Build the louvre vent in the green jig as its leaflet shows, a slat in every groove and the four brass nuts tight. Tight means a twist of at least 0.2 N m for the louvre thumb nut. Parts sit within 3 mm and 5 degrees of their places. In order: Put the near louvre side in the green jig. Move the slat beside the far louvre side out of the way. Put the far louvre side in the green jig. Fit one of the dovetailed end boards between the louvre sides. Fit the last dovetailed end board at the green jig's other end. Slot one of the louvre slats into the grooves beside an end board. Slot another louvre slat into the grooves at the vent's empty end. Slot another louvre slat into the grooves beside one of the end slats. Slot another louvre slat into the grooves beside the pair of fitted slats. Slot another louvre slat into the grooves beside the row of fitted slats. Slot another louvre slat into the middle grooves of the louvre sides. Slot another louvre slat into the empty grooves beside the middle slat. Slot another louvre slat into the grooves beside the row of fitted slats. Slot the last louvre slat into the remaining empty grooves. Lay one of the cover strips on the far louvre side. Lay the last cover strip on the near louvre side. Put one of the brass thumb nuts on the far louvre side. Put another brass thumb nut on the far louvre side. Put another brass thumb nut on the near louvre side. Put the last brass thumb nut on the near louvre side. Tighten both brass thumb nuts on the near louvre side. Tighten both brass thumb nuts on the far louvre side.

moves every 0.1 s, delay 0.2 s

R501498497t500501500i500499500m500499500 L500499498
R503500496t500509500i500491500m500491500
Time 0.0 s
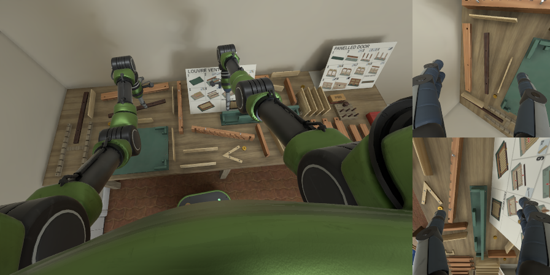C567 R521700392500600500482500598126t500425646i512574647m488574647e533614329 L410693393492588547515548414126t500575645i512426647m488426647e427630297

R507504495501501500500t500512500i500488500m500488500
R516513493t500511500i500489500m500489500
R527522491502502501500t500510499i500490499m500490499
R538531488503503502500t500511500i500489500m500489500
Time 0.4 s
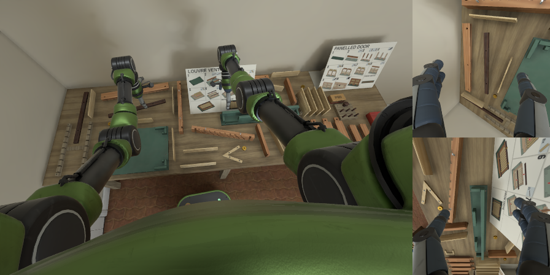C567 R522702392500600500483500599109t500436646i512562647m488562647e534615329 L410693393492588547515548413126t500575645i512426647m488426647e427630297

R546536484504504502500t500511500i500489500m500489500 L501499499
R552537480504504502500t500512500i500488500m500488500
R555535476504504502500t500511500i500489500m500489500
R556532472503505501500t500511500i500489500m500489500
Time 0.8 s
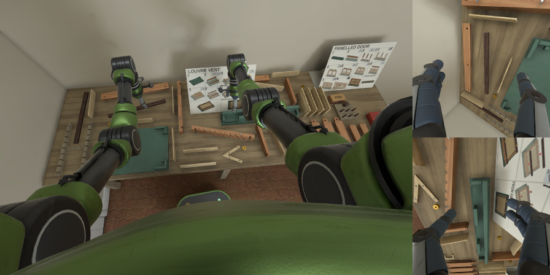C567 R533711389498600503486497599088t500447646i512552647m488552647e539620326 L410693393492588547515548413126t500575645i512426647m488426647e427630297

R555528469503505501500t500511500i500488500m500488500
R555525466503506501500t500512500i500488500m500488500
R555523464503506501500t500512500i500488500m500488500
R555520461503507501500t500502500i500499500m500499500
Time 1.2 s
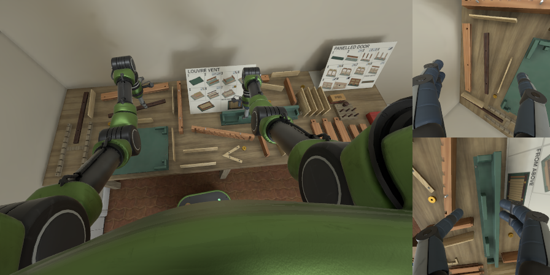C567 R550722381497600506491494599062t500460646i512539647m488539647e547631316 L410693393492588547515548413126t500575645i512426647m488426647e427630297

R555518460502507500500t500511497i500491498m500491498
R552515460502507500500t500504500i500495500m500495500
R548513462501507500500t500512497i500490498m500490498
R539509467501506500500t500522493i500483496m500483496
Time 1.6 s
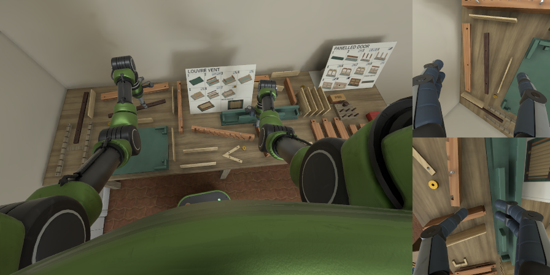C567 R568728369496599509499491600043t500470645i512530646m488530646e555640303 L410693394492588547515548413126t500575645i512426647m488426647e427630297

R529506475t500505499i500496499m500496499
R518503484501503499500t500493503i500505502m500505502
Rt500486505
hold
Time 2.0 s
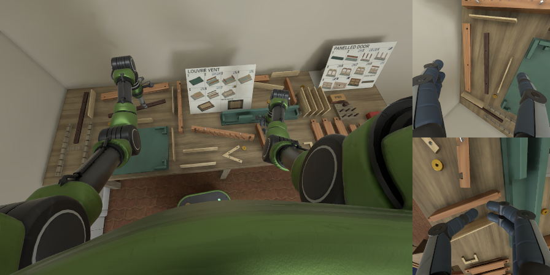C567 R580732360496599510505490599017t500484642i512518644m488518644e559645294 L410693394492588547515548414126t500575645i512426647m488426647e427630297

hold
Rt500499500
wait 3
R499499498
hold
R499498498
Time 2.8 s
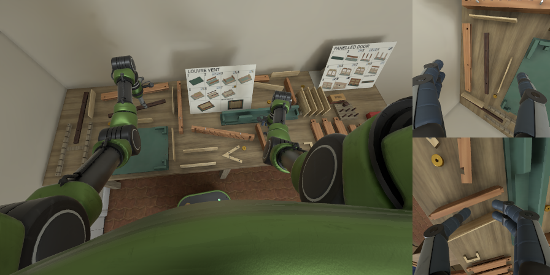C567 R582732359497599511506489599038t500472646i512527647m488527647e559645292 L410693394492588547515548413126t500575645i512426647m488426647e427630297

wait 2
R500499499
hold
B500501501
B503506505
B509516512
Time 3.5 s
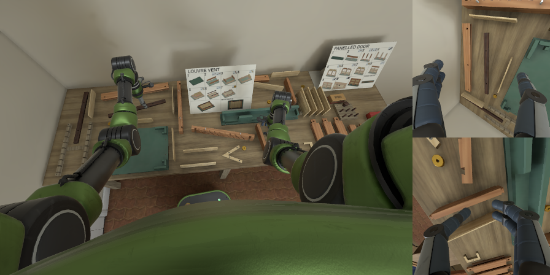C567 R582732358497599511506489599038t500472646i512527647m488527647e559646292 L410693394492588547515548413126t500575645i512426647m488426647e427630297

B515527520
B520538527
B524547534
B528555539
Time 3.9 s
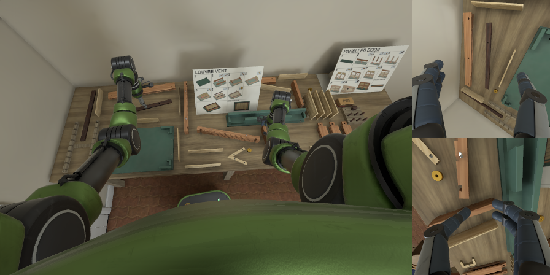C567 R579732359496599511506489599038t500472646i512527647m488527647e558646292 L408692394491588547515548414126t500575645i512426647m488426647e426629298

B530559543
B530562545
B530562545
B529560544
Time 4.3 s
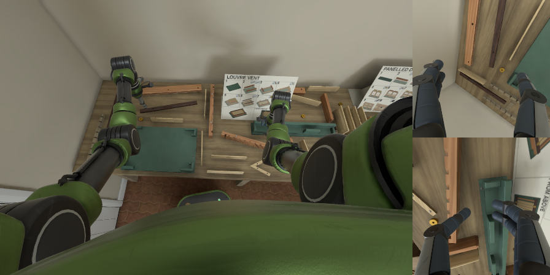C567 R581732358497599511506489599038t500472646i512527647m488527647e564646289 L409693393492588547515548413126t500575645i512426647m488426647e431629297

B528555541
B525549537
B521541531
B516532524
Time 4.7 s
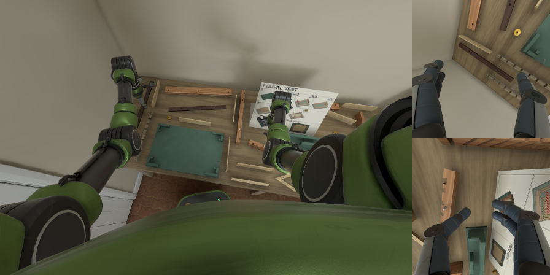C567 R582732358497599511506489599038t500472646i512527647m488527647e560646291 L410693393492588547515548413126t500575645i512426647m488426647e428630297

B511521515
B506509507
hold
hold
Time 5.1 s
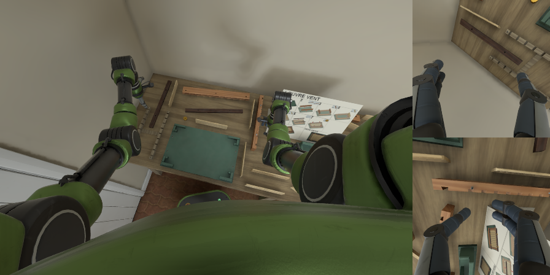C567 R583732358498599511506489599038t500472646i512527647m488527647e562646290 L411693393492588547516548413126t500575645i512426647m488426647e430630296

hold
hold
hold
hold
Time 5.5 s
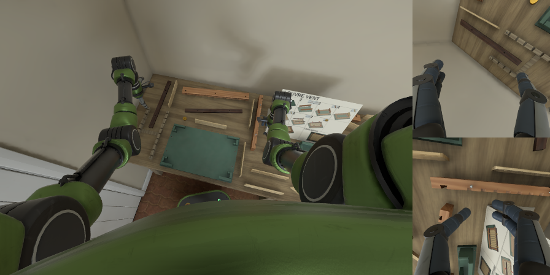C567 R581732358497599511506489599038t500472646i512527647m488527647e557646292 L409692394491588547515548413126t500575645i512426647m488426647e425630297

hold
hold
hold
hold
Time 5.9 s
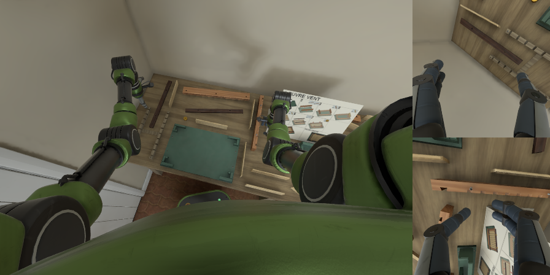C567 R582732358497599511506489599038t500472646i512527647m488527647e560646292 L410693394492588547515548413126t500575645i512426647m488426647e427630297

hold
hold
hold
R504500495500501500500
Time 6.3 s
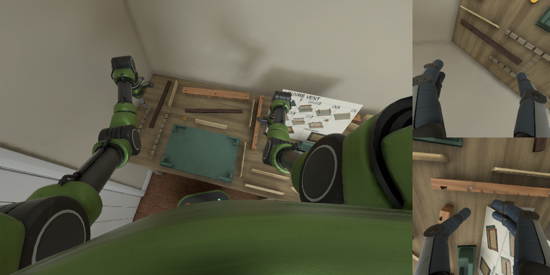C567 R581732358497599511506489599038t500472646i512527647m488527647e559646292 L410693394491588547515548413126t500575645i512426647m488426647e426630297

R511501490500502500500
R524504481499505500500
R535505474499508500500
R545506466498510500500
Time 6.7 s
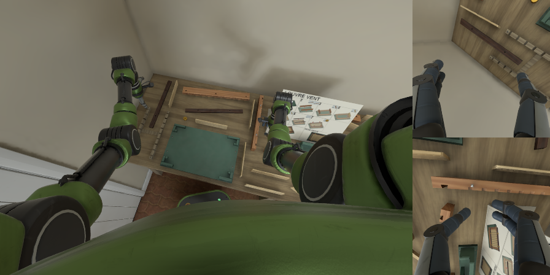C567 R585732356497599511508489599038t500472646i512527647m488527647e560646290 L410693394492588547515548413126t500575645i512426647m488426647e427630297

R550506460498511499500
R553506455498512499500
R553505452498513499500
R552503450498513499500
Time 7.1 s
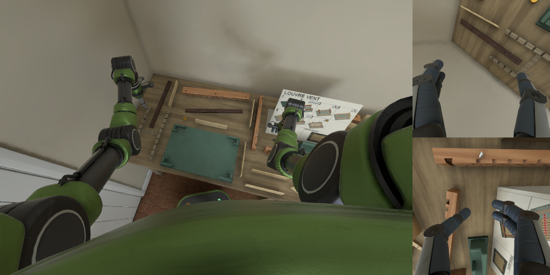C567 R597734347498600509518491598038t500472646i512527647m488527647e563647287 L410693394492588547515548413126t500575645i512426647m488426647e427630297

R550502449498513499500
R548501447498513498500
R546500447499513498500
R543500448499513498500
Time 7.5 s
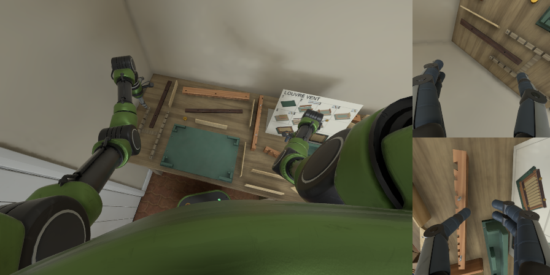C567 R616736329500600508533493594038t500472646i512527647m488527647e569648280 L410693394492588547515548413126t500575645i512426647m488426647e426630297

R538500452499512498500
R529500461499509498500
R519500472499506499500
R510500484
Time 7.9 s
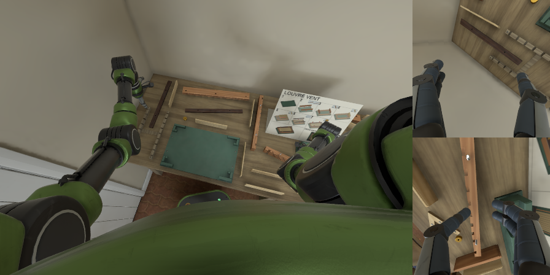C567 R629736314502600507545493589038t500472646i512527647m488527647e573648275 L410693394492588547515548414126t500575645i512426647m488426647e426630298

R505500492500502499500
hold
hold
hold
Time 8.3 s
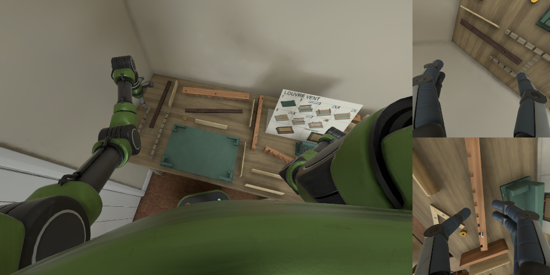C567 R632737310503600506548493588038t500472646i512527647m488527647e573648274 L410693394492588547515548413126t500575645i512426647m488426647e426630298

hold
R499504498
R499511498
R500521498
R500529498
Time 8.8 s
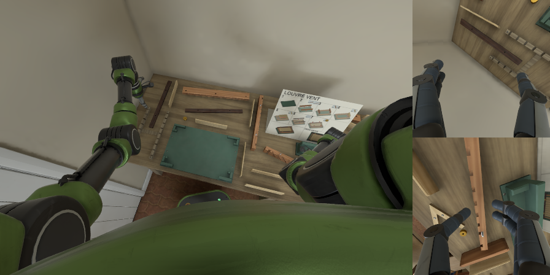C567 R632737310504600506548493587038t500472646i512527647m488527647e573648274 L410693394492588547515548413126t500575645i512426647m488426647e426630298

R499531498
R499528498
R499523499500500500500
R499518499
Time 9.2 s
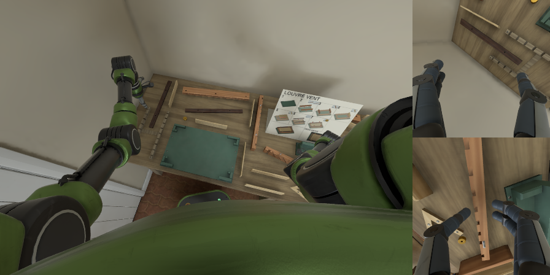C567 R632747310503600506548493587038t500472646i512527647m488527647e579646277 L410693394492588547515548413126t500575645i512426647m488426647e426630298

R499512499
hold
hold
Rt500505500i500495500m500495500
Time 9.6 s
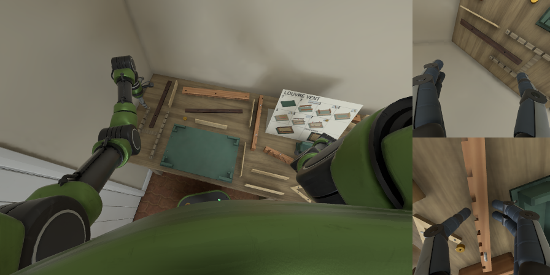C567 R632752310503600506548493588038t500472646i512527647m488527647e582643280 L409693394492588547515548413126t500575645i512426647m488426647e426630298

Ri500494500m500494500
Rt500505500
Rt500505500i500494500m500494500
Rt500505500i500494500m500494500
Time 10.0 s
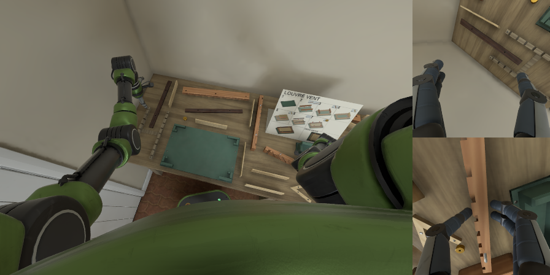C567 R632752310503600506548493588030t500476646i512523647m488523647e583643281 L409693394492588547515548413126t500575645i512426647m488426647e426630298

Rt500505500i500494500m500494500
Rt500500499i500494500m500494500
Rt500502499i500498499m500498499
Rt500514495i500490496m500490496
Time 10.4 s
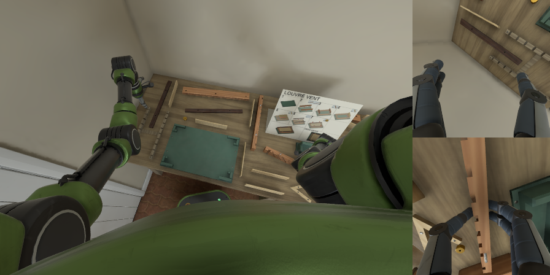C567 R632752310503600506548493588022t500479646i512517648m488517648e583643281 L410693394492588547515548413126t500575645i512426647m488426647e426630298

Rt500527488i500481492m500481492
Rt500534482i500475488m500475488
Rt500532482i500475488m500475488
Rt500531483i500474488m500474488
hold
Rt500530484
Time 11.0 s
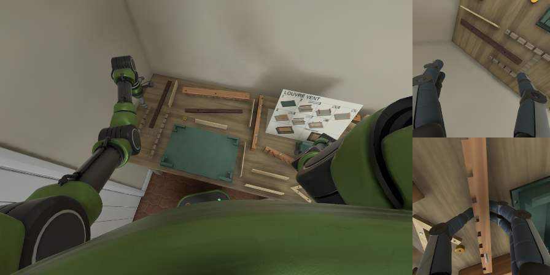C567 R632753310503600506548493588017t500482644i512517647m488517647e583643281 L409693394492588547515548413126t500575645i512426647m488426647e426630298

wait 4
R499497499
hold
hold
hold
R499491499
R499483499
R499468499500498500500
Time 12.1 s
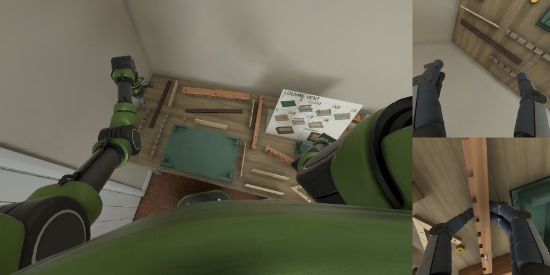C567 R632752310503600506548493588017t500482644i512517647m488517647e582643280 L409693394492588547515548413126t500575645i512426647m488426647e426630297

R498454499500496500500
R494445500500491500500
R487445501501487500500
R478460504501481499500
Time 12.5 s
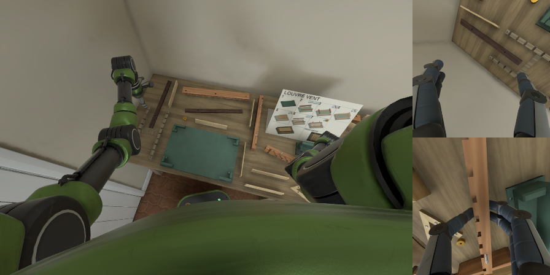C567 R631743310503600506546493589017t500482644i512517647m488517647e574648274 L409693394491588547515548413126t500575645i512426647m488426647e426630297

R470476506501478499500
R465490508501475499500
R462496508501475499500
R460498508501474499500
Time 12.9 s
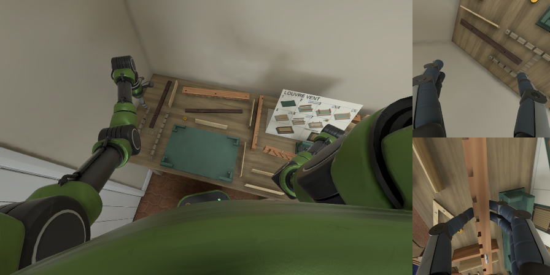C567 R625731312503600507527492596017t500482644i512517647m488517647e564652269 L409693394492588547515548413126t500575645i512426647m488426647e426630298

R458498508501474500500
R457496507501474500500t500530485i500473487m500473487
R456496506501474501500
R456496506501474501500
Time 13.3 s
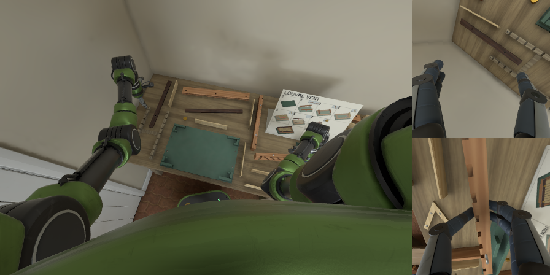C567 R612730315501600509499491600017t500482644i512517647m488517647e554654263 L410693394491588547515548413126t500575645i512426647m488426647e426630297

R456496505500474501500
R456497505500474501500
R455497504500474502500
R455498503500474502500
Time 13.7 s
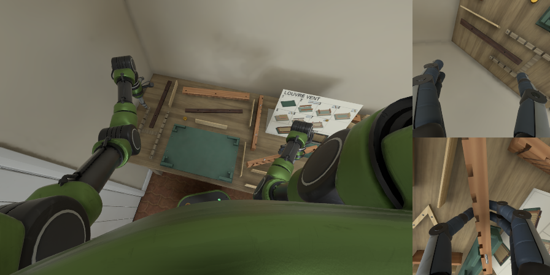C567 R600730317498600509474491596017t500482644i512516647m488516647e549654258 L410693394492588547515548413126t500575645i512426647m488426647e427630298

R455498503500474502500
R455499502500474501500
R455498501500475501500
R456498500500475501500
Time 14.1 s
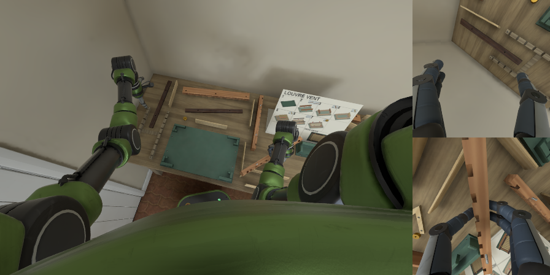C567 R584729319494600507445491583017t500482644i512516647m488516647e545655250 L410693394492588547515548413126t500575645i512426647m488426647e427630298

R456497499500474501500
R457497499500474501500
R457496498500474501500
R457496498501474501500
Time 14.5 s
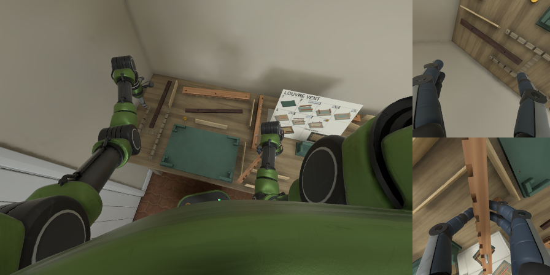C567 R570729319492600505424491564017t500482644i512516647m488516647e545654244 L410693394492588547515548413126t500575645i512426647m488426647e427630298

R457496497501474501500
R458496497501474500500
R458495496500474500500
R459495496500474500500
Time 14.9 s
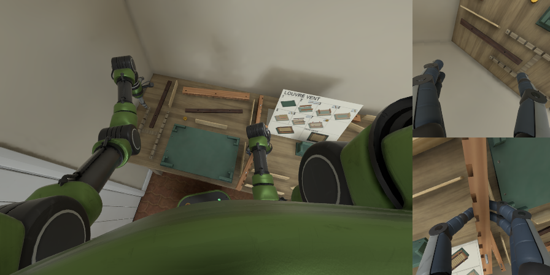C567 R558728319491600503410491543017t500482644i512516647m488516647e546654240 L410693394492588547515548413126t500575645i512426647m488426647e427630298

R459496496500474500500
R460497495500474500500
R460497494500474500500
R460497494500475500500
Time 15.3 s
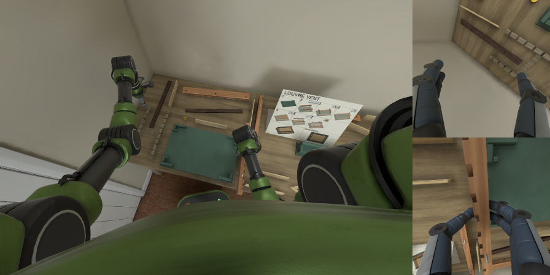C567 R545727318491600500402492516017t500482644i512516647m488516647e550653237 L410693394492588547515548413126t500575645i512426647m488426647e427630298

R460497494500475500500
R459498494500474500500
R459498493499474501500
R459498492499474501500
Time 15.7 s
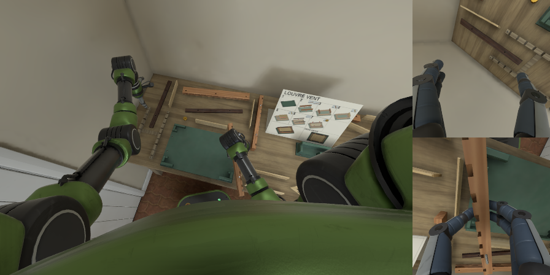C567 R531727316493600498401493485017t500482644i512517647m488516647e555653239 L410693394492588547515548413126t500575645i512426647m488426647e427630298

R460498492499474500500
R460498492500474500500t500529485i500473486m500473486
R459498492500474500500
R459498492500474500500
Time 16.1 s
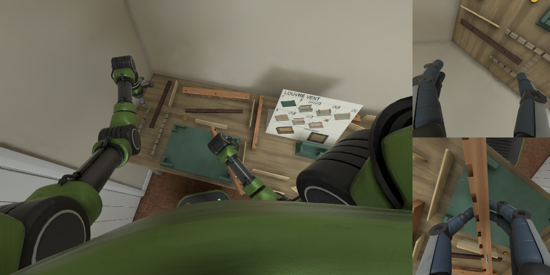C567 R518727314494600495410493457017t500482644i512516647m488516647e556653242 L410693394492588547515548413126t500575645i512426647m488426647e427630298

R459498491500474500500
R460499490500474500500
R460498490500475501500
R460498490500475501500
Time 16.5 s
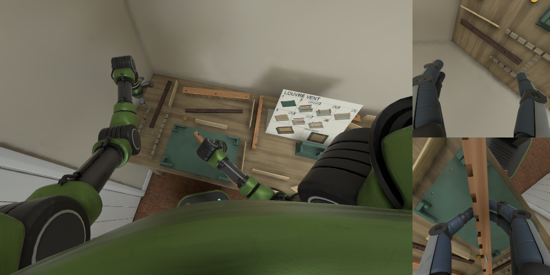C567 R505726312497600494426493433017t500482644i512516646m488516646e556654246 L410693394492588547515548413126t500575645i512426647m488426647e427630298

R460498490500474500500
R460499490500474500500
R460500491500474500500
R464507491499476500500
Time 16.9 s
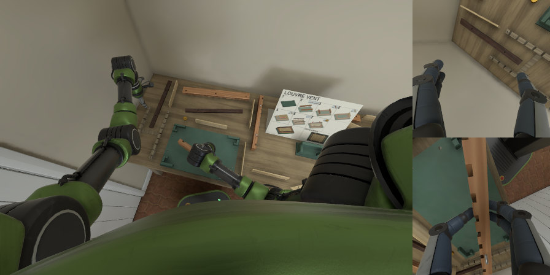C567 R494726309498600493444493417017t500482644i512516646m488516646e554654249 L410693394492588547515548413126t500575645i512426647m488426647e427630298

R468515492500479500500
R479526493500486500500
R487532496500492500500
R496531498
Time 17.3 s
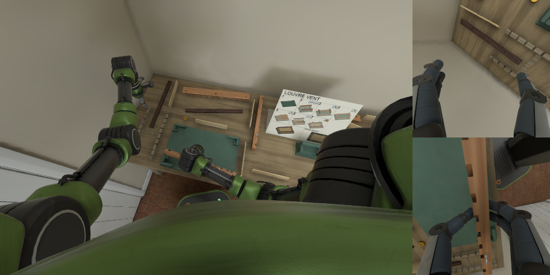C567 R481729307501600493471493404017t500482644i512516646m488516646e549655253 L410693394492588547515548413126t500575645i512426647m488426647e427630298

R499525499
R501515499
R501508499
hold
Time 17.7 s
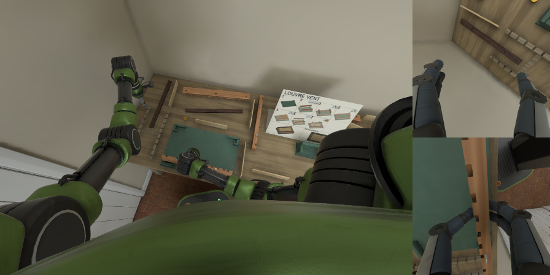C567 R479739306501600492475493403017t500482644i512516646m488516646e546655255 L410693394492588547515548413126t500575645i512426647m488426647e427630298

hold
hold
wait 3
R501499499t500529486i500473486
hold
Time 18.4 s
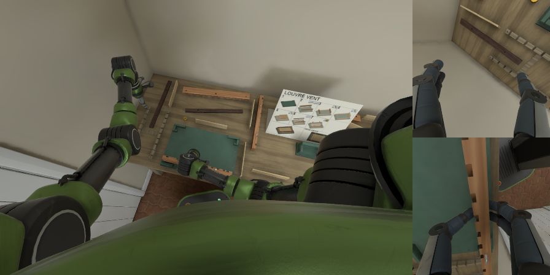C567 R479741306501600493475493403017t500482644i512516646m488516646e545655255 L410693394492588547515548413126t500575645i512426647m488426647e427630298

hold
R501502500
R501504500499499499500
R500507500
R500508500499499498500
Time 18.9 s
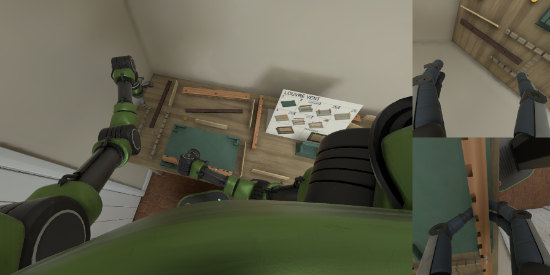C567 R479741306501600493475493403017t500482645i512516646m488516646e546655255 L410693394492588547515548414126t500575645i512426647m488426647e427630298

R500508499499500499500
R500508499
R499507499
R497506500
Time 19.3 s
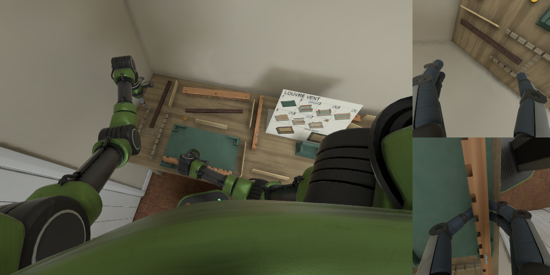C567 R479744306503600491476492403017t500482645i512516646m488516646e543655256 L410693394492588547515548413126t500575645i512426647m488426647e427630298

R497505500
R498506500501500501500
R500507499501500502500
R502507499
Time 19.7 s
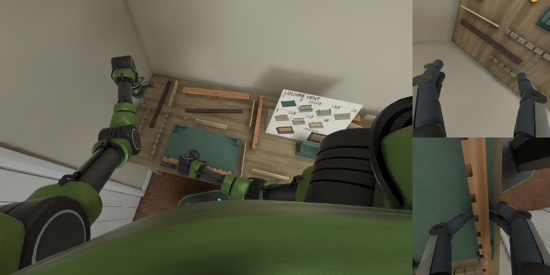C567 R478746306503600491476492403017t500482645i512516646m488516646e542654257 L410693394492588547515548414126t500575645i512426647m488426647e427630298

R502507499
R503507499500500501500
R503506499
hold
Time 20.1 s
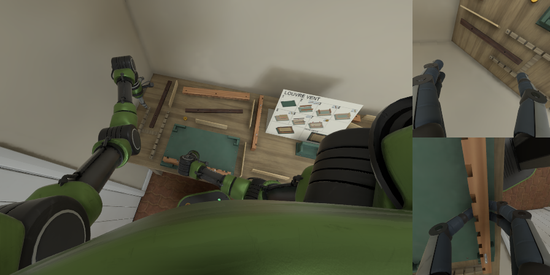C567 R478749306501600492476492403017t500482645i512516646m488516646e542654257 L410693394492588547515548414126t500575645i512426647m488426647e427630298

R502502499
hold
hold
R502503499500500500500t500522491i500479491m500479491 L499496494502499501500
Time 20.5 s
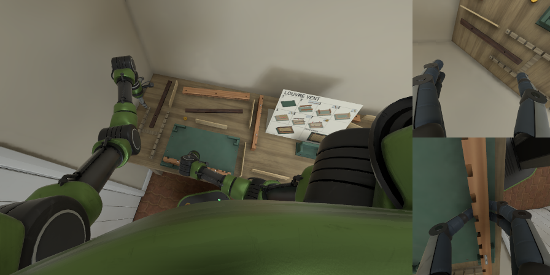C567 R478750307500600492476492403017t500482645i512516646m488516646e542654257 L410693394492588547515548414126t500575645i512426647m488426647e427630298

R502502499t500508498i500492498m500493498 L495492486504498501500
R502496499t500499500i500501500m500501500 L490484472508496503500
R502487499t500498500i500502500m500502500 L486476460511495504500
R502471499t500497500i500503500m500503500 L483469448514493505500
R501455500500501500500t500502499i500498499m500498499 L481464441517492506500
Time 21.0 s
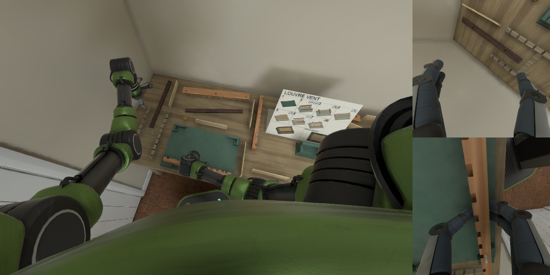C567 R478750306500600492476492403020t500481645i512517647m488517647e542654257 L408691391490586550516551416126t500575645i512426647m488426647e427634293

R503449506501507502500t500501501i500499500m500499500 L479462437518492506500
R506452512501513503500t500504499i500495499m500496499 L479461436518492506500
R508463519501519505500t500510497i500491498m500492498 L479461436518492506500
R509474523501522506500t500500501i500501500m500501500 L479462437518491506500
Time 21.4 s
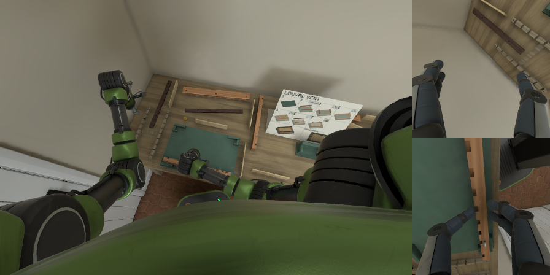C567 R478737308499600492473492404021t500480645i512518647m488518646e547655254 L401679372480574564519567429126t500575645i512426647m488426647e430649265

R509481525501524506500 L479463438518491507500
R509484526501525506500t500495502 L479462438518491507500
R509485526502525506500 L481463440517492506500
R509485525502525507500t500499500 L483466444515492506500
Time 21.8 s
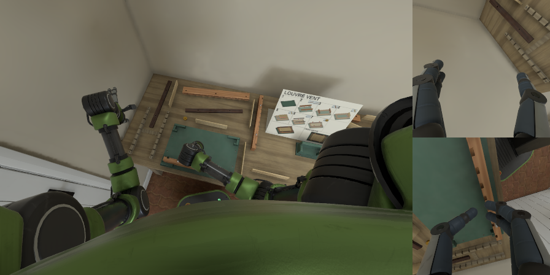C567 R481729314492599494454491411016t500483645i512516646m488516646e547655254 L395668356471561574521579443126t500575645i512426647m488426647e433654249

R510486525502525507500 L487473456512494505500
R510486526502525506500 L490480468509495504500
R510486526502525506500 L495488482
R510485526502525506500
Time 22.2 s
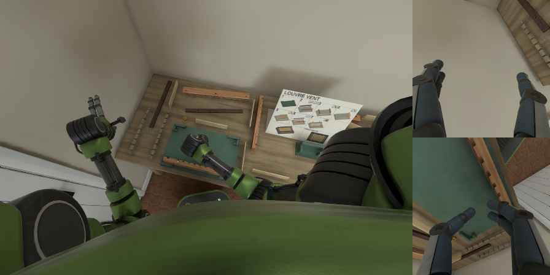C567 R483724323483599499433488427021t500481646i512518646m488518646e546655255 L389657338461546580520589459126t500575645i512426647m488426647e440655231

R510485526502525507500
R510485526502525507500
R511485525501525507500
R510485525501525506500
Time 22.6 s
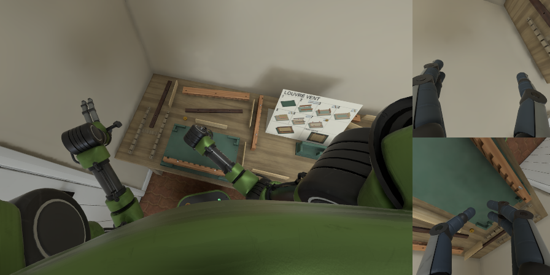C567 R486719332476597508415483451021t500481646i512518646m488518646e544655257 L387654334458541581519591463126t500575645i512426647m488426647e442654227

R510484525502525507500
R511485525502525506500
R511485525502525507500
R511485525502525507500
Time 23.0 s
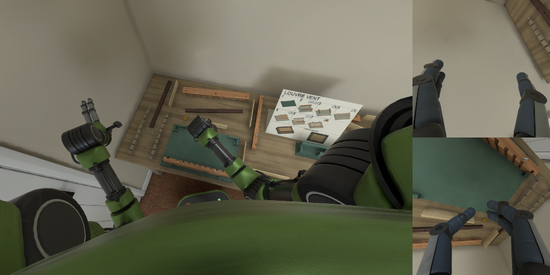C567 R489715340472595515407477472021t500481646i512518646m488518646e542654260 L387654334458541581519591463126t500575645i512426647m488426647e442654227

R511484525502525507500
R512485524502525507500
R512485524502524507500
R512485524502524507500
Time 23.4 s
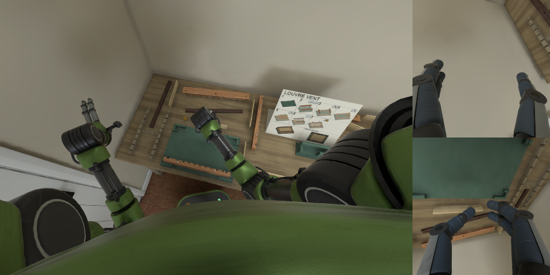C567 R493709349471592526405469501021t500481646i512518646m488518646e541654264 L387654334458541581519591463126t500575645i512426647m488426647e443654227

R512485524502524507500
R513485523502525507500
R513485523502525507500
R514486523502525507500
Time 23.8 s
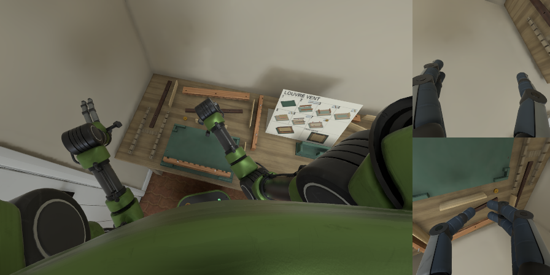C567 R496705356472589535410463522021t500481646i512518646m488518646e540654266 L387654334458541581519591463126t500575645i512426647m488426647e442654227

R514486522502525507500
R514487522502525508500
R515488521502525508500
R516489520502524507500
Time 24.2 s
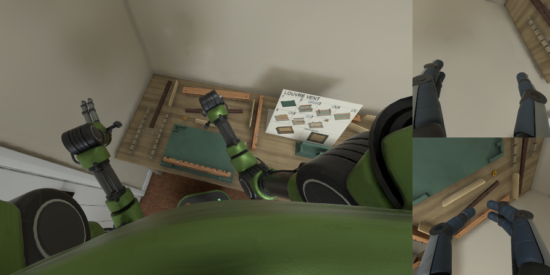C567 R500701364476586544423455545021t500481646i512518646m488518646e539653270 L387654334458541581519591463126t500575645i512426647m488426647e443654227

R515489519501523507500
R514490517501522506500
R512492514501518505500
R508494509501513503500
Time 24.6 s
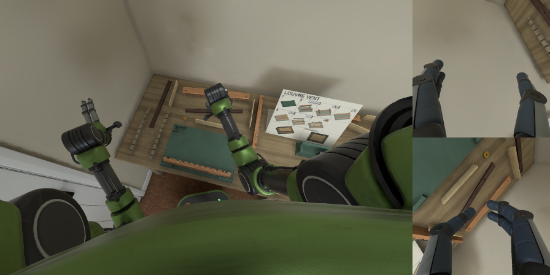C567 R505697372482583552443448564021t500481646i512518646m488518646e538652275 L387654334458541581519591463126t500575645i512426647m488426647e443654227

R505497505501507502500
hold
hold
hold
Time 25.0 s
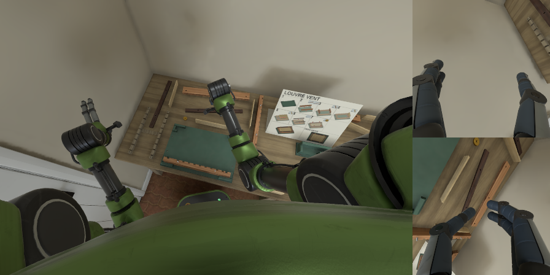C567 R508695375487583555455446571021t500481646i512518646m488518646e538652277 L387654334458541581519591463126t500575645i512426647m488426647e443654226

hold
hold
hold
hold
L501499498
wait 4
R500502499e500503501 L500503499e500504501
R500508499e500509501 L500509499e500510501
R500517499e500517501 L500517499e500518501
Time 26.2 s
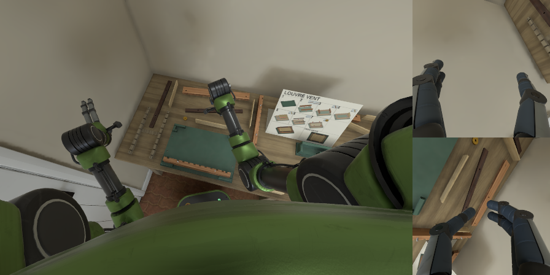C567 R508695375487582555455445571021t500481646i512518646m488518646e538652277 L387654334458541581519591463126t500575645i512426647m488426647e443654226

R501525499e500523501 L500524499e500524500
R501532499e500527500 L501531499e501527498
R501533499e500528500 L501533499e501528498
R501531499e500528500 L501532499e501528498
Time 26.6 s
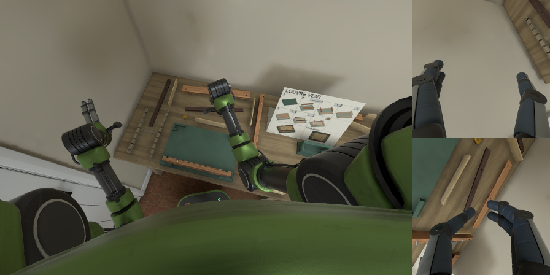C567 R508696375487582555455445571021t500481646i512518646m488518646e538650277 L387655334458541581519591463126t500575645i512426647m488426647e443653226

R500529499e500528501 L501529499e500528500
R500528499e500528501 L500528498e500528500
R500528499e500528501 L500528499e500528501
R500525499e500528501 L500526499e499528501
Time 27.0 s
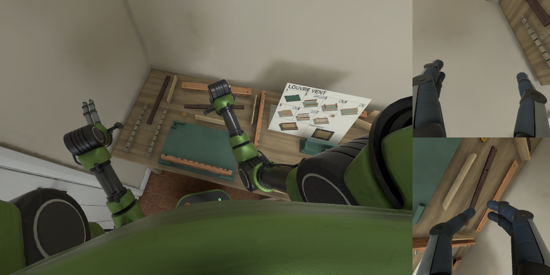C567 R508697375487582555455445571021t500481646i512518646m488518646e538650277 L387656334458541581519591463126t500575645i512426647m488426647e443653225

R501526499e500528501 L501527499e499528501
R501526499e500528501 L501526499e499528501
R501527499e500528501 L501526499e500528501
R500527499e500528501 L500526499e500528501
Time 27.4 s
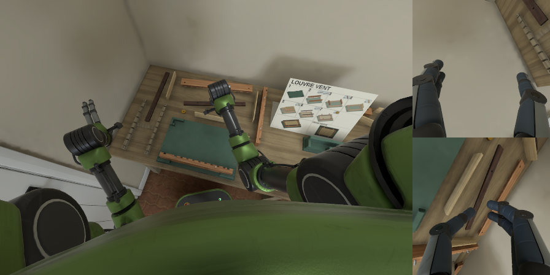C567 R508697375487582555455445571021t500481646i512518646m488518646e538650277 L387656334458541581519591463126t500575645i512426647m488426647e443653226

R500527499e500528501 L500526499e500528501
R500524499e500528501 L500525499e499528502
R501519499e499526502 L501519499e498527503
L501511499
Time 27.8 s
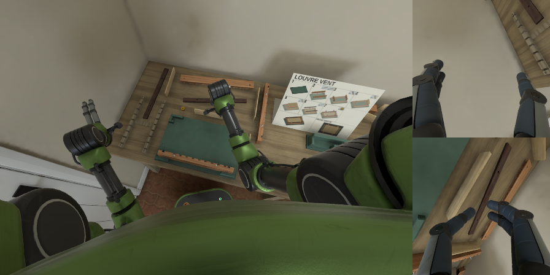C567 R508697375487582555455445571021t500481646i512518646m488518646e538652277 L387656334458541581519591463126t500575645i512426647m488426647e443654226

hold
hold
R500500499
hold
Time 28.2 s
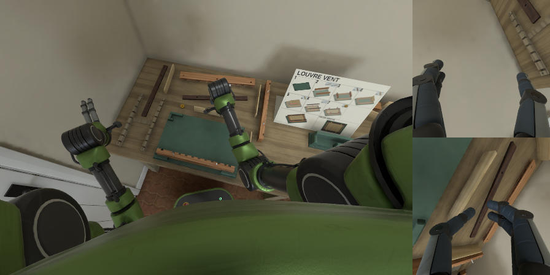C567 R508695375487582555455445571021t500481646i512518646m488518646e538652277 L387654334458541581519591463126t500575645i512426647m488426647e443654226

hold
R502500501500502501500 L500500499
R506501503500505501500
R512501506499511503500
R517502509499516504500
R521502512499521505500
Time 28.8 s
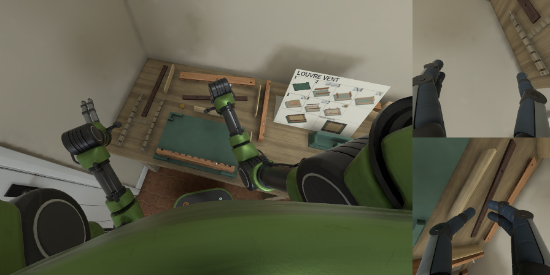C567 R509696376488582556459445573021t500481646i512518646m488518646e538651277 L387654334458541581519591463126t500575645i512426647m488426647e443654226

R524503514499523505500
R524502515499525505500
R526503514499525505500
R526502514499525506500
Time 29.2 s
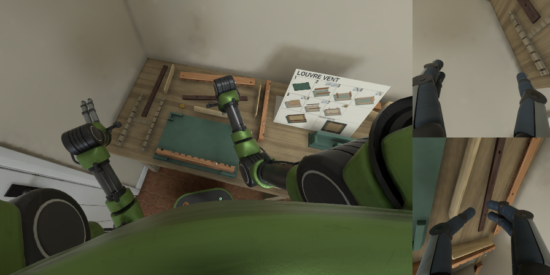C567 R515696380496583556478444580021t500481646i512518646m488518646e539651280 L387654334458541581519591463126t500575645i512426647m488426647e443654226

R526501514499525506500
R525501513499526506500
R525501513499526505500
R525500513499526505500
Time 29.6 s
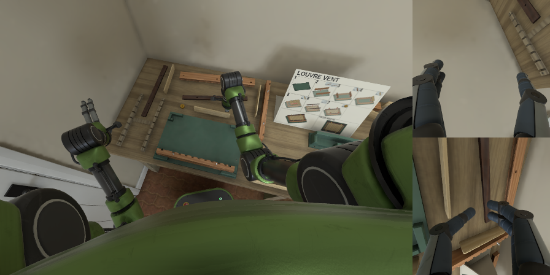C567 R524697384506583555504445583021t500481646i512518646m488518646e540650284 L387654334458541581519591463126t500575645i512426647m488426647e443654226

R525500512498525506500
R525499511498525506500
R525500509498525506500
R524500508498525506500
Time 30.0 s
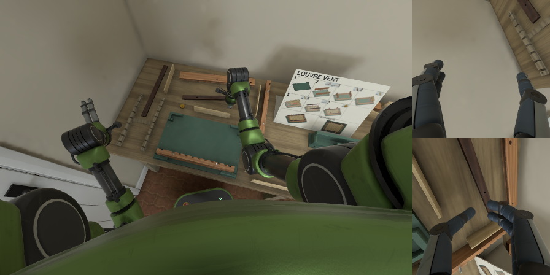C567 R532698389516585550531447579021t500481646i512518646m488518646e541648289 L387654334458541581519591463126t500575645i512426647m488426647e443654226

R524500508498525506500
R524500507498525506500
R524500507497525506500
R524500505497525506500
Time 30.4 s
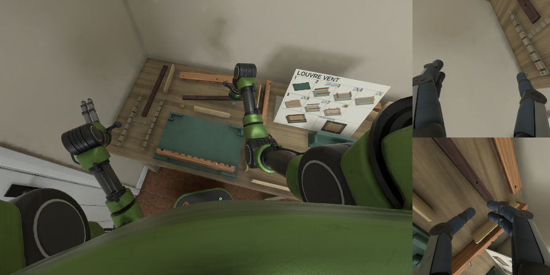C567 R540698391524587542555452569021t500481646i512518646m488518646e543646293 L387654334458541581519591463126t500575645i512426647m488426647e443654226

R524500504497525506500
R523500503496525507500
R523500502496525507500
R523500502496524508500
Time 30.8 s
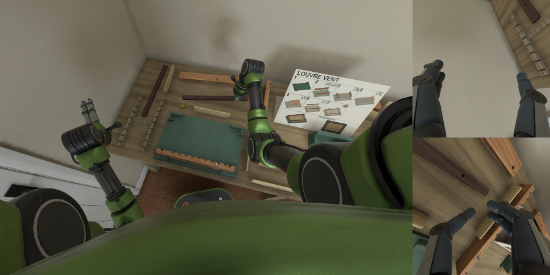C567 R548698393528591531577459550021t500481646i512518646m488518646e546644298 L387654333458541581519591463126t500575645i512426647m488426647e443654226

R523500501496524507500
R523500500496524508500
R523500499496524508500
R523500499496524508500
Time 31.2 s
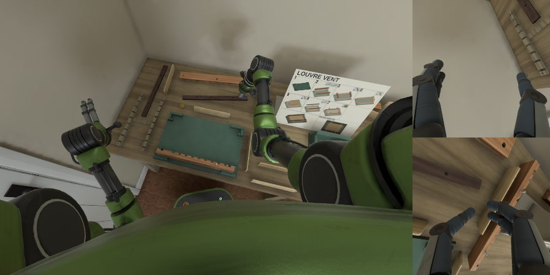C567 R555699394528594520589467532021t500481646i512518646m488518646e549642301 L387654333458541581519591463126t500575645i512426647m488426647e442654226

R523500497496524508500
R522500497496524508500
R522500497496524508500
R521500497496523508500
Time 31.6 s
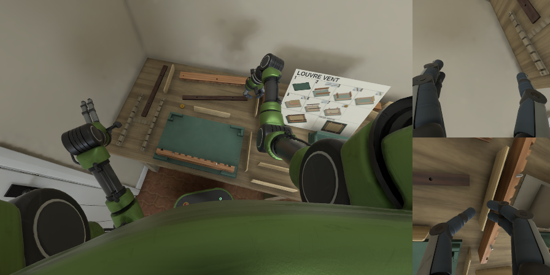C567 R562699393523597509597476508021t500481646i512518646m488518646e553640304 L387654333458541581519591463126t500575645i512426647m488426647e442654226

R520500497496521507500
R516500497497517506500
R511500498498512504500
R506500498499507502500
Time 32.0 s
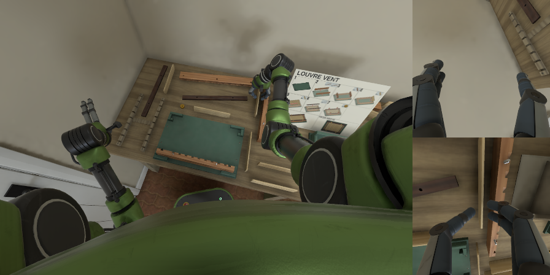C567 R568699392516599499598484484021t500481646i512518646m488518646e557639305 L387654333458541581519591463126t500575645i512426647m488426647e442654226

hold
hold
hold
R500499499500500500500
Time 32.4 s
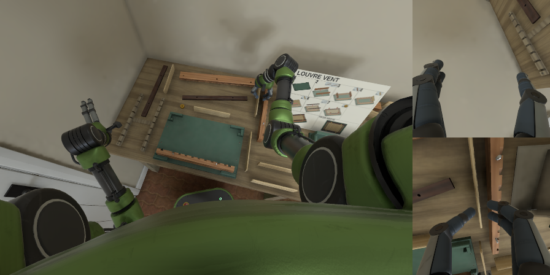C567 R570700392513599497596487476021t500481646i512518646m488518646e559638306 L387654333458541581519591463126t500575645i512426647m488426647e442654226

hold
R500503499
R500509499
R499518498
R499526498
R499530498
R499527499
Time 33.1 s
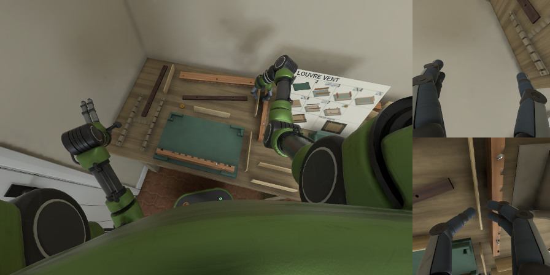C567 R570703392513599496596487476021t500481646i512518646m488518646e559638306 L387654333458541581519591463126t500575645i512426647m488426647e442654226

R499519499
R499510499
hold
hold
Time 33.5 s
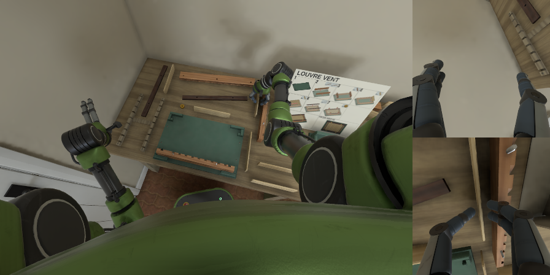C567 R570711392513599496596487476021t500481646i512518646m488518646e560637307 L387654333458541581519591463126t500575645i512426647m488426647e442654226

Rt500505500i500495500m500496500
hold
Rt500505500
Rt500505500i500495500m500496500
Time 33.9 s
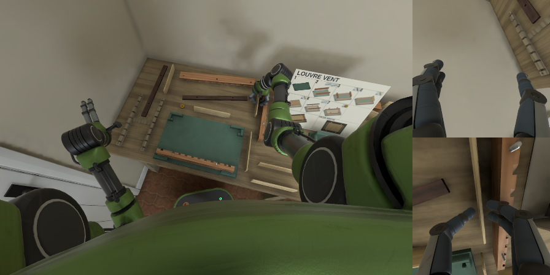C567 R570712392513599496596487476018t500483646i512517647m488517646e560637307 L387654333458541581519591463126t500575645i512426647m488426647e442654226

Rt500505500i500495500m500496500
R500499499t500505500i500495500m500496500
Rt500506500i500495500m500496500
Rt500501500i500500499m500496501
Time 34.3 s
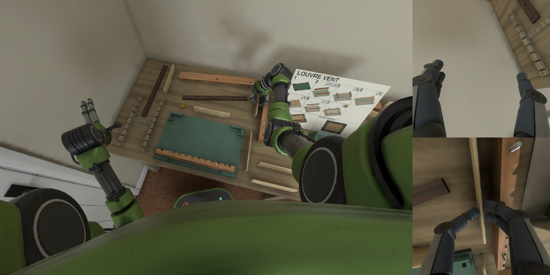C567 R570712392513599496596487476007t500488646i512511647m488513646e560637307 L387654333458541581519591463126t500575645i512426647m488426647e442654226

Rt500502499i500498499m500499500
Rt500513493i500489495m500491496
Rt500525486i500480491m500482491
Rt500532478i500474486m500476486
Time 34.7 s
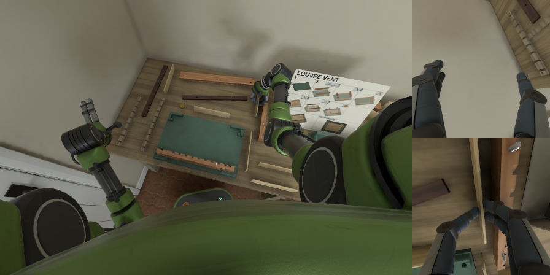C567 R570712392513599496596487476005t500489646i512511647m488511647e560637307 L387654333458541581519591463126t500575645i512426647m488426647e442654226

Rt500530480
hold
Rm500476487
Rt500528482
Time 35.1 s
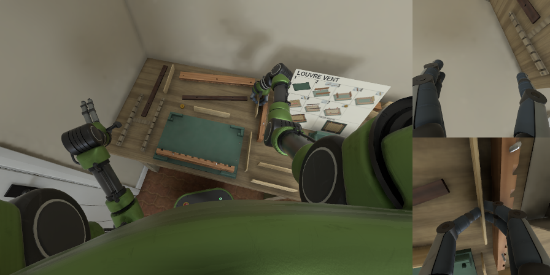C567 R570712392513599497596487476000t500493644i512510646m488510646e560637307 L387654333458541581519591463126t500575645i512426647m488426647e442654226

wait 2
R500493499
R500485499
R500469499
R499455499
R496444497
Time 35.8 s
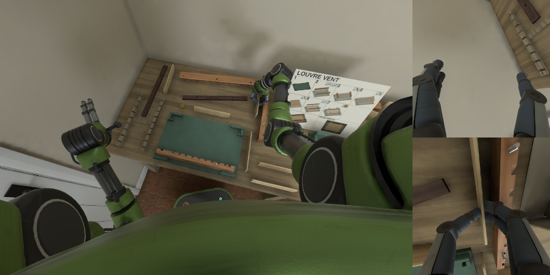C567 R570711392513599497596487477000t500493644i512510646m488510646e560638307 L387654333458541581519591463126t500575645i512426647m488426647e442654226

R490443493
R479464485
R470491479499500501500
R473520481
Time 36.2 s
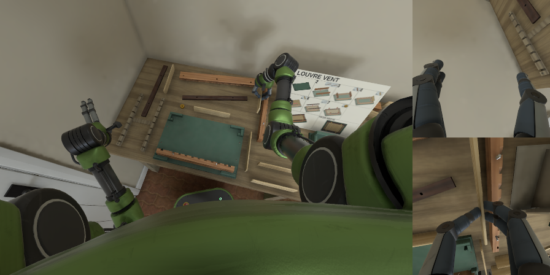C567 R568693391513599497596487476000t500493644i512510646m488510646e558640304 L387654333458541581519591463126t500575645i512426647m488426647e442654226

R483534488
R493536495
R498529497
R500518498
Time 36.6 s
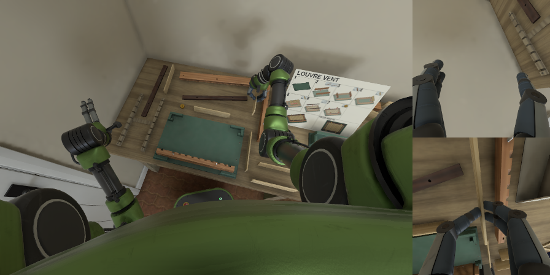C567 R561697386512599496596487476000t500493644i512510646m488510646e555643299 L387654334458541581519591463126t500575645i512426647m488426647e443654226

R500509499
hold
hold
hold
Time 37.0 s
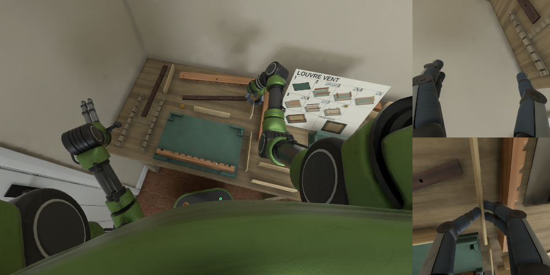C567 R561704386512599496596488477000t500493644i512510646m488510646e555643299 L387654333458541581519591463126t500575645i512426647m488426647e442654226

hold
R499505499501501499500
R499512499502501498500
R498518499502501497500t500527483i500474486m500475486
R498519499502501498500
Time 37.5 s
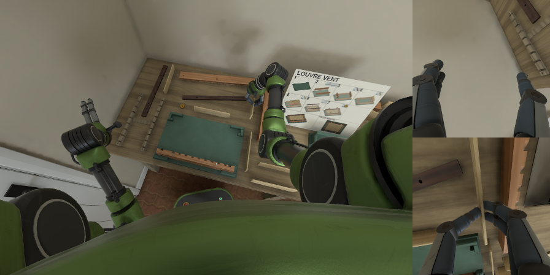C567 R561706386512599496596487476000t500493644i512510646m488510646e555643299 L387654333458541581519591463126t500575645i512426647m488426647e442654226

R498516499
R499511499
R500506499
hold
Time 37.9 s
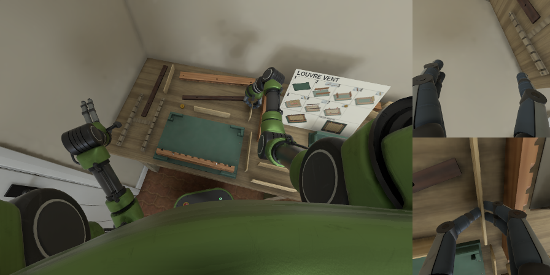C567 R560711386514599498596486475000t500492644i512510646m488510646e554643298 L387654333458541581519591463126t500575645i512426647m488426647e442654226

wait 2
Rt500515493i500486494m500487494
Rt500499500i500499500m500499500
Rt500498500i500501500m500501500
Rt500498500i500503500m500503500
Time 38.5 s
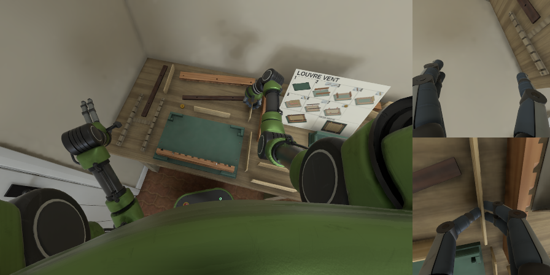C567 R560713386514599498596486475001t500492644i512510646m488510646e554644298 L387654334458541581519591463126t500575645i512426647m488426647e442654226

Rt500498500i500504500m500504500
Rt500493500i500507500m500507500
Rt500492500
Ri500504500m500503500
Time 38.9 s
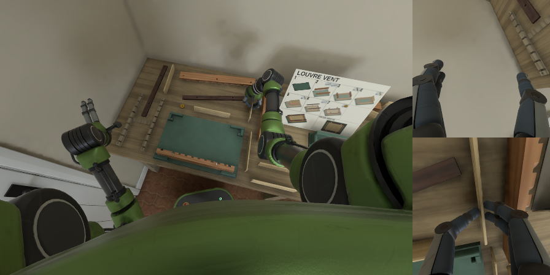C567 R560713386514599498596486475008t500489645i512513647m488513646e554644298 L387654334458541581519591463126t500575645i512426647m488426647e442654226

Rm500501500
Rt500499501
R500496499
R500490499
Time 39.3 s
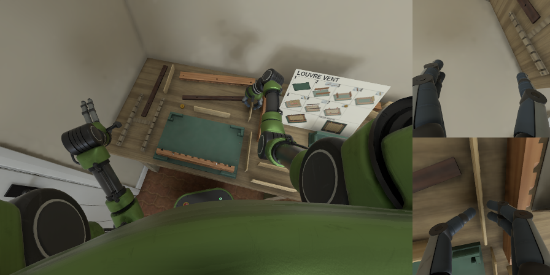C567 R560713386514599498596486475020t500481645i512518647m488518646e554644298 L387654334458541581519591463126t500575645i512426647m488426647e442654226

R500479499
R500466499
R507460499t500492500i500508500m500508500
R522463498500500502500t500491500i500509500m500509500
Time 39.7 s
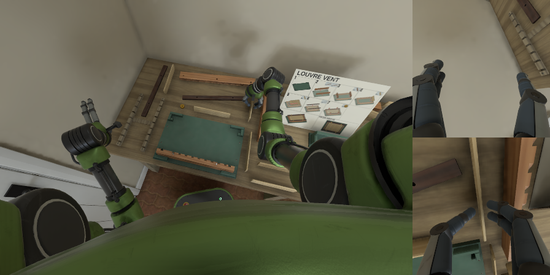C567 R560709386514599498596486475020t500481646i512518647m488518646e554644298 L387654333458541581519591463126t500575645i512426647m488426647e442654226

R537475497500500504500
R549488496500499506500
R548498496500499506500
R539502496
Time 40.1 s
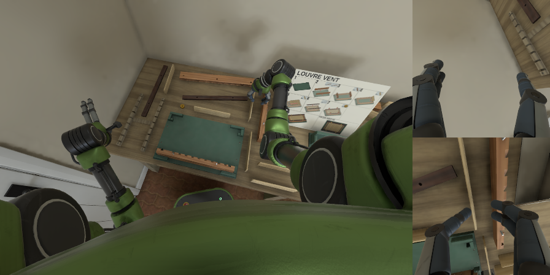C567 R569698385511599498596489475037t500473646i512526647m488526646e558643298 L387654334458541581519591463126t500575645i512426647m488426647e443654226

R526502497500500502500
hold
R505499499
hold
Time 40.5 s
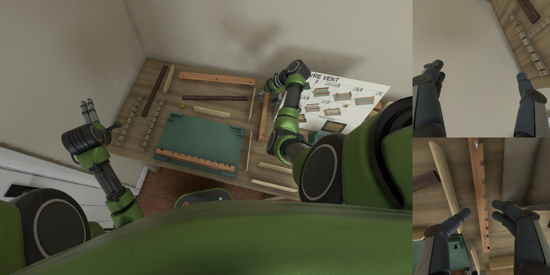C567 R579699385507600498597493475037t500472646i512527647m488527646e563641300 L387654333458541581519591463126t500575645i512426647m488426647e442654226

hold
hold
R501505499
R501511498
R501521498
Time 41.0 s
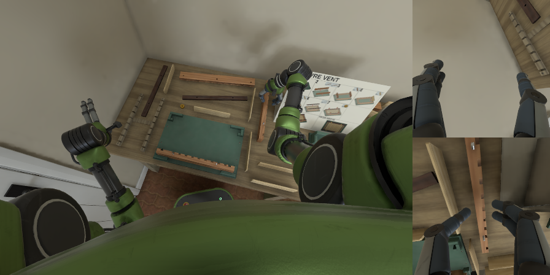C567 R580699385507600498597493475037t500472646i512527647m488527646e563641300 L387654334458541581519591463126t500575645i512426647m488426647e442654226

R501529498500500501500
R501531499
R500529499
R500523499501499500500
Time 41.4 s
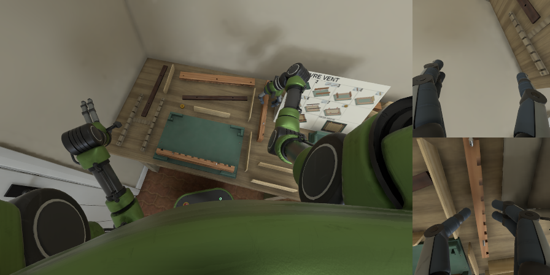C567 R580705384507600498597493475037t500472646i512527647m488527646e564641300 L387654334458541581519591463126t500575645i512426647m488426647e442654226

R499518499
R499511499
hold
hold
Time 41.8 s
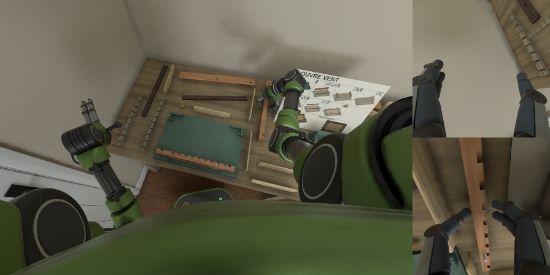C567 R580713384506600498597493476037t500472646i512527647m488527646e564640301 L387654333458541581519591463126t500575645i512426647m488426647e442654226

Rt500505500i500496500m500496500
Rt500506500i500495500
Ri500495500m500496500
Rt500506500i500495500m500496500
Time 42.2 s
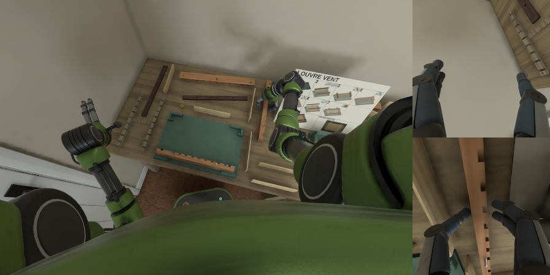C567 R580715384507600499597493476034t500474646i512526647m488525646e564640302 L387654333458541581519591463126t500575645i512426647m488426647e442654226

Rt500501500i500495500m500496501
Ri500495500m500496500
Ri500495500m500495500
Ri500495500m500494500
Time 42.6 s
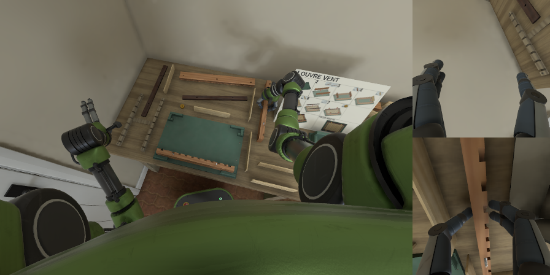C567 R580715384506600499597493476025t500478646i512520647m488521646e564640302 L387654333458541581519591463126t500575645i512426647m488426647e442654226

Ri500495500
Ri500499500m500495500
Rt500508497i500495498m500496498
Rt500521492i500486494m500487494
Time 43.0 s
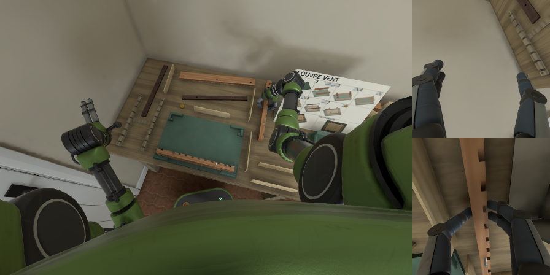C567 R580715384507600499597493476022t500477646i512516647m488516647e564640302 L387654333458541581519591463126t500575645i512426647m488426647e442654226

Rt500531484i500477489m500478489
R500499499t500533482i500474487m500475488
Rt500531483
Rt500530484
Rm500475488
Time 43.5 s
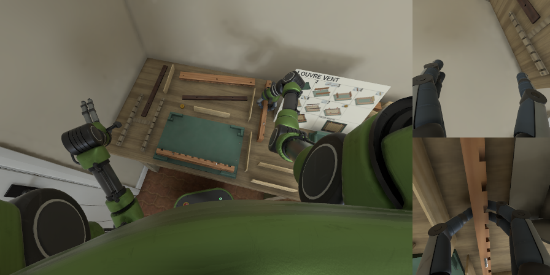C567 R580715384507600499597493476017t500481644i512515646m488515646e564640301 L387654333458541581519591463126t500575645i512426647m488426647e442654226

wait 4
R499498499
hold
hold
R499491499
R499483499
R500468499
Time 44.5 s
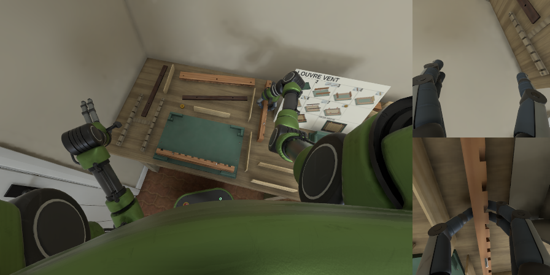C567 R580715384507600499597493476017t500481644i512515646m488515646e564640301 L387654333458541581519591463126t500575645i512426647m488426647e442654226

R499455499
R496445501500497498500
R491445504500492497500
R484458507500486494500
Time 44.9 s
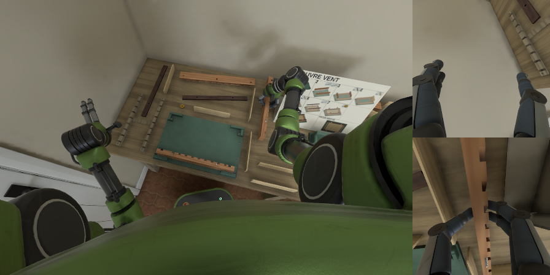C567 R580703384507600499597493477017t500481644i512515646m488515646e563641300 L387654333458541581519591463126t500575645i512426647m488426647e442654226

R479473510501481493500
R475487512501478491500
R474493513501477491500
R474496513501476491500
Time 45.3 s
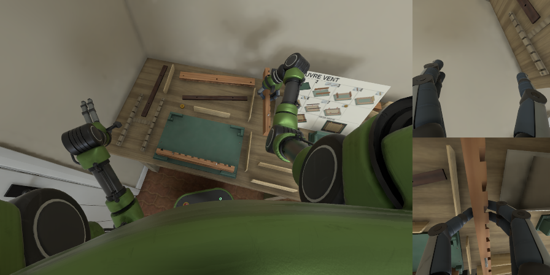C567 R575693388514599502599486494017t500481644i512515646m488515646e560640302 L387654333458541581519591463126t500575645i512426647m488426647e442654226

R474497512502476491500
R474498511502476492500
R474498511502476492500t500529485m500474487
R474498510503476492500
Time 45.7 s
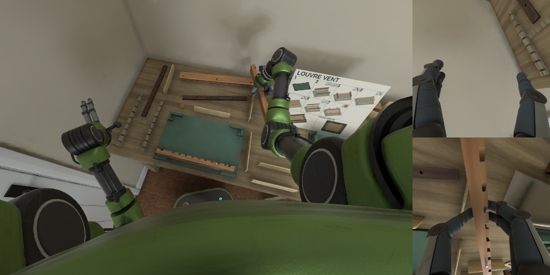C567 R567692392522597508595476520017t500481644i512515646m488515646e556639305 L387654333458541581519591463126t500575645i512426647m488426647e442654226

R474498509503475493500
R474499508503475493500
R474499508504475494500
R475499507504476494500
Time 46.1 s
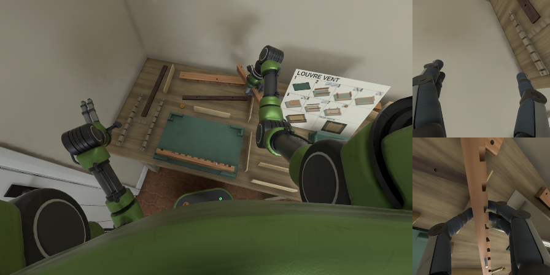C567 R560692395527595517586469540017t500481644i512515646m488515646e552638307 L387654333458541581519591463126t500575645i512426647m488426647e442654226

R476499506504476495500
R477499505504475495500
R478500504504475496500
R479499503504475496500
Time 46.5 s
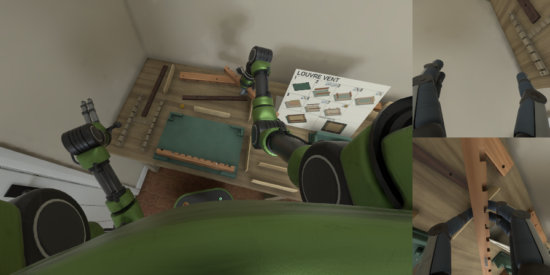C567 R551692399526592529568461562017t500481644i512515646m488515646e547639307 L387654333458541581519591463126t500575645i512426647m488426647e442654226

R480499502504475497500
R482499501504475497500
R483499499504475497500t500529486i500473486
R485499498504475498500
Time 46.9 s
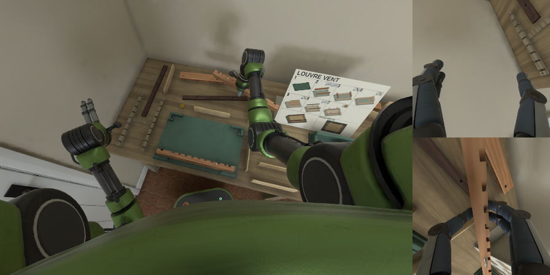C567 R545693400520590540547456577017t500481644i512515646m488515646e545640305 L387654333458541581519591463126t500575645i512426647m488426647e443654226

R486499497504475498500
R487498497504475499500
R488499495504475499500
R489498494504475499500
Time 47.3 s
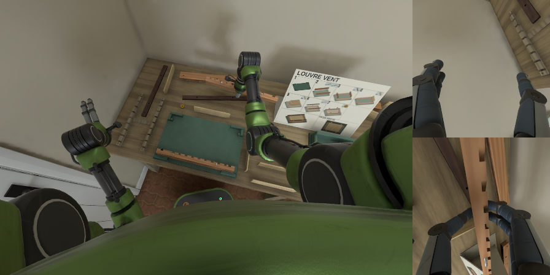C567 R540693400511588547526452584017t500481644i512515646m488515646e544641303 L387654333458541581519591463126t500575645i512426647m488426647e443654226

R490498493504475500500
R490498492504475500500
R491499491503474500500
R491498491503474500500
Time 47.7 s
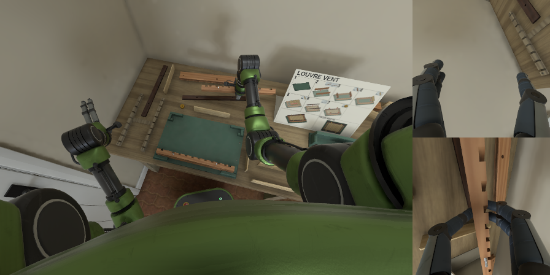C567 R536693398496585552499448585017t500481644i512515646m488515646e544644298 L387654333458541581519591463126t500575645i512426647m488426647e443654226

R491499490503475501500
R491498489503475501500
R491498488503475501500
R491497487503475501500
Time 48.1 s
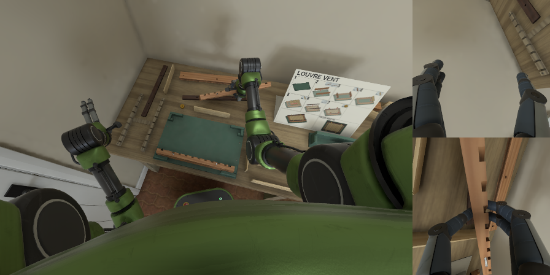C567 R533693396480583552476445580017t500481644i512515646m488515646e544645295 L387654333458541581519591463126t500575645i512426647m488426647e443654226

R491497487503476501500
R494497490502482500500
R496498494
R499499497501496500500
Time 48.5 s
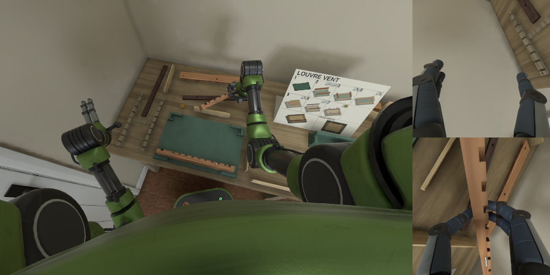C567 R530692393468582548459442571017t500481644i512515646m488515646e545646293 L387654333458541581519591463126t500575645i512426647m488426647e442654226

hold
hold
R500498499
R499498497500496500500
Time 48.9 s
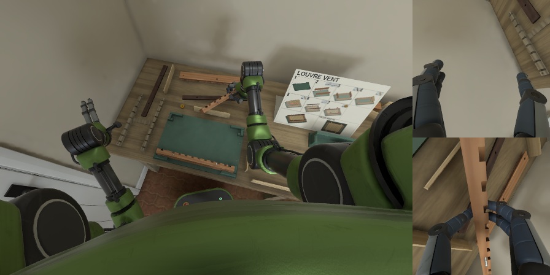C567 R529692392465581546454442567017t500481644i512515646m488515646e545647292 L387654333458541581519591463126t500575645i512426647m488426647e442654226

R496497493501488500500
R493496489502481500500
R492496487503477500500
R491496486503475500500
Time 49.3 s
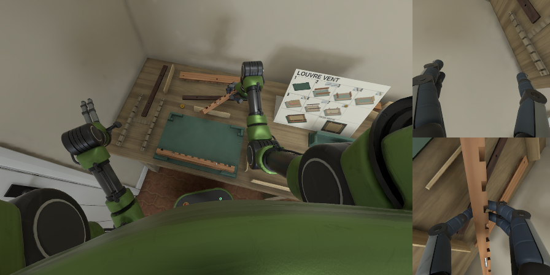C567 R528692391462581544450441564017t500481644i512515646m488515646e545647292 L387654333458541581519591463126t500575645i512426647m488426647e442654226

R491496487502475500500
R491495487502474500500
R491496487502474499500
R491495487502474499500
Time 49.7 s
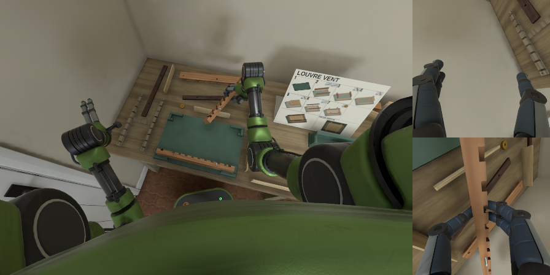C567 R525691387451580534435440547017t500481644i512515646m488515646e545648290 L387654333458541581519591463126t500575645i512426647m488426647e442654226

R491495487502475498500
R490495487502475498500
R490495487502475497500
R490495488502475496500
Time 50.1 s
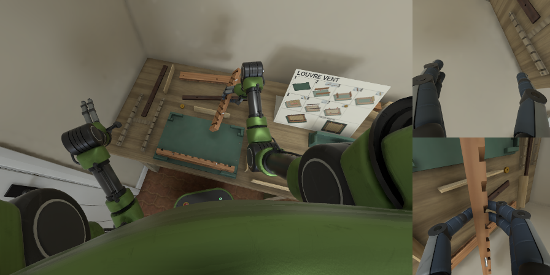C567 R522690382444580519423440523017t500481644i512515646m488515646e545648290 L387654333458541581519591463126t500575645i512426647m488426647e442654226

R490494488502475496500t500529487m500473486
R489494489502475495500
R489494489502475495500
R489495489502475494500
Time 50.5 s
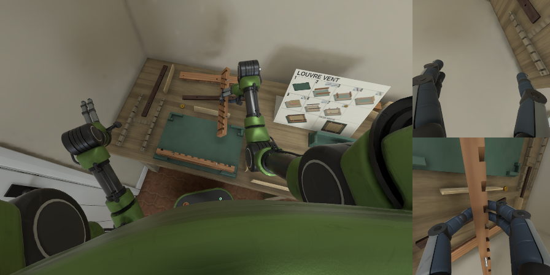C567 R518689378444582505417444499018t500480645i512515646m488515646e543647290 L387654333458541581519591463126t500575645i512426647m488426647e442654226

R488495488502475494500
R487496488503475493500
R487496489504476493500
R486496489504476493500
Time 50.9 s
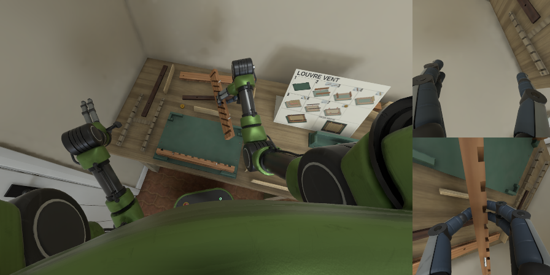C567 R515688375450586492417450475018t500480645i512514646m488514646e541647291 L387654333458541581519591463126t500575645i512426647m488426647e443654226

R486496489504476493500
R486497488505476492500
R486498488505476492500
R486498488506477491500
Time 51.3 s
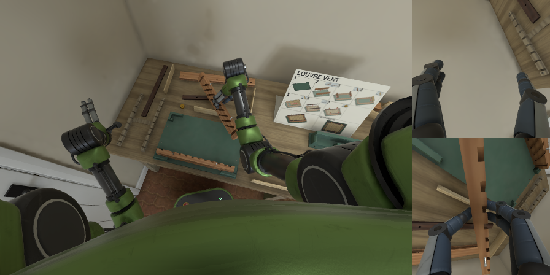C567 R510687371461590484423458452018t500480645i512514646m488514646e538647289 L387654333458541581519591463126t500575645i512426647m488426647e443654226

R485498488506477492500
R484499487507477492500
R484500487507477492500
R484500487508477492500
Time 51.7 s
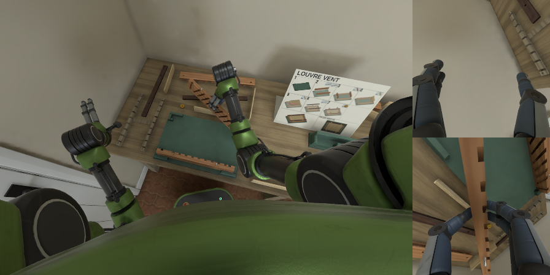C567 R506688368474595481435468431018t500480645i512514646m488514646e536648286 L387654333458541581519591463126t500575645i512426647m488426647e443654226

R485500487508477491500
R484500487509478492500
R485501487509478492500
R485506486508479492500
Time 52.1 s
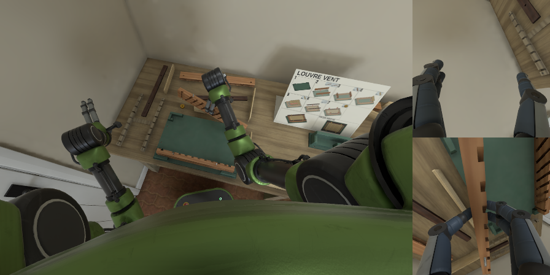C567 R502688364486598484450479416018t500480645i512514646m488514646e535650282 L387654333458541581519591463126t500575645i512426647m488426647e443654226

R487513487507480493500
R489522489506484494500
R493530493
R497532496502495498500
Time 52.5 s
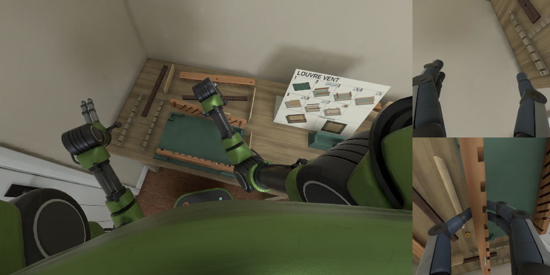C567 R497692361499600491471491405018t500480645i512514646m488514646e535652275 L387654334458541581519591463126t500575645i512426647m488426647e443654226

R500528498501498500500
R500520499
R500511499
hold
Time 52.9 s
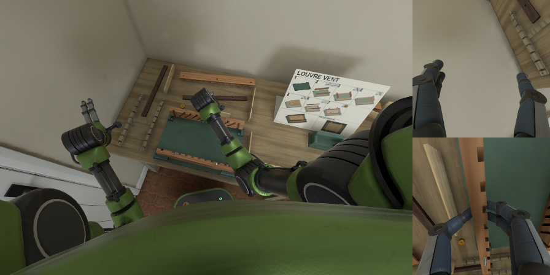C567 R496701360501600493476493403018t500480645i512514646m488514646e536652273 L387654334458541581519591463126t500575645i512426647m488426647e443654226

hold
hold
R501499499
hold
R501500499
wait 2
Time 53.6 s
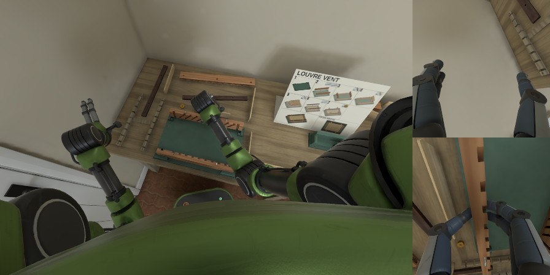C567 R496703360501600493476493403018t500480645i512514646m488514646e536652272 L387654334458541581519591463126t500575645i512426647m488426647e443654226

R501499499
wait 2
R501500499501500500500
R501502498502500500500
R501504497503500500500
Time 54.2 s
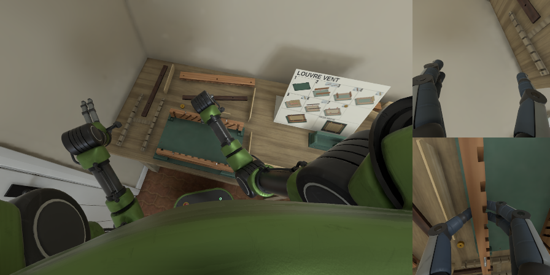C567 R496703360501600493476493403018t500480645i512514646m488514646e536652272 L387654334458541581519591463126t500575645i512426647m488426647e443654226

R501506497
R500507498502500500500
R500507499
R498507500
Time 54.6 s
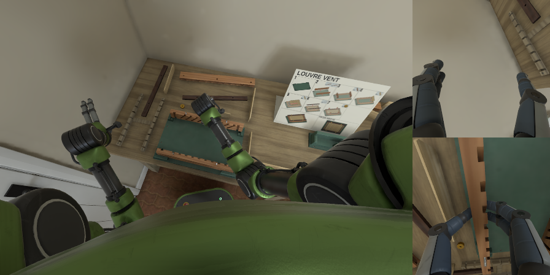C567 R496706359501600496476496403018t500480645i512514646m488514646e537653271 L387654334458541581519591463126t500575645i512426647m488426647e443654226

R497506500
R497505500
R498506500501500501500
R500507499501500502500
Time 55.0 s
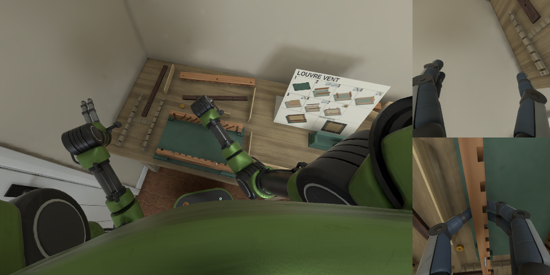C567 R496708359501600496476496403018t500480645i512514646m488514646e537653271 L387654334458541581519591463126t500575645i512426647m488426647e443654226

R502507499
R502507499
R502507499500500501500
R502505499
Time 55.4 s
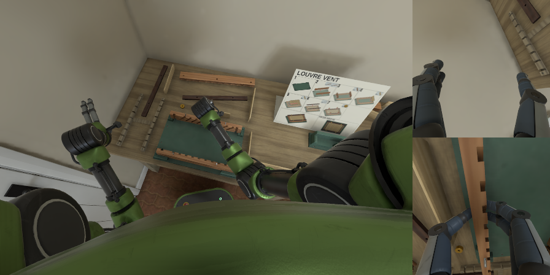C567 R496711359499600497476497403018t500480645i512514646m488514646e537653270 L387654334458541581519591463126t500575645i512426647m488426647e443654226

R501503499
R501501499
hold
Rt500530485i500475487
hold
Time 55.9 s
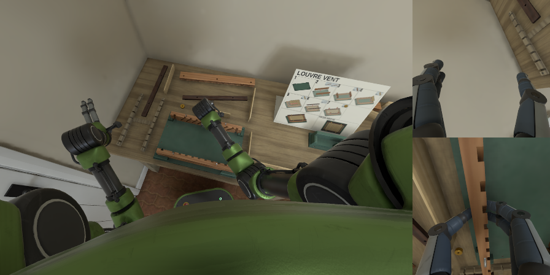C567 R496712360499600497476496403019t500479645i512515646m488515646e537653271 L387654334458541581519591463126t500575645i512426647m488426647e443654227

hold
R501501499t500516494i500487495m500486494
Rt500500501i500499500m500499500
Rt500498500i500501500m500501500
Rt500497500i500502500m500502500
Rt500497500i500503500m500503500
Rt500495500i500508500m500508500
Rt500495500i500509500m500509500
Rt500498500i500507500m500507500
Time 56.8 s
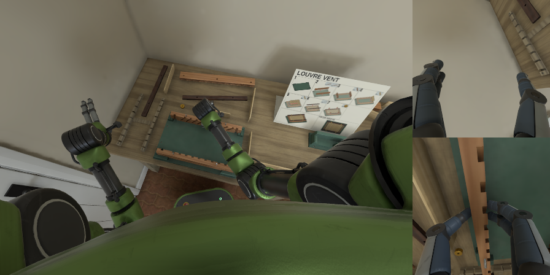C567 R496713359499600497476496403025t500476645i512518646m488517646e537653270 L387654334458541581519591463126t500575645i512426647m488426647e443654227

hold
hold
R501496499
R501490499
R500478499
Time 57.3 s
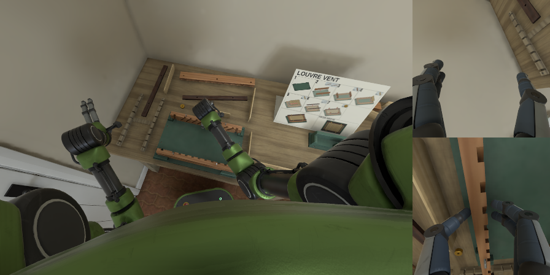C567 R496712359499600497476496403035t500473645i512525646m488525646e537653270 L387654334458541581519591463126t500575645i512426647m488426647e443654227

R500464499
R508455496500501500500t500502499i500499500m500499500
R522455491500504501500t500509498i500494499m500494499
R539466485499508501500t500504499i500498500m500498500
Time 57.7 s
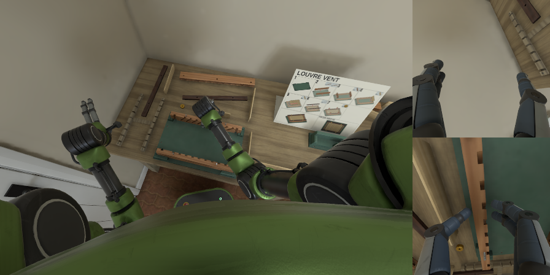C567 R496707359499600497476496403035t500473645i512526646m488525646e537653270 L387654334458541581519591463126t500575645i512426647m488426647e443654226

R554480480499512501500t500510497i500493498m500493498
R563492476499514500500t500496501i500502501m500502501
R567498474499515500500i500502501m500502501
R568501473499515500500
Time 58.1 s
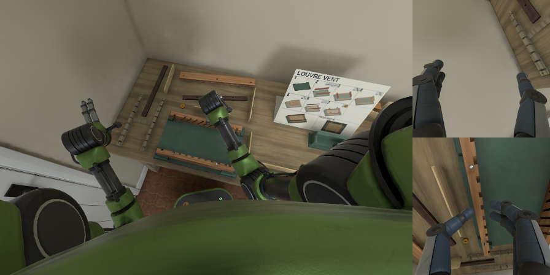C567 R508695355497600497468496405023t500481643i512521645m488521645e543654263 L387654334458541581519591463126t500575645i512426647m488426647e443654226

R568501473498515500500
R568501473498515500500
R567501473498515500500
R568501473499515499500
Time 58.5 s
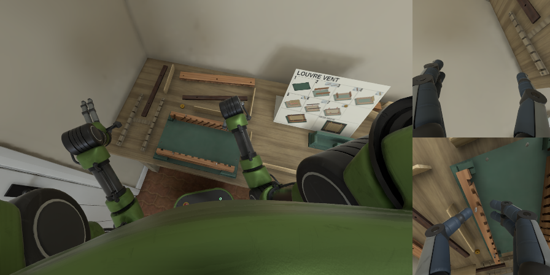C567 R529695347496600496452494412032t500475645i512524647m488524647e548655251 L387654334458541581519591463126t500575645i512426647m488426647e442654227

R568501473499515499500
R568501472499515499500
R568501472499515499500
R567502472499515499500
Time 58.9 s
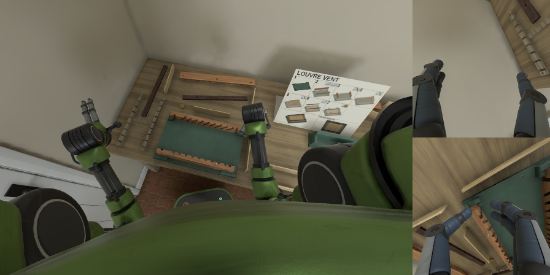C567 R551695339494600495439493421032t500475645i512524647m488524647e547654242 L387654334458541581519591463126t500575645i512426647m488426647e442654227

R567501472499515499500
R567501472499515499500
R568501472499515499500
R568502471500515499500
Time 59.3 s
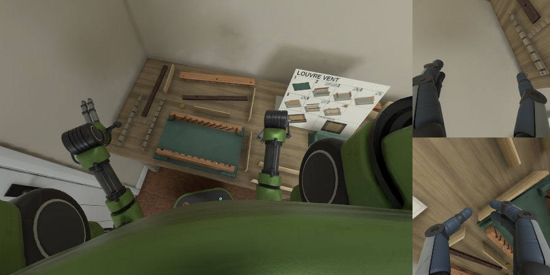C567 R569696331494600495428492431032t500475645i512524647m488524647e543653238 L387654334458541581519591463126t500575645i512426647m488426647e442654227

R568502471500515499500
R568502471499515499500
R568501471499515498500
R568501471499515498500
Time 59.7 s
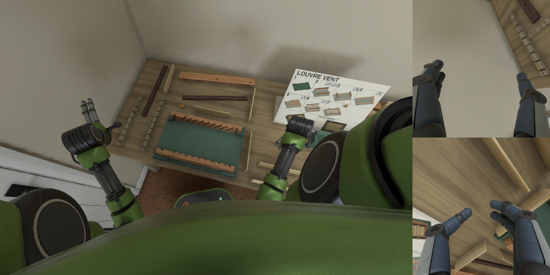C567 R593697321492600496416491446032t500475645i512524647m488524647e538653242 L387654334458541581519591463126t500575645i512426647m488426647e442654227

R568501470499515499500
R568501471500515499500
R568501470500515499500
R568501470500515499500
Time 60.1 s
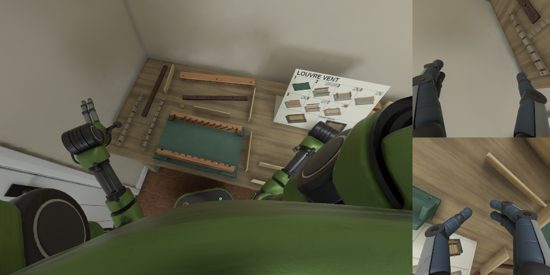C567 R611697313492600496409491459032t500475645i512524647m488524647e539654248 L387654334458541581519591463126t500575645i512426647m488426647e442654227

R568501470499515499500
R568500470499515499500
R568500470499515499500
R567500470500515499500
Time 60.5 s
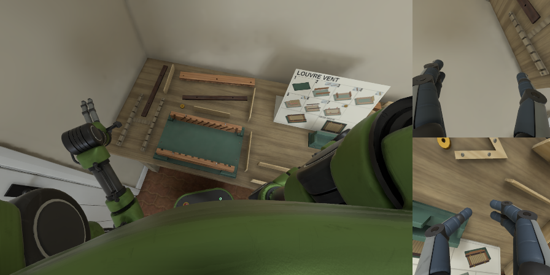C567 R632698304492600498404491474032t500475645i512524647m488524647e548655255 L387654334458541581519591463126t500575645i512426647m488426647e442654227

R567500469500515499500
R566500469500515499500
R566500469500514499500
R564500470500514499500
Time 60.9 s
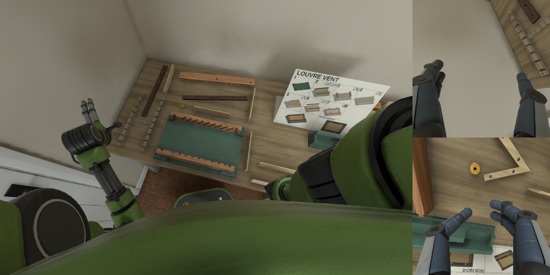C567 R654698294491600499401491490032t500475645i512524647m488524647e562653261 L387654334458541581519591463126t500575645i512426647m488426647e442654227

R560500471500513499500
R551500475500511499500
R537499481500508499500
R523499487500505499500
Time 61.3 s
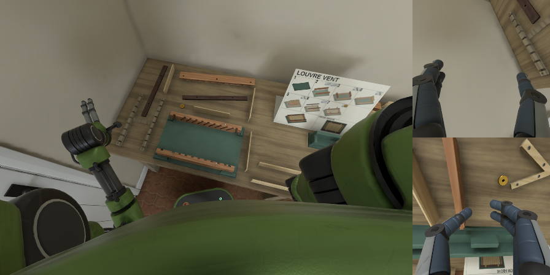C567 R674699285491600501401491506032t500475645i512524647m488524647e578649263 L387654334458541581519591463126t500575645i512426647m488426647e442654227

R512498493500503499500
hold
hold
hold
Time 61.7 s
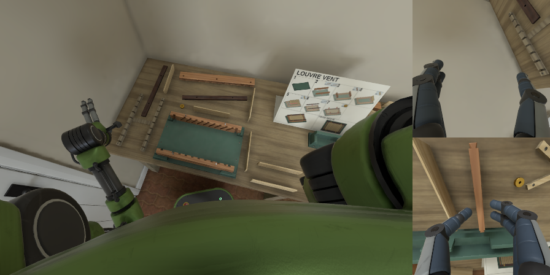C567 R684699280492600501401492514032t500475645i512524647m488524647e587645263 L387654334458541581519591463126t500575645i512426647m488426647e442654227

hold
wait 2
R497498500
hold
hold
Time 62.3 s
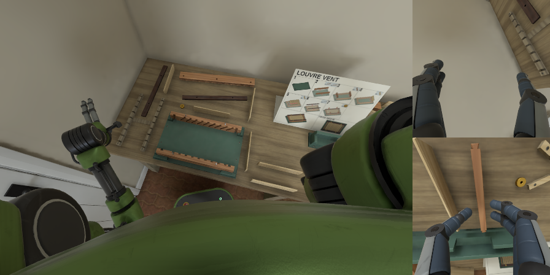C567 R685698280492600501401492514032t500475645i512524647m488524647e587645263 L387654334458541581519591463126t500575645i512426647m488426647e442654227

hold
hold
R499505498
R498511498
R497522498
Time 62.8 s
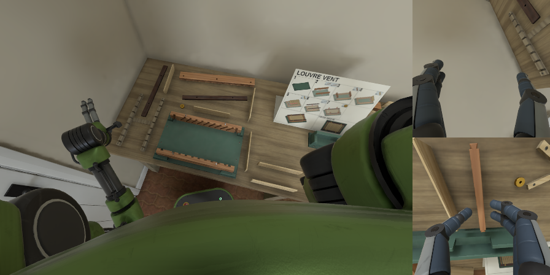C567 R684698280492600501401492514032t500475645i512524647m488524647e587645263 L387654334458541581519591463126t500575645i512426647m488426647e442654227

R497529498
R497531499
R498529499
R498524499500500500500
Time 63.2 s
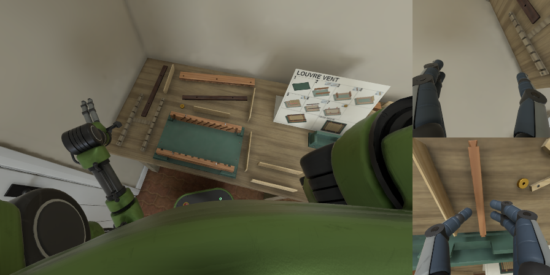C567 R684704280492600501401492514032t500475645i512524647m488524647e586645263 L387654334458541581519591463126t500575645i512426647m488426647e442654227

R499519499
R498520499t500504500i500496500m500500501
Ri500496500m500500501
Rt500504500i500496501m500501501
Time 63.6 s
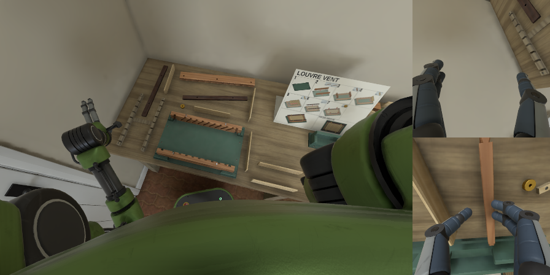C567 R685710280492600502401491514035t500475645i512527646m488527646e589645264 L387655334458541581519591463126t500575645i512426647m488426647e443654227

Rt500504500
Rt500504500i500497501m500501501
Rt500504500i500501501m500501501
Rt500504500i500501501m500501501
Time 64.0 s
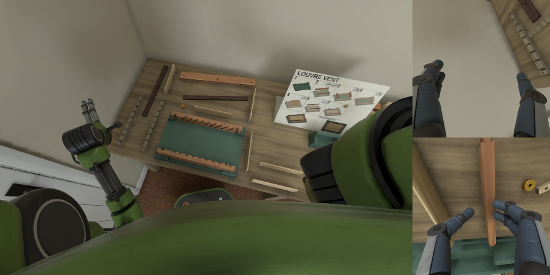C567 R685710280490600502401490514032t500480645i512529645m488529645e591644264 L388655334458541581519591463126t500575645i512426647m488426647e444654227

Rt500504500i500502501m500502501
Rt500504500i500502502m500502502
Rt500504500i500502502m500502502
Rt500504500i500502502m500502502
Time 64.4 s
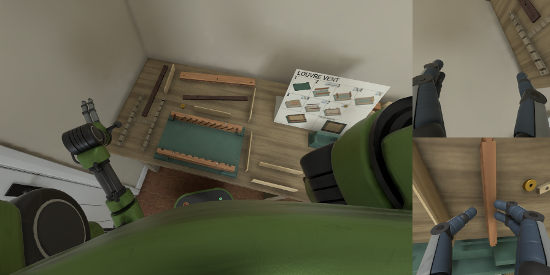C567 R685710280490600502401490514029t500484645i512530645m488530645e590644264 L387655334458541581519591463126t500575645i512426647m488426647e444654227

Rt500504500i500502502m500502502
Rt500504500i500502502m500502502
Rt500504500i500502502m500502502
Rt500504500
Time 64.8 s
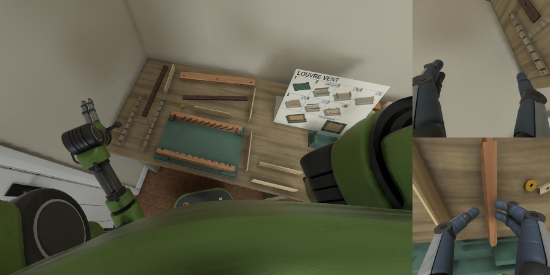C567 R685710280491600502401490514026t500489645i512531644m488532644e590644264 L387654334458541581519591463126t500575645i512426647m488426647e443654227

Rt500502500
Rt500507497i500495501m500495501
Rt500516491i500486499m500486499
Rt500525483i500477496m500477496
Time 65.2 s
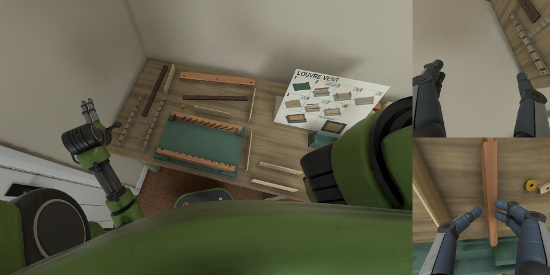C567 R685710280491600502401490514022t500493645i512532644m488532644e590644264 L387654334458541581519591463126t500575645i512426647m488426647e443654227

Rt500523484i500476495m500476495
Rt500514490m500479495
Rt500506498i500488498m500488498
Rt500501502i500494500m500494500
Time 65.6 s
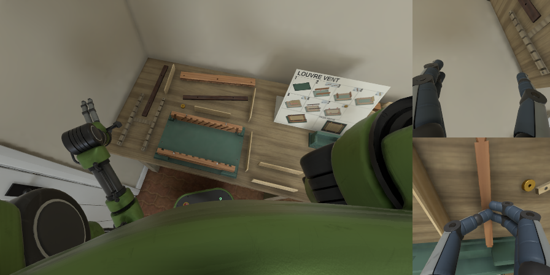C567 R685711280490600502401490514000t500513633i512517642m488517642e590644264 L388655334458541581519591463126t500575645i512426647m488426647e444654227

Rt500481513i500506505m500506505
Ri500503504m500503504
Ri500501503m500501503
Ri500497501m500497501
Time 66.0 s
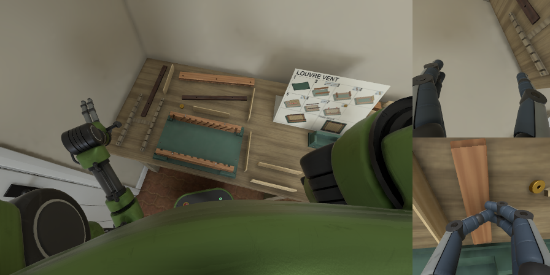C567 R683714280492600501401492514000t500508639i512516645m488516645e587645263 L387654334458541581519591463126t500575645i512426647m488426647e441654227

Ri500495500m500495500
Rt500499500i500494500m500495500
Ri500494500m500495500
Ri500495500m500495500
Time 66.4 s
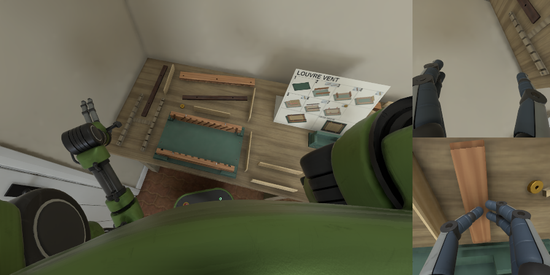C567 R683714280492600501401492514003t500495646i512515647m488515647e587645263 L387654334458541581519591463126t500575645i512426647m488426647e442654227

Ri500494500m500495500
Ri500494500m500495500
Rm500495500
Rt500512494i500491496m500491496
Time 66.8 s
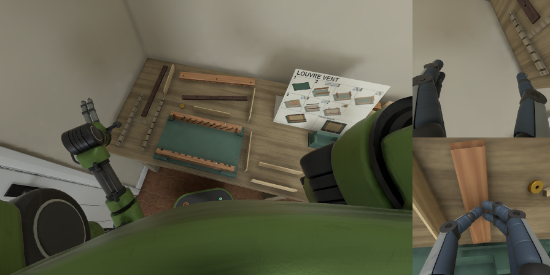C567 R683714280492600501401492514000t500495646i512509647m488509647e587645263 L387654334458541581519591463126t500575645i512426647m488426647e442654227

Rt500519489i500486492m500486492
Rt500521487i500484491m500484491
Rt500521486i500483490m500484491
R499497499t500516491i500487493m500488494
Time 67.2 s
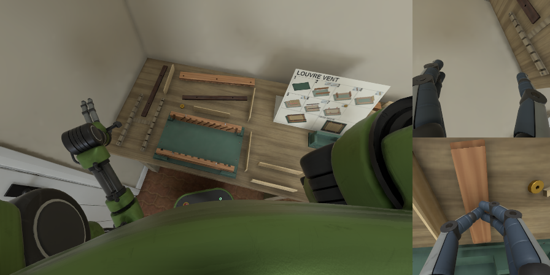C567 R683714280492600501401492514000t500498644i512504646m488504645e587645263 L387654334458541581519591463126t500575645i512426647m488426647e442654227

R499492499t500509495i500493496m500493497
R500483498t500505497i500496498m500496498
R500469495t500491501i500508501m500508501
R500459489500500499500t500471503i500526502m500526502
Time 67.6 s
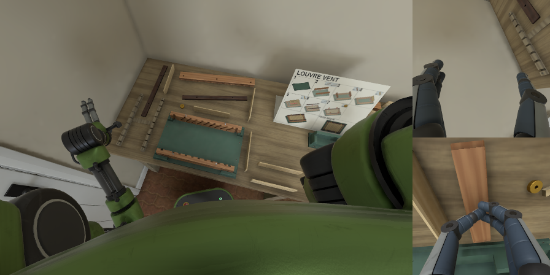C567 R683713280492600501401492514000t500500643i512504645m488504645e587645263 L387654334458541581519591463126t500575645i512426647m488426647e442654227

R499458478500500496500t500466503i500533502m500533502
R499467470499499494500t500467501i500530501m500530501
R498481470499499494500
R499493476499499495500t500491499
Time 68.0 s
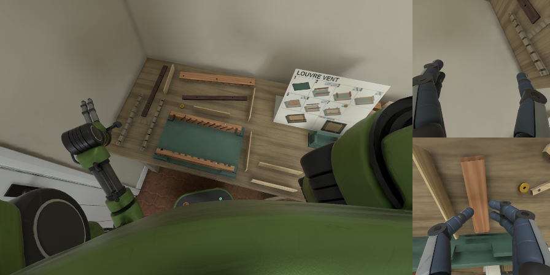C567 R684702276494600501401494514038t500473646i512527648m488528647e585646262 L387654334458541581519591463126t500575645i512426647m488426647e442654227

R499499485t500497500
R500501492
Ri500500499m500499500
Rt500501500
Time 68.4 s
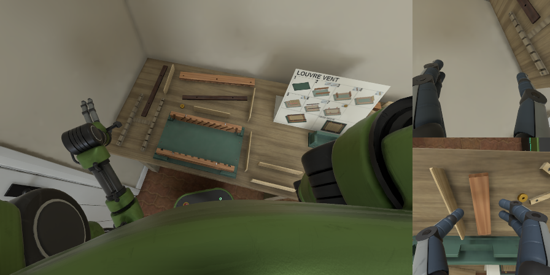C567 R684699269499600500401499513064t500459645i512540647m488540647e581648259 L387654334458541581519591463126t500575645i512426647m488426647e442654227

hold
hold
R499506499
R499514499
R498529499
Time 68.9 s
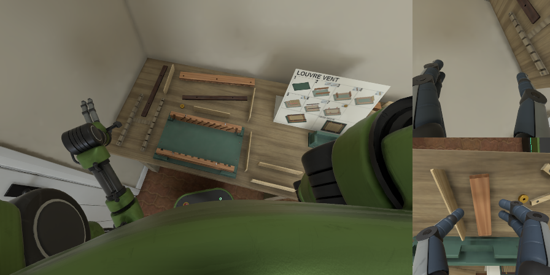C567 R684699268499600500401499513062t500460645i512539646m488539647e581648259 L387654334458541581519591463126t500575645i512426647m488426647e442654227

R498541498500500499500
R498546498
R499543498
R499534499
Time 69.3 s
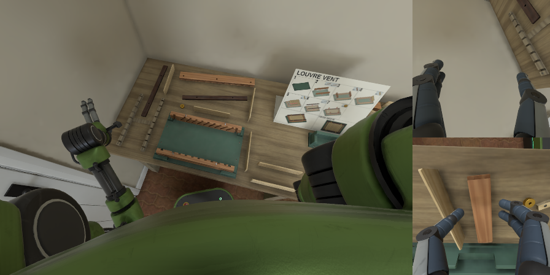C567 R684710268500600500401500513062t500460645i512539646m488539647e581648259 L387654334458541581519591463126t500575645i512426647m488426647e442654227

R499525499
R499515499
hold
hold
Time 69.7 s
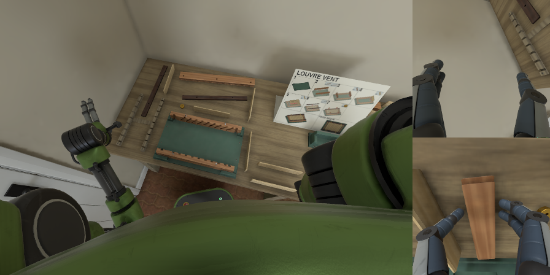C567 R683720268500600500401500513062t500460645i512539646m488539647e582648259 L387654334458541581519591463126t500575645i512426647m488426647e442654227

Rt500504500i500496500m500495499
Rt500505500i500495500m500495500
Rt500505500m500495500
Rt500505500i500495500m500495500
Rt500505500i500495500m500495500
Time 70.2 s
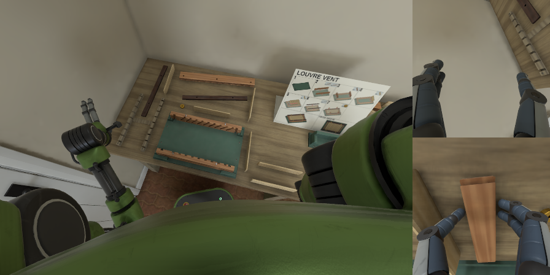C567 R684721268500600500401500513056t500463645i512536646m488536646e582647259 L387654334458541581519591463126t500575645i512426647m488426647e442654227

Rt500505500m500495500
Rt500499500i500496500m500495500
Rt500499500i500501500m500495500
Rt500512497i500491498m500491498
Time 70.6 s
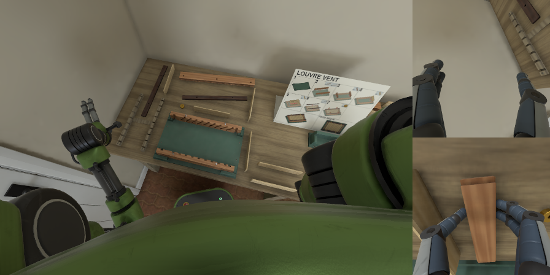C567 R684721268500600500401500513049t500466645i512532646m488531647e582647259 L387654334458541581519591463126t500575645i512426647m488426647e442654227

Rt500527492i500482496m500483496
Rt500536485i500474492m500475492
Rt500533486i500474492
Rt500533487i500472492m500473492
Rt500532487m500472491
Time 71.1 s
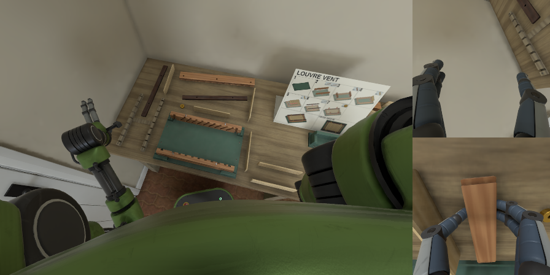C567 R684721268500600500401500513043t500471644i512531646m488531646e582647259 L387654334458541581519591463126t500575645i512426647m488426647e442654227

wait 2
R499493500 L503501499500502500500t500491500i500509500m500509500
R499485500 L508502499500505500500t500488500i500512500m500512500
R499469499 L516505500499511500500t500489500i500511500m500511500
R500455500 L524507501499516500500t500489499i500511499m500511499
R499443504501501501500 L531510501498520500500t500489500i500511500m500511500
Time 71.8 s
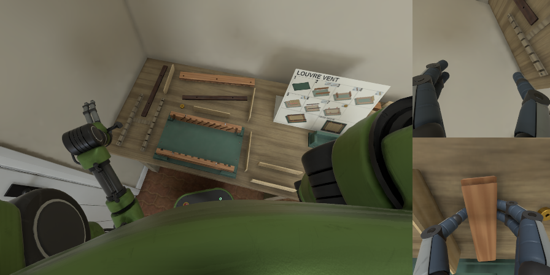C567 R683717268500600500401500513043t500471644i512531646m488531646e581648259 L389655334462541583517591462110t500564646i512437647m488437647e442654226

R499437512501502502500 L536511502498523500500t500489500i500511500m500511500
R499440526502505505500 L539511502498525500500t500488500i500512500m500512500
R499445541503508508500 L541512503498526500500t500488500i500512500m500512500
R498452553505511510500 L541512502498526500500t500489500i500512500m500512500
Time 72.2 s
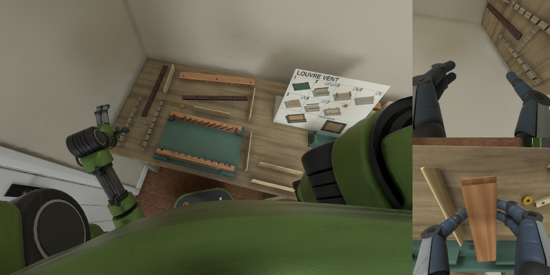C567 R683702270499600500401499514043t500471644i512531646m488531646e581648260 L399657335478543588509590458089t500554646i512448647m488448647e443654224

R498454559505512510500 L540512503498525500500t500488500i500512500m500512500
R496456560505512510500 L540512503498525500500t500488500i500512500m500512500
R495457561505512510500 L540512503498525500500t500488500i500512500m500512500
R494457561506513511500 L540512502498526500500t500495500i500503500m500503500
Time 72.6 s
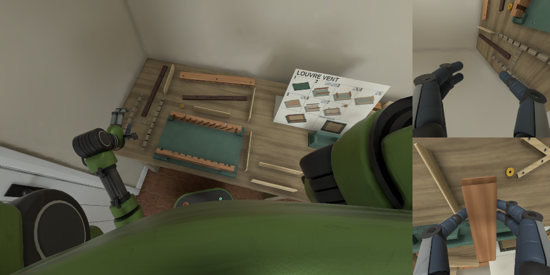C567 R683686286490599505404489525043t500471644i512531646m488531646e588644265 L412661336503545589496589455061t500540646i512462647m488462647e444653221

R493458561506513510500 L540512502499526500500t500491498i500507499m500507499
R491459561506513510500 L540512502498526500500t500496500i500503500m500503500
R489461561506513509500 L540512503498526500500t500491498i500507499m500507499
R487462561507513509500 L540512503498526500500t500480494i500516496m500516496
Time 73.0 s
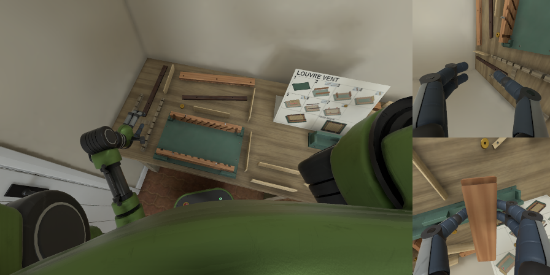C567 R681673306481597513410477537043t500471644i512531646m488531646e597637273 L426665337527547584483588456043t500530645i512470646m488470646e443654222

R486463562507514509500 L540512503499525500500t500496499i500503499m500503499
R484466563507514508500 L540512502499525500500t500505502i500498501m500498501
R483468563507514508500 L540512502498525500500
R480471563507514507500 L538510502498524500500
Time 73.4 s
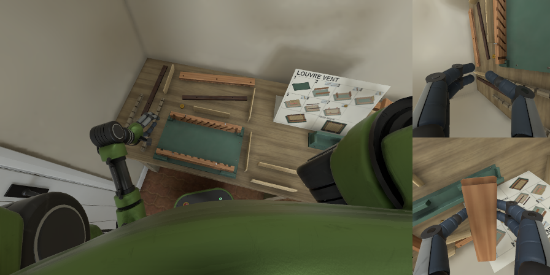C567 R677661329473593524420464549043t500471644i512531646m488531646e604628285 L441670338552549571470587462025t500520643i512478645m488478645e440654226

R478473564507514507500 L534509502498523500500
R475476564507514506500t500531488i500472491 L526507501499518500500
R474479565507514506500 L518505500499513500500
R471483564507514506500 L510503500500507500500
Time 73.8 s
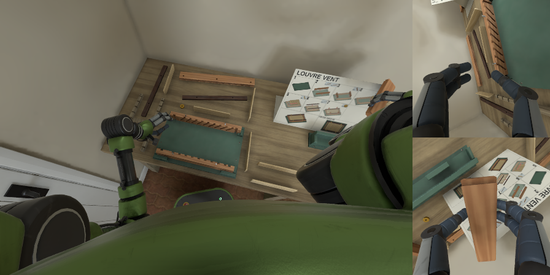C567 R670652350471589535432455558043t500471644i512531646m488531646e606621294 L453673338567550554461587469036t500527646i512474647m488474647e438655232

R469485564507515506500
R467487563507515505500 L502500499
R464489562507516505500 L500499499
R461491561507516504500
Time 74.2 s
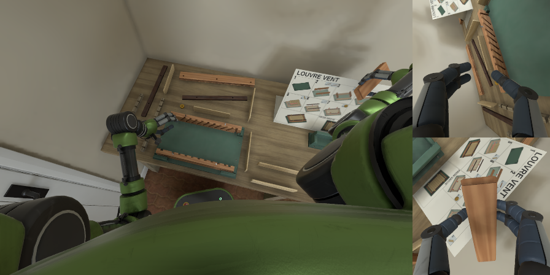C567 R662648368472585545443448564043t500471644i512531646m488531646e605618301 L456674338571550550459586471036t500527646i512474647m488474647e437655233

R458493559507516503500
R454494557507517503500
R451496555506517503500
R448498551506518503500
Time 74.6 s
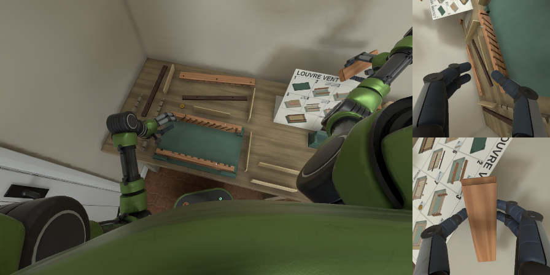C567 R649645391478580556459440569043t500471644i512531646m488531646e598616310 L456674338571550550459586471036t500527646i512474647m488474647e437655233

R445501548505518503500
R441503544504518503500
R438505541504518503500
R435508537503518503500
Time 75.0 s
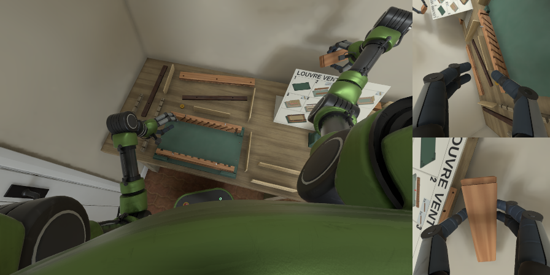C567 R632646407488576564475435572043t500471644i512531646m488531646e588617316 L457674338571550550459586471036t500527646i512474647m488474647e438655233

R434511533502518503500
R432513529500518503500
R431515524499518503500
R430519518498517503500
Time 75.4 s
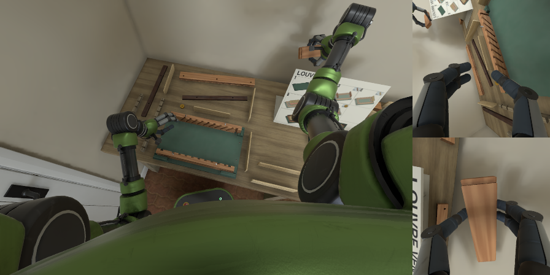C567 R615649418497574567490433574043t500471644i512531646m488531646e580620319 L457674338571550550459586471036t500527646i512474647m488474647e438655233

R431523512497516504500
R431528506496516504500
R432531500495516504500
R433532496493516505500
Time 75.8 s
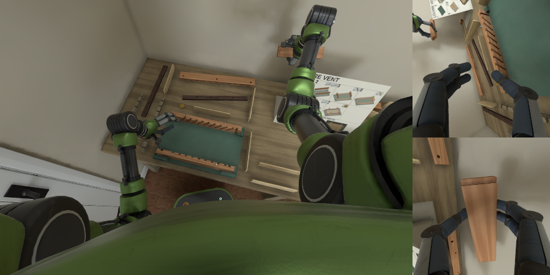C567 R594655424507576564507435576043t500471644i512531646m488531646e568623321 L457674338571550550459586471036t500527646i512474647m488474647e438655233

R434532493492515506500
R434533490490515507500
R434532489489514507500
R434531486487514508500
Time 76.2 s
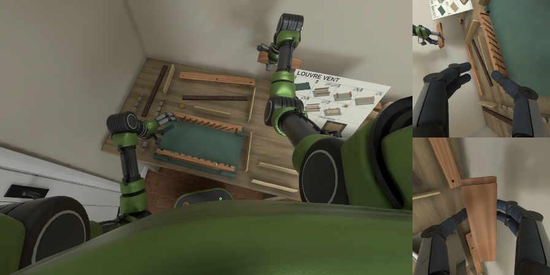C567 R570667423514582555526443578043t500471644i512531646m488531646e556626321 L457674338571550550459586471036t500527646i512474647m488474647e438655233

R434529484486514509500
R434527481484514510500
R435525478483513510500
R435521475483512511500
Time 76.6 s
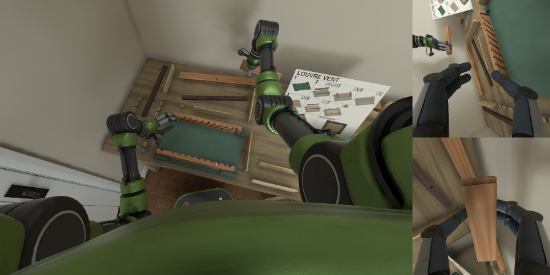C567 R552677420514589543541456580043t500471644i512531646m488531646e550625323 L457674338571550550459586471036t500527646i512474647m488474647e438655233

R436518472482512512500
R436515469482512513500
R437513467482511513500
R437510464483511513500
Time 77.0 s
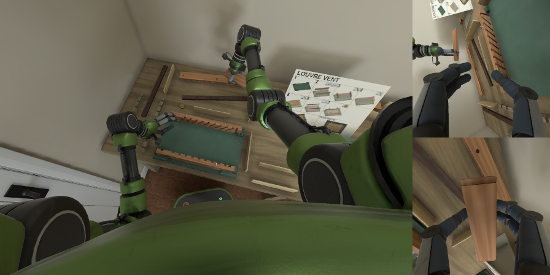C567 R529685410506598521558480579043t500471644i512531646m488531646e542620326 L457674338571550550459587471036t500527646i512474647m488474647e438655233

R438508462483510513500
R439505460483510514500
R441503458483509514500
R442500456484508514500
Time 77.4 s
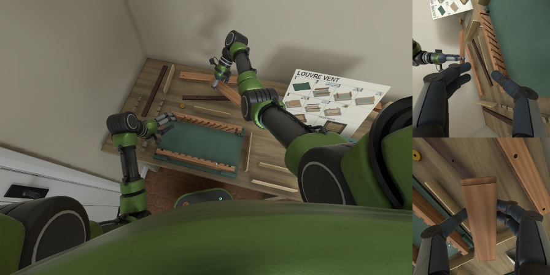C567 R511688400495600504568500574043t500471644i512531646m488531646e538620326 L457674338571550550459587471036t500527646i512474647m488474647e438655233

R443498454485507514500
R445495452485507514500t500530489i500471490m500472490
R447493451485506514500
R449490449485506514500
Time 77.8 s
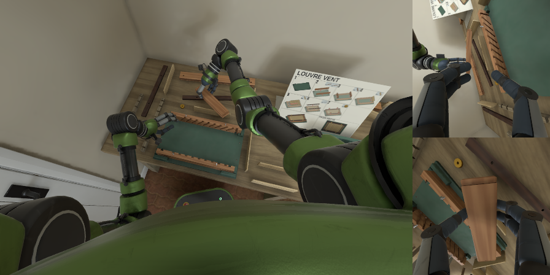C567 R490688385478597487573525564043t500471644i512531646m488531646e533627319 L457674338571550550459587471036t500527646i512474647m488474647e438655233

R450489449486505514500
R453488450487505514500
R458489453488504513500
R468490462490503510500
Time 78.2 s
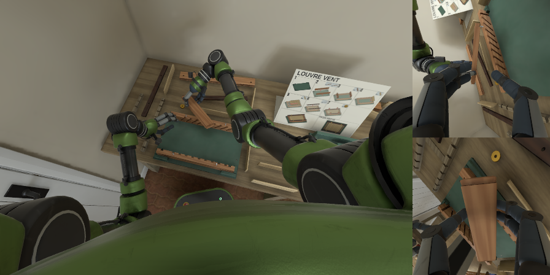C567 R473685369463589474571545554043t500470644i512531646m488531646e530634310 L457674338571550550459587471036t500527646i512474647m488474647e438655233

R477493473493502507500
R487495485496501504500
R494498492
hold
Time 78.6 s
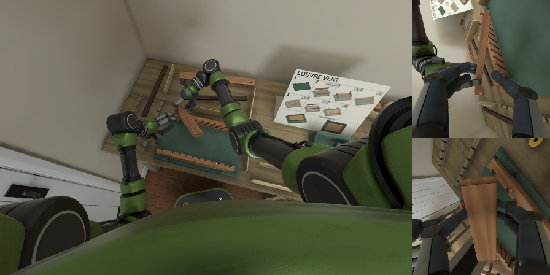C567 R464683360455583468568555548043t500470644i512531646m488531646e530638305 L457674338571550550459587471036t500527646i512474647m488474647e438655233

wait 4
R501499499
hold
R502499499
hold
hold
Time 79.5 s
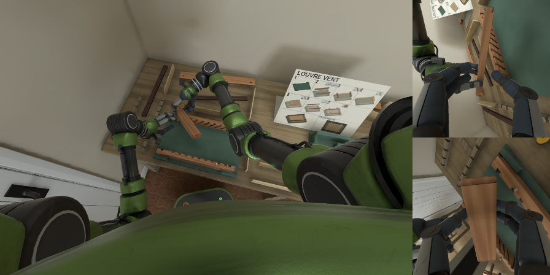C567 R463683358454582467567557547043t500470644i512531646m488531646e530639303 L457674338571550550459587471036t500527646i512474647m488474647e438655233

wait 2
L505503502500500501500
L510507506500501502500
L517511510500501503500
R500499499 L520513512500501504500
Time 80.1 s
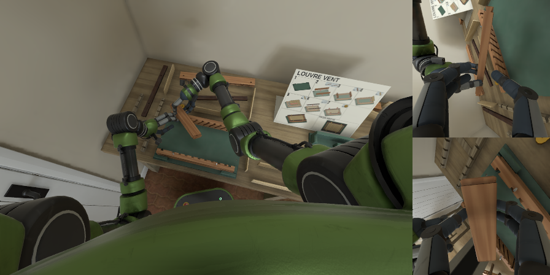C567 R464683358454582467567557547043t500470644i512531646m488531646e530639303 L458675339570550550459586471036t500527646i512474647m488474647e438655234

L520513512
L518512511
L515511509
L512509507
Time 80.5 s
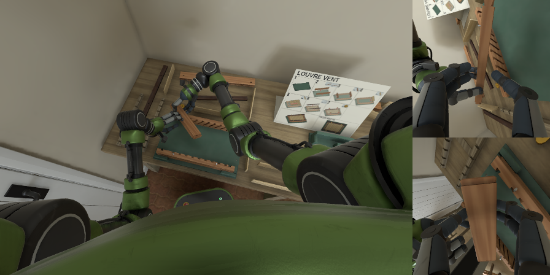C567 R463683358454582467567557547043t500470644i512531646m488531646e530639303 L463678342569553549456585472036t500527646i512474647m488474647e438655236

L508505504
hold
hold
Lt500495500i500504500m500504500
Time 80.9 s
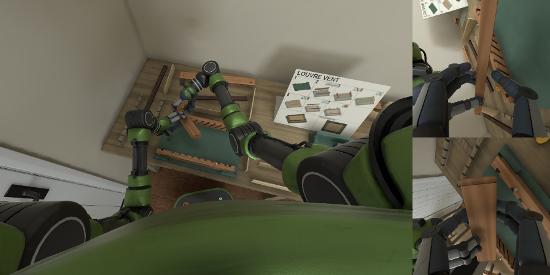C567 R463683358454582467567557547043t500470644i512531646m488531646e530639303 L467681345569553549455585471036t500527646i512474647m488474647e438655238

Li500505500m500505500
Lt500495500
Lt500495500i500505500m500505500
Lt500495500i500505500m500505500
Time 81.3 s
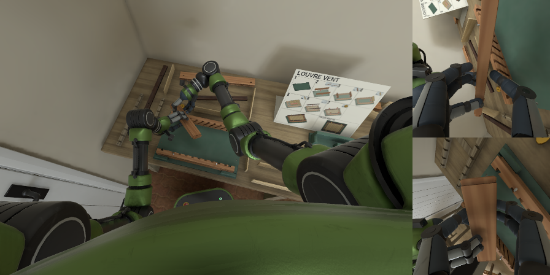C567 R463683358454582467567557547043t500470644i512531646m488531646e530639303 L467682345569553549455585471029t500523646i512477647m488477647e438655238

Lt500495500i500505500m500505500
Lt500495500i500505500m500505500
Lt500495500i500505500m500505500
Lt500500499i500505500m500505500
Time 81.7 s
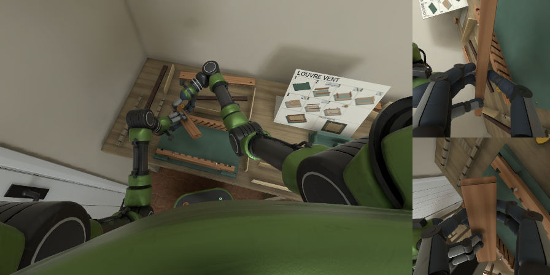C567 R463683358454582467567557547043t500470644i512531646m488531646e530639303 L467682345569553549455585471018t500518646i512483647m488483647e438655238

Lt500498500i500501500m500501500
Lt500486494i500509496m500509496
Lt500473487i500517492m500517492
Lt500467480i500525488m500524488
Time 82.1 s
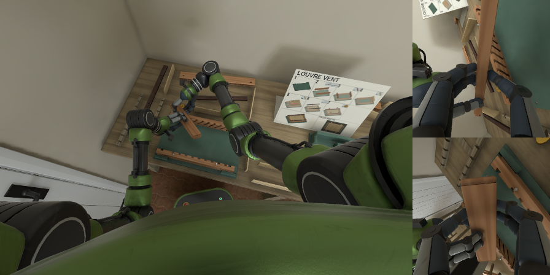C567 R463683358454582467567557547043t500470644i512531646m488531646e530639303 L467682345569553549455585471016t500518646i512485647m488485647e438655238

Lm500524488
Lt500469482i500525488
hold
R501499499500501500500 Lt500470483
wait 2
R500500499500500500500
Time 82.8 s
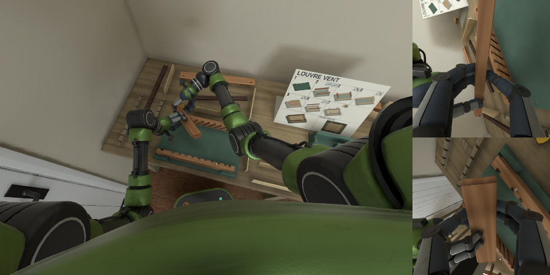C567 R463683358453582467567557547043t500470644i512531646m488531646e530639303 L467682345569553549455585471011t500514644i512485646m488486646e438655238

hold
hold
R500499499
Rt500516496i500485496m500485496
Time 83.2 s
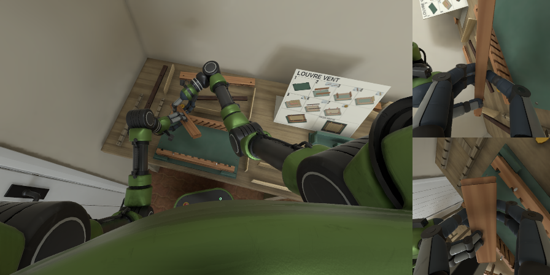C567 R463683358453582467568557547043t500470644i512531646m488531646e530639303 L467682345569553549455585471011t500514644i512485646m488486646e438655238

Rt500499500i500499500m500499500
Rt500499500i500501500m500501500
Rt500498500i500503500m500503500
Rt500497500i500504500m500504500
Rt500493500i500507500m500507500
Rt500492500i500505500m500505500
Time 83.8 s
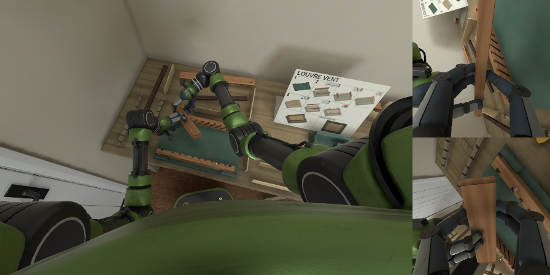C567 R463683358453582467567557547049t500467645i512533646m488533646e530639303 L467682345569553549455585471011t500514644i512485646m488486646e438655238

Rt500495501
hold
hold
R502497499
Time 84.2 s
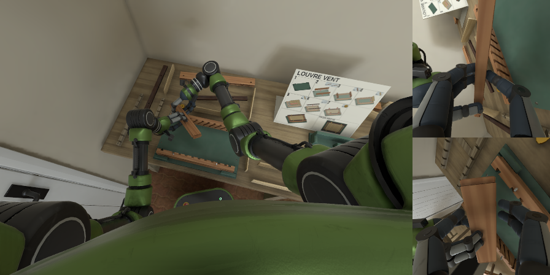C567 R463683358453582467568557547061t500460645i512538646m488538646e530639303 L467682345569553549455585471011t500514644i512485646m488486646e438655238

R504493501
R508486504
R513477508
R517470511
R520466513
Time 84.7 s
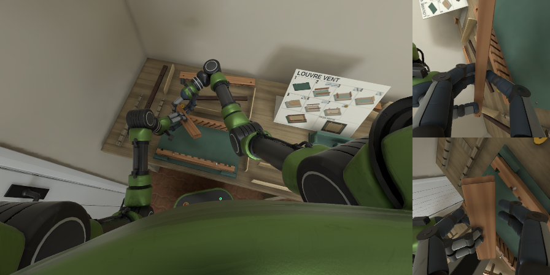C567 R465679359453582467568557547061t500460645i512538646m488538646e530639304 L467682345569553549455585471011t500514644i512485646m488486646e438655238

R518468511
R515474508
R510483505
Lt500471484i500526487m500525488
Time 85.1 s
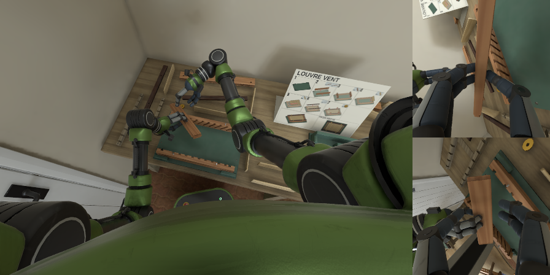C567 R471669363453582468568557547061t500460645i512538646m488538646e532637306 L467682345569553549455585471011t500514644i512485646m488486646e438655238

hold
hold
hold
R505498499501502499500 L499500499499502501500
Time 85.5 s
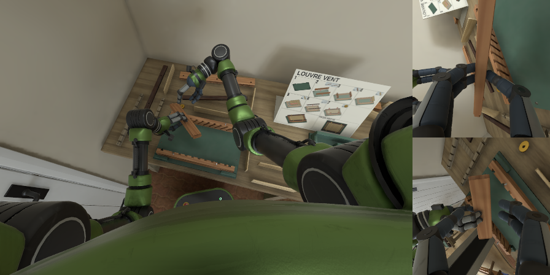C567 R472667364453582467568557547061t500460645i512538646m488538646e533637307 L467682345569553549455585471011t500514644i512486646m488486646e438655238

R511497499503504498500 L497501499498504503500
R522496499506508496500 L493503500496507507500
R533495497508512494500 L490505500495511510500
R543496494511515491500 L487507500494514513500
R550497491512517489500 L485507500493516515500
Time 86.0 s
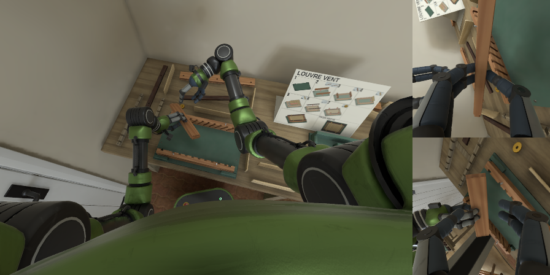C567 R478667364454585475573552544061t500460645i512538646m488538646e536640303 L465683345569558543449581472011t500514644i512486646m488486646e438654241

R554498488513518488500 L484507500493517517500
R555499486514518487500 L484507500493518518500
R556500484514518487500 L484507500494518518500
R556501483514517487500 L484506500495517518500
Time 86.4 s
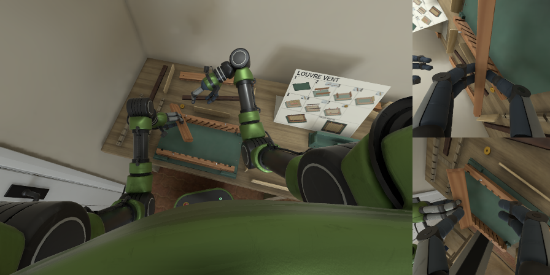C567 R494666362462592495586537535061t500460645i512538646m488538646e542648289 L460686345564573526431569477011t500514644i512486646m488486646e438653250

R557501482513517486500 L485505500496517518500
R556501482513517486500 L485504499496517518500
R556500481513517486500 L485503499496517519500
R556500481513517486500 L485502499497517519500
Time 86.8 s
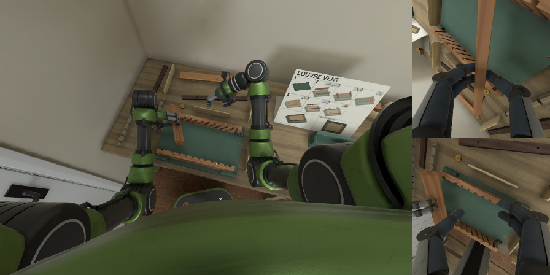C567 R510667358475596513595521524061t500460645i512538646m488538646e545652278 L456688345554584512417555487011t500514644i512486646m488486646e438652255

R556500481514517485500 L486500499497516520500
R556500481513518485500 L487498499498516519500
R554500481513517486500 L488497498498516520500
R549500483512515487500 L488497498498516519500
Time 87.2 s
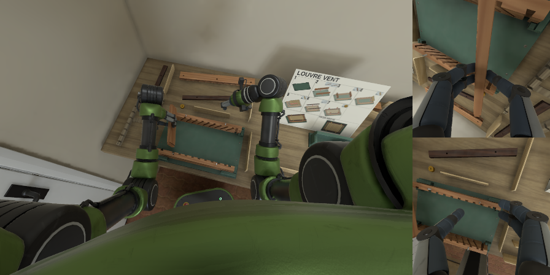C567 R528667353494595530600504507061t500460645i512538646m488538646e547654263 L450689345536593500407536502011t500514644i512486646m488486646e440651260

R539500486509512489500 L488503498499515518500
R527500490506509492500 L489510499499513516500
R515500494 L493516499500509511500
R507499497 L496517499500505507500
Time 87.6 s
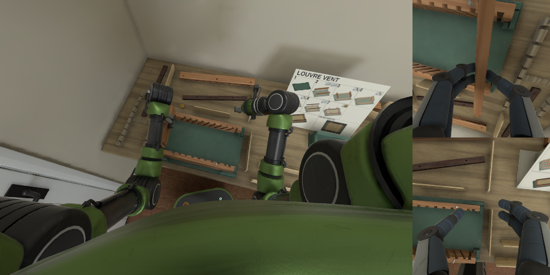C567 R544667348512590541599491491061t500460645i512538646m488538646e546654249 L446689344516599494403517518011t500514644i512486646m488486646e442651261

R503500498501501499500 L498513499
hold
L500503499t500472485m500526487
L500500499
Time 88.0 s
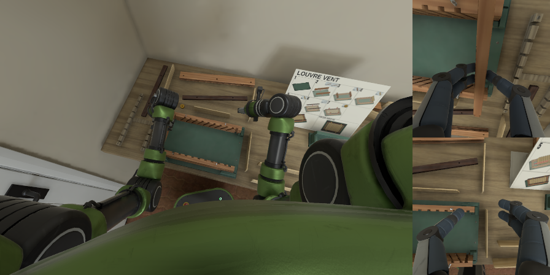C567 R547667347516589543599489487061t500460645i512538646m488538646e545654245 L444695344507599493403509524011t500514644i512486646m488486646e442651260

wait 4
R499499499
hold
hold
R499499499 L499499499
hold
hold
L500501498500501499500
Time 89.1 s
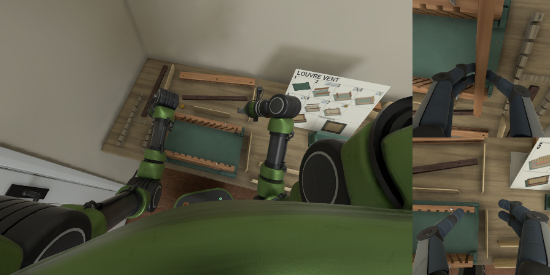C567 R546667348516589543599489487061t500460645i512538646m488538646e545654245 L444695344507600493403509524011t500514644i512486646m488486646e442651260

L500504497
L500507497
L499509498
L500509500501501500500
L500508501
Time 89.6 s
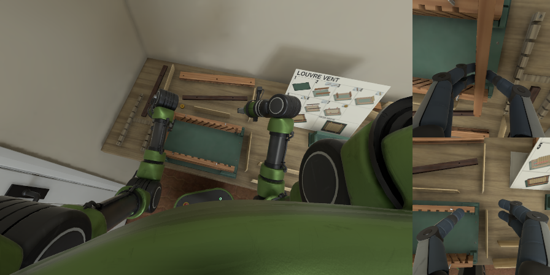C567 R546667348516589543599489487061t500460645i512538646m488538646e545654245 L444697344508599493404509525011t500514644i512486646m488486646e442651259

L500506500502500500500i500527486
L500505499502500499500
L500505498503500499500
L499504498503500499500
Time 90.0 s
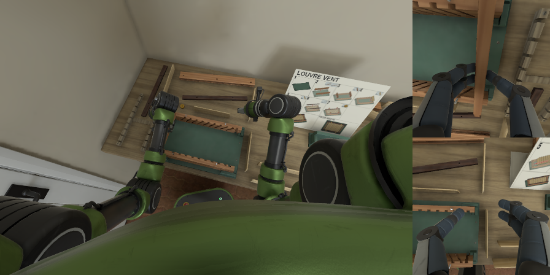C567 R546667348516589543599489487061t500460645i512538646m488538646e545654245 L444699344508599494404509526011t500514644i512486646m488486646e442652259

L499503498503500499500
L499502498
L499502498502500500500
hold
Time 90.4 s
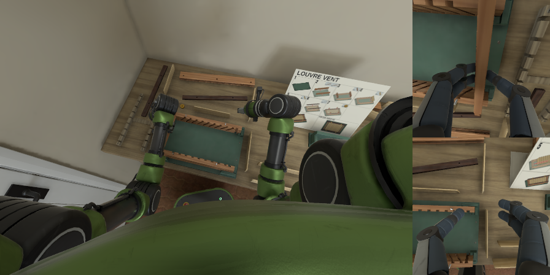C567 R546667348516589543599489487061t500460645i512538646m488538646e545654245 L444701344509600497404510526011t500514644i512486646m488486646e442652257

hold
hold
L499503499
L499508498501500500500
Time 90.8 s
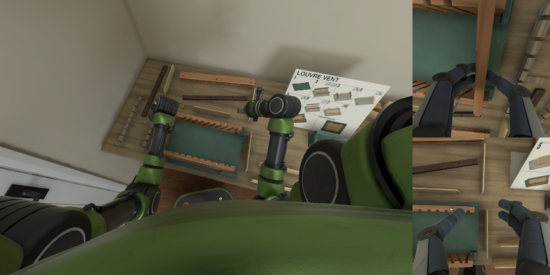C567 R546667348516589543599489487061t500460645i512538646m488538646e545654245 L444701344509600498404509526011t500514644i512486646m488486646e441652256

L499514498501500501500
L500517498502500501500
L500519499
L500520499502500501500
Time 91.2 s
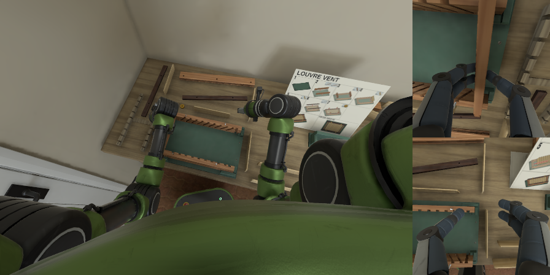C567 R546667348516589543599489487061t500460645i512538646m488538646e545654245 L444705344509600499404509526011t500514644i512486646m488486646e441653255

L499518499502500501500
L499514499
L499509499
L500505499
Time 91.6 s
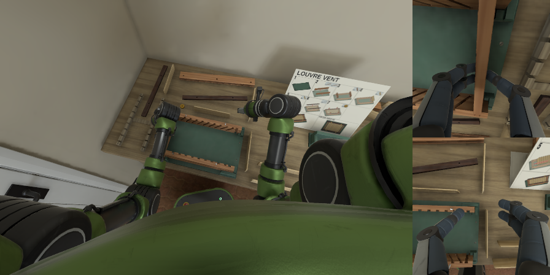C567 R546667348516589543599489487061t500460645i512538646m488538646e545654245 L444711344508600501404507526011t500514644i512486646m488486646e441653254

hold
hold
hold
Lt500485494i500514494m500514494
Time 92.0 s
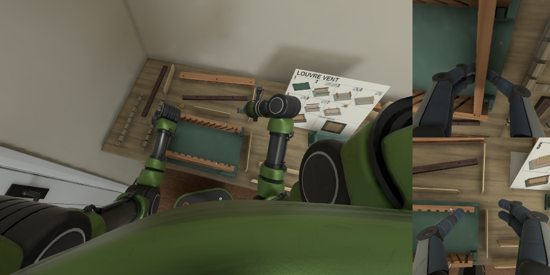C567 R546667348516589543599489487061t500460645i512538646m488538646e545654245 L444712344508600501404507526011t500514644i512486646m488486646e441653254

Lt500501500i500501500m500501500
Lt500502500i500499500m500499500
Lt500503500i500498500m500498500
Lt500503500i500497500m500497500
Lt500506500i500494500m500494500
Li500494500m500494500
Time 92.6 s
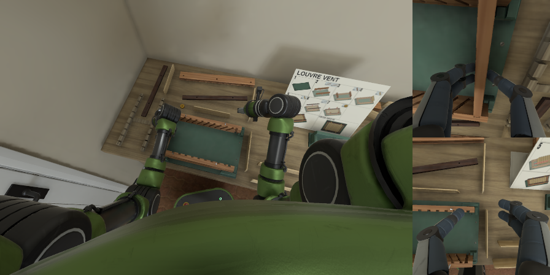C567 R546667348516589543599489487061t500460645i512538646m488538646e545654245 L444712344508600501404507526018t500518645i512483646m488483646e441653254

Li500496500
Lm500498500
hold
L499496499
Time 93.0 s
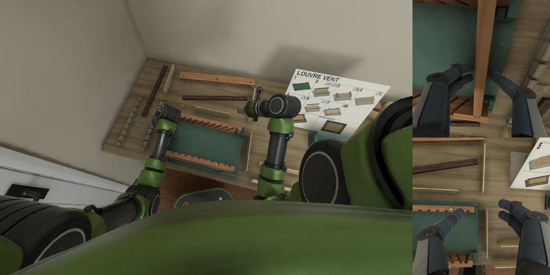C567 R546667348516589543599489487061t500460645i512538646m488538646e545654245 L444712344508600501404507526028t500523645i512478646m488478646e441653254

L499490499
L499477499
L500462499
L499454501502496499500t500502500i500498500m500498500
L496455505504491498500
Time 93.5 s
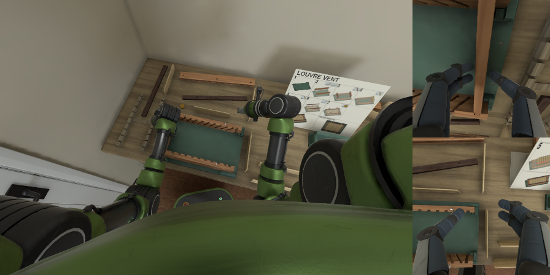C567 R546667348516589543599489487061t500460645i512538646m488538646e545654245 L444708344508600501404507526028t500523645i512478646m488478647e441653253

L494465508506484496500t500502501
L492478511507480495500
L491488512508478494500
L491494513508477494500
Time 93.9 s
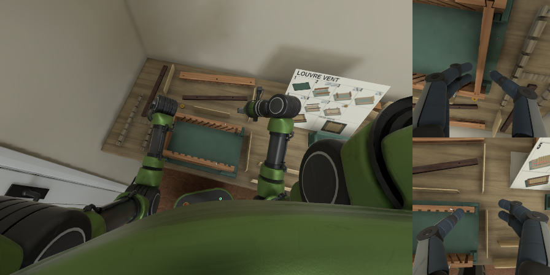C567 R546667348516589543599489487061t500460645i512538646m488538646e545654245 L443695346510599507402509516032t500525645i512476646m488476647e441652255

L490496513508477493500
L491496512508477493500
L491496512508477493500
L490496512508477494500
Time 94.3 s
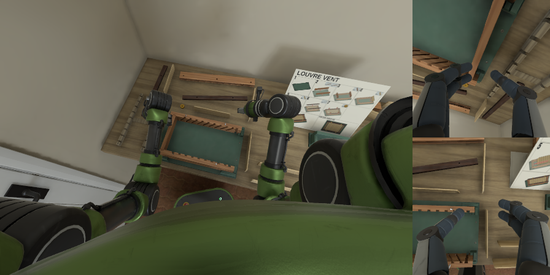C567 R546667348516589543599489487061t500460645i512538646m488538646e545654245 L440693350514597518401515492032t500525646i512476646m488476647e440652257

L491496513508477494500
L490496513509477494500
L491496513509476494500
L491496512508476494500
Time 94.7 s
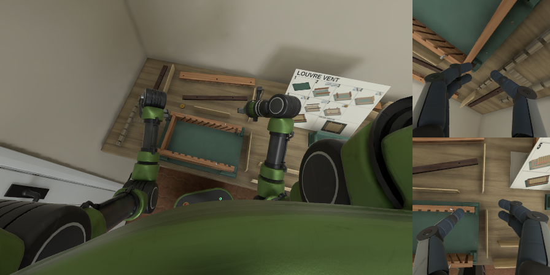C567 R546667348516589543599489487061t500460645i512538646m488538646e545654245 L438692354514595529407523472032t500525646i512476646m488476647e440652258

L491495512508476493500
L490495512508477493500
L490495512508477493500
L491495513508477494500
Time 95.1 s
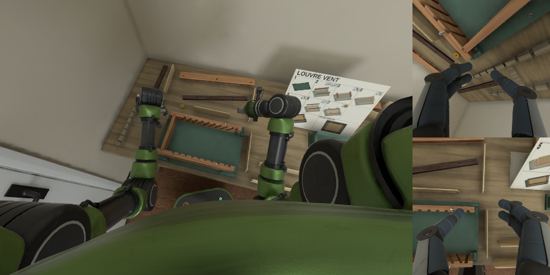C567 R546667348516589543599489487061t500460645i512538646m488538646e545654245 L435691359511590542421534449032t500525646i512476646m488476647e439651260

L491494513508477494500
L491494513508476494500
L490494512507476493500
L490494511507476493500
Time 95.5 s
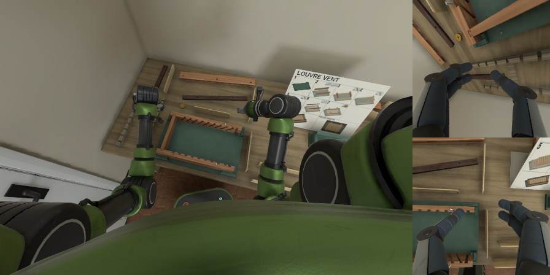C567 R546667348516589543599489487061t500460645i512538646m488538646e545654245 L432689363506586551436543436032t500525646i512476646m488476647e438651261

L490493511507477493500
L490493511507477493500
L490492511506477493500
L489492511506476493500
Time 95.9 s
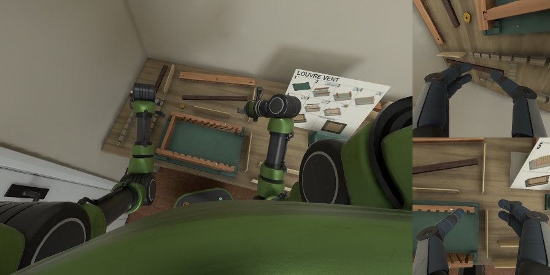C567 R546667348516589543599489487061t500460645i512538646m488538646e545654245 L428687368497581559461553425032t500525646i512476646m488476647e438650264

L489493510506476493500
L489493510505476493500
L490494510505477494500
L490494509504478494500
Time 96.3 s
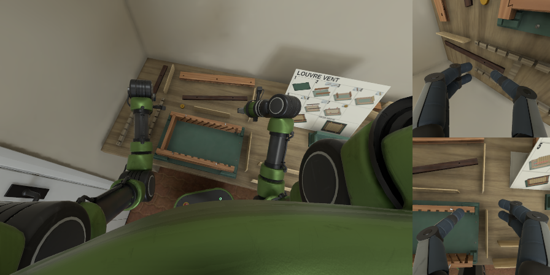C567 R546667348516589543599489487061t500460645i512538646m488538646e545654245 L425685371488578562482560422032t500525646i512476646m488476647e437649266

L491495508504481495500
L493496506503485495500
L495497503502491497500
L497498501501495498500
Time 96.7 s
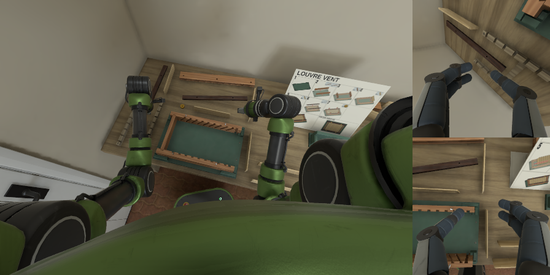C567 R546667347516589543599489487061t500460645i512538646m488538646e545654245 L422684375478576561506564423032t500525646i512476646m488476647e436648270

hold
hold
hold
B499500500
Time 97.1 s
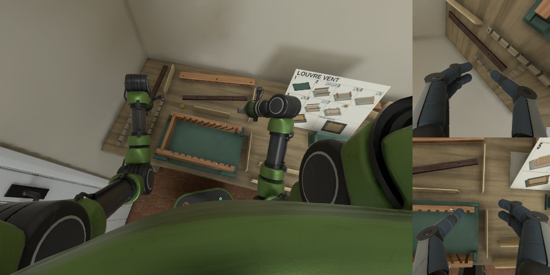C567 R546667347516589543599489487061t500460645i512538646m488538646e545654245 L420683376475576561514565425032t500525646i512476646m488476647e436648271

B493503500
B484507500
B479510500
B485507500
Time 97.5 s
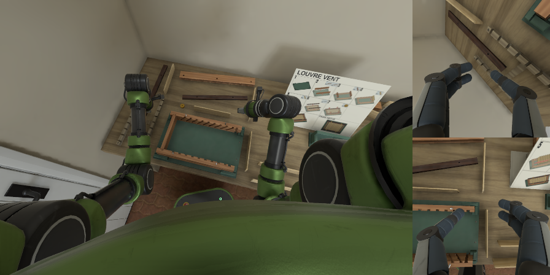C568 R546668346516589542599489487061t500460645i512538646m488538646e545654243 L420683375475576560514564425032t500525646i512476646m488476647e435647269

B494498498
B500485493
B500470486
B500456479
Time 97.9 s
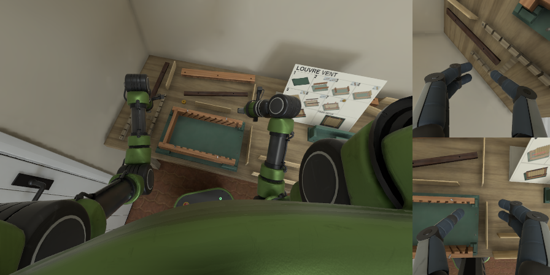C567 R547666349516589543598488487061t500460645i512538646m488538646e548654248 L422683377476575561514565425032t500525646i512476646m488476647e439648274

B499446475
B499441472
L501497495 B498439471
B498441472
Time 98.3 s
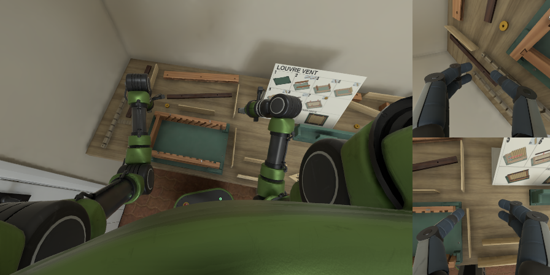C567 R547667347516589542599489487061t500460645i512538646m488538646e543654244 L421683375475576560514565425032t500525646i512476646m488476647e433647269

B498447475
B499457480
B500469485
B500483492
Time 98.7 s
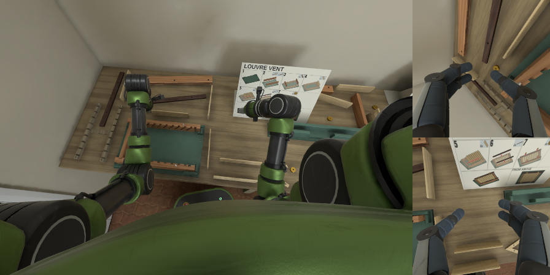C567 R545667347515589543599489487061t500460645i512538646m488538646e544654244 L420683376475576560514565425032t500525646i512476646m488476647e434648270

hold
hold
B500500499
B500497499
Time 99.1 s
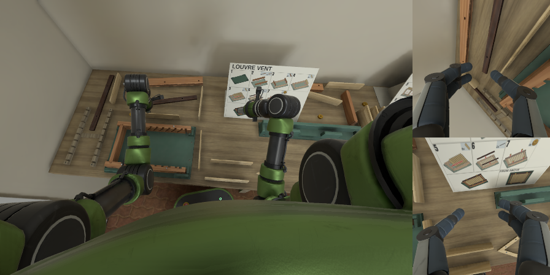C567 R545667347516589543599489487061t500460645i512538646m488538646e545654245 L420683376475576561514565425032t500525646i512476646m488476647e435648271

B500495498
B500494498
B500494497
B500493497
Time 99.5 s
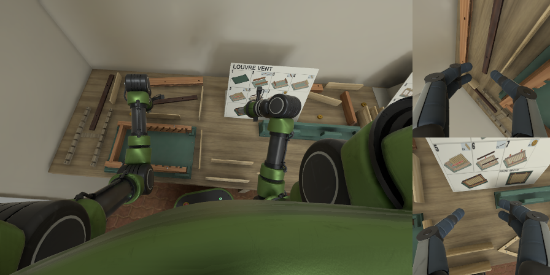C567 R546667347516589543599489487061t500460645i512538646m488538646e545654245 L420683376475576561514565425032t500525646i512476646m488476647e436648271

B500493497
B500492496
B500492496
B500491495
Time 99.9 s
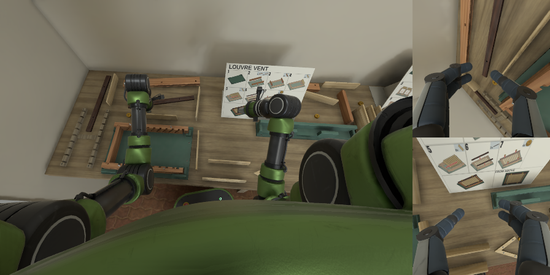C567 R546667348516589543599489487061t500460645i512538646m488538646e546654245 L421683376475576561514565425032t500525646i512476646m488476647e436648271

B500490495
B500489495
B500489495
B500489495
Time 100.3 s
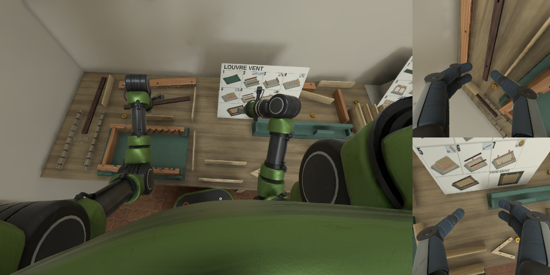C567 R546667347516589543599489487061t500460645i512538646m488538646e545654245 L420683376475576561514565425032t500525646i512476646m488476647e436648271

B500489495
B500488495
B500488494
B500488494
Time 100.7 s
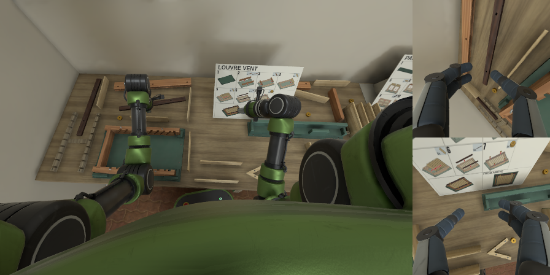C567 R546667347516589543599489487061t500460645i512538646m488538646e545654245 L420683376475576561514565425032t500525646i512476646m488476647e436648271

B500489495
B500489495
B500490495
B500490495
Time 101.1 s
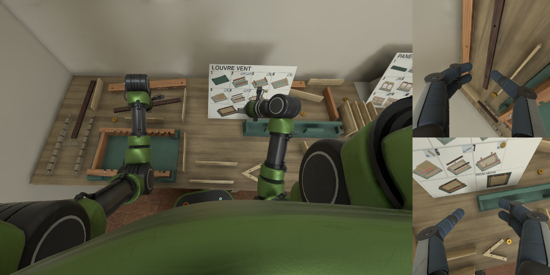C567 R546667347516589543599489487061t500460645i512538646m488538646e545654245 L420683376475576561514565425032t500525646i512476646m488476647e435648271

B500490496
B500490496
B500491496
B500492496
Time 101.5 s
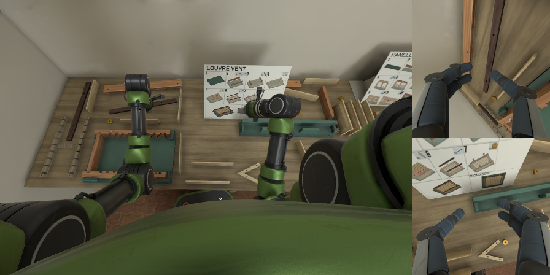C567 R546667347516589543599489487061t500460645i512538646m488538646e545654245 L420683376475576561514565425032t500525646i512476646m488476647e436648271

B500493496
B500494497
B500495497
B500495498
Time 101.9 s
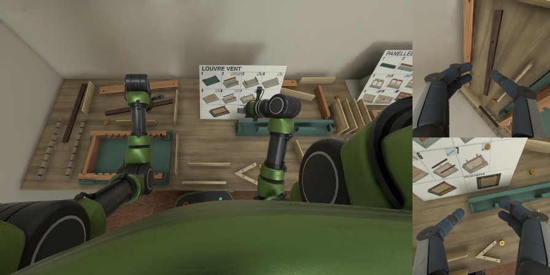C567 R546667347516589543599489487061t500460645i512538646m488538646e545654245 L420683376475576561514565425032t500525646i512476646m488476647e436648271

B500496498
hold
B500499499
hold
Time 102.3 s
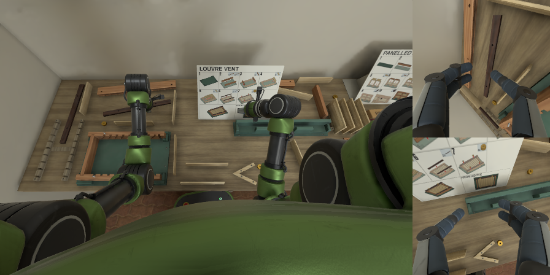C567 R546667347516589543599489487061t500460645i512538646m488538646e545654245 L420683376475576561514565425032t500525646i512476646m488476647e436648271

hold
hold
hold
hold
hold
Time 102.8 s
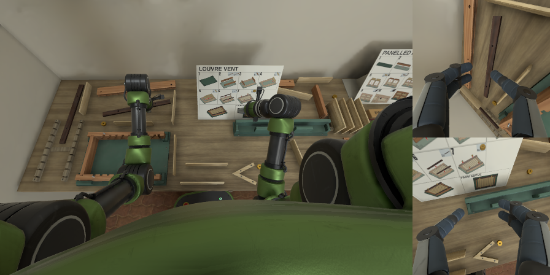C567 R546667347516589543599489487061t500460645i512538646m488538646e545654245 L420683376475576561514565425032t500525646i512476646m488476647e436648271

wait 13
L499499499500498499500
L498499498501495499500
L496498497501490497500
L494498496502486496500
L493497495502482494500
L491497494502479493500
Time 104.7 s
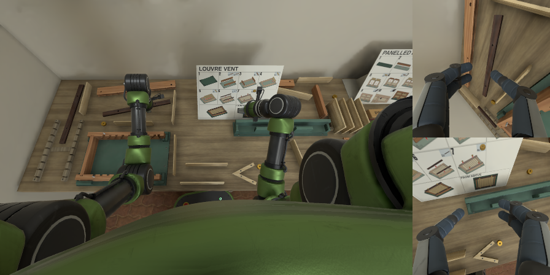C567 R546667347516589543599489487061t500460645i512538646m488538646e545654245 L420683376473576560518565426032t500525646i512476646m488476647e436648271

L491496494502477493500
L490496493502476493500
L490495493502476492500
L489495493501477492500
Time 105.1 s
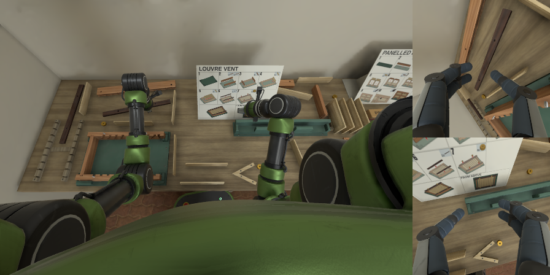C567 R546667347516589543599489487061t500460645i512538646m488538646e545654245 L417682374466576555538564433032t500525646i512476646m488476647e435647271

L489494494501477492500
L489494494501477492500
L488494494501477492500
L488495494500477491500
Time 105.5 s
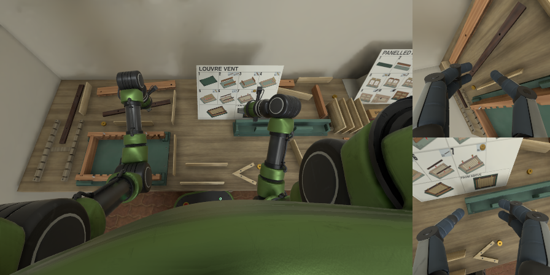C567 R546667347516589543599489487061t500460645i512538646m488538646e545654245 L414681372459579546559561447032t500525646i512476646m488476647e434647272

L487495495500478492500
L488496497499480492500
L490497498499485494500
L493498499500489495500
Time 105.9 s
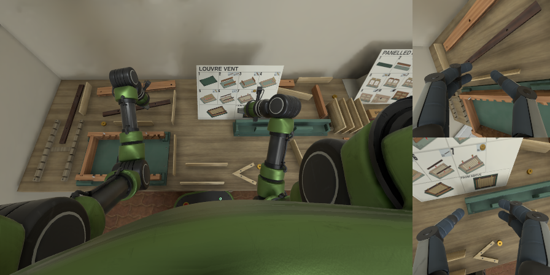C567 R546667347516589543599489487061t500460645i512538646m488538646e545654245 L410679370456583536575555464032t500525646i512476646m488476647e432646274

L496499498500494497500
hold
hold
hold
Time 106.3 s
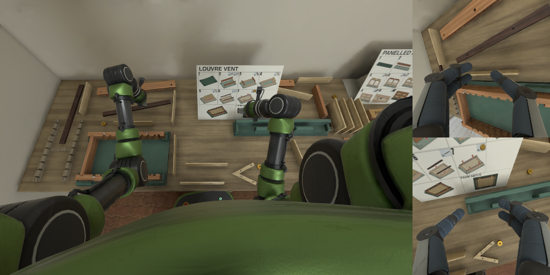C567 R546667347516589543599489487061t500460645i512538646m488538646e545654245 L407679370457586529583550476032t500525646i512476646m488476647e431645276

hold
B497498499
B488494496
B474488492
B460482489
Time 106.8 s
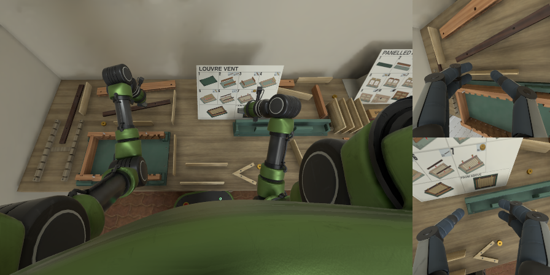C567 R546667347516589543599489487061t500460645i512538646m488538646e546654244 L407679370457586528583550476032t500525646i512476646m488476647e431645276

B450477486
B445474484
B443473483
B446474484
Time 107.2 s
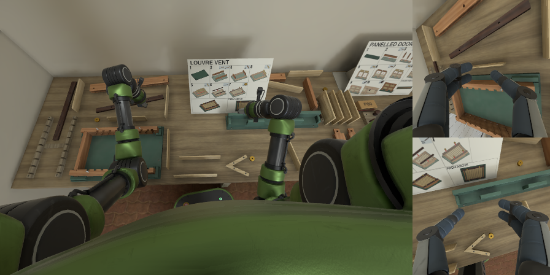C567 R547667346516589543599489487061t500460645i512538646m488538646e548654240 L408679369457586529583550476032t500525646i512476646m488476647e434645272

B452477485
L498501502 B463482488
B475489492
B489495497
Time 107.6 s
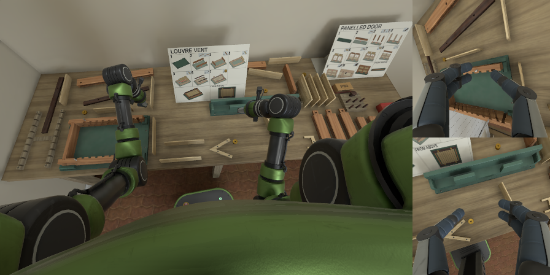C567 R546667348516589543599489487061t500460645i512538646m488538646e546654244 L406678370457586529583550476032t500525646i512476646m488476647e431645276

B499496498
B505491496
B507483491
B508475487
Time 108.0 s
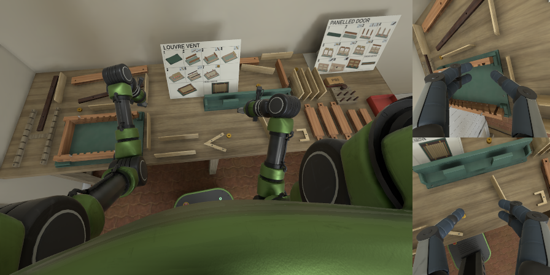C567 R546667348516589543599489487061t500460645i512538646m488538646e546654247 L407679370457586529583550476032t500525646i512476646m488476647e432645278

B510467484
B512461481
B514455478
B516450474
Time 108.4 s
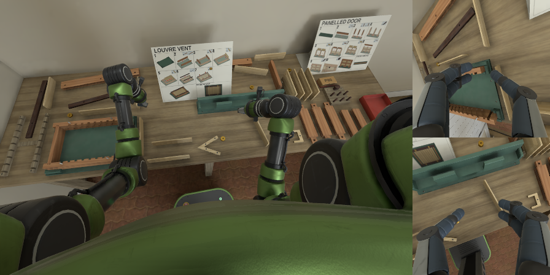C567 R547667348516589543599489487061t500460645i512538646m488538646e548654246 L408679370457586529583550476032t500525646i512476646m488476647e434645278

B518445472
B520440470
B521436468
B521432466
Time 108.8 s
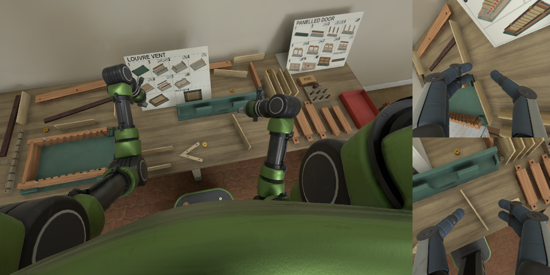C567 R547667348516589543598488487061t500460645i512538646m488538646e546654245 L407679370457586528584550476032t500525646i512476646m488476647e432645276

B522430464
B522428463
B523427463
B523426463
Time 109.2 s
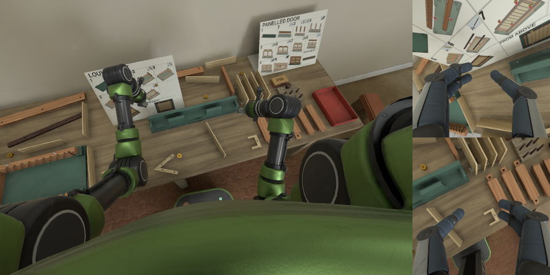C567 R546667347516589543599489487061t500460645i512538646m488538646e546654244 L407679370457586528583550476032t500525646i512476646m488476647e431645276

B523427464
B522429464
B521431465
B521434466
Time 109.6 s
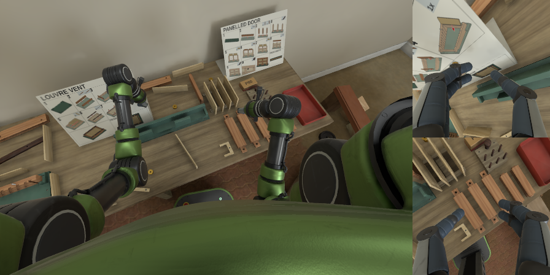C567 R546667347516589543599489487061t500460645i512538646m488538646e549654245 L407679369457586528583550476032t500525646i512476646m488476647e435645278

B520438469
B519442471
B517446473
B515452475
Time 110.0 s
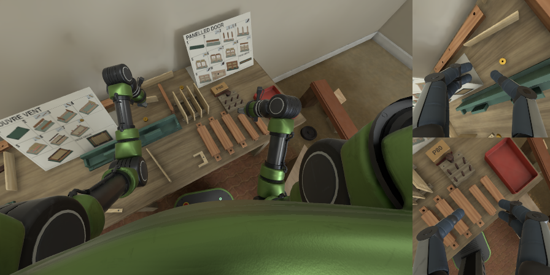C567 R546667347516589543599489487061t500460645i512538646m488538646e545654244 L407679369457586528583550476032t500525646i512476646m488476647e430645275

B513458479
B512465482
B510471486
B507479489
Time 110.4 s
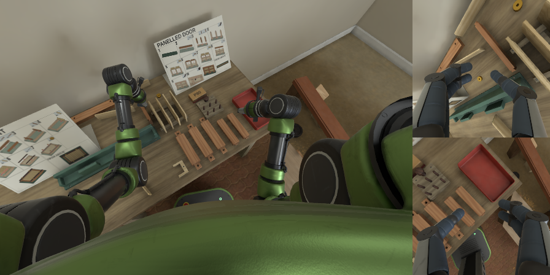C567 R546667347515589543599489487061t500460645i512538646m488538646e546654245 L407679369457586528583550476032t500525646i512476646m488476647e432645276

B504486493
B502494496
hold
hold
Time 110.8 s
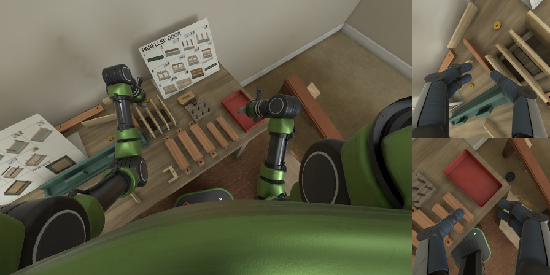C567 R546667347516589543599489487061t500460645i512538646m488538646e545654244 L406679369457586528583550476032t500525646i512476646m488476647e430645275

hold
hold
hold
hold
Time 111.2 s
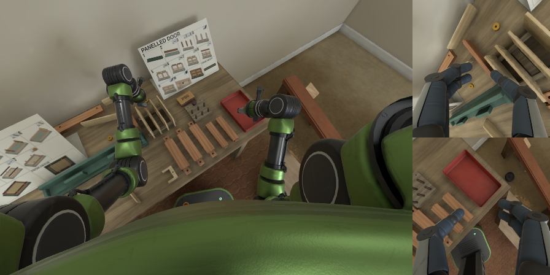C567 R547667348516589543599489487061t500460645i512538646m488538646e546654245 L407679370457586528583550476032t500525646i512476646m488476647e431645276

hold
hold
hold
R500502499e500503501 L500502499e500503501
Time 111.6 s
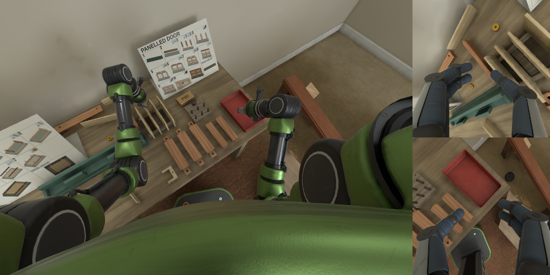C567 R546667347516589543599489487061t500460645i512538646m488538646e545654245 L407679370457586528583550476032t500525646i512476646m488476647e430645276

R500508499e500508501 L500507499e500508501
R500512499e500512501 L500511499e500512501
R500510499e500511501 L500510499e500511501
hold
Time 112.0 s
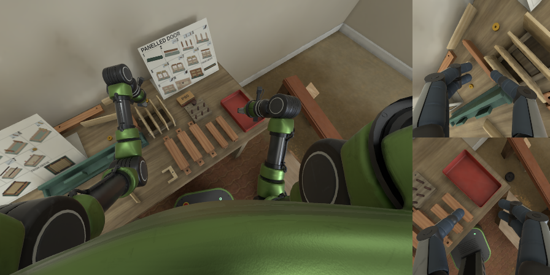C567 R546667348516589543599489487061t500460645i512538646m488538646e545654245 L407679370457586528583550476032t500525646i512476646m488476647e431645276

hold
R500500499
hold
hold
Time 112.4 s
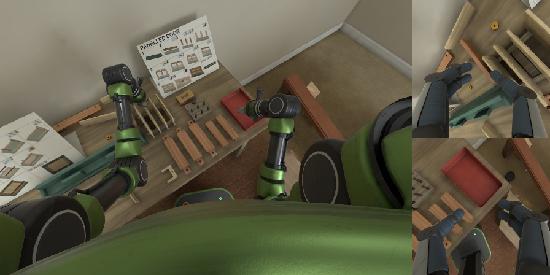C567 R546667347516589543599489487061t500460645i512538646m488538646e545654245 L407679370457586528583550476032t500525646i512476646m488476647e431645276

L498501500500498499500
L495502502500495498500
L489503504499490495500
L484505507499486493500
L480506509499482490500
L477509510499480489500
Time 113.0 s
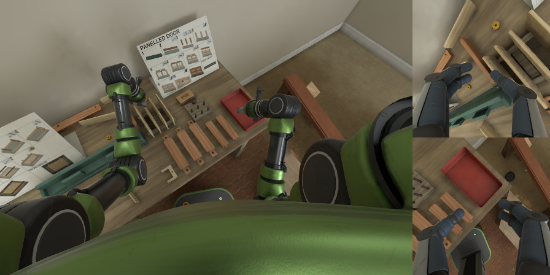C567 R546667348516589543599489487061t500460645i512538646m488538646e545654245 L406679370457587526585548480032t500525646i512476646m488476647e430644277

L476509510499478488500
L475509510498477488500
L476509509498477488500
L477510509498478488500
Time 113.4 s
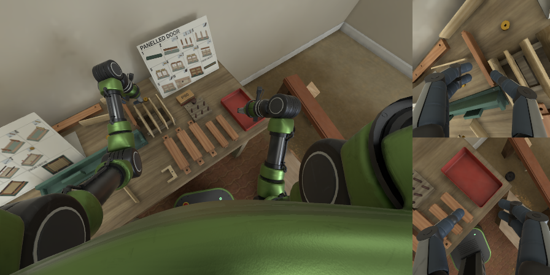C567 R546667347516589543599489487061t500460645i512538646m488538646e545654245 L399682373463591516593538498032t500525646i512476646m488476647e425641282

L478511507499478488500
L479512506499478489500
L482514503499477489500
L484516501499477489500
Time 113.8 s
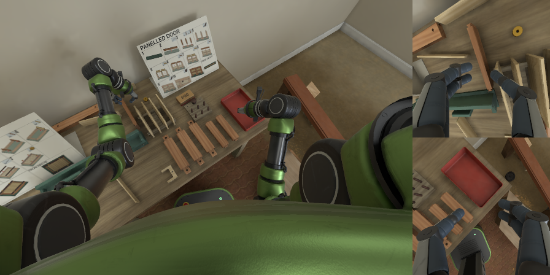C567 R546667347516589543599489487061t500460645i512538646m488538646e546654245 L392686376473596506594526520032t500525646i512476646m488476647e419636288

L489518497498478489500
L492518495498480490500
L497516494499485492500
L498511495500489494500
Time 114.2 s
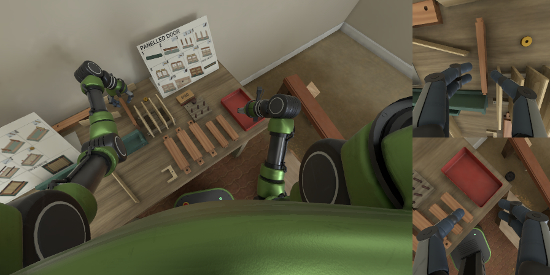C567 R546667347516589543599489487061t500460645i512538646m488538646e546654244 L387691377484599498589515543032t500525646i512476646m488476647e414632291

L500506497
L500503498500497498500
hold
hold
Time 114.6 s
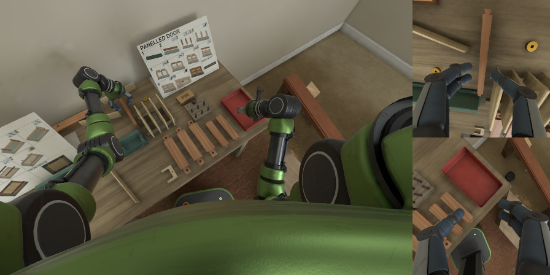C567 R546667347516589543599489487061t500460645i512538646m488538646e546654245 L386696376493600496582508556032t500525646i512476646m488476647e412632290

hold
L500504499
L500510498
L500520498
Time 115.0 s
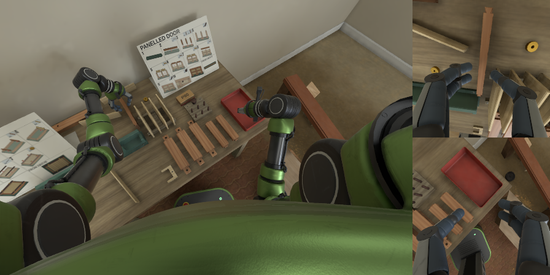C567 R546667347516589543599489487061t500460645i512538646m488538646e546654245 L386696376493600495582508557032t500525646i512476646m488476647e412632290

L500527497
L500530498
L500528498
L500523499
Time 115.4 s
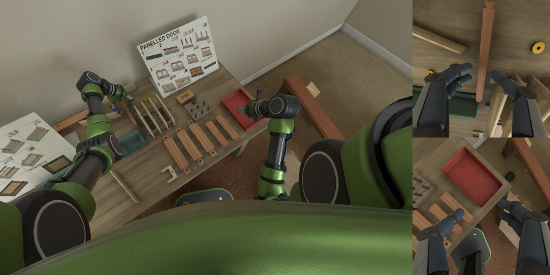C567 R546667347516589543599489487061t500460645i512538646m488538646e546654245 L386702375494600495582508556032t500525646i512476646m488476647e412632291

L501518499
L501511499
hold
hold
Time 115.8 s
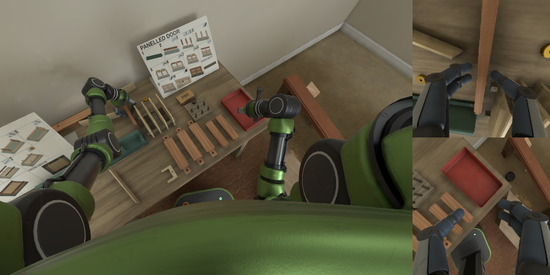C567 R546667347516589543599489487061t500460645i512538646m488538646e546654244 L386711375493600495582508556032t500525646i512476646m488476647e411630293

Lt500495500i500504500m500504500
Lt500494500m500505500
Lt500494500i500504500
Lt500494500i500505500m500505500
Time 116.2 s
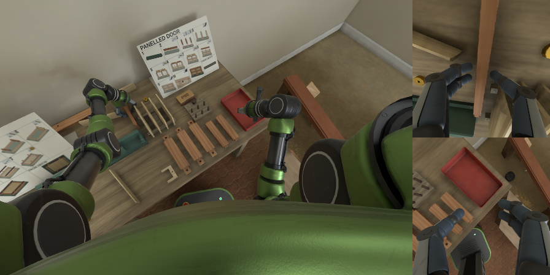C567 R546667347516589543599489487061t500460645i512538646m488538646e546654245 L386711375493600495582508556027t500522646i512478646m488478647e411629293

Lt500494500m500505500
Lt500494500i500504500m500505500
Lt500494499i500505500m500505500
Lt500499499m500501500
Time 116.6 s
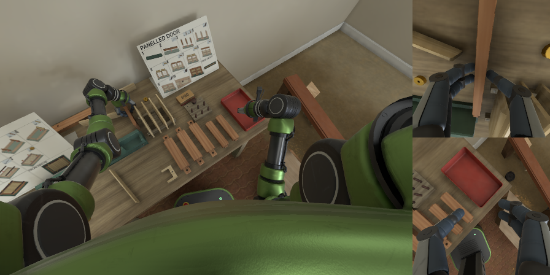C567 R546667347516589543599489487061t500460645i512538646m488538646e546654245 L386711375493600495582508556016t500516646i512482646m488483647e411629293

Lt500492497i500504499m500505498
Lt500480490i500513494m500515493
Lt500469483i500522490m500523489
Lt500468481i500524488m500526488
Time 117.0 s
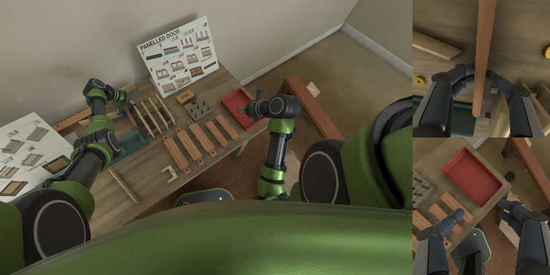C567 R546667347516589543599489487061t500460645i512538646m488538646e546654245 L386711375493600495582508556014t500515646i512484647m488484647e411629293

hold
Lt500470482i500524488
hold
hold
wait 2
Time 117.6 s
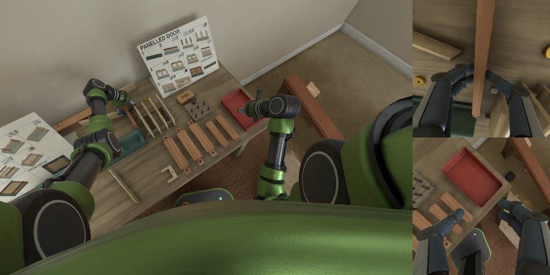C567 R546667347516589543599489487061t500460645i512538646m488538646e546654244 L386711375493600495582508556011t500513645i512484646m488484646e411630293

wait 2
L501493499
L501486499
L501473499
L501461499
L503450498500501500500
L507444495500502500500
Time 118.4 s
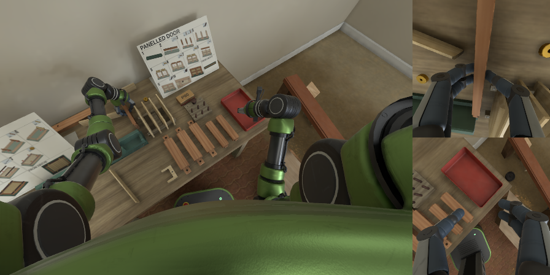C567 R546667347516589543599489487061t500460645i512538646m488538646e546654244 L386708375493600495582508556011t500513645i512484646m488484646e411631292

L519447489500507501500
L533454481499511501500
L547465476499516501500
L555474473499517500500
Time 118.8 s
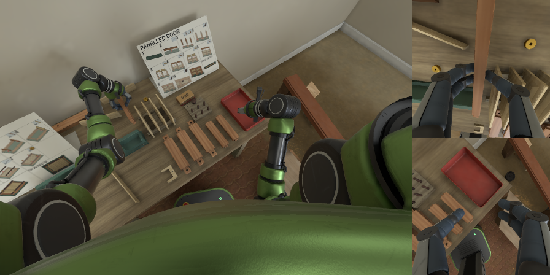C567 R546667347516589543599489487061t500460645i512538646m488538646e546654244 L388692374493600496583508555011t500513645i512484646m488484646e413634288

L560483472499518500500
L562488473499517500500
L564492473499517500500
L564495474499516499500
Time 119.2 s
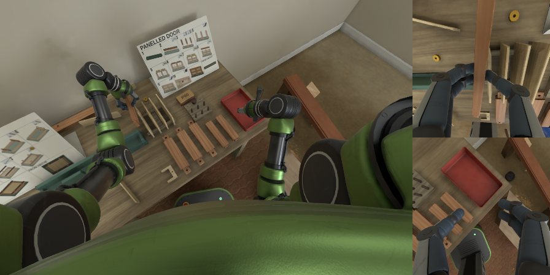C567 R546667347516589543599489487061t500460645i512538646m488538646e546654245 L403682367491600497591509539011t500513645i512484646m488484646e421641281

L560497476499515499500
L554499478500513499500
L542499483500511500500
L530499488
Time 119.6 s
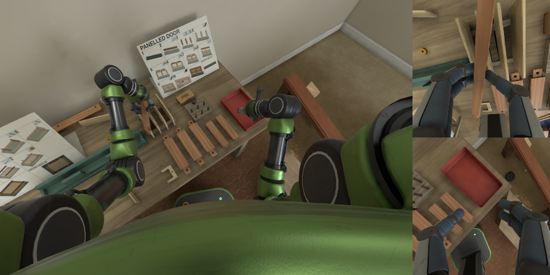C567 R546667347516589543599489487061t500460645i512538646m488538646e545654245 L425680358491600498597509521011t500513645i512484646m488484646e431646273

L517499493500504500500
Lt500471483i500525487m500526487
L502500498500501499500
hold
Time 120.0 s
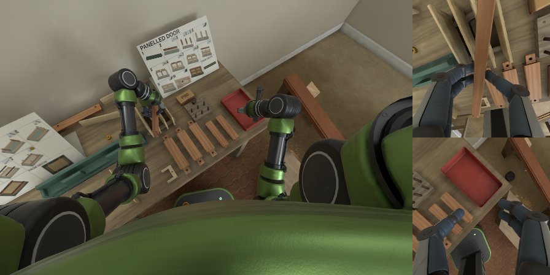C567 R546667348516589543599489487061t500460645i512538646m488538646e545654245 L434680355490600499599510513011t500513645i512484646m488484646e433648270

hold
hold
hold
hold
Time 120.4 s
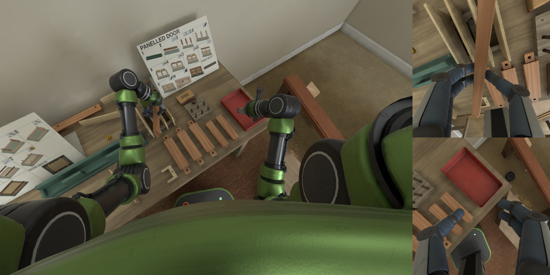C567 R546667348516589543599489487061t500460645i512538646m488538646e545654245 L435680354491600499599509512011t500513645i512485646m488485646e433648270

hold
L500500498
hold
hold
L500499499
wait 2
B499502501
B498507504
B496514509
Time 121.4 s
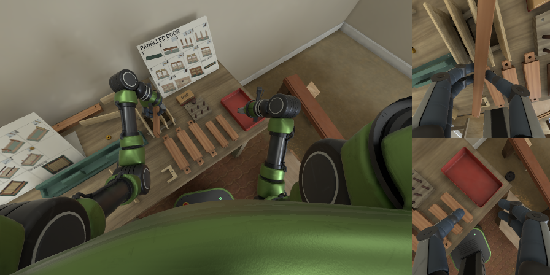C567 R546667347516589543599489487061t500460645i512538646m488538646e545654245 L435681354491600499599509512011t500513645i512485646m488485646e433648270

B493522514
B490531520
B487538524
B485545528
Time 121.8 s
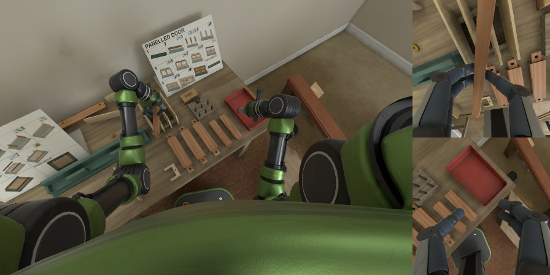C567 R545667347515589543599489487061t500460645i512538646m488538646e544654244 L434681354491600499599509512011t500513645i512485646m488485646e432648269

B483550532
B481556536
B479560539
B478565542
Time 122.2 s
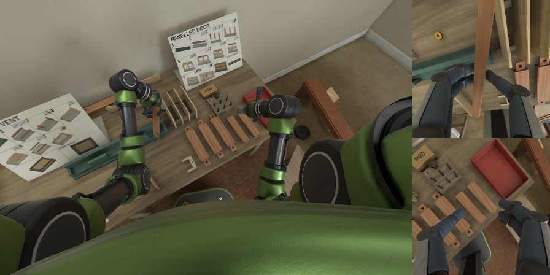C567 R546667347516589543599489487061t500460645i512538646m488538646e545654244 L434681354491600499599509512011t500513645i512485646m488485646e433648270

B477567544
B476570545
B475571546
B475572546
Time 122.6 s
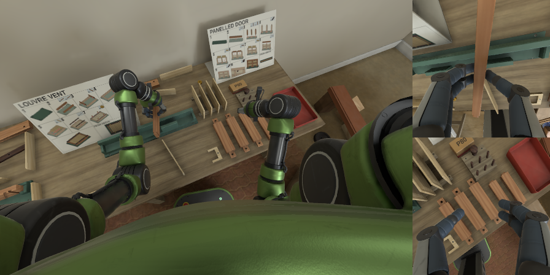C567 R546667347516589543599489487061t500460645i512538646m488538646e542654243 L435681354491600499599509512011t500513645i512485646m488485646e429648267

Lt500471484 B475571546
B475570545
B476568544
B478565542
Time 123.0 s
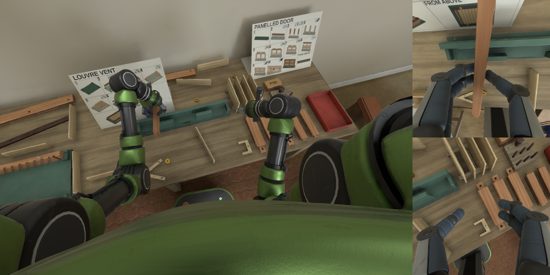C567 R546667347516589543599489487061t500460645i512538646m488538646e542654243 L435681354491600499599509512011t500513645i512485646m488485646e429648267

B479561539
B481556536
B483550532
B485544529
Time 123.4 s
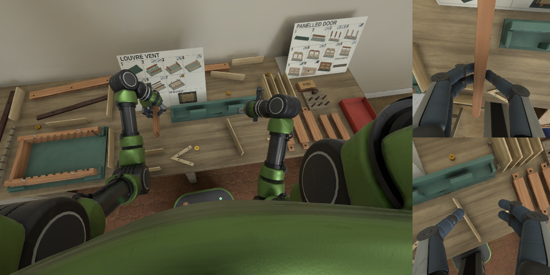C567 R547667347516589543598488487061t500460645i512538646m488538646e546654245 L435681354491600499599509512011t500513645i512485646m488485646e434648270

B487538524
B490531520
B493523515
B495515510
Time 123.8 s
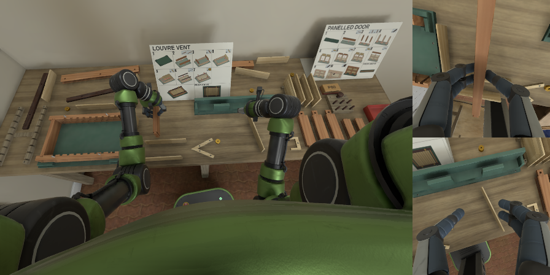C567 R547667348516589543598488487061t500460645i512538646m488538646e545654245 L435681354491600499599509512011t500513645i512485646m488485646e432648270

B498508504
B503506504
B510512509
B518523517
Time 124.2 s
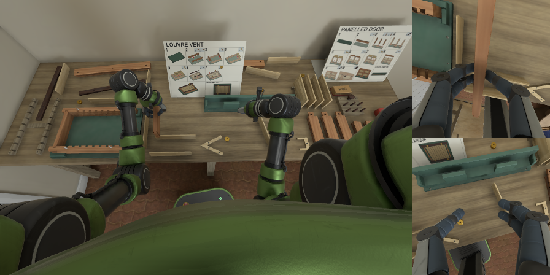C567 R547667348516589543598488487061t500460645i512538646m488538646e547654245 L435681355491600499599509512011t500513645i512485646m488485646e434648271

B526534524
B532543530
B537549535
B539553537
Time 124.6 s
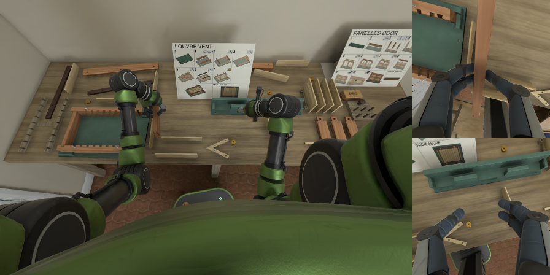C567 R545667348515589543599489487061t500460645i512538646m488538646e542654246 L433680355490600500599510512011t500513645i512485646m488485646e430648271

B540554538
B538553537
B535548535
Lt500472485i500525487 B531542530
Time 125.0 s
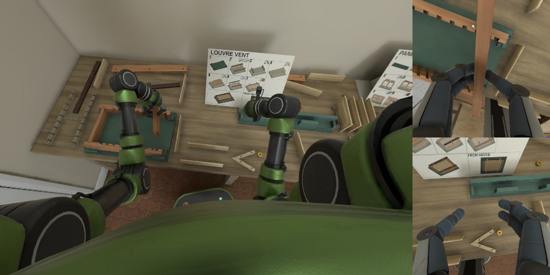C567 R546667347516589543599489487061t500460645i512538646m488538646e543654246 L435681354491600499599509512011t500513645i512485646m488485646e430648270

B526533524
B518524517
B509512510
L504497498
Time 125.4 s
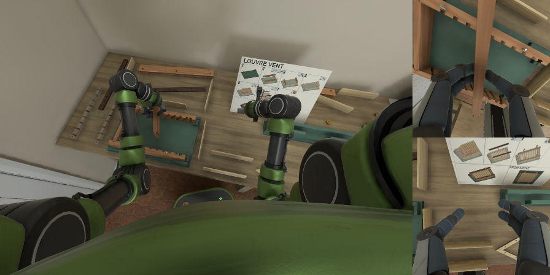C567 R547667347516589543598488487061t500460645i512538646m488538646e547654244 L435681354492600499599508512011t500513645i512485646m488485646e435648269

L504497497500500501500
hold
hold
hold
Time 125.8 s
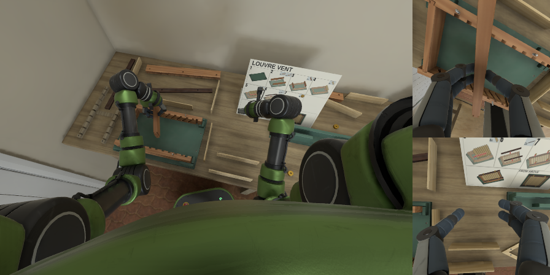C567 R546667347516589543599489487061t500460645i512538646m488538646e545654245 L435680354491600499599509512011t500513645i512485646m488485646e433648270

L497500501
hold
hold
hold
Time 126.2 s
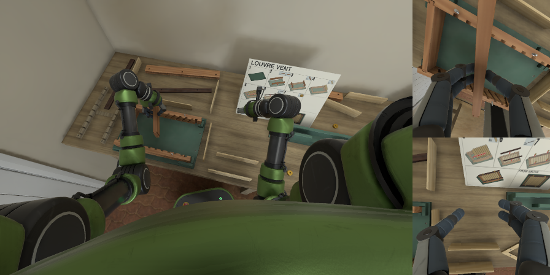C567 R546667347516589543599489487061t500460645i512538646m488538646e546654244 L435681354491600499599509512011t500513645i512485646m488485646e434648270

hold
hold
hold
L506500496500502500500
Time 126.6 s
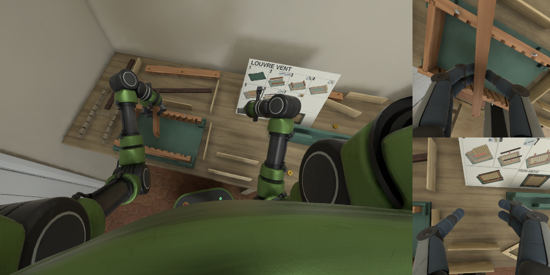C567 R546667348516589543599489487061t500460645i512538646m488538646e545654245 L434680354491600499599509512011t500513645i512485646m488485646e433648271

L515500492501504500500
L530502484501507500500
L544504478502510500500
L556505472502513499500
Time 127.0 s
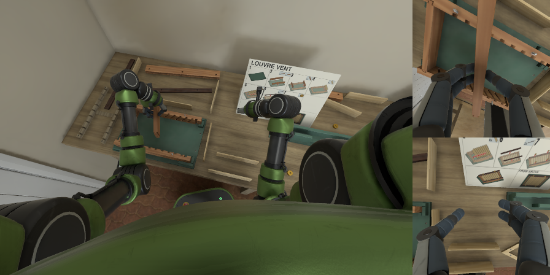C567 R546667347516589543599489487061t500460645i512538646m488538646e546654245 L436681353491600499599509511011t500513645i512485646m488485646e434648270

L563506469502516499500
L566506467502517499500
L566507467502517499500
L560512470502515499500
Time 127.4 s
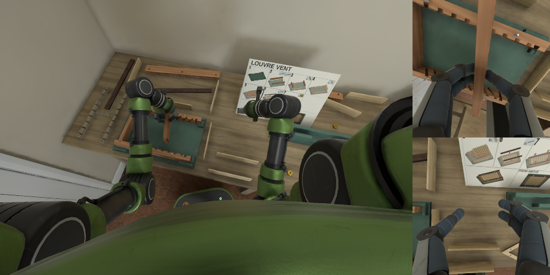C567 R546667347516589543599489487061t500460645i512538646m488538646e545654245 L451682346491600502600509498011t500513645i512485646m488485646e438651262

L550518474501513499500
L533521482
L518521490
L507515496
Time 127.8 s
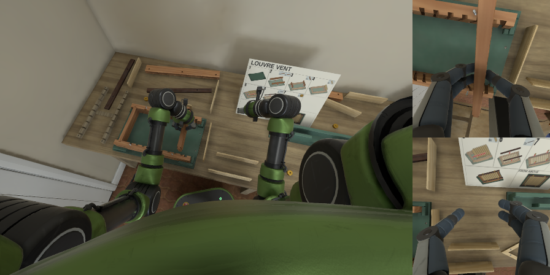C567 R546667348516589543599489487061t500460645i512538646m488538646e545654245 L472687336492599506598509480011t500513645i512485646m488485646e442653254

hold
L500503498
hold
hold
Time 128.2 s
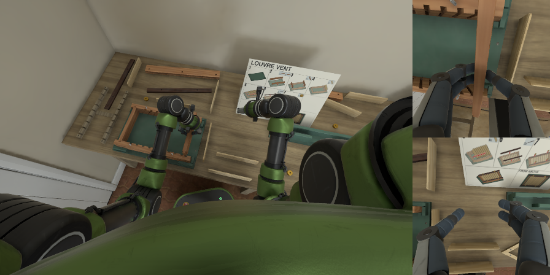C567 R546667348516589543599489487061t500460645i512538646m488538646e545654245 L475692335493600506597509478011t500513645i512485646m488485646e442653253

L500499499501500500500
hold
hold
L500501499
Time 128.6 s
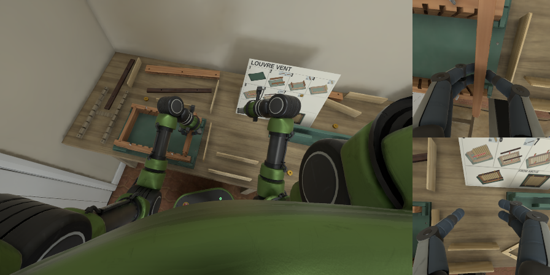C567 R546667348516589543599489487061t500460645i512538646m488538646e545654245 L476692334493600507597508478011t500513645i512485646m488485646e442653253

L500503499500501501500
L501505499500501502500
L501506499
L501507498
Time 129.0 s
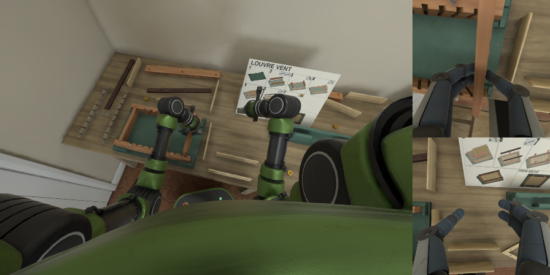C567 R546667348516589543599489487061t500460645i512538646m488538646e545654245 L476693334492599507597509477011t500513645i512485646m488485646e442653252

L500507498500500501500
L499507497
L499506498
L500505498499500500500
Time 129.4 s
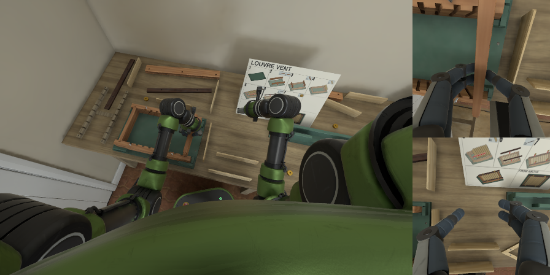C567 R546667348516589543599489487061t500460645i512538646m488538646e545654245 L476695334491599507597511477011t500513645i512485646m488485646e442653252

L500504499498500501500
L500504500497500501500
L500504501497500501500
hold
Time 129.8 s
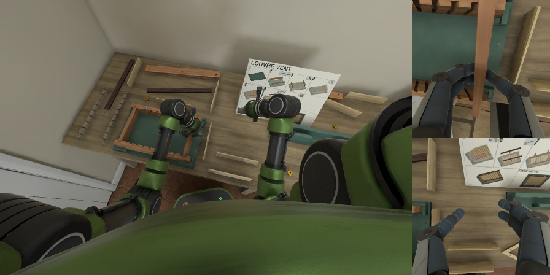C567 R546667348516589543599489487061t500460645i512538646m488538646e545654245 L476697334490599505597511477011t500513645i512485646m488485646e442653252

L500501501498500500500
L500500500
L500500500
hold
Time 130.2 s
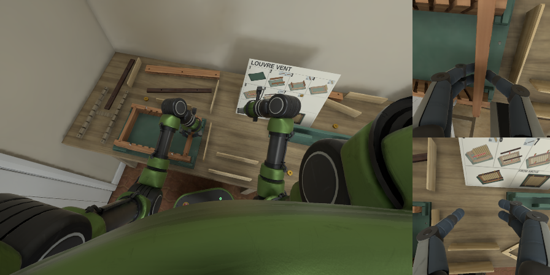C567 R546667348516589543599489487061t500460645i512538646m488538646e545654245 L476698335490599502597511476011t500513645i512485646m488485646e443652254

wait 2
L500503499
L500508499
L501513499499500500500
L501517500
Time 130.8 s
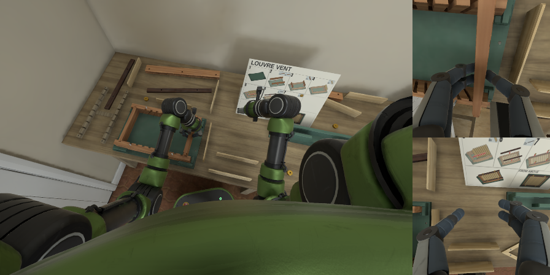C567 R546667348516589543599489487061t500460645i512538646m488538646e545654245 L476699335490599502597511476011t500513645i512485646m488485646e443652255

L501519500
L501520499t500473486i500526487m500527487
L501517499500499500500
L501514499
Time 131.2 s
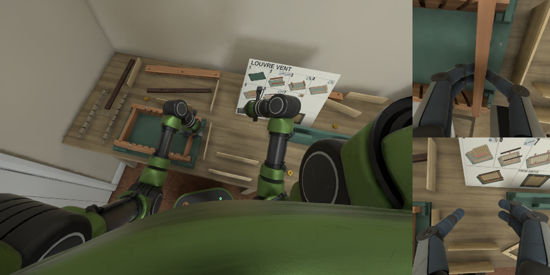C567 R546667348516589543599489487061t500460645i512538646m488538646e545654245 L476704335489599501597511476011t500513645i512485646m488485646e443652255

L501509499
L500505499
hold
L500502499
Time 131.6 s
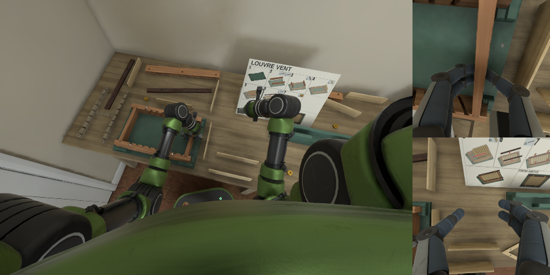C567 R546667348516589543599489487061t500460645i512538646m488538646e545654245 L476708335489599501597511477011t500513645i512485646m488485646e443652255

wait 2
Lt500485494i500514494m500514494
Lt500500501i500501500m500501500
Lt500502500i500499500m500499500
Lt500503500i500498500m500498500
L500502499t500503499i500497500m500497500
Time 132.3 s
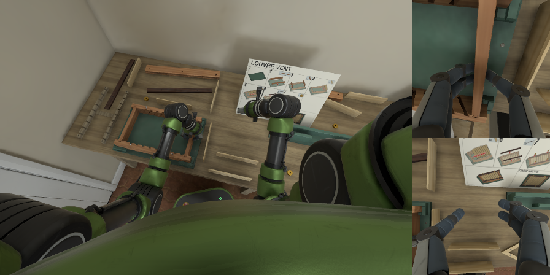C567 R546667348516589543599489487061t500460645i512538646m488538646e545654245 L476709335489599501597511477015t500515646i512483646m488483646e443652255

Lt500507500i500494500m500495500
Lt500507500i500494500m500494500
Li500497500m500497500
hold
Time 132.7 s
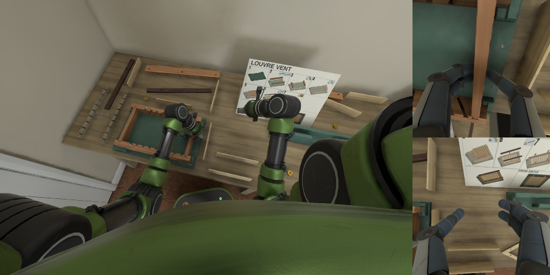C567 R546667348516589543599489487061t500460645i512538646m488538646e545654245 L476709335489599501597511477023t500520645i512479646m488480646e443652255

hold
L500496499
L500490499
L500477499
L500462499
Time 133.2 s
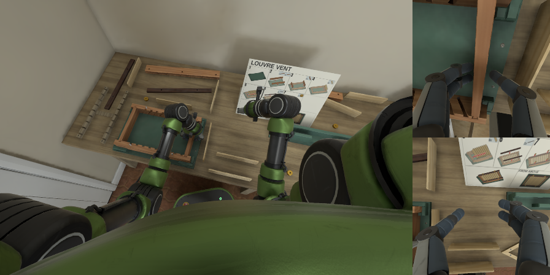C567 R546667348516589543599489487061t500460645i512538646m488538646e545654245 L476708335489599501597511477029t500524645i512477646m488477646e443652255

L508455498t500496500i500504500m500504500
L522459496501500501500
L538473493501499502500
L549490491502498503500t500493498i500504499m500505499
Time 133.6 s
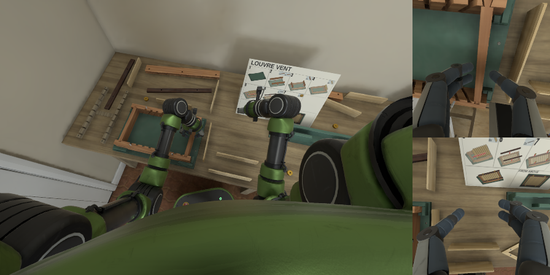C567 R546667348516589543599489487061t500460645i512538646m488538646e545654245 L477698335490599501597510477026t500522645i512479646m488479646e443652255

L549502491t500499500i500501500m500501500
L540507492502498502500t500494498i500504499m500505499
L526506495t500503501i500499501m500499501
L513504496
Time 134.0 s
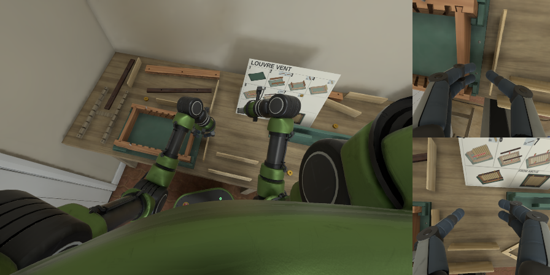C567 R546667348516589543599489487061t500460645i512538646m488538646e545654245 L493695332486599503597514479017t500517644i512482646m488483646e448652257

L505502498
hold
Lm500499500
L500499499
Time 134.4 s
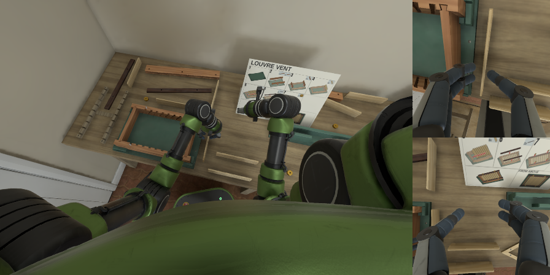C567 R546667348516589543599489487061t500460645i512538646m488538646e545654245 L496696332486599503597515480021t500520645i512482646m488482647e449651257

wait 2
L499504499
L499509499
L499519499499500500500
L499525499
L499528499
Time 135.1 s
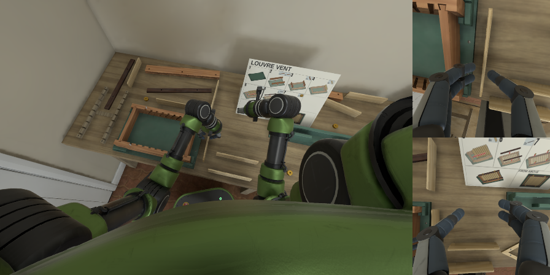C567 R546667348516589543599489487061t500460645i512538646m488538646e545654245 L496697332486599503597515480021t500520645i512482646m488481647e449652257

L499525499
L499521499
L499516499
L500510499
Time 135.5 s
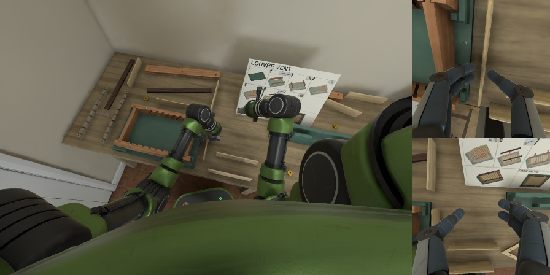C567 R546667348516589543599489487061t500460645i512538646m488538646e545654245 L496706331486599502597514480021t500520645i512482646m488481647e448652256

L500505499
hold
Lt500496500i500504500m500505500
Li500505500
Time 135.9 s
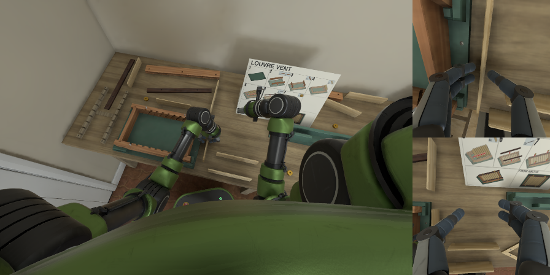C567 R546667348516589543599489487061t500460645i512538646m488538646e545654245 L496709332486599502597514480021t500520645i512482646m488481647e448652256

Lt500496500m500506500
Lt500496500i500505500m500506500
Lt500496500i500505500m500506500
Lt500496500i500505500m500506500
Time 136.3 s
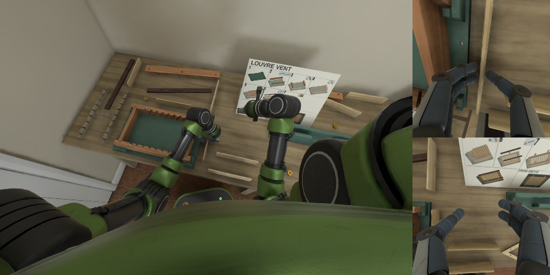C567 R546667348516589543599489487061t500460645i512538646m488538646e545654245 L496709332486599503597514480013t500516645i512486646m488486647e448652256

Lt500496500i500505500m500506500
Lt500501500i500505500m500501499
Lt500501500i500505500
Lt500488495i500508496m500511495
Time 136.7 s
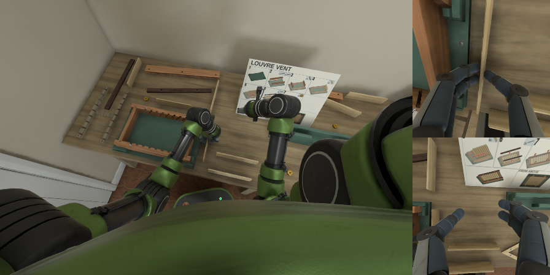C567 R546667348516589543599489487061t500460645i512538646m488538646e545654245 L496709331486599503597514480005t500513646i512490647m488491647e448652256

Lt500475487i500516491m500520491
Lt500467479i500522486m500526486
Lt500469480
Lt500470481i500523487
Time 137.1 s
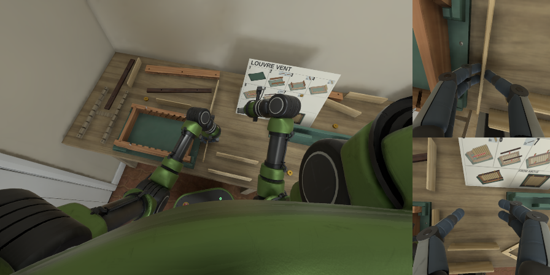C567 R546667348516589543599489487061t500460645i512538646m488538646e545654245 L496709331486599503597514480001t500511645i512493646m488493646e448652256

Lt500471482
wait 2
R507499498500502500500 L499493499
R516499496500505500500 L499484499
R533499494500510500500 L500468499
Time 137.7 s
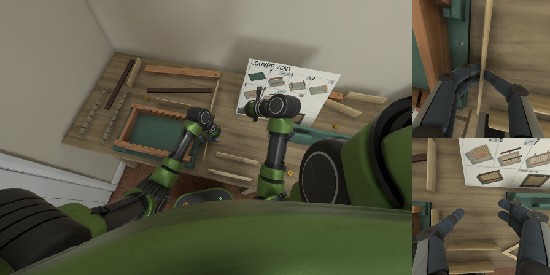C567 R546667348516589543599489487061t500460645i512538646m488538646e545654245 L496709331486599502597514480000t500510644i512493646m488493646e448652256

R547499491500515500500 L500454499
R558499490500518500500 L499445499501500503500
R560499489500519500500 L496444499502500507500
R551499491500516499500 L494458499504501514500
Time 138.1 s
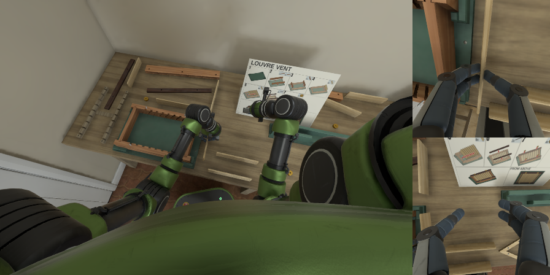C567 R554667346519589541597489479061t500460645i512538646m488538646e544654244 L496702331486599503597514480000t500510644i512493646m488493646e448652256

R537499493500512499500 L492474499505502520500
R521499496 L490487499507502523500
R510499497500504499500 L489493498507502525500
L489496498508502525500
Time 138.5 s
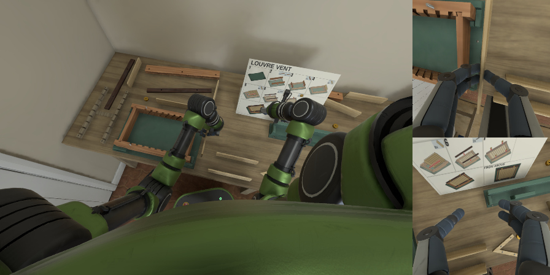C567 R572667343526589537591489461061t500460645i512538646m488538646e542654246 L494687332472596507593529480000t500510644i512493646m488493646e452650259

R501499498 L489497498508502525500t500472483m500526485
L489499498508502525500
L488502499508502524500
L483512500507502520500
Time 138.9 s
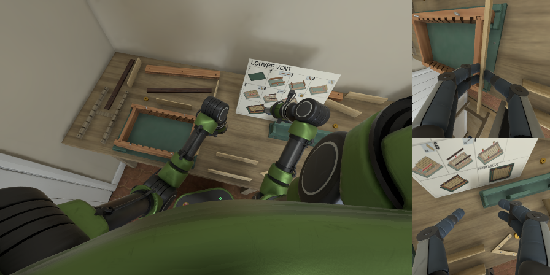C567 R574667343527589536590489459061t500460645i512538646m488538646e542654246 L490685332450585515583552481000t500510644i512493646m488493646e455650259

L478520502505502515500
L478523502503501509500
L481520502
L488513501
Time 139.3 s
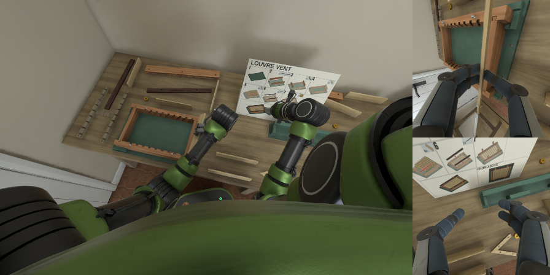C567 R574667343528589536590489459061t500460645i512538646m488538646e542654246 L485688332432570522568571484000t500510644i512493646m488493646e456650257

L493507500
hold
hold
hold
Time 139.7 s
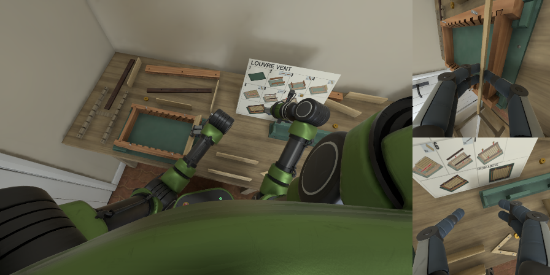C567 R574667343528589536590489459061t500460645i512538646m488538646e542654246 L481693333429567523565574485000t500510644i512493646m488493646e454651256

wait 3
L499499499
hold
hold
L497501500499500500500
L495503501t500472484m500527484
L494505501498500501500
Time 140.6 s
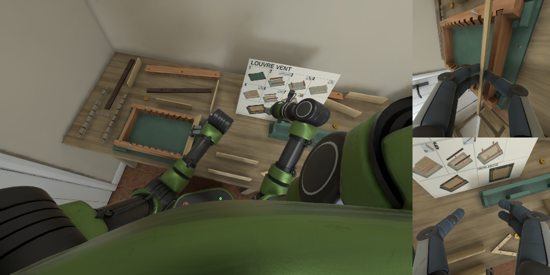C567 R574667343528589536590489459061t500460645i512538646m488538646e542654246 L480693333430567523566574485000t500510644i512493646m488493646e454651256

L493506501
L493506500
L493506499
L493506498
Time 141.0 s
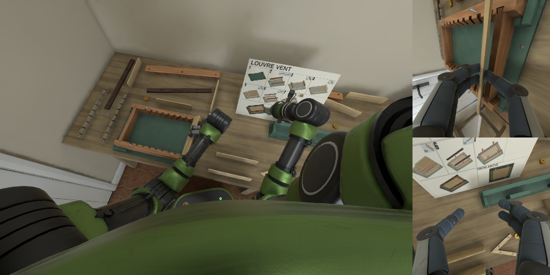C567 R574667343528589536590489459061t500460645i512538646m488538646e542654246 L478695334429567522565574483000t500510644i512493646m488493646e454651256

L494506497499499500500
L494505499
L495505500498498500500
L495505501498498500500
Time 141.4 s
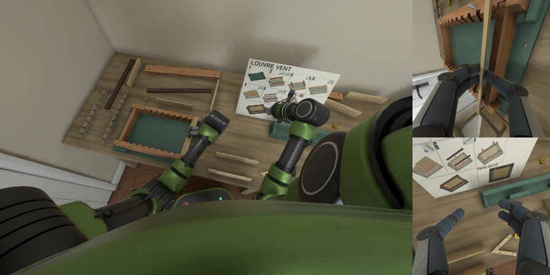C567 R574667343528589536590489459061t500460645i512538646m488538646e542654246 L477697333429567521565574483000t500510644i512493646m488493646e453651256

L495505501498498500500
L496504502498498500500
L497503502498498500500
L497502502
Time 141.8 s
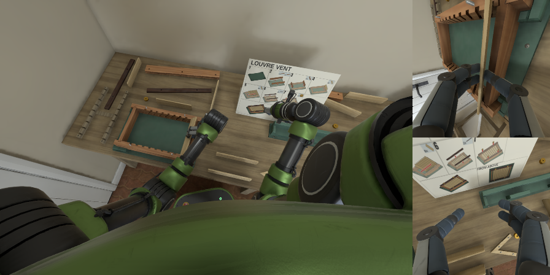C567 R574667343528589536590489459061t500460645i512538646m488538646e542654246 L475699334428567518565574483000t500510644i512493646m488493646e453651257

L498502501499499500500
L498501500499499501500
L499500500
hold
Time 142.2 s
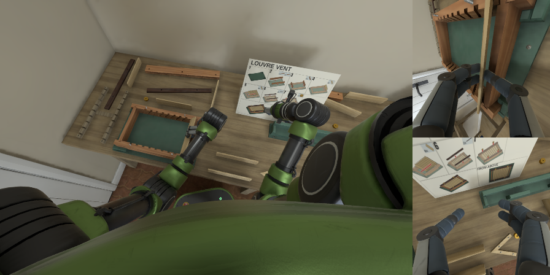C567 R574667343528589536590489459061t500460645i512538646m488538646e542654246 L475700335428568516565574483000t500510644i512493646m488493646e454650258

hold
hold
R501500499500498499500t500504500i500496500m500496500 Lt500479489i500518491m500521488
R503502499500496497500t500512500i500488500m500488500 Lt500492497i500506498m500508497
R507506499501491493500t500512500 L502497498t500501500i500499500m500499500
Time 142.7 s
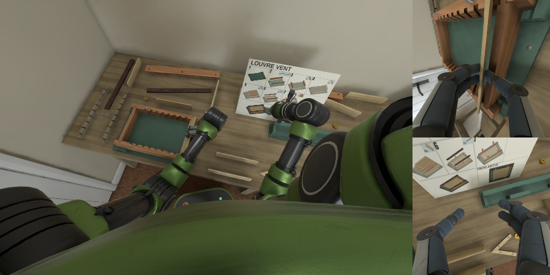C567 R574667343528589536590489459061t500460645i512538646m488538646e542654246 L475700335427567515565574483000t500511644i512493646m488493646e454650259

R511510499501487489500t500512500i500488500m500488500 L506493498t500502500i500498500m500498500
R515513499501484486500t500512500i500489500m500488500 L510485497t500503500i500497500m500497500
R517514499501482485500t500505499i500497500m500497500 L511478497t500503500i500497500m500497500
R518514499501481484500t500515495i500489497m500489497 L509477497
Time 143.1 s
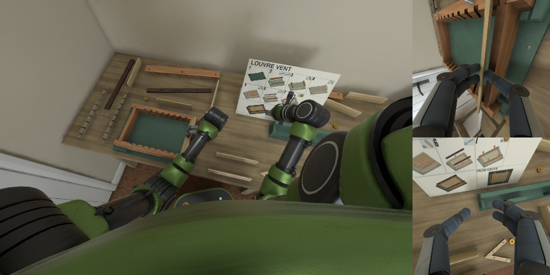C567 R578670343532586540593480470033t500475646i512525646m488525646e542654245 L476698335427567515565574483006t500514645i512490646m488491646e455650259

R519515498501480484500t500503500i500496500m500497500 L505481497i500496500m500495500
R519514498501480483500t500511497i500492498m500491498 L502488498
R519514497501480484500t500496503i500501502m500501502 L500493499i500497500
R519513497501480484500t500506498i500496499m500495499 Li500498500m500498500
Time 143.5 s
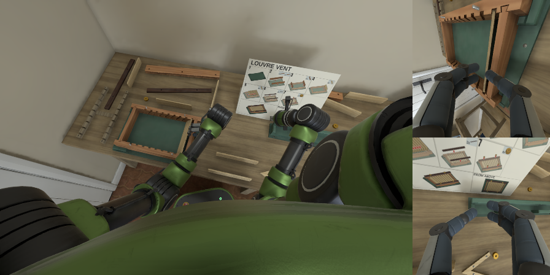C567 R583674344536580548593466487017t500484644i512518645m488518645e541654244 L478692334427567515565574483011t500516645i512487646m488488647e456649260

R519513497501479484500t500494502i500502501m500503501
R520512497500479484500 L499499499t500501501i500499500
R519512497500479484500
R519511497500480484500i500502501
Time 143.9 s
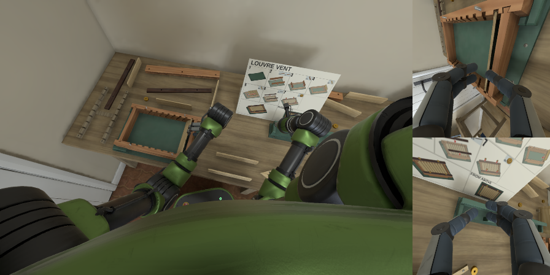C567 R590679343538572558585448510017t500483645i512517646m488517646e539654243 L479691334427567515565574483014t500516645i512485646m488485647e456649260

R520510496500480484500
R519509496499479484500
R520508495499479485500
R520508495498479485500
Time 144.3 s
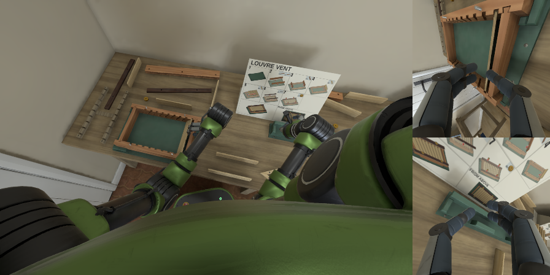C567 R596682343536567565573436525021t500480645i512519646m488518646e538654244 L479691334427567515565574483015t500517646i512485647m488485647e456649260

R520507494498479485500
R520506494498479485500
R519505493497479485500
R519504492497479486500
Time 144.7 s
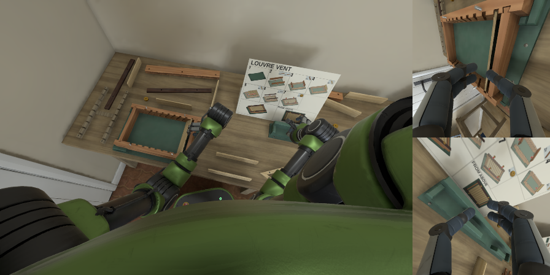C567 R603685341529562573551425543021t500480645i512519647m488518646e538654246 L478691334427567515565574483015t500517646i512485647m488485647e456649260

R519504492496479486500
R519504491496479486500
R519503491495478486500
R519504489495478487500
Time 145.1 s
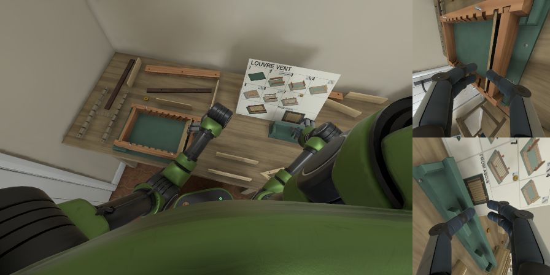C567 R609686340522561576530421554021t500480645i512519647m488518646e539654248 L478691334427567515565574483015t500517646i512485647m488485647e456649260

R519503489495478487500
R519503488494479487500
R519503487494479487500
R519503486493478488500
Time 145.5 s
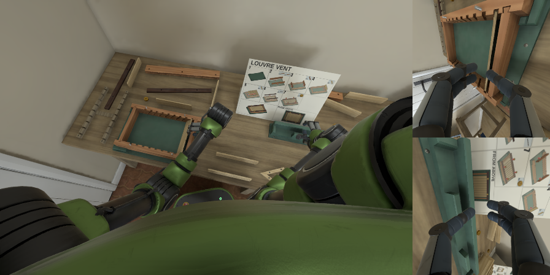C567 R615688337512562577504422562021t500480645i512519647m488518646e542654251 L478691334427567515565574483015t500517646i512485647m488485647e456649260

R519503485493478488500
R519503483493478488500
R519502481492478488500
R519502479491478489500
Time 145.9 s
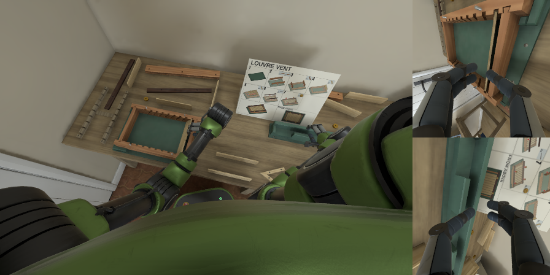C567 R621689332501568574475429566021t500480645i512519647m488518646e546655254 L478691334427567515565574483015t500517646i512485647m488485647e456649260

R518502478491478489500
R519502477491479490500
R518502475490479490500
R519502474489479491500
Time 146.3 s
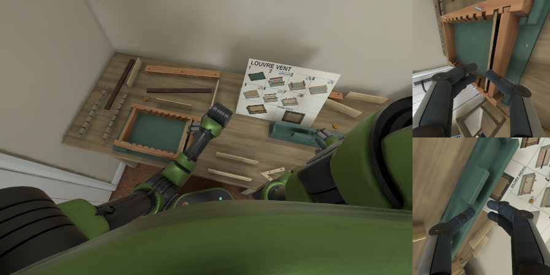C567 R627690325492575566451439563021t500480645i512519647m488518646e550655257 L478691334427567515565574483015t500517646i512485647m488485647e456649260

R519501473489478491500
R519501472489478491500
R519502471489478492500
R519502471488479492500
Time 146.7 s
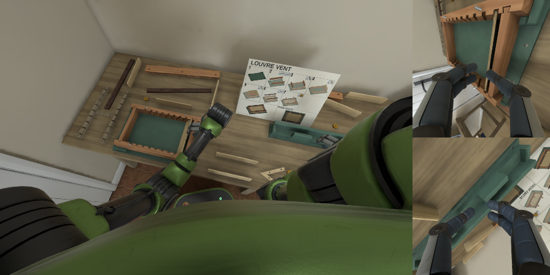C567 R632691318486582556434450556021t500480645i512519647m488518646e553654258 L478691334427567515565574483015t500517646i512485647m488485647e456649260

R518502471488479492500
R519501470487479492500
R518501470487479493500
R518502470487479493500
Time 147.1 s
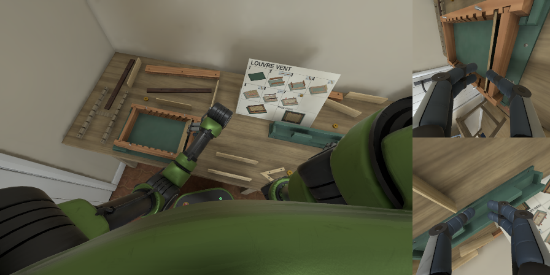C567 R639693307482590539417465542021t500480645i512519647m488518646e557654259 L478691334427567515565574483015t500517646i512485647m488485647e456649260

R518502470487479493500
R518503470487478493500
R518504470487479493500
R517504471487480494500
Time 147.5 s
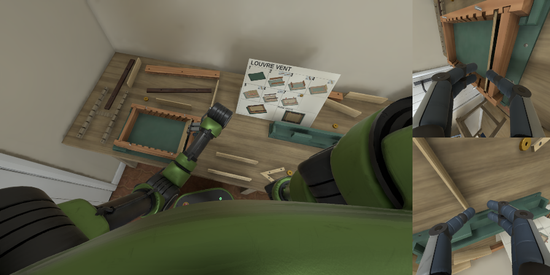C567 R644693299481595523407475528021t500480645i512519647m488518646e560654260 L478691334427567515565574483015t500517646i512485647m488485647e456649260

R515504474488482494500
R512503479490485496500
R508502485493489497500
R504501491496494498500
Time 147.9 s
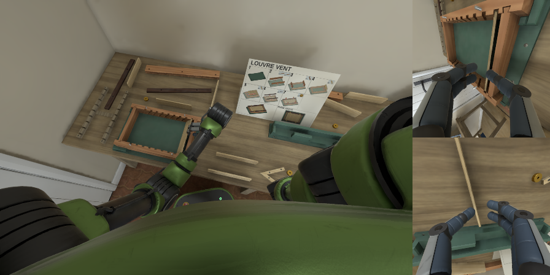C567 R650695290484599506402483510021t500480645i512519647m488518646e561653260 L478691334427567515565574483015t500517646i512485647m488485647e456649260

hold
hold
hold
hold
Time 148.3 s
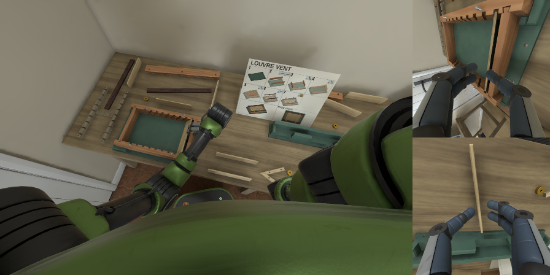C567 R652696287486599500401486503021t500480645i512519647m488518646e562653260 L478691334427567515565574483015t500517646i512485647m488485647e456649260

R500504498
R500510498
R500519497500499500500
R500526497
R500528498
R499526498500500499500
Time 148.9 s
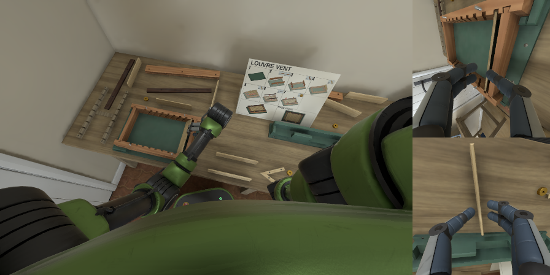C567 R652699287486599500401486503021t500480645i512519647m488518646e561653260 L478691334427567515565574483015t500517646i512485647m488485647e456649260

R499522499
R499517499
R499511499
hold
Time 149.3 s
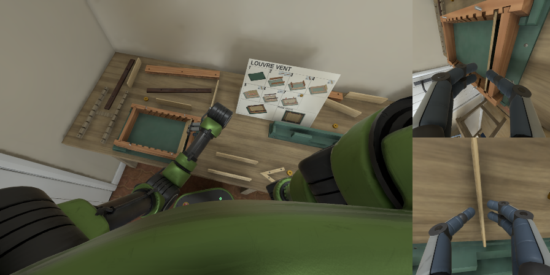C567 R652707286486599500401486503021t500480645i512519647m488518646e560653259 L478691334427567515565574483015t500517646i512485647m488485647e456649260

hold
Rt500504500i500496500m500497500
Ri500495500m500496500
Rt500505500i500495500
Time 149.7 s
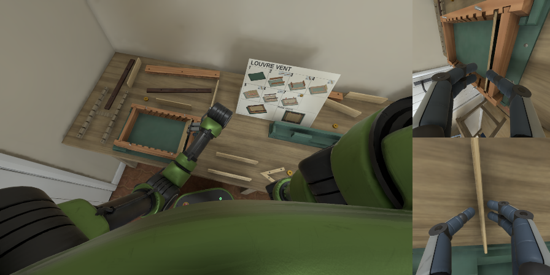C567 R652710286486599500401486503021t500480645i512519647m488518646e560653259 L478691334427567515565574483015t500517646i512485647m488485647e456649260

Rt500505500i500495500m500496500
Rt500505500i500495500m500496500
Rt500505500i500495500m500496500
Rt500505500i500495500m500496500
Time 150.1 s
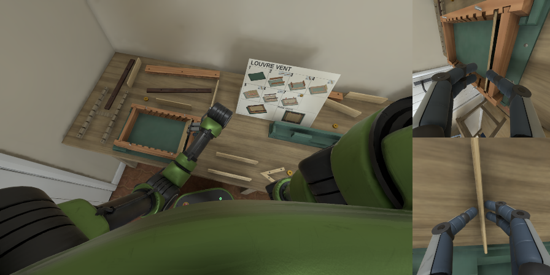C567 R652710286486599500401486503011t500486645i512513647m488514646e560653259 L478691334427567515565574483015t500517646i512485647m488485647e456649260

Rt500502500i500497500m500496500
Rt500499500i500500499m500496500
Rt500507497i500494497m500496498
Rt500519490i500485493m500488494
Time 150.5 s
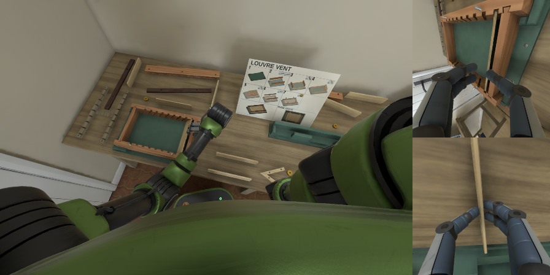C567 R652710286486599500401487503005t500489646i512511647m488511647e560653259 L478691334427567515565574483015t500517646i512485647m488485647e456649260

Rt500530482i500477488m500480489
Rt500531480i500474487m500477488
Rm500477488
Rt500529482
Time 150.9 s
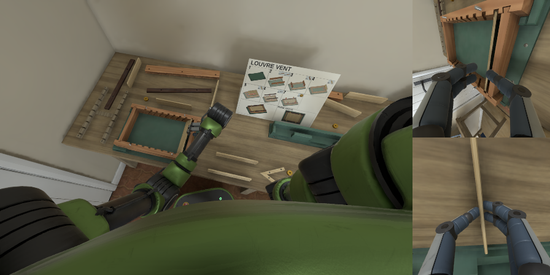C567 R652710286486599500401486503001t500492644i512509646m488509646e560653259 L478691334427567515565574483015t500517646i512485647m488485647e456649260

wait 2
R499493499 L495498497501498499500
R499484499 L489496495502495499500
R499469499 L478493491504490498500
R498455500 L468491486505485497500
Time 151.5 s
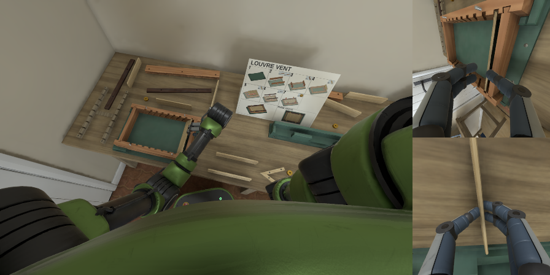C567 R652709286487599500401487503000t500492644i512509646m488509646e560653259 L478691334427567514565574483015t500517646i512485647m488485647e455650259

R492446504500500501500 L459489483507481496500
R483445510500499502500 L453487480508478496500
R467458521500499504500 L450487479509477496500
R453475530500499505500 L449487479509476496500
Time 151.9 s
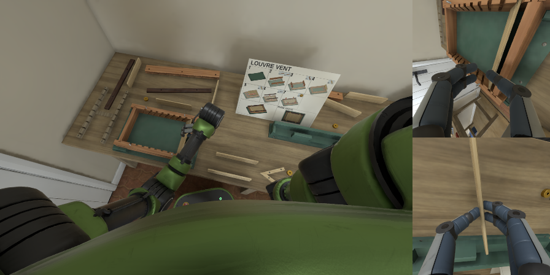C567 R651696287486599500401487503000t500492644i512509646m488509646e560653260 L468689330428569507569572498015t500517646i512485647m488485647e449652254

R443489537499499506500 L449488479509476496500
R439495540499498506500 L449488479509476496500
R438497541500498506500 L449488478509476496500
R437497541500498507500 L449488478509476497500
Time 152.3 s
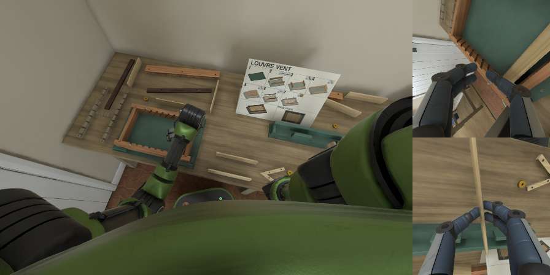C567 R637688297482598499402482502000t500492644i512509646m488509646e555654259 L452685324432573495570567524015t500517646i512485647m488485647e442654245

R437498540500499507500 L449489477509476497500
R437499540500499507500 L449489477509476497500
R437499540500499506500 L449489477509476497500
R437500540500498506500t500528482i500475486m500476487 L449489478509476497500
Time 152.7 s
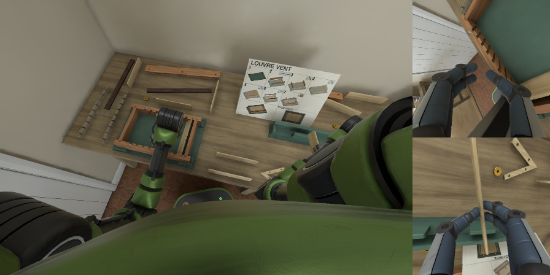C567 R617687310476597498403476500000t500492644i512509646m488509646e550655258 L436681317438577485563561548015t500517646i512485647m488485647e438655236

R437499540500498506500 L449489477509477497500
R437500539500498507500 L449489477509477497500
R437500539500499507500 L450489477509477497500
R437501539501499507500 L450489477509476497500
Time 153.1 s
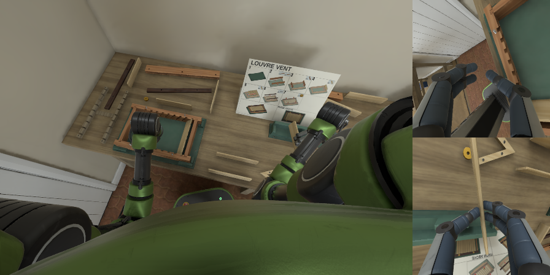C567 R597687323470595497405470498000t500492644i512509646m488509646e549655258 L421678310446581478550552569015t500517646i512485647m488485647e438654229

R436501540501499507500 L451489477509476497500
R436501540500499507500 L451489477509476498500
R436501539500499507500 L453489478509478498500
R436502539500499507500 L457490479508480498500
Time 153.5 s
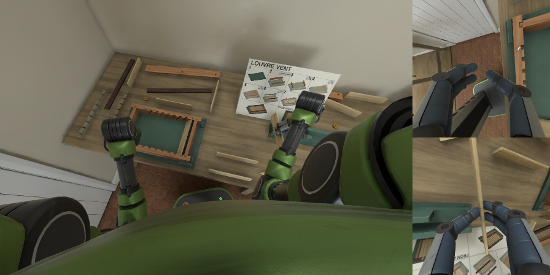C567 R580687334465593496407465497000t500492644i512509646m488509646e549654260 L407675304455585473535544583015t500517646i512485647m488485647e439654226

R436503538500500507500 L466492483506484499500
R436503538500500507500 L476494488504488499500
R435503537500500507500 L486497493
R434502537500500507500 L493498496502497500500
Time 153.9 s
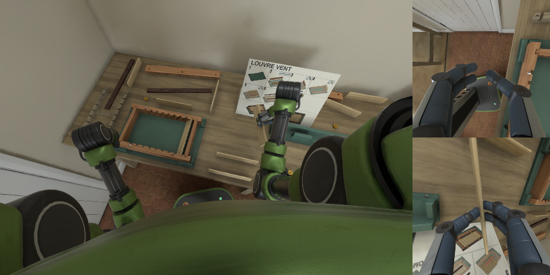C567 R557688348458591495410458496000t500492644i512509646m488509646e549653269 L392672297465589472514535593015t500517646i512485647m488485647e442654226

R433501534501501507500
R432500530501502507500
R430498525501502507500
R429497521501502507500
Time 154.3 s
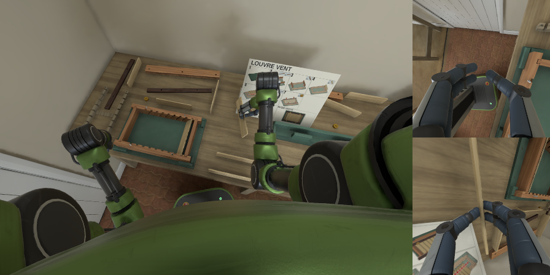C567 R539689358452588495412452497000t500492644i512509646m488509646e547652276 L390671296466590472510533594015t500517646i512485647m488485647e443654226

R427496516500503506500
R427495511500503506500
R426495507500504506500
R426495502500504506500
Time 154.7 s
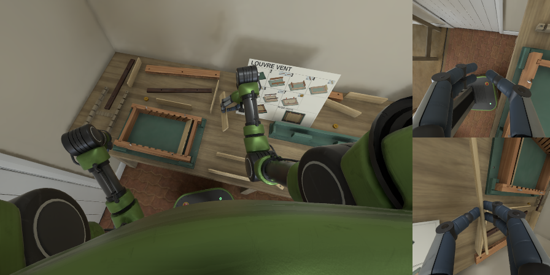C567 R516689366447584496416446498000t500492644i512509646m488509646e543650283 L390671295466590472510533594015t500517646i512485647m488485647e443654226

R426496497500505506500
R426497493500505506500
R427498488500505506500
R428499484500505506500
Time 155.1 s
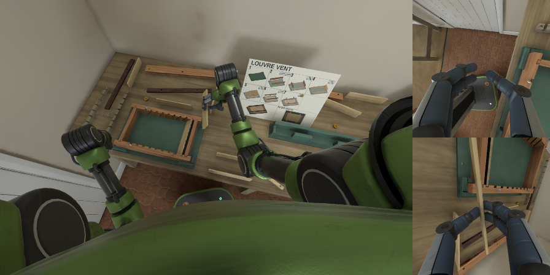C567 R493687367442581499419442502000t500492644i512509646m488509646e536648287 L390671295466590472510533594015t500517646i512485647m488485647e443654226

R429499480500505507500
R429499478500505507500
R429498476500506507500
R430498475500506507500t500528483m500476486
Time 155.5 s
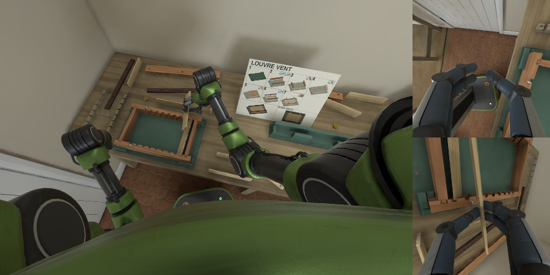C567 R469687364437578502423437507000t500492644i512509646m488509646e530647288 L390671295466590472510533594015t500517646i512485647m488485647e443654226

R430498474499506507500
R431499474499505507500
R432501474499505506500
R435504476500504506500
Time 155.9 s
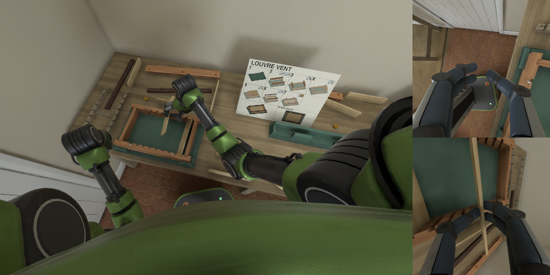C567 R447687356432573506428432511000t500492644i512509646m488509645e523646286 L390672295466590472510533594015t500517646i512485647m488485647e443654226

R443510482500504505500
R453517489
R467519496
R479518500
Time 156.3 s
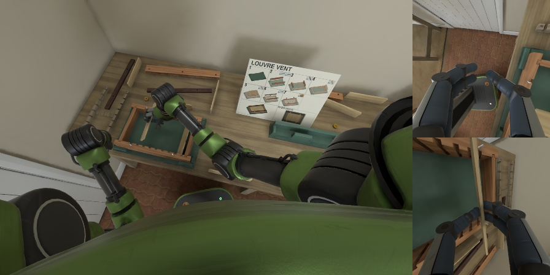C567 R425688349428569509433427515000t500492644i512509646m488509645e515643286 L390672295466590472510533594015t500517646i512485647m488485647e443654226

R489511501
R495506500
hold
hold
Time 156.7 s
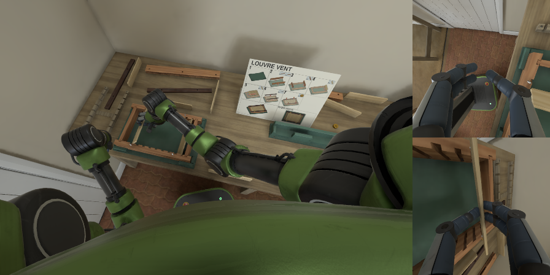C567 R416694349427568510434427516000t500492644i512509646m488509645e509640288 L390672295466590472510533594015t500517646i512485647m488485647e443654226

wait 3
R502499500 L502499500
R503499500 L503499500
hold
hold
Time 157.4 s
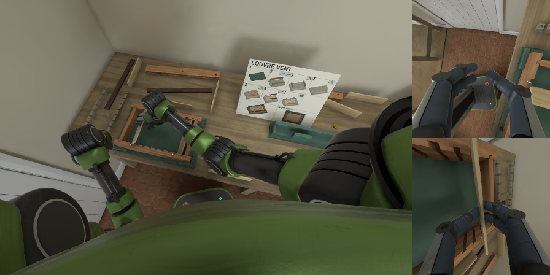C567 R415695349427568510434427516000t500492644i512509646m488509645e509640288 L390672296466590472510533594015t500517646i512485647m488485647e443654226

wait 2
R500500500499500501500
R499501500
R498503501
R497504501499500501500
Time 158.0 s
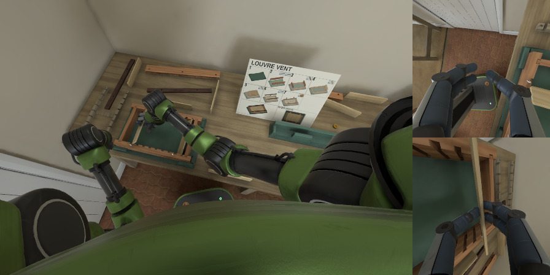C567 R416695349427568510434426517000t500492644i512509646m488509645e509640289 L390672296466590472510533594015t500517646i512485647m488485647e443654226

R497505501t500527484i500474486m500475486
R496505502
R497505502
R496505503
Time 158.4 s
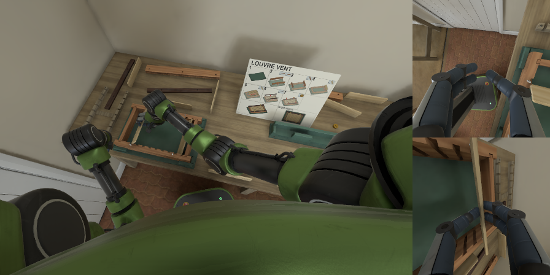C567 R414696349426567509435426517000t500492644i512509646m488509645e508639290 L390672296466590472510533594015t500517646i512485647m488485647e443654226

R497505501501501500500
R497504500502502500500
R497504500
R496505500502502499500
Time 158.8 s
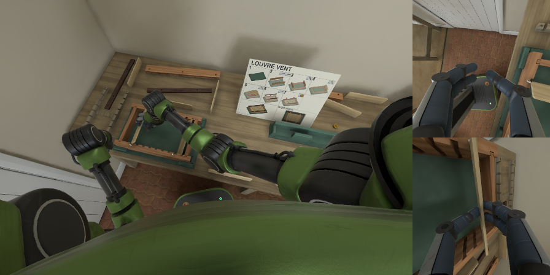C567 R413698350426567509435426517000t500492644i512509646m488509645e507637291 L390672296466590472510533594015t500517646i512485647m488485647e443654226

R496505500503502499500
R495505499
R495506499503502500500
R494507499502502500500
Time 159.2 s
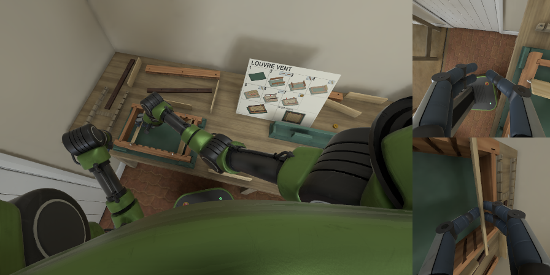C567 R412700350427567512435426517000t500492644i512509646m488509645e506637290 L390672296466590472510533594015t500517646i512485647m488485647e443654226

R492509500
R491512501
R489513501
R489514502
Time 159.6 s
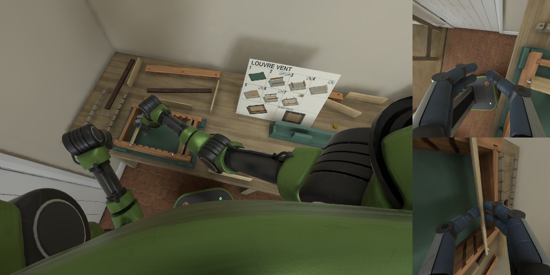C567 R409702350427567515435426517000t500491644i512509646m488509645e504636290 L390672296466590472510533594015t500517646i512485647m488485647e443654226

R491512501
R493509501
R496505500
R498502500
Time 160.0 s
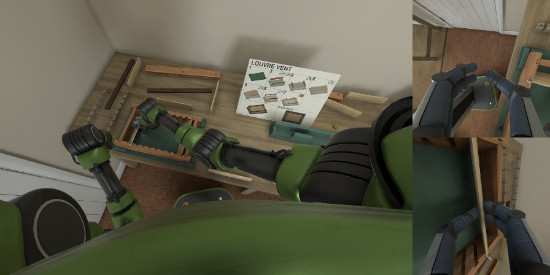C567 R406707351427567516435426517000t500491644i512509646m488509645e499632293 L390672296466590472510533594015t500517646i512485647m488485647e443654226

hold
hold
hold
Rt500521489i500480490m500481490
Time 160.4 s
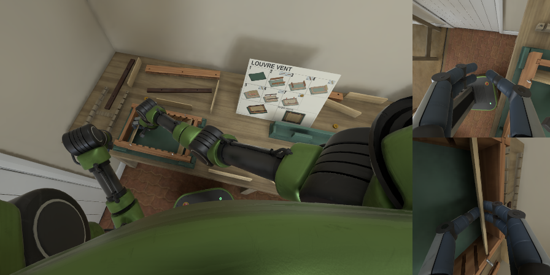C567 R404708351428567516435426517000t500491644i512509646m488509645e497630294 L390671296466590472510533594015t500517646i512485647m488485647e443654226

Rt500507497i500493497m500493497
Rt500499500i500501500m500501500
Rt500498500i500502500m500502500
Rt500497500i500503500m500503500
Rt500496500i500504500m500504500
Rt500494500i500506500m500506500
Rm500504501
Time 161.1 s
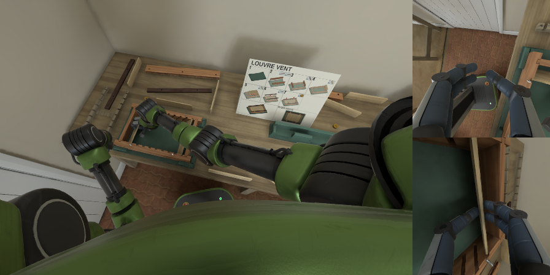C567 R404709351428567516435426517008t500487645i512512647m488512646e497630294 L390672296466590472510533594015t500517646i512485647m488485647e443654226

R501499499
Rt500498501
R502499499
R505494498
R510488497
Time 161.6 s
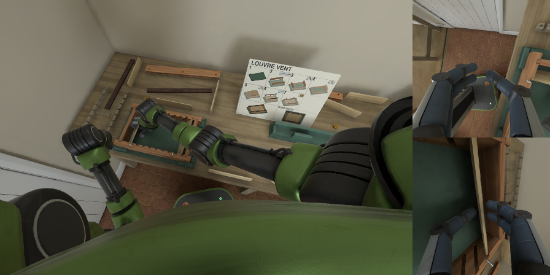C567 R404709351428567516435426517018t500482645i512517647m488517647e497630294 L390671296466590472510533594015t500517646i512485647m488485647e443654226

R513473497
R515459495500499500500t500499500i500501500m500502500
R521452491502495498500
R531454484503490496500
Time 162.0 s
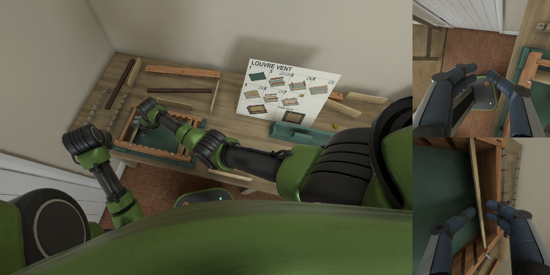C567 R407702351428567516435426517018t500482646i512517647m488517647e502635291 L391672296466590472510533594015t500517646i512485647m488485647e443654226

R543466477505484493500i500501500
R551477472506480492500
R557488468507478491500
R560494466507477490500
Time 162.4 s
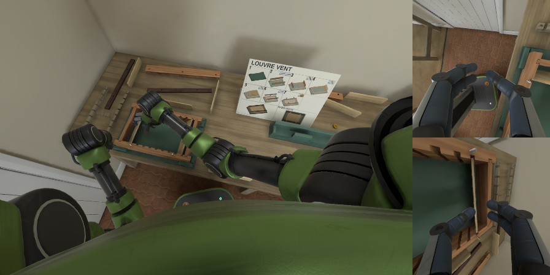C567 R419690345430571509429430504021t500481646i512518647m488518647e511642285 L390672296466590472510533594015t500517646i512485647m488485647e443654226

R561498465507477490500
R561500465507477490500
R562502465507477490500
R563502465507477490500
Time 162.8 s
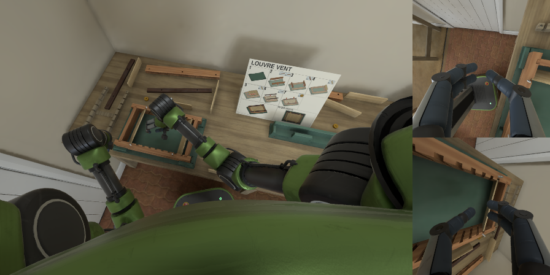C567 R435689335436577500424437483021t500481646i512518647m488518647e520648278 L390671296466590472510533594015t500517646i512485647m488485647e443654226

R563503465507477490500
R563503466507477490500
R563504466507477490500
R563505466507476490500
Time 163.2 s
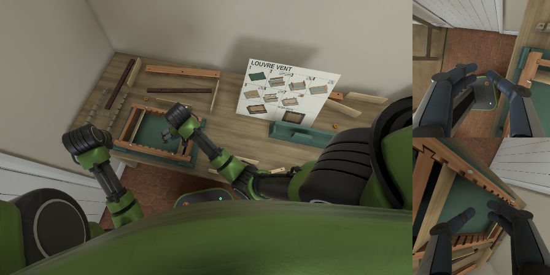C567 R457689323447584490426448457021t500481646i512518647m488518647e536653265 L390671296466590472510533594015t500517646i512485647m488485647e443654226

R563505466507476490500
R563505466507477490500
R563505466507477490500
R563506466506477490500
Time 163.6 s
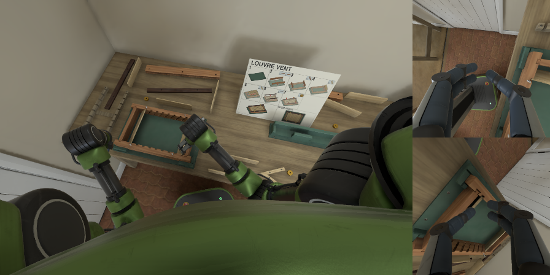C567 R477691312460590485435460435021t500481646i512518647m488518647e549655252 L390671296466590472510533594015t500517646i512485647m488485647e443654226

R562506467506477490500
R561506467506477490500
R560506467506477489500
R559506468506478489500
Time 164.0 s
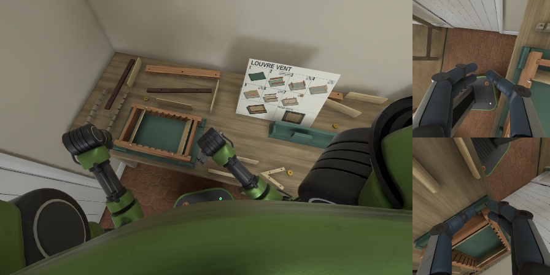C567 R497693302474595483450472418021t500481646i512518647m488518647e564652238 L390671296466590472510533594015t500517646i512485647m488485647e443654226

R557506469506479489500
R552506472505481490500
R541505478504485492500
R528503485503489494500
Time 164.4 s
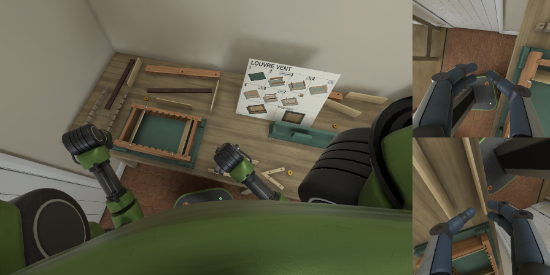C567 R515695292489598485468482407021t500481646i512518647m488518647e578644225 L390671296466590472510533594015t500517646i512485647m488485647e443654227

R516502491
R508501495501497498500
hold
hold
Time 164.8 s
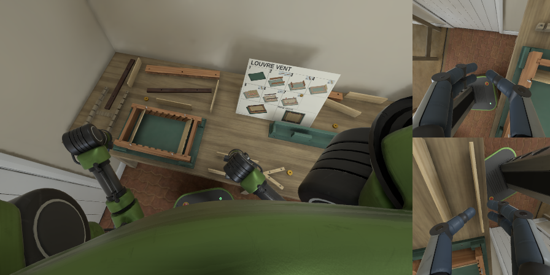C567 R523696288496599486476486404021t500481646i512518647m488518647e584640220 L390671296466590472510533594015t500517646i512485647m488485647e442654227

hold
hold
hold
R499500500
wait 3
R499505499
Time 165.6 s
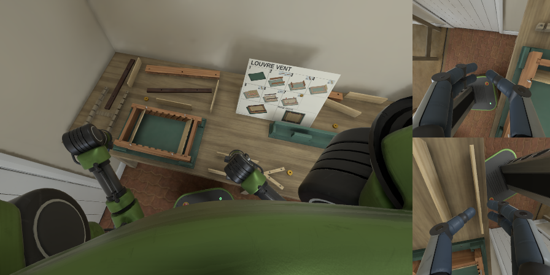C567 R523696288496599486477486404021t500481646i512518647m488518647e584640220 L390671296466590472510533594015t500517646i512485647m488485647e443654226

R500510499500499500500
R500519499
R500525499
R500527499
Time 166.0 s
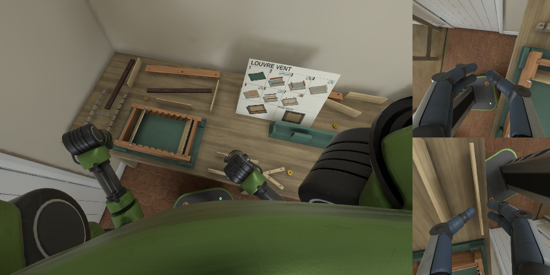C567 R523699288496599486477486404021t500481646i512518647m488518647e584640220 L390671296466590472510533594015t500517646i512485647m488485647e443654226

R500526499
R500521499
R500517499
R500511499
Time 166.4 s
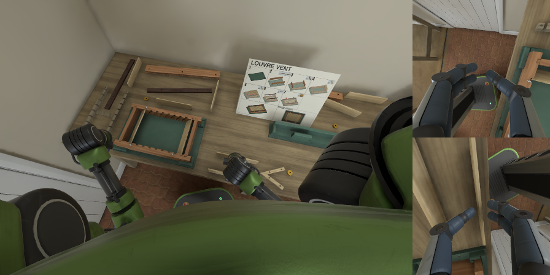C567 R523707288497599486477486404021t500481646i512518647m488518647e584640221 L390671296466590472510533594015t500517646i512485647m488485647e443654226

hold
hold
Rt500505500i500495500m500495500
Rt500506500
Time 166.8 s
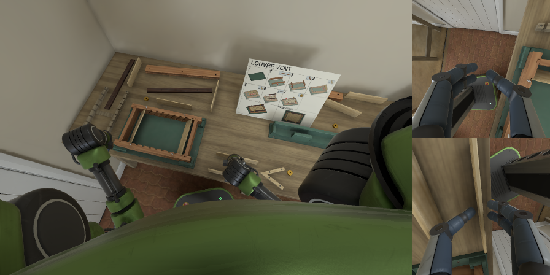C567 R523710288496599486477486404021t500481646i512518647m488518647e584640221 L390671296466590472510533594015t500517646i512485647m488485647e443654226

R500500499500500499500i500495500m500495500
Rt500506500i500494500m500494500
Rt500506500i500495500m500494500
R500499500t500506500i500494500m500494500
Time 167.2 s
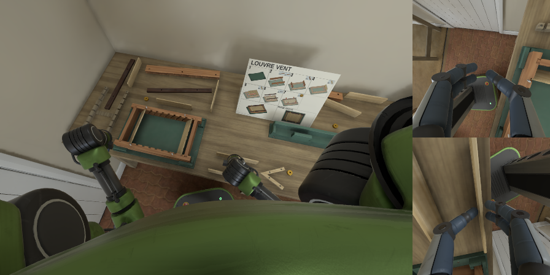C567 R523710288497599486477486404011t500486646i512514647m488514647e584640221 L390671296466590472510533594015t500517646i512485647m488485647e443654227

Rt500501500i500494500m500497500
Rt500512494i500490496m500490496
Rt500524485i500482490m500481490
Rt500533477i500476485m500475485
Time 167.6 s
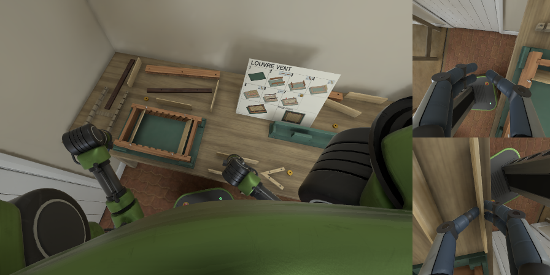C567 R523710288497599486477486404004t500489647i512510648m488510648e584640222 L390671296466590472510533594015t500517646i512485647m488485647e443654226

Rt500531479
Rt500530481i500475487m500475486
hold
Ri500475486
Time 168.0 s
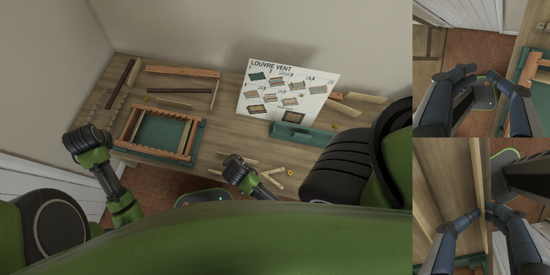C567 R523710288497599486477486404000t500492644i512509646m488509646e584640222 L390671296466590472510533594015t500517646i512485647m488485647e443654226

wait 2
R500494500
R500485500
R500469500
R500456500
R494447502498503502500
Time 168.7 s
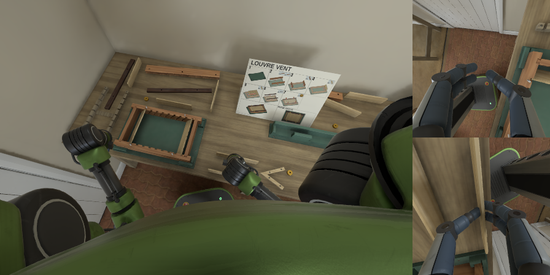C567 R523706288497599486477486404000t500492644i512509646m488509646e584640221 L390671296466590472510533594015t500517646i512485647m488485647e443654226

R487446506496507503500
R477459512493513505500t500528482m500474486
R469475517490517507500
R463489520488520508500
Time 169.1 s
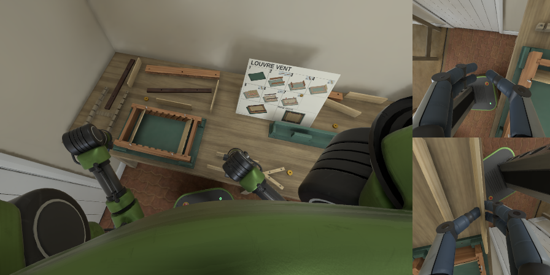C567 R520692289494599485474484405000t500492644i512509646m488509646e582641222 L390671296466590472510533594015t500517646i512485647m488485647e442654227

R460495522488521508500
R459498522488521509500
R459498523489521509500
R458498524489522509500
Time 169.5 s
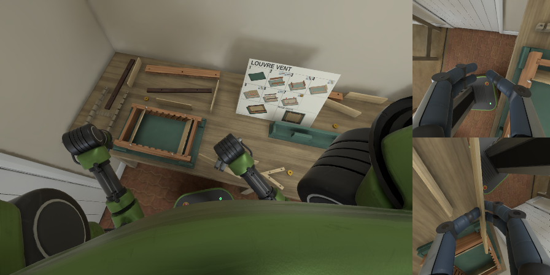C567 R507688296480595474454468417000t500492644i512509646m488509646e566650233 L390671296466590472510533594015t500517646i512485647m488485647e443654226

R457498524490522509500
R456498525490522509500
R455498526491522510500
R454498528491523510500
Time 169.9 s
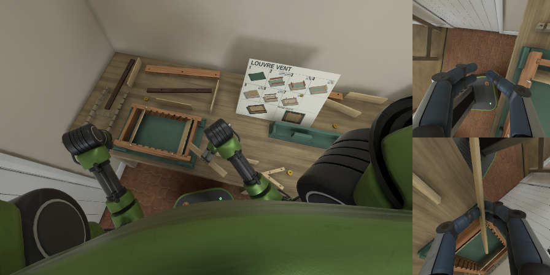C567 R493687304464589471440454434000t500492644i512509646m488509646e555654244 L390671296466590472510533594015t500517646i512485647m488485647e443654226

R452498529492523510500
R451498530492523509500
R449498532493523509500
R448498533493524508500
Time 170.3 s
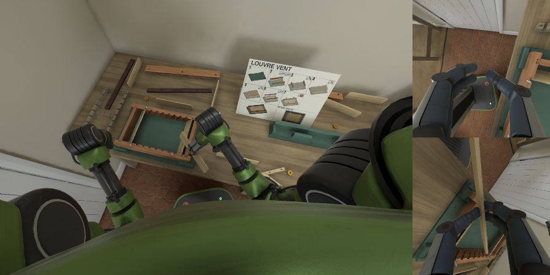C567 R480687312450582473433443453000t500492644i512509646m488509646e549655252 L390671296466590472510533594015t500517646i512485647m488485647e443654226

R446499535494524508500
R445499536494525508500
R444499537495525507500
R443499538496525507500
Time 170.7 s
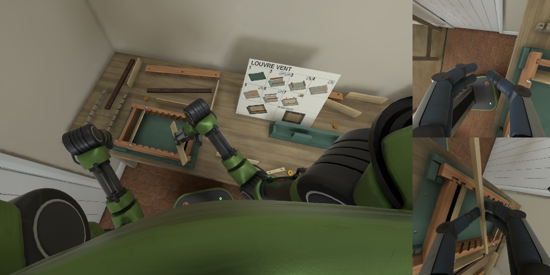C567 R463686323437575482429434476000t500492644i512509646m488509646e540654263 L390671296466590472510533594015t500517646i512485647m488485647e443654226

R442500539496525506500
R442501539496524506500
R444504537497523505500
R449510530498518504500
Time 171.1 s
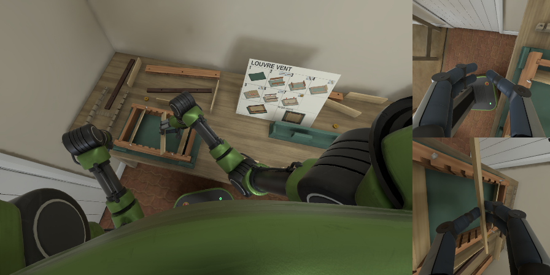C567 R444687336429570496430428499000t500492644i512509646m488509646e530651273 L390671296466590472510533594015t500517646i512485647m488485647e443654226

R457516522499513502500
R468519513499508501500t500528483i500474485m500474485
R479517507500504501500
R489512503
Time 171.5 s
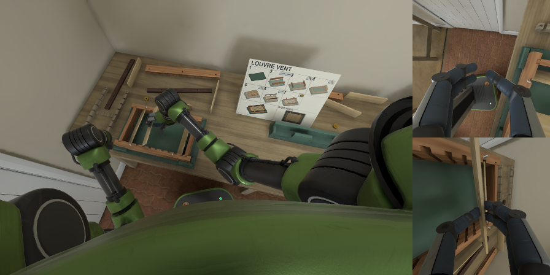C567 R428690346426567508434426514000t500492644i512509646m488509646e520646282 L390672296466590472510533594015t500517646i512485647m488485647e443654226

hold
R499502500
hold
hold
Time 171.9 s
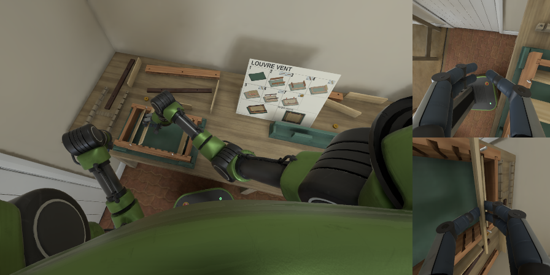C567 R423694347426567510435426516000t500492644i512509646m488509646e516644284 L390672296466590472510533594015t500517646i512485647m488485647e443654226

hold
hold
hold
R502499499
hold
hold
R502499499
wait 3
R501500499500500501500
R500501499
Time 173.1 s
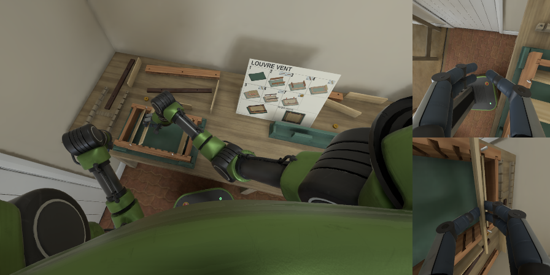C567 R424694347426567510435426516000t500492644i512509646m488509646e516644284 L390672296466590472510533594015t500517646i512485647m488485647e443654226

R500502499500500502500
R500503499500501503500
R499505500t500527484m500473485
R498506500500501503500
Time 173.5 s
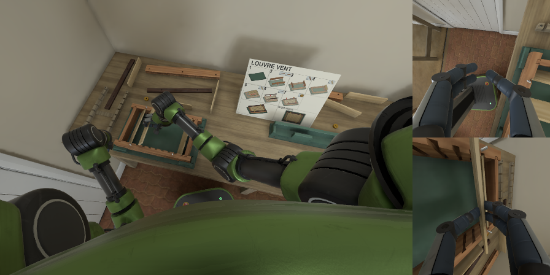C567 R423695347425566510436425516000t500492644i512509646m488509646e516644284 L390672296466590472510533594015t500517646i512485647m488485647e443654226

R497506501
R496505502501500501500
R496505503
R497505503
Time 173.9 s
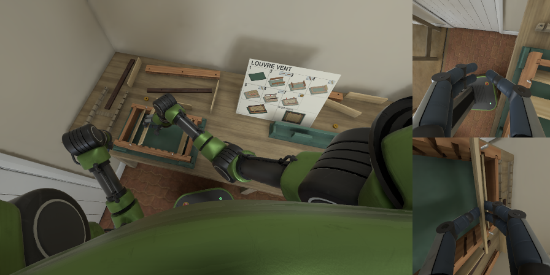C567 R422697348424564511438423517000t500492644i512509646m488509646e516644284 L390671296466590472510533594015t500517646i512485647m488485647e443654226

R497504502501501500500
R497504500502502500500
R496504500
R496505500503502499500
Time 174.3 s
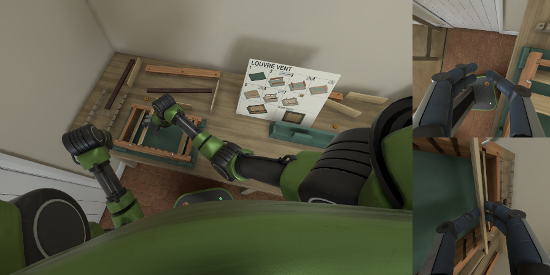C567 R421699348424564511438423516000t500492644i512509646m488509646e515644285 L390672296466590472510533594015t500517646i512485647m488485647e443654226

R496505499
R496505499502502499500
R495506499502502500500
R494507499502502500500
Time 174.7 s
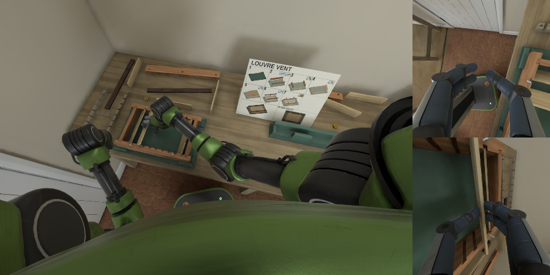C567 R419700349425564515438423515000t500492644i512509646m488509646e514643285 L390672296466590472510533594015t500517646i512485647m488485647e443654226

R492510499
R490512500
R489513501
R489514502
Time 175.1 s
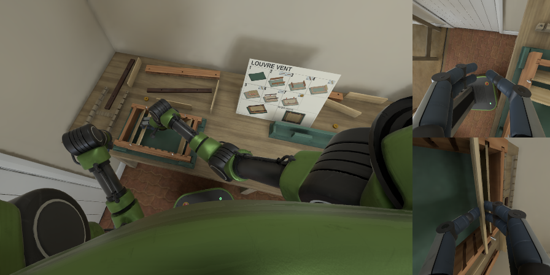C567 R417703349425564517438423515000t500492644i512509646m488509646e513643285 L390672296466590472510533594015t500517646i512485647m488485647e443654226

R490512502
R493510501
R496506500
R498503499
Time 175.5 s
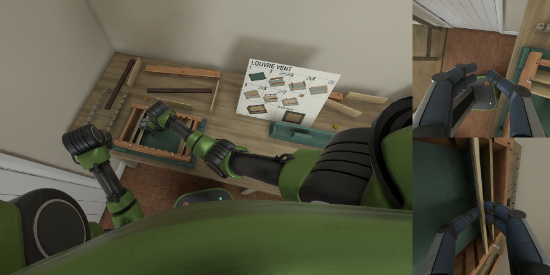C567 R413708349425564517438423515000t500492644i512509646m488509646e508640288 L390672296466590472510533594015t500517646i512485647m488485647e443654226

hold
hold
hold
Rt500521489i500480490m500479489
Rt500507497i500493497m500492497
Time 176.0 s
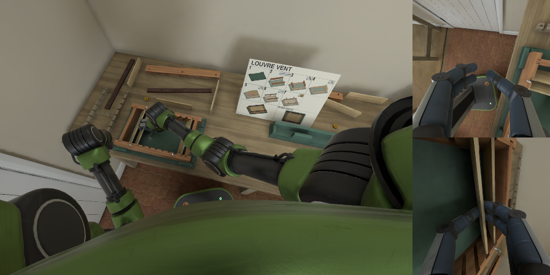C567 R412709350425564517438423515001t500491645i512509646m488509646e507639288 L390672296466590472510533594015t500517646i512485647m488485647e443654226

Rt500499500i500501500m500501500
Rt500498500i500502500m500502500
Rt500497500i500503500m500503500
Rt500496500i500504500m500504500
Rt500493500i500506500m500506500
Ri500504500m500504500
hold
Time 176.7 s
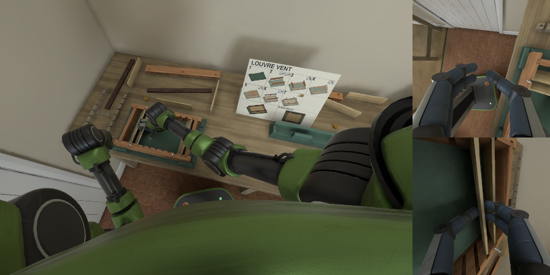C567 R412709349425564517438423515009t500487645i512513646m488513647e507639288 L390672296466590472510533594015t500517646i512485647m488485647e443654226

hold
R502499500
R505496499t500500501
R509490498
R513478496
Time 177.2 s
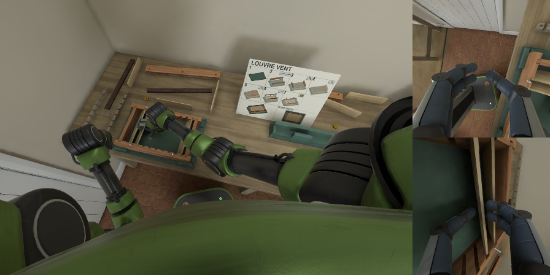C567 R412709350425564517438423515018t500482645i512517647m488517647e507639288 L390672296466590472510533594015t500517646i512485647m488485647e443654226

R515465497t500498500i500502500m500502500
R518454500500499499500
R523451505500498497500
R535459512500496494500
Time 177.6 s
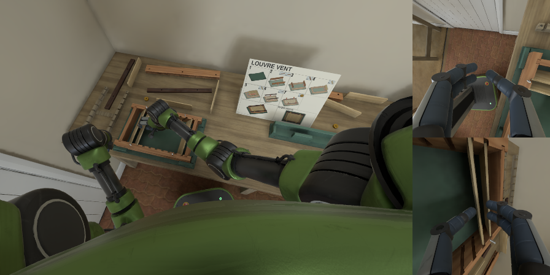C567 R417700349425564517438423515020t500481646i512518647m488518647e512642285 L390671296466590472510533594015t500517646i512485647m488485647e443654226

R547472518500495491500
R557483521500494489500
R562489523499493488500
R564493522499493487500
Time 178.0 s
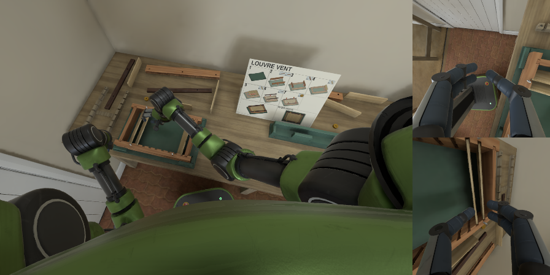C567 R429689353430570514431429512021t500480646i512518647m488518647e516644286 L390672296466590472510533594015t500517646i512485647m488485647e443654226

R565495522499493487500
R565497521500494487500
R564498521500494487500
R561499519499494488500
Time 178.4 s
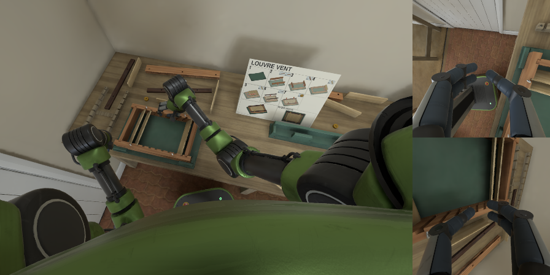C567 R447688360438578509422437508021t500480646i512518647m488518647e520644288 L390671296466590472510533594015t500517646i512485647m488485647e443654226

R555500517499495489500
R543500513499496492500
R530500509500497494500
R517500505
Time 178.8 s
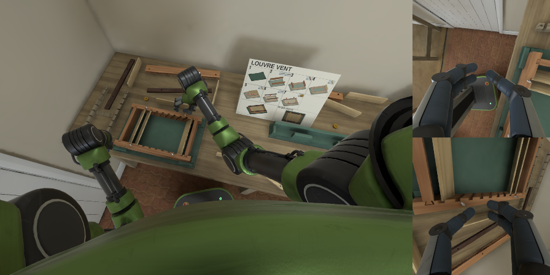C567 R468688366449586504414448503021t500480646i512518647m488518647e525644291 L390671296466590472510533594015t500517646i512485647m488485647e443654226

hold
hold
hold
hold
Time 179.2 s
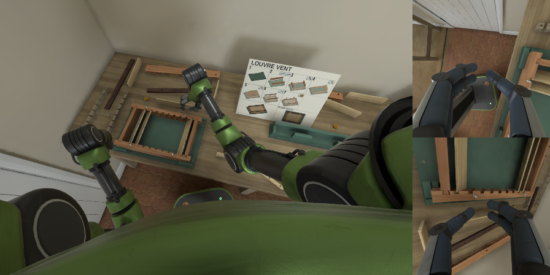C567 R472688368451587503413451501021t500480646i512518647m488518647e526644291 L390671296466590472510533594015t500517646i512485647m488485647e443654226

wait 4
R500500499 B501502499
B505508494
B510517487
B516527480
B521536475
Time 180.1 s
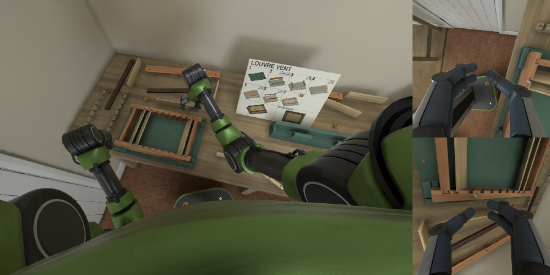C567 R471688368451587504413451501021t500480646i512518647m488518647e523644293 L390671296466590472510533594015t500517646i512485647m488485647e440654227

B525543469
B529549464
B533554460
B536558457
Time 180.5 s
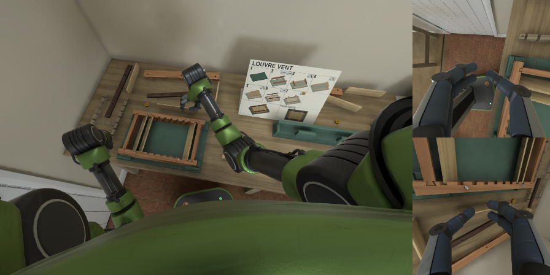C567 R471688368451587504413451501021t500480646i512518647m488518647e525644292 L390671296466590472510533594015t500517646i512485647m488485647e442654226

B537561455
B537562455
R500499499 B537561455
B536558457
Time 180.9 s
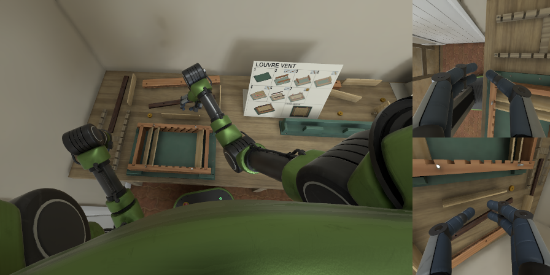C567 R471688368451587503413451501021t500480646i512518647m488518647e523644293 L390671296466590472510533594015t500517646i512485647m488485647e439654228

B534555459
B531550463
B527544467
B522537473
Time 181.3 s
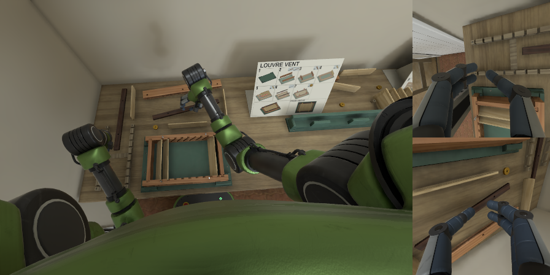C567 R472688368451587503413451501021t500480646i512518647m488518647e527644292 L391672296466590472510533594015t500517646i512485647m488485647e444654226

B516529479
B511520485
B506511492
hold
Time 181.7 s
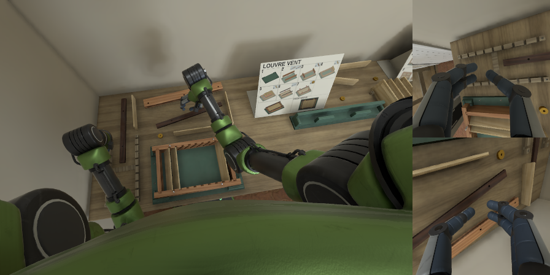C567 R473688367451587503413451501021t500480646i512518647m488518647e527645291 L391672295466590472510533594015t500517646i512485647m488485647e444654225

hold
hold
hold
hold
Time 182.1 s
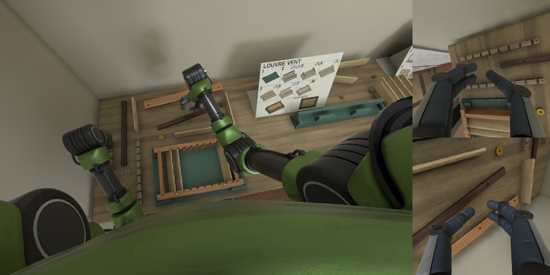C567 R472688367451587504413451501021t500480646i512518647m488518647e526644291 L391671295466590472510533594015t500517646i512485647m488485647e443654226

R505501501500499499500
R514501503500499497500
R529503507500497495500
R542505510500496492500
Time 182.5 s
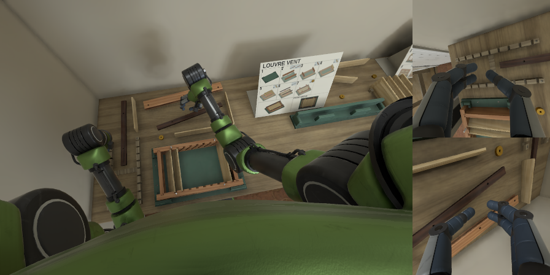C567 R472688368451587503413451501021t500480646i512518647m488518647e526644292 L390672296466590472510533594015t500517646i512485647m488485647e443654226

R554507514500494490500
R561508516500494488500
R565508518501493487500
R566508518501493486500
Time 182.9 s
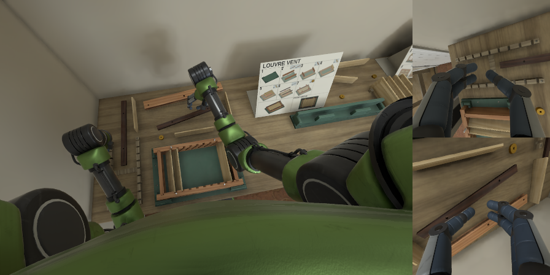C567 R485690371459591501409459497021t500480646i512518647m488518647e529645293 L390671296466590472510533594015t500517646i512485647m488485647e443654226

R567508517501493486500
R566508517500493486500
R563508516500493487500
R557507514500494488500
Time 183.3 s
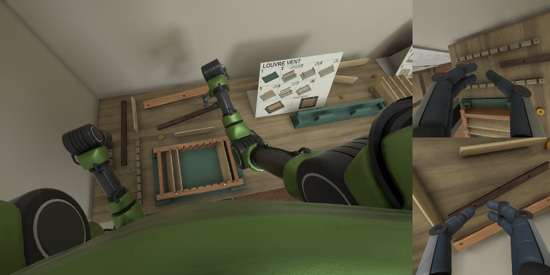C567 R504693376471596499405471490021t500480646i512518647m488518647e532645294 L390671296466590472510533594015t500517646i512485647m488485647e443654226

R545505511501495491500
R531504507501497493500
R518502504
hold
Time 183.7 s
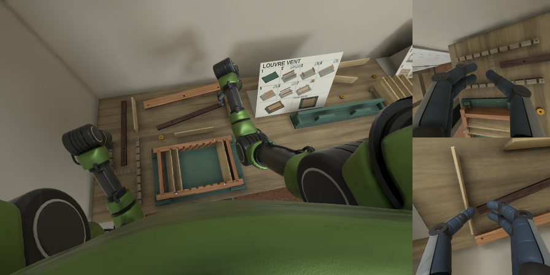C567 R522695381483599497403483484021t500480646i512518647m488518647e536644296 L390671296466590472510533594015t500517646i512485647m488485647e443654226

hold
hold
hold
R501504498
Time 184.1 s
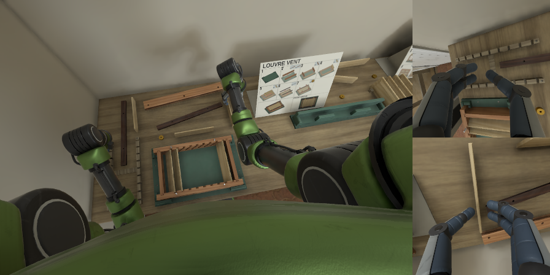C567 R527696382487599498403487482021t500480646i512518647m488518647e537644297 L390671296466590472510533594015t500517646i512485647m488485647e443654226

R501510498
R502519497499500501500
R502526497
R502528498
R501527498
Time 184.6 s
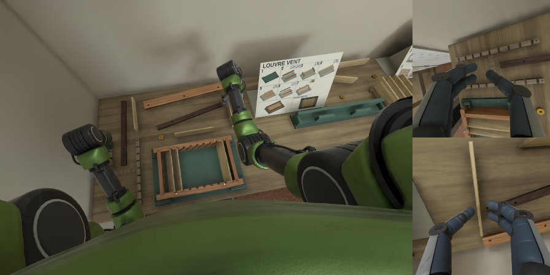C567 R527701382486599497403486482021t500480646i512518647m488518647e537644296 L390671296466590472510533594015t500517646i512485647m488485647e443654226

R501522499
R501517499
R501510499
R500505499
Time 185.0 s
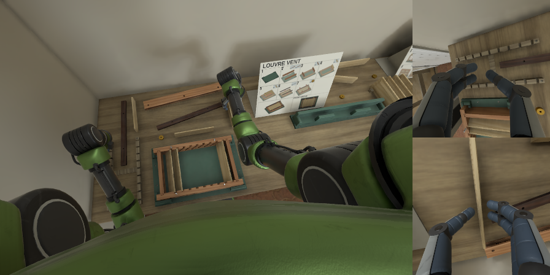C567 R528709382486599496403486482021t500480646i512518647m488518647e537644296 L390671296466590472510533594015t500517646i512485647m488485647e443654226

hold
Rt500505500i500496500m500495500
Ri500495500
Rt500505500m500495500
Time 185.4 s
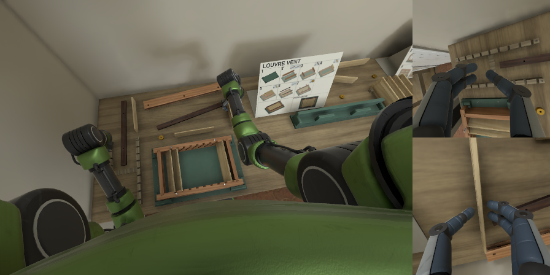C567 R528710382486599497403486482020t500481646i512518647m488518647e537644296 L390671296466590472510533594015t500517646i512485647m488485647e443654226

Rt500505500i500495500m500494500
Rt500505500i500495500m500495500
Rt500505500i500495500m500495500
Rt500505500i500495500m500494500
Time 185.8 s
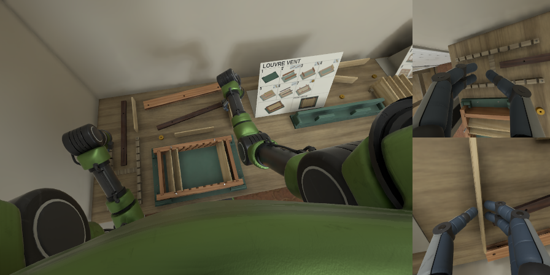C567 R528710382486599497403486482009t500486646i512513647m488512647e537644296 L390671296466590472510533594015t500517646i512485647m488485647e443654226

Rt500501500i500495500m500499500
Rt500512494i500491496m500490496
Rt500524486i500483491m500482490
Rt500532478i500476485m500475485
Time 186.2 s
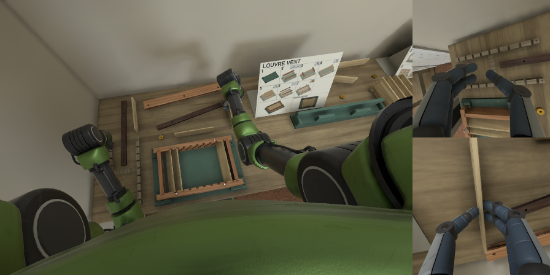C567 R528710382486599497403486482004t500488646i512510647m488510648e537644296 L390671296466590472510533594015t500517646i512485647m488485647e443654226

Rt500530480i500476487
Ri500476487m500475486
Rt500528482
hold
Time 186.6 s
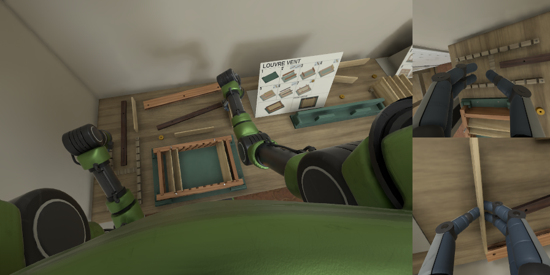C567 R528710382486599497403486482000t500491644i512509646m488509646e537644296 L390671296466590472510533594015t500517646i512485647m488485647e443654226

hold
R501493499
R501485499
R501469499
R500455498500500501500
R496445494500501504500
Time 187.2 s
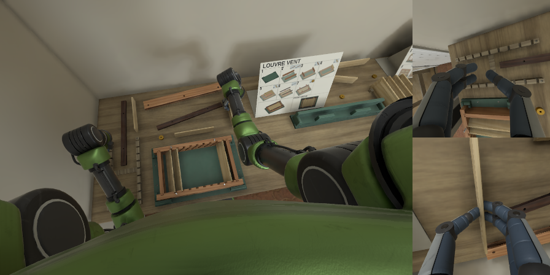C567 R528708382486599497403486482000t500491644i512509646m488509646e537644296 L390671295466590472510533594015t500517646i512485647m488485647e443654226

R491444488499501508500
R484457479498502514500
R477473471497503520500
R473487463497504524500
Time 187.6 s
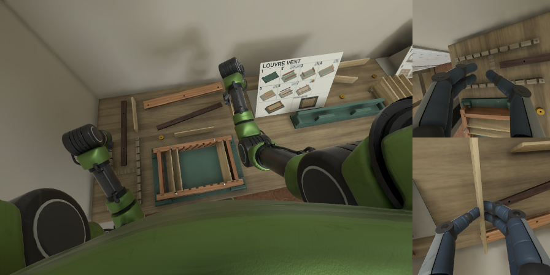C567 R526692380481598497403481483000t500491644i512509646m488509646e538645295 L390671295466590472510533594015t500517646i512485647m488485647e443654226

R470493458497504525500
R467496452497503526500
R465498447496503525500
R464501442496502523500
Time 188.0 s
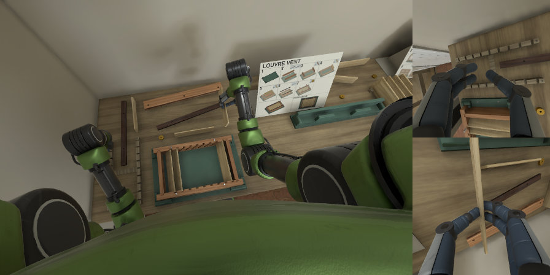C567 R517687369458591496410458488000t500491644i512509646m488509646e540648288 L390671296466590472510533594015t500517646i512485647m488485647e443654226

R464502438496502521500
R466502434496500517500t500528483i500475486m500474486
R468502432496499514500
R471501430496498510500
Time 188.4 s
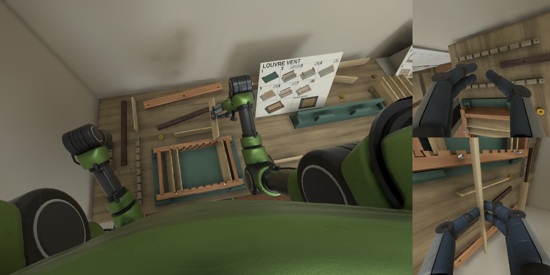C567 R504687348435576494424435492000t500491644i512509646m488509646e544654268 L390671296466590472510533594015t500517646i512485647m488485647e443654226

R474500429496497508500
R477499428497495505500
R479499428497494504500
R482499428497493502500
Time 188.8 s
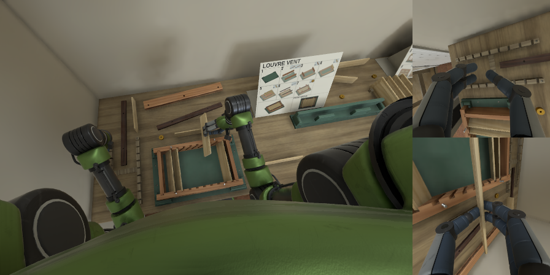C567 R495687329429570490431428493000t500491644i512509646m488509646e547655255 L390671296466590472510533594015t500517646i512485647m488485647e443654226

R483501431497492502500
R482509442
R479517457498495501500
R480520473
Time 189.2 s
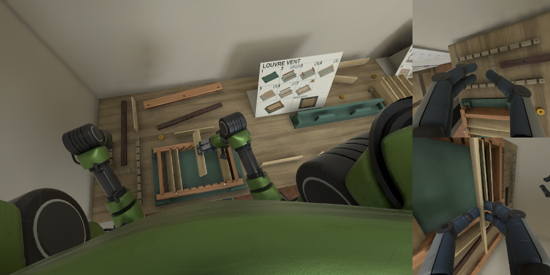C567 R489687307429568483433427490000t500491644i512509646m488509646e553653240 L390671296466590472510533594015t500517646i512485647m488485647e443654226

R483519486
R490513494
R495507498
R498502499
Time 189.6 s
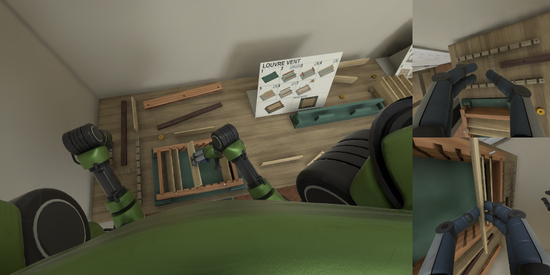C567 R483693298429567480433426489000t500491644i512509646m488509646e559652237 L390671296466590472510533594015t500517646i512485647m488485647e443654226

hold
hold
hold
R499501499500500501500
R498502499
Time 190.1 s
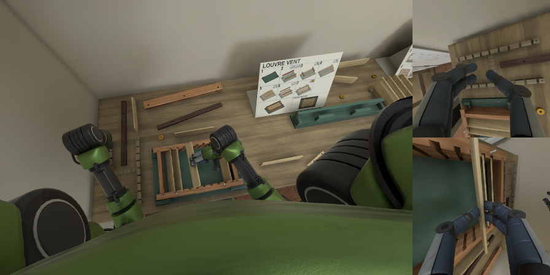C567 R482694298429567480434426489000t500491644i512509646m488509646e559652237 L390671296466590472510533594015t500517646i512485647m488485647e443654226

R497504499500499503500
R496505498
R496507498500500503500
R495507498
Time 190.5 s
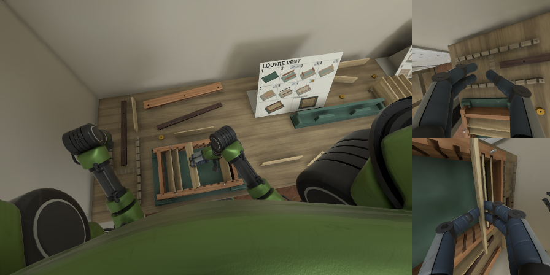C567 R481695298428566479435425489000t500491644i512509646m488509646e559652237 L390671296466590472510533594015t500517646i512485647m488485647e443654226

R495507500
R494506501
R495506501
R495506500501501500500t500527484i500474485m500474485
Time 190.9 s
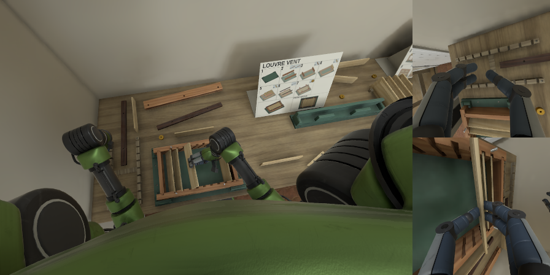C567 R479697298426564479436424489000t500491644i512509646m488509646e559652237 L390671296466590472510533594015t500517646i512485647m488485647e443654226

R496505499502502500500
R496505498503502500500
R496505497503502501500
R495506497503502501500
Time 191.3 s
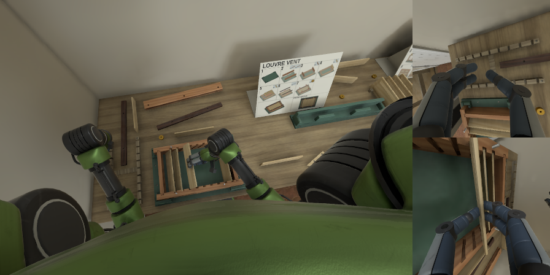C567 R477699298426565481436424489000t500491644i512509646m488509646e560652238 L390671296466590472510533594015t500517646i512485647m488485647e443654227

R495506497502502501500
R494507496502502500500
R492510496
R490513496
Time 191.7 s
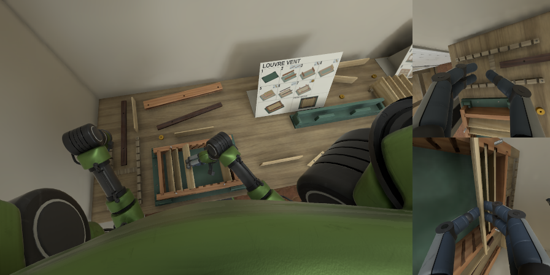C567 R476701297425565484437424488000t500491644i512509646m488508646e561652237 L390671296466590472510533594015t500517646i512485647m488485647e443654226

R488515496
R488515497
R489514497
R491511498
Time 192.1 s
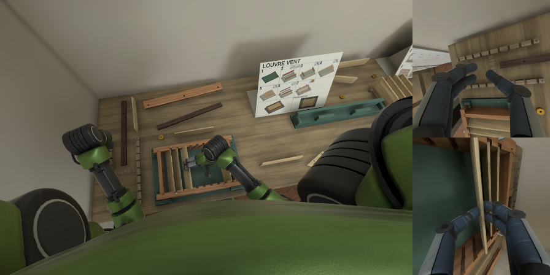C567 R472706296425565485436424488000t500491644i512509646m488508646e561652239 L390671296466590472510533594015t500517646i512485647m488485647e443654226

R494507498
hold
R499501499
hold
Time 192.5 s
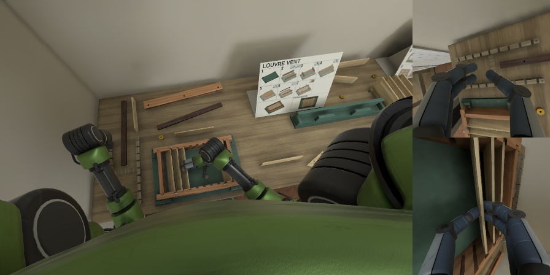C567 R470709295425565485436424488000t500491644i512509646m488508646e561653240 L390671296466590472510533594015t500517646i512485647m488485647e443654226

hold
Rt500514493i500486493m500486493
Rt500499500i500499500m500499500
Rt500499500i500501500m500501500
Rt500498500i500503500m500503500
Rt500497500i500504500m500504500
Rt500494500i500506500m500506500
R500500499t500493500m500506500
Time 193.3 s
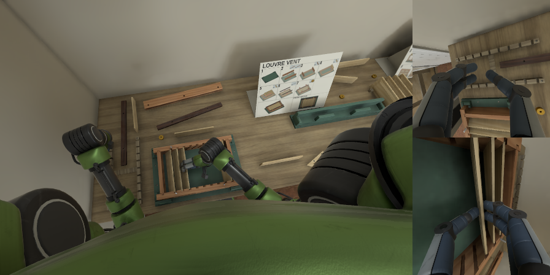C567 R470709296425565485436424488006t500488645i512511646m488511647e561653241 L390671296466590472510533594015t500517646i512485647m488485647e443654226

Rt500496501m500504500
hold
hold
R503497500
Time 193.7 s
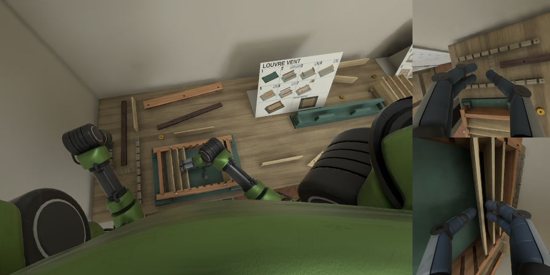C567 R470709295425565485436424488017t500482645i512516647m488517647e561653241 L390671296466590472510533594015t500517646i512485647m488485647e443654226

R508493501
R511482502
R512466502
R510455504502497500500t500498500i500502500m500502500
R507451509504492498500
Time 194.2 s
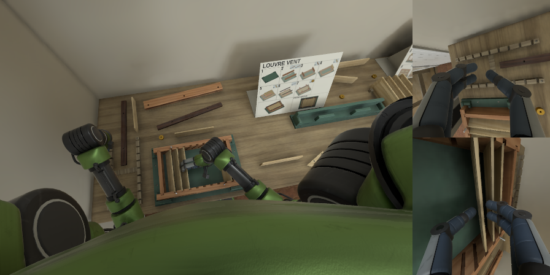C567 R471707296425565486436424488017t500482646i512517647m488517647e561652239 L390671296466590472510533594015t500517646i512485647m488485647e443654226

R504459515506487496500
R502471521508482494500
R502483524509479493500
R502491526510478493500
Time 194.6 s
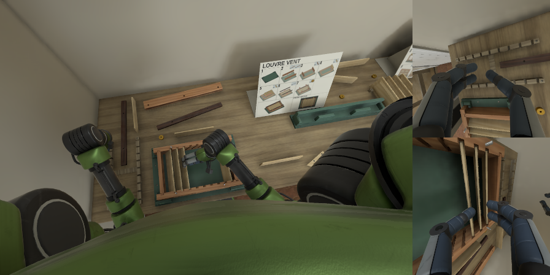C567 R474692299428567482436426479021t500481646i512518647m488519647e558653242 L390671296466590472510533594015t500517646i512485647m488485647e443654227

R502496527510478493500
R502498527510478493500
R502500527510477493500
R502500526511477493500
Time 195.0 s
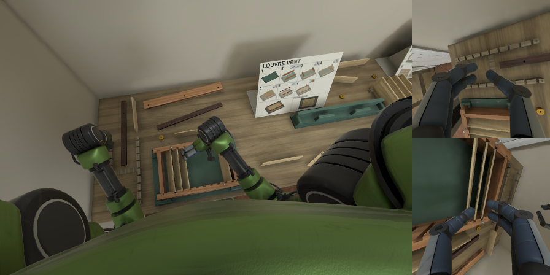C567 R475689307439575474438434457021t500480646i512518647m488519647e551654250 L390671296466590472510533594015t500517646i512485647m488485647e443654226

R502501526511477493500
R502502526511478493500
R502502526510478492500
R502503526510478493500
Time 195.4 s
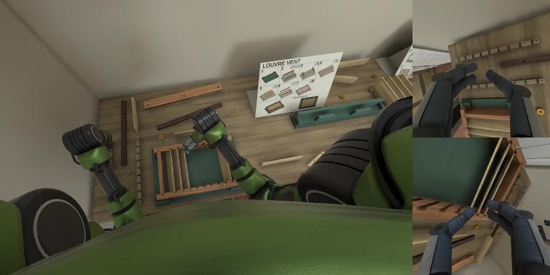C567 R476690316453582469448445435021t500480646i512518647m488519647e545655257 L390671296466590472510533594015t500517646i512485647m488485647e443654226

R502503526511478493500
R502504526511478493500
R502504525511477493500
R502504525511477493500
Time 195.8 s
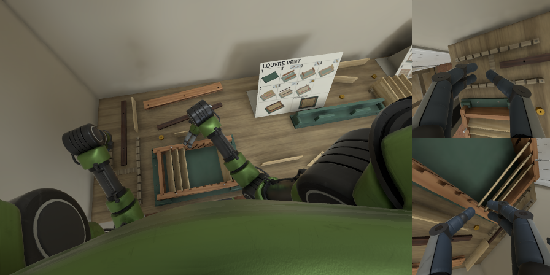C567 R477691323465588468460455420021t500480646i512518647m488519647e541654262 L390671296466590472510533594015t500517646i512485647m488485647e443654226

R502504525511477493500
R502505525511478493500
R501505525511478493500
R502506525511478493500
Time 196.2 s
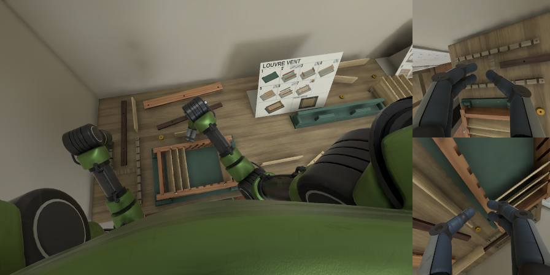C567 R478692331480594471479467408021t500480646i512518647m488519647e538654266 L390671296466590472510533594015t500517646i512485647m488485647e443654226

R502505524510478494500
R502505523510479494500
R502504519508482495500
R502503514507487496500
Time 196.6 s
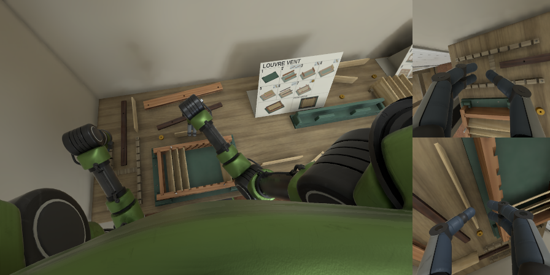C567 R478694341495598480503480402021t500480646i512518647m488519647e535653269 L390671296466590472510533594015t500517646i512485647m488485647e443654226

R501502509505492497500
hold
hold
hold
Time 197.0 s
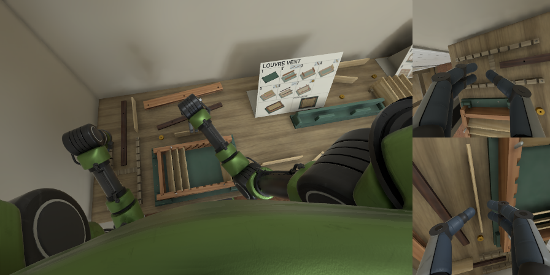C567 R479696346503599487516487402021t500480646i512518647m488519647e534653270 L390671296466590472510533594015t500517646i512485647m488485647e443654226

hold
R501504499
R502510499
R503520499500499501500
R503527499
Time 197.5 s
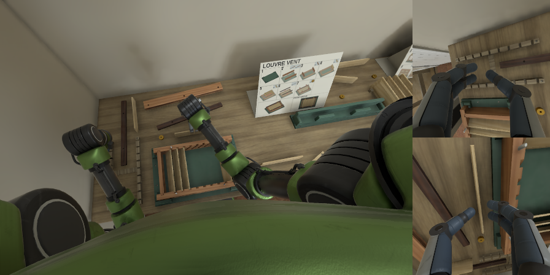C567 R479696346503599488517487402021t500480646i512518647m488519647e534653270 L390671296466590472510533594015t500517646i512485647m488485647e443654226

R502529499
R501527499500500500500
R501522499
R501517499
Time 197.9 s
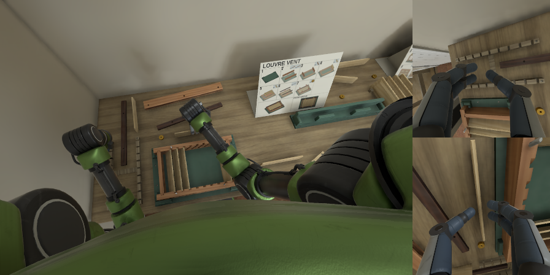C567 R479703346502599487518487402021t500480646i512518647m488519647e535653269 L390671296466590472510533594015t500517646i512485647m488485647e443654226

R501511499
hold
hold
Rt500505500i500496500m500496500
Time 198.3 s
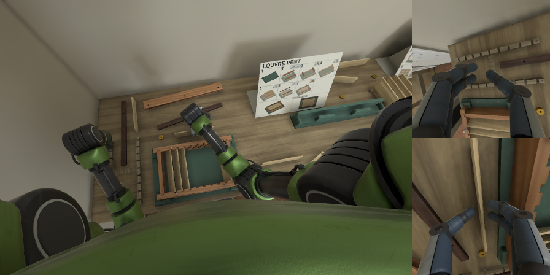C567 R480710346503599487518487402021t500480646i512518647m488519647e535653269 L390671296466590472510533594015t500517646i512485647m488485647e443654226

Ri500495500m500495500
Rt500505500i500495500m500495500
Rt500506500i500495500m500495500
Rt500506500i500495500m500495500
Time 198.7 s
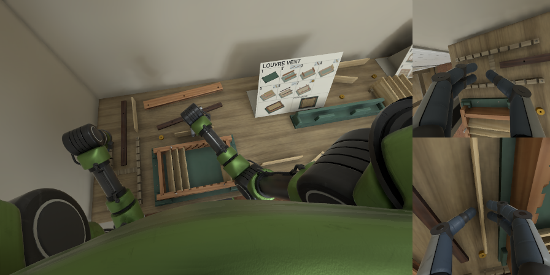C567 R480710346503599487518487402014t500484646i512515647m488516647e535653269 L390671296466590472510533594015t500517646i512485647m488485647e443654226

Rt500506500i500495500m500495500
Rt500506500i500495500m500495500
Rt500502499i500499499m500499499
Rt500513493i500490495m500490495
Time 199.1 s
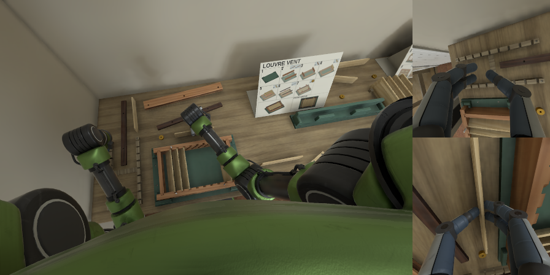C567 R480710346503599487518487402005t500489646i512511647m488511647e535653269 L390671296466590472510533594015t500517646i512485647m488485647e443654226

Rt500524485i500481490m500481490
Rt500531479i500475486m500475486
hold
Rt500528481i500475487
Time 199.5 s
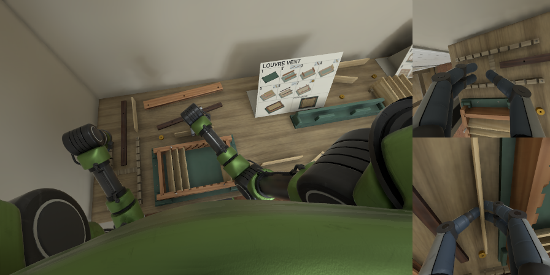C567 R480710346503599487518487402002t500492645i512510646m488510646e535653269 L390671296466590472510533594015t500517646i512485647m488485647e443654226

Rt500528482m500475487
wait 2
R500493500
R500485500
R500470500
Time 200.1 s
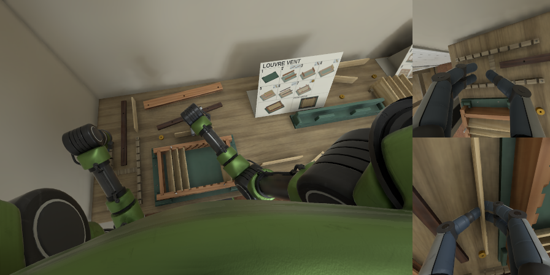C567 R480710346503599487518487402000t500493644i512510646m488510646e535653269 L390671296466590472510533594015t500517646i512485647m488485647e443654226

R501456499
R502446496498503500500
R504443492496507500500
R506454487493513500500
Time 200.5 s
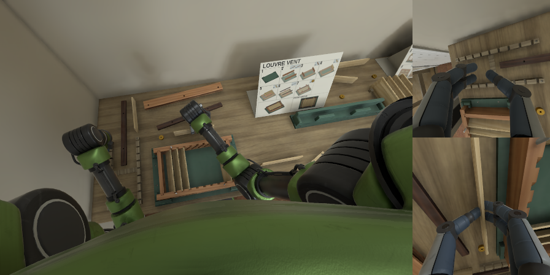C567 R479703346503599487518487402000t500493644i512510646m488510646e535653269 L390671296466590472510533594015t500517646i512485647m488485647e443654226

R508469482491517501500
R510482479489521501500
R510490477489522501500
R511493476489523502500
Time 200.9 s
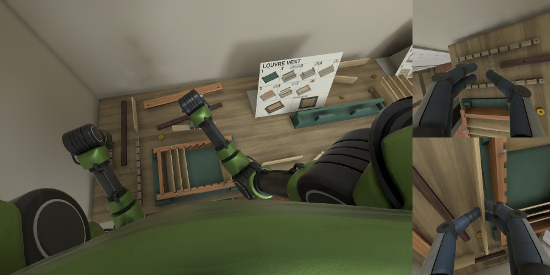C567 R481687342499598481504481402000t500493644i512510646m488510646e534652270 L390672296466590472510533594015t500517646i512485647m488485647e443654226

R511495476489523502500
R511497476489523503500
R511498476489523504500
R511500475489523504500
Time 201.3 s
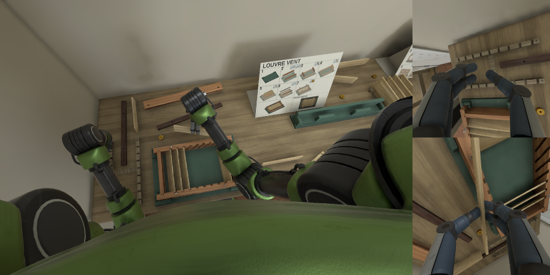C567 R484685335492595471484470406000t500493644i512510646m488510646e535653269 L390671296466590472510533594015t500517646i512485647m488485647e443654226

R511500475489523505500
R511501475489522506500
R511502475490522506500
R511502475491522507500t500527483i500475486
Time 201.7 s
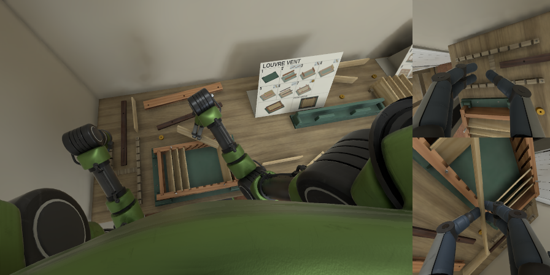C567 R487685328480591464462459417000t500493644i512510646m488510646e539654266 L390671296466590472510533594015t500517646i512485647m488485647e443654226

R511502475491523507500
R511502475491523508500
R511503475491523508500
R510503474492523508500
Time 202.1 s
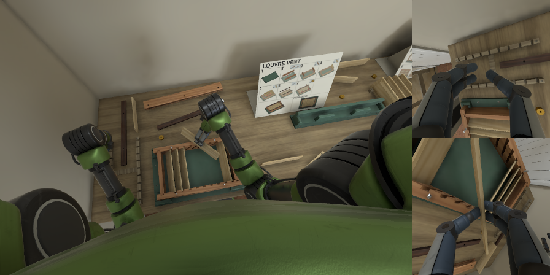C567 R489685320464585462447447433000t500493644i512510646m488510646e544654259 L390671296466590472510533594015t500517646i512485647m488485647e443654226

R510503474492522507500
R510502474492522507500
R510501474491522507500
R510501475491523506500
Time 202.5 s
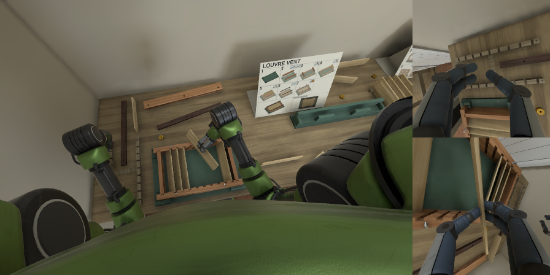C567 R492686311445577467437436456000t500493644i512510646m488510646e551654247 L390671296466590472510533594015t500517646i512485647m488485647e443654226

R507503475492522506500
R500510477493519505500
R492518480495515504500
R487521486497509503500
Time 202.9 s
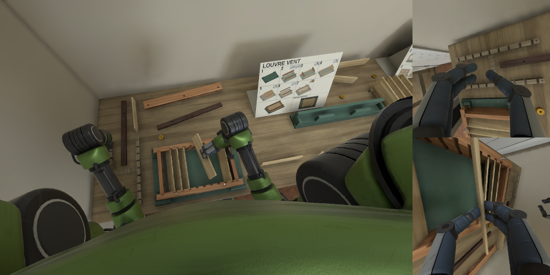C567 R495687305434571474434429476000t500493644i512510646m488510646e554653238 L390671296466590472510533594015t500517646i512485647m488485647e443654226

R487519491
R490512496499502501500
R495507498
hold
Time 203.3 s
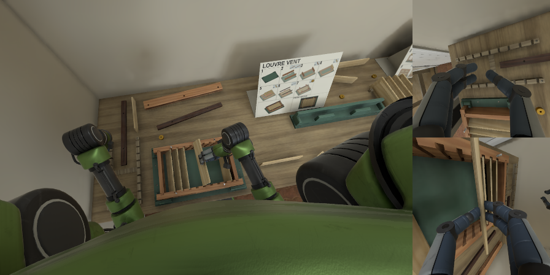C567 R491693300428567480434426488000t500493644i512510646m488510646e558651232 L390671296466590472510533594015t500517646i512485647m488485647e443654226

hold
hold
R499501498
R498503498t500526484i500474486m500474486
R496506497
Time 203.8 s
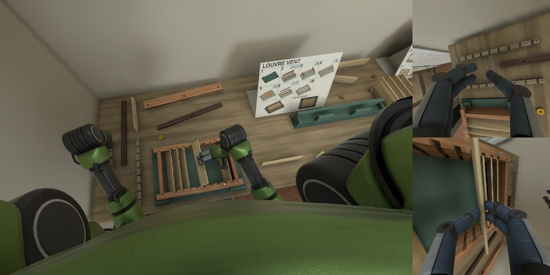C567 R490694299428567480434426489000t500493644i512510646m488510646e558651233 L390671296466590472510533594015t500517646i512485647m488485647e443654226

R495507497
R495508497
R495507498
R495506500
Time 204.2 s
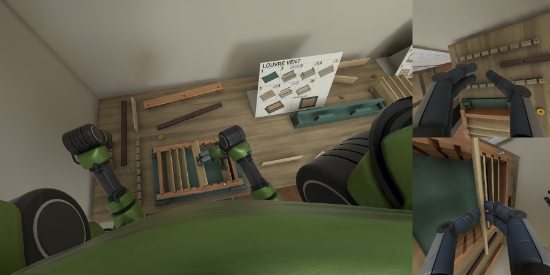C567 R489696299428567480434426489000t500492644i512510646m488510646e559651233 L390671296466590472510533594015t500517646i512485647m488485647e443654226

R494506501
R495505501501501501500
R495505500501502501500
R496505498502502501500
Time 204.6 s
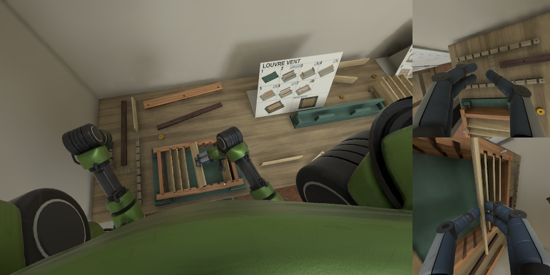C567 R487698299428567480434426489000t500492644i512510646m488510646e559652234 L390671296466590472510533594015t500517646i512485647m488485647e443654226

R496505498502502500500
R495506498503502500500
R495506497502502500500
R495507497503503501500
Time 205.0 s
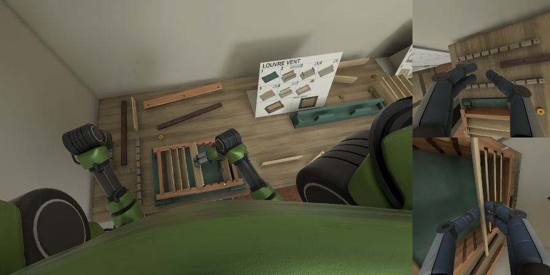C567 R486700299427566482435425489000t500492644i512510646m488510646e560651233 L390671296466590472510533594015t500517646i512485647m488485647e443654227

R495508496
R492510496
R490512496
R488515497
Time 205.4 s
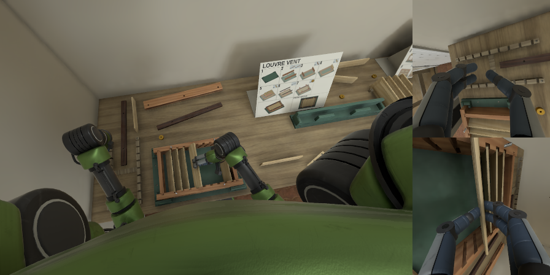C567 R484702298426566486435425488000t500492644i512510646m488510646e562651232 L390671296466590472510533594015t500517646i512485647m488485647e443654226

R488515497
R489513498
R492511497
R494507498
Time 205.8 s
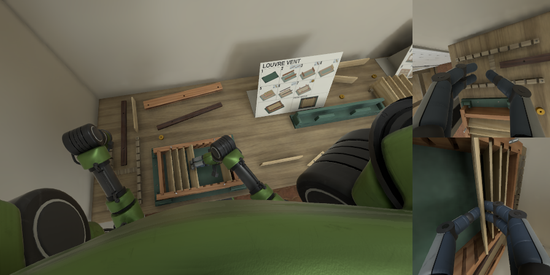C567 R480706297426566486435425488000t500492644i512510646m488510646e562651234 L390671296466590472510533594015t500517646i512485647m488485647e443654226

hold
hold
hold
hold
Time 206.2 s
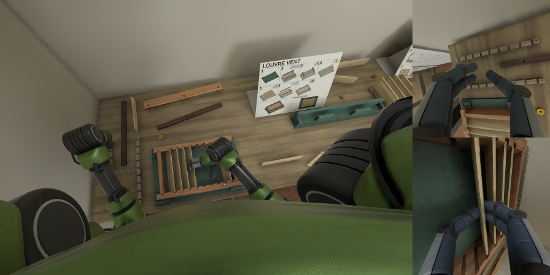C567 R478709297426566486435425488000t500492644i512510646m488510646e562651236 L390671296466590472510533594015t500517646i512485647m488485647e443654226

Rt500520489i500480490m500480490 L500501505500502499500t500503500i500497500m500497500
Rt500507497i500493497m500493497 L501504511500505498500
R502498500t500499500i500501500m500501500 L501508525500511496500m500497500
R506494500t500498500i500502500m500502500 L501512537499516495500
R510483501t500497500i500503500m500503500 L501515548499520493500
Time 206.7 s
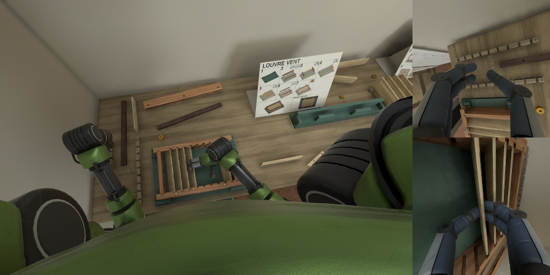C567 R478709297426566487435425488001t500492644i512510646m488510646e562651236 L390672297466590473512533594019t500519646i512483647m488483647e442654227

R512471502t500496500i500503500m500503500 L502516554499523492500
R510461501t500493500i500505500m500505500 L502517557499524492500
R506458500t500493500i500503500m500503500 L503517558499525492500
R502464499t500494500i500502500m500502500 L502518558499525492500
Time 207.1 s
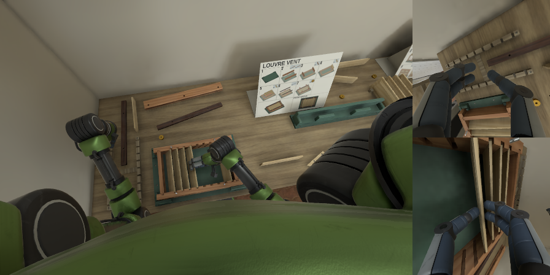C567 R481705297426566486435425488009t500488645i512513646m488513646e563651234 L391676311467592478532533589021t500520646i512482647m488482647e438655236

R501474499t500498500 L502518558500525491500
R500485499 L502518558500525491500
R500492499t500501500 L502518558500524491500
L503517558500524491500
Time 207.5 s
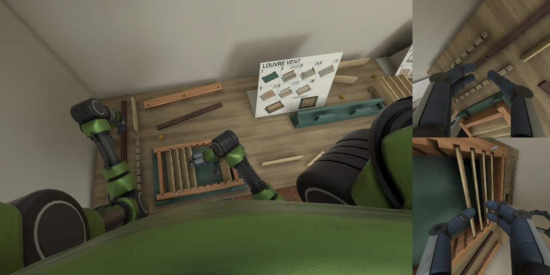C567 R482693297426566487435425488019t500481645i512516646m488516646e562651233 L392683332471595485561530574021t500520646i512482647m488482647e430652254

L503517558499525491500
L503517557499525491500
L503516557500525492500
Ri500501500 L503515554500523492500
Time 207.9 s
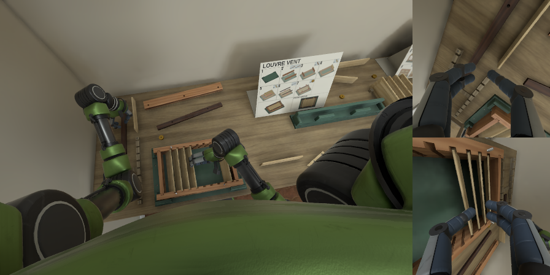C567 R482692297426566486435425488018t500481645i512516646m488516646e562651233 L392688348477597490578525557021t500520646i512482647m488482647e425648266

L503514550500522492500
L502511539500517494500
L502507527500512496500
L501503514501507498500
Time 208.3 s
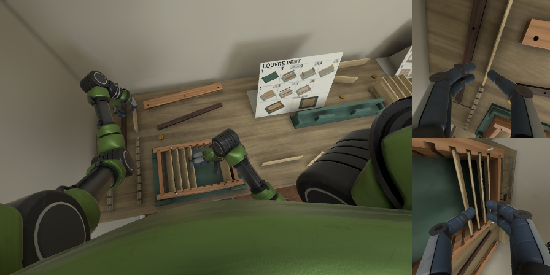C567 R482692297426566486435425488018t500481645i512517646m488516646e563651233 L393694366483598494592518534021t500520646i512482647m488482647e419639283

L501500506
hold
hold
hold
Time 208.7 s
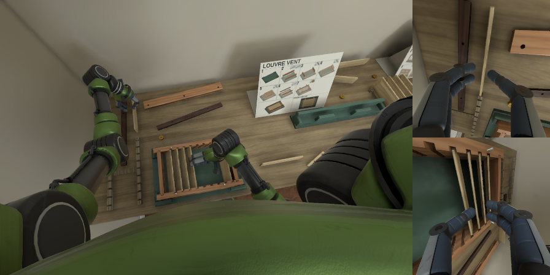C567 R482692297426566486435425488018t500481645i512517646m488516646e563651233 L394696373486599496596514524021t500520646i512482647m488482647e416633291

L500505499
L500510499500500499500
L500520499
L500526500500501499500
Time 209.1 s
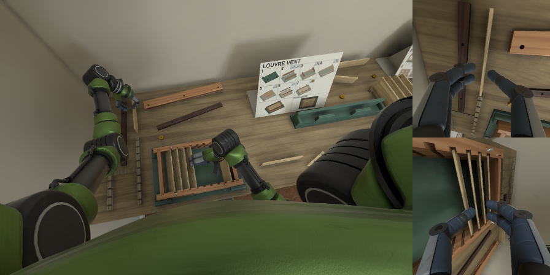C567 R482692297426566486435425488018t500481645i512517646m488516646e563651233 L394696374486599496596514523021t500520646i512482647m488482647e416633291

L500529500
L500526500
L500521499
L501516498
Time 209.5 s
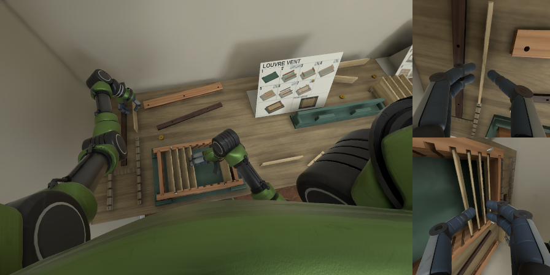C567 R482692297426566486435425488018t500481645i512517646m488516646e563651233 L394704374487599496596513523021t500520646i512482647m488482647e415631293

L501510498
L501505499
hold
Lt500495500i500504500m500504500
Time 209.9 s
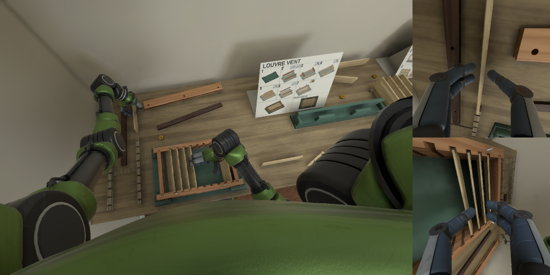C567 R482692297426566486435425488018t500481645i512517646m488516646e563651233 L394710374487599496597513523021t500520646i512482647m488482647e415630294

Lt500494500i500505500m500505500
Lt500494500
Lt500494500i500505500m500505500
Lt500494500i500505500m500505500
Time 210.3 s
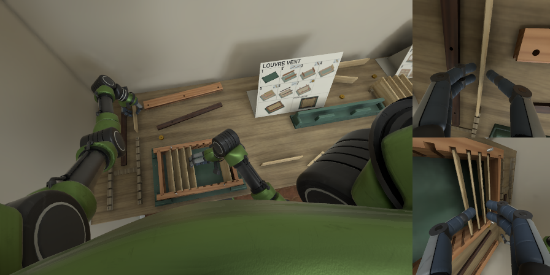C567 R482692297426566486435425488018t500481645i512517646m488516646e563651233 L394711374487599496597513523014t500516646i512485647m488485647e415630294

Lt500494500i500505500m500505500
Lt500494500i500505500m500505500
Lt500493497i500505498m500504498
Lt500482489i500514493m500514493
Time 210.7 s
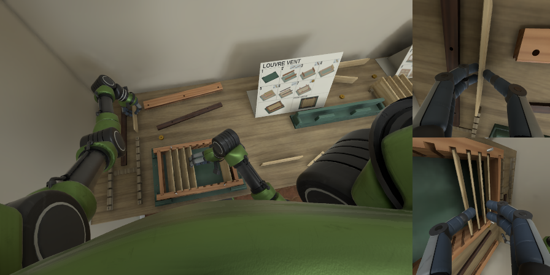C567 R482692297426566486435425488018t500481645i512517646m488516646e563651233 L394710374487599496597513523005t500510646i512489647m488489647e415630294

Lt500472481i500523488m500523488
Lt500469479i500525486m500525486
Lt500471481
hold
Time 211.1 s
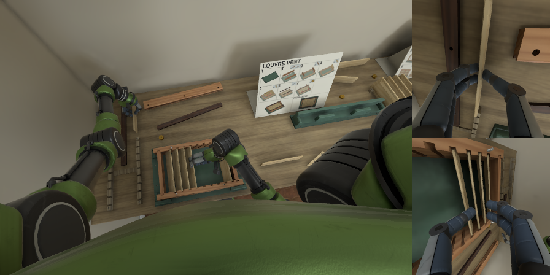C567 R482692297426566486435425488018t500481645i512517646m488516646e563651233 L394711374487599496597513523001t500508644i512490646m488490646e415630294

hold
R506497502502499499500 L500493499
R513495507503497498500 L500485499
R525490514506494496500 L500471499
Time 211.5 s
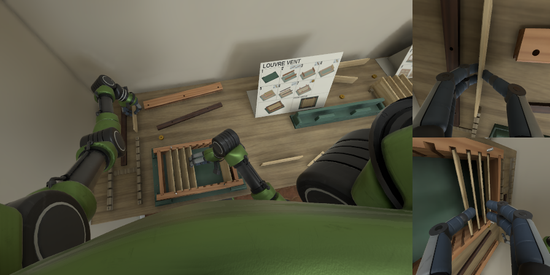C567 R482691297426566486435425488018t500481645i512517646m488516646e563651233 L394710374487599496597513523000t500508644i512490646m488490646e415630294

R536485521508492495500 L500458498
R547481527511489493500 L497447494500500502500
R554478531513487492500 L492443488499501505500
R558478533514486491500 L481453475498502511500
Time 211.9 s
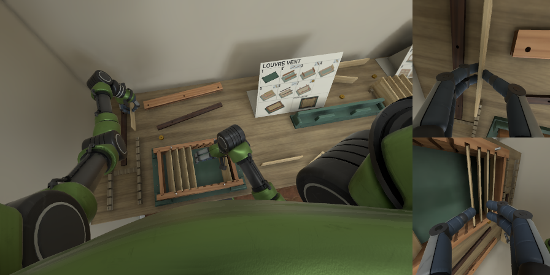C567 R490688301430570486433429479018t500481645i512517646m488516646e561651232 L394702374487599496597513523000t500508644i512490646m488490646e415632292

R560478534514486491500 L470466462497503517500
R560478535515486491500 L462479452497504521500
R560478535515486491500 L458486447497504523500
R561479535515486490500 L458490448497504522500
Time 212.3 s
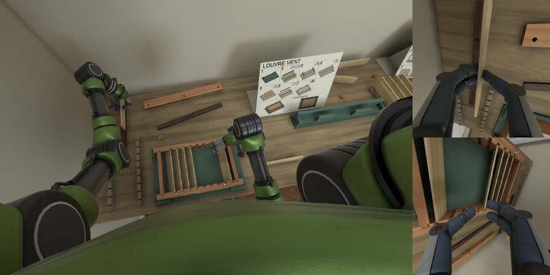C567 R510681313439578487432440457018t500481645i512517646m488516646e552652233 L385687364472596496594528519000t500508644i512490646m488490646e417638284

R560480535515486490500 L461493452497503520500
R558481533514487490500 L469495462498502516500
R553483530513487491500 L478497473498502512500
R542486524511490493500 L487498485499501507500
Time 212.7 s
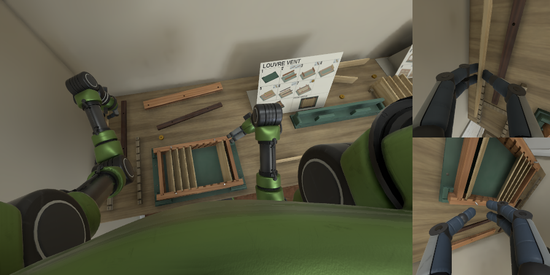C567 R527675324448585491434453441018t500481645i512517646m488516646e548653237 L373684351454589495587546516000t500508644i512490646m488490646e419644275

R530490517508493495500
R518494509505496497500
hold
hold
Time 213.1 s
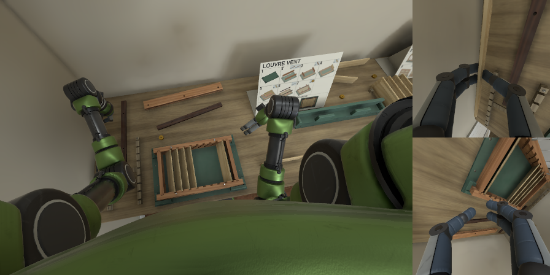C567 R541671331455589496439466429018t500481645i512517646m488516646e545654244 L369683345447585495584553514000t500508644i512490646m488490646e421646270

hold
hold
B499498500
B498494500
B496488500
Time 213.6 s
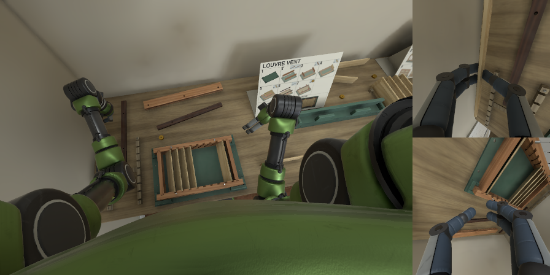C567 R542671332456590496439467428018t500481645i512517646m488516646e545654245 L369683345447585495583553514000t500508644i512490646m488490646e421646270

R502500499500500500500 B494480500
Lt500472483i500525486 B492473500
B490466500
B488461500
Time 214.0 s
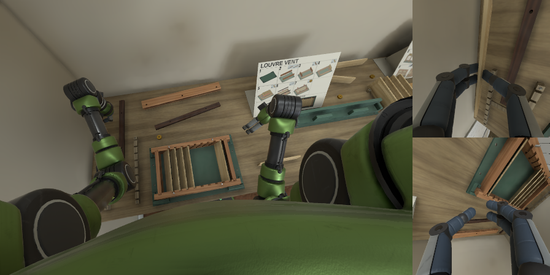C567 R542671332456590496439467428018t500481645i512517646m488516646e549654244 L369684345447585495584553514000t500508644i512490646m488490646e424646270

B486455500
B485450500
B483444500
B481440500
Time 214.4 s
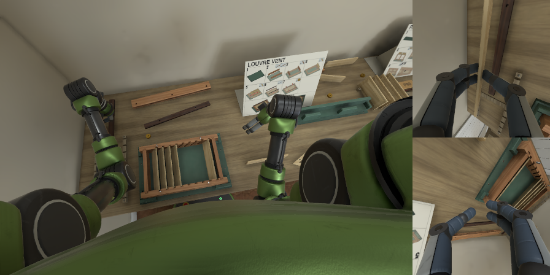C567 R542671332456590496439467428018t500481645i512517646m488516646e549654244 L369684345447585495583553514000t500508644i512490646m488490646e424646270

L502498499 B480436499
B480433499
B479430500
B478428500
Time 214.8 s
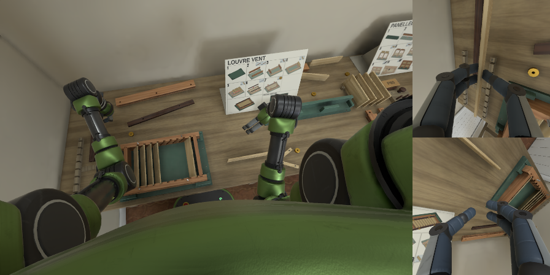C567 R542671332456590496439467428018t500481645i512517646m488516646e546654245 L369684345447585495583553514000t500508644i512490646m488490646e421646270

B477427500
B477426500
B477426500
B478427500
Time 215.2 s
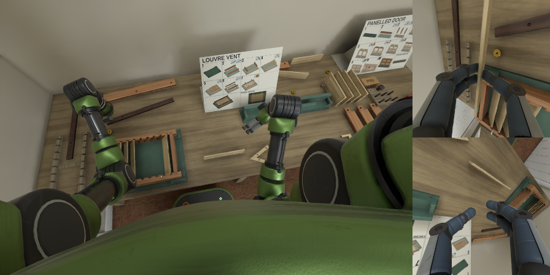C567 R541671332456590496439467428018t500481645i512517646m488516646e550654244 L368683345447585495583553514000t500508644i512490646m488490646e425646270

B478428500
B479430500
B479433500
B481436500
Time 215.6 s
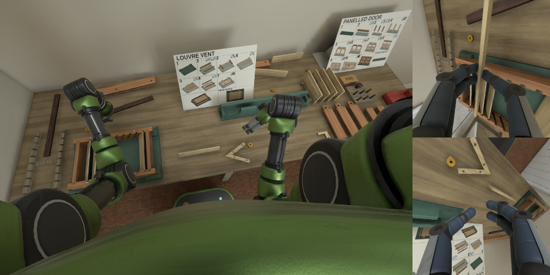C567 R541671332456590496439467428018t500481645i512517646m488516646e549654244 L368683345447584495583553514000t500508644i512490646m488490646e424646270

B481440500
B483444499
B484449499
B486455500
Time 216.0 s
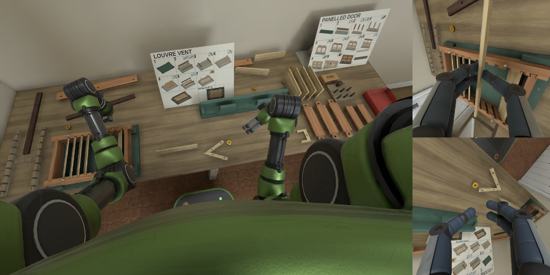C567 R541671332456590496439467428018t500481645i512517646m488516646e545654245 L368683346447584495583553514000t500508644i512490646m488490646e420646270

Lt500473483i500526485m500525486 B488461500
B490467500
B492473500
B494480500
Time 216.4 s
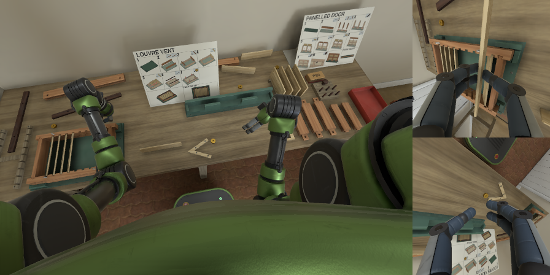C567 R541671332456589496439467428018t500481645i512517646m488516646e544654245 L368683345447584495583554514000t500508644i512490646m488490646e420646270

B496486500
hold
hold
hold
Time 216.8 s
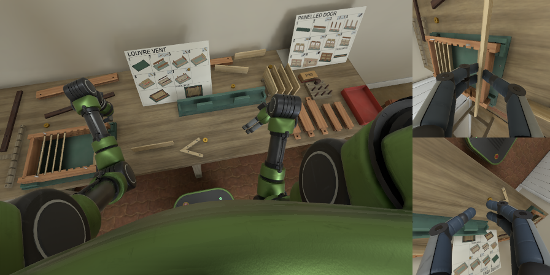C567 R541671332456590496439467428018t500481645i512517646m488516646e545654245 L368683346447584495583554514000t500508644i512491646m488490646e420646270

hold
hold
hold
L497499495500500502500
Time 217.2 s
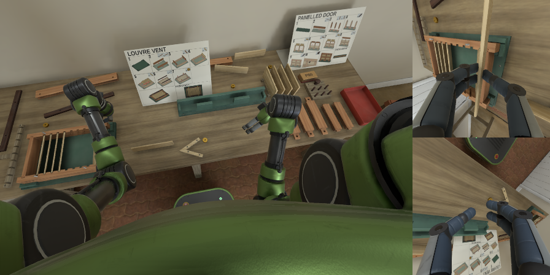C567 R542671332456590496439467428018t500481645i512517646m488516646e546654245 L369684345447585495583553514000t500508644i512491646m488490646e421646270

L490500490500500503500
L477502479500500506500
L466503470499500509500
L456505460499500512500
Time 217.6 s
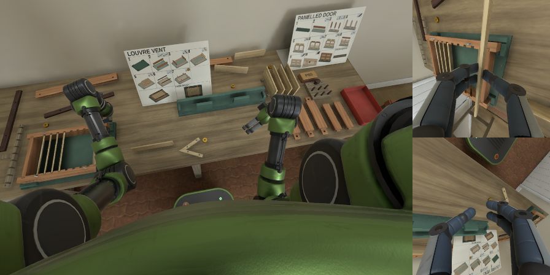C567 R541671332456590496439467428018t500481645i512517646m488516646e545654245 L367683344446584495583555514000t500508644i512491646m488490646e420646270

L451505456499500514500
L448507453499500515500
L449508455499500515500
L454515464499500511500
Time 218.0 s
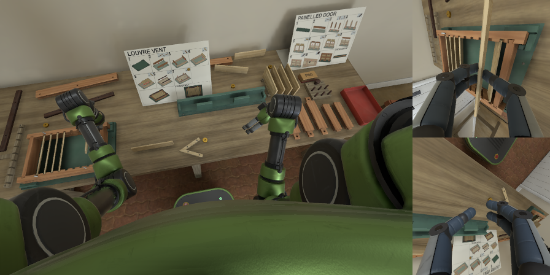C567 R541671332456590496439467428018t500481645i512517646m488516646e546654245 L355685334437577494576563514000t500508644i512491646m488490646e421649263

L462521475499500507500
L471522485
L480518492
L489511496500500501500
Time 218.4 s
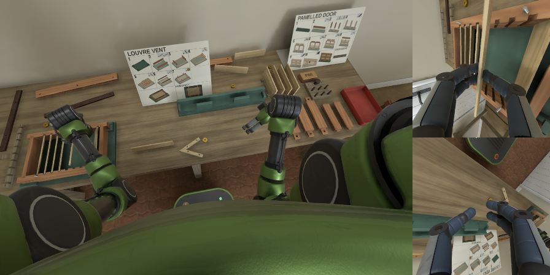C567 R541671332456590496439467428018t500481645i512517646m488516646e546654245 L338690322427568493567573513000t500508644i512491646m488490646e420650257

L495506498
hold
hold
hold
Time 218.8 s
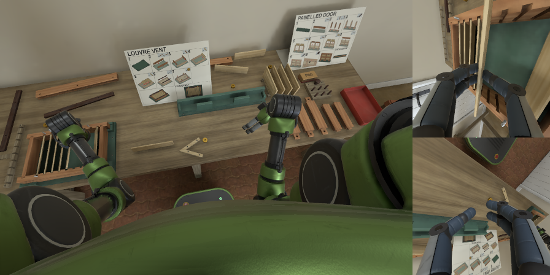C567 R542671332456590496439467428018t500481645i512517646m488516646e546654245 L334694320427568493567574513000t500508644i512491646m488490646e420650257

L500500499500500501500
L498502499
L497505499500499502500t500473484m500526485
L495507499501499502500
L494507499501499502500
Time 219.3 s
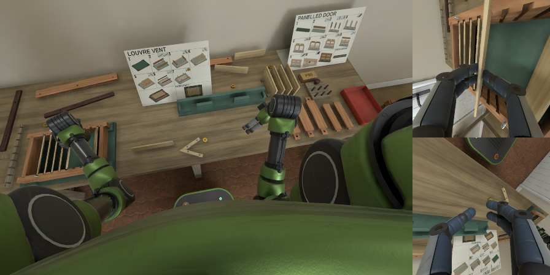C567 R541671332456590496439467428018t500481645i512517646m488516646e546654245 L333695320426567493566574513000t500508644i512491646m488490646e419650257

L494507498
L495506497
L496506495
L497505496499499500500
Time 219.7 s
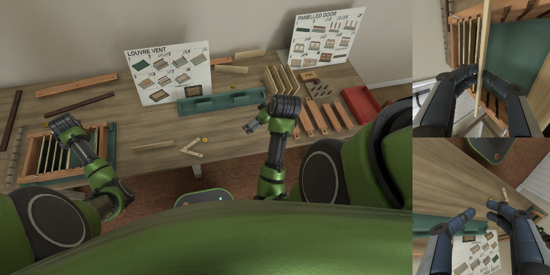C567 R541671332456590496439467428018t500481645i512517646m488516646e546654245 L332697320425566493564575514000t500508645i512491646m488490646e419650257

L496505497
L496504499498498500500
L496505499498498500500
L496505499497498500500
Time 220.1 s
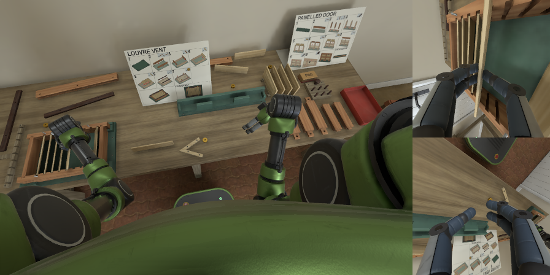C567 R541671332456590496439467428018t500481645i512517646m488516646e546654245 L330699319425566492564575514000t500508645i512491646m488491646e418650257

L495505499497498499500
L494506500498498499500
L493507500498498499500
L492510499
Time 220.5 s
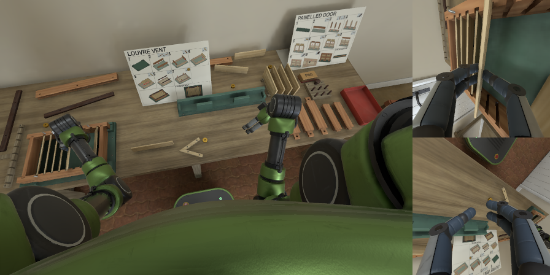C567 R541671332456590496439467428018t500481645i512517646m488516646e546654245 L328701319425566488564576513000t500508645i512491646m488491646e416649260

L490512498
L488514498
L488514497
L489512498
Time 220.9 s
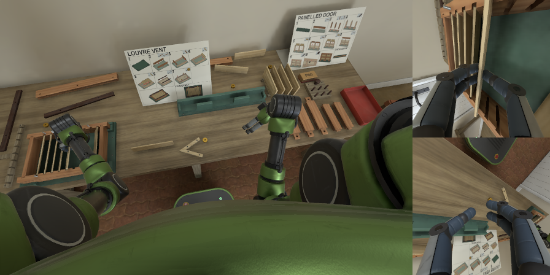C567 R541671332456590496439467428018t500481645i512517646m488516646e546654245 L325704319426566486565575513000t500508645i512491646m488491646e413647262

L492510498
L495506498
L497503498
hold
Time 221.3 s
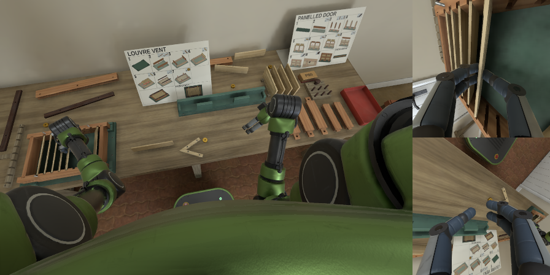C567 R542671332456590496439467428018t500481645i512517646m488516646e546654245 L322709319426566486565575512000t500508645i512491646m488491646e411646263

hold
hold
hold
Lt500486494i500514494m500514494
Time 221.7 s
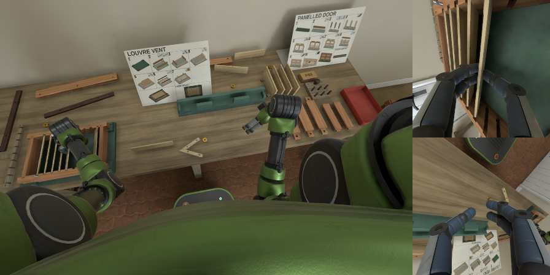C567 R541671332456590496439467428018t500481645i512517646m488516646e545654245 L321709319426566486565575513000t500508645i512491646m488491646e411646263

Lt500501500i500501500m500501500
Lt500501500i500499500m500499500
Lt500502500i500497500m500497500
Lt500503500i500496500m500496500
L500500499t500506500i500494500m500494500
Lt500507500
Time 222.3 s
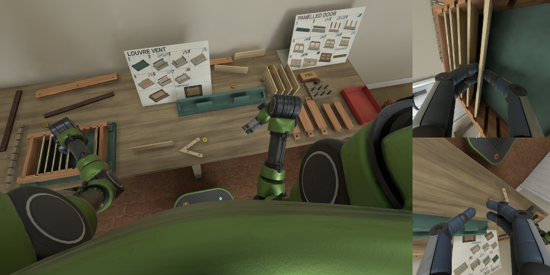C567 R541671332456590496439467428018t500481645i512517646m488516646e545654245 L321709319426566486565575513006t500511645i512488646m488488646e411646263

Li500497500m500497500
hold
hold
L503497500
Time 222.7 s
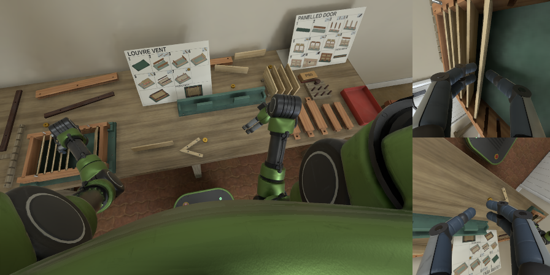C567 R542671332456590496439467428018t500481645i512517646m488516646e546654245 L321709318426566486565575513017t500517645i512483646m488483646e411646263

L508492501
L511481501
L513466501
L514454501501497500500t500501500i500498500m500498500
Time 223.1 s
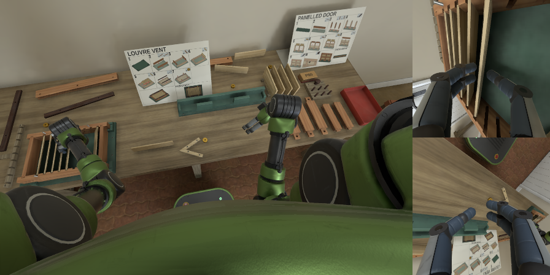C567 R542671332456590496439467428018t500481645i512517646m488516646e546654245 L322708319426566486565575513018t500518645i512483646m488483646e411646263

L518449500504493499500
L524456500506487497500
L530468499509483495500t500501500
L533480499510479495500
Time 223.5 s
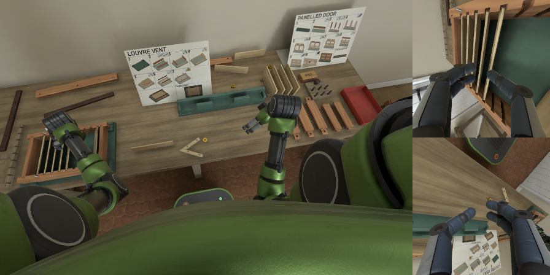C567 R541671332456590496439467428018t500481645i512517646m488516646e546654245 L327695319427567485564575517020t500519645i512482646m488482646e414648261

L535488498511478494500
L536492499511477494500
L537494498511478494500
L536495499511478494500
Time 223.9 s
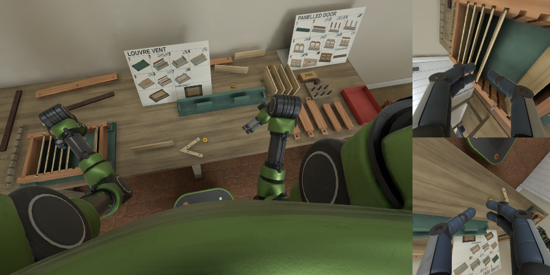C567 R541671332456590496439467428018t500481645i512517646m488516646e546654245 L338688319435573477563568539021t500520645i512481646m488481646e417649260

L537497499511478494500
L535499499510478494500
L533500499510479494500
L528501499509482494500
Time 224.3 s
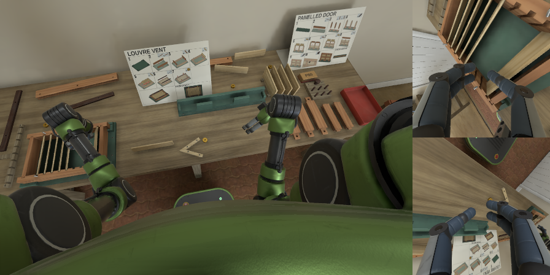C567 R541671332456590496439467428018t500481645i512517646m488516646e546654245 L349687319447580472554558561021t500520645i512481646m488481646e421650257

L521500499507487496500
L514500499504492497500
hold
L503500499501498499500
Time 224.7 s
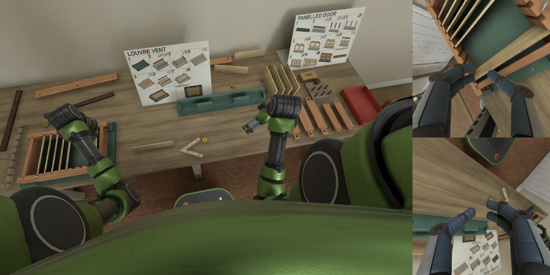C567 R541671332456590496439467428018t500481645i512517646m488516646e545654245 L358688319457585470545549575021t500520645i512481646m488481646e424652254

hold
hold
hold
hold
hold
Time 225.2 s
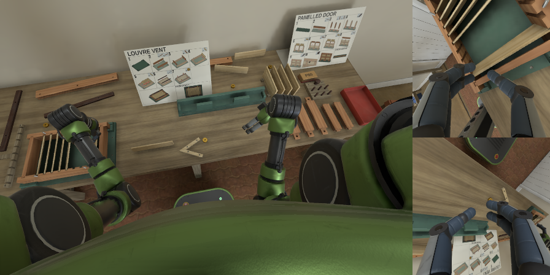C567 R541671332456590496439467428018t500481645i512517646m488516646e546654245 L359688319459586470543547577021t500520645i512481646m488481646e424652254

L500499499
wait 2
L500499499 B500496500
B500485500
B501469501
L504497500500500501500 B501454502
B501445502
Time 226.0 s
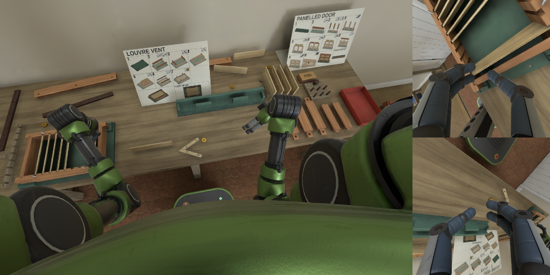C567 R543671332457590496439467428018t500481645i512517646m488516646e549654246 L361689319459586470544547577021t500520645i512481646m488481646e428652255

B501443501
B502447501
B501458501
B501473501
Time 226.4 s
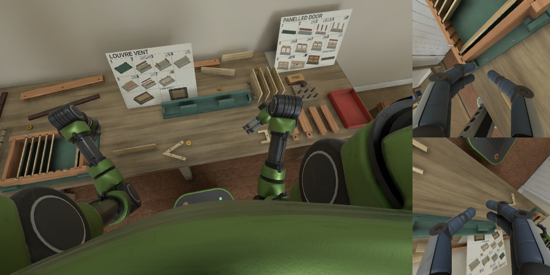C567 R541671332455589496439466428018t500481645i512517646m488516646e541654244 L359687318458586470543548577021t500520645i512481646m488481646e420652253

hold
hold
hold
hold
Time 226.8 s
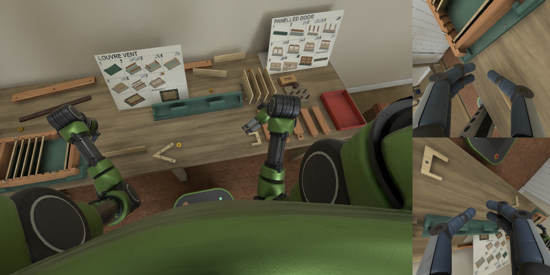C567 R540671332456589496439467428018t500481645i512517646m488516646e544654245 L357687318458586470543548577021t500520645i512481646m488481646e422652253

hold
hold
hold
hold
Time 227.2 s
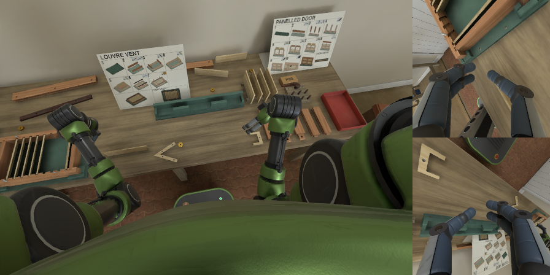C567 R542671332456590496439467428018t500481645i512517646m488516646e546654245 L359688319458586470543547577021t500520645i512481646m488481646e425652254

hold
L502501499501498499500
L507501499502496498500
L514502500504491497500
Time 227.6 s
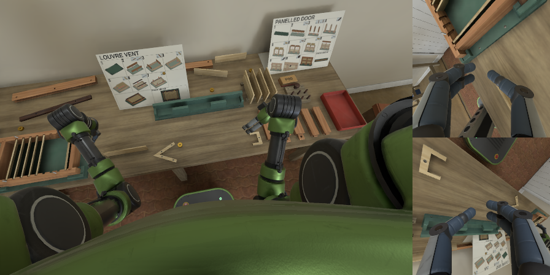C567 R542671332456590496439467428018t500481645i512517646m488516646e546654245 L359688319459586470543547577021t500520645i512481646m488481646e425652254

L520503500506487495500
L526505500508483494500
L529507499509480493500
L531508499509479492500
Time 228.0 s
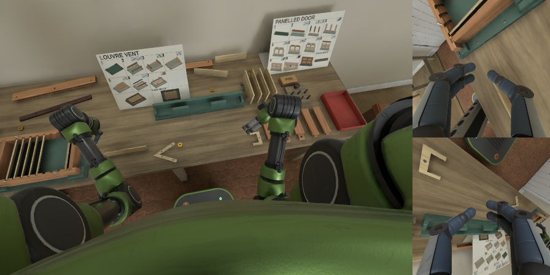C567 R541671332456590496439467428018t500481645i512517646m488516646e545654245 L363689319464589470537542583021t500520645i512481646m488481646e425652253

L532508499509478492500
L532507499509478492500
L532507500510478492500
L533507500510479492500
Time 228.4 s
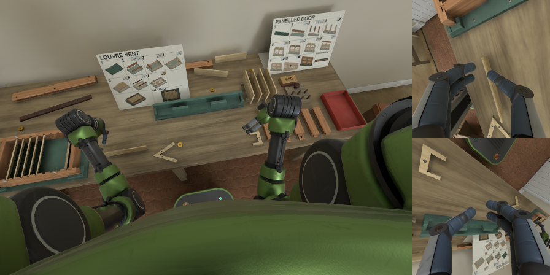C567 R541671332456590496439467428018t500481645i512517646m488516646e546654245 L373692319479594473520531593021t500520645i512481646m488481646e429653249

L532507500510479492500
L530507499509480492500
L527507498509481493500
L521505499507485494500
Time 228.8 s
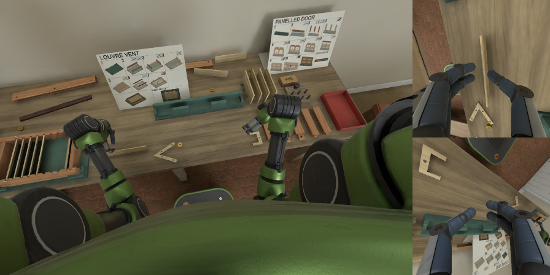C567 R541671332456590496439467428018t500481645i512517646m488516646e545654245 L385694319494598481497519598021t500520645i512481646m488481646e434654242

L515504499505490496500
L509502499
L505501499501497499500
hold
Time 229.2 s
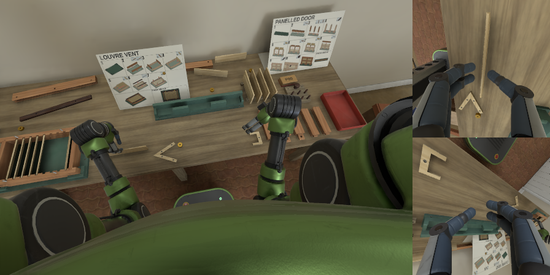C567 R541671332456590496439467428018t500481645i512517646m488516646e545654245 L390696319502599486484514598021t500520645i512481646m488481646e436655238

hold
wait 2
L500504499
L500510499
L500519498
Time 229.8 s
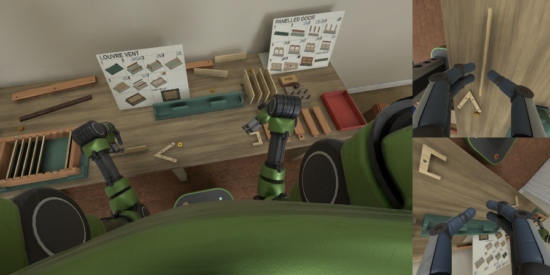C567 R541671332456590496439467428018t500481645i512517646m488516646e545654245 L391696319503599487483513598021t500520645i512481646m488481646e437655237

L501526498
L501528498501500500500
L501527499
L500522499
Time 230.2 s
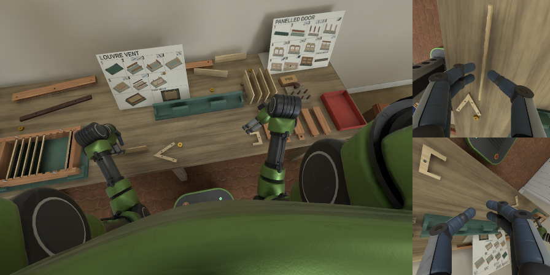C567 R541671332456590496439467428018t500481645i512517646m488516646e545654245 L391701319503599487483514598021t500520645i512481646m488481646e437655236

L500517499
L500511499
hold
hold
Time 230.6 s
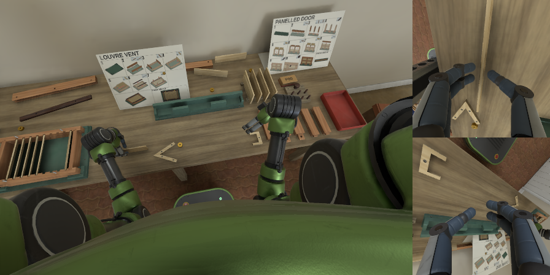C567 R541671332456590496439467428018t500481645i512517646m488516646e545654245 L391709319503599487483513598021t500520645i512481646m488481646e438655235

Lt500496500i500504500m500503500
Li500505500m500504500
Lt500496500m500504500
Lt500495500i500505500m500504500
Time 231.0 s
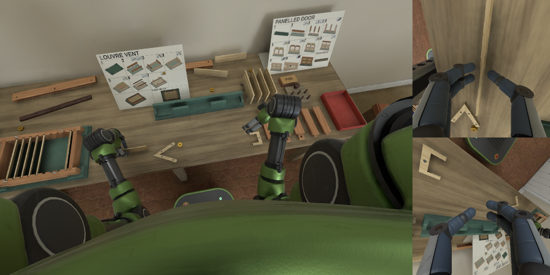C567 R541671332456590496439467428018t500481645i512517646m488516646e545654245 L391710319503599487483513598019t500518645i512483646m488482646e438655235

Li500505500m500504500
Lt500496500i500505500m500504500
Lt500495500i500505500m500504500
Li500505500m500504500
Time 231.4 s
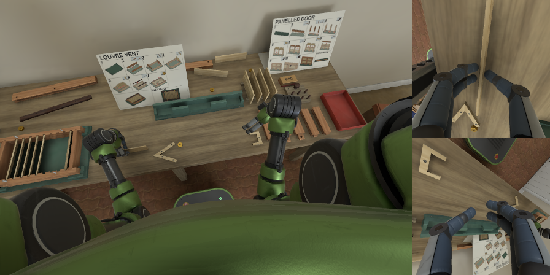C567 R541671332456590496439467428018t500481645i512517646m488516646e545654245 L391710319503599487483513598010t500514645i512488647m488486646e438655235

Lt500501500i500501500m500504500
Lt500499499i500502499m500501500
Lt500487494i500511495m500508496
Lt500474486i500519491m500516492
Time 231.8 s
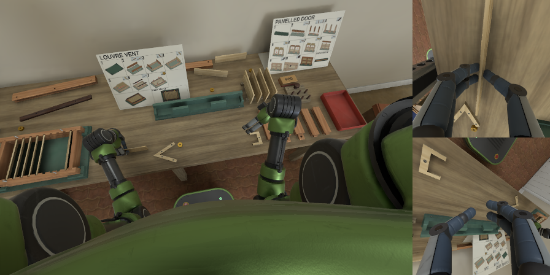C567 R541671332456590496439467428018t500481645i512517646m488516646e545654245 L391710319503599487483513598004t500512646i512490647m488490647e438655235

Lt500468479i500525486m500523487
Lt500470480i500525486
Lt500471482m500524487
Li500526486
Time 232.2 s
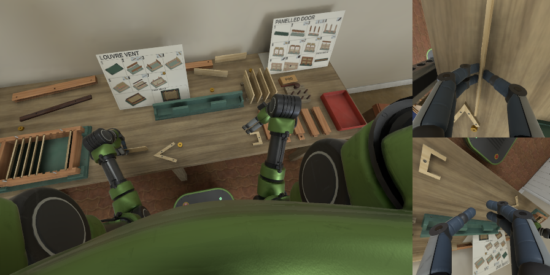C567 R541671332456590496439467428018t500481645i512517646m488516646e545654245 L391710319503599487483513598000t500508644i512491646m488491646e438655235

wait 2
L500493499
L500485499
L500471499
L500458499
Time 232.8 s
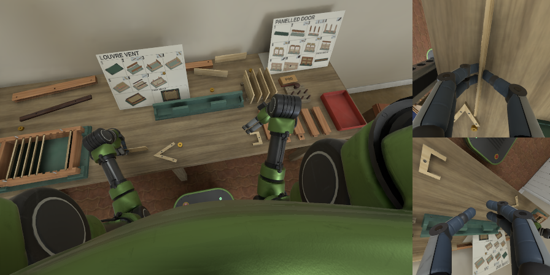C567 R541671332456590496439467428018t500481645i512517646m488516646e545654245 L391710319503599487483513598000t500508644i512491646m488491646e438655235

L496447499499503501500
L491445499497506501500
L481457499495512501500
L473473500492517501500
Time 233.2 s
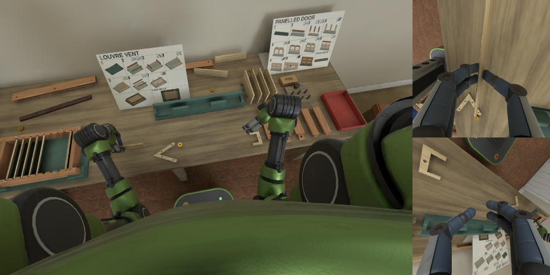C567 R541671332456590496439467428018t500481645i512517646m488516646e545654245 L390694319502599487485513598000t500508644i512491646m488491646e437655237

L467487500491520501500
L464494499490522502500
L463496499490523502500
L463497498490523503500
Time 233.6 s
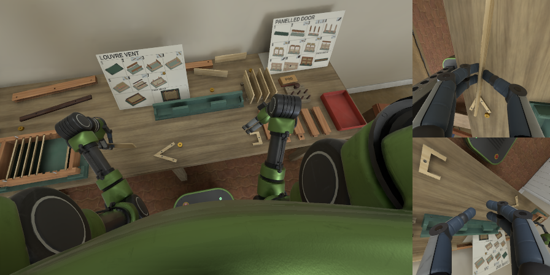C567 R541671332456590496439467428018t500481645i512517646m488516646e545654245 L381688319497598478504522598000t500508644i512491646m488491646e430654246

L463497499490523504500t500473483i500526485
L463497499491523504500
L463497499491523504500
L463497499491522505500
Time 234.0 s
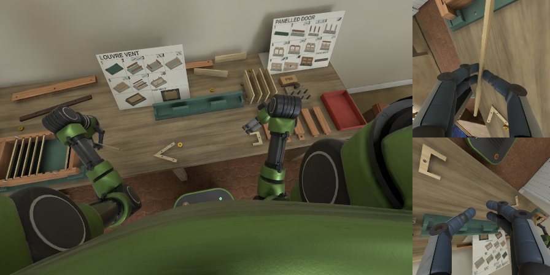C567 R541671332456590496439467428018t500481645i512517646m488516646e546654245 L369687318487594470527533590000t500508644i512491646m488491646e423652254

L463497498491522506500
L464497498492522506500
L464497498492523506500
L463497498493523507500
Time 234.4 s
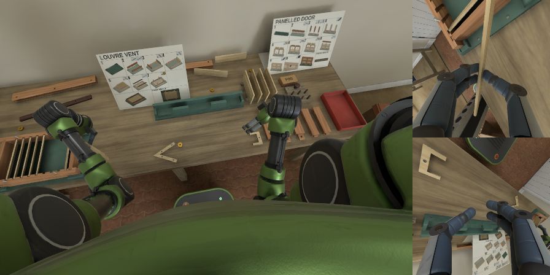C567 R541671332456590496439467428018t500481645i512517646m488516646e546654245 L357686318473590466546543578000t500508644i512491646m488491646e418649259

L464498498493523508500
L463497498493523508500
L464498498493523508500
L463498498494522509500
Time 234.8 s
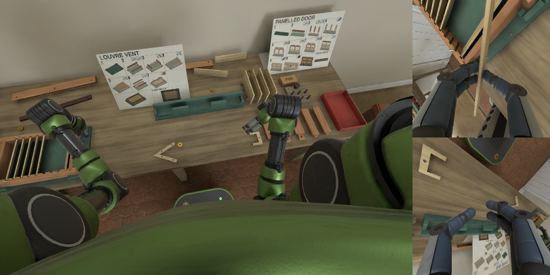C567 R541671332456590496439467428018t500481645i512517646m488516646e546654245 L344686318458585467560553560000t500508644i512491646m488491646e414647262

L463499498495522509500t500473484m500525486
L464499497495523509500
L463499497495523509500
L463500497496523510500
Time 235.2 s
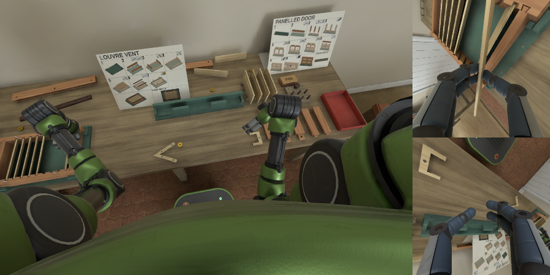C567 R542671332456590496439467428018t500481645i512517646m488516646e546654245 L332686318443578475567562541000t500509644i512491646m488491646e411646263

L463503497497522510500
L463506497497521509500
L464513496498517508500
L466519496498512506500
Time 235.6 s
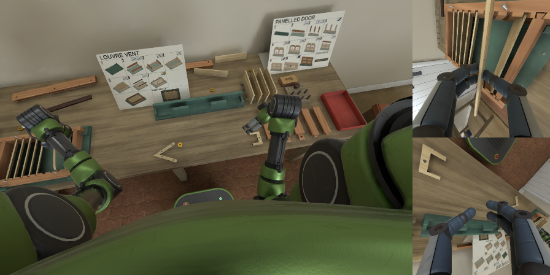C567 R542671332456590496439467428018t500481645i512517646m488516646e546654245 L321686317432572485568569524000t500509644i512491646m488491646e409646263

L473521495499507503500
L482518496
L490511497
L496505499
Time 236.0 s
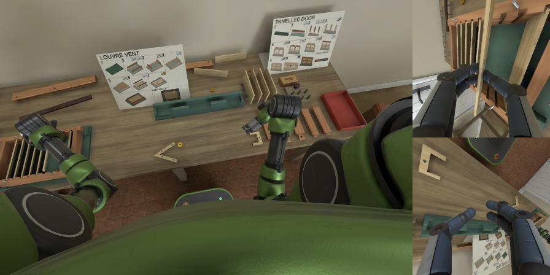C567 R542671332456590496439467428018t500481645i512517646m488516646e546654245 L310693316426567493566574513000t500509644i512491646m488491646e406644262

L499501499
hold
hold
hold
hold
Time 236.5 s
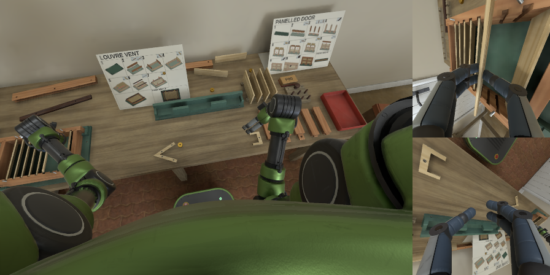C567 R542671332456590496439467428018t500481645i512517646m488516646e546654245 L308694316426567494566574512000t500509644i512491646m488491646e405644263

hold
L502499499
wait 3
L500499499500500501500
L500500499501500502500
L499502499501499503500
L499503498501499503500
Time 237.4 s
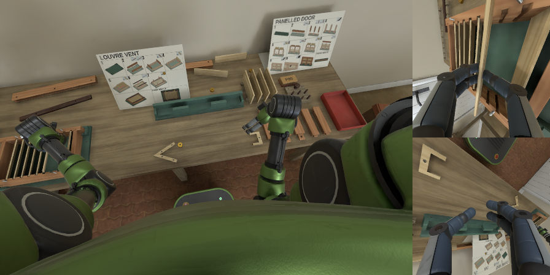C567 R542671332456590496439467428018t500481645i512517646m488516646e546654245 L308694316426567494566574512000t500509644i512491646m488491646e405644262

L498504498501499503500
L497504498
L496505497500499502500t500474485i500527485m500526485
L496505497
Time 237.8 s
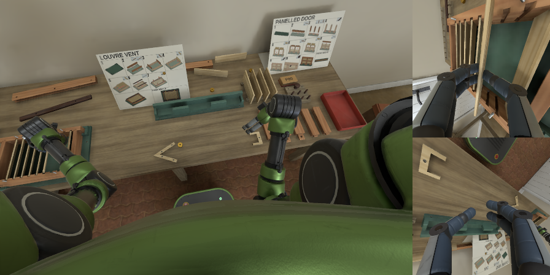C567 R542671332456590496439467428018t500481645i512517646m488516646e546654245 L308695316424565494564576514000t500509644i512491646m488491646e406645262

L496505496
L496504496
L496504497499499500500
L497504498
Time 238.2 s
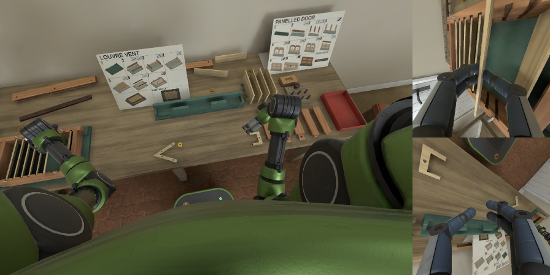C567 R542671332456590496439467428018t500481645i512517646m488516646e546654245 L306698315424564493563577514000t500509644i512492646m488491646e405644262

L497504498498498499500
L497505499498498499500
L496504499498498499500
L495505500498498500500
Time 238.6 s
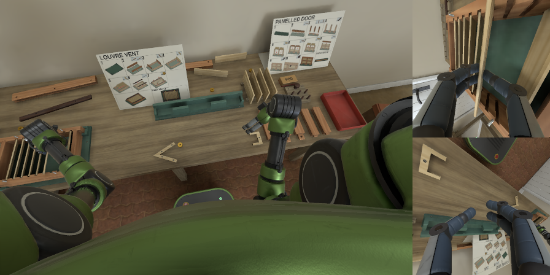C567 R542671332456590496439467428018t500481645i512517646m488516646e546654245 L305699315424564491563577514000t500509644i512492646m488491646e403643263

L495506500498498500500
L494508500498498500500
L492509499
L490512498
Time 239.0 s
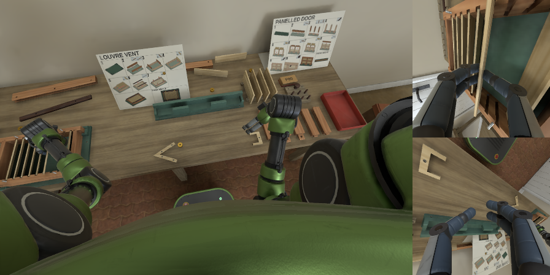C567 R542671332456590496439467428018t500481645i512517646m488516646e546654245 L303701315424564488563577514000t500509644i512492646m488491646e401642265

L488513497
L488514497
L490512498
L493509498
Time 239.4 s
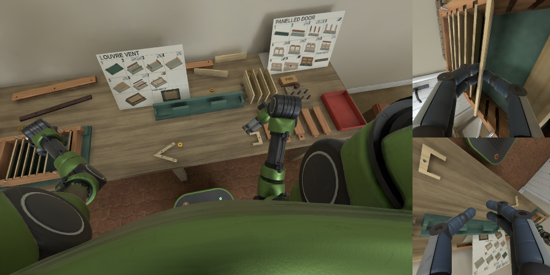C567 R542671332456590496439467428018t500481645i512517646m488516646e546654245 L300705315425564486563577513000t500509644i512492646m488491646e398639267

L496505498
L498502499
hold
hold
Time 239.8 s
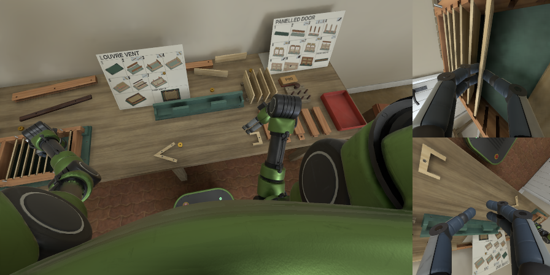C567 R542671332456590496439467428018t500481645i512517646m488516646e546654245 L297708314425564486563577513000t500509644i512492646m488491646e395637268

L501499499
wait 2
Lt500480490i500521489m500520489
Lt500493497i500507497m500507497
Lt500501500i500499500m500499500
Lt500502500i500498500m500498500
Lt500503500i500497500m500497500
Lt500504500i500497500m500497500
Lt500507500i500493500m500494500
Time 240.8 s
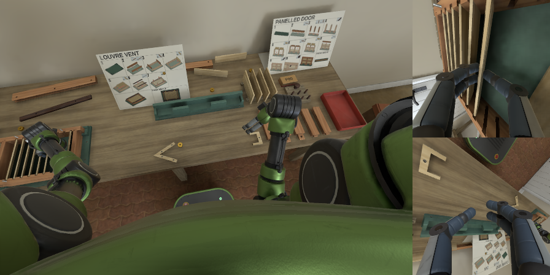C567 R542671332456590496439467428018t500481645i512517646m488516646e546654245 L297709314425564487563577513005t500511645i512489647m488489646e394637269

Lt500505501i500495500m500496501
hold
Lm500499500
L501498500
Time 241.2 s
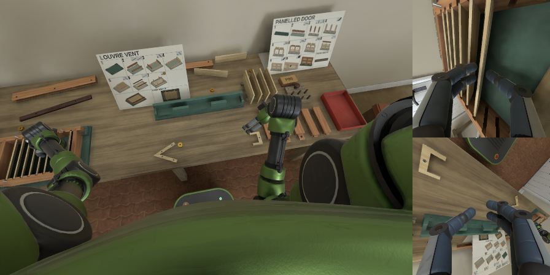C567 R542671332456590496439467428018t500481645i512517646m488516646e546654245 L297709314425564487563577513017t500518645i512483647m488483647e394637268

L505495500
L510489501
L513475501
L515461502t500502500i500498500m500498500
L520452505501498499500
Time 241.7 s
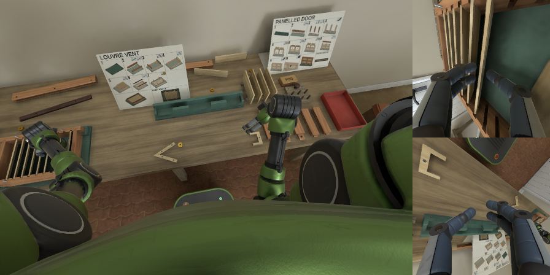C567 R542671332456590496439467428018t500481645i512517646m488516646e546654245 L298707314425564487563577513017t500518646i512483647m488483646e395638268

L528451510503495498500
L541460516505491496500
L552470521506488495500
L561479525507486494500
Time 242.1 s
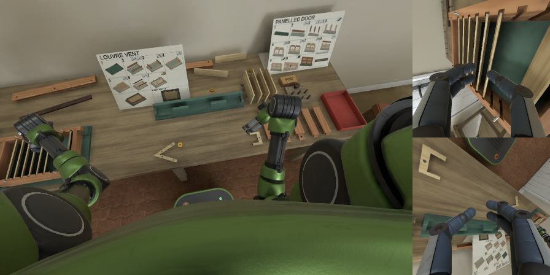C567 R542671332456590496439467428018t500481645i512517646m488516646e546654245 L305693317426566486564575517021t500519646i512481647m488482646e401641266

L564482527507486493500
L565484527507485493500
L564483528507485493500
L564485528508485493500
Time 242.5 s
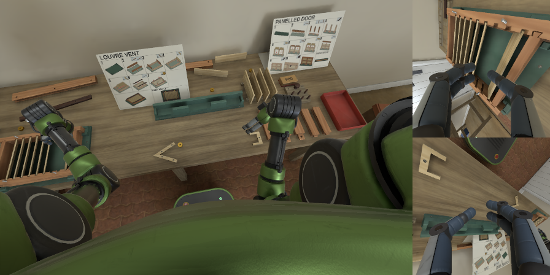C567 R541671332456590496439467428018t500481645i512517646m488516646e546654245 L323686324433572481565569531021t500520646i512481647m488482646e407644267

L563484529508485493500
L563485529508485493500
L562486530508485493500
L559488529508486493500
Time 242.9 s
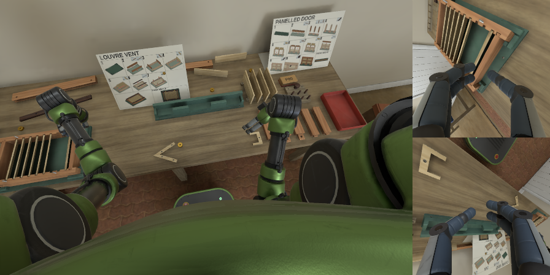C567 R541671332456590496439467428018t500481645i512517646m488516646e546654245 L344681333442578477563561547021t500520646i512481647m488482646e413645268

L554490528508487494500
L542492522506490495500
L530494516504493496500
L517496509503496498500
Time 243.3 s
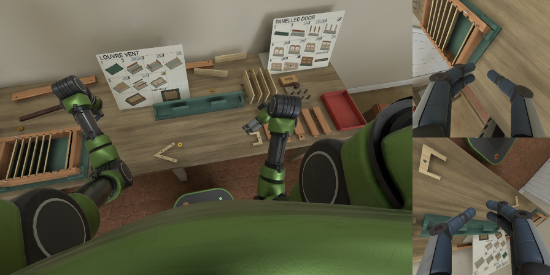C567 R541671332456590496439467428018t500481645i512517646m488516646e545654245 L362678342451584475559552562021t500520646i512481647m488482646e418645271

hold
L502499501501499500500
L500499499
hold
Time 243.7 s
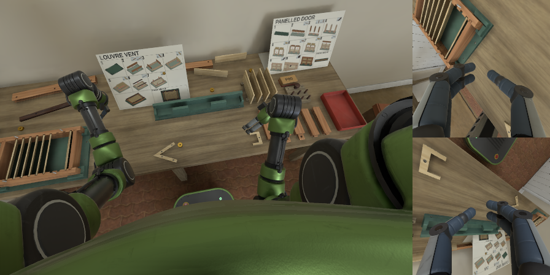C567 R541671332456590496439467428018t500481645i512517646m488516646e545654245 L368677346454586476557549566021t500520646i512481647m488482646e420645273

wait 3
B501495500
B504488500
B507478500
B510469500
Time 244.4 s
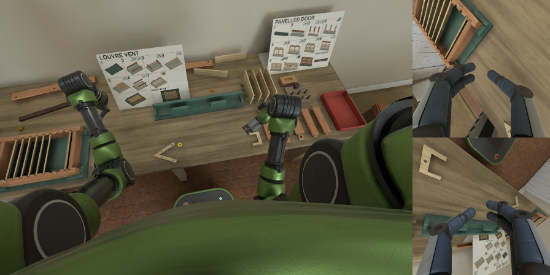C567 R542671332456590496439467428018t500481645i512517646m488516646e546654245 L368677346455586476557549566021t500520646i512481647m488482646e420645273

B513460500
B516453500
B518446500
B519441500
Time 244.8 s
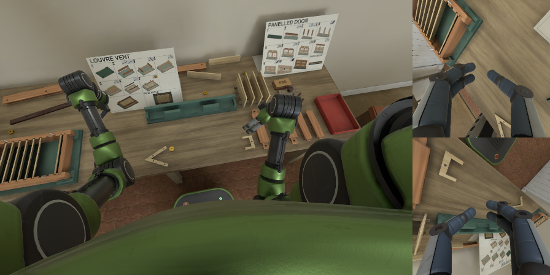C567 R542671332456590496439467428018t500481645i512517646m488516646e544654244 L369677346454586476557549566021t500520646i512481647m488482646e418645272

B520436499
B521433499
B522431500
B523430500
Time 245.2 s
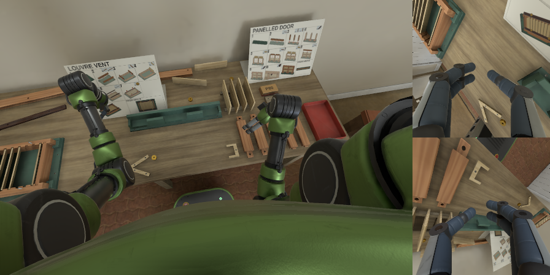C567 R542671332456590496439467428018t500481645i512517646m488516646e543654243 L368677346454586476557549566021t500520646i512481647m488482646e417645272

B523430500
B522431500
B521435500
B520439499
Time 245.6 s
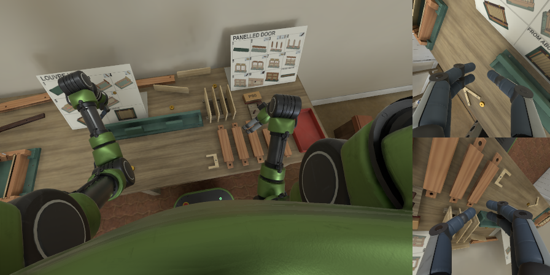C567 R541671332456590496439467428018t500481645i512517646m488516646e542654243 L368677346454585476557549566021t500520646i512481647m488482646e416645271

B518445499
B516451500
B514458500
B511466500
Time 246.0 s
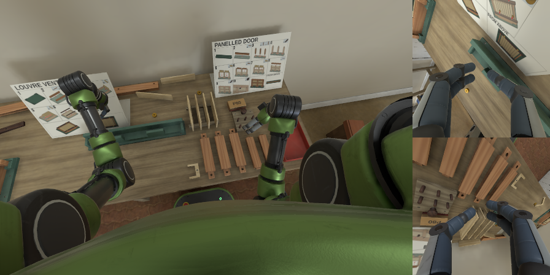C567 R541671332456589496439467428018t500481645i512517646m488516646e544654244 L367677345454585476557549566021t500520646i512481647m488482646e419645272

B508475500
B505484500
hold
hold
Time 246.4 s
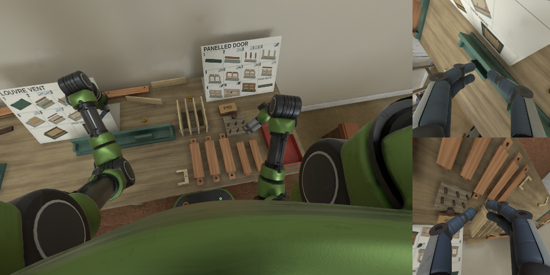C567 R541671331456589496439467428018t500481645i512517646m488516646e544654244 L367677345454585476557549566021t500520646i512481647m488482646e418645272

hold
R499501499 L499502499 B500499500
R501509500e500509502 L501508500e500508501
R502519500e500518501 L502517500e500517501
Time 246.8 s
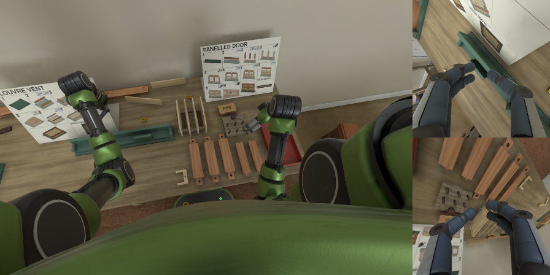C567 R542671332456590496439467428018t500481645i512517646m488516646e546654245 L368677346454586476557549566021t500520646i512481647m488482646e420645273

R502528499e500526500 L502526500e500526500
R500532499e500529499 L500532499e500529500
R499532499e500529499 L499532499e500529500
R500528499e500529501 L500528498e500528500
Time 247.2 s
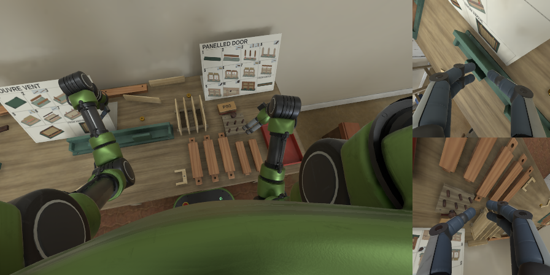C567 R541672332456590496439467428018t500481645i512517646m488516646e545654244 L368678346454585476557549566021t500520646i512481647m488482646e419645273

R501519499e500525504 L501519499e499524502
R501510499
hold
hold
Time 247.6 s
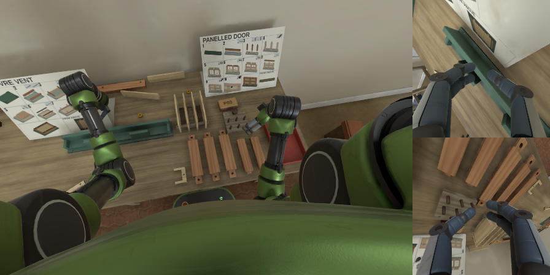C567 R542672332456590496439467428018t500481645i512517646m488516646e546653244 L368678346454586476557549566021t500520646i512481647m488482646e420644273

hold
L504500502501498499500
L509499507502496499500
L518499517504493497500
L527498526507490495500
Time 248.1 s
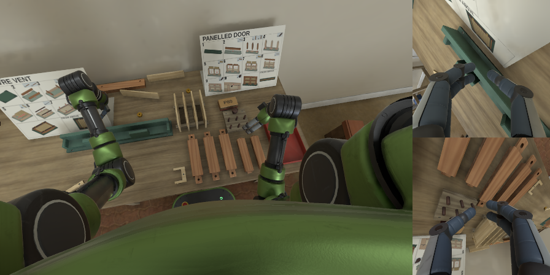C567 R541671332456590496439467428018t500481645i512517646m488516646e546654245 L368677346455586476556549567021t500520646i512481647m488482646e420645273

L535499536509486493500
L539500543510483492500
L539501548510482491500
L537502551509481490500
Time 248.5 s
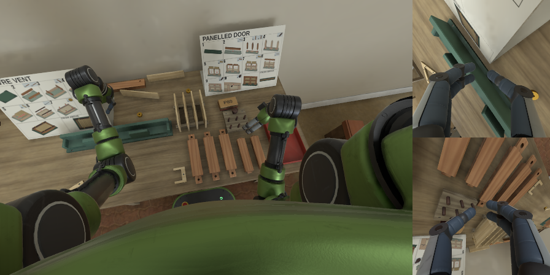C567 R541671332456590496439467428018t500481645i512517646m488516646e545654245 L377677355462590477550541576021t500520646i512481647m488481646e420643276

L535503553509481490500
L533504554509481490500
L531505554509481490500
L530505553509481489500
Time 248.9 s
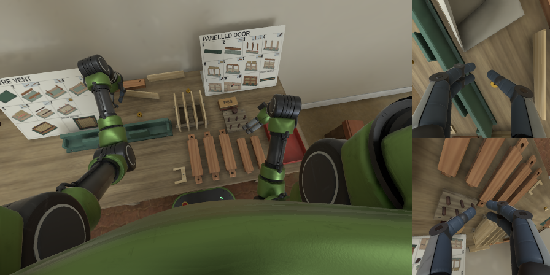C567 R541671332456590496439467428018t500481645i512517646m488516646e545654245 L389678371477595479536529589021t500520646i512481647m488481646e421638285

L527505550508482490500
L524505545508484491500
L519503534506488493500
L513502523505492495500
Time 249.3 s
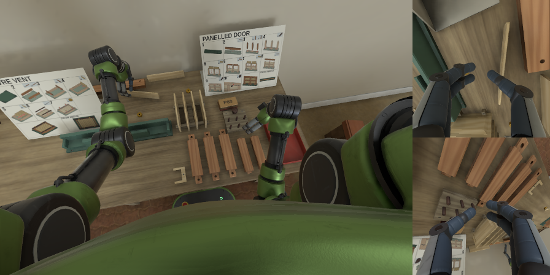C567 R541671332456590496439467428018t500481645i512517646m488516646e545654244 L399680390493598484518517597021t500520646i512481647m488481646e422629298

L507500513
L503500506502498498500
hold
hold
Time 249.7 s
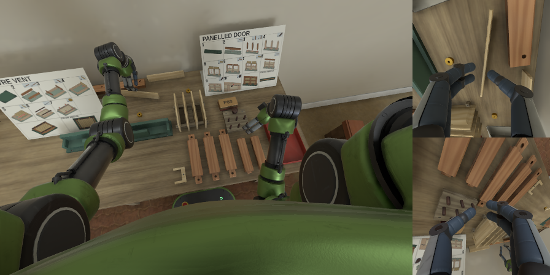C567 R541671332456590496439467428018t500481645i512517646m488516646e545654244 L403681396498599487512513598021t500520646i512481647m488481646e422625301

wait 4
L499499498
hold
hold
hold
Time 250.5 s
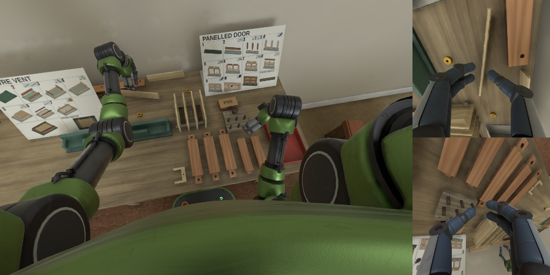C567 R541671332456590496439467428018t500481645i512517646m488516646e545654244 L403681397499599488511512599021t500520646i512481647m488481646e422625302

hold
L500504499
L500510499
L500520498
L501527498500500501500
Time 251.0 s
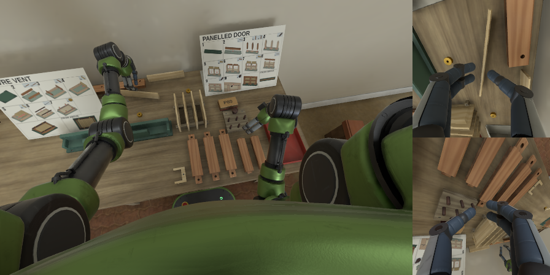C567 R541671332456590496439467428018t500481645i512517646m488516646e545654244 L403682396499599488511512599021t500520646i512481647m488481646e422625301

L501529498
L501527499
L500521499
L500517498
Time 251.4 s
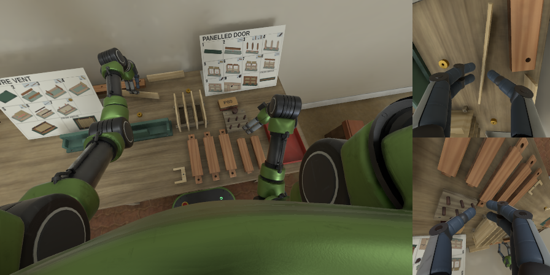C567 R541671332456590496439467428018t500481645i512517646m488516646e545654244 L403689396498599488511512599021t500520646i512481647m488481646e422625302

L500511498
hold
hold
Lt500496500i500505500m500504500
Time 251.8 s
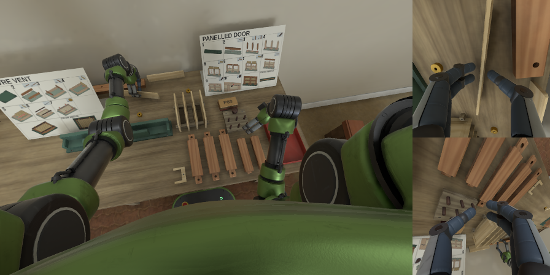C567 R541671332456590496439467428018t500481645i512517646m488516646e545654244 L403695396498599488511512599021t500520646i512481647m488481646e422624302

Lt500495500
Lt500495500i500506500m500504500
Lt500495500i500506500m500505500
Lt500495500i500506500
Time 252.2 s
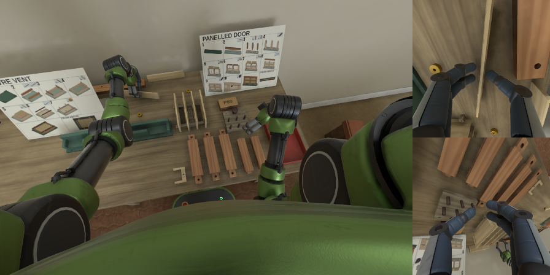C567 R541671332456590496439467428018t500481645i512517646m488516646e545654244 L403696396498599488511512599016t500517646i512484647m488484646e422624302

Lt500495500i500506500m500505500
Lt500495500i500506500m500505500
Lt500500499i500501499m500505500
Lt500498499i500503499m500501500
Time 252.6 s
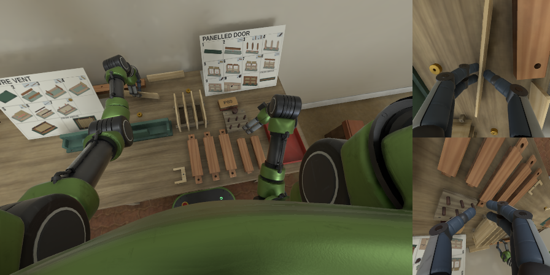C567 R541671332456590496439467428018t500481645i512517646m488516646e545654244 L403696396498599488511512599006t500512646i512490647m488488646e422624302

Lt500486494i500512495m500508496
Lt500474486i500520490m500517491
Lt500467479i500527485m500524486
hold
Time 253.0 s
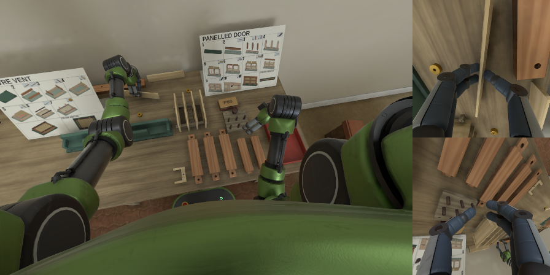C567 R541671332456590496439467428018t500481645i512517646m488516646e545654244 L403696396498599488511512599003t500511646i512491647m488491647e422624302

Lt500470481
Lt500471481m500524487
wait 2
L500493499
L500485499
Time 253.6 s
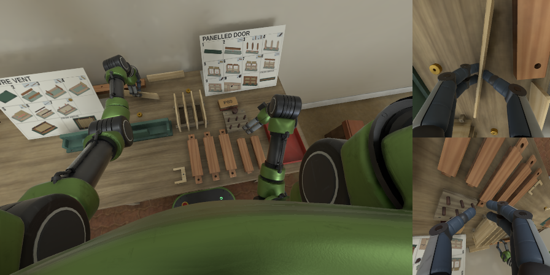C567 R541671332456590496439467428018t500481645i512517646m488516646e545654244 L403696396498599488511512599000t500509644i512492647m488491646e422624302

L500471499
L500457499
L498445499
L494438499
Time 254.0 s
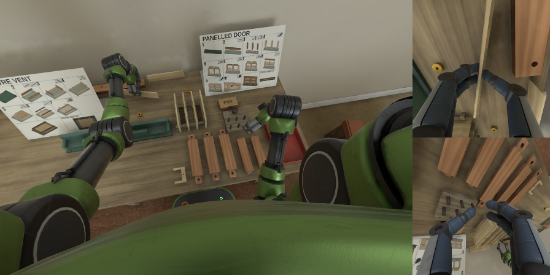C567 R541671332456590496439467428018t500481645i512517646m488516646e545654244 L403691396498599488511512599000t500509644i512492647m488491646e422625301

L485435499500502501500
L476435500500504501500
L468437500499506502500
L463439499499506502500
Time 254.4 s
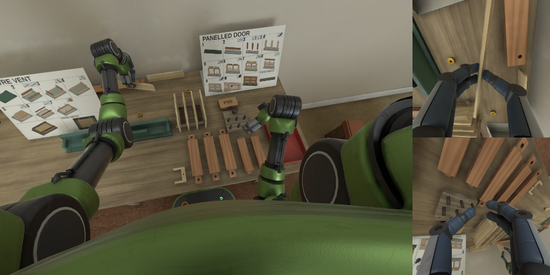C567 R541671332456590496439467428018t500481645i512517646m488516646e545654244 L401674396498599488512512599000t500509644i512492647m488491646e421625301

L461439498498506503500
L460440496498507503500
L459440493498507503500
L457442490498507503500
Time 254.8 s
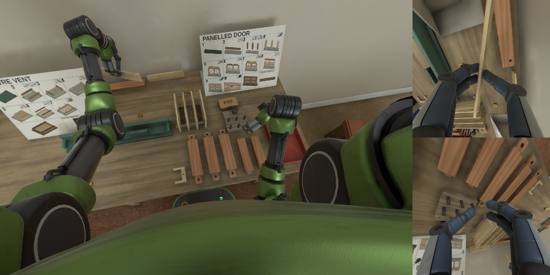C567 R541671332456590496439467428018t500481645i512517646m488516646e546654244 L389653396494599488518513597000t500509644i512492647m488491646e414616307

L455446484498507503500
L453451478497507503500
L451459470496508504500
L450466465495508504500
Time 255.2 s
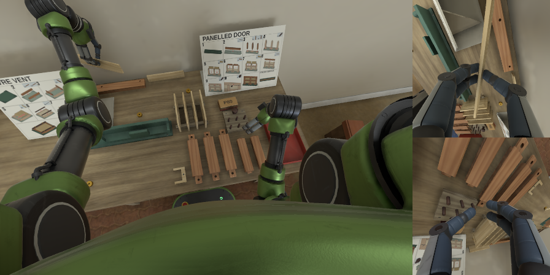C567 R541671332456590496439467428018t500481645i512517646m488516646e545654244 L375635393490599487525516595000t500509644i512492647m488491646e406608309

L449477458494507504500t500472482i500527485m500525486
L449488454493506504500
L449499451493506505500
L450507450493507505500
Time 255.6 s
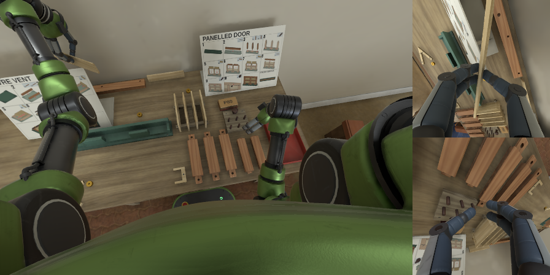C567 R541671332456590496439467428018t500481645i512517646m488516646e546654244 L358625382484597483532522592000t500509644i512492647m488491646e397605307

L452512449493507505500
L453516449493506505500
L455520449493506506500
L456522450493506506500
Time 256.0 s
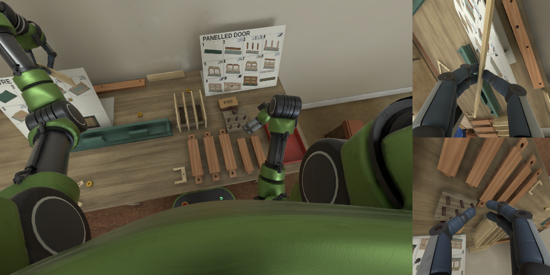C567 R542671332456590496439467428018t500481645i512517646m488516646e546654244 L344626369479595478537529588000t500509644i512492647m488491646e392608302

L460523452493507506500
L464521456493506506500
L472518465494505504500
L480512475496504503500
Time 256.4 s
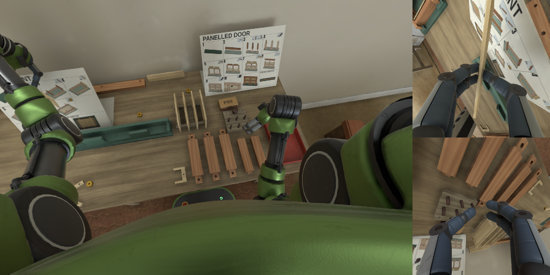C567 R542671332456590496439467428018t500481645i512517646m488516646e546654245 L329633353471592472541538583000t500509644i512492647m488491646e388614294

L489506485
hold
hold
hold
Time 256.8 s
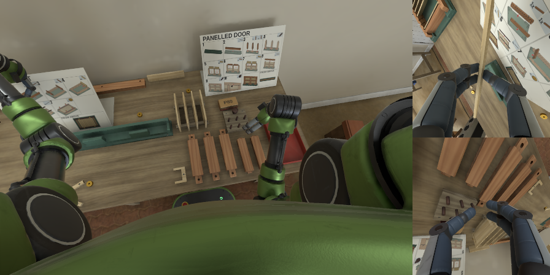C567 R542671332456590496439467428018t500481645i512517646m488516646e546654245 L321638344466589469543544579000t500509644i512492647m488491646e386617290

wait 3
L502499500
hold
hold
L502498499t500472483i500527484m500525485 B501503500
B503512500
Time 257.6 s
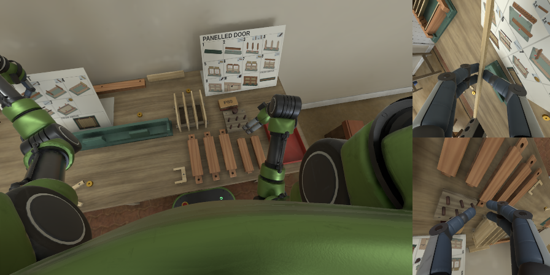C567 R542671332456590496439467428018t500481645i512517646m488516646e546654245 L321638343466589469544544579000t500509644i512492647m488491646e386617290

B507525500
L498501499500500500500 B510538500
B513548501
B515556501
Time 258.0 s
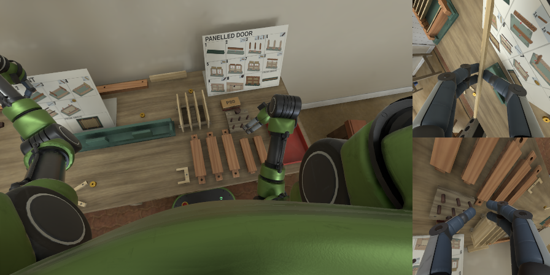C567 R540671332455589496439466428018t500481645i512517646m488516646e545654245 L320637344465589469543544579000t500509644i512492647m488491646e386617290

B516561501
B516561500
B516558500
B514553500
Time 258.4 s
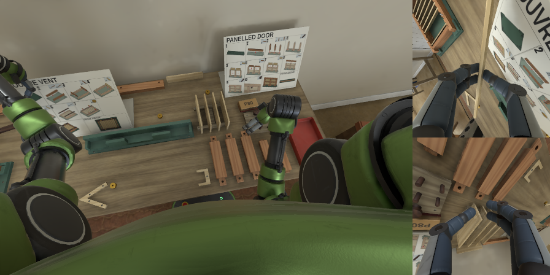C567 R542671332456590496439467428018t500481645i512517646m488516646e546654244 L322638343466589469544544579000t500509644i512492647m488491646e387617289

B512545500
B509534500
B506521501
hold
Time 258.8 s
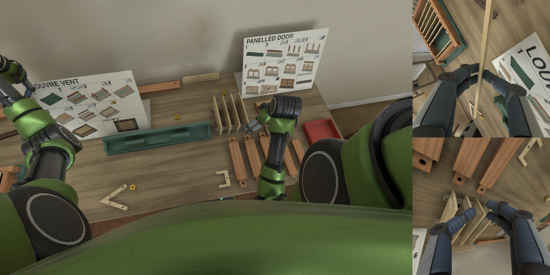C567 R542671332456590496439467428018t500481645i512517646m488516646e549654244 L322639343466589469544544579000t500509644i512492647m488491646e390617289

hold
hold
hold
hold
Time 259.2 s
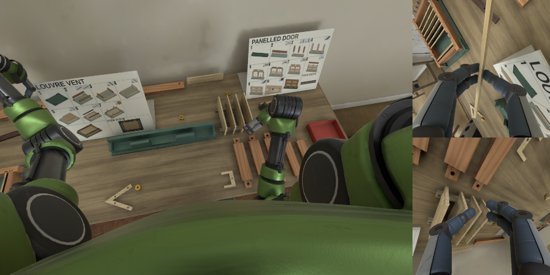C567 R542671332456590496439467428018t500481645i512517646m488516646e545654245 L322637343466589469543544579000t500509644i512492647m488491646e386617290

hold
hold
L501498499
hold
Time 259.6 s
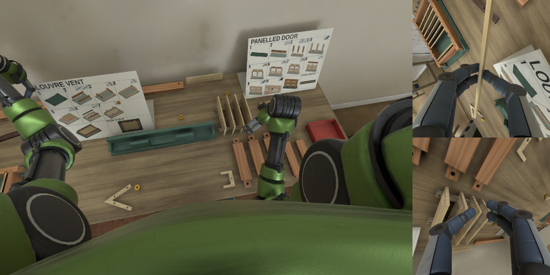C567 R542671332456590496439467428018t500481645i512517646m488516646e546654245 L321638343466589469544544578000t500509644i512492647m488491646e387617290

hold
hold
hold
L497502495500501501500
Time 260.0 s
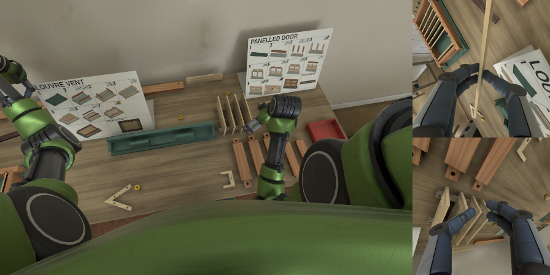C567 R541671332456590496439467428018t500481645i512517646m488516646e546654245 L321638343466589469543544579000t500509644i512492647m488491646e386617290

L492506489499503501500t500473484m500526485
L484514477498507502500
L475521466496510503500
L468528456495513505500
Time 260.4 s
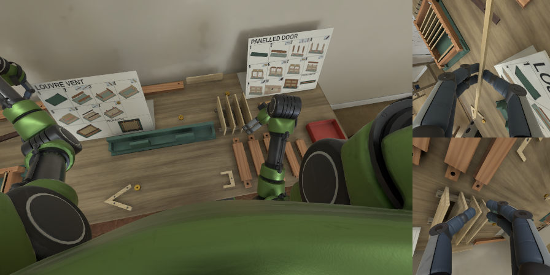C567 R542671332456590496439467428018t500481645i512517646m488516646e546654244 L320639342465588469544545578000t500509644i512492647m488491646e386618289

L464530450495515505500
L463531446495516506500
L464530444494517506500
L465529442494517506500
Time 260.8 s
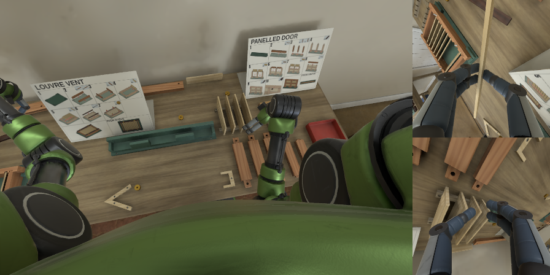C567 R542671332456590496439467428018t500481645i512517646m488516646e546654245 L308649327455585471554551567000t500509645i512492647m488491646e385624279

L466528440494518506500
L468527438494518506500
L470526436494518506500
L472524435494518506500
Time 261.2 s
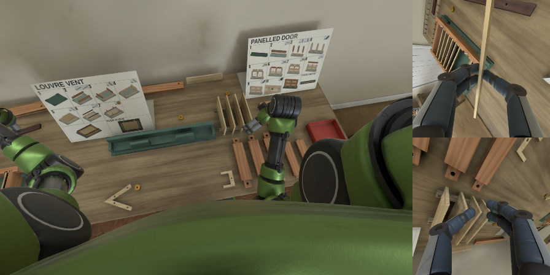C567 R542671332456590496439467428018t500481645i512517646m488516646e546654245 L297658311446580475561558554000t500509645i512492647m488491646e385629271

L474522433494518507500
L477519431494519507500
L479518430494519507500
L481516430494519507500
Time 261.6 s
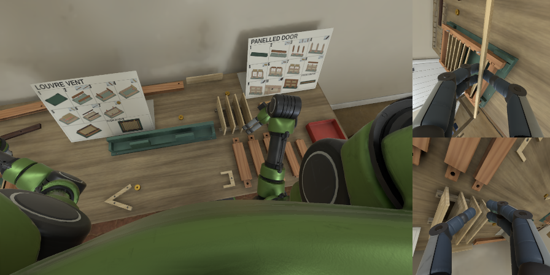C567 R542671332456590496439467428018t500481645i512517646m488516646e546654245 L287666290436575482566565537000t500509645i512492647m488491646e387635260

L482517432494518507500
L481520444495514506500
L479524459496510504500
L480523477
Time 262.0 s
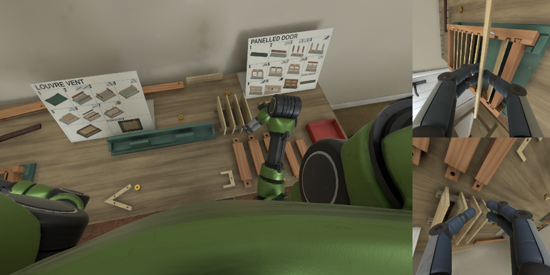C567 R542671332456590496439467428018t500481645i512517646m488516646e546654245 L280672267427568492567573518000t500509645i512492647m488491646e390640247

L484519488
L490512495499501501500
hold
hold
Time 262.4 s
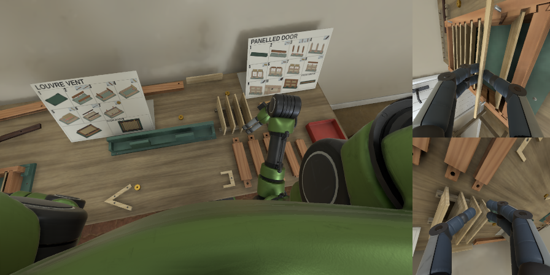C567 R542671332456590496439467428018t500481645i512517646m488516646e546654245 L274679261426567494566574513000t500509645i512492647m488491646e388639245

L501499499
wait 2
L500500499501500500500
L498501498502499501500
L497503498
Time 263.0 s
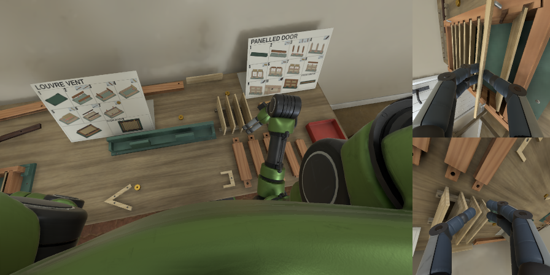C567 R542671332456590496439467428018t500481645i512517646m488516646e546654245 L273680261426567494566574512000t500509645i512492647m488491646e387639245

L496504497502499501500
L495505498
L495505497
L496505496
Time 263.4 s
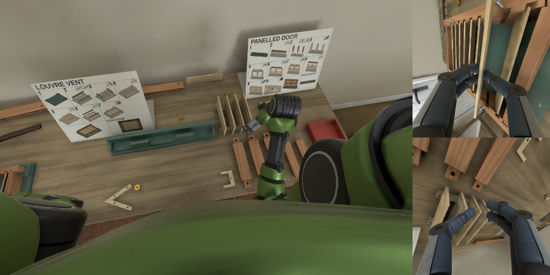C567 R542671332456590496439467428018t500481645i512517646m488516646e546654245 L272681261425566495565575514000t500509645i512492647m488491646e387639245

L497504495
L498505496500499500500
L497504498499498500500
L497505498498498500500
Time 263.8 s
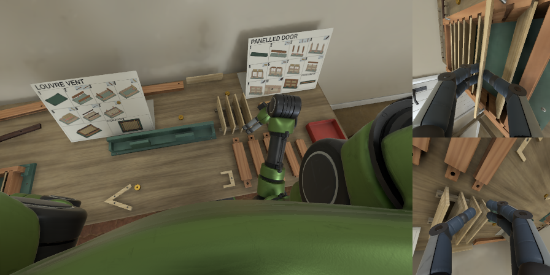C567 R542671332456590496439467428018t500481645i512517646m488516646e546654245 L270683260425566495565575515000t500509645i512492647m488491646e385638245

L496505499498498500500
L496505499498498500500
L495505499498498499500
L495505500498498499500
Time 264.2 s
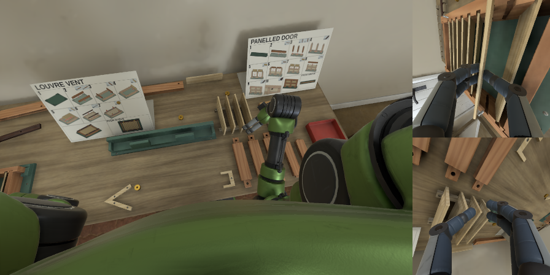C567 R542671332456590496439467428018t500481645i512517646m488516646e546654245 L269685259425566493565575514000t500509645i512492647m488491646e384637245

L495505500498498498500
L495504500499499494500
L495504499501499490500t500473485i500528484m500527484
L494504499502500486500
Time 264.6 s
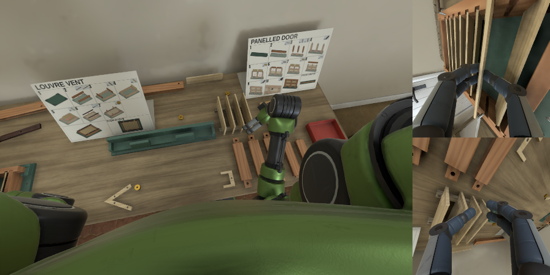C567 R542671332456590496439467428018t500481645i512517646m488516646e546654245 L267687260426567490565574514000t500509645i512492647m488491646e382635246

L493504498503500483500
L494503498503500485500
L497502498503500488500
L500501499502500493500
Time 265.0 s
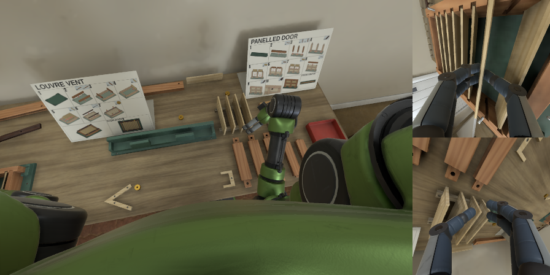C567 R542671332456590496439467428018t500481645i512517646m488516646e546654245 L265689260435576490574565515000t500510645i512492646m488492645e373627247

L501500499501500496500
Lt500471483i500526485m500525485
hold
hold
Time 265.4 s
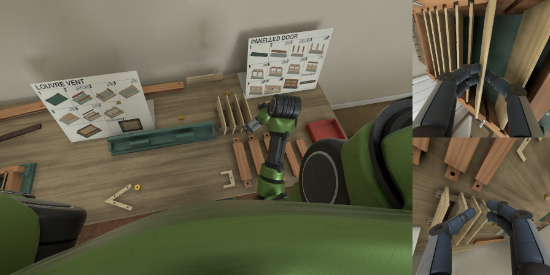C567 R542671332456590496439467428018t500481645i512517646m488516646e546654245 L264690259444582492581557517000t500510646i512493646m488492645e365619247

hold
R498500505501499500500t500501500i500499500m500499500 Lt500484493i500514494m500513494
R495501513501497499500t500507498i500494498m500494498 L502498500t500499500i500501500m500501500
R489502527502494497500t500502500i500498500m500498500 L505494500t500502500i500499500m500499500
R483503541503491496500t500508497i500493498m500493498 L508488501t500503500i500497500m500498500
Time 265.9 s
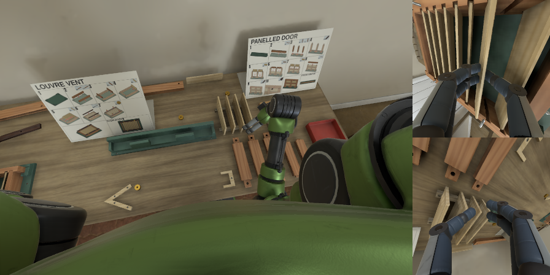C567 R541671333456590496439467428018t500482645i512517646m488516646e546654246 L264690259444582492581557517001t500511646i512493646m488492645e365618247

R477503553505488494500t500498501i500502501m500503501 L510476501t500503499i500497499m500497499
R474503561505486494500 L510466501t500504499i500494499m500495500
R471503564506485493500 L507464500i500495500m500494501
R470502565506485493500 L505472499m500497501
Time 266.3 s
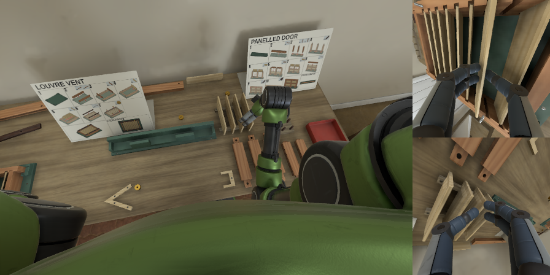C567 R537672343460591495444471422007t500487643i512512645m488512645e547655255 L266687260444583492581556517007t500514646i512490646m488490645e368621247

R469502565507485493500t500499501 L502482499
R468501565507485493500 L501490499m500500501
R468502565507485493500 Li500499500
R467503564507484492500 Lm500499500
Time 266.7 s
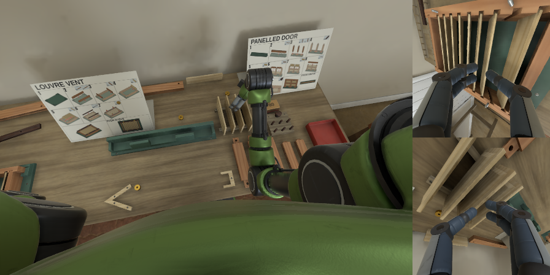C567 R528673364468595494456480412015t500484645i512516646m488516646e545653273 L267678260444583492581556517014t500517645i512485646m488485646e369624247

R467504563508483492500
R466505563509482491500
R465507562510481491500
R464509561510480491500
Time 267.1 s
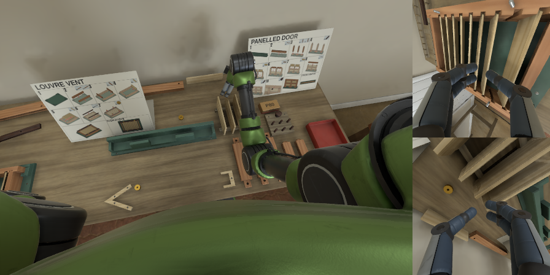C567 R517674385477597496471489405016t500483646i512516646m488516646e541647290 L267677260444583492581556517015t500517645i512485646m488485646e370624247

R464510559511480491500
R464510556512480491500
R466509551512481492500
R469508545511482492500
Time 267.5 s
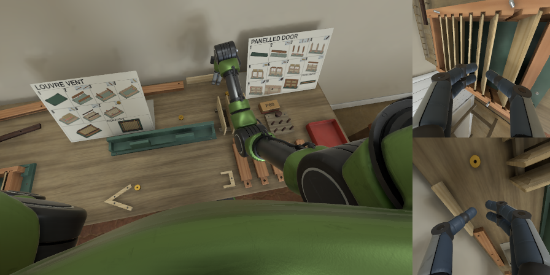C567 R505678407489599502494502400016t500483646i512516646m488516646e532637307 L267677259444583492581556517015t500517645i512485646m488484646e370624246

R476506534509486494500
R484505523507490496500
R492503512
R497501505502497499500
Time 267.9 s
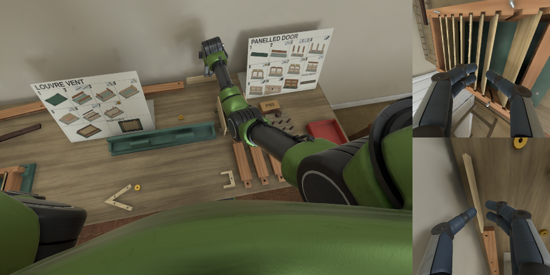C567 R495680421496599511514511402016t500483646i512516646m488516646e527629316 L268677259444583492581556517015t500517645i512485646m488484646e370624246

R500500502
hold
hold
hold
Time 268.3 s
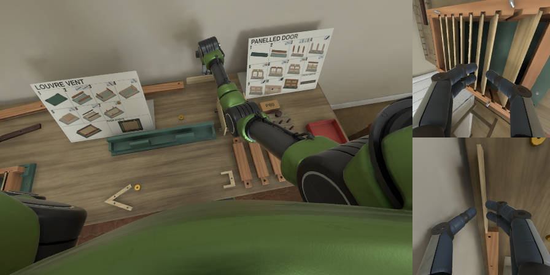C567 R493681423497599513517514402016t500483646i512516646m488516646e526628317 L268677259444583492581556517015t500517645i512485646m488484646e370624246

hold
hold
hold
R502499498
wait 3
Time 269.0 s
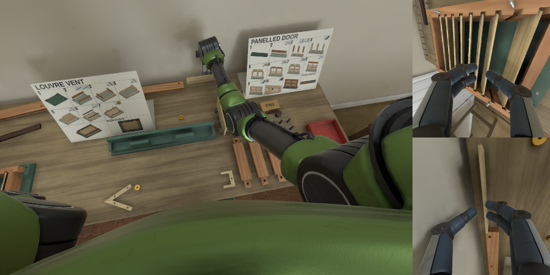C567 R494681424497599513517514402016t500483646i512516646m488516646e526628317 L268677259444583492581556517015t500517645i512485646m488484646e370624246

R502503499
R502509499
R502517499
R502524499
R502526499
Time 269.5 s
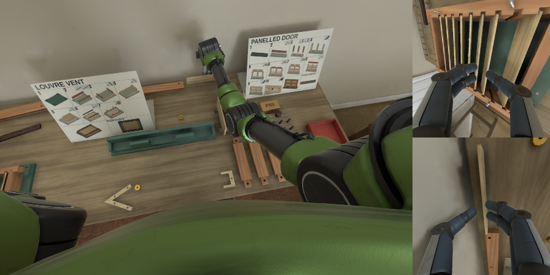C567 R494683424497599513517514402016t500483646i512516646m488516646e526628317 L268677259444583492581556517015t500517645i512485646m488484646e370624246

R502525498
R501520498
R501516499501500500500
R501510499
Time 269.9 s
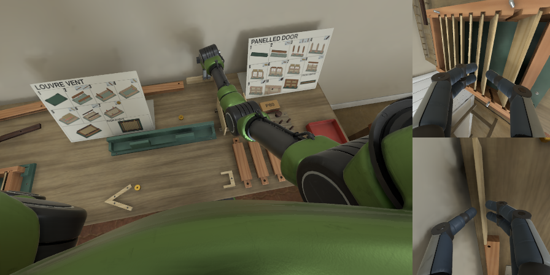C567 R494692423497599513517513402016t500483646i512516646m488516646e526627317 L268677259444583492581556517015t500517645i512485646m488484646e370624246

hold
hold
Rt500505500i500496500m500496500
hold
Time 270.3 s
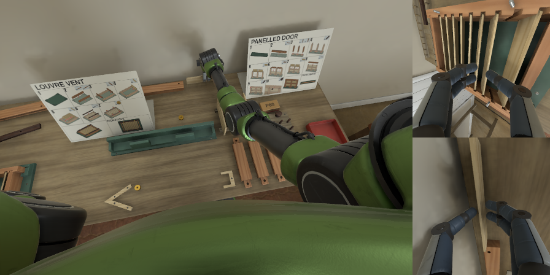C567 R494694423498599514517514403016t500483646i512516646m488516646e526627317 L268677259444583492581556517015t500517645i512485646m488484646e370624246

Rt500506500i500495500m500495500
Rt500506500i500495500m500495500
Rt500506500i500495500m500495500
Rt500501500i500499500m500498500
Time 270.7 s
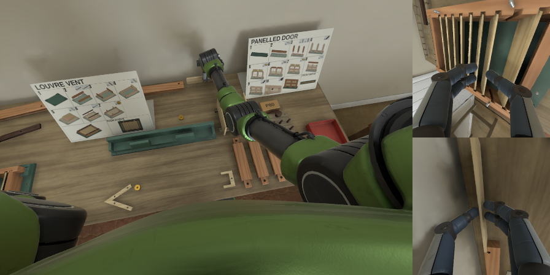C567 R494694423498599514517514403006t500489646i512511647m488512647e526627317 L268677259444583492581556517015t500517645i512485646m488484646e370624246

R501499499t500512494i500491496m500491496
Rt500523486i500482491m500482491
Rt500531478i500475486m500475486
Rt500529480
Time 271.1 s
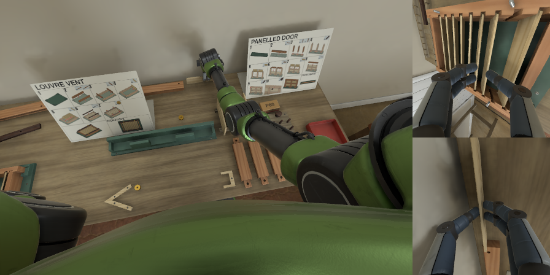C567 R494694423498599514517514403003t500491646i512510647m488510647e526627317 L268677259444583492581556517015t500517645i512485646m488484646e370624246

Ri500474486m500475486
Rt500527483
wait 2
R501493499 L502494497500501502500
R501486499500501500500 L504487493499501505500
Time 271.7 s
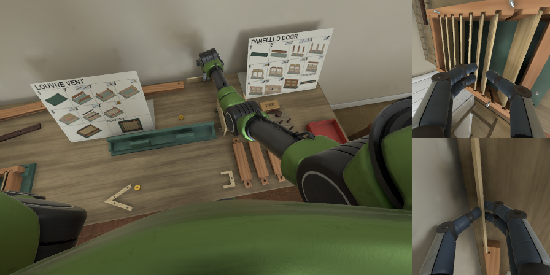C567 R494694423498599514517514403000t500493644i512510646m488510646e526627317 L268677259444583492581556517015t500517645i512485646m488484646e370624246

R501471499500502500500 L508476486499502510500
R501458498500504500500 L512465480498503515500
R499446494499507500500 L516454474497504520500
R497443486496509501500 L518448470497505522500
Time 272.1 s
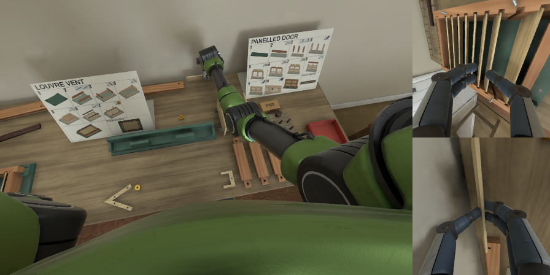C567 R494688423498599514516514402000t500493644i512510646m488510646e526628316 L269671256437577492576563515015t500517645i512485646m488484646e375629244

R491452471492513501500 L520444468497506524500
R486466457488516501500 L520443467497506524500
R481479445485518502500 L520443467496506525500
R479486440484519502500 L519443467496505524500
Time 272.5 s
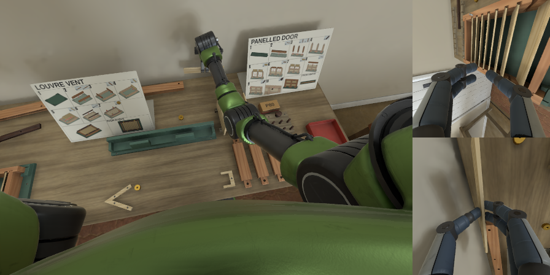C567 R492673418498599510506510401000t500493644i512510646m488510646e525629315 L273656248422562494562578509015t500517645i512485646m488484646e384637241

R478489439484519503500t500526484i500474485m500474485 L519446469496505524500
R478491439484519503500 L518450472497504521500
R477492440484519504500 L515461478497503517500
R476494442483519504500 L510471484498502512500
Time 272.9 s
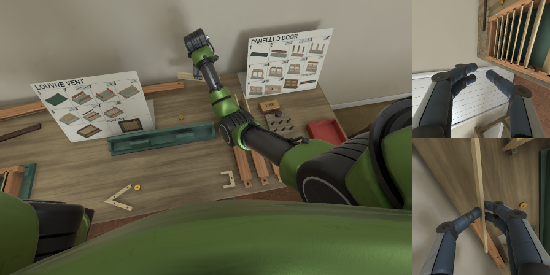C567 R485668400496600494485494401000t500493644i512510646m488510646e522632310 L278638239408540498540592503015t500517645i512485646m488484646e395644237

R475496444483519505500 L506484491499501508500
R473497447484519506500
R473498451486518506500 L502497498
R474500456487517506500
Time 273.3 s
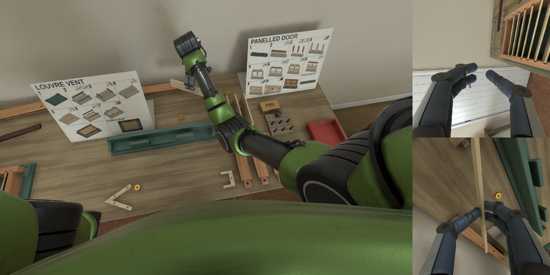C567 R477666382488597479466476409000t500493644i512510646m488510646e519634306 L281629234404527499527596500015t500517645i512485646m488484646e400647235

R480500466490513505500 L502498499500500500500
R486500476492510504500
R492500487 L501499499
hold
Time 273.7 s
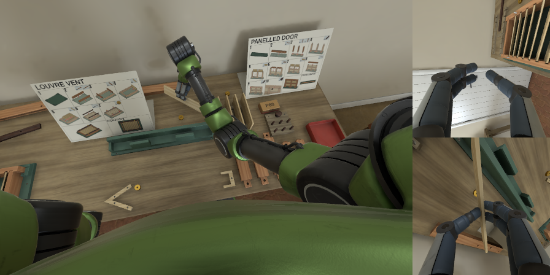C567 R469666368477593470453463420000t500493644i512510646m488510646e517636302 L282629234404527499527596500015t500517645i512485646m488484646e401647235

hold
hold
hold
Rt500526485i500473485m500473485 B499501500
B493506500
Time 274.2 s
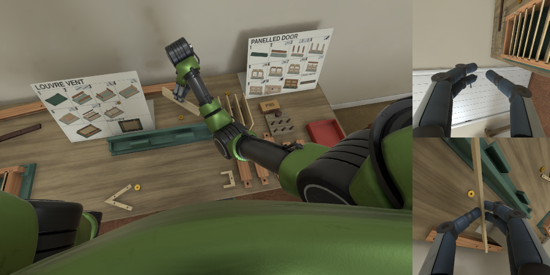C567 R467666366475591468451460423000t500493644i512510646m488510646e517636302 L281629234404527499527596500015t500517645i512485646m488484646e401647235

B483516500
B471527500
B463535500
B459538500
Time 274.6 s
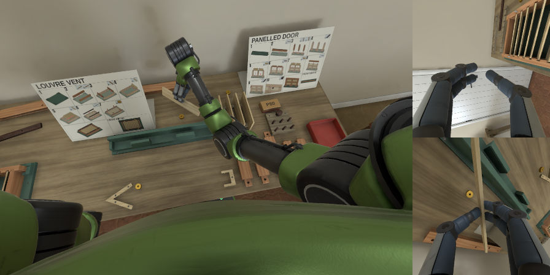C568 R466667365475591468451459423000t500493644i512510646m488510646e514636297 L281628233404526499526596499015t500517645i512485646m488484646e398647230

R499498497 B463535500
B471527500
B484515500
B494506500
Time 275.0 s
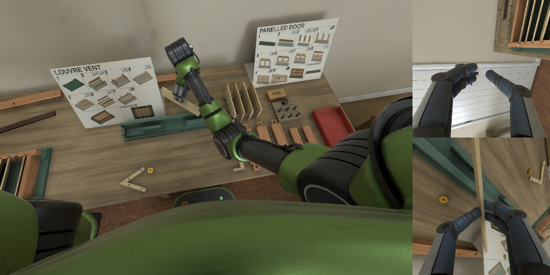C567 R468666367475592469451460422000t500493644i512510646m488510646e517636303 L282630234404527499527596501015t500517645i512485646m488484646e402647236

B499505500
B498512500
B496521500
B494529500
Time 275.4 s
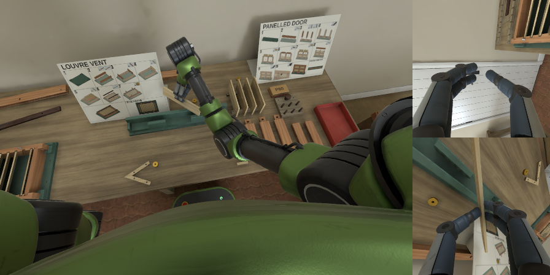C567 R467667366475591468451459423000t500493644i512510646m488510646e515636301 L281628234404526499526596500015t500517645i512485646m488484646e399647234

Rt500525485i500473484m500473484 B492536500
B490541500
B489546500
B489551500
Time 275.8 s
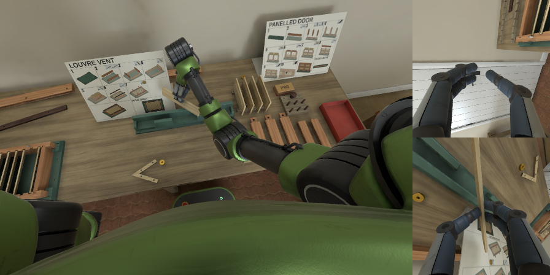C567 R467666366475592468451460423000t500493644i512510646m488510646e515636301 L281629234404527499527596500015t500517645i512485646m488484646e399647234

B488556500
B487559500
B486562500
B486565500
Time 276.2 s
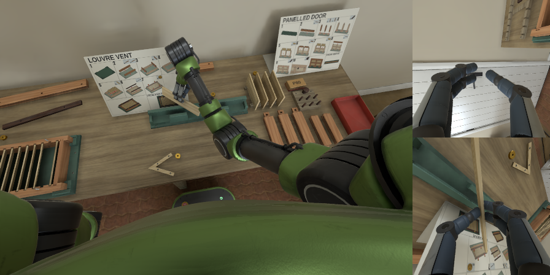C567 R467666366475591468451460423000t500492644i512510646m488510646e513636300 L281629234404527499527596500015t500517645i512485646m488484646e397647233

B486566500
B486566499
B486565499
B486564500
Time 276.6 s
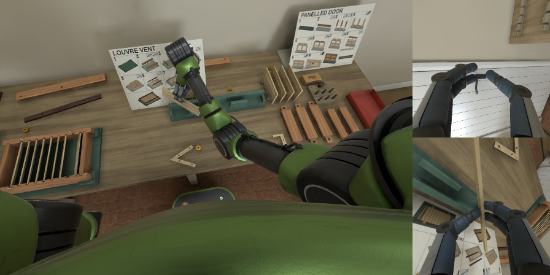C567 R467666366475592468451460423000t500492644i512510646m488510646e514636300 L281629234404527499527596500015t500517645i512485646m488484646e398647234

Rt500525486 B486562500
B487559500
B488555500
B489551500
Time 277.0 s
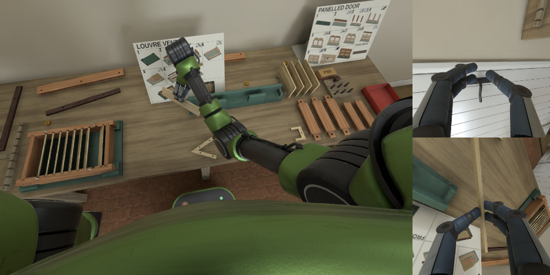C567 R467666366475591468451460423000t500492644i512510646m488510646e517636302 L282629234404527499527596500015t500517645i512485646m488484646e401647235

B490546500
B491540500
B492533500
B494527500
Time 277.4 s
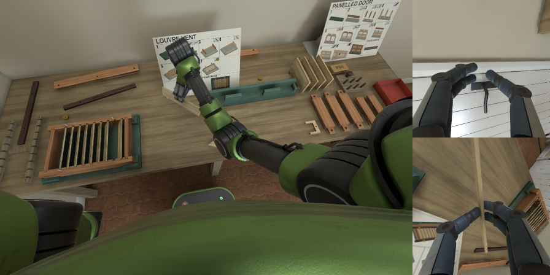C567 R468666366475592468451460423000t500492644i512510646m488510646e518636302 L282629234404527499527596500015t500517645i512485646m488484646e402647235

B496520500
B497512500
B498505500
hold
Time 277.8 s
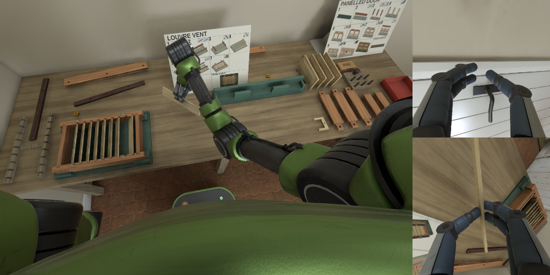C567 R468666367475592468451460423000t500492644i512510646m488510646e518636302 L282629234404527499527596500015t500517645i512485646m488484646e402647235

hold
hold
hold
hold
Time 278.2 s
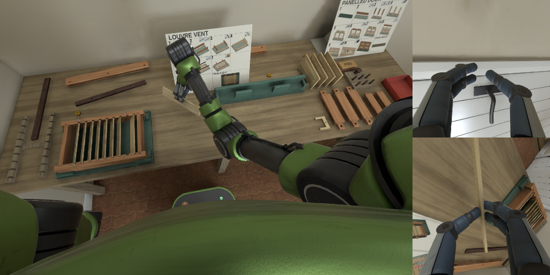C567 R467666366475591468451460423000t500492644i512510646m488510646e517636302 L282629234404527499527596500015t500517645i512485646m488484646e401647235

Rt500524487m500472483
hold
hold
R497500497499502501500
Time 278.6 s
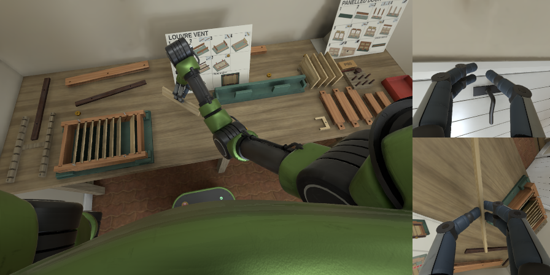C567 R467666366475592468451460423000t500492644i512510646m488510646e517636302 L281629234404527499527596500015t500517645i512485646m488484646e401647235

R491501493498504502500
R481504486496509504500
R472506480494513506500
R463508474492517507500
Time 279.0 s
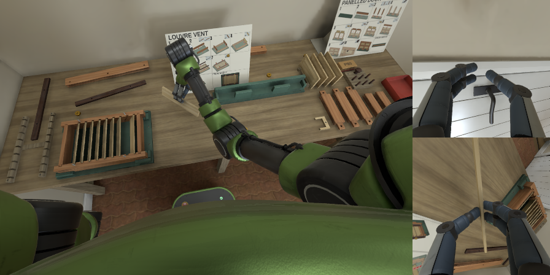C567 R465666365473591468450458424000t500492645i512509646m488509646e516636301 L281629234404527499527596500015t500517645i512485646m488484646e401647235

R458508471491520508500
R455508469491521509500
R454507469490522509500 L501499499
R453505468490521509500
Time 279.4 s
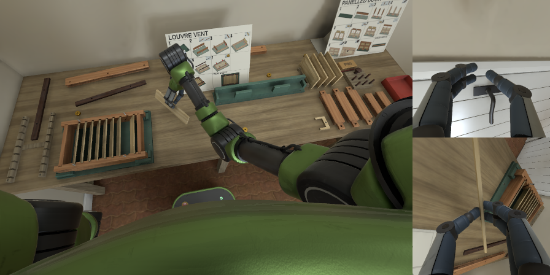C567 R453669358461586467440449438000t500492645i512509646m488509646e514637298 L281629234404527499527596500015t500517645i512485646m488484646e401647235

R453503468490522509500
R453502468491522509500
R453502468491522509500
R453502468491522508500
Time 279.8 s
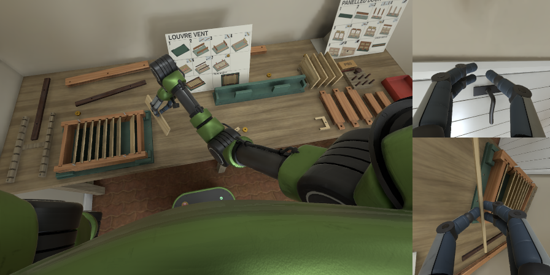C567 R438671348445578469434437460000t500492645i512509646m488509646e512638294 L281629234404527499527596500015t500517645i512485646m488484646e401647235

R453503469491520508500
R457509474493516506500
R462516481495511504500
R472519488
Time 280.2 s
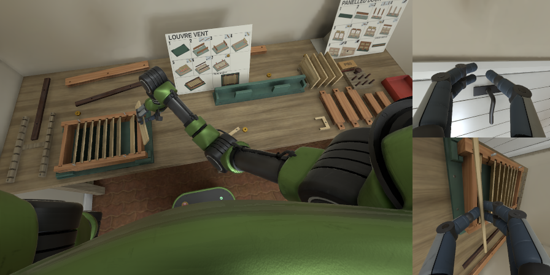C567 R422672338432570477433428482000t500492645i512509646m488509646e509639290 L281629234404527499527596500015t500517645i512485646m488484646e401647235

R481517493499503502500
R490511496500501501500
R496506498
hold
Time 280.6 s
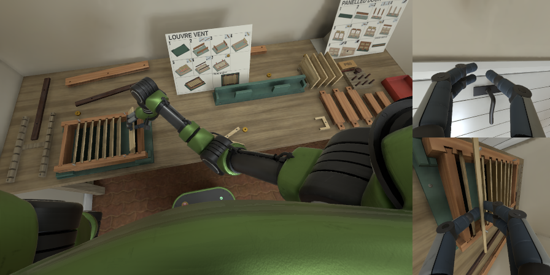C567 R413677335429567480433426489000t500492645i512509646m488509646e507638289 L281629234404527499527596500015t500517645i512485646m488484646e401647235

hold
hold
R500500499
R499500499501500499500
R499502498501500498500
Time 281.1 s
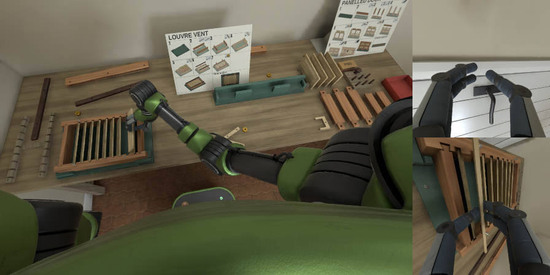C567 R411679334429567480433426489000t500492645i512509646m488509646e506638289 L281629234404527499527596500015t500517645i512485646m488484646e401647235

R498503498502499497500
R497504497502499497500
R496504497501499497500i500473483
R496505497
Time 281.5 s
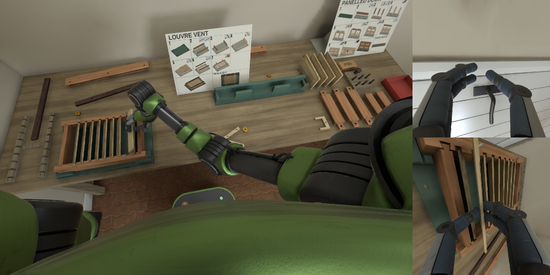C567 R411680334431569481432428488000t500492645i512509646m488509646e505637289 L281629234404527499527596500015t500517645i512485646m488484646e401647235

R496506498
R496506500
R496505502501500500500
R496505501502501500500
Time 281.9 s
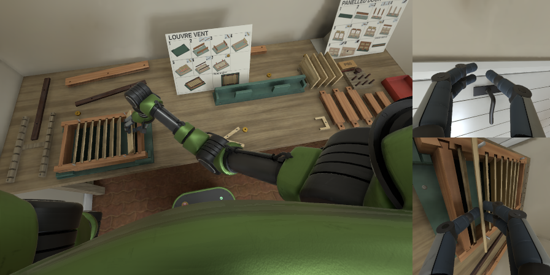C567 R409682334432571480430429487000t500492645i512509645m488509646e503636289 L281629234404527499527596500015t500517645i512485646m488484646e401647235

R496504499
R496504498503502501500
R496505499503502501500
R496506498503503501500
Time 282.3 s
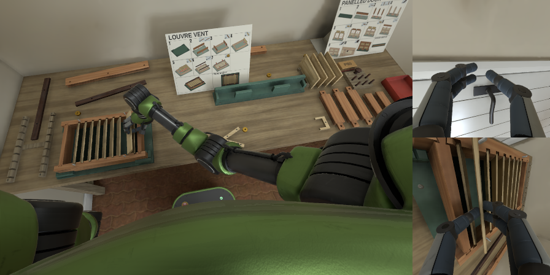C567 R407684334432571482430430487000t500492645i512509646m488509645e502636289 L281629234404527499527596500015t500517645i512485646m488484646e401647235

R496506498
R495506497502502500500
R495505497502502498500
R496503497503501494500
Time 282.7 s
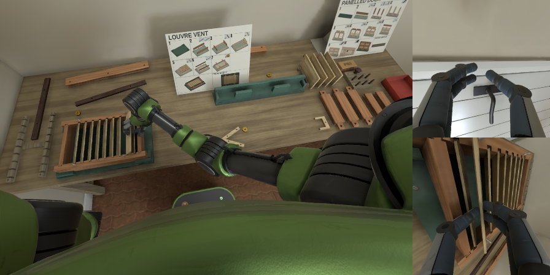C567 R406686333431571486430430487000t500491645i512509645m488509645e502636288 L281629234404527499527596500015t500517645i512485646m488484646e401647235

R496502498503501489500
R495502498503500484500
R495503498504500481500
R495502498504500479500
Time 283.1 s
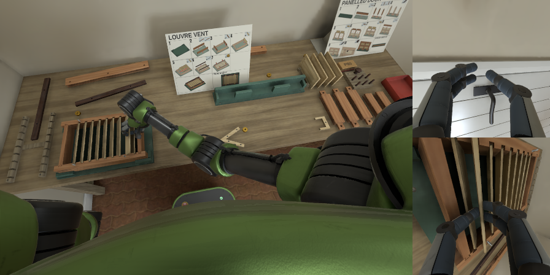C567 R404687333438578489424437485000t500491645i512509645m488509645e497633288 L281629234404527499527596500015t500517645i512485646m488484646e401647235

R495502498504500480500
R497501498503500483500t500526485i500474485m500474484
R498501499502500488500
R500500499502500493500
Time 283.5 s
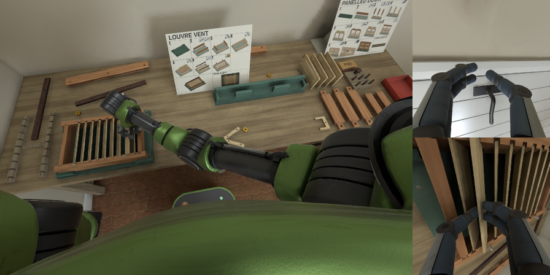C567 R403688332456589492412455483001t500490646i512508645m488508645e487623290 L282629234404527499527596500015t500517645i512485646m488484646e401647235

R501500499501500496500t500528484i500476486m500476486
hold
hold
hold
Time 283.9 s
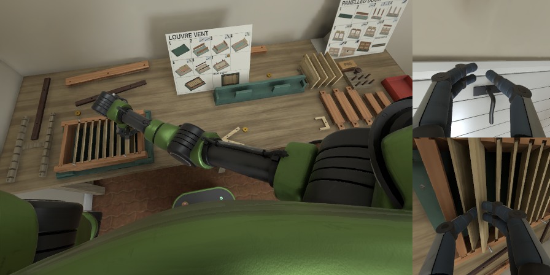C567 R403688332461592493410461483001t500490646i512508644m488507644e483619291 L282629234404527499527596500015t500517645i512485646m488484646e401647235

hold
Lt500503501i500497501m500497501
Lt500517505i500483505m500483505
Lt500537505i500463505m500467505
Lt500548501i500450500m500451501
Lt500543496i500460497m500460497
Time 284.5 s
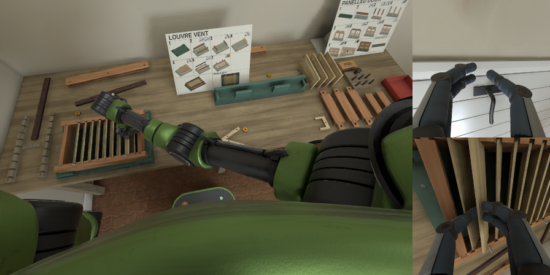C567 R402688332462592493409461483001t500490646i512508644m488507644e483618291 L282629234404527499527596500032t500525648i512476649m488476649e401647235

Lt500527494i500472494m500470494
Lt500513496m500486496
Rt500529483i500476487m500477487
hold
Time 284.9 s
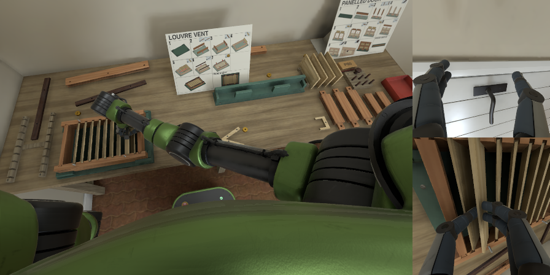C567 R402688332462592493409461483001t500490646i512508644m488507644e483618291 L282629234404527499527596500120t500570647i512433649m488433649e401647235

Rt500516493i500488495m500488495 L503499501500501500500t500491500i500508500m500508500
Rt500499500i500499500m500499500 L507500504498503501500t500488500i500512500m500512500
R504497500t500498500i500501500m500501500 L514503510496507501500t500488500i500512500
R506491500t500497500i500502500m500502500 L522506517494512502500t500489499i500511499m500510499
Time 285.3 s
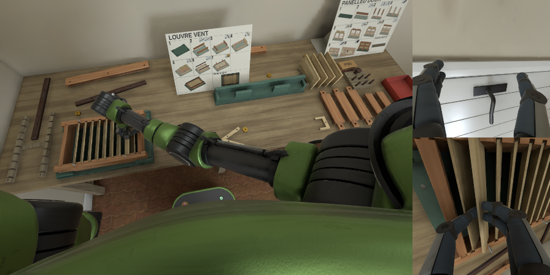C567 R402688332462592493409461483002t500489646i512508645m488508645e483618291 L282629234404527500527596500123t500571646i512431647m488431647e402647235

R510480502501500501500t500497499i500503499m500503499 L530508524492516502500t500489500i500511500m500511500
R513465504502501502500 L536509528490520503500t500489500i500512500m500511500
R524463511504503506500t500497500i500502500m500502500 L540510531489522503500t500488500i500513500m500512500
R538473520507506511500t500498500i500502501m500502501 L541510532488523503500t500488497i500512496m500511498
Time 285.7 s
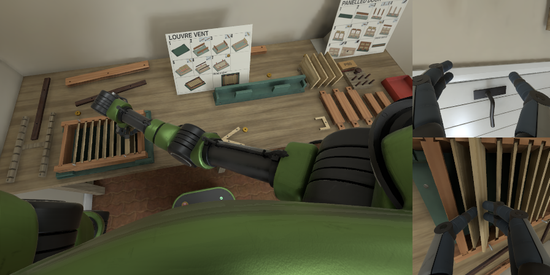C567 R404685333462592494409461483008t500486646i512511645m488511645e486622290 L288631240404525510524596490094t500556646i512445646m488445647e410650235

R554486525509509514500i500503502m500503502 L541511533488523504500t500488493i500512491m500511493
R564493527510512514500 L542510534488522504500t500487487i500513485m500512488
R570494524510513513500i500502501m500502501 L542511534488522504500t500488487i500512488m500512486
R572494520509514511500m500502501 L542510534488522504500t500490490i500504493m500511490
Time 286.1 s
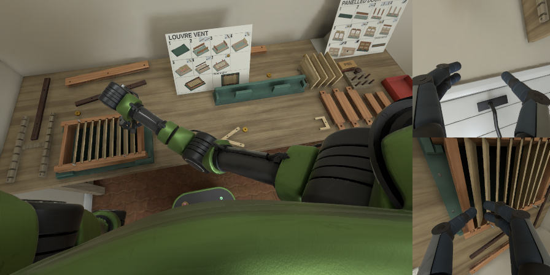C567 R413677338454589501412454485012t500483646i512513645m488513645e496632288 L299634249407525528518595474068t500543643i512459643m488457645e419653236

R573493516508514510500 L541511533488523503500t500495498i500503499m500504499
R573491514507514508500 L541511533488523503500t500500498i500501499m500501498
R573490512506515508500 L541511533488523504500t500496498i500505498m500503498
R573489511506515507500 L541511534488523504500t500487493i500510496m500510495
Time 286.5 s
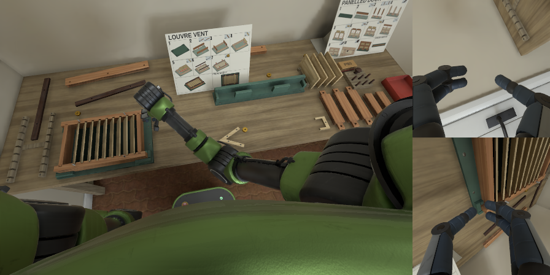C567 R437675346443580519418443493015t500483646i512515646m488515647e519647279 L314638262417526548504590457044t500531631i512469632m488470633e433655236

R574489510506515506500 L541511534488523504500t500498499i500501499m500500499
R574489509506515506500 L541511534488523504500t500502501m500499501
R573489509506515506500 L541511533488523505500m500497501
R573488508506515506500 L540510533488522505500i500498501
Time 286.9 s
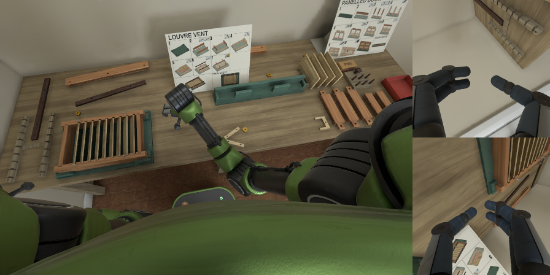C567 R460671350442574534422437502015t500483646i512515646m488515647e533652271 L327642274429531564488584446032t500524627i512475629m488475630e442655235

R573488508505515505500 L541510533488522505500
R573488508505515505500 L540510533489522505500
R572488507505516505500 L540511533489523505500
R572488507506516505500 L540511533489523505500
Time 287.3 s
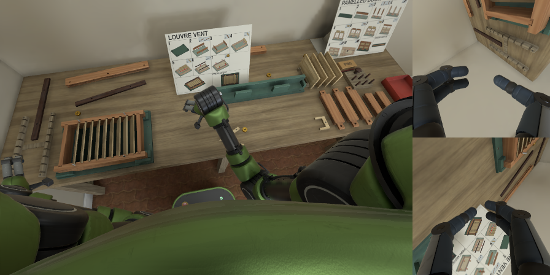C567 R480668353443568546427432510015t500483646i512515646m488515647e541654263 L338646284443536574472576441039t500529630i512472630m488473631e447654233

R572487507506516505500 L540511533488523505500
R572487507506516505500 L540511532488523505500
R572487507506516505500 L540511532489523506500
R572488506506516505500 L539510533489523506500
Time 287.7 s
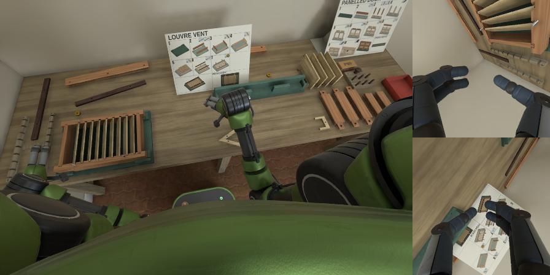C567 R503664356448562559433428518015t500483646i512515646m488515647e547655254 L351649295460543581454566441040t500529630i512472631m488473631e452653230

R570488506506516505500 L538510532489522506500
R567489505506515505500 L537510530490521506500
R557490505505513504500 L531509525491518505500
R543492503504510503500 L524507519494513504500
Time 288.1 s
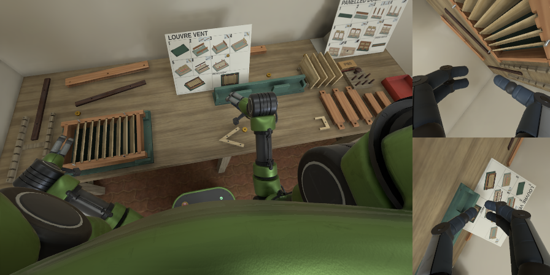C567 R526660359455555570441422524015t500483646i512515646m488515647e547654247 L364653305477552582435555447040t500529630i512472631m488473631e452653226

R527494502503507501500 L515504512496509503500
R514497501
R506498500501502500500
L501499500
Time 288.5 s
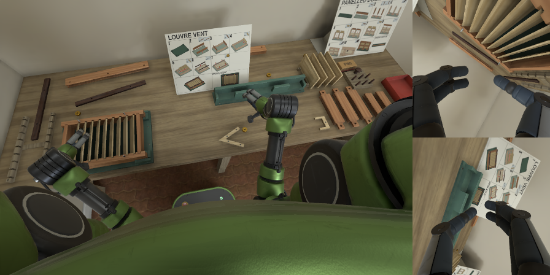C567 R542657360463550578448419527015t500483646i512515646m488515647e545654245 L373656313488558581424547455040t500529630i512472631m488473631e451653224

hold
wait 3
R499500499 L500500499
hold
hold
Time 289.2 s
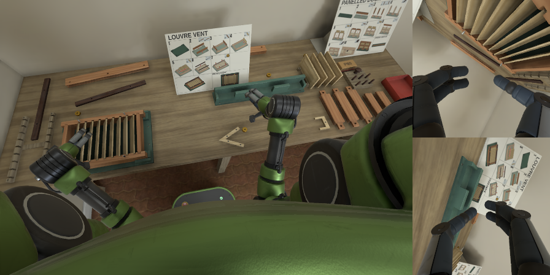C567 R543657361464549579448419527015t500483646i512515646m488515647e545654245 L373656313489558581423547456040t500529630i512472631m488473631e450653224

L500500499
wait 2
B501502500
B503508500
B505517500
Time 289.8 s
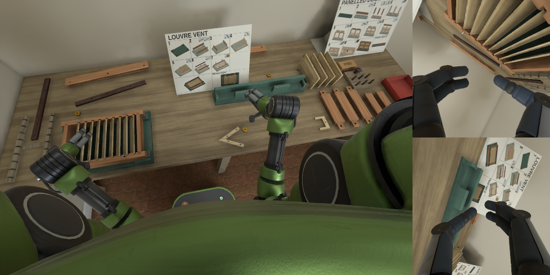C567 R543657361464549579448419527015t500483646i512515646m488515647e545654245 L373656313489558581423547456040t500529630i512472631m488473631e450653224

B508526500
L496502499500500499500 B511535500
B515543500
L498501500 B517551500
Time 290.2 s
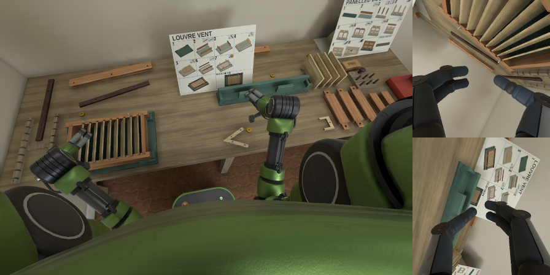C567 R542657361463549579448419527015t500483646i512515646m488515647e546654245 L372656313489558581423546456040t500529630i512472631m488473631e451653224

B519556500
B520561500
B521565500
B522569499
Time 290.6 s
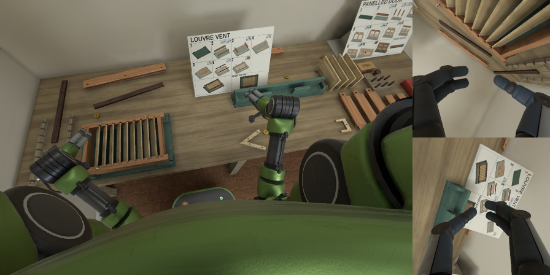C567 R543657360463549579448419527015t500483646i512515646m488515647e548654244 L373656313489558580424547456040t500529630i512472631m488473631e453653224

B523570499
B523570500
B523569500
B522567500
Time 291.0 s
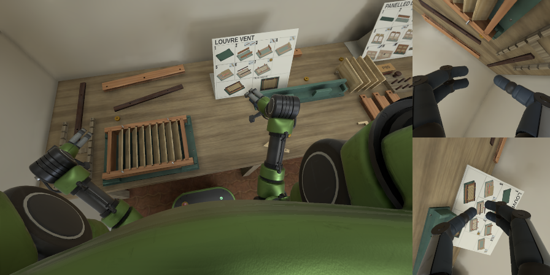C567 R543657361463549579448419527015t500483646i512515646m488515647e549654244 L373656313489558581424547456040t500529630i512472631m488473631e454653224

B521564500
B519559500
B517553500
B515546500
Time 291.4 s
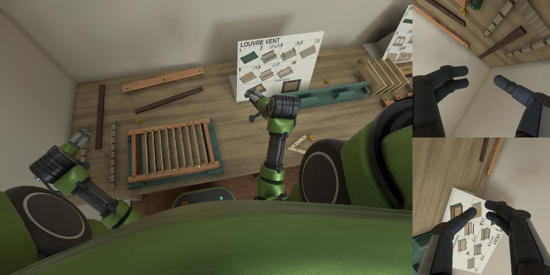C567 R543657360464549579448419527015t500483646i512515646m488515647e549654244 L373656313489558580424547456040t500529630i512472631m488473631e454653224

B512539500
B510530500
B507521500
B504512500
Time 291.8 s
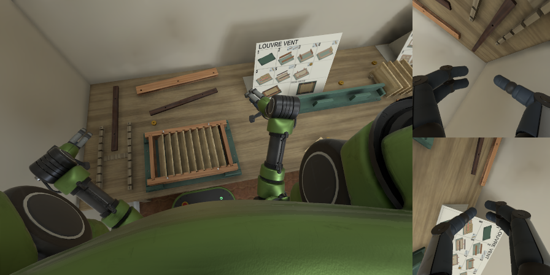C567 R544657360464550579448419527015t500483646i512515646m488515647e548654244 L374657313489558580424547456040t500529630i512472631m488473631e453653224

hold
hold
hold
hold
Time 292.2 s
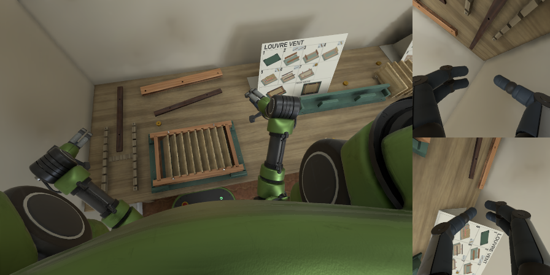C567 R543657360464549579448419527015t500483646i512515646m488515647e546654245 L374656313489558581424547456040t500529630i512472631m488473631e451653224

hold
hold
hold
hold
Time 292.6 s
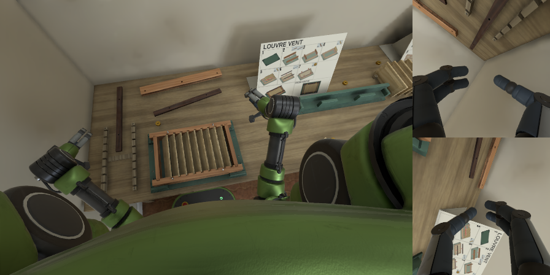C567 R543657360463549579448419527015t500483646i512515646m488515647e545654245 L373656313489558580424547456040t500529630i512472631m488473631e450653224

hold
L504500502499502501500
L508502505498504502500
L515504512496509503500
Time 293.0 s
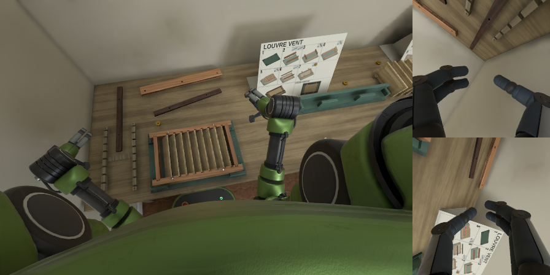C567 R543657361463549579448419527015t500483646i512515646m488515647e545654245 L373656313489558580424547456040t500529630i512472631m488473631e450653224

L522506518495513505500
L530508524493517506500
L534509528492519507500
L537510530491521508500
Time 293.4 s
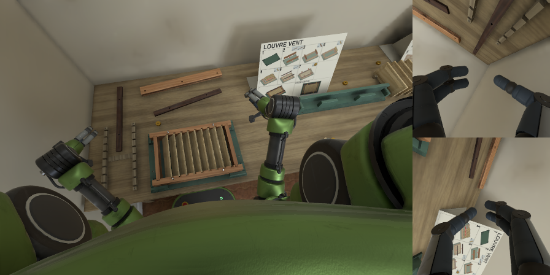C567 R543657361464549579448419527015t500483646i512515646m488515647e545654245 L378658317495561579418542461040t500529630i512472631m488473631e449653224

L538510531491522508500
L539511531491522508500
L539511531491522508500
L539510531491522508500
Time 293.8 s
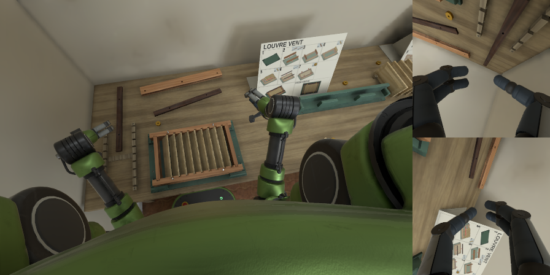C567 R543657361464549579448419527015t500483646i512515646m488515647e545654245 L390661327506569572408531477040t500529630i512472631m488473631e445654224

L539510531491522508500
L540510531492521508500
L540511531492521508500
L540511531492521508500
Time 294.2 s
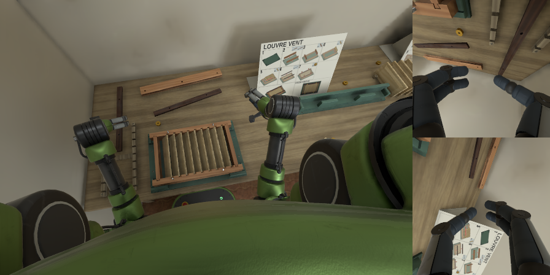C567 R543657360464549579448419527015t500483646i512515646m488515647e545654245 L403665337515577562402521498040t500529630i512472631m488473631e441654229

L540510531491522509500
L540510531491522509500
L541510531491522509500
L541511532492521508500
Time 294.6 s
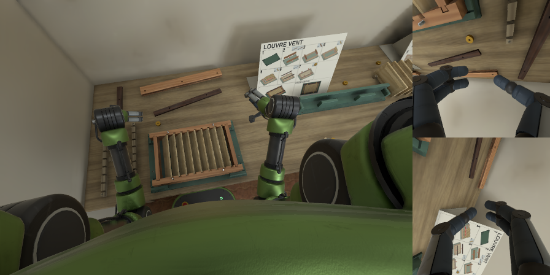C567 R543657360464549579448419527015t500483646i512515646m488515647e545654245 L415669347521584550403513519040t500529630i512472631m488473631e438655237

L541511532492521508500
L541510531492521509500
L541510531492521509500
L541510531492521509500
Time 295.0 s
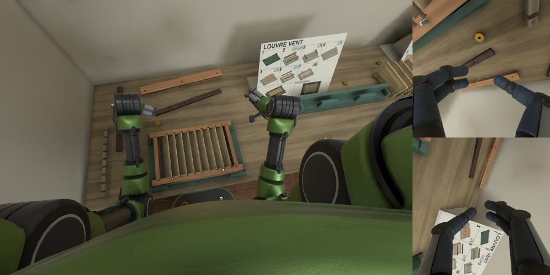C567 R543657360464549579448419527015t500483646i512515646m488515647e545654244 L428673357522590536409506540040t500529630i512472631m488473631e437654248

L541510531492521509500
L541510531492522509500
L542510531492522509500
L542510531492522509500
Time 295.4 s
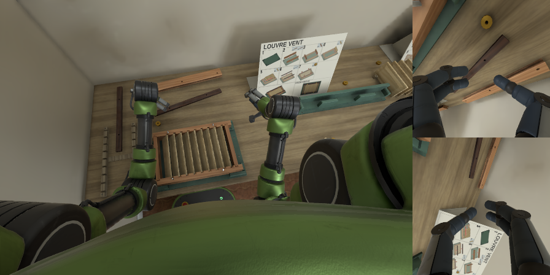C567 R543657360464549579448419527015t500483646i512515646m488515647e545654244 L443677367519596521422502562040t500529630i512472631m488473631e440650263

L542510530492521509500
L541510530493521509500
L541510529493521509500
L539509528494520509500
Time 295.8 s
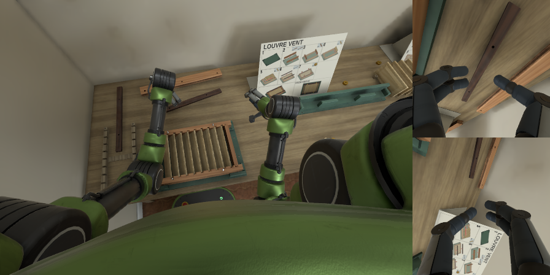C567 R543657360464549579448419527015t500483646i512515646m488515647e545654244 L455680376513599509436501577040t500529630i512472631m488473631e444647273

L535508525494518508500
L527506519495514506500
L519503513497510504500
L511501506
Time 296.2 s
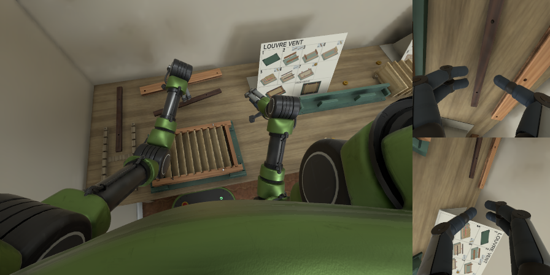C567 R543657360464549579448419527015t500483646i512515646m488515647e545654244 L467684385503600499456503590040t500529630i512472631m488473631e451638287

L505500503500503501500
L501500500
hold
hold
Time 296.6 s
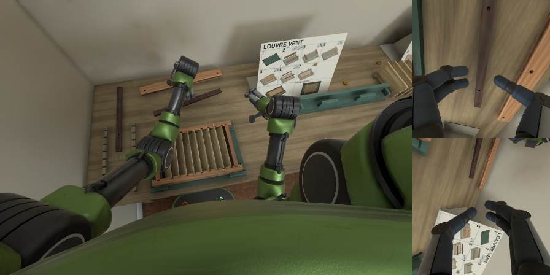C567 R543657360463549579448419527015t500483646i512515646m488515647e545654244 L470685387501600497461503592040t500529630i512472631m488473631e453636290

L499505499
L499512499
L498525498
L498536498
L498543498
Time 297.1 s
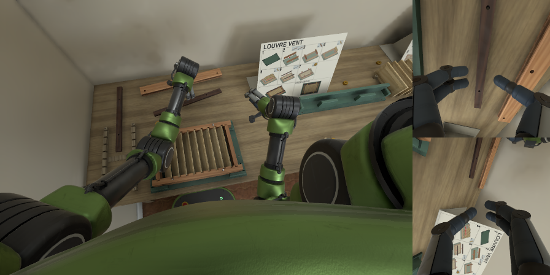C567 R543657360463549579448419527015t500483646i512515646m488515647e545654244 L470687387501600497461503592040t500529630i512472631m488473631e453636289

L499544498
L499537498
L499527498
L500518499
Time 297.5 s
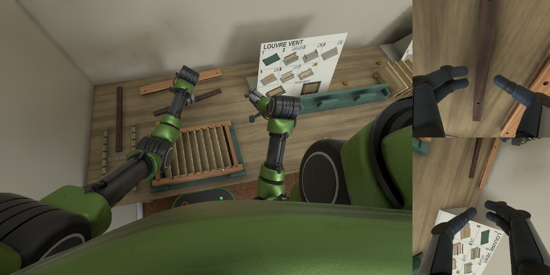C567 R543657360463549579448419527015t500483646i512515646m488515647e545654244 L470698387501600497461503592040t500529630i512472631m488473631e453636289

L500511499
L500506500
hold
hold
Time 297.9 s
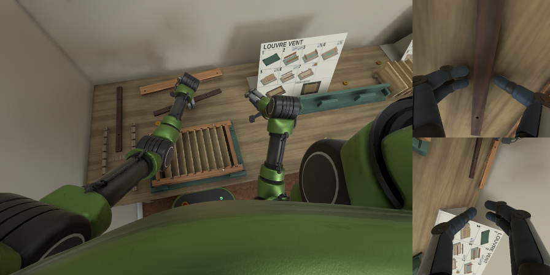C567 R543657360463549579448419527015t500483646i512515646m488515647e545654244 L470706387501600497461503592039t500529629i512472631m488473631e453635290

Lt500497501i500504500m500504500
Lt500496501i500505500m500505500
L500502498i500505500
Lt500495500i500505500m500505500
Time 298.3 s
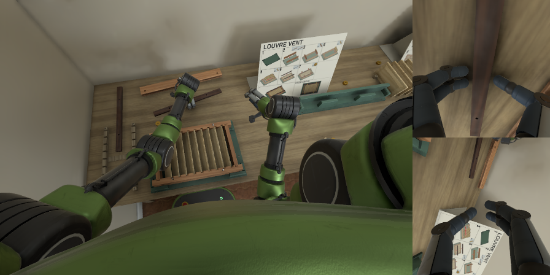C567 R543657360463549579448419527015t500483646i512515646m488515647e545654244 L470706388501600498461502592038t500528629i512472631m488473631e453635291

Lt500495500i500505500m500505500
Li500505500m500505500
Lt500496501i500505500m500500501
Lt500499500i500501499m500501499
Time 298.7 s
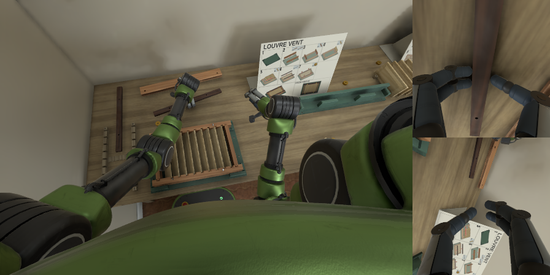C567 R543657360463549579448419527015t500483646i512515646m488515647e545654244 L470706388501600498461502592027t500523629i512478631m488479631e453635290

Lt500497499i500502499m500502499
Lt500495497i500503497m500505497
Lt500494497i500504498
Li500505498m500505498
Li500504499
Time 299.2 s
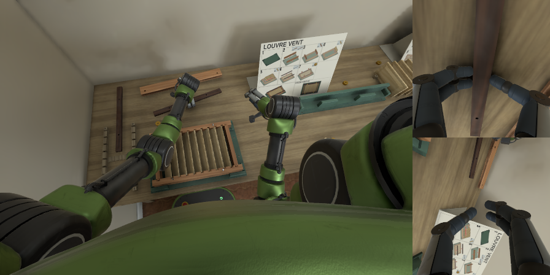C567 R543657360463549579448419527015t500483646i512515646m488515647e545654244 L470706388501600498461502592024t500521628i512480630m488480630e453635290

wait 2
L499498498
L499494498
L499486498
L499476499
L500463499
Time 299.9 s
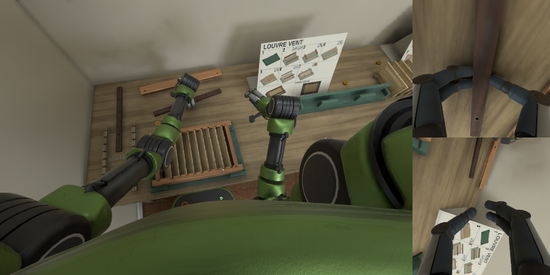C567 R543657360463549579448419527015t500483646i512515646m488515647e545654244 L470706387501600497461503592024t500521628i512480630m488480630e453635290

L500453497
L502449488500502500500
L503452475500503500500
L506465457500506500500
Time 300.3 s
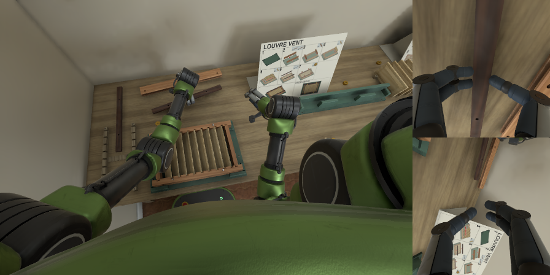C567 R543657360463549579448419527015t500483646i512515646m488515647e545654244 L470695387501600498461503592024t500521628i512480630m488480630e453637288

L508477444499508500500
L509487434499509500500
L509490431499509500500
L508492430500509500500
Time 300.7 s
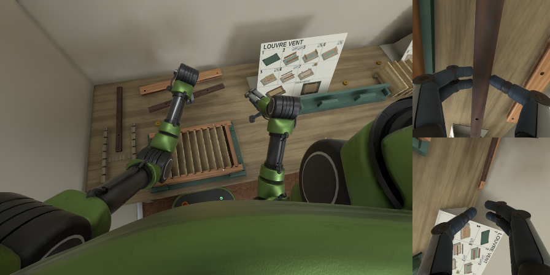C567 R543657360463549579448419527015t500483646i512515646m488515647e545654244 L471684377501600498465502594024t500521628i512480630m488480630e452642280

L508494430500509500500
L507498434500509500500
L506502440499508500500
L505507457
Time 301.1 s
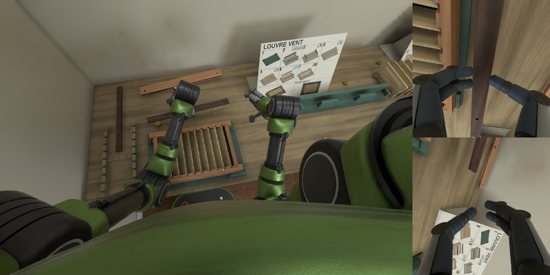C567 R543657360463549579448419527015t500483646i512515646m488515647e545654244 L475681353501600498476502597024t500521628i512480630m488480630e447651258

L503510473499503500500
L502509487
L500506494
L500503497
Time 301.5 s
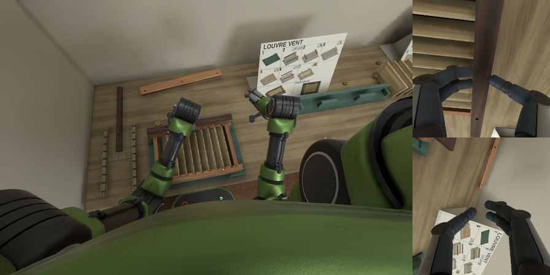C567 R543657360463549579448419527015t500483646i512515646m488515647e545654245 L476683340500600498482502598024t500521628i512480630m488480630e444653250

hold
hold
hold
L500500499500501500500
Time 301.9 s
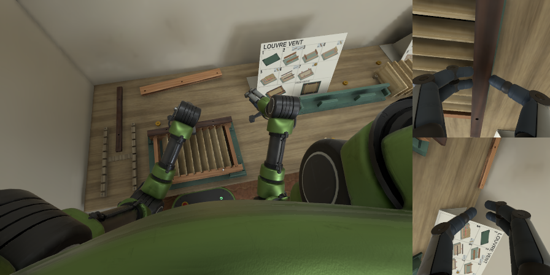C567 R543657360463549579448419527015t500483646i512515646m488515647e545654244 L476685339500600498482502598024t500521628i512480630m488480630e444654248

L500502499499501501500
L500503499
L499504499
L499504499t500495499i500505498
L498504499
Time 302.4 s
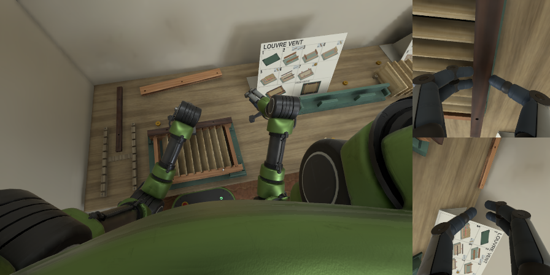C567 R543657360463549579448419527015t500483646i512515646m488515647e545654244 L476686339500600497483503598024t500521628i512480630m488480630e444654248

L499503499
L500502498
L501501499
hold
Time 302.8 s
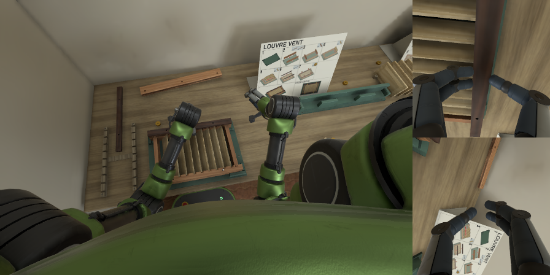C567 R543657360463549579448419527015t500483646i512515646m488515647e545654244 L476687339500600497483503598024t500521629i512480630m488480630e444654248

L500500500
L499500500
L499501500
L500501499
L500501499
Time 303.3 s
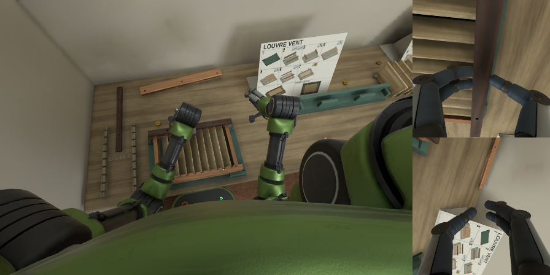C567 R543657360463549579448419527015t500483646i512515646m488515647e545654244 L476687339500600497483503598024t500521629i512480630m488480630e444654248

hold
hold
hold
L500502499501500500500
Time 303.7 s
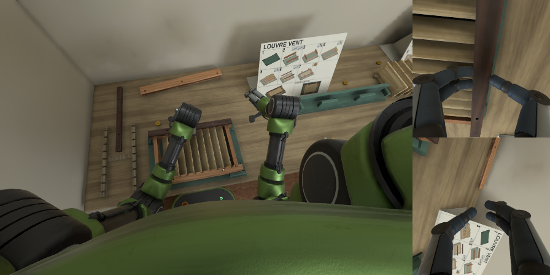C567 R543657360463549579448419527015t500483646i512515646m488515647e545654244 L476688339500600497483503598024t500521629i512480630m488480630e444654248

L500505498502500500500
L499507498503500500500
L499507498
L499505498502500500500
L500503499
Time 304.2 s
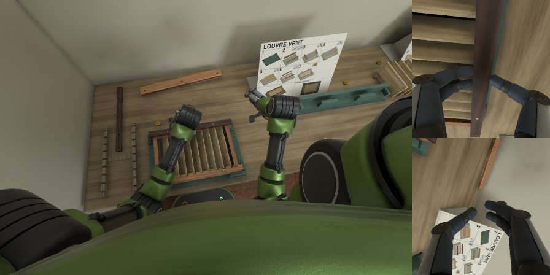C567 R543657360463549579448419527015t500483646i512515646m488515647e545654244 L476690339499600499483501599024t500521629i512480630m488480630e443654246

hold
hold
hold
L500500499t500497499i500502499m500502500
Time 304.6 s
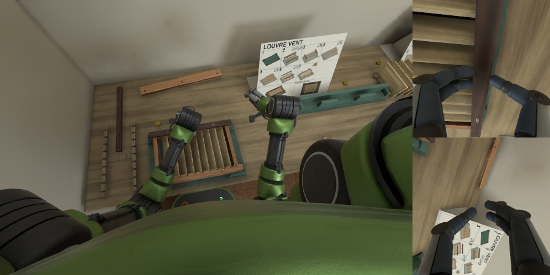C567 R543657360463549579448419527015t500483646i512515646m488515647e545654244 L476691339499600500483500599025t500522629i512480630m488480630e443654246

Lt500499500i500501500m500501500
Lt500502500i500498500m500499500
Lt500503500i500497500m500497500
Lt500504500i500496500m500496500
Lt500506500i500494500m500493500
L499500499
Lt500503500m500496500
hold
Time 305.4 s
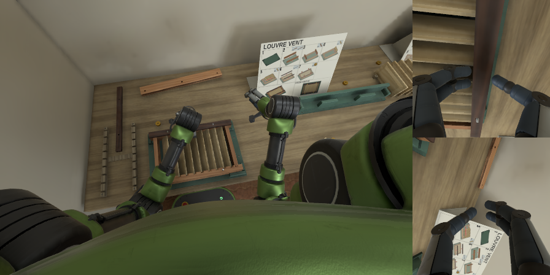C567 R543657360463549579448419527015t500483646i512515646m488515647e545654244 L476691339499600500483500599035t500527629i512475631m488475631e443654246

hold
L500496499
L500489499
L499477500
L498462500500499500500
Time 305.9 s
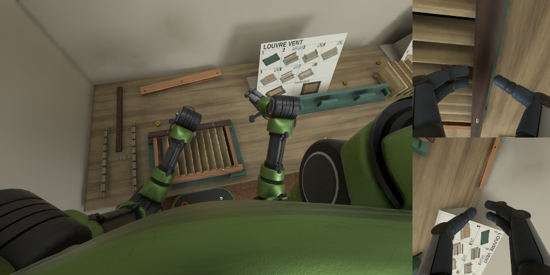C567 R543657360463549579448419527015t500483646i512515646m488515647e545654244 L476690339499600500483500599039t500529629i512473631m488473631e443654246

L488459503500494500500i500499500
L473468506500487500500
L458482511500481500500
L450494513500477500500
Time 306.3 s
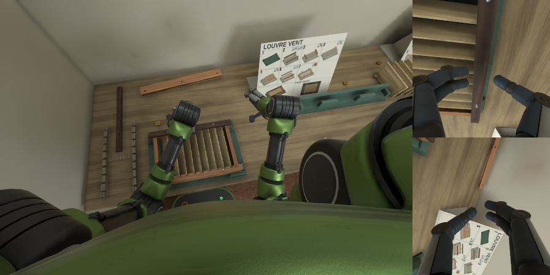C567 R543657360463549579448419527015t500483646i512515646m488515647e545654244 L474680339500600500480500598039t500529629i512473631m488473631e444654248

L446500514500475500500
L445503514499475500500
L445504514499475500500
L445504514499475500500
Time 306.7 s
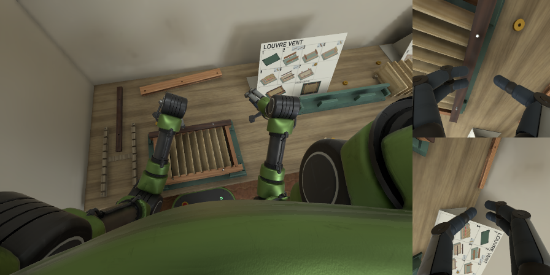C567 R543657360463549579448419527015t500483646i512515646m488515647e545654244 L457678344500600499454501589039t500529629i512472631m488473631e442653251

L445504514500474500500
L444504514500474500500
L444504514500474501500
L444504513500475501500
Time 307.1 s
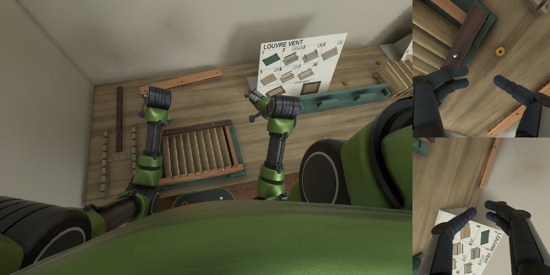C567 R543657360463549579448419527015t500483646i512515646m488515647e545654244 L442679348501600499433502575039t500529629i512472631m488473631e441653255

L444504514500475501500
L444503514500475500500
L444503514500475500500
L444504513500475500500
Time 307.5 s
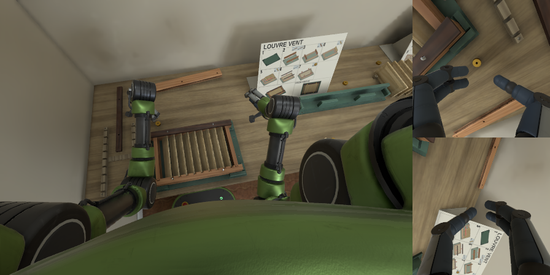C567 R543657360463549579448419527015t500483646i512515646m488515647e545654244 L422681354502600499414502550039t500529629i512472631m488473631e437650263

L444504513500474500500
L445503513500474500500
L445503513500474500500
L445503513500475501500
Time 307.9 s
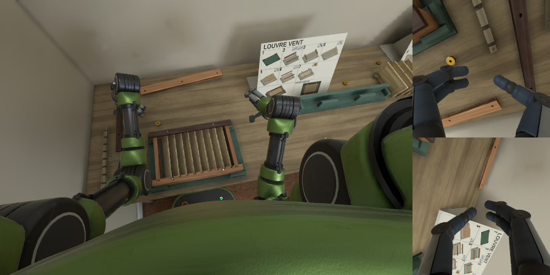C567 R543657360463549579448419527015t500483646i512515646m488515647e545654244 L406682358503600499404503528039t500529629i512472631m488473631e434648269

L446503512500476501500
L449502511500477501500
L457502509501480500500
L468501506501485500500
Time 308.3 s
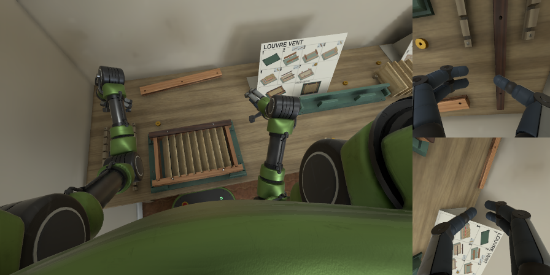C567 R543657360463549579448419527015t500483646i512515646m488515647e545654244 L387684363503600500400503497039t500529629i512472631m488473631e425642281

L480500504501491500500
L490500501500495500500
L496499501
hold
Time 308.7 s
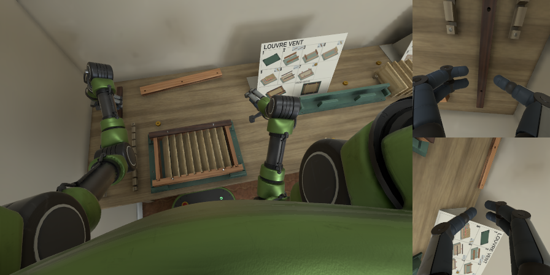C567 R543657360464549579448419527015t500483646i512515646m488515647e546654244 L379684365503600501401503484039t500529629i512472631m488473631e422638285

hold
hold
L500505498
L500512498
L500525498500500501500
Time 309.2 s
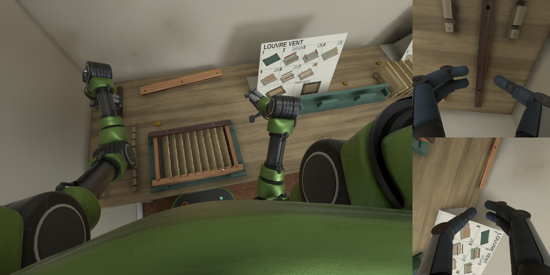C567 R543657360464549579448419527015t500483646i512515646m488515647e546654244 L378685365503600500402503483039t500529629i512472631m488473631e421638286

L501536498
L501543498
L501544498
L500536498501499500500
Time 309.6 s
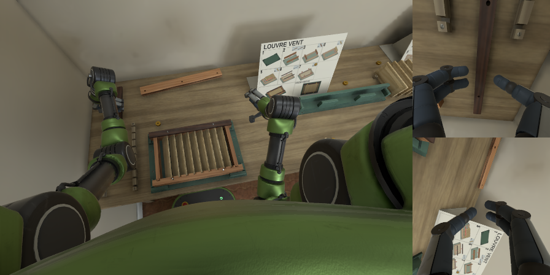C567 R543657360464549579448419527015t500483646i512515646m488515647e545654244 L378693365503600500402503483039t500529629i512472631m488473631e421638286

L500527498
L500518499
L500512499
L500507499
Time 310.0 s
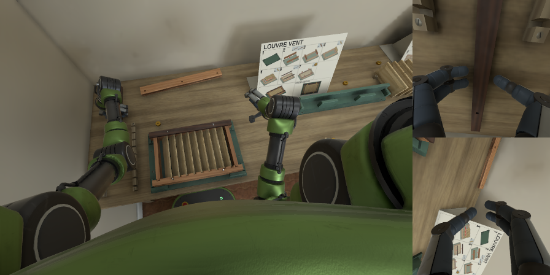C567 R543657360464549579448419527015t500483646i512515646m488515647e546654244 L378705364503600500402503482039t500529629i512472631m488473631e421638286

L500503499
hold
Lt500497501i500504500m500504500
Lt500496501i500505500m500505500
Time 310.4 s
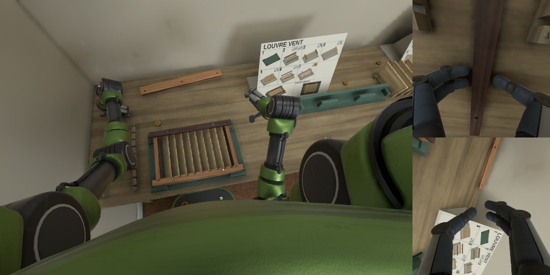C567 R543657360463549579448419527015t500483646i512515646m488515647e545654244 L378706365502600501402503482039t500528629i512472631m488473631e421638286

Li500505500m500505500
Lt500496500i500505500m500505500
Lt500496500i500505500m500505500
Lt500496500i500505500m500505500
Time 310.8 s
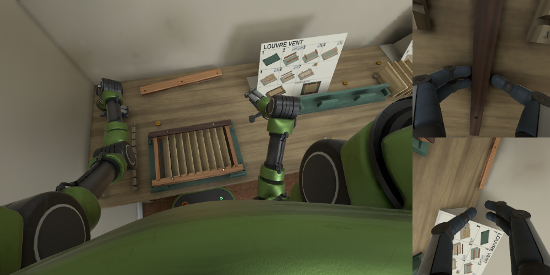C567 R543657360464549579448419527015t500483646i512515646m488515647e545654244 L378706365502600501402502482030t500525629i512477631m488477631e421638286

Lt500496501i500505500m500505500
Lt500500501i500501500m500501500
Lt500498499i500502499m500502499
Lt500495497i500503497m500504497
Lt500494497i500504498
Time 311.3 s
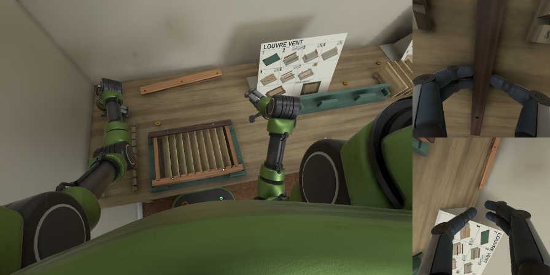C567 R543657360463549579448419527015t500483646i512515646m488515647e545654244 L378706365502600501402502482025t500522629i512480631m488480631e421638286

Li500504498m500505498
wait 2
L501498498
L501494498
L501485498
L501474499
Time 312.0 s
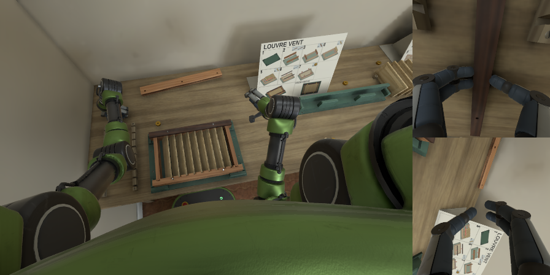C567 R543657360464549579448419527015t500483646i512515646m488515647e545654244 L378706365503600501402503482024t500522628i512481630m488481630e421638286

L501459499
L504449499500502500500
L517449496500506500500
L533456492500511500500
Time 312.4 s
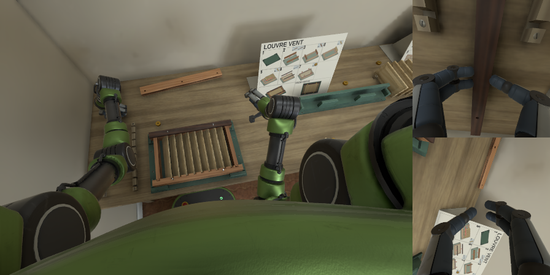C567 R543657360464549579448419527015t500483646i512515646m488515647e546654244 L378700364503600501402503482024t500522628i512481630m488481630e422639285

L550471485500517499500
L560482480500521499500
L566490475500523499500
L567492473500523500500
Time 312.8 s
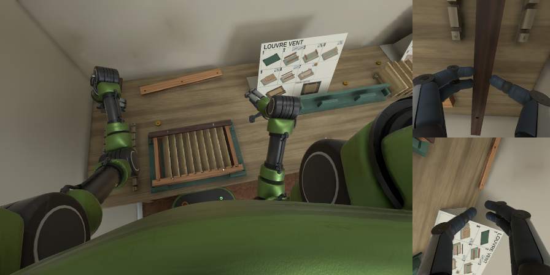C567 R543657360464549579448419527015t500483646i512515646m488515647e546654244 L389685362503600501400503494024t500522628i512481630m488481630e427644278

L566492471500523500500
L565492469500523500500
L565492468500523500500
L564492467500523500500
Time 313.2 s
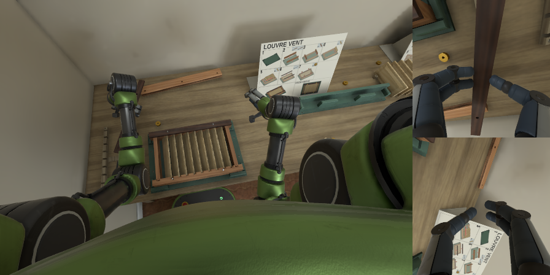C567 R543657360464549579448419527015t500483646i512515646m488515647e545654244 L407683355503600501401503517024t500522628i512481630m488481630e434648268

L561492468500521500500
L555493470499520500500
L543495476499515500500
L531497483500511500500
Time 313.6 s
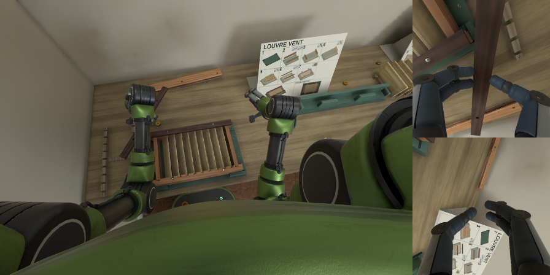C567 R543657360464549579448419527015t500483646i512515646m488515647e545654244 L427680345502600500409502541024t500522628i512481630m488481630e439652256

L517498490500506500500
hold
hold
hold
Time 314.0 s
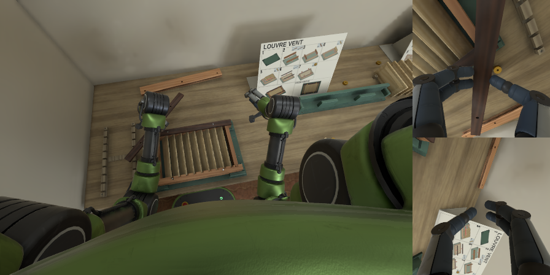C567 R543657360463549579448419527015t500483646i512515646m488515647e545654244 L439679338501600500415501553024t500522628i512481630m488481630e440654249

hold
B497503500
B489513500
B478525501
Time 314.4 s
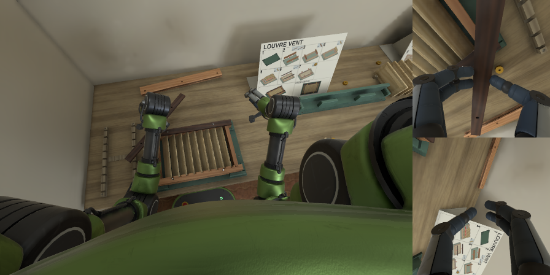C567 R543657360463549579448419527015t500483646i512515646m488515647e545654244 L439679338501600499416502554024t500522628i512481630m488481630e440654249

B470534501
B468535501
B473530500
B483519500
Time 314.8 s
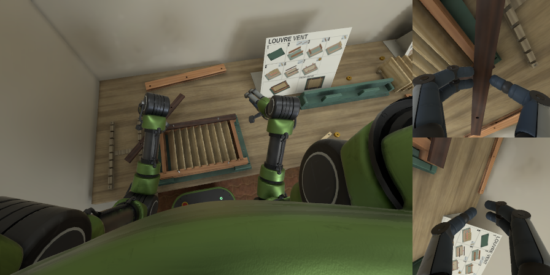C567 R543657360463549579448419527015t500483646i512515646m488515647e545654244 L439679338502600500416502554024t500522628i512481630m488481630e440654249

hold
hold
hold
hold
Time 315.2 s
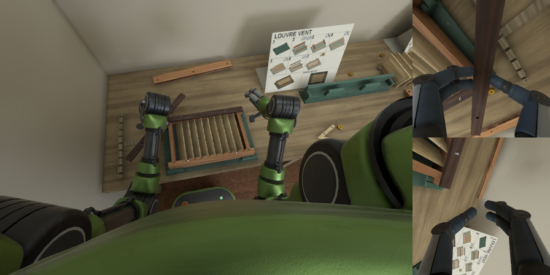C567 R544657361464549579448419526015t500483646i512515646m488515647e547654246 L440679339502600500416502554024t500522628i512481630m488481630e442654251

hold
hold
hold
hold
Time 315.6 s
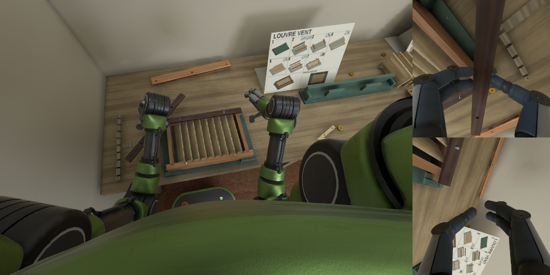C567 R543657360463549579448419527015t500483646i512515646m488515647e545654244 L439679338501600499416502554024t500522628i512481630m488481630e440654249

hold
L501499500
hold
hold
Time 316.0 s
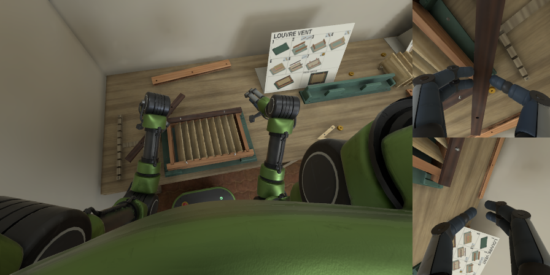C567 R543657360463549579448419527015t500483646i512515646m488515647e545654244 L439679338501600499416502554024t500522628i512481630m488481630e440654249

hold
L505499496500502500500
L513500492500505500500
L527500484500510500500
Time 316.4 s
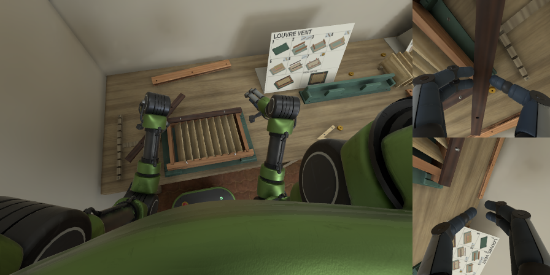C567 R543657360463549579448419527015t500483646i512515646m488515647e545654244 L440679338501600499416502554024t500522628i512481630m488481630e440654249

L539501476500515500500
L551501469500519499500
L557501465499522499500
L561501463499524499500
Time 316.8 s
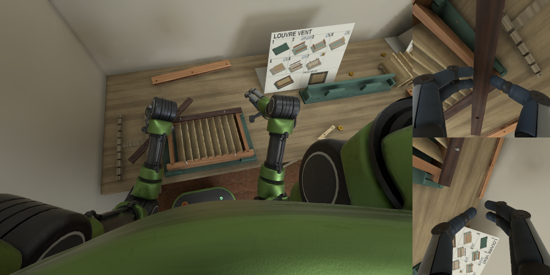C567 R543657360463549579448419527015t500483646i512515646m488515647e545654244 L450680332501600499424501565024t500522628i512481630m488481630e440654243

L562501462499524499500
L563502461499525499500
L562502461499524499500
L563502461499525499500
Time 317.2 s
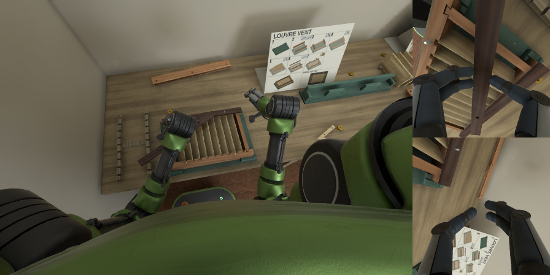C567 R543657360464549579448419527015t500483646i512515646m488515647e545654244 L470680320501600498444502583024t500522628i512481630m488481630e439655237

L562503461500524499500
L559504463500523499500
L553506466500521499500
L540508474499516499500
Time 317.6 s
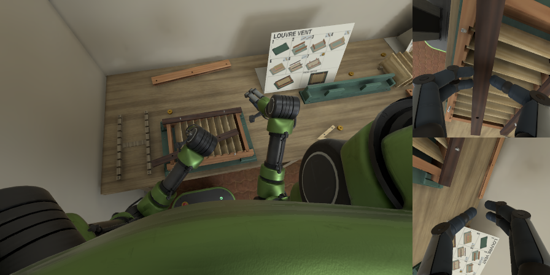C567 R543657360464549579448419527015t500483646i512515646m488515647e545654245 L487681310500600498465502593024t500522628i512481630m488481630e438655236

L526510483499510499500
L513509491499505499500
hold
hold
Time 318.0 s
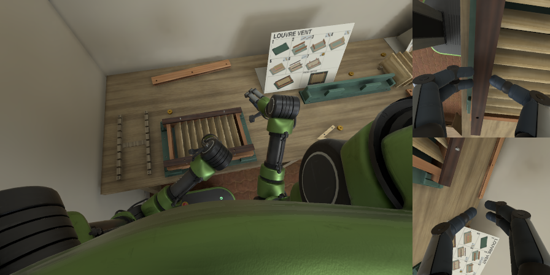C567 R543657361463549579448419527015t500483646i512515646m488515647e545654245 L499684302500600497481503598024t500522628i512481630m488481630e438655236

hold
hold
L500501499
L500502498501501499500
L500503498
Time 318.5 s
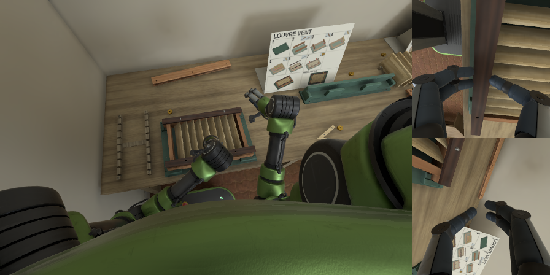C567 R543657360463549579448419527015t500483646i512515646m488515647e545654245 L500685302501600497482503598024t500522628i512481630m488481630e438655236

L499503498501501499500
L499504498
L499504498
hold
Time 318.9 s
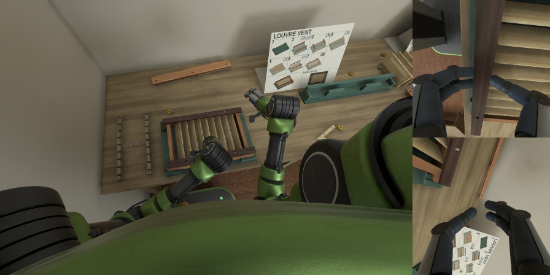C567 R543657360463549579448419527015t500483646i512515646m488515647e545654245 L500686301502600498483503599024t500522628i512481630m488481630e437655235

L500502498
L501501499
L501501500
hold
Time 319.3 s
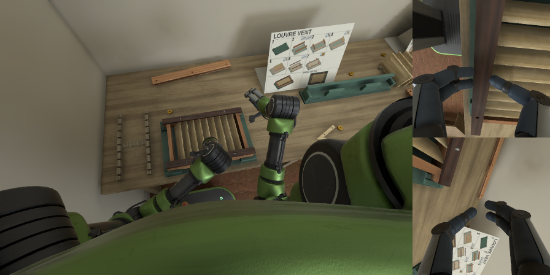C567 R543657360463549579448419527015t500483646i512515646m488515647e545654245 L500687301502600498483503599024t500522628i512481630m488481630e437655234

L499501500
hold
L499502499
hold
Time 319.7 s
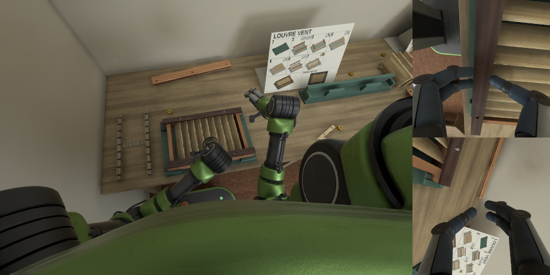C567 R543657360463549579448419527015t500483646i512515646m488515647e545654245 L500688302502600498483503599024t500522628i512481630m488481630e437655235

hold
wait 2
L500502498
L499505498
L499507498
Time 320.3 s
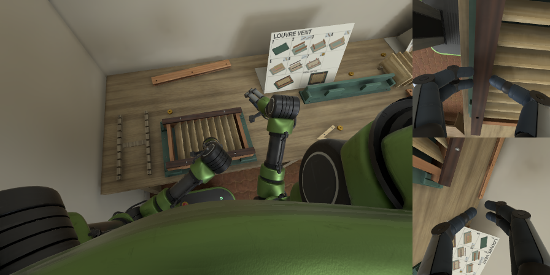C567 R543657360463549579448419527015t500483646i512515646m488515647e545654245 L500688301502600498483503599024t500522628i512481630m488481630e437655234

L499507499
L500505499
L500503499
hold
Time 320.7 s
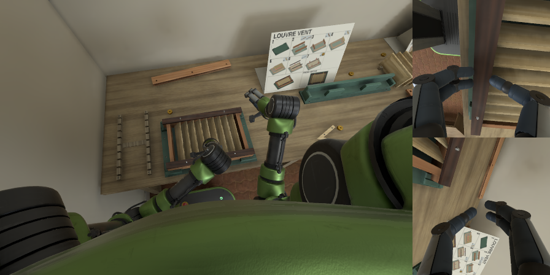C567 R543657360463549579448419527015t500483646i512515646m488515647e545654245 L500690301502600498483503599024t500522628i512481630m488481630e436655234

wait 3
Lt500497500i500502500m500503499
Lt500500501i500501500m500501500
Lt500502500i500498500m500498500
Lt500503499i500497500m500497500
Lt500504499i500496500m500496500
Lt500505500i500494500m500493500
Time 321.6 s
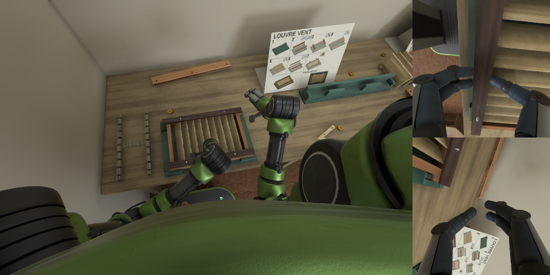C567 R543657361463549579448419527015t500483646i512515646m488515647e545654245 L500691301502600498483503599025t500523629i512480630m488480631e436655234

Lt500503501
Lt500502501i500496500
hold
hold
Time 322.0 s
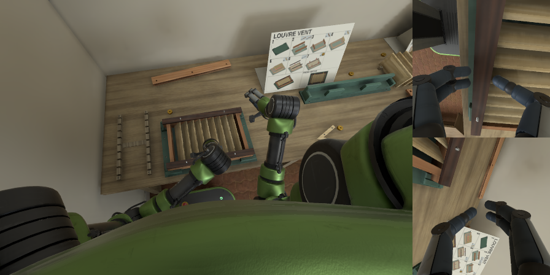C567 R543657360463549579448419527015t500483646i512515646m488515647e545654245 L500691301502600498483503599036t500528629i512475630m488474631e436655234

L500497499
L499491499
L499479499
L499465500
L493461509500498500500t500499500i500501500m500501500
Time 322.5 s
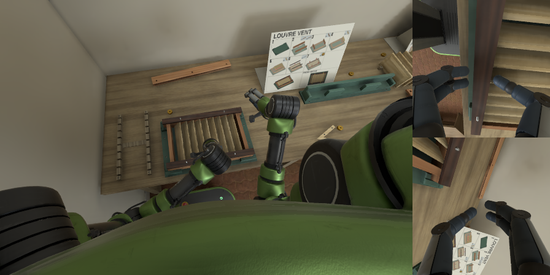C567 R543657360463549579448419527015t500483646i512515646m488515647e545654245 L500690301502600498483503599038t500528629i512473630m488473631e436655234

L482469524500495500500t500496499i500503499m500503499
L471482539500491501500t500499500i500501500m500501500
L462495549500489501500t500496499i500503499m500503499
L459502553500488501500t500501501i500500501m500500501
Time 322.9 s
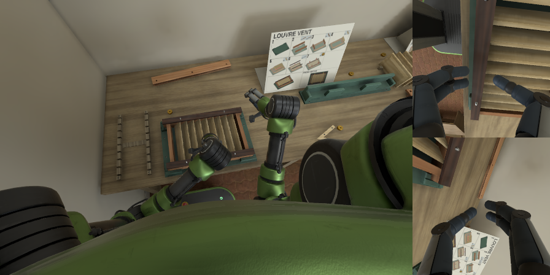C567 R543657361463549579448419527015t500483646i512515646m488515647e545654245 L497679305502600498480503598035t500526629i512474630m488474630e439655237

L457506554500488501500
L457506555501488501500
L457506555501489501500t500501500
L457505555501488501500
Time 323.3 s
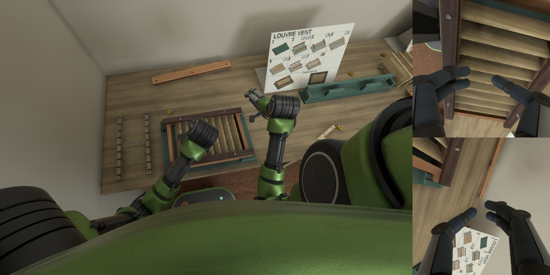C567 R543657360463549579448419527015t500483646i512515646m488515647e545654245 L485680322502600497468503595035t500526630i512475631m488474631e443654243

L457504555501488501500
L456503555501488500500
L456502555501488500500
L455501555500488500500
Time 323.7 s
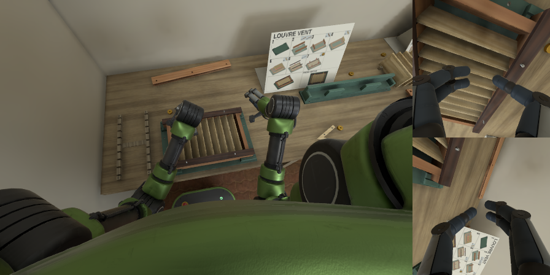C567 R543657360463549579448419527015t500483646i512515646m488515647e545654244 L473681338501600497457503590035t500527629i512475631m488474631e445653250

L455502554500488501500
L456503552500489501500
L458506548501490500500
L465506539501491500500
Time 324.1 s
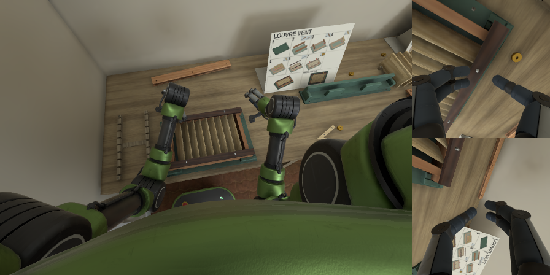C567 R543657360463549579448419527015t500483646i512515646m488515647e545654244 L458682357502600497444504583035t500527629i512475631m488474631e445649266

L474505529501493500500
L484503518
L492501509
L496500503
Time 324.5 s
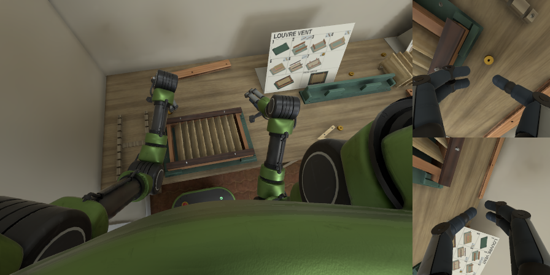C567 R543657360463549579448419527015t500483646i512515646m488515647e545654244 L448684369503600497437504578035t500527629i512475631m488474631e444646273

hold
hold
hold
L500505499
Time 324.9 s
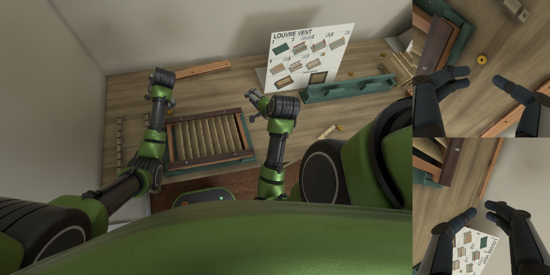C567 R543657360463549579448419527015t500483646i512515646m488515647e545654244 L445684372502600497436503577035t500527629i512474631m488474631e444645276

L500513499501499500500
L499526499
L499537499
L498543499
L498544498
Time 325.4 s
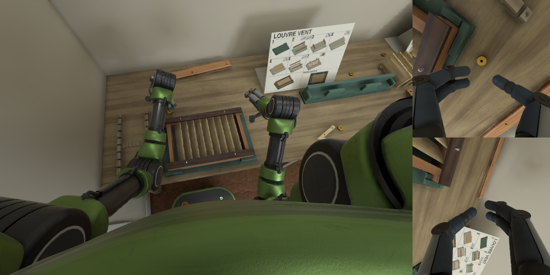C567 R543657360463549579448419527015t500483646i512515646m488515647e545654244 L445689372502600498436503576035t500527629i512475631m488474631e443646274

L499536498
L500527499
L500518499
L500512499
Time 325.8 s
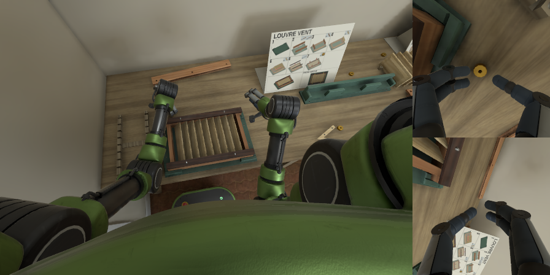C567 R543657360463549579448419527015t500483646i512515646m488515647e545654244 L445701372502600498435503576035t500527629i512474631m488474631e443646273

hold
hold
L500502499
Lt500497501i500505500m500505500
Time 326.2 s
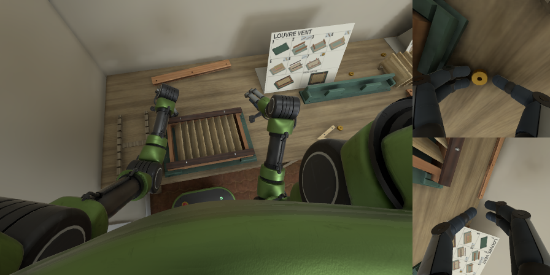C567 R543657360463549579448419527015t500483646i512515646m488515647e545654244 L445706372502600499435502576035t500526629i512474631m488474631e443646274

Lt500496501
Li500505500m500506500
Lt500496501i500505500m500506500
Lt500496501i500505500m500506500
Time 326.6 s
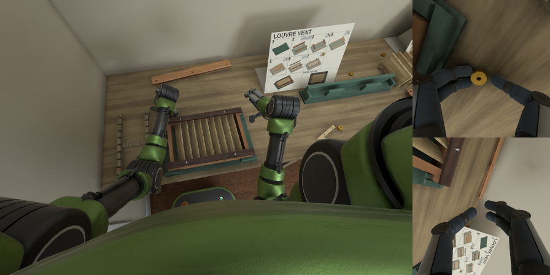C567 R543657360463549579448419527015t500483646i512515646m488515647e545654244 L445706372502600499435502576029t500524629i512478631m488478631e443646274

Lt500495500i500505499m500506499
Lt500495500i500506499m500506499
Lt500499500i500501499m500501499
Lt500498499i500502499m500502499
Lt500495498i500503498m500504498
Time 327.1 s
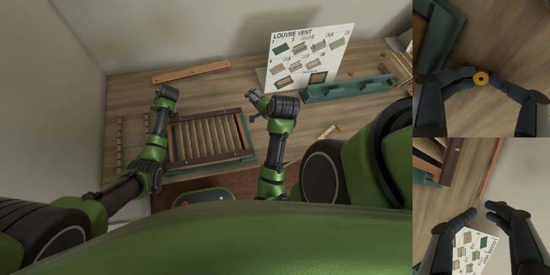C567 R543657360463549579448419527015t500483646i512515646m488515647e545654244 L445706372502600499435502576019t500520629i512483631m488484631e443646274

Lt500494497i500505498
Lm500505497
hold
hold
R505499498500501500500 L500498498m500505498
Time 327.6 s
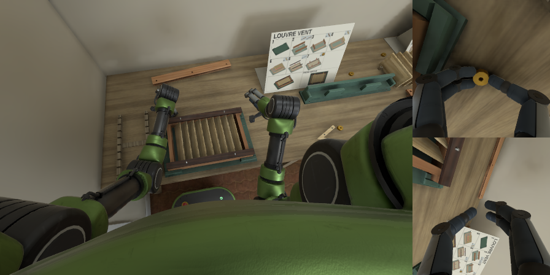C567 R543657360463549579448419527015t500483646i512515646m488515647e545654244 L445706372502600499435502576018t500519628i512484630m488484631e443646274

R512499498500503500500 L500494498
R525499496500507500500 L500486498
R538499495500510500500 L500476499
R550499493500514500500 L500462499
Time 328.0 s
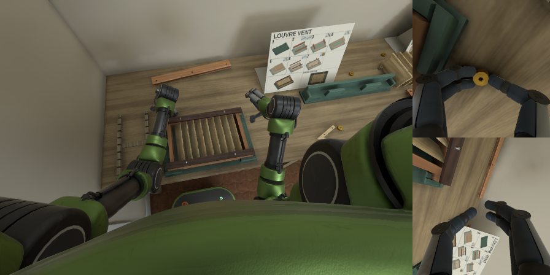C567 R544657360464549579448419527015t500483646i512515646m488515647e545654244 L445706372502600498435503576018t500519628i512483631m488484631e443646273

R558500492500516500500 L502451499
R559500492500516500500 L513447497500497500500
R554500492500515499500 L527450496500494500500
R542499494500512499500 L544463494500491500500
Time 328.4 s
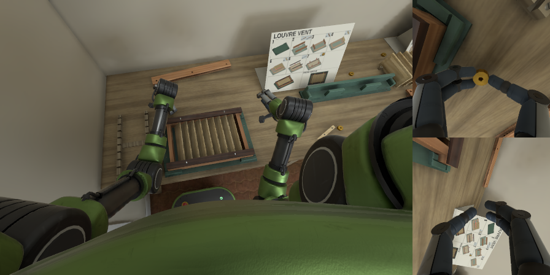C567 R558657359474549583453419534015t500483646i512515646m488515647e544654244 L445696372502600499435503576018t500519628i512484631m488484631e443646273

R529499495500508499500 L557474493500488500500
R517499497500505500500 L565485492499486500500
L569489491499485500500
R503499499 L569491491499485500500
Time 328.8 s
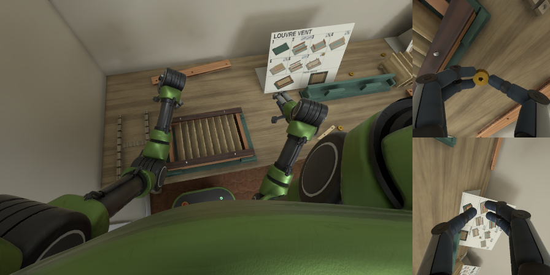C567 R574657357486549586457419540015t500483646i512515646m488515647e542654245 L456683370502600499429502571018t500519628i512484631m488484631e448645276

L569492490500486500500
L569494490500486500500
L570496490500486500500
L570498490500485500500
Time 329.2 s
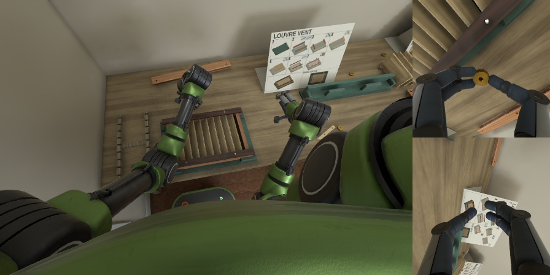C567 R576657356488550586458419541015t500483646i512515646m488515647e542654246 L478680368502600499419502558018t500519628i512484631m488484631e457641280

L569501489500485500500
L564505489501486500500
L556509490501488500500
L540512492501491499500
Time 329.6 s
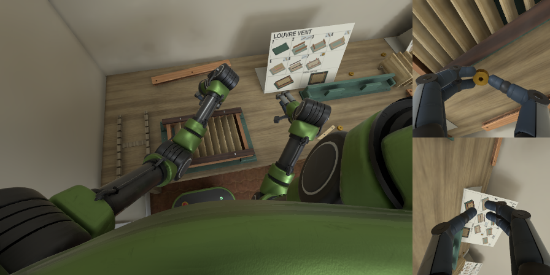C567 R576657357488550586458419541015t500483646i512515646m488515647e542654246 L500680365502600500411502545018t500519628i512484631m488484631e469634285

L525513495
L511510497
L505505498
hold
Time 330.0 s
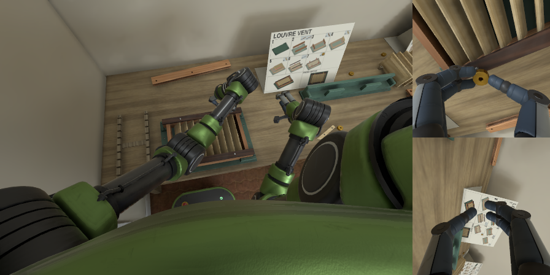C567 R575657357488550586458419541015t500483646i512515646m488515647e542654246 L516684362502600501406502534018t500519628i512484631m488484631e478627288

L500500499
hold
hold
hold
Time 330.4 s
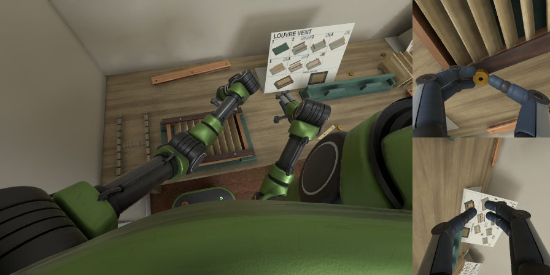C567 R576657356488550586458419541015t500483646i512515646m488515647e542654246 L517685362502600501406502534018t500519628i512484631m488484631e479627288

hold
hold
hold
R498499499 L498499498
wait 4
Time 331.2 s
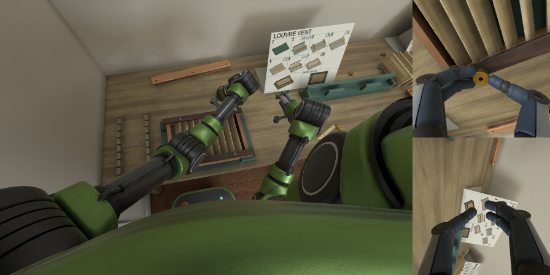C567 R575657357488550586458419541015t500483646i512515646m488515647e542654246 L517685362503600501406502534018t500519628i512484631m488484631e478627287

L500500499t500496499i500505497m500506497
L500501498499500499500
L500503497
L500503496
L500503496
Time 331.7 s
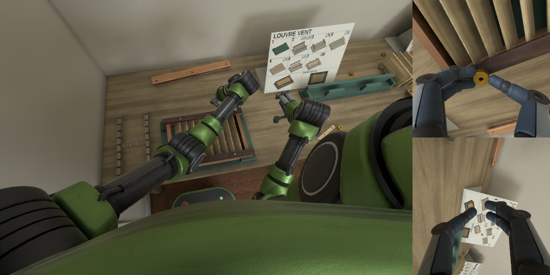C567 R575657357488550586458419541015t500483646i512515646m488515647e542654246 L517686362503600500406503534019t500520629i512484630m488484631e478627287

L500503497500500499500
hold
L500501500
L499500500
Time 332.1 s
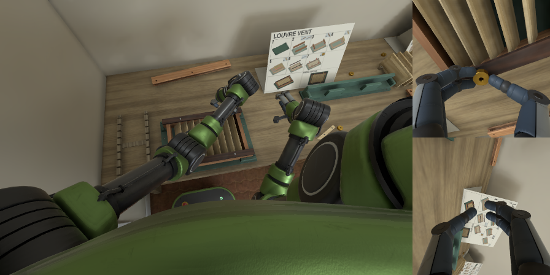C567 R575657357488550586458419541015t500483646i512515646m488515647e542654246 L517687361504600500406504534019t500520629i512484630m488484631e478628287

L499500500
L499500499
L499501499500503500500
L499501499500521500500
L498500500500543500500
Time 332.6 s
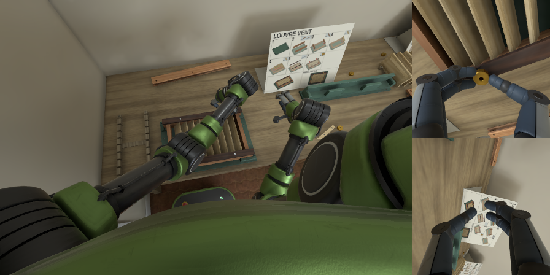C567 R575657357488549586458419541015t500483646i512515646m488515647e542654246 L517687361504600500406504534019t500520629i512484630m488484631e478627287

L498500500500560500500
L498499500500569500500
L498499500501571500500
L498500500501572500500
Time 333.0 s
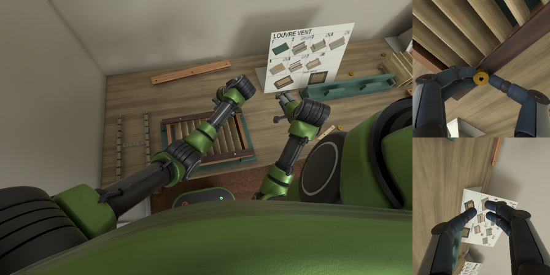C567 R575657357488549586458419541015t500483646i512515646m488515647e542654246 L517687361504600497429505570019t500520629i512484630m488485630e475632283

L499500500501572500500
L499500500502568500500
L499500501502550499500
L499500501502529499500
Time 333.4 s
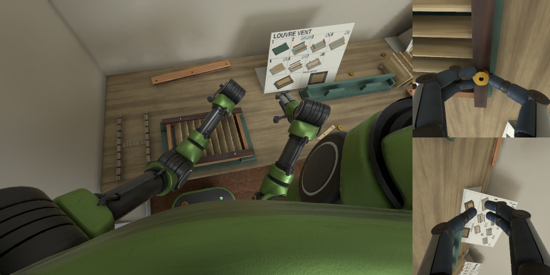C567 R575657357488549586458419541015t500483646i512515646m488515647e542654246 L517687361500600494508506599019t500520629i512484630m488484630e466640276

R500499499
hold
hold
hold
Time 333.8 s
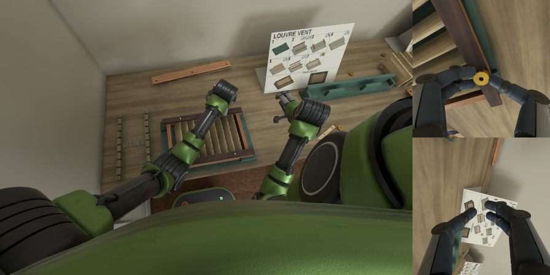C567 R575657357488549586458419541015t500483646i512515646m488515647e542654246 L517687362499600496533504594019t500520629i512484630m488484630e464641276

Li500503499m500504498
Lt500499500i500501500m500501500
Lt500501500i500499500m500499500
Lt500503500i500498500m500498500
Lt500504500i500497500m500497500
Lt500505500i500496500m500496500
Lt500505500i500492500m500491500
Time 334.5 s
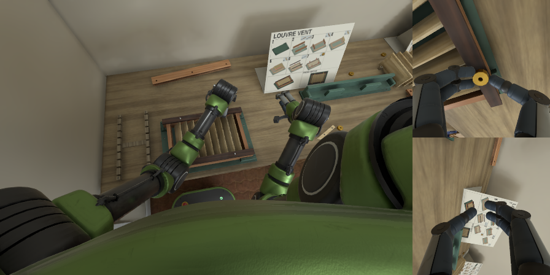C567 R575657357488550586458419541015t500483646i512515646m488515647e542654246 L517688362499600496533504594022t500521629i512482630m488482631e464641276

Lm500491500
Li500495500m500494500
Lm500498500
L499498498
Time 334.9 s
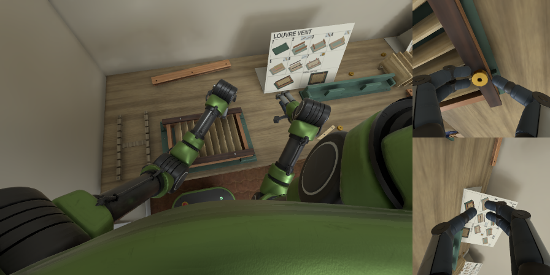C567 R575657357488550586458419541015t500483646i512515646m488515647e542654246 L517688362499600496533504594035t500527629i512475630m488474631e464641275

L499492499m500501500
L499485499
L497473500500498499500i500501500
L494466500500494497500
L489470501500488494500
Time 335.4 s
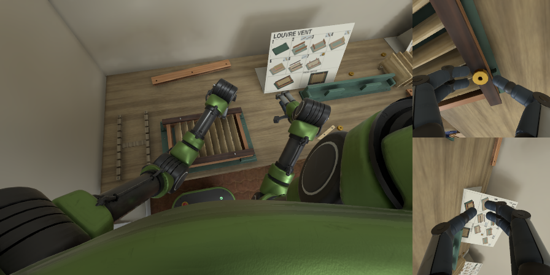C567 R575657357488550586458419541015t500483646i512515646m488515647e542654246 L517686362499600496533504594036t500527629i512474630m488474631e464641275

L484481501501483492500
L481492502501480490500
L480497503501478489500
L479498504501477488500
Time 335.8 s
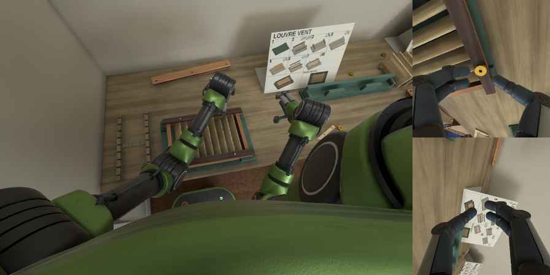C567 R575657357488550586458419541015t500483646i512515646m488515647e542654246 L514677362506600497521502598036t500527629i512474630m488474631e462642275

L479499503501477488500
L479499503502477489500
L479500502502477489500
L478499502502477489500
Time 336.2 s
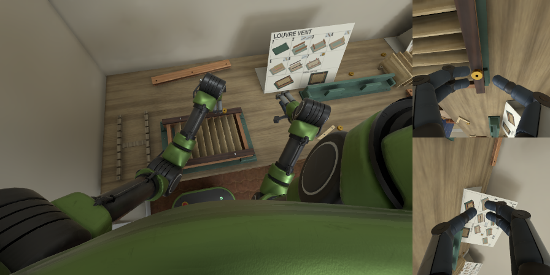C567 R575657357488550586458419541015t500483646i512515646m488515647e542654246 L509676364518598501499500600036t500527629i512475630m488474631e458644273

L477499502502477489500
L477498502502477489500
L477498502501477488500
L478498502501477488500
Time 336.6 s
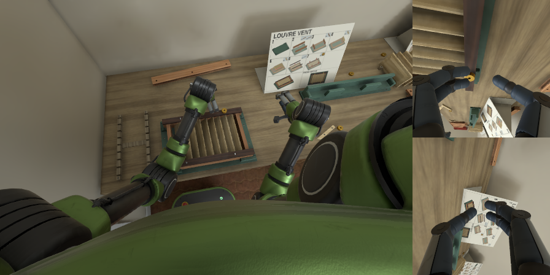C567 R576657357488549586458419541015t500483646i512515646m488515647e542654246 L501676365530595510471499596036t500527629i512475630m488474631e453648268

L478498501501477488500
L478498501502477489500
L477498501502477489500
L477497501502477489500
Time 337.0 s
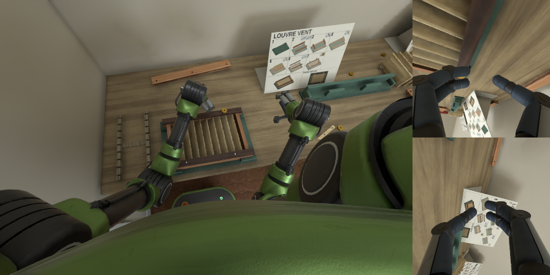C567 R576657357488550586458419541015t500483646i512515646m488515647e542654246 L496676366538591518451503587036t500527629i512475630m488474631e450649265

L477497501501477488500
L478497501502477488500
L478497500501477488500
L478497500502477489500
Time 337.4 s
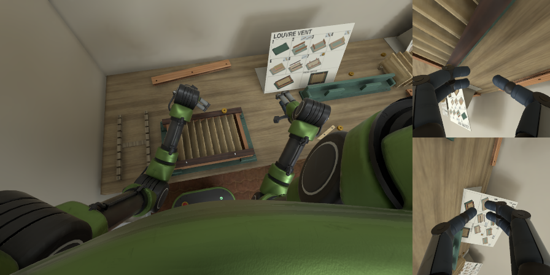C567 R576657357488549586458419541015t500483646i512515646m488515647e542654246 L489675367543585530431509572036t500527629i512475630m488474631e447651260

L478496500502477489500
L478497499502477489500
L478496499502477488500
L479496499501477488500
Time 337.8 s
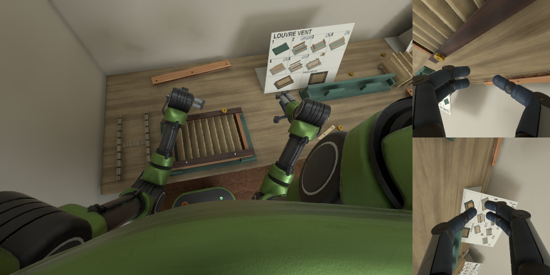C567 R576657357488550586458419541015t500483646i512515646m488515647e542654246 L482674368544579542417518553036t500527629i512475630m488474631e445652257

L479495499501477488500
L479495499502477489500
L478496499502477489500
L479495499502477489500
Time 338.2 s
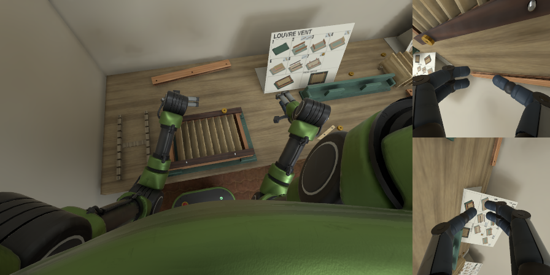C567 R576657357488550586458419541015t500483646i512515646m488515647e542654246 L474673368541572556409531528036t500527629i512475630m488474631e443653253

L479495499502477488500
L480494498502477488500
L480495498502478488500
L480494497502478488500
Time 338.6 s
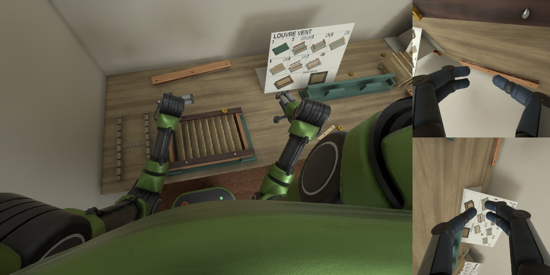C567 R576657357488550586458419541015t500483646i512515646m488515647e543654246 L467671369534566567409542505036t500527629i512475630m488474631e442653251

L479495497502477488500
L480495497502477488500
L480494497502477488500
L481494497502477489500
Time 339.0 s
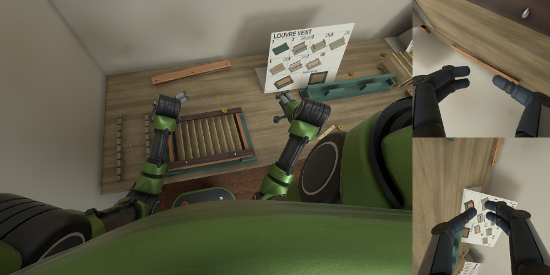C567 R576657357488550586458419541015t500483646i512515646m488515647e543654246 L462670368526561575416552487036t500527629i512475630m488474631e441654249

L481494497502477489500
L481494497502477489500
L480495497502477488500
L480495497502477488500
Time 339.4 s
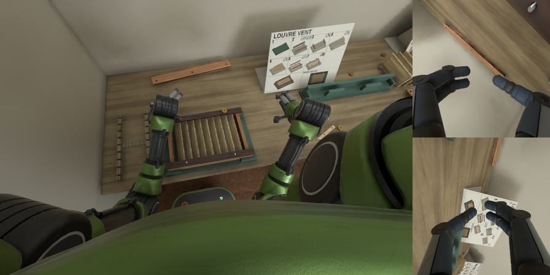C567 R576657357488550586458419541015t500483646i512515646m488515647e543654246 L455668368512556582431564466036t500527629i512475630m488474631e441654249

L481495497502478488500
L482495497502478488500
L483496497502478488500
L483497497502478489500
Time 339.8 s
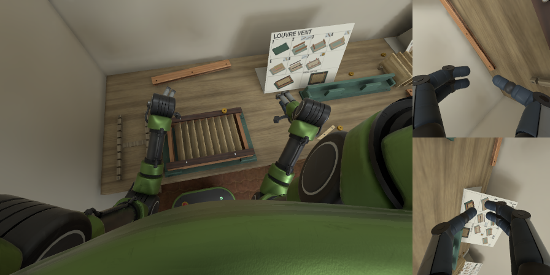C567 R576657357488550586458419541015t500483646i512515646m488515647e543654246 L449666367500554584448572454036t500527629i512475630m488474631e441654249

L485498497502480490500
L488498497502484492500
L491499498501488494500
hold
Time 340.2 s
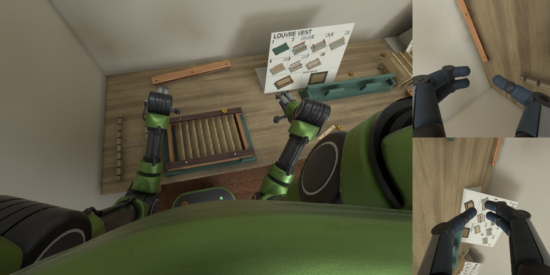C567 R576657357488550586458419541015t500483646i512515646m488515647e543654246 L443665366485553584471579445036t500527629i512475630m488474631e441653251

hold
L499499499
hold
hold
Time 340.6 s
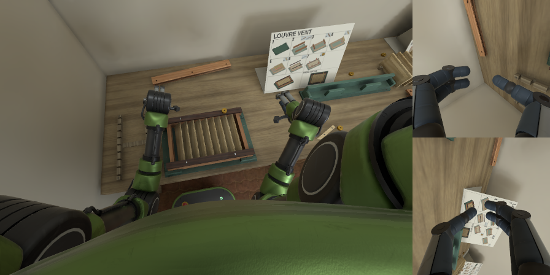C567 R576657357488550586458419541015t500483646i512515646m488515647e543654246 L441665366480553583479580444036t500527629i512475630m488474631e441653251

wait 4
B500496499
B499486497
B499471494
B498458490
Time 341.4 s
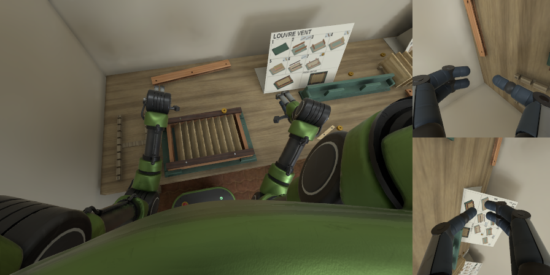C567 R576657357488550586458419541015t500483646i512515646m488515647e543654246 L441665366480553583479580444036t500527629i512475630m488474631e441653251

L507498500 B497448488
B496443487
B497443487
B497449488
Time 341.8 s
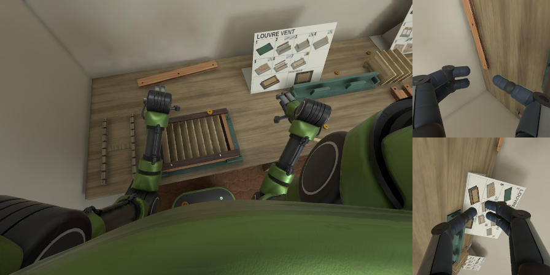C567 R576657357488550586459419541015t500483646i512515646m488515647e542654246 L441665366480553583479580444036t500527629i512475630m488474631e441653251

B498460491
B499474494
hold
B500496499
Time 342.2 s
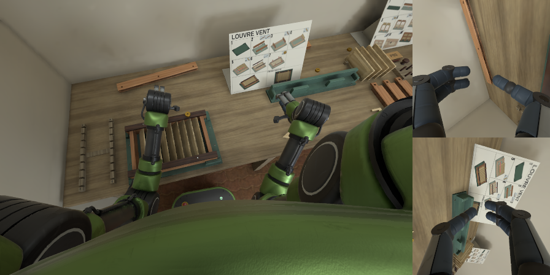C567 R574657357488549586459419541015t500483646i512515646m488515647e539654246 L440665366480553582479580444036t500527629i512475630m488474631e437653251

B501494499
B502488497
B503482496
B504476495
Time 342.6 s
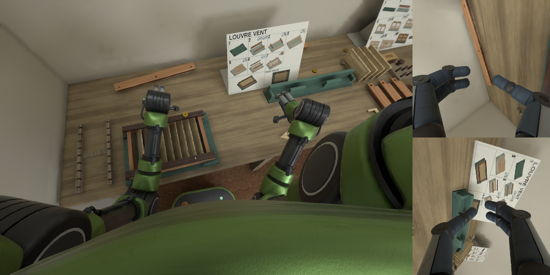C567 R576657357488549586458419541015t500483646i512515646m488515647e545654247 L442665367481553583480580444036t500527629i512475630m488474631e443653252

B504471494
B505467492
B506463491
B507458491
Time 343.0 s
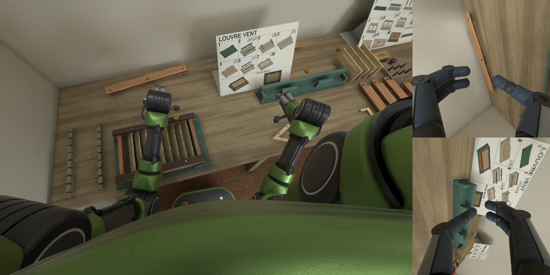C567 R576657357488550586458419541015t500483646i512515646m488515647e541654246 L441665366480553582479580444036t500527629i512475630m488474631e439653251

B507454490
B508450489
B508446488
B509442487
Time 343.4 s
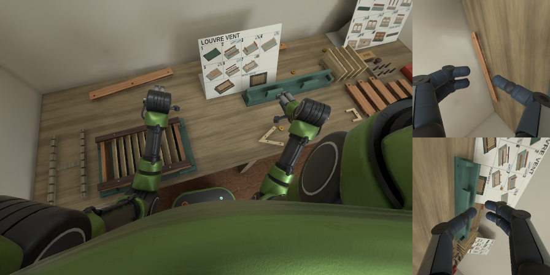C567 R576657357488550586458419541015t500483646i512515646m488515647e543654246 L441665366480553583479580444036t500527629i512475630m488474631e441653251

B509439486
B510437485
B510434485
B511431485
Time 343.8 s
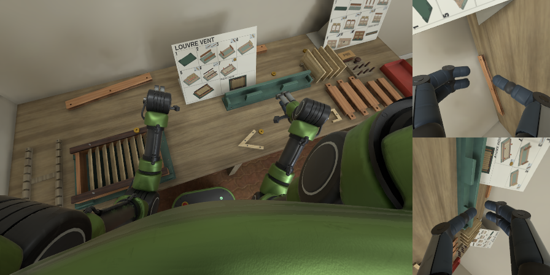C567 R576657357488550586458419541015t500483646i512515646m488515647e543654246 L441665366480553583479580444036t500527629i512475630m488474631e441653251

B511429484
B511427484
B511426483
B511425483
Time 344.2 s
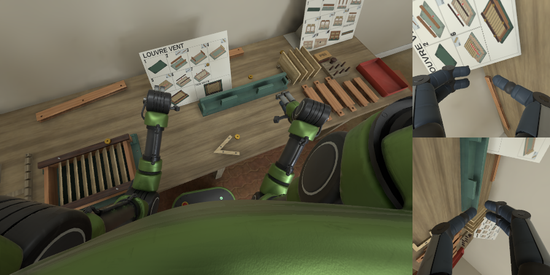C567 R576657357488550586458419541015t500483646i512515646m488515647e539654245 L441665366480553583479580444036t500527629i512475630m488474631e437653250

B511425483
B511425483
B511425483
B511425483
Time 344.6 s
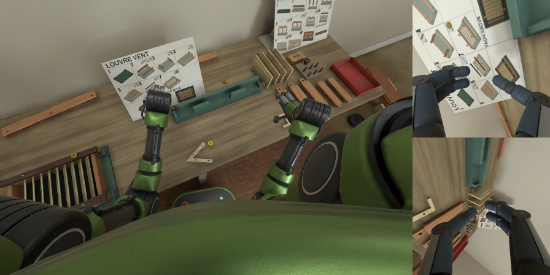C567 R576657357488550586458419541015t500483646i512515646m488515647e539654245 L441665366480553583479580444036t500527629i512475630m488474631e437653250

B511425484
B511427484
B511429484
B511431484
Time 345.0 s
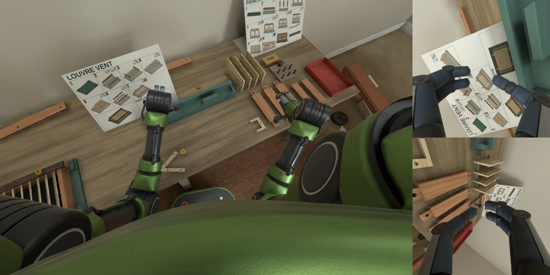C567 R576657357488550586458419541015t500483646i512515646m488515647e539654245 L441665366480553582479580444036t500527629i512475630m488474631e437653250

B510433485
B510435486
B509438486
B509442486
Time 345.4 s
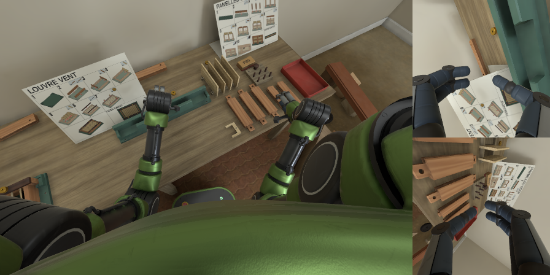C567 R576657357488550586458419541015t500483646i512515646m488515647e539654245 L441665366480553582479580444036t500527629i512475630m488474631e437653250

B508446487
B508449489
B508452490
B507457490
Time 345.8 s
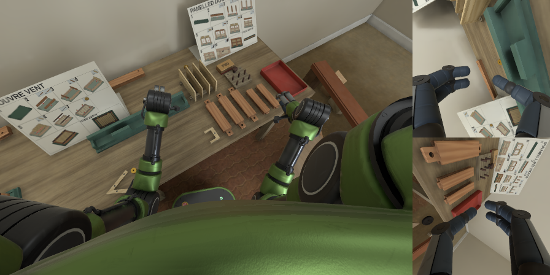C567 R575657357488550586458419541015t500483646i512515646m488515647e539654245 L441665366480553582479580444036t500527629i512475630m488474631e438653250

B506462491
B505466493
B505471494
B504476494
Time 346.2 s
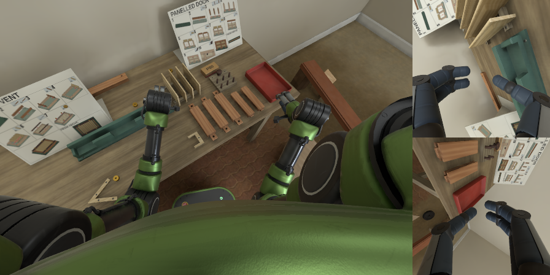C567 R575657357488550586458419541015t500483646i512515646m488515647e542654246 L441665366480553582479580444036t500527629i512475630m488474631e440653251

B503481495
B502486497
B502491498
hold
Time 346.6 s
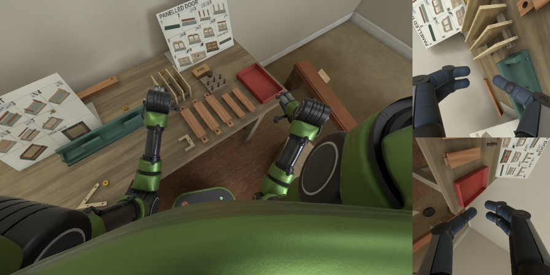C567 R575657357488550586458419541015t500483646i512515646m488515647e541654245 L441665366480553582479580444036t500527629i512475630m488474631e439653251

hold
hold
hold
hold
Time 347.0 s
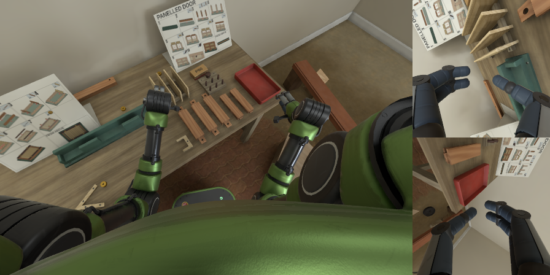C567 R576657357488550586458419541015t500483646i512515646m488515647e543654246 L441665366480553583479580444036t500527629i512475630m488474631e441653251

hold
L499500500500498499500
L497501500501495498500
L493502500501490496500
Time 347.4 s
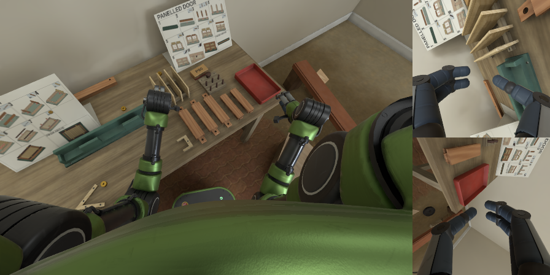C567 R576657357488550586458419541015t500483646i512515646m488515647e542654246 L441665366480553582479580444036t500527629i512475630m488474631e441653251

L490503501502486493500
L488503501502482491500
L486504502502479490500
L485504502502477490500
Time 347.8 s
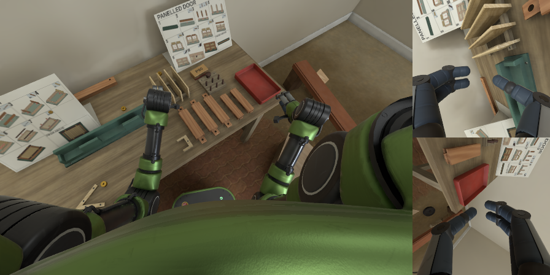C567 R576657357488549586458419541015t500483646i512515646m488515647e543654246 L438666367473553580492582443036t500527629i512475630m488474631e441653253

L485505502502477490500
L485505503502477490500
L485505503503477489500
L484505503503476489500
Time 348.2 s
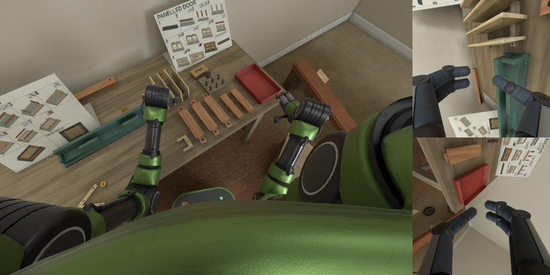C567 R576657357488550586458419541015t500483646i512515646m488515647e543654246 L434668368461555574512583445036t500527629i512475630m488474631e441652255

L484504502503476489500
L484504502503477489500
L484504502503477490500
L484504503503477490500
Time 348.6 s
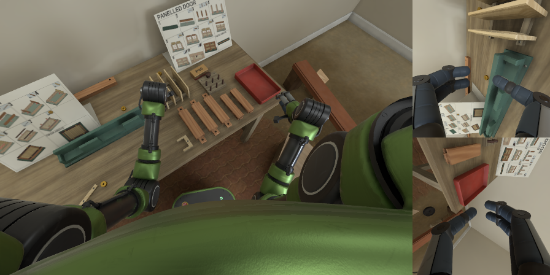C567 R576657357488550586458419541015t500483646i512515646m488515647e543654246 L429669369450558564535581454036t500527629i512475630m488474631e441651260

L484504503503477490500
L484505503503477489500
L484504503503477489500
L484505503503477489500
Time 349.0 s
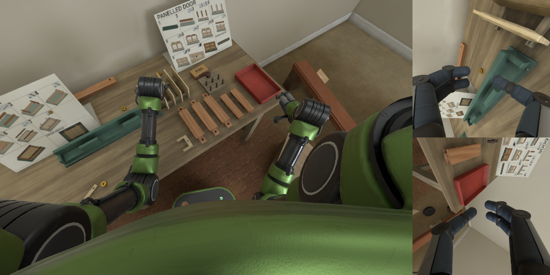C567 R576657357488550586458419541015t500483646i512515646m488515647e543654246 L423671370441563550557577470036t500527629i512475630m488474631e440650265

L485504503503478489500
L484504503503477489500
L484504503504477489500
L483504503504477489500
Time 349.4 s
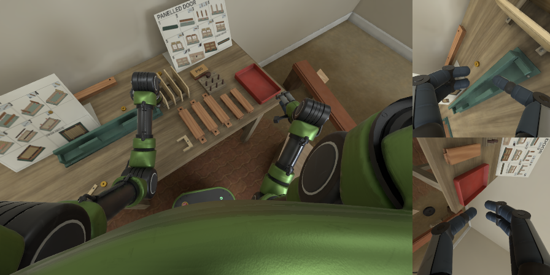C567 R576657357488550586458419541015t500483646i512515646m488515647e543654246 L418673371438569537571570489036t500527629i512475630m488474631e438648270

L484504503504477490500
L484504503504478490500
L484503503504478489500
L483504502504478489500
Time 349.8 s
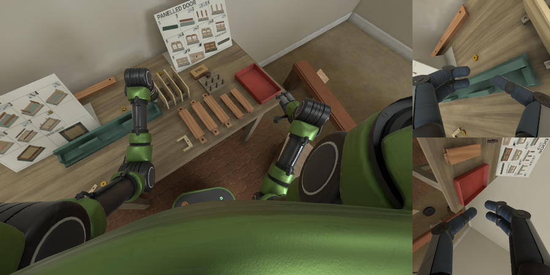C567 R576657357488550586458419541015t500483646i512515646m488515647e543654246 L413674371438574525578562508036t500527629i512475630m488474631e437647273

L483503503504477489500
L483504503504477490500
L483504503504477490500
L483504503504477490500
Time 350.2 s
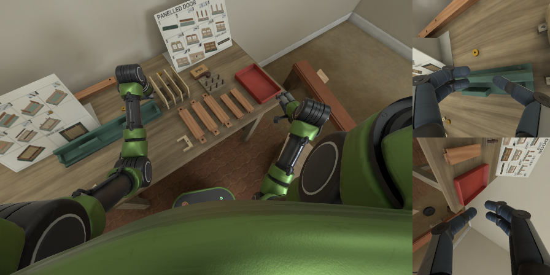C567 R576657357488550586458419541015t500483646i512515646m488515647e543654246 L408676372443581512580551533036t500527629i512475630m488474631e434645277

L483503503505477489500
L484504502505477489500
L483503502505477490500
L483504502505477490500
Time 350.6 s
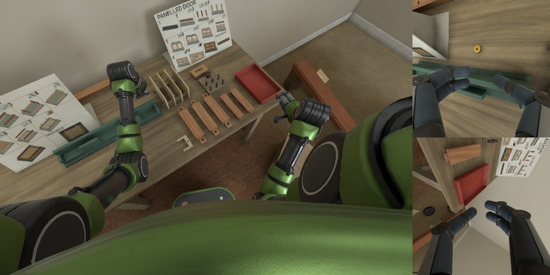C567 R576657357488550586458419541015t500483646i512515646m488515647e543654246 L403678373450587503575541552036t500527629i512475630m488474631e431643279

L483504502505477490500
L483504502505477490500
L483504502505478490500
L483503503505478490500
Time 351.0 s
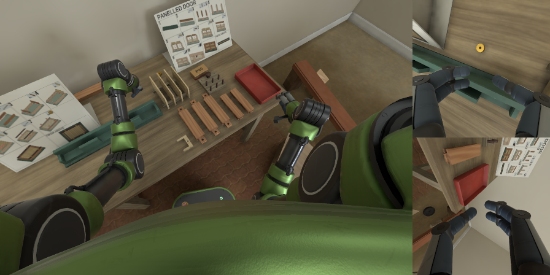C567 R576657356488550586458419541015t500483646i512515646m488515647e543654246 L398679374460592496563530572036t500527629i512475630m488474631e428642281

L483504502505477490500
L483504502505477490500
L483504502505477490500
L483504502505477490500
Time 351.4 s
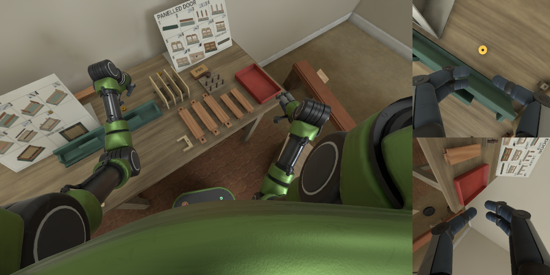C567 R576657356488550586458419541015t500483646i512515646m488515647e543654246 L392681375474596492543519588036t500527629i512475630m488474631e424641282

L483504502505477491500
L483504502505477491500
L483504502506477491500
L484504501505478491500
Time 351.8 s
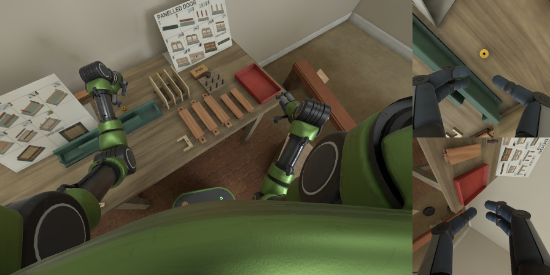C567 R576657356488550586458419541015t500483646i512515646m488515647e543654246 L387683376486599492521511597036t500527629i512475630m488474631e420640283

L485503501505480491500
L489502500504484493500
L492501500503489496500
L496501500502494498500
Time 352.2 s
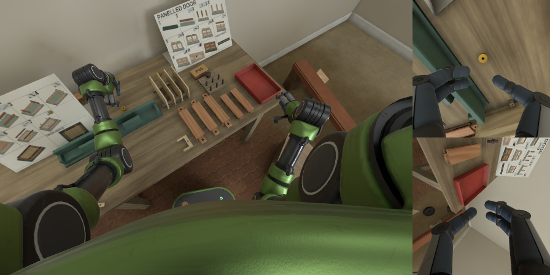C567 R576657356488550586458419541015t500483646i512515646m488515647e543654246 L383684377497600495501505600036t500527629i512475630m488474631e418639283

L498500500501497499500
hold
hold
hold
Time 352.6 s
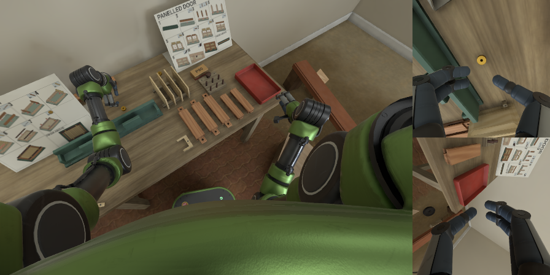C567 R576657356488550586458419541015t500483646i512515646m488515647e543654246 L382685377500600497493503600036t500527629i512475630m488474631e417639283

L500505499
L500513498
L500527498
L500538498
L500544498
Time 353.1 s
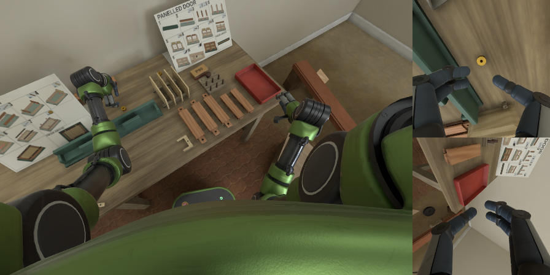C567 R576657356488550586458419541015t500483646i512515646m488515647e543654246 L382687377500600497493503600036t500527629i512475630m488474631e417639282

L500544498
L500536498
L500527498
L500517499
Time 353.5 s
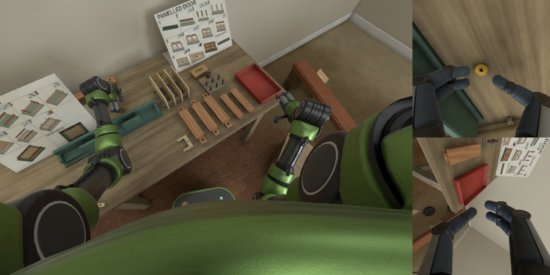C567 R576657356488550586458419541015t500483646i512515646m488515647e543654246 L381702377500600497493503600036t500527629i512475630m488474631e417639282

L500511499
L500506499
hold
hold
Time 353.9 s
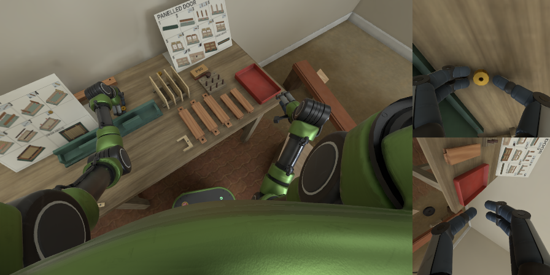C567 R576657356488549586458419541015t500483646i512515646m488515647e543654246 L381706377500600497493503600035t500527629i512475630m488474631e417639282

Lt500497501i500504500m500504500
Lt500496501i500505500m500505500
Lm500505500
Lt500496501i500505500m500505500
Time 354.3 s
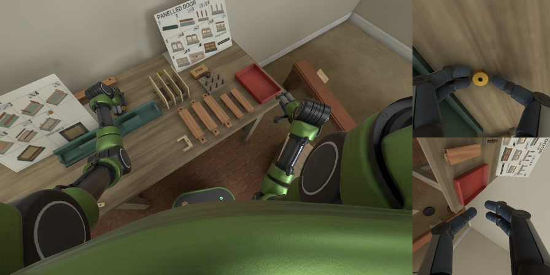C567 R576657357488549586458419541015t500483646i512515646m488515647e543654246 L381706377500600498493502600033t500525629i512476630m488475631e417639282

Lt500496501i500505500m500505500
Lt500496501i500505500m500505500
Lt500496501i500505500m500505500
Lt500501500i500501500m500501500
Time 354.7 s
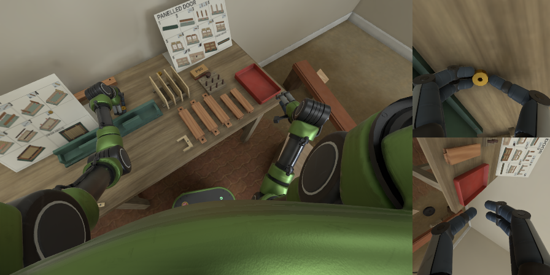C567 R576657357488549586458419541015t500483646i512515646m488515647e543654246 L381706377500600498493502600022t500521629i512482630m488481631e417639282

Lt500498499i500501499m500502499
Lt500496497i500502498m500503497
Lt500494497i500504498m500504497
Lm500504498
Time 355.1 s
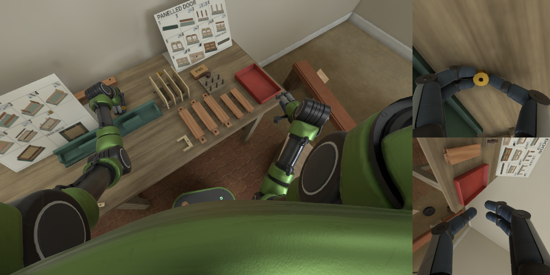C567 R576657357488550586458419541015t500483646i512515646m488515647e543654246 L381706377500600498493502600020t500520628i512483630m488483631e417639282

hold
Lt500495499
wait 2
L500498498
L500494498
L500485498
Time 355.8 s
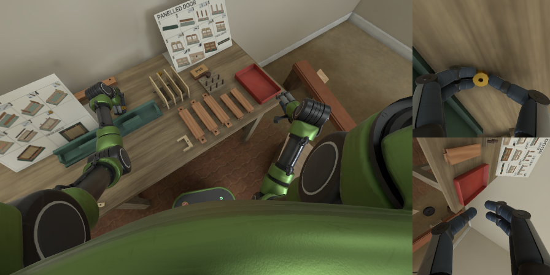C567 R576657357488549586458419541015t500483646i512515646m488515647e543654246 L381706377500600497493503600019t500519628i512484630m488483630e417639282

L500474499
L500460499
L499449497
L492445488500497500500
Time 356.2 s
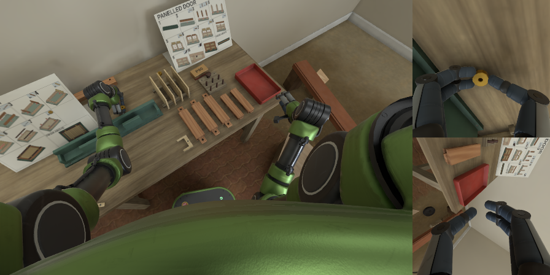C567 R576657356488550586458419541015t500483646i512515646m488515647e543654246 L381702377500600497493503600019t500519628i512483630m488482631e417640281

L484448476500493500500
L473458461500488499500
L466468451500486499500
L461476445499484499500
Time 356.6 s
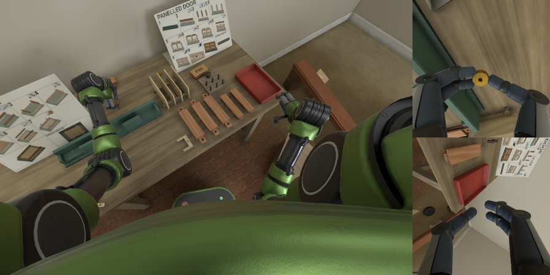C567 R576657356488550586458419541015t500483646i512515646m488515647e543654246 L379687374500600498491502600019t500519628i512483630m488482631e417641280

L460479443499484499500
L459481443499483499500
L459483443499483499500
L457484443499484500500
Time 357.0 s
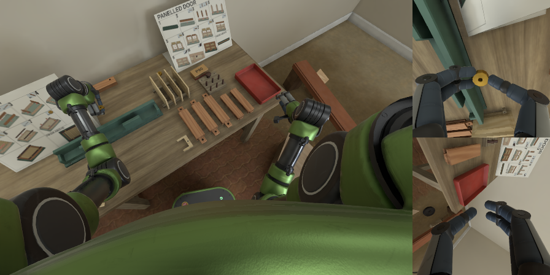C567 R576657357488549586458419541015t500483646i512515646m488515647e543654246 L368678359501600498475502597019t500519628i512483630m488482631e415644272

L457487444499484499500
L457490446499485499500
L460494451499487499500
L468496462499490500500
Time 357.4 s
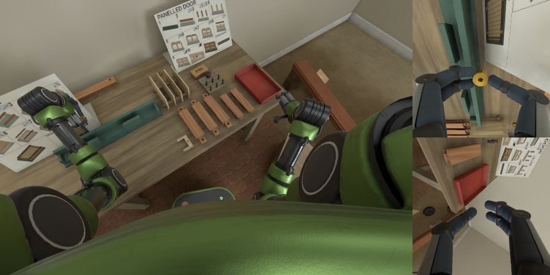C567 R576657357488549586458419541015t500483646i512515646m488515647e543654246 L353673339503600498456503590019t500519628i512483630m488482631e412647263

L477497473500493500500
L488498485
L495499492500498500500
hold
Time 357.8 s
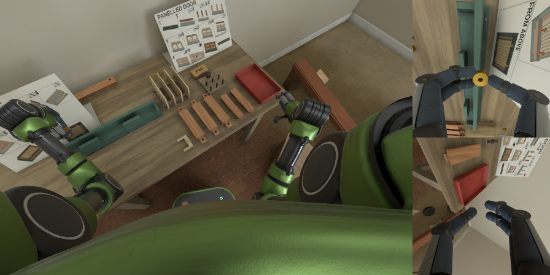C567 R576657357488549586458419541015t500483646i512515646m488515647e543654246 L342672327504600498446504584019t500519628i512483630m488482631e410647260

hold
hold
hold
B498504500
B495511500
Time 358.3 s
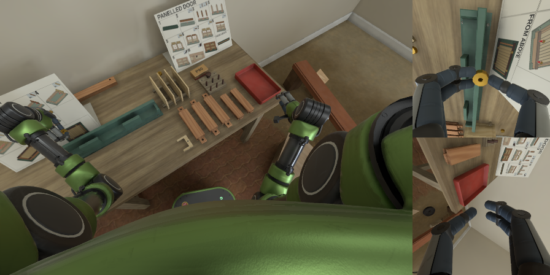C567 R576657357488550586458419541015t500483646i512515646m488515647e543654246 L342672326504600498445504584019t500519628i512483630m488482631e410647260

B491520500
B488528500
B484536499
B481543499
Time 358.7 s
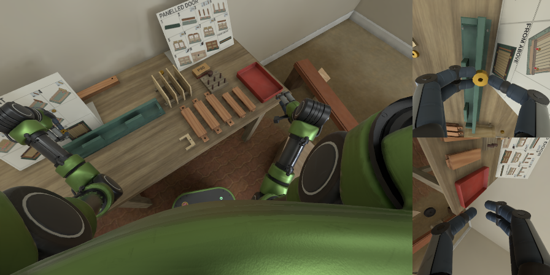C567 R575657356488550586459419541015t500483646i512515646m488515647e542654245 L341671325504600498445504584019t500519628i512483630m488482631e408647259

B478549499
B476554500
B474559500
B472563500
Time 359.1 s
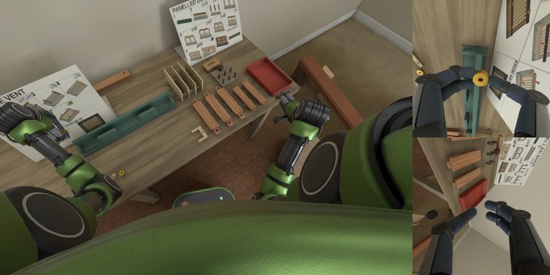C567 R576657356488550586458419541015t500483646i512515646m488515647e542654246 L341672325504600498445504584019t500519628i512483630m488482631e409647259

B470566499
B470568499
B470569499
B470568499
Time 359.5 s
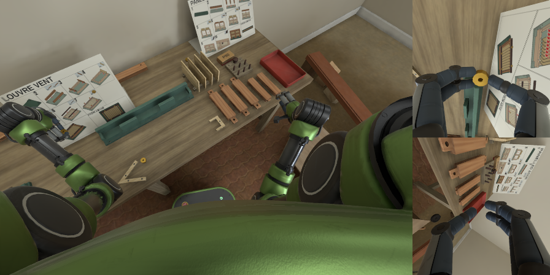C567 R576657356488550586458419541015t500483646i512515646m488515647e546654248 L342672326504600498445504584019t500519628i512483630m488482631e413647261

B470567499
B471564500
Lt500496499i500505497m500505497 B473561500
B475556499
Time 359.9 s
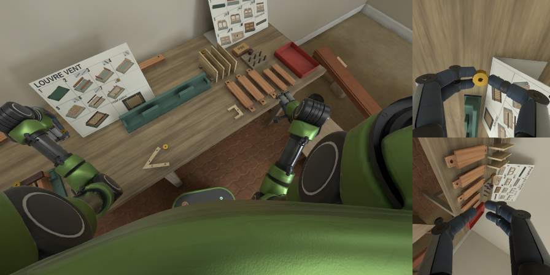C567 R576657357488550586458419541015t500483646i512515646m488515647e546654248 L342672326504600498445504584019t500519628i512483630m488482631e413647262

B477551499
B480545500
L502498500 B483538500
B487531499
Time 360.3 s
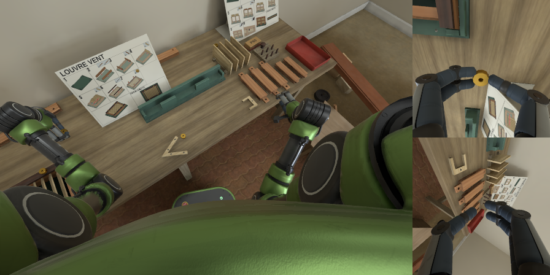C567 R576657357488549586458419541015t500483646i512515646m488515647e546654248 L342672326505600498445504584019t500519629i512484630m488483630e413647262

B490523499
B494514500
B497506500
hold
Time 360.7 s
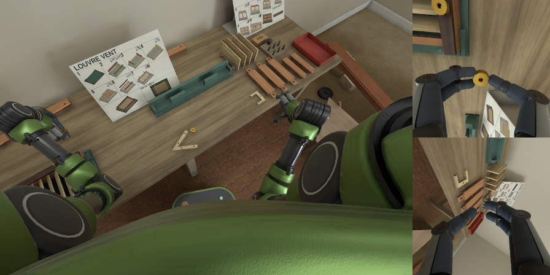C567 R576657357488549586458419541015t500483646i512515646m488515647e545654247 L342672326505600498445504584019t500519629i512484630m488483630e411647261

hold
hold
hold
hold
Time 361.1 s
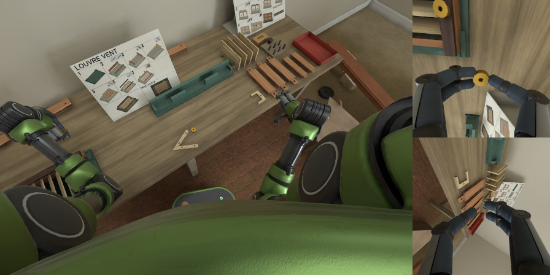C567 R576657357488550586458419541015t500483646i512515646m488515647e542654246 L341672326504600498445504584019t500519629i512484630m488483630e409647259

hold
hold
hold
L497499495500499500500
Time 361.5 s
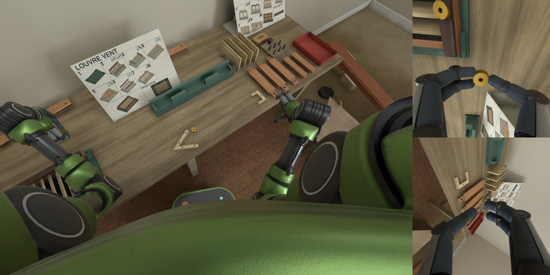C567 R576657357488550586458419541015t500483646i512515646m488515647e543654246 L342672326504600498445504584019t500519629i512484630m488483630e410647260

L490499488500497500500
L479500476500494500500
L470501465500491501500
L461502456500489501500
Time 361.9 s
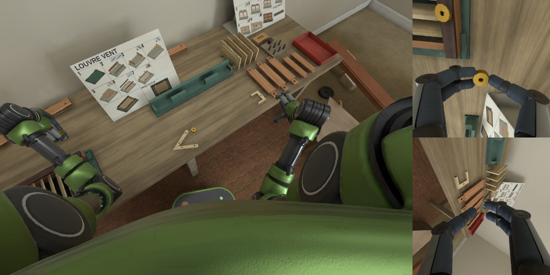C567 R576657357488550586458419541015t500483646i512515646m488515647e543654246 L340672324504600498444504583019t500519629i512484630m488483630e409647259

L456503450500487501500
L453503447500486501500
L452503445499486501500
L452504444499486501500
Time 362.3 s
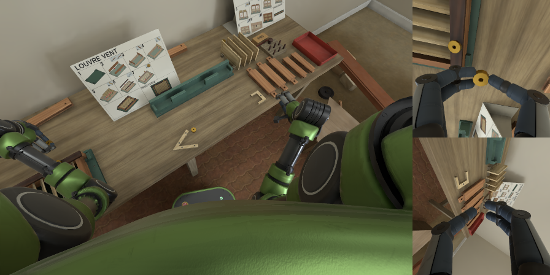C567 R576657357488549586458419541015t500483646i512515646m488515647e543654246 L327673311504600499434504575019t500519629i512484630m488483630e406647256

L452504444499486501500
L452506444499486501500
L453507444499486501500
L454509444499486502500
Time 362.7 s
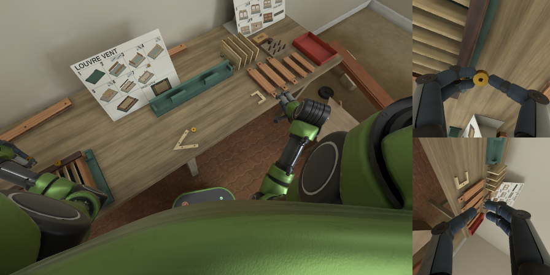C567 R576657357488549586458419541015t500483646i512515646m488515647e543654246 L310675291504600499422504563019t500519629i512484630m488483630e398644251

L456512444500487502500
L459515447500487502500
L464517453500489502500
L474517465499491501500
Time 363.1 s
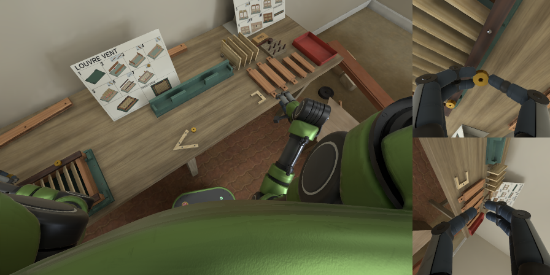C567 R576657357488549586458419541015t500483646i512515646m488515647e543654246 L295679274503600499414503550019t500519629i512484630m488483630e391641246

L484516478
L493511489
L497506495500499501500
hold
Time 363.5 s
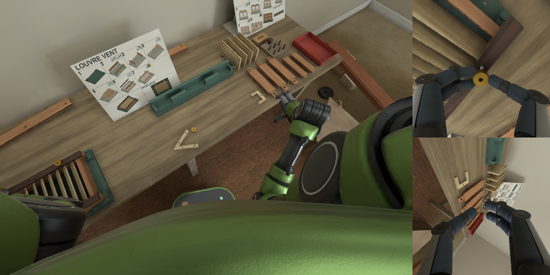C567 R576657357488549586458419541015t500483646i512515646m488515647e543654246 L288684265503600498410503543019t500519629i512484630m488483630e387639244

hold
hold
Lt500495497i500504498m500504498
hold
L502498500
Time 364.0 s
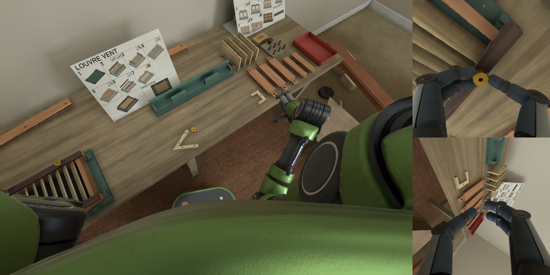C567 R576657357488550586458419541015t500483646i512515646m488515647e543654246 L288685265502600499410503543019t500519629i512484630m488483630e387639244

hold
hold
hold
L502501499
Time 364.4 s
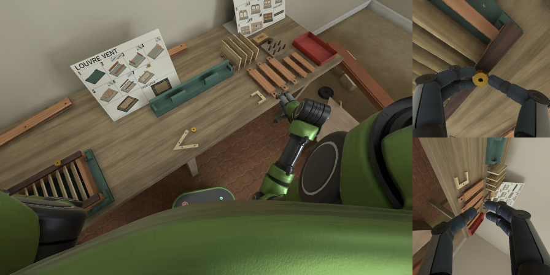C567 R576657357488550586458419541015t500483646i512515646m488515647e543654246 L288685265502600499410503543019t500519628i512483630m488482630e387639244

L502503499500500499500
L502504498
L501504498
L500504498500500499500
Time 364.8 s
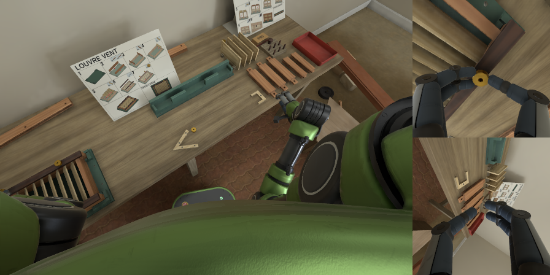C567 R576657357488550586458419541015t500483646i512515646m488515647e543654246 L288686265503600499410503543019t500519628i512483630m488482630e387639244

L500503498
L501501499
L502500499t500496499
L502500500
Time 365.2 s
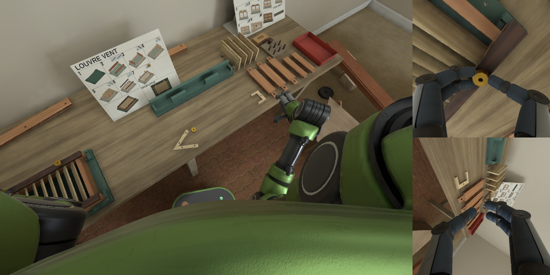C567 R576657357488550586458419541015t500483646i512515646m488515647e543654246 L288687265504600498410504543019t500519628i512484630m488483630e387639244

L501500500
hold
L501501500500504500500
L501501500500522500500
L501500500500543500500
L500500500500560500500
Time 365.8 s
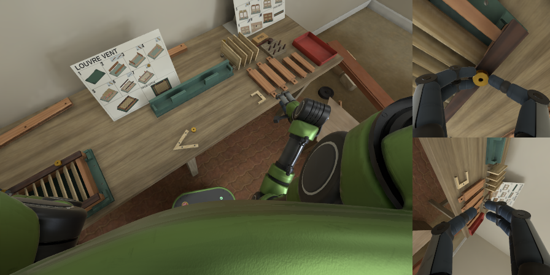C567 R576657357488549586458419541015t500483646i512515646m488515647e543654246 L288688265504600498410504544019t500519629i512484630m488483630e386639244

L500500501500568501500
L500500501501571501500
L501500501501572501500
L501500501501572500500
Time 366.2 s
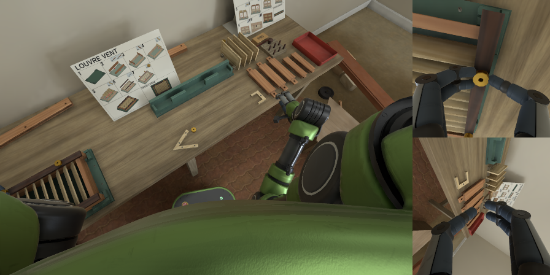C567 R576657357488549586458419541015t500483646i512515646m488515647e543654246 L288688265502600495453506588019t500519629i512483630m488483630e379634242

L501500501501568500500
L501500501501550499500
L501500500501529499500
hold
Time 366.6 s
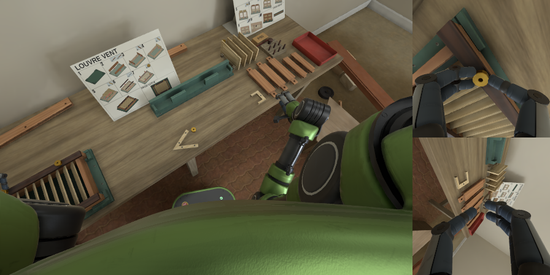C567 R576657357488549586458419541015t500483646i512515646m488515647e543654247 L287688265497600495527506596019t500519629i512483630m488482630e369624243

hold
hold
hold
Lt500497499i500503499m500503500
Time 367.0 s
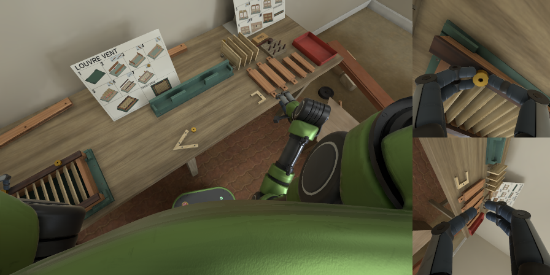C567 R576657357488549586458419541015t500483646i512515646m488515647e543654246 L288688265498600496543505590019t500519629i512483630m488482630e367621243

Lt500499500i500501500m500501500
Lt500501500i500499500m500499500
Lt500502500i500498500m500498500
Lt500504500i500496500m500497500
Lt500505500i500495500m500495500
Lt500506500i500493500m500493500
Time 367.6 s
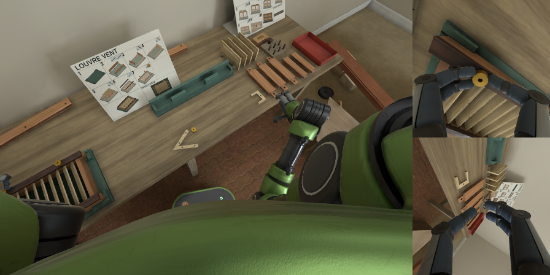C567 R576657357488550586458419541015t500483646i512515646m488515647e543654246 L288688265498600496543505590022t500520629i512482630m488481630e367621243

hold
Lm500497500
hold
L501498500
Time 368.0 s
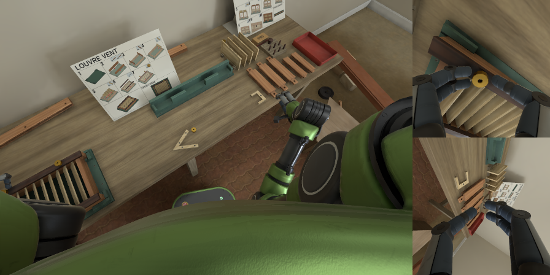C567 R576657357488550586458419541015t500483646i512515646m488515647e543654246 L288688265498600496543505590033t500526629i512476630m488475630e367621243

L501492500
L502484500
L505470504t500500501
L509461511501500500500
L520461527502500499500
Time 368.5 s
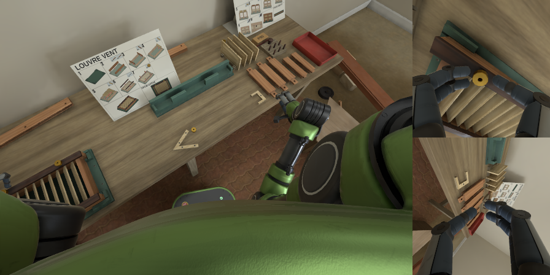C567 R576657357488550586458419541015t500483646i512515646m488515647e543654246 L288685265498600496543505590035t500527629i512475630m488474630e368622243

L530469542502499498500
L538477553502499497500
L542481557503499497500
L544482558503499497500
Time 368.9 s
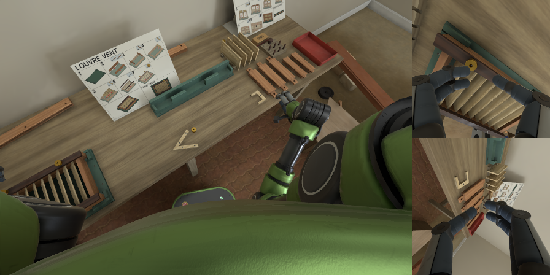C567 R576657357488549586458419541015t500483646i512515646m488515647e543654247 L294674274498600498542503591035t500527630i512475630m488474630e373627247

L545482557503499497500i500500501
L546482557502500497500
L547483556502501497500
L549484556501501497500
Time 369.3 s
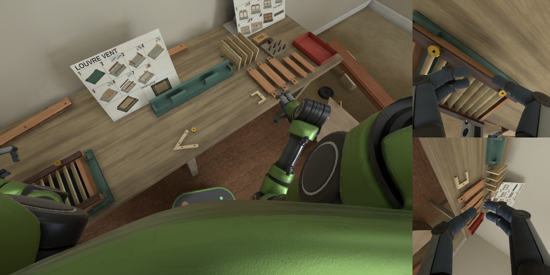C567 R576657357488550586458419541015t500483646i512515646m488515647e543654246 L306670290501600500541500591035t500527630i512475630m488474630e379632252

L549485555501501497500
L548488552
L545491548501502498500
L536494538
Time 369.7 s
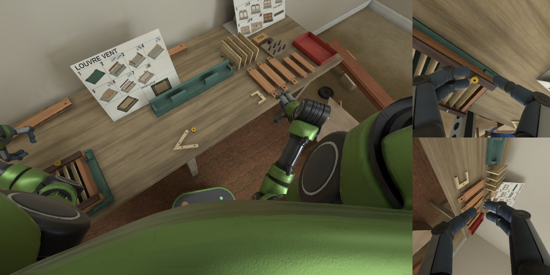C567 R576657357488550586458419541015t500483646i512515646m488515647e543654246 L320665309504600501542498591035t500527630i512474631m488474630e386635258

L527496527
L515497515
hold
hold
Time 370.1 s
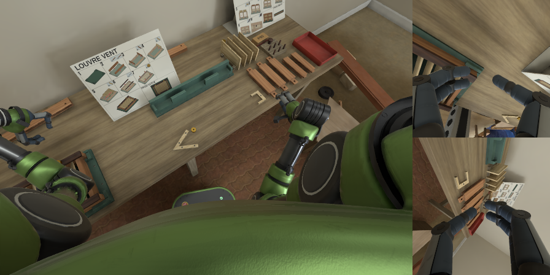C567 R576657357488550586458419541015t500483646i512515646m488515647e543654246 L333662322505600501544497590035t500527630i512474631m488474630e391637263

hold
hold
B501499500
B503495500
B506490500
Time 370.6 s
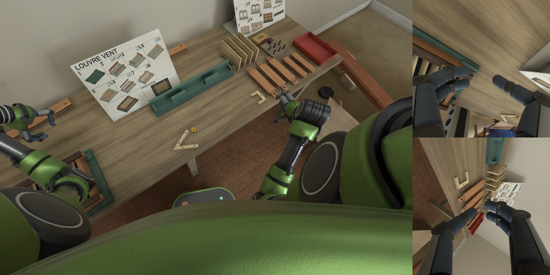C567 R576657357488549586458419541015t500483646i512515646m488515647e543654246 L334662324506600501544496590035t500527630i512474631m488474630e392637264

B509484500
B512479500
L503498500 B515473500
B518468500
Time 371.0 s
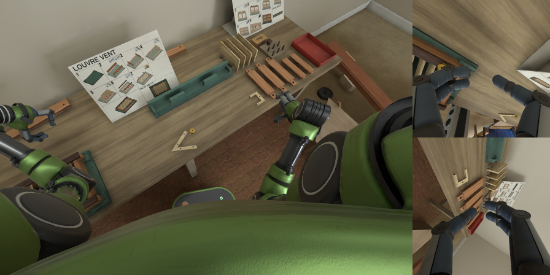C567 R576657357488549586458419541015t500483646i512515646m488515647e544654247 L335662324506600502544496590035t500527630i512474631m488474630e393637265

B521463500
B524459500
B527455501
B529451501
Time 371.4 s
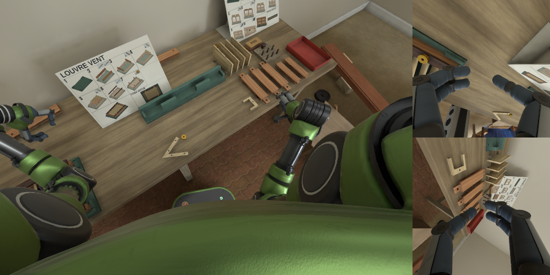C567 R576657357488549586458419541015t500483646i512515646m488515647e544654247 L335662324506600502544496590035t500527630i512474631m488474630e393637265

B531447500
B532443500
B534440500
B536438500
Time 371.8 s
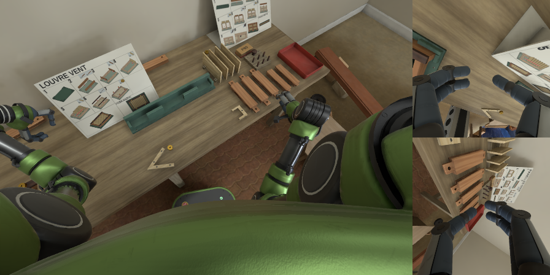C567 R576657357488550586458419541015t500483646i512515646m488515647e544654246 L335662324506600501544496590035t500527630i512474631m488474630e393637264

B538436500
B538434500
B539433500
B539433500
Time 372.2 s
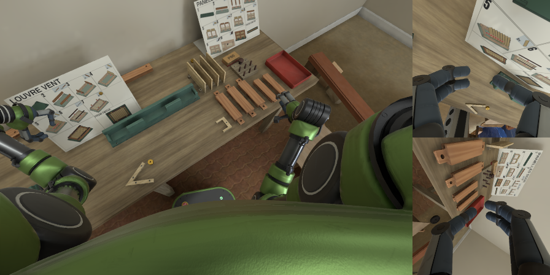C567 R576657357488549586458419541015t500483646i512515646m488515647e543654246 L334662324506600502544496590035t500527630i512474631m488474630e392637264

B539432501
B539432501
B539433500
B538434500
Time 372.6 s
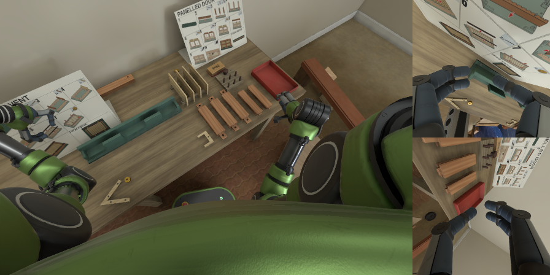C567 R576657357488550586458419541015t500483646i512515646m488515647e546654249 L334662324506600501544496590035t500527630i512474631m488474630e395637267

B537436500
B536438500
B534441500
B533443500
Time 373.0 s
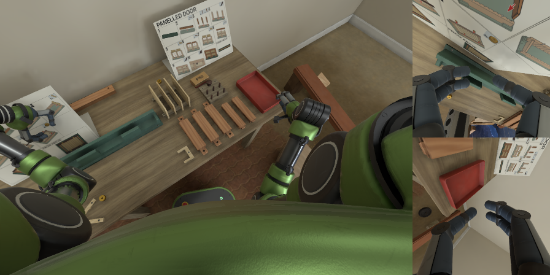C567 R576657357488550586458419541015t500483646i512515646m488515647e545654248 L334662324506600501544496590035t500527630i512474631m488474630e394637266

B531446500
B529450500
B526455501
B524459501
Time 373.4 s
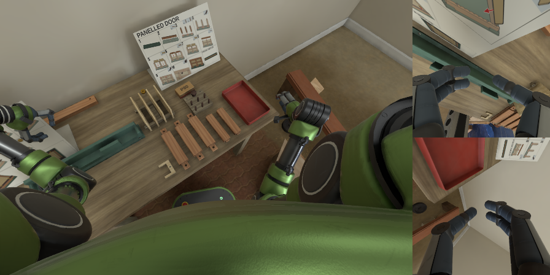C567 R576657357488550586458419541015t500483646i512515646m488515647e543654246 L334662324506600501544496590035t500527630i512474631m488474630e392637264

B521463500
B519468500
B516473500
B513478500
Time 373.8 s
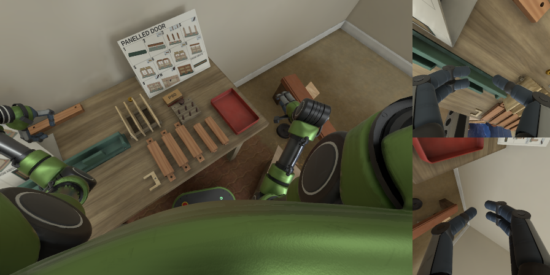C567 R576657356488550586458419541015t500483646i512515646m488515647e544654247 L334662323506600501544496590035t500527630i512474631m488474630e393637265

B509484500
B506490500
hold
hold
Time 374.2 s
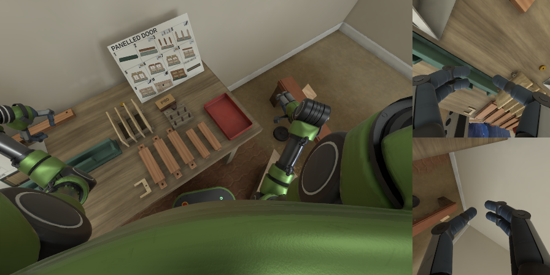C567 R576657356488550586458419541015t500483646i512515646m488515647e542654245 L334662323505600501544496590035t500527630i512474631m488474630e391637263

hold
hold
hold
hold
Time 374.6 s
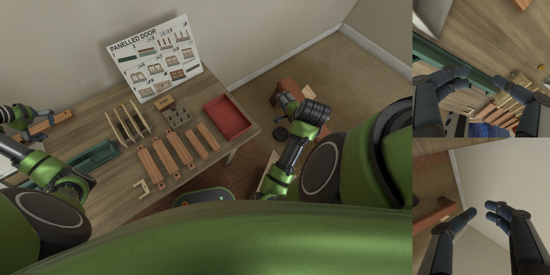C567 R576657357488549586458419541015t500483646i512515646m488515647e543654246 L334662324506600502544496590035t500527630i512474631m488474630e392637264

hold
hold
hold
L504501503
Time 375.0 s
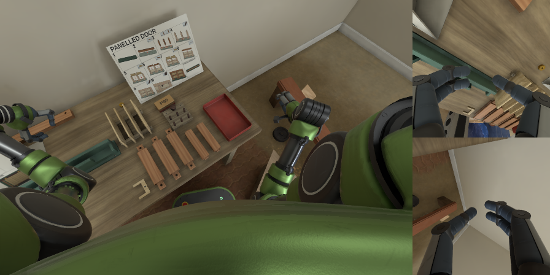C567 R576657357488550586458419541015t500483646i512515646m488515647e543654246 L334662324506600501544496590035t500527630i512474631m488474630e392637264

L508503509
L516507521500500501500
L524511531499500501500
L531515541499500502500
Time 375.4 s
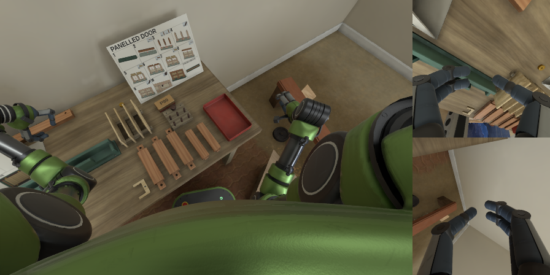C567 R576657357488549586458419541015t500483646i512515646m488515647e543654246 L336663325506600502544496590035t500527630i512474631m488474630e393638265

L535517547
L538518550499500502500
L539518552
L540519552499500502500
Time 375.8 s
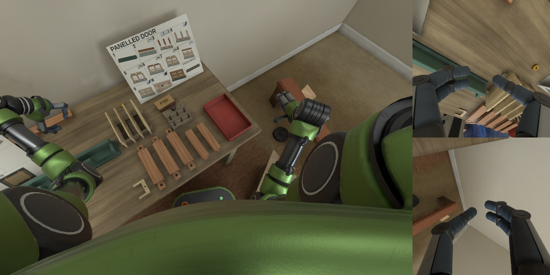C567 R576657357488550586458419541015t500483646i512515646m488515647e543654246 L345668338504600500544498590035t500527630i512474631m488474630e398638270

L539518552
L540519552499500502500
L540519552500500502500
L540519552500500503500
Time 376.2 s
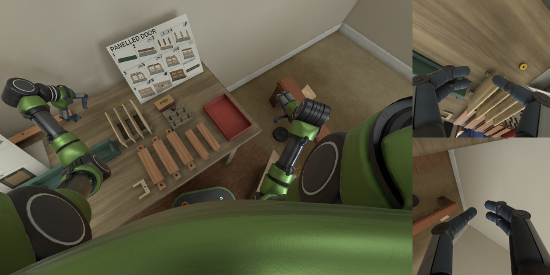C567 R576657357488550586458419541015t500483646i512515646m488515647e543654246 L355673353503600499544500590035t500527630i512474631m488474630e402638275

L539518550
L537517547500500502500
L534515543500500502500
L527511533
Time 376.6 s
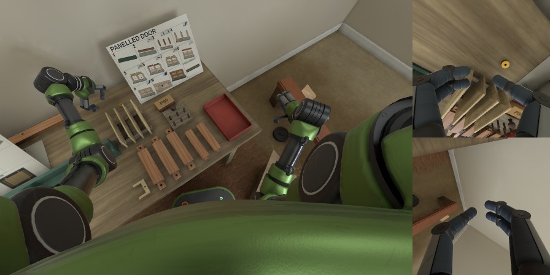C567 R576657356488550586458419541015t500483646i512515646m488515647e543654246 L369680371500600497544502590035t500527630i512475631m488474630e407634285

L519507523
L511503512
L505501505
hold
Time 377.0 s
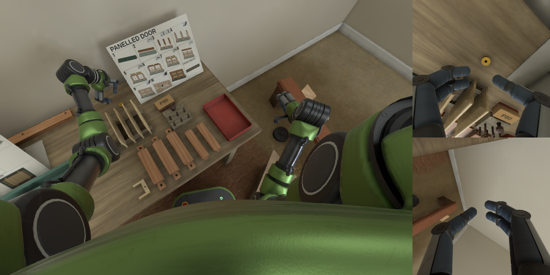C567 R576657356488550586458419541015t500483646i512515646m488515647e543654245 L377684382499600497544503590035t500527630i512475631m488474630e410631291

hold
hold
L501506499
L501514499
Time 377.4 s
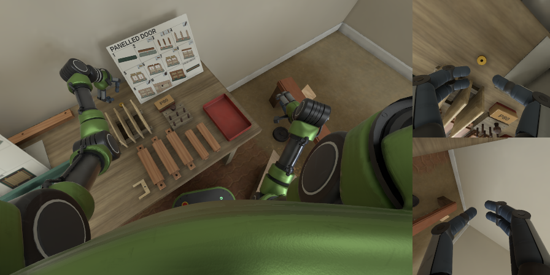C567 R576657356488550586458419541015t500483646i512515646m488515647e543654246 L378685383499600497544503590035t500527630i512475631m488474630e410631291

L501528499
L501539500
L501545500
L501543499
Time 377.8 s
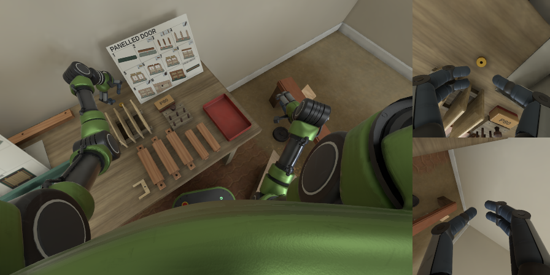C567 R576657356488550586458419541015t500483646i512515646m488515647e543654246 L378692383499600497544503590035t500527630i512475631m488474630e410630291

L500534499
L500525499
L500517499
L500512499
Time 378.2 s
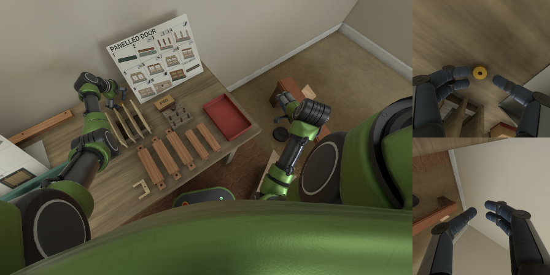C567 R576657356488550586458419541015t500483646i512515646m488515647e543654246 L378704383499600497544503590035t500527630i512475631m488474630e409628293

hold
hold
hold
Lt500497501i500505499m500504500
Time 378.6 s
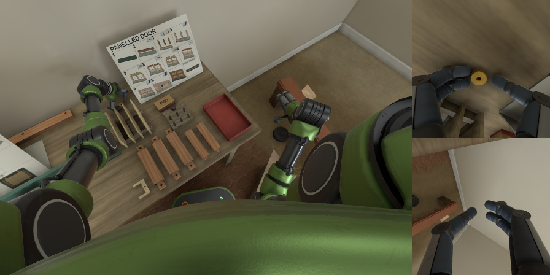C567 R576657357488549586458419541015t500483646i512515646m488515647e542654246 L378706384499600498544502590034t500526629i512475631m488474630e408627295

Lt500496501m500505500
L500503497i500505500
Lt500496501i500505500m500505500
Lt500496501i500505500m500505500
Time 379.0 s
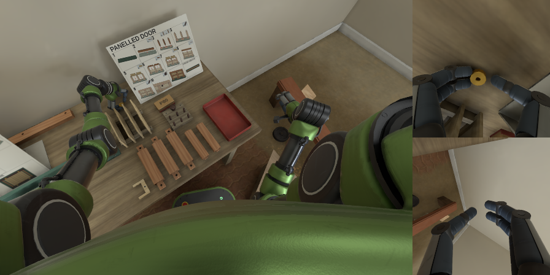C567 R576657357488550586458419541015t500483646i512515646m488515647e543654246 L378706384499600498544502590027t500523629i512479630m488478630e408627294

Lt500496501i500505500
Lt500496501i500505500m500505500
Lt500500501i500501499m500500499
Lt500498499i500502499m500502499
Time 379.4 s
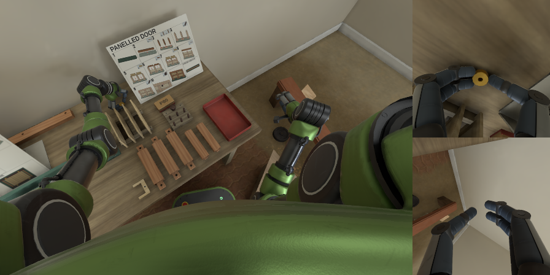C567 R576657357488549586458419541015t500483646i512515646m488515647e543654246 L378706384499600498544502590020t500520629i512483631m488482631e408627294

Lt500495497i500503497m500503498
Li500504498m500504498
Lt500495498m500504498
hold
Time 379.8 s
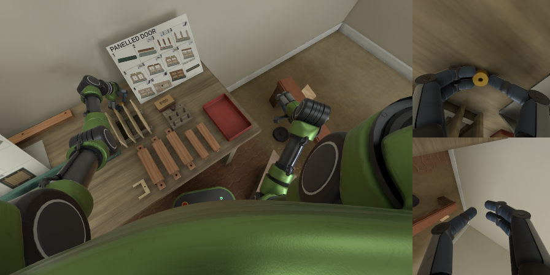C567 R576657357488550586458419541015t500483646i512515646m488515647e543654246 L378707384499600498544502590019t500519628i512483630m488482630e408627294

hold
L500499497
L500495497
L500487498
L501477499
L501463499
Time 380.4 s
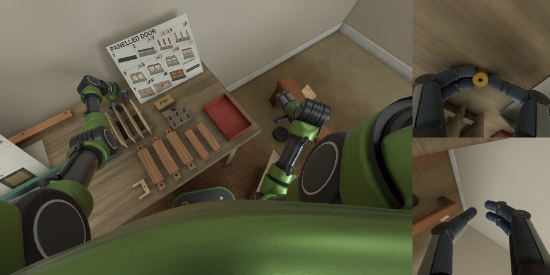C567 R576657356488550586458419541015t500483646i512515646m488515647e543654246 L378706383499600497544503590019t500519628i512483630m488482630e408628294

L502452498
L505444493
L510443485500499500500
L519450472500498500500
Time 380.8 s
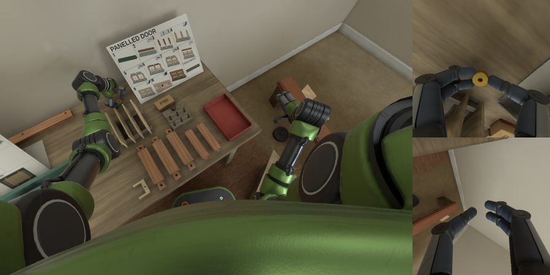C567 R576657356488550586458419541015t500483646i512515646m488515647e543654246 L378697383499600498544503590019t500518628i512483630m488482630e410630292

L527458460500496500500
L533468451500495500500
L536476446499495500500
L535485447499495500500
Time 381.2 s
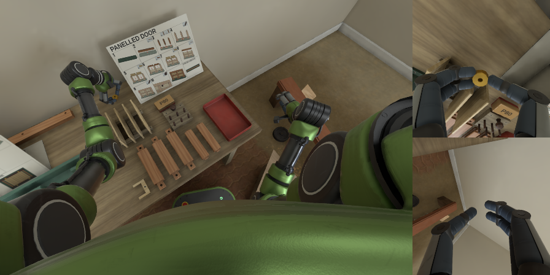C567 R576657356488550586458419541015t500483646i512515646m488515647e543654246 L383681377498600498542502591019t500518628i512483630m488482630e414637284

L533494451499495500500
L526500461499496499500
L519502472499497499500
L510501484
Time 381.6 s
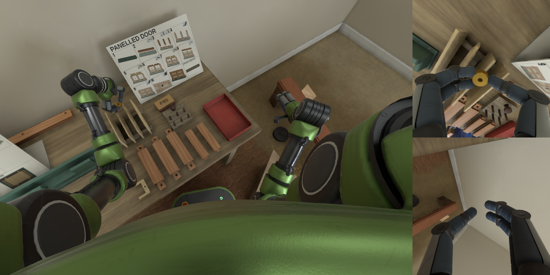C567 R576657357488549586458419541015t500483646i512515646m488515647e543654246 L395675359498600498536502593019t500518628i512483630m488482630e423648267

hold
hold
hold
hold
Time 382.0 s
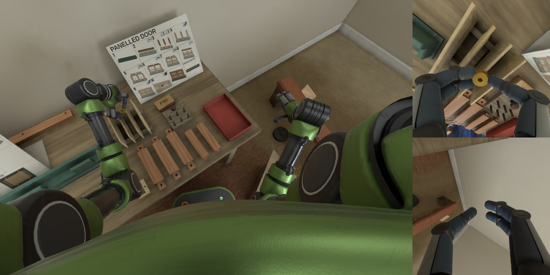C567 R576657357488550586458419541015t500483646i512515646m488515647e543654246 L398675354499600498534503594019t500518628i512483630m488482630e425649264

hold
hold
L499500498
hold
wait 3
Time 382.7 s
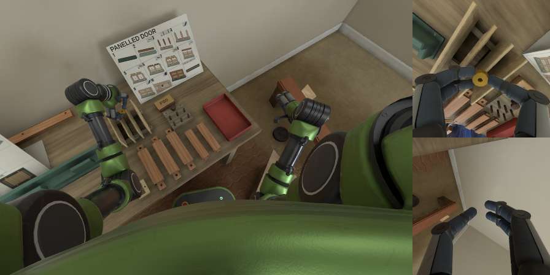C567 R576657357488550586458419541015t500483646i512515646m488515647e543654246 L398676353499600497534503594019t500518628i512483630m488482630e425649264

R500498499 L500498499
R500494499e500495501 L501494499e500495500
R500488499e500489501 L501488499e500489500
R500482499e500481500 L500481500e500481500
R500475499e500476501 L500475499t500497500i500505498m500505498e500476501
R500469499e501473503 L500469499e499472502
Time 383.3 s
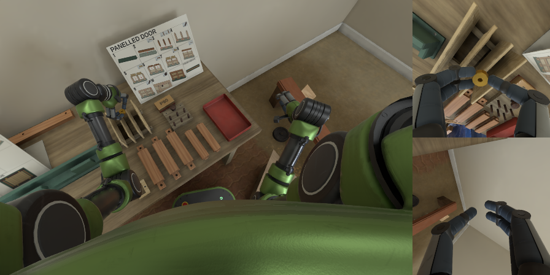C567 R576657357488550586458419541015t500483646i512515646m488515647e543653246 L398675353499600497534503594019t500518628i512483630m488482630e425648264

R501466499e502472504 L500466499e499471502
R501467499e501472503 L500467499e499471502
R501470499e501472501 L500469499t500495498i500504498e500471501
R500471499e500472500 L500470499e500471500
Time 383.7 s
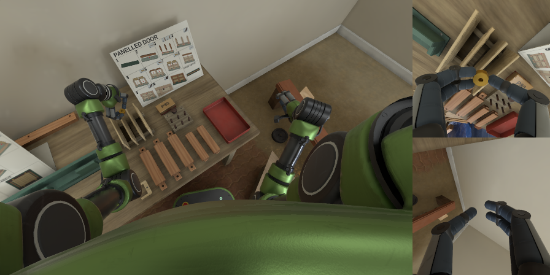C567 R576656357488549586458419541015t500483646i512515646m488515647e543653247 L398674353499600497534503594019t500519629i512483630m488483630e425648264

R500471499e500471500 L500470499e500471500
R500470499e500471500 L500470499e500471501
R500470499e500471501 L501470499e500471501
R500471499e500471500 L501471499e500471500
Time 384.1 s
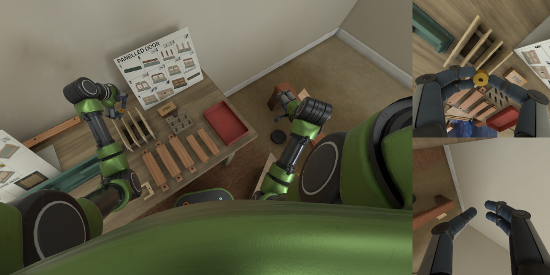C567 R576655357488550586458419541015t500483646i512515646m488515647e543653247 L398674353499600498534503594019t500519629i512483630m488482630e425648264

R500471499e500471500 L501471499e500471500
R500471499e500471500 L500471499e500471500
R500471499e500471500 L500471499e500471500
R500470499e500471501 L500470499e500471501
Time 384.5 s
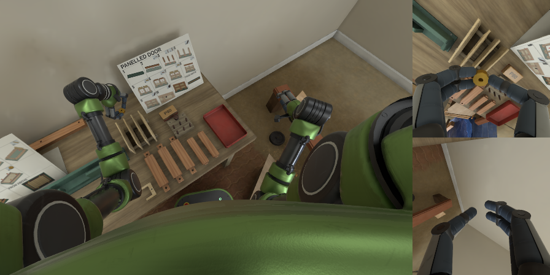C567 R576655357488550586458419541015t500483646i512515646m488515647e543653247 L398674353499600497534503594019t500519629i512483630m488482630e425648264

R500471499e500471500 L500471499e500471500
R501470499e500471501 L500470499e500471501
R501471499e500471500 L500470499e500471501
R501471498e500471501 L500470499e500471501
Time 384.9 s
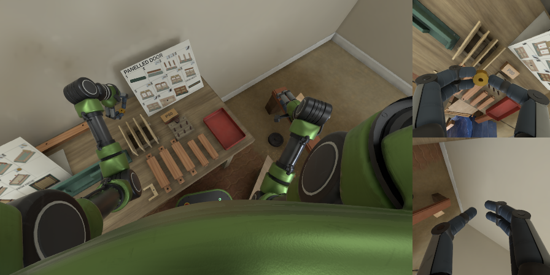C567 R576655357488550586458419541015t500483646i512515646m488515647e543654247 L398674353499600497534503594019t500519629i512483630m488482630e425649264

R500473498e500471499 L500472499e500471500
R500477498e499471497 L500476499e501472499
R500483499e499477497 L500483499e501478498
R500490499
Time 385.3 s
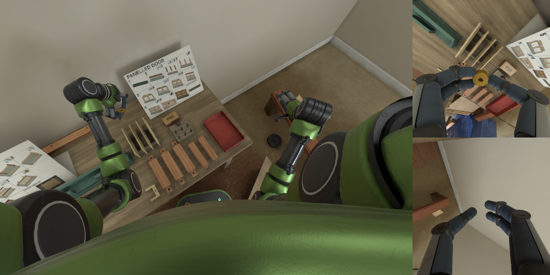C567 R576656357488550586458419541015t500483646i512515646m488515647e543654247 L398674353499600497534503594019t500519629i512483630m488482630e425649264

hold
hold
hold
hold
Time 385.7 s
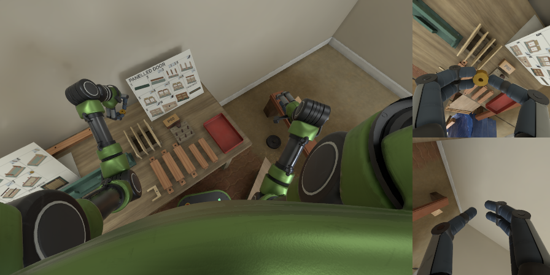C567 R576657357488550586458419541015t500483646i512515646m488515647e543654246 L398676353499600497534503594019t500519629i512483630m488482630e425649264

B499503501
B498508504
L500498498 B496515508
B494522511
B492528513
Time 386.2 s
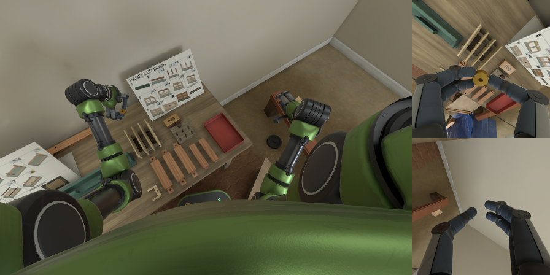C567 R575657356488550586459419541015t500483646i512515646m488515647e540654245 L397676353499600497534503594019t500519629i512483630m488482630e423649263

B491534516
B489539520
B487545522
B485549524
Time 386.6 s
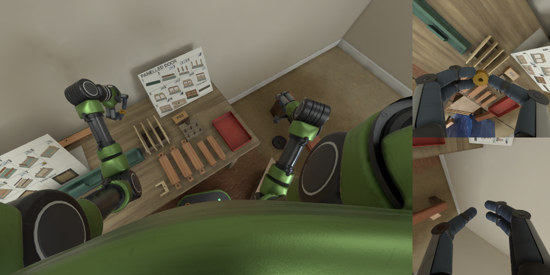C567 R575657356488550586458419541015t500483646i512515646m488515647e542654245 L397676353499600497534503594019t500519629i512483630m488482630e424649263

B484554526
B483558529
B482562531
B481564533
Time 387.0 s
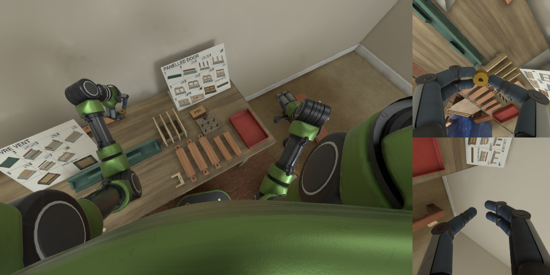C567 R575657356488550586458419541015t500483646i512515646m488515647e542654245 L398676353499600497534503594019t500519629i512483630m488482630e425649263

B480567534
Lt500494497m500504498 B479570535
B479572535
B478572536
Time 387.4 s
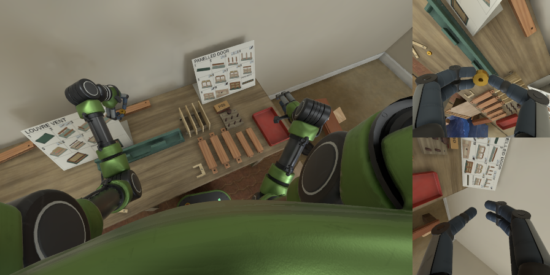C567 R576657356488550586458419541015t500483646i512515646m488515647e543654245 L398676353499600497534503594019t500519629i512483630m488482630e425649263

B478572536
B478573536
B479572536
B479571536
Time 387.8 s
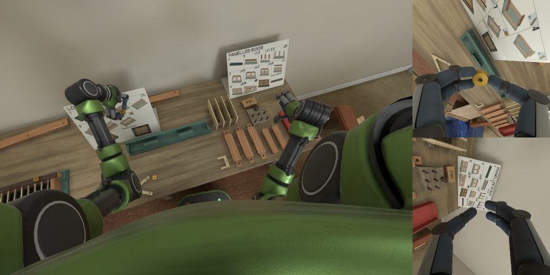C567 R576657356488550586458419541015t500483646i512515646m488515647e543654245 L398676353499600497534503594019t500519628i512483630m488482630e426649263

B479569535
B480567533
B481564531
B482560530
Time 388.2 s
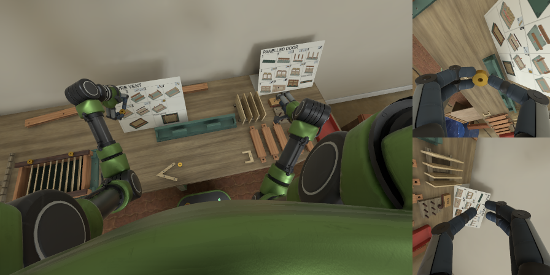C567 R576657356488550586458419541015t500483646i512515646m488515647e540654244 L398676353499600497534503594019t500519628i512483630m488482630e422649261

B483556528
B485552526
B487548524
B488543521
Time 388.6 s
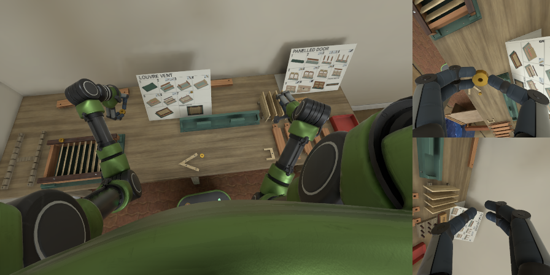C567 R576657357488549586458419541015t500483646i512515646m488515647e544654246 L398676353499600498534503594019t500518628i512483630m488482630e426649264

B489537518
B491531516
B493525513
B495519510
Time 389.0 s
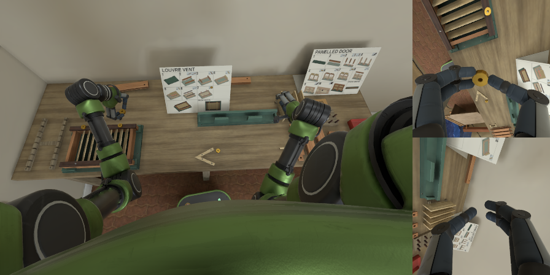C567 R576657357488550586458419541015t500483646i512515646m488515647e544654246 L398676353499600497534503594019t500518628i512483630m488482630e426649264

B497513506
B498507503
B502505502
B507510506
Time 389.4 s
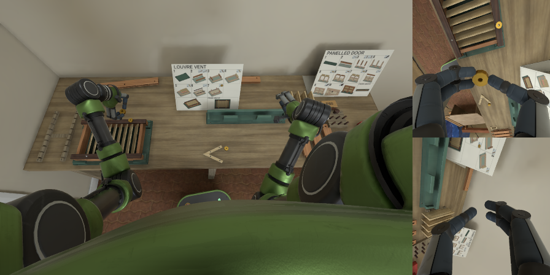C567 R576657357488549586458419541015t500483646i512515646m488515647e544654247 L399676354499600498534503594019t500518628i512483630m488482630e426649265

B514521512
B520531517
B526540522
B531548527
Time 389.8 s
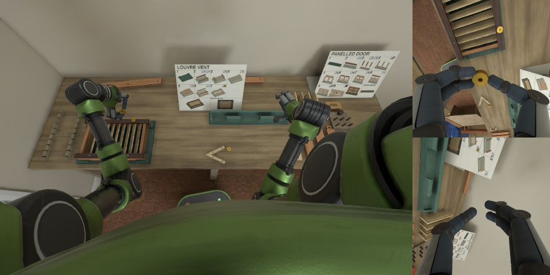C567 R574657357488549586459418541015t500483646i512515646m488515647e540654247 L397675354498600498534503594019t500518628i512483630m488482630e422649265

B534554530
B537557531
B537559532
B537559533
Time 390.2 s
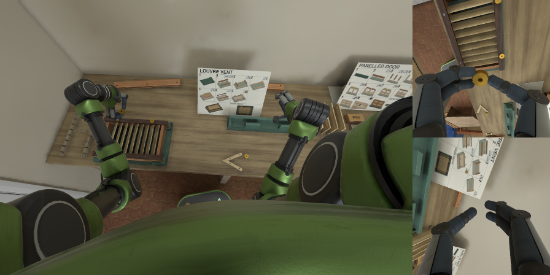C567 R575657357488550586458419541015t500483646i512515646m488515647e543654246 L397676353499600497534503594019t500518628i512483630m488482630e425649264

B535556532
B533551529
B529546525
B525538521
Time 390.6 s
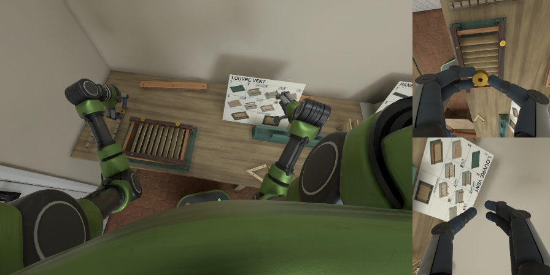C567 R576657356488550586458419541015t500483646i512515646m488515647e543654245 L398676353499600497534503594019t500518628i512483630m488482630e425649263

B519529516
B513519511
hold
hold
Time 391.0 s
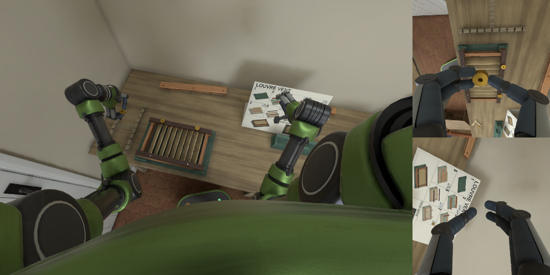C567 R577657356488550586458419541015t500483646i512515646m488515647e544654245 L399676353499600497534503594019t500518628i512483630m488482630e427649263

hold
L504503496 B500501500
L503512493500499500500
L506527486
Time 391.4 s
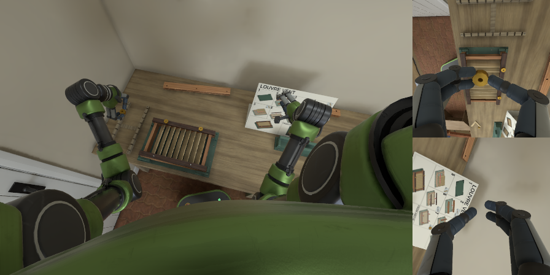C567 R576657356488549586458419541015t500483646i512515646m488515647e543654246 L398675353499600498535503594019t500518628i512483630m488482630e425649264

L511539479500498500500
L519548471500497500500
L524554467
L526557464500497500500
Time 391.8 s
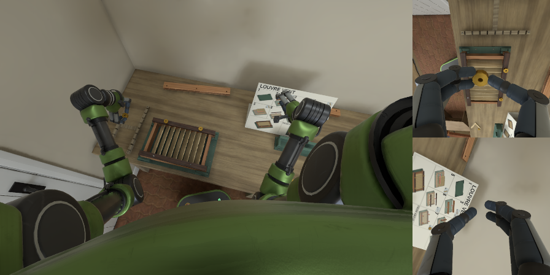C567 R576657357488550586458419541015t500483646i512515646m488515647e543654246 L400682350499600497533503594019t500518628i512483630m488482630e428651259

L525559464500497501500
L523560464500496500500
L522560465501496500500
L523560465501496500500
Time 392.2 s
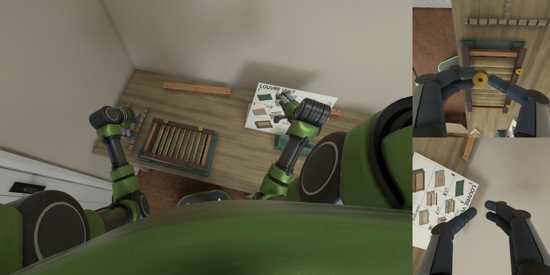C567 R575657357488549586458419541015t500483646i512515646m488515647e542654246 L407700340499600497530503595019t500518628i512483630m488482630e434654245

L523559464
L523557466500497501500
L520552469
L514542477500498500500t500496498
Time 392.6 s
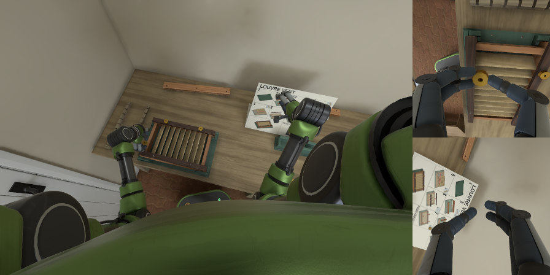C567 R576657357488550586458419541015t500483646i512515646m488515647e543654246 L416721328499600497526503596019t500518628i512483630m488482630e440654230

L508530486
L504517493
L502508497
hold
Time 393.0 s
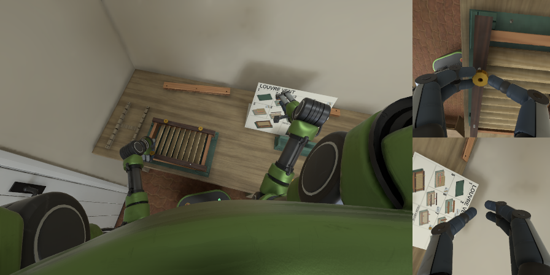C567 R576657357488549586458419541015t500483646i512515646m488515647e543654246 L420734321499600497524503597019t500519628i512483630m488482630e440654226

L500501499
hold
hold
hold
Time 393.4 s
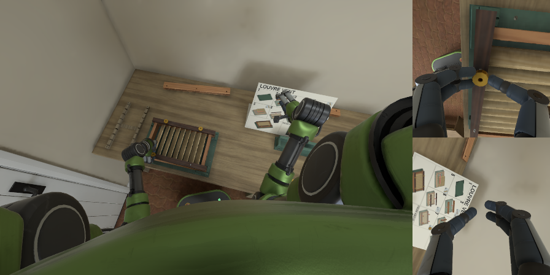C567 R576657357488550586458419541015t500483646i512515646m488515647e543654246 L420736320499600497524503597019t500519628i512483630m488482630e441654226

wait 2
L500501499
L499502499499500500500
L498504499
L498505499498500500500
L498505499
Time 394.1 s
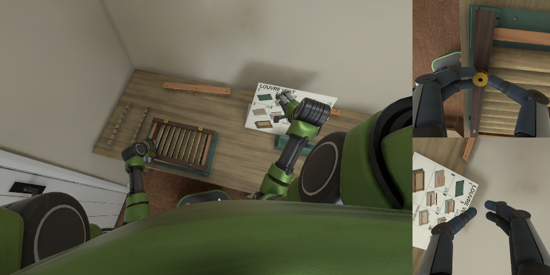C567 R576657357488550586458419541015t500483646i512515646m488515647e543654246 L420737321499600497524503597019t500519628i512483630m488482630e441654226

L499504499
hold
L500501498
hold
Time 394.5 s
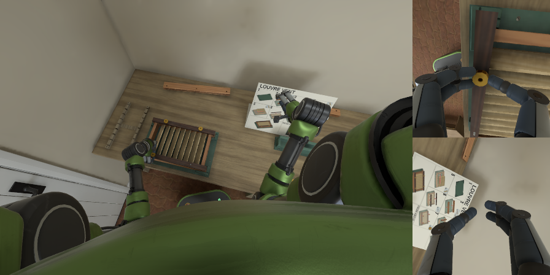C567 R576657357488550586458419541015t500483646i512515646m488515647e543654246 L419738321499600495524505597019t500519628i512483630m488482630e440654228

L501501499
hold
L500501500500503500500
L500501500500520500500
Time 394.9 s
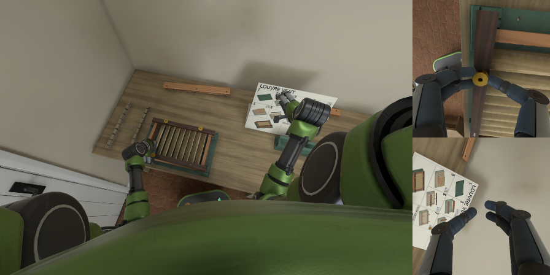C567 R576657357488550586458419541015t500483646i512515646m488515647e543654246 L419739320499600495524505597019t500519628i512483630m488482630e440654228

L501500500500541500500
L501500500500558500500
L502500501500567499500
L502500500500570499500
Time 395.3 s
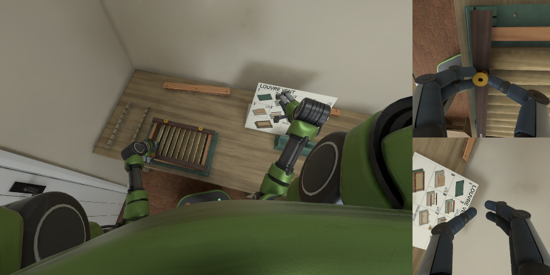C567 R576657357488549586458419541015t500483646i512515646m488515647e543654247 L419739321497600495547506588019t500519628i512483630m488482630e439655232

L501500500500572499500
L501500500500572499500
L500500500500569499500
L500500500499552499500
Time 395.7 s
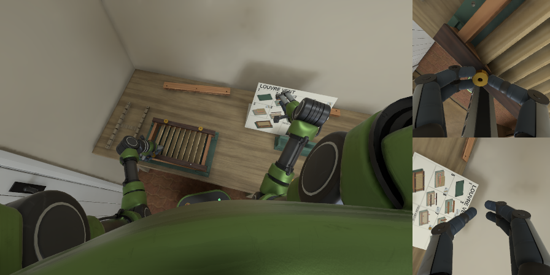C567 R576657357488549586458419541015t500483646i512515646m488515647e543654246 L420739321494600497591506541019t500518628i512483630m488482630e437655239

L500500499499531499500
hold
hold
hold
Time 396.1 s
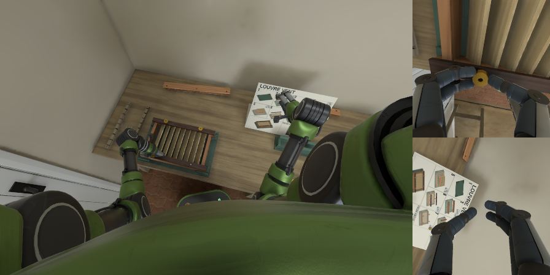C567 R576657357488550586458419541015t500483646i512515646m488515647e543654246 L420739321495600501598506480019t500519628i512483630m488482630e433654247

hold
Ri500501501
Rt500493502i500508503m500507502
Rt500475505i500526505m500525505
Rt500458503i500540503m500543503
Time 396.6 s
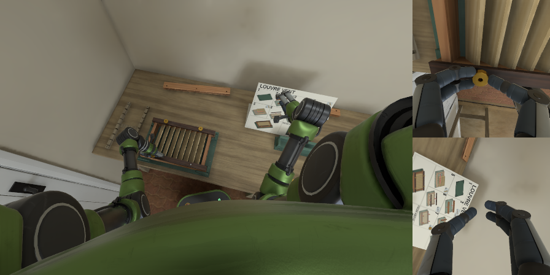C567 R576657357488549586458419541015t500483646i512515646m488515647e543654246 L420739321495600501597505476019t500519628i512483630m488482630e433654248

Rt500450498i500550498m500547499
Rt500463495i500539495m500537495
Rt500478495m500523495
Rm500511497
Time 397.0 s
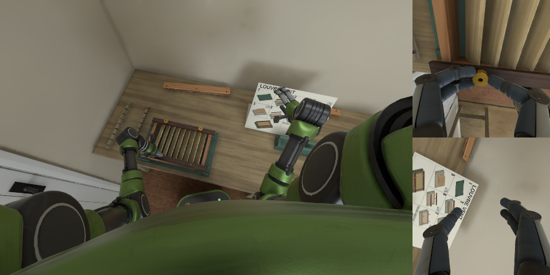C567 R576657357488550586458419541103t500439649i512559651m488558651e543654246 L420739321495600501597505476019t500519628i512483630m488482630e433654248

Rt500497499i500503499
Rt500503500i500497500m500497500 Lt500497499i500503498
R502503496499501500500t500512500i500488500m500488500 Lt500499500i500501500m500501500
R505508491497502501500t500512500 Lt500501500i500499500m500499500
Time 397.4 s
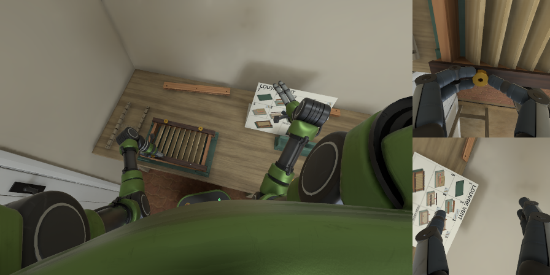C567 R576657357488549586458419541126t500426646i512573647m488573647e543654246 L420739321495600501597505476019t500519628i512483630m488482630e433654248

R510518482493505502500t500511499i500489499m500490499 L500496500t500502500i500498500m500498500
R516528474489507503500t500511499i500489499m500490499 L500490500t500503500i500496500m500496500
R521537466486509503500t500511500i500489500m500489500 L500479500t500504500i500495500m500495500
R524543461484511503500t500513500i500488500m500488500 L500471499t500506500i500493500m500494500
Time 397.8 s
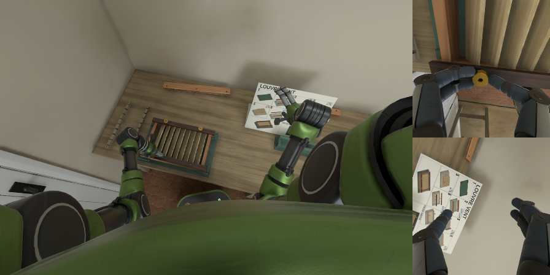C567 R578662353491554583461421547101t500440645i512558646m488559647e542654245 L420738321495600501597505476023t500521628i512481630m488480630e433654247

R526545457482512504500t500513498i500487498m500488499 L500471498
R527546456482512504500t500512494i500488494m500488495 L500476498t500503501
R527547456481512504500t500513488i500487488m500488489 L500485499
R526548457482512504500t500513486i500488486m500487485 L500491500t500501501
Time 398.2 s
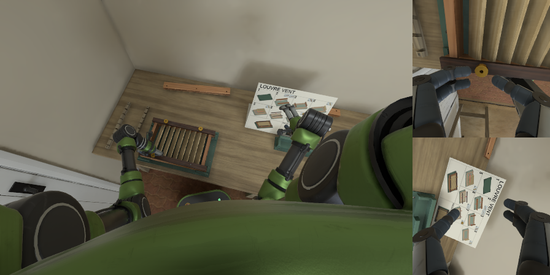C567 R585674342497566575470428563075t500454644i512545646m488546646e539654242 L420731321495600501597505476034t500526628i512475630m488475630e434654245

R526548457481512504500t500512489i500489489m500489488
R527548457482512504500t500507496i500495497m500493496
R527547456481512504500t500504498i500498499m500498500
R527547456482513504500t500503499i500497499m500497499
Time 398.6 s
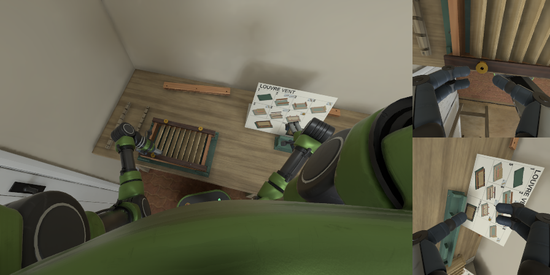C567 R595692326502581558484443580043t500470630i512529631m488530631e537653243 L420728321495600501597505476036t500527629i512474630m488474630e434654245

R527547456481513504500t500507497i500494497m500494497
R527547456482512504500t500514494i500489496m500489495
R527547456481512504500t500502499i500498499m500498499
R527547456482512504500t500496502i500501501m500501501
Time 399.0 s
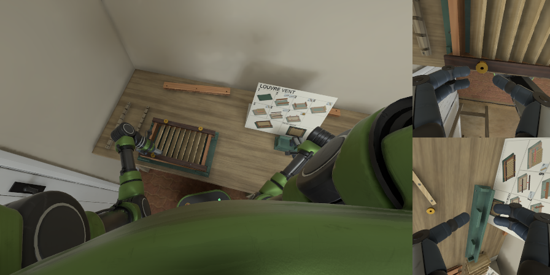C567 R603707312505591540498460591031t500477628i512524629m488524630e538654247 L420728321495600501597505476036t500527629i512474630m488474630e434654245

R527547456481512504500
R527547456482512504500t500496502
R525545458482512504500
R523541461484511504500
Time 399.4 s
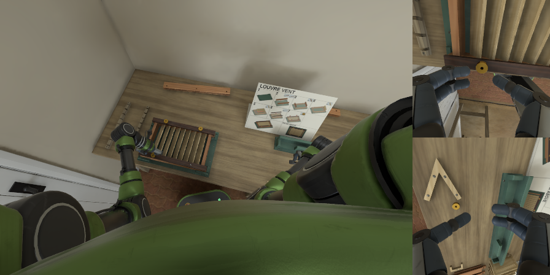C567 R612723298504598521512478597034t500474629i512525630m488525630e543655252 L420728321495600501597505476036t500527629i512474630m488474630e434654245

R518532469487508503500
R513522478491506502500
R507512487494503501500 L500500499
R503506493497502500500
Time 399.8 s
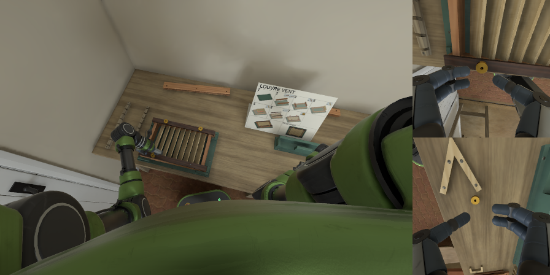C567 R618734288501600507522493597035t500474629i512525630m488525630e549655256 L419728321495600501597505476036t500527629i512474630m488474630e434654245

hold
R500500498
hold
hold
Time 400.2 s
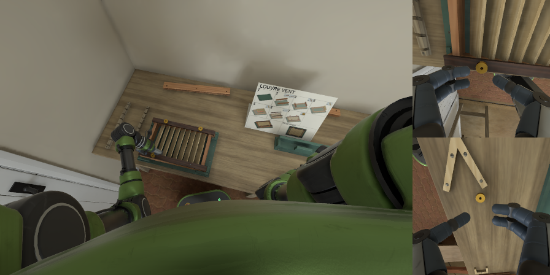C567 R619736285501600503524497597035t500474629i512525630m488525630e552654258 L420728321495600501597505476036t500527629i512474630m488474630e434654245

hold
hold
R500500500
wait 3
R500505499
R500513499
R500526499
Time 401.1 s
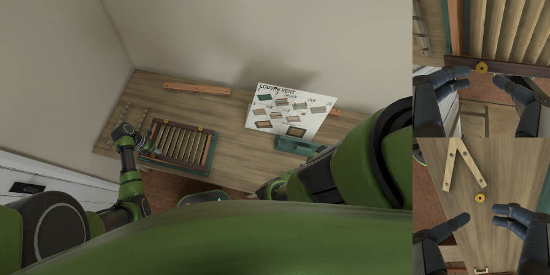C567 R619736286501600503524497597035t500474629i512525630m488525630e553654258 L420728321495600501597505476036t500527629i512474630m488474630e434654245

R500537499
R500543499
R499543499
R499535499500500500500
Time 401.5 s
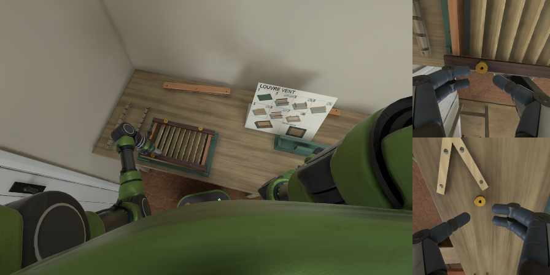C567 R620744286501600503524497597035t500474629i512525630m488525630e555654260 L420728321495600501597505476036t500527629i512474630m488474630e434654245

R499526499
R499517499
R499511499
R499506499
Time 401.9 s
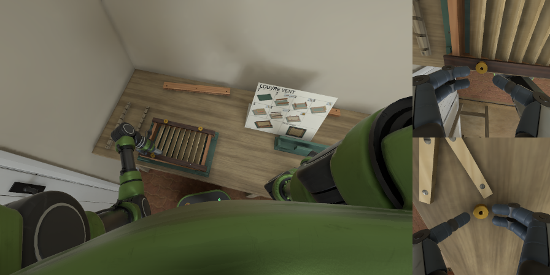C567 R619756285501600503524497597035t500474629i512525630m488525630e561653263 L420728321495600501597505476036t500527629i512474630m488474630e434654245

R500503499
hold
Rt500503500i500496500m500496500
Rt500504501m500495500
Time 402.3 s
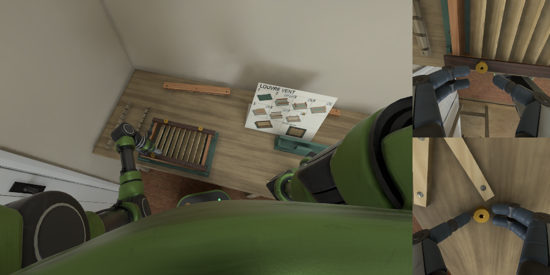C567 R620758286501600503524497597034t500474629i512525630m488525630e563653264 L420728321495600501597505476036t500527629i512474630m488474630e434654245

Ri500495500
Rt500504501i500495500m500495500
Rt500504501i500495500m500495500
Rt500504501i500495500m500495500
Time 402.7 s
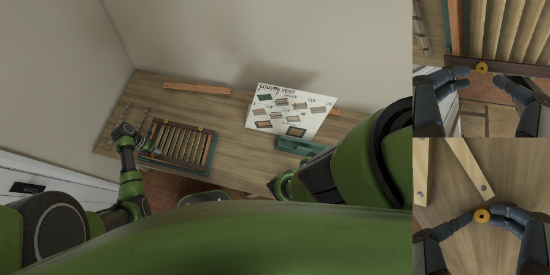C567 R620758286501600503524497597026t500478629i512520630m488520630e563653264 L420728321495600501597505476036t500527629i512474630m488474630e434654245

Rt500504501i500495500m500495500
Rt500500501i500499500m500499500
Rt500502499i500499499m500499499
Rt500504498i500497498m500497498
Rt500506497i500496498m500496498
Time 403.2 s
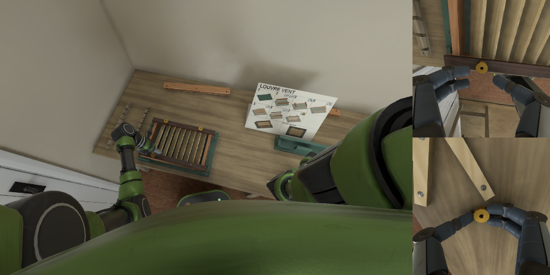C567 R620758286501600503524497597020t500480629i512517631m488517631e563653264 L420728321495600501597505476036t500527629i512474630m488474630e434654245

hold
Ri500496498
hold
hold
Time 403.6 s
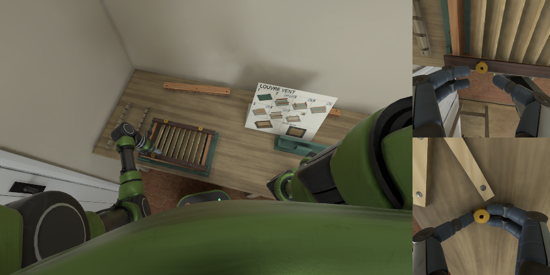C567 R620758286501600503524497597019t500481628i512517630m488517630e563653264 L420728321495600501597505476036t500527629i512474630m488474630e434654245

R499498499m500496498
R499493499
R499484499
R500472499
R499458500
R496447502
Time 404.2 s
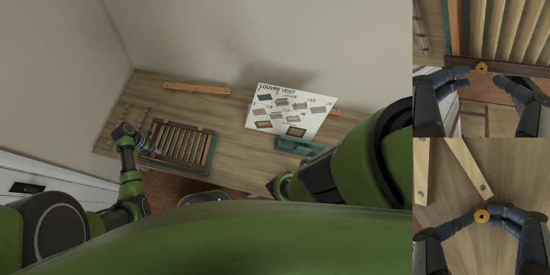C567 R619756285501600503524497597019t500481628i512517630m488517630e561653263 L420728321495600501597505476036t500527629i512474630m488474630e434654245

R483448511502500500500
R468457521503501499500
R452473530505501499500
R442486534507502498500
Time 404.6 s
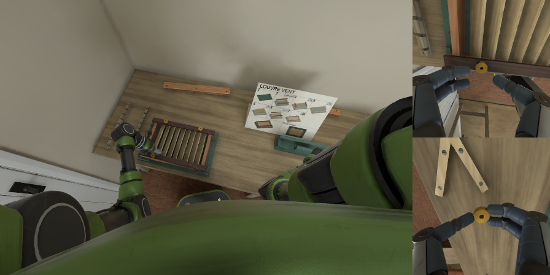C567 R618742287501600503524496597019t500481628i512517630m488517630e554654259 L420728321495600501597505476036t500527629i512474630m488474630e434654245

R436494534507502498500
R433498532507502498500
R430500528507502499500
R428500523506502499500
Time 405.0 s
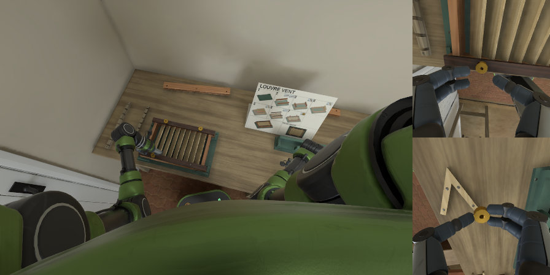C567 R602735297504600509526490596019t500481628i512517630m488517630e544655252 L420728321495600501597505476036t500527629i512474630m488474630e434654245

R426500519
R426500516504501500500
R425499513503501500500
R425499509502501500500
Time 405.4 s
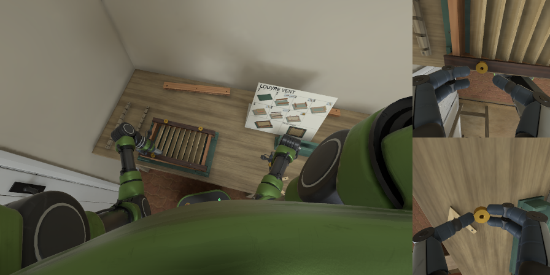C567 R581735306507599514527484595019t500481628i512517630m488517630e540654243 L420728321495600501597505476036t500527629i512474630m488474630e434654245

R424498506500501501500
R424497504499501501500
R424495503
R424493501499500501500
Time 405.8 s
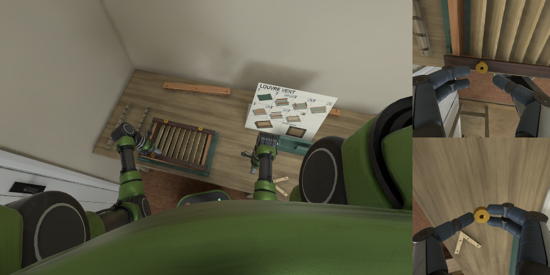C567 R557735310508598516528482594019t500481628i512517630m488517630e543653236 L420728321495600501597505476036t500527629i512474630m488474630e434654245

R424492500498500501500
R424491499497500502500
R424491497496500502500
R424491496496499503500
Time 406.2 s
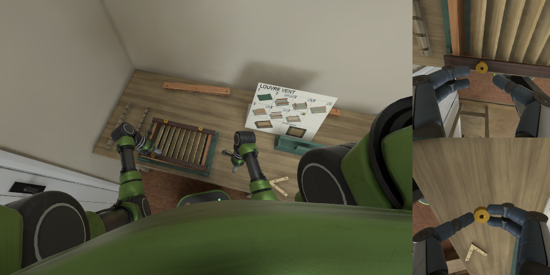C567 R533733311509598515528483594019t500481628i512517630m488517630e550653237 L420728321495600501597505476036t500527629i512474630m488474630e434654245

R425492495496498503500
R424495494495498504500
R424499493495498504500
R425503492494498505500
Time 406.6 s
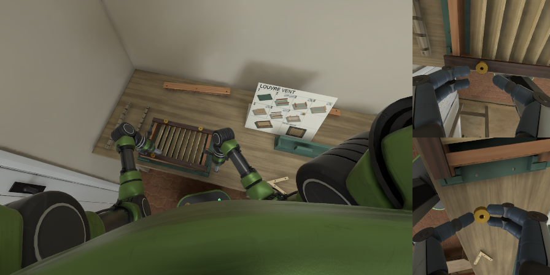C567 R507730310507599511528487595019t500481628i512517630m488517630e550654249 L420728321495600501597505476036t500527629i512474630m488474630e434654245

R429508492495498505500
R436512492495498504500
R452515493496498503500
R469515495
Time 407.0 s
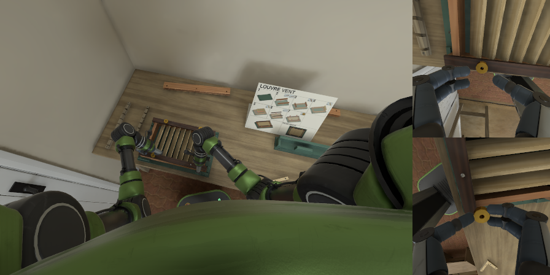C567 R484731308503600506526494596019t500481628i512517630m488517630e541654260 L420728321495600501597505476036t500527629i512474630m488474630e435654245

R485511497
R494506498499500502500
hold
Rt500504499i500495498m500495497
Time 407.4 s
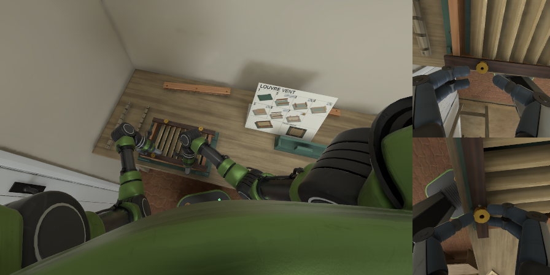C567 R474736307502600503524497597019t500481628i512517630m488517630e537653265 L420728321495600501597505476036t500527629i512474630m488474630e435654244

hold
hold
hold
hold
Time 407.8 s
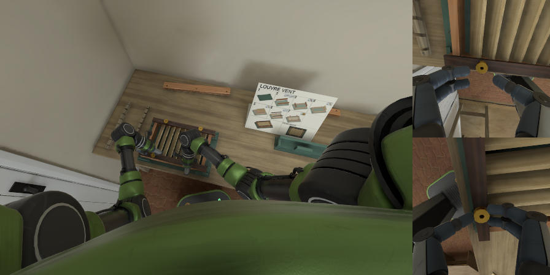C567 R473736307500600502524498597019t500480629i512517630m488516630e536653265 L420728321495600501597505476036t500527629i512474630m488474630e435654245

R501500499
R502500499
hold
hold
hold
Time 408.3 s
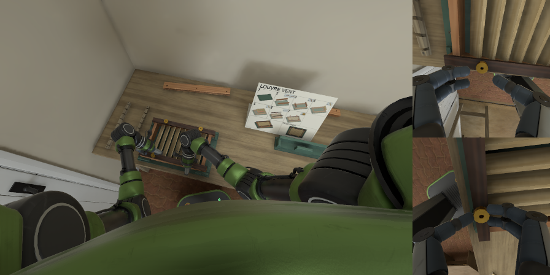C567 R473736307500600502525498597019t500480629i512517630m488516630e536653265 L420728321495600501597505476036t500527629i512474630m488474630e435654245

R500501500501500500500
R500503500
R499504500
R500505499501500500500
R500504499
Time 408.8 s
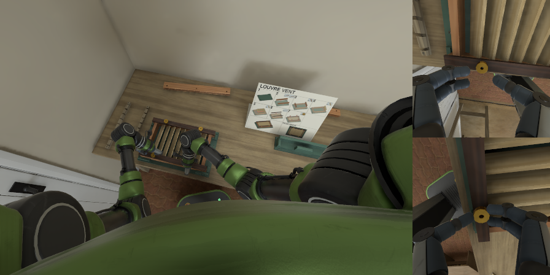C567 R473737307501600503524497597019t500480629i512517630m488516630e536653265 L420728321495600501597505476036t500527629i512474630m488474630e435654245

R501503499
R501502500
R500501500
R500501500
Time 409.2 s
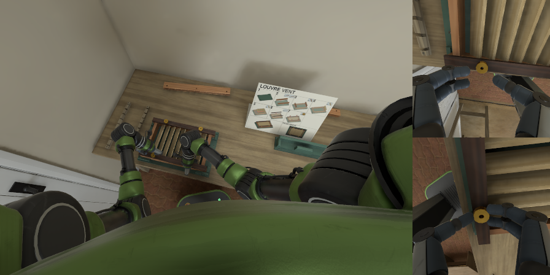C567 R473739307501600504525496597019t500480629i512517630m488516630e536653265 L420728321495600501597505476036t500527629i512474630m488474630e435654245

R499501499
hold
R500502499500503500500t500505498i500496498m500496499
R500502499501521500500
R499501499501543500500
R499501499500560500500
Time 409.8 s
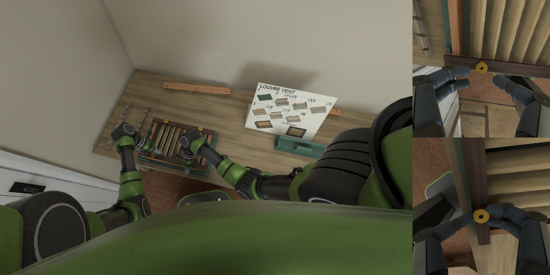C567 R473739307501600504525496597019t500480629i512517630m488516629e535653265 L420728321495600501597505476036t500527629i512474630m488474630e434654245

R499500499500569501500
R499500500500572501500
R499500500500572501500
R500501500500570501500
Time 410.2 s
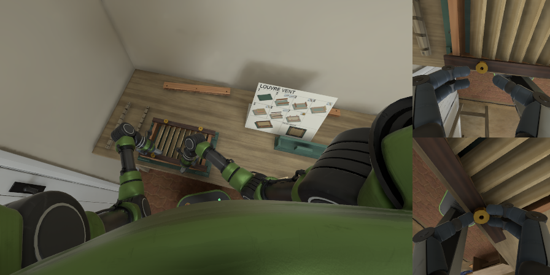C567 R473739307504600503577495564019t500480629i512516630m488517630e543655258 L420728321495600501597505476036t500527629i512474630m488474630e434654245

R500501500501567502500
R500501500501551502500
hold
R499501500501513502500
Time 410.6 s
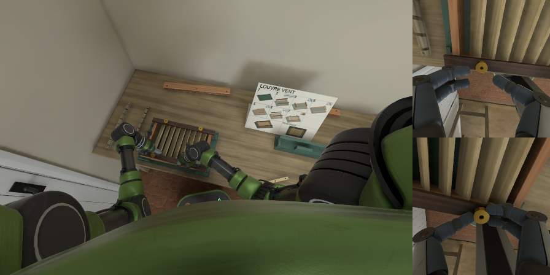C567 R473739307506600500600494494019t500481628i512516629m488517630e550655252 L420728321495600501597505476036t500527629i512474630m488474630e435654245

hold
R500501500
hold
hold
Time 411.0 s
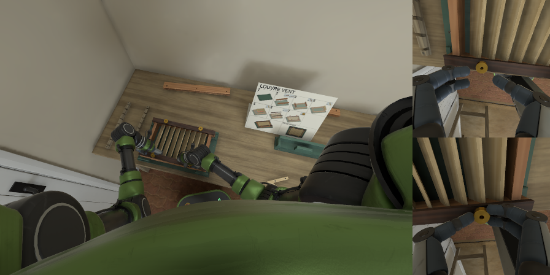C567 R473739307504600499597496476019t500481628i512517630m488517630e550655251 L420728321495600501597505476036t500527629i512474630m488474630e434654245

Lt500501501i500499501m500499501
Lt500510509i500491509m500491509
Lt500527516i500474516m500474516
Lt500538515i500460515m500460515
Lt500537508i500465509m500465509
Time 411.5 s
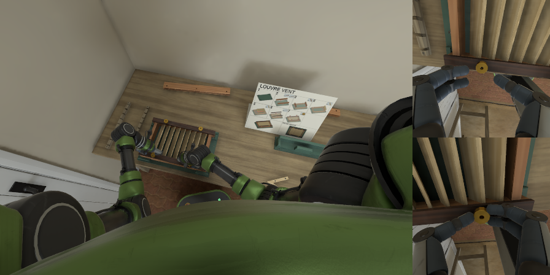C567 R473739307504600500597496476019t500481628i512517630m488517630e551655251 L420728321495600501597505476045t500532634i512470635m488470635e434654245

Li500479502
Lt500512499i500488499m500488499
hold
hold
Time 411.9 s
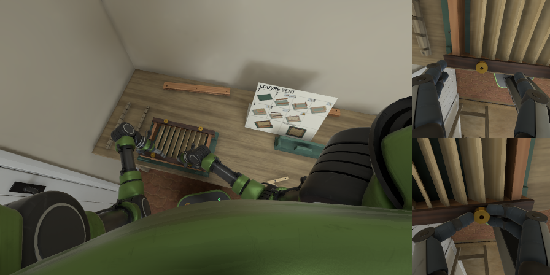C567 R473739307504600500597496476019t500481628i512517630m488517630e551655251 L420728321495600501597505476124t500572646i512431648m488431648e434654245

Rt500503499i500498500m500497499 Li500499500m500499500
Rt500501500i500499500m500499500
Rt500499500i500501500m500501500
Rt500497500i500503500m500503500
Rt500496500i500504500m500504500
Rt500493500i500507500m500508500
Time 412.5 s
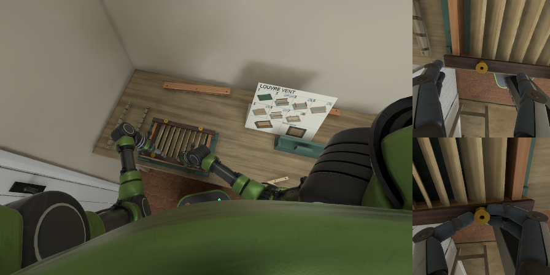C567 R473739307504600500597496476021t500480629i512518630m488518630e551655251 L420728321495600501597505476126t500575645i512426647m488426647e435654245

Rt500495500i500506500m500507500
hold
Rt500499501i500503501
hold
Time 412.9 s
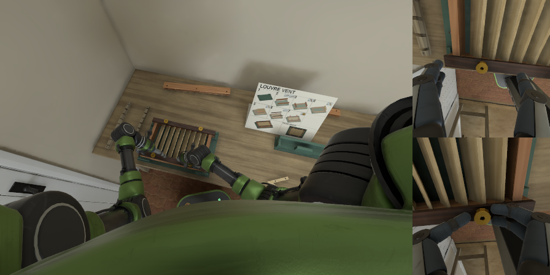C567 R473739307504600500597497476034t500474629i512524630m488526630e551655251 L420728321495600501597505476126t500575645i512426647m488426647e435654245

R500498499
R500493499t500499500
R500486499
R501475499
R501470499
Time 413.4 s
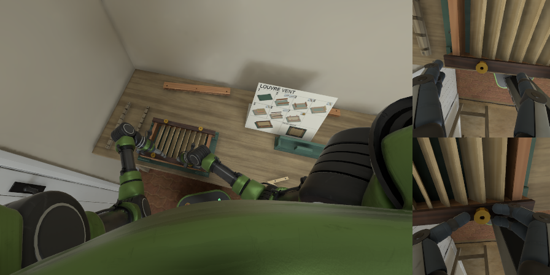C567 R473739307504600500597497476036t500473630i512526631m488526630e551654251 L420728321495600501597505476126t500575645i512426647m488426647e435654245

R501471499
R500478500
hold
R500494499
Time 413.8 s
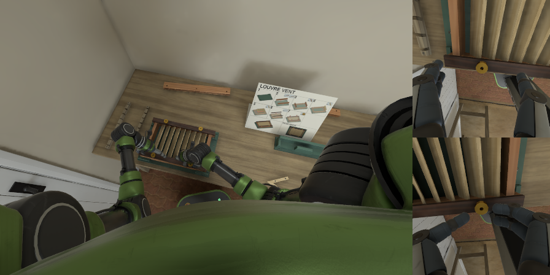C567 R473731307503600500597497476037t500473629i512526631m488526630e553654249 L420728321495600501597505476126t500575645i512426647m488426647e435654245

hold
hold
hold
Rt500499501i500501501m500501501
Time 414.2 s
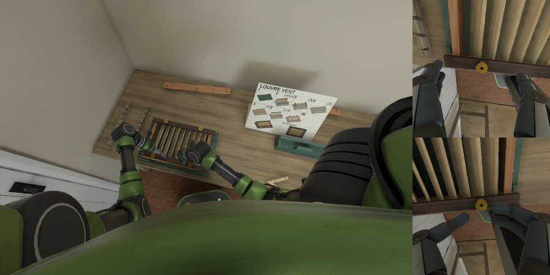C567 R473728307503600500597497476037t500473629i512526631m488526630e553654249 L420728321495600501597505476126t500575645i512426647m488426647e435654245

Rt500491509i500509508m500509509
Rt500474517i500526516m500525517
Rt500463516i500539515m500539515
Rt500463508i500535509m500534509
hold
Rt500487499i500512499m500512499
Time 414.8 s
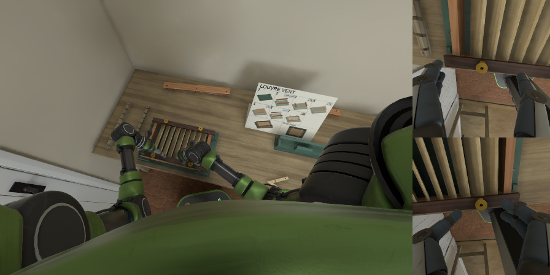C567 R473728307504600500597497476096t500443647i512556647m488556647e553654249 L420728321495600501597505476126t500575645i512426647m488426647e435654245

Rt500495499
hold
Rt500507500i500493500m500494500 L501499499500499500500t500493500i500507500m500507500
R500499500501498499500t500512500i500488500m500488500 L500498500500497500500t500488500i500512500m500512500
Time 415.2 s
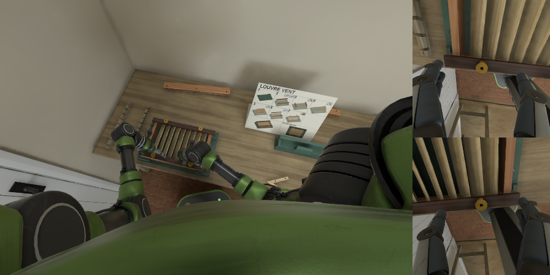C567 R473728307504600500597497476126t500425646i512574647m488574647e553654249 L420728321495600501597505476126t500575645i512426647m488426647e435654245

R498498501503495498500 L500497501500494500500t500488500
R496497502506490497500t500510499i500490499m500490499 L499495503500490500500t500489499i500510499m500510499
R495496503509486496500t500510499i500490499m500490499 L498494505500485500500t500489500i500510500m500510500
R493495504511482496500t500511500i500489500m500489500 L497493506501481500500t500489500i500511500m500511500
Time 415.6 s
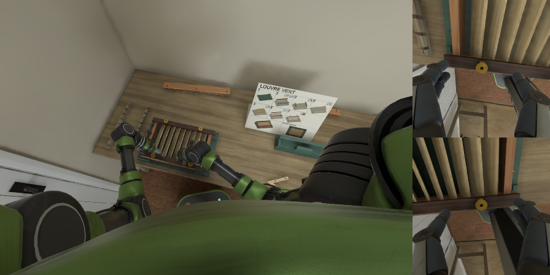C567 R472728307505600501598496479109t500436646i512562647m488562647e553654250 L420727321495600500598505480109t500563646i512437647m488437647e435654245

R492494505512480496500t500512500i500488500m500489500 L497493507501479499500t500488500i500512500m500512500
R492494505512479495500t500512500i500488500m500488500 L497494507501477499500t500488500i500511500m500511500
R492494505513479495500t500511500i500488500m500488500 L497495508501477500500t500489500i500511500m500511500
R493494505513479495500t500512500i500488500m500488500 L497496508500476500500t500488500i500512500m500512500
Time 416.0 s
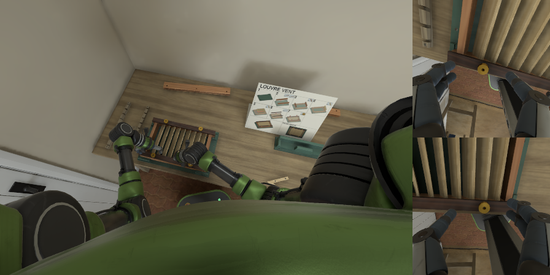C567 R471726309508599512600493494087t500447646i512551647m488552647e552654250 L419726323495600500600505497087t500552646i512448647m488448647e435654244

R493495504513479495500t500512500i500488500m500488500 L497497508501477500500t500488500i500512500m500512500
R493495504512480495500t500512500i500488500m500488500 L497497508501477500500t500488500i500512500m500512500
R493495504512479494500t500512500i500488500m500488500 L497498508501477500500t500488500i500512500m500512500
R493494505512479494500t500502500i500498500m500498500 L497498508501476500500t500498500i500502500m500502500
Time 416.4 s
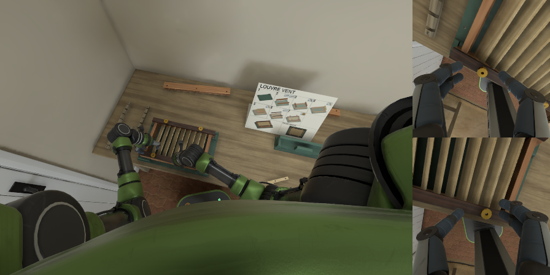C567 R468725311508596528598487516060t500461646i512537647m488538647e552654251 L418724326496600499597504522059t500538646i512461647m488462647e435654243

R493494505512479494500t500506499i500495499m500495499 L497498508501477500500t500494499i500505499m500505499
R493494505512479495500t500504500i500496500m500496500 L497498507501479500500t500497500i500505500m500505500
R493494505512479494500t500505499i500496499m500496499 L498499506501482500500t500495499i500504499m500504499
R494494505512479494500t500501500i500499500m500499500 L499499504500486500500t500499500i500501500m500501500
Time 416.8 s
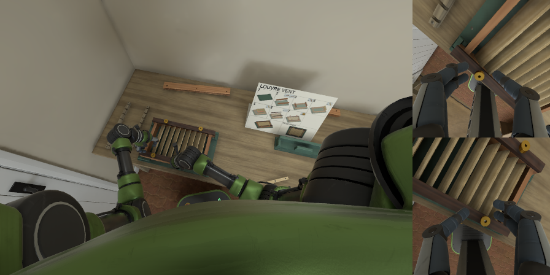C567 R466723313506590542591477535043t500469646i512529647m488530647e551655252 L417724328496600498588504547043t500530646i512470647m488470647e435654242

R494494505512479494500t500502500i500499500m500499500 L499499502500490500500t500498500i500501500m500501500
R494494505512479494500t500505499i500496500m500496500 L500499501t500495499i500504500m500504500
R494494505512479494500t500501500i500500501m500500501 Lt500499500i500501500m500501500
R494494505512479494500t500499500m500499500 Lt500502500i500501500m500501500
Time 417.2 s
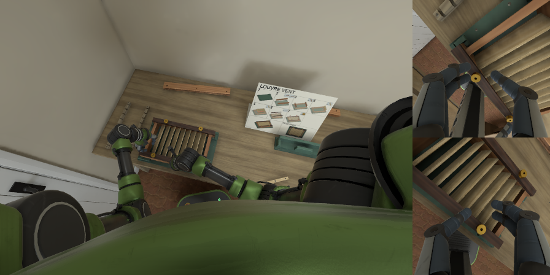C567 R463721316500583556577464553035t500474645i512526646m488526646e551655252 L416724330497600498578504562035t500525645i512473646m488474646e436654241

R494494505512479494500i500501500m500501500
R494494505512479494500
R494494505511479493500
R494494505511479493500
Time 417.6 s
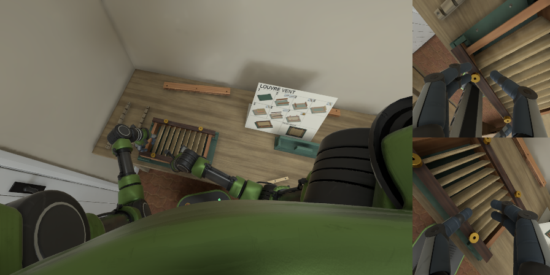C567 R461719318492576565563453562033t500475645i512525647m488525647e551655252 L416724330497600498578504563033t500525645i512475646m488475646e436654241

R493494505511479493500
R493495505511479493500
R493495505511479493500
R493495505511479493500
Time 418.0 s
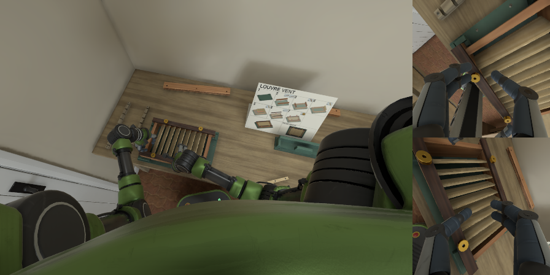C567 R458717320480568571541440569034t500474645i512525646m488525646e551655252 L416724330497600498578504563034t500526645i512475646m488475646e436654241

R493495505511478493500
R494495504511478493500
R494495504510478493500
R494495504510479493500
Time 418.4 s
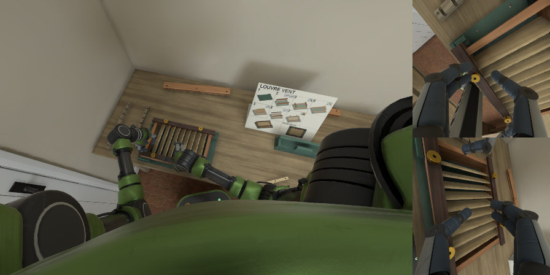C567 R456715322468561573519429568034t500474645i512525646m488525646e551655252 L416724330497600498578504563034t500526645i512475646m488475646e436654241

R494495505510479493500
R494495505510479493500
R494496505510478493500
R494496504510478493500
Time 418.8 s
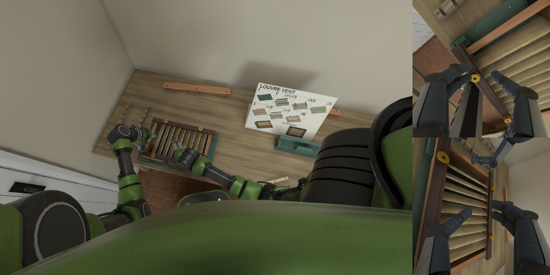C567 R453714324456556570498421561034t500474645i512525646m488525646e551655252 L416724330497600498578504563034t500526645i512475646m488475646e436654241

R494496504510478492500
R494496503510478492500
R495496503509479492500
R496497503508480493500
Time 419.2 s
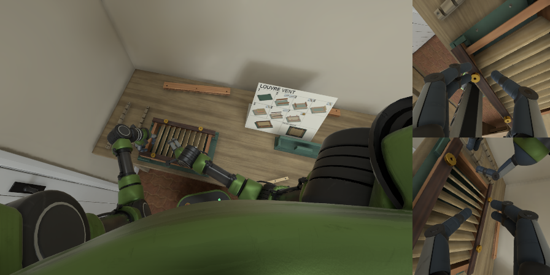C567 R451713325445553565480417551034t500474645i512525646m488525646e550655252 L416724330497600498578504563034t500526645i512475646m488475646e436654241

R497497503507483494500
R498498502506487495500
R499499501504491497500
hold
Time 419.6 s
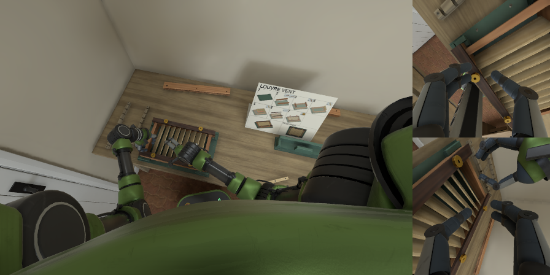C567 R449712326436552556463415537034t500474645i512525646m488525646e549655253 L416724330497600498578504563034t500526645i512475646m488475646e436654241

hold
hold
hold
hold
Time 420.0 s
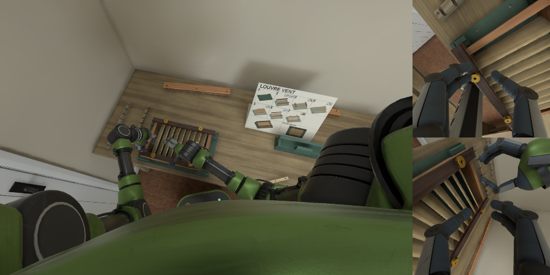C567 R449712326433552553458415531034t500474645i512525646m488525646e549655253 L416724330497600498578504563034t500526645i512475646m488475646e436654241

B493498500
B480494500
B464490501
B456488501
B457488500
B468491500
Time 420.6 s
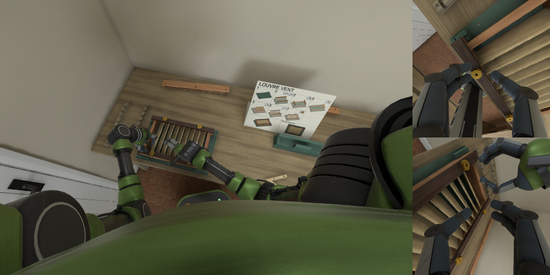C568 R449712324433553552458415531034t500474645i512525646m488525646e551654249 L417725328497600497578504563034t500526645i512475646m488475646e438654237

B484496500
hold
hold
hold
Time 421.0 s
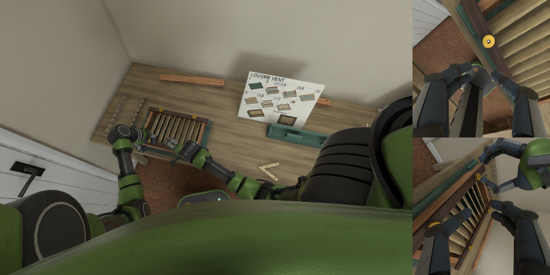C567 R447711329433551553458414530034t500474645i512525646m488525646e546655259 L415722333496600499578504563034t500526645i512475646m488475646e433655246

hold
hold
R504496492
hold
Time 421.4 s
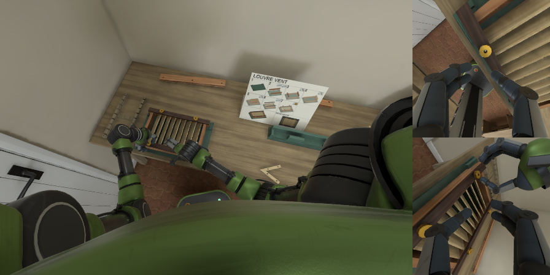C568 R449712325433553552458415531034t500474645i512525646m488525646e550655251 L417724329497600497578504563034t500526645i512475646m488475646e437654238

hold
hold
hold
hold
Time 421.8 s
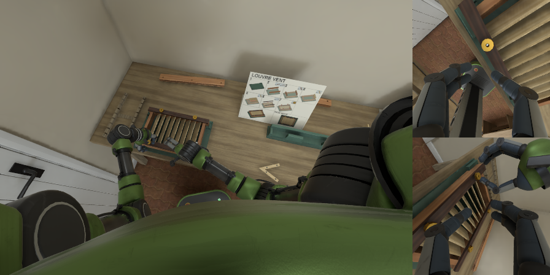C567 R448711327433552553458415531034t500474645i512525646m488525646e548655255 L416723331497600498578504563034t500526645i512475646m488475646e435654242

hold
hold
R502499499501498499500 L501499500500498500500
R502500500502495498500 L500499502500495500500
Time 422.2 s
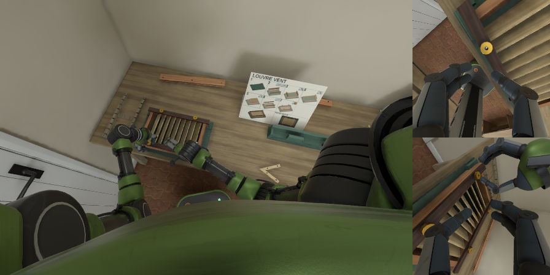C567 R449712326433552553458415531034t500474645i512525646m488525646e549655253 L416724330497600498578504563034t500526645i512475646m488475646e436654241

R502502501503491496500 L498500504500491500500
R503503501504486494500 L498500505501486500500
R505503500506482493500 L497499505501482500500
R506503500507480492500 L497499506501479500500
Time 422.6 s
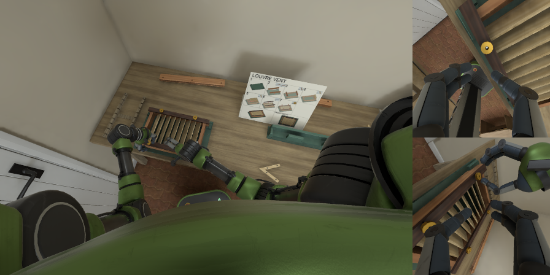C567 R449712326431553550454415526034t500474645i512525646m488525646e548655253 L416724331497600497574504567034t500526645i512475646m488475646e436654241

R506503499507478491500 L497499507501477500500
R506503500507478491500 L497499507501476500500
R506503500507478491500 L497499508501476500500
R506503500508478491500 L496499508502476500500
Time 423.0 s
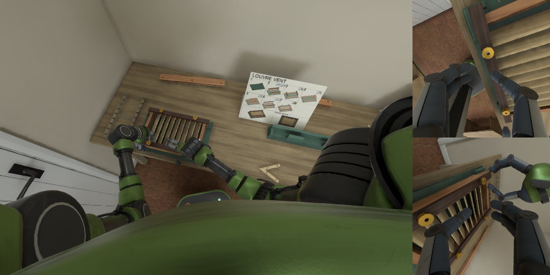C567 R450713326426556537442419509034t500474645i512525646m488525646e548655254 L414724334498600498556503582034t500526645i512475646m488475646e436655240

R506503500508478491500 L496499508502476500500
R506503501508478491500 L496500507502476500500
R505503500508478491500 L496500507502476500500
R505503500508478490500 L496501507501477500500
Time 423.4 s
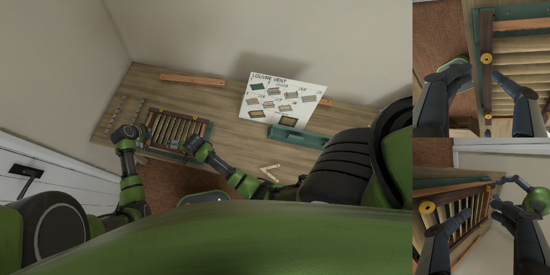C567 R452715326425561524435425487034t500474645i512525646m488525646e547655254 L413724336499600498533502594034t500526645i512475646m488475646e437655240

R505503500508478490500 L496505506501478499500
R505503500508477490500 L496509506501481499500
R506503501508477491500 L498513504501486500500
R505502500508478491500 L499514502
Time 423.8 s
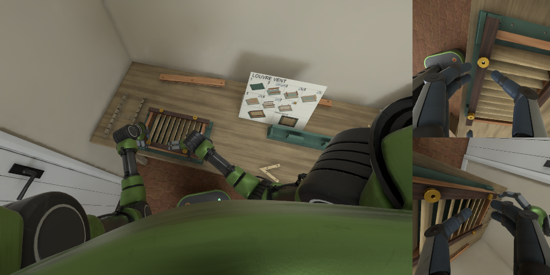C567 R453716326427568511433434465034t500474645i512525646m488525646e545655256 L412725339500600499508501600034t500526645i512475646m488475646e436655240

R506502500508478491500 L500511500
R505503500508478491500
R505503500508478491500
R505503500508478491500
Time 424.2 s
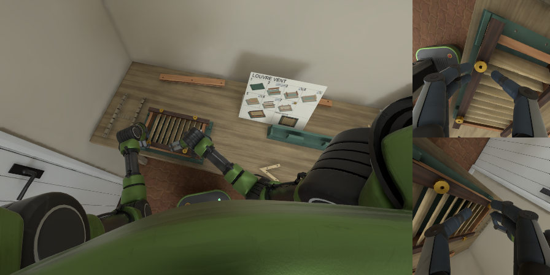C567 R455717326433574500439445444034t500474645i512525646m488525646e544655257 L411729339500600500498500600034t500526645i512475646m488475646e436654241

R505502500508478491500 L501500499
R505503500508478491500
R505503499508478491500
R505503499509478491500
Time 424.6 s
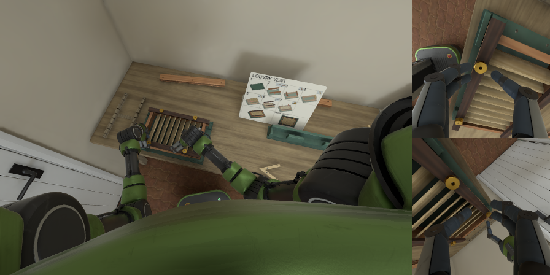C567 R457718326442581491450456426034t500474645i512525646m488525646e542654259 L411729339500600500498500600034t500526645i512475646m488475646e436654241

R505502499509478491500
R505502500509478491500
R504503500509478491500
R504503500509478491500
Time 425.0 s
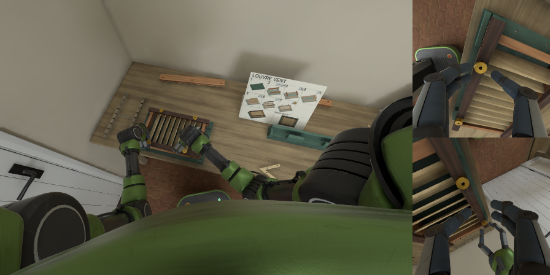C567 R458719326452587486464466413034t500474645i512525646m488525646e541654259 L411730339500600500499500600034t500526645i512475646m488475646e436654241

R504503499509478491500
R504503499509478491500
R505503499509478491500
R505503499508478492500
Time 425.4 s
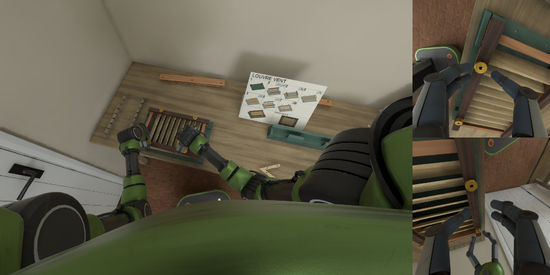C567 R460720326465592485484478404034t500474645i512525646m488525646e540654260 L411730339500600500499500600034t500526645i512475646m488475646e436654241

R505503499508478492500
R504503498509478492500
R504503498509478492500
R504503498509478492500
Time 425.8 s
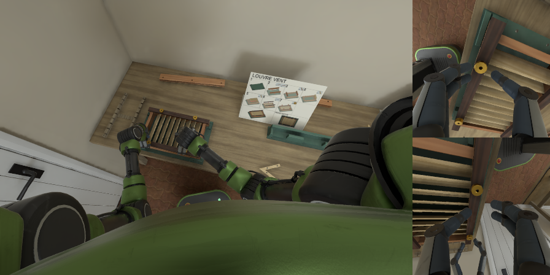C567 R461722326477596486506487401034t500474645i512525646m488525646e540654260 L411730339500600500499500600034t500526645i512475646m488475646e436654241

R505503499509478491500
R505504499509478491500
R504507499509479492500
R504511498508481493500
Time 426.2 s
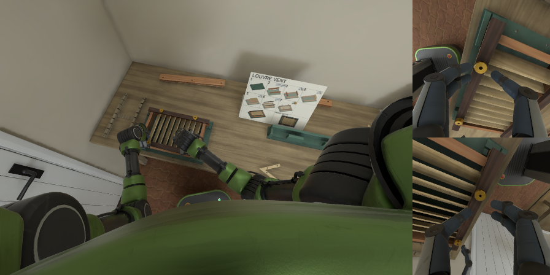C567 R463723326491599493532496405034t500474645i512525646m488525646e540654260 L411730339500600500499500600034t500526645i512475646m488475646e436654241

R503515499506487495500
R502517499503492497500
R501513499
hold
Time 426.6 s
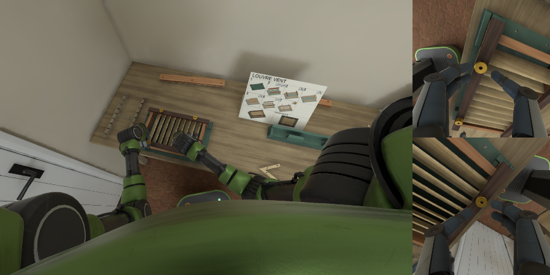C567 R464727326500600500549500413034t500474645i512525646m488525646e541654259 L411730339500600500499500600034t500526645i512475646m488475646e436654241

R501503499
hold
R501500499
hold
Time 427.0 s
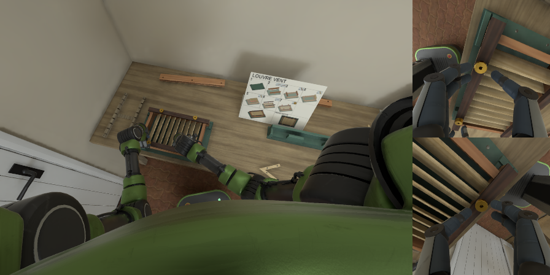C567 R464730326500600500551500414034t500474645i512525646m488525646e540654259 L411730339500600500499500600034t500526645i512475646m488475646e436654241

hold
R500505499 L500505499
R500510499 L499511498
R500515500 L499516498
R501515500 L499516498501499500500
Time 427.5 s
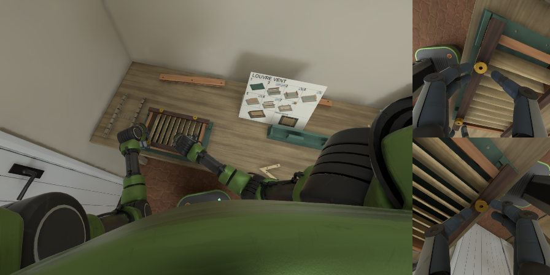C567 R464730326500600500551500414034t500474645i512525646m488525646e540654260 L411730339500600500499500600034t500526645i512475646m488475646e436654241

R501512500 L500512499
L500506499
hold
Rt500503500i500496500m500496500 Lt500497500i500504500m500504500
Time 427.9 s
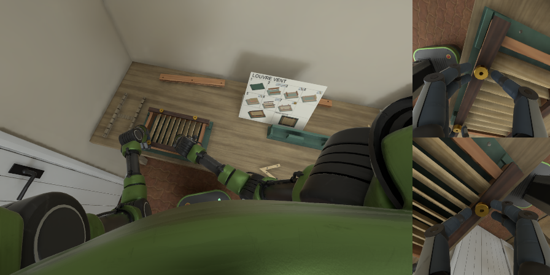C567 R464735326500600500551500414034t500474645i512525646m488525646e539654260 L411735339500600500498500600034t500526645i512475646m488475646e436654242

Rt500504500m500495500 Lt500496500
Ri500496500 Li500505500m500504500
Rt500504500i500496500m500495500 Lt500496500i500505500m500504500
Rt500504500i500496500m500495500 Lt500496500i500504500m500504500
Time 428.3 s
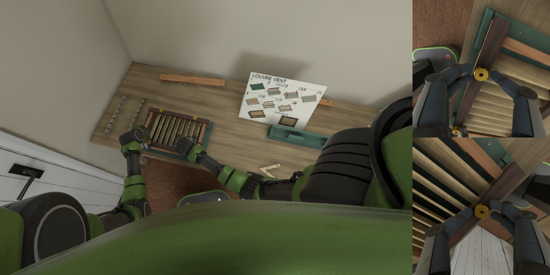C567 R464735326500600500551500414028t500477645i512522646m488522646e539654261 L411735339500600501498499600028t500524645i512478646m488478646e436654242

Rt500504500i500496500 Lt500496500i500504500m500504500
Rt500501500i500496500m500495500 Lt500501500i500504500m500504500
Rt500499500i500496500m500501500 Li500504500m500505500
Rt500501500i500499500m500499500 Li500505500m500499500
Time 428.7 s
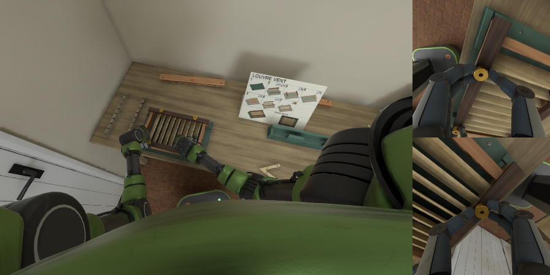C567 R464735326500600500551500414021t500480645i512518646m488519647e539654261 L411735339500600501498499600022t500521645i512482646m488482646e436654242

Rt500506498i500497499m500496498 Lt500497500i500501500m500501500
Rt500511496i500494497m500491497 Lt500491497i500503498m500504498
Rt500508497i500496498m500494498 Lt500488496i500507497m500509497
R501499499500502500500t500508497i500495498m500493498 L501500499500503500500t500491497i500507497m500507497
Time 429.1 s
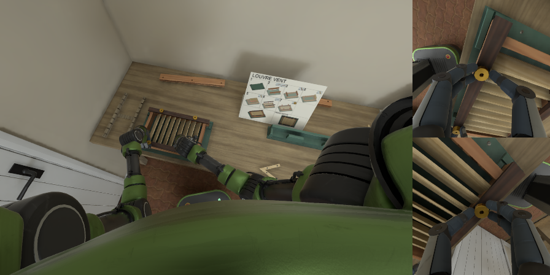C567 R464735326500600500551500414019t500481645i512516646m488518646e539654261 L411735339500600501498499600020t500521645i512485647m488483647e436654242

R501499499500517500500t500508498 L501499499500518500500m500507498
R501499500500534500500i500494498 L501498499500535500500
R501498500500551500500 L502498500500551500500i500507498m500507498
R501498501500562500500t500509497m500492498 L502498500500562500500t500491497i500508497
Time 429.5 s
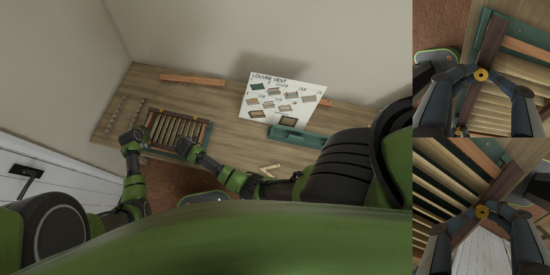C567 R464735326500600499539499408019t500481645i512516646m488517646e538654261 L411735339500600500512500599018t500520645i512485646m488484646e435654243

R502498501501570500500 L502498500501570499500t500489496m500508497
R502498501501574500500t500510497i500493498m500491497 L502498500501574499500i500509497
R502498500501575499500t500511496i500492497m500489496 L502498499501575499500
R502498499501575499500i500491497 L503498499500575499500t500488496
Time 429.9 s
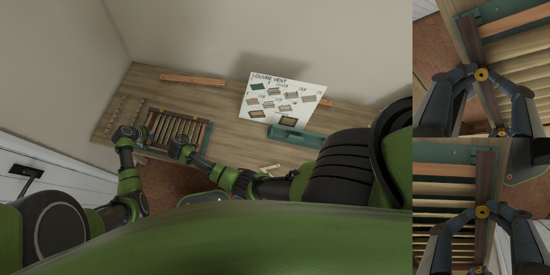C567 R465735326499600499479499402018t500482645i512517646m488518647e532653264 L411735339499600500567501574018t500520645i512485646m488485646e433654249

R502498499500575499500 L502498498500575500500m500509497
R502498499500575499500 L502497497499575500500
R502498499499575499500 L502497497499575500500
R501498498499575499500 L501497496499575500500
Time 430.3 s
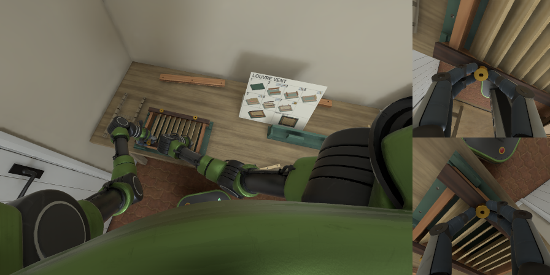C567 R465735326499600500414499448018t500482645i512517646m488518647e520649271 L411736339499600501600501502017t500519645i512485646m488485646e427650261

R501497498499576500500 L501498496499575500500
R501497498499576500500 L500498496499575500500
R501498498499576500500 L500498496499575500500
R500498498499575500500 L500498497498575501500
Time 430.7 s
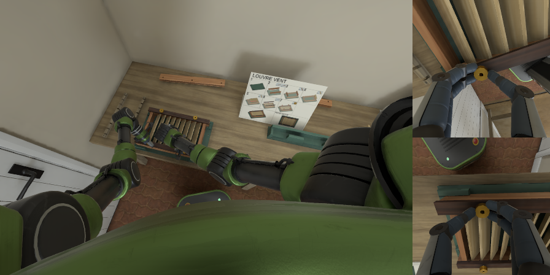C567 R465735325500600501407499537018t500482645i512517646m488517646e511643282 L411735338500600502561502421017t500519644i512485646m488484646e425644275

R500498498499575501500 L499498497499575501500t500490497i500511496
R500498499499576501500 L499498497499575502500
R500498499499576502500 L498498498500575502500
R499498499499576502500 L498498498500575502500
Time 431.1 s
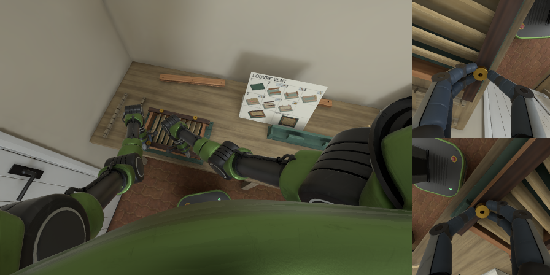C567 R465735324501600501454499589018t500482645i512517646m488517646e513642285 L411735338501600501494501400017t500518645i512484647m488484646e428644277

R499498499499576502500 L498498499500575502500
R499498499499576502500 L498498499500575502500
R499498500500576502500 L498498500501576502500
R499498500500576502500 L498498500501576501500
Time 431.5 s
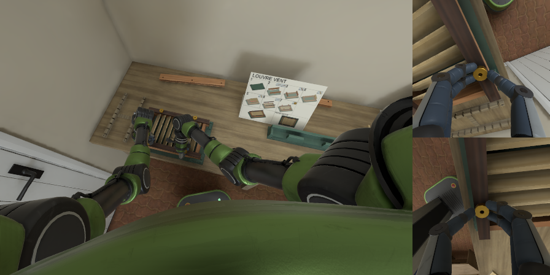C567 R464735325501600501534499594018t500482645i512516646m488517646e522647281 L411735338502600500423501436017t500518645i512484647m488483647e433647270

R499498500500576502500 L499498501502576501500
R500498501500577502500 L499498501502576501500
R500498501501574502500 L500498501502573501500
R501498501501569502500 L500498501503568501500
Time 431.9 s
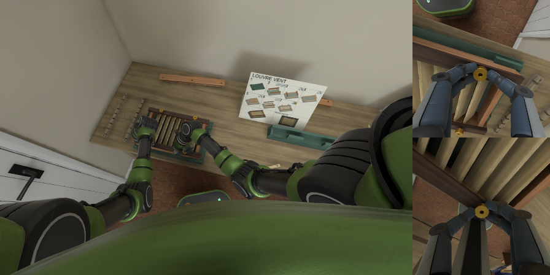C567 R464735325502600500592498539018t500481645i512516646m488517646e532652271 L410735338502600499401502513017t500518645i512484647m488483647e436652257

R501498501502561502500t500510497i500494498m500493498 L501499500503561501500t500492497i500510496
R500498500502532502500t500504499i500497499m500497499 L500498500503531501500t500497499i500504499m500504499
R500498500502496502500t500499500i500501500m500501500 L500498500503496501500t500501500i500499500m500499500
R499498500501464501500t500498500i500502500m500502500 L499498500502463500500t500501500i500497500m500498500
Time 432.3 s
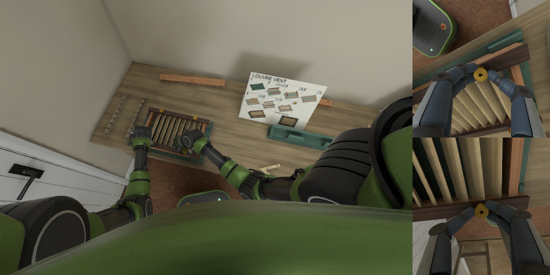C567 R464735326502600499594498467018t500481645i512515646m488516646e539654263 L411736339501600498435502576017t500519645i512485646m488484647e437654246

R499498500501444501500t500497500i500503500m500503500 L499498501502444500500t500502500i500496500m500496500
R499498499500434501500t500498500i500504500m500504500 L499498500501434500500t500503500i500495500m500496500
R499498498500429501500 L499498501501430501500
R499498498499428501500i500503500m500503500 L500498499500428501500t500501500
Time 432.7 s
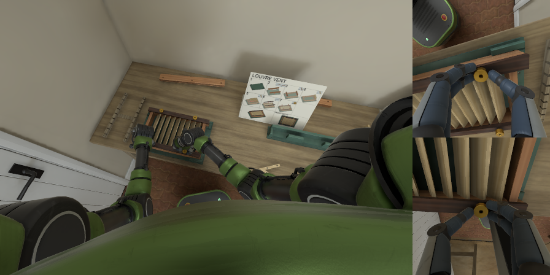C567 R464735326501600500600499510025t500477645i512519646m488519647e536653266 L410735339501600500409501541024t500522645i512481647m488479647e436654250

R500498499499428501500i500503500 L500498499500428501500i500498500m500498500
R500498498499428501500m500502500 L501498498499428500500i500498500
R501498499499428500500t500499500 L501498499499428500500
R501499498499428500500 L501498498499428499500
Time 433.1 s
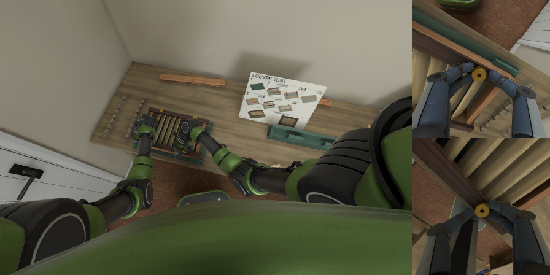C567 R464735325500600501563499578028t500477645i512522646m488522647e528650276 L410735338500600501407501464028t500523645i512478647m488477647e435650263

R502499499499428499500 L502498498499428499500t500501500
R502499499500428499500 L502498498499428499500
R502498499500428499500 L502498499499427499500
R502498499500428499500 L502498499500427499500
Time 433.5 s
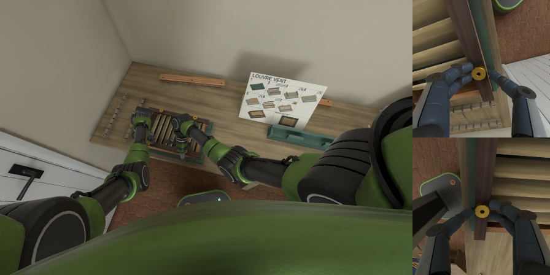C567 R465735325499600501489499599030t500476645i512522646m488523647e518645284 L411735338500600501459501409029t500523645i512477647m488477647e432646274

R502498499500428498500 L503498499500428499500
R502498500501428498500 L503499499500428499500
R502499500501428499500 L503499500500428498500
R502499500501428499500 L502499500500428498500
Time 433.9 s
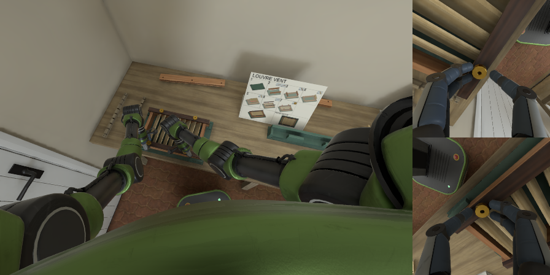C567 R465735325499600500422499562030t500476645i512522646m488523647e511642285 L411735338499600501536501407030t500524645i512477647m488477647e427644277

R501499500500427499500 L502498500500428498500
R502499500501427499500 L502498500500428499500
R501499501501428499500 L502498500500427499500
R501499500501428500500 L502499500501427499500
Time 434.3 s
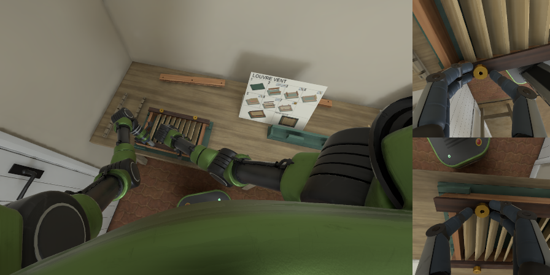C567 R465735326499600500400499498030t500476645i512522646m488523647e512644280 L411735338500600500587501451030t500524645i512477647m488477647e425645273

R501499500501428500500 L501499501501427499500
R500500500501428500500t500505500i500496500m500495500 L501499501501428500500t500496501i500505500m500506500
R500500500501428500500 L500499500501428500500
R500500499501436501500t500505500m500495500 L500499500501436500500t500496501i500505500m500506500
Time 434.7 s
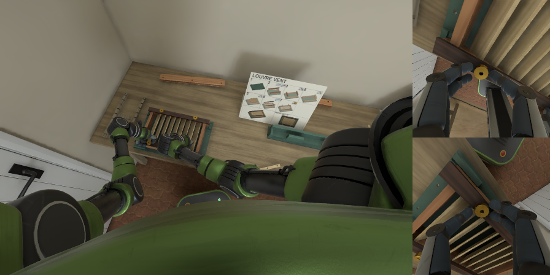C567 R465735326500600499431499428030t500476645i512522646m488523647e520649271 L412735339500600499596500529030t500524645i512477647m488477647e427650261

R500499499502456501500t500505500i500496500m500495500 L500499500502456500500t500499500i500506500m500506500
Rt500499500i500496500m500495500 Li500506500m500506500
Rt500499500m500499500 Li500501500m500506500
Rt500503499i500499500m500498499 Lt500496499i500503499m500502499
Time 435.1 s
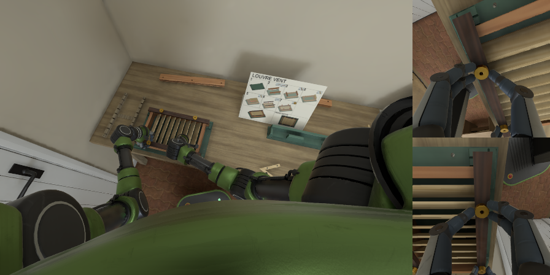C567 R464735326501600500490500400020t500481646i512518646m488518647e531653264 L411735339501600500558500581021t500521646i512483647m488484647e432653249

R500500500t500509497i500497499m500495498 Lt500490497i500506498m500505498
R501500500500501501500t500512496i500495498m500493497 L501500500500501501500t500487496i500508497m500506497
R501500500500517501500i500494498 L501499499500518501500m500507497
R501499499499539500500 L501499499500539501500i500508497m500508497
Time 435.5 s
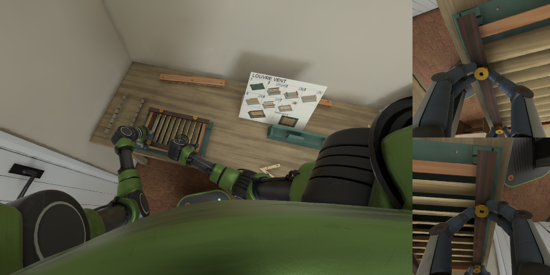C567 R465735326500600501492501400019t500482645i512517646m488517647e532653264 L411735339500600500557499582018t500520646i512484647m488485647e433654248

R501499499499558500500t500509497m500492498 L501499499500558500500
R502498499500568500500i500494498 L501499499500568500500i500509497
R502499499500571499500t500510496i500493497m500491497 L501498498500571499500t500488495i500510496m500509496
R502498499500572499500t500511496i500492497m500490497 L501498498500572499500t500486495i500511496m500510496
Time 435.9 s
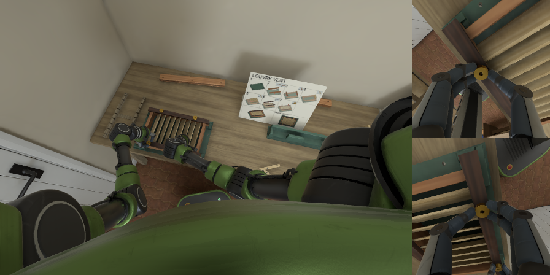C567 R465735326499600499453499412018t500482645i512517646m488517647e527652267 L411735339499600500585501553018t500519646i512483647m488485647e430653253

R502498498500572499500t500513496i500491497m500489496 L501498497499572499500
R502498498500572499500t500512496 L501498497499572500500
R502498498499572499500 L501498497499572500500i500512496
R501498498499573500500 L501498497499572500500t500488496i500511496m500509497
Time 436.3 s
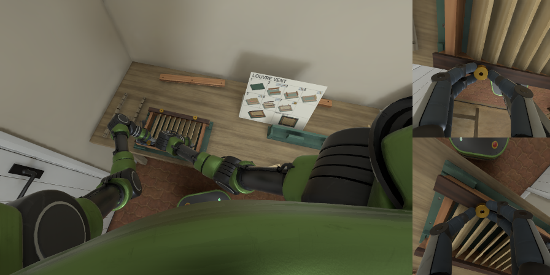C567 R465735326499600501404499470017t500483645i512517646m488517647e517647274 L411735339500600501597501478017t500519645i512484647m488486646e426649265

R501498498499573500500 L501498497499572500500t500490497i500509497m500507498
R501498498499573500500 L501498497499572501500
R501498498499572500500 L501498497499572501500
R500498498499572500500 L500498497499572501500i500511496m500508497
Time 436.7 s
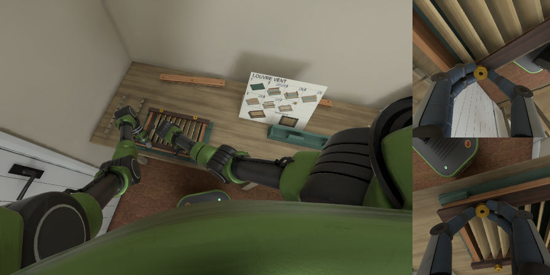C567 R465735325500600501417499556017t500483645i512517646m488517647e511642284 L411735338500600502544502410018t500519645i512483647m488485647e426644277

R500498498499572501500 L500498498499572501500t500490496i500512495m500509496
R500498498499573501500 L500498498499572501500t500488496i500514495m500511496
R500498499499573502500 L500498498500572501500
R500498499499573502500 L500498498500572501500
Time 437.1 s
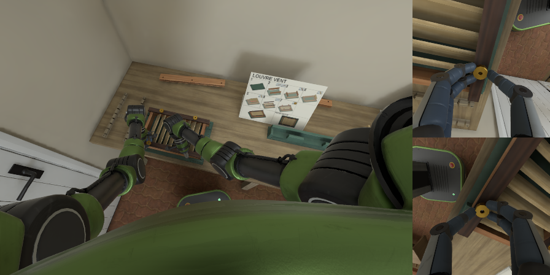C567 R465735325501600501471499596017t500482645i512517646m488517647e515643285 L411735338501600501477502403017t500518645i512482647m488485647e430644277

R500498499500573502500 L500498498500573502500
R499498500500573501500 L500498499500573502500
R500498500500573501500 L500498499501573502500
R500499501500573502500 L500498500501572501500
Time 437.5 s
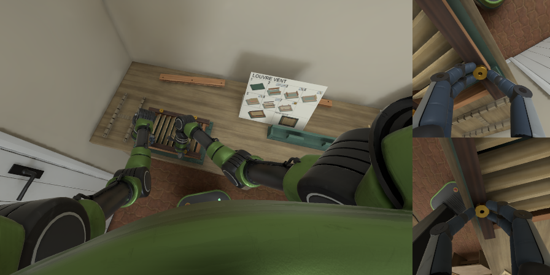C567 R464735325501600501547499588017t500482645i512517646m488517647e524648279 L410735338501600500415501448017t500518645i512482647m488485647e434648268

R500499501501573502500 L500499500501572501500
R500499501501573502500 L500499500501572501500
R501499501501570502500 L500499499502569501500
R501499501501565501500 L500499499502565500500
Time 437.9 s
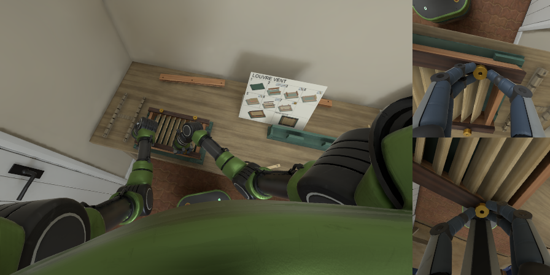C567 R464735325502600499598498518017t500482645i512516646m488516646e535653267 L411735339501600499406501534017t500518645i512483647m488485647e436653252

R501499501502548501500t500508497i500495498m500494498 L500499499502548500500t500493497i500508497m500507497
R500499500502513501500t500502500i500499500m500499500 L499499499502513500500t500499500i500501500m500501500
R500499500502479501500t500499500i500502500m500501500 L499499499502479500500t500501500i500498500m500499500
R500499500501452501500t500498500i500503500m500503500 L499499499501452500500t500502500i500497500m500498500
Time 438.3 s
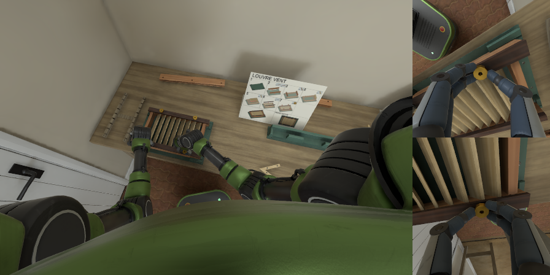C567 R464735326501600499593499464018t500481645i512516646m488516647e539654262 L411735339500600499438501578018t500518645i512483647m488484647e436654245

R500499500501438501500t500497500i500504500m500504500 L499499499501438500500t500503500i500496500m500497500
R499498499500431501500t500497500i500504500m500504500 L499499500501431500500t500505500i500495500m500494500
R499498498500429501500 L499498500501428501500t500505500m500494499
R499498498499428501500m500503500 L500498499500428501500t500503500m500495499
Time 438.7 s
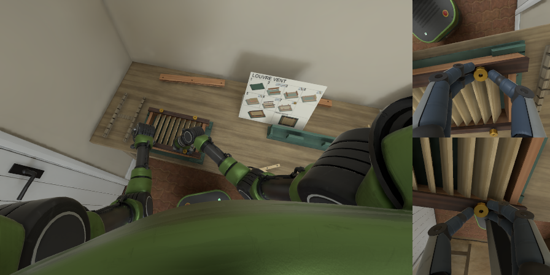C567 R464735326501600500599499510024t500478646i512519646m488520647e537654265 L410735339501600500409501541024t500521646i512480647m488481647e436654248

R500498498499428501500 L500498499499427500500t500501500m500498499
R501498499499428500500i500501501 L501498498499428500500t500499500m500500499
R501498498499428500500 L501498498499428500500i500500499m500501500
R502498498499428499500 L502498498499428499500
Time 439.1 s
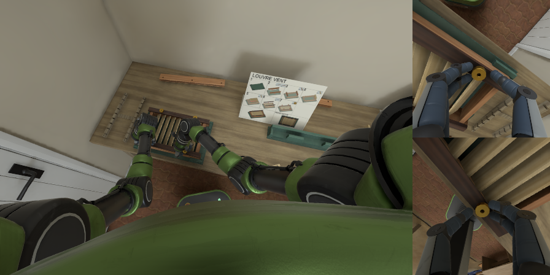C567 R464735325500600501555499583029t500476646i512522646m488523647e527650277 L410735338500600501411501455032t500525646i512477647m488476646e435650264

R502498498499427499500i500501500 L502498498499428499500
R502498499500427499500 L502498499499428499500
R502499499500428499500 L503498499499428499500
R502499500500428499500 L503498499500428499500
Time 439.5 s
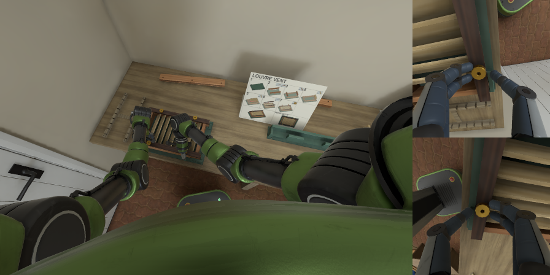C567 R465735325499600501489499599030t500476646i512523647m488523647e519646283 L410735338500600501460501409030t500524646i512477646m488476646e432646273

R502499500500428498500 L503498499500427498500
R502498500501428498500 L502499499500427498500
R501498500501428499500 L502499500500428498500
R501499500501428499500 L502499500500428499500
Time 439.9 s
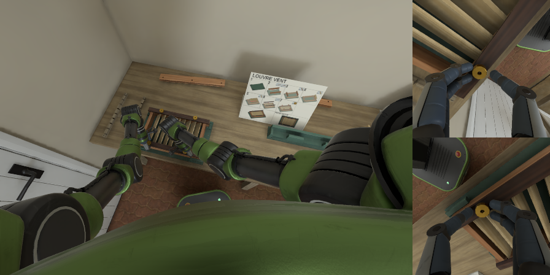C567 R465735325499600500416499554030t500476646i512523647m488523647e511642284 L411735338499600501546501411030t500524646i512477646m488476646e426644277

R502499500501428499500 L502498500500428499500
R502499500501428499500 L502498500500428499500
R502499500501428499500 L502498500501428499500
R501499500501427500500 L502499501501428499500
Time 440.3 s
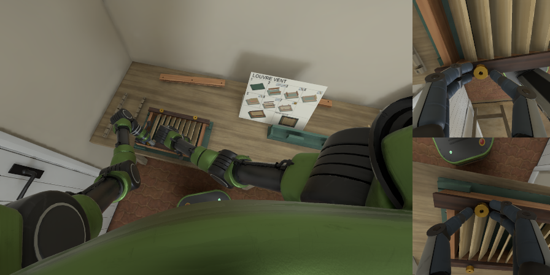C567 R465735326499600500401499488030t500476646i512523647m488523647e513644279 L412735338499600500592501461030t500524646i512477646m488476646e425646272

R500499500501427500500t500503500i500497500m500497500 L501499501501427499500t500497500i500502500m500502500
R500500500501427500500t500506500i500494500m500494500 L500499501501427500500t500495500i500504500m500505500
R500500500501429500500 L500500500501429500500t500495500
R500500499502446501500t500506500i500494500m500494500 L500499500501446500500t500495500i500504500m500505500
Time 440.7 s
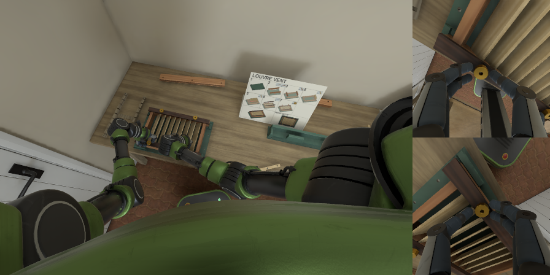C567 R465735326500600499439499421028t500477646i512522647m488522647e522650270 L411735339500600499593500538029t500523646i512477646m488477646e428651259

R500499499502468501500t500501500i500494500m500494500 L500499500502467500500t500500499i500504500m500505500
R500499499501486501500t500503499i500498499m500498499 Lt500500499i500504500m500505500
Rt500508497i500495498m500495498 Li500504500m500505500
R500500500500499501500t500513495i500492497m500492497 Li500499500m500501500
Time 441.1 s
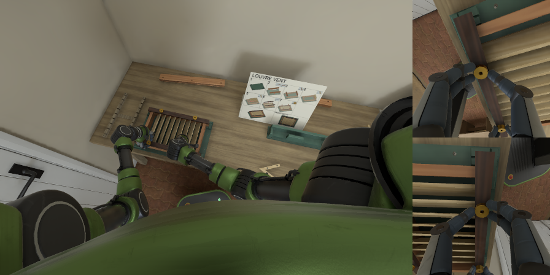C567 R464735326501600500490500400020t500480647i512517648m488518648e531653264 L411735339501600500558500581021t500520646i512482646m488483647e432653249

Rt500515494i500490496m500489496 Lt500494499i500502500m500502499
Rt500511496i500493497m500492497 Lt500489497i500505498m500506497
Rt500509496 Lt500488496i500508497m500508497
R500499499500510500500t500509497 L500499499500510501500
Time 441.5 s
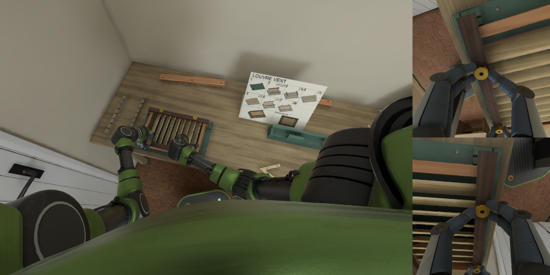C567 R465735326500600500492500400018t500482645i512517647m488517647e532653264 L411735339501600501556499583019t500520645i512483646m488484647e433654248

R501499499500530500500i500493498 L501499499500531501500i500508497m500509497
R501499499500551500500 L501499499500551501500
R502499500500565500500t500511496i500492498m500491497 L501499499500565500500t500489496m500510497
R502498500500570500500t500512495i500491497m500490496 L501498499500570499500t500488496i500509497
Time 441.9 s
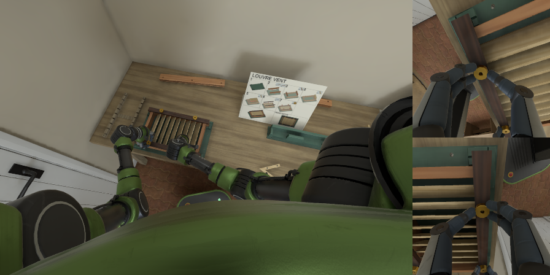C567 R465735326499600500468500405018t500482645i512517646m488517647e529652266 L411735339499600500575500566018t500519645i512484646m488484646e431653252

R502498499500572499500t500513495m500489496 L501498498500572499500
R502498499500572499500i500490497 L502498497499572499500
R502498498500573499500 L502498497499572500500
R502498498499572499500 L501498497499572500500
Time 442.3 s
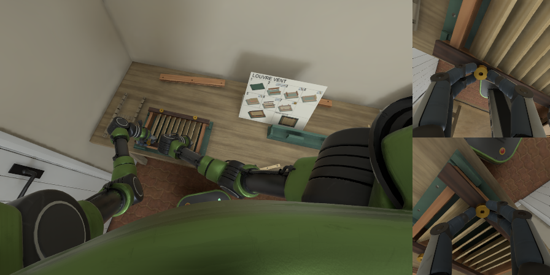C567 R465735326499600500416499445017t500483645i512517646m488517647e520649271 L411735339499600501600501505017t500519645i512484646m488485646e427650261

R501498498499573499500 L501498497499572500500
R501498498499572500500 L501498497499572500500
R501498498499573500500 L501498497499572500500
R501498498499573500500 L500498497499572501500
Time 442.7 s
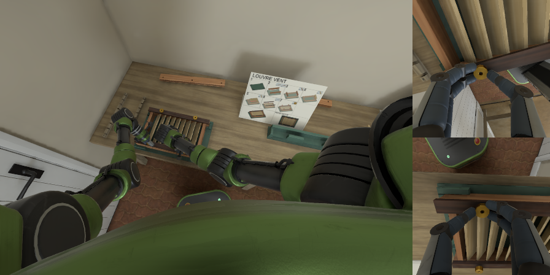C567 R465735325499600501402499521017t500483645i512517647m488517647e512644280 L411735338500600502574501433017t500518645i512483646m488485647e425645273

R501498498499573500500 L500499497499572501500
R501498498499573500500 L500498497499572501500
R501498499499572501500 L500499498499572501500t500490496i500511496m500511495
R501498499499573501500 L500499498499572501500
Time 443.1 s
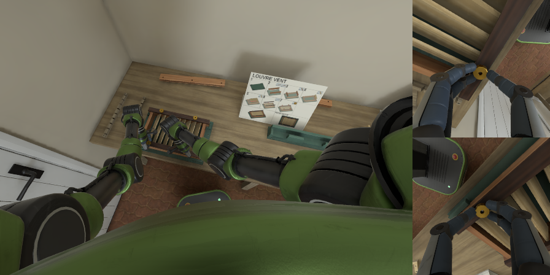C567 R465735325500600501446499584017t500483645i512517647m488517647e512642285 L411735338500600502504502400017t500518645i512483646m488484647e428644277

R500498499499573501500 L499499498500572501500
R500498499499573501500 L499499498500572501500
R500498499499573501500 L499498499501573501500
R500498499500573502500 L499498499501573502500
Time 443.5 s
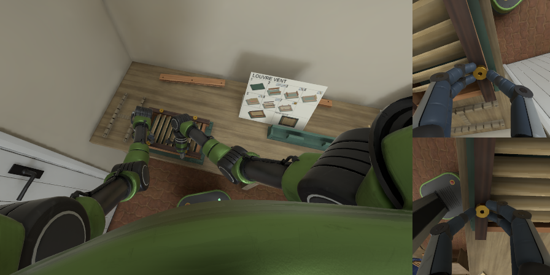C567 R464735325501600501531499595017t500483645i512516647m488517647e523647281 L411735338502600500425501434017t500517644i512483646m488483646e434648269

R501498500500573502500 L500498499501573502500
R501499500500573502500 L500499500501572502500
R501499500500573501500 L500499500501572501500
R501499500501571501500 L500499500502570501500
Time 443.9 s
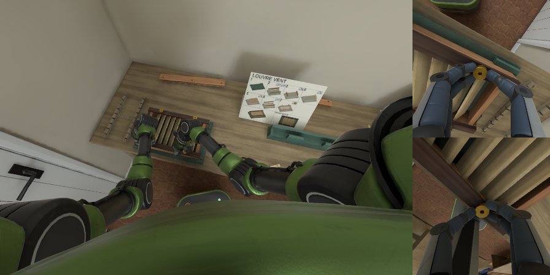C567 R464735325501600500585499553017t500482645i512516647m488517647e530651273 L410735338501600499400501497017t500518644i512483646m488484646e436651259

R501499500501567501500 L501499500502566500500
R501499500502558502500t500511496i500493497m500492497 L501499499502559500500t500492497i500508497m500510497
R501499500502528502500t500504499i500498499m500497499 L500499499502528500500t500497499i500503499m500503499
R500499500501492502500t500499500i500501500m500501500 L499499500502492500500t500501500i500499500m500499500
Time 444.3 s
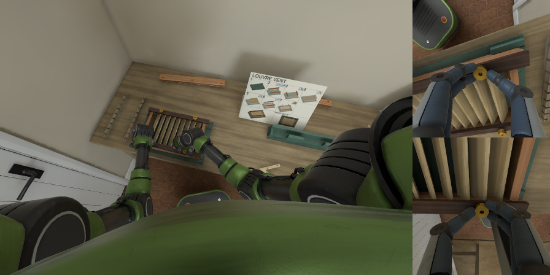C567 R464735326502600499598498480017t500482645i512515646m488517647e538654264 L411736339501600498425502566017t500518645i512484646m488484646e436654247

R500499500501461501500t500498500i500502500m500502500 L499499500502461500500t500502500i500497500m500498500
R500499499500443500500t500497500i500503500m500503500 L499499500502442500500t500503500i500496500m500497500
R499499499500433501500t500497500i500504500m500504500 L499499500501433500500i500496500m500497500
R499498498500429501500t500496500i500506500m500504500 L499498500501429501500t500502500
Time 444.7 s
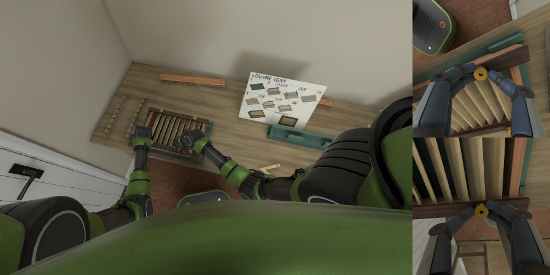C567 R464735326501600500600499493023t500479646i512517646m488519647e537654264 L410736339501600499417501556023t500521645i512481646m488481647e436654248

R499498498500428501500 L500498500500428501500t500501500
R500498498500428501500t500499500i500503500 L500498499500428501500t500499500
R501499498499428500500 L501498498500427500500t500499500m500500499
R502499498499428499500 L501498498499427500500m500501499
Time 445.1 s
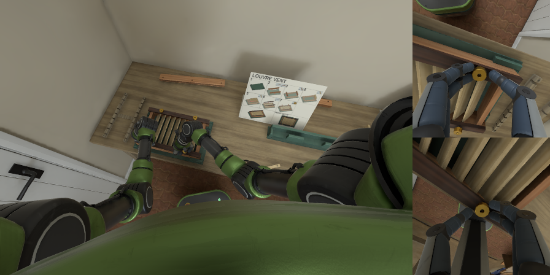C567 R464735325500600501576499565031t500475646i512523647m488522647e530651274 L410736338500600501402501482027t500522645i512479646m488478647e436651260

R502498498499428499500 L501498498499427499500
R502498498499428499500 L502498498499428499500m500501500
R502498499499428499500 L502498498499428499500
R502499499500428499500 L502498499499428499500
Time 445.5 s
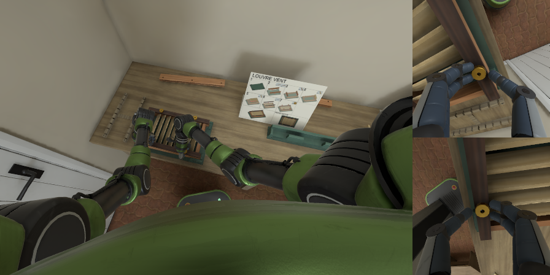C567 R464735325499600501507499600030t500476646i512523647m488523647e520646283 L410736338500600501444501417026t500522645i512478646m488478646e433647272

R502499499500428498500 L502498499500428498500
R502499499500427498500 L503498499500427498500
R502498500500427499500 L503498499500427498500
R502498500501428499500 L503498500500427498500
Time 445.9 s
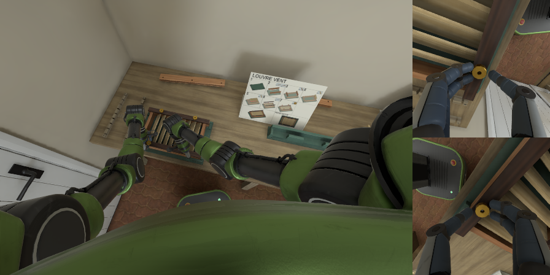C567 R465735325499600500434499575030t500476646i512523647m488523647e512642285 L411736338499600501519501402026t500521645i512478646m488479646e428644278

R502499500501428499500 L503498500500427498500
R502499500501428499500 L503499501501428498500t500501500i500499500m500499500
R502499500501428499500 L503499501501428499500
R501499501501428500500 L502499501501428499500t500502500
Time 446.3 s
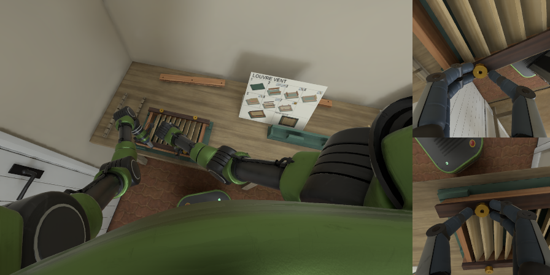C567 R465735325499600500401499516030t500476646i512523647m488523647e511643282 L411735338499600500578501437026t500522645i512478646m488479646e425645275

R501499500501428500500 L502498501501427499500m500499500
R500499500501427500500 L501498501501427499500
R500499500501427500500t500506500i500495500m500495500 L501499501502427499500t500497500i500505500m500504500
R500500500502427500500 L501499501502427499500
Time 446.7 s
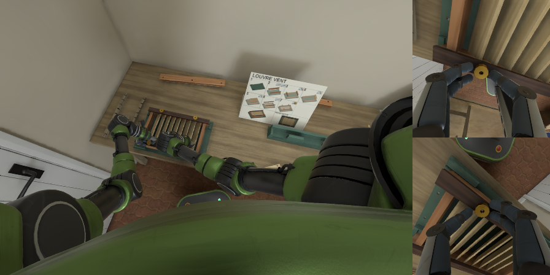C567 R465735326500600499425499433030t500476646i512523647m488523647e521649271 L411735338499600499598501520029t500523645i512477646m488478646e427650261

R500500500502438501500i500495500m500495500 L500499501502437499500
R500500499502459501500t500506500i500495500m500494500 L500499501502458500500t500502500i500505500m500504500
Rt500500499i500495500m500499500 Li500505500m500504500
Ri500495500
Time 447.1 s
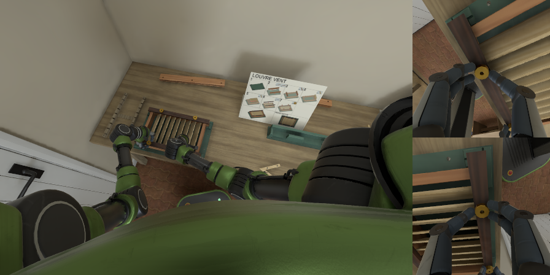C567 R465735326501600499481500402021t500480646i512519647m488519647e529652266 L411736339501600499565500576023t500522645i512482646m488481646e431653251

R500500499500498501500t500506498i500497499m500495498 Li500499500m500504501
Rt500511497i500495498m500493498 L501499500t500501501i500499500m500504501
Rt500513496i500495497m500492497 Lt500497499i500504498m500502499
Rt500511496i500494497 Lt500492498i500508498m500505497
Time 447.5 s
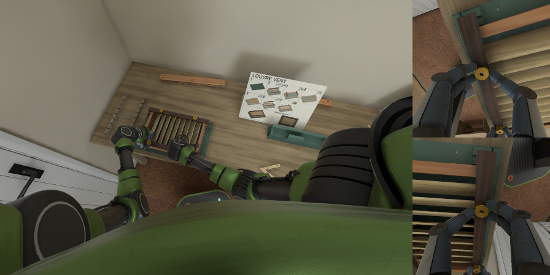C567 R465735326500600500492500400019t500481646i512517647m488517647e532653264 L411736339500600500557500582023t500524645i512483647m488485647e433654248

R500499499500504500500t500512496i500493497m500491497 L501499500500504500500t500487495i500512496m500509495
R501499499500522500500t500510497i500494498m500492498 L501499499500522500500t500490496
R501499499500543500500t500511496i500493498m500492497 L501498499500543500500t500490497i500511496m500509497
R501499499500560500500t500512496i500492498m500490497 L502498499500560500500
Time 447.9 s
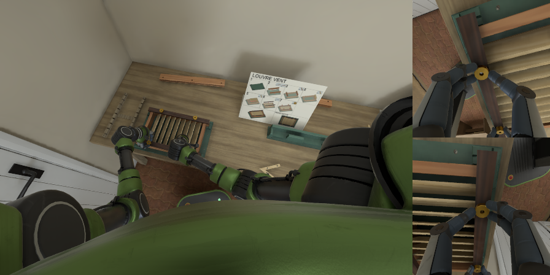C567 R465735326500600500487500401018t500482645i512517646m488517647e531653264 L411736339500600500561500579018t500520644i512485646m488486646e432653249

R502498500500569500500t500513495i500491497m500489496 L502498499500568500500i500511496
R502498499500572500500t500514495 L502498499500571500500
R502498499500573500500 L502498498500572499500
R502498499500573499500 L502498498500572499500
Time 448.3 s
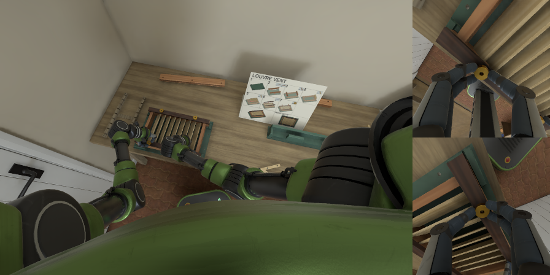C567 R465735326499600500427499431017t500482645i512516646m488517647e522650270 L411736339499600501597501523018t500520644i512485646m488486646e428651260

R501498499500572499500 L502498497499572499500
R501498498499572499500 L502498497499572500500
R501498498499572499500 L501498496499572500500
R501498498499573500500 L501498496499572501500
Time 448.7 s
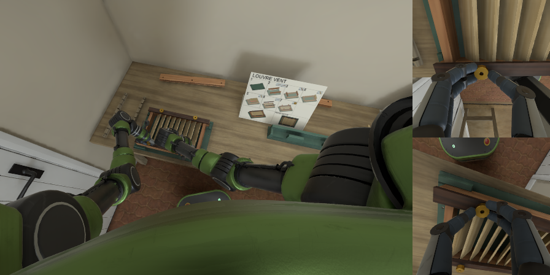C567 R465736325499600501400499503017t500483645i512516646m488517647e513644279 L411736339500600502585501447018t500520644i512484646m488486646e425646272

R501498498499573500500 L501498496499572501500
R501498498499573500500 L501498496499573501500
R501498499499573500500 L500498497499573502500i500513496
R500498499499573500500 L500498497499573502500
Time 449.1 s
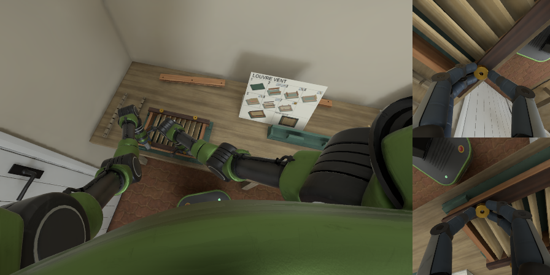C567 R465735324500600501432499573017t500483645i512516646m488517647e512642285 L411736338501600502522502403018t500520644i512484647m488486646e427643277

R500498499499573501500 L499499497499572502500
R500498499499573501500 L499499497500572502500
R500499499499573501500 L499499498500572502500
R500499500499573501500 L499499498500573502500
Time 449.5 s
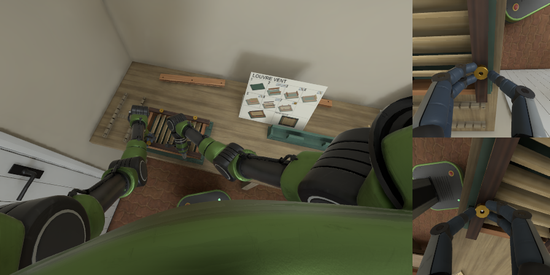C567 R464735324501600501494499600017t500482645i512516646m488517647e517644284 L411735338502600501455502411018t500519644i512484647m488486646e431645275

R500499500500573501500 L499499498500573502500
R500499500500573501500 L499499499501573502500
R501499500500573502500 L499499499501573502500
R501499500500573502500 L499499499502573502500
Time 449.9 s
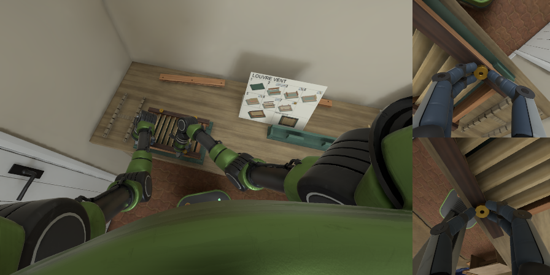C567 R464736325501600500574499568017t500482645i512516646m488517647e529651274 L411736339502600500402502479017t500519644i512484647m488486646e435651261

R501499501501573502500 L499499499502572501500t500492498i500514495
R501499500501569501500 L499499500502568501500
R502500500501564501500 L499500499502564501500
R501500500t500507498i500496499m500494499 L499499500503542501500t500496499i500506498m500504499
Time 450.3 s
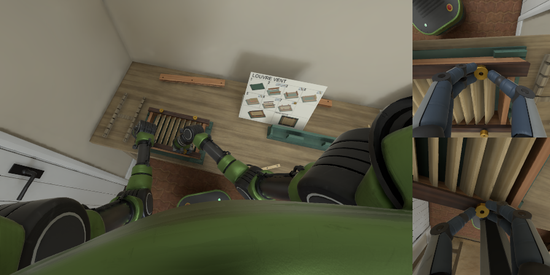C567 R464736326501600499600499495017t500482645i512516646m488517647e537654265 L411736339502600498416502554018t500520644i512485647m488486646e436654248

R501500499501506501500t500501500i500499500m500499500 L498499500503507501500t500499500i500499500m500501500
R500499499501473501500t500498500i500501500m500501500 L498499500502473501500t500501500i500498500m500499500
R500499499501449500500t500497500i500503500m500503500 L498499500501449500500t500503500i500497500m500497500
R499499499500437500500t500497500i500504500m500504500 L498499500501436500500t500504500i500496500m500497500
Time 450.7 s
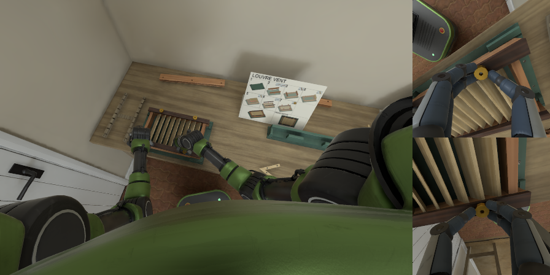C567 R464735326501600500596499472020t500480646i512517647m488518647e539654263 L410736339501600499431501572020t500521645i512483647m488484647e436654245

R499499498500430501500t500497500i500505500m500505500 L498499500501430501500
R499499498500428501500t500496500 L499499499500428501500t500500499m500499500
R500499498499427501500 L500499500500427501500t500497499m500501499
R500499499499428500500 L500499500499427501500
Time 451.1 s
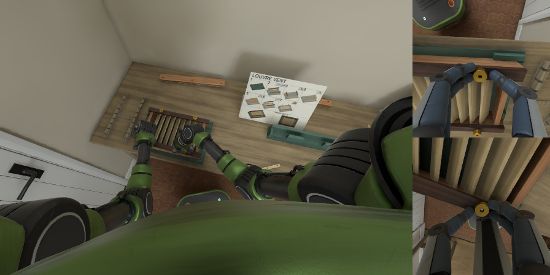C567 R464735326501600501594499533027t500478646i512521647m488522647e535653268 L410736338501600500402501519027t500524645i512481647m488479647e436653252

R501498499499428500500i500501500 L500499499499427501500t500498500i500499500
R501498499499428500500t500501500 L501499498499428500500m500503499
R502498499499428499500 L501499498499428500500
R502498499500428499500 L502499497499428499500m500503499
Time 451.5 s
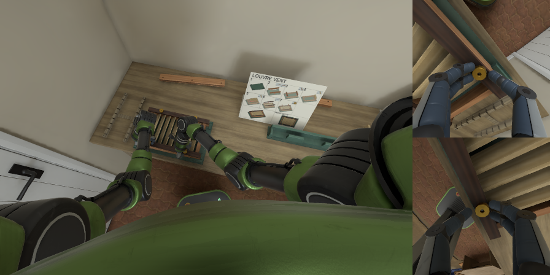C567 R464736325499600501543499590031t500475646i512522647m488523647e526649278 L410736338500600501418501443024t500521644i512480647m488479647e435649265

R502499499500428499500 L501499498499428499500i500498500
R502499499500428499500 L502499498499428499500m500503499
R502499499500428499500 L502498498499427499500i500499500
R502498500501428499500 L502498499500427499500
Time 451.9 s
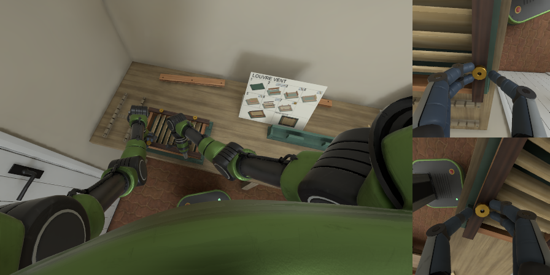C567 R465736325499600500466499594030t500476646i512523647m488523647e516644285 L411736338500600501482501402025t500521644i512479647m488480646e431645276

R502498500501428499500 L502498499500427499500i500501500
R502499502501427499500 L503499500500428499500m500502500
R504499507502427499500 L503499500500428498500m500500501
R505499512503427499500t500503499m500499500 L504500502500427498500i500503500m500499501
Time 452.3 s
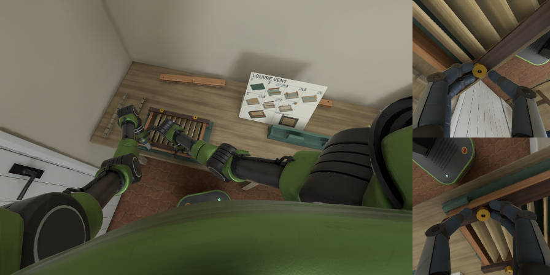C567 R465735324498600498406499534032t500474646i512523647m488523647e512643283 L412735339499600501565501424024t500521644i512477647m488482646e426644277

R504499517504426500500 L504500504500427498500
R500499522505425501500m500501500 L503501505500427499500i500504499m500499500
R499501514502424500500t500496501 L502502506501427499500i500505499
R499501504502426500500t500503501i500496500m500496500 L500501503501427499500t500499501i500504499m500504500
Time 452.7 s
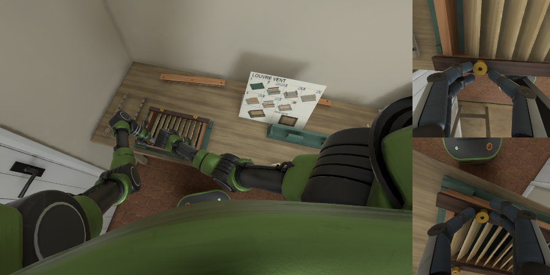C567 R465735327499600499405499467027t500479645i512523647m488523647e515646279 L412735340499600500599501483025t500521644i512477648m488482646e425647272

R498499497502426501500i500495500 L500499498502427500500t500498501i500501500m500500501
R499499495503430501500t500505500i500499500 L500499496502431500500t500498501i500499500m500500501
R500499497503449501500t500506500m500502500 L501499498503449500500t500497501m500499500
R501499501502471501500t500502500i500499500m500499500 Lt500497499i500503499m500505498
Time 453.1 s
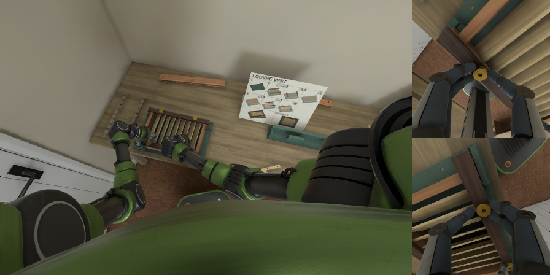C567 R465736326501600498458499409023t500480646i512521647m488520647e525651268 L411736338500600498581501558022t500521645i512482646m488481647e430652255

Rt500506498i500494499m500495499 L500500503502488500500t500492497i500507498m500509497
R499500501t500510495i500490497m500491497 Lt500488495i500511497m500511496
Rt500511495i500491497m500490497 Lt500491497i500509498m500507498
Rt500511496i500493498m500489497 Lt500491497i500509498m500507498
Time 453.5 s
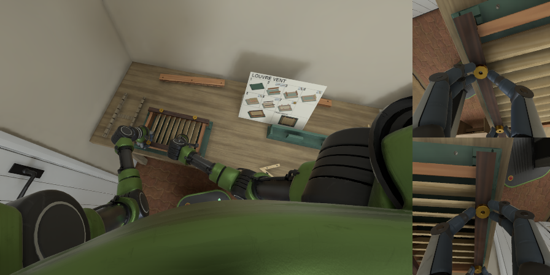C567 R464736327501600500492500400020t500482646i512519647m488520647e531653265 L411736339500600500557500582019t500519645i512482646m488484646e432653249

Rt500511496i500493498m500489497 Lt500490496i500510497m500508497
Rt500512496i500493498m500488497 L500499499t500489496m500508498
R500499499500506501500t500513495 L500499499501507500500t500490496i500509497m500507498
R500499499500527501500 L500499499500527501500t500493498i500506498m500505499
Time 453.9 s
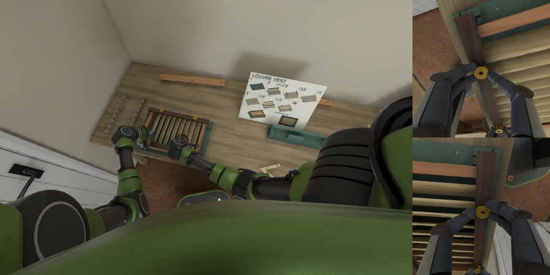C567 R465736326501600500492500400018t500483645i512516646m488519646e532653264 L411736339501600500556500583017t500519645i512483646m488485646e432654249

R500499499500548501500m500489496 L501499499500549501500
R500498499500565500500 L501499499500564500500t500492497i500507497
R501498500500572499500 L501499499500572499500t500490497i500509497m500506498
R500498500500574499500 L501499499500574499500t500489496i500510497m500508497
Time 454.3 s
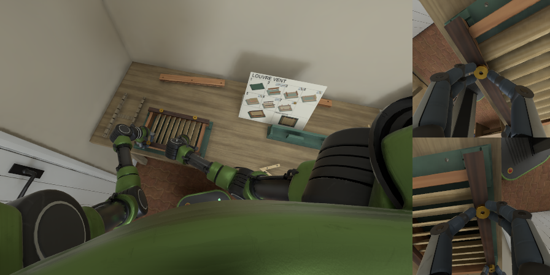C567 R465736326499600499463499407017t500483645i512515646m488519647e529652266 L411736339499600500579501562018t500519645i512483646m488485646e431653251

R501498500500575499500 L501498498500575499500
R501498499500575499500 L502498498500575499500
R503498496499575499500 L502498498499575500500
R504499493498575499500 L502498498499575500500
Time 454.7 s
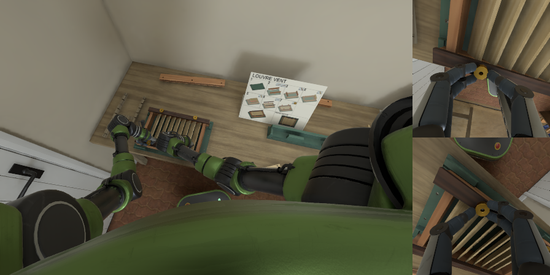C567 R465735327498600501404499471018t500482645i512521647m488512644e515646276 L411736338499600501597501477017t500519645i512484646m488485646e425648267

R503499489497576499500i500488496m500499500 L502499499499575500500
R502500486496576500500 L502499499499575500500
R499499483496576501500i500490497 L502498499499575500500
R497499488497576501500m500499500 L501498498499575500500
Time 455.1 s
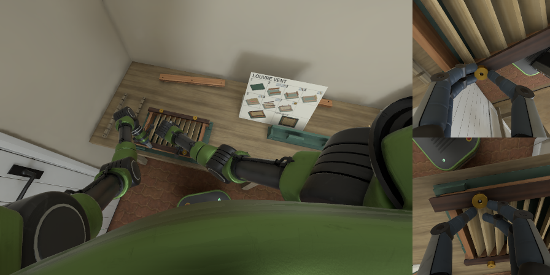C568 R465735327499600503408498540010t500485644i512517646m488508643e510642281 L410736336499600501559501419017t500520645i512485645m488486646e425645273

R494499491498575501500t500509497 L501499499499575500500
R493500494498575502500 L500499499499575500500
R492501496499575502500 L500499499499575500500
R492501498499575502500t500506499i500489497m500501501 L500499499499575501500
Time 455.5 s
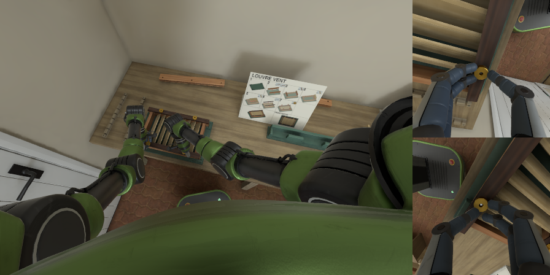C567 R466735325501600502467499594009t500488643i512520647m488508643e514643285 L410735338500600502482502402017t500519645i512484646m488485646e428644277

R492502500500576502500 L500499499499575501500
R493502502500576502500t500507498i500488496 L500500499500575502500
R496503502501576502500t500508498i500488496m500499500 L499500499500575502500i500510496m500509497
R496503503501575502500 L499499499500575502500
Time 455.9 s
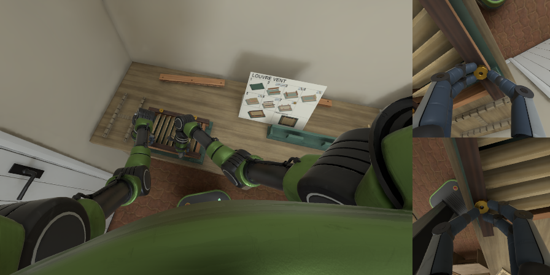C567 R464735325502600500545499589008t500489643i512519647m488509644e523648281 L410736339501600501416502446017t500519645i512484647m488485646e433648270

R497503503501575501500 L499499498500575501500
R499504504501575501500 L500500498501575501500
R500505504501569501500 L500500498501569501500
R501505503502548501500 L500500499502549502500
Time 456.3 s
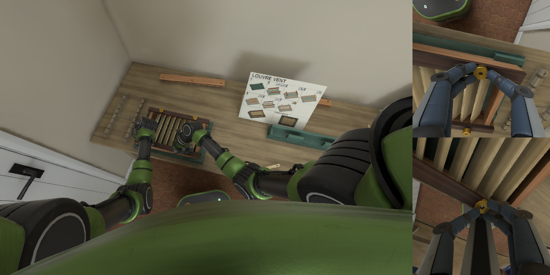C567 R464734325501600499596499528008t500489643i512517646m488510645e533652270 L410736340502600500403502523017t500519645i512484646m488485646e436652256

R502506502502527501500
hold
L499501498
hold
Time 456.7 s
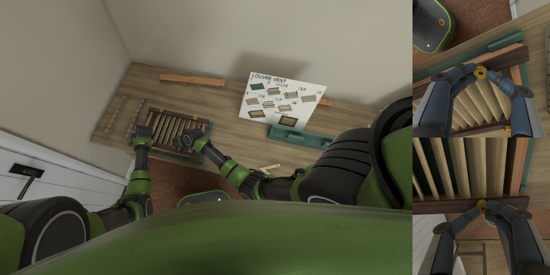C567 R463734326499600500597501477008t500489643i512516646m488513646e538654264 L410735340500600501427500568016t500518644i512484646m488486646e436654247

hold
R503506501500515499500 L499502498499515500500
R503506501500527499500 L500502498499527500500t500491497i500511496m500508497
R503506501500527499500 L500502498499527500500
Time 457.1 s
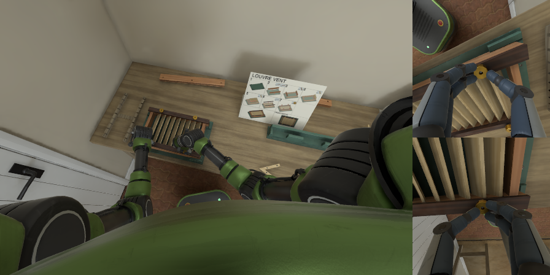C567 R463734326499600500597501476008t500489643i512516646m488513646e539654263 L410735340500600501428499569016t500518644i512484646m488486646e436654246

R503506500500518500500 L500502498500518500500
Lt500497499i500506498m500503499
Lt500500501i500504499m500501500
hold
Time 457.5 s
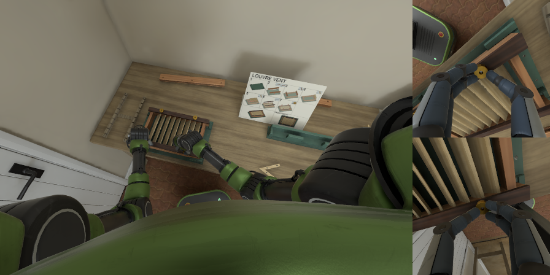C567 R463734327499600500588501453009t500489643i512516646m488514646e539654262 L411735340500600501447500585014t500517644i512485646m488487645e436654244

hold
Rt500507497m500493497 Lt500498500i500504499m500499500
Rt500502499i500495498m500496498 Lt500499500i500501500m500500499
Rt500494501i500502500m500503500 Lt500501500i500499500m500499500
Rt500487503i500507501m500508501 Lt500502500i500498500m500498500
Rt500486503i500508501m500510501 Lt500504500i500497500m500497501
Rt500484504i500508501 Li500497500m500496501
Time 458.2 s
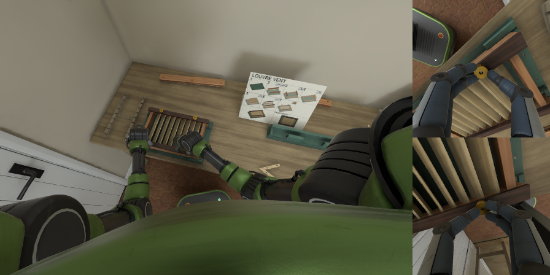C567 R463734327499600500588501452009t500489643i512516646m488514646e540654262 L410735340500600501448500585017t500519645i512483646m488486645e436654244

Rt500482504i500503500m500504500 Lt500503500i500497500
Rt500490502m500501500 Lt500501500m500497501
R500500499500498500500t500498500 L500500499500498500500t500499500m500498500
R501499498500487500500t500501500 L500499498500487500500
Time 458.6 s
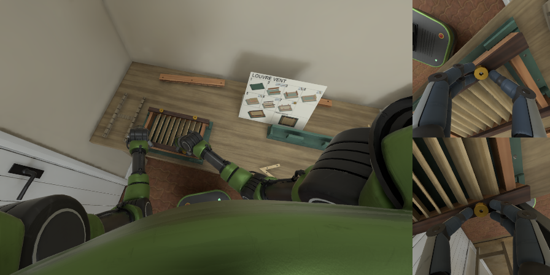C567 R464735326499600500588500452032t500475646i512523647m488523647e540654261 L410736339501600500448500586024t500522645i512480646m488482646e436654243

R501499499500473500500t500503499 L501499498500474500500m500500499
R501499499500463500500t500503500 L501498499500463500500m500501500
R500499500500460500500t500503500 L500499500500460501500m500501500
R499499500500470501500 L500499500500469501500t500499499
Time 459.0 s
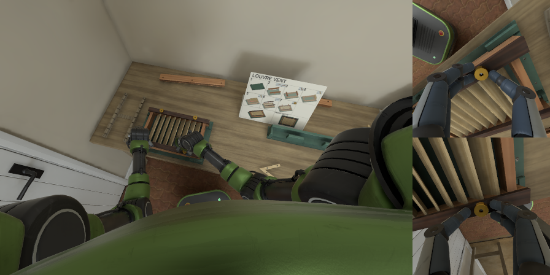C567 R464735326500600500594500466033t500473646i512523646m488523647e539654262 L411736339501600500435501576025t500522645i512479646m488481646e437654245

R499499499500482501500
R500499499
Rt500505500i500496500m500496500 Lt500498501i500503500m500503500
Rt500506500i500495500m500495500 Li500504500
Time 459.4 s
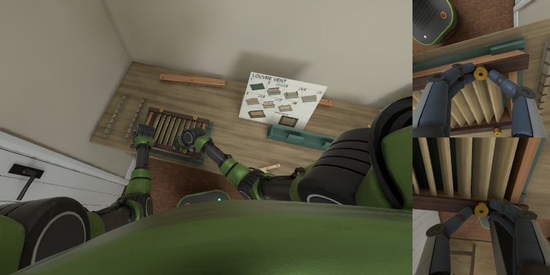C567 R464735326500600500600500496031t500475646i512523646m488523647e538654264 L410736339500600500415500553024t500521644i512479646m488481646e437654247

Rt500506500m500495500
Rt500506500i500495500m500495500 Lt500503500i500504500m500498500
Rt500501499i500495500m500495500 Li500504500
R501500499i500495500m500495500 Li500504500
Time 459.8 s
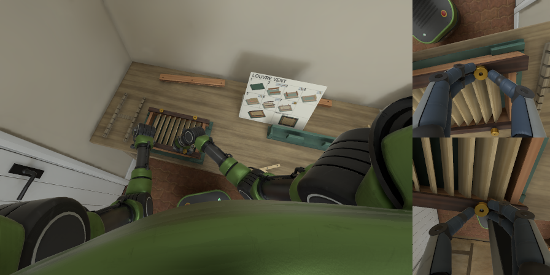C567 R464735326499600500600501498023t500480646i512519646m488519647e537654265 L410735339500600500414500552021t500521645i512482646m488482646e436654248

Rt500508497i500496498m500496498 Lt500495499i500503499m500504499
Rt500522491i500487494m500487494 Lt500481493i500512495m500514495
Rt500532483i500479490m500479490 L500499500t500471486i500520490m500523491
Rt500534481i500476489m500476489 Lt500477489i500518492m500518493
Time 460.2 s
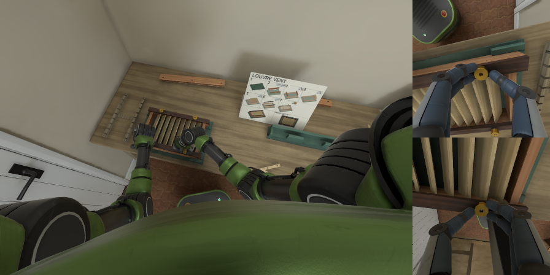C567 R464735326499600500600501498019t500480646i512517647m488516647e537654265 L410736339500600500414500552023t500523645i512485647m488481646e436654248

R501500499501501500500t500531483i500476489m500476489 L500499499500501500500t500481492i500517493
R502504499500508499500t500524487i500479490m500478490 L501502499500508500500t500486495i500518493m500518493
R502505499500516499500t500524486i500478490 L501504499500516500500t500486495i500515494m500515494
R502505499499525499500t500525486m500477489 L500505500500525500500t500485494m500515494
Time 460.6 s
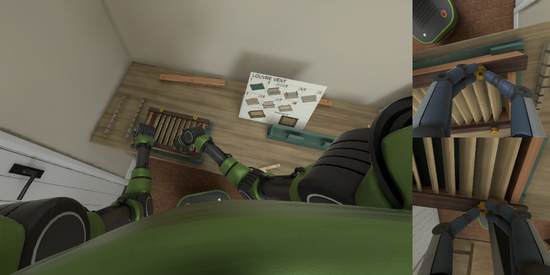C567 R464735326499600500600501498008t500489642i512515645m488515646e538654265 L410735339500600500415500552009t500512641i512487645m488485645e436654248

R502506499500531499500 L500505500500530500500t500484493i500515493
R502506499500532500500 L500505500500531500500m500516493
R502506499500529500500 L501506500500529500500t500483492i500516493
R502506499499521500500 L501506500500521500500
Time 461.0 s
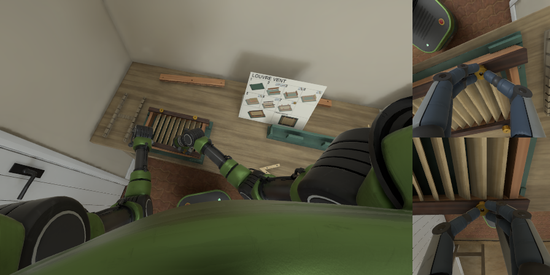C567 R463735327500600500597500477008t500489642i512515645m488515646e538654264 L410735340500600500427500569009t500513642i512488645m488486645e436654247

Lt500481491i500517492m500518492
L501506499
Lt500480490i500519491m500519492
hold
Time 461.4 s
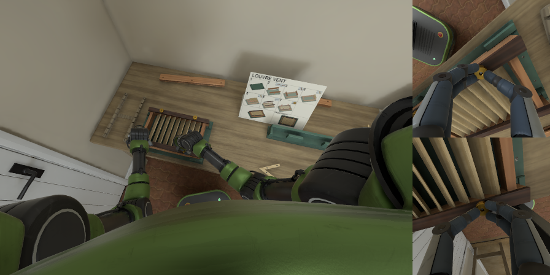C567 R463735327499600501589501455008t500489642i512515646m488515646e539654262 L410735340500600501446499584009t500513642i512488645m488486645e436654244

Lt500479489m500520491
Lt500478488i500520490m500521490
hold
R502505499t500522488i500480491m500480491 L501505499t500480490i500518491m500518492
R502503499t500508496i500492496m500492496 L501503499t500493497i500506497m500507497
R502502499t500490502i500506500m500506500 L501502499t500509503i500491501m500493501
Rt500484503i500511501m500511501 Lt500514504i500486502m500488502
R502498499t500481504i500513502m500513502 L501498499t500517505i500484502m500487502
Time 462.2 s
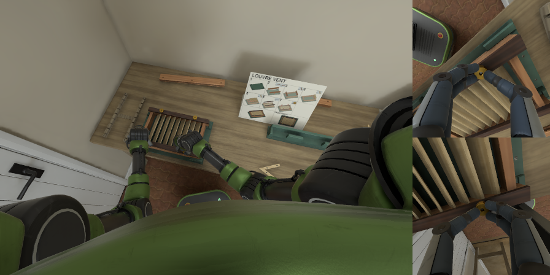C567 R463735327499600500589501454009t500489642i512515646m488515646e539654262 L410735340500600501447499585009t500513642i512488645m488486645e436654244

R501492499t500481504 L501492499t500519504i500489501m500490501
R501479500501500500500t500494501i500503500m500503500 L501480500500500499500t500508501i500497500m500497500
R503467500502497499500t500501500i500499500 L503467501502497497500t500499500i500501500m500501500
R508465502503493497500t500504500 L506466502503493494500
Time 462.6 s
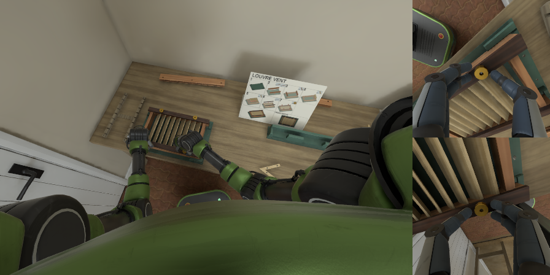C567 R464733326500600500588500452039t500470646i512527647m488526647e541654260 L411734339500600500448500585039t500529646i512473647m488473647e437654242

R512472505505487494500m500499500 L510475505505488490500
R515483508507482493500t500502500 L512486508506484487500
R515490510508479492500 L513493510507481485500
R515494510508477492500 L513496511507481485500
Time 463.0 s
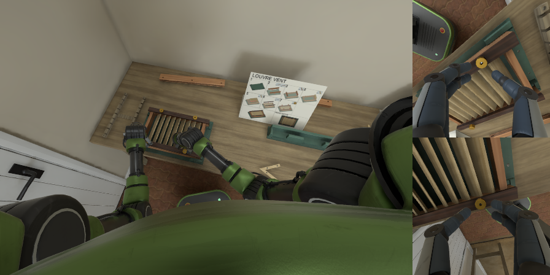C567 R466725327502600503591499458036t500473646i512525647m488526646e542654259 L412725340505600503443500582035t500527646i512475647m488475647e437655240

R515494510508477492500 L513497510507480485500
R515494509508477492500 L513497510507481485500
R514494509508477493500 L513497509507480485500
R512494510508477493500 L513497509507480485500
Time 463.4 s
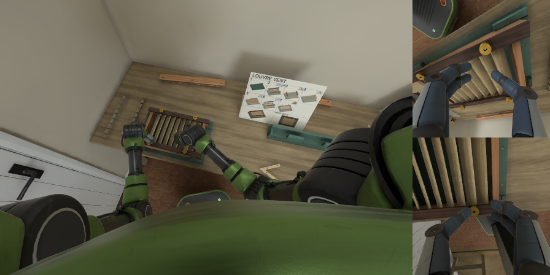C567 R471722330509599513598494480034t500474646i512525647m488525646e543654258 L416723343519597513428505569035t500527646i512475647m488475647e437654240

R512495510508477494500 L513497509507480485500
R511496510508477494500 L512497510507481485500
R511496509507477494500 L512497509506481485500
R510496509507477494500 L511497509506481485500
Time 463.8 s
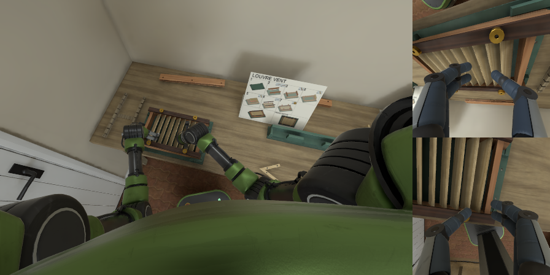C567 R475720335512596526599486508034t500474646i512525647m488525646e544655258 L421722348532591528415515550035t500527646i512475647m488475647e437655240

R510496508508477494500 L510497508506480484500
R510497508508477494500 L510497508506480484500
R510498506508477494500 L509497508506480484500
R510499506507477494500 L509497508505480485500
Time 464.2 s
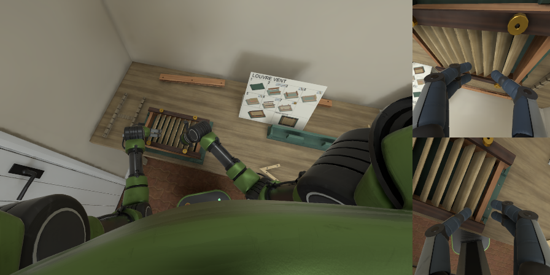C567 R478719338510593535594479528034t500474646i512525647m488525646e544655257 L424721351539583539410525535035t500527646i512475647m488475647e437655239

R509499506507477495500 L508497508505480485500
R508499506507476495500 L507496508505480485500
R508499505508476495500 L506496507505480484500
R507499505508477494500 L506496507505480484500
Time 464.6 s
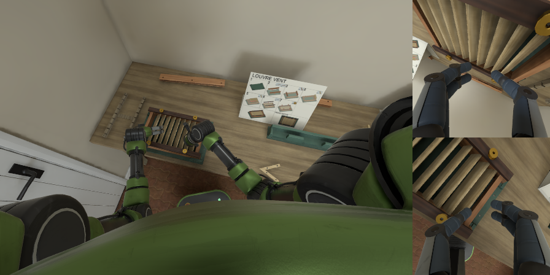C567 R481718340505589546580469551034t500474646i512525647m488525646e546655256 L427720354542572555410541514035t500527646i512475647m488475647e437655238

R507500504508477494500 L505497506504480484500
R506500503507477494500 L504497506504480485500
R506501503507477495500 L503497505504480485500
R506501503507477495500 L503497505504480484500
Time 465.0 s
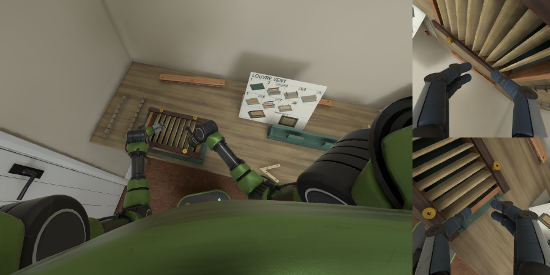C567 R483718342497584554563460567034t500474646i512525647m488525646e547655255 L429719357540562567417556497035t500527646i512475647m488475647e438655237

R506501503508477495500 L503497505504480484500
R506501503508476494500 L502497505504480484500
R506501503508476494500 L501497504503480485500
R506501503507477494500 L500497503503480485500
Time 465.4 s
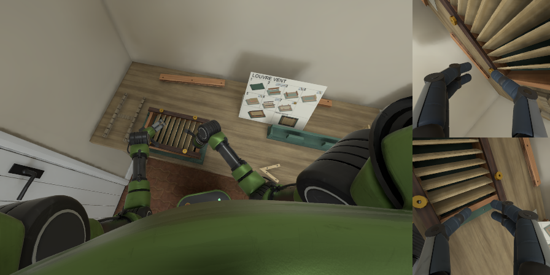C567 R485718344487580558542451577034t500474646i512525647m488525646e547655253 L430718359534552578431570483035t500527646i512475647m488475647e438655236

R506501502507477494500 L500497503503480485500
R505501502507477494500 L499497503503480484500
R506501502507477494500 L499498503503480484500
R505501502507477494500 L499498502503480484500
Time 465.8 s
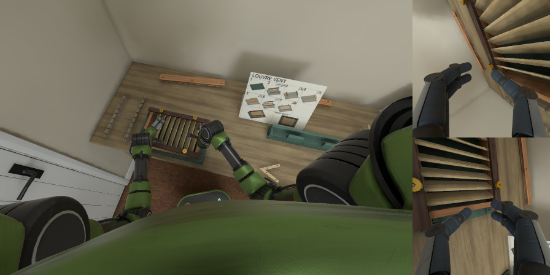C567 R486719345477577560517443580034t500474646i512525647m488525646e548655253 L429717361523545586449581472035t500527646i512475647m488475647e438655235

R505501502507476494500 L498498501503480485500
R505501502507477494500 L498498501502480485500
R505502501506478494500 L497498501502480484500
R505501501505482495500 L498499501502480485500
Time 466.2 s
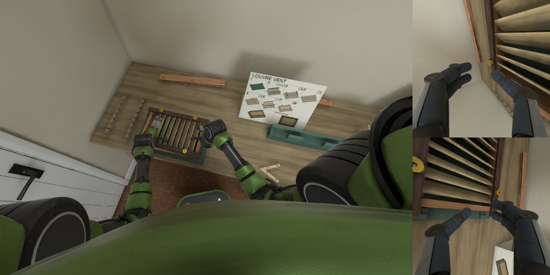C567 R487719346468574559496437577034t500474646i512525647m488525646e548655253 L429717362513540591468588466035t500527646i512475647m488475647e438655235

R504501500504486496500 L497499500502481485500
L498499499502484488500
R501500499501496499500 L498499499501488490500
L499499499501492494500
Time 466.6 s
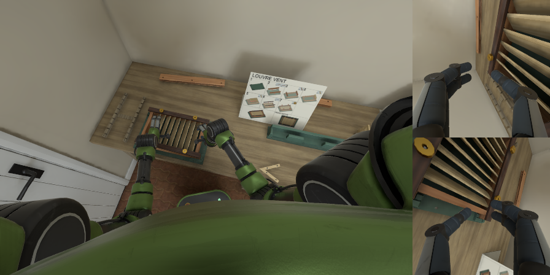C567 R489720346459573555475433570034t500474646i512525647m488525646e548655253 L427716363497537593494593463035t500527646i512475647m488475647e438655235

hold
hold
hold
hold
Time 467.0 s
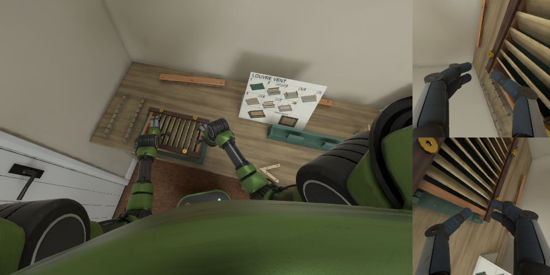C567 R489720346458573554473433569034t500474646i512525647m488525646e548655253 L426716363491536593504593464035t500527646i512475647m488475647e438655235

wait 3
R500499499
hold
hold
B501502498
B504509493
B509519485
B515530477
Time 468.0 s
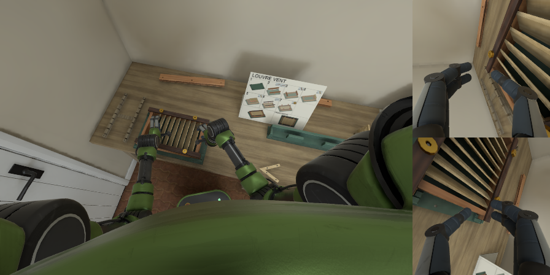C567 R488720346458573554473433569034t500474646i512525647m488525646e547655253 L426716363491536593504593464035t500527646i512475647m488475647e438655234

B520539469
B524548463
B528554457
B531559453
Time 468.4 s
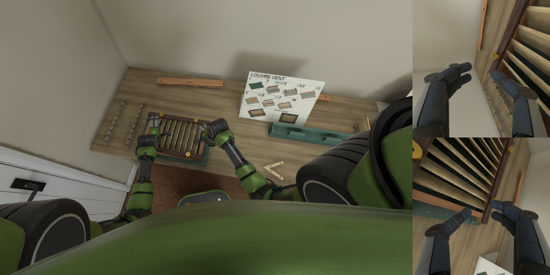C567 R487720347458572554473433569034t500474646i512525647m488525646e548655254 L425716363491536593504593464035t500527646i512475647m488475647e439655234

B532561451
L501500500 B533562450
B533562450
B532560451
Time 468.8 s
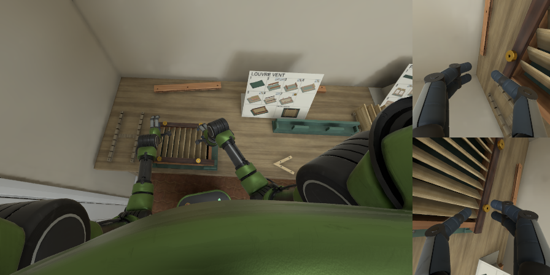C567 R489720347458573554473433569034t500474646i512525647m488525646e548655253 L427716363491536593504593464035t500527646i512475647m488475647e438655235

B529556455
B526550460
B522544465
B517535472
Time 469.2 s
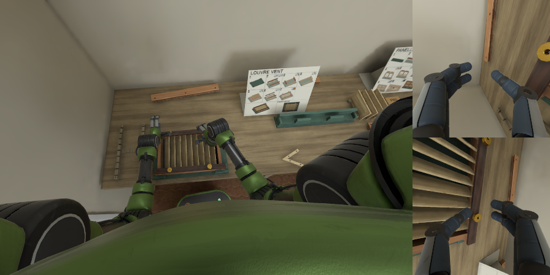C567 R489720346458573554473433569034t500474646i512525647m488525646e551655253 L427717363491536593504593464035t500527646i512475647m488475647e442655233

B512525480
B507515488
hold
hold
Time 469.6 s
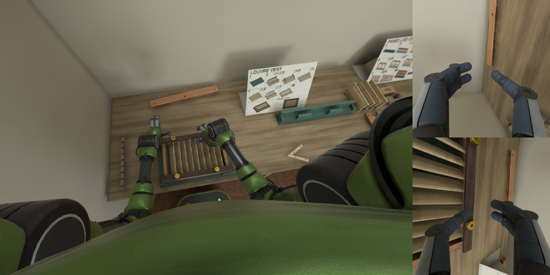C567 R490720346458573554473433569034t500474646i512525647m488525646e550655252 L428716362491536593504593464035t500527646i512475647m488475647e440655234

hold
hold
hold
hold
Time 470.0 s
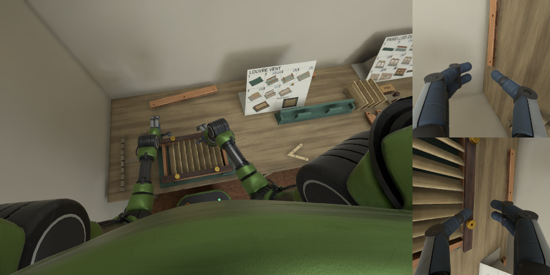C567 R488720346458573554473433569034t500474646i512525647m488525646e547655253 L426716363491536593504593464035t500527646i512475647m488475647e437655235

R499500500500498499500 L499500499500498499500
R501500499501495498500 L502500498500496497500
R503500500502489497500 L504500496499491494500
R504500501503484495500 L506501495498487492500
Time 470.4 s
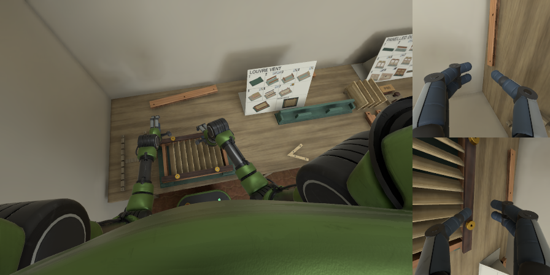C567 R489720346458573554471433568034t500474646i512525647m488525646e548655253 L427716362490536593505593464035t500527646i512475647m488475647e438655234

R504500502503480494500 L506501495498484489500
R504501503503478493500 L506502495498481488500
R504501503504477493500 L506502495498480486500
R504501503504476492500 L507502495498479486500
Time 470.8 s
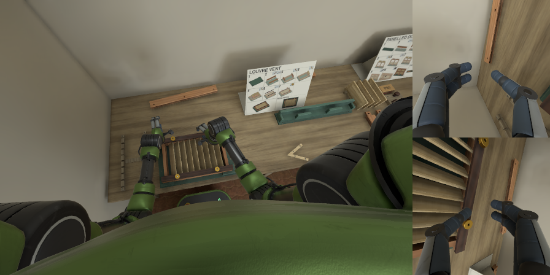C567 R489720347452574547455433559034t500474646i512525647m488525646e546655255 L428717361479540589521591464035t500527646i512475647m488475647e438655235

R504501502504475492500 L507501494498480486500
R505501503504475492500 L507501494498480486500
R505501503504476492500 L507501494497480486500
R505501503504476492500 L507502495497479486500
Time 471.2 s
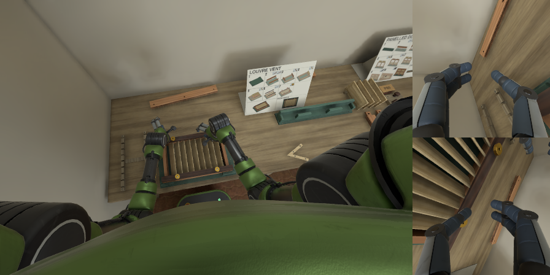C567 R490721348447576538438435544034t500474646i512525647m488525646e546655256 L429718360468545583539586469035t500527646i512475647m488475647e438655235

R504501503504476492500 L507502495497479486500
R504501503504476492500 L507502495498479486500
R504500503505476492500 L507501495498479486500
R504500503505475492500 L507501495498479486500
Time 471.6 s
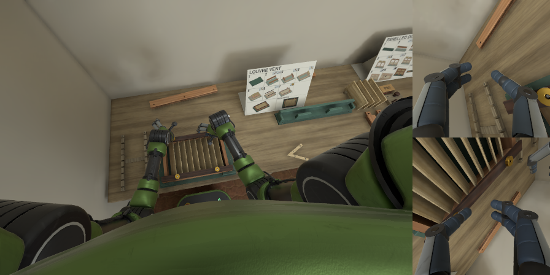C567 R492721349445579527424440523034t500474646i512525647m488525646e544654259 L431719358457553573558578477035t500527646i512475647m488475647e438655237

R503500503505475492500 L507501494498479486500
R503500503504476492500 L507501494498480486500
R503500503505476492500 L506501495498480487500
R503501502505476492500 L506501495498480486500
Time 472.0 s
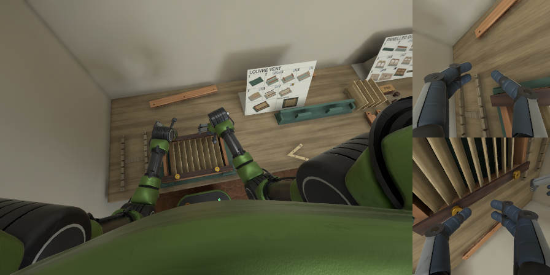C567 R493722350447583514415447494034t500474646i512525647m488525646e543654263 L433720356450563559575566493035t500527646i512475647m488475647e438655240

R504501502505476492500 L506501495498479486500
R503501503505476492500 L507501495498479486500
R503500503505476492500 L507501495498479486500
R503500503505476492500 L507501495498479486500
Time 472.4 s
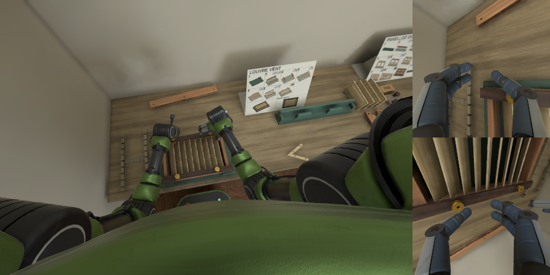C567 R494722350451587506415454472034t500474646i512525647m488525646e542654264 L435720354448571548583555507035t500527646i512475647m488475647e439654242

R503500503505476492500 L506501495499479486500
R504500503505476492500 L506501495499479486500
R503500502505476492500 L506501495499480486500
R503500502505476493500 L505501495499480486500
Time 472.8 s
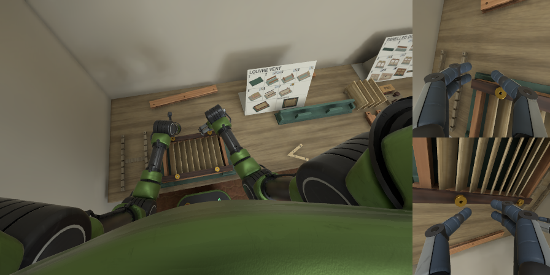C567 R495722351458591499423464448034t500474646i512525647m488525646e541654265 L437721353450580534587542526035t500527646i512475647m488475647e439654244

R503501502506476493500 L505501495498480486500
R503501502506475493500 L505501495498479486500
R503501502506475492500 L506501495498479486500
R502500502506476492500 L506502495499479486500
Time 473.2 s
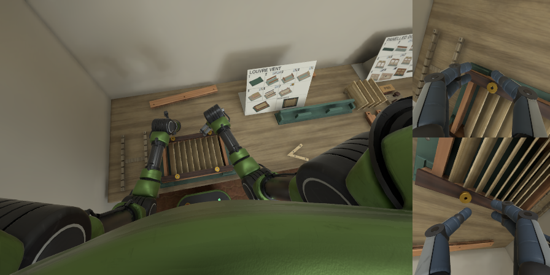C567 R496723352467594494437473427034t500474646i512525647m488525646e541654266 L439722351457587522584530545035t500527646i512475647m488475647e439654245

R502500503506476492500 L506502495499479486500
R502500503506476493500 L505501495499479486500
R503501502506476493500 L505501494499479486500
R503501501506476493500 L505501494499479487500
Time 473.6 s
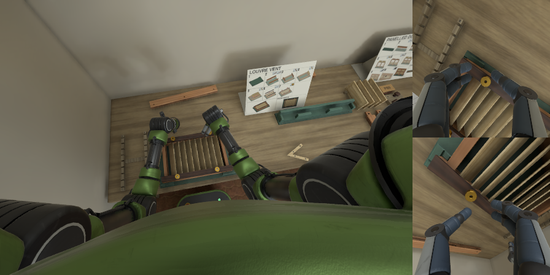C567 R497723353479597492460484410034t500474646i512525647m488525646e541654266 L441723349469594511574517566035t500527646i512475647m488475647e439654246

R503501501506476493500 L505502494499480487500
R502501502506476493500 L505502495499480487500
R502501502506476493500 L505501495500479486500
R502501502506476492500 L505502495500479486500
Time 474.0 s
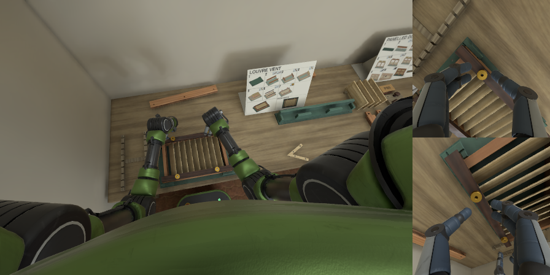C567 R498724354488599494484492402034t500474646i512525647m488525646e541654264 L443724348481598504559508581035t500527646i512475647m488475647e439654246

R502504501506477493500 L505506494499480487500
R502508501505479494500 L504510495499483488500
R502514500504485496500 L503515496499488492500
R501516500503491497500 L502516497500493495500
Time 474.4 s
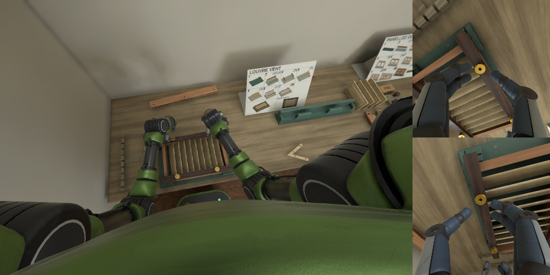C567 R499725355498600498510498400034t500474646i512525647m488525646e542654263 L445725346496600500540502592035t500527646i512475647m488475647e438654245

R501513500 L501513498
R500508500
hold
hold
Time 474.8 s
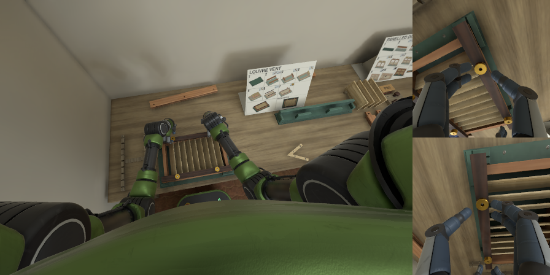C567 R499729355500600500517500402034t500474646i512525647m488525646e542654263 L445730346500600500535500594035t500527646i512475647m488475647e438654245

hold
hold
R501505498 L501505499500499500500
R502510498 L501510498
R502515498 L501515498
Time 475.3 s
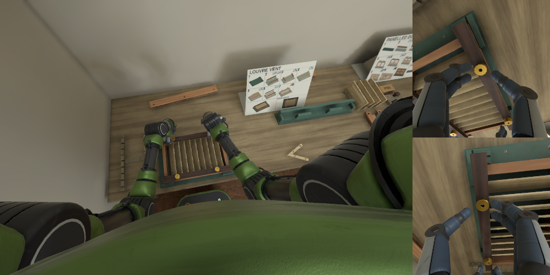C567 R499730356500600500517500402034t500474646i512525647m488525646e542654264 L445730346500600500534500594035t500527646i512475647m488475647e438654245

R502515498 L501515498
R501511499 L501511498
R501506499500500501500
hold
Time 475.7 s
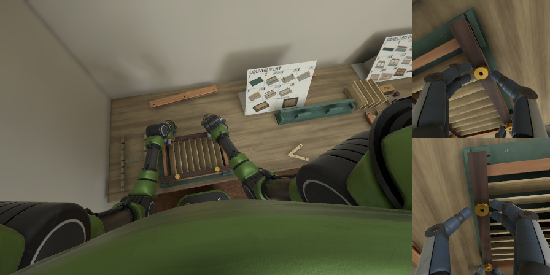C567 R500734355500600500517500402034t500474646i512525647m488525646e541654264 L446735345500600500534500594035t500527646i512475647m488475647e438654246

Rt500505500i500496500m500496500 L500500499t500495500i500505500m500505500
Rt500506500i500495500 Lt500494500
Rt500506500i500495500m500495500 Lt500494500i500505500m500505500
R500499499t500506500i500495500m500495500 Lt500494500i500505500m500506500
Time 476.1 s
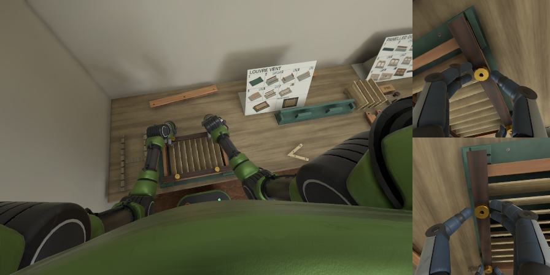C567 R500736355500600500517500402029t500477646i512523647m488523646e541654264 L446736345500600500534500594028t500523646i512478647m488478647e438654246

Rt500506500i500495500m500495500 Lt500499500i500505500m500505500
Rt500501500i500495500m500495500 Lt500500499i500505500m500505500
Ri500495500m500501500 Li500505500m500501500
Rt500506498i500497499m500497499 Li500503500
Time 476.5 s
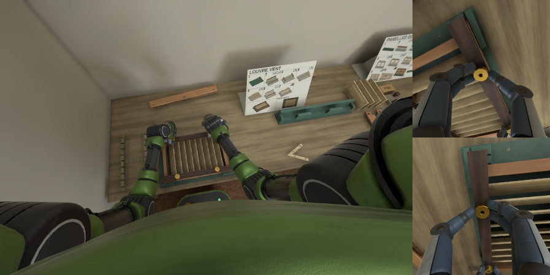C567 R500735355500600500517500402020t500481646i512518647m488519647e541654264 L446736345500600500534500594021t500521646i512483647m488483647e438654246

Rt500513496i500495498m500494498 Lt500493498i500503498m500504498
Rt500515494i500493497m500492497 Lt500487496i500506497m500508497
R500499499500503500500t500511496i500494498m500494498 L501499500500503500500
R501499499499518500500i500493497 L501499499500518500500t500490497
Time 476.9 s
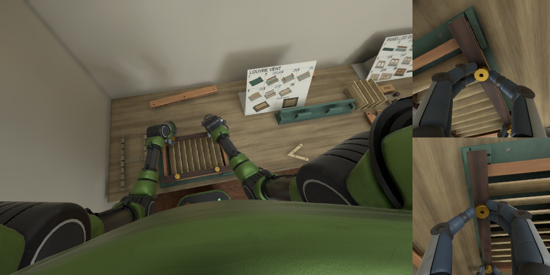C567 R500736355500600500517500402018t500483646i512517647m488518646e541654264 L446736345500600500534500594019t500520645i512484646m488484647e438654246

R501498499499535500500m500493498 L501498499500536500500i500507498
R501498500500552499500 L501498499500553500500m500508497
R501498500500564499500t500511496i500492497m500492497 L502498500501564500500
R501498500501571499500t500513495i500491497m500491497 L502498499501571499500i500508497m500509497
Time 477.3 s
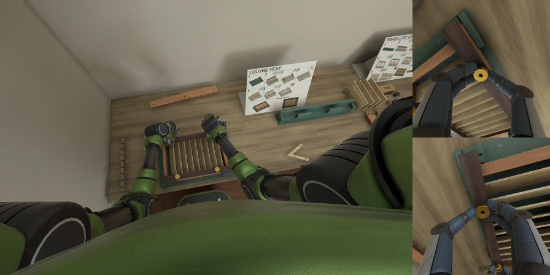C567 R500736355499600498489498401018t500483645i512517647m488518646e540654266 L446736345499600499560501580018t500519645i512484646m488484647e438654249

R502498500501574499500i500490497m500490497 L502498499501574499500t500490497
R502498500501575499500 L502498499500575499500
R503498497499576498500m500492497 L501498498500575499500t500488496i500509497m500510496
R504499494498576498500 L500498498499575500500m500511496
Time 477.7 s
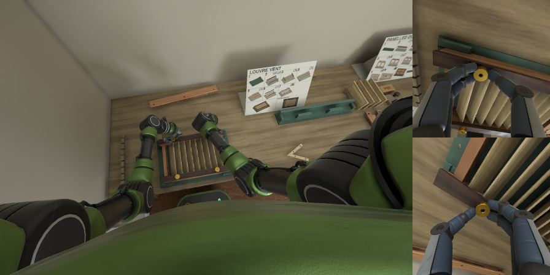C567 R500735355498600500429499430018t500482646i512520647m488515645e535652273 L446736345499600500597501525018t500519645i512484646m488484647e437652256

R506499490497576499500t500515494i500486495 L500498497499575500500
R506500486497576499500m500499500 L500498497499575500500
R504500483496577499500i500489496 L499498497500575500500
R501499486496576500500 L499498497500576500500
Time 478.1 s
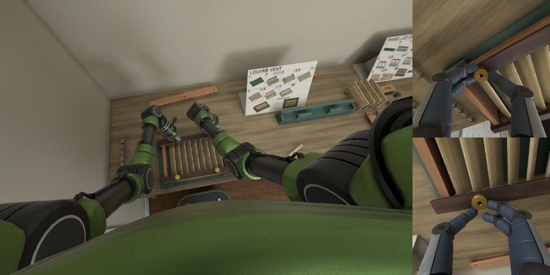C568 R501735356499600502400499504009t500487644i512518647m488509643e527646285 L447736343500600501584500446017t500519645i512486646m488484646e436647269

R498500487496576501500 L499498498499576501500
R495500488497575501500 L499498498499576501500
R493499490497575501500 L498498498499576501500
R491498491498575502500 L498498499500576501500
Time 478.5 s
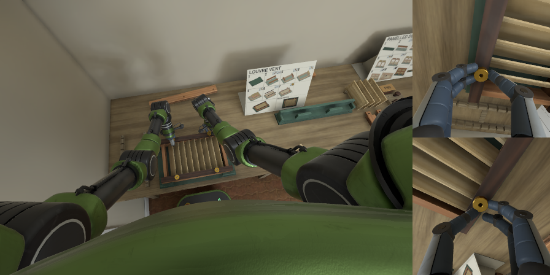C568 R502735355501600502444499583009t500487644i512518647m488508643e525641297 L445735343500600501508501400017t500519645i512486646m488484646e440641281

R489498494499575502500 L497498499500576501500
R488498496500575503500 L497498500500576501500
R487498499500575503500 L497498500500576501500
R488498501501576503500 L498498500500576501500
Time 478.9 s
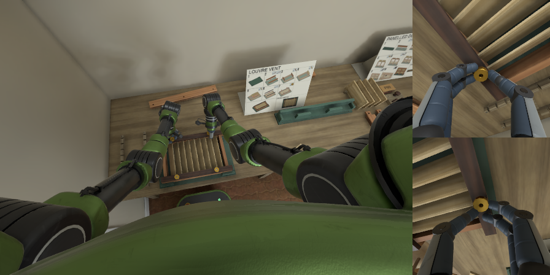C567 R501735353503600500522499598009t500488644i512520647m488508643e530643296 L444735344501600500432501426017t500519645i512486646m488484647e443643279

R490498503501576502500 L498498499501576501500
R494498504501576502500 L498498499501576501500
R495498505501576502500 L499498499502576501500
R497498506502576502500 L499498499502576501500
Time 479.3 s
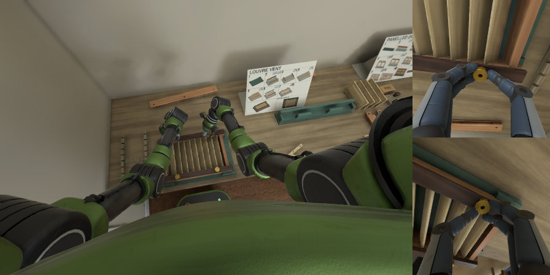C567 R500735353502600499581499559011t500486644i512522648m488508643e536648288 L445735345502600499401502489017t500518645i512485646m488483647e445647270

R499499507502577501500 L500499499502576501500
R500499507503574501500 L500499499502574501500
R502499506503570501500t500513495i500487496 L501499499502569501500
R503499506504559501500t500510496i500490497 L500499499503559501500t500491497i500505498m500509497
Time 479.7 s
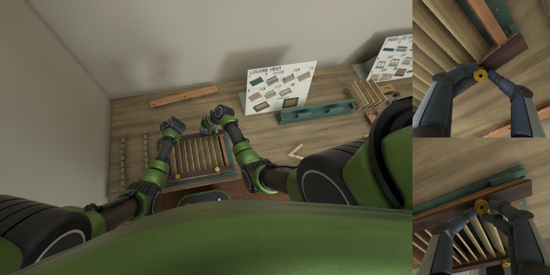C567 R500735353502600497598498481012t500485645i512520647m488508643e541652275 L446736346502600498425503566017t500519645i512486646m488484647e443652256

R504499505503526501500t500504499i500497499 L500499499503525501500t500497499i500502499m500503499
R504499505503489501500t500499500i500501500m500501500 L499498499503489501500t500501500i500499500m500499500
R504499503502457501500t500498500i500502500m500502500 L499498499502457501500t500502500i500497500m500497500
R503499502502440501500t500498499i500504500m500504500 L499498500501440501500t500503500i500496500m500496500
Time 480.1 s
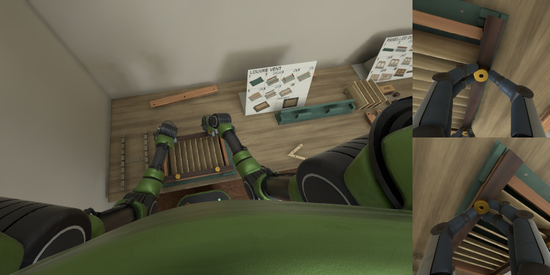C567 R500735354500600498577498436015t500483645i512520647m488508643e543654267 L446736345500600499465501594019t500520646i512486646m488483647e441654248

R502498503502432502500t500498499i500505500m500506501 L500498501501432501500t500503500i500495500m500496500
R501498502501428502500t500496500m500513503 L500498502501429501500m500497500
R500498501500427502500t500496500i500502499m500515503 L500498502501428501500
R499498500500427502500t500496501i500499500m500512503 L500498503501427501500t500502499m500505498
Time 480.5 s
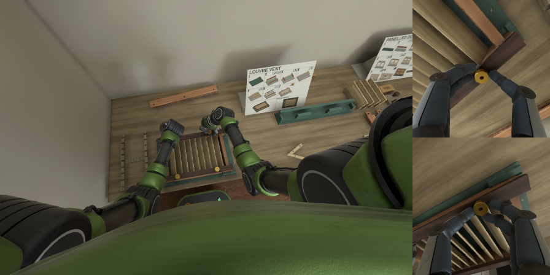C567 R500735355501600499600499498023t500478645i512524647m488513644e540652276 L445736344501600499414501551030t500524645i512482646m488473648e442652256

R499499500500427502500t500498501m500505502 L501498506502426501500t500502500m500511498
R499499501499427502500i500498500 L501498511503425501500m500514497
R499500502499427501500t500501500 L500498517503424502500t500500501i500496501m500509498
R499501504498427500500 L497498522503424503500m500508499
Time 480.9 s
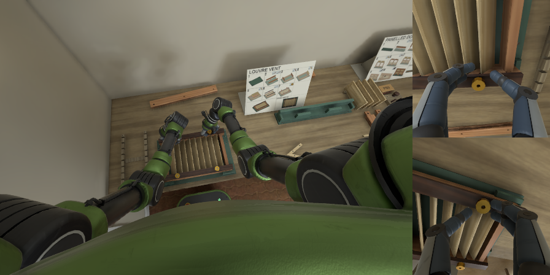C567 R500735356501600501571499570033t500475646i512526647m488524647e535647293 L445736342502600497402501478034t500525645i512481646m488468648e444649271

R498503504499500500500i500495499 L498503504499500500500t500497500i500499500m500501500 B500500500
L500507489495515498500t500493498i500505498m500504499
Ri500499500 Lt500488496i500509497m500508498
Lt500489496i500508497m500508498
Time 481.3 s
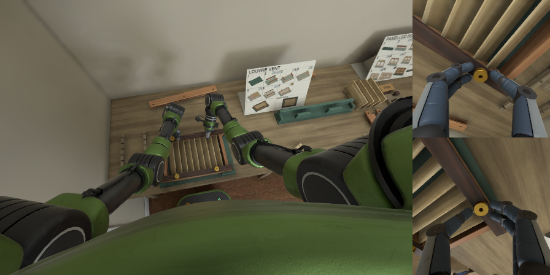C568 R501736353501600500545499589031t500475646i512523647m488522646e534644292 L446736341502600497417500445027t500522644i512479646m488477646e446645272

Lt500492498i500509498
Lt500509503i500494502m500501501
Li500490503m500499502
Rt500497500i500503500m500503500 Lt500512503m500497502
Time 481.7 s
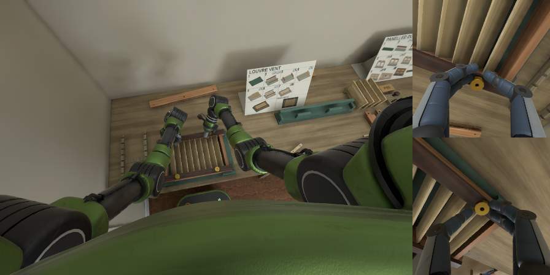C567 R500735354501600500556499583030t500476646i512523647m488523647e534646293 L446736340502600496412500453012t500512641i512488644m488479645e445647272

R499497500 L498499500t500508501i500491501m500494502
R499494499 L498497501m500493502
R499490499 L499493502i500497500m500492502
R499487500 L500489503m500493502
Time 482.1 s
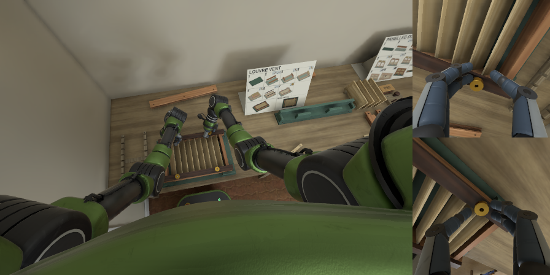C567 R500735354500600500556500583035t500473646i512525647m488525647e534646292 L447736339503600496412500453033t500526645i512475646m488477646e445647271

R499486500 L499486505m500498500
R499487500 L498487507m500502499
R499490500 L498489508502500501500m500503499
R499494500500498501500 L498493509504498503500
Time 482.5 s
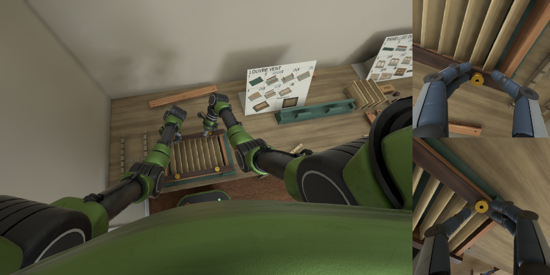C567 R500731354500600500556499583036t500473646i512526647m488526647e535646291 L446732341503600496412500453037t500527645i512474646m488472647e445647271

R499497500501481501500 L499496507504481503500
R500499500501460501500 L500498504502460503500
R500499499501442500500 L500499501501442501500
R500499499500433499500 L500499499500433501500
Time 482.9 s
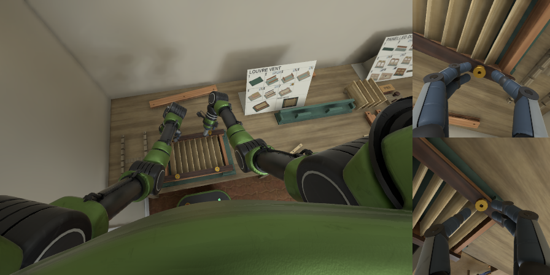C567 R500730355499600501542499591036t500473646i512526647m488526647e534646292 L446731344500600500420500440036t500527645i512474646m488473647e445646274

R500499499500430499500 L499499498499431500500
R500498498500429498500 L499499498499430500500
R500498498500429498500 L500498498499430500500
R501498497500429498500 L500499497500429500500
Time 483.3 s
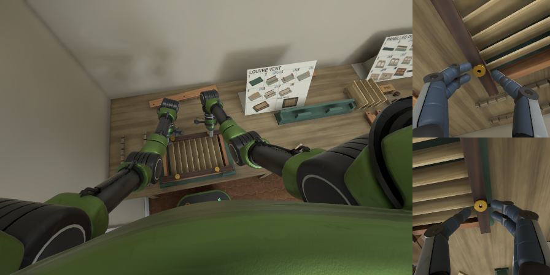C567 R500730355499600502470498595036t500473646i512526647m488526647e528642296 L446731343500600500482500402036t500527645i512474646m488474647e442642280

R501499498500429499500 L500498498500429500500
R501499498500429499500 L500499498500429500500
R500499499501428499500 L501499499500430499500
R501499499501428498500 L501499499500430499500
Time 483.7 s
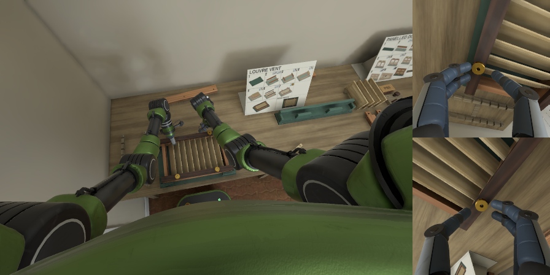C567 R500730355498600501412498547036t500473646i512526647m488526647e526644291 L446731344499600500556501417036t500527645i512474646m488474647e438645277

R501499499501429498500 L501499499500430499500
R501499499501429499500 L501499499500429500500
R501499499501429499500 L501499499500429500500
R500499499502429500500 L500499499501429500500
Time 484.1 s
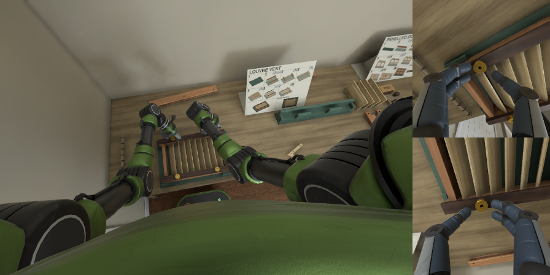C567 R500730355499600500402499480036t500473646i512526647m488526647e528648283 L446731344499600499595500470036t500527645i512474646m488474647e436648269

R500499500502429500500 L500499499501429501500
R500499500502429500500 L500499499502430501500
R500499500502431500500 L500499500502432501500
R500500500502434500500 L500499500502435501500
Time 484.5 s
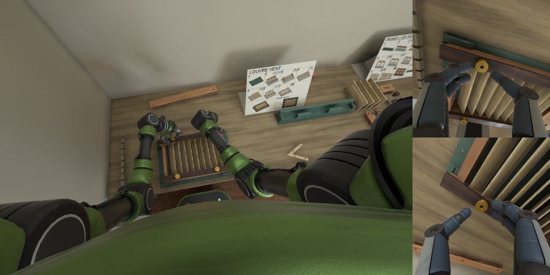C567 R500730355499600499445499417036t500473646i512526647m488526647e535652272 L446731344500600498589501546036t500527645i512474646m488474647e437652255

R500499500502449501500 L501499501502449501500
R500499501502468501500 L501499501502469500500
L501499501502486500500
hold
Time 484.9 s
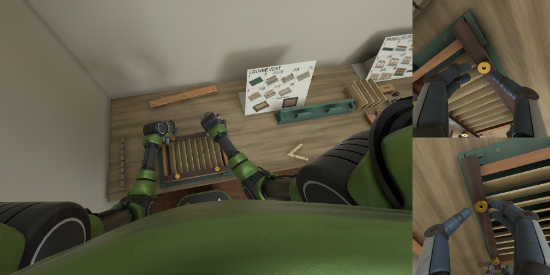C567 R500730355500600500509500400036t500473646i512526647m488526647e541654264 L446730344500600498541502591036t500527645i512474646m488474647e438654246

hold
hold
R500500498 L500500499
R500504498 L500503502
R500509499 L499507504
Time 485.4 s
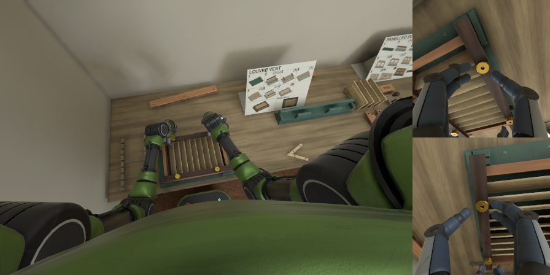C567 R500730355500600501517501401036t500473646i512526647m488526647e542654263 L446731344500600499535500594036t500527645i512474646m488474647e438654244

R500513499 L499511504
R500515499 L499513502
R500511500 L500510501
R500507499 L500506500
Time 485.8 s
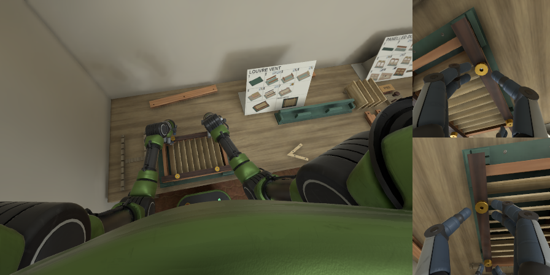C567 R500732355500600501517501401036t500473646i512526647m488526647e542654264 L446732346500600499535501594036t500527645i512474646m488474647e438654246

hold
hold
hold
hold
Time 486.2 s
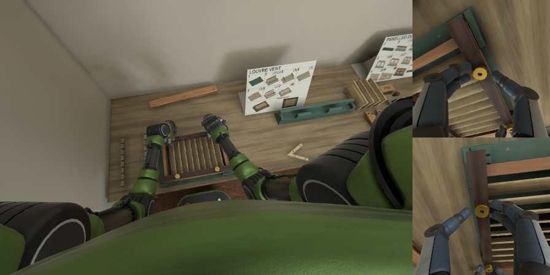C567 R500735355500600501517501401036t500473646i512526647m488526647e541654264 L446735346500600499535500594036t500527645i512474646m488474647e438654247

Rt500505500i500495500m500495500 L500499498t500497500i500504500m500504500
Ri500494500 Lt500496500i500505500m500505500
Rt500505500m500494500 Lt500496500m500505500
Rt500506500i500494500m500494500 Lt500496500i500505500m500505500
Rt500505500i500494500m500494500 Lt500496500i500505500m500505500
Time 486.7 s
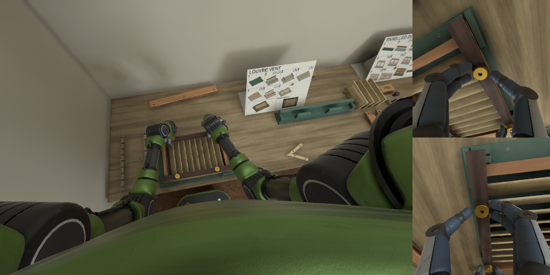C567 R500735355500600501517501401028t500477646i512522647m488522647e541654264 L446735346500600499535500594030t500524645i512478646m488477647e438654247

Rt500506500i500494500m500494500 Lt500496500i500505500m500505500
Rt500500499i500497500m500497500 Lt500496500i500505500m500505500
Rt500506498i500496498m500496498 Lt500501500i500505500m500505500
Rt500511496i500492497m500493497 Lt500499500i500501500m500501500
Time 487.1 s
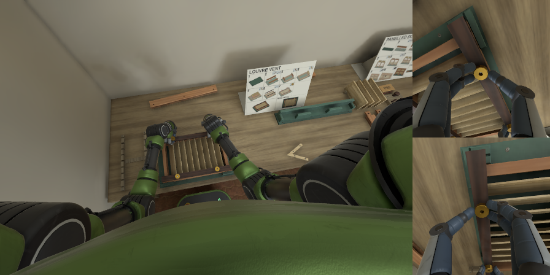C567 R500735355500600501517501401021t500480646i512518647m488518647e541654264 L446735346500600499535500594022t500521645i512482647m488482647e438654247

Rt500515495i500490496m500490496 Lt500495498i500504498m500504498
Lt500489496i500507497m500507497
Ri500490496 Lt500487495i500510496m500509496
R500499499500503500500t500513495m500490497 L500500499500503500500
R501499499500518500500 L500499499500518500500m500509497
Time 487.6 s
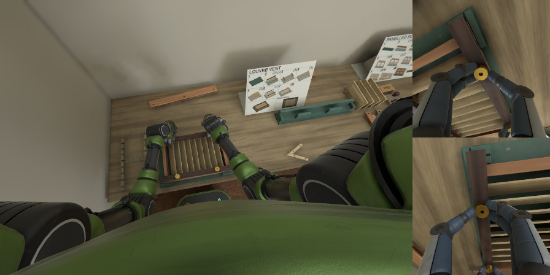C567 R500735355500600501517501401018t500482645i512516647m488517647e541654264 L446735346500600499535501594018t500519645i512484646m488484646e438654246

R501499499500536501500 L501499499500536500500
R501498500500553501500 L501498500500553500500
R501498500500564500500 L502498500500564499500
R501498501500571500500 L502498500500570499500
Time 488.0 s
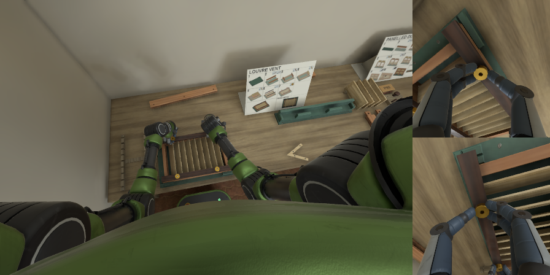C567 R500735355499600500487500401017t500482645i512516646m488517647e540654266 L446735345499600499561502580017t500519644i512484646m488484646e437654249

R501498500500574500500 L502498499500574498500
R502498500500575500500 L502498499500575498500
R502498499500575500500 L502498498500576498500
R501498499499575500500 L501498497499575498500
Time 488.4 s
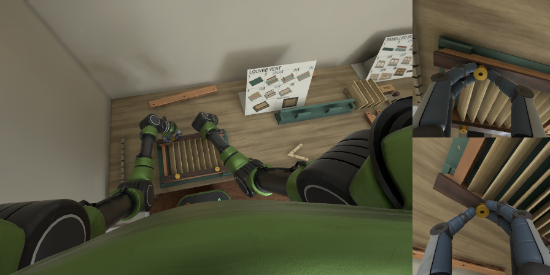C567 R501735355498600501421499439017t500482645i512516646m488517647e533651276 L446735345499600500599501514017t500518644i512484646m488484646e436651261

R501498498499575500500m500489496 L501498497499575499500
R501498498498575500500 L500498497498575499500
R500498498498575500500 L500498497498576500500
R500497498498576501500 L500497497498576500500
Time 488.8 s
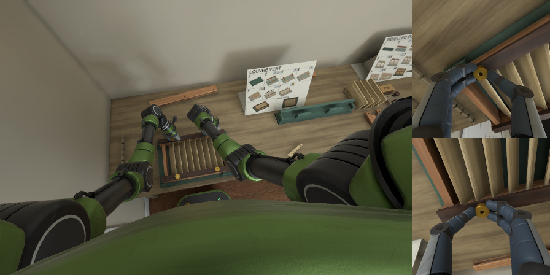C567 R501735355499600502401498516017t500482645i512516646m488517647e526646288 L446735345500600501578501437017t500519644i512484646m488484646e436645276

R500497498498576501500 L499498497499575500500
R500497498499576501500 L499498497499575500500
R500497498499575501500 L499498497499575500500
R499498498499575502500 L499497497499575501500
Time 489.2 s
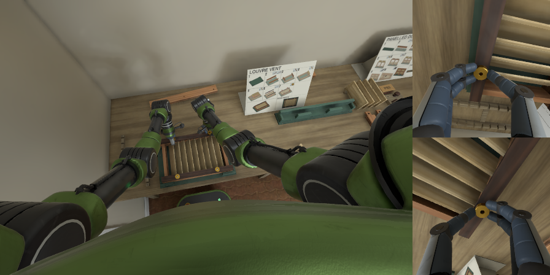C567 R500735354500600502445498583017t500482645i512516646m488517647e525641297 L446735344500600501506501400017t500518644i512484646m488484646e441640284

R499498498499576502500 L498498498499575501500
R499498499499576502500 L498498498499575501500
R499497499499576502500 L498498499500575501500
R499498500499576503500 L498498499500575501500
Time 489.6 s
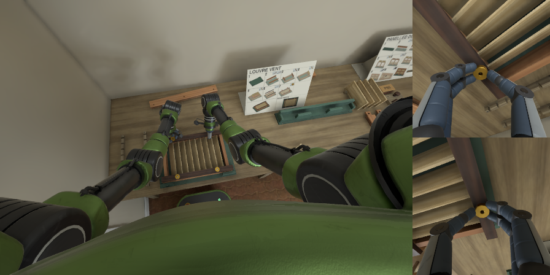C567 R500735354501600502513498599017t500482645i512516646m488517647e529642297 L445735344501600500439500421017t500518644i512483646m488484646e444642281

R499498500500576503500 L498498500500575500500
R499498500500576502500 L498498500500575500500
R499497500501576502500 L499498501501575500500
R499497501501577502500 L499498500502575500500
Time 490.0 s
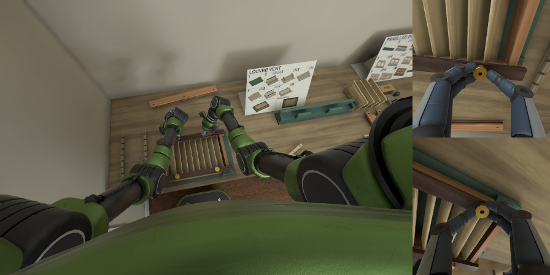C567 R499735354501600500581499558017t500482645i512516646m488517647e536647288 L445735345501600499400501491017t500518644i512483646m488484646e445648269

R500498501501577502500 L500498500502575500500
R500498501501574502500 L500498500502573500500
R501498500502569502500 L501499500502569499500t500491497i500511496m500510496
R501498500502559502500t500509497i500493498m500492497 L500499500502558499500t500493498i500508497m500508497
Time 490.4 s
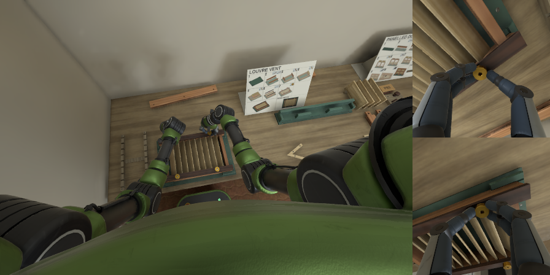C567 R499735355501600499598499479017t500482645i512516646m488517647e540652274 L445735345500600497425502567017t500518644i512483647m488483646e442652255

R500498500502526501500t500503499i500498499m500497499 L500499500502525499500t500498499i500503499m500503499
R499498500502489501500t500499500i500501500m500501500 L499498501502488500500t500501500i500499500m500499500
R499498500502458500500t500498500i500502500m500502500 L499498500502457500500t500502500i500497500m500498500
R499498500502440500500t500497500i500503500m500504500 L499498500501439500500t500503500i500496500m500497500
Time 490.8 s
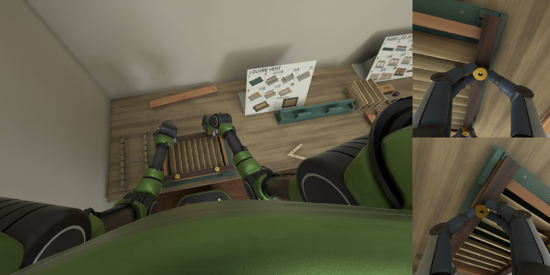C567 R500735355500600499576500435020t500480645i512517647m488517647e542654267 L445735345499600498467501594019t500519645i512483647m488483647e440654248

R498498500501431501500t500497500i500504500m500505500 L499498500501431500500t500504500i500495500m500496500
R498498499501427501500t500495500i500506500m500506500 L499498500501427501500t500505500i500494500m500494500
R499498499500426501500i500505500 L499498500501426501500i500496500m500495500
R500498498500426501500t500498500 L499498499500426502500t500502501m500497500
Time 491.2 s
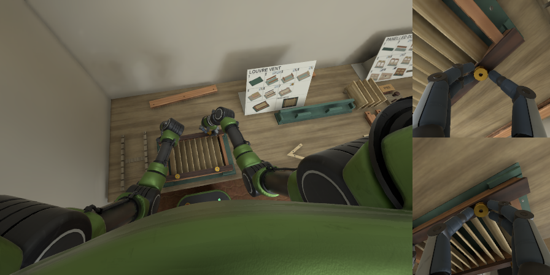C567 R499735355501600501599499488026t500477646i512520647m488521647e541653272 L445735345501600499420502560026t500523645i512479647m488479647e442653253

R500498498499427500500i500502500 L500499498499426501500
R501498498499427500500 L500499497499426501500
R501498498499426499500 L501498497499426501500
R501498498500426499500 L501498497499426500500
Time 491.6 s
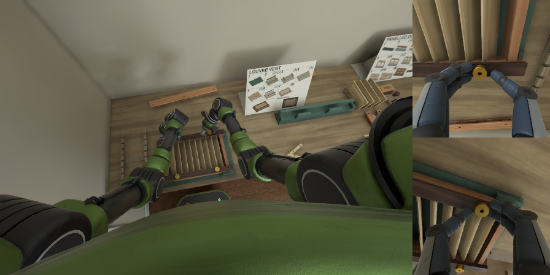C567 R499735354499600502577499564033t500474646i512524647m488524647e537649285 L445735345500600500401500483033t500526645i512476647m488475647e445649267

R501498498500426498500 L501498497499426500500
R501498498500426498500 L501498497499425499500
R502498499500426498500 L502498497499425499500
R502498499500426498500 L502498498499426499500
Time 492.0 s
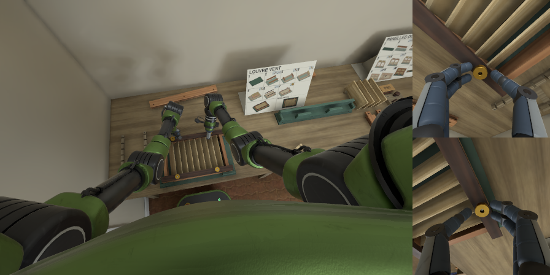C567 R500735354499600502497498600033t500474646i512524647m488525647e529642297 L445735344499600501453500412033t500525646i512476647m488475647e444642282

R502499499500426498500 L502499498499426499500
R501499500501426498500 L502499499499426499500
R501499500501426498500 L502499499500426499500
R501499500501426499500 L502499499500426499500
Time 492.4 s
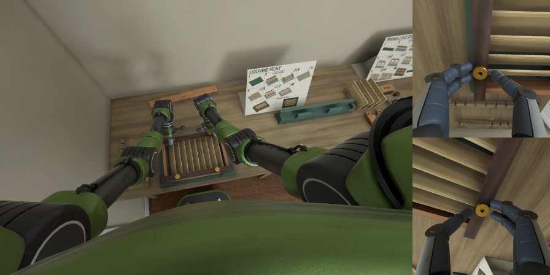C567 R500735354498600501426498567033t500474646i512524647m488525647e525642296 L446735344499600500531500405033t500525646i512476647m488475647e439641283

R501499500501426499500 L502498500501426499500
R501499500501426499500 L502498500501425499500
R500499500502426499500t500505500i500495500m500494500 L501499500501425499500t500495500i500505500m500505500
R500500500502426499500 L501500500501426499500
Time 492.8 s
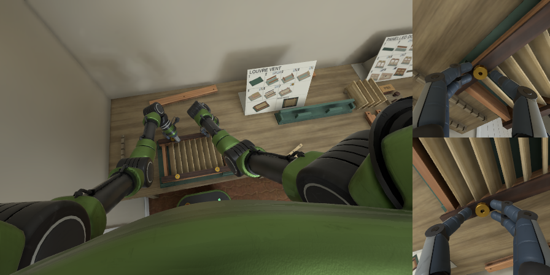C567 R501735355498600500400498492033t500474646i512524647m488525647e527647285 L446735345499600499590501457033t500525646i512476647m488475647e436647272

R500500500502438499500t500505500i500495500 L500500500501438499500t500495500i500505500m500505500
R500499500502459499500t500505500i500495500m500494500 L500499500501459499500t500495500i500505500m500505500
Rt500505500i500495500m500494500 Lt500495500i500505500m500505500
Rt500505500i500495500m500499500 Lt500499500i500502500m500505500
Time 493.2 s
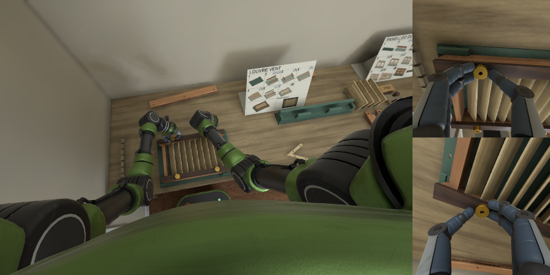C567 R500735355500600500429500430022t500480646i512519647m488519647e533651275 L446735345500600499597500526022t500520646i512481647m488481647e436651260

R500500500t500502500i500499500m500497499 Li500500499m500506500
Rt500506497i500496498m500494497 Lt500494498i500504499m500503499
R500500500501504501500t500509496i500493497m500490497 L501500499501504501500t500489496i500507497m500506497
R500500499500522501500i500492497m500491497 L501500499500523501500t500488496i500508498
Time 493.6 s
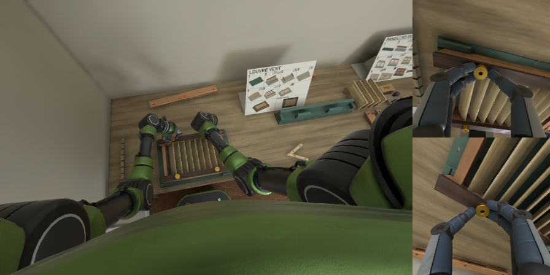C567 R500735355500600500433500426019t500482646i512518647m488518647e534652273 L446735345500600499595500532020t500520646i512482647m488484647e436652258

R501499499500544501500 L501499499500545500500m500507497
R501499499500562501500t500509497m500491497 L501499499500562500500t500490497
R501499499499570500500t500510496i500492497m500490496 L500498498500570499500
R501498499499573500500t500512495i500491497m500489496 L500498498499573499500t500489496i500509497m500508497
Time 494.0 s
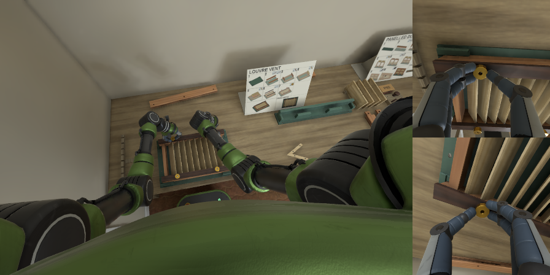C567 R500735355499600501416499446018t500482645i512517646m488518647e532651276 L446735346499600500600501505018t500518645i512482647m488483646e436651262

R501498498499574500500m500488496 L500498497499574499500t500488496i500510497m500509497
R501498498499575500500m500489496 L500498497498574499500t500487495i500511496m500510497
R501498498498575500500 L500498497498574500500
R501498498498574500500 L500498498498574500500
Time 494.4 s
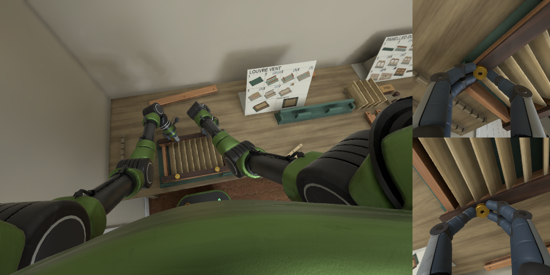C567 R500735355498600502402498522017t500483645i512517646m488517647e526646288 L446735345499600501574501433017t500517645i512483647m488484646e436645275

R500498498498574500500 L500498498499574500500t500489496i500510497m500508497
R500498498499574501500 L499498498499574500500t500488496m500510497
R500498498499575501500 L499498498499574500500t500487495i500511496
R500498498499575501500 L499498498499574501500m500510496
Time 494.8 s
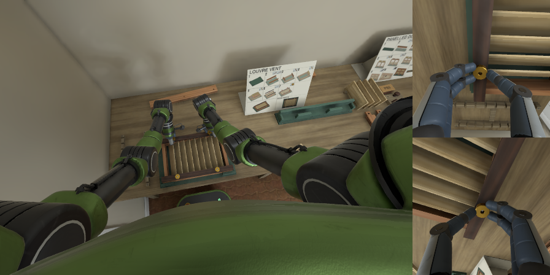C567 R500735354500600502448498586017t500483645i512517646m488517647e525641297 L446735344500600500502500400017t500517645i512482647m488483647e440640284

R500498499499575502500 L499499499500574501500
R500498499499575502500 L499499499500574501500t500489496i500510497m500509497
R500498499499575502500 L499499499500574500500t500488495i500511496m500510496
R499498499499575502500 L499498499500574501500
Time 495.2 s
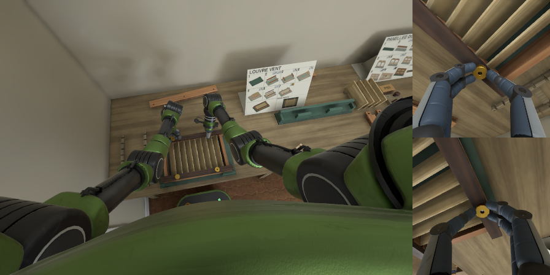C567 R500735354500600502526498596017t500483645i512517646m488517647e530643296 L445735345501600500429500430017t500517645i512482647m488484646e445642280

R499498500499575502500 L499498499500574501500
R499498500500575502500 L499499500501574500500i500512496
R499499500500575502500 L500499500501574500500
R500499500501575501500 L500499500501574500500
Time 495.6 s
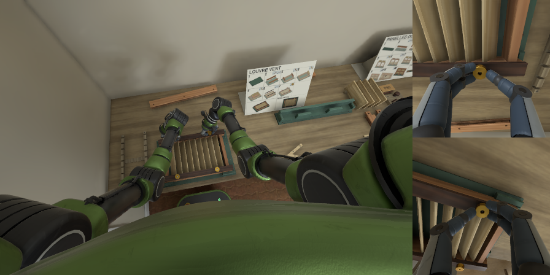C567 R499735354501600500592499538017t500483645i512516646m488517647e538650283 L445735345500600499401501513017t500517645i512482647m488483646e444650264

R500499500501574501500 L500499500501574500500
R500499500501570501500 L500499500501570499500
R501499500501565501500 L500499499501565499500
R500499500502542502500t500506498i500496498m500494498 L500499499502542499500t500494498i500506498m500505498
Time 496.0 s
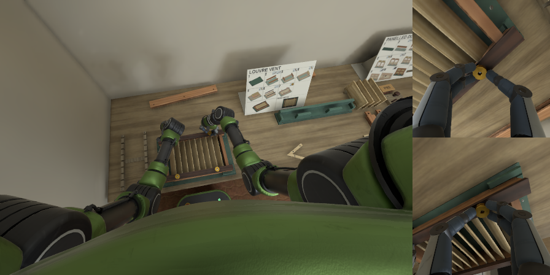C567 R499735355501600499592499460017t500483645i512516646m488517647e541653270 L445735346500600497441502581017t500517645i512482647m488483646e441653252

R500499499502506501500t500501500i500500501m500500501 L499499499502506500500t500499500i500499500m500501500
R499499499502472501500t500499500i500502500m500502500 L499499500502471500500t500501500i500498500m500498500
R499499499501448500500t500497500i500503500m500503500 L499499499501447500500t500503500i500497500m500497500
R499499499501435500500t500497499i500504499m500504499 L498499500501434500500t500503500i500496500m500497500
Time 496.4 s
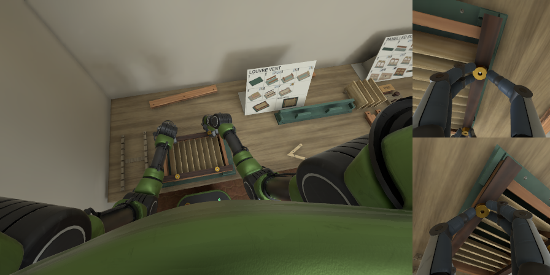C567 R500735355500600500580500439020t500481645i512518647m488518647e542654267 L445735346499600498462501592020t500518645i512481647m488482647e440654249

R498498499501429500500t500495500i500506500m500506500 L498499500501428501500t500505500i500495500m500495500
R499498499501426501500t500494500 L499498500501426501500t500505500
R499498499500426501500t500496501m500503500 L500498499501426502500
R500498498500426500500 L500498498500426501500
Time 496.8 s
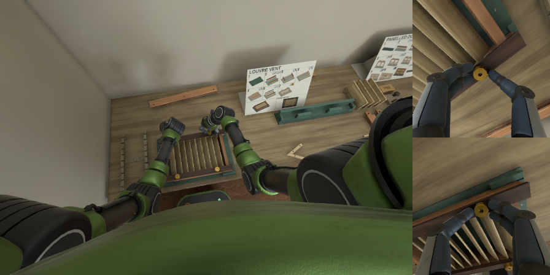C567 R499735355501600501600499508030t500476645i512522646m488523647e540652277 L445735345501600499409501542029t500523645i512477647m488477647e443652258

R501498498499426500500 L500498498499426501500
R501498498499426499500t500501500i500501500 L500498497499426500500
R501498498499426499500 L501498497499426500500
R501498498500426499500 L501498497499426500500
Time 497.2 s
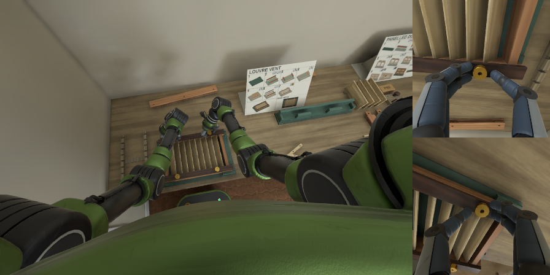C567 R499735354499600502563499578033t500474646i512524646m488524647e535646290 L445735345500600501407500464032t500525645i512476647m488476647e445646272

R501498498500426498500 L501498497499426500500
R502498498500426498500 L501498497499426500500
R502498499500426498500 L502499497499425499500
R502498499500426498500 L502499498499425499500
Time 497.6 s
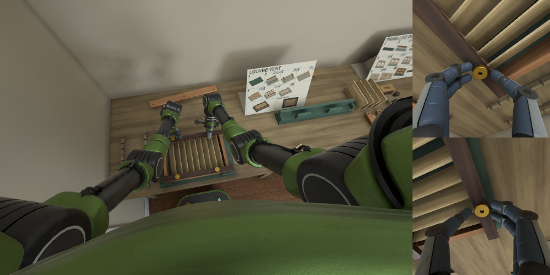C567 R500735354498600502497498600033t500475646i512524646m488524647e530642297 L445735344499600501453500412032t500525645i512476647m488476647e444642281

R502498500501426498500 L502499498499426499500
R501498500501426498500 L502498500500426499500
R501499500501426498500 L502498500500426499500
R501499500501426498500 L502498499500426499500
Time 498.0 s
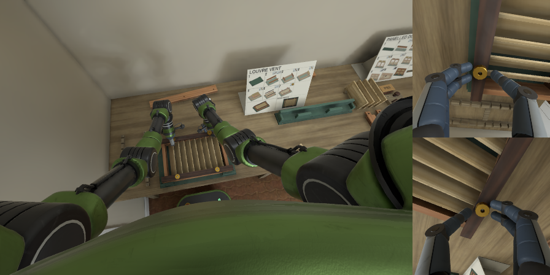C567 R500735354498600501426498567033t500475646i512524646m488524647e525641297 L446735344499600500531500405032t500525645i512476647m488476647e440641283

R501499500501426499500 L502499499500426499500
R501499500502426499500t500504500i500496500m500496500 L502499500501426499500t500496500i500505500m500505500
R500499500502426499500t500505500m500495500 L501500500501426500500t500495500
R500500500502429499500t500505500i500496500m500495500 L500499501501429500500i500506500m500505500
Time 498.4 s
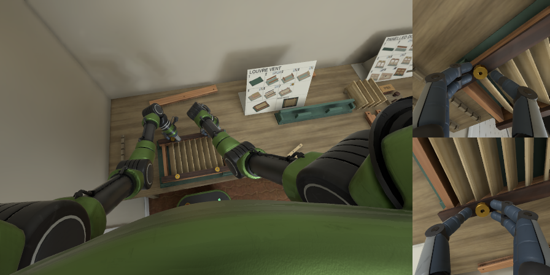C567 R501735355498600500402498482032t500475646i512524646m488524647e528648284 L446735345499600499594501467032t500525645i512476647m488476647e436647271

R499499500502448499500t500505500i500496500m500495500 L500499500501448499500t500495500i500506500m500505500
R500499500502470500500t500505500i500496500m500495500 L500499500502470499500t500495500i500506500m500505500
Rt500505500i500496500m500499500 Lt500495500i500501500m500505500
R500500500t500500499i500496500 Lt500501500m500502500
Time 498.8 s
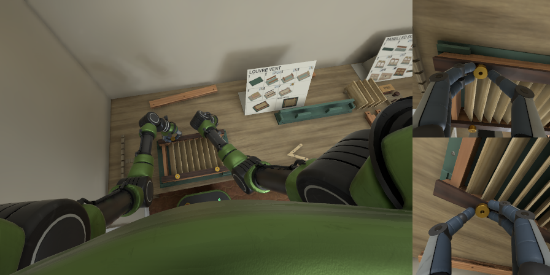C567 R500735355500600500429500430022t500480646i512520646m488519647e533651275 L446735345500600498597501526021t500520645i512482647m488482647e436651261

Rt500503499i500499500m500497499 Lt500495498i500505498m500504498
Rt500507497i500495498m500492497 Lt500491496i500509497m500507497
R500500499500512500500t500510496i500493497m500490497 L501500499500512500500t500490496
R501500499500533500500t500509497 L501499499500533500500
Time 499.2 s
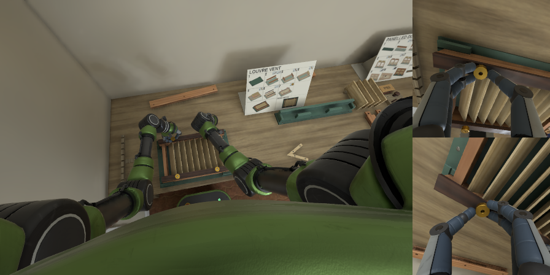C567 R500735355499600501433500426019t500482645i512518647m488519647e534652273 L446735345500600499595500532018t500519645i512483647m488484647e436652258

R501499499500554500500i500494498m500492498 L501499499500554500500
R501499499500567501500t500509497 L501499498500567500500
R501499498499572500500t500511496i500493498m500491497 L501498498499572499500t500491497i500509497m500507498
R501498498499574500500t500512496i500492498m500490497 L501498498499574499500t500490497i500510497m500508498
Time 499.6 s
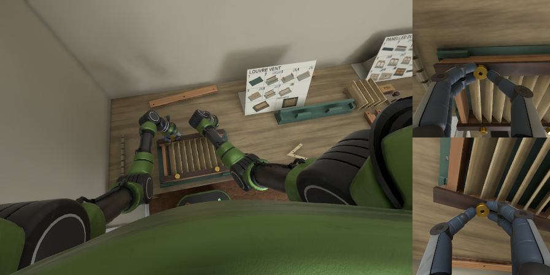C567 R500735355499600501407499462018t500483645i512517646m488518647e529649280 L446735345499600500599501486018t500518645i512483647m488484646e435649267

R501498498499574500500i500491497m500489496 L500498498499574499500t500488496i500511496m500509497
R501498498499574500500 L500498497499574499500
R500498498498574501500 L500498497499574500500
R500498498498575501500 L500498497499574500500
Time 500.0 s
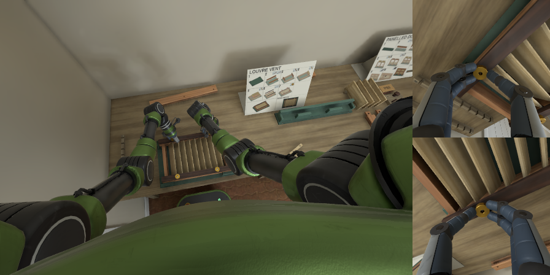C567 R500735354499600502409498541017t500483645i512517646m488518647e525644292 L446735345500600501559501419017t500518645i512483647m488484646e437643280

R500499498498575501500 L499499498499574501500t500489496i500510496
R500499498499575501500 L499499498499574501500t500488495i500511496
R500499499499574501500 L499498498499574501500
R500498499499574501500 L499498499499574501500
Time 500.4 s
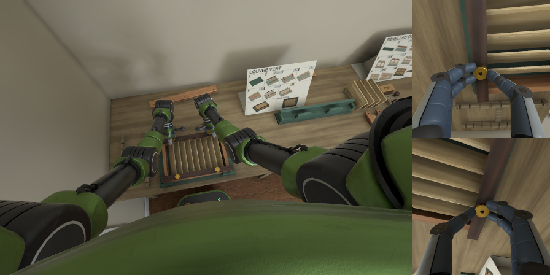C567 R500735354500600502457498590017t500483645i512517646m488517646e525641298 L446735344501600501492501400017t500518645i512483647m488484646e441641284

R500498499499575502500 L499499499499574501500t500489496m500510496
R499499499499575502500 L499499500500574501500
R499499499499575502500 L499499499500574500500
R499499500500575502500 L499498499500574500500
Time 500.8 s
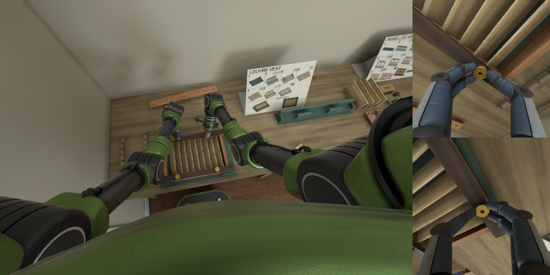C567 R500735354500600501536499593017t500483645i512517646m488517646e531643296 L445735345501600500422500437017t500517645i512483647m488484646e445643279

R500499500500575502500 L499499500500574500500
R500499500500575502500 L499499500501574500500
R500499500500575502500 L500499500501574500500
R500499500501575501500 L500499500502575500500
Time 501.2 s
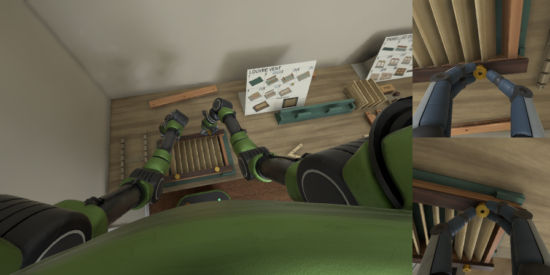C567 R499735355501600500592499538017t500483645i512517646m488517646e537649285 L445735345501600498401501513017t500517645i512483647m488484646e445649266

R500499500501572501500 L500499500502572500500
R501499500501568501500 L500499499502567499500
R501499500502558501500t500510497i500494498m500493498 L500499500502557499500t500492497i500509497m500508497
R500499500502525501500t500503499i500498499m500497499 L500499500502524499500t500497499i500503499m500503499
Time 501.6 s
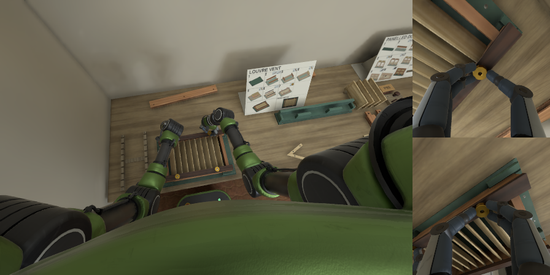C567 R499735355501600499592499460017t500483645i512517646m488517646e541653271 L445736345500600497441502580017t500517645i512483647m488484646e441653253

R500499500502489501500t500499500i500501500m500501500 L499499500502488500500t500501500i500499500m500499500
R500499499502457500500t500498500i500502500m500502500 L499499500501457500500t500502500i500498500m500498500
R499499499501440500500t500497500i500503500m500504500 L499499500501440500500t500503500i500496500m500497500
R499499499501431500500t500497500i500504500m500505500 L499498500501431501500t500504500i500495500m500496500
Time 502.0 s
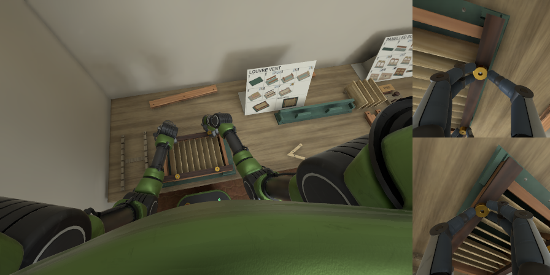C567 R500735355500600500583500445021t500480646i512518646m488518647e542654268 L445736346500600498455501589021t500520645i512482647m488482647e440654249

R498499499500428501500t500495500i500505501m500505500 L499498500501427501500t500506500i500494500m500495500
R499498499500426501500t500494500 L499498499501426501500t500504501
R500498498500426500500i500503500 L499499499500426501500
R501498498500426500500i500502500 L500499498499426501500
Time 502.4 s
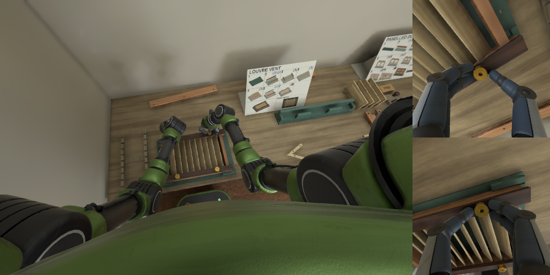C567 R499736355500600501600500508029t500477645i512522646m488523647e540652275 L445735345501600499410501543030t500524645i512477647m488478647e443652257

R501498498500426499500t500499500 L500498497499426501500
R501498498500426499500t500501500 L500499496499425501500
R501498498500426499500 L501499497499425500500
R501498498499426499500 L501498497499426500500
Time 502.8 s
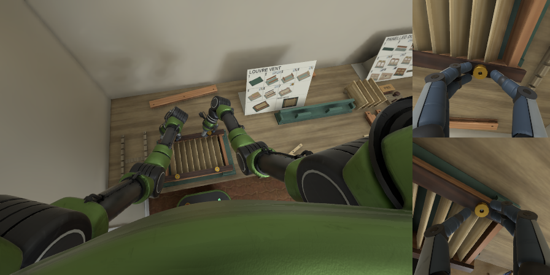C567 R499736354499600502563499578034t500473646i512524647m488524647e536647289 L445735345500600501407500464033t500525646i512475647m488476647e445647271

R501498499499426498500t500501500 L501498497499426499500
R502499499500426498500 L501498497499426500500
R502499499501426498500 L502498498499426499500
R502499499501426498500 L502499498499426499500
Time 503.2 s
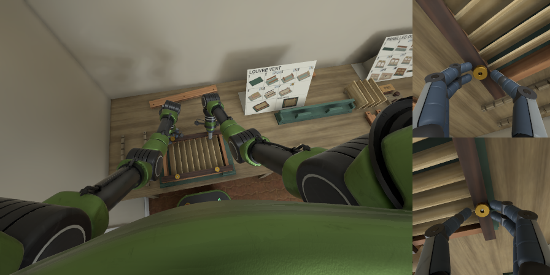C567 R500735354498600501477499597033t500474646i512524647m488524647e527641299 L445735344499600501472501404033t500525646i512475647m488476647e443641283

R501498500501426498500 L502498499499426499500
R501498500501426498500 L502499499500426499500
R501499500501426498500 L502499499500426499500
R501499501501426498500 L501499500500426500500
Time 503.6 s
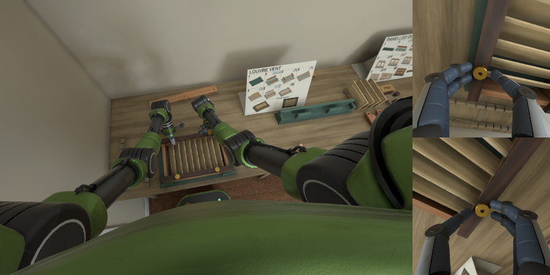C567 R501735354498600501419498559033t500474646i512524647m488524647e525642296 L446735344499600500541500409033t500525646i512475647m488476647e439641283

R501499501502426499500 L501499500500426500500
R500499501502425499500t500505500i500495500m500495500 L501499500501426500500t500494500i500506500m500505500
R500500500502425499500 L500500500501426500500
R500499500502437499500t500505500i500495500m500495500 L500500500502438499500t500494500m500505500
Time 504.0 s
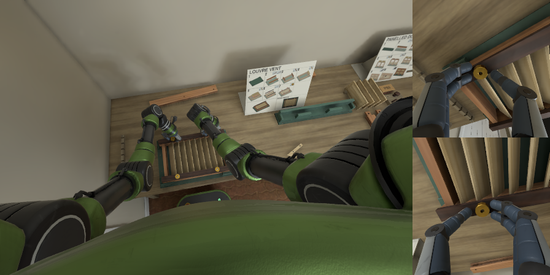C567 R501735355499600500404499473032t500475646i512524647m488524647e529648282 L446735345499600498597501476031t500525646i512476647m488476647e436648269

R500499500502459499500t500505500i500495500m500495500 L500500500502459499500t500494500i500506500m500505500
Rt500505500i500495500m500495500 Lt500499500i500506500m500505500
Rt500505500i500495500m500499500 Li500501500m500505500
Rt500502499i500498499m500497499 L500500500t500497499i500502499m500501500
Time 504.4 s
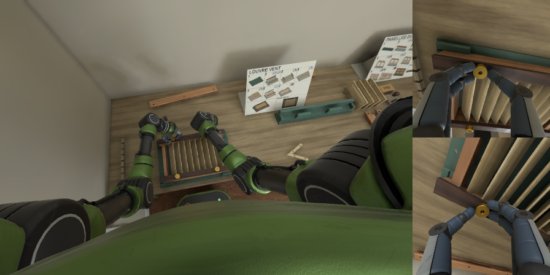C567 R500735356500600500432500426020t500481646i512518647m488519647e533652274 L446735346500600499595500530020t500519646i512481647m488482647e436652260

Rt500506498i500495498m500494498 Lt500492497i500505498m500503498
R500500499500504501500t500511495i500491496m500490496 L501500500500504500500t500487495i500509497m500507497
R500500499500522501500 L500499499500521501500t500487495i500510497m500508497
R501500499500542501500t500508497i500493498m500492498 L500499499500542500500
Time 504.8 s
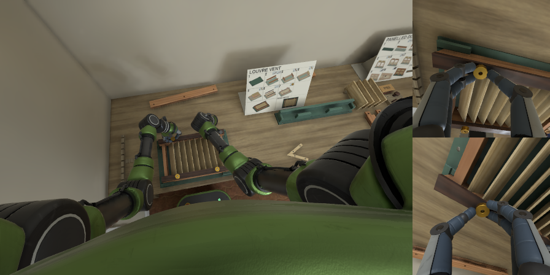C567 R500735355500600501433500425019t500482645i512518647m488519647e534652274 L446736345500600499595500532019t500518646i512482647m488483647e436652258

R501499499500559501500 L500499499500559500500t500488496i500511497m500509497
R501499499500566500500t500509497i500493498m500492498 L500499499500567499500
R501499499499569500500t500510496i500491497m500490497 L500498498499569499500t500487495i500511496m500509497
R501499498499570500500t500511496i500490497m500489496 L500498498499570499500
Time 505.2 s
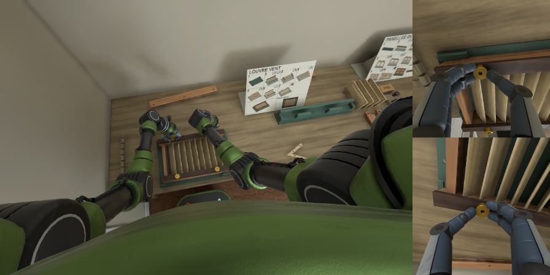C567 R500736355498600501408499460018t500483645i512517646m488518647e530650279 L446736345499600500599501489017t500517645i512483647m488484646e435650265

R501499498498570500500 L500498497499570500500
R501498498498570500500i500491497 L500498497499570500500
R501498498498570500500 L500498498499570500500
R500498498499571500500 L500498498498570500500
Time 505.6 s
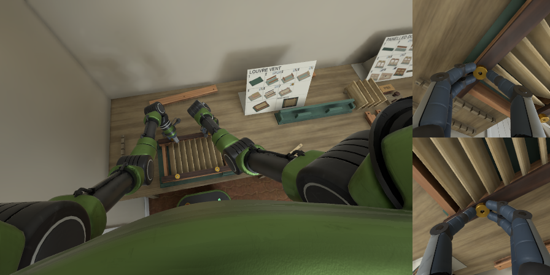C567 R500736355499600502406498534017t500483645i512517646m488518647e525645290 L446736345500600501564501423017t500517645i512483647m488484646e437644278

R500499498499571501500 L500498498498570500500
R500499498499571501500 L499498498499570500500
R500499498499571501500 L499498498499570500500
R500498498499571501500 L499499499500570500500
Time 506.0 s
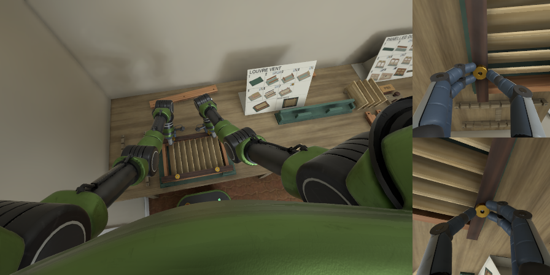C567 R500736354500600502465498594017t500483645i512517646m488518647e526641299 L446736344501600500483500401017t500517645i512482647m488484646e442640285

R500499499499570502500 L499498499500570501500
R500499499499570502500 L499498499500570501500
R500499499499571502500 L499498499500570501500
R499499499500571502500 L500499499500570501500
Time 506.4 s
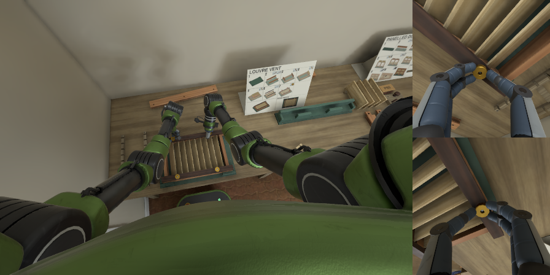C567 R500735354500600501539499592017t500483645i512516646m488518647e532644294 L445736345501600500420500440017t500517645i512482647m488483646e445644277

R499499500500571501500 L500499500500570500500
R500499500500571501500 L500499500501570500500
R500499500500571502500 L500499500501570500500
R501500499500571502500i500496499m500488496 L500499499501571500500t500488496i500515495
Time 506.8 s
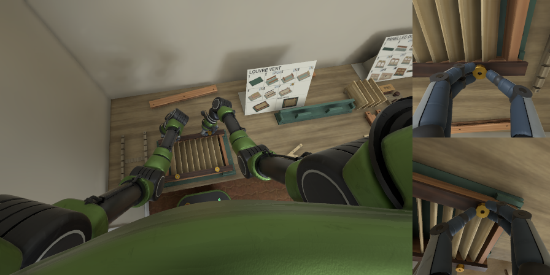C567 R499735355501600501592499539016t500483645i512513645m488519647e538650283 L445735345500600498401501513017t500517645i512481647m488484646e445650264

R501500498501571501500 L500500498501570500500
R501500497500568501500t500511496i500500499m500486495 L500500498501567499500
R500500496501550501500 L499500498502549499500
hold
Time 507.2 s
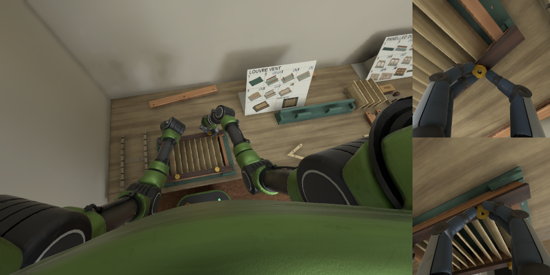C567 R499735355500600500596499473015t500483645i512510645m488520647e540652273 L445736345500600498430501572016t500516645i512480647m488486646e442652254

R499501497501512501500i500502501m500485495 Li500518494m500502499
hold
Rt500506498i500505503m500487496 L496500497500502500500
Rt500501500i500508504m500490497
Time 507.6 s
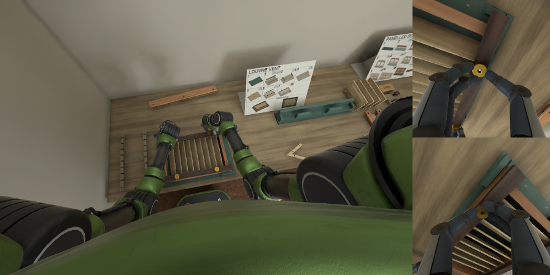C567 R499735356499600501582501443013t500485644i512510643m488520647e541654267 L445735346500600500457500590014t500515645i512479648m488489645e439654249

hold
L496500497
R499502497500508500500i500504501 L496500497500508499500
R499502497500522500500i500497498m500492497 L496501496499521499500
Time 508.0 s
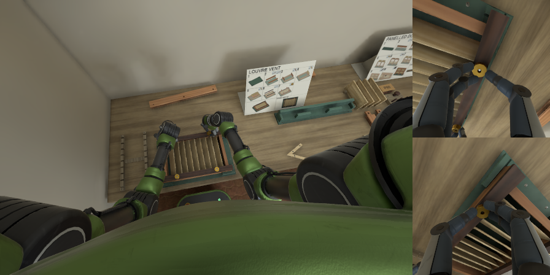C567 R499735356499600501582501442017t500484645i512516647m488520647e541654267 L445735346499600500458500591014t500515645i512479648m488489645e439654248

R499502497500527500500 L496501496499527499500
R498502497500522500500 L496501496500522500500
Li500519492m500499500
Rt500504499m500492498 L495501497t500489496i500515495m500503499
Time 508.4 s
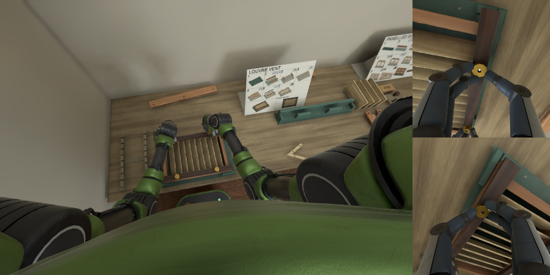C567 R499735355499600500567501426017t500483645i512515645m488519646e542654265 L446735346500600499479501598014t500515645i512479648m488490644e439654247

hold
hold
R499502498
hold
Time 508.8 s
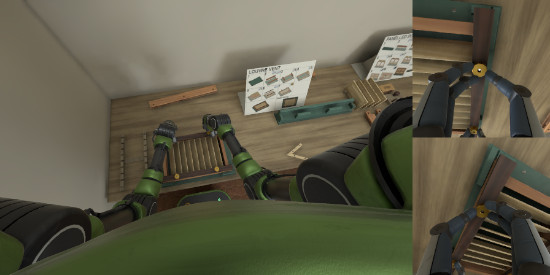C567 R499735356499600500564501423017t500483645i512515645m488519646e541654265 L446735346500600500483500599014t500515645i512478648m488490645e438654247

Rt500503499m500494498 Lt500492497i500512497m500502499
Rt500501500i500499500m500498500 Lt500497499i500504499m500501500
Rt500499500i500501500m500501500 Lt500501500i500499500m500499500
Rt500498500i500503500m500502500 Lt500502500i500498500m500498500
Rt500497500i500504500m500503500 Lt500503500i500497500m500496500
Rt500496500i500505500m500504500 Lt500504500i500496499m500494500
R499499499501500499500t500496500i500504500 Lt500507501i500496499m500487502
Rm500502500 Li500499499m500484503
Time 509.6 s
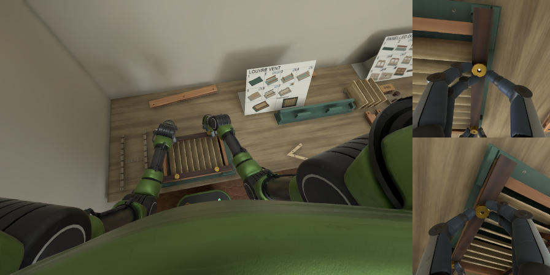C567 R499736355499600500564501423021t500480645i512517645m488521647e541654265 L446735346500600500483500599018t500517645i512476648m488490644e438654247

Ri500503501 Li500502499m500483502
R499499499t500499500i500503501 Lt500502500m500490501
R500500499500497500500t500499500i500503501 L501499499500497499500m500499501
R501500499500483500500 L501499499500482499500t500501500i500502500m500503500
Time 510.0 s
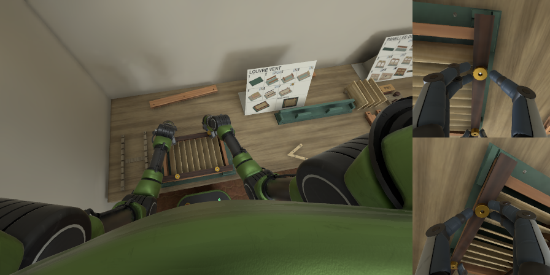C567 R500736355500600501564501423029t500476645i512521646m488524647e543654265 L445736346499600500483500599033t500524646i512474647m488474646e439654247

R501499499500465500500 L501498499500465500500i500501500m500504500
R500498499500450500500 L500498499500450500500
R499498499501443500500 L500498500500443501500
R498498500501454501500i500501500 L499499501501454501500m500501500
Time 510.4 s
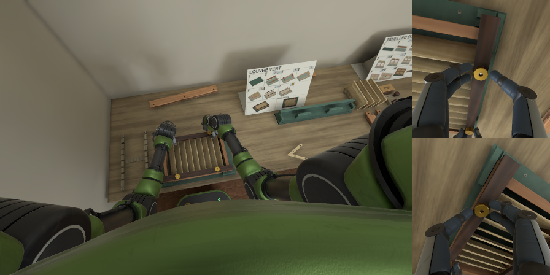C567 R500736355500600500574500433031t500476645i512523646m488524647e542654266 L445736345500600499469501595032t500525646i512476647m488474647e440654247

R499499500501471501500 L499499501501471501500
L500499500
hold
hold
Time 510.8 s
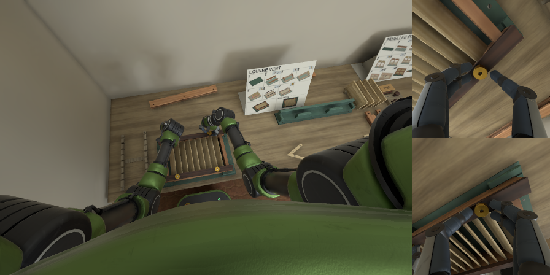C567 R499735355500600501598501478031t500476645i512524646m488524647e541653272 L445735345500600500426500567032t500525646i512476647m488476647e442653253

hold
hold
hold
L500500499
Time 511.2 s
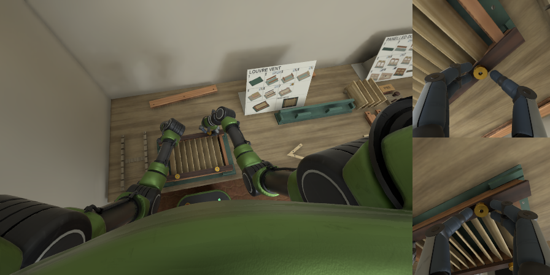C567 R500735355499600501598501482031t500476645i512524646m488524647e541653273 L445735346500600500424500565032t500525646i512476647m488476647e442653254

Rt500503500i500496500m500496500 Lt500496500i500504500m500504500
Rt500504500i500495500m500495500 Lt500495500i500505500m500505500
Rm500495500 L501499498t500495500i500505500m500505500
Rt500504500i500495500m500495500 Lt500495500i500505500m500505500
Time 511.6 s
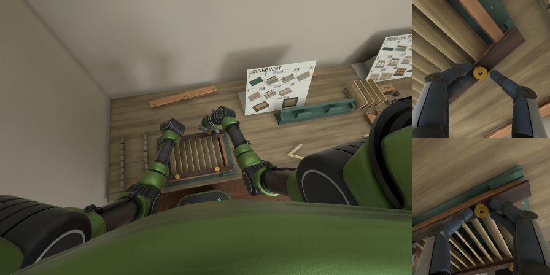C567 R500735355499600501598501482029t500477645i512523646m488522647e541653272 L445736345500600500424500565029t500523646i512477647m488477647e442653253

Rt500504500i500495500m500495500 Lt500499500i500505500m500505500
Rt500499500m500495500 Li500505500m500505500
Ri500498500m500499500 Li500505500m500501500
Rt500512496i500492497m500491497 Lt500491497i500504498m500505498
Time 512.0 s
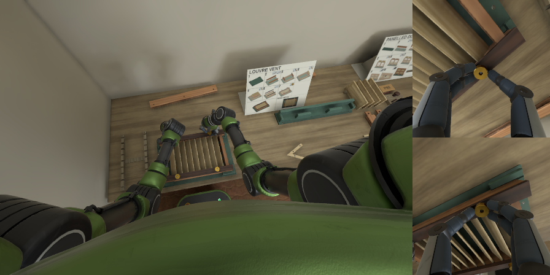C567 R500735355499600501598501482021t500480645i512518647m488518647e541653272 L445735345500600500424500565021t500520646i512482647m488482647e442653254

Rt500525489i500483493m500482492 Lt500478491i500513494m500514494
Rt500532483i500475488m500474487 Lt500468483i500521490m500522490
R500500499500501500500 L500500499500501500500t500467482i500524489m500524489
R500501499500508500500t500527486i500475488m500473487 L500501498500508500500i500524489m500524489
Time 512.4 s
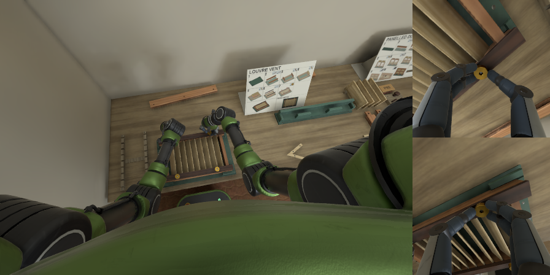C567 R499735355499600501598501482016t500483644i512515646m488516647e541653272 L445735345500600500424500565017t500518645i512484646m488484646e442653253

R500504498499517500500i500478489m500475488 L501503498500516500500t500473486i500525488
R500505499499525500500 L500505498499525500500i500523489
R500505499499531500500 L500505498499531500500t500476487
R500505498499532500500 L500505498499532500500
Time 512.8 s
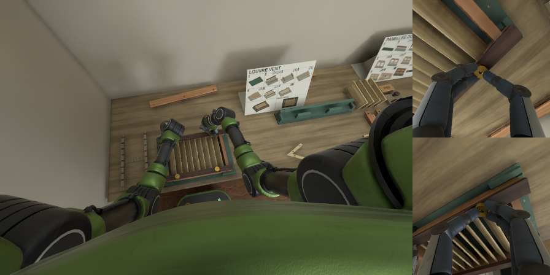C567 R499735356499600501596501472009t500488641i512513646m488515646e541653272 L445735346500600500430500571008t500511642i512485646m488487645e441653253

R500505498499529500500 L500505498499530500500
R500505498499521500500 L499505497499521500500
L499506497499513500500
hold
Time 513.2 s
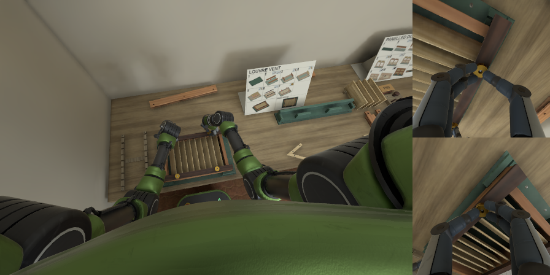C567 R499735356499600501583501444009t500488641i512513646m488516646e542654269 L446735347500600500456500590008t500511642i512484646m488487646e440654250

hold
hold
hold
R500503497t500520490i500481491m500478490 L499504496t500480489i500522490m500518490
R500501497t500506497i500493496m500490495 L499502496t500493497i500510496m500506496
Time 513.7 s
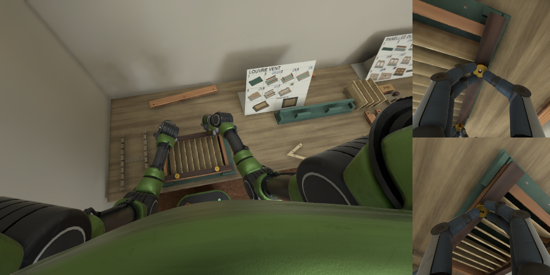C567 R499735357499600502579502439009t500489641i512513646m488516646e542654268 L446735347500600500461500592008t500511642i512484646m488488646e440654249

Rt500490503i500508500m500505500 Lt500510503i500496500m500492500
R500500498t500485504i500513501m500510501 L498501497t500516504i500490501m500486501
R500495497t500482505i500515502m500511501 L499496497t500519505i500489501m500484502
R500489498t500485504i500509501m500506501 L498489497i500494500m500492501
R500474498501501500500t500487501i500510500m500510500 L499474498t500514501i500491500m500491500
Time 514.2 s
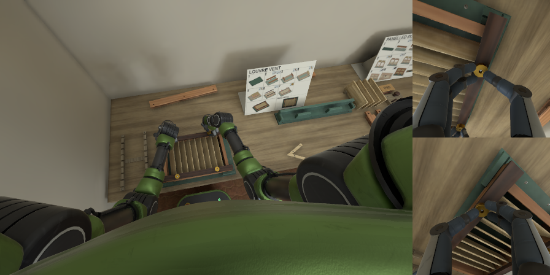C567 R499735356499600501579501439023t500481644i512520646m488521646e542654266 L446734346500600500462500593021t500517643i512479646m488480646e440654248

R503462497502501500500t500485500i500515500m500515500 L497460496502500500500t500515500i500485500m500486500
R512451492505503501500t500486500i500516500m500517500 L491450489505498500500t500514499i500483500m500483500
R521446487508504502500m500512500 L483445480509496499500
R528444482511506504500 L477443473512494499500
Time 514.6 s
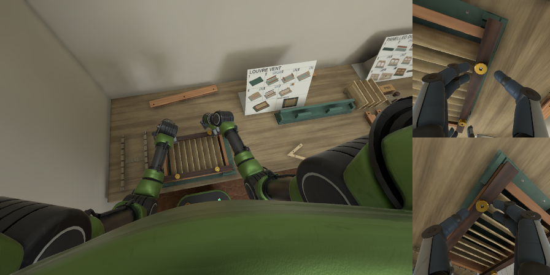C567 R500729355499600501578502438048t500466646i512531647m488531647e543654263 L445729345500600500463500593048t500535646i512470647m488470647e440654245

R531444480513507504500 L474443471514493499500
R530447480513507504500 L474446472513493499500
R528452482512506503500 L476452474512494499500
R522463486509505502500 L481462480509495499500
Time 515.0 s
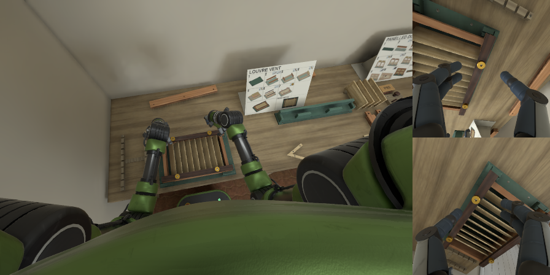C567 R508709351496599514574513434069t500456646i512542647m488542647e549654246 L438709338501599513457488590070t500544645i512457646m488457647e437654227

R516474491506503501500 L487473486507497500500
R509485495504502501500 L492484492
hold
hold
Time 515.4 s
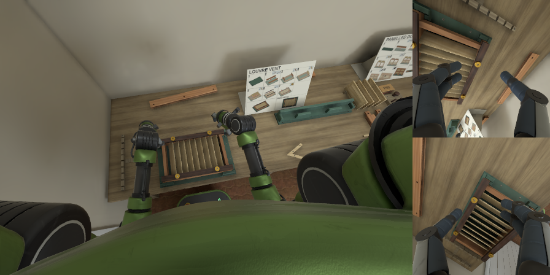C567 R514698347494597523570521432069t500456646i512543647m488543647e551653239 L433698333501597522452481586070t500544645i512457646m488457647e437653220

hold
hold
hold
hold
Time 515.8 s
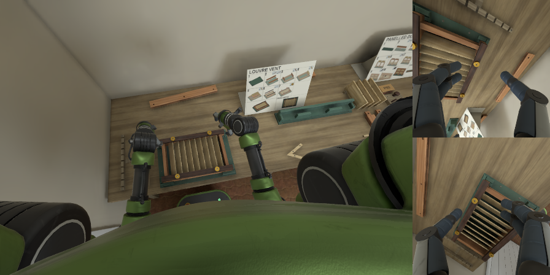C567 R516697347494597525570522432069t500456646i512543647m488543647e551653237 L432696332501597524452479585070t500544645i512457646m488457647e437653218

hold
hold
hold
hold
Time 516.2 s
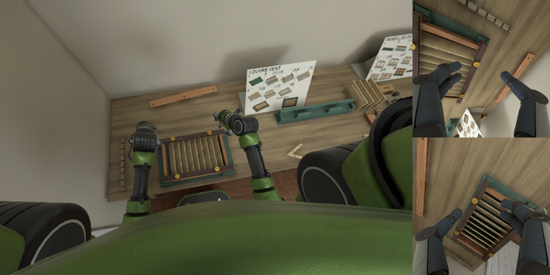C567 R516697347494597525570522432069t500456646i512543647m488543647e551653237 L432696332501597524452479585070t500544645i512457646m488457647e437653218

hold
hold
hold
hold
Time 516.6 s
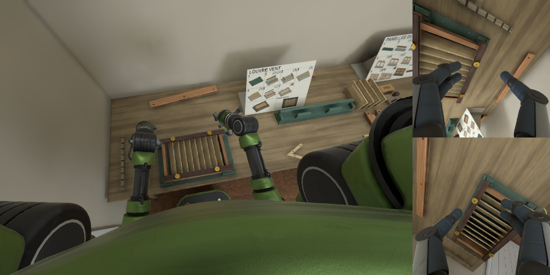C567 R515697347494597525570522432069t500456646i512543647m488543647e551653237 L432696332500597524452479585070t500544645i512457646m488457647e437653218

done
